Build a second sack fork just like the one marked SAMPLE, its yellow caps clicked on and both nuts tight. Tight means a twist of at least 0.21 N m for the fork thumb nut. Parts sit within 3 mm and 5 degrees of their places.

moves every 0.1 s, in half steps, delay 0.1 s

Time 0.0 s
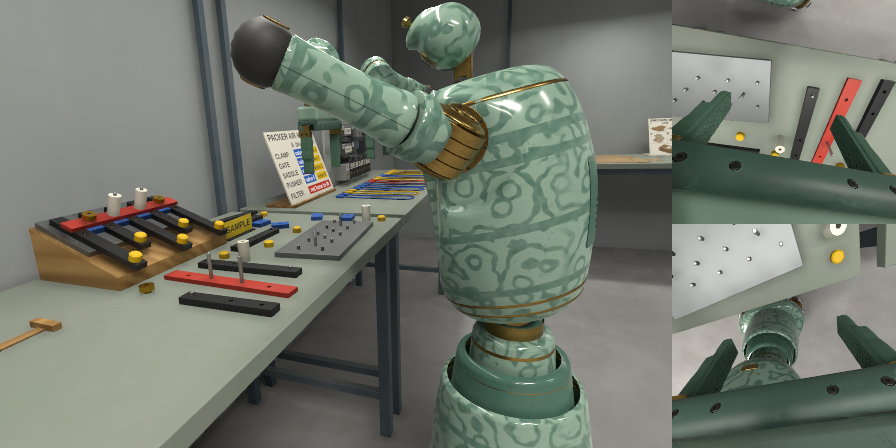C513 R531523551500600500545500589110e574484606 L493524481500600499455499411110e478473411

hold
R501494499 L501494499
R501482499e507480496 L503482500e513472496
R504468499501500501500e513464493 L504468499501500501500e521450494
R506454497e516452491 L506454497e524440494
R504446499e516446488 L503446497e526436495
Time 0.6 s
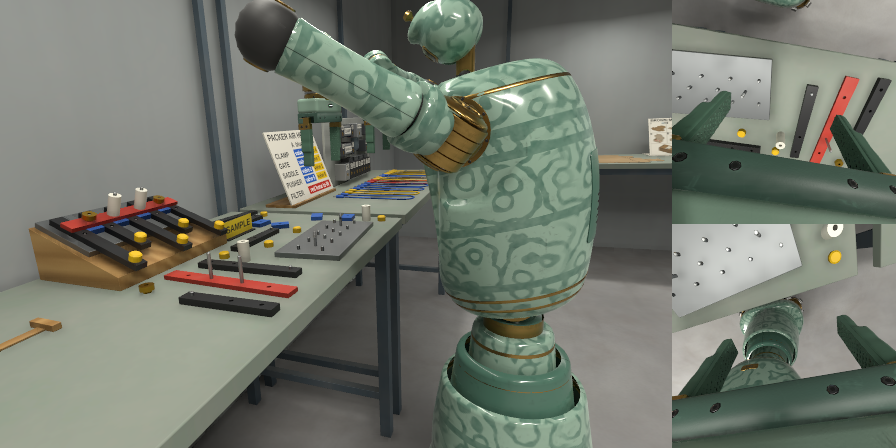C513 R531518551500600501545499589110e575480605 L494518481500600499455499411110e480468410

R500450500e515446489 L500448500e523442495
R500458500e513454491 L500456500e517450498
R501460499e512456492 L500460500e514454498
R501458499e512454492 L501458499e516452499
R500458500e512456492 L501460499e516452499
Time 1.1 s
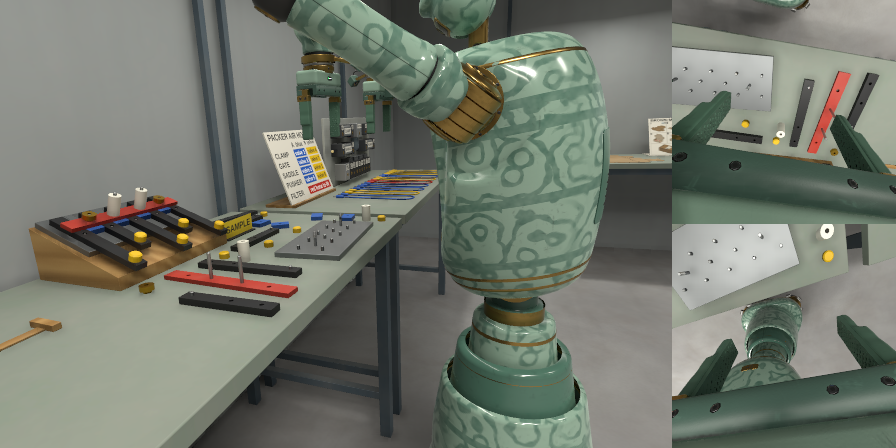C513 R532505551500600501545499589110e579466603 L494505481500600499455499411110e486452409

R500462500e510458493 L500462500e513456499
R500462500e509456492 L500462500e511456500
R500458500e509454492 L500458500e514452500
R500462500e509456492 L500462500500500500500e513454502
R499474501e507462496 L499472501e507460502
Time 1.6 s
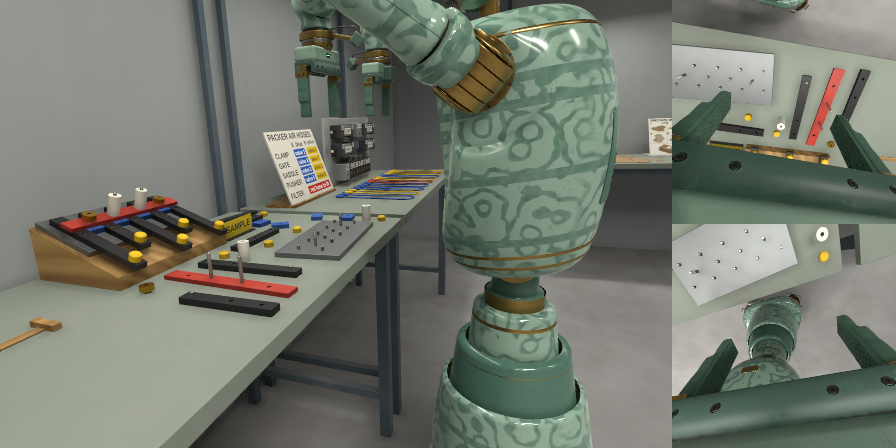C513 R531494551500600501545499589110e582453600 L494495481500600499455499411110e490440408

Re503478497 Le504476502
R500498500499500499500
hold
hold
hold
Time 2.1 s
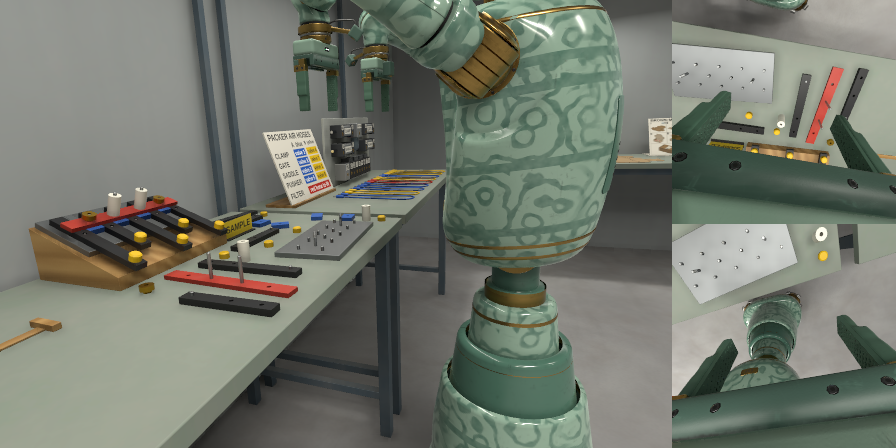C513 R531492551501600500545500589110e582449600 L493493481500600499455499411110e491434409

R505514509501510501500 L492514488500500500460
R511538520500520500500 L481536477500498500460
R519564535500530500500 L467560462500498500460
R524582546500540500500 L458576452500498500477
R528592550500548500500 L455586446500498500500
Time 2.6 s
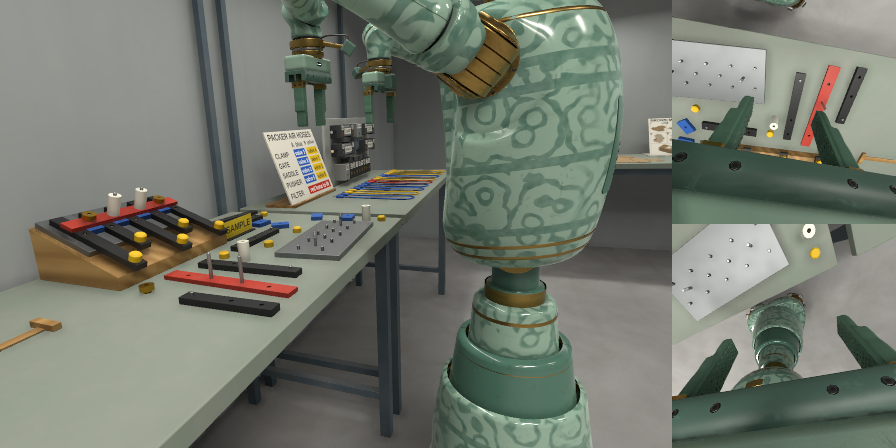C513 R534502557500600500560500580110e586454603 L488502475500600499456499410050e489440404

R528594553500550500500 L454588442500498500500
R531596556500552500500 L452588440501496501500
R531594556501552501500 L451588442
R532592558501554501500 L450588440499498501500
R532590560500556500500 L450588440499496501500
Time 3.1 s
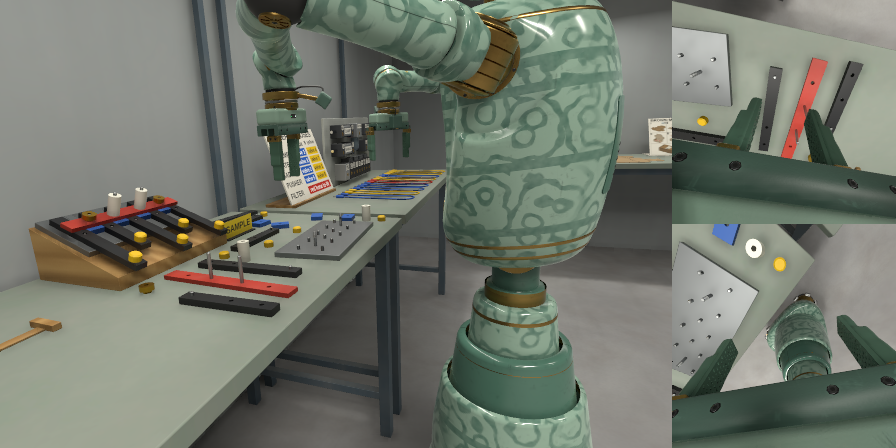C513 R541529572500600500591500542110e601470609 L475527459501600500458500409048e487458390

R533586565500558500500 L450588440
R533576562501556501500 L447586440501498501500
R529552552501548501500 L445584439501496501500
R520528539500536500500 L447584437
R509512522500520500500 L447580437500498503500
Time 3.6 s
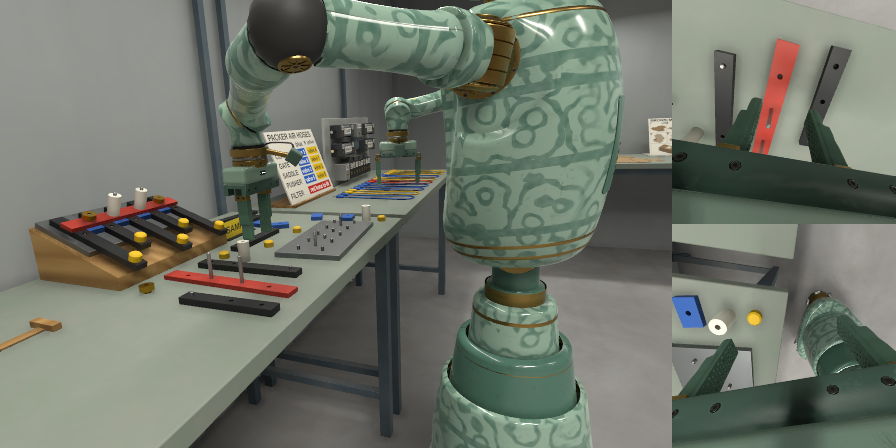C513 R550548588500600500600500493110e616479610 L461551443501600500461500408048e490472381

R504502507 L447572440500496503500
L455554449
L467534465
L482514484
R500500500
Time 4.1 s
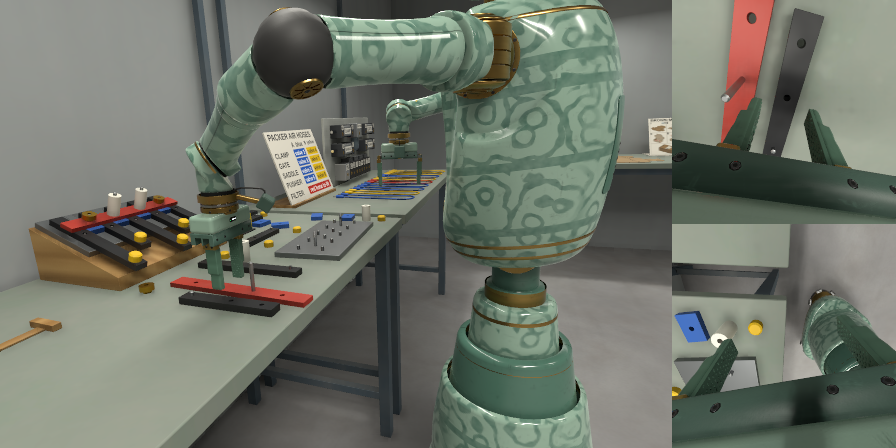C513 R550549589500600500599500488110e619480609 L450567429501600500462500407048e491479379

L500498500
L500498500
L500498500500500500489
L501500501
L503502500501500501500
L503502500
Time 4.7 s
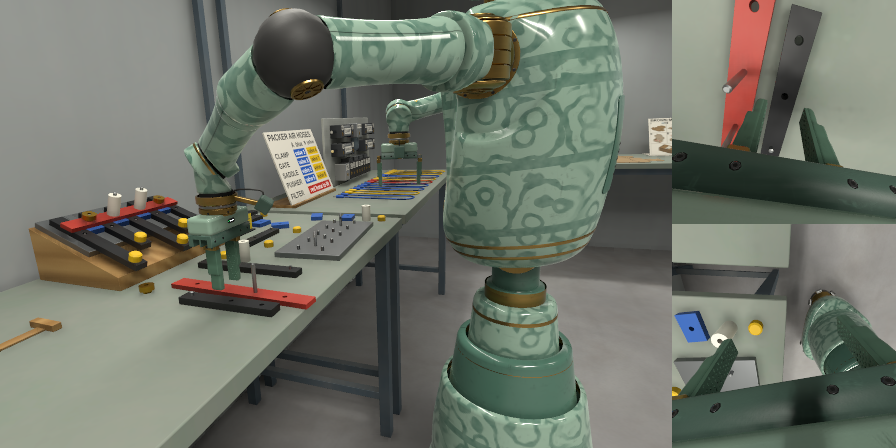C513 R550549589500600500599500488110e619480609 L450567429500600500462500407037e491480379

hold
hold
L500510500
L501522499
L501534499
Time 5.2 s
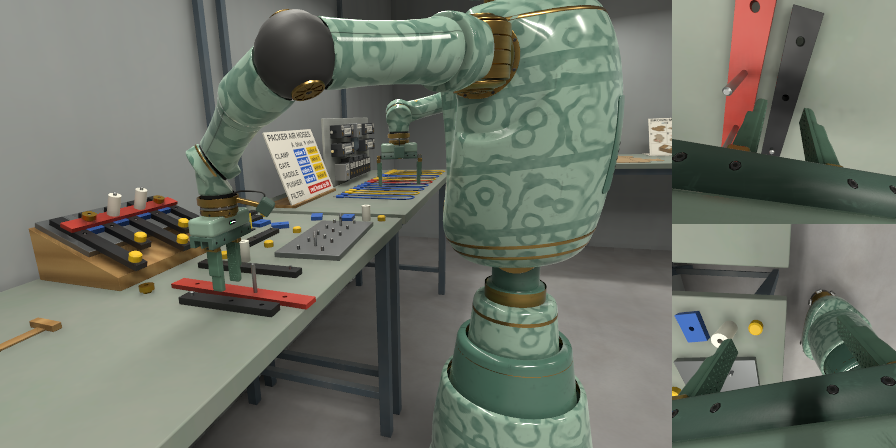C513 R550549589500600500599500488110e619480609 L450568430500600500462500407037e491480379

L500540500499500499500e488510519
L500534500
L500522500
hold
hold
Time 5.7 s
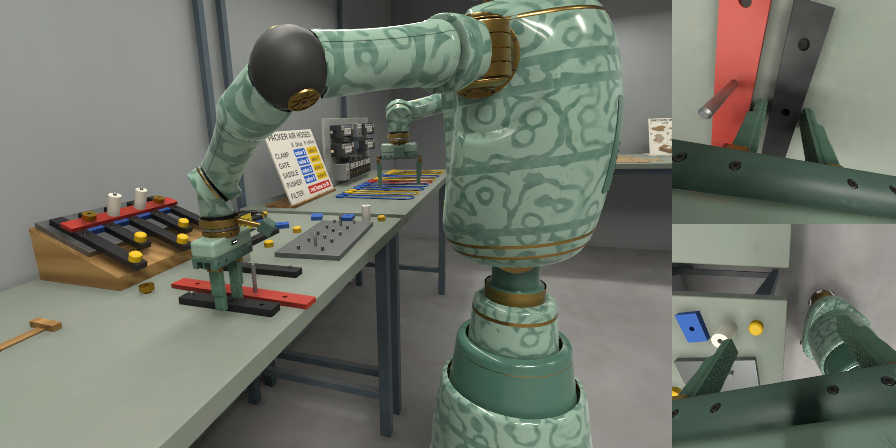C513 R550549589500600500599500488110e619479609 L450577429501600500462500407037e489483382

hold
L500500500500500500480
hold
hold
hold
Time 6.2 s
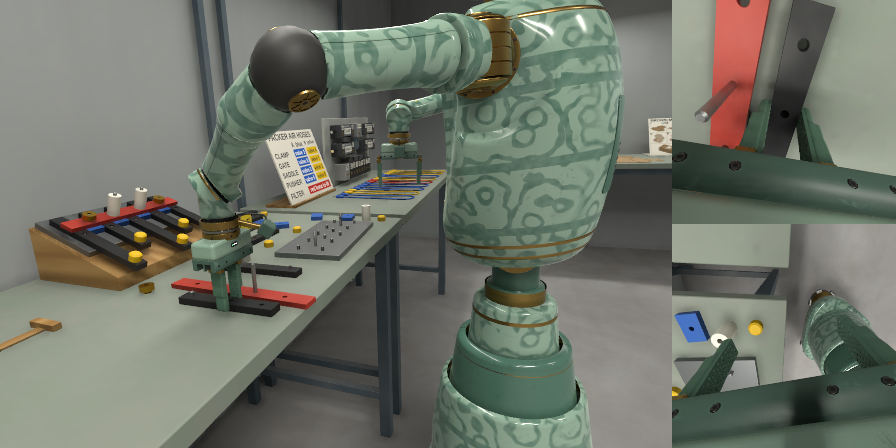C513 R550549589500600500599500488110e619479609 L450577429500600500462500407029e489483382

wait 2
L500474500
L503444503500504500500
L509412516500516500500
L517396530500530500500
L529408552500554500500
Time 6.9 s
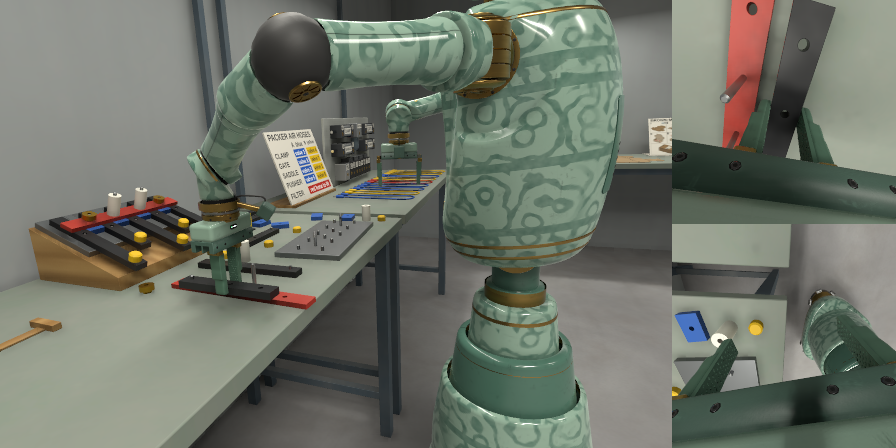C513 R550549589500600500599500488110e619479609 L451567431500600500458500409030e491479379

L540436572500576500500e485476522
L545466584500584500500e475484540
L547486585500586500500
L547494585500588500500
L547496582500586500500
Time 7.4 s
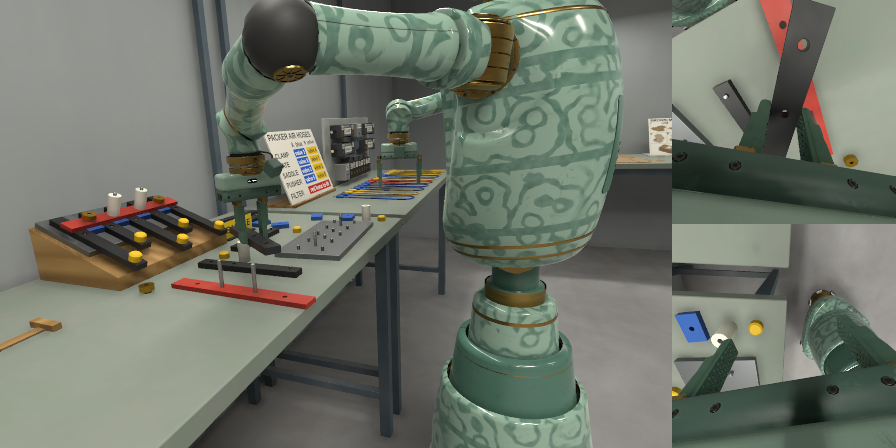C513 R550549589500600500599500488110e619479609 L461552449500600500410500456030e487474386

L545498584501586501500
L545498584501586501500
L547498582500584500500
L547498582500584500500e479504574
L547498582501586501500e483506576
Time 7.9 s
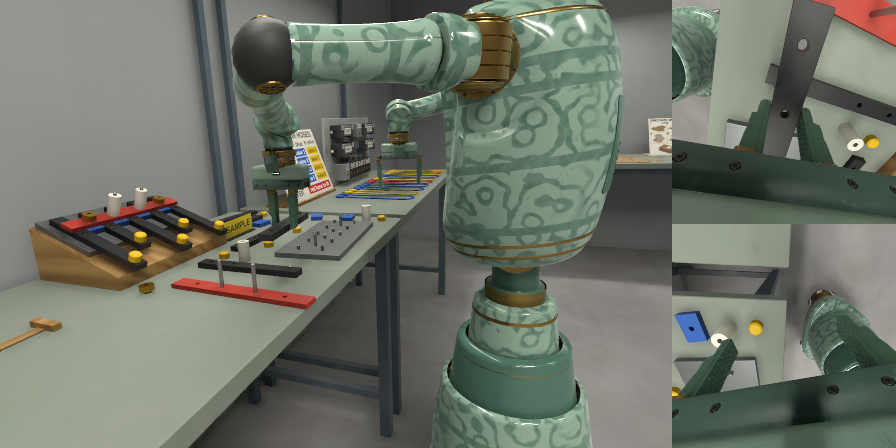C513 R550549589500600500599500488110e618479609 L473552472500600499407500536030e479476403

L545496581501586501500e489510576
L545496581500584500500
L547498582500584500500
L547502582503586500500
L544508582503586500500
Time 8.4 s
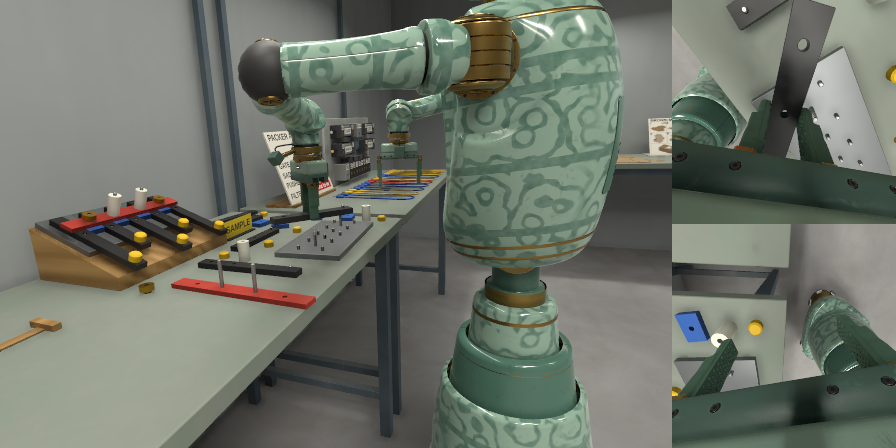C513 R550549589500600500599500488110e619480609 L486552495500600499463501593030e477479425

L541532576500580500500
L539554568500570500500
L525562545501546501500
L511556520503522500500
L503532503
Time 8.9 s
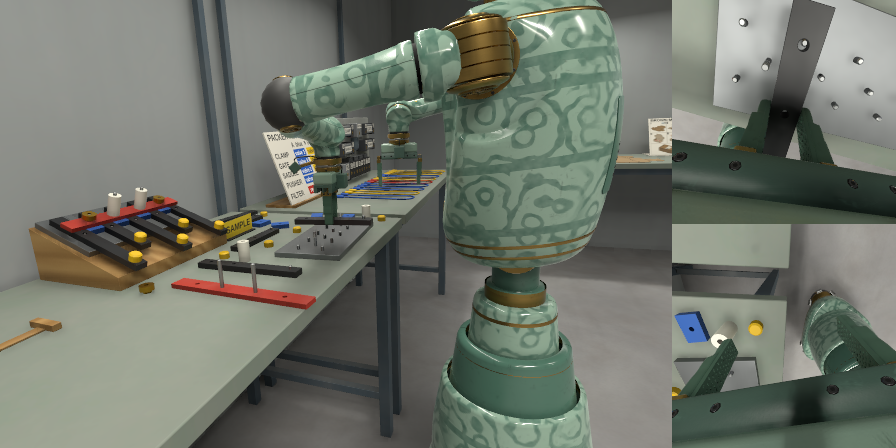C513 R550549590500600500599500488110e619480609 L496562514500600499529501596030e481491445

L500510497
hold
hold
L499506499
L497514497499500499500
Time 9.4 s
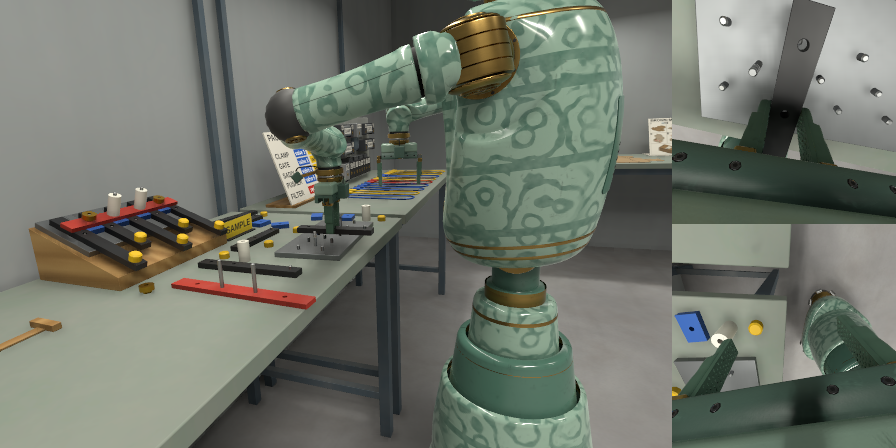C513 R550549589500600500599500488110e619480609 L497567514500600500532500595030e482494445

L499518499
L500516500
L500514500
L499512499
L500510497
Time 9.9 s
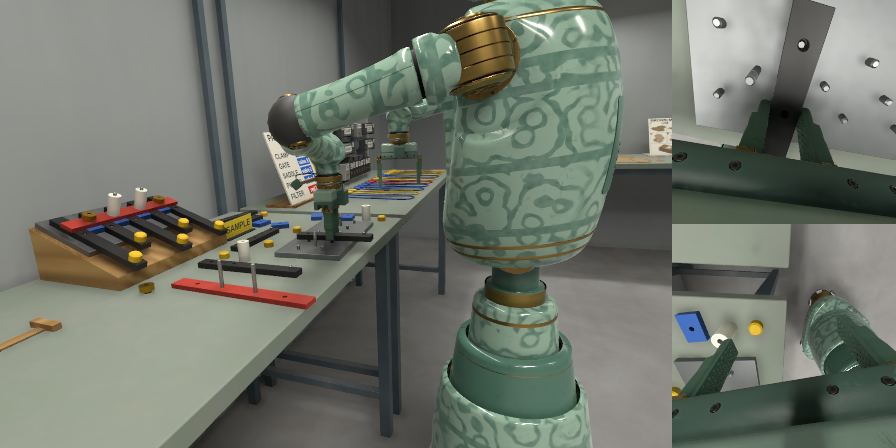C513 R550549589500600500599500488110e619480609 L496572514501600499532500595030e483497446

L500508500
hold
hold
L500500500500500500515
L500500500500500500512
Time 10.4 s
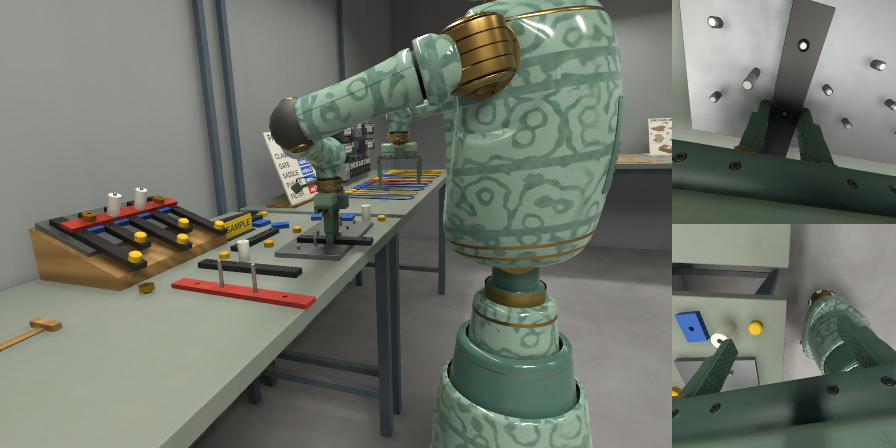C513 R550549589500600500599500488110e619480609 L496574514501600499532500595030e483499446

hold
hold
L501496499
L501478499
L500456497
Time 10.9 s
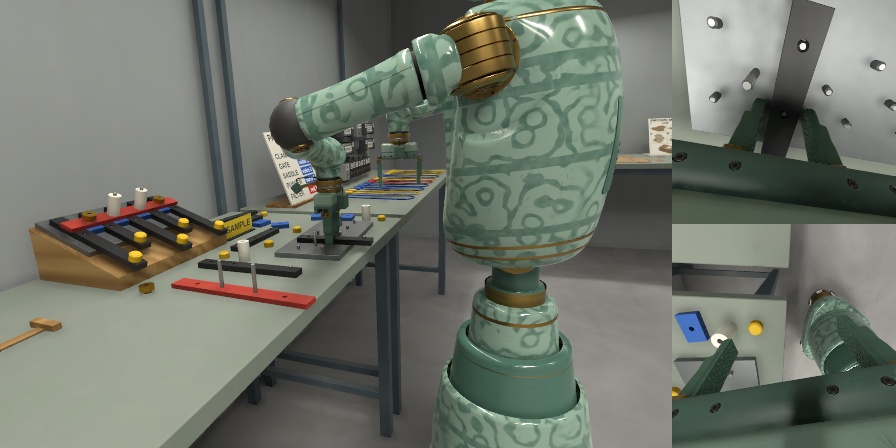C513 R550549589500600500599500488110e619480609 L496573514501600499532500595042e483499446

L499432490501500501500
L499422482
L497448470
L496482463
L497498473
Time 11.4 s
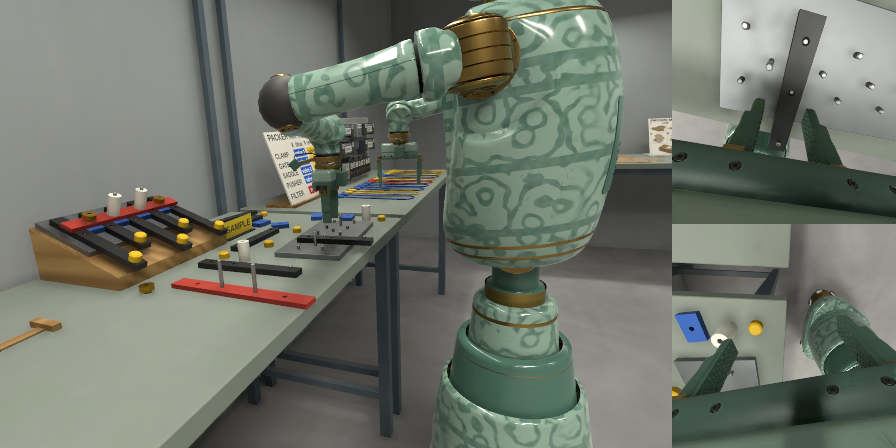C513 R550549589500600500599500488110e619480609 L495558510500600501532500595042e479489439

hold
hold
hold
B501501497
B503504490
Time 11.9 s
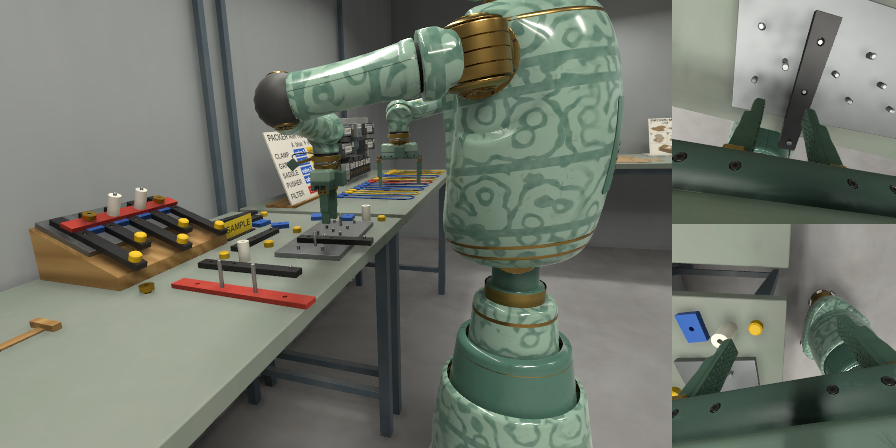C513 R550549589500600500599500488110e619480609 L495558507500600500532500595042e479488438

L500500500 B505508479
B508512468
B511515458
B514519448
B517522440
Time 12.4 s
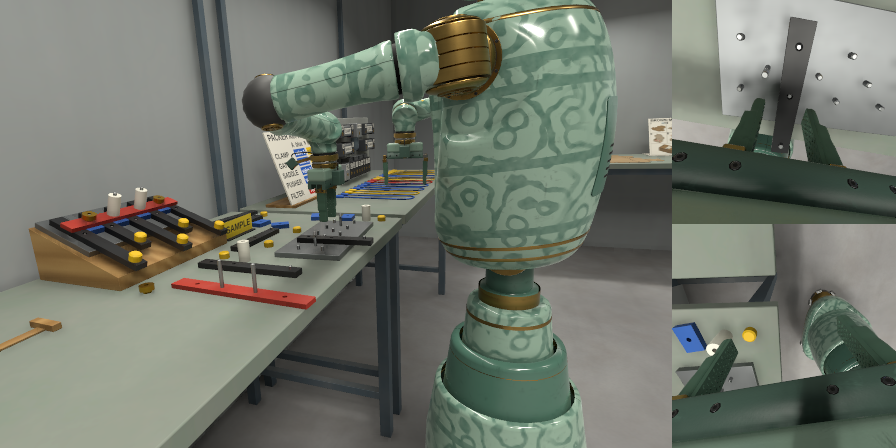C513 R556549590500600500598500479110e626480604 L494558514500600500541500591042e471489446

B519524434
B520526428
B521527424
B522527422
B522528422
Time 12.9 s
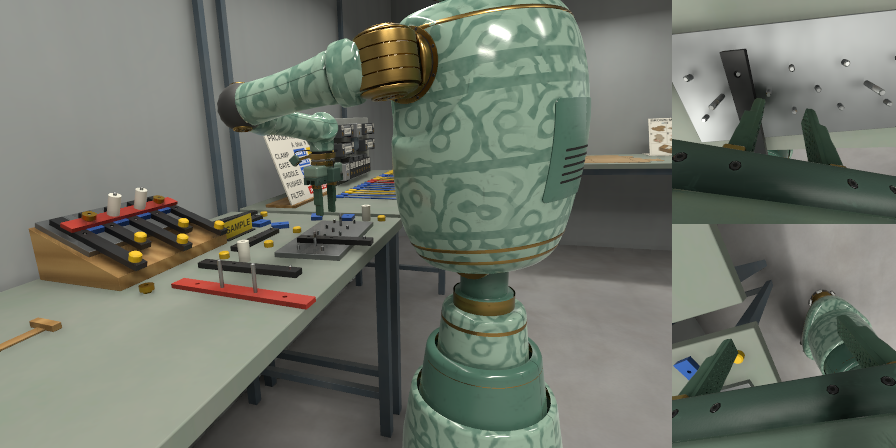C513 R573549590500600500589500454110e644480585 L492558532500600500563500578042e453489473

B522528423
B521526426
B519525431
B517523437
B515520444
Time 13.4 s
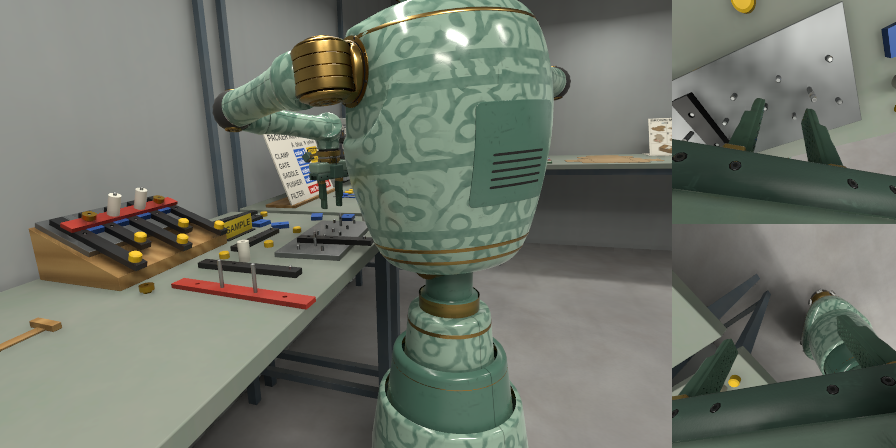C513 R590549585500600500573500431110e656480561 L496558553500600500582500557042e442489506

B513517454
B510514463
B507510473
B504505485
hold
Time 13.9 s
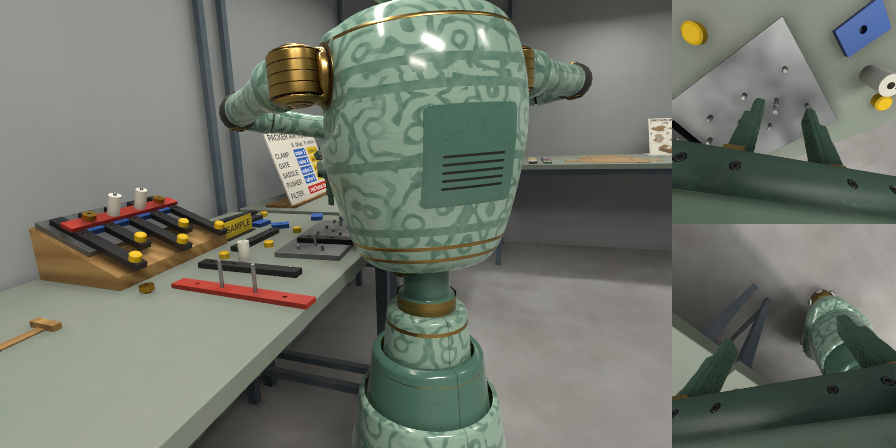C513 R599549580500600500560500420110e661480545 L501558563500600500590500543042e440489527

hold
hold
hold
L483500505500484500511
L463500513500464500500
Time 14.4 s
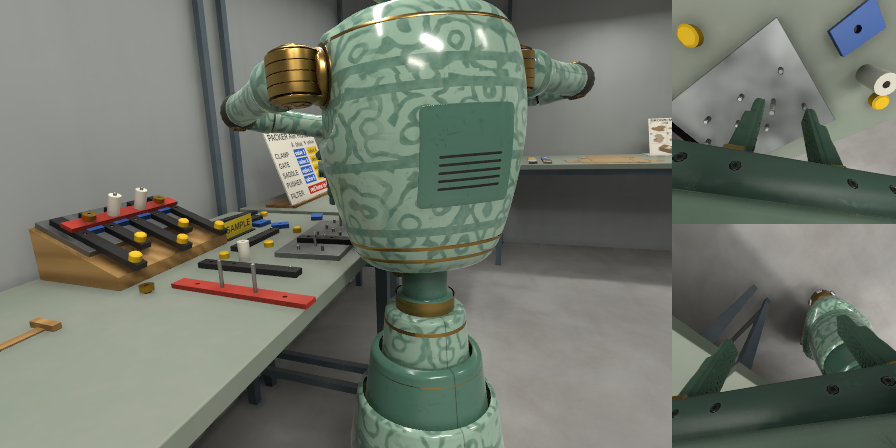C513 R599549580500600500560500420110e661480544 L502558564500600500591500542042e440489528

L441500522500444500500
L423500529500428500500
L414500531500420500500
L410500532500416500500
L411502531500414500500
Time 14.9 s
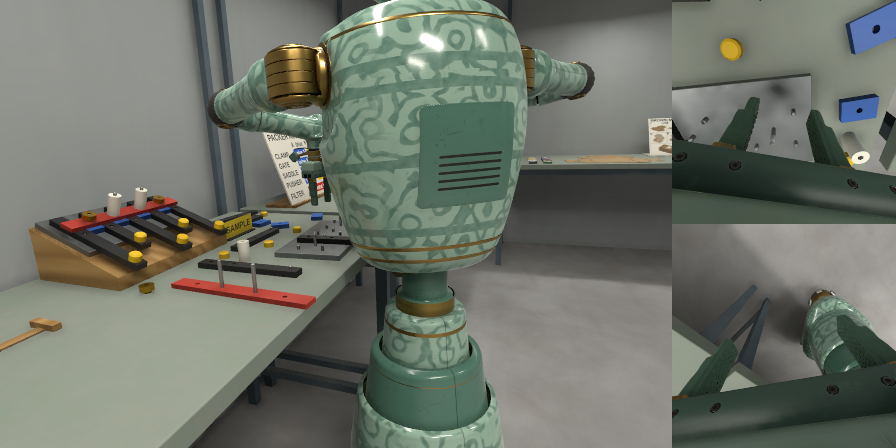C513 R599549580500600500560500420110e661480545 L485559570500600500555500583053e433486523

L411506531500416500500
L411508534500416500500
L410508532500416500500
L413510533500418500500
L413512533500416500500
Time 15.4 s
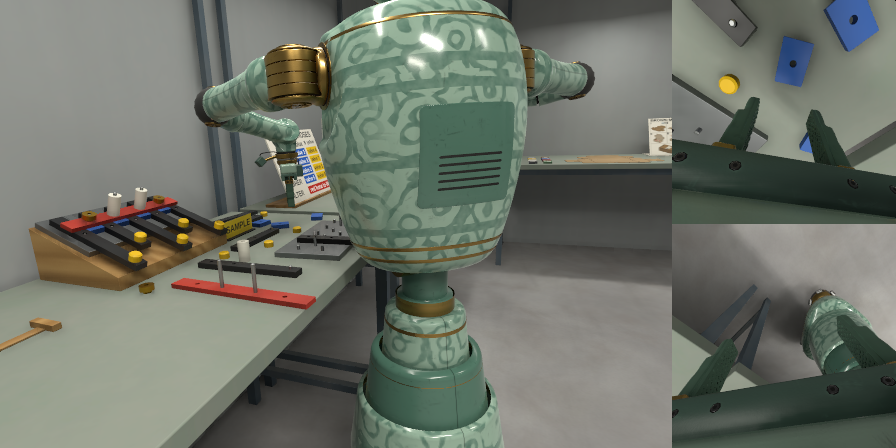C513 R599549580500600500560500420110e661480545 L461561579500600500477501597053e427485518

L413518530500418500500
L417522528501424501500e510506510
L437522523501438501500
L456518517501456501500
L477512508501478501500
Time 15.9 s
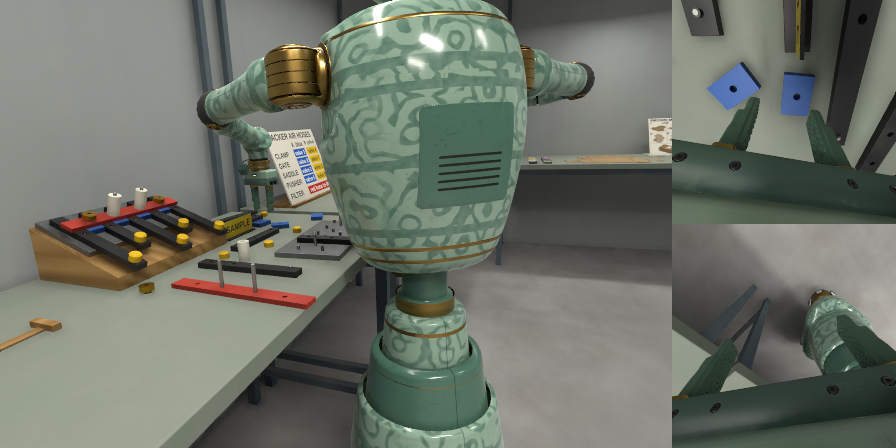C513 R599549580500600500560500420110e661480545 L438566587501600500418501557053e429487519

hold
hold
hold
hold
hold
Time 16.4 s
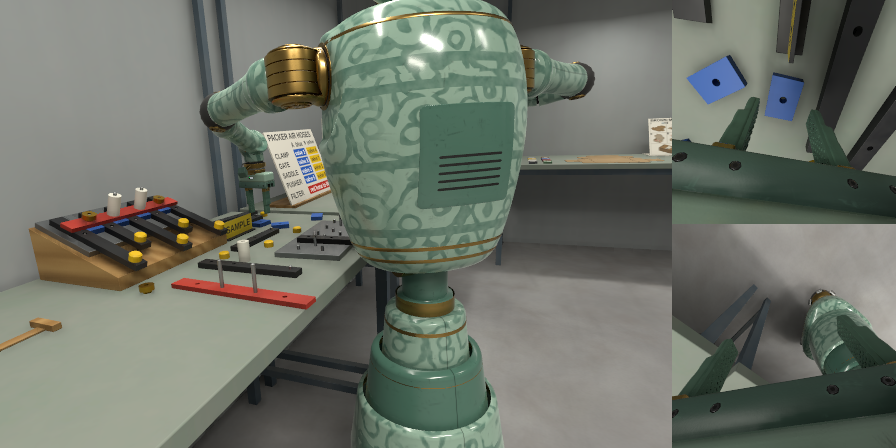C513 R599549580500600500560500420110e661480545 L436567589500600500413500549053e430488520

L501510499
L501522499
L501534499499500501500
L499538499
L500532497
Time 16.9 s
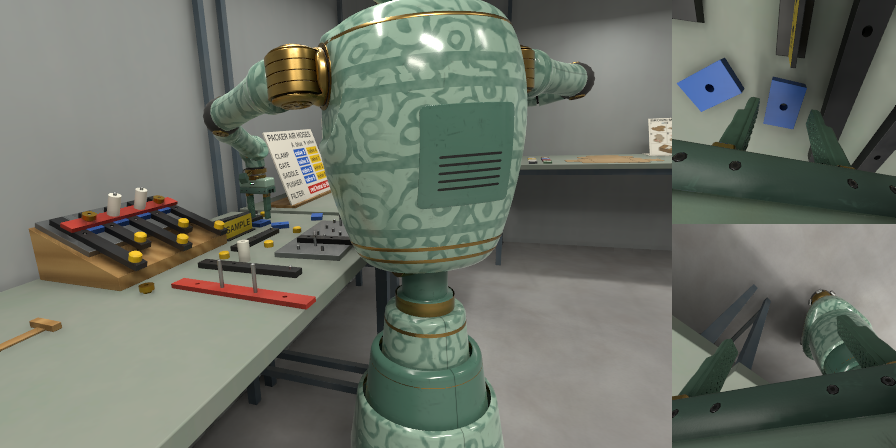C513 R599549580500600500560500420110e661480545 L436573588500600499413500549053e432491521

L500520500500502500500
L500510500
hold
hold
L500500497500500500472
hold
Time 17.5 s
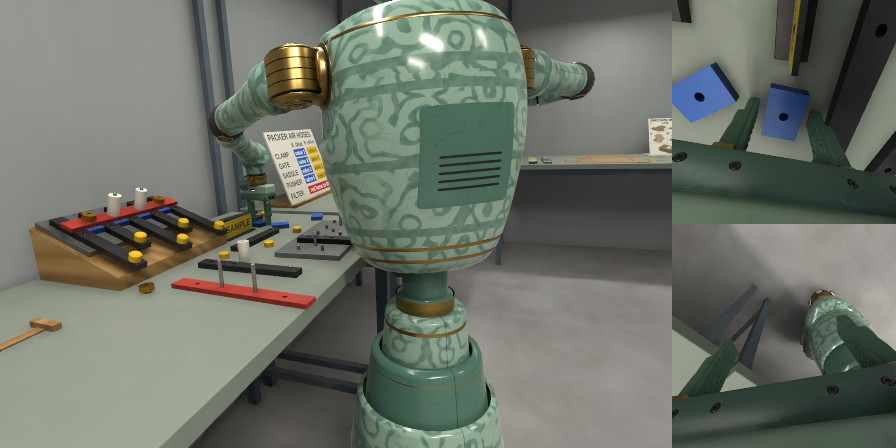C513 R599549580500600500560500420110e661480545 L436577588500600499413500550053e434494522

L500498500
hold
hold
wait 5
L506474495500504500500
L516452488500510500500
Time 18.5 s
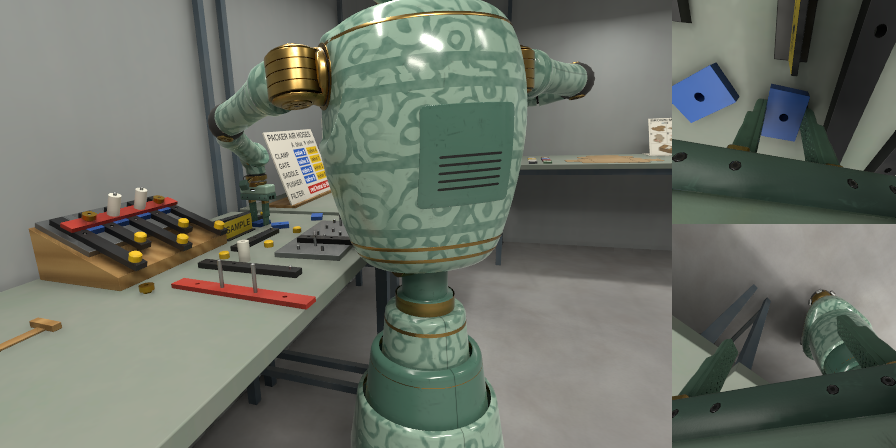C513 R599549580500600500560500420110e661480545 L436577588500600499413500550037e434494522

L544446465500530500500
L576454440500550500500e457458466
L593472427499560499500e466468469
L600488420499564499500
L602498418497568500500
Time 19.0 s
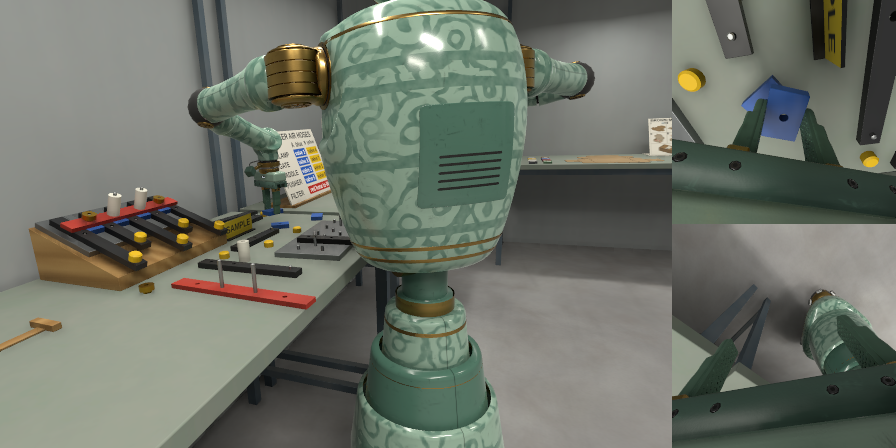C513 R599549580500600500560500420110e661480545 L450566577499600501435499576037e424485515

L603498420497568500500
L605500418499568499500
L605500418499568499500
L603502420499566499500
L596502424499562499500
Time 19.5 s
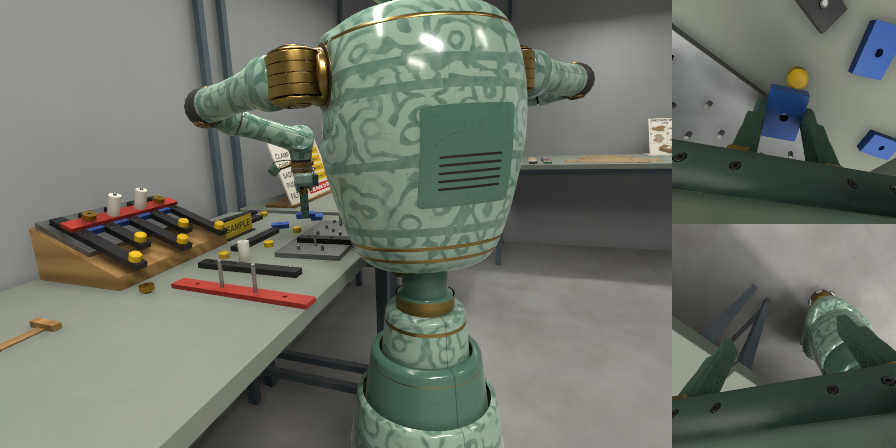C513 R599549580500600500560500420110e661480545 L478565556499600500492499600037e424486514

L577504439499552499500
L555506457499536499500
L528504477500518500500
L509500492
hold
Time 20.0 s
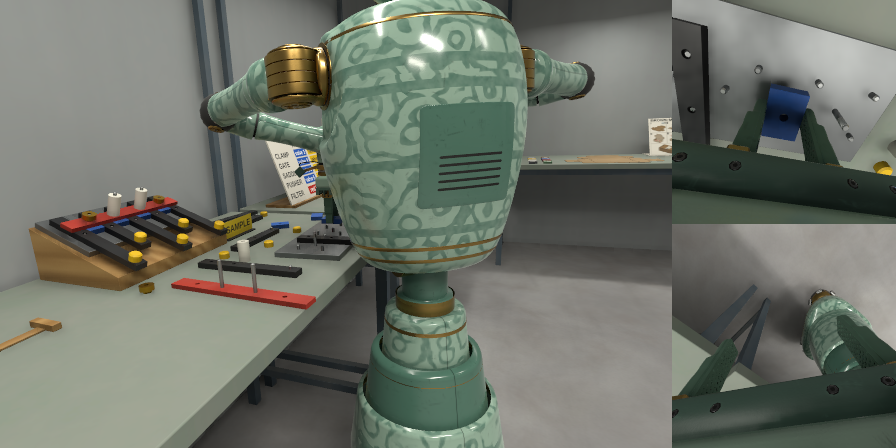C513 R599549580500600500560500420110e661480545 L496567542500600500532500595037e430489520

hold
L497510500
L496520501499500501500
L497522500
L499518499
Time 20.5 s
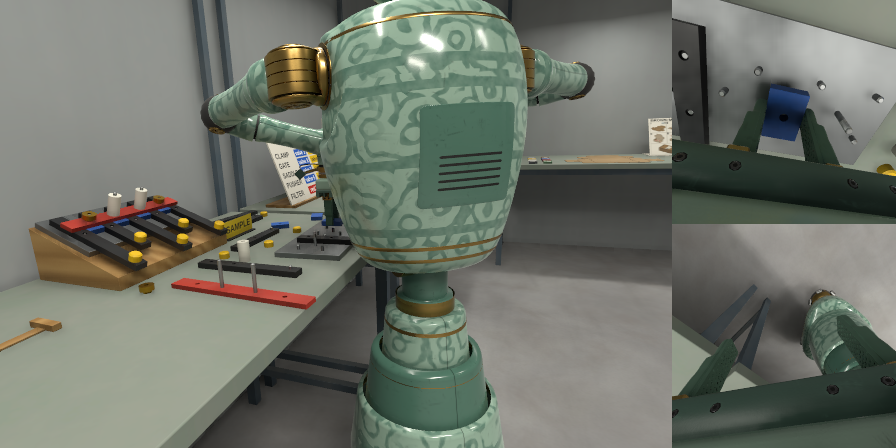C513 R599549580500600500560500420110e661480545 L495569542500600500532501595037e431490520

L499516499
L500514500
L500512500
L500508500
hold
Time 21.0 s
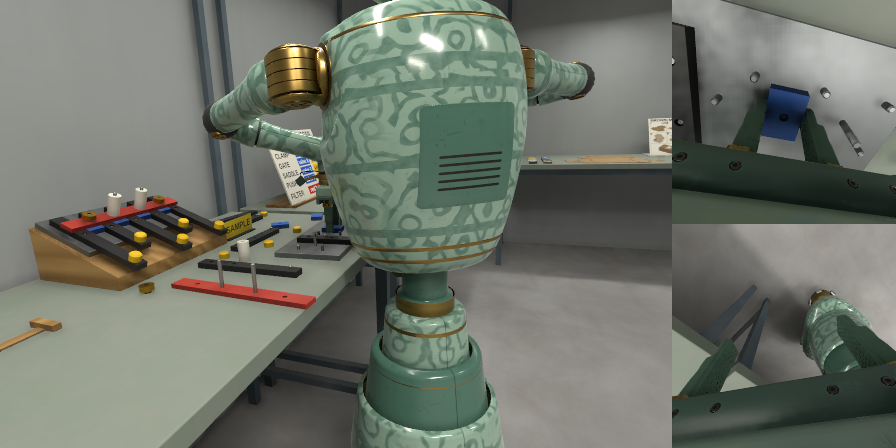C513 R599549580500600500560500420110e661480545 L495573542499600499532501595037e431493520

hold
hold
L500500500500500500514
L500498500500500500513
hold
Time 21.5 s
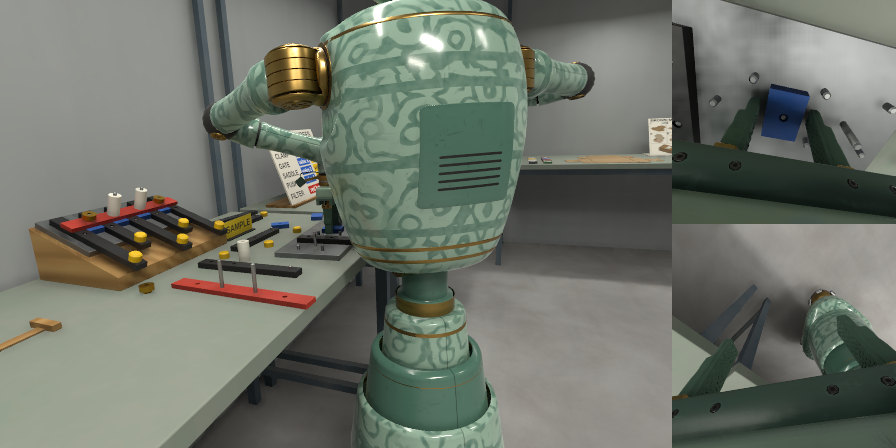C513 R599549580500600500560500420110e661480545 L495574542500600499532501595051e431493520

hold
L499496499
L499476499
L494454503500496500500
L470438515500484500497
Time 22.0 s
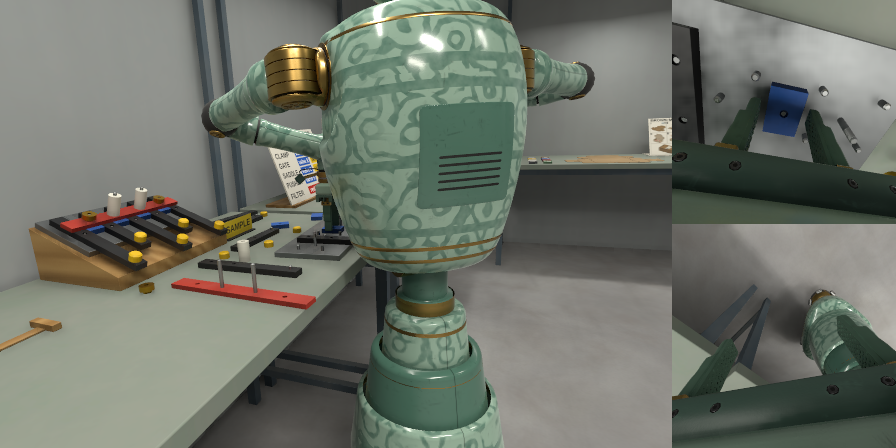C513 R599549580500600500560500420110e661480545 L495570542500600500532501595050e431492520

L441434528500470500500
L415452541500456500500
L399474548500446500500
L392490552500442500500
L391498553500442500500
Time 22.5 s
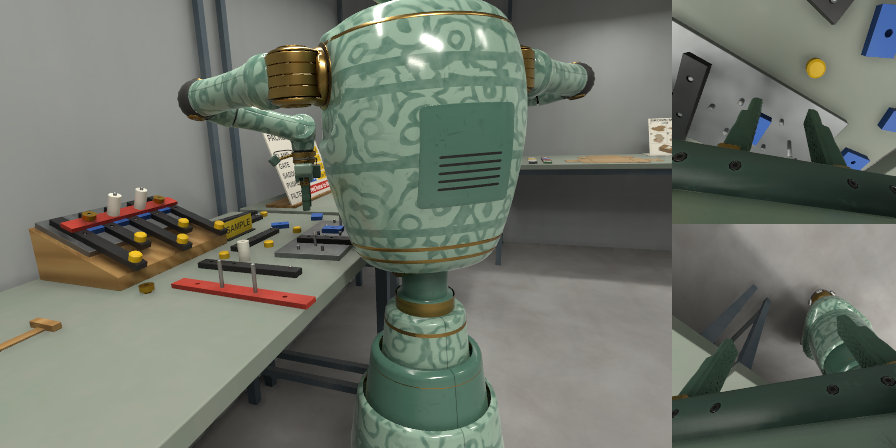C513 R599549580500600500560500420110e661480545 L475558552500600500495500600047e421481511

L391500553500442500500
L391498553500442500500
L391498553500444500500
L392500552501444501500
L392502552501442501500e505498509
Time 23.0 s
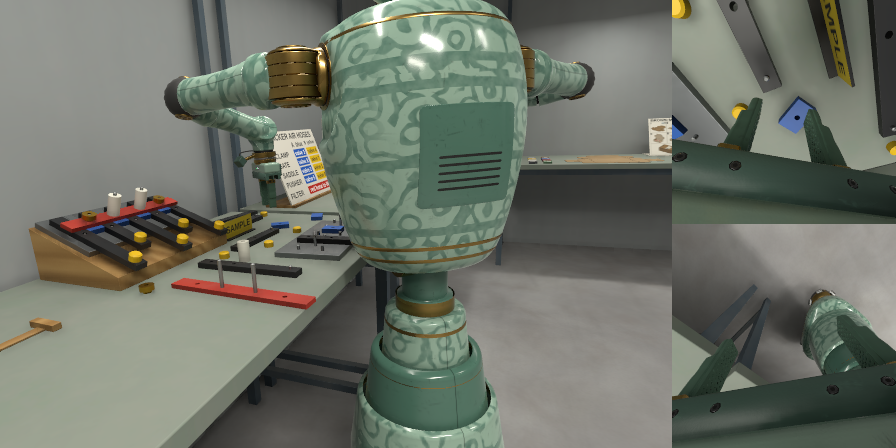C513 R599549580500600500560500420110e661480545 L445558567501600499444501583047e416480504

L392504552501442501500
L396514550501446501500
L408528545501452501500
L435538530501466501500
L467540517501482501500
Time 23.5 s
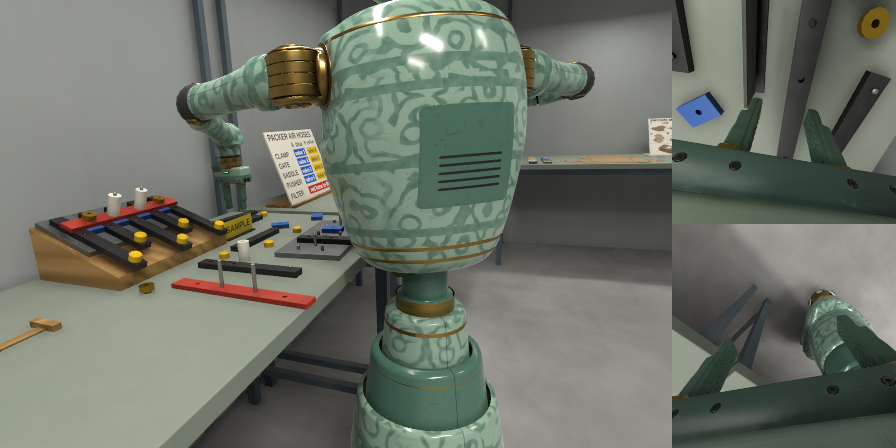C513 R599549580500600500560500420110e661480545 L418562580501600499411501546047e420484510

L488528508
L499510501500498503500
hold
hold
hold
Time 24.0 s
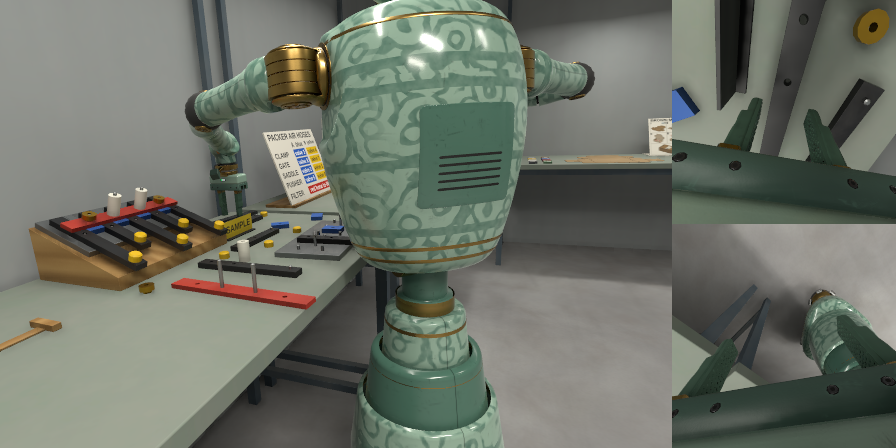C513 R599549580500600500560500420110e661480545 L415567581500600500408500540047e423488513

hold
L501510499
L501522499
L501534499
L500540500
L500534500
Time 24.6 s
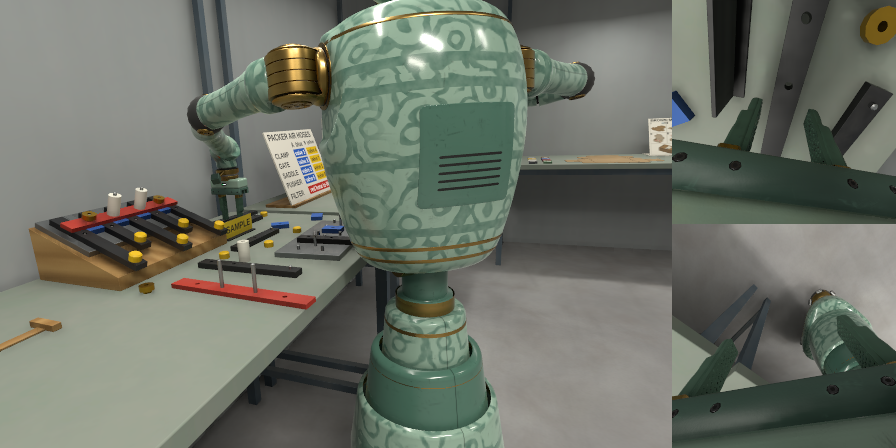C513 R599549580500600500560500420110e661480545 L415571581500600499409500540047e425490514

L500522500
L499510499
L501502499
hold
L500500500500500500470
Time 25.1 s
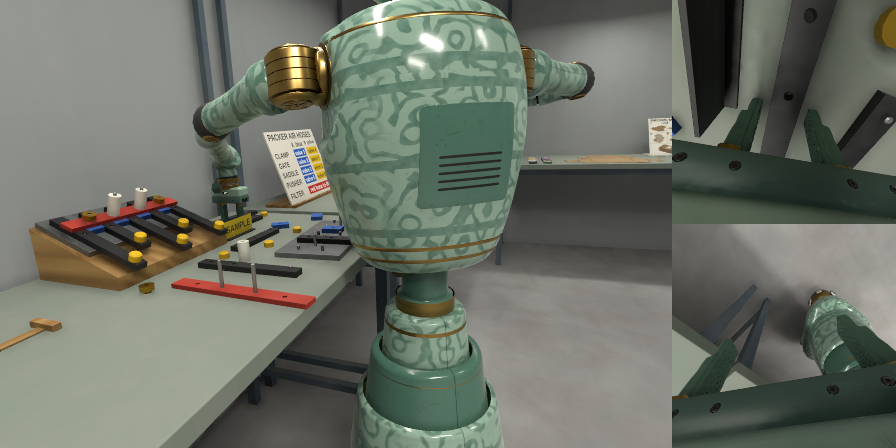C513 R599549580500600500560500420110e661480545 L415577581500600500409500541047e427494515

hold
hold
hold
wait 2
L501474499
L507446496500504500500e478460485
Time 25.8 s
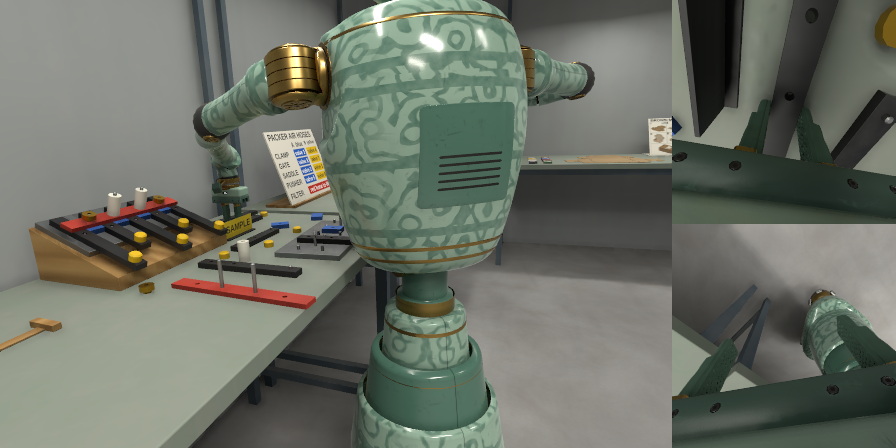C513 R599549580500600500560500420110e661480545 L415577581500600500409500541030e427494515

L525416485500512500500e464438471
L548404472500522500500
L575422457500534500500
L597452445500546497500
L608476437499550499500
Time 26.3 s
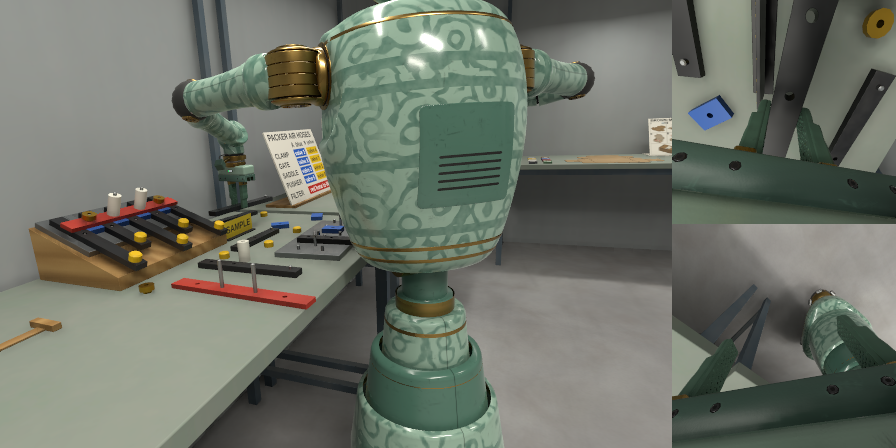C513 R599549580500600500560500420110e661480545 L425558575499600500416499555030e418481507

L612490436500552500500
L612496436500552500500
L612496436499552499500e503494506
L612496436499552499500e509494516
L614498434499552499500e515498525
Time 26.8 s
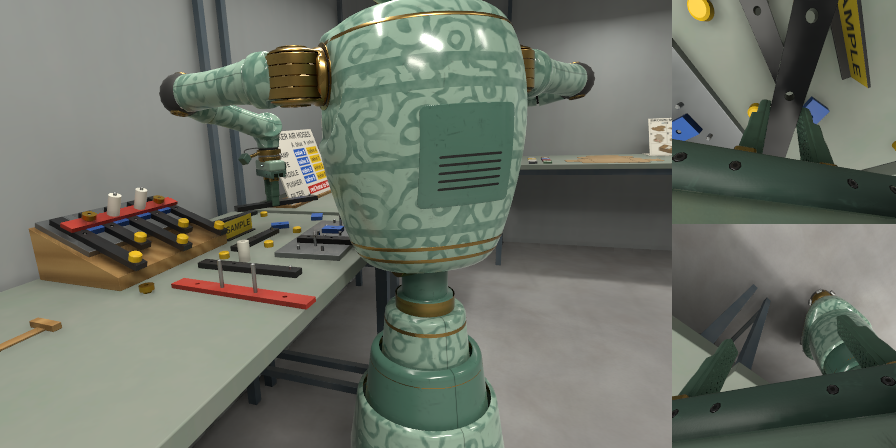C513 R599549580500600500560500420110e661480545 L455556558499600500452499587030e415478502

L612498436499552499500
L612498436499552499500
L614500434500552500500
L611504434501552499500
L607518438500550497500
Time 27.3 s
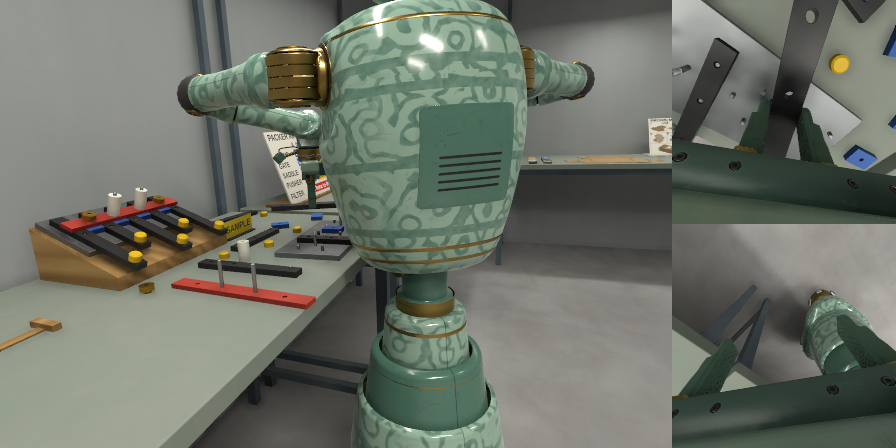C513 R599549580500600500560500420110e661480545 L485556541499600500498500600030e422479513

L597532445499546499500
L566544460499530499500
L535546478500516497500
L512530492
hold
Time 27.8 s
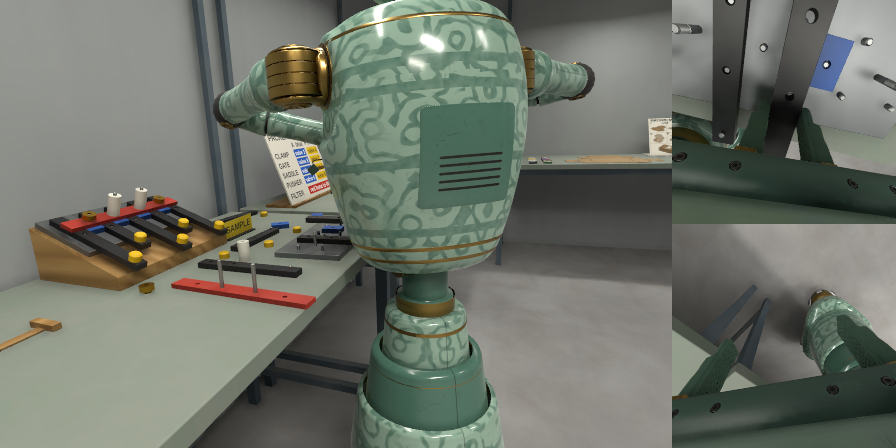C513 R600549580500600500560500420110e661480545 L506565529500600500532500595030e437488526

L500498500500500500500
hold
hold
L500506500
L499514501499498501500
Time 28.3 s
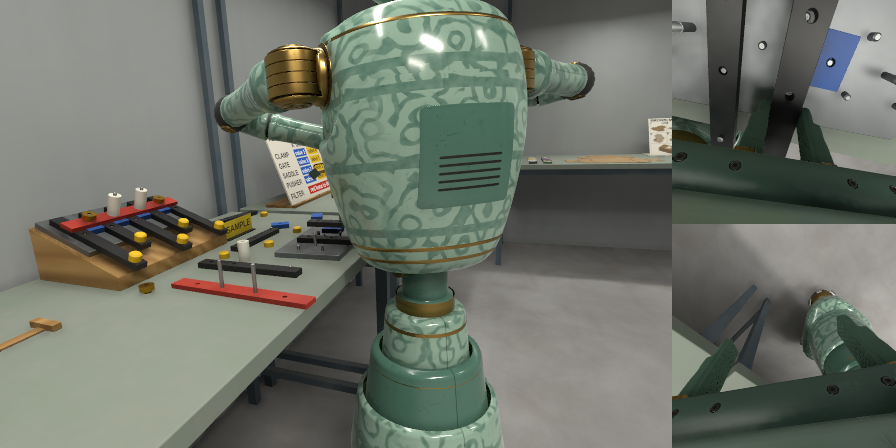C513 R599549580500600500560500420110e661480545 L506567529500600500533500595030e437489526

L500518500
L501516499
L499512499
L499512499
L500512500
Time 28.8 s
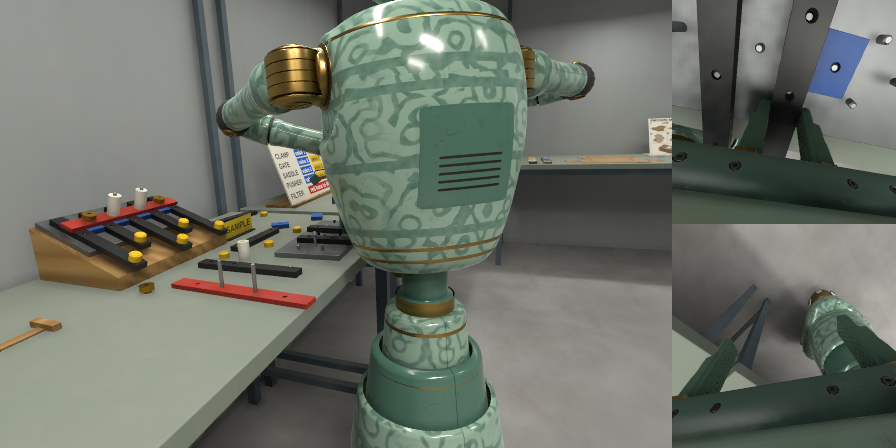C513 R599549580500600500560500420110e661480545 L506571529499600499532501595030e438492525

L501506499
L500502500
hold
hold
L500498500500500500500
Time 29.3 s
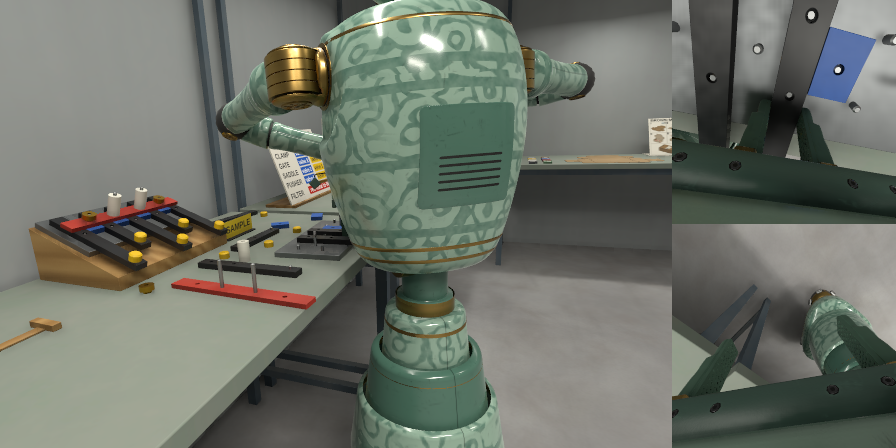C513 R599549580500600500560500420110e661480545 L506573529500600499532501595030e438494525

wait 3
L500500500500500500515
L500500500500500500512
hold
L500498497
L500490497
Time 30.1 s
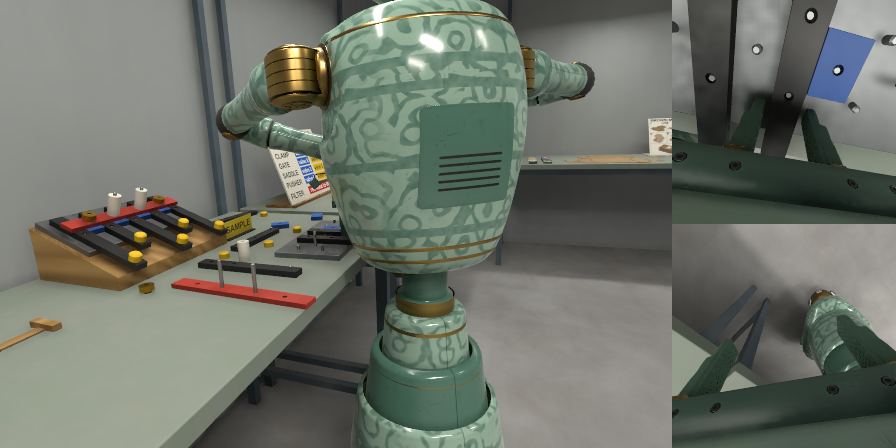C513 R599549580500600500560500420110e661480545 L506573529500600499532501595042e438494525

L500468500
L494440503
L477414505
L452406510
L420422517
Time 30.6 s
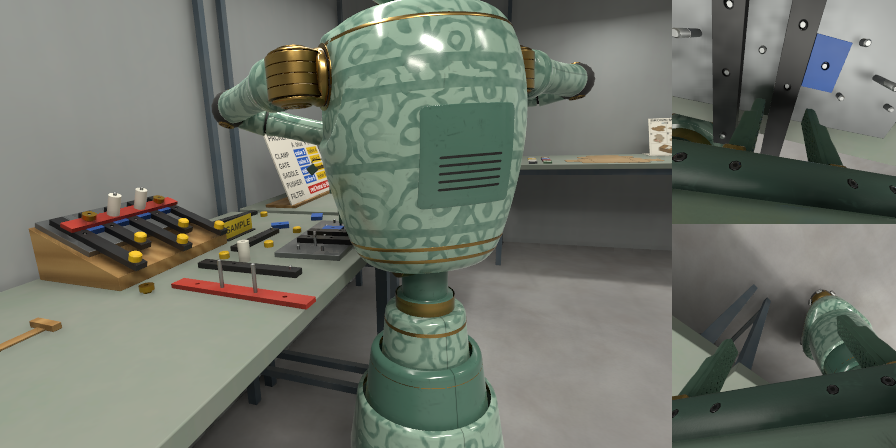C513 R600549580500600500560500420110e661480545 L504561530500600500532500595042e435484525

L395448519500500500500
L379476514
L374492506
L373498496
L373500485
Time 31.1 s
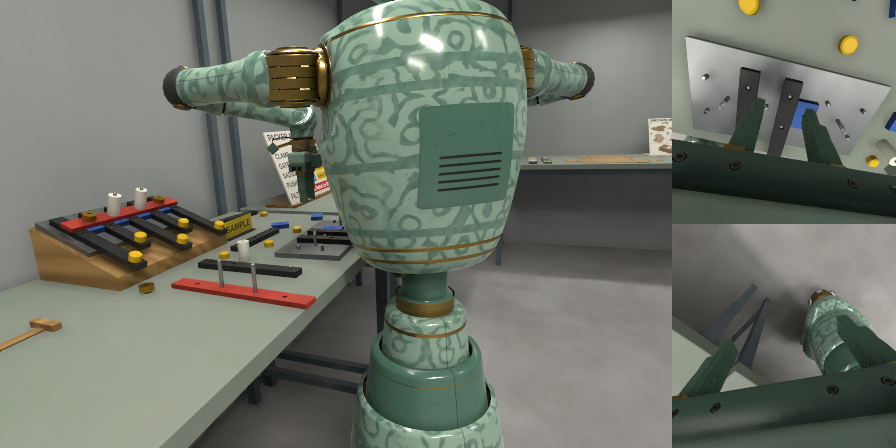C513 R599549580500600500560500420110e661480544 L476549534501600500532500595042e414475501

L374502473500500503500
L377502462
L380500451
L384500441
L392502434
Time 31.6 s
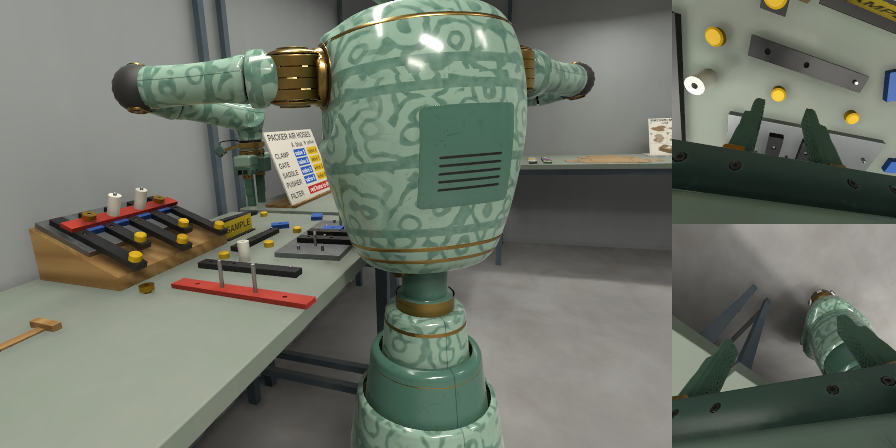C513 R599549580500600500560500420110e661480544 L443549526500600500532500595042e404477467

L404504436
L427506445
L453506462
L479504481
L495502494
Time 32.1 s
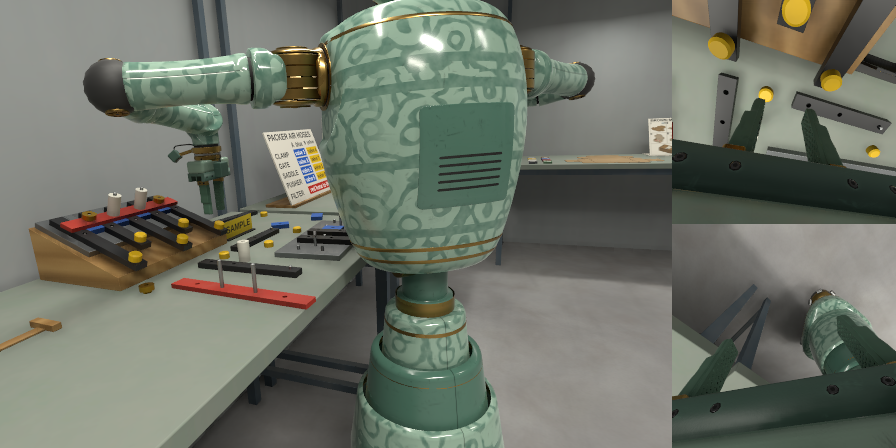C513 R599549580500600500560500420110e661480544 L422550512501600500532500595042e407479442

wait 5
L499500499
hold
hold
hold
B500500501
B500500505
B500501511
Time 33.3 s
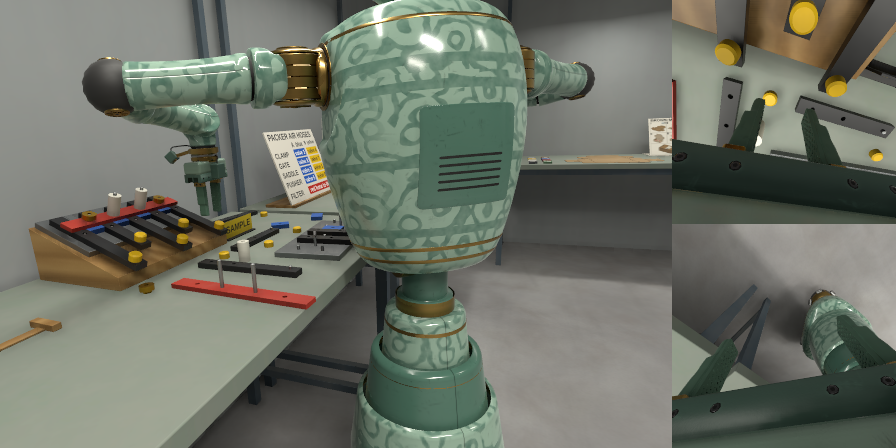C513 R599549580500600500560500420110e661480545 L421550511500600500532500595042e407479442

B501501518
B501502526
B501502532
B501502538
B501503545
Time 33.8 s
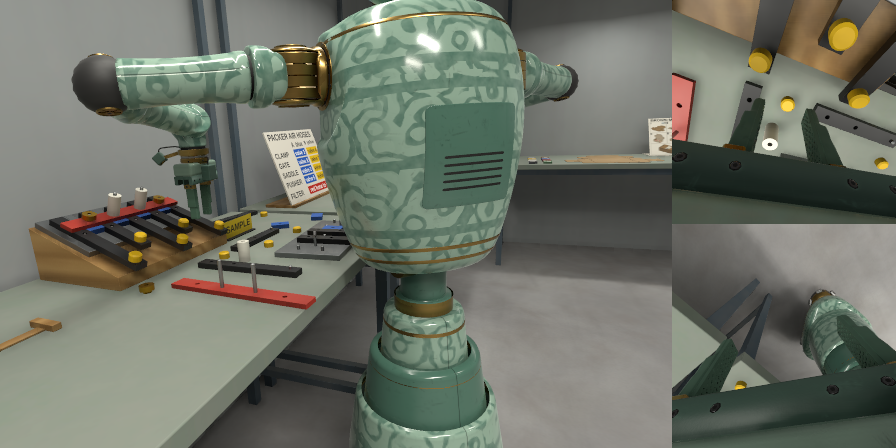C513 R589549584500600500566500425110e653480554 L417550501500600500524500597042e409479431

B501504551
B501504556
B502504560
B502504565
B502505570
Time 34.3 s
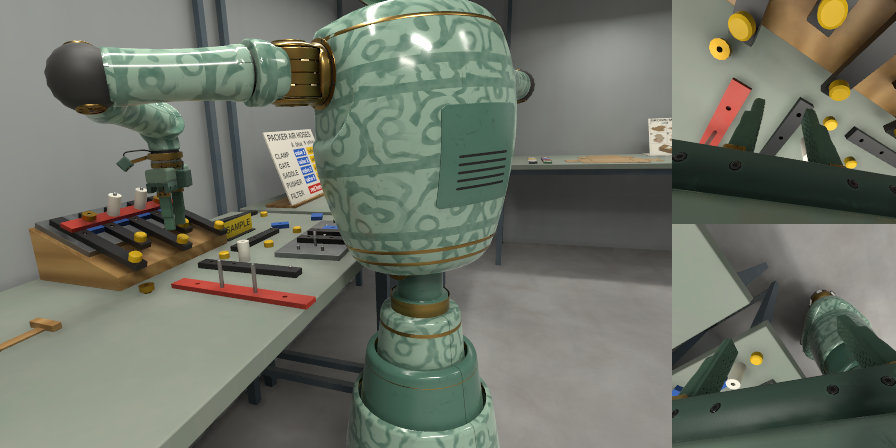C513 R563549591500600500579500439110e632480574 L410550475500600500505500600042e416479405

B502505574
B502505576
B502506578
B502506582
B502506583
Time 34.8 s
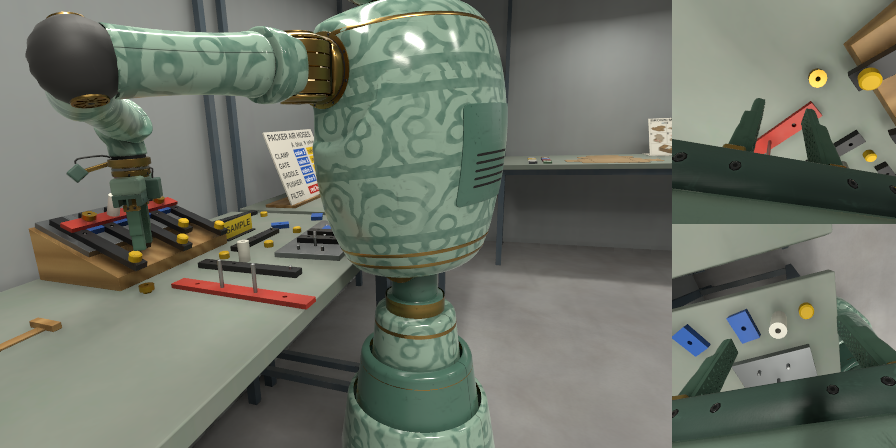C513 R524549591500600500593500464110e595480593 L410550437500600500476500597042e435479371

B502506583
B502506584
B502506584
B502505583
B502505581
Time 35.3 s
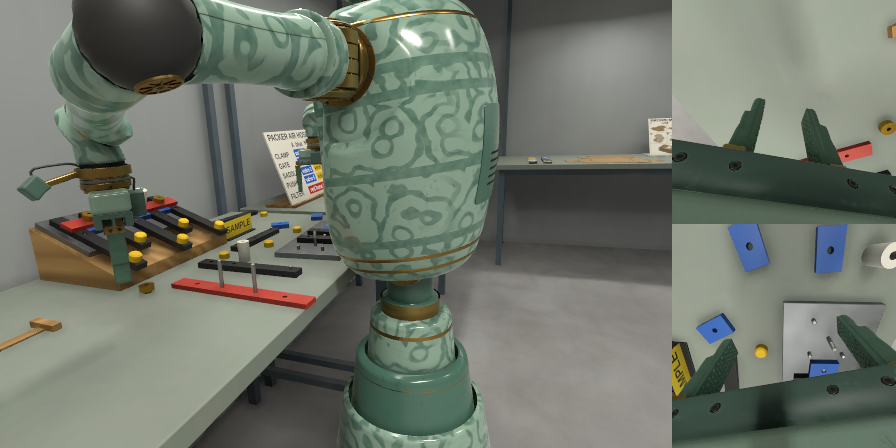C513 R482549578500600500600500495110e549480603 L422550396500600500447500585042e467479341

B502506579
B501506577
B501505574
B502505571
B502504567
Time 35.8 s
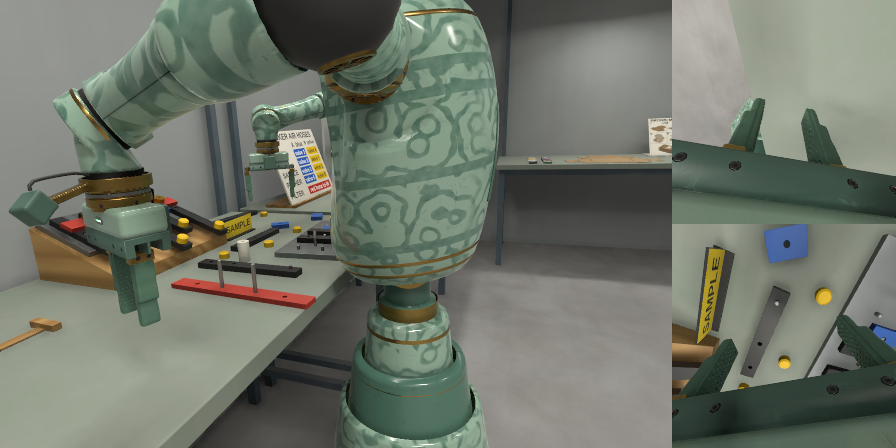C513 R449549554500600500597500525110e505480598 L445550362500600500424500565042e504479324

B502504562
B501504557
B501504551
B501503546
B501503540
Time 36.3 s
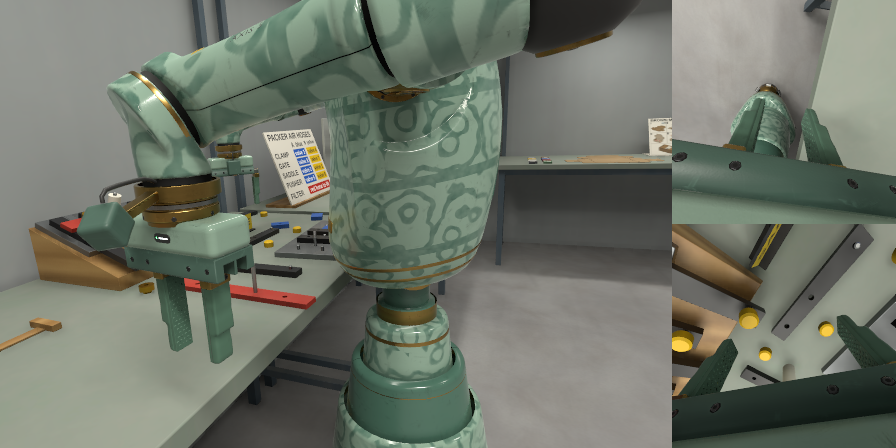C513 R429549530500600500589500546110e474480585 L469550343500600500411500546042e535479318

B501502534
B501502527
B501501520
B500501513
B500501506
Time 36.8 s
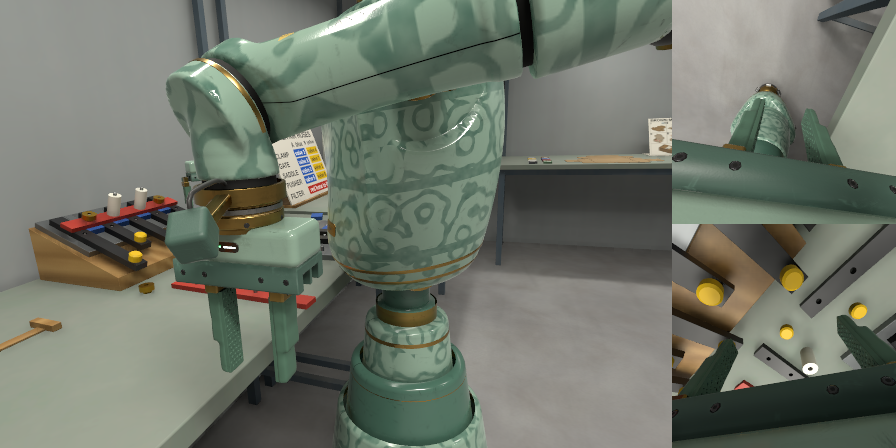C513 R421549516500600500583500556110e459480576 L483550334500600500407500536042e552479318

hold
hold
hold
hold
R496490523500508500460
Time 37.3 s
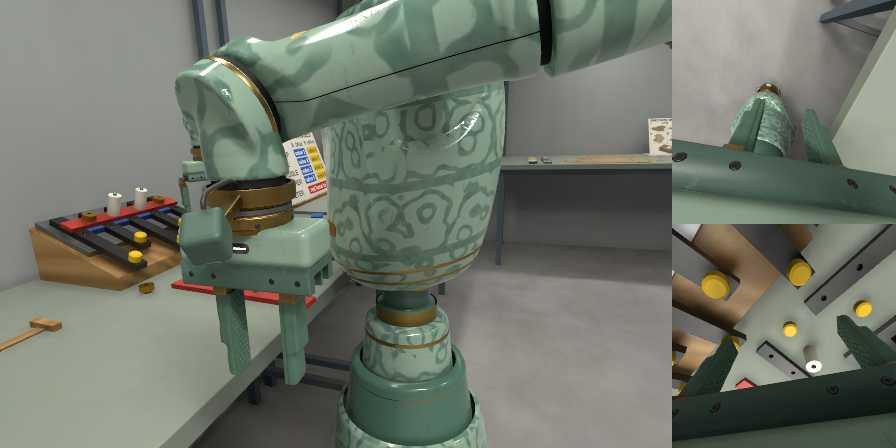C513 R420549514500600500582500557110e458480575 L484550334500600500406500535042e553479318

R491482549500518500460
R487484583500528500460
R485492610500536500478
R480496622500542500500
R479498627501544499500
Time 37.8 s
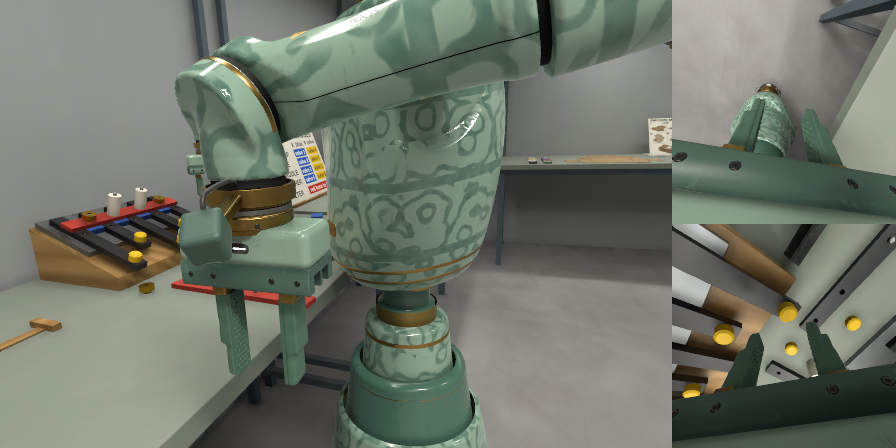C513 R418546531500600499592501540048e469479581 L484550334500600500406500535042e553479318

R479500627503544500500
R480500628503544500500
R480500628503544500500
R480500628503544500500
R479500627501544501500
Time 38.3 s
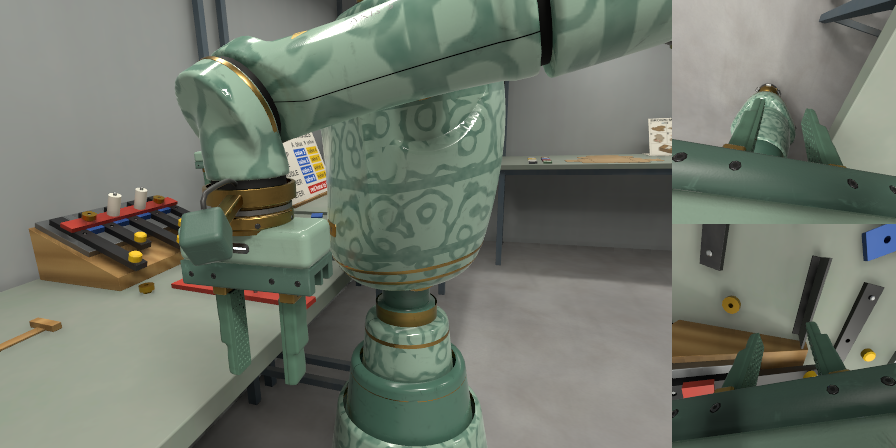C513 R412546566500600499600500499048e480478586 L484550334500600500406500535042e553479318

R479502627501544501500
R478510625503544500500
R479526618503542500500
R484556600503534500500
R488580577503526500500
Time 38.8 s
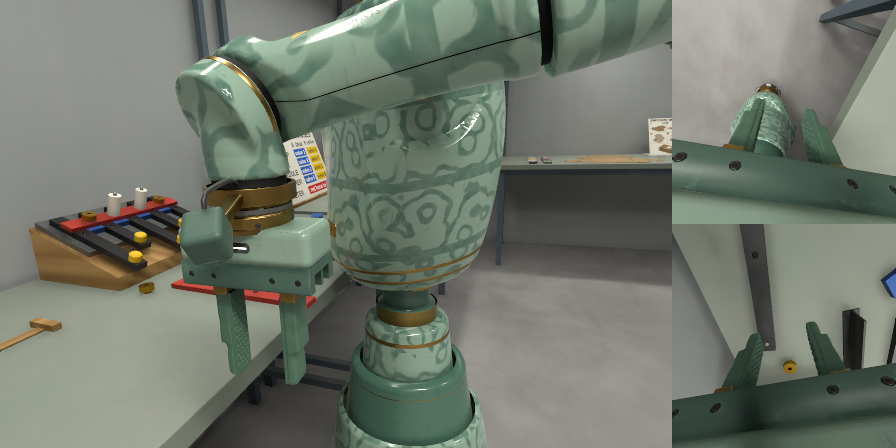C513 R407549599500600499591499459048e475479584 L484550334500600500406500535042e553479318

R492578544501516501500e448524474
R495564518
R497534506
R500512500503500500500
hold
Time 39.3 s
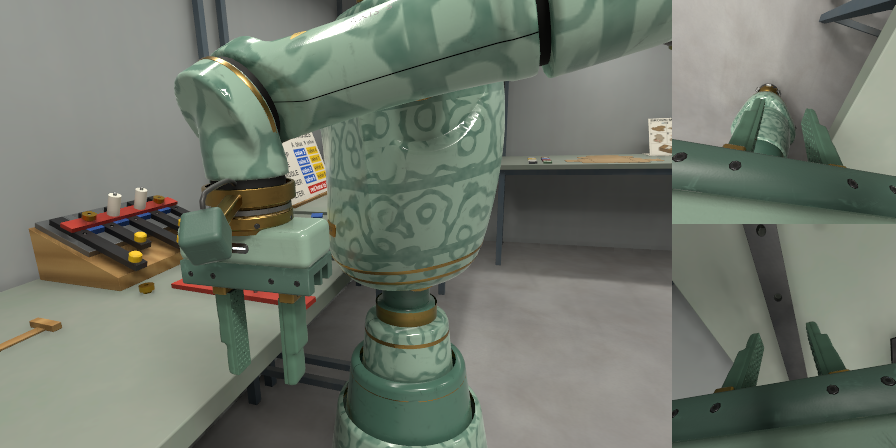C513 R405566611500600499585499448048e464485579 L484550334500600500406500535042e553479318

hold
hold
hold
R501510499
R501524499
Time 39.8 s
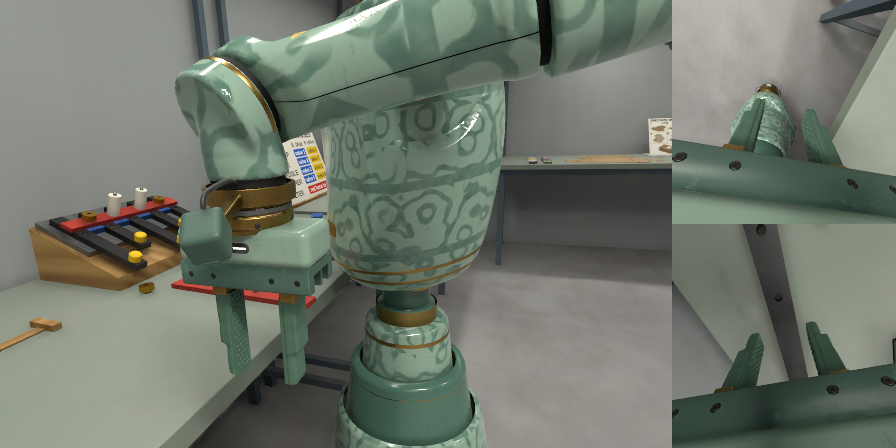C513 R405566610500600500585500447048e464484579 L484550334500600500406500535042e553479318

R501536499
R500540497
R501532499
R500522500
R500512500
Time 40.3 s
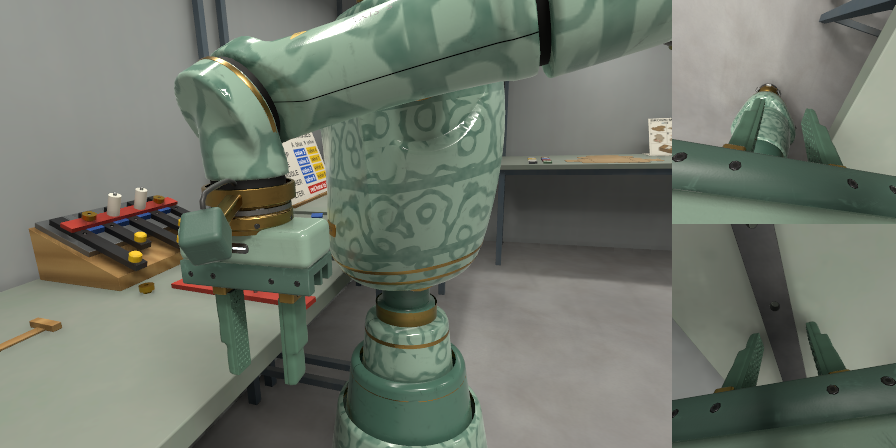C513 R405575610500600500585500447048e461489576 L484550334500600500406500535042e553479318

hold
hold
R501498501500500500469
hold
hold
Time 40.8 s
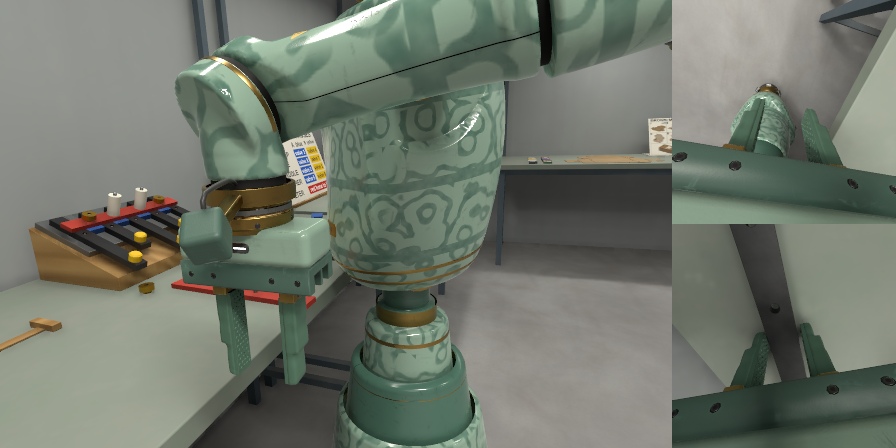C513 R405576610500600500585500448029e460490575 L484550334500600500406500535042e553479318

hold
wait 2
R501478499
R502452496
R502420487
R505400470
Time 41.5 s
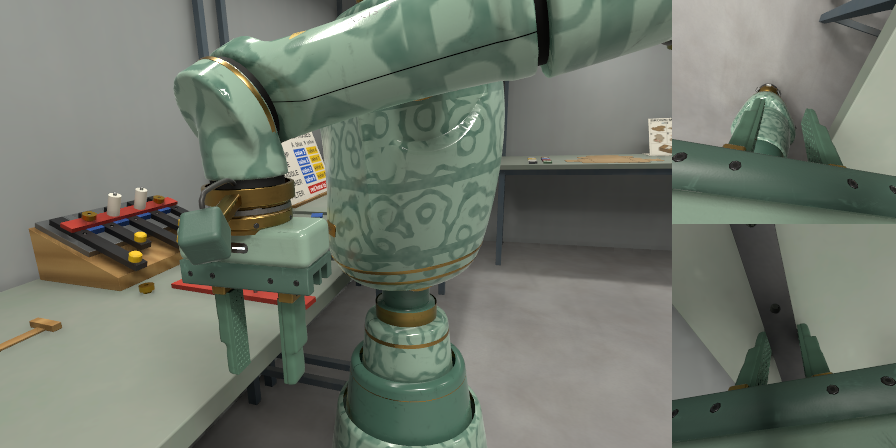C513 R405570610500600501585500448030e463487578 L484550334500600500406500535042e553479318

R510418441
R515452417
R514482421
R510498441497500500500
R505502468
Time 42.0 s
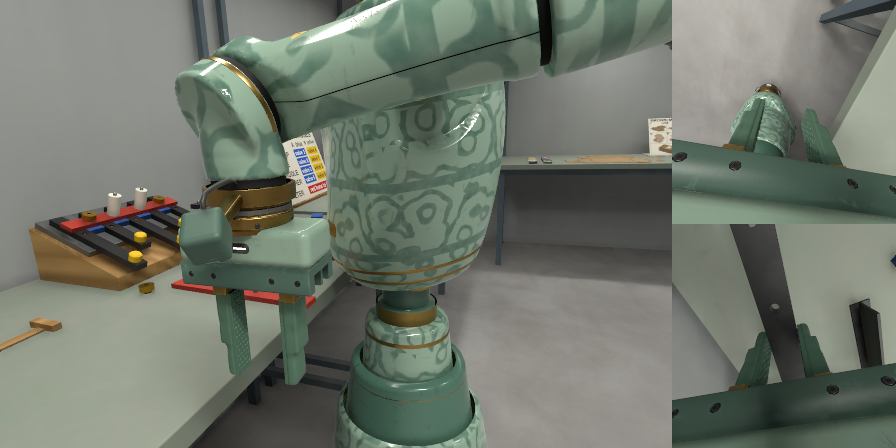C513 R408555593500600501585500447030e476479585 L484550334500600500406500535042e553479318

R503500489
hold
hold
hold
B496502492
B490505478
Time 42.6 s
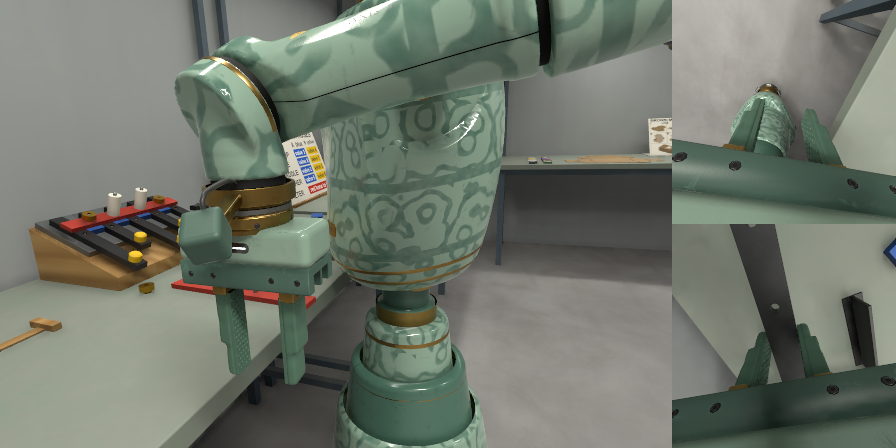C513 R408556590500600500585500447030e477479585 L484550334500600500406500535042e553479318

B483508464
B477510451
B473513440
B470516433
B468516430
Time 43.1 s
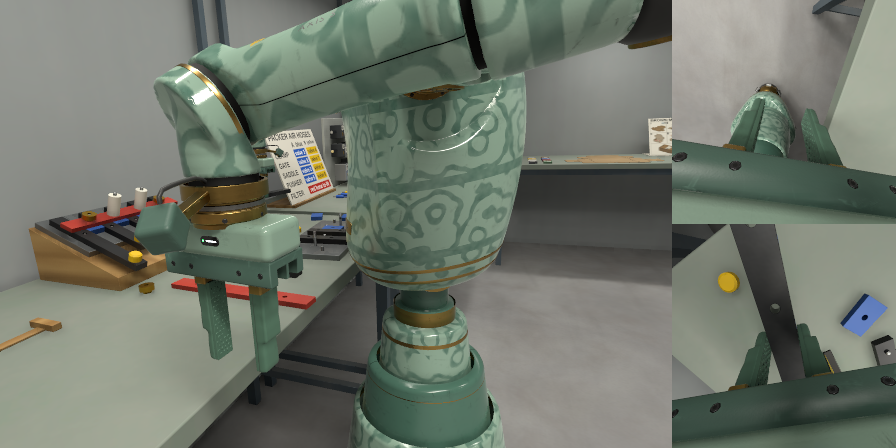C513 R441556606500600500576500435030e508479590 L477550341500600500412500548042e543479315

B467516429
B469516433
B473514441
B477511451
B483508463
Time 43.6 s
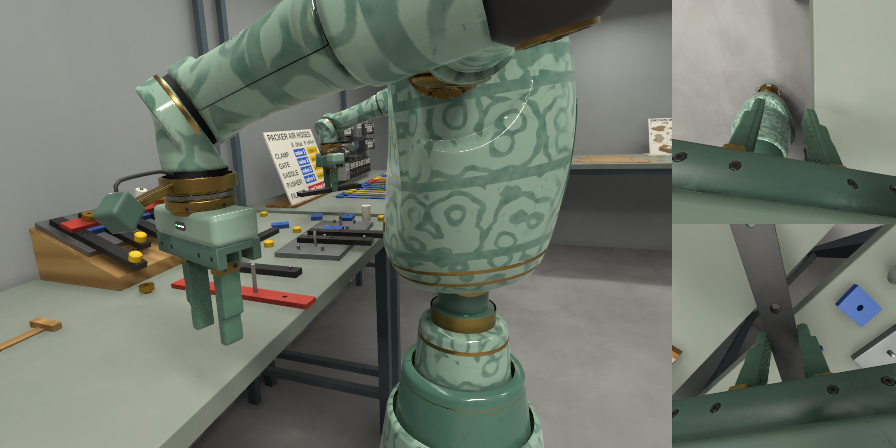C513 R500556619500600500557500418030e560479587 L468550353500600500427500569042e525479312

B490504478
hold
hold
hold
hold
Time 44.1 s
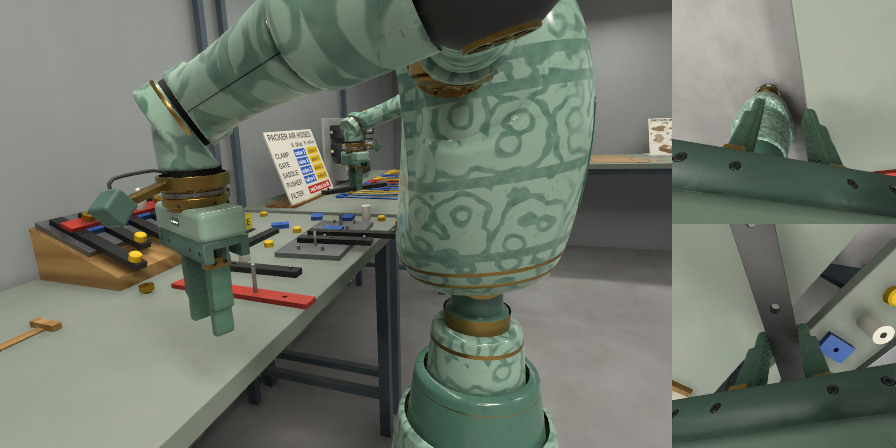C513 R516556620500600500551500414030e575479584 L465550358500600500433500574042e520479312

R503496500
hold
hold
hold
hold
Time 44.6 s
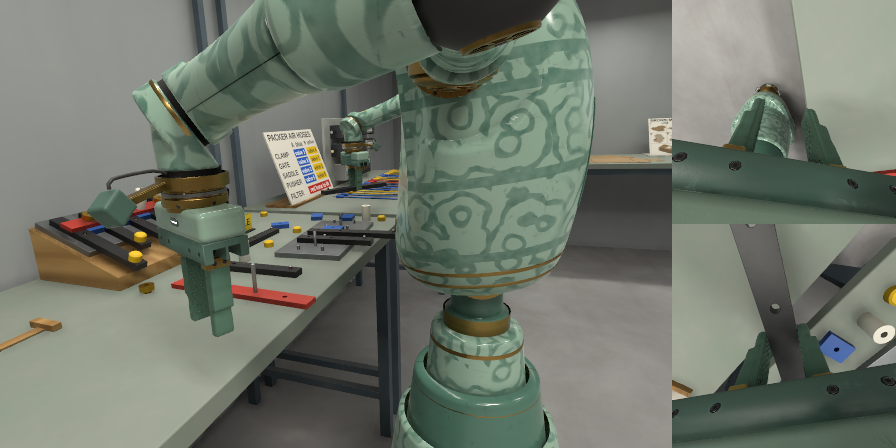C513 R516556620500600500551500414030e575479584 L466550357500600500433500574042e520479312

R502488487500486500500
R501482472500468500500
R502482452500450500500
R505488438500434500500
R505492429499424501500
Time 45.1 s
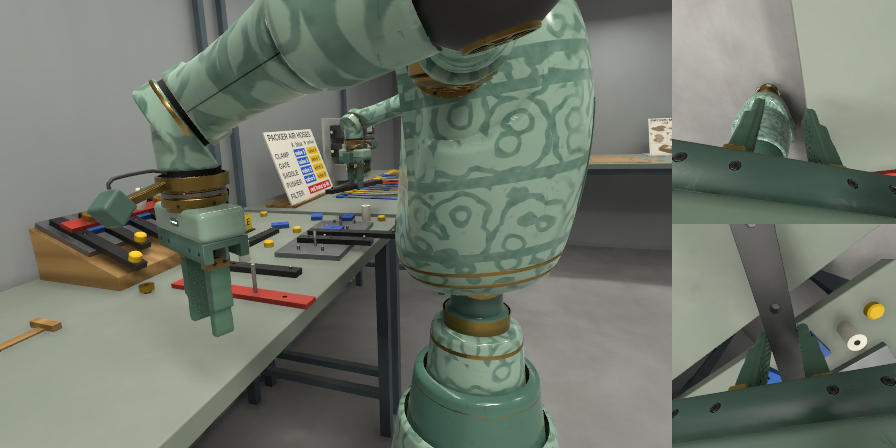C513 R517553613500600501574500433030e579478583 L466550357500600500433500574042e520479312

R505496427497420500500
R505498427499420499500
R505498427499420499500
R505498427497420500500e516500496
R505498427497420500500e513504496
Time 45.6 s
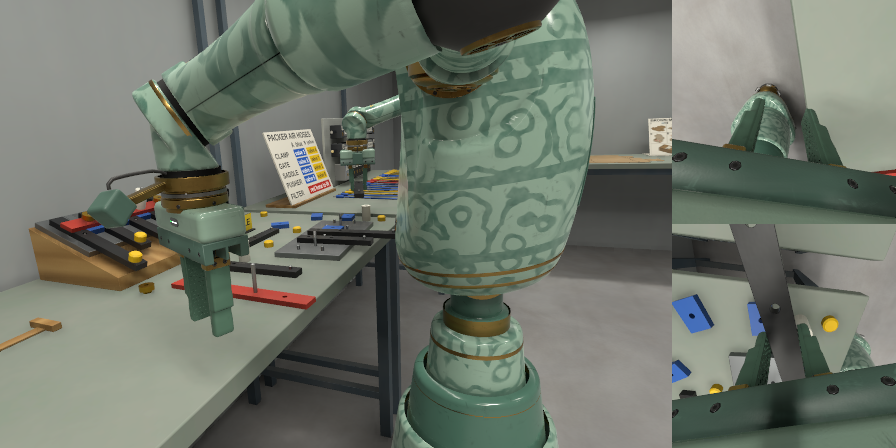C513 R518553593500600501600500502030e586476581 L466550357500600500433500574042e520479312

R505498427500420500500
R507498425500420500500
R507502425499420499500
R505508427499420499500
R504526431497424500500
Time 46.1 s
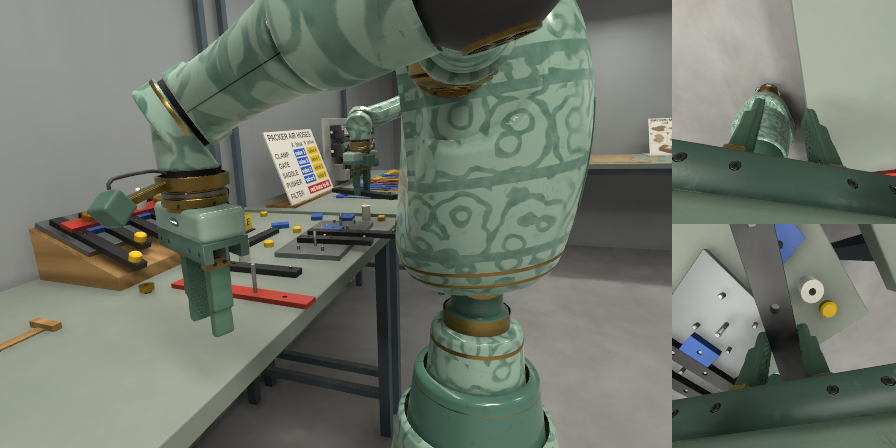C513 R519554573500600501570500572030e588476580 L466550357500600500433500574042e520479312

R503544436497432500500
R503550456499454499500
R502546479500480500500
R502526493499494501500
hold
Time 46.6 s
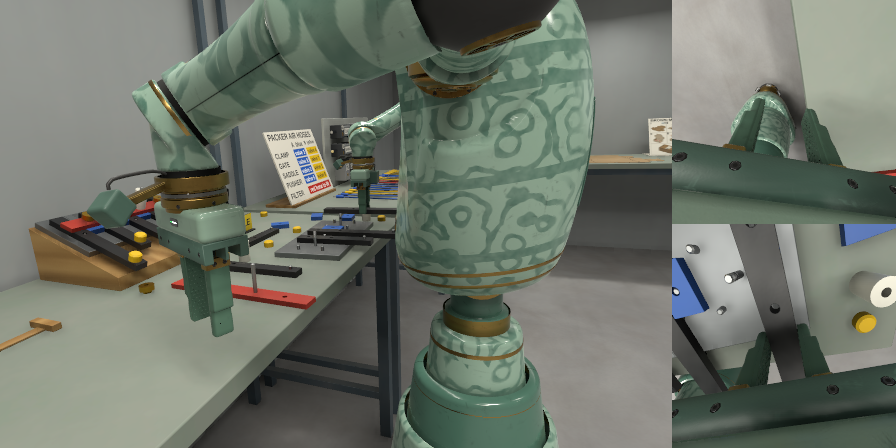C513 R520565562500600500532500595030e581478582 L466550357500600500433500574042e520479312

hold
hold
R500510503501500499500
R501520504
R501520501
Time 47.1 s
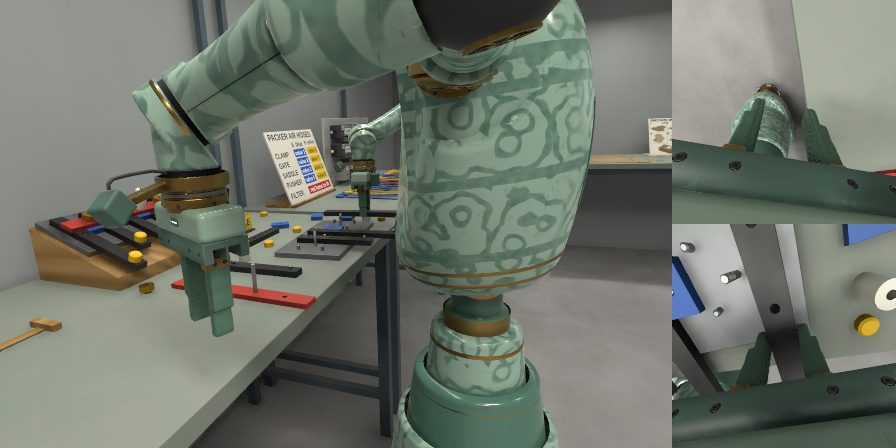C513 R520567562500600500532500595030e581478583 L466550357500600500433500574042e520479312

R500516500
R500514500
R500512500
R501508499
R501506499
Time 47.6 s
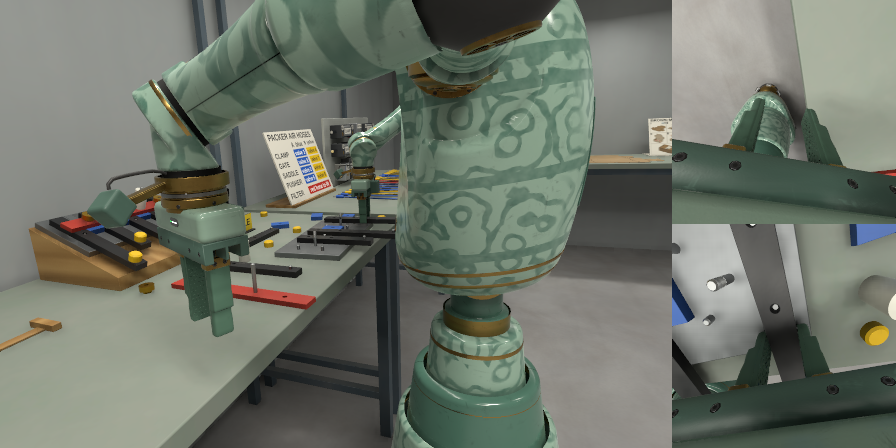C513 R520572562500600500532500595030e578479583 L466550357500600500433500574042e520479312

hold
hold
hold
R500500500500500500514
R500500500500500500512
hold
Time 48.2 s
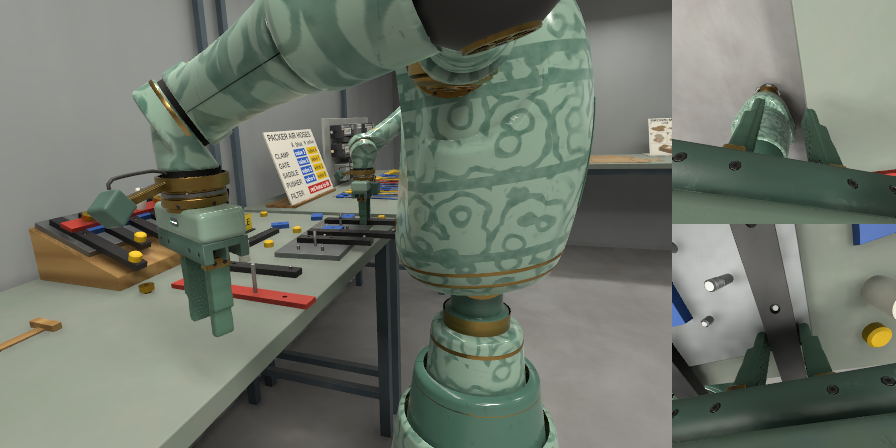C513 R520573562500600500532500595044e577480583 L466550357500600500433500574042e520479312

hold
R501486501500502500500
R501462501
R497446506500520500532
R492444518501552499500
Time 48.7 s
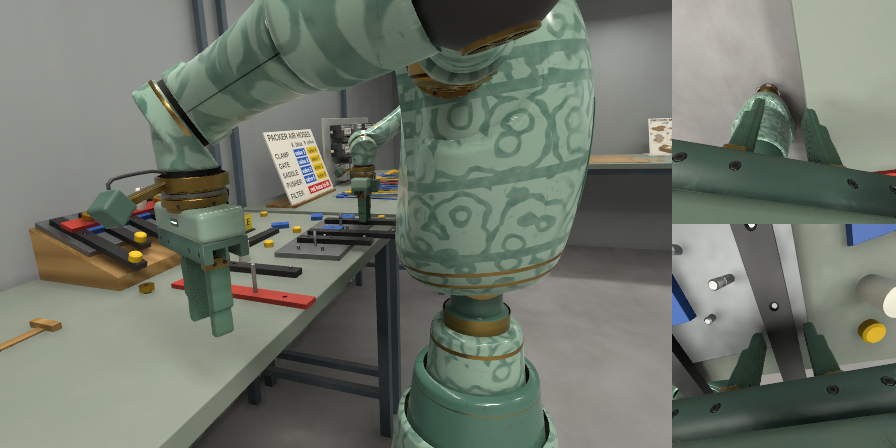C513 R520569562500600500533500594042e579479583 L466550357500600500433500574042e520479312

R489456527501574499500e516498496 Le500498500
R488474531500584500500e511502498
R488488531500586500500e500502500
R489494532500586500500e497500500
R489498532500586500500e496500501
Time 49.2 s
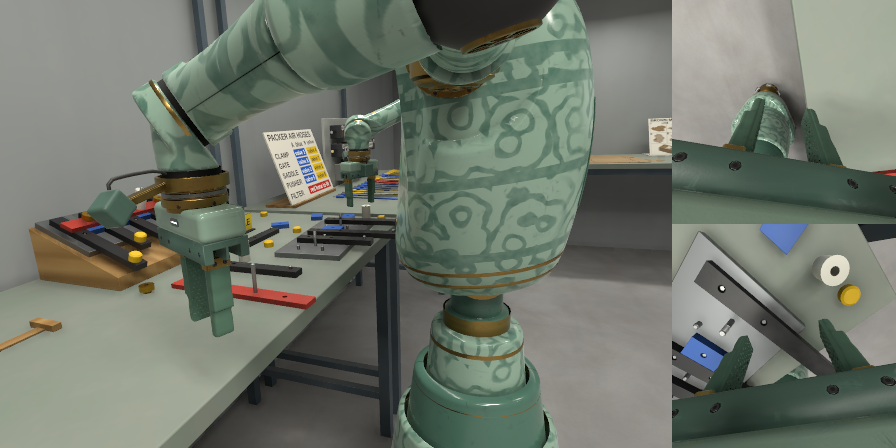C513 R517559569500600501584499554074e583478582 L466550357500600500433500574042e520479312

R488500531500586500500e494502500
R488500531500586500500e493502501
R489498532500586500500e494502500
R491498531501586501500e492502500
R489500529501586501500e493502501
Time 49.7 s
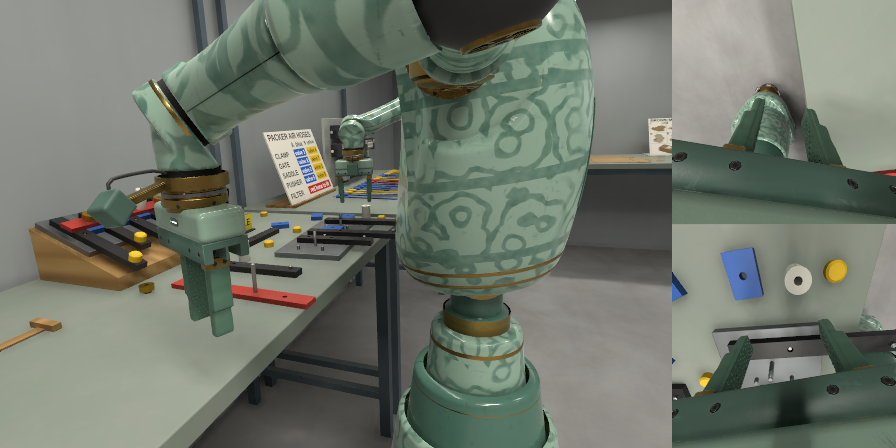C513 R514559578501600500597499475074e581478582 L466550357500600500433500574042e520479312

R488500531501586501500e490504501
R488500531500586500500
R489500532500586500500
R489502532501586501500
R488508531501584501500
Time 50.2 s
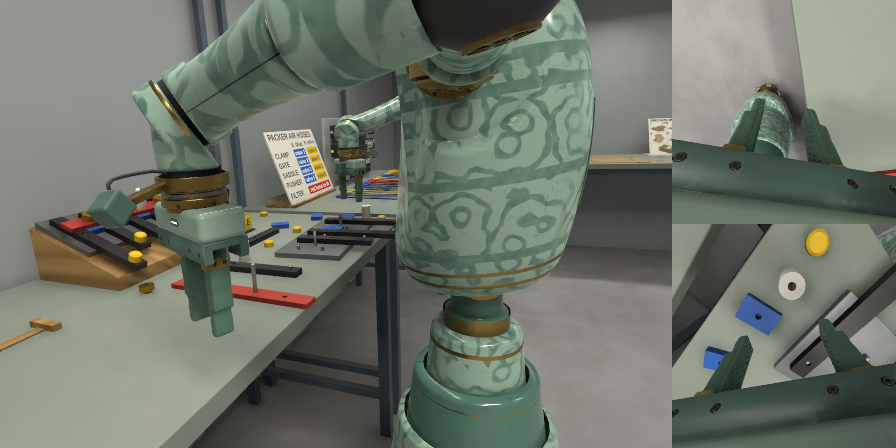C513 R511559586500600500547499412074e578479583 L466550357500600500433500574042e520479312

R489514529500584500500
R491522525500572500500
R492530518501550501500
R497528511503528500500
R500514506501512499500
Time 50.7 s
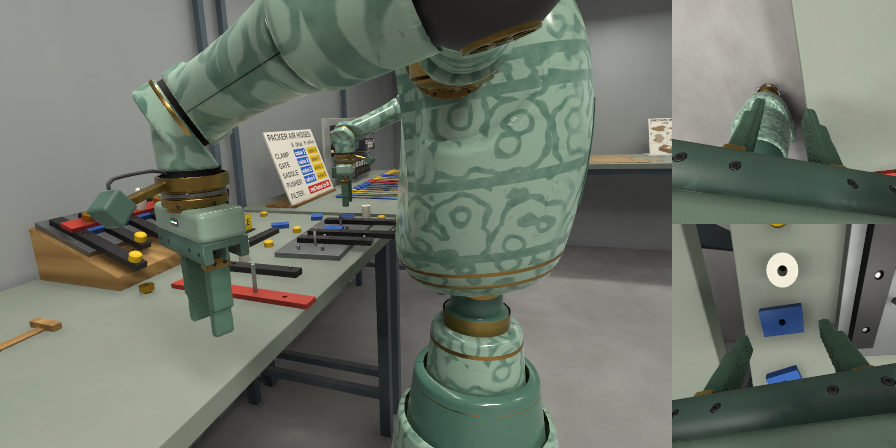C513 R508564593500600500480500402074e573480584 L466550357500600500433500574042e520479312

hold
R501498499
hold
R500504500
R500516500
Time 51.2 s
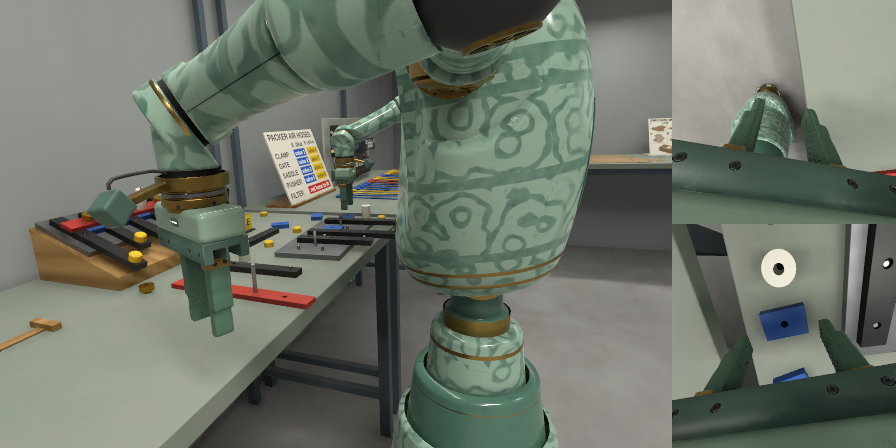C513 R508566594501600500475500403074e572481584 L466550357500600500433500574042e520479312

R501528499
R501536499
R500536497
R500528500
R500516500
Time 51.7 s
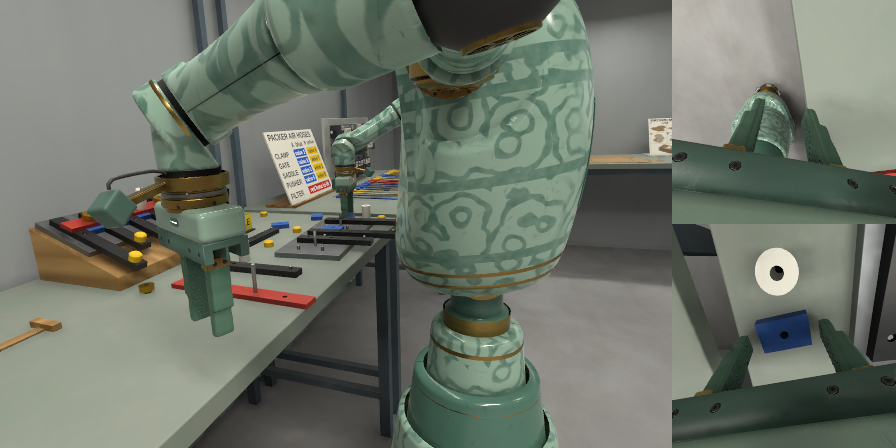C513 R508574594501600500475500403074e569482584 L466550357500600500433500574042e520479312

hold
hold
R500498500501500501469
hold
hold
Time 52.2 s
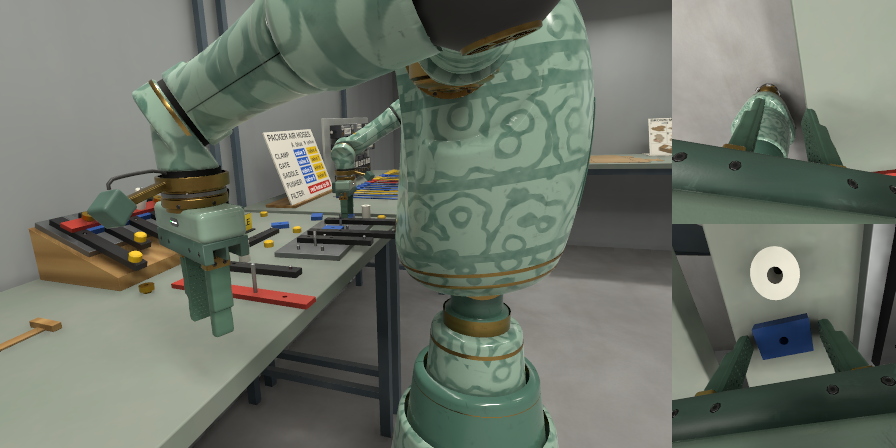C513 R508576594500600501475501403059e568483584 L466550357500600500433500574042e520479312

hold
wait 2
R501478499
R500454494500496500500
R494430476500484500500
R489418453500472500500
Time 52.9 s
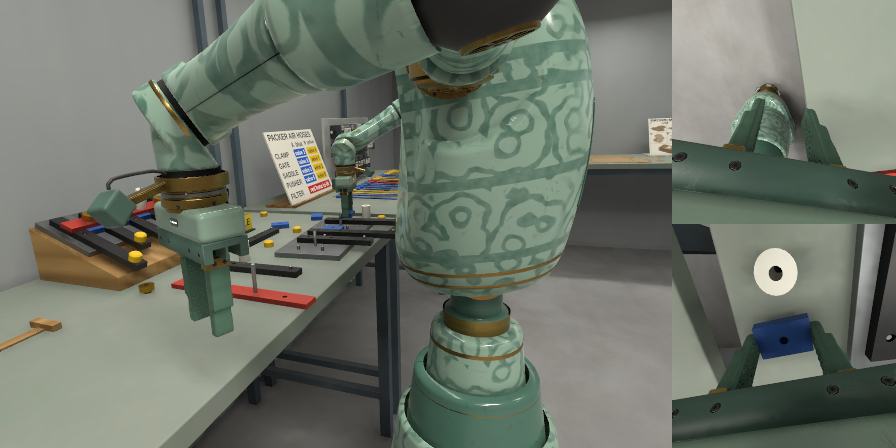C513 R507571593500600501476501403055e571482584 L466550357500600500433500574042e520479312

R481434424499454499500
R475458403499438499500
R471480390499430499500
R471494384499428499500
R473500383499428499500
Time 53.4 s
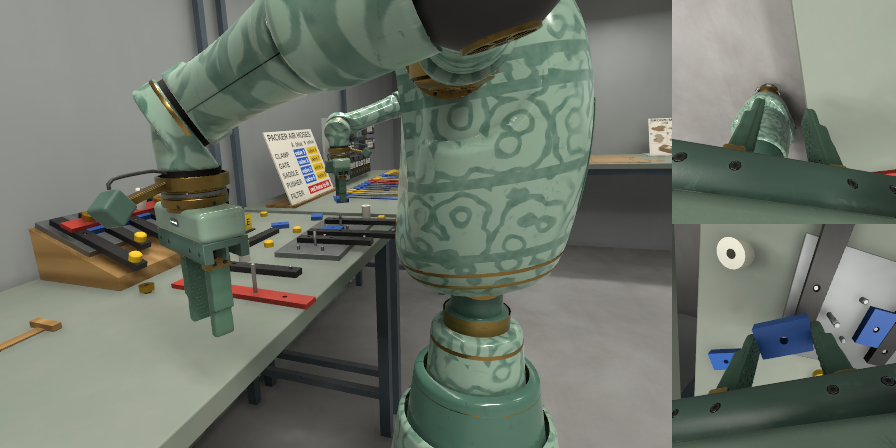C513 R502557572500600501522501403055e570480584 L466550357500600500433500574042e520479312

R471500384497428500500
R471500384497428500500e421512495
R473504386497430500500e410510489
R474514393500434500500
R476528404500440500500
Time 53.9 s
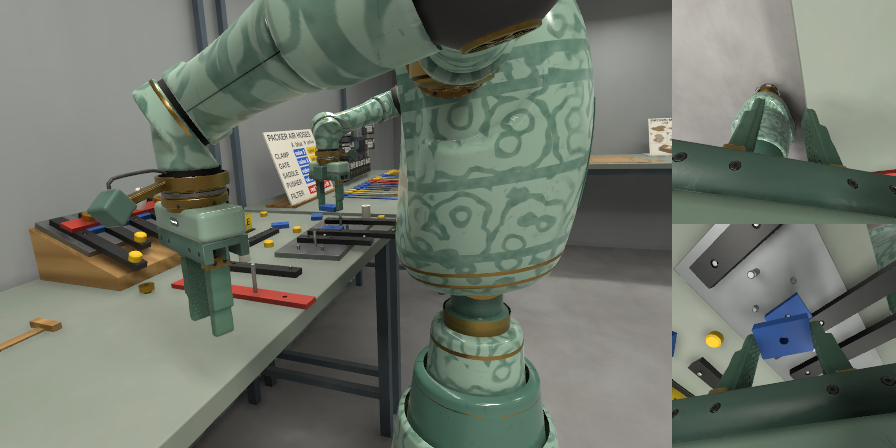C513 R494557541500600501579500439055e550484583 L466550357500600500433500574042e520479312

R485536434497460500500
R494540467497480500500
R499526487499492501500
hold
hold
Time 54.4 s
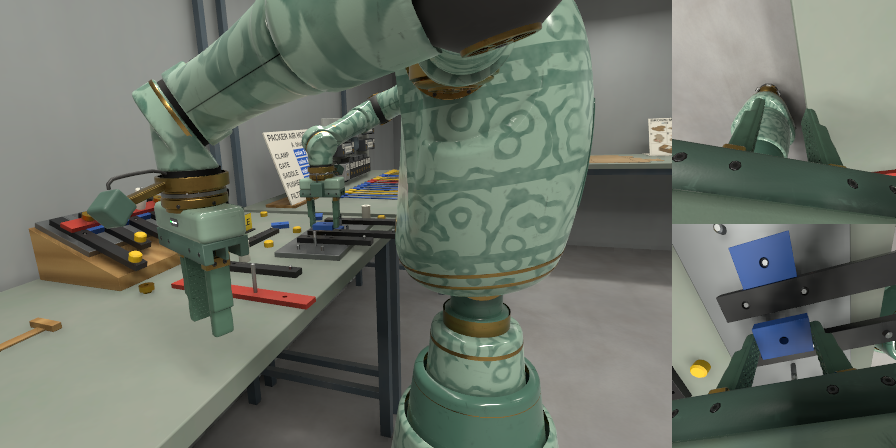C513 R490566526500600500595500468055e535490578 L466550357500600500433500574042e520479312

hold
hold
R500508503
R498518504
R500520503
R501518501
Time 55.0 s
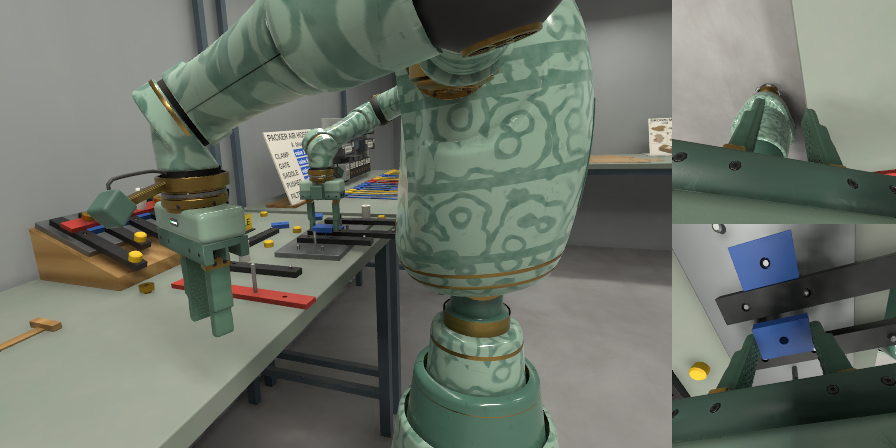C513 R490568526500600500595500468055e535491578 L466550357500600500433500574042e520479312

R500516500501500501500
R500514500
R500510500
R500508500
hold
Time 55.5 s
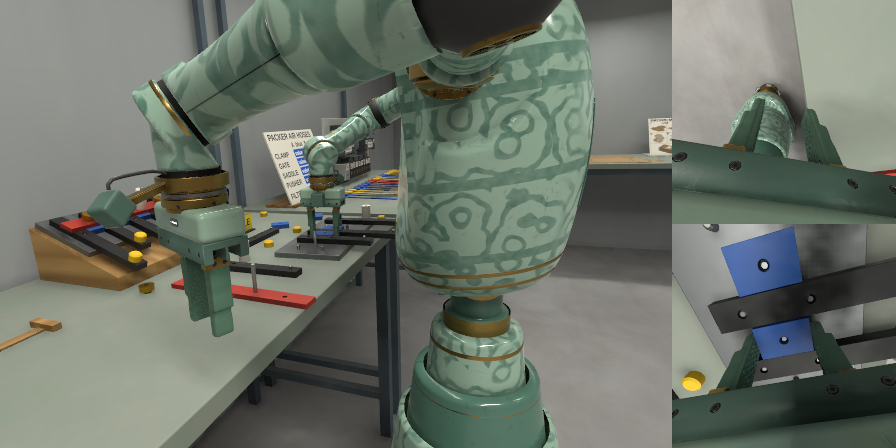C513 R490572526499600501595501468055e535493577 L466550357500600500433500574042e520479312

hold
R501502499500500500514
R501502499500500500513
hold
hold
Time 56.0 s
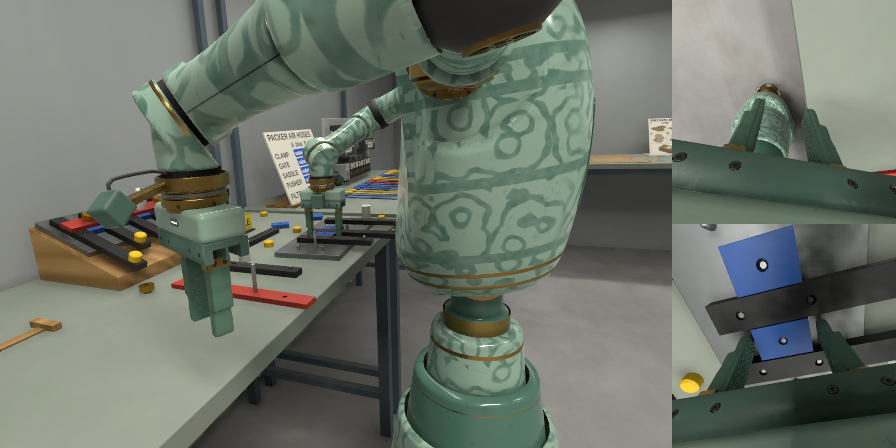C513 R490573526500600501595501468068e534493577 L466550357500600500433500574042e520479312

R500494500
R500472500
R493448496500506500494
R473434474500528500500
R448434447500554500500
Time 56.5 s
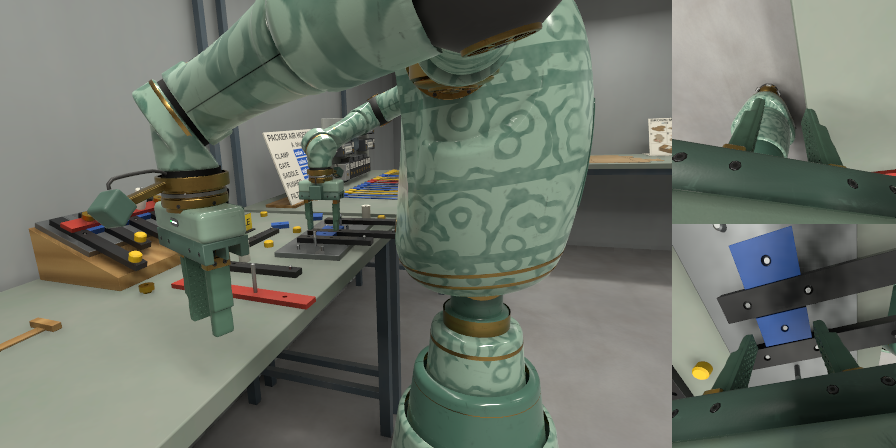C513 R488565525499600501593501463062e535491578 L466550357500600500433500574042e520479312

R429456427499572499500
R418480418499582499500
R415494415500586500500
R416498414500588500500
R415500412500588500500
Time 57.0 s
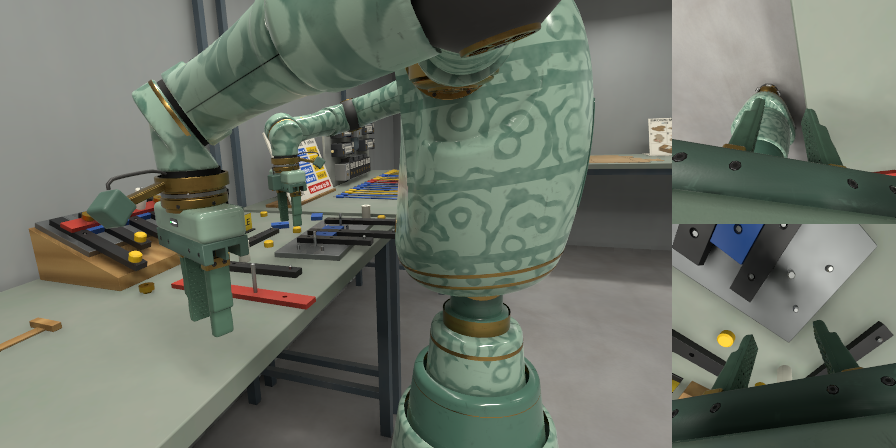C513 R468557505501600501545500411062e513494564 L466550357500600500433500574042e520479312

R414504414499586501500
R416514417500584503500
R423526424500580503500
R447540446500556503500
R471544472500530503500
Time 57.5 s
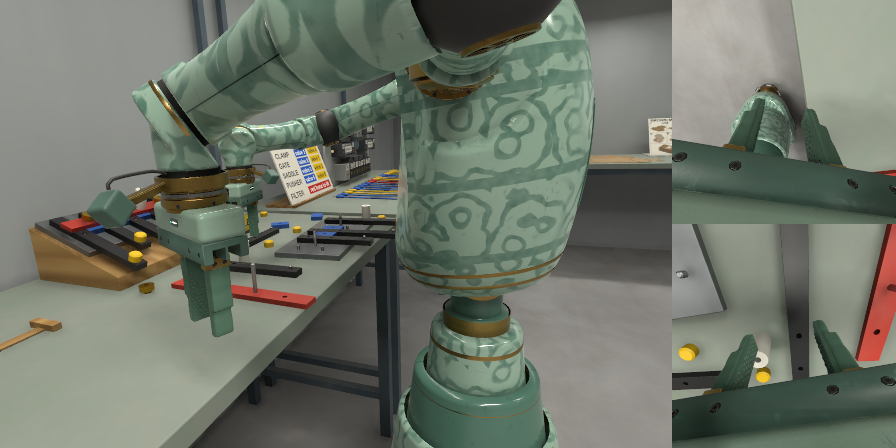C513 R445562481501600500467500406062e494503534 L465550357500600500433500574042e520479312

R489530491
R497512500500502503500
hold
R501500501501500501500
hold
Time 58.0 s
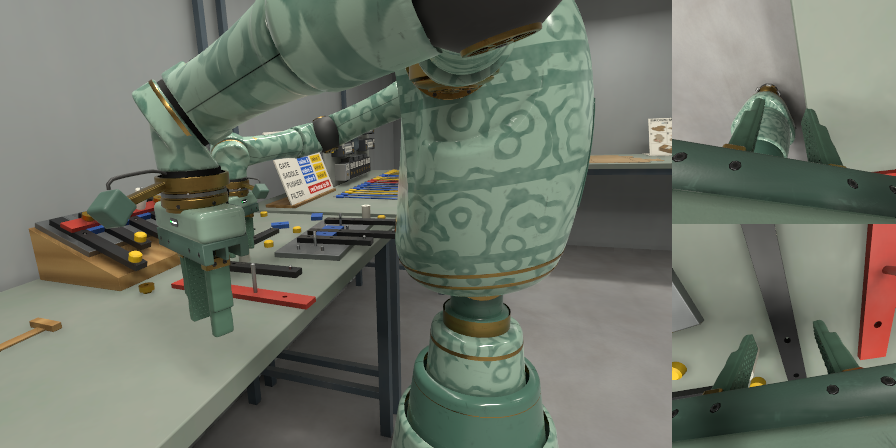C513 R444566480500600500462500408062e494506531 L466550357500600500433500574042e520479312

hold
R500510500500500500486
R500522500
R501534501e500504494
R501538501
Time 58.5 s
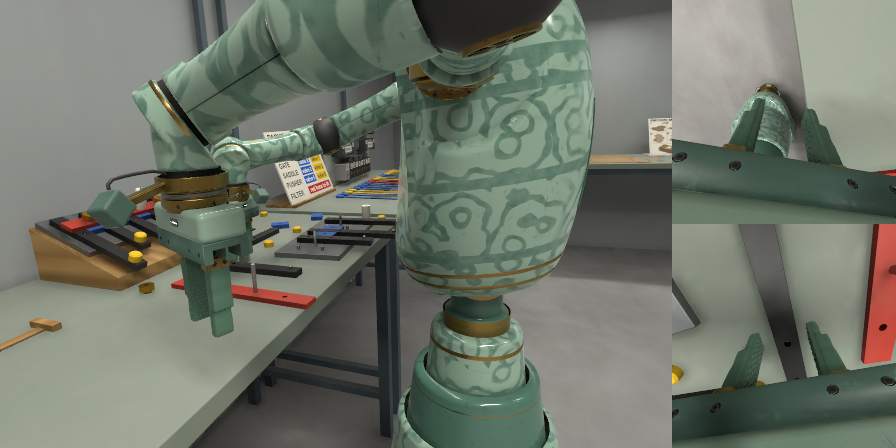C513 R444570480500600500462500408048e495507531 L466550357500600500433500574042e520479312

R501530501
R503522500
R500510500
R500502500
hold
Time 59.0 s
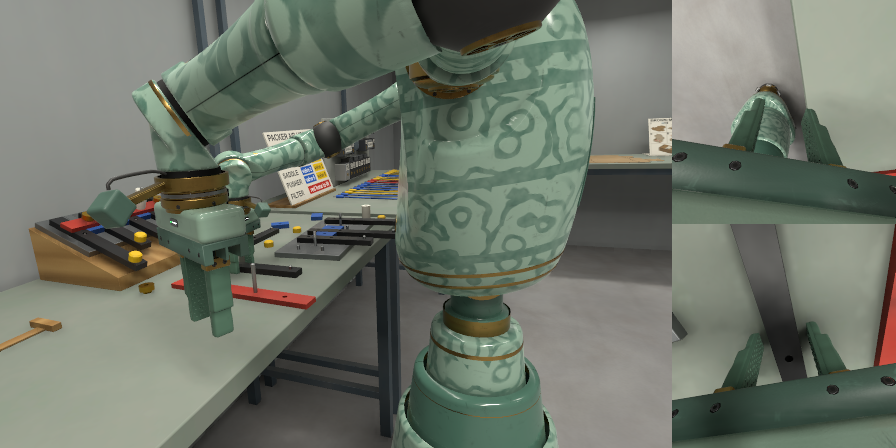C513 R444576480500600500462500408048e495509529 L466550357500600500433500574042e520479312

R500498500500500500469
hold
hold
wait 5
R503498500
hold
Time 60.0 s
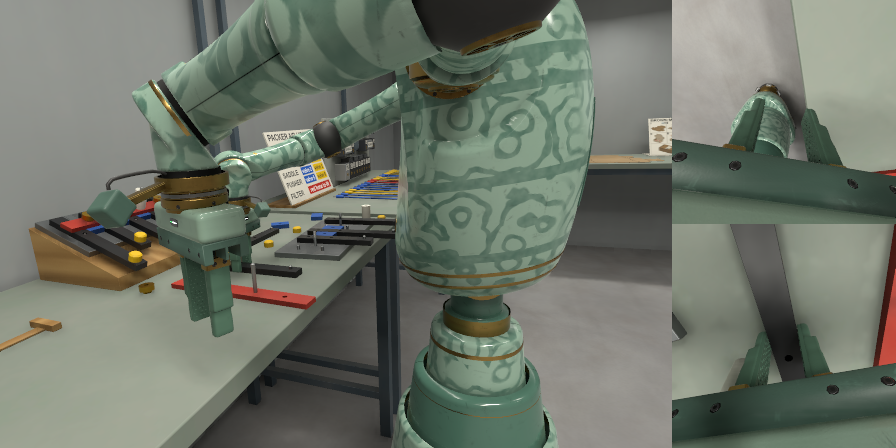C513 R444576480500600500462500408030e495509529 L466550357500600500433500574042e520479312

hold
hold
R501478501
R506456503
R521432508
R542420513500498500500
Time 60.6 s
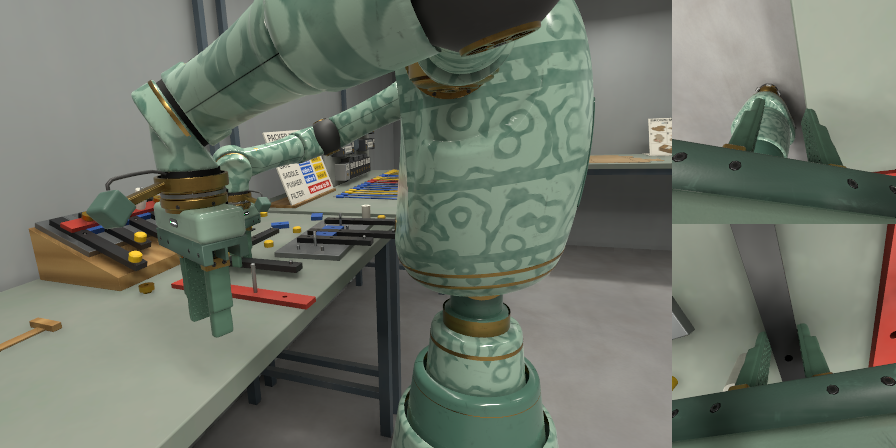C513 R444571481500600500462500408030e495506531 L465550357500600500433500574042e520479312

R567430522
R588450530500496497500
R601472534500496497500
R606488535500496497500
R609498535500496497500
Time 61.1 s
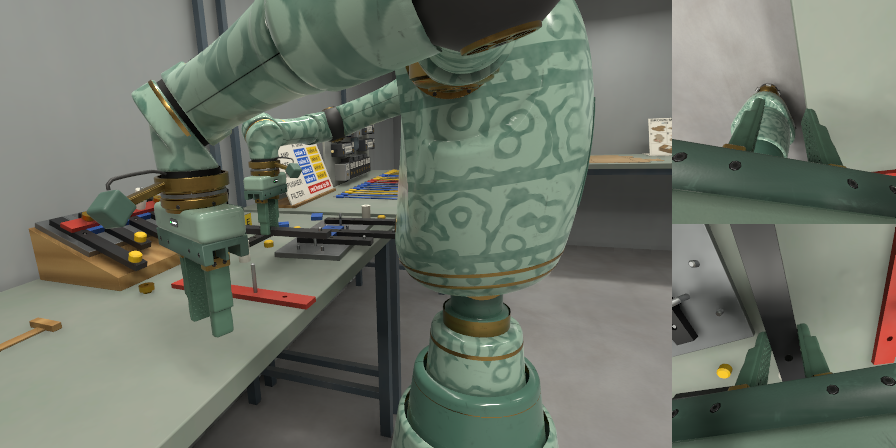C513 R463556487499600501464500407030e501499548 L466550357500600500433500574042e520479312

R609504535499496499500
R602518533499496499500
R590530528500496497500
R562536519
R534536510
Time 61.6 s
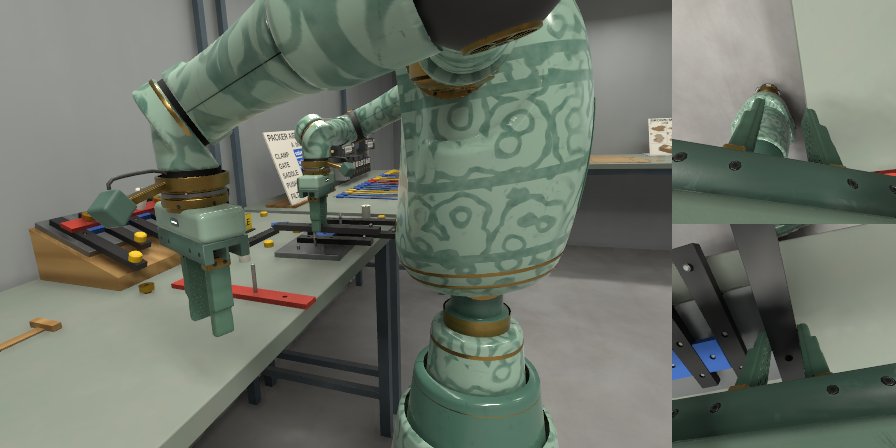C513 R490560496499600500467500405030e516502563 L466550357500600500433500574042e520479312

R514522503
hold
hold
hold
R500508500
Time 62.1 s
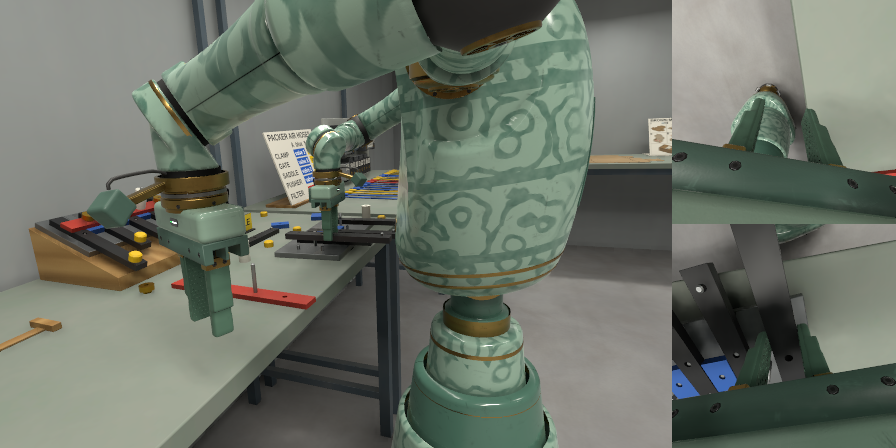C513 R495565497500600500468500405030e519505565 L466550357500600500433500574042e520479312

R499520501501498499500
R499520501
R500516500
R503514500
R503512500
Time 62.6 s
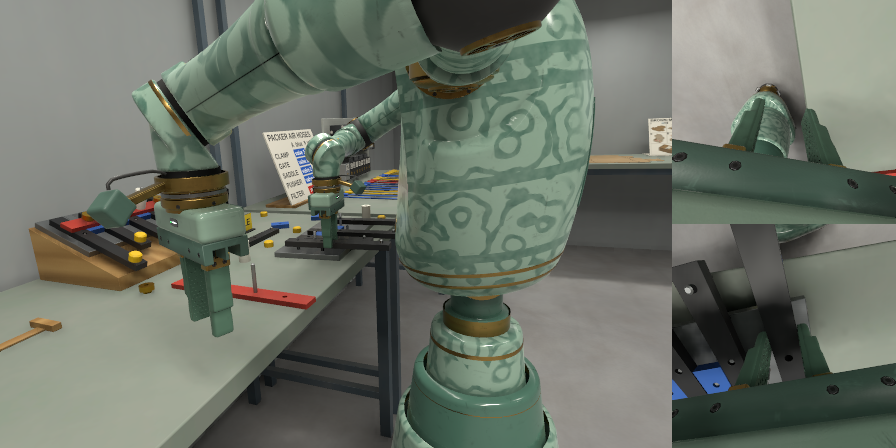C513 R494570497500600501468501405030e519507564 L466550357500600500433500574042e520479312

R500510500
R500506500
R500502500
hold
hold
R500500500500502500514
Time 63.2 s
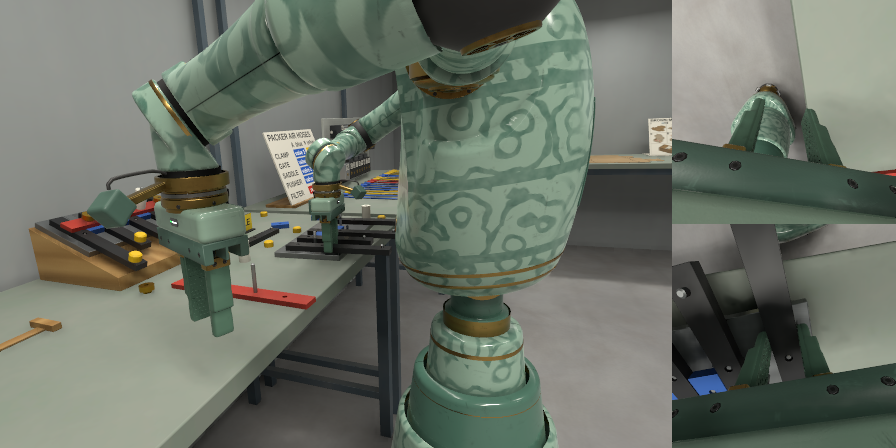C513 R494573497500600501469501405030e520508564 L466550357500600500433500574042e520479312

R501500501500502500512
R501500501500500500500
hold
R500488500
R500468500
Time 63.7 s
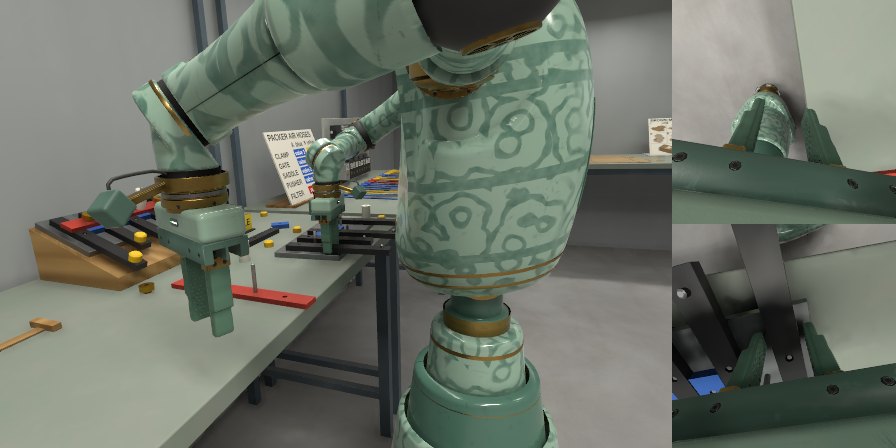C513 R494573497501600501468501405042e520508564 L466550357500600500433500574042e520479312

R490446510500490500506
R469432526500474500500
R446440545500456500500
R427462563500442500500
R418484571500434500500
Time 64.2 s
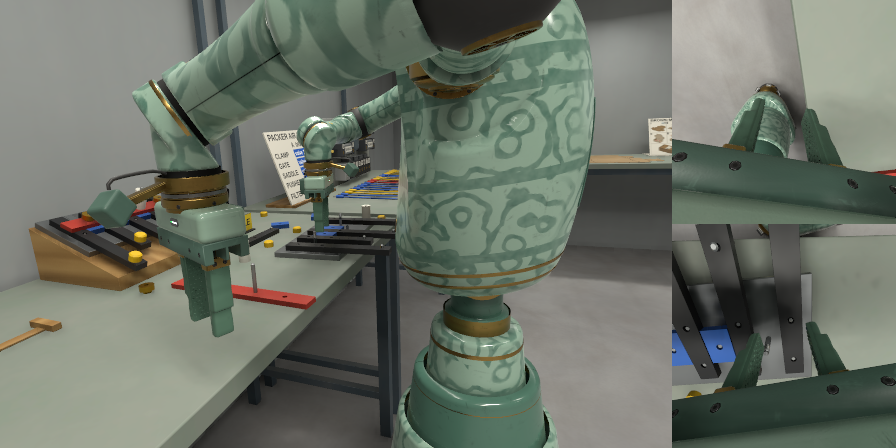C513 R488559503500600501486501401048e519498567 L466550357500600500433500574042e520479312

R414494575500432500500
R414498575500430503500
R414500575500430503500
R414500575501430501500
R413502574501430501500
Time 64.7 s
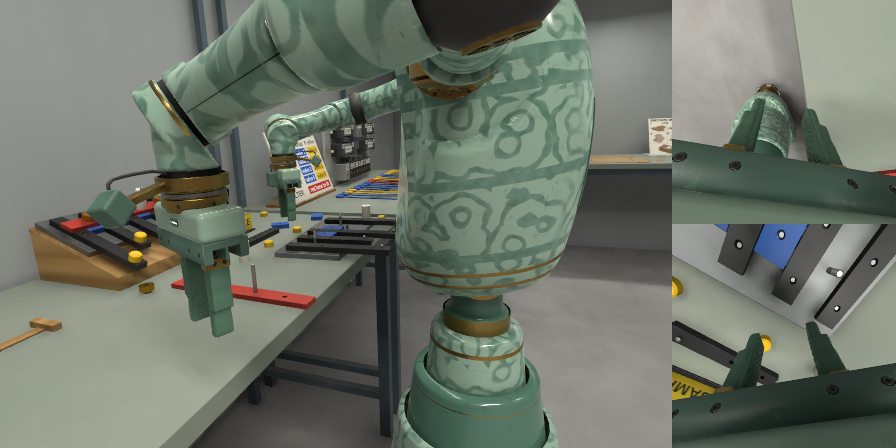C513 R465557523500600500548500412048e518489569 L466550357500600500433500574042e520479312

R416510571501432501500
R423524567501436501500
R440534553501450501500
R465542530500470503500
R487534512501486501500
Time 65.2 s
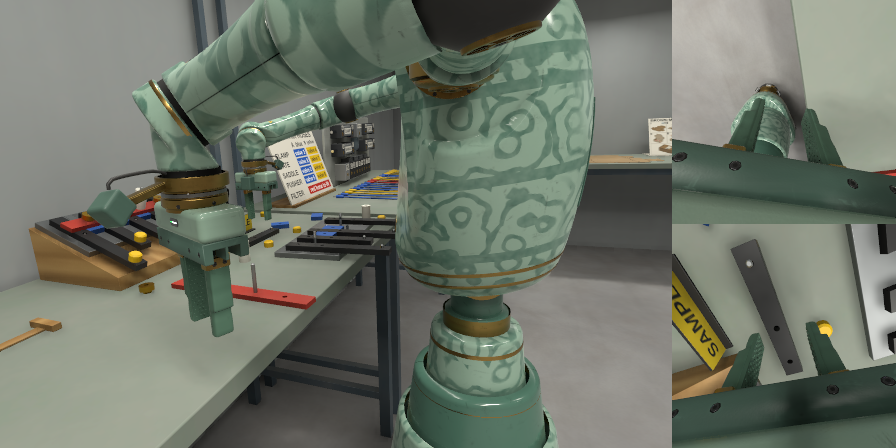C513 R443561541501600500589499454048e510488562 L466550357500600500433500574042e520479312

R497518503
hold
hold
hold
hold
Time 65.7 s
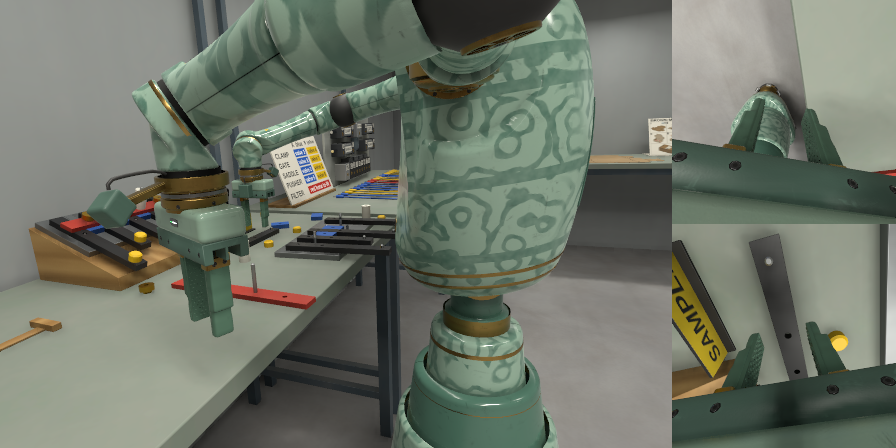C513 R441566543500600500592500460048e508490561 L466550357500600500433500574042e520479312

R503510500
R501522499
R501532499
R501536499
R501532499
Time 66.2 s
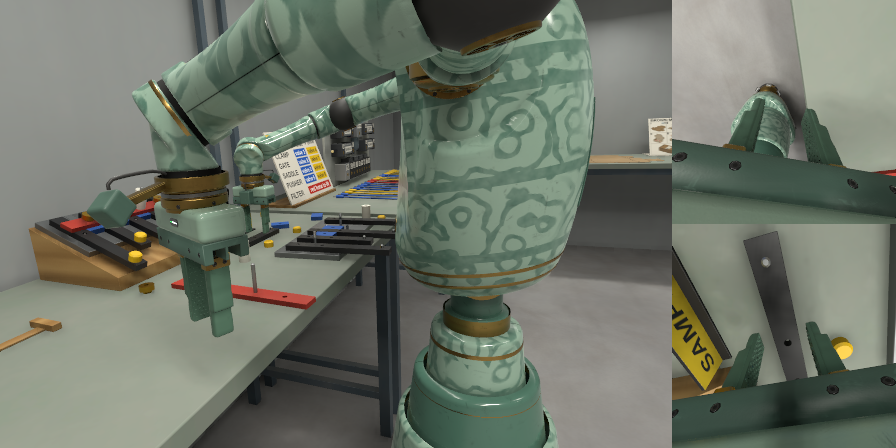C513 R442571542500600500591500460048e508492560 L466550357500600500433500574042e520479312

R500522500
hold
hold
R500498500500500500469
hold
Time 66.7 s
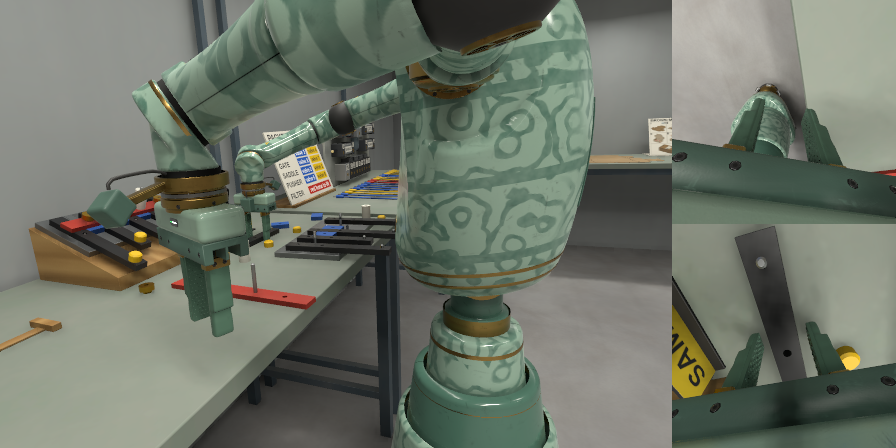C513 R442575542500600500592500460048e508495558 L466550357500600500433500574042e520479312

hold
hold
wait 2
R503478500
R507454502500504500500
R524430502500516500500
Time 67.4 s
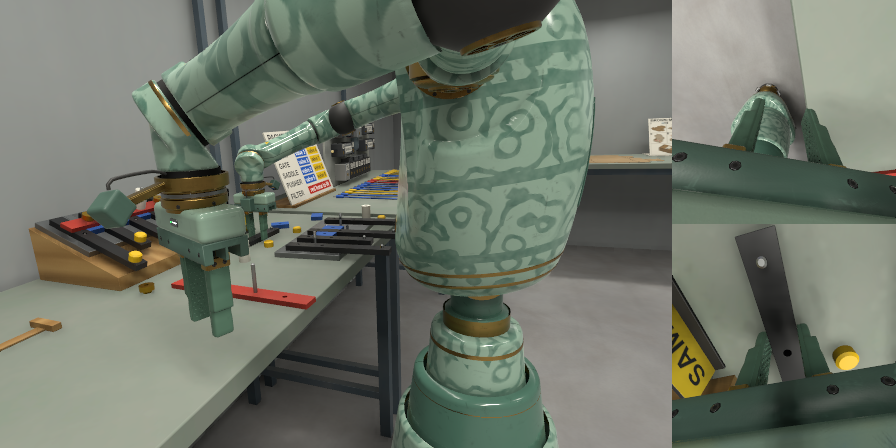C513 R442574542500600501592500460030e508494559 L465550357500600500433500574042e520479312

R545418501500528500500
R573430505497546500500
R597454507499560499500
R612476508499568499500
R616490507499572499500
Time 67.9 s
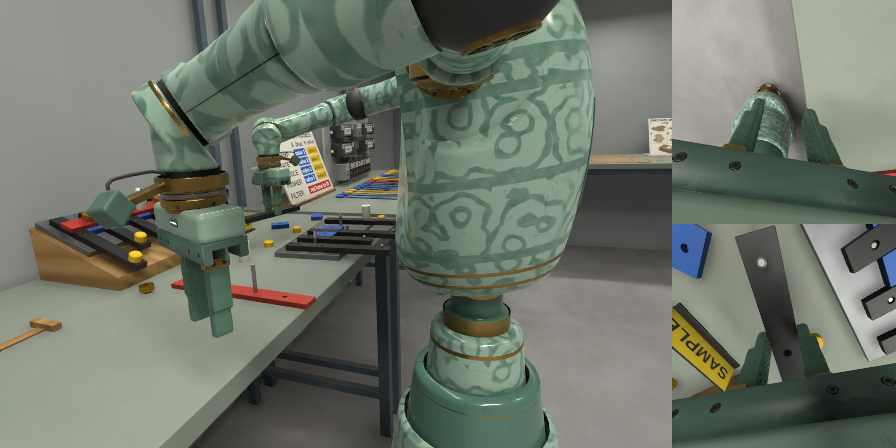C513 R457557544499600501573501432030e521485572 L466550357500600500433500574042e520479312

R619498507497572497500
R617498508497572497500
R617500508499572499500
R616504507499572499500
R610516506499568499500
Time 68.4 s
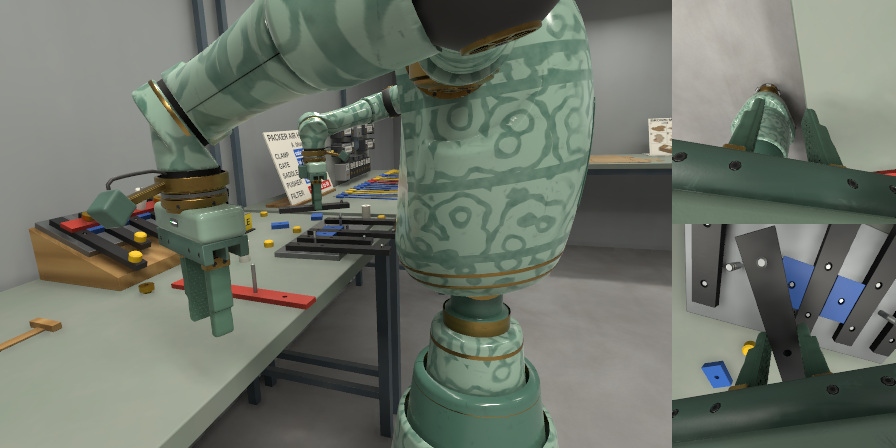C513 R488556546499600500514500401030e549485583 L466550357500600500433500574042e520479312

R599528506500560497500
R569536504500542497500
R537536501499522499500
R513522499
R503506500
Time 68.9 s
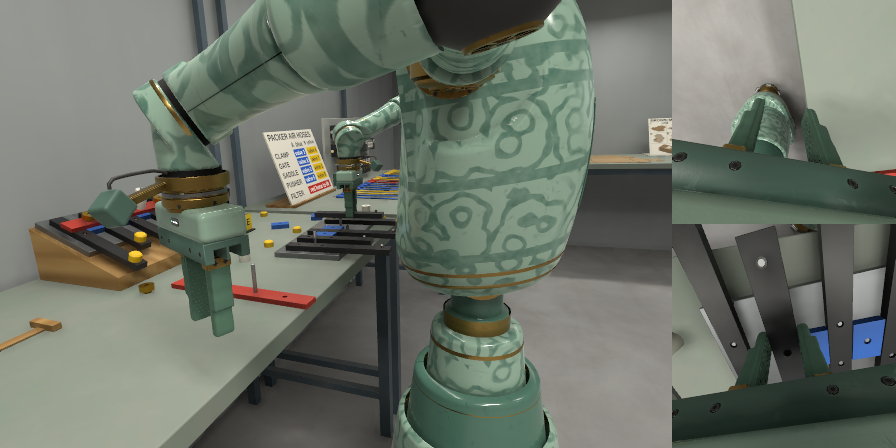C513 R509564547500600500468500405030e566484584 L466550357500600500433500574042e520479312

hold
hold
R500510500
R500520500503500500500
R501520501
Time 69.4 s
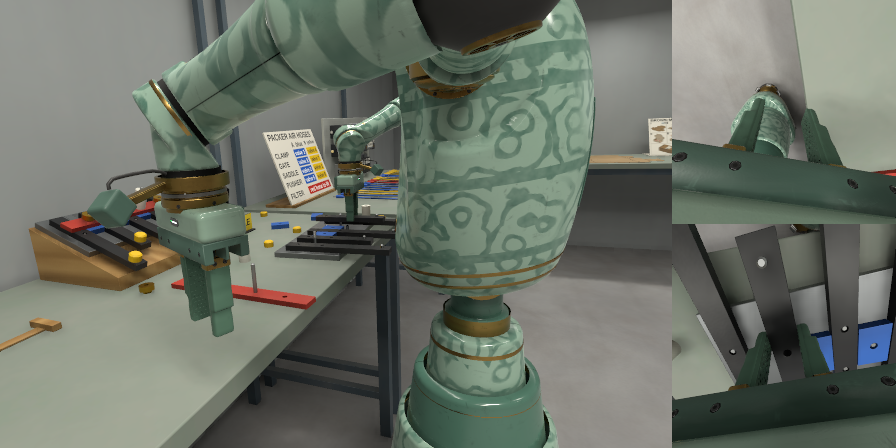C513 R510567547500600500468500405030e566484584 L466550357500600500433500574042e520479312

R501516501
R500514500
R501514499
R500512500
R500508500
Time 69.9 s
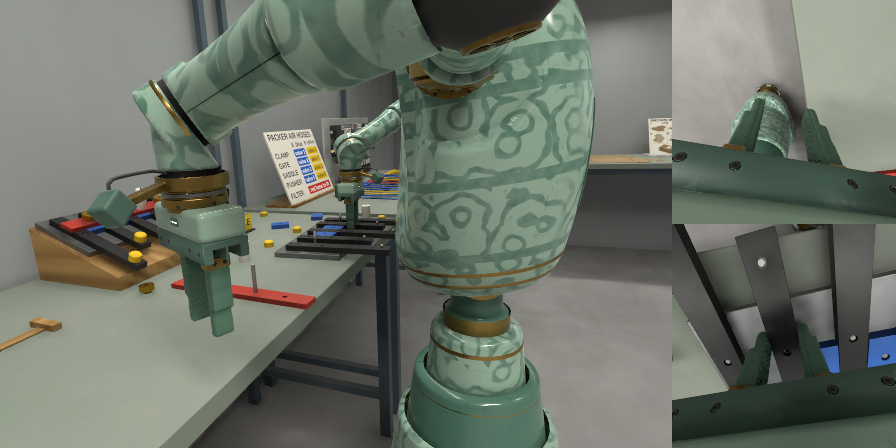C513 R510572547500600501468501405030e564486584 L466550357500600500433500574042e520479312

hold
hold
hold
R500500500500500500515
R500500500500500500512
hold
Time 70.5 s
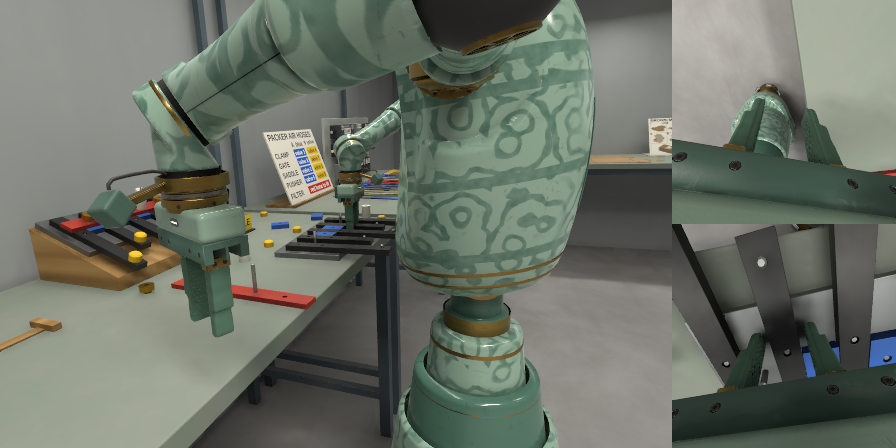C513 R510573547500600500468500405042e564487584 L466550357500600500433500574042e520479312

hold
R503496500
R501478501
R497454506500500500532
R483438532500494500500
R470436561500490500500
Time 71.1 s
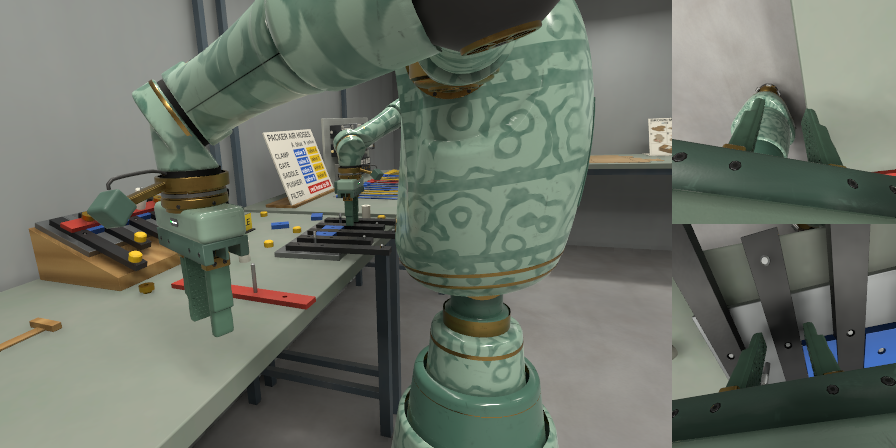C513 R509568548500600501468501405042e565485584 L466550357500600500433500574042e520479312

R456454585500486500500
R447476602500484500500
R444492607500482500500
R446498609500482500500
R446502609501484501500
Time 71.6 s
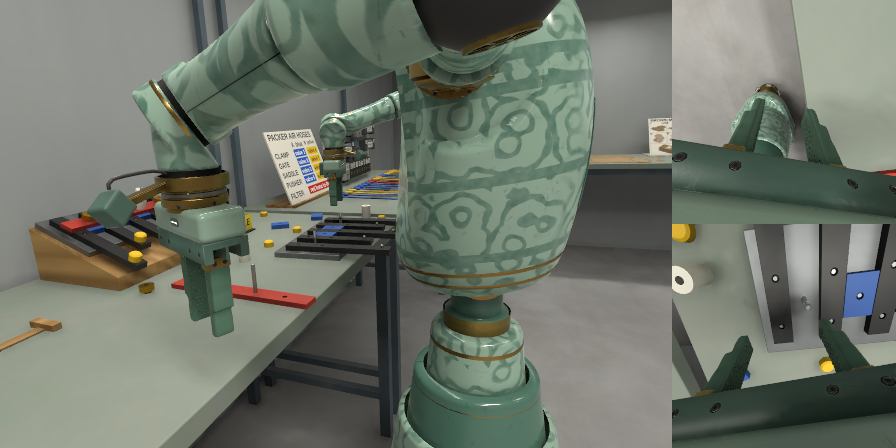C513 R498557571500600500481500402074e566482584 L466550357500600500433500574042e520479312

R446506609503484500500
R448516606503482500500
R452528595501484501500e434514491
R468538565501490501500
R483540535
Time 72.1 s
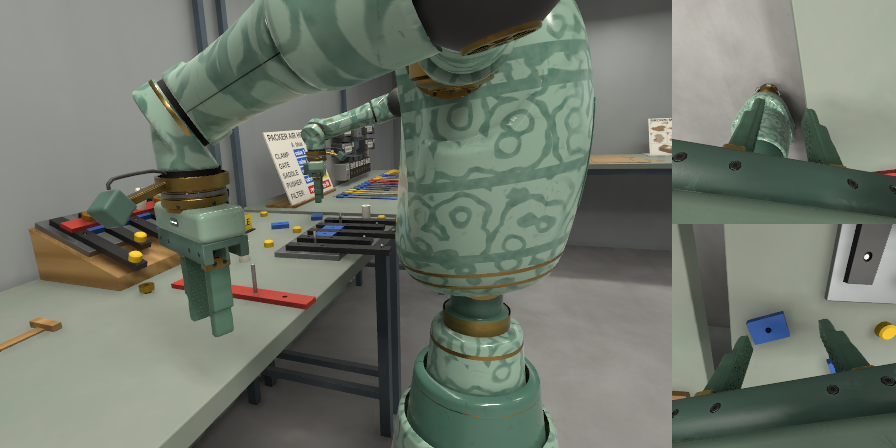C513 R484561599500600498497498400074e551486583 L466550357500600500433500574042e520479312

R494528514504498502500
R498510504
hold
hold
R501510499
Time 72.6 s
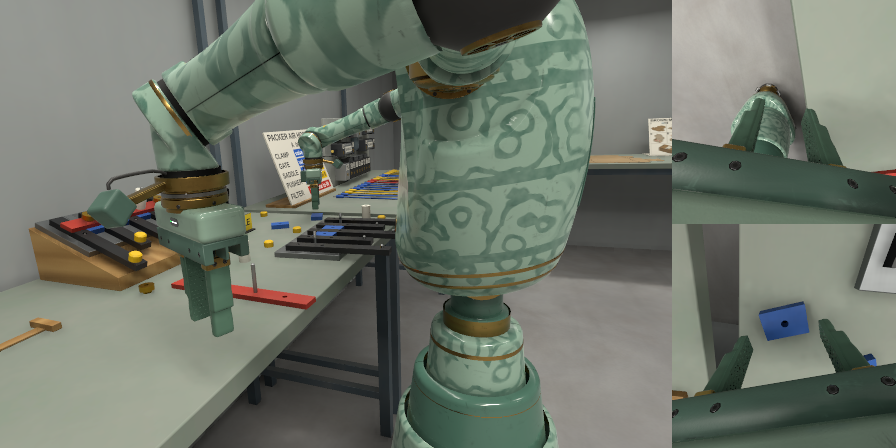C513 R481566604500600500499500400074e546488582 L466550357500600500433500574042e520479312

R501522499
R501534499
R501538499
R501530499
R501520499501500499500
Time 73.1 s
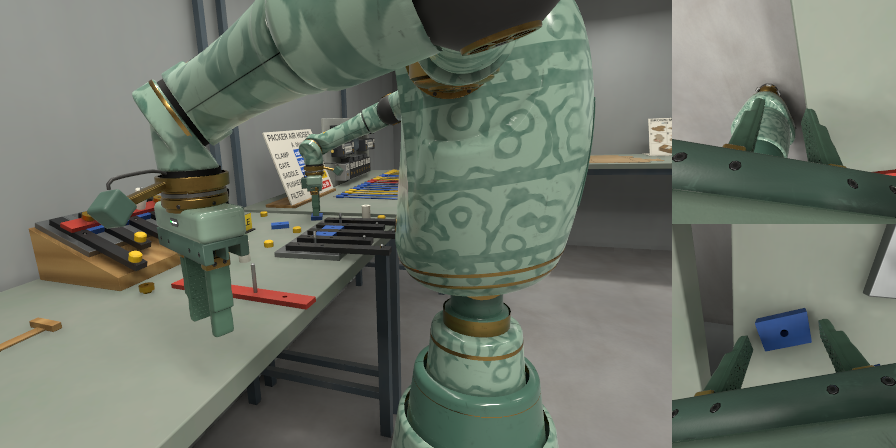C513 R481573603500600500499500400074e545491581 L466550357500600500433500574042e520479312

R501510499
hold
hold
R500498500500500500469
hold
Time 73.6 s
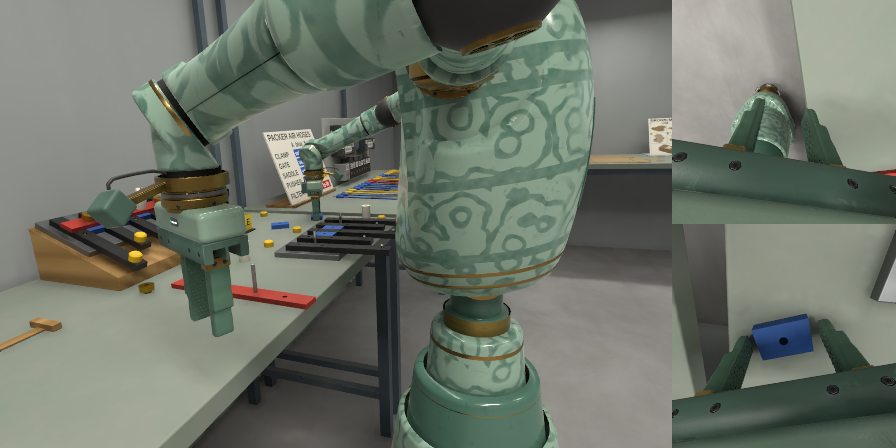C513 R481576603500600500499500400074e544492581 L466550357500600500433500574042e520479312

hold
hold
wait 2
R501476499
R503450494500496500500
R512426475500480500500
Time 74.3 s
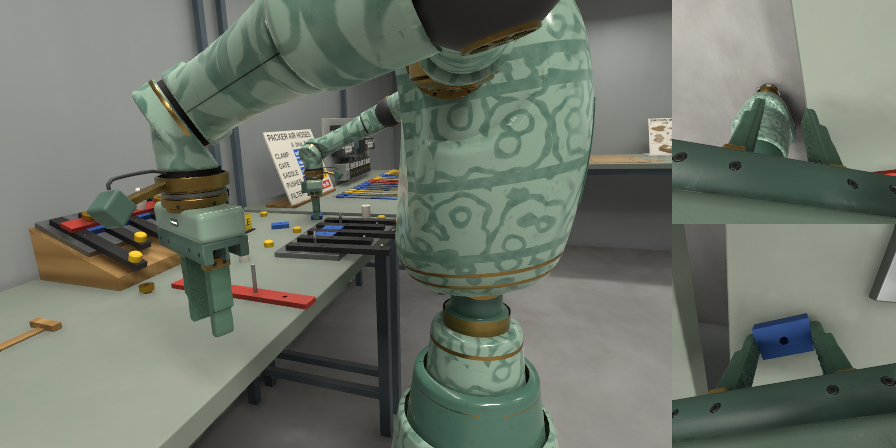C513 R481574603500600500499500400055e544491581 L466550357500600500433500574042e520479312

R523414451500460500500
R535432426499440499500
R543460405497424497500
R546484397497416497500
R549496394497416500500
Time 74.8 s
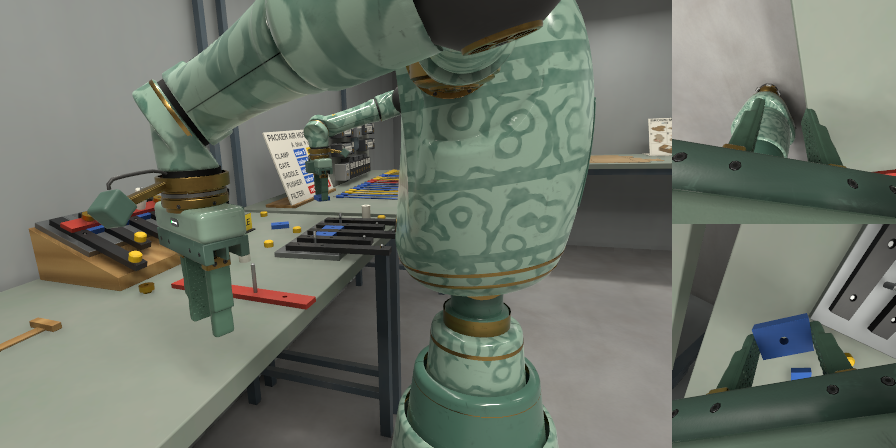C513 R488557588500600501541501409055e558483584 L466550357500600500433500574042e520479312

R550502396497418500500
R546506402499422499500
R535512423497438497500
R524518447497458497500
R514512474497478500500
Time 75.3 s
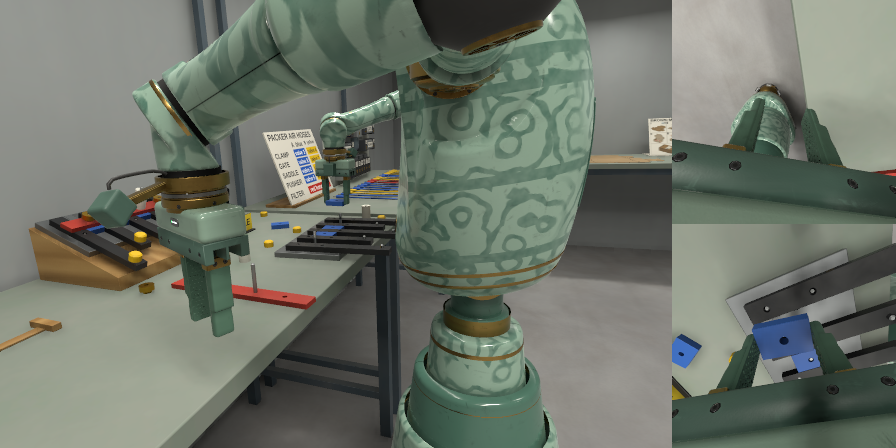C513 R500557562500600501591501458055e566482584 L466550357500600500433500574042e520479312

R506504492
R501500499500498500500
hold
hold
R501510501
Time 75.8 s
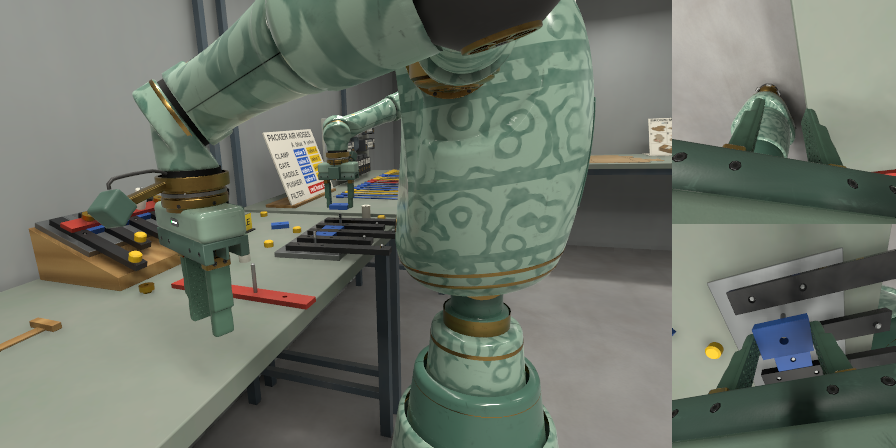C513 R501559559500600500595500468055e566482584 L466550357500600500433500574042e520479312

R500520503
R500526503
R500526500
R501526499
R500526500
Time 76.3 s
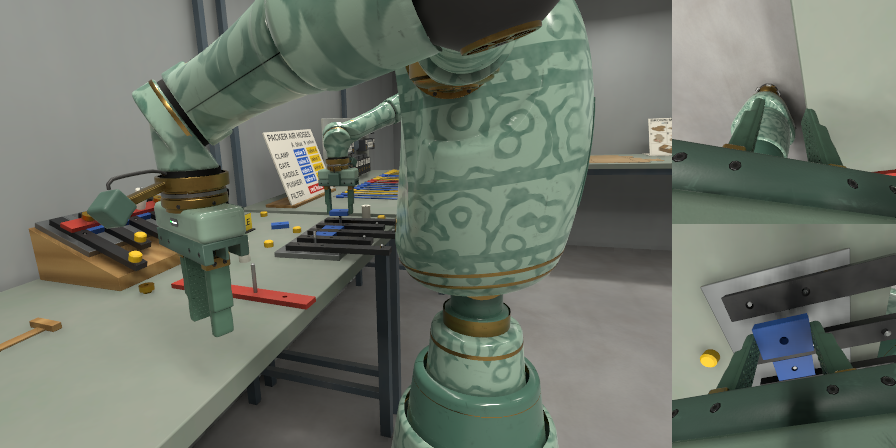C513 R501565559500600500595500468055e564484584 L466550357500600500433500574042e520479312

R500528500
R503526500
R503522500
R500516500
R500508500
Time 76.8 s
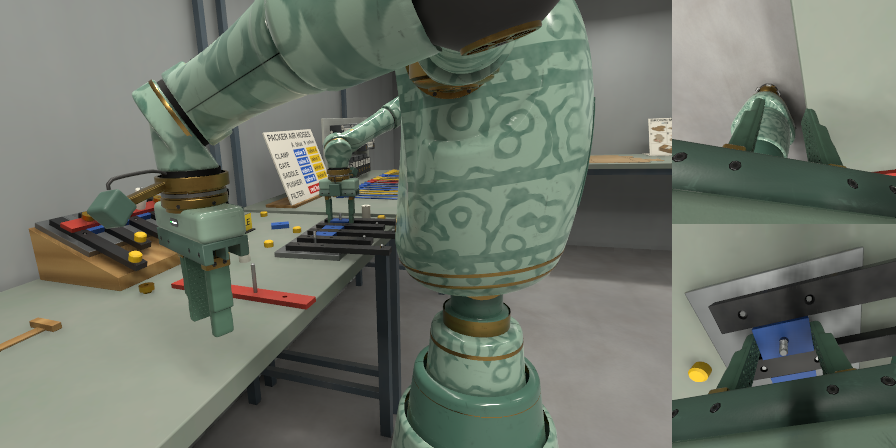C513 R501572559500600500595500468055e562486584 L466550357500600500433500574042e520479312

hold
hold
R500502500
R500500500500500500514
R500500500500500500513
hold
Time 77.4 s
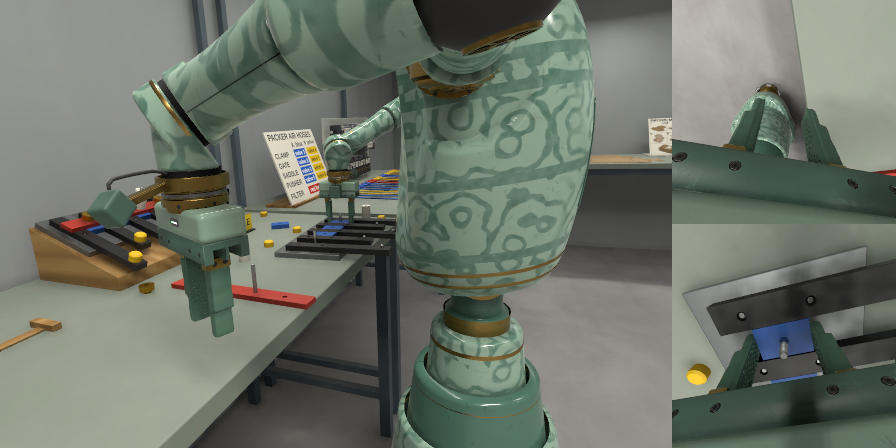C513 R501572560500600501595501468064e562486584 L466550357500600500433500574042e520479312

hold
R501494499
R500474500
R493452504500498500506
R464438514500490500500
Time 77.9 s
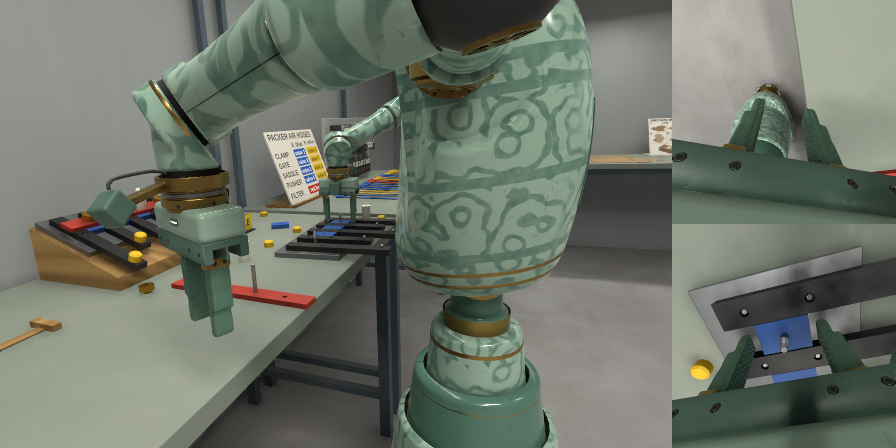C513 R501569560500600501595501468068e562485584 L466550357500600500433500574042e520479312

R434436526500482500500e462486500
R405454537500474500500
R390478543500468500500
R384494546500466500500
R384502546500466500500
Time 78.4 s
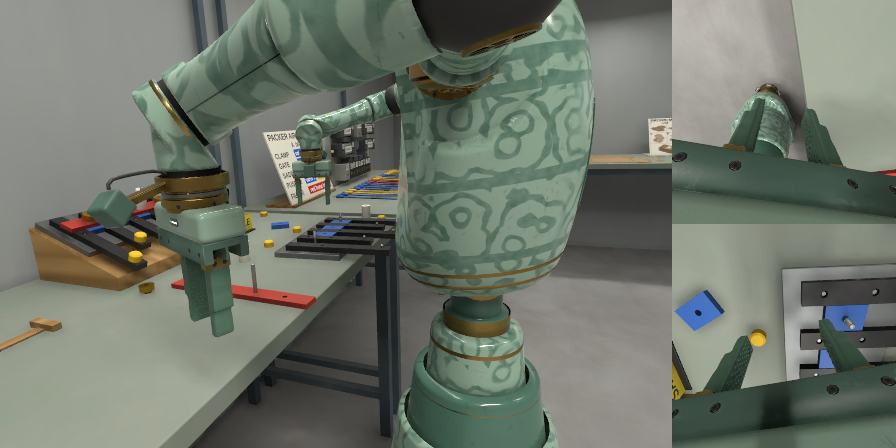C513 R479557568500600500599500490074e550483583 L466550357500600500433500574042e520479312

R388514544503468500500
R398528541503472500500
R430540527501480501500
R464544514501488501500
R487530507
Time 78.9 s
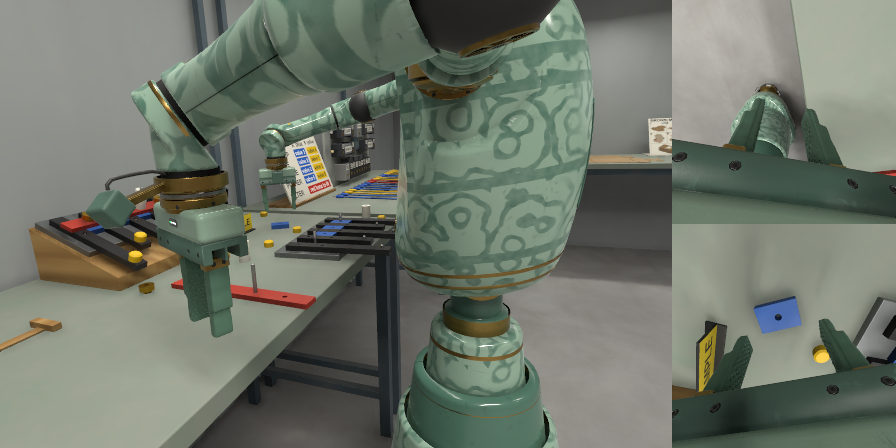C513 R454563578501600499599499514074e524488573 L465550357500600500433500574042e520479312

R497512503
hold
hold
hold
hold
R503510500
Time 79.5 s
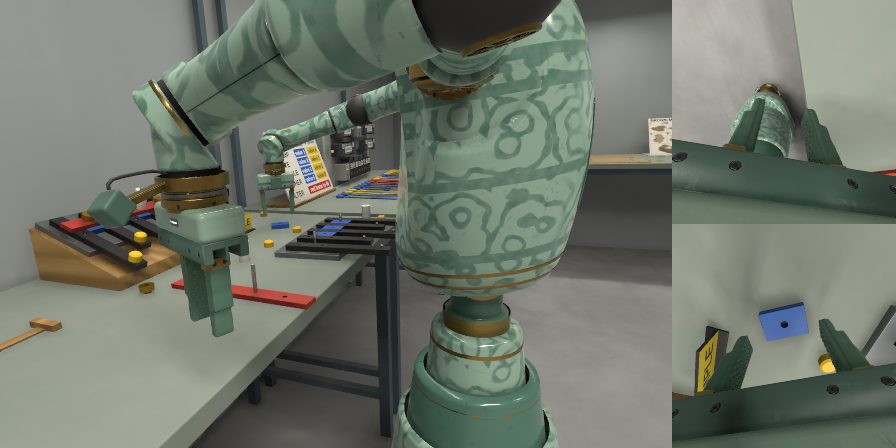C513 R453566579500600500599500515074e521490571 L466550357500600500433500574042e520479312

R501522499
R500532500
R500536500501500501500
R501532499
R501520501
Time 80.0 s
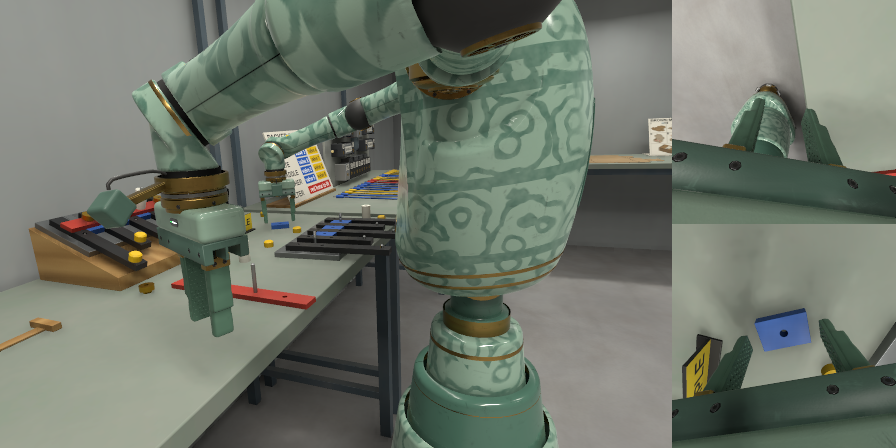C513 R453573578500600500599500515074e520493570 L466550357500600500433500574042e520479312

R501510501
hold
hold
R500498500500500500469
hold
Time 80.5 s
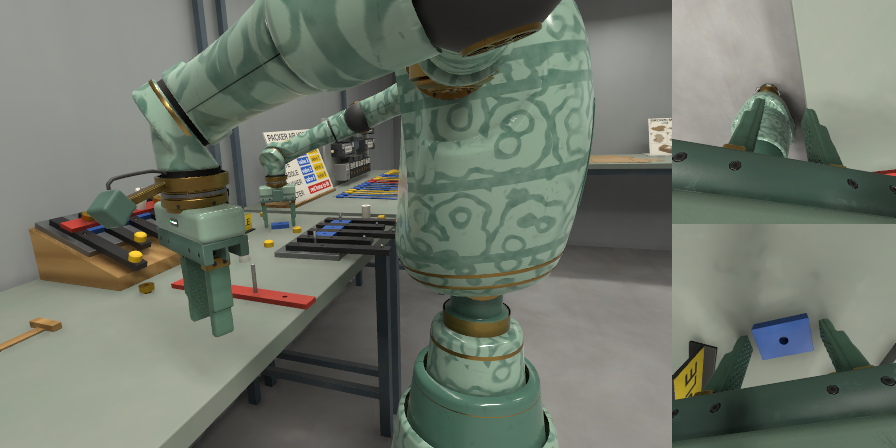C513 R453576579500600500599500515074e520495569 L466550357500600500433500574042e520479312

hold
hold
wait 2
R501478499
R504454493500502500500
R512432472500506500500
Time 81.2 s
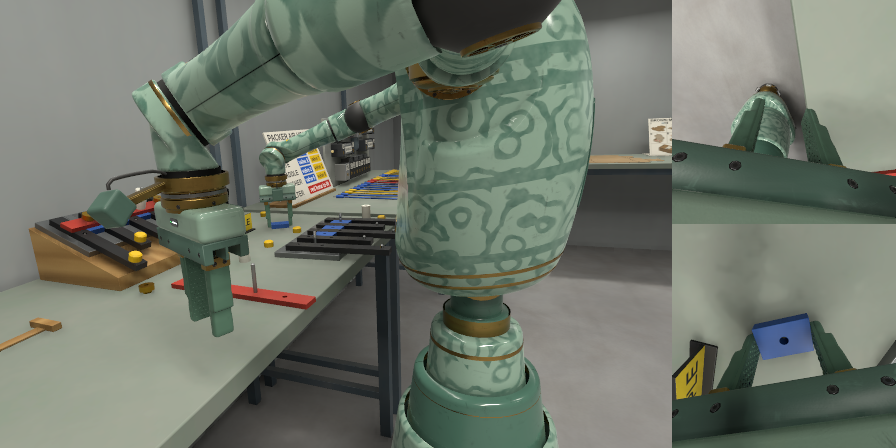C513 R453572578500600501599500515055e521492571 L465550357500600500433500574042e520479312

R523426448500510500500
R536440422499514499500
R546462402499518499500
R549482394499522499500
R550494393497522500500
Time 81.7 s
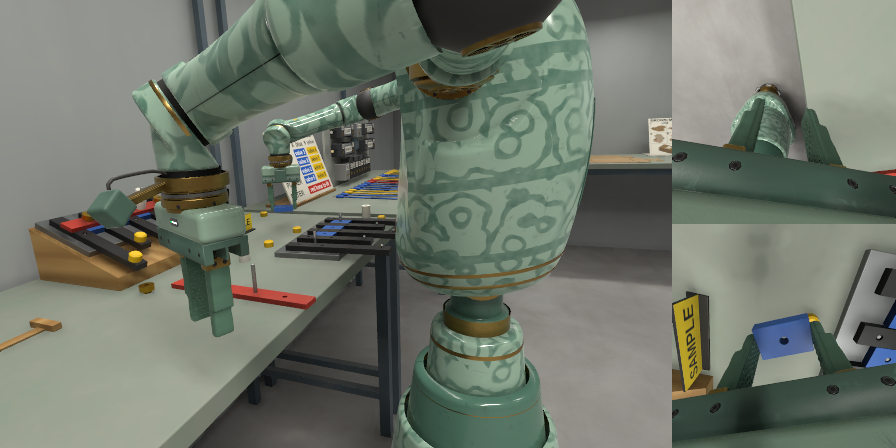C513 R460559562499600501600500505055e529486576 L466550357500600500433500574042e520479312

R550500390497522500500
R550500390497522497500
R552500391497522497500
R550500393497520500500
R550500393497520500500
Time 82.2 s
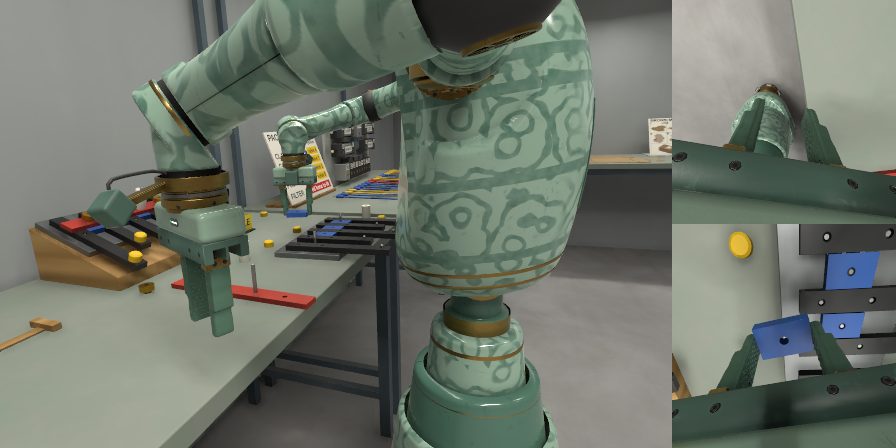C513 R473558533500600501599500484055e529488576 L466550357500600500433500574042e520479312

R547500398499520499500
R536502422499516499500
R524506447499510499500
R514504474
R506500492500502500500
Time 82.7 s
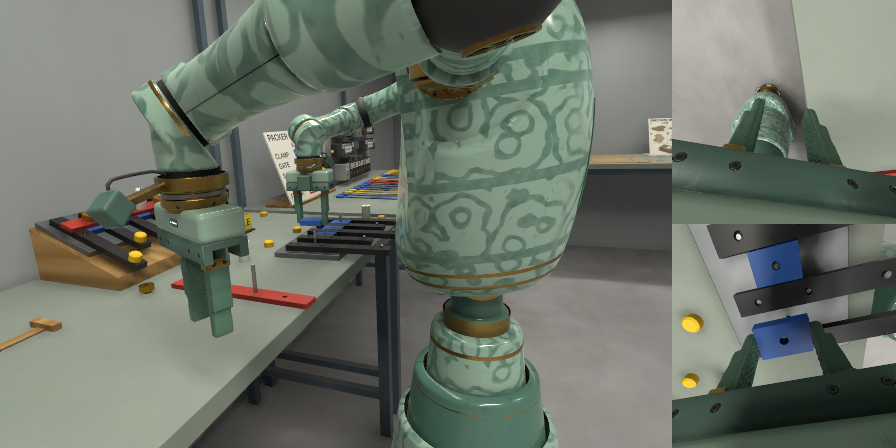C513 R484559510500600500595500468055e521493571 L466550357500600500433500574042e520479312

hold
hold
R500510503
R500522503500498500500
R500528503
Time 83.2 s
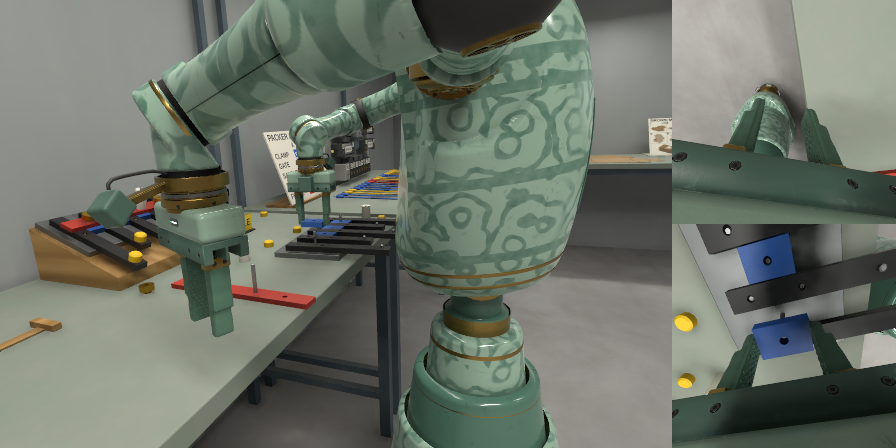C513 R484560509500600500595500468055e521494570 L466550357500600500433500574042e520479312

R499526501
R500526500
R503526500
R501528501
R501528501
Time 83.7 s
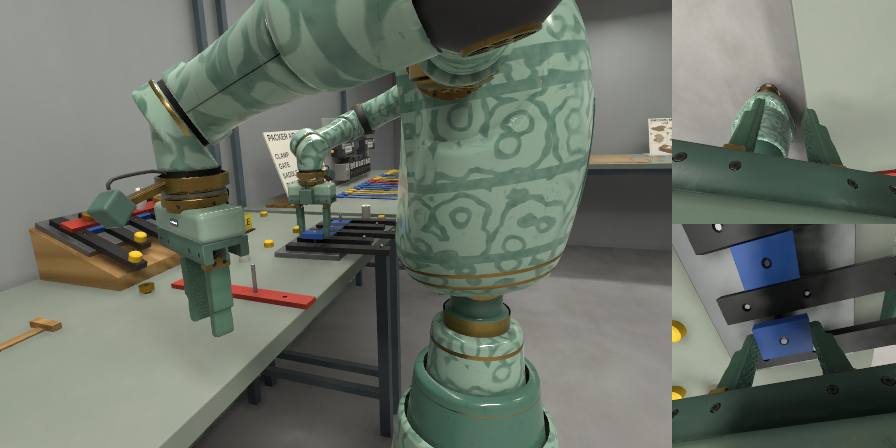C513 R484567510500600500595500468055e522497570 L466550357500600500433500574042e520479312

R500522500
R500514500
R500506500
hold
hold
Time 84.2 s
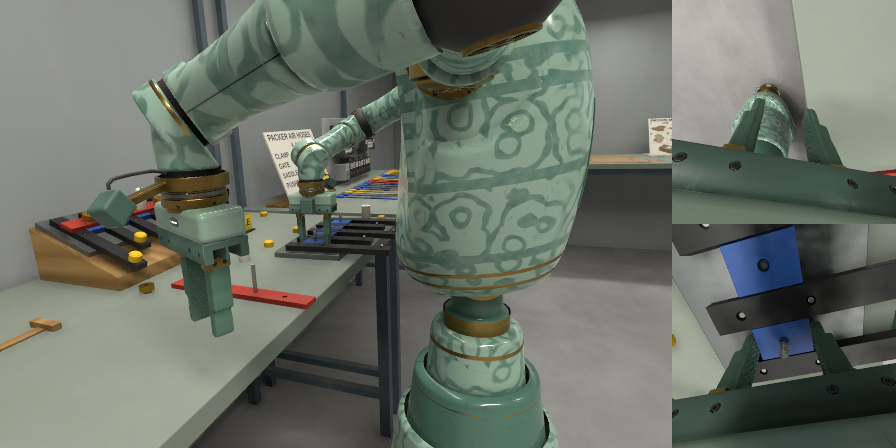C513 R484572510500600501595500468055e522500569 L466550357500600500433500574042e520479312

hold
R500500500500500500514
R500500500500500500513
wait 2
R501494499
R501474499
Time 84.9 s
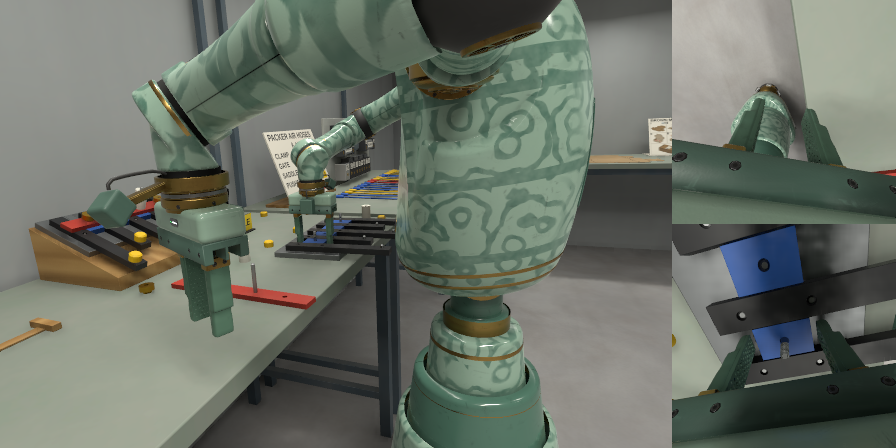C513 R484573510500600501595500468068e522500569 L466550357500600500433500574042e520479312

R499450496500504500494
R487428477500518500500
R473416454500536500500
R459436424500556500500
R448464401499572499500
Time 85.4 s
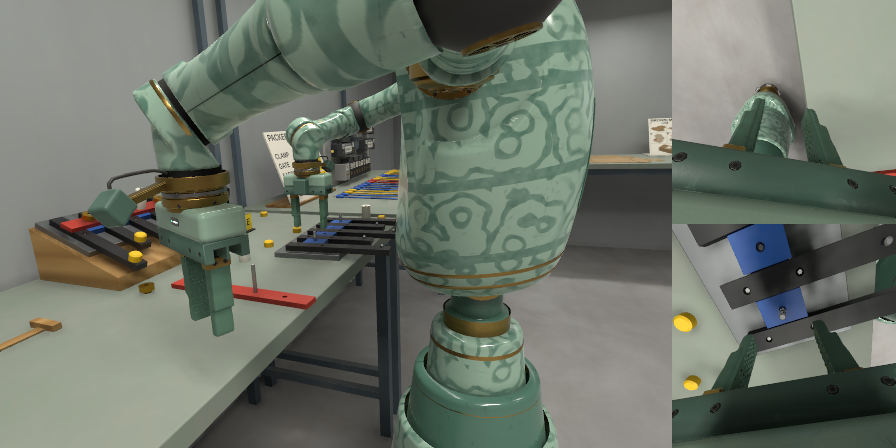C513 R481558505499600500589501455062e517494567 L466550357500600500433500574042e520479312

R443486389499580499500
R440496389500582500500
R443500389500582500500
R443500389500582500500e447514388
R443502389500582500500e454496387
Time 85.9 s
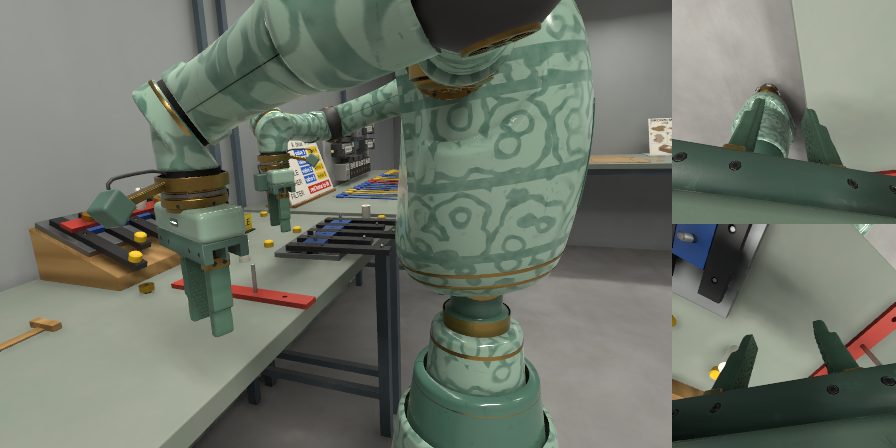C513 R466553476501600500536500407062e497500541 L466550357500600500433500574042e520479312

R441508391500580503500e464494383
R447528399500576503500e478504386
R455548414500566503500e492512395
R469556444500542503500e501516428
R485554475498518504500
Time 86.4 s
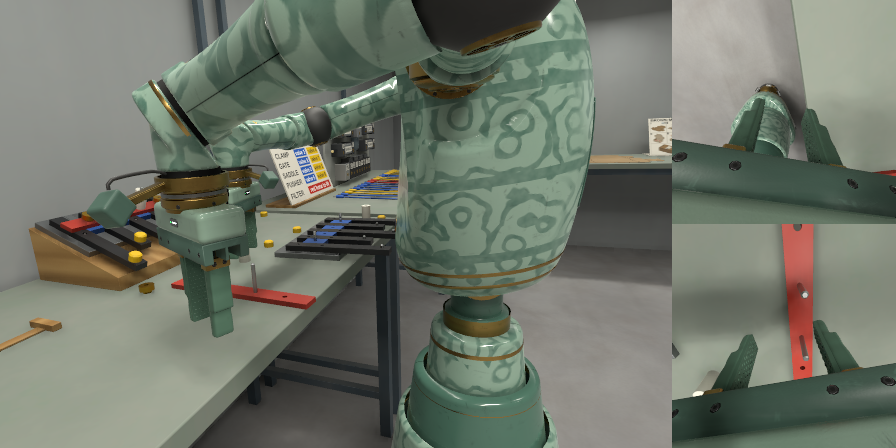C513 R451559448501600500465501406062e488500509 L466550357500600500433500574042e520479312

R493532496
R499512501
hold
R500500500500500500500
hold
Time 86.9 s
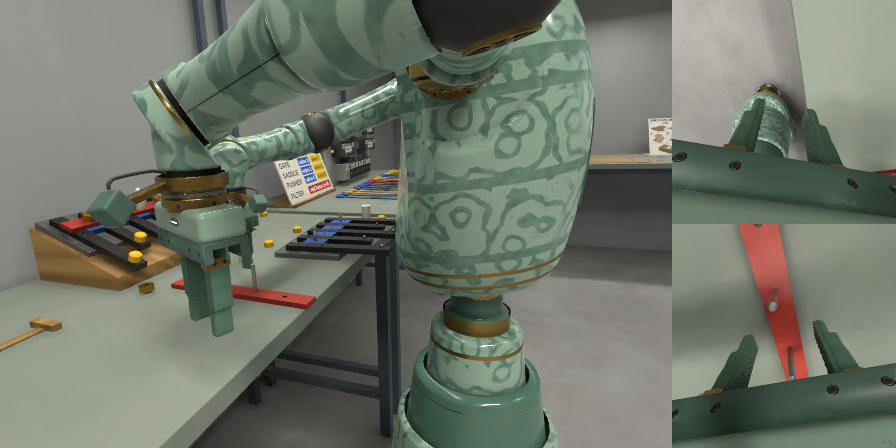C513 R449566445500600500458500409062e489504505 L466550357500600500433500574042e520479312

hold
R501510501500500500492
R503524500
R503534500
R501538501
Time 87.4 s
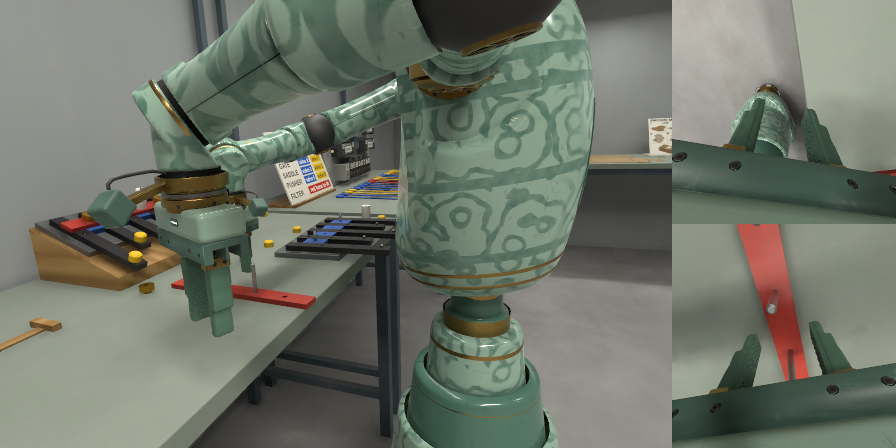C513 R449569445500600500457500409054e490505504 L466550357500600500433500574042e520479312

R501532501
R500522500
R500510500
hold
hold
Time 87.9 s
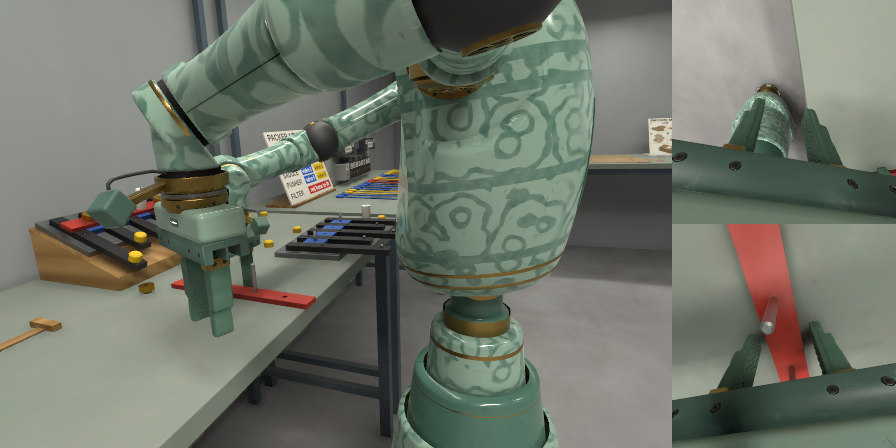C513 R449576445500600500457500410054e491509502 L466550357500600500433500574042e520479312

R501498501500500500469
hold
R500500500
hold
hold
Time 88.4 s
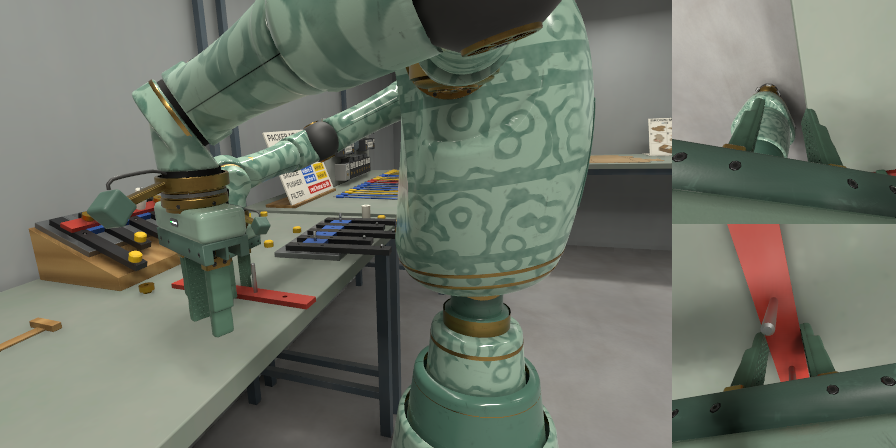C513 R450576445500600500458500409036e491509502 L466550357500600500433500574042e520479312

hold
R501478501
R503452506500496500500
R509422522499488501500
R521406543499478501500
R533420570500464500500
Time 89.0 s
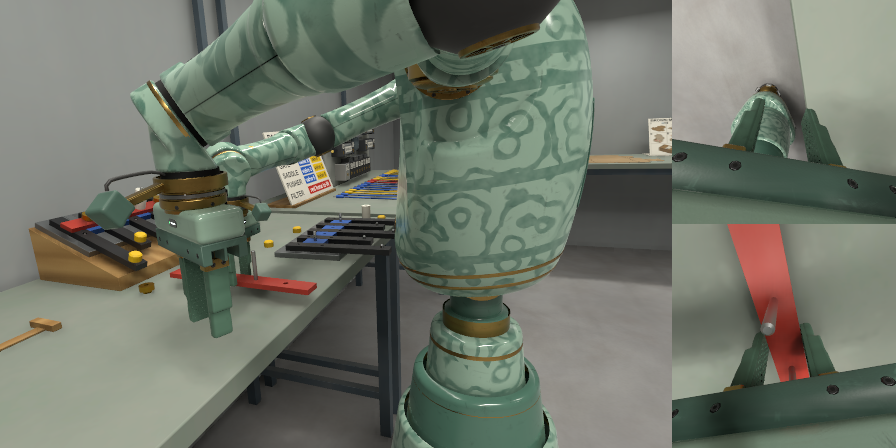C513 R450568447500600500462500408036e490504508 L465550357500600500433500574042e520479312

R544448591501452499500
R550474604501448499500
R552486605500446500500
R553492606500446500500
R553492606501446499500e552484602
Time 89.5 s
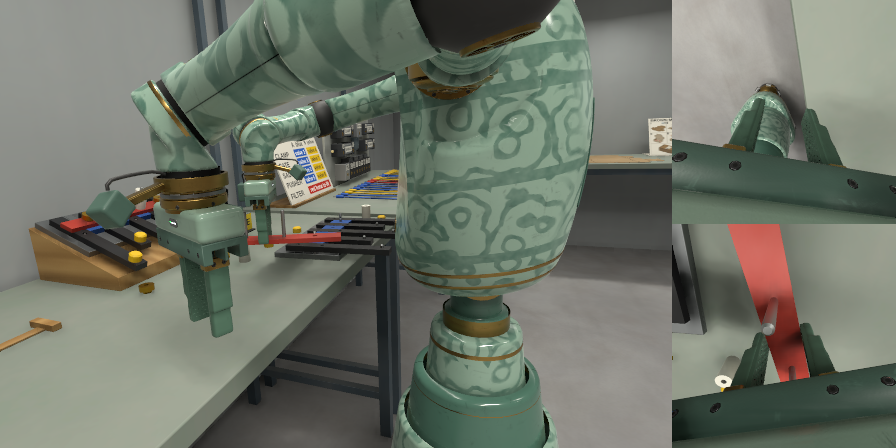C513 R462557471499600500506500400036e493495536 L465550357500600500433500574042e520479312

R553494606501444499500e561482597
R552494605501446499500e565476590
R550492606500446500500e574470587
R552494608500446500500e582468582
R553494606501446499500e588468574
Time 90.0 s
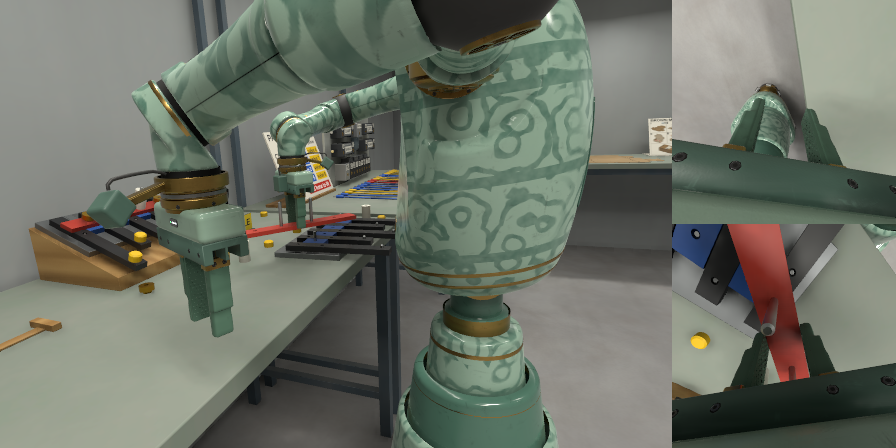C513 R476557500499600500557500418036e510489563 L466550357500600500433500574042e520479312

R550494606501446499500e594470565
R550496604500448500500e599472556
R546498596500452500500
R536504576503464500500
R525510550503476500500
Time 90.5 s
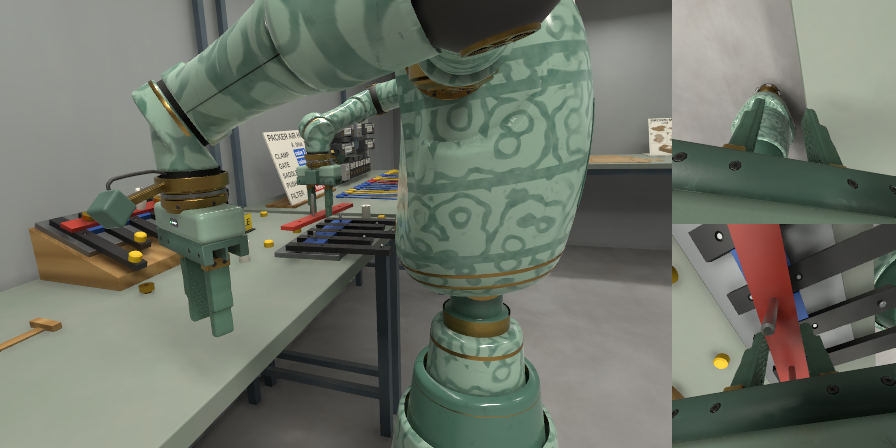C513 R490557528500600499590500457036e536482580 L466550357500600500433500574042e520479312

R512506524500488500500
R503496509500496500500
hold
hold
R500500500
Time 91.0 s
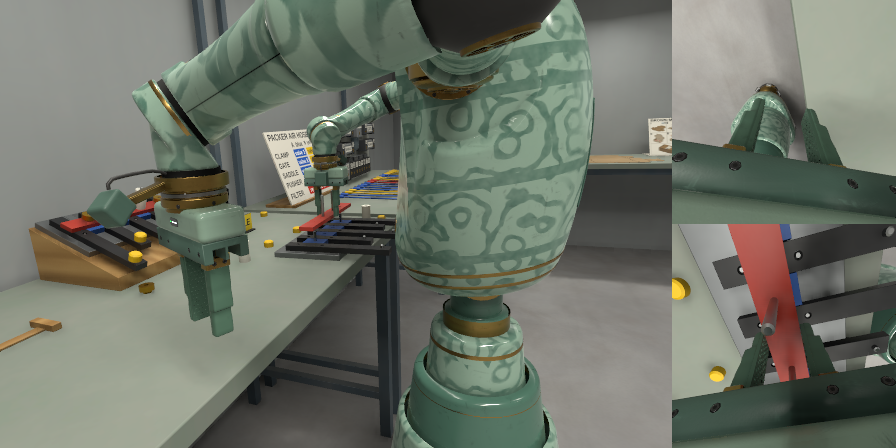C513 R493560535500600500595500468036e543482582 L466550357500600500433500574042e520479312

R500506500503500500500
R500506500
R501504499
R501506499499500499500
R501508499497500494500
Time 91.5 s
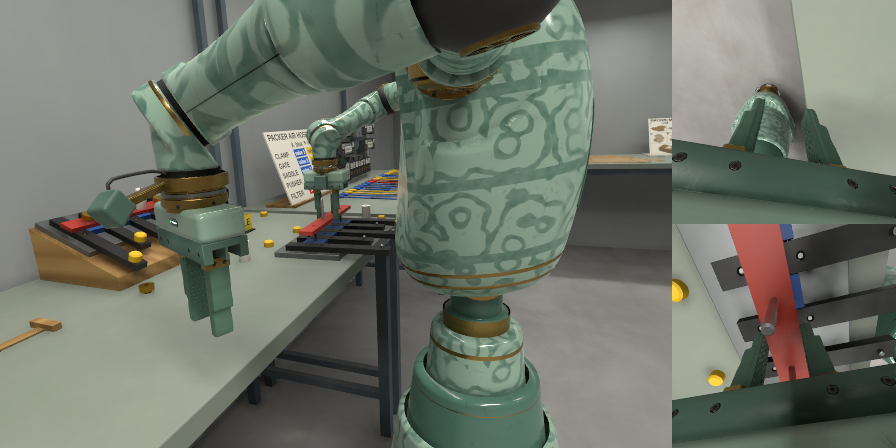C513 R493562535500600501595500468036e542483581 L465550357500600500433500574042e520479312

R497510500495500489500
R496510501493500484500
R499510501498500489500
R496512501501500499500
R499510501505500511500
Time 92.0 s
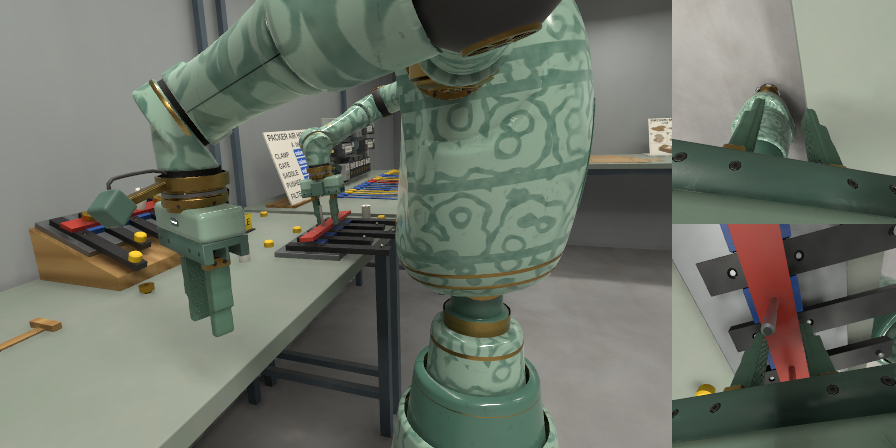C513 R493567535511599497594489468036e538485580 L466550357500600500433500574042e520479312

R500506500508500520500
R500502500504500516500
R501502499
hold
hold
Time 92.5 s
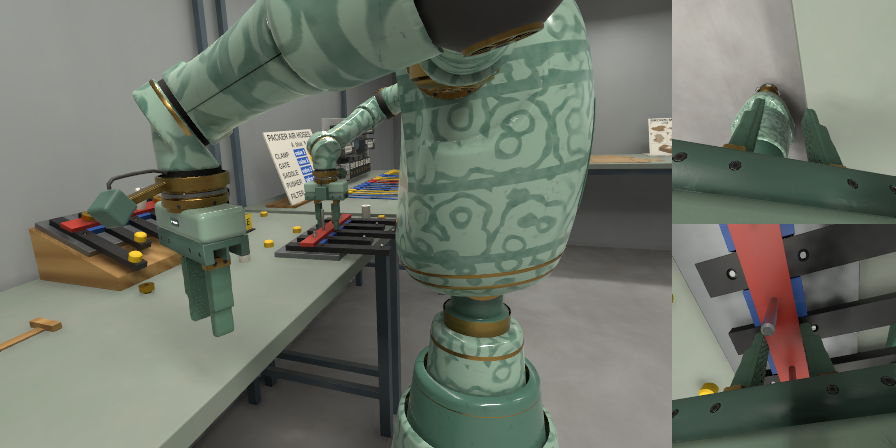C513 R493569535500600501595500468036e540486581 L466550357500600500433500574042e520479312

R500498500
R500502500500500500515
R500502500500500500512
R501496499
R503476500
R503452503
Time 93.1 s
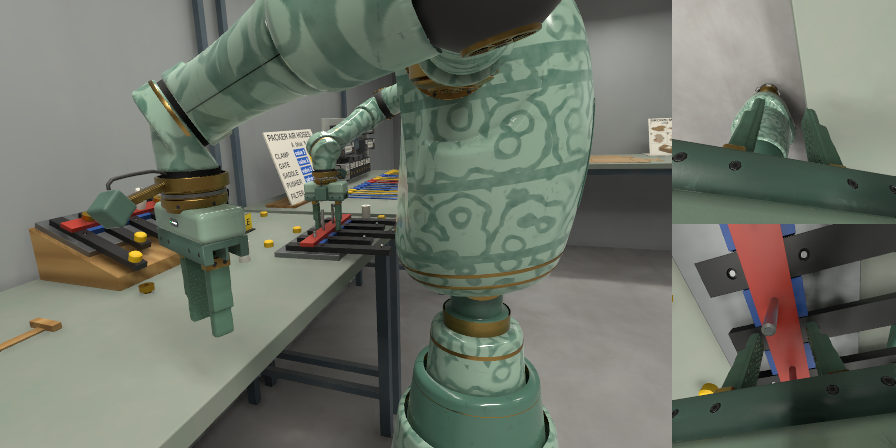C513 R492569535501600501595500468048e540486581 L466550357500600500433500574042e520479312

R509424516
R519406532
R536418559500500500500
R551446584500500500500
R559476598
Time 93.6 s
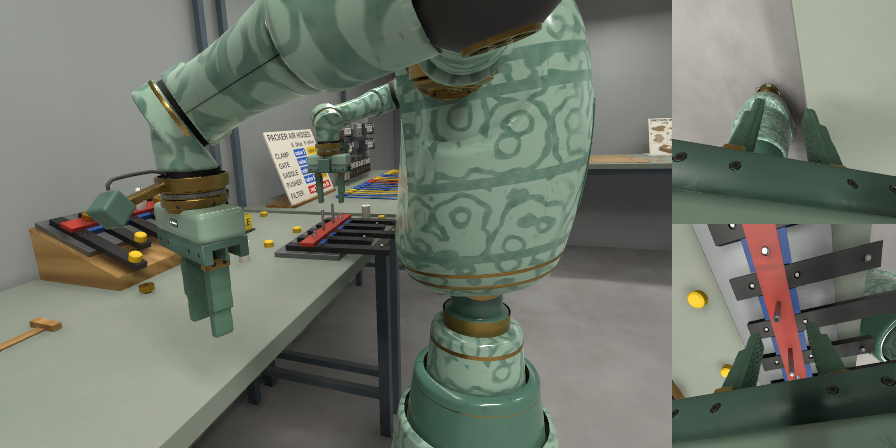C513 R498549544500600500595500468048e560478584 L466550357500600500433500574042e520479312

R559498598
R547512577
R531516551
R516512526
hold
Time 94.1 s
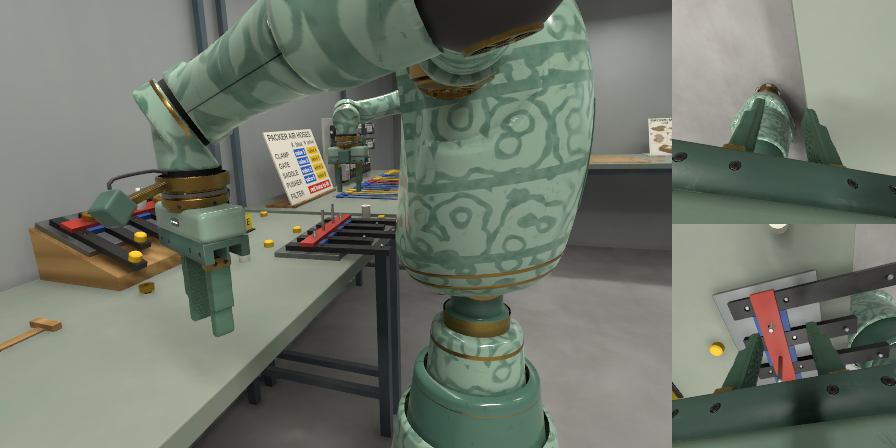C513 R510549563500600500595500468048e578479583 L466550357500600500433500574042e520479312

hold
hold
B500499496
B501497486
R501500501 B502494471
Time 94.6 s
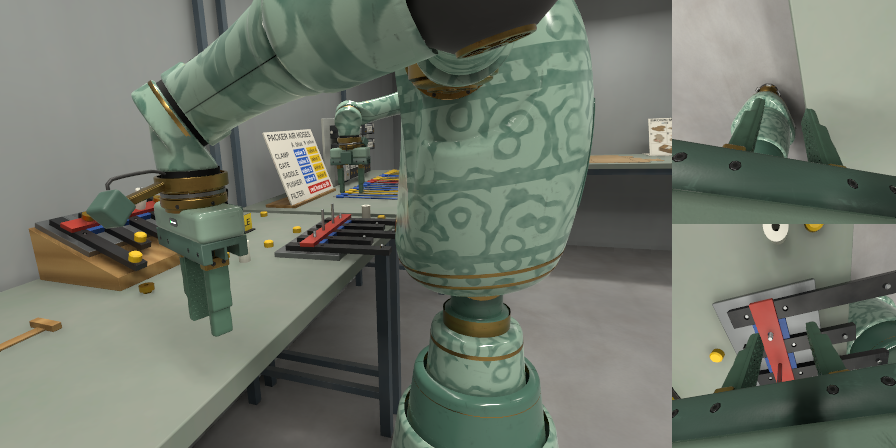C513 R512549565500600500594500467048e579479583 L465550358500600500433500575042e519479312

B502491457
B503488445
B504486436
B504485431
B503484430
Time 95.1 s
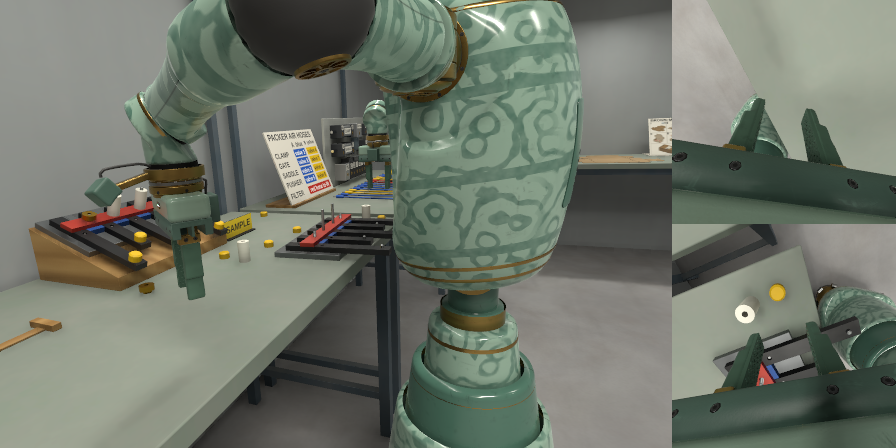C513 R536550579500600500586500449048e603479584 L450550386500600500449500586042e497479328

B503485432
B503487439
B503489448
B502491460
B502494475
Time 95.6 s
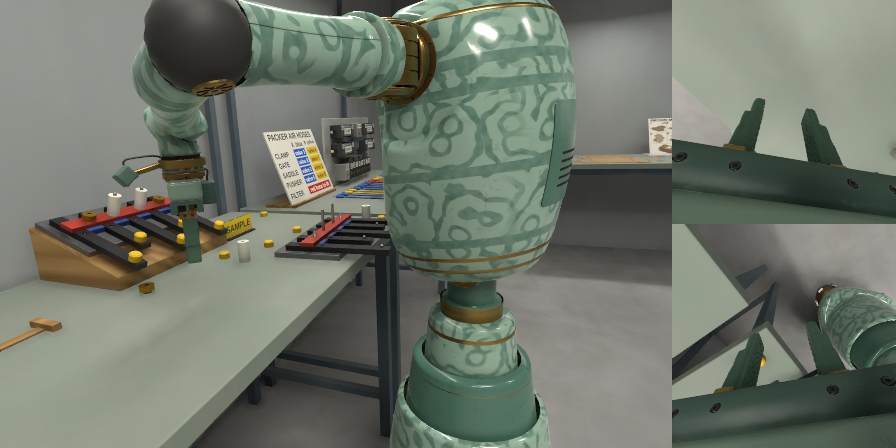C513 R568550590500600500572500431048e636479579 L440550421500600500470501595042e472479355

B501497489
B501498489
B503497478
B506494463
B508491450
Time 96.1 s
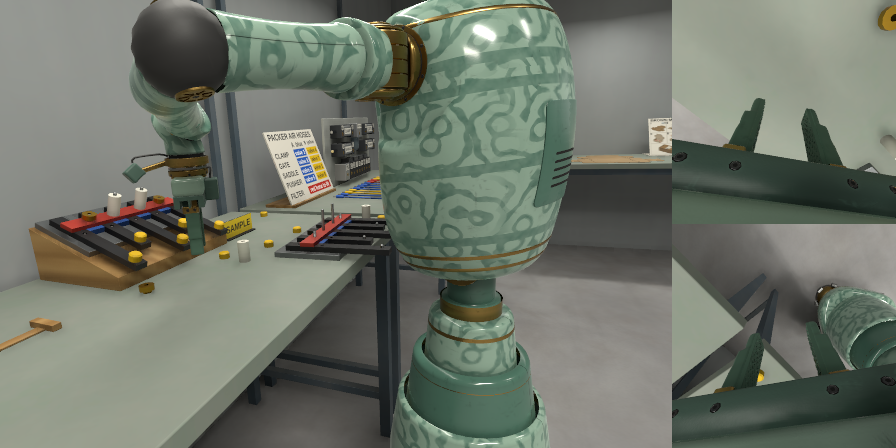C513 R578549591500600500567500426048e645479576 L438550433500600500477500597042e465479365

B509490440
B510489433
B510488430
B510488431
B509489436
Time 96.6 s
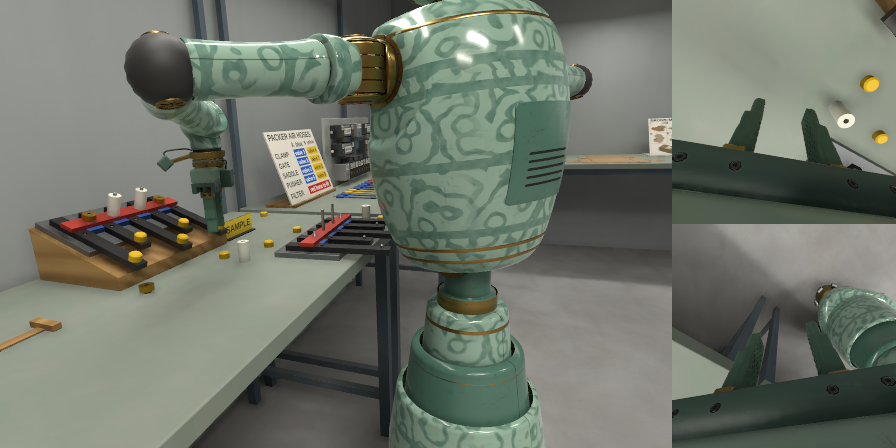C513 R610549593500600500547500412048e670479562 L436550473500600500501500600042e446479399

B508491444
B507493455
B505495469
B503497485
B502499491
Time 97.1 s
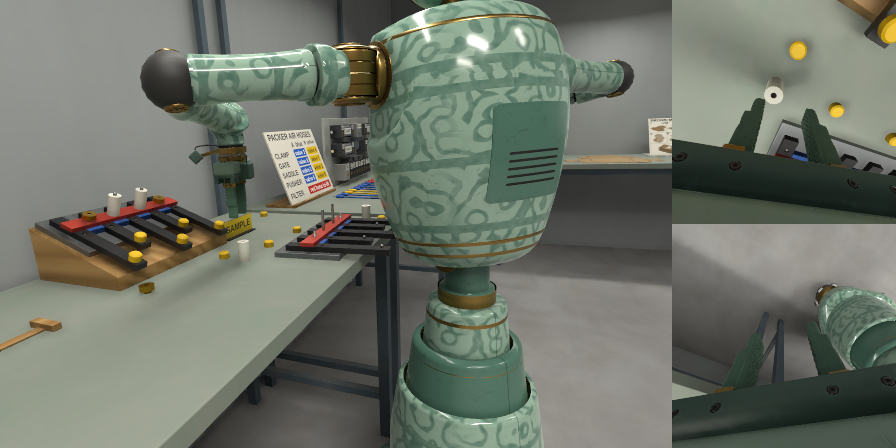C513 R632550590500600500532500405048e688479547 L441550501500600499518501598042e437479429

B503499483
B506497469
B509496455
B512496443
B513495435
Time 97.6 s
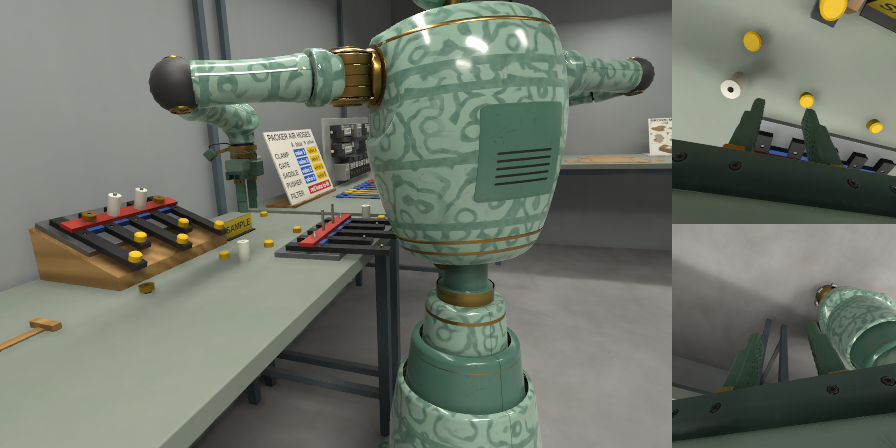C513 R645550585500600500521500402048e695479538 L444550519500600500529500596042e433479445

B514494431
B514494429
B514494432
B513495439
B510496448
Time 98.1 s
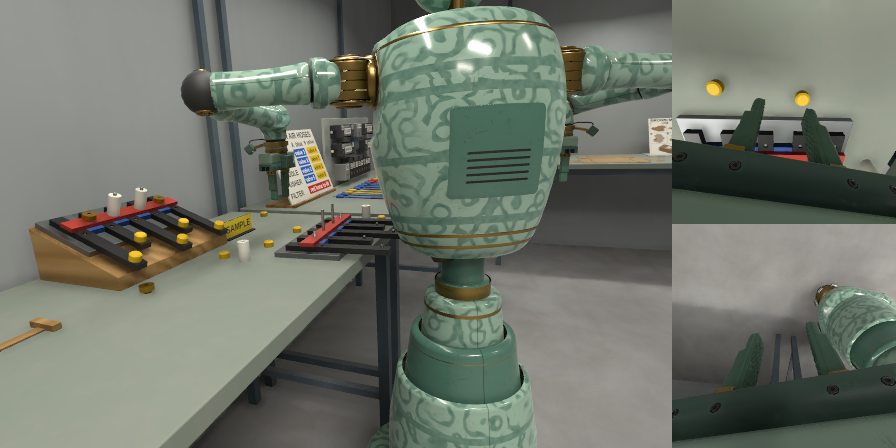C513 R672550571500600500495500400048e707479513 L460550557500600500553500585042e431479489

B508496460
B505498475
hold
hold
hold
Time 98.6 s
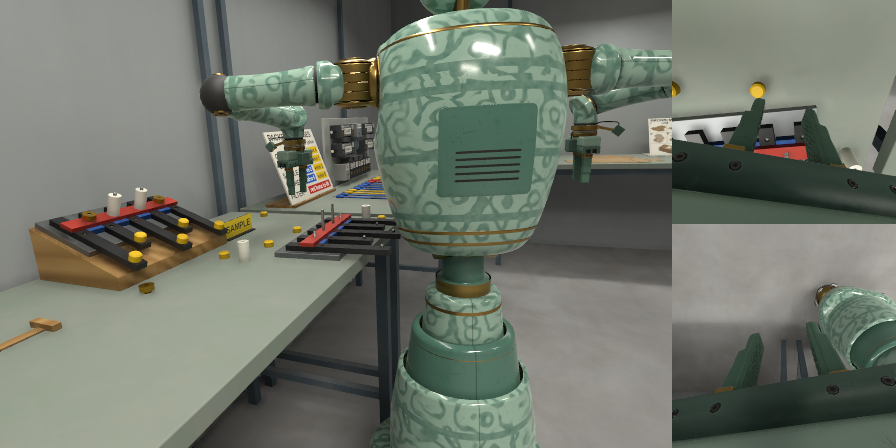C513 R681550563500600500485500401048e711479499 L469550571500600499561501579042e434479510

hold
L497500500500498500506
L475500499501488501500
L446500495504476504500
L412502494505462509500
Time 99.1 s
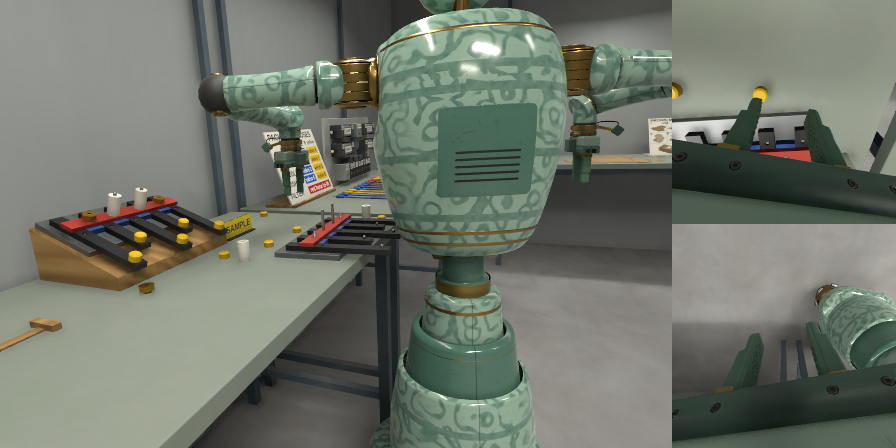C513 R681550563500600500485500401048e711479499 L465550571499600500556500583048e434479509

L387504493505450511500
L373506493504444513500
L372508492504444513500e499504476
L369512491502442514500e500506489
L370516490501442516500
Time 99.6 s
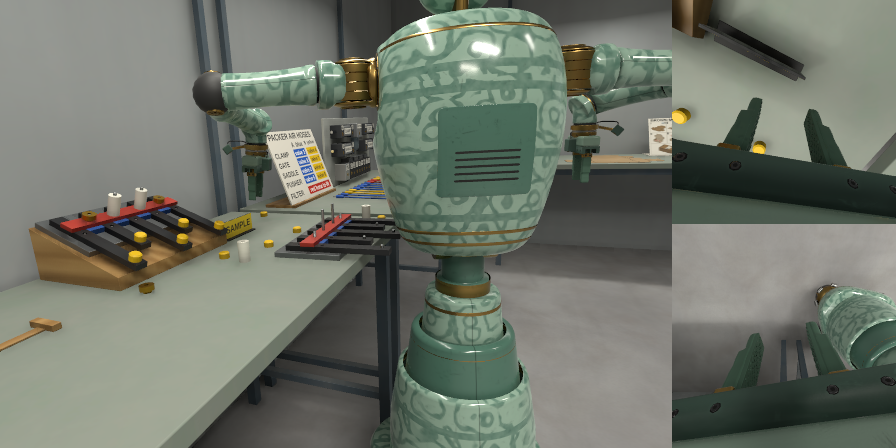C513 R681549563500600500485500401048e711479499 L434552569488599501511500599048e434479499

L372522489498444516500
L373528490498444516500
L379536490497446514500
L390544491495450513500
L417542493497462511500
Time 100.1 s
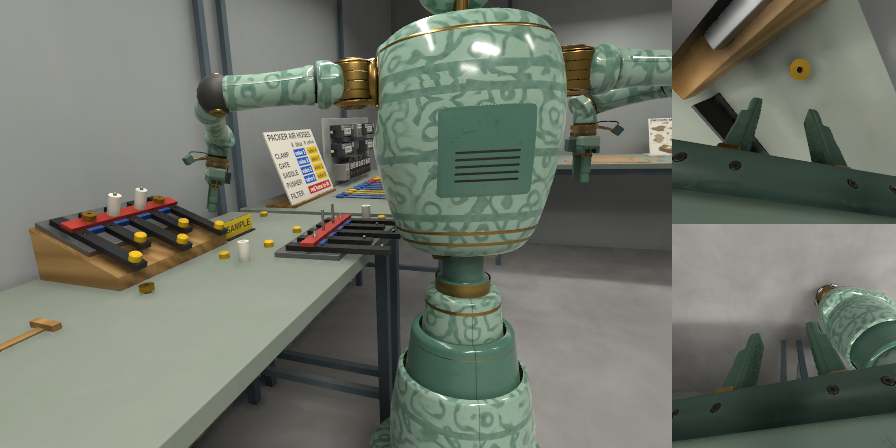C513 R681549563500600500485500401048e711479499 L400560566478597489459501591048e434479507

L444534495498474507500
L472518496500488506500
hold
hold
L501500501500500500500
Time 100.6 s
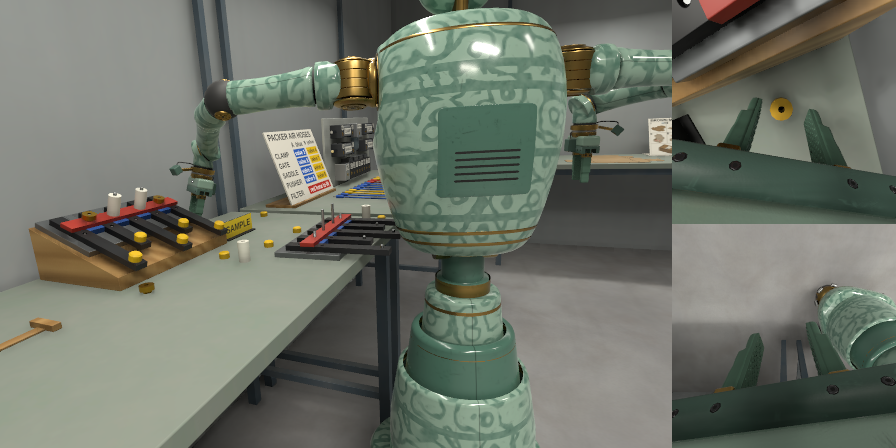C513 R681549563500600500485500401048e711479499 L389566565475596484445500584048e435481517

hold
hold
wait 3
L501500501
hold
hold
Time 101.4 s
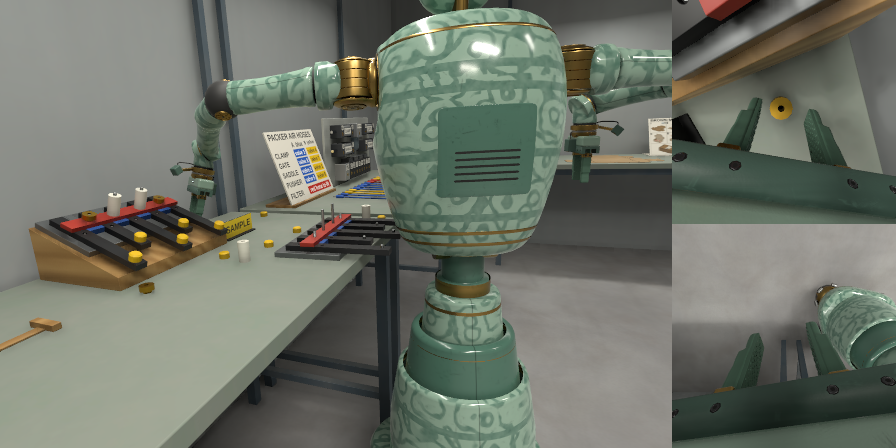C513 R681549563500600500485500401048e711479499 L390566566475596484445500583048e435482517

hold
L500510497
L500522497
L501534499
L501540499
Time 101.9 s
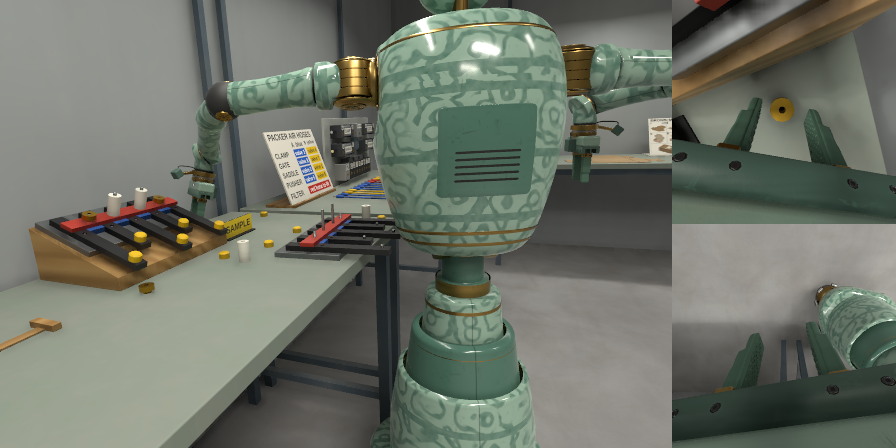C513 R681549563500600500485500401048e711479499 L390570565476596484445500583048e435482518

L500532500
L499522499
hold
L500502500
hold
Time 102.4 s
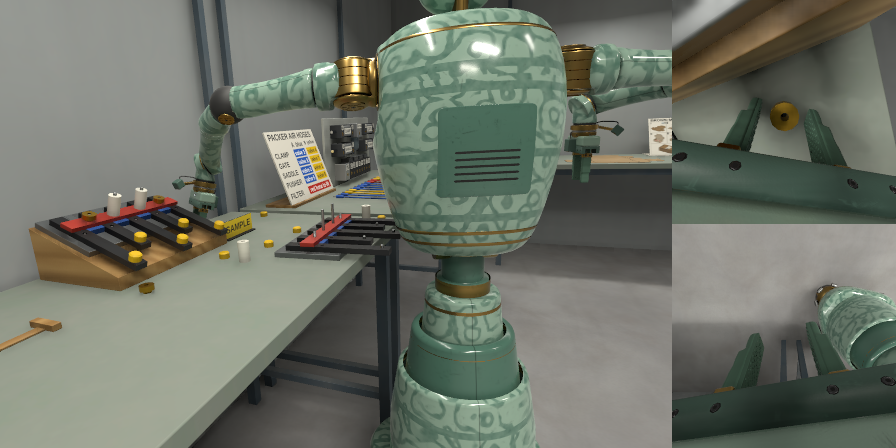C513 R681549563500600500485500401048e711479499 L390576565476596484445500583048e436484522

L500498500500500500469
hold
hold
hold
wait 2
L503476500
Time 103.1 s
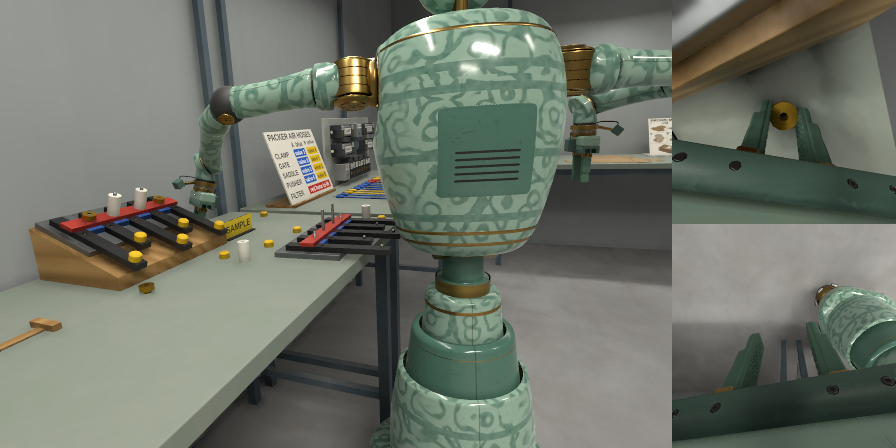C513 R681549563500600500485500401048e711479499 L390576565476596484445500583027e436484522

L508448500
L531424504502500496500
L556412507504500493500
L587428511505500490500
L613456515505500487500
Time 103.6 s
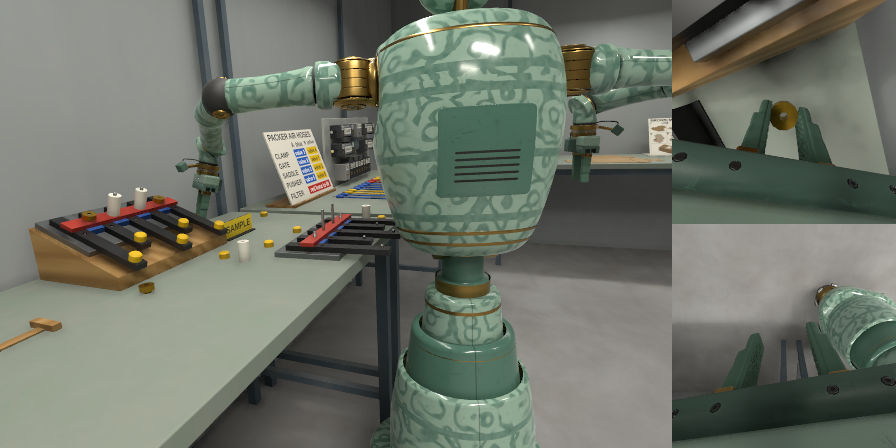C513 R681549563500600500485500401048e711479499 L396561566477596486445499584027e434480512

Re500498500 L625482520506500486500e499502476
L631496520508500485500e500506486
L631500520509500483500
L634500520509500483500
L631502520508500485500
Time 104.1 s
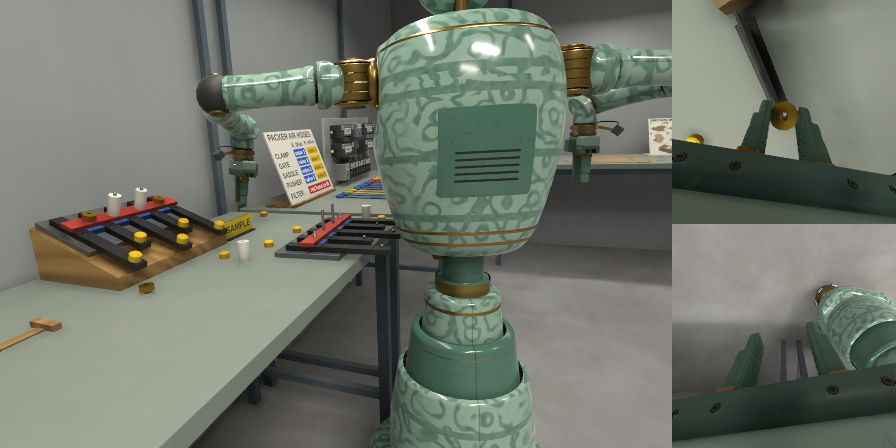C513 R681549563500600500485500401048e711479499 L429555571488599493445499584027e434479505

L624504518508500485500
L600504513506500486500
L572506509505500490500
L539504504
L514502500500500497500
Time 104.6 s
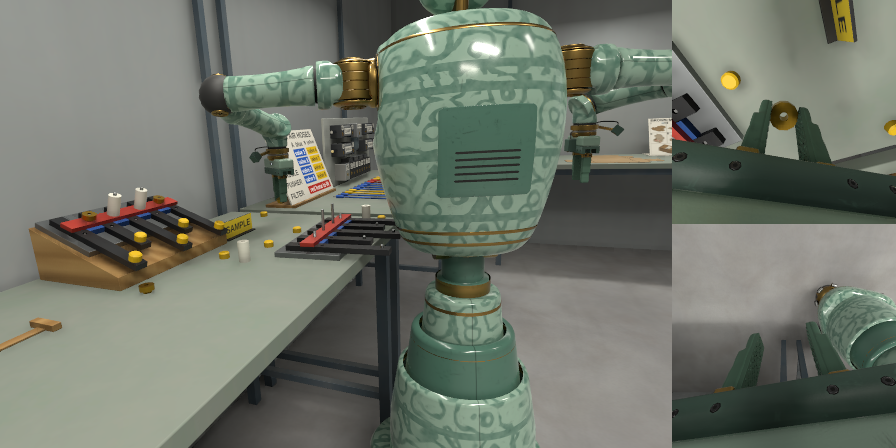C513 R681550563500600500485500401048e711479499 L457556575499600500445500583027e434479510

hold
hold
hold
B492499509
B480497525
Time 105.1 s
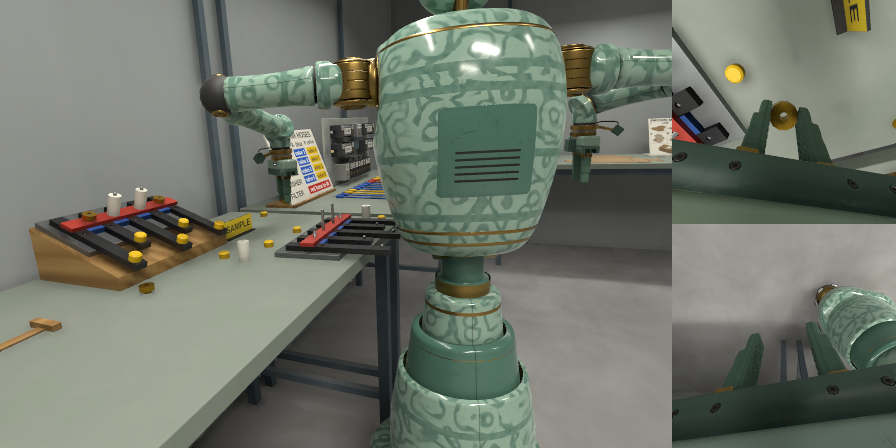C513 R681549563500600500485500401048e711479499 L459557576500600500445500583027e434479511

L499496493 B467494541
B456492553
B450491562
B448490565
B450490562
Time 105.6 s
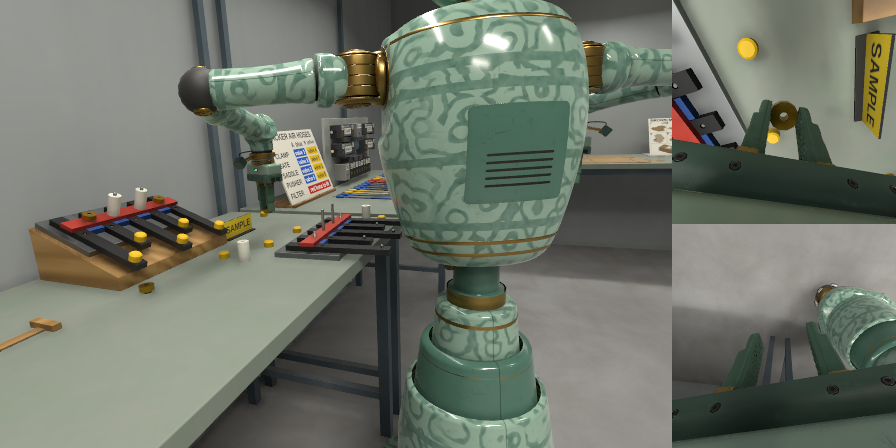C513 R670549560500600500501500400048e711479502 L449557537500600500432500573027e435479469

B456492554
B466494542
B479497525
hold
hold
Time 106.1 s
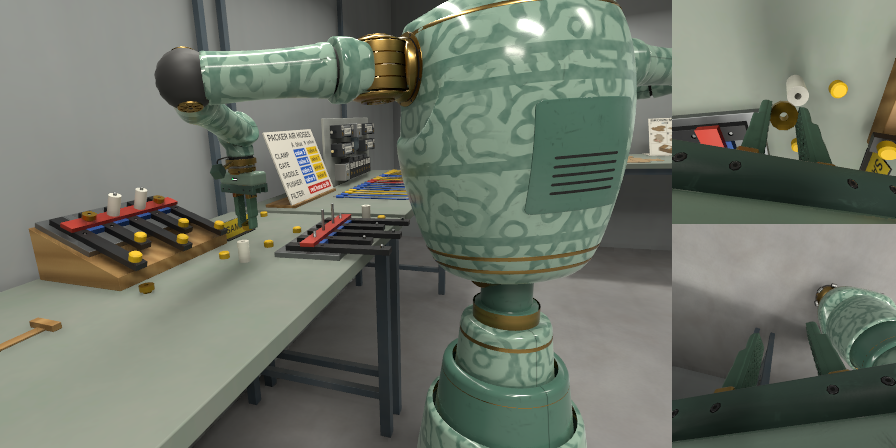C513 R660549555500600500519500402048e710479506 L447556493500600501420500560027e444479425

hold
hold
hold
hold
hold
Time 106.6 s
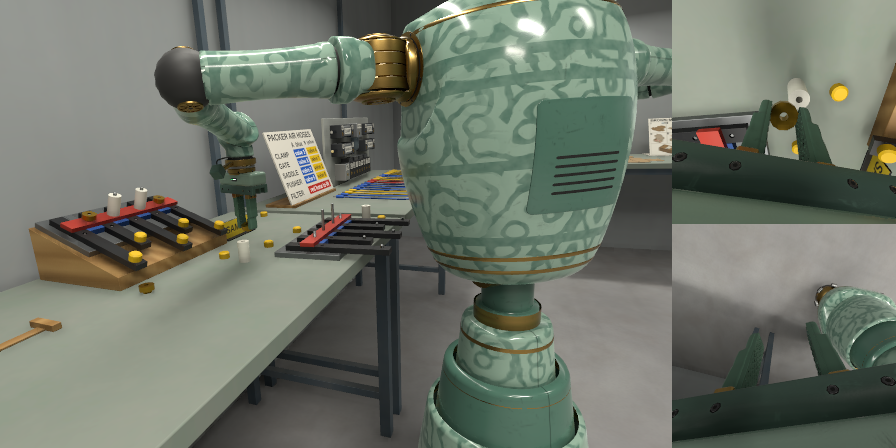C513 R660549556500600500519500402048e710479506 L446557493500600500420500560027e444479425

L504478504500496500500
L512456513499486501500
L534450536494464503500
L555456561491442503500
L567472580490428501500
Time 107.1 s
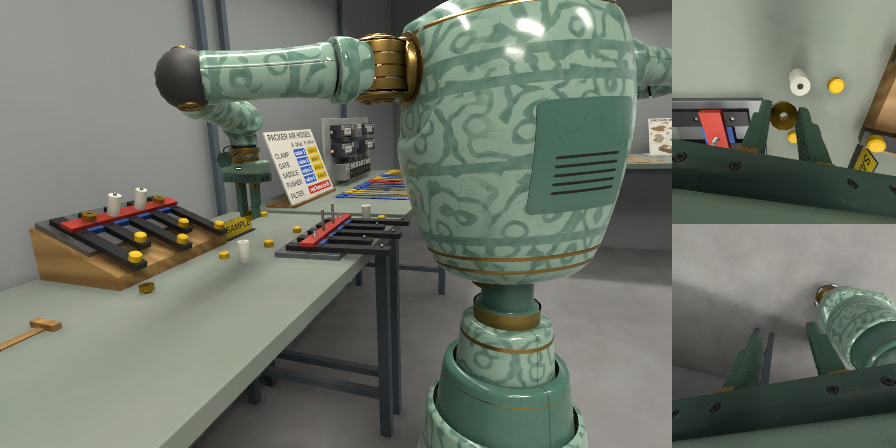C513 R660549556500600500519500402048e710479506 L450549498499600498413500549027e444479428

L571488584490420501500
L575496583489418500500e502492622
L577498582489420497500
L576496585490420495500
L575498586490418495500
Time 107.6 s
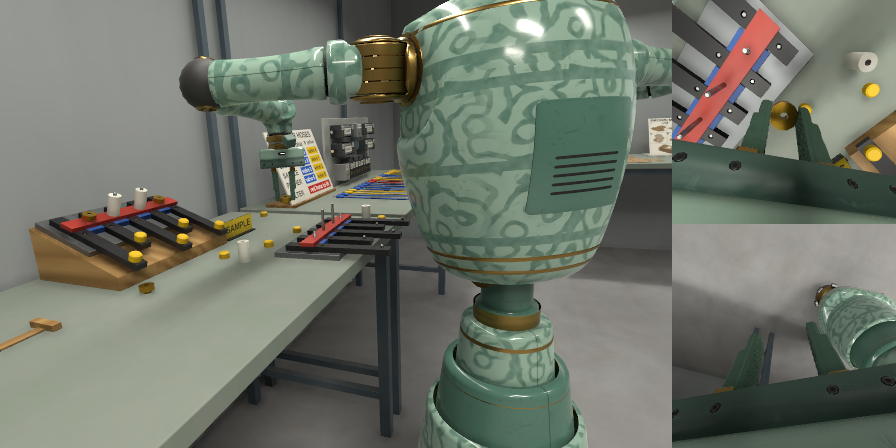C513 R660550556500600500519500402048e710479506 L469546520503599487402500478027e443478460

L575498586492418494500
L578500586495420491500
L579502587495420489500
L576510587495420489500
L567534580499426490500
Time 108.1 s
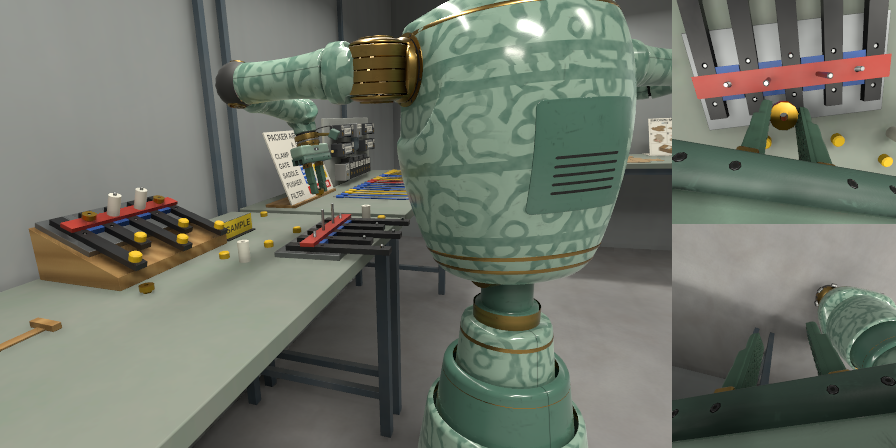C513 R660549556500600500519500402048e710479506 L490546544519597487444499417027e453477486

L556556568500438492500
L534560542502460493500
L512552519503482497500
L501530504
L499510499
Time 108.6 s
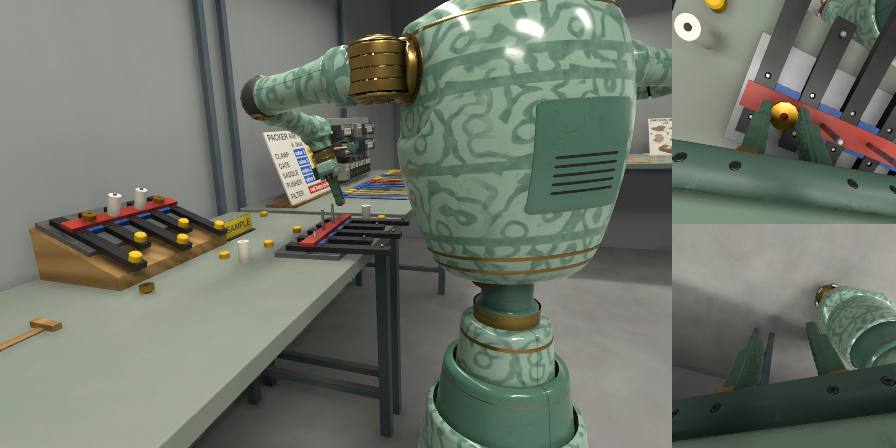C513 R660550556500600500519500402048e710479506 L503558559529596496487499401027e461484497

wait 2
L499500499
hold
L497500497
L499500496
hold
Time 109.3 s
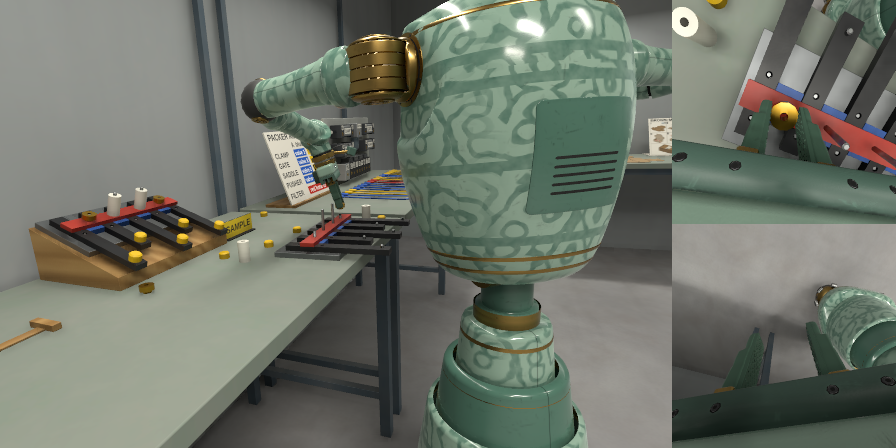C513 R660550556500600500519500402048e710479506 L502560559529596497488500401027e461485496

hold
L499498499
hold
L499502499
L499510499497500500500
L500518500
L501520499
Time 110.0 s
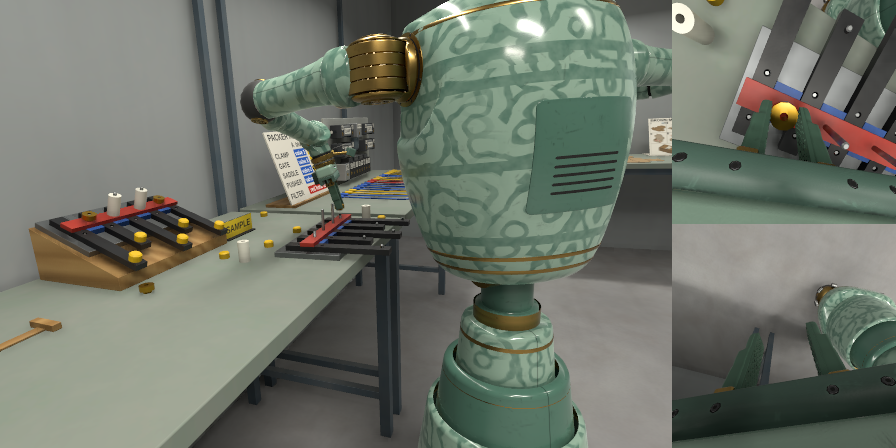C513 R660549556500600500519500402048e710479506 L502561558529596496488499401027e461485496

L499518499
L499516499
L499512499
hold
hold
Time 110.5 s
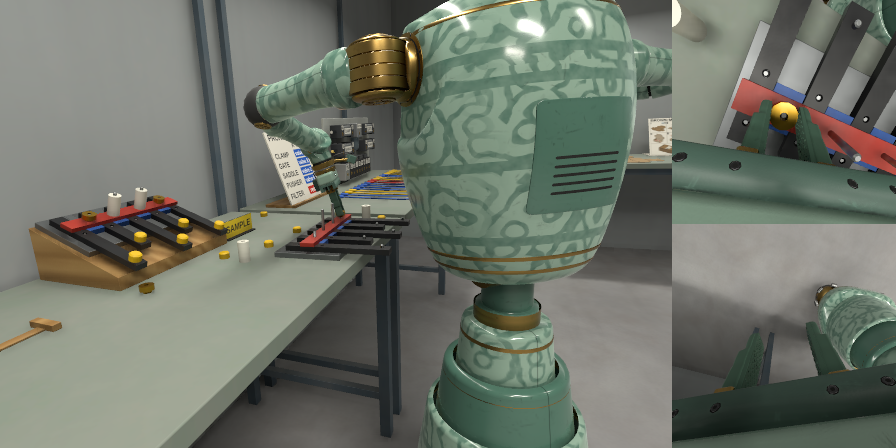C513 R660550556500600500519500402048e710479506 L502566558529596495488499401027e462488497

L499500499
hold
hold
hold
L500498500
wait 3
L499500499500500500515
L499500499500500500513
hold
hold
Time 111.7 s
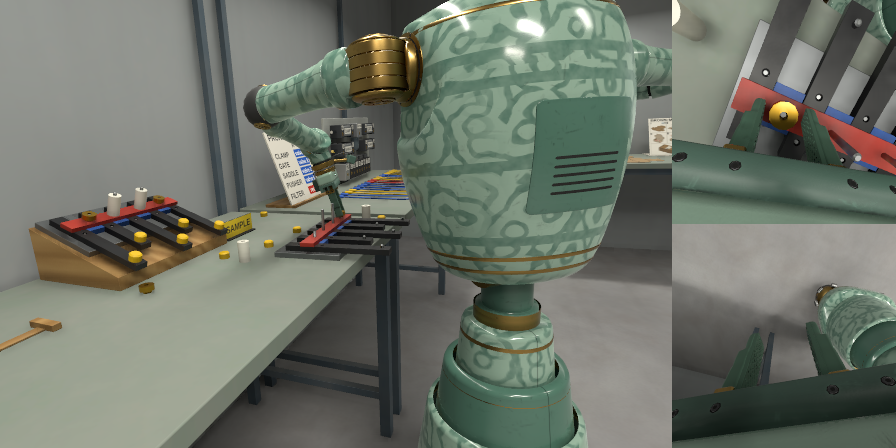C513 R660550556500600500519500402048e710479506 L502566558529596495488499401040e462488497

L501498499500500503500
L499500499502500517500
L497504500505500531500
L497502500504500537500
L497500500506500536500
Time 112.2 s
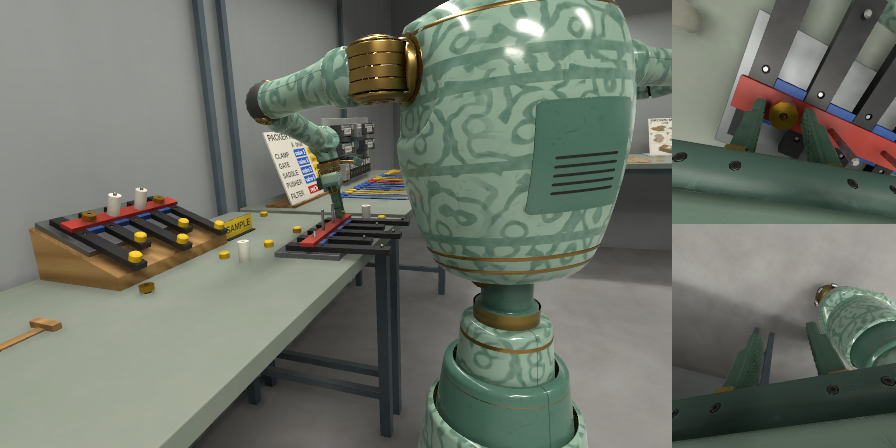C513 R660550556500600500519500402048e710479506 L502566558513599497488499401040e463485499

L497498500504500521500
L499498499500500508500
hold
L501500499500500500500
L501500499500500500475
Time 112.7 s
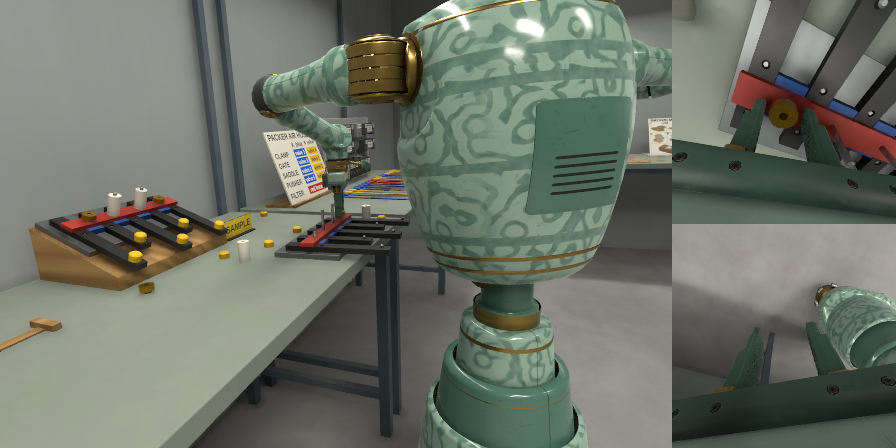C513 R660550556500600500519500402048e710479506 L501566558500600499488499401040e466482502

hold
hold
hold
L500500497500508500500
L500500497500546500500
L500502497500588500500
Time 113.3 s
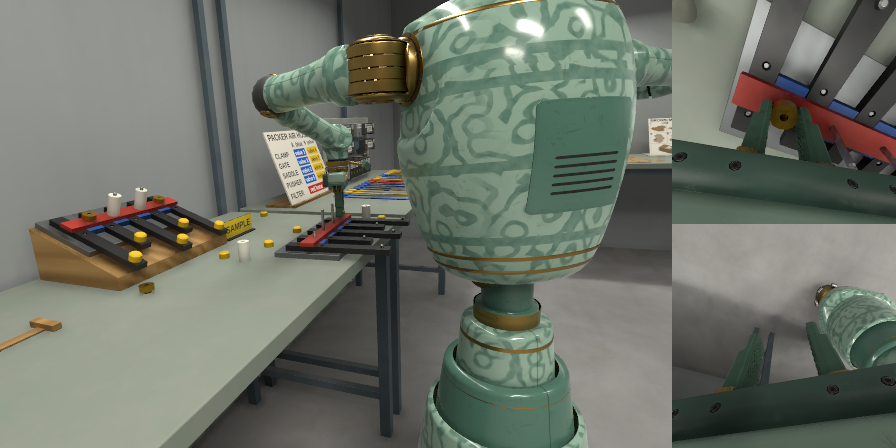C513 R660550556500600500519500402048e710479506 L501566558500600499486499401027e466482502

L500502497500606500500
L500502497500610500500
L500502497500610500500
L499502496500610500500
L499502496500610500500
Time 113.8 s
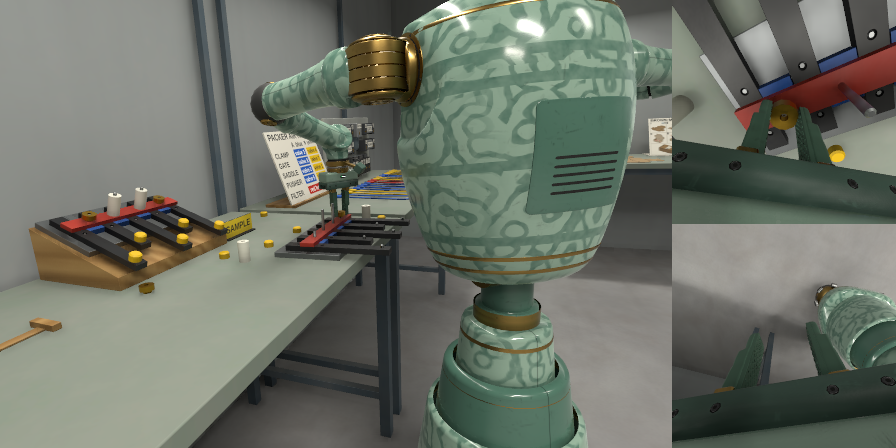C513 R660550556500600500519500402048e710479506 L501566558500600499412499453027e465487501

L499502496500612500500
L499502496500612500500e499512496
L499502496500610500500
L497502497500610500500
L497502497500612500500
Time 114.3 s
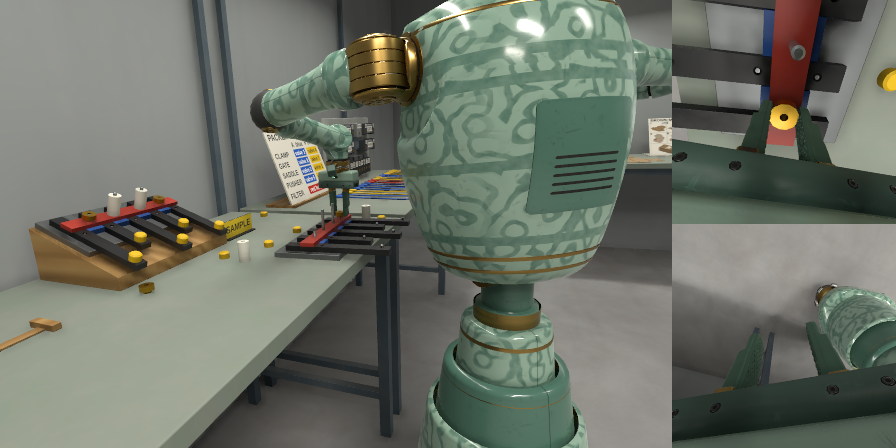C513 R660550556500600500519500402048e710479506 L502566558500600499415500552027e465491499

L497502497500610500500
L497502497500610500500
L497502497500612500500
L497502497500610500500
L497502497500610500500
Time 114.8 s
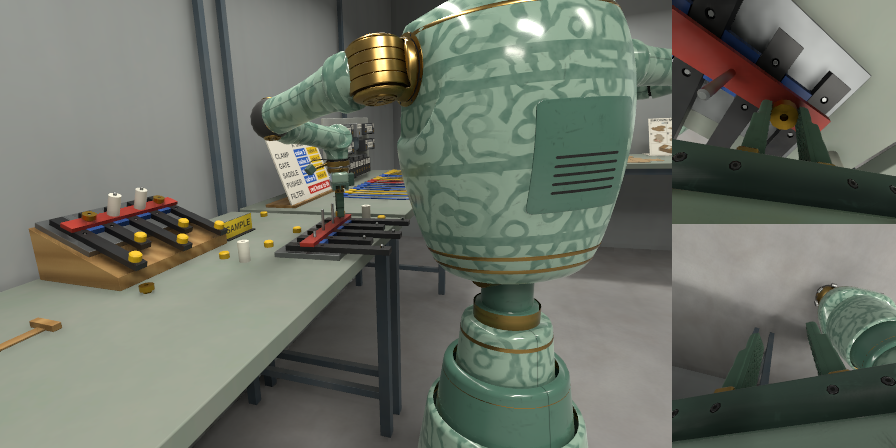C513 R660550556500600500519500402048e710479506 L502566558500600499502501600027e465495498

L497502497500610500500e499508496
L497502497500610500500
L497502497500612500500
L497500497500612500500
L497500497500610500500
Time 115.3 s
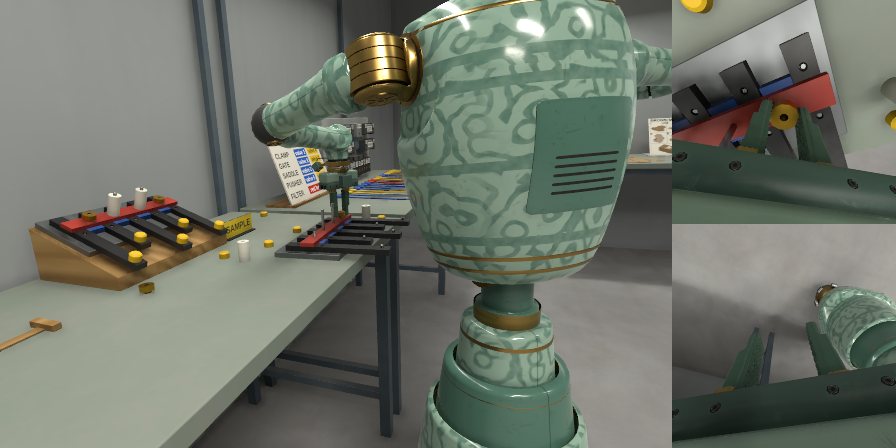C513 R660550556500600500519500402048e710479506 L502566558500600499587501549027e465498497

L497500497500610500500
L497500497500610500500
L497500497500610500500
L497500497500604500500
L497500497500566500500
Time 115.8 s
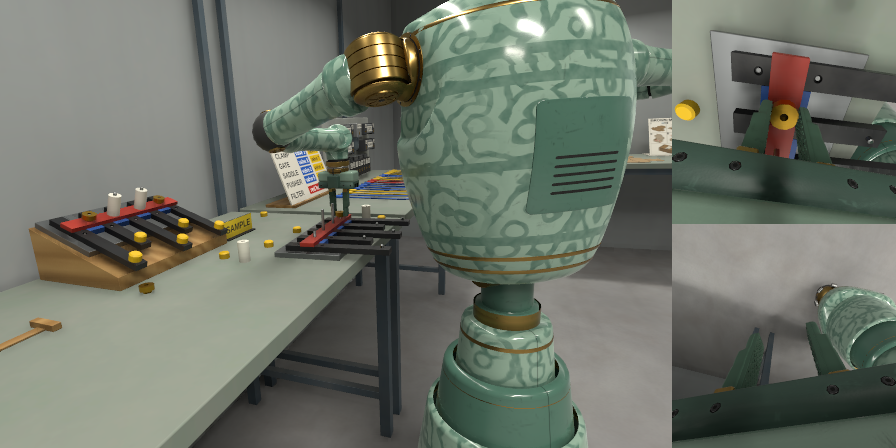C513 R660550556500600500519500402048e710479506 L502567558500600499587500450027e465502496

hold
L497500497500504500500
hold
L499498499
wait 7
L500498500500500500515
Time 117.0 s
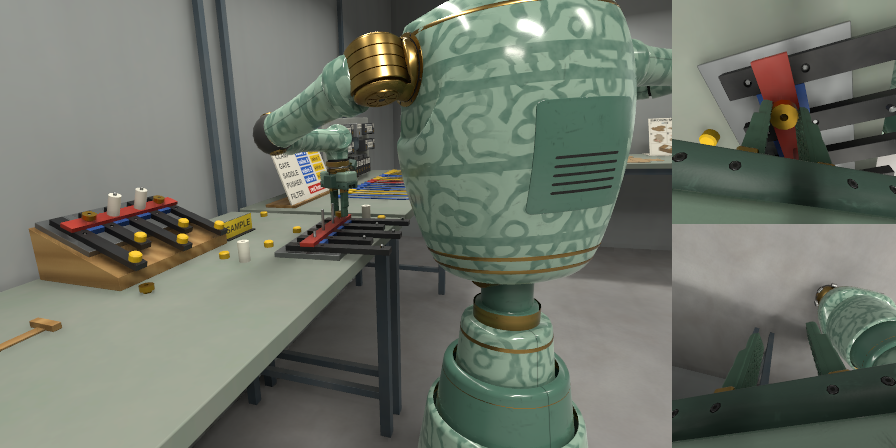C513 R660550556500600500519500402048e710479506 L502567558500600499568500427027e466503496

L500498500500500500509
hold
L500500497500470500500
L499502496500424500500
L497500497500398500500
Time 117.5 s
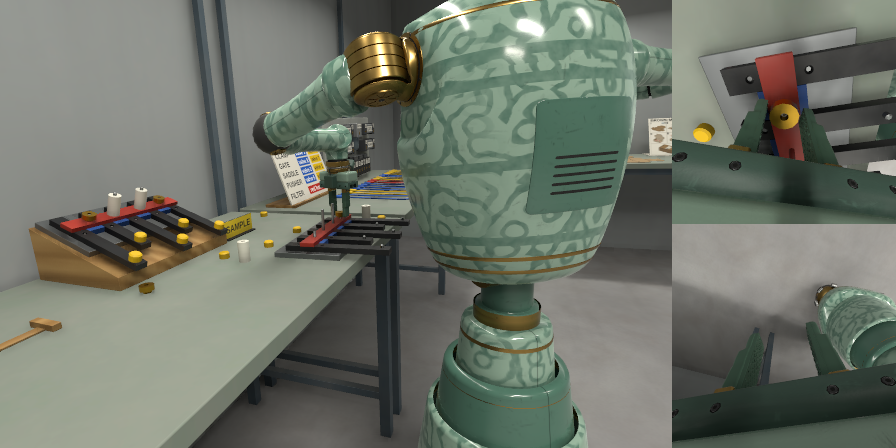C513 R660550556500600500519500402048e710479506 L501567558500600499580500440036e466502496

L500498500500390500500
L500498500500388500500
L501500499500388500500
L500500500500388500500
L500498500500390500500
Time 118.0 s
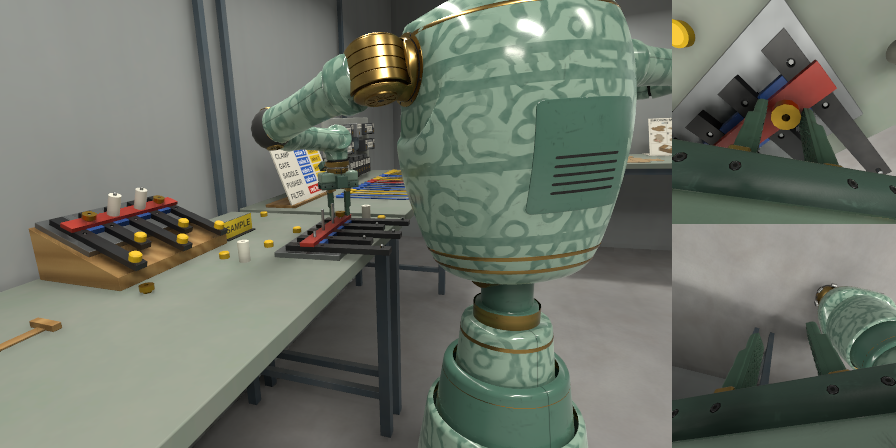C513 R660550556500600500519500402048e710479506 L501567558500600499592500539036e465500497

L501498499500390500500
L501498499500390500500e498482507
L500500500500388500500
L499500499500388500500
L499498499499388499500
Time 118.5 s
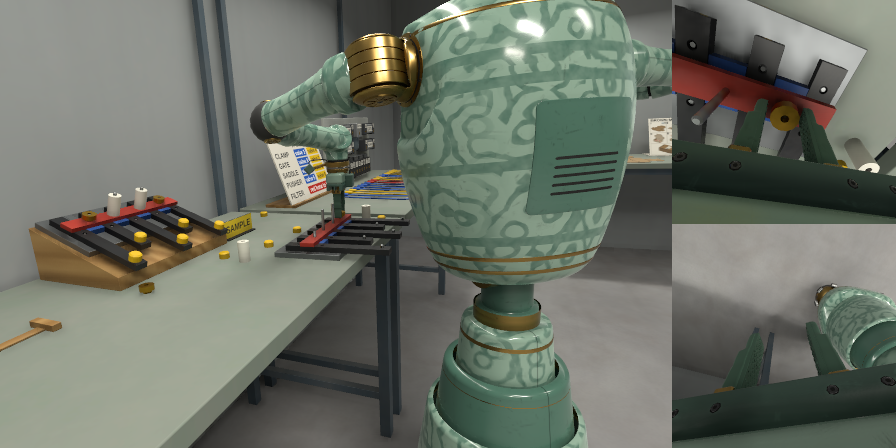C513 R660550556500600500519500402048e710479506 L501567558500600500512500599036e464496498

L500498500499390499500
L501498499500388500500
L501500499499388501500
L500498500500390500500
L500498500500388500500e501482504
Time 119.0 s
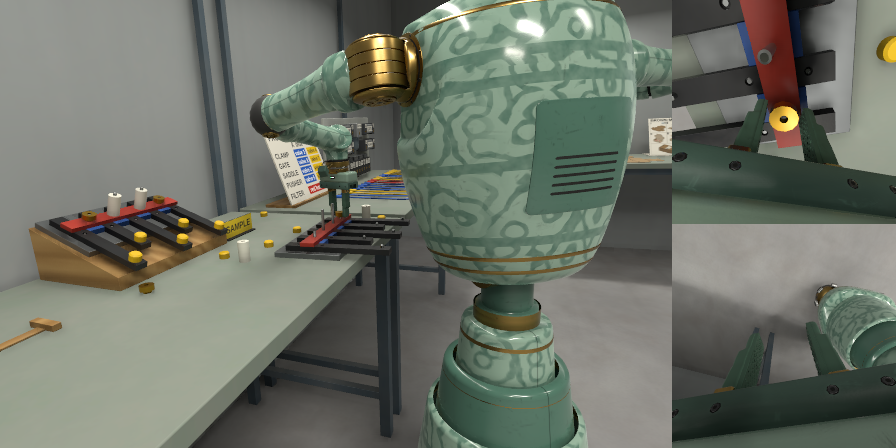C513 R660550556500600500519500402048e710479506 L501567558500600499419500559036e464493499

L499500499500388500500
L500498500500390500500
L501500499499390499500
L501498499500388500500
L501500499500388500500e503478506
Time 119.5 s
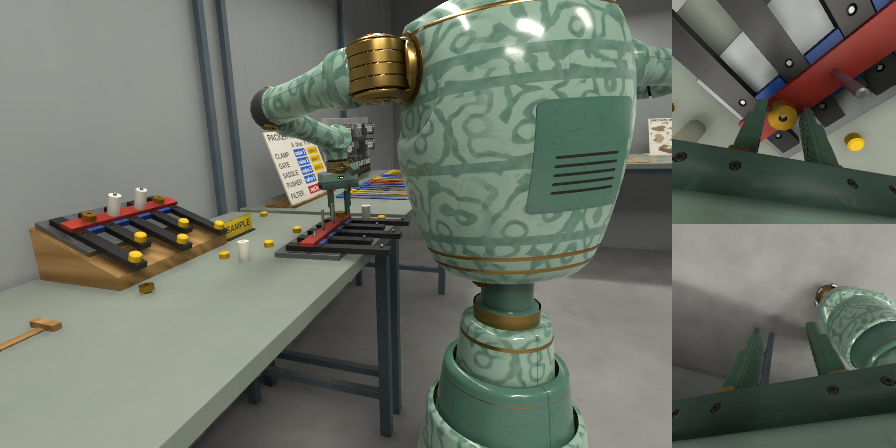C513 R660550556500600500519500402048e710479506 L501567558500600499409499459036e465489500

L500498500500390500500
L500498500500390500500
L500498500500388500500
L500500500500418500500
L500498500500464500500
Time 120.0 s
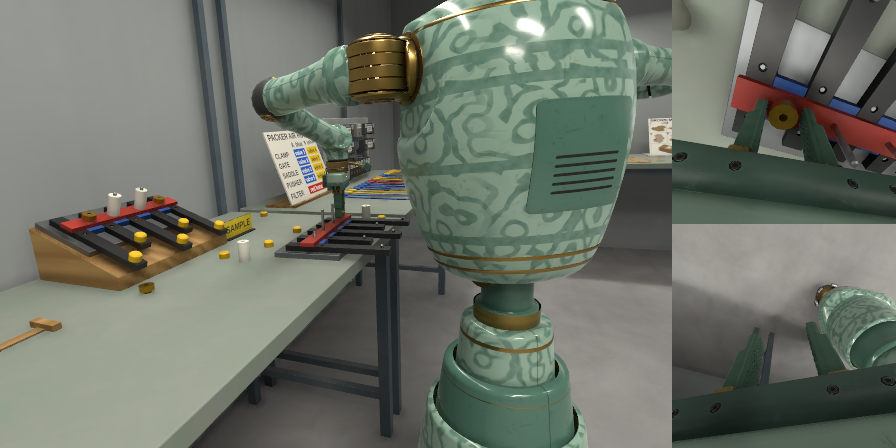C513 R660550556500600500519500402048e710479506 L501567558500600499489499401036e466484502

hold
L500500497
L500500497500500500479
hold
hold
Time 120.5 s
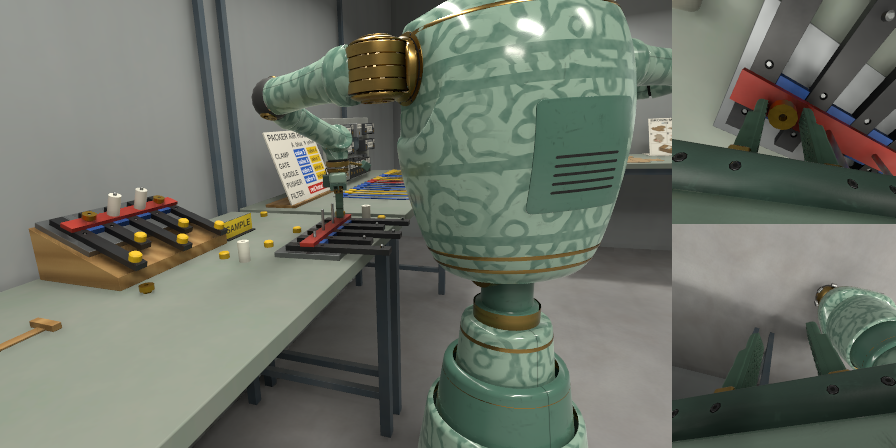C513 R660550556500600500519500402048e710479506 L501567558500600499497499400027e466483502

hold
hold
L500500497500530500500
L500500497500576500500
L500500497500604500500
L500500497500612500500
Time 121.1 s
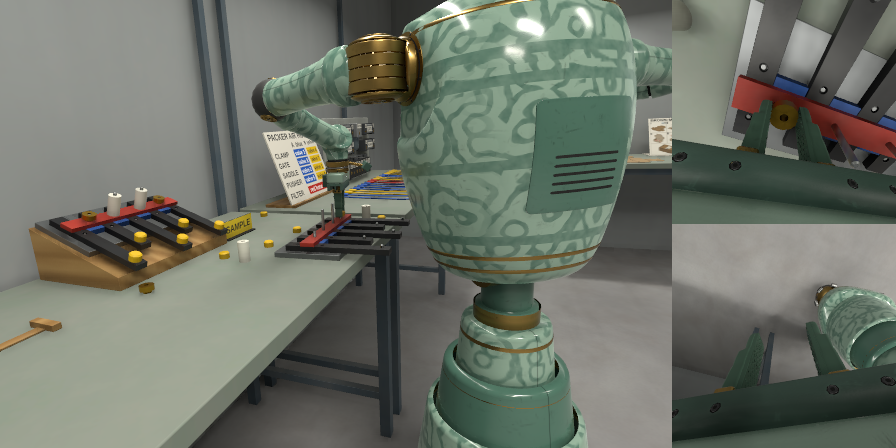C513 R660550556500600500519500402048e710479506 L501567558500600499471499404027e466484502

L500500497500612500500
L500500497500612500500
L500500497500612500500
L500500497500614500500
L499500496500614500500e496510496
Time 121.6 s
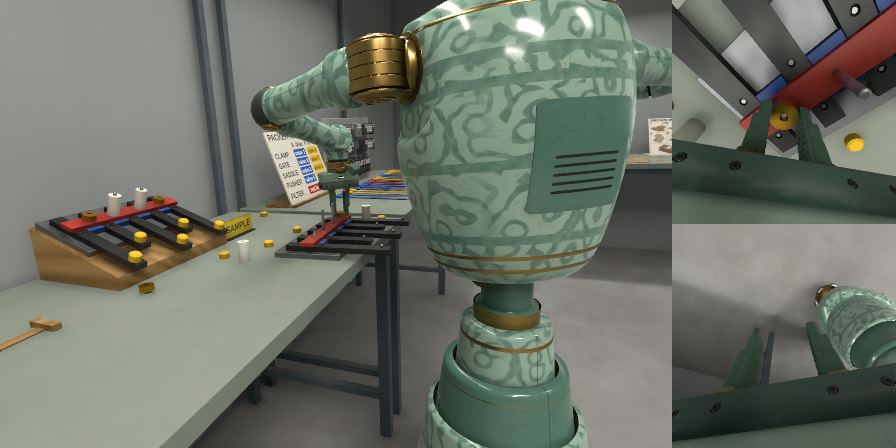C513 R660550556500600500519500402048e710479506 L501567558499600499403499477027e465489500

L497500497500614500500
L497500497500612500500
L497500497500612500500
L497500497500614500500
L497500497500614500500
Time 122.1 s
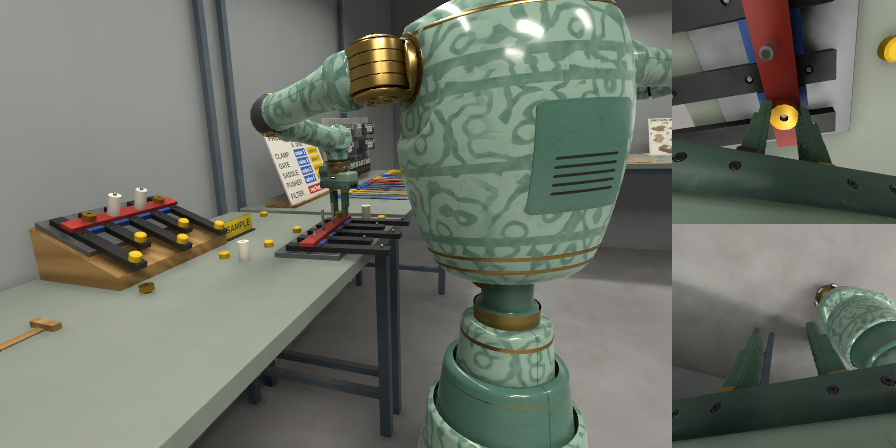C513 R660550556500600500519500402048e710479506 L502567558500600499432500574027e464493499

L497500497500612500500
L497500497500612500500
L497500497500612500500
L497500497500614500500
L497500497500614500500
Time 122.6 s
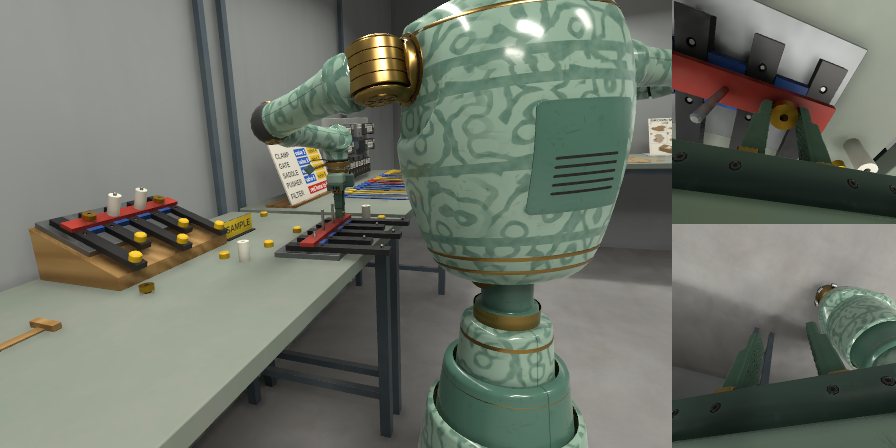C513 R660550556500600500519500402048e710479506 L502567558500600500531501595027e465497498

L497500497500612500500e500506497
L497500497500612500500
L497500497500614500500
L497500497500614500500
L497500497500612500500
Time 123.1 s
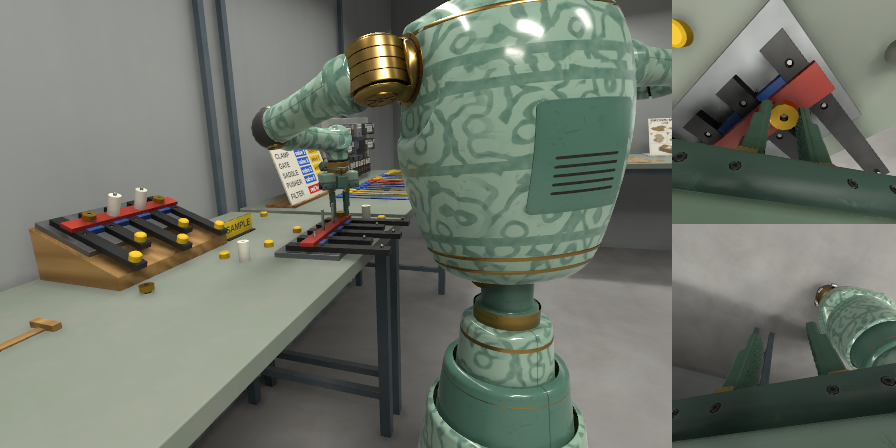C513 R660550556500600500519500402048e710479506 L502567558500600499598500519027e465500497

L497500497500612500500
L497500497500612500500
L497500497500584500500
L497500497500540500500
hold
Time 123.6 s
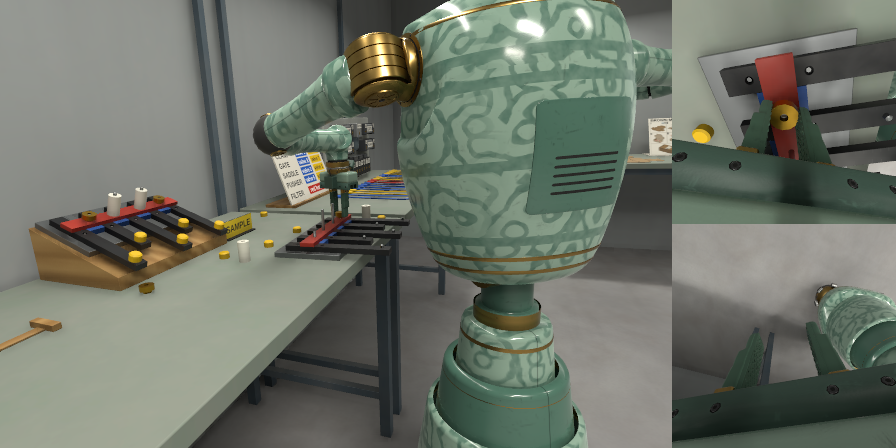C513 R660550556500600500519500402048e710479506 L502567558500600499572500430027e466503496

hold
L499498499
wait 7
L500498500500500500515
L500498500500500500509
hold
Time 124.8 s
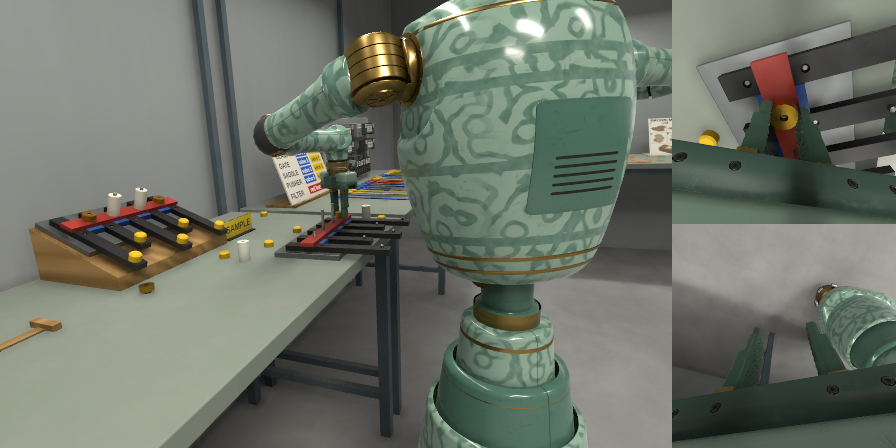C513 R660550556500600500519500402048e710479506 L502567558500600499568499427040e466503496

L501500499
L501500499500498500500
L499500499500466500500
L497500497500422500500
L497500497500396500500
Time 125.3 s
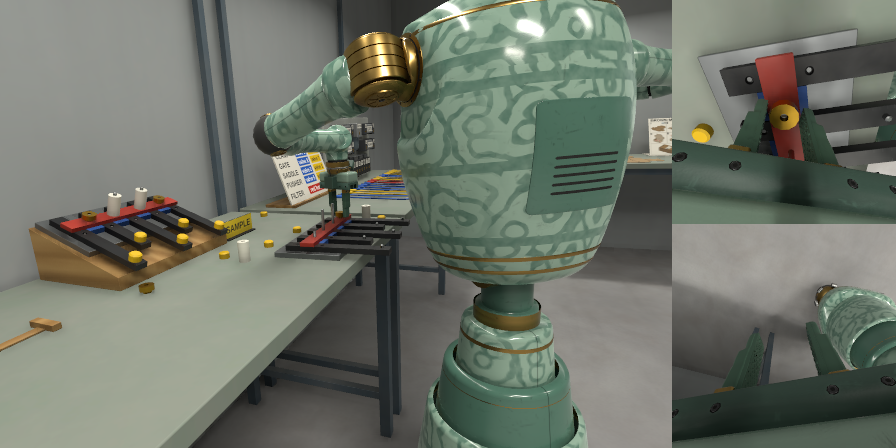C513 R660550556500600500519500402048e710479506 L501567558500600499581500441036e466503496

L499500499500390500500
L500498500500388500500
L501498499500388500500
L501498499500388500500
L500498500499388501500
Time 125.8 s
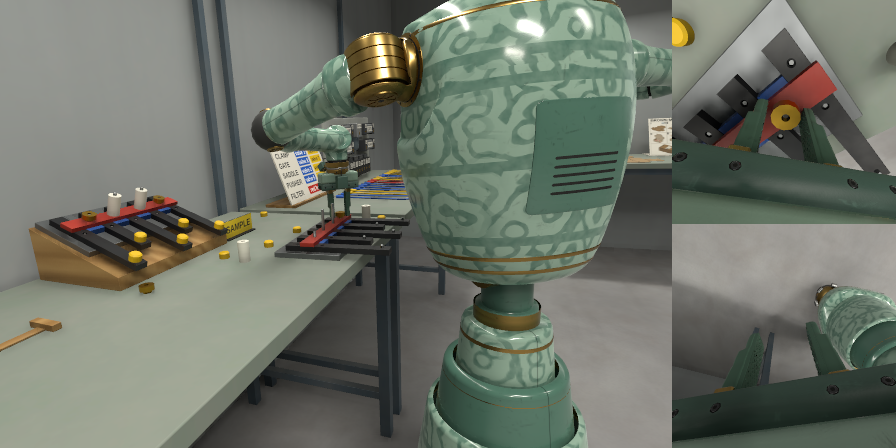C513 R660550556500600500519500402048e710479506 L501567558500600500592500540036e465501496

L500498500500390500500
L501500499500390500500
L500500500500388500500e498480507
L500500500500388500500
L500498500500390500500
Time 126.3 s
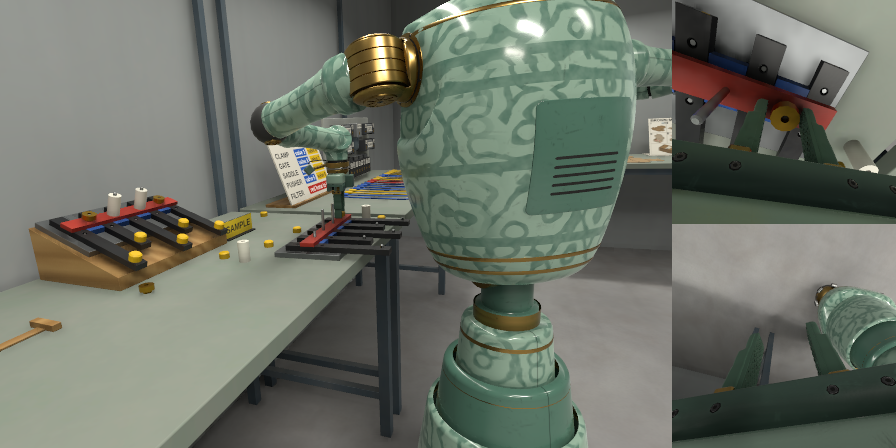C513 R660550556500600500519500402048e710479506 L501567558500600500510500600036e465497498

L500498497499390499500
L501498499499388499500
L499500499500388500500
L500498500500388500500
L500498500500388500500
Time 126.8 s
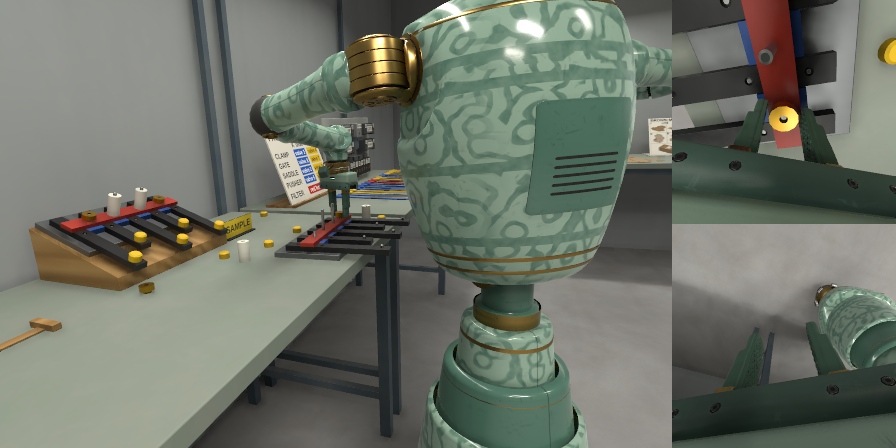C513 R660550556500600500519500402048e710480506 L501567558500600500418500557036e464493499

L501500499500390500500
L501498499500390500500
L501498499499388499500e504480507
L500498500499388499500
L500498500500390500500
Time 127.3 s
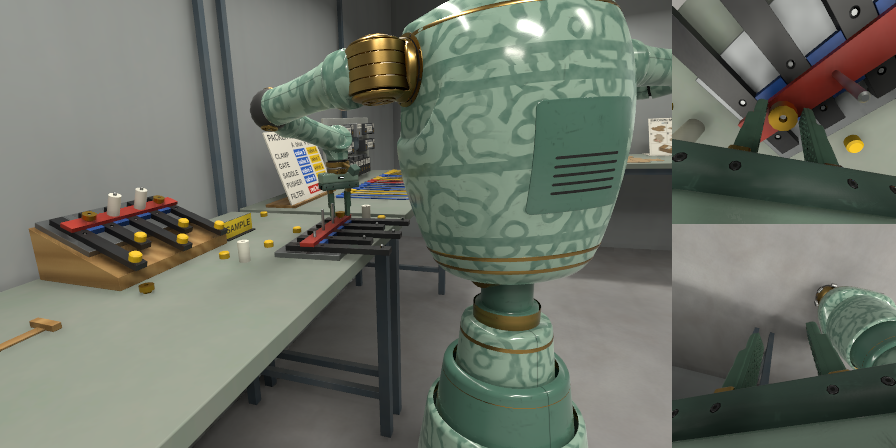C513 R660549556500600500519500402048e710479506 L501567558500600499410500457036e465489500

L500500500500390500500
L500500500500388500500
L500500497500390500500
L501498499500422500500
L500498500500468500500
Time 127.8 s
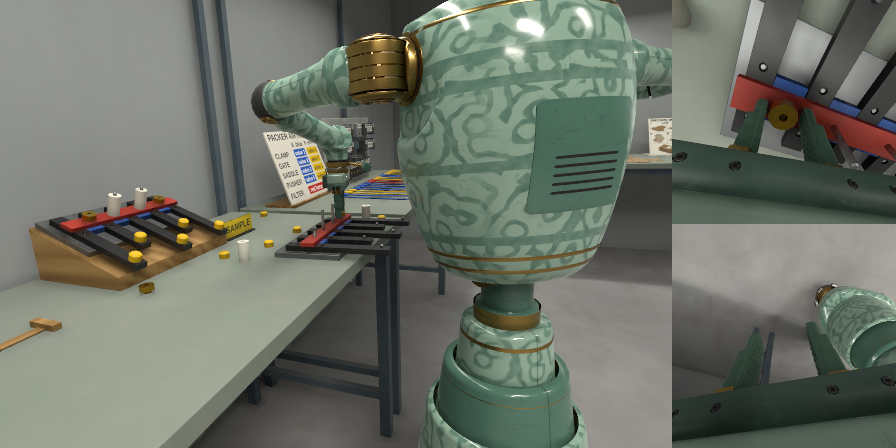C513 R660550556500600500519500402048e710479506 L501567558500600499489499401036e465485501

hold
L499500499500500500500
L499500499500500500479
hold
hold
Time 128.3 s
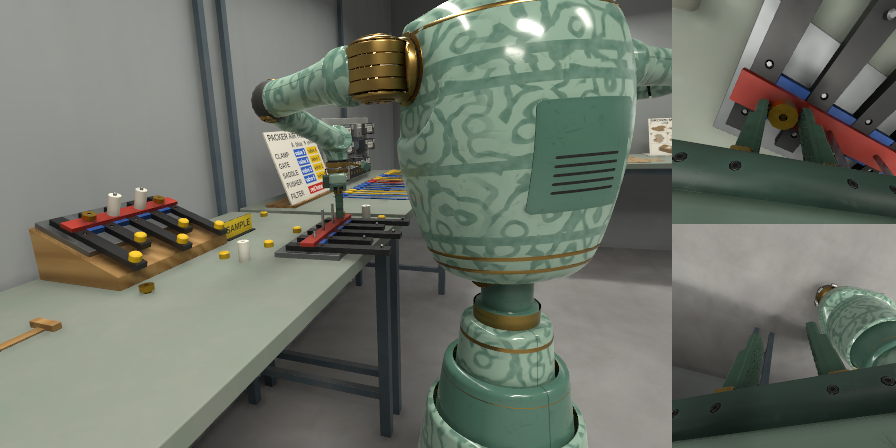C513 R660550556500600500519500402048e710479506 L501567558500600499497499400027e466485502

hold
L500498497500502500500
L500498497500534500500
L500498497500580500500
L500498497500606500500
L500498497500612500500
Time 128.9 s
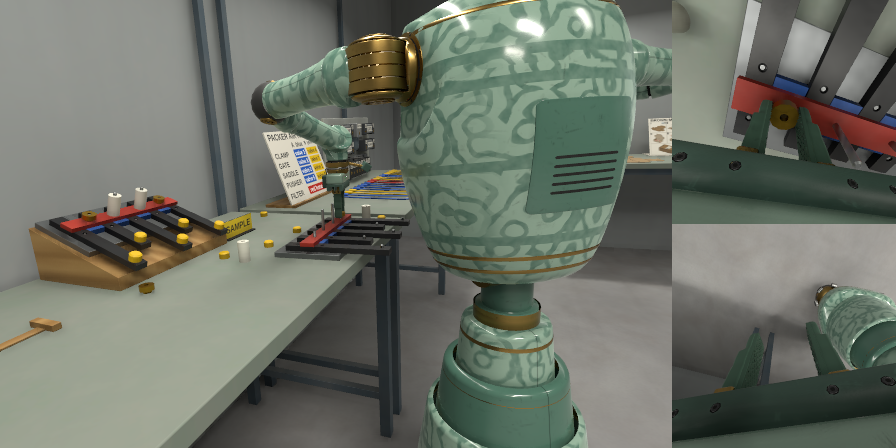C513 R660550556500600500519500402048e710479506 L501567558500600499469499405027e465486501

L500498497500612500500e497510497
L500498497500612500500
L500498497500614500500
L499498496500614500500
L499498496500612500500
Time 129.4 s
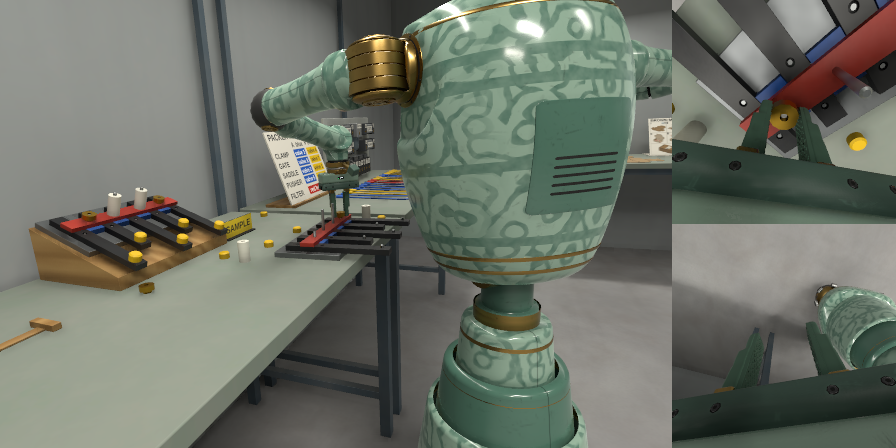C513 R660550556500600500519500402048e710480506 L501567558500600499402500480027e465490500

L499498496500614500500
L499498496500614500500
L499498496500612500500
L497498497500614500500
L497498497500614500500
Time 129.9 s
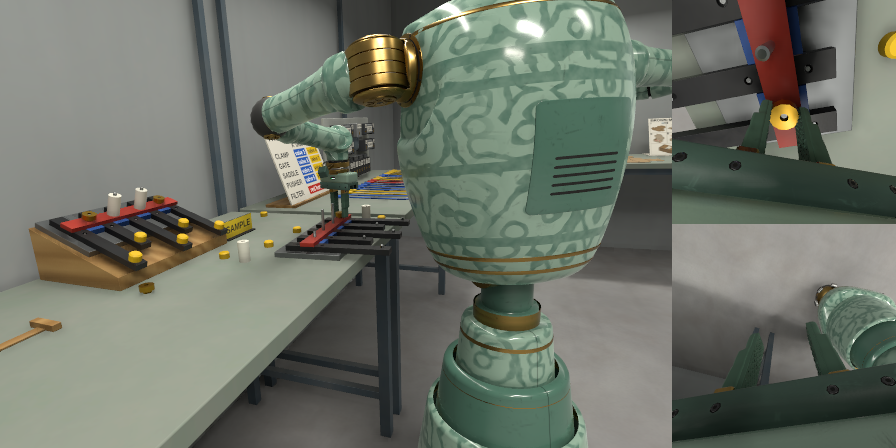C513 R660550556500600500519500402048e710480506 L502567558500600499435500576027e465494499

L497498497500612500500e499508496
L497498497500612500500
L497498497500614500500
L497498497500614500500
L497498497500614500500
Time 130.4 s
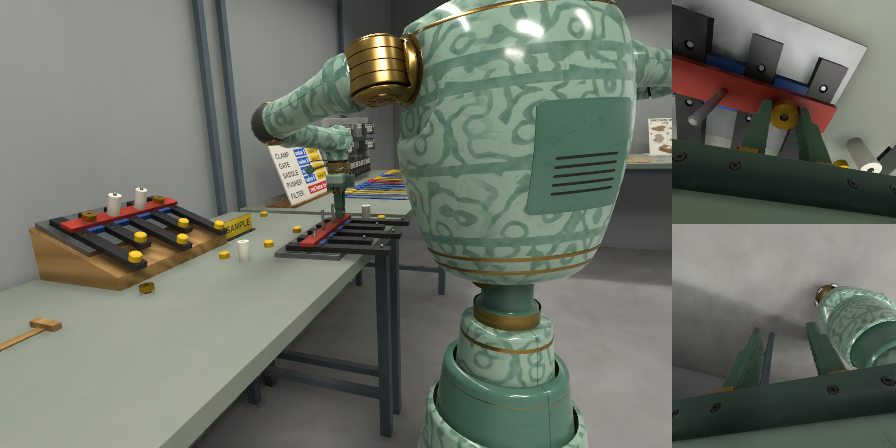C513 R660550556500600500519500402048e710480506 L502567558500600499534501594027e465498498

L496498498500614500500
L496500498500612500500
L496500498500612500500
L496500498500614500500
L497500497500614500500
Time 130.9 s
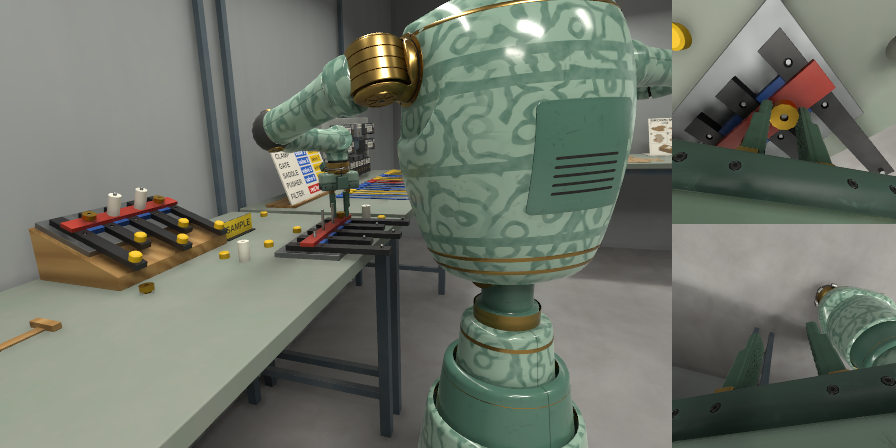C513 R660550556500600500519500402048e710480506 L502567558500600499599500517027e465501497

L497500497500612500500e500504497
L497500497500612500500
L497500497500580500500
L497500497500534500500
hold
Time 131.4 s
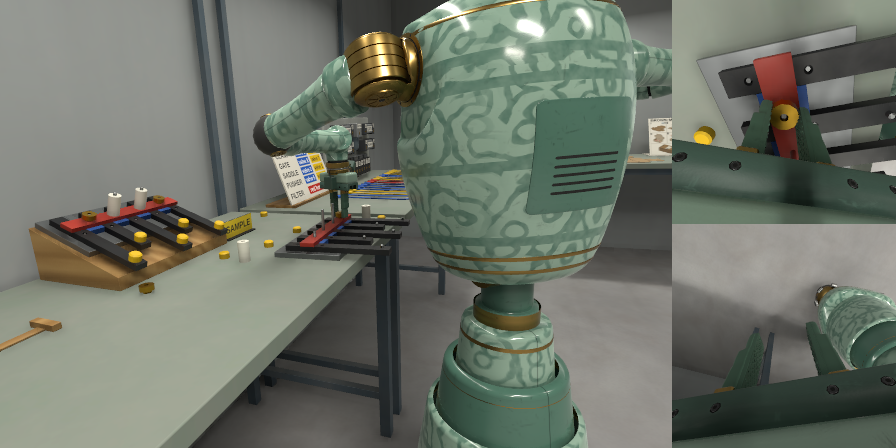C513 R660550556500600500519500402048e710479506 L502567558500600499570500428027e466504496

hold
L499498499
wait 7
L500498500500500500514
L500498500500500500509
hold
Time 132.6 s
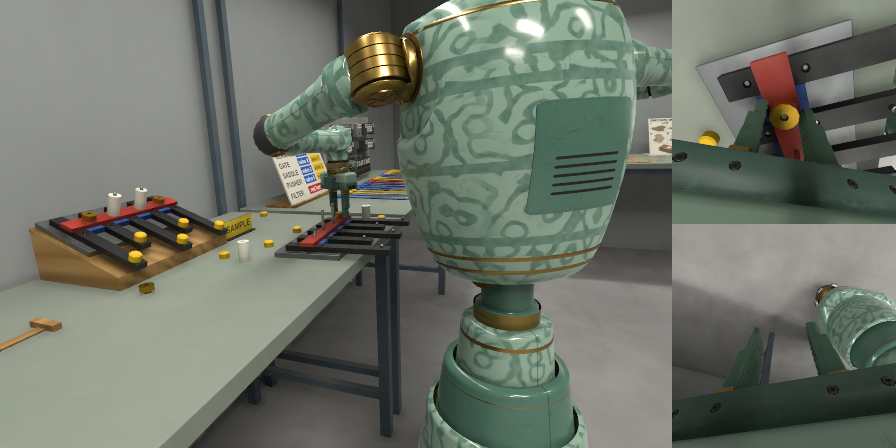C513 R660550556500600500519500402048e710479506 L501567558500600499568500427039e466504496

hold
L500500497500498500500
L500500497500464500500
L499500499500418500500
L499498499500394500500
L499500499500390500500
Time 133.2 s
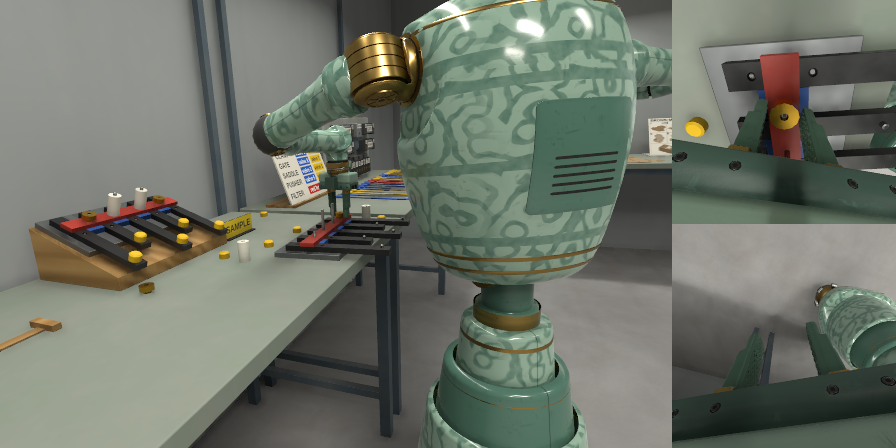C513 R660550556500600500519500402048e710479506 L501567558500600499587500450036e465503496

L500498500500388500500
L500498500500388500500
L501498499500388500500
L501500499500388500500
L500500500500388500500
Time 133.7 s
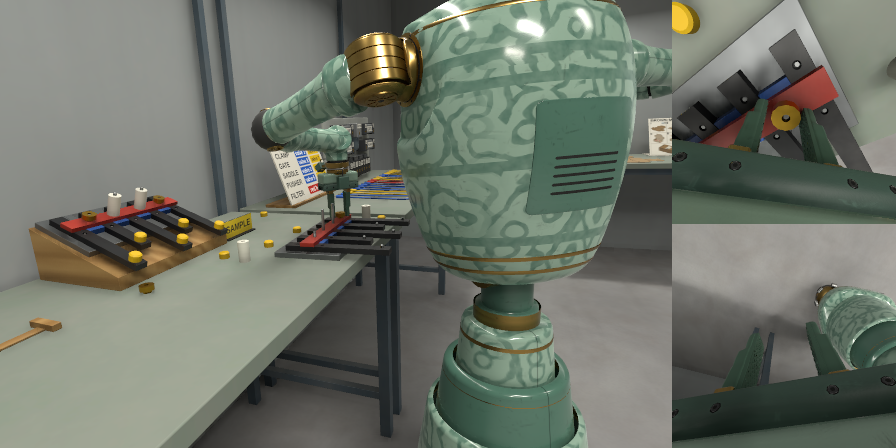C513 R660550556500600500519500402048e710479506 L501567558500600499586500551036e465500497

L499500499499390499500e498482507
L501498499500390500500
L500498500499388501500
L500498500500388500500
L501500499500388500500
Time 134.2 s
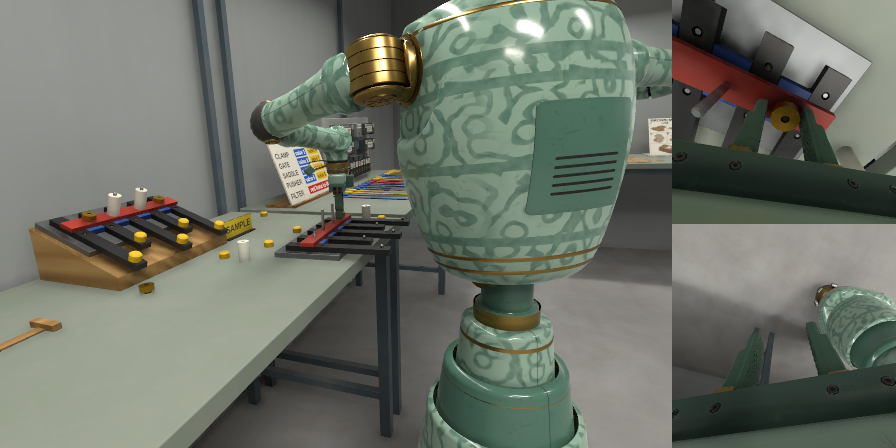C513 R660550556500600500519500402048e710479506 L501567558500600499498501600036e465496498

L501498499500390500500
L500498500499390499500
L500498500499388499500
L499500499500388500500
L499500499500390500500
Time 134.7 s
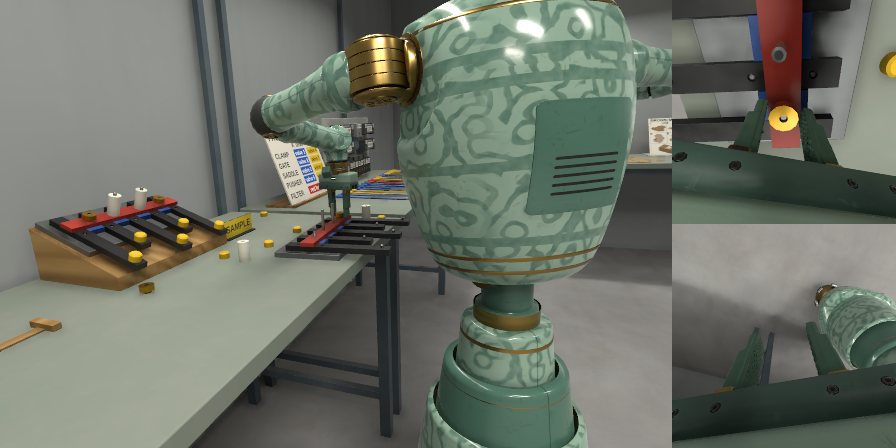C513 R660550556500600500519500402048e710479506 L501567558500600499412501547036e465493499

L501498499500390500500e503478509
L501498499500388500500
L500498500500388500500
L500500500500388500500
L500498500500390500500
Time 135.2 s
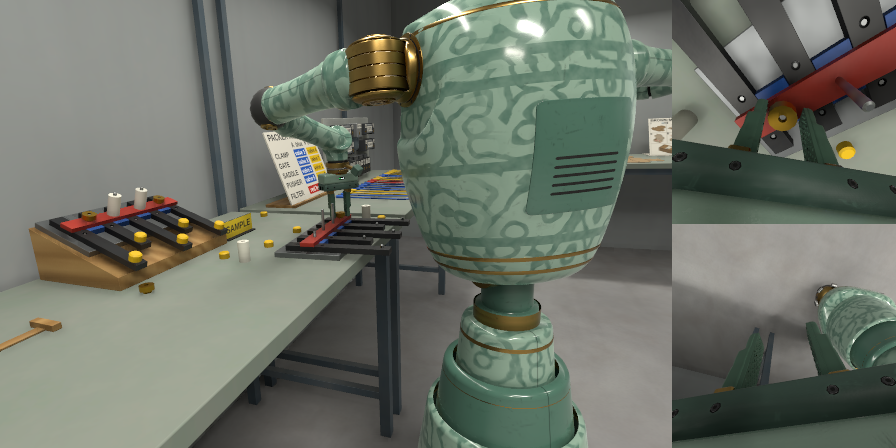C513 R660550556500600500519500402048e710479506 L501567558500600499415499447036e465488500

L501498499499390499500
L501498499500392500500
L500500500500426500500
L499500499500470500500
hold
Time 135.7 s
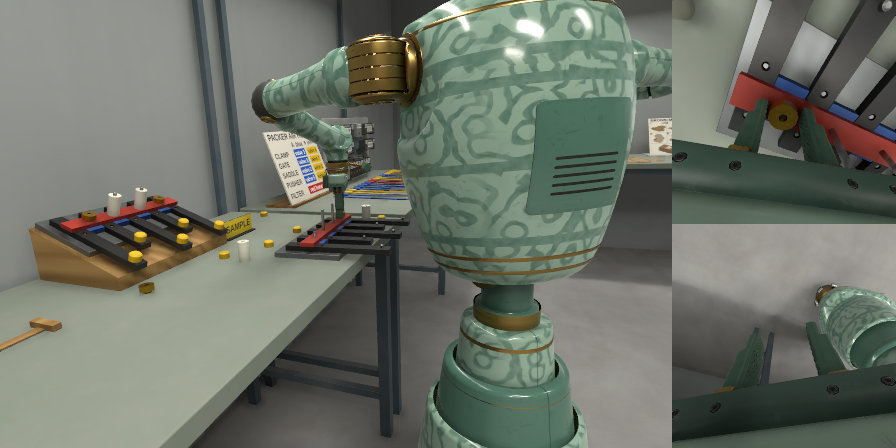C513 R660550556500600500519500402048e710479506 L501567558500600499493499400036e466485502

hold
hold
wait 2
L503498500
hold
hold
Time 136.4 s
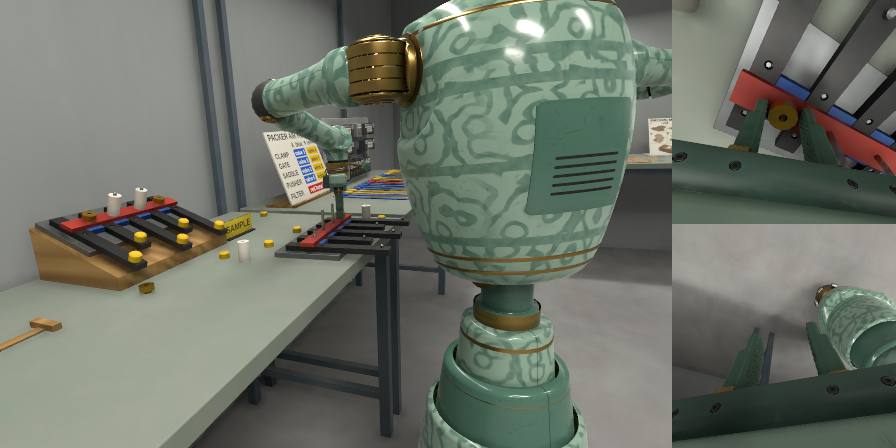C513 R660550556500600500519500402048e710479506 L502567558500600499496499400036e466485502

hold
L500500500500500500479
hold
hold
hold
L499498499500518500500
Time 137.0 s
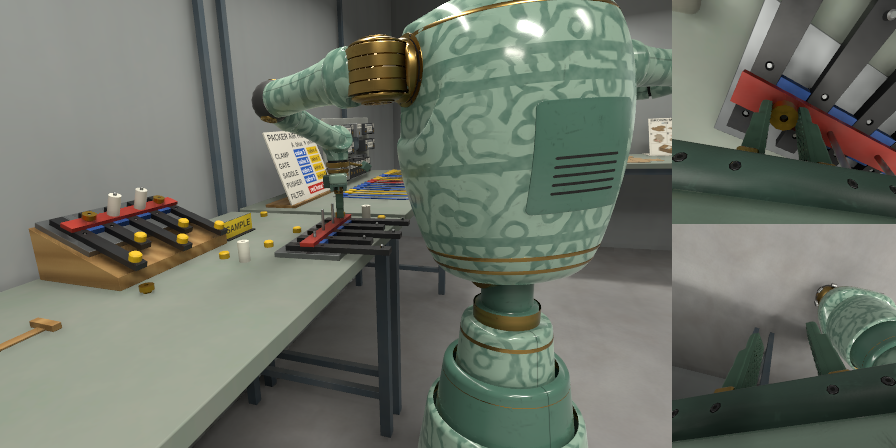C513 R660550556500600500519500402048e710479506 L502567558500600499496499400027e466485502

L499500499500562500500
L499500499500596500500
L499500499500610500500
L499500499500612500500
L499500499500612500500
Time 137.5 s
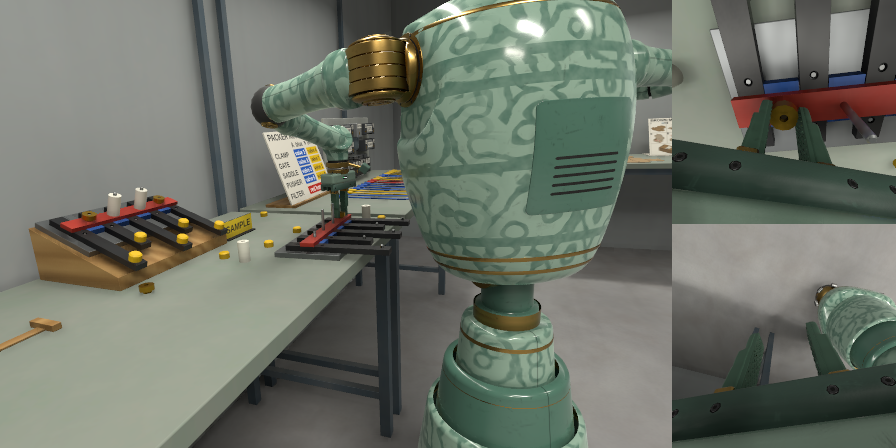C513 R660550556500600500519500402048e710479506 L502567558500600499430499429027e465488501

L500500500500612500500
L500500500500610500500e500508497
L500500500500610500500
L500500500500612500500
L499500499500612500500
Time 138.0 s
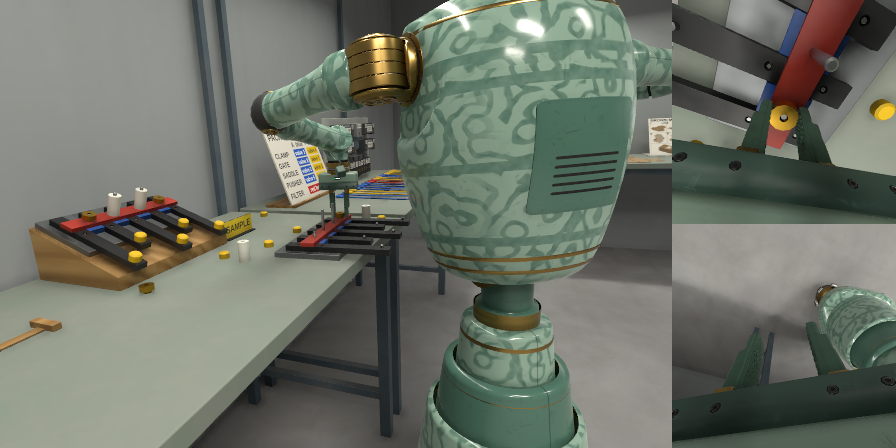C513 R660550556500600500519500402048e710479506 L501567558499600499403500525027e465491500

L499500499500612500500
L499500499500612500500
L500500500500612500500
L500500500500612500500
L499500499500612500500
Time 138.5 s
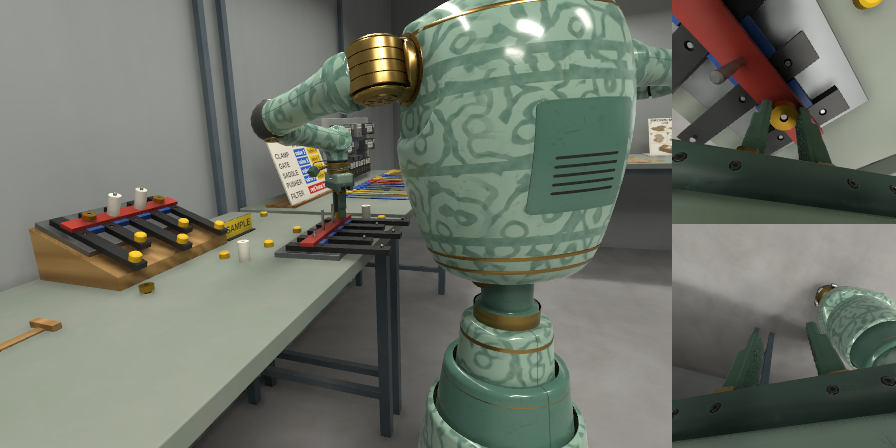C513 R660550556500600500519500402048e710479506 L501567558500600499475500597027e465496498

L500500497500612500500
L500500497500610500500
L500500497500612500500
L500500497500612500500
L500500497500612500500e501506499
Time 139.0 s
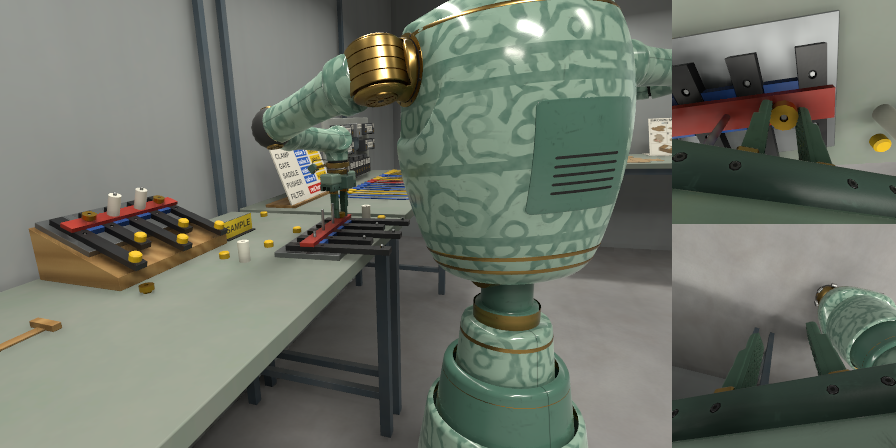C513 R660550556500600500519500402048e710479506 L502567558500600499572501569027e465499497

L500500497500612500500
L500500497500612500500
L499500496500610500500
L497500497500612500500
L497500497500612500500
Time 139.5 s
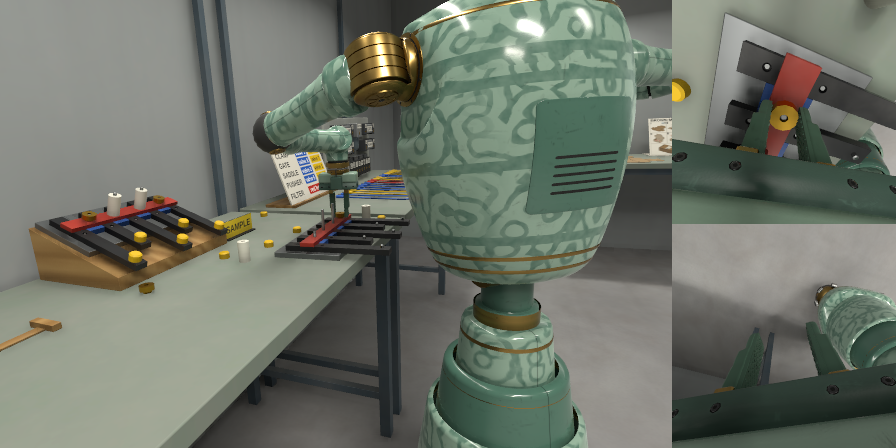C513 R660550556500600500519500402048e710479506 L502567558500600499596500471027e466502496

L497500497500594500500
L497500497500550500500
L497500497500514500500
hold
hold
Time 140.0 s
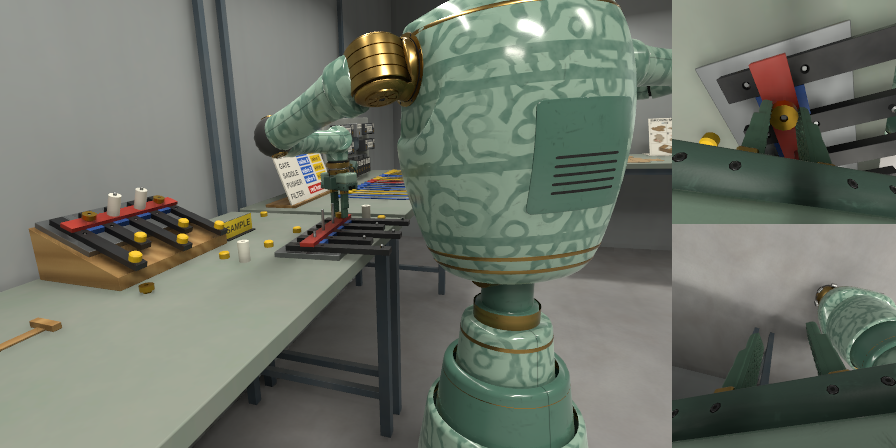C513 R660550556500600500519500402048e710479506 L502567558500600499567499426027e466504496

L499500499500500500500
hold
hold
hold
L500500500500500500500
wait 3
L499500499500500500514
L499500499500500500509
hold
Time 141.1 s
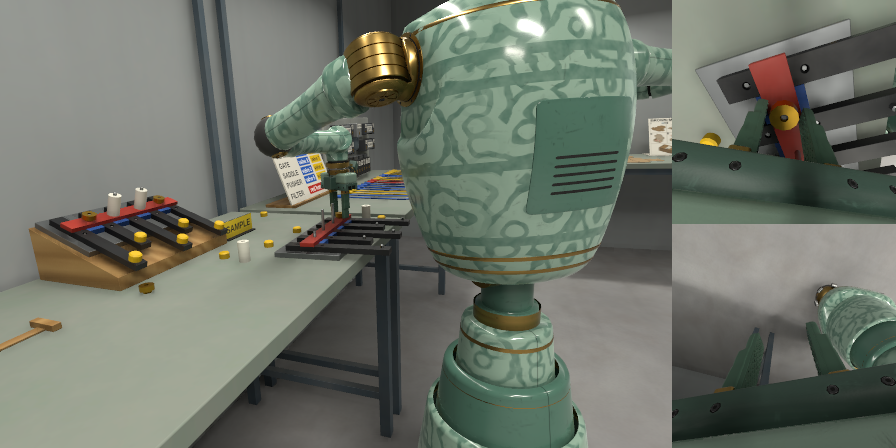C513 R660550556500600500519500402048e710479506 L502568558500600499566499425036e466504496

hold
L501498499500494500500
L500498500500454500500
L499498499500412500500
L499500499500392500500
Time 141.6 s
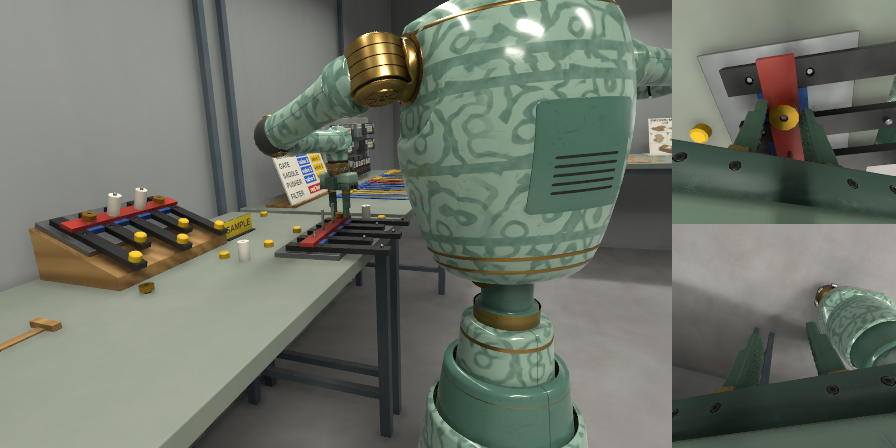C513 R660550556500600500519500402048e710479506 L502568558500600499582500443036e466504496

L499500499500386500500
L499500499500386500500
L500498500500388500500
L501498499500388500500
L501498499499388501500
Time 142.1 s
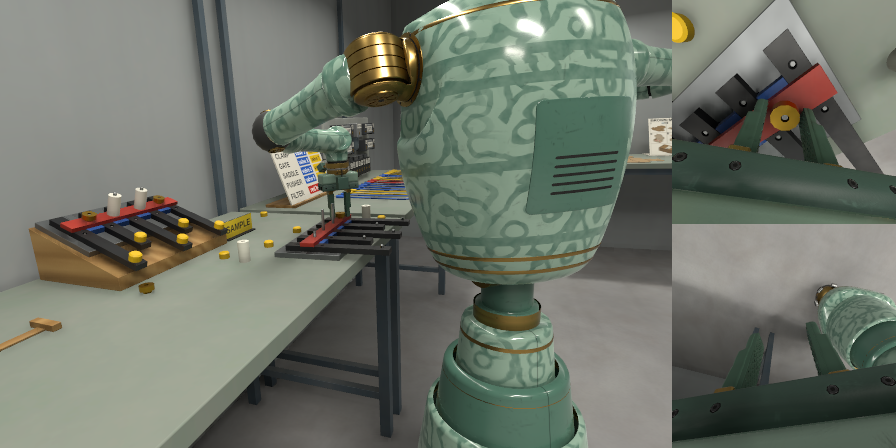C513 R660550556500600500519500402048e710479506 L501568558500600500590500544036e465501496

L500500500499388501500
L500498500500386500500
L500500497500386500500e497482503
L500498500500388500500
L500498500500388500500
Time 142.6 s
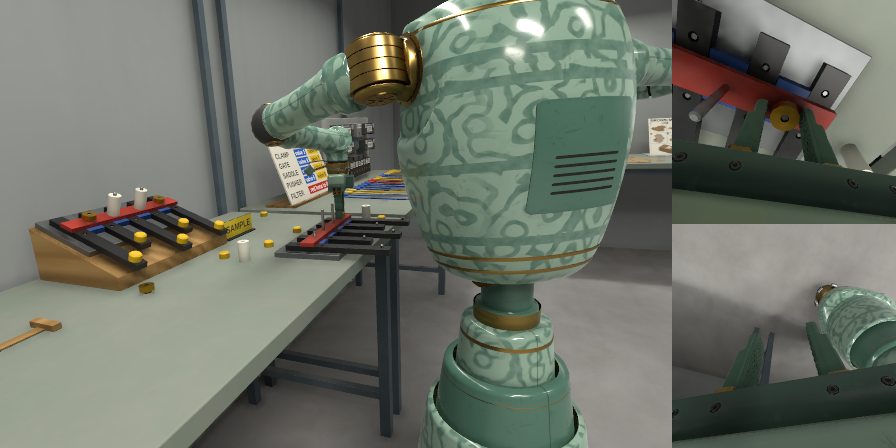C513 R660549556500600500519500402048e710479506 L501568558500600499504501600036e465498498

L500498500500388500500
L499500499500386500500
L501500499500386500500
L501498499500388500500
L501498499500388500500
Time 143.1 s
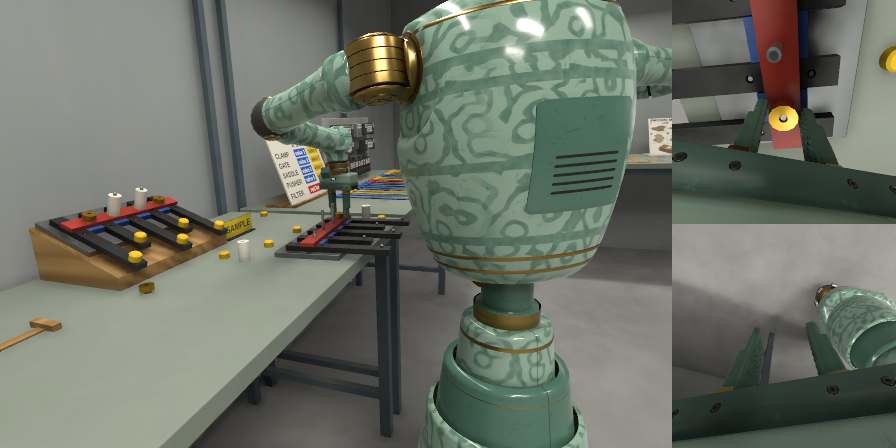C513 R660550556500600500519500402048e710479506 L501568558499600499414500551036e465494499

L500500500499388499500
L500498500500388500500e500480506
L500498500500386500500
L501498499500392500500
L500500497500430500500
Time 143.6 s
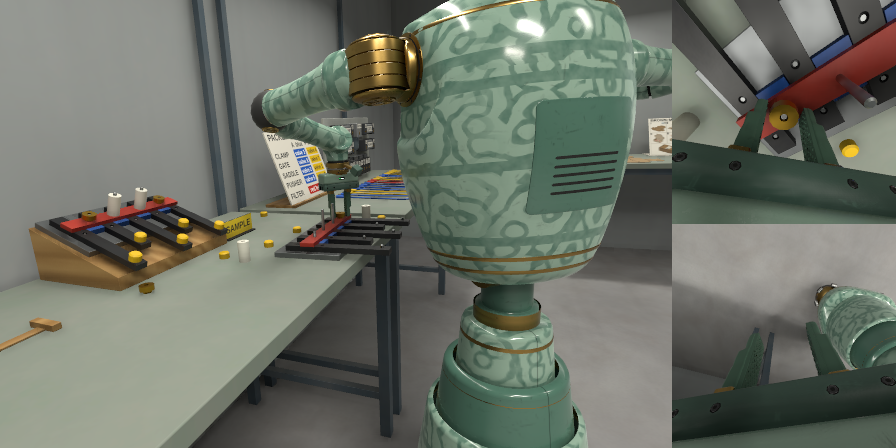C513 R660550556500600500519500402048e710479506 L501568558500600499414499450036e465490500

L500500500500474500500
hold
hold
L500498497500502500479
hold
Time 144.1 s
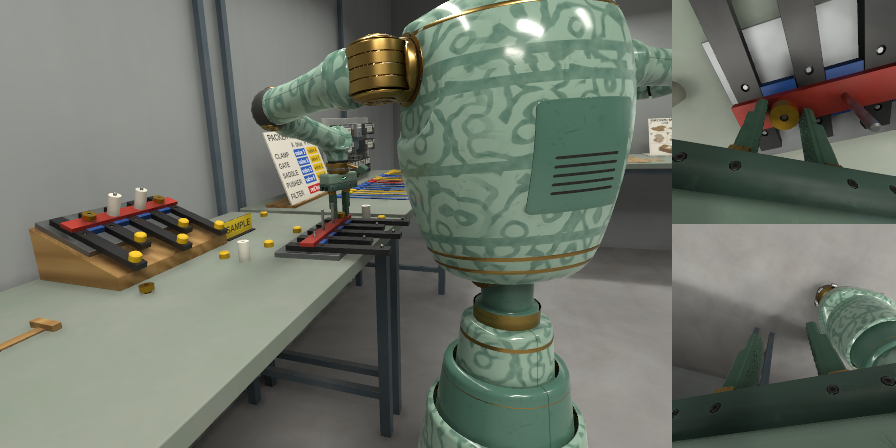C513 R660550556500600500519500402048e710479506 L501568558500600499426499433030e465489500

hold
hold
L500498500500506500500
L500498500501540499500
L499498499501582499500
L499498499500602500500
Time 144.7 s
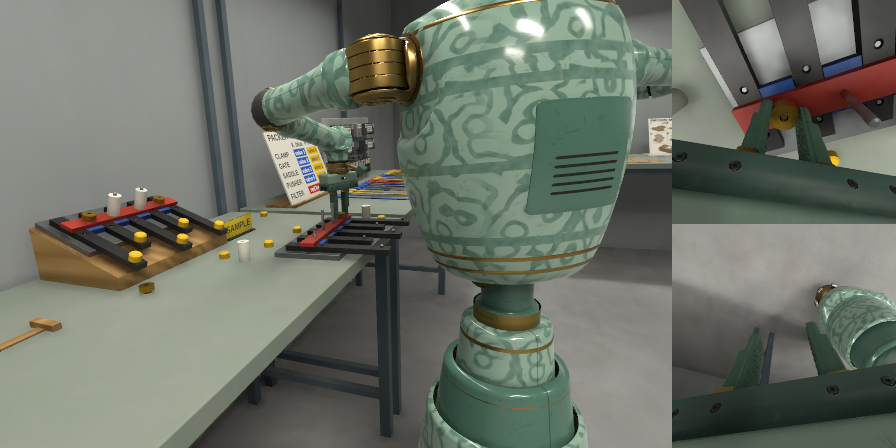C513 R660550556500600500519500402048e710479506 L501568558500600499418499443027e465490500

L499498499500606500500
L499498499501606499500
L499500499501608499500
L499500499500608500500
L499500499500608500500e500506497
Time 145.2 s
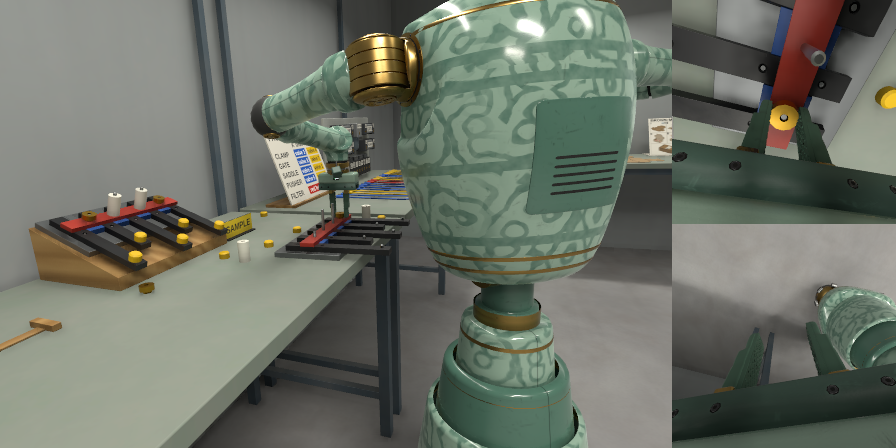C513 R660550556500600500519500402048e710479506 L502568558500600499407500538027e465494499

L499500499500606500500
L499500499500606500500
L499500499500606500500
L499500499500608500500
L499500499500608500500
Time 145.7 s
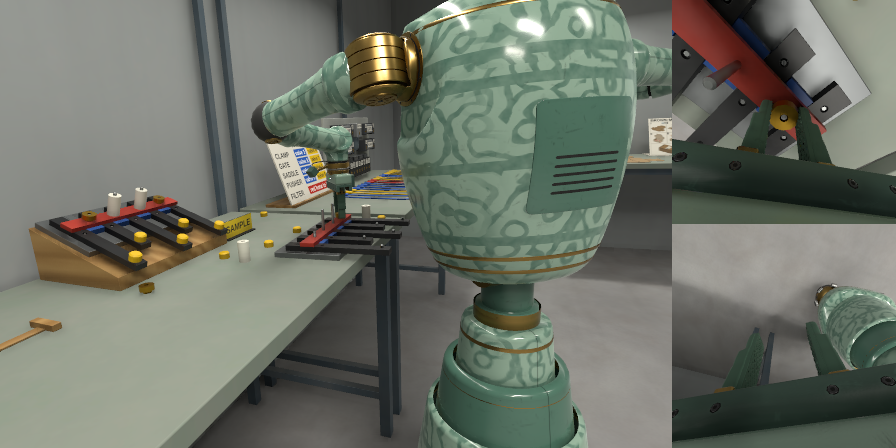C513 R660550556500600500519500402048e710479506 L502568558500600499483500599027e465497498

L499500499500606500500
L499500499500606500500
L499500499500606500500
L499500499500594500500
L499500499500578500500
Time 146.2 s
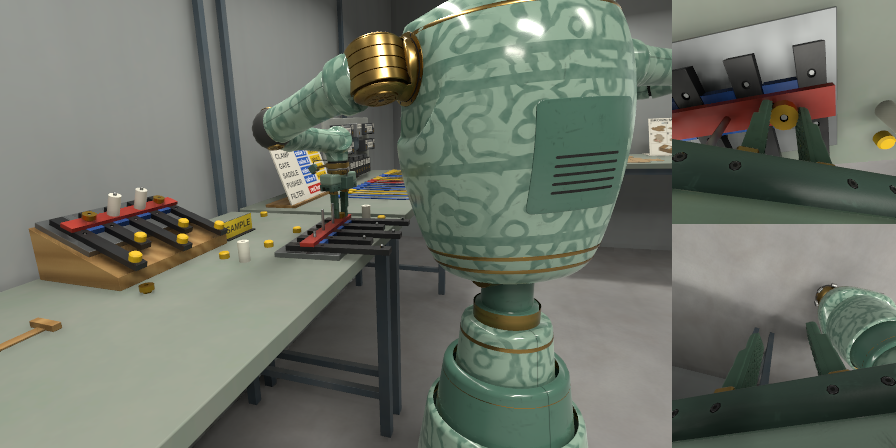C513 R660550556500600500519500402048e710479506 L502568558500600499575501567027e465500497

L499500499500570500500
L499500499500566500500
L499500499500544500500
L499500499500518500500
hold
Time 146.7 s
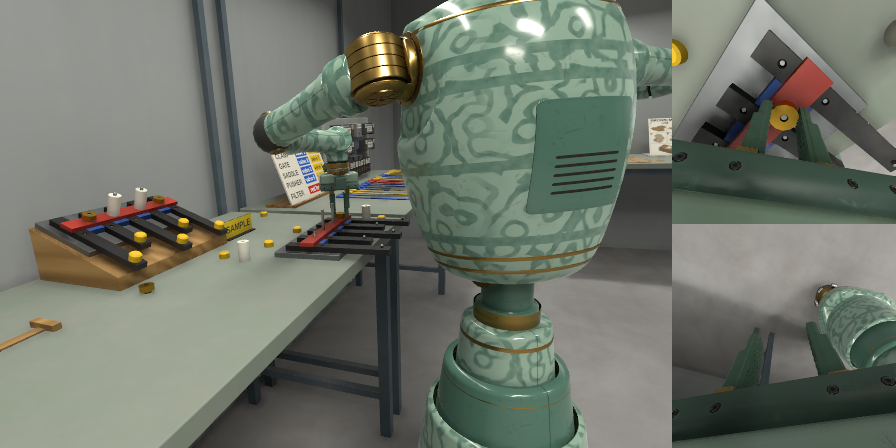C513 R660550556500600500519500402048e710479506 L502568558500600499599500513027e466502496

hold
L499500499500504500515
hold
hold
L501498499
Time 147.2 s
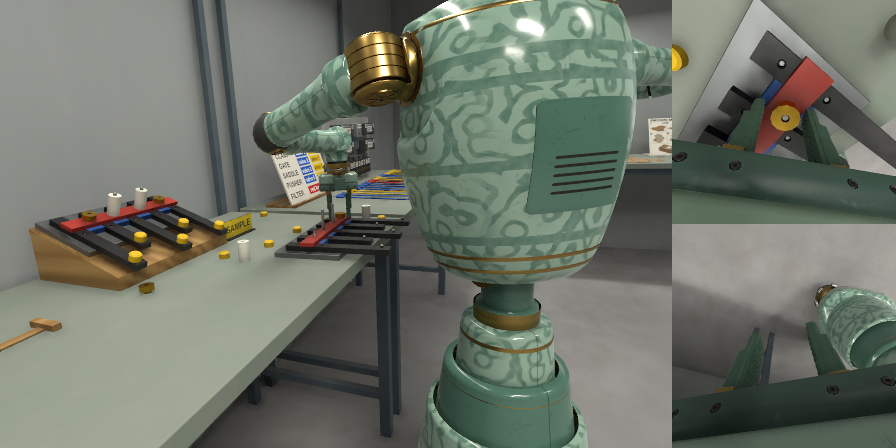C513 R660550556500600500519500402048e710479506 L501568558500600499599500511042e466502496

L501486499500500500500
L499462499500496500500
L483440491500486500506
L453430473500466500500
L422440455500444500500
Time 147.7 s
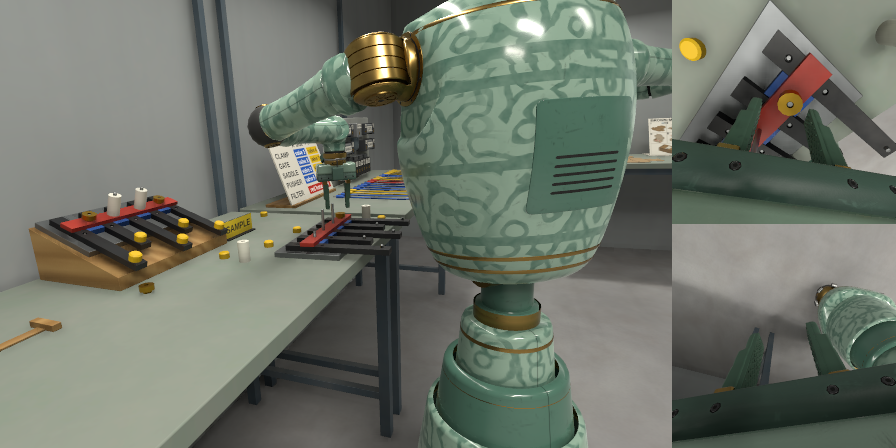C513 R660550556500600500519500402048e710479506 L499559557500600500598500518048e463498495

L403466440499430499500
L393488433499422499500
L392498429499420499500
L395500423499420499500
L398500420499418499500
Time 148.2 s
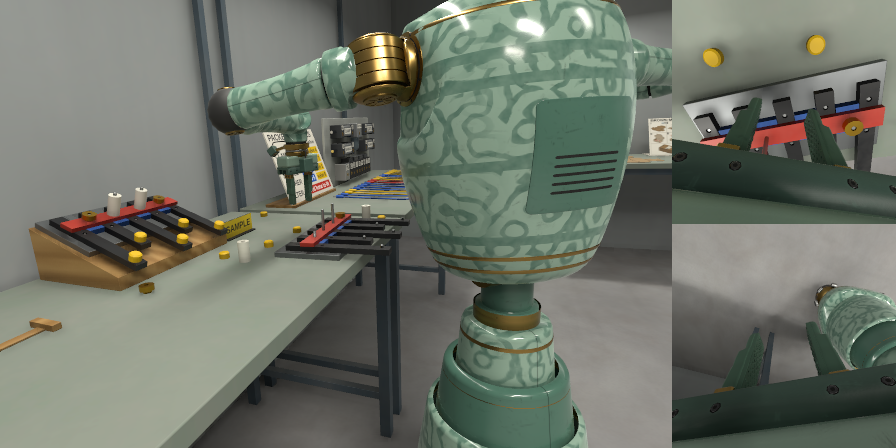C513 R660550556500600500519500402048e710479506 L472552540501600500564499576048e448490475

L399500419499418501500
L402500416499420501500
L407500412500420500500
L410500409499420499500
L412500407499420499500
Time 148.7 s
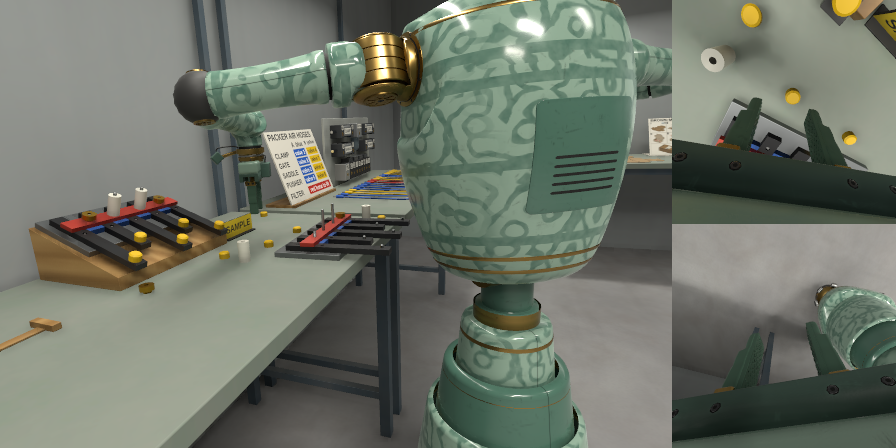C513 R660550556500600500519500402048e710479506 L445552517501600501492499600048e442485448

L414498405500420500500
L418498401499420501500
L423500400499420499500
L424500396499420499500
L427500393500420500500e518486437
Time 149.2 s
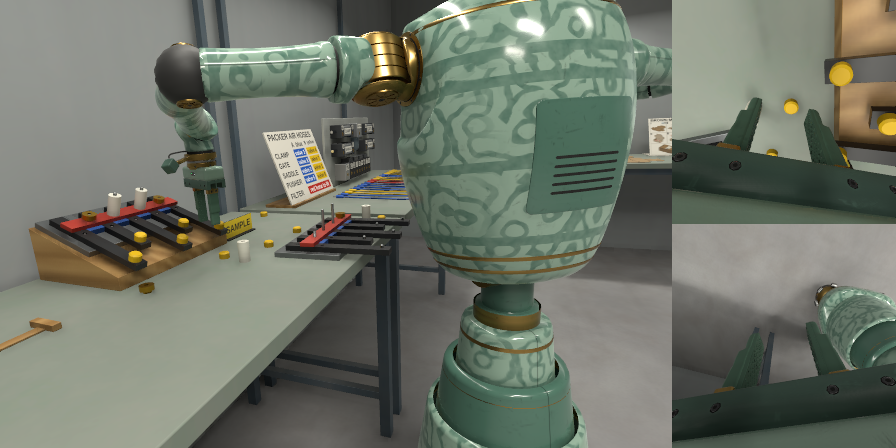C513 R660550556500600500519500402048e710479506 L422552490501600501425500566048e444478426

L431500392500420500500
L436502393500422500500
L441518393497426500500
L449542402499432501500
L461558424500448500500
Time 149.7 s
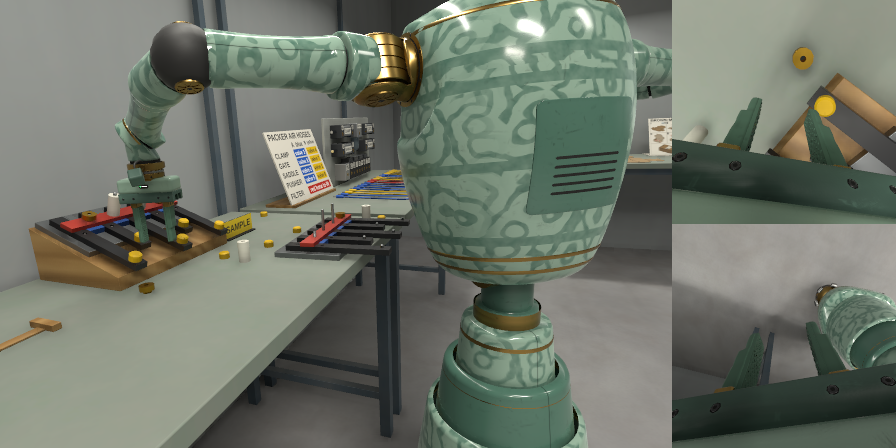C513 R660549556500600500519500402048e710479506 L405555461500600500400500498048e449474412

L479562457500472500500
L491550484499490501500
L497524497
hold
L503500500
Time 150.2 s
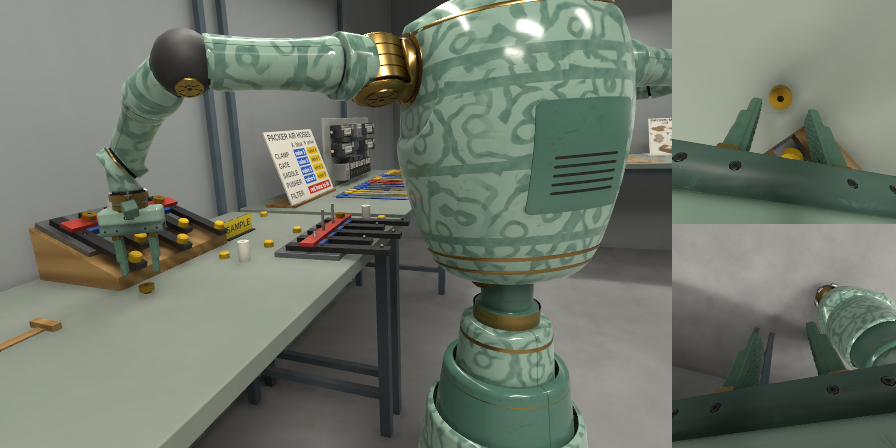C513 R660550556500600500519500402048e710479506 L400567453500600500402500478048e449475413

hold
hold
hold
L503510500
L504522499
L504534499
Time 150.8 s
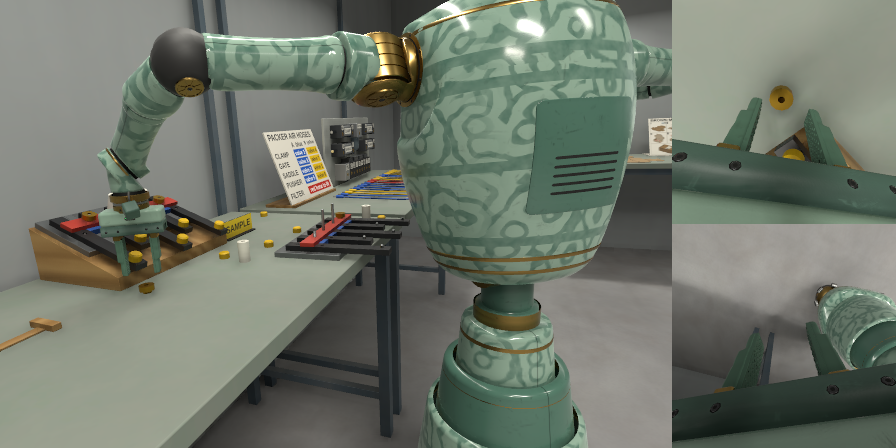C513 R660549556500600500519500402048e710479506 L401568453500600500402500479048e448475414

L503538500
L501532499
L500522500
L500510500
hold
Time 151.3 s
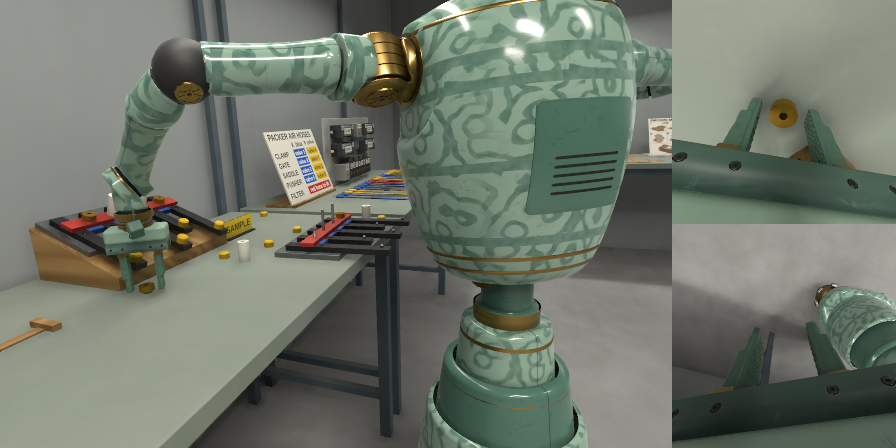C513 R660549556500600500519500402048e710479506 L401577453500600500402500479048e447477417

hold
L501498499500500500469
hold
L500500500
hold
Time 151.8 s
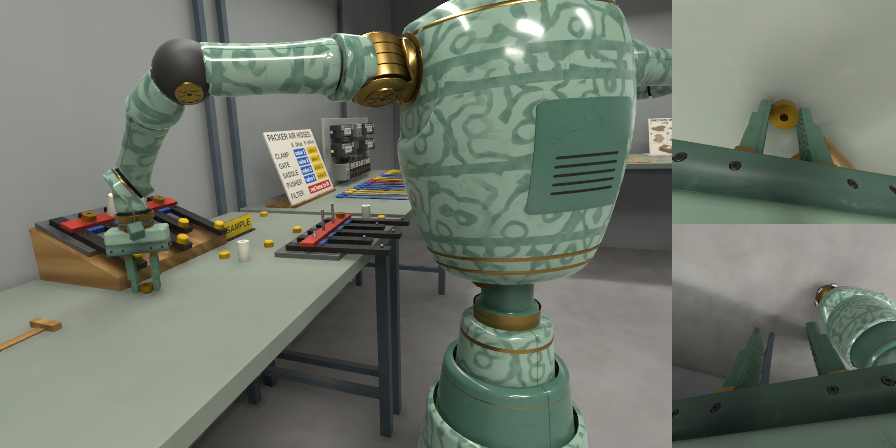C513 R660549556500600500519500402048e710479506 L402577453500600500402500479029e447477417

hold
hold
L501474501500498500500
L508446506500496500500
L533428521500486500500e520482457
L562424540500474500500
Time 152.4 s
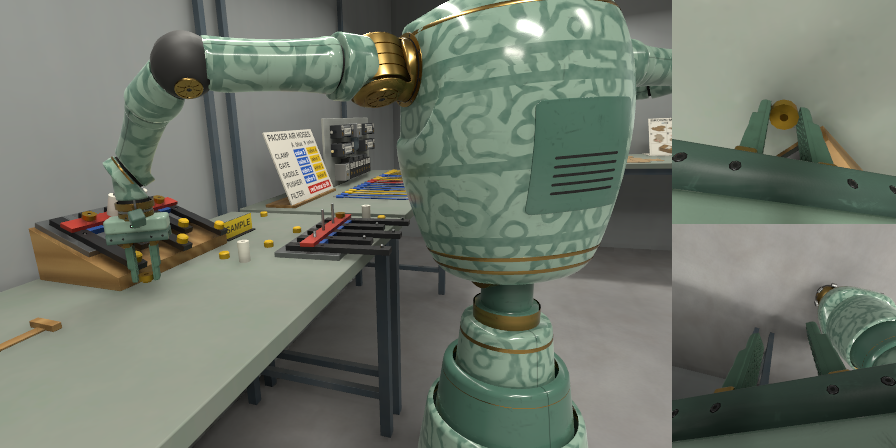C513 R660549556500600500519500402048e710479506 L403569454500600500403500476029e448475415

L586444557501464499500
L601472567500456497500
L608492571500452497500
L609498573500452497500
L609500573502452496500
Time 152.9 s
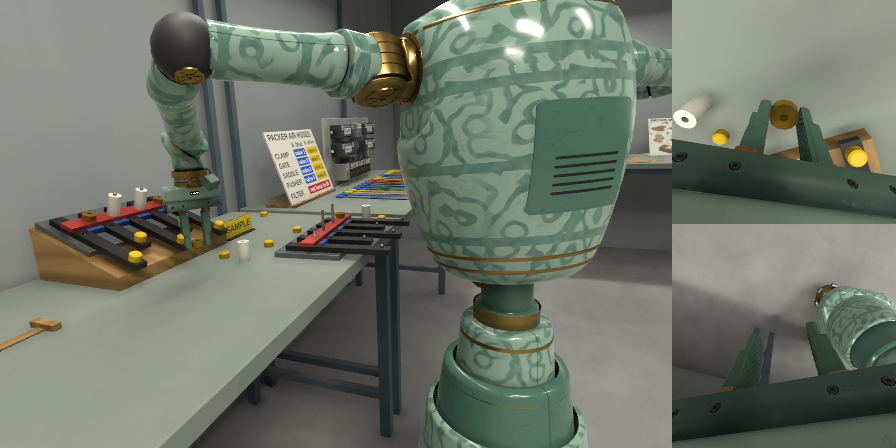C513 R660550556500600500519500402048e710479506 L428559470499600499419499441029e451471410

L611500572503450497500
L612500573501450499500
L609500573500452497500
L609500573500452497500
L608500571501452499500
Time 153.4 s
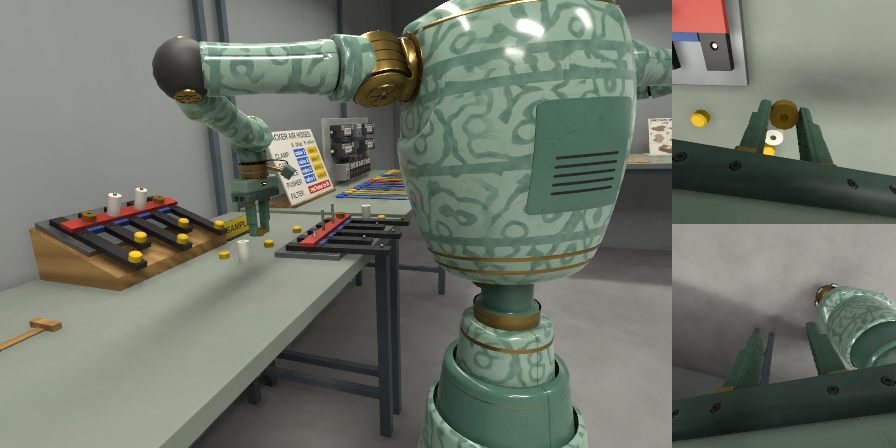C513 R660549556500600500519500402048e710479506 L457559490500600500453500412029e445476422

L607500570501452499500e487548597
L601502567501454499500e494542605
L580502554500462500500
L558504536500474500500
L531502518501486499500
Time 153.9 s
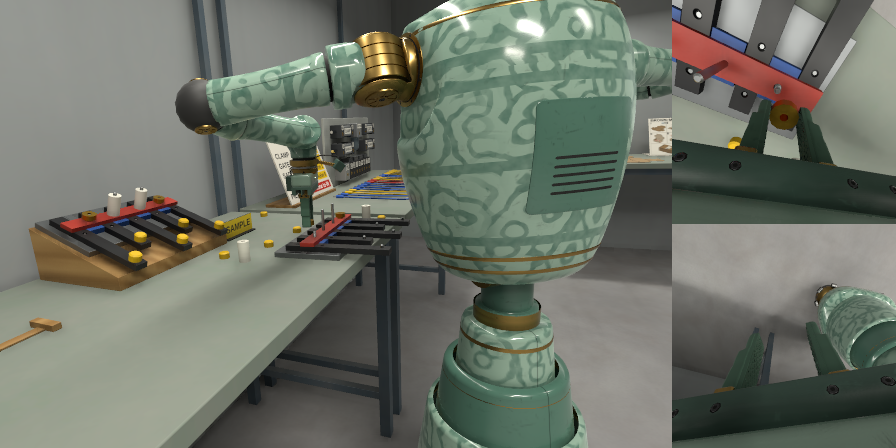C513 R660550556500600500519500402048e710479506 L483560507499600499491499400029e442488447

hold
hold
hold
L500508500
L499518499
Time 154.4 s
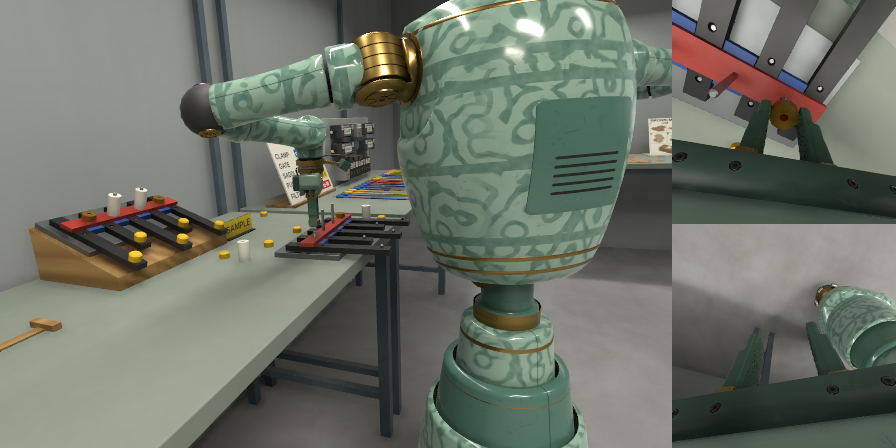C513 R660549556500600500519500402048e710479506 L485561509500600500495500400029e443490452

L497522497
L499520499
L500518500
L500514500
hold
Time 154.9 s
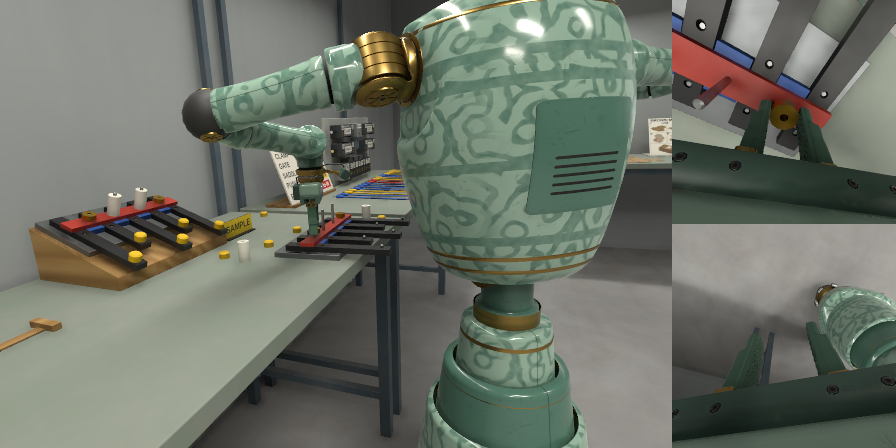C513 R660550556500600500519500402048e710479506 L485566508500600500495500400029e443492452

hold
hold
L500504500500548500500
L500504500499596501500
L500504500499614501500
L500504500500616500500
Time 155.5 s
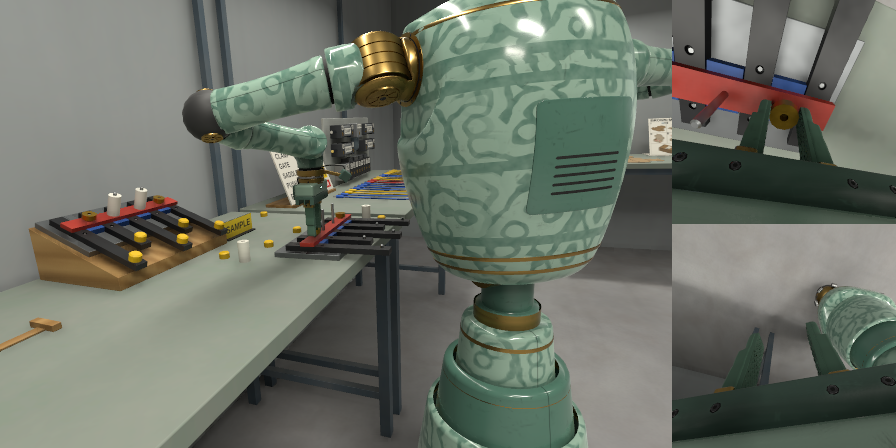C513 R660550556500600500519500402048e710479506 L485566509500600500461500408029e443493452

L500504500500614500500
L500504500499616501500
L500504500499616501500
L500504500499616501500
L500504500500614500500
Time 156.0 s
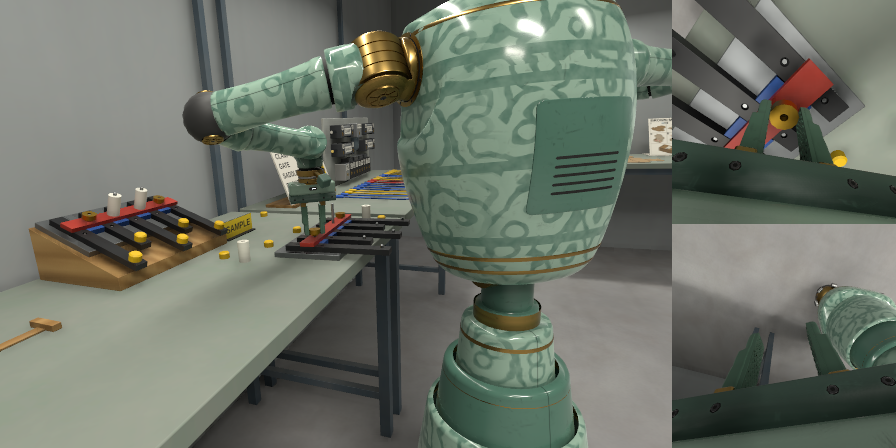C513 R660549556500600500519500402048e710479506 L485566509500600500400500492029e443493452

L500504500500614500500
L500504500501616501500
L500504500501616501500e500498503
L500504500501616501500
L500504500501616501500
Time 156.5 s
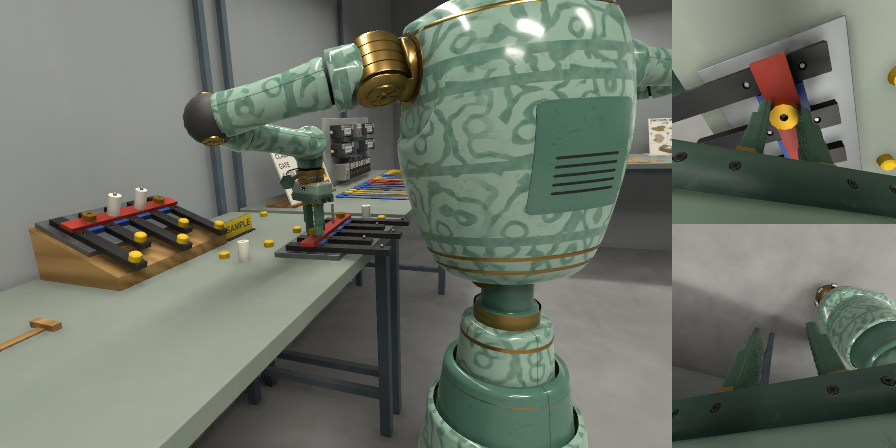C513 R660550556500600500519500402048e710479506 L485566509500600499445501584029e443494452

L500504500501616501500
L500502500500616500500
L500502500500616500500
L500502500501616501500
L500502500501616501500
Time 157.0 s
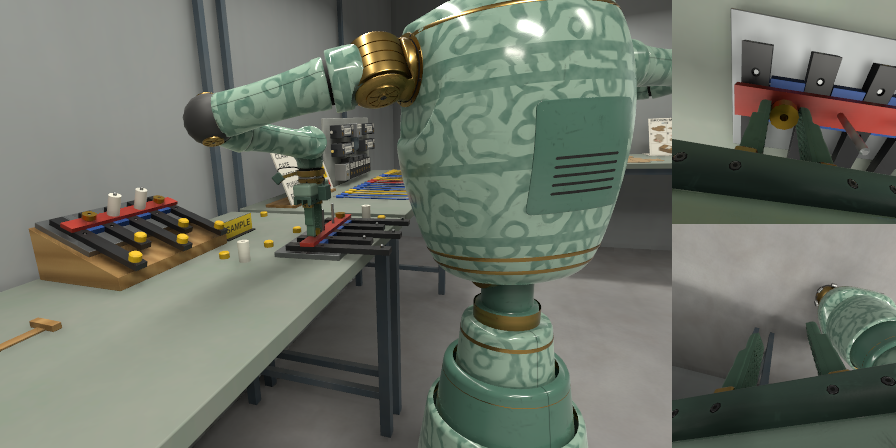C513 R660549556500600500519500402048e710479506 L485566508500600499549501587029e444494452

L500502500500616500500
L500502500500616500500
L500502500500616500500
L500500500500616500500e500498500
L500500500500616500500
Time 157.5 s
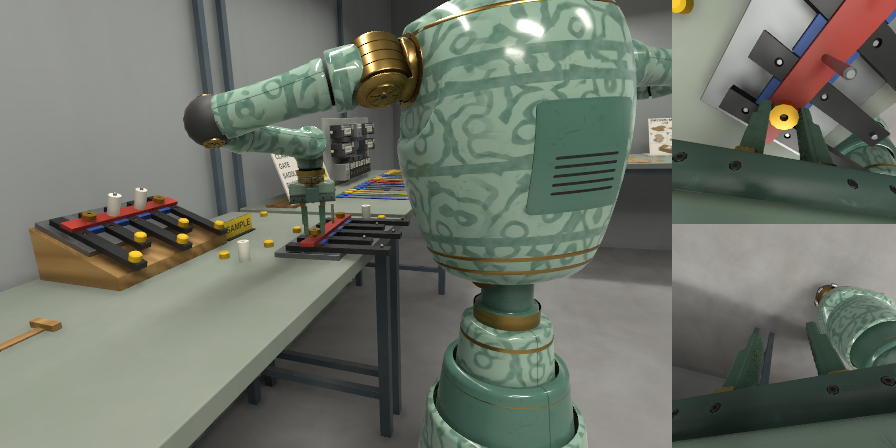C513 R660549556500600500519500402048e710479506 L485566508500600499600500498029e444495451

L500500500500614500500
L499500499500606500500
L499500499500566500500
L500500500500524500500
hold
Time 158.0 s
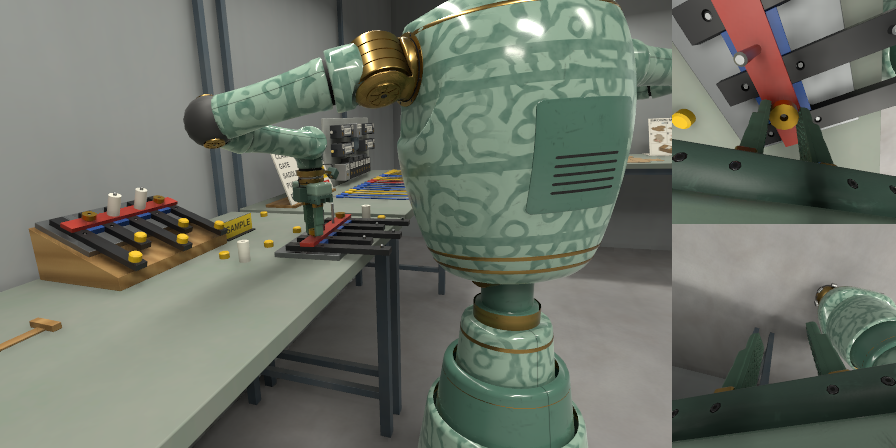C513 R660550556500600500519500402048e710479506 L485566508500600499557499418029e444495451

hold
L500500500500500500515
L500500500500500500507
hold
L500500497
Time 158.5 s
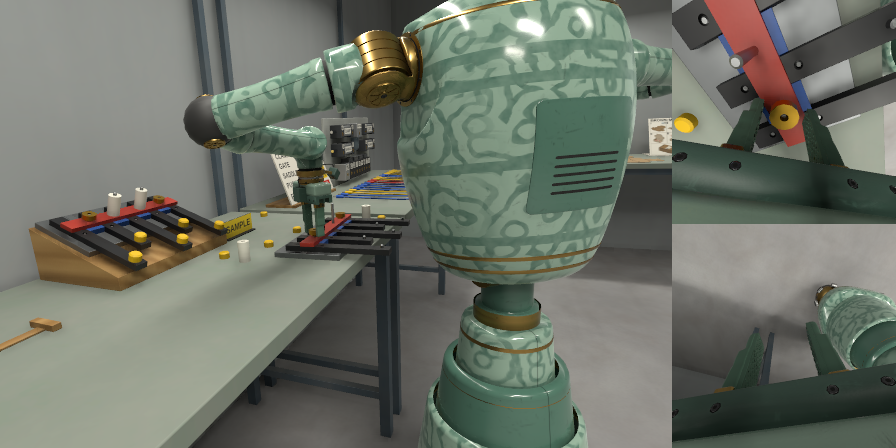C513 R660550556500600500519500402048e710479506 L485567509500600499556499417042e444495451

L500500497500492500500
L500500500500452500500
L500500500500410500500
L500498500500392500500
L500498500500390500500
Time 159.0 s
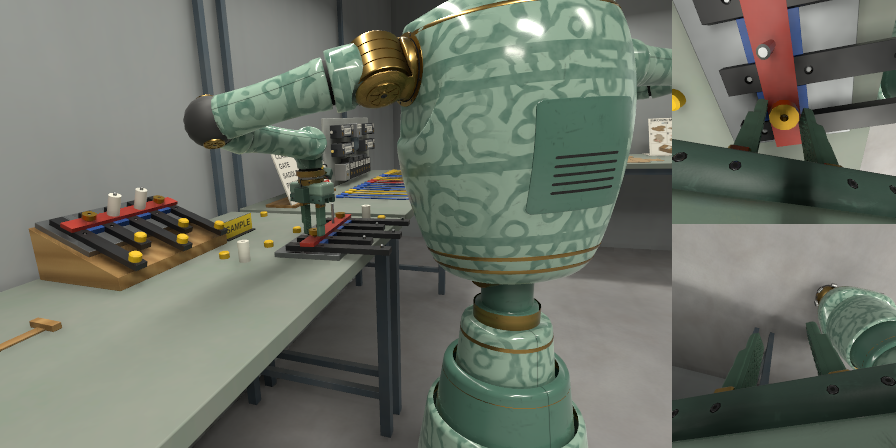C513 R660549556500600500519500402048e710479506 L485567508500600499581499442036e444495451

L500500500501388501500e498492504
L500500500500388500500
L501498499500388500500
L501500499500388500500
L500500500500390500500
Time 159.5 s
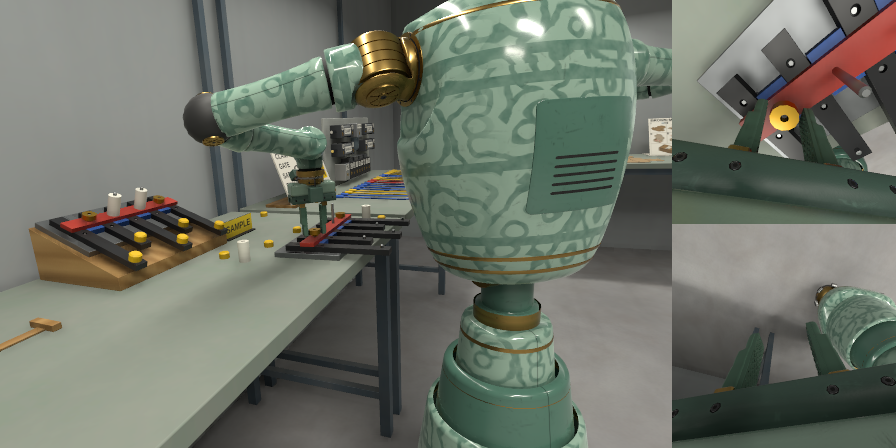C513 R660550556500600500519500402048e710479506 L485567508500600499591500542036e444494452

L500500500500390500500
L501500499500388500500
L501500499500388500500
L500500500500388500500
L500498500500388500500
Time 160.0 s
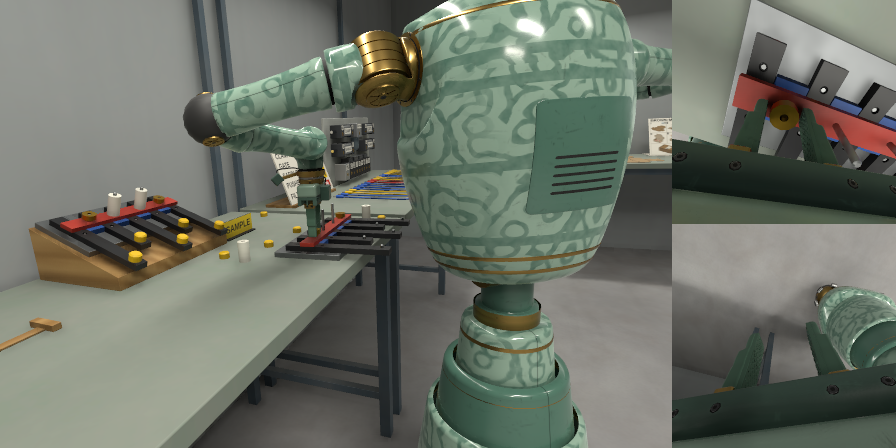C513 R660549556500600500519500402048e710479506 L485567508500600500508500600036e444494452

L499498499500390500500
L499500499501390499500
L500500500501388499500
L501500499499388499500
L501500499499388499500e498492504
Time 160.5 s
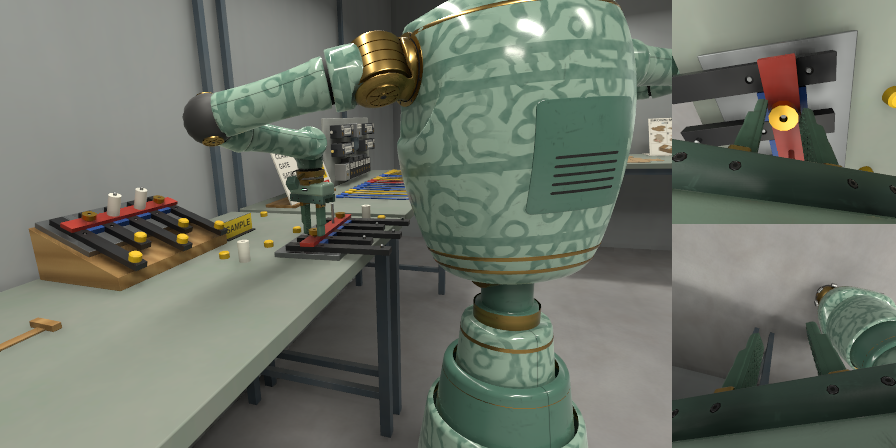C513 R660549556500600500519500402048e710479506 L485567508500600500417500556036e444494451

L500500500500388500500
L500498500500388500500
L500498500500390500500
L500498500500390500500
L500500500500388500500
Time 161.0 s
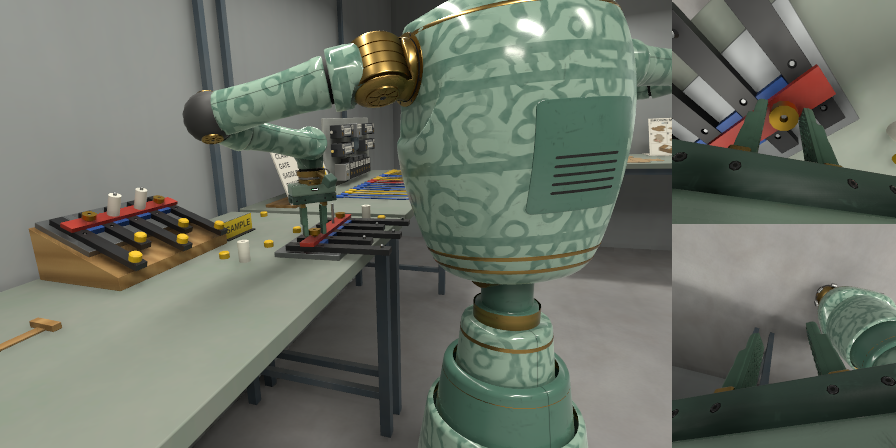C513 R660549556500600500519500402048e710479506 L485567508500600499411500455036e443493452

L500500500500388500500
L500498500501396499500
L500498500501436499500
L501500499500478500500
hold
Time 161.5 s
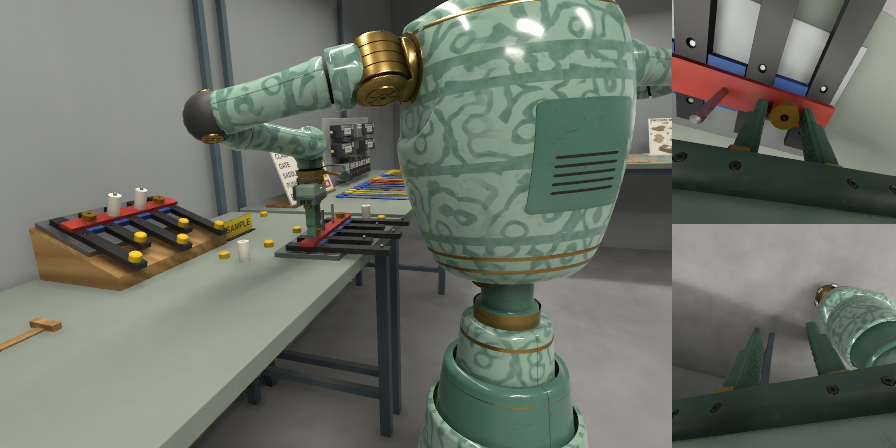C513 R660549556500600500519500402048e710479506 L485567509500600500480500402036e443493452

hold
L499498499500500500479
hold
hold
hold
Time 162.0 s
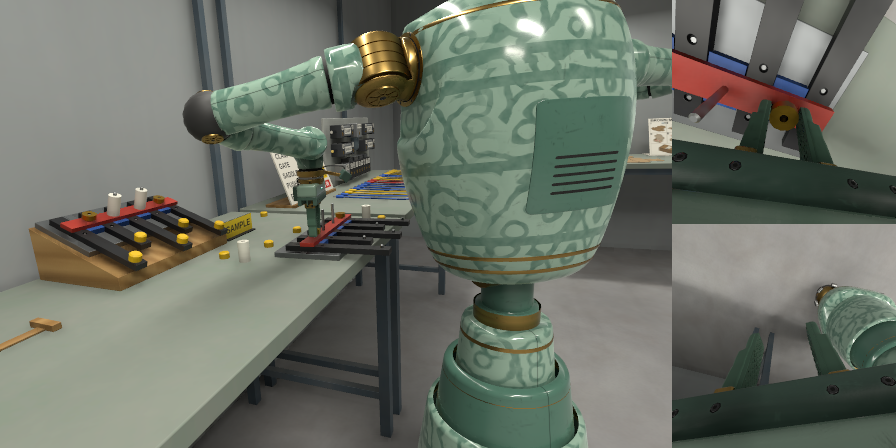C513 R660550556500600500519500402048e710479506 L485567508500600499482499402029e443493452

L500498500500508500500
L500498500500548500500
L500500500500590500500
L500500500500608500500
L500500500500610500500
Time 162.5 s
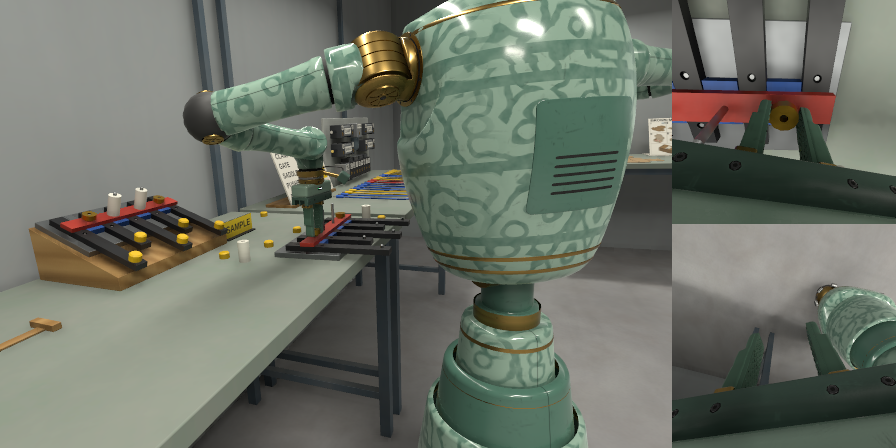C513 R660549556500600500519500402048e710479506 L485567508500600499440500420029e443493452

L500500500500612500500
L500500500501612501500
L500500500501612501500e499494501
L500500500500612500500
L500500500500610500500
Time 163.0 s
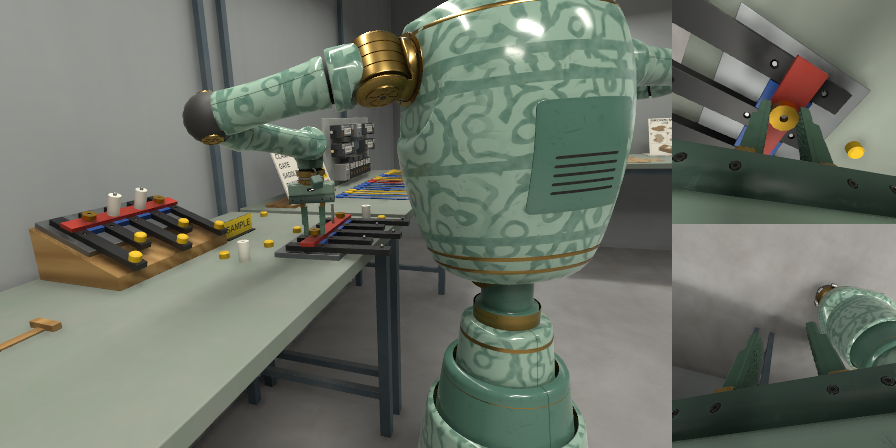C513 R660549556500600500519500402048e710479506 L485567508500600500401500513029e443493452

L500500500500610500500
L500500500500612500500
L500500500501612501500
L500500500501612501500
L500500500500612500500
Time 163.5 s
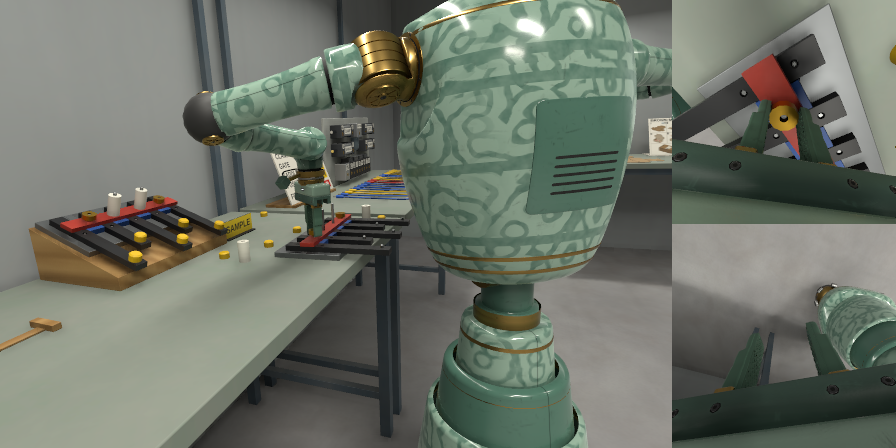C513 R660550556500600500519500402048e710479506 L485567508500600499462501592029e443494452

L500500500500612500500
L501500499501612501500
L501500499501612501500
L501500499500612500500
L501500499500612500500
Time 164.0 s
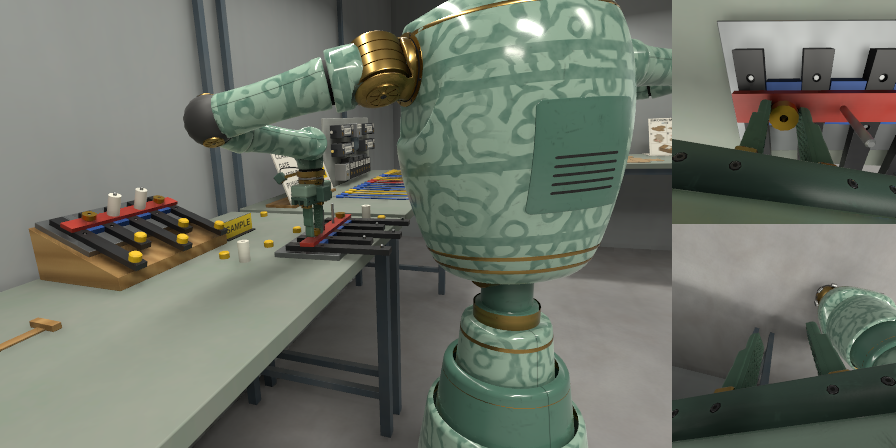C513 R660550556500600500519500402048e710479506 L485567509500600499562501578029e444494452

L501500499500612500500
L501500499500610500500e499496501
L501500499500610500500
L500500497500612500500
L499500499500612500500
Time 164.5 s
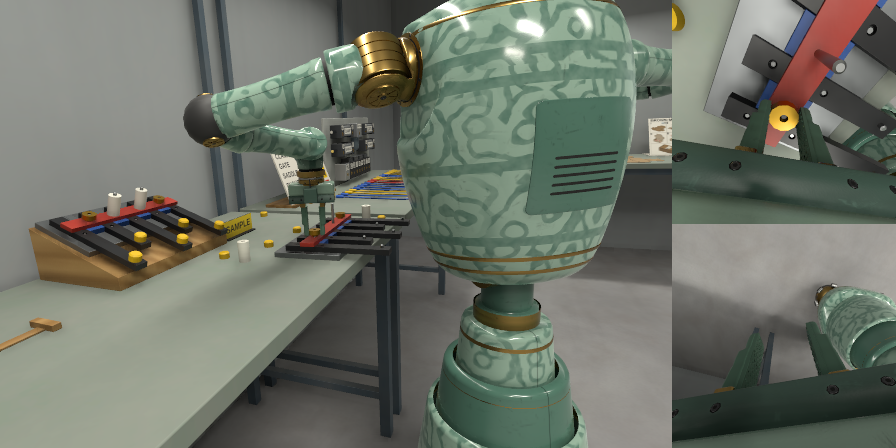C513 R660550556500600500519500402048e710479506 L485567509500600499599500485029e444494452

L499500499500612500500
L499500499500604500500
L499500499500564500500
L499500499500522500500
hold
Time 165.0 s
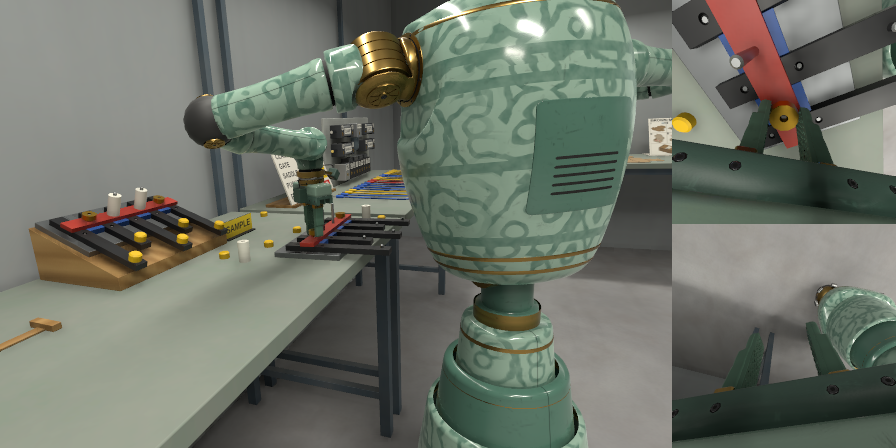C513 R660550556500600500519500402048e710479506 L485567509500600499557499418029e444495451

hold
L499500499500500500514
L499500499500500500507
L500498500500492500500
L500498500500452500500
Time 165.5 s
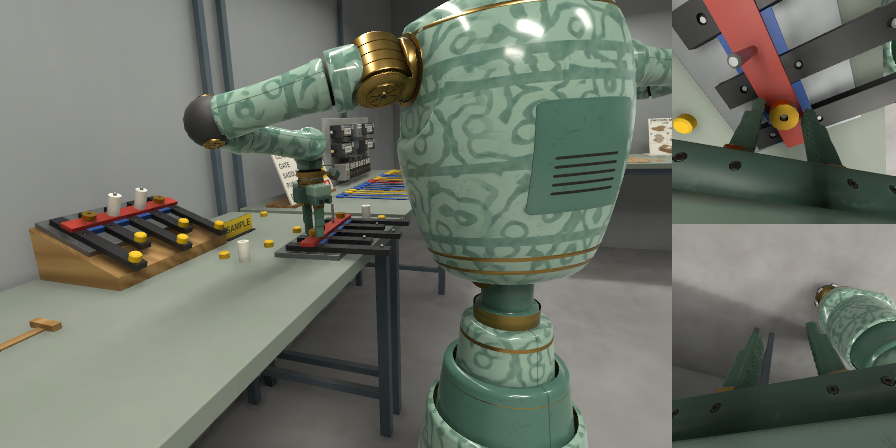C513 R660549556500600500519500402048e710479506 L485567508500600499557499418036e444495451

L500498500500410500500
L500500500500392500500
L500500500500388500500
L501500499500386500500
L501500499500388500500
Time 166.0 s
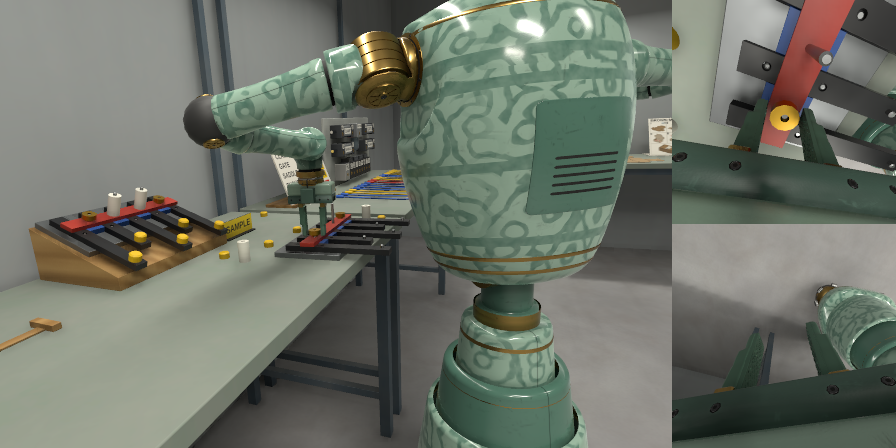C513 R660550556500600500519500402048e710479506 L485567509500600499600500491036e444495451

L500500500500388500500e498492504
L500498500500388500500
L500498500500388500500
L501500499500388500500
L500500500500388500500
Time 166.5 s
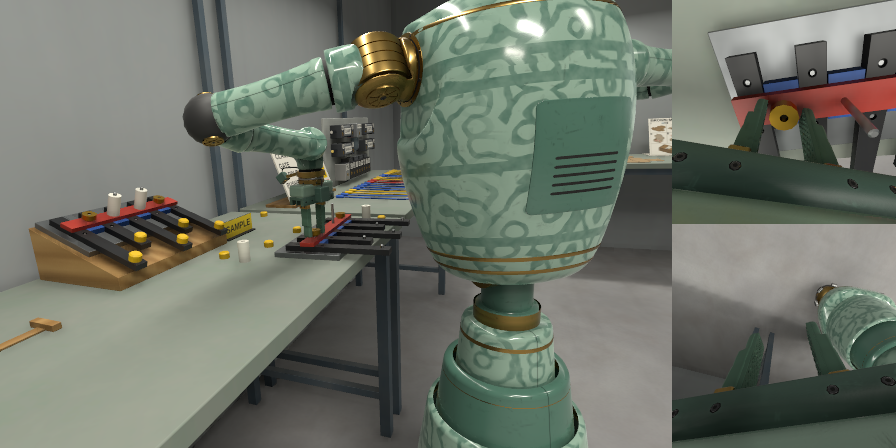C513 R660550556500600500519500402048e710479506 L485567508500600500556500583036e443494452

L500498500500388500500
L500498500500388500500
L500500500500388500500
L500500500499388499500
L501500499499388499500
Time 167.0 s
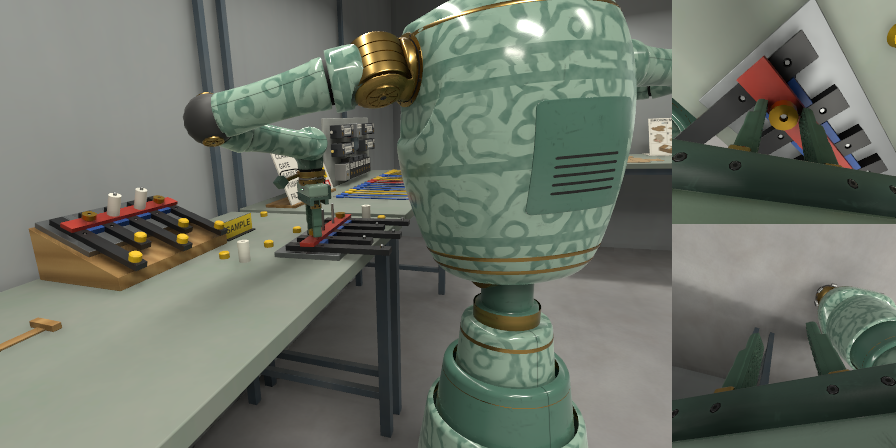C513 R660550556500600500519500402048e710479506 L485567509500600500455500590036e444494452

L501498499500388500500
L500498500500388500500
L499500499500388500500
L499500499500388500500
L501500499500388500500e499492501
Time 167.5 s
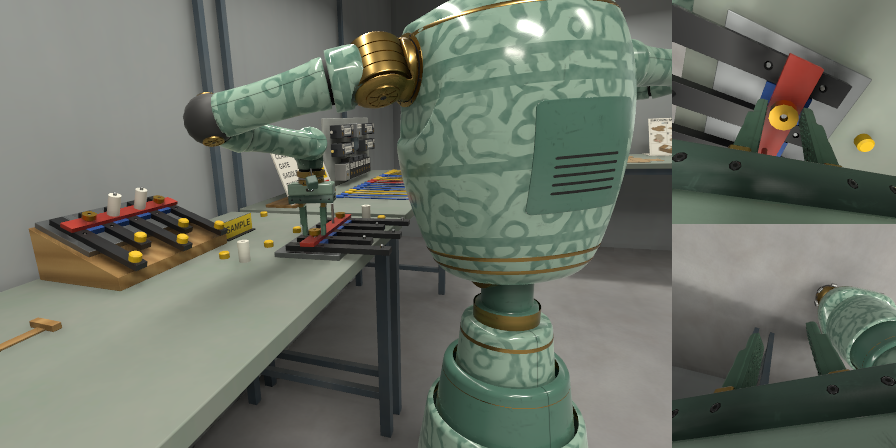C513 R660550556500600500519500402048e710479506 L485567508500600499400500504036e444494452

L500498500501388499500
L500500500500388500500
L500500500500396500500
L500498500500436500500
L501498499500478500500
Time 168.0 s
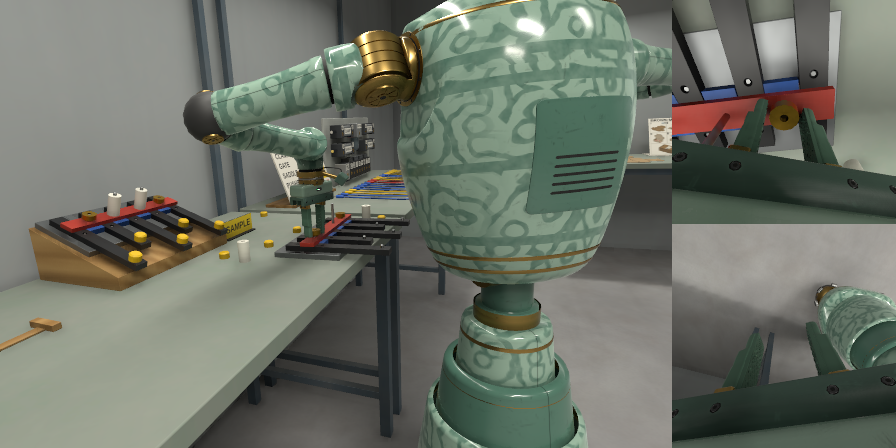C513 R660550556500600500519500402048e710479506 L485567509500600499442499419036e443493452

hold
hold
L500500500500500500479
hold
hold
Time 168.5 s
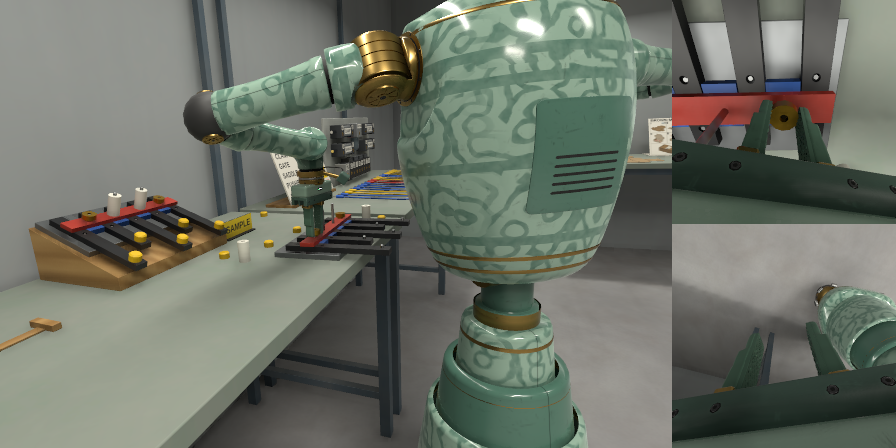C513 R660550556500600500519500402048e710479506 L485567508500600499445499416027e443493452

hold
L500500500500508500500
L500500500500548500500
L500500500500590500500
L500500500500608500500
L500500500500612500500
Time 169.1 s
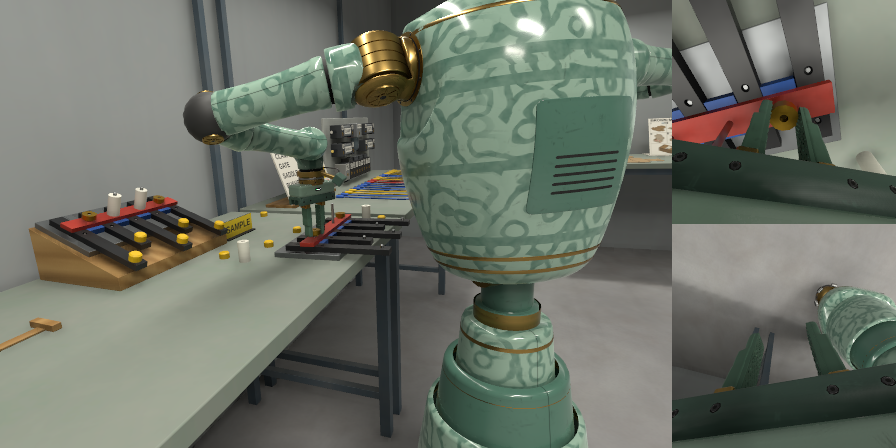C513 R660549556500600500519500402048e710479506 L485567508500600499420499440027e444493452

L500500500500612500500
L500500500500612500500
L500500500500612500500
L500500500500612500500
L500500500500612500500e499496501
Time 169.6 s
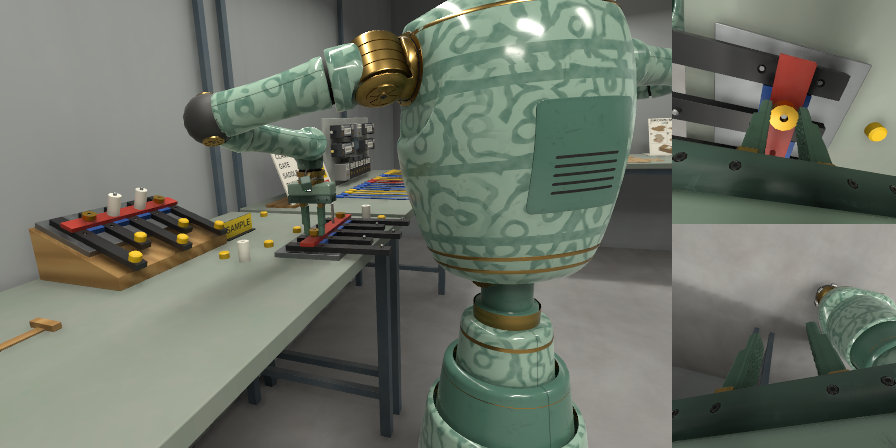C513 R660549556500600500519500402048e710479506 L485567508500600499409500541027e444494452

L500500500500612500500
L500500500500612500500
L500500500500612500500
L500500500500612500500
L500500500500612500500
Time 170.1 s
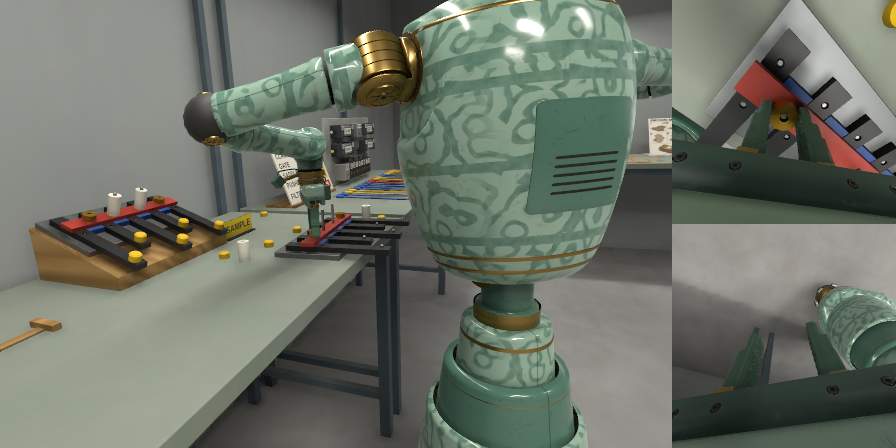C513 R660549556500600500519500402048e710479506 L485567508500600499491501600027e444494452

L501500499500612500500
L501500499500612500500
L501500499500614500500
L501500499500614500500
L501500499500612500500
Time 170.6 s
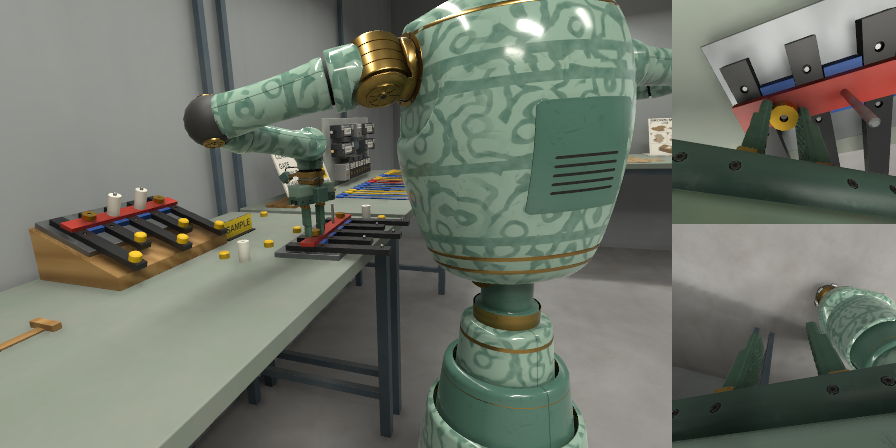C513 R660549556500600500519500402048e710479506 L485567509500600499583500556027e444495452

L501500499500612500500e499494501
L499500499500612500500
L499500499500612500500
L499500499500612500500
L499500499500604500500
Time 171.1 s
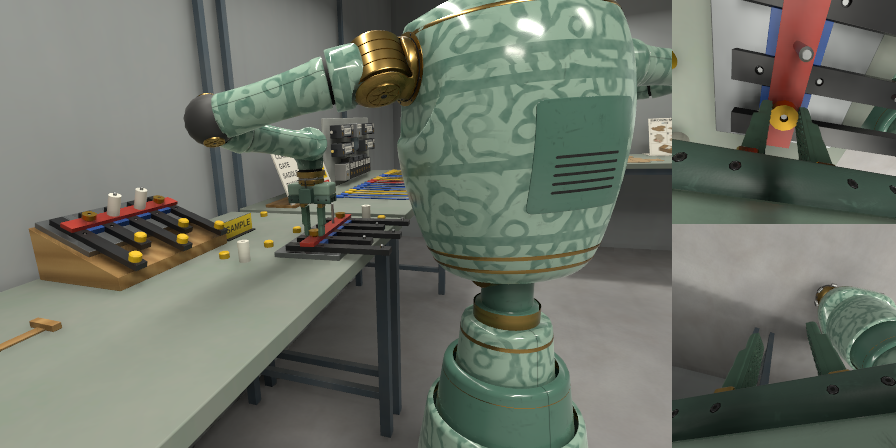C513 R660550556500600500519500402048e710479506 L485567509500600499589499455027e444495452

L499500499500566500500
hold
hold
hold
L499500499500500500514
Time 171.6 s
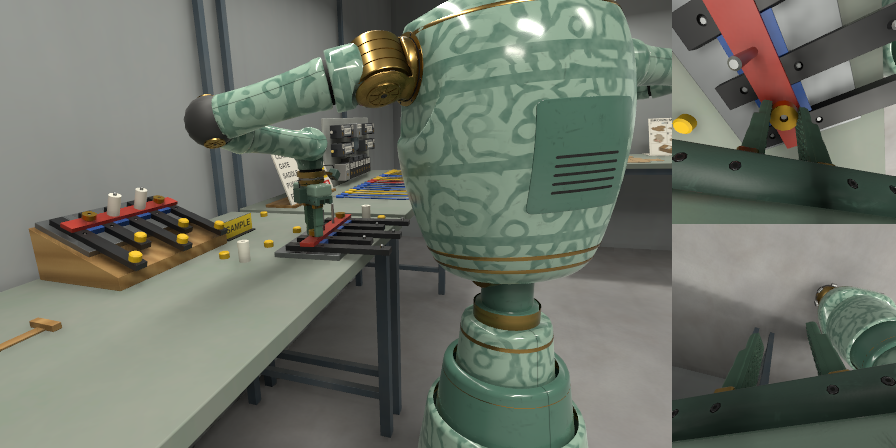C513 R660550556500600500519500402048e710479506 L485567509500600499556499417027e444495452

L499500499500500500509
hold
hold
L501500499500474500500
L501500499500430500500
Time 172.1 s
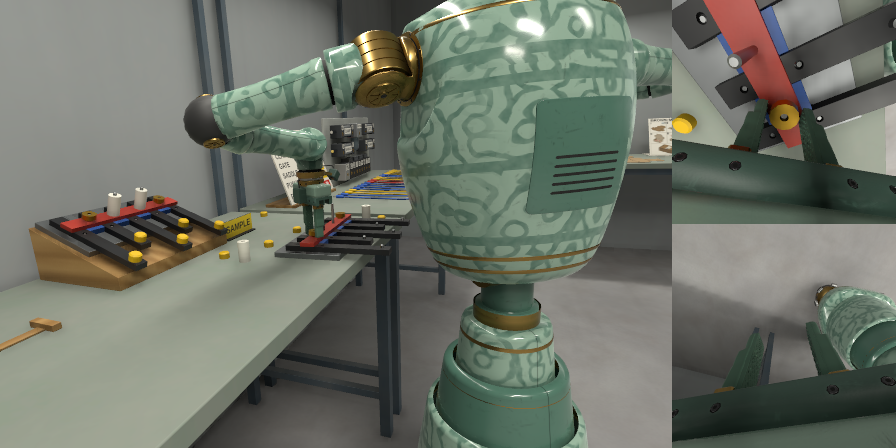C513 R660550556500600500519500402048e710479506 L485567508500600499558499419036e444495451

L500498500500400500500
L500498500500390500500
L500500500501388501500
L500500500501388501500
L500498500500388500500
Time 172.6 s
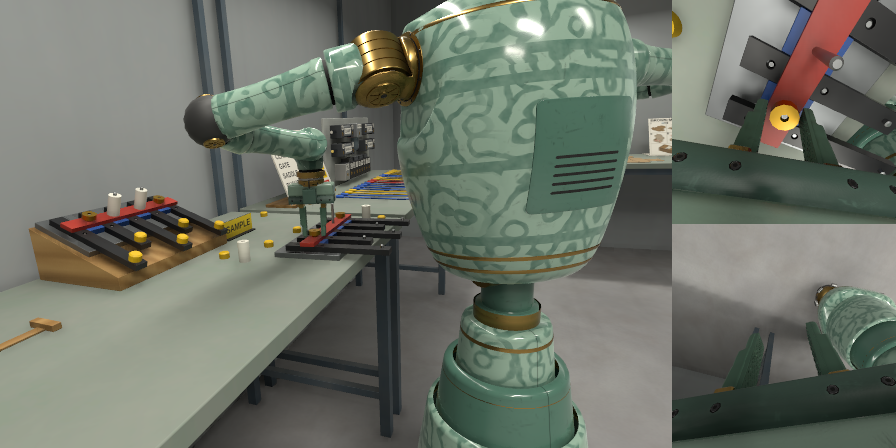C513 R660550556500600500519500402048e710479506 L485567508500600499599500511036e444495451

L500498500500388500500
L500500500500388500500
L501500499501390499500e499494501
L501500499500390500500
L500498500500388500500
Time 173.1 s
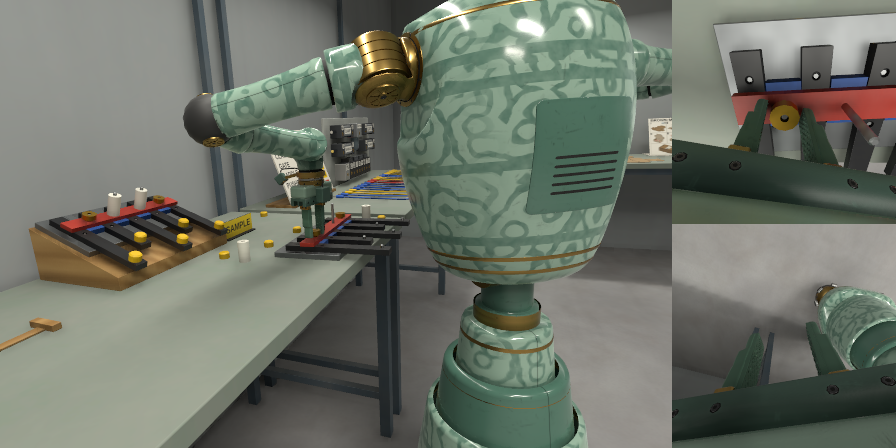C513 R660550556500600500519500402048e710479506 L485567508500600500549500587036e444494452

L500500500500388500500
L500500500500388500500
L500500500500388500500
L500498500500388500500
L501498499500390500500
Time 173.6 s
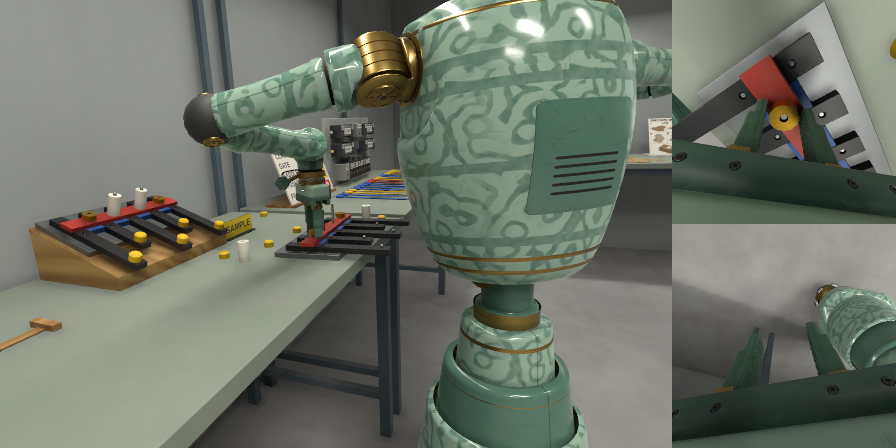C513 R660549556500600500519500402048e710479506 L485567509500600499447500585036e444494452

L501500499501390499500
L500500500501388499500
L500500500500388500500
L500500500499390499500e498492504
L500498500499390499500
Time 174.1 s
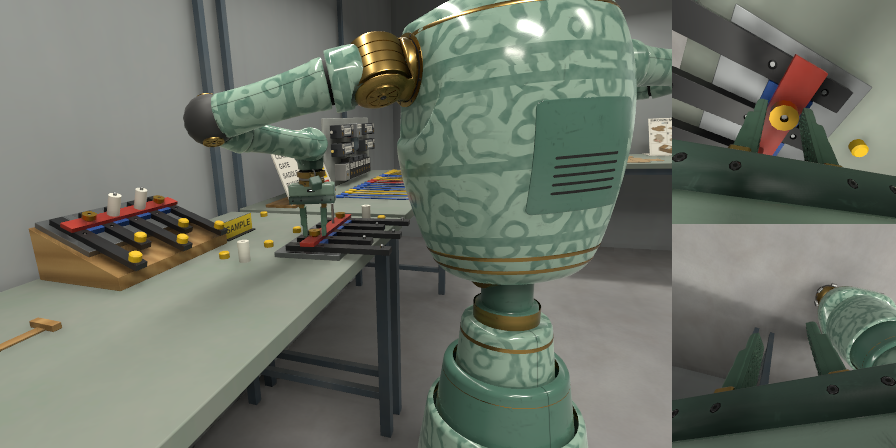C513 R660550556500600500519500402048e710479506 L485567508500600499401500486036e443494452

L499498499500388500500
L500500497500388500500
L501500499500388500500
L500498500500388500500
L500498500500414500500
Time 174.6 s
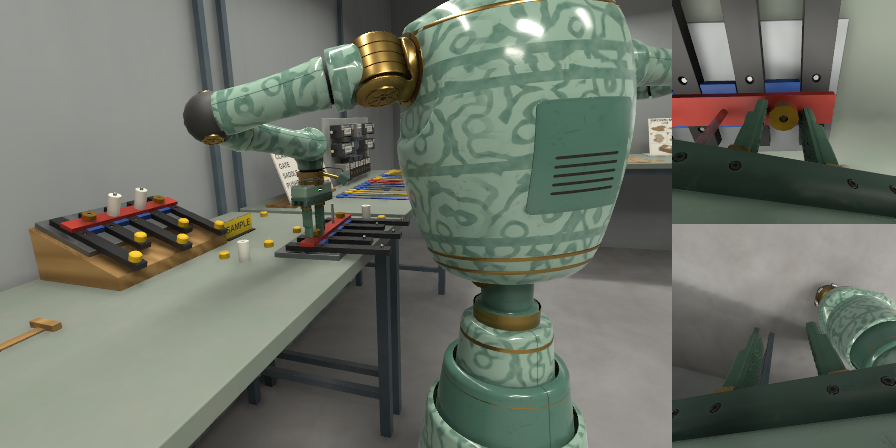C513 R660550556500600500519500402048e710479506 L485567508500600499454499411036e443493452

L500500500501460499500
hold
L500500500500500500500
L500498500
hold
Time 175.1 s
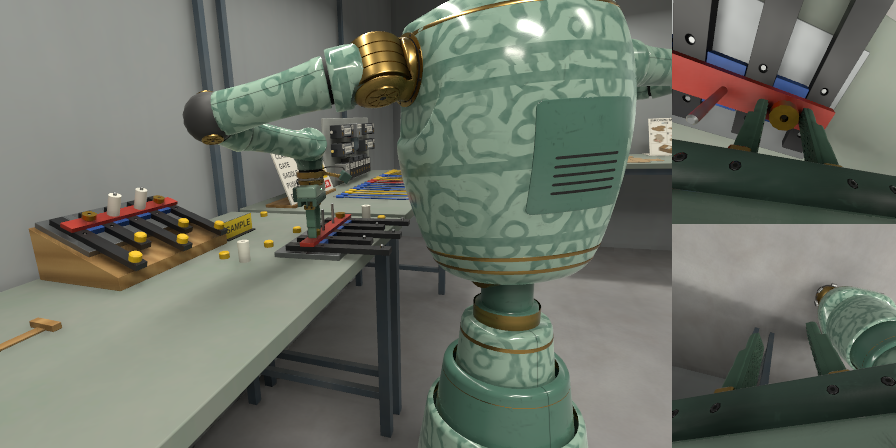C513 R660549556500600500519500402048e710479506 L485567509500600499482499402036e443493452

L501498499500500500479
hold
L500500500
hold
L500500500501526501500
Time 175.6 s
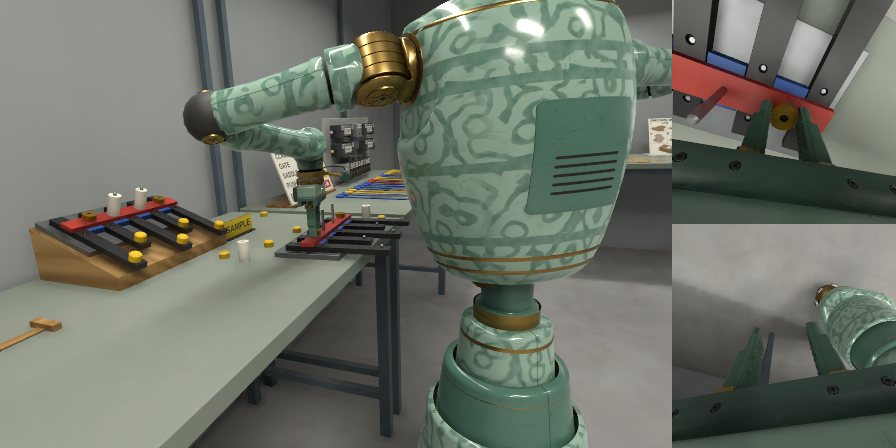C513 R660549556500600500519500402048e710479506 L485567508500600499482499402027e443493452

L500500500501570501500
L500500500500600500500
L500500500500610500500
L500500500500612500500
L500500500500612500500
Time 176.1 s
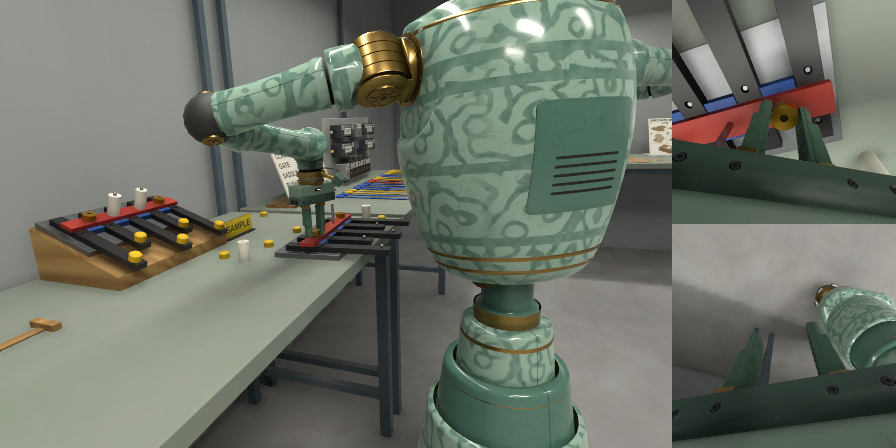C513 R660549556500600500519500402048e710479506 L485567508500600499419500442027e443494452

L500500500500612500500
L500500500500612500500e499496501
L500500500500612500500
L500500500500610500500
L500500500500610500500
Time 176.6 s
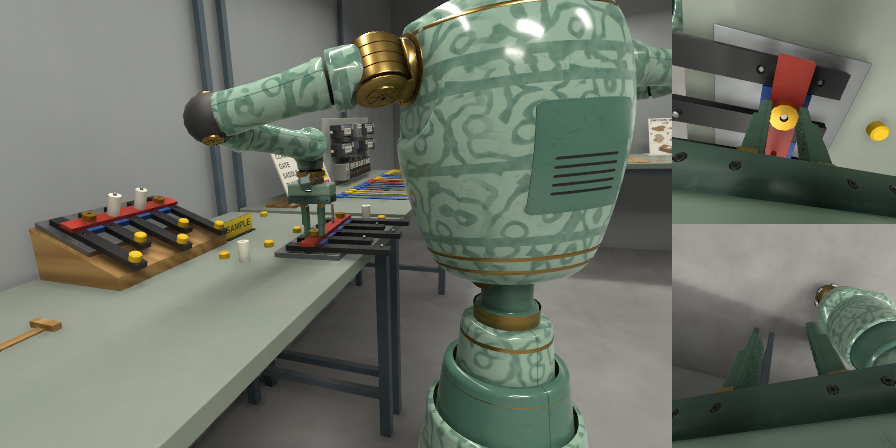C513 R660550556500600500519500402048e710479506 L485567508500600499409500542027e443494452

L500500500500612500500
L500500500500612500500
L500500500500610500500
L500500500500610500500
L500500500500612500500
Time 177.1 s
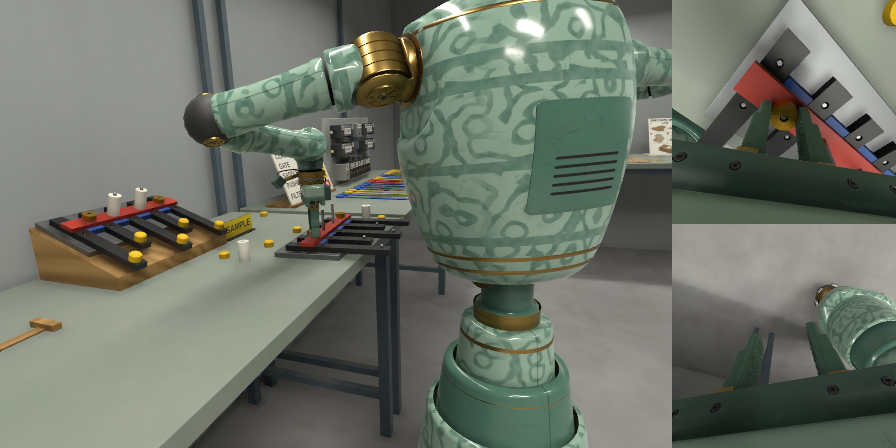C513 R660549556500600500519500402048e710479506 L485567508500600499492501600027e444494452

L500500500500612500500
L500500500500612500500e499494501
L500500500500612500500
L500500500500612500500
L500500500500610500500
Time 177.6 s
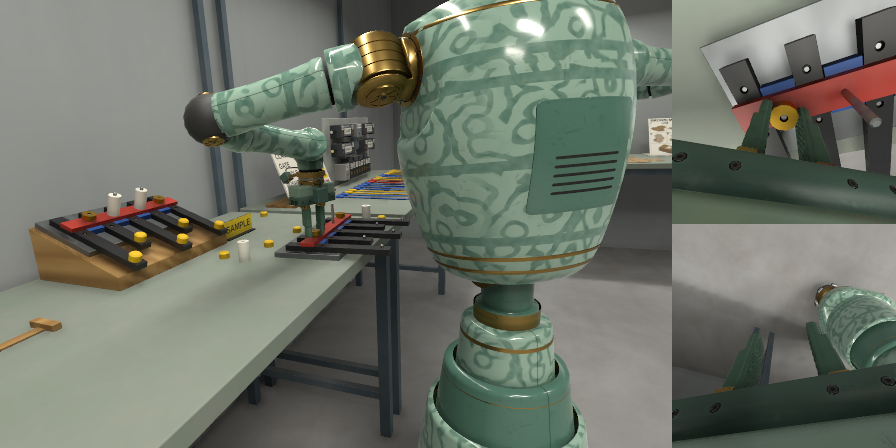C513 R660549556500600500519500402048e710479506 L485567509500600499583500556027e444494452

L500500500500610500500
L500500500500612500500
L500500500500612500500
L500500500500612500500
L499500499500612500500
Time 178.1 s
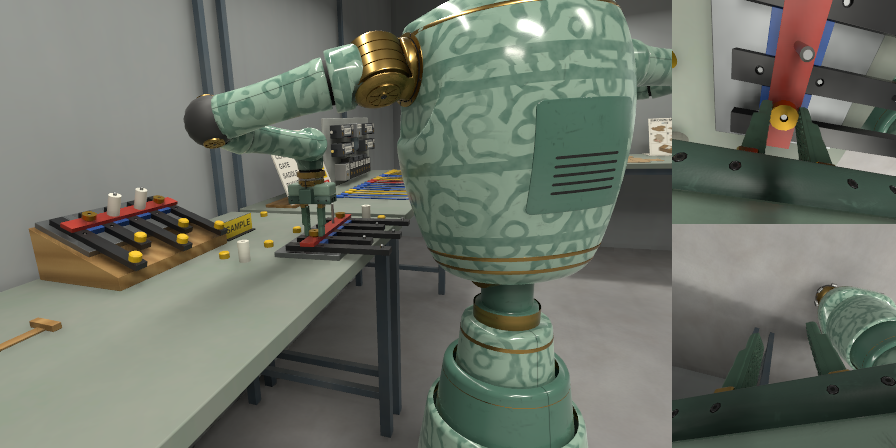C513 R660550556500600500519500402048e710479506 L485567509500600499590500456027e444495452

L499500499500586500500
L499500499500542500500
hold
hold
L500500500500498500514
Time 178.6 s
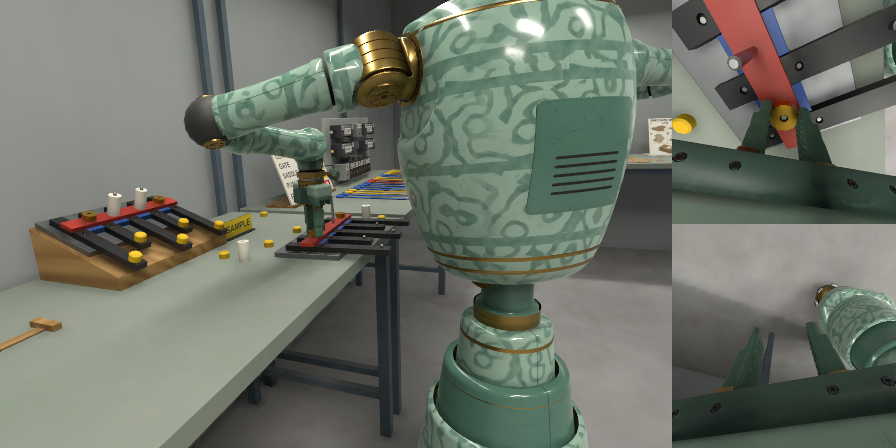C513 R660550556500600500519500402048e710479506 L485567509500600499557499418027e444495451

L500500500500498500509
hold
hold
L501500499500492500500
L501500499500454500500
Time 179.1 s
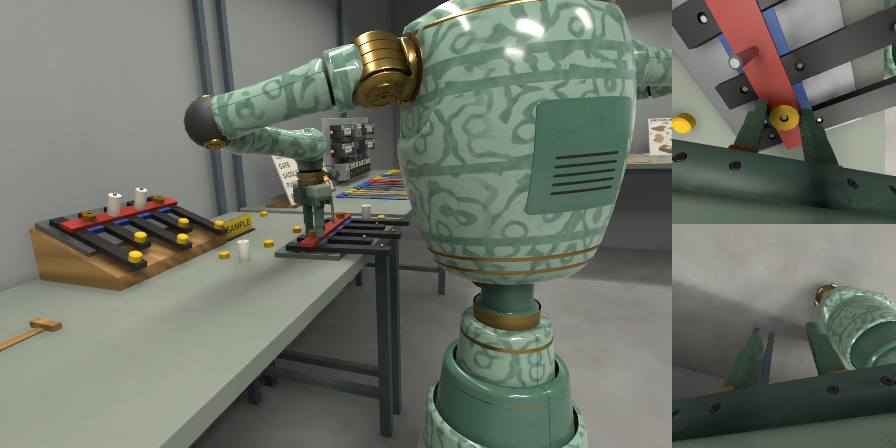C513 R660550556500600500519500402048e710479506 L485568509500600499558499419036e444495451

L500500500500412500500
L499498499500392500500
L499498499500388500500
L500500500500388500500e497490503
L500500500500390500500
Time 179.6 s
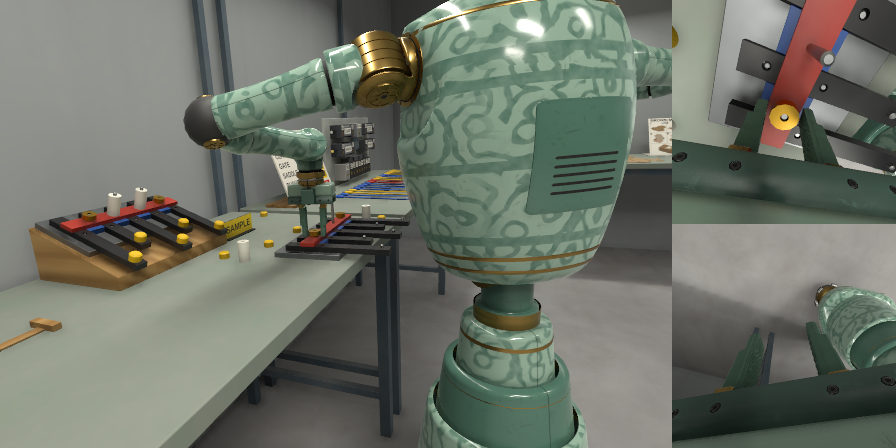C513 R660549556500600500519500402048e710479506 L485568508500600499600500492036e444495451

L500498500500390500500
L501500499500388500500
L501500499500388500500
L500500500500388500500
L500498500500388500500
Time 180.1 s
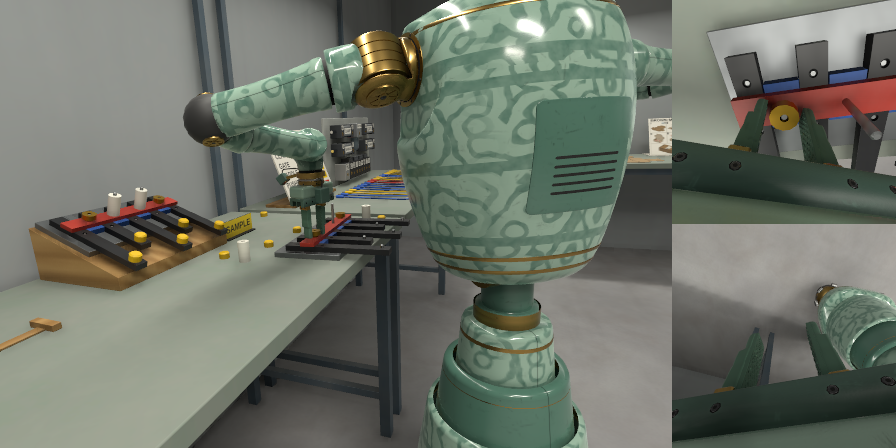C513 R660549556500600500519500402048e710479506 L485568508500600499556500583036e444494452

L500498500500390500500
L500500500500390500500
L500500500500388500500
L501500499500388500500
L501500499500388500500
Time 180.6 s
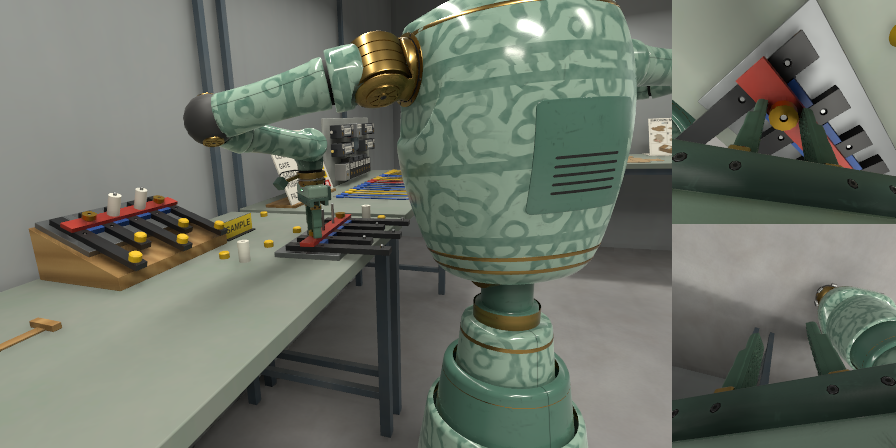C513 R660550556500600500519500402048e710479506 L485568509500600500456500590036e444494452

L499500499500390500500
L499498499500390500500
L500498500501388499500
L500500500501388499500
L500500500499388499500e498492504
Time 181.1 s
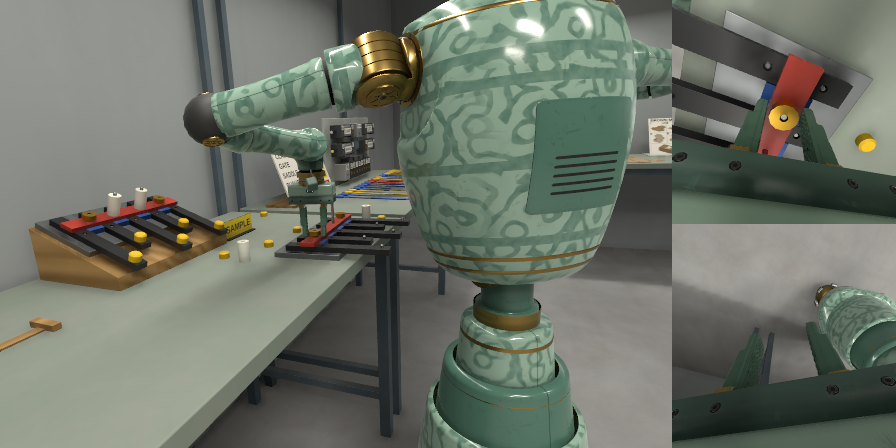C513 R660550556500600500519500402048e710479506 L485568508500600500400500506036e444494452

L500500500499388499500
L500498500500388500500
L501500499500390500500
L501498499501390499500
L500500500501396499500
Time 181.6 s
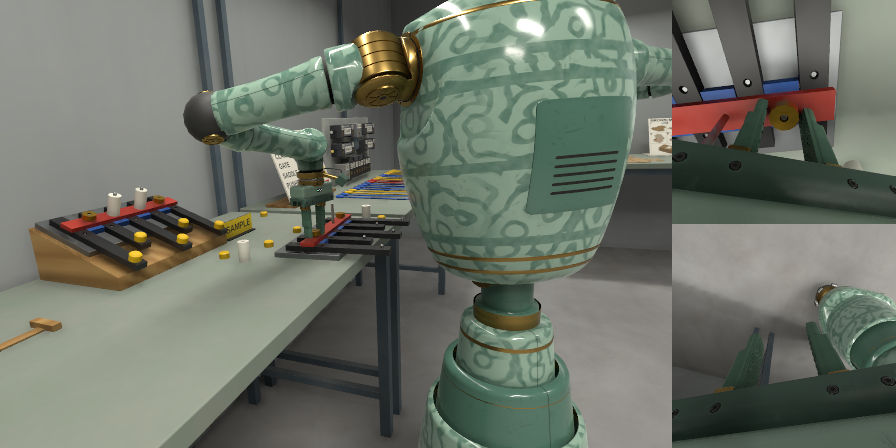C513 R660550556500600500519500402048e710479506 L485568508500600499446499416036e443493452

L500500500500434500500
hold
L501498499500498500500
hold
L499500499500500500479
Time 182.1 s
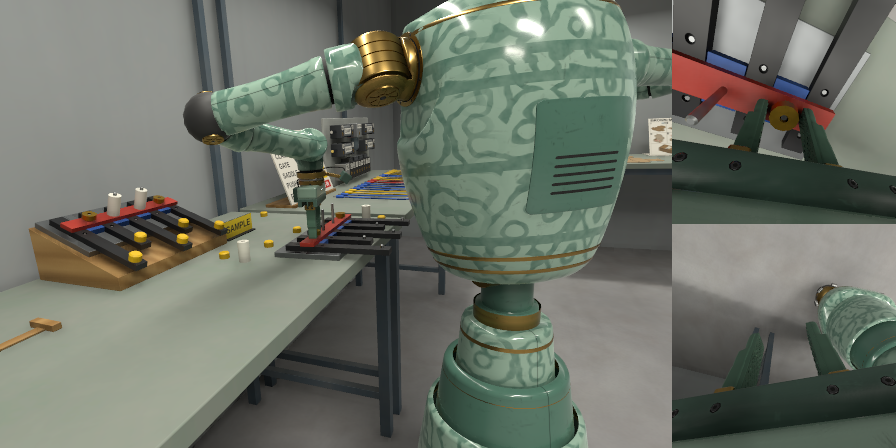C513 R660550556500600500519500402048e710479506 L485568508500600499483499402036e443493452

hold
hold
hold
L500500500500508500500
L500500500500548500500
L500500500500592500500
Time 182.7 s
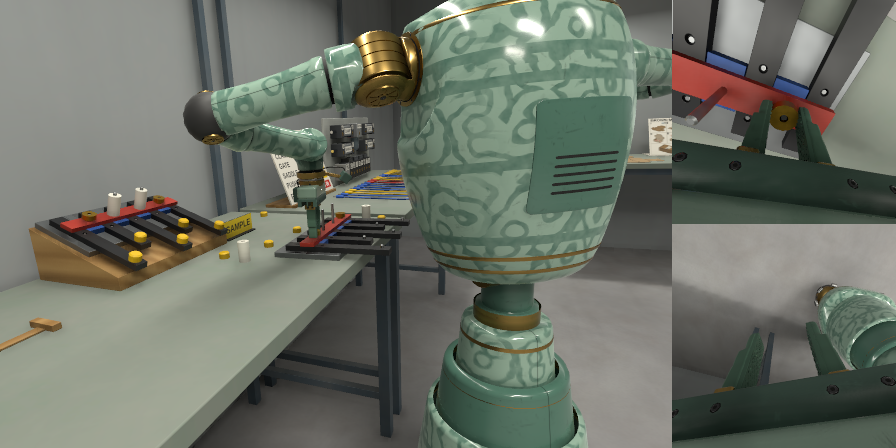C513 R660550556500600500519500402048e710479506 L485568508500600500481500402027e443493452

L500500500500610500500
L500500500500612500500
L500500500500614500500
L500500500500614500500
L500500500501614501500
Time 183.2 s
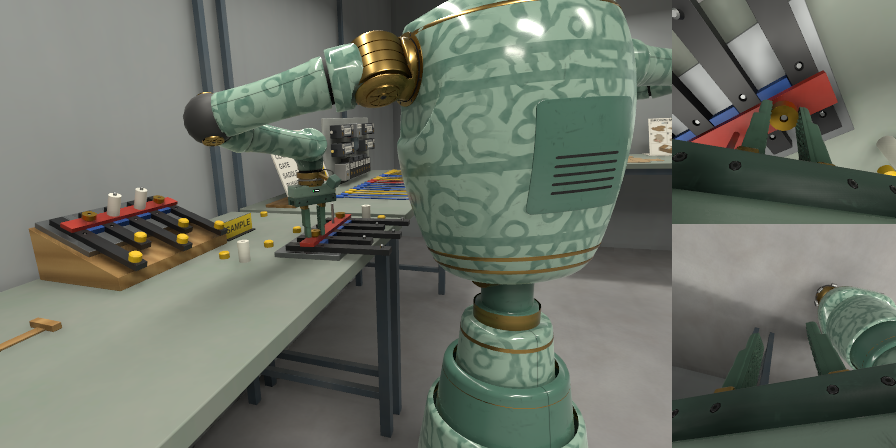C513 R660549556500600500519500402048e710479506 L485568508500600499408500461027e444494452

L500500500501614501500e499496501
L500500500501614501500
L500500500501614501500
L500500500501614501500
L500500500501614501500
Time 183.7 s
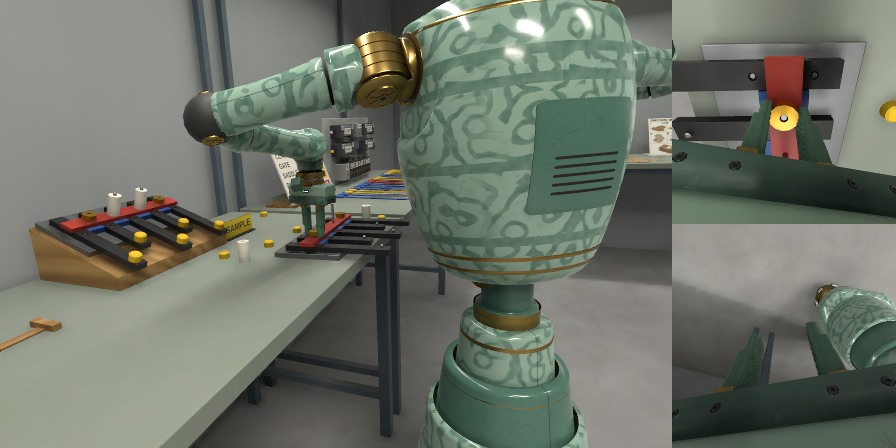C513 R660550556500600500519500402048e710479506 L485568508500600499422501563027e443494452

L500500500501614501500
L500500500501614501500
L500500500501614501500
L500500500501610501500
L500500500501594501500
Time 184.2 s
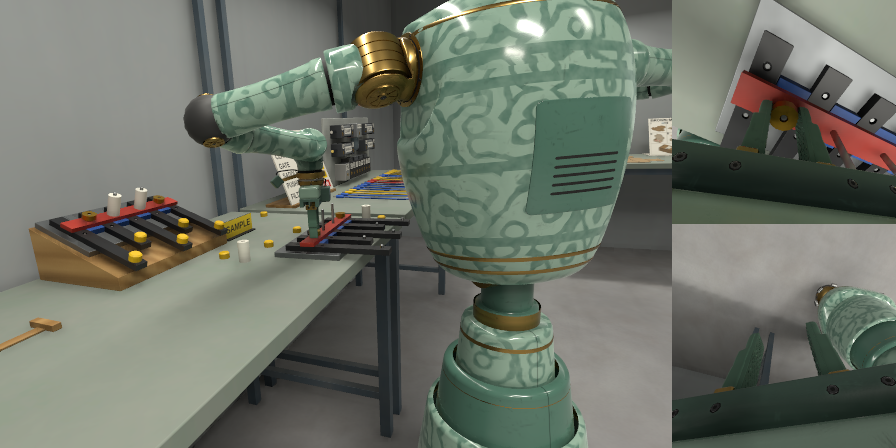C513 R660549556500600500519500402048e710479506 L485568508500600499519501598027e444495452

L500500500501578501500
L500500500500572500500
L501500499500566500500
L501500499500542500500
hold
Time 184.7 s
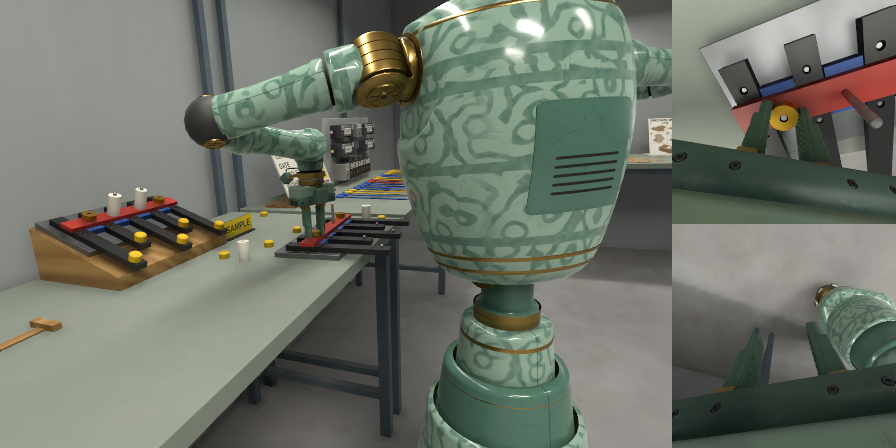C513 R660549556500600500519500402048e710479506 L485568509500600499581501559027e444495452

hold
hold
L500500500500502500515
hold
hold
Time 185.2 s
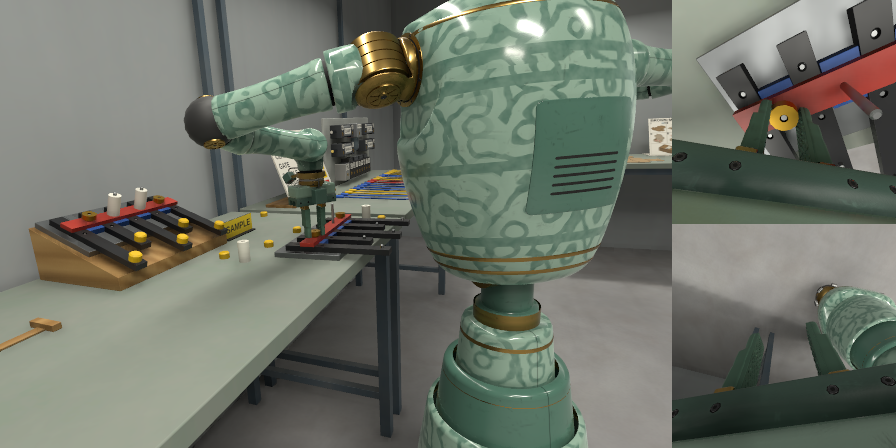C513 R660550556500600500519500402048e710479506 L485568509500600499584501555041e444495452

hold
L499488499
L497466497500498500500
L473456492500490500504
L431462479500480500500
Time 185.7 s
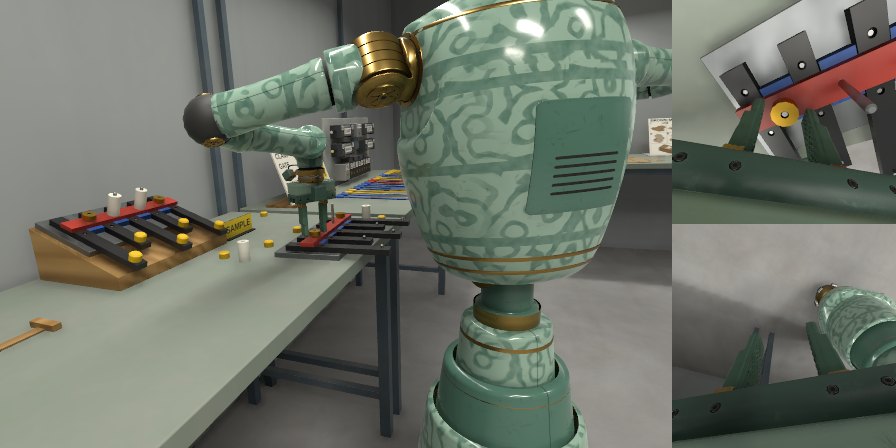C513 R660550556500600500519500402048e710479506 L485565508500600499584501554042e443494451

L399474468500470500500
L385488465501466499500
L382496465503466500500
L385500465501468501500
L401500470500472500500
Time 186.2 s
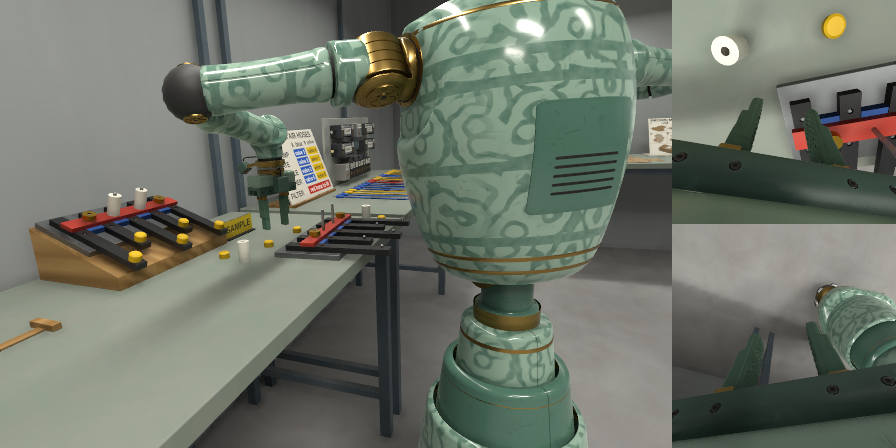C513 R660549556500600500519500402048e710479506 L459559501500600500566500575046e443483433

L427504478500478500500
L455504487500486503500
hold
hold
L500500500
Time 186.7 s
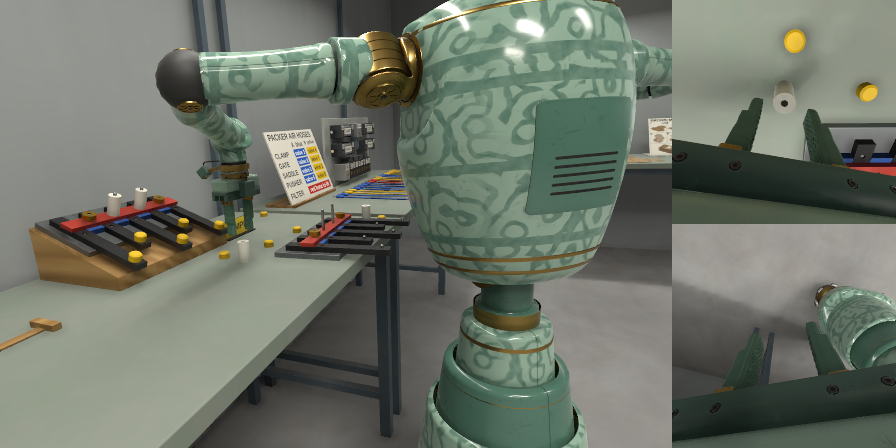C513 R660549556500600500519500402048e710479506 L442560496500600500553500585046e444479428

hold
L501508499
L501520499500498500500
L500534500500496500500
L500546500499496499500
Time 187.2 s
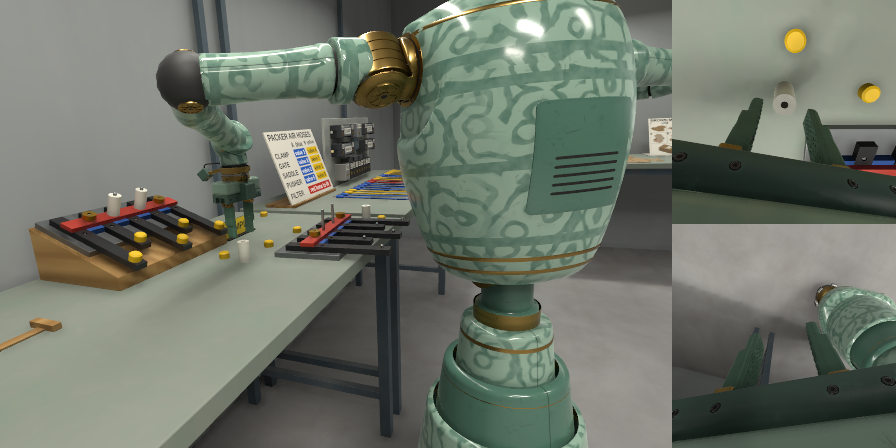C513 R660549556500600500519500402048e710479506 L442562496500600500552500585046e444480428

L503544500499496499500
L501534499
L500520500
hold
hold
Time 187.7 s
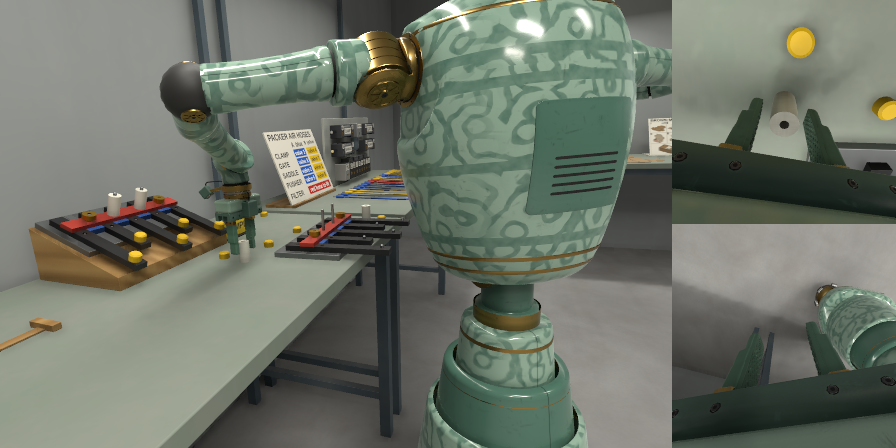C513 R660549556500600500519500402048e710479506 L442572496500600499550500587046e443484432

L501498499500498500469
hold
L500500500
hold
hold
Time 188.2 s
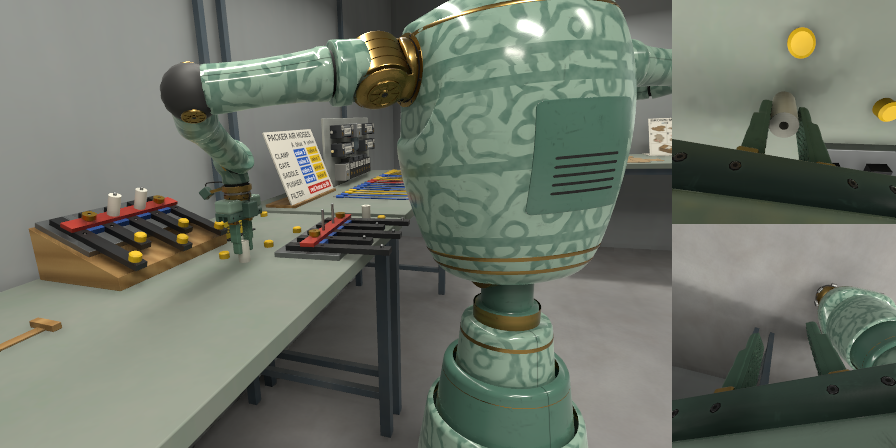C513 R660550556500600500519500402048e710479506 L442572496500600499549500587027e443484432

hold
L500478500
L503452500
L510422505
L522404512
L544404524
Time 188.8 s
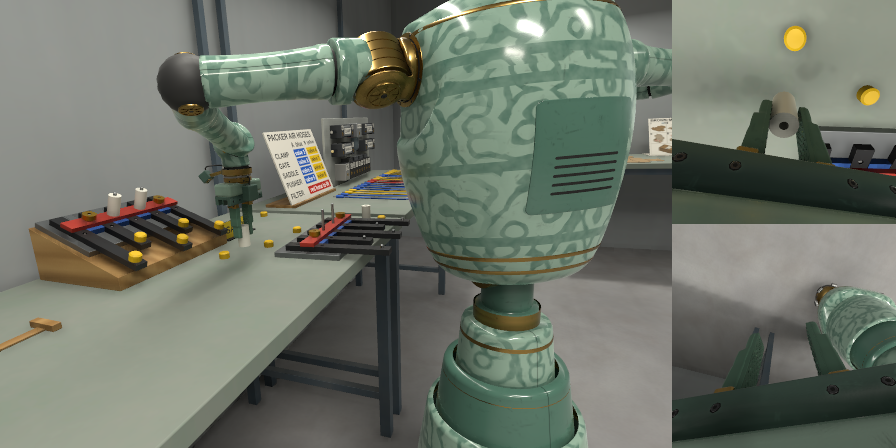C513 R660549556500600500519500402048e710479506 L444559497500600500549500587027e443481429

L565416537
L585444549
L597472557e489520570
L603488560e493522586
L603494560
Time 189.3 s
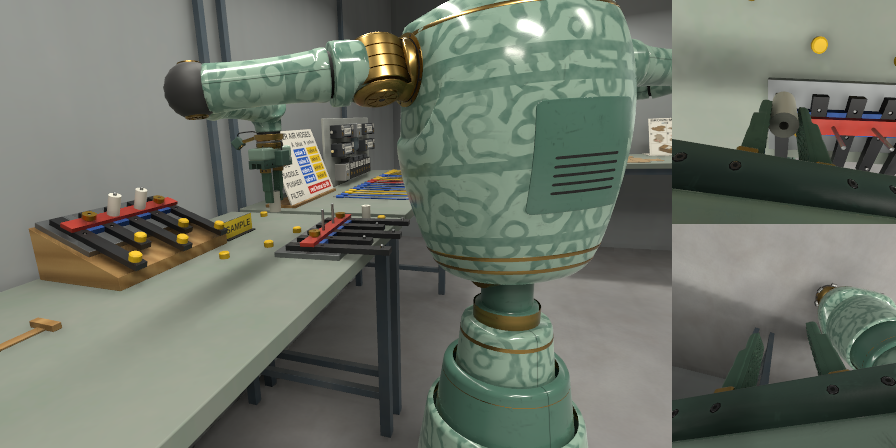C513 R660549556500600500519500402048e710479506 L464544509500600500549501587027e442482438

L603500557501500499500
L596502555
L575504545
L551504529
L526502514
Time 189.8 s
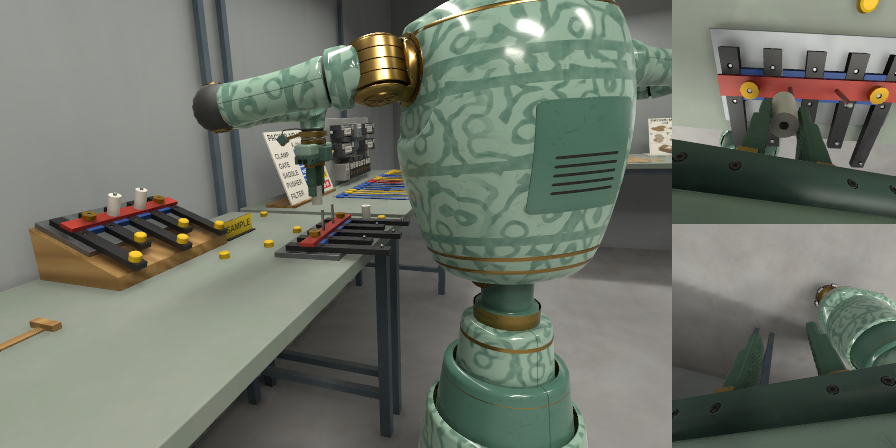C513 R660550556500600500519500402048e710479506 L488544523500600500549500587027e444489463

hold
hold
hold
L499508499
L497518500497500500500
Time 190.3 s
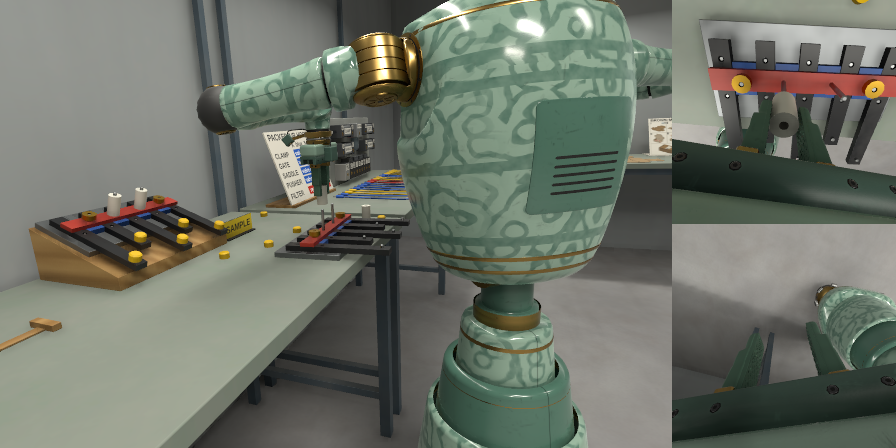C513 R660550556500600500519500402048e710479506 L490545524500600500549500587027e445489467

L497524500
L499528501500500500500
L500532500
L500532497
L500530497
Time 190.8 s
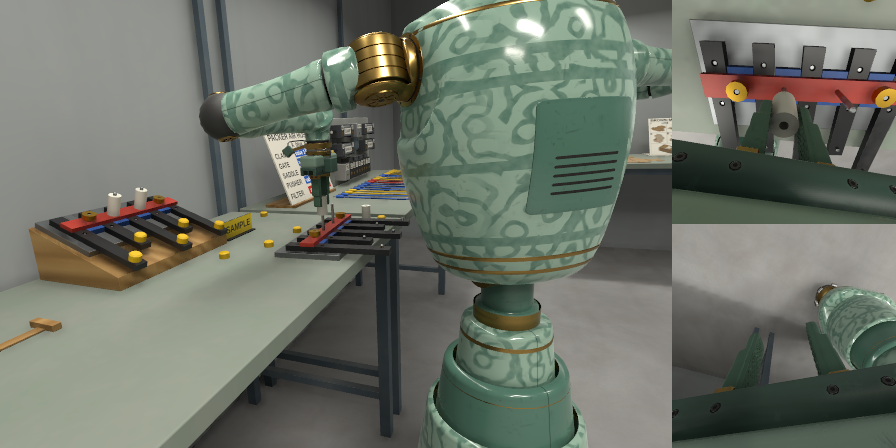C513 R660550556500600500519500402048e710479506 L490552524500600499549501587027e446493467

L500530500
L500530500
L499530499
L500524500
L501518499
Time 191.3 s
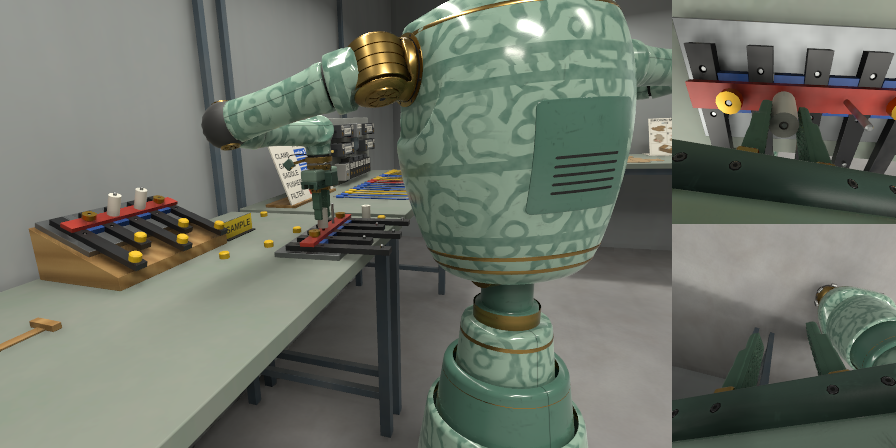C513 R660550556500600500519500402048e710479506 L490561524500600499549501587027e447497466

L501510499
hold
L499502499
hold
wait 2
L500500500500500500515
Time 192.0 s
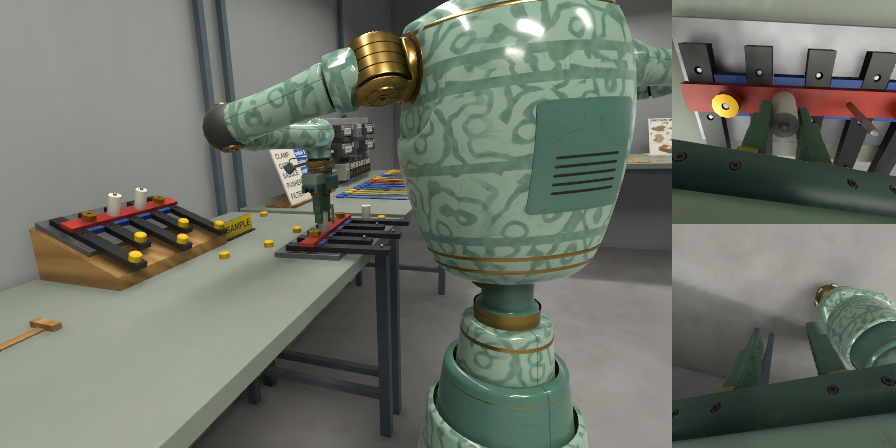C513 R660550556500600500519500402048e710479506 L490562524500600499549501587027e447498466

L500500500500500500513
hold
L500500497
L500496497
L501474499
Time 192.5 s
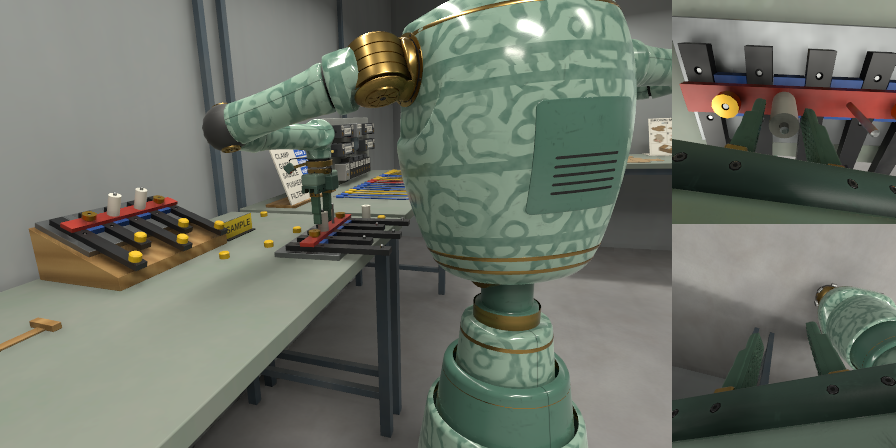C513 R660550556500600500519500402048e710479506 L490562524500600499549501587040e447498466

L497448500500500500504
L479424501
L453416500500498500500
L418438500500496500500
L387472502500494500500
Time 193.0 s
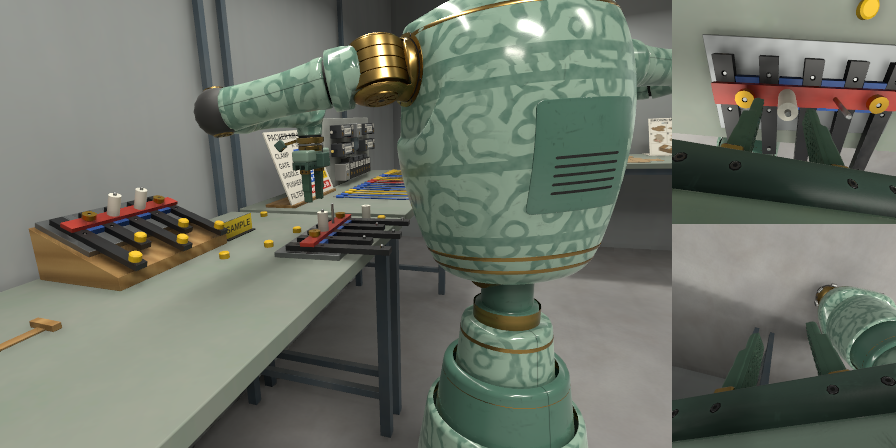C513 R660550556500600500519500402048e710479506 L483546524500600500548500588044e445491464

L377506503500494500500
L385536503500494500500
L412572503501494501500
L441596501
L469588499
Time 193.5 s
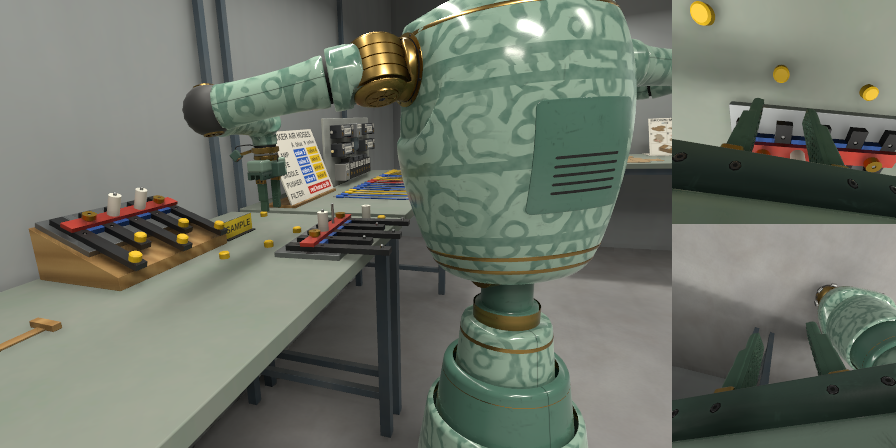C513 R660549556500600500519500402048e710479506 L455555525501600500543500590044e443490454

L489566500
L497536500
hold
hold
hold
L501512499
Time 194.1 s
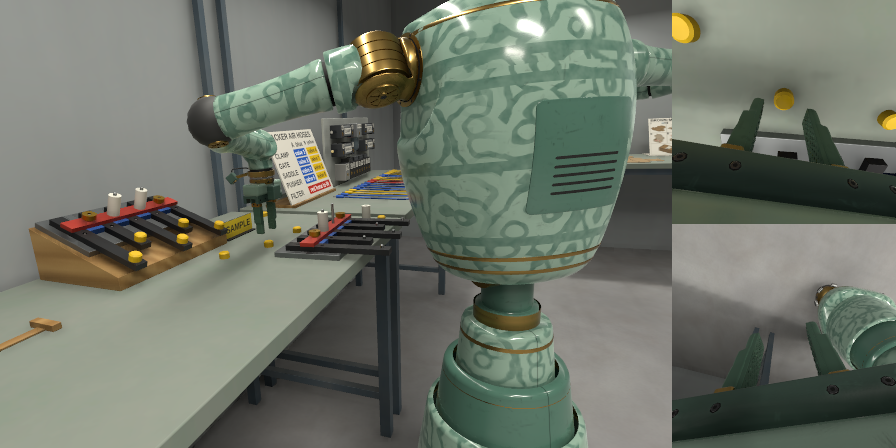C513 R660549556500600500519500402048e710479506 L452567525500600500543500590044e444495455

L503524500
L503534500
L501540499
L501534499
L500522497
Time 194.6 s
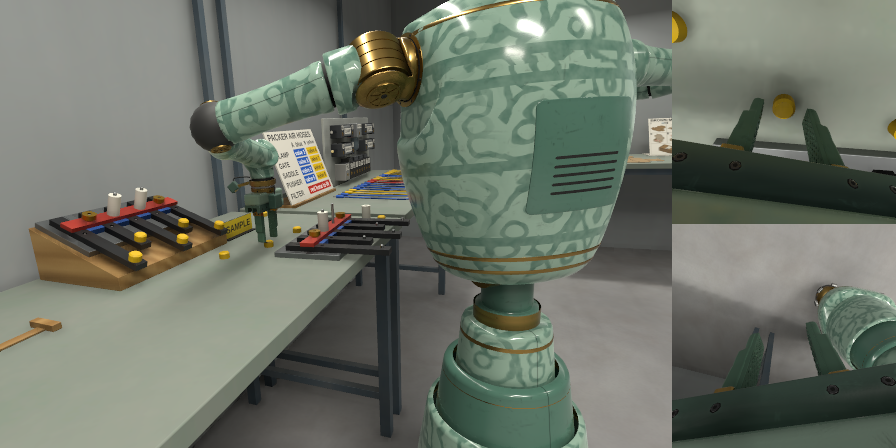C513 R660550556500600500519500402048e710479506 L452574525500600500544500590044e445498456

L500510500500500500500
hold
hold
L500498497500500500469
hold
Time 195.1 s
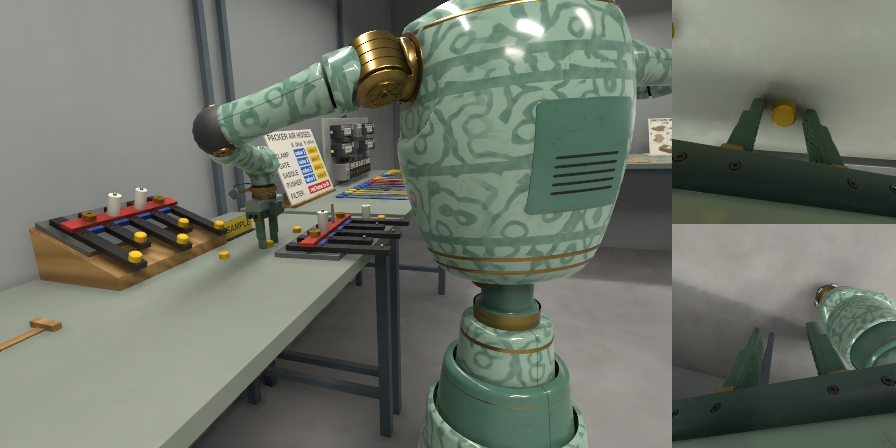C513 R660550556500600500519500402048e710479506 L453577525500600500543500590044e445499456

L500500500
hold
hold
hold
L501476499
L503448500
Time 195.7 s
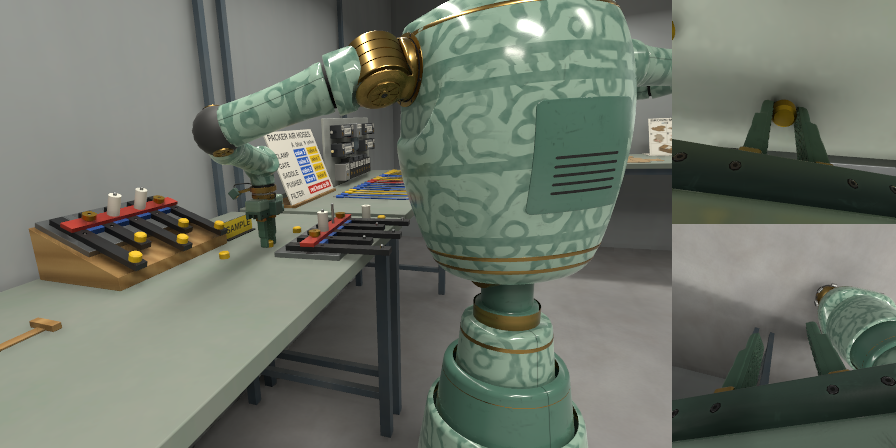C513 R660550556500600500519500402048e710479506 L452577525500600500543500590024e445499456

L513418502
L527398505
L549398509
L573412514e499472528
L598442520
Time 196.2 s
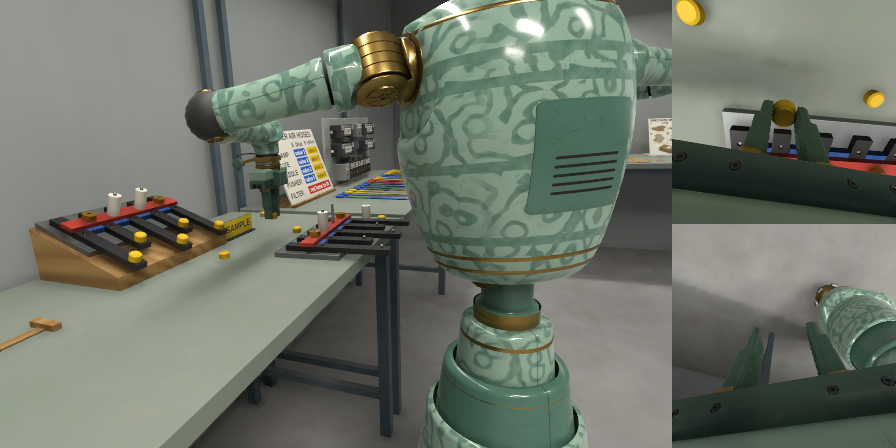C513 R660549556500600500519500402048e710479506 L458556526500600501543499590024e443492455

L615470524
L621488524
L621496524
L622498525
L622500525
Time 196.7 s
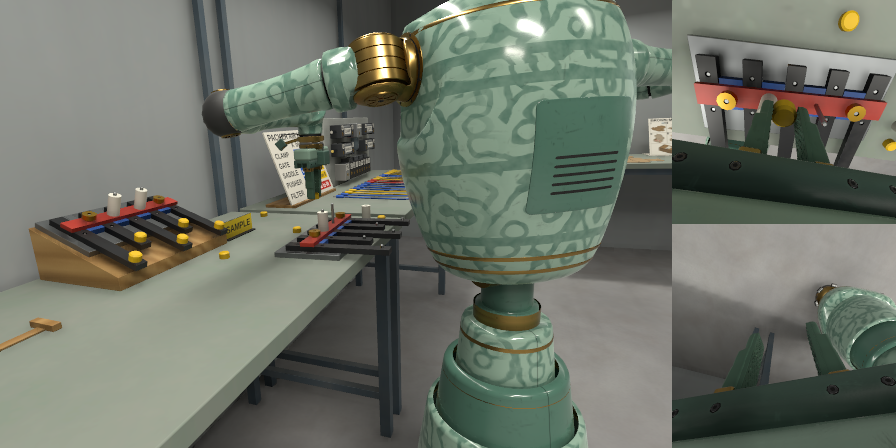C513 R660550556500600500519500402048e710479506 L488547532500600500543500590024e448492472

L621504524
L618514524
L605536522
L587558517
L553562510
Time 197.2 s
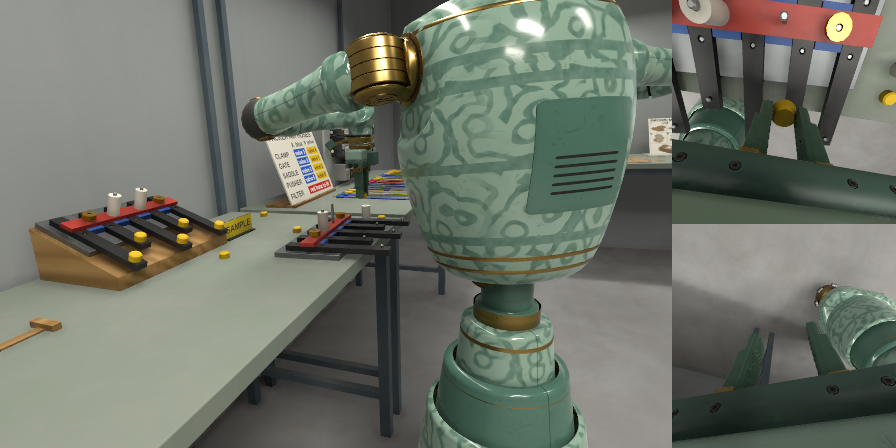C513 R660550556500600500519500402048e710479506 L520551539499600500543501590024e462495495

L523554504
L506532500
hold
hold
hold
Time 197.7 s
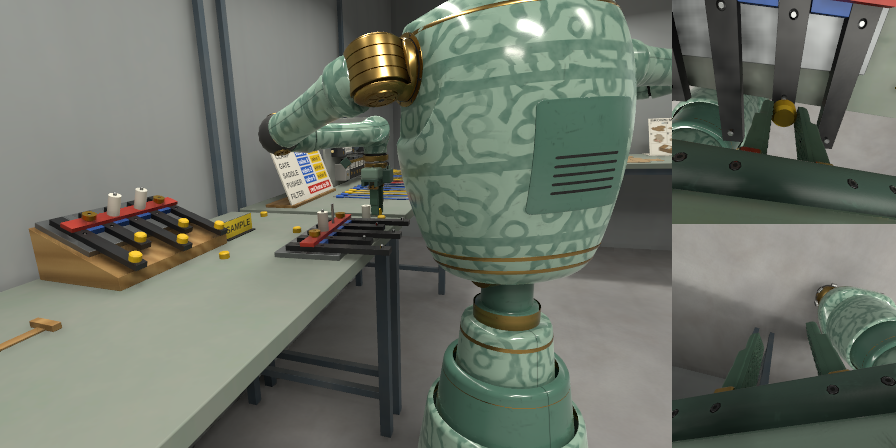C513 R660549556500600500519500402048e710479506 L528562540500600500544500590024e468503499

L499508499
L499516499
L499520501
L499522501
L499522499
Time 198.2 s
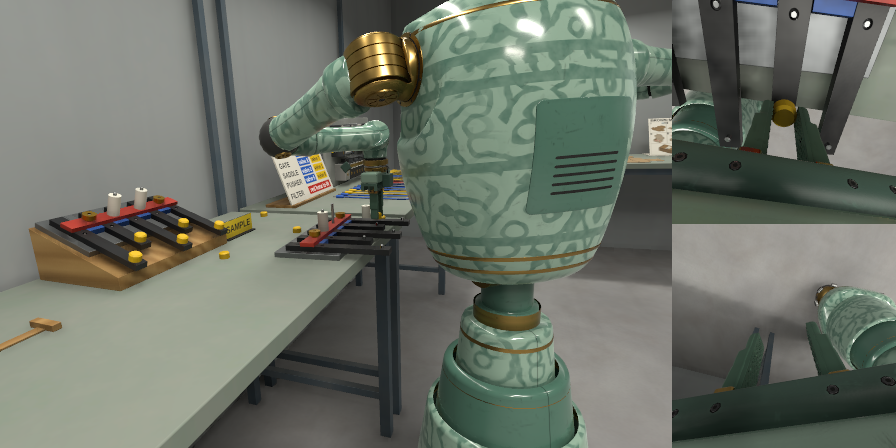C513 R660550556500600500519500402048e710479506 L527566540500600500544500590024e469505498

L499520499500500500500
L499518499
L500514500
hold
hold
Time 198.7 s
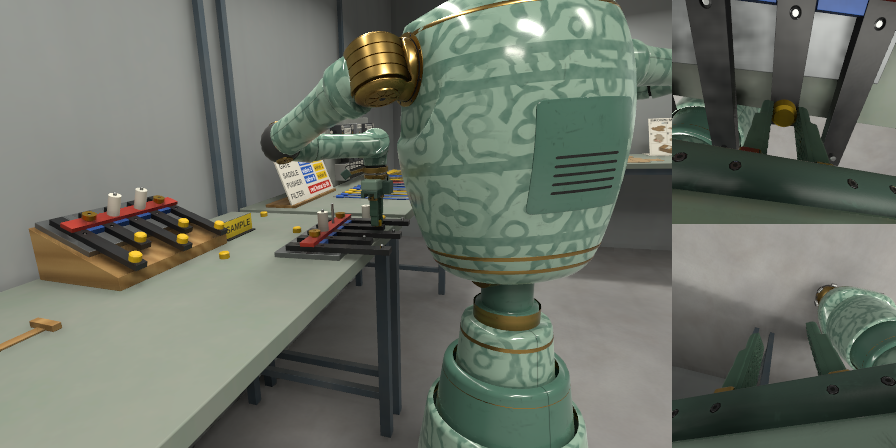C513 R660549556500600500519500402048e710479506 L527570540500600500544500590024e469508497

hold
hold
L499500499500500500514
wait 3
L501494499
L501476501
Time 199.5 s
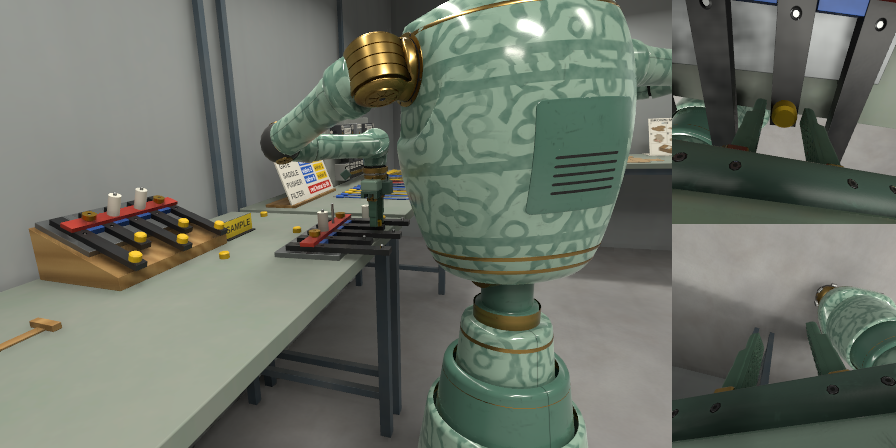C513 R660550556500600500519500402048e710479506 L527570540500600500544500590038e469508497

L502458511500500500506
L508456550
L517464591500502500500
L522480614
L523494621500502500500
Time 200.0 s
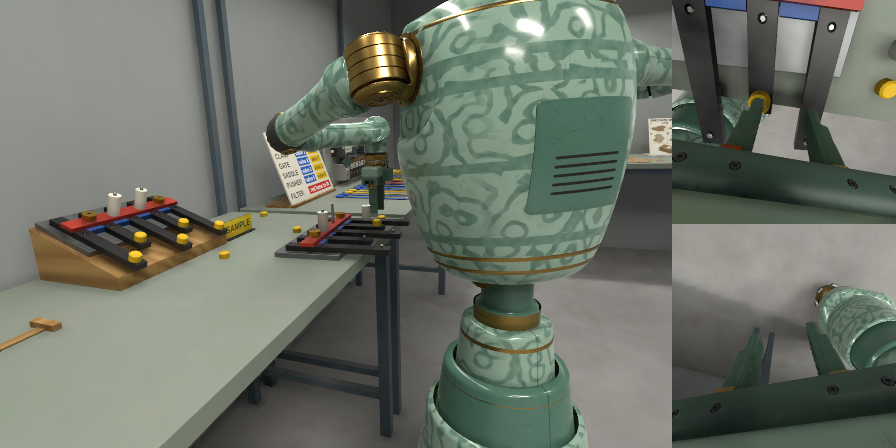C513 R660549556500600500519500402048e710479506 L529562551500600500544500590044e474502504

L522504620
L519516611
L514528580503502500500
L508532547
L504522521
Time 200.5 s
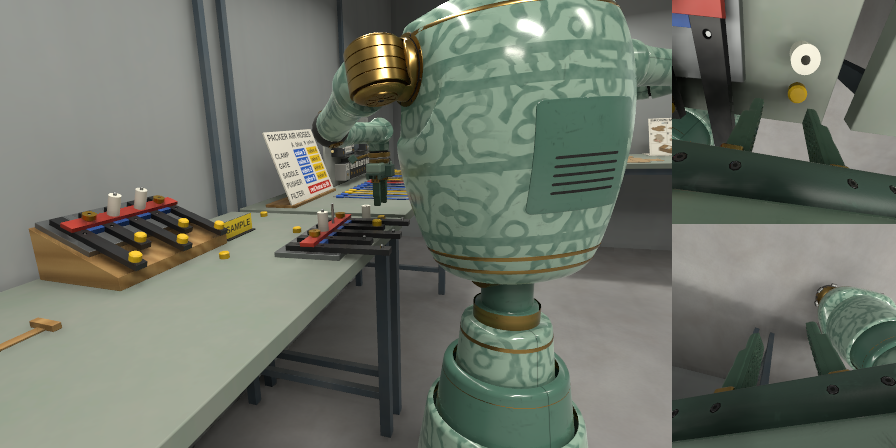C513 R660550556500600500519500402048e710479506 L534564580500600498545502589044e500502517

hold
hold
hold
L500512500
L499524499500500500500
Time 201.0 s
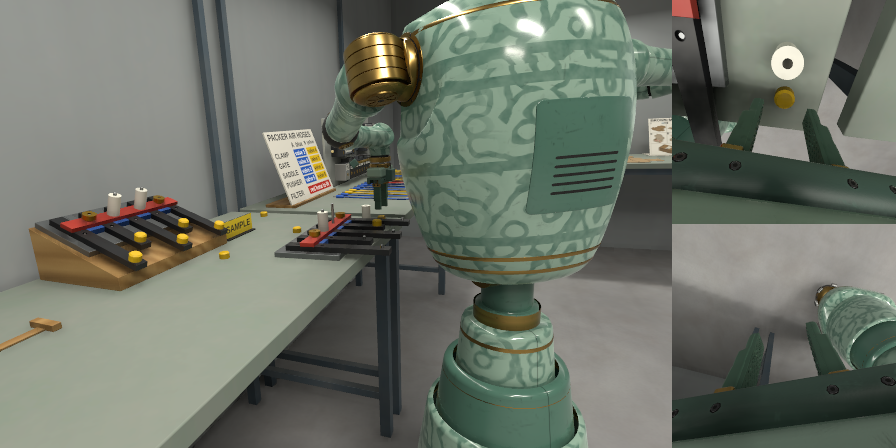C513 R660550556500600500519500402048e710479506 L535567583500600500546500589044e504502518

L499534499
L500538500
L500532500
L500522500
hold
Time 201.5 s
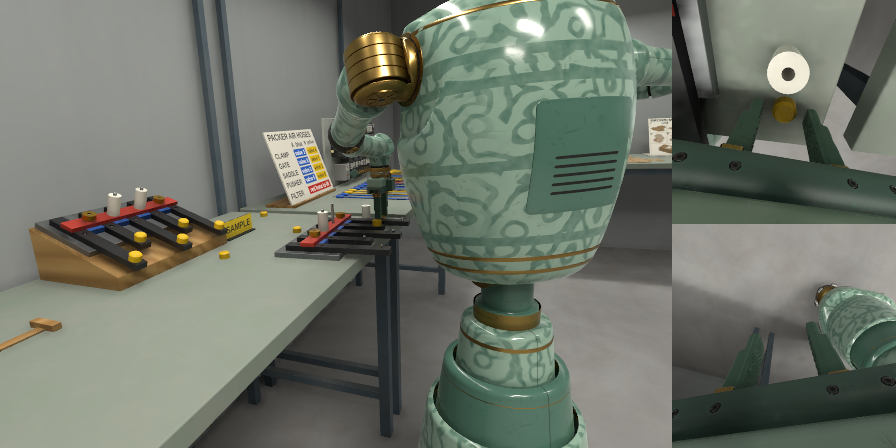C513 R660550556500600500519500402048e710479506 L535575583500600499546501589044e508506518

L499502499
hold
L499500499500500500468
hold
hold
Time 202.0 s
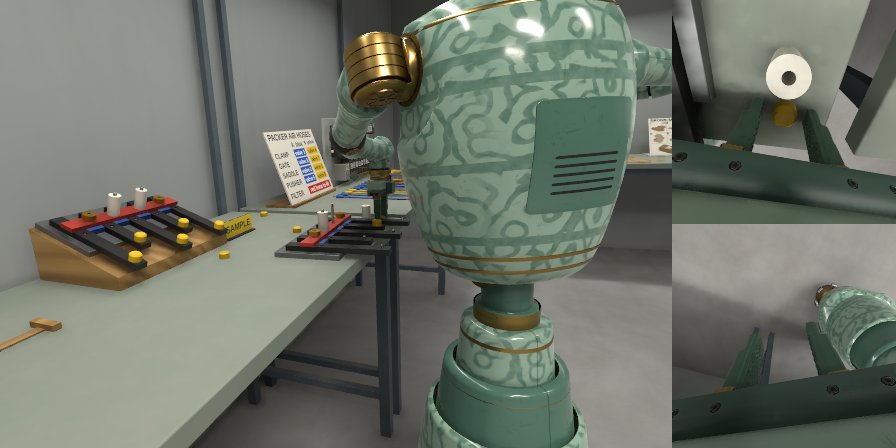C513 R660550556500600500519500402048e710479506 L535577583500600500546500589036e508507517

hold
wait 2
L501480499
L503458494
L509438478
L517430457
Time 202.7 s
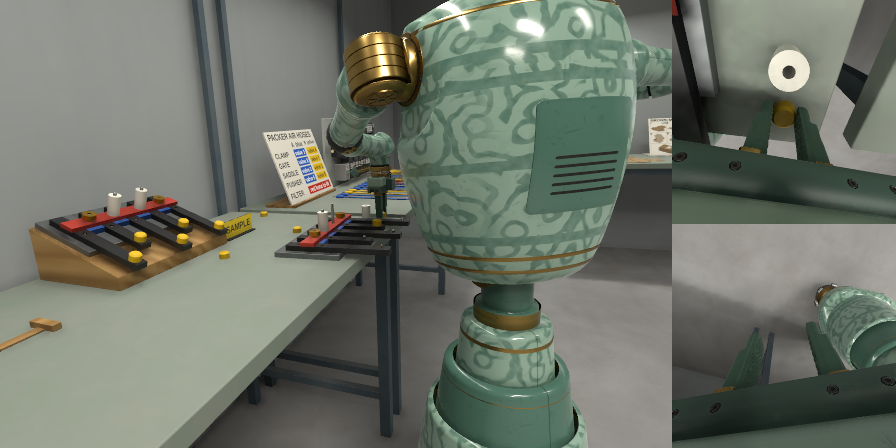C513 R660550556500600500519500402048e710479506 L535573583500600500546500589024e506505517

L526444432
L534468411
L537486402
L537498405
L529504426
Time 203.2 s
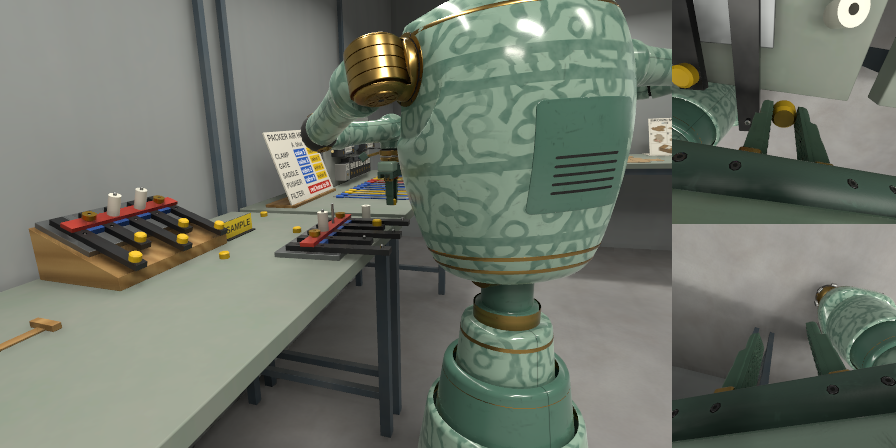C513 R660550556500600500519500402048e710479506 L542561564500600501546499589024e490504513

L520506451499500499500
L512504475
L505502490
hold
hold
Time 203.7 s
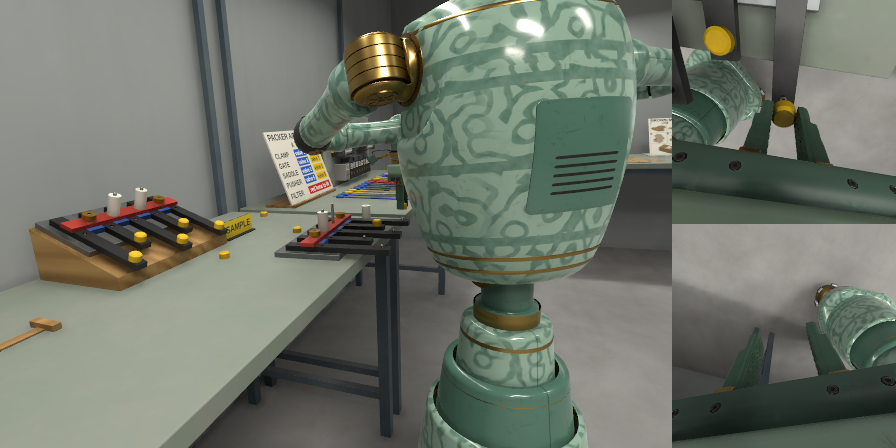C513 R660550556500600500519500402048e710479506 L547562552500600500546500589024e487505511

L500508500
L499518499
L497522500
L497524500
L499524499
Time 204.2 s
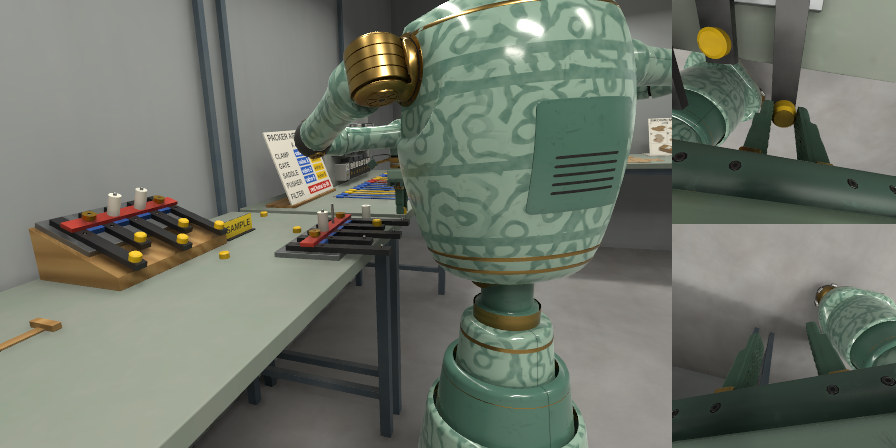C513 R660550556500600500519500402048e710479506 L547566552500600500546500589024e487507510

L500522500
L500516500
L499512499
L499506499
hold
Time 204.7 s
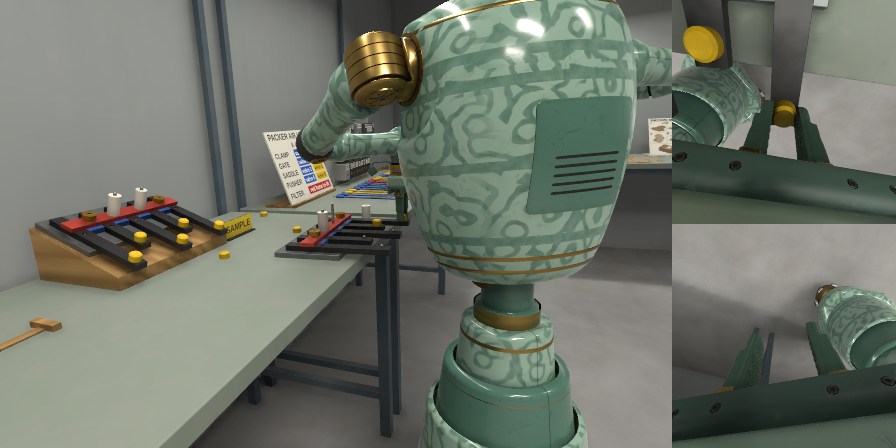C513 R660549556500600500519500402048e710479506 L547570552500600500546499589024e488510509

hold
L500502500
L500500500500500500514
hold
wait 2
L499494499
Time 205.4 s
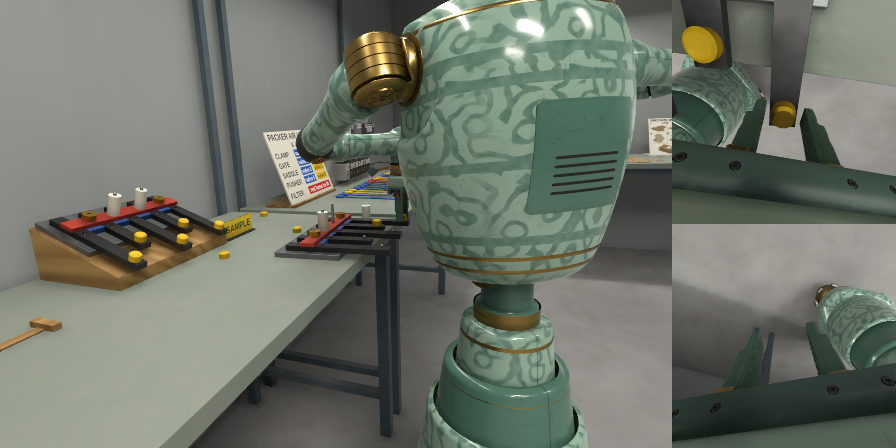C513 R660550556500600500519500402048e710479506 L547570552500600500546500589038e488510509

L500476500
L497458506500500500508
L476450533
L453452564500498500500
L438468586
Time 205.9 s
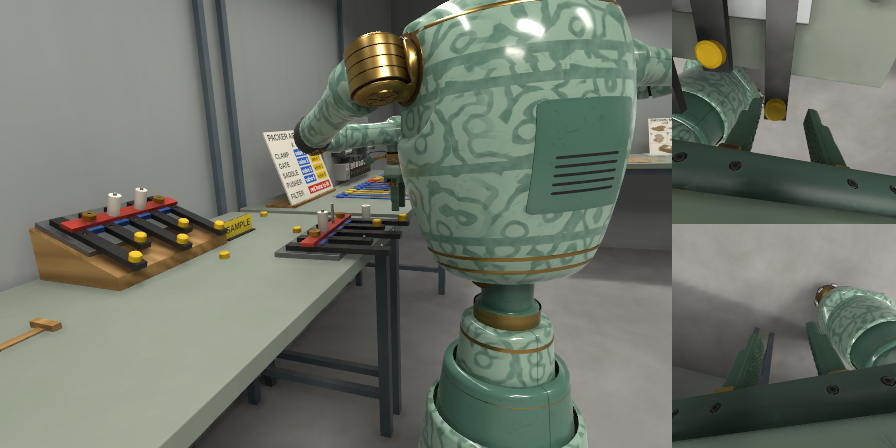C513 R660549556500600500519500402048e710479506 L543562557500600500546500589046e487505511

L432486594500496500500
L433496595
L436502590501498501500
L450504572501498501500
L466506548
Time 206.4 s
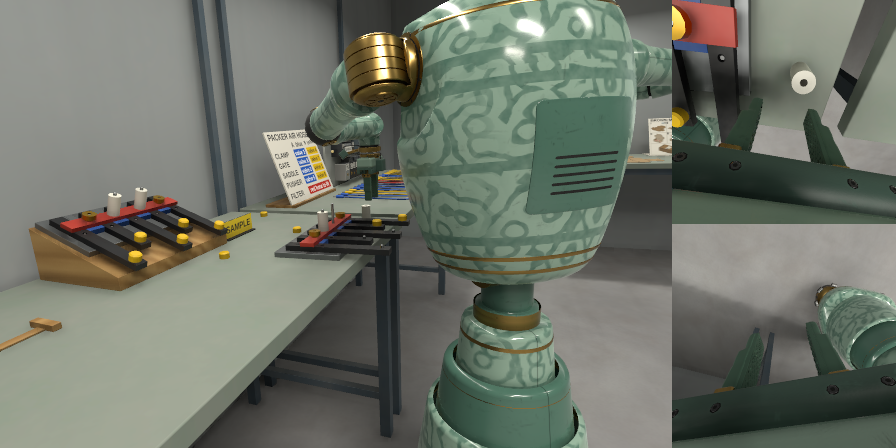C513 R660550556500600500519500402048e710479506 L526559582500600499543501590046e494500516

L482504525
hold
hold
hold
L500514500
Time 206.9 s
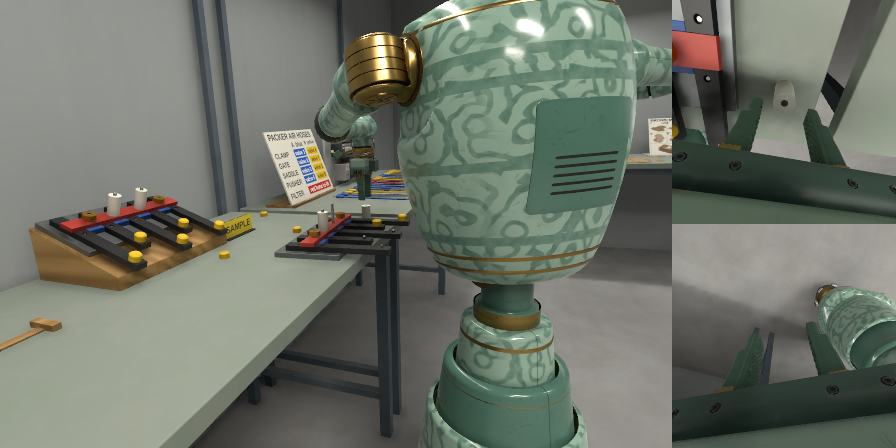C513 R660550556500600500519500402048e710479506 L522560587500600500543500590046e500499518

L500528500500498500500
L501540499
L501546499500496500500
L500540500
L500528500501498501500
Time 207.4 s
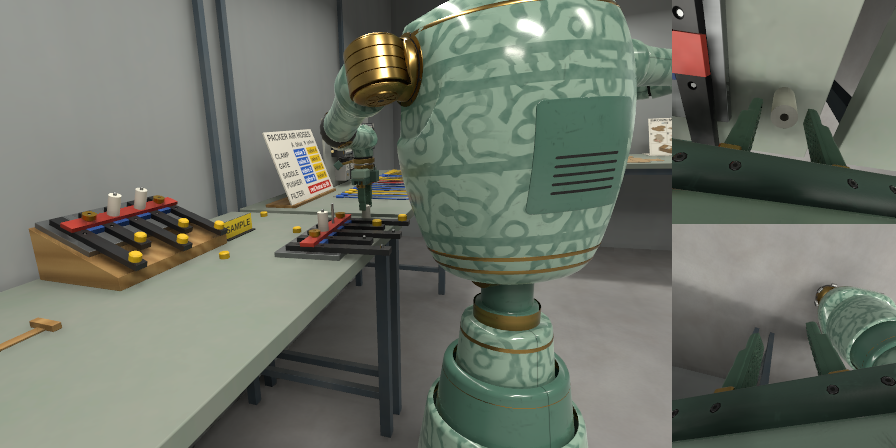C513 R660550556500600500519500402048e710479506 L523569587500600499541501591046e503502518

L499512499
hold
hold
L500500500500500500469
hold
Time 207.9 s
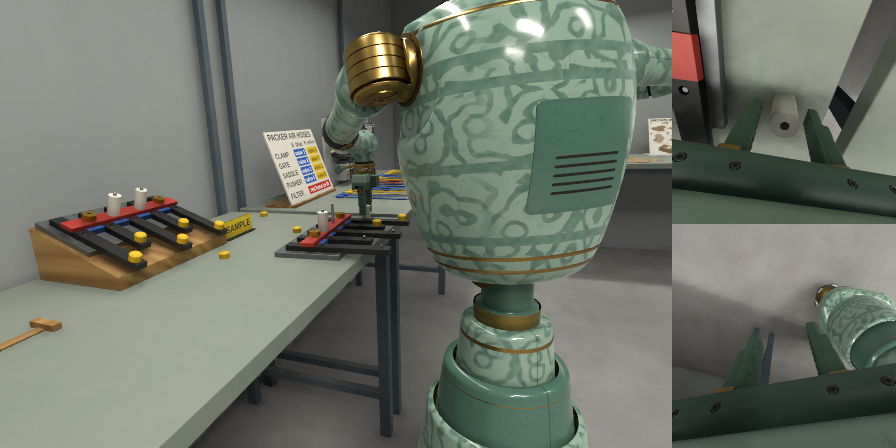C513 R660550556500600500519500402048e710479506 L523572587500600500540500591045e504504518

hold
hold
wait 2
L500478497
L497454497
L493428493
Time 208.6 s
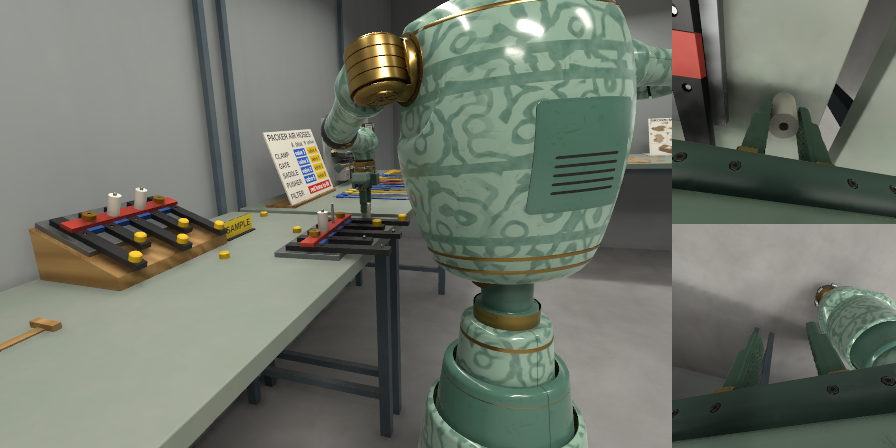C513 R660550556500600500519500402048e710479506 L523569587500600500541500591027e503503518

L491408481e444462495
L479406463e424460483
L466414444
L454438425
L446464411
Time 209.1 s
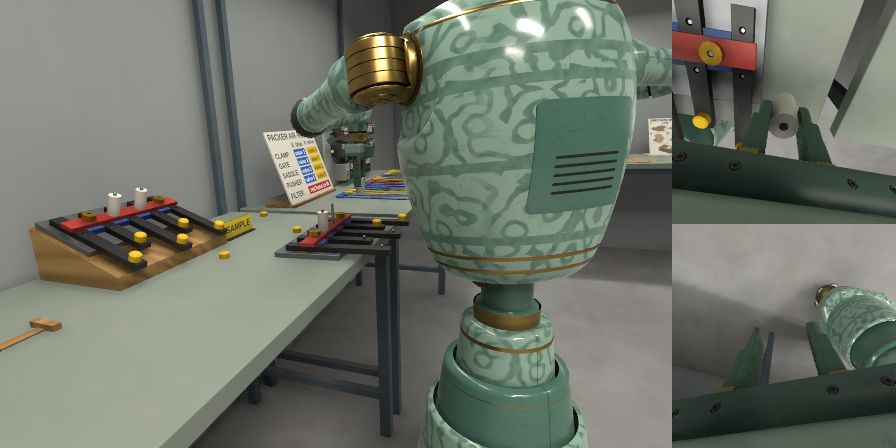C513 R660550556500600500519500402048e710479506 L517546577499600501540499591027e486495514

L442484403
L441494402497500500500
L444500402
L448502409
L458504429
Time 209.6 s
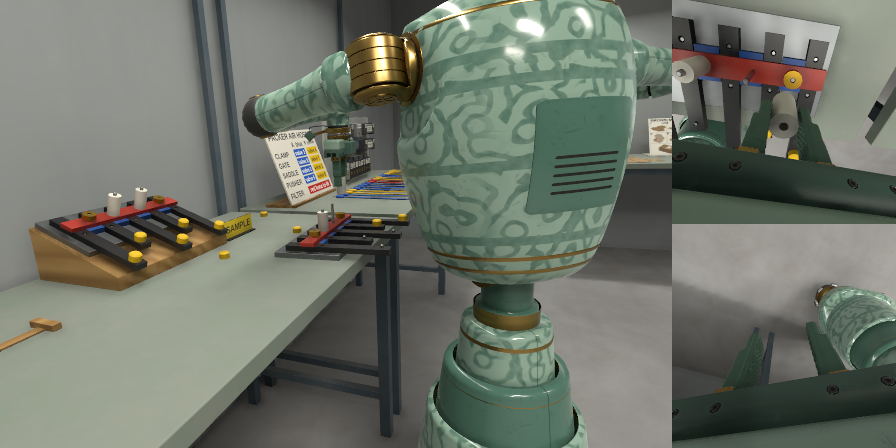C513 R660550556500600500519500402048e710479506 L502543552499600501540499591027e461493495

L472506452
L485504475
hold
L499500499500500500500
L500500500
hold
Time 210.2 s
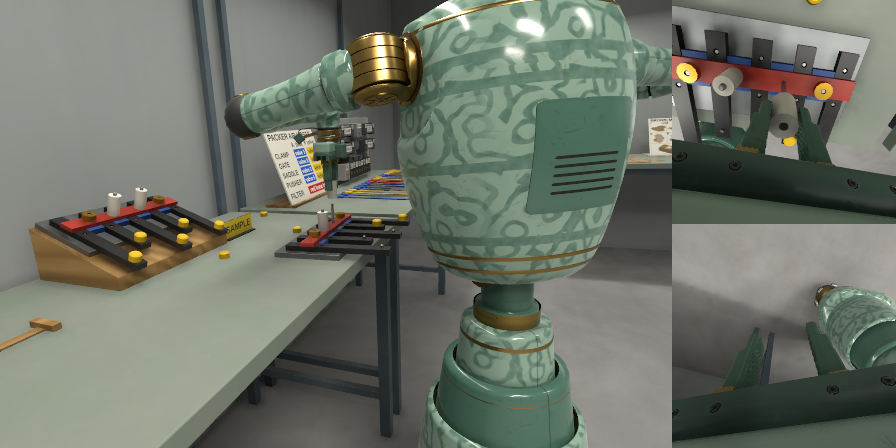C513 R660550556500600500519500402048e710479506 L496544543500600500540500591027e454493485

L499510499
L497520500497500500500
L497526500
L500528500
L500530500
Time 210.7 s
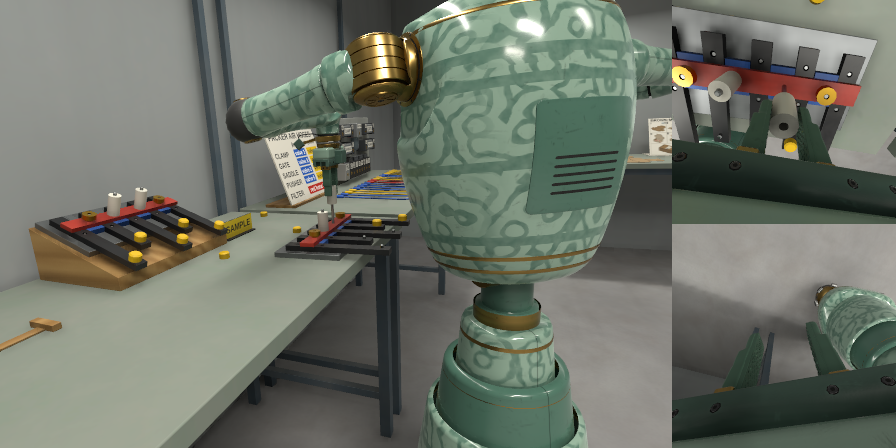C513 R660550556500600500519500402048e710479506 L496549543500600499540501591027e454495485

L500532500
L501532499
L500530497
L499530499
L500530500
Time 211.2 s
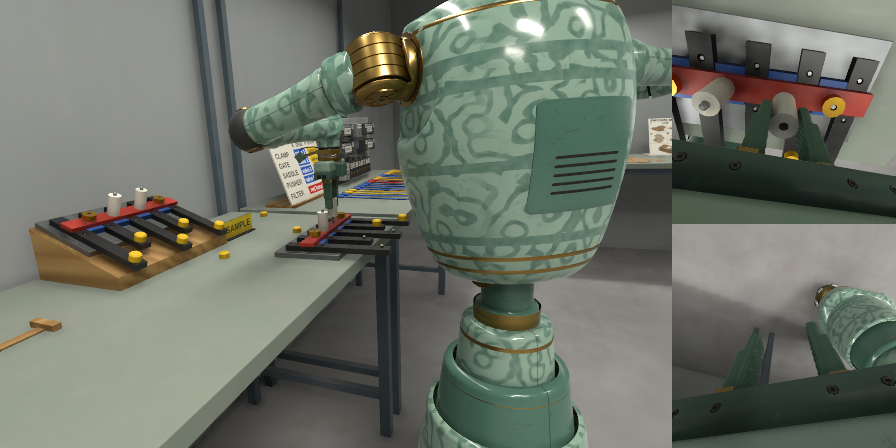C513 R660550556500600500519500402048e710479506 L496558543500600499540501591027e455500484

L501524499
L500518500
L499510499
hold
hold
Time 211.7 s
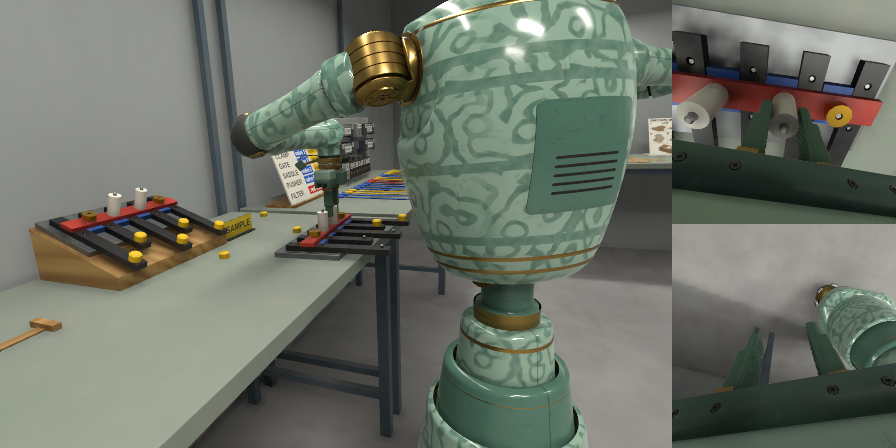C513 R660549556500600500519500402048e710479506 L496562543500600499541501591027e456503483

L500502500
L500500500500500500514
L500500500500500500513
hold
hold
L500496497
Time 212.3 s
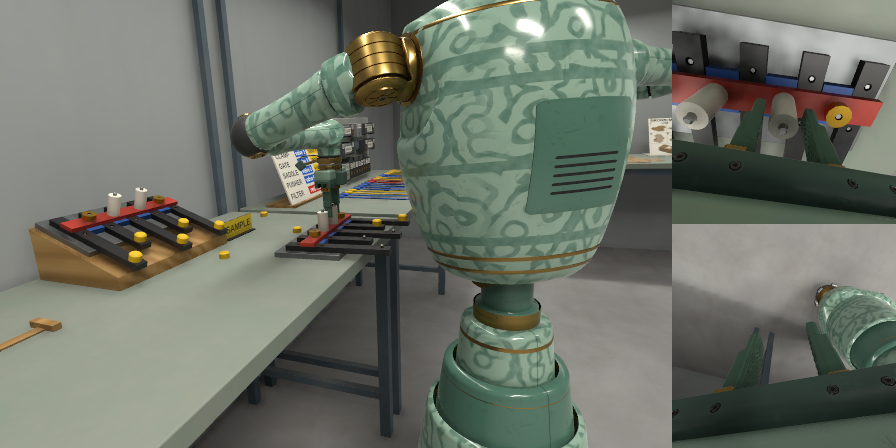C513 R660550556500600500519500402048e710479506 L496563543500600499541501591040e456503483

L500476497
L494456503501500501504
L468450519
L437456538
L412476552500498497500
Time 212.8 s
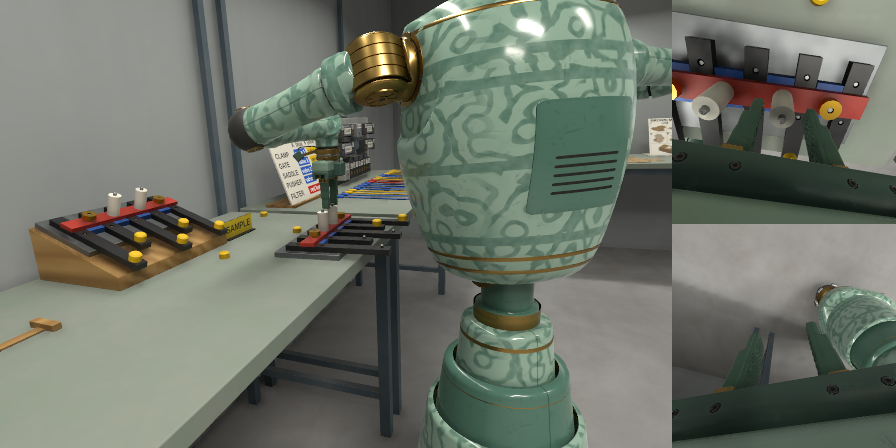C513 R660550556500600500519500402048e710479506 L493555545499600500541501591044e455499484

L403502558501498499500
L413538551
L431564540
L457568524
L481556509
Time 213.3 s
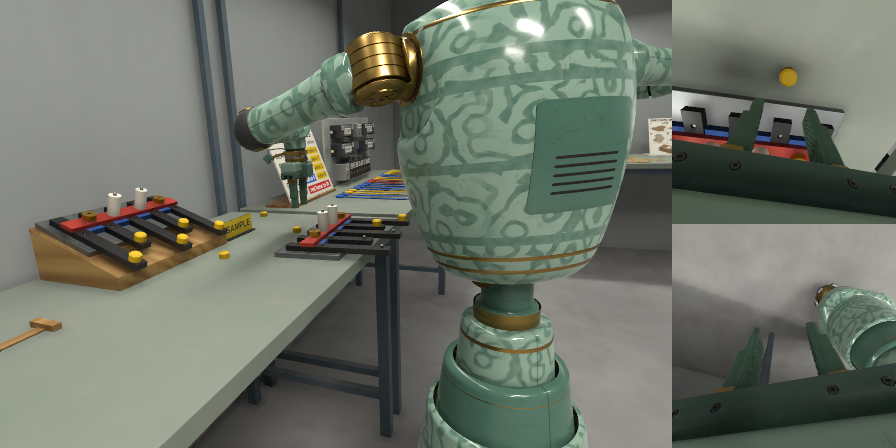C513 R660550556500600500519500402048e710479506 L471560559501600499540500592044e458501487

L496530501
L500510500
hold
hold
L501510499
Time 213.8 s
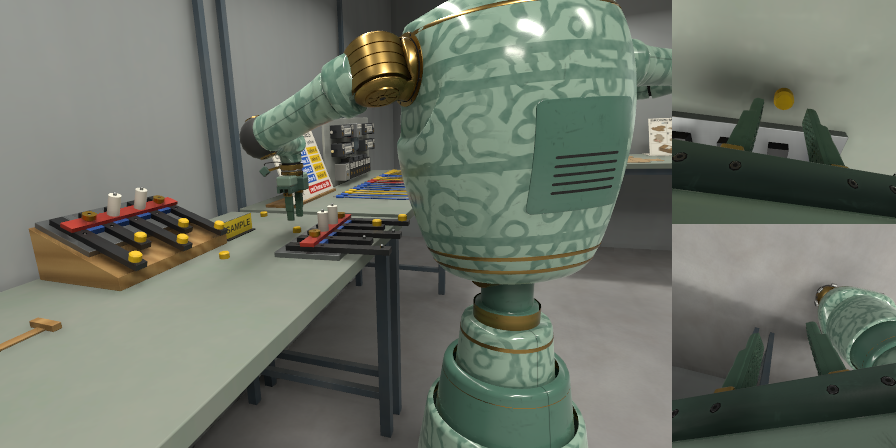C513 R660549556500600500519500402048e710479506 L468567560500600500540500592044e460504488

L501524499
L501534499
L501538499
L501534499
L500522500
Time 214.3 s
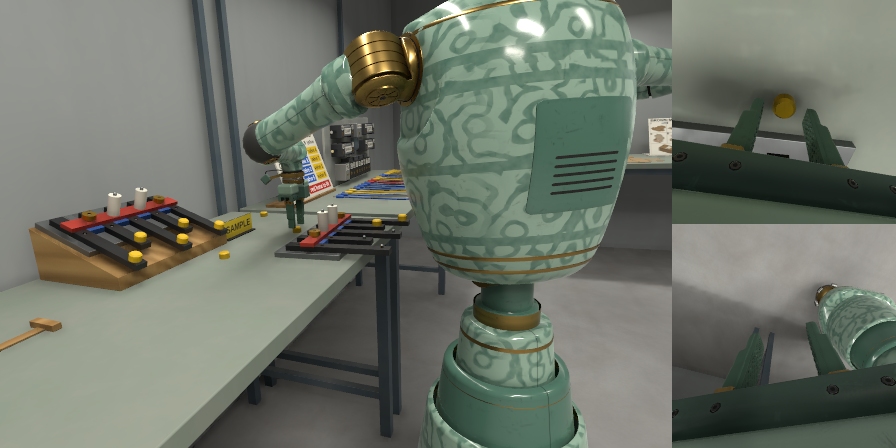C513 R660550556500600500519500402048e710479506 L468574560500600500540500592044e462507488

L500510500500500500500
hold
hold
L500500497500502500469
hold
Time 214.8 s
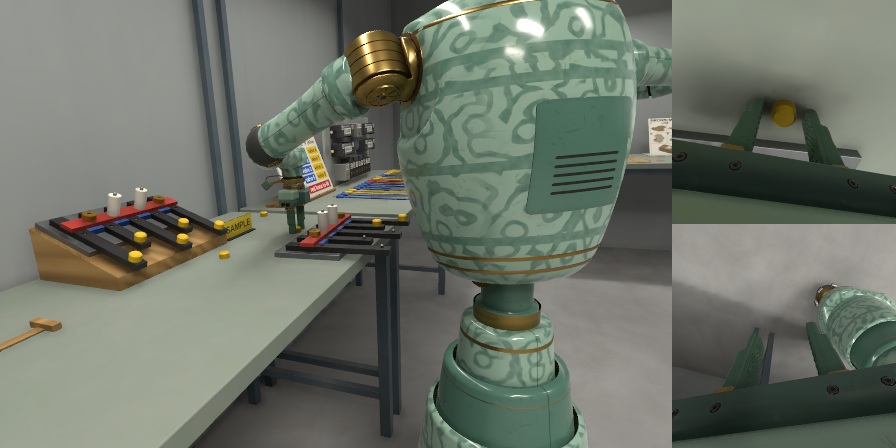C513 R660550556500600500519500402048e710479506 L469577560500600500540500592044e463509489

L500498500500500500500
hold
hold
hold
L501476499
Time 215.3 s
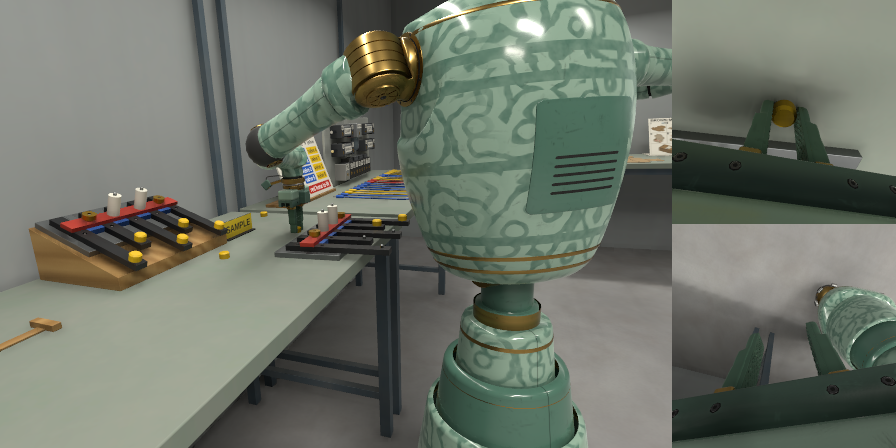C513 R660550556500600500519500402048e710479506 L468577560500600500540500592024e463509489

L508450500
L527426505
L553416510
L585432511
L607458509
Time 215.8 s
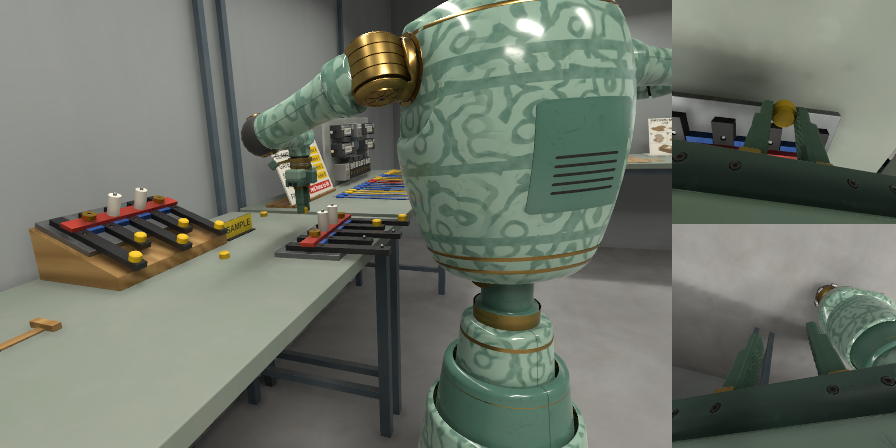C513 R660549556500600500519500402048e710479506 L477561561500600500540500592024e460503490

L619480501
L622492490
L617498473
L612500456
L603500437
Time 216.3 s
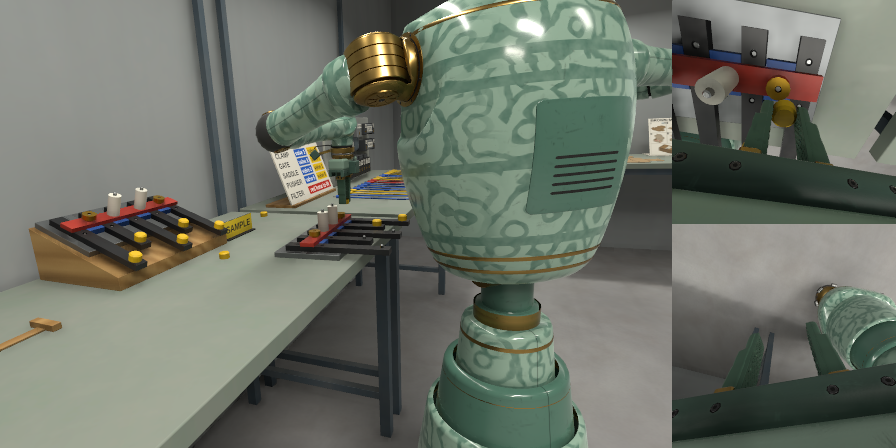C513 R660550556500600500519500402048e710479506 L509557558499600500540500592024e467502498

L593500421
L581500408
L567502399
L553508393
L542514395
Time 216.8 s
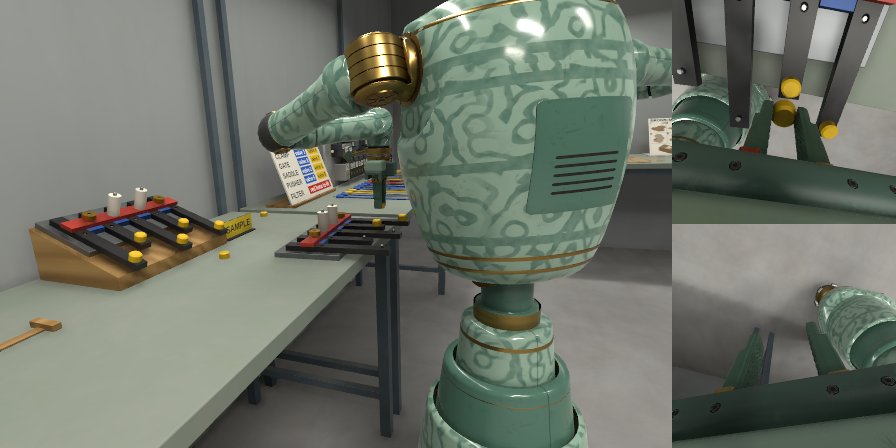C513 R660550556500600500519500402048e710479506 L531557535499600501540499592024e468502499

L528520419
L514526448
L505518473
hold
hold
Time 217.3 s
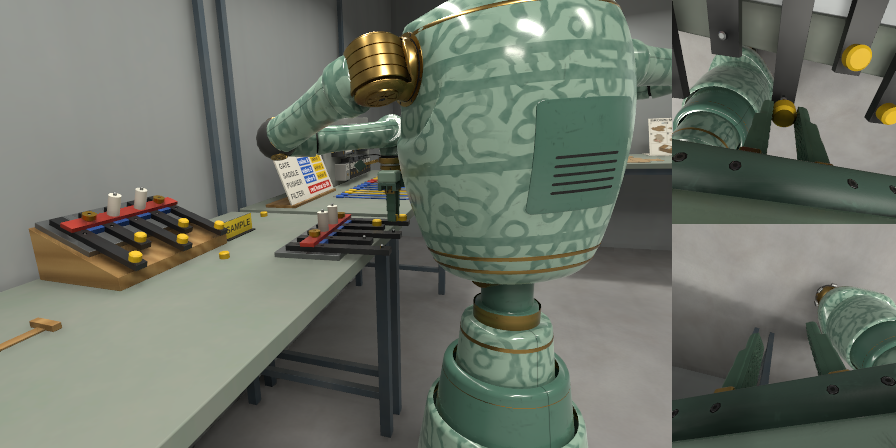C513 R660550556500600500519500402048e710479506 L536562519500600500540500592024e467506496

L500500500
hold
L500508500
L499516499
L499520499
L499522499501500501500
L500522500
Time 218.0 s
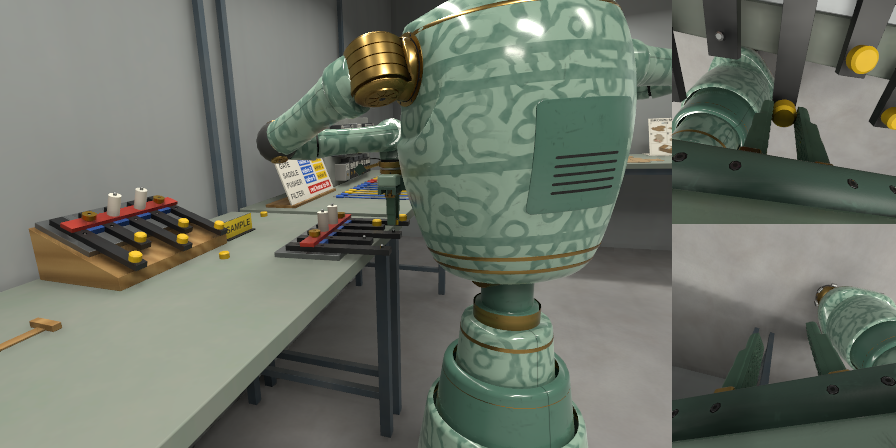C513 R660550556500600500519500402048e710479506 L536565519500600500540500592024e467508495

L500522500
L500518500
L500512500
L499506499
hold
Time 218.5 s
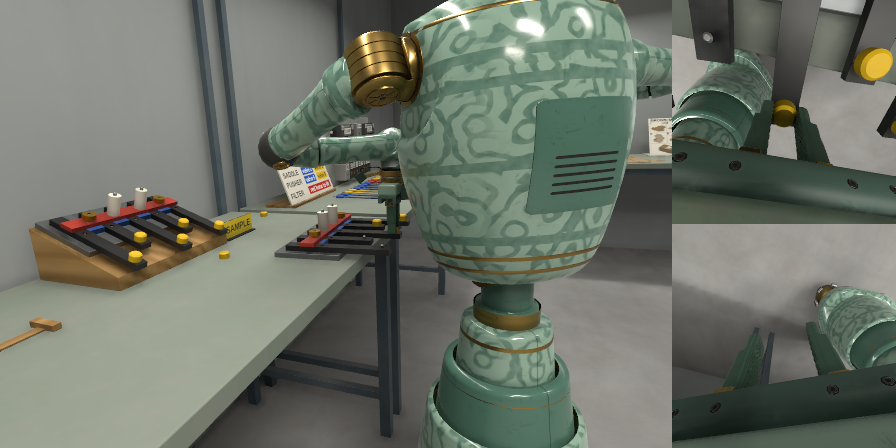C513 R660549556500600500519500402048e710479506 L536570519499600500540500592024e468511494

hold
L500504500
L500502500500500500515
L500502500500500500514
hold
hold
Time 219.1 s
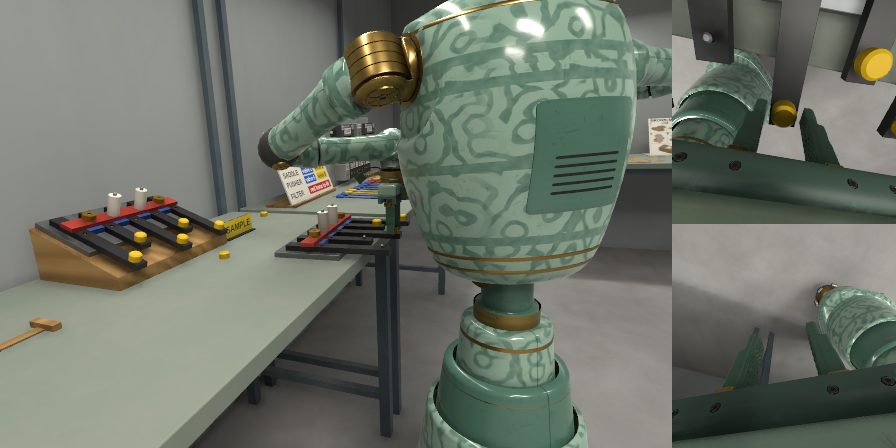C513 R660550556500600500519500402048e710479506 L536570519500600500540500592038e468511494

L500494497
L500472497
L496448498500500500506e491472508
L477424496
L452410493500498500500
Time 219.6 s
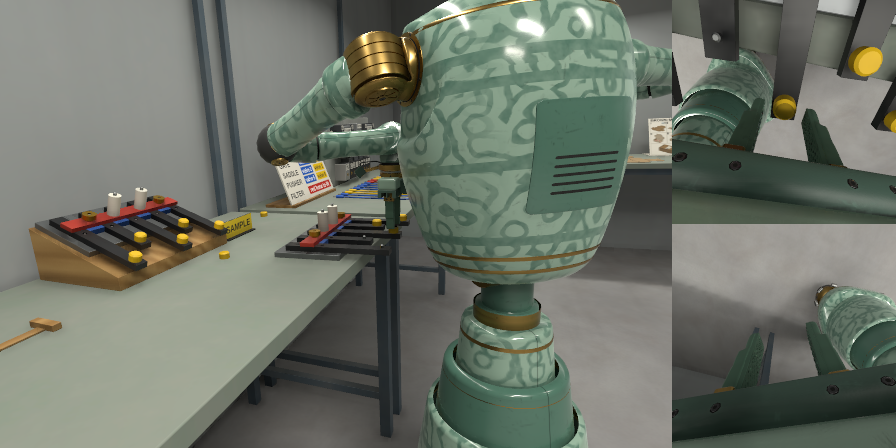C513 R660550556500600500519500402048e710479506 L536565519500600501540500592044e467508495

L421426489
L394452484500498500500
L380476483
L375492483499496501500
L373500482
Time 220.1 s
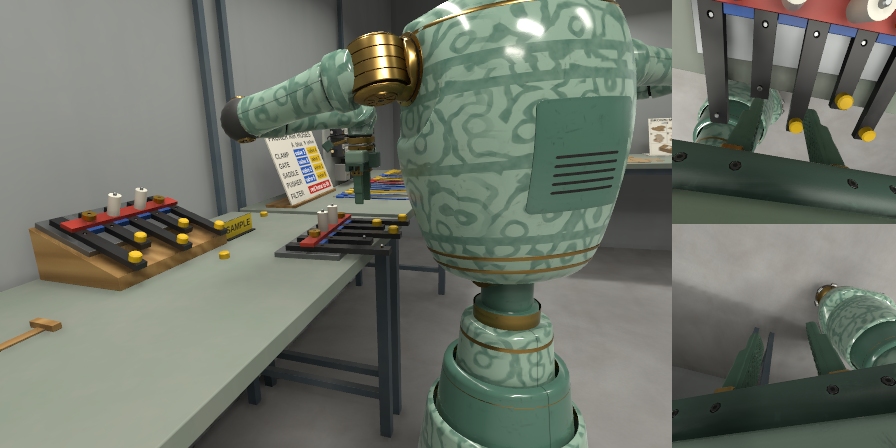C513 R660550556500600500519500402048e710479506 L513549516500600501539499592044e451494478

L375500480499496501500
L375500480
L375500483500496500500
L375500483
L375498483500498503500
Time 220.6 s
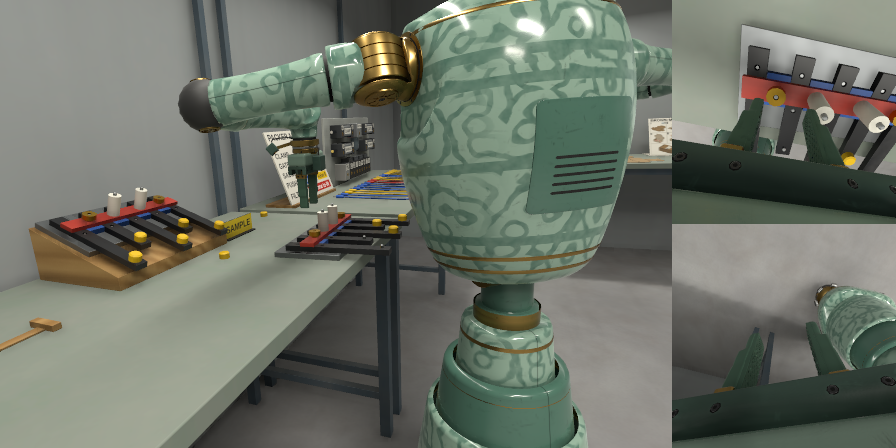C513 R660549556500600500519500402048e710479506 L479549511501600500535499593044e442487449

L376498482500496503500
L376500482
L377510483500498500500
L382522485500496500500
L400548487
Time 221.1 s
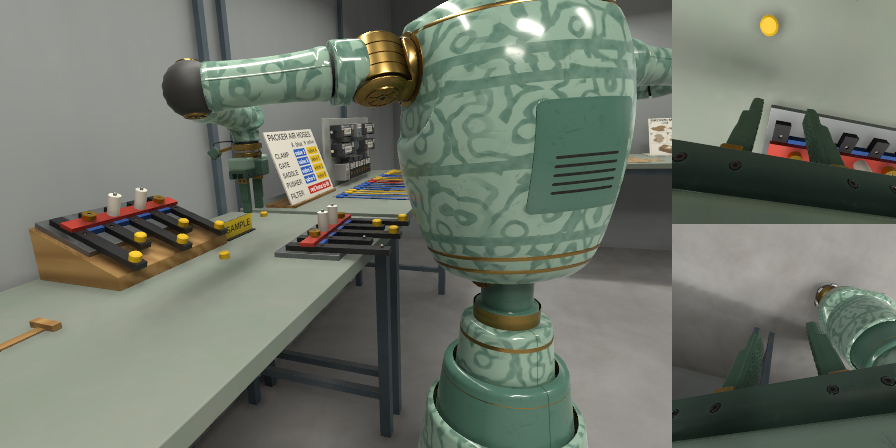C513 R660549556500600500519500402048e710479506 L445549507501600500533500594044e442482435

L421572489500498503500
L453576494
L482562498
L497536500
hold
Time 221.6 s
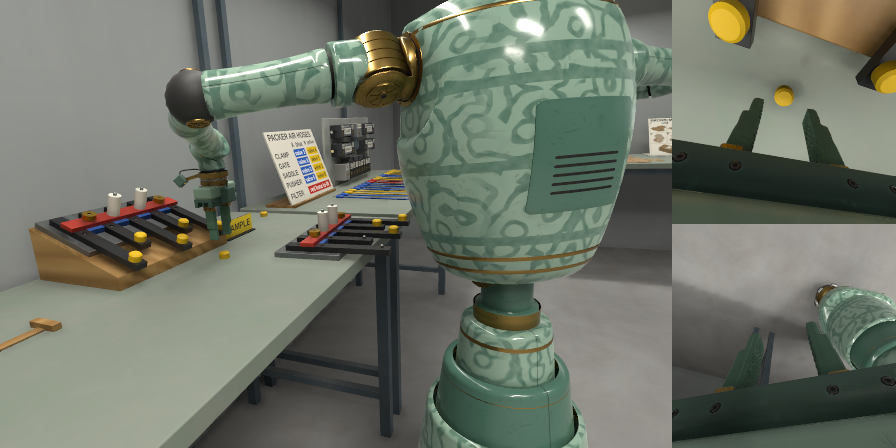C513 R660549556500600500519500402048e710479506 L427566504501600500531500595044e442486438

hold
hold
hold
hold
L503510500
L503524500
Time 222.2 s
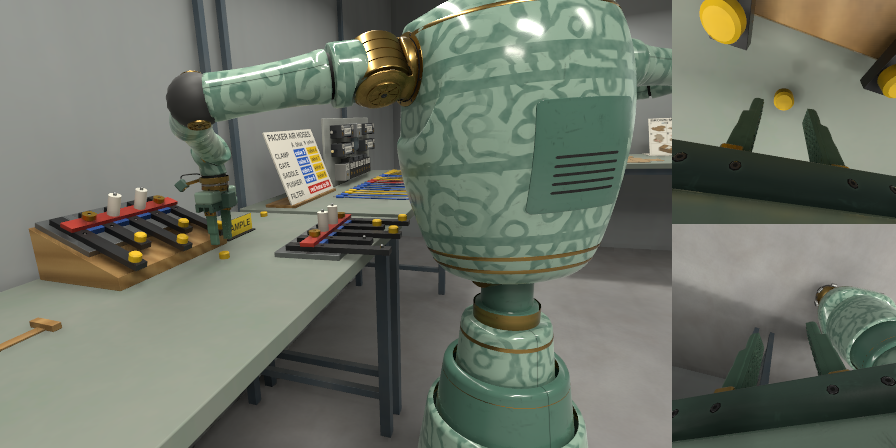C513 R660549556500600500519500402048e710479506 L427567504500600500531500595044e442487438

L501536499
L503540500
L501534499
L500522500
L500510500
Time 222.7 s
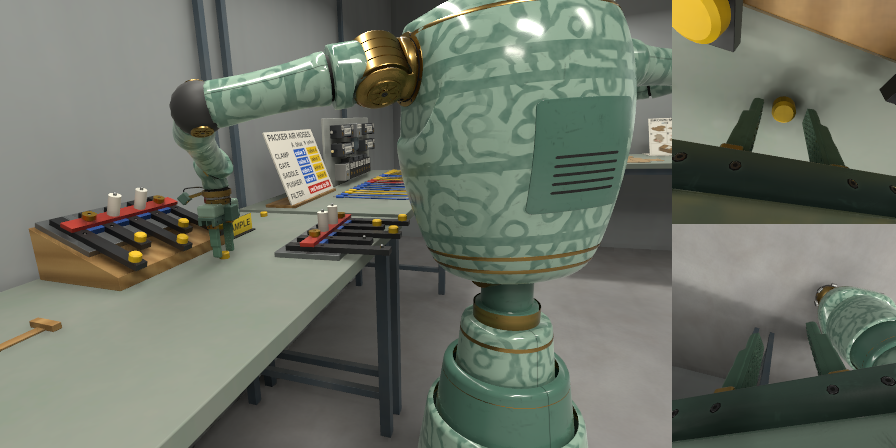C513 R660550556500600500519500402048e710479506 L428576504500600500531500595044e443490440

hold
hold
L501498499500500500469
hold
hold
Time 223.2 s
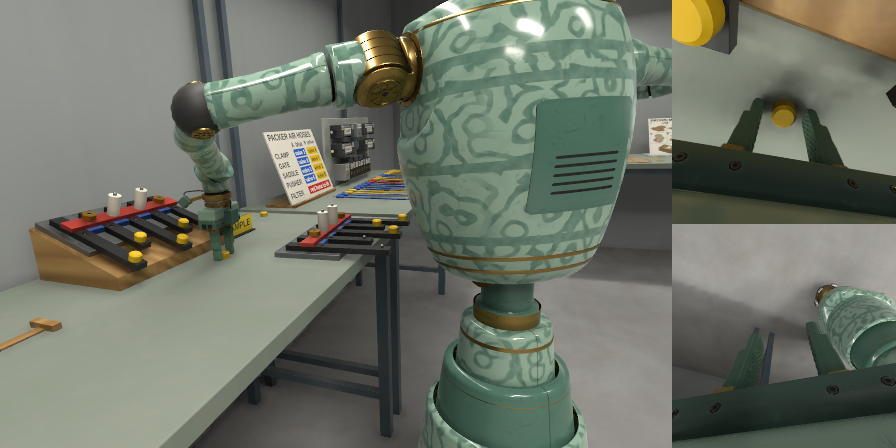C513 R660549556500600500519500402048e710479506 L428577504500600500531500595029e443490441

hold
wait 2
L500476500
L506452500
L527432505
L546426511
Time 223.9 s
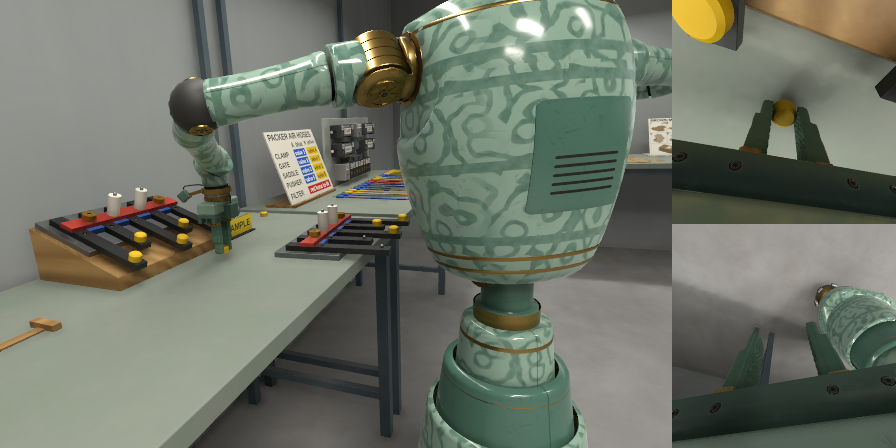C513 R660549556500600500519500402048e710479506 L429570504500600500531500595024e443487438

L553456513
L549490512
L529504508
L510502502
hold
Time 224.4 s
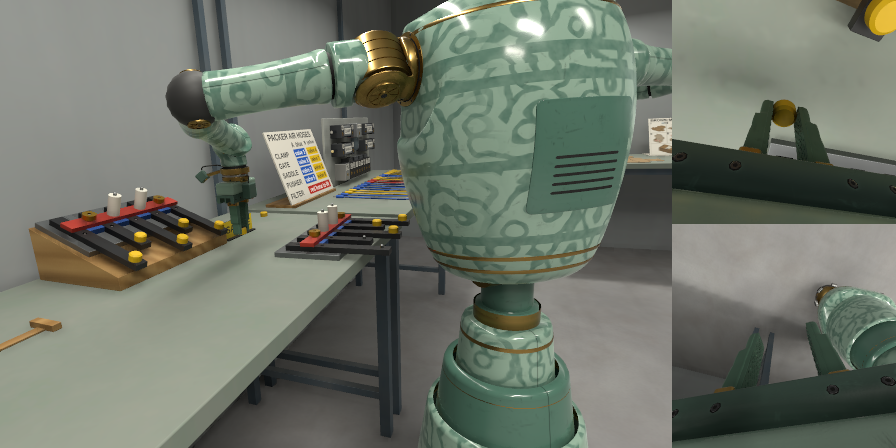C513 R660550556500600500519500402048e710479506 L439563507500600500531500595024e442486438

hold
hold
B500499503
B500498509
B501496515
B502494520
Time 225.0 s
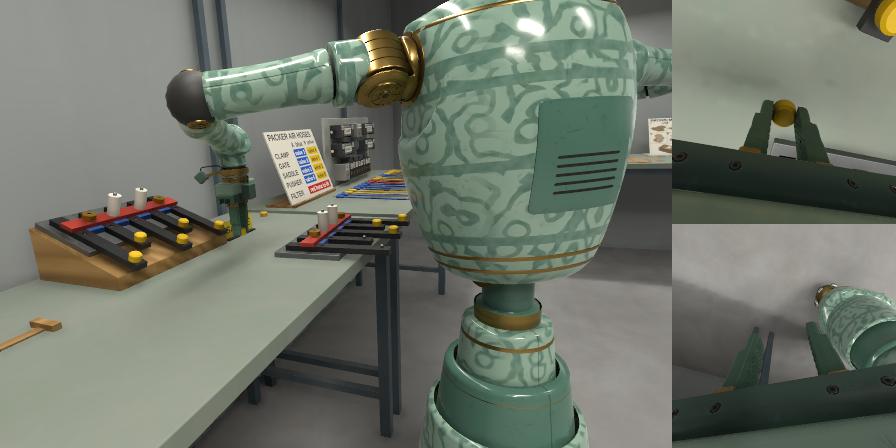C513 R658549558500600500521500402048e709479508 L439563505500600500530500596024e443486436

B502492526
B502490533
B502489539
B503488544
B504486549
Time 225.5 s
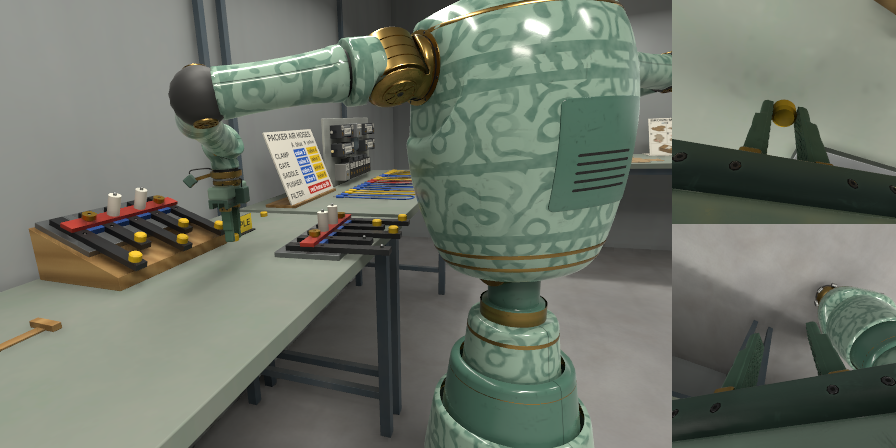C513 R649549569500600500532500405048e706479524 L438563490500600500518500598024e449486424

B504484554
B504483559
B504482562
B505481567
B506480571
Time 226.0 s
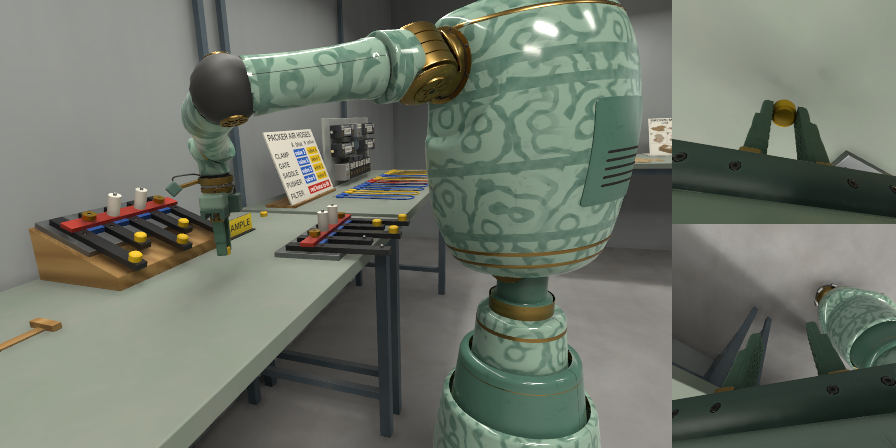C513 R629549586500600500552500415048e695479553 L440563463500600500496500600024e465486401

B506479574
B506478576
B506477579
B506477581
B506476582
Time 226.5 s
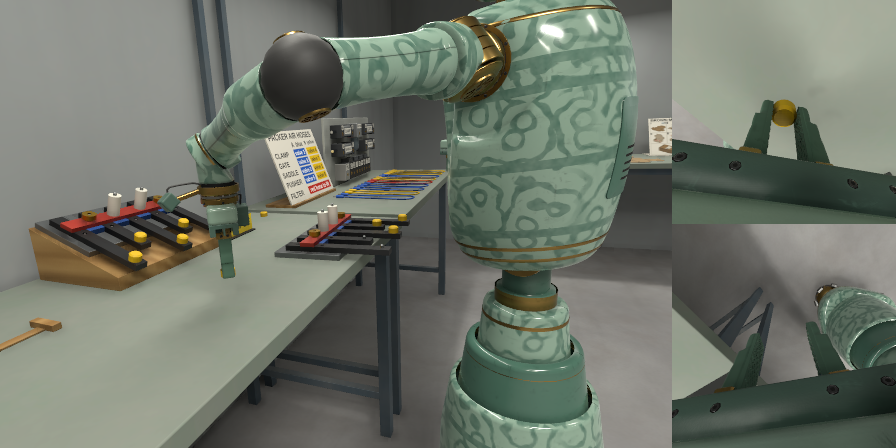C513 R597549601500600500574500433048e671479588 L452563429500600500467500595024e492486377

B507476584
B507476585
B507476585
B507476584
B506476583
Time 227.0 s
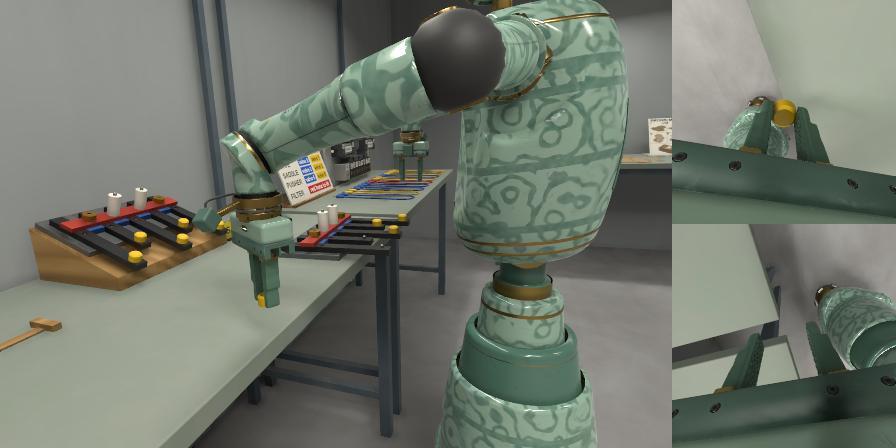C513 R559549606500600500592500460048e633479617 L476563397500600500439500579024e530486361

B506476583
B506477581
B506477579
B506478577
B506479574
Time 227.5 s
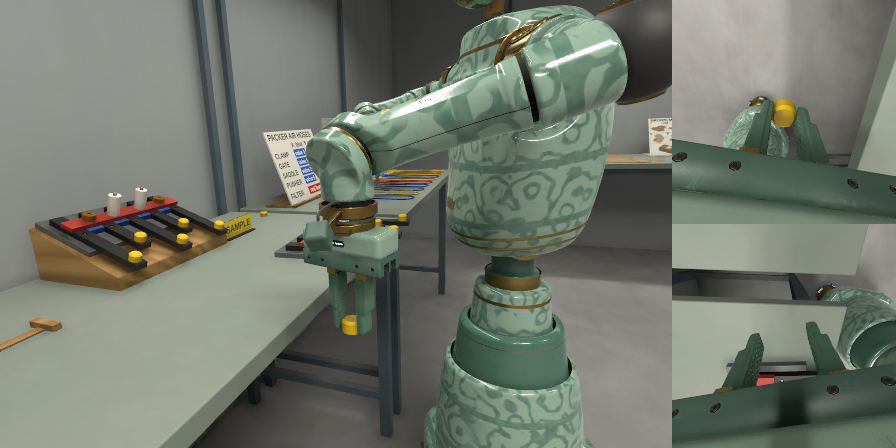C513 R523549600500600500600500490048e589479633 L507563375500600500418500557024e570486357

B506480571
B505481567
B504482563
B504483558
B504484554
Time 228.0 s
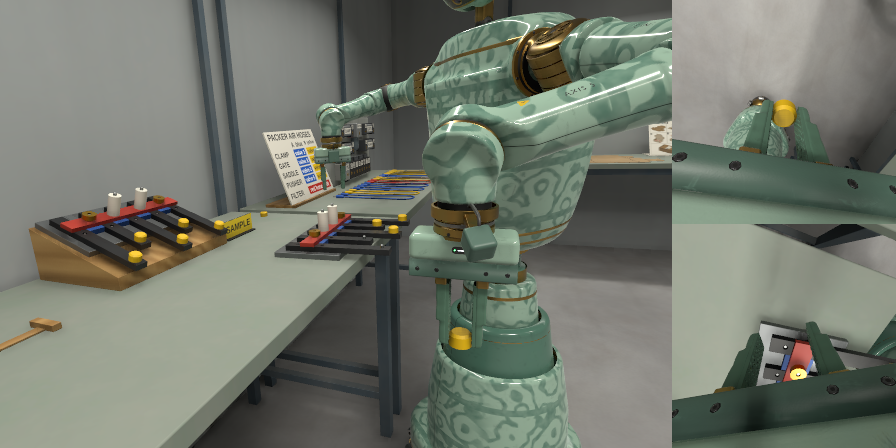C513 R495550586500600500599500516048e550479634 L537563364500600500406500534024e604486364

B504485549
B503487544
B503489539
B502491533
B502492527
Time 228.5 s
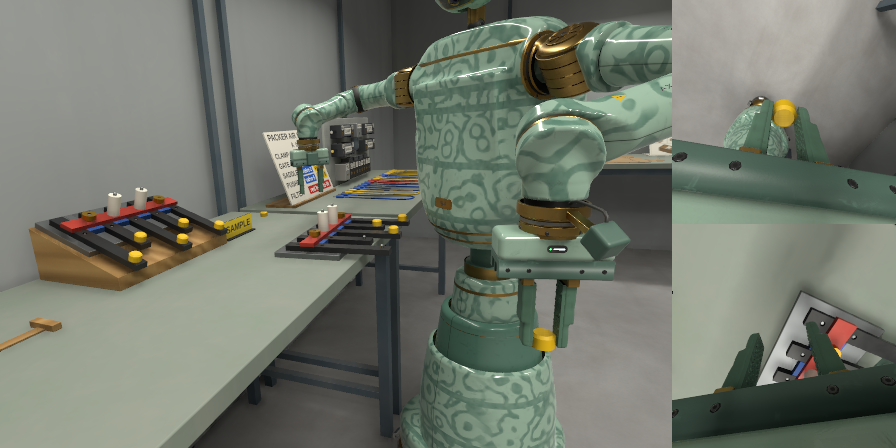C513 R479549573500600500595500532048e523479630 L558563362500600500402500518024e625486374

B501494521
B501496515
B501497509
hold
hold
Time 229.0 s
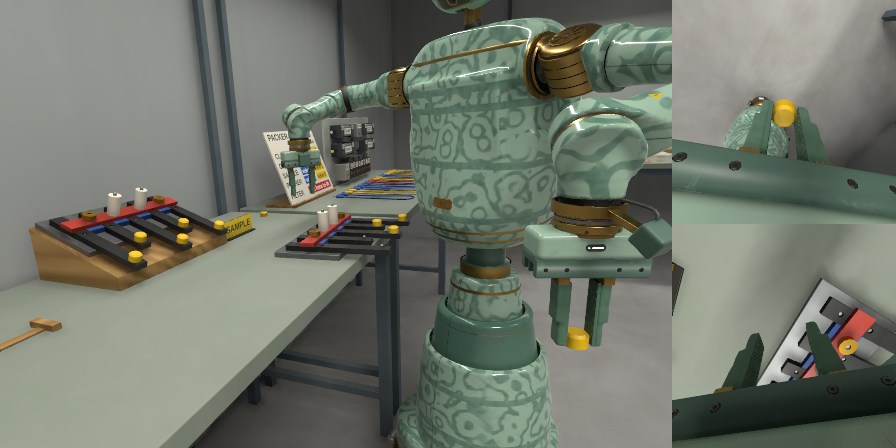C513 R474549568500600500592500538048e513479627 L566563362500600500401500512024e633486379

hold
hold
L494494522
L484490548
L475490576
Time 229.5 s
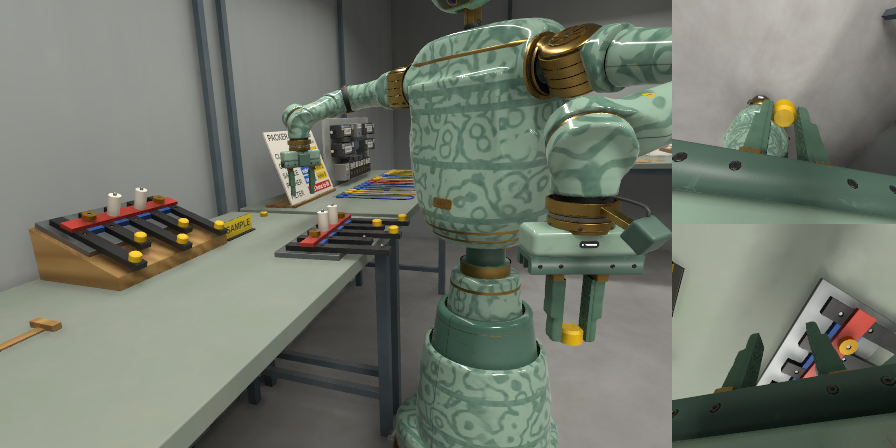C513 R474549568500600500592500538048e512479627 L565562365500600500401500512024e633486379

L467494597
L462498609
L461500613
L461500613
L462500615
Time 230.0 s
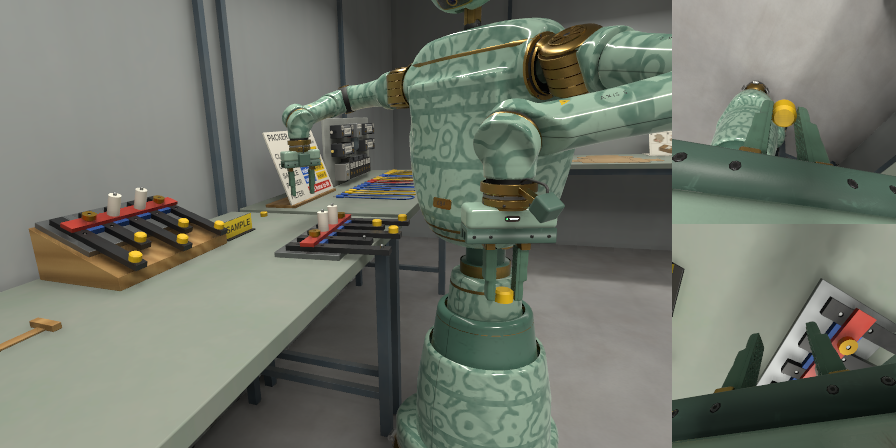C513 R474550568500600500592500538048e512479627 L555561393500600499401500512024e626490377

L462500615
L461500613
L461500613e404528508
L461498613e395524516
L464498613e392528528
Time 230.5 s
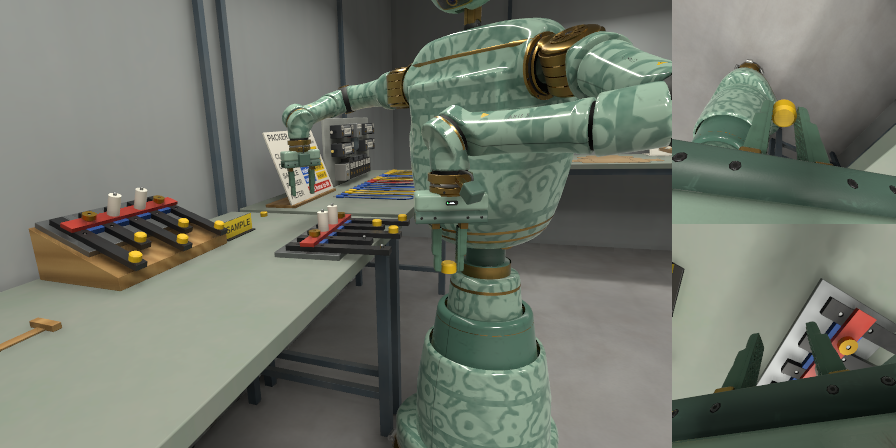C513 R474549568500600500592500538048e512479627 L545561423500600499401500512024e604500378

L464498613
L462500615503500500500
L461500613
L461498613
L462498615
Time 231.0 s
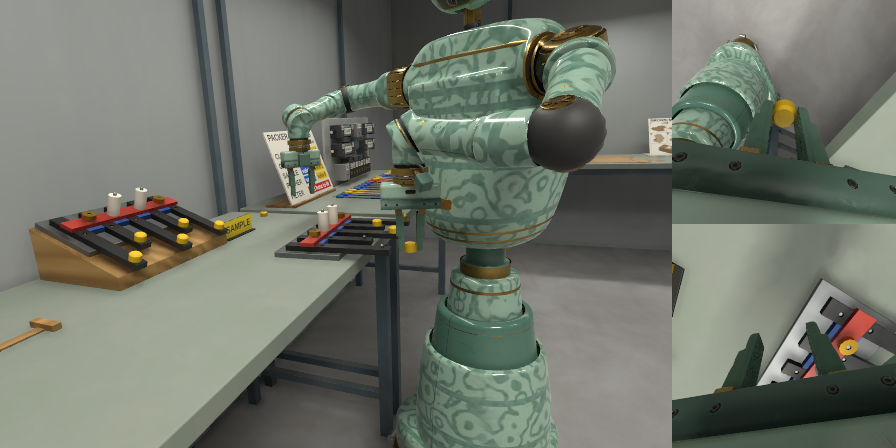C513 R474549568500600500592500538048e512479627 L534561455500600500401500512024e573506390

L464498613e411512586
L464498613e422512592
L461500613e430506598
L461500613e440504603
L464500611e451504603
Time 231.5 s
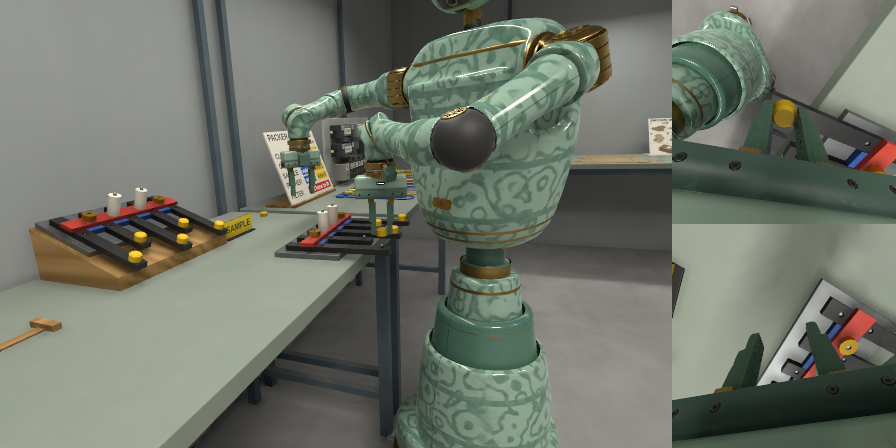C513 R474549568500600500592500538048e512479627 L524561486500600499401501512024e549507414

L466500604e463504598
L472502584e475506581
L480506560e488508558
L489504529
hold
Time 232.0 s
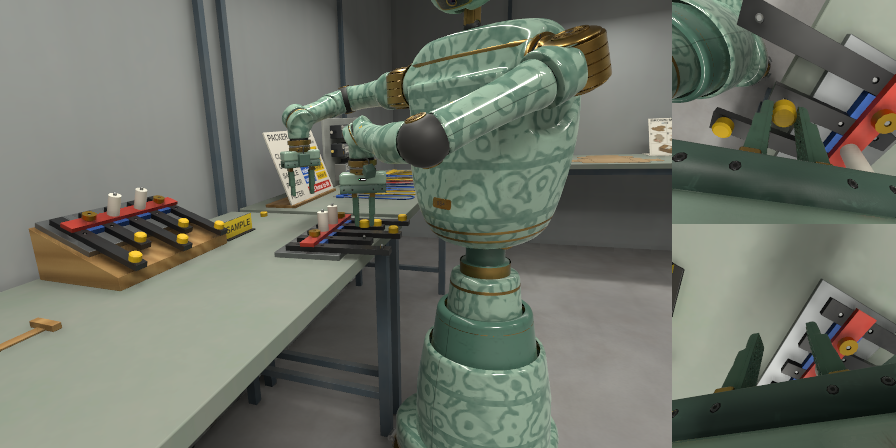C513 R474550568500600500592500538048e512479627 L516562508500600499401500512024e539508439

hold
hold
hold
hold
L499500499
hold
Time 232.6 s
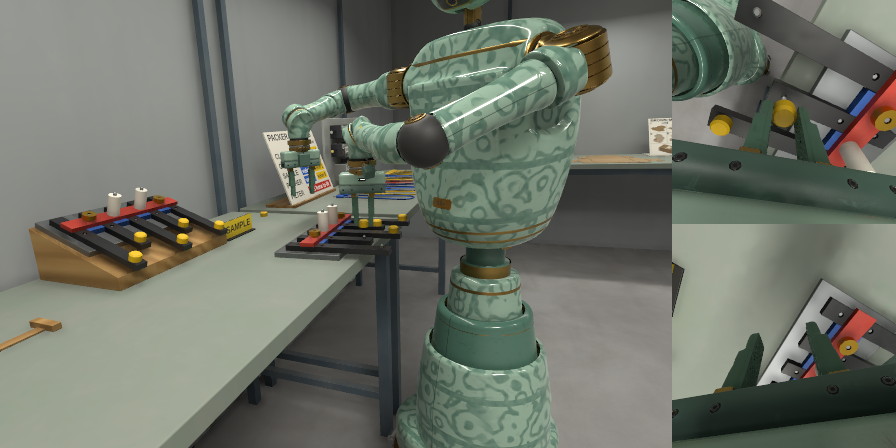C513 R474550568500600500592500538048e512479627 L516562508500600500401500512024e539508439

hold
hold
L501506499
L501516499
L501520499
L503522500
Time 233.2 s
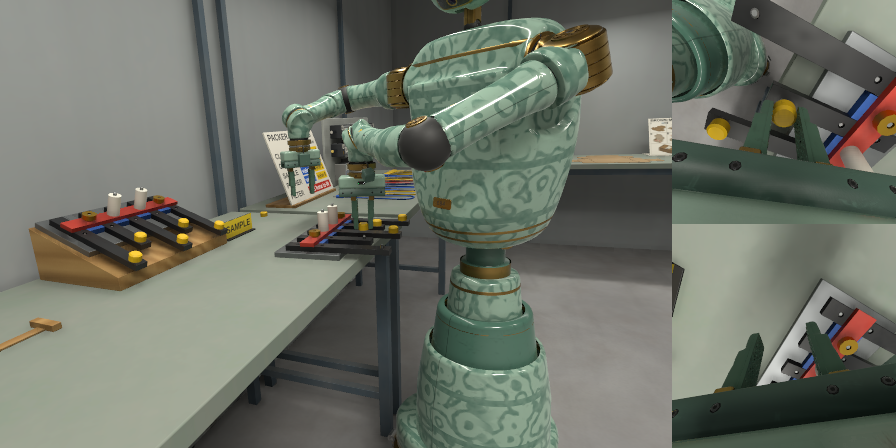C513 R474550568500600500592500538048e512479627 L516565508500600500401500512024e540510439

L503522500
L501522499
L500518500
L500514500
hold
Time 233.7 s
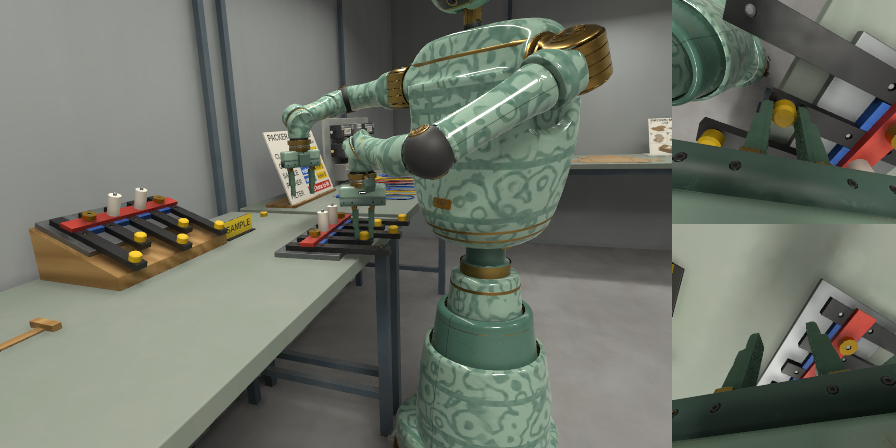C513 R474550568500600500592500538048e512479627 L516570508500600500401500512024e542513440

hold
hold
L500502500
L500500500500500500515
L500500500500500500514
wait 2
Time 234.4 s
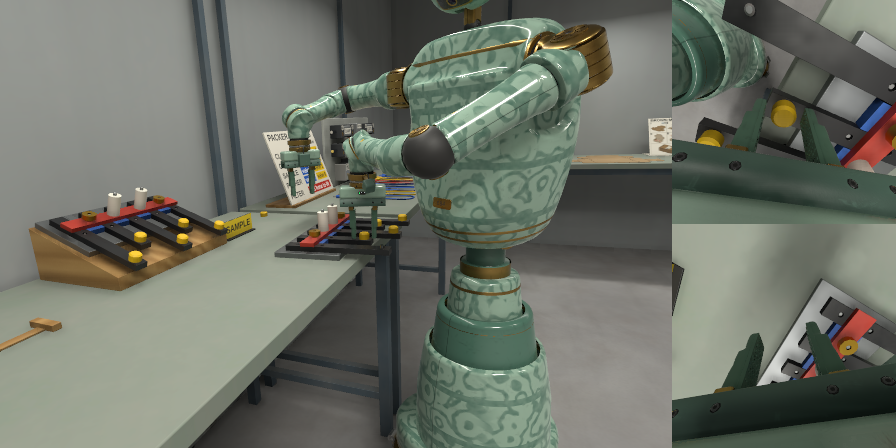C513 R474550568500600500592500538048e512479627 L516570508500600500401500512038e542513440

R500500503500502500496 L501494499
R488504517500506500500 L501476499
R475508535500514500500 L500454497
R458512558500524500500 L503430483
R444518577500532500500 L507416461e489446456
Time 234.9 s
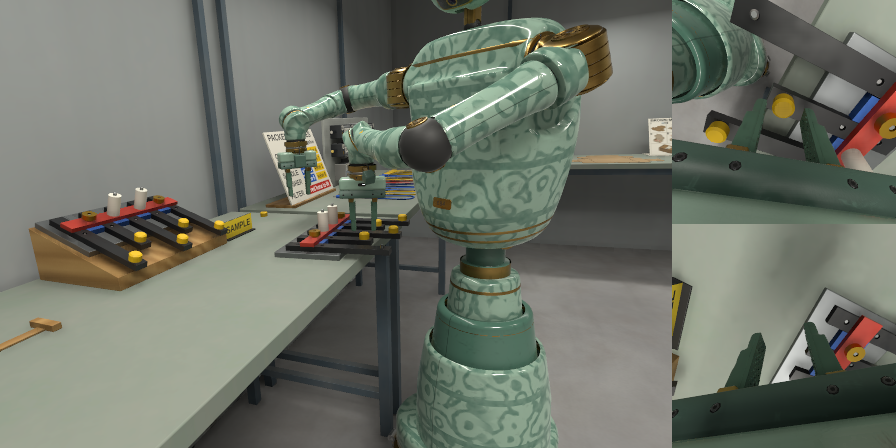C513 R470551573500600500595500531044e514479627 L516563507499600500401499512038e540510439

R436520587500536500500 L511428430e502454429
R435522591501538501500 L516450403e520466407
R433522593501538501500 L519474389e537482399
R433522593501538501500 L519490383
R433526593501538501500 L521498382
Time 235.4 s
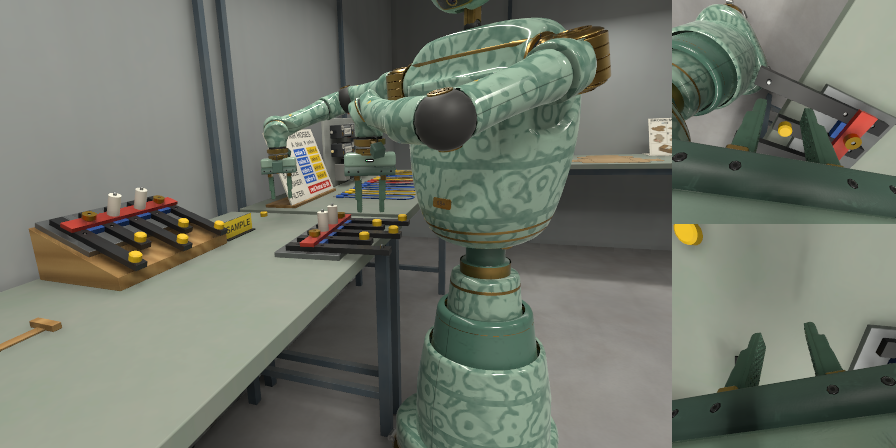C513 R452557597501600500600499497044e514479628 L520549484499600501401499512038e543500419

R433526593501538501500 L521500382
R435526588501536501500 L521502382e579504415
R439526582503534503500 L521502382e585506424
R453524566503526503500 L519500380e589502431
R466518546501518501500 L519500380e591498439
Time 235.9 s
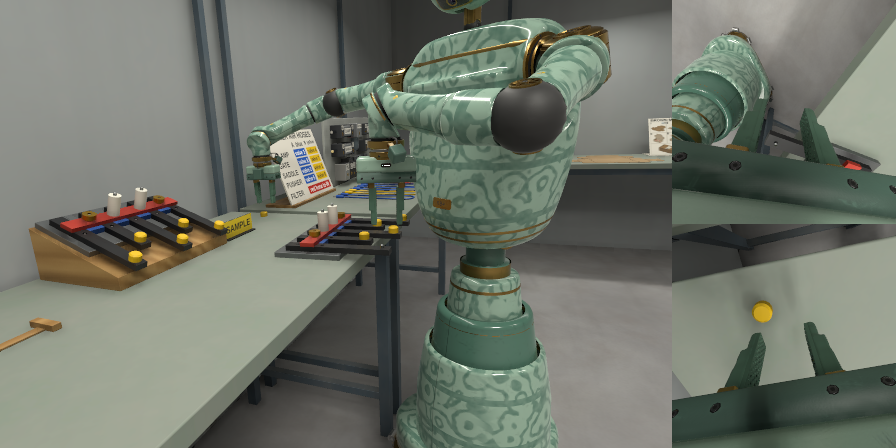C513 R435564621501600500593499464044e503482620 L525549453499600501401499512038e563500394

R482508522 L522502380e592496449
L521502382e589494458
L521500385e585494467
L519500392
L516504414497500500500
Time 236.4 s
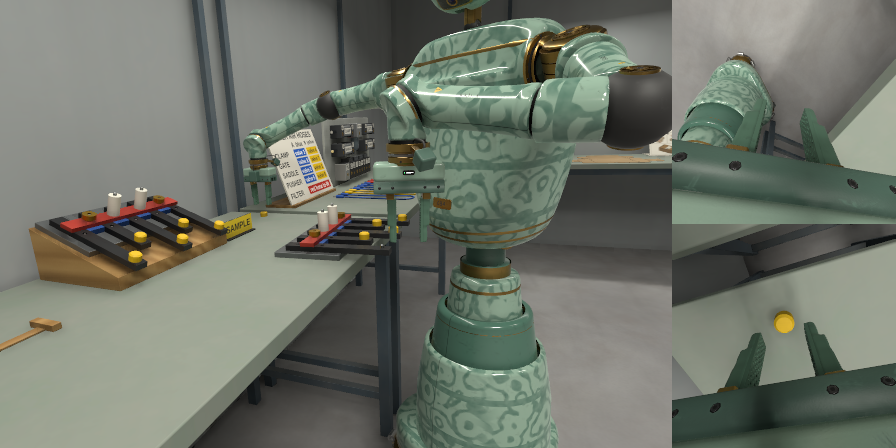C513 R432566625500600500591500459044e498484616 L530549421500600501401500512038e588499381

L510506441
L505504470
hold
hold
hold
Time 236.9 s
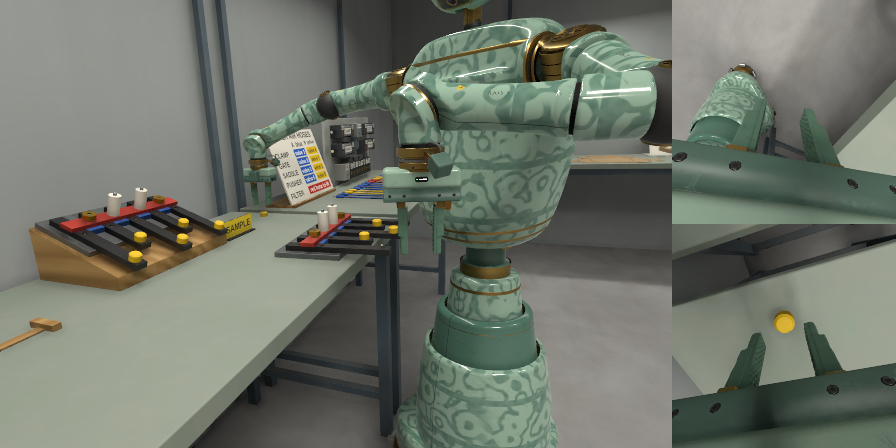C513 R432566625500600500591500459044e498484616 L532550410500600500401500512038e597498379

hold
hold
L501498501
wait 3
R501510501
R501524501
R501534501500502500500
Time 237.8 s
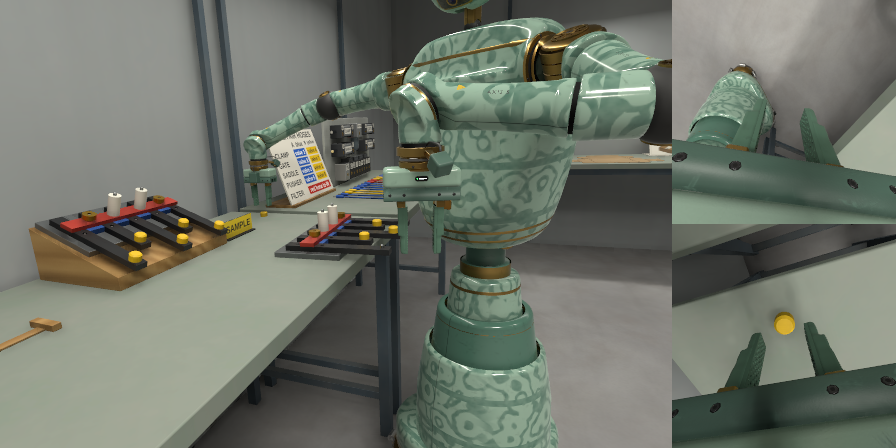C513 R432568625500600500591500459044e498484615 L532550411500600500401500512038e597498379

R500538500
R501532499
R501522499
hold
hold
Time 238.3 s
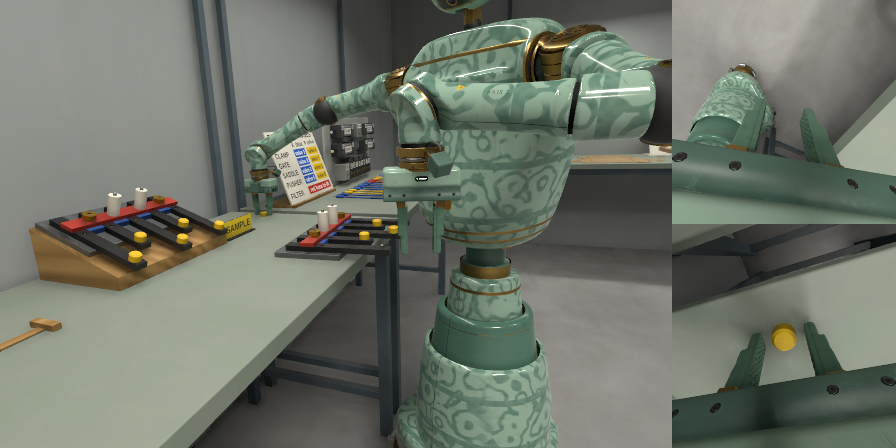C513 R432576625500600500591500458044e495488612 L532550411500600500401500512038e597498379

R500498500
R500500500500500500469
hold
hold
hold
hold
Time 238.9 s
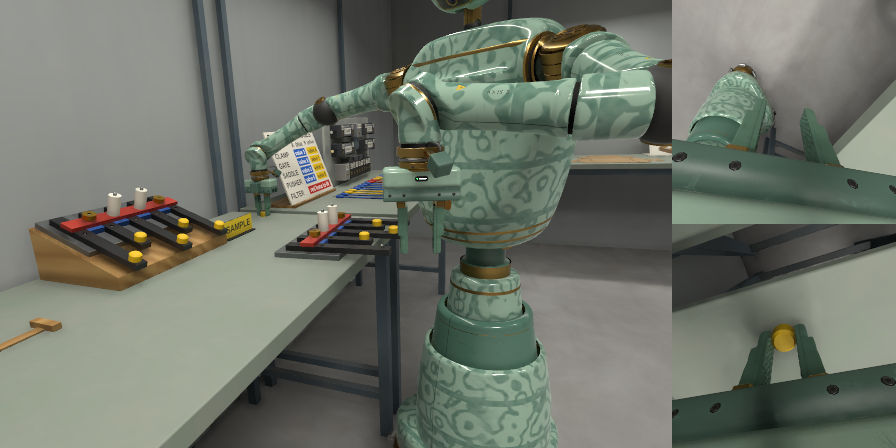C513 R432576625500600500591500458025e495488612 L532550411500600500401500512038e597498379

hold
R501472499
R500442492
R501420466
R501416436
R503436407
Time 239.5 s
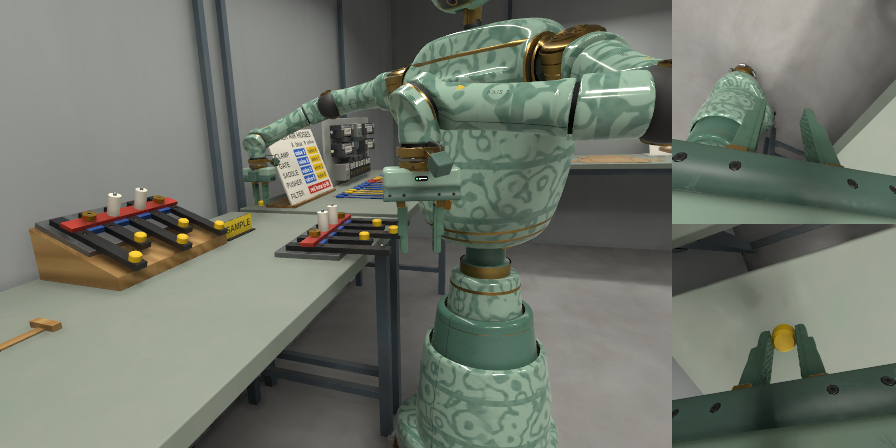C513 R432563620500600500591500458025e499483616 L532550411500600500401500512038e597498379

R505464386
R508484374
R516494370e482494484
R523498372497500500500e479492481
R527500376
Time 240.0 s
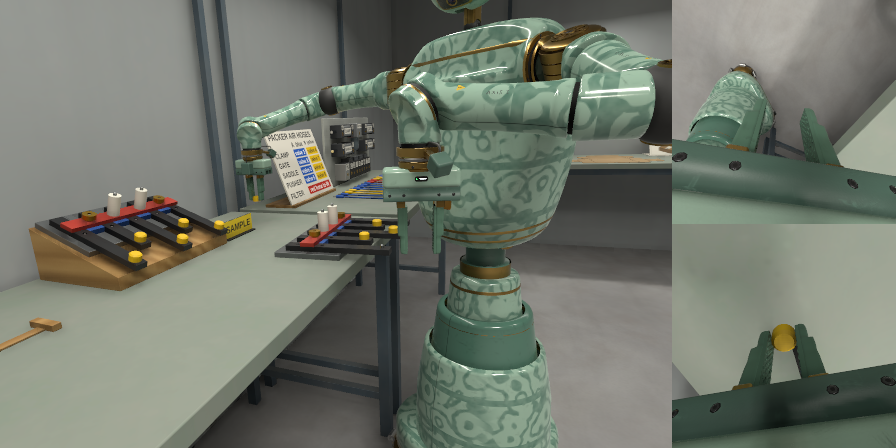C513 R434556588500600501591500458025e498480616 L532550411500600500401500512038e597498379

R532500377
R539502378
R546500380
R553498381
R560500386e467498456
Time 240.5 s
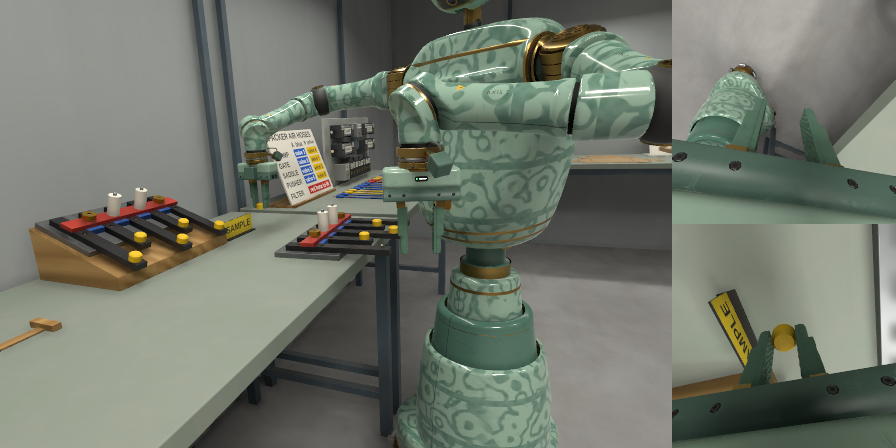C513 R444556555500600500591500458025e491480608 L532550411500600500401500512038e597498379

R566500392
R571500398
R578498399
R585498404
R589500408
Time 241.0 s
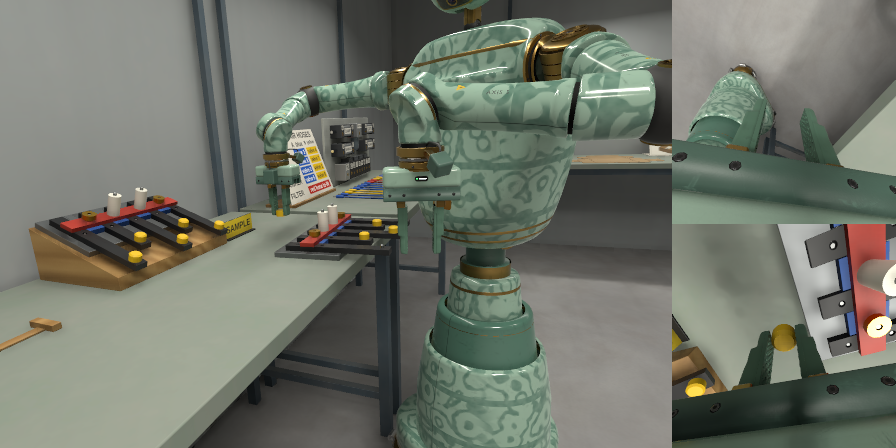C513 R463556526499600501591501458025e482481595 L532550411500600500401500512038e597498379

R595500414
R599500421499500499500e476506424
R602498424e480512417
R606498428e484516413
R610500436
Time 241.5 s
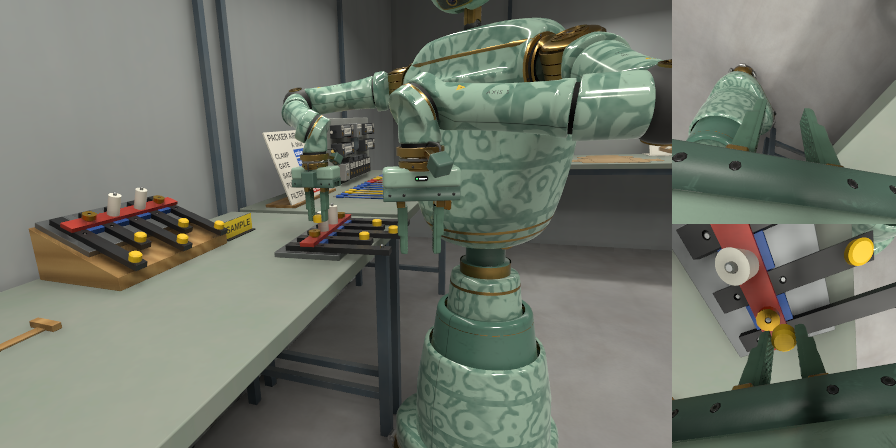C513 R490556503499600500591501458025e475484574 L532550411500600500401500512038e597498379

R611500440
R612504444
R609510453
R583518466
R556526478
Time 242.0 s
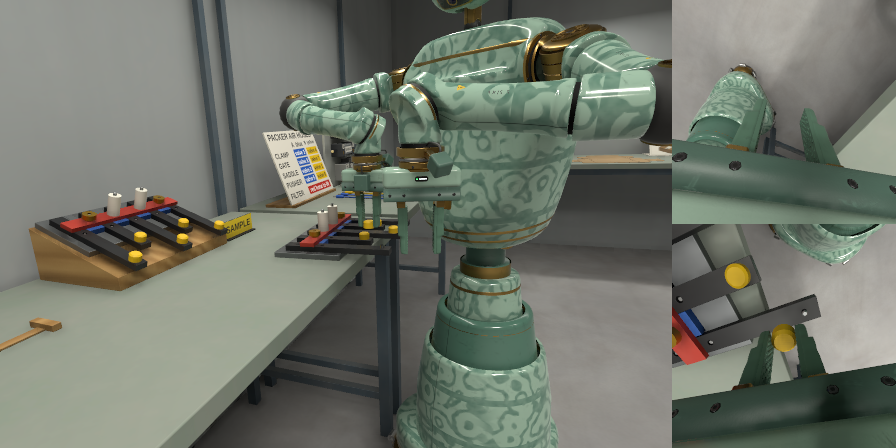C513 R519558488499600500591501458025e475490546 L532550411500600500401500512038e597498379

R527518491
hold
R501500501
hold
hold
hold
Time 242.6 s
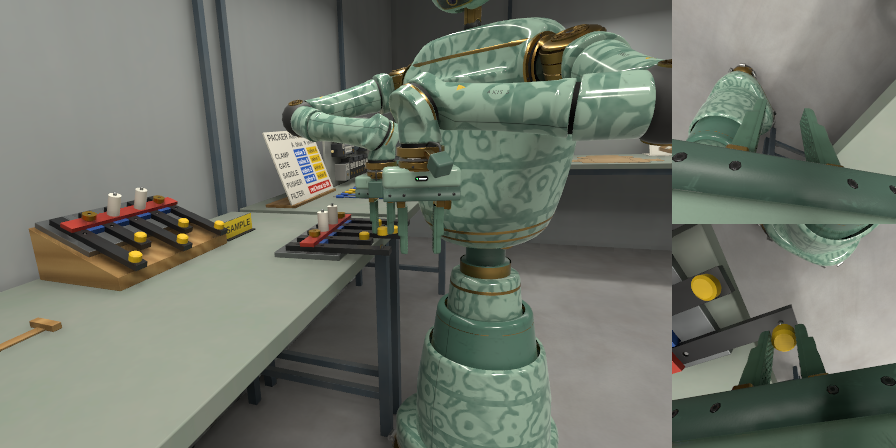C513 R524561486499600500591501458025e478494540 L532550411500600500401500512038e597498379

R497508500
R496516501501500499500
R496520504
R496522504503500500500
R499524501
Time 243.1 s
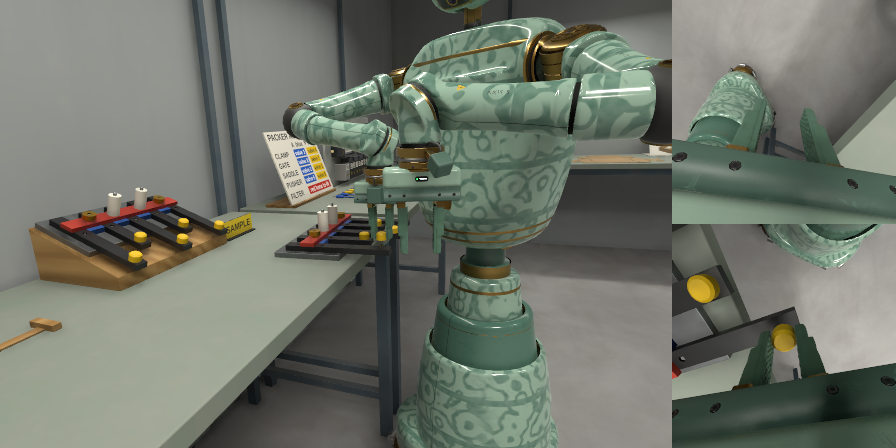C513 R523565487500600501591500458025e478496540 L532550411500600500401500512038e597498379

R500522500500500500500
R500516500
R499514501
hold
hold
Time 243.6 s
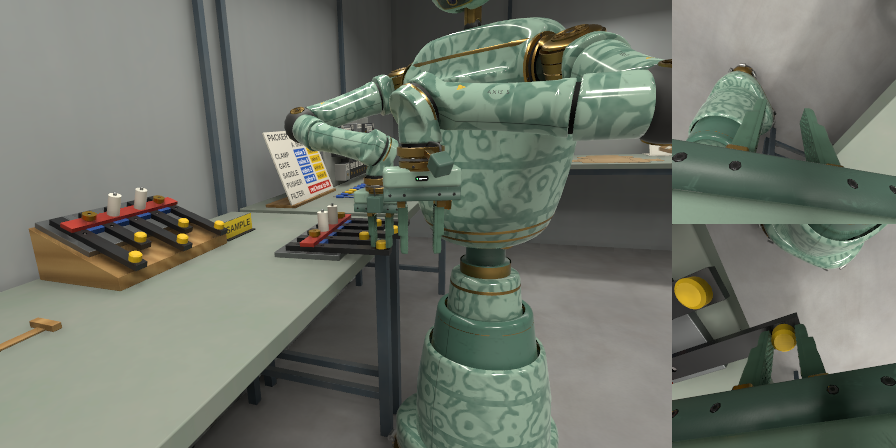C513 R523569487500600501591500458025e479499540 L532550411500600500401500512038e597498379

hold
R499502499
R499500499500500500514
R499500499500500500513
hold
hold
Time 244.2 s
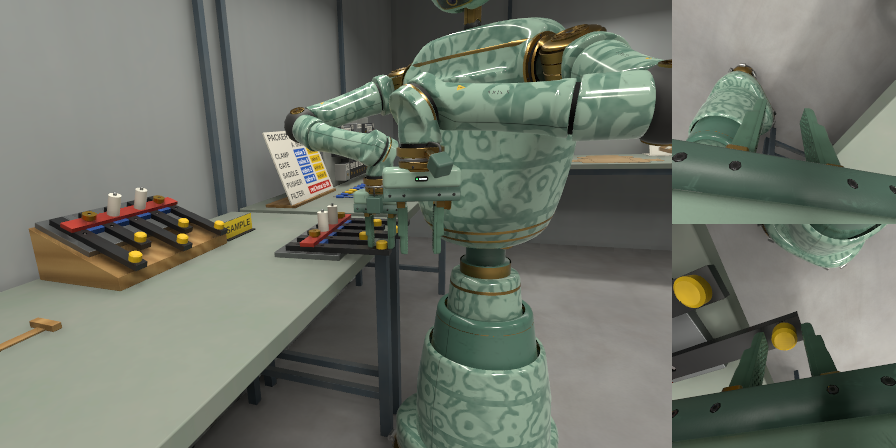C513 R523570486500600501591501458038e479499540 L532550411500600500401500512038e597498379

R501494501
R501474501
R498448504
R491418511
R484398524
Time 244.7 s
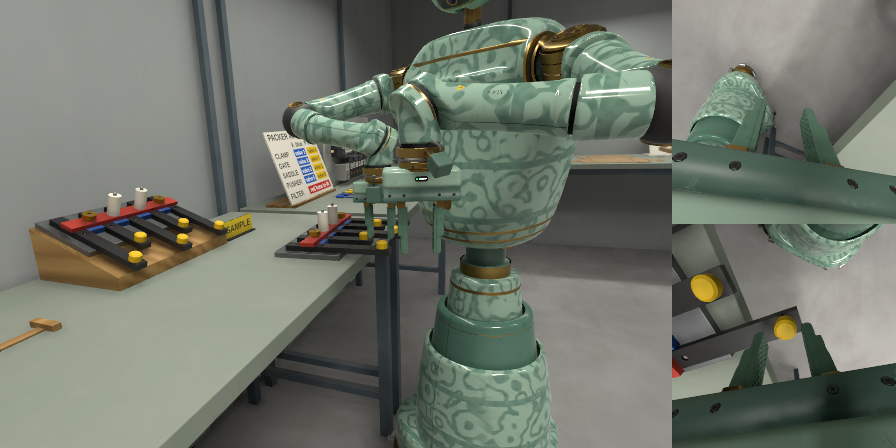C513 R523561487500600501591501458038e478496541 L532550411500600500401500512038e597498379

R463406551500500500500
R444430577500500500500
R432464594
R430490595500500500500
R444502577
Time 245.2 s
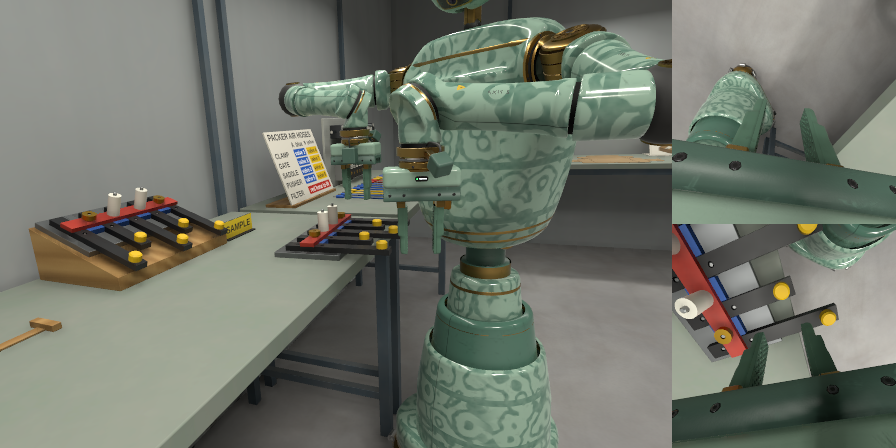C513 R510543505500600500591500458038e473481563 L532550411500600500401500512038e597498379

R461506555
R481504529
hold
hold
R500500500
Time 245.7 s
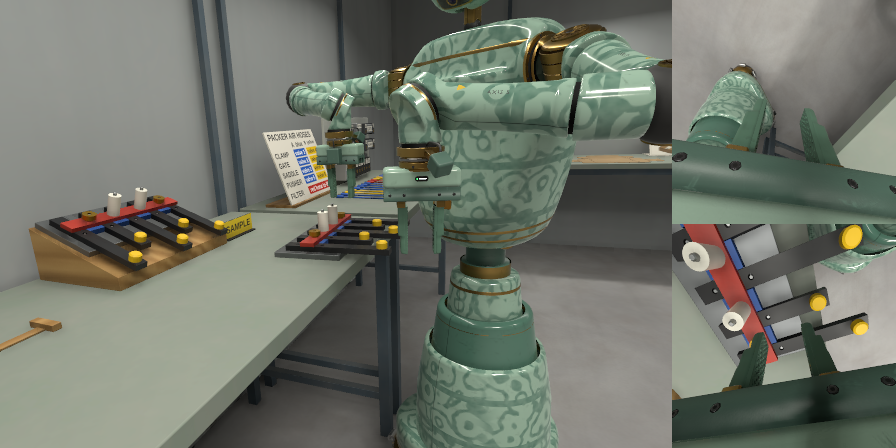C513 R503544515500600500591500458038e477479581 L532550411500600500401500512038e597498379

hold
hold
hold
hold
hold
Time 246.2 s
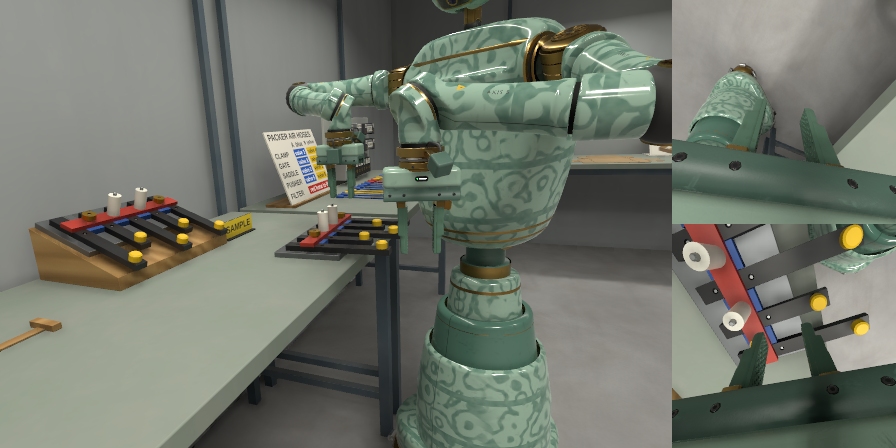C513 R503544515500600500591500458038e476479581 L532550411500600500401500512038e597498379

hold
hold
hold
hold
hold
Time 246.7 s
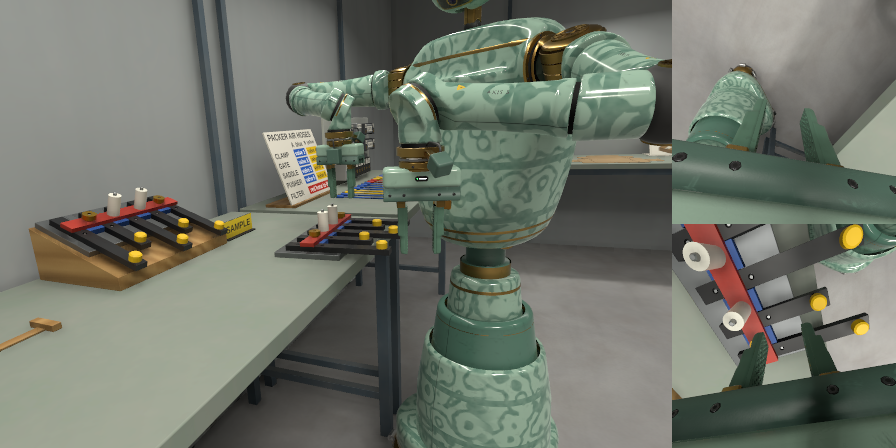C513 R503544515500600500591500458038e476479581 L532550411500600500401500512038e597498379

done
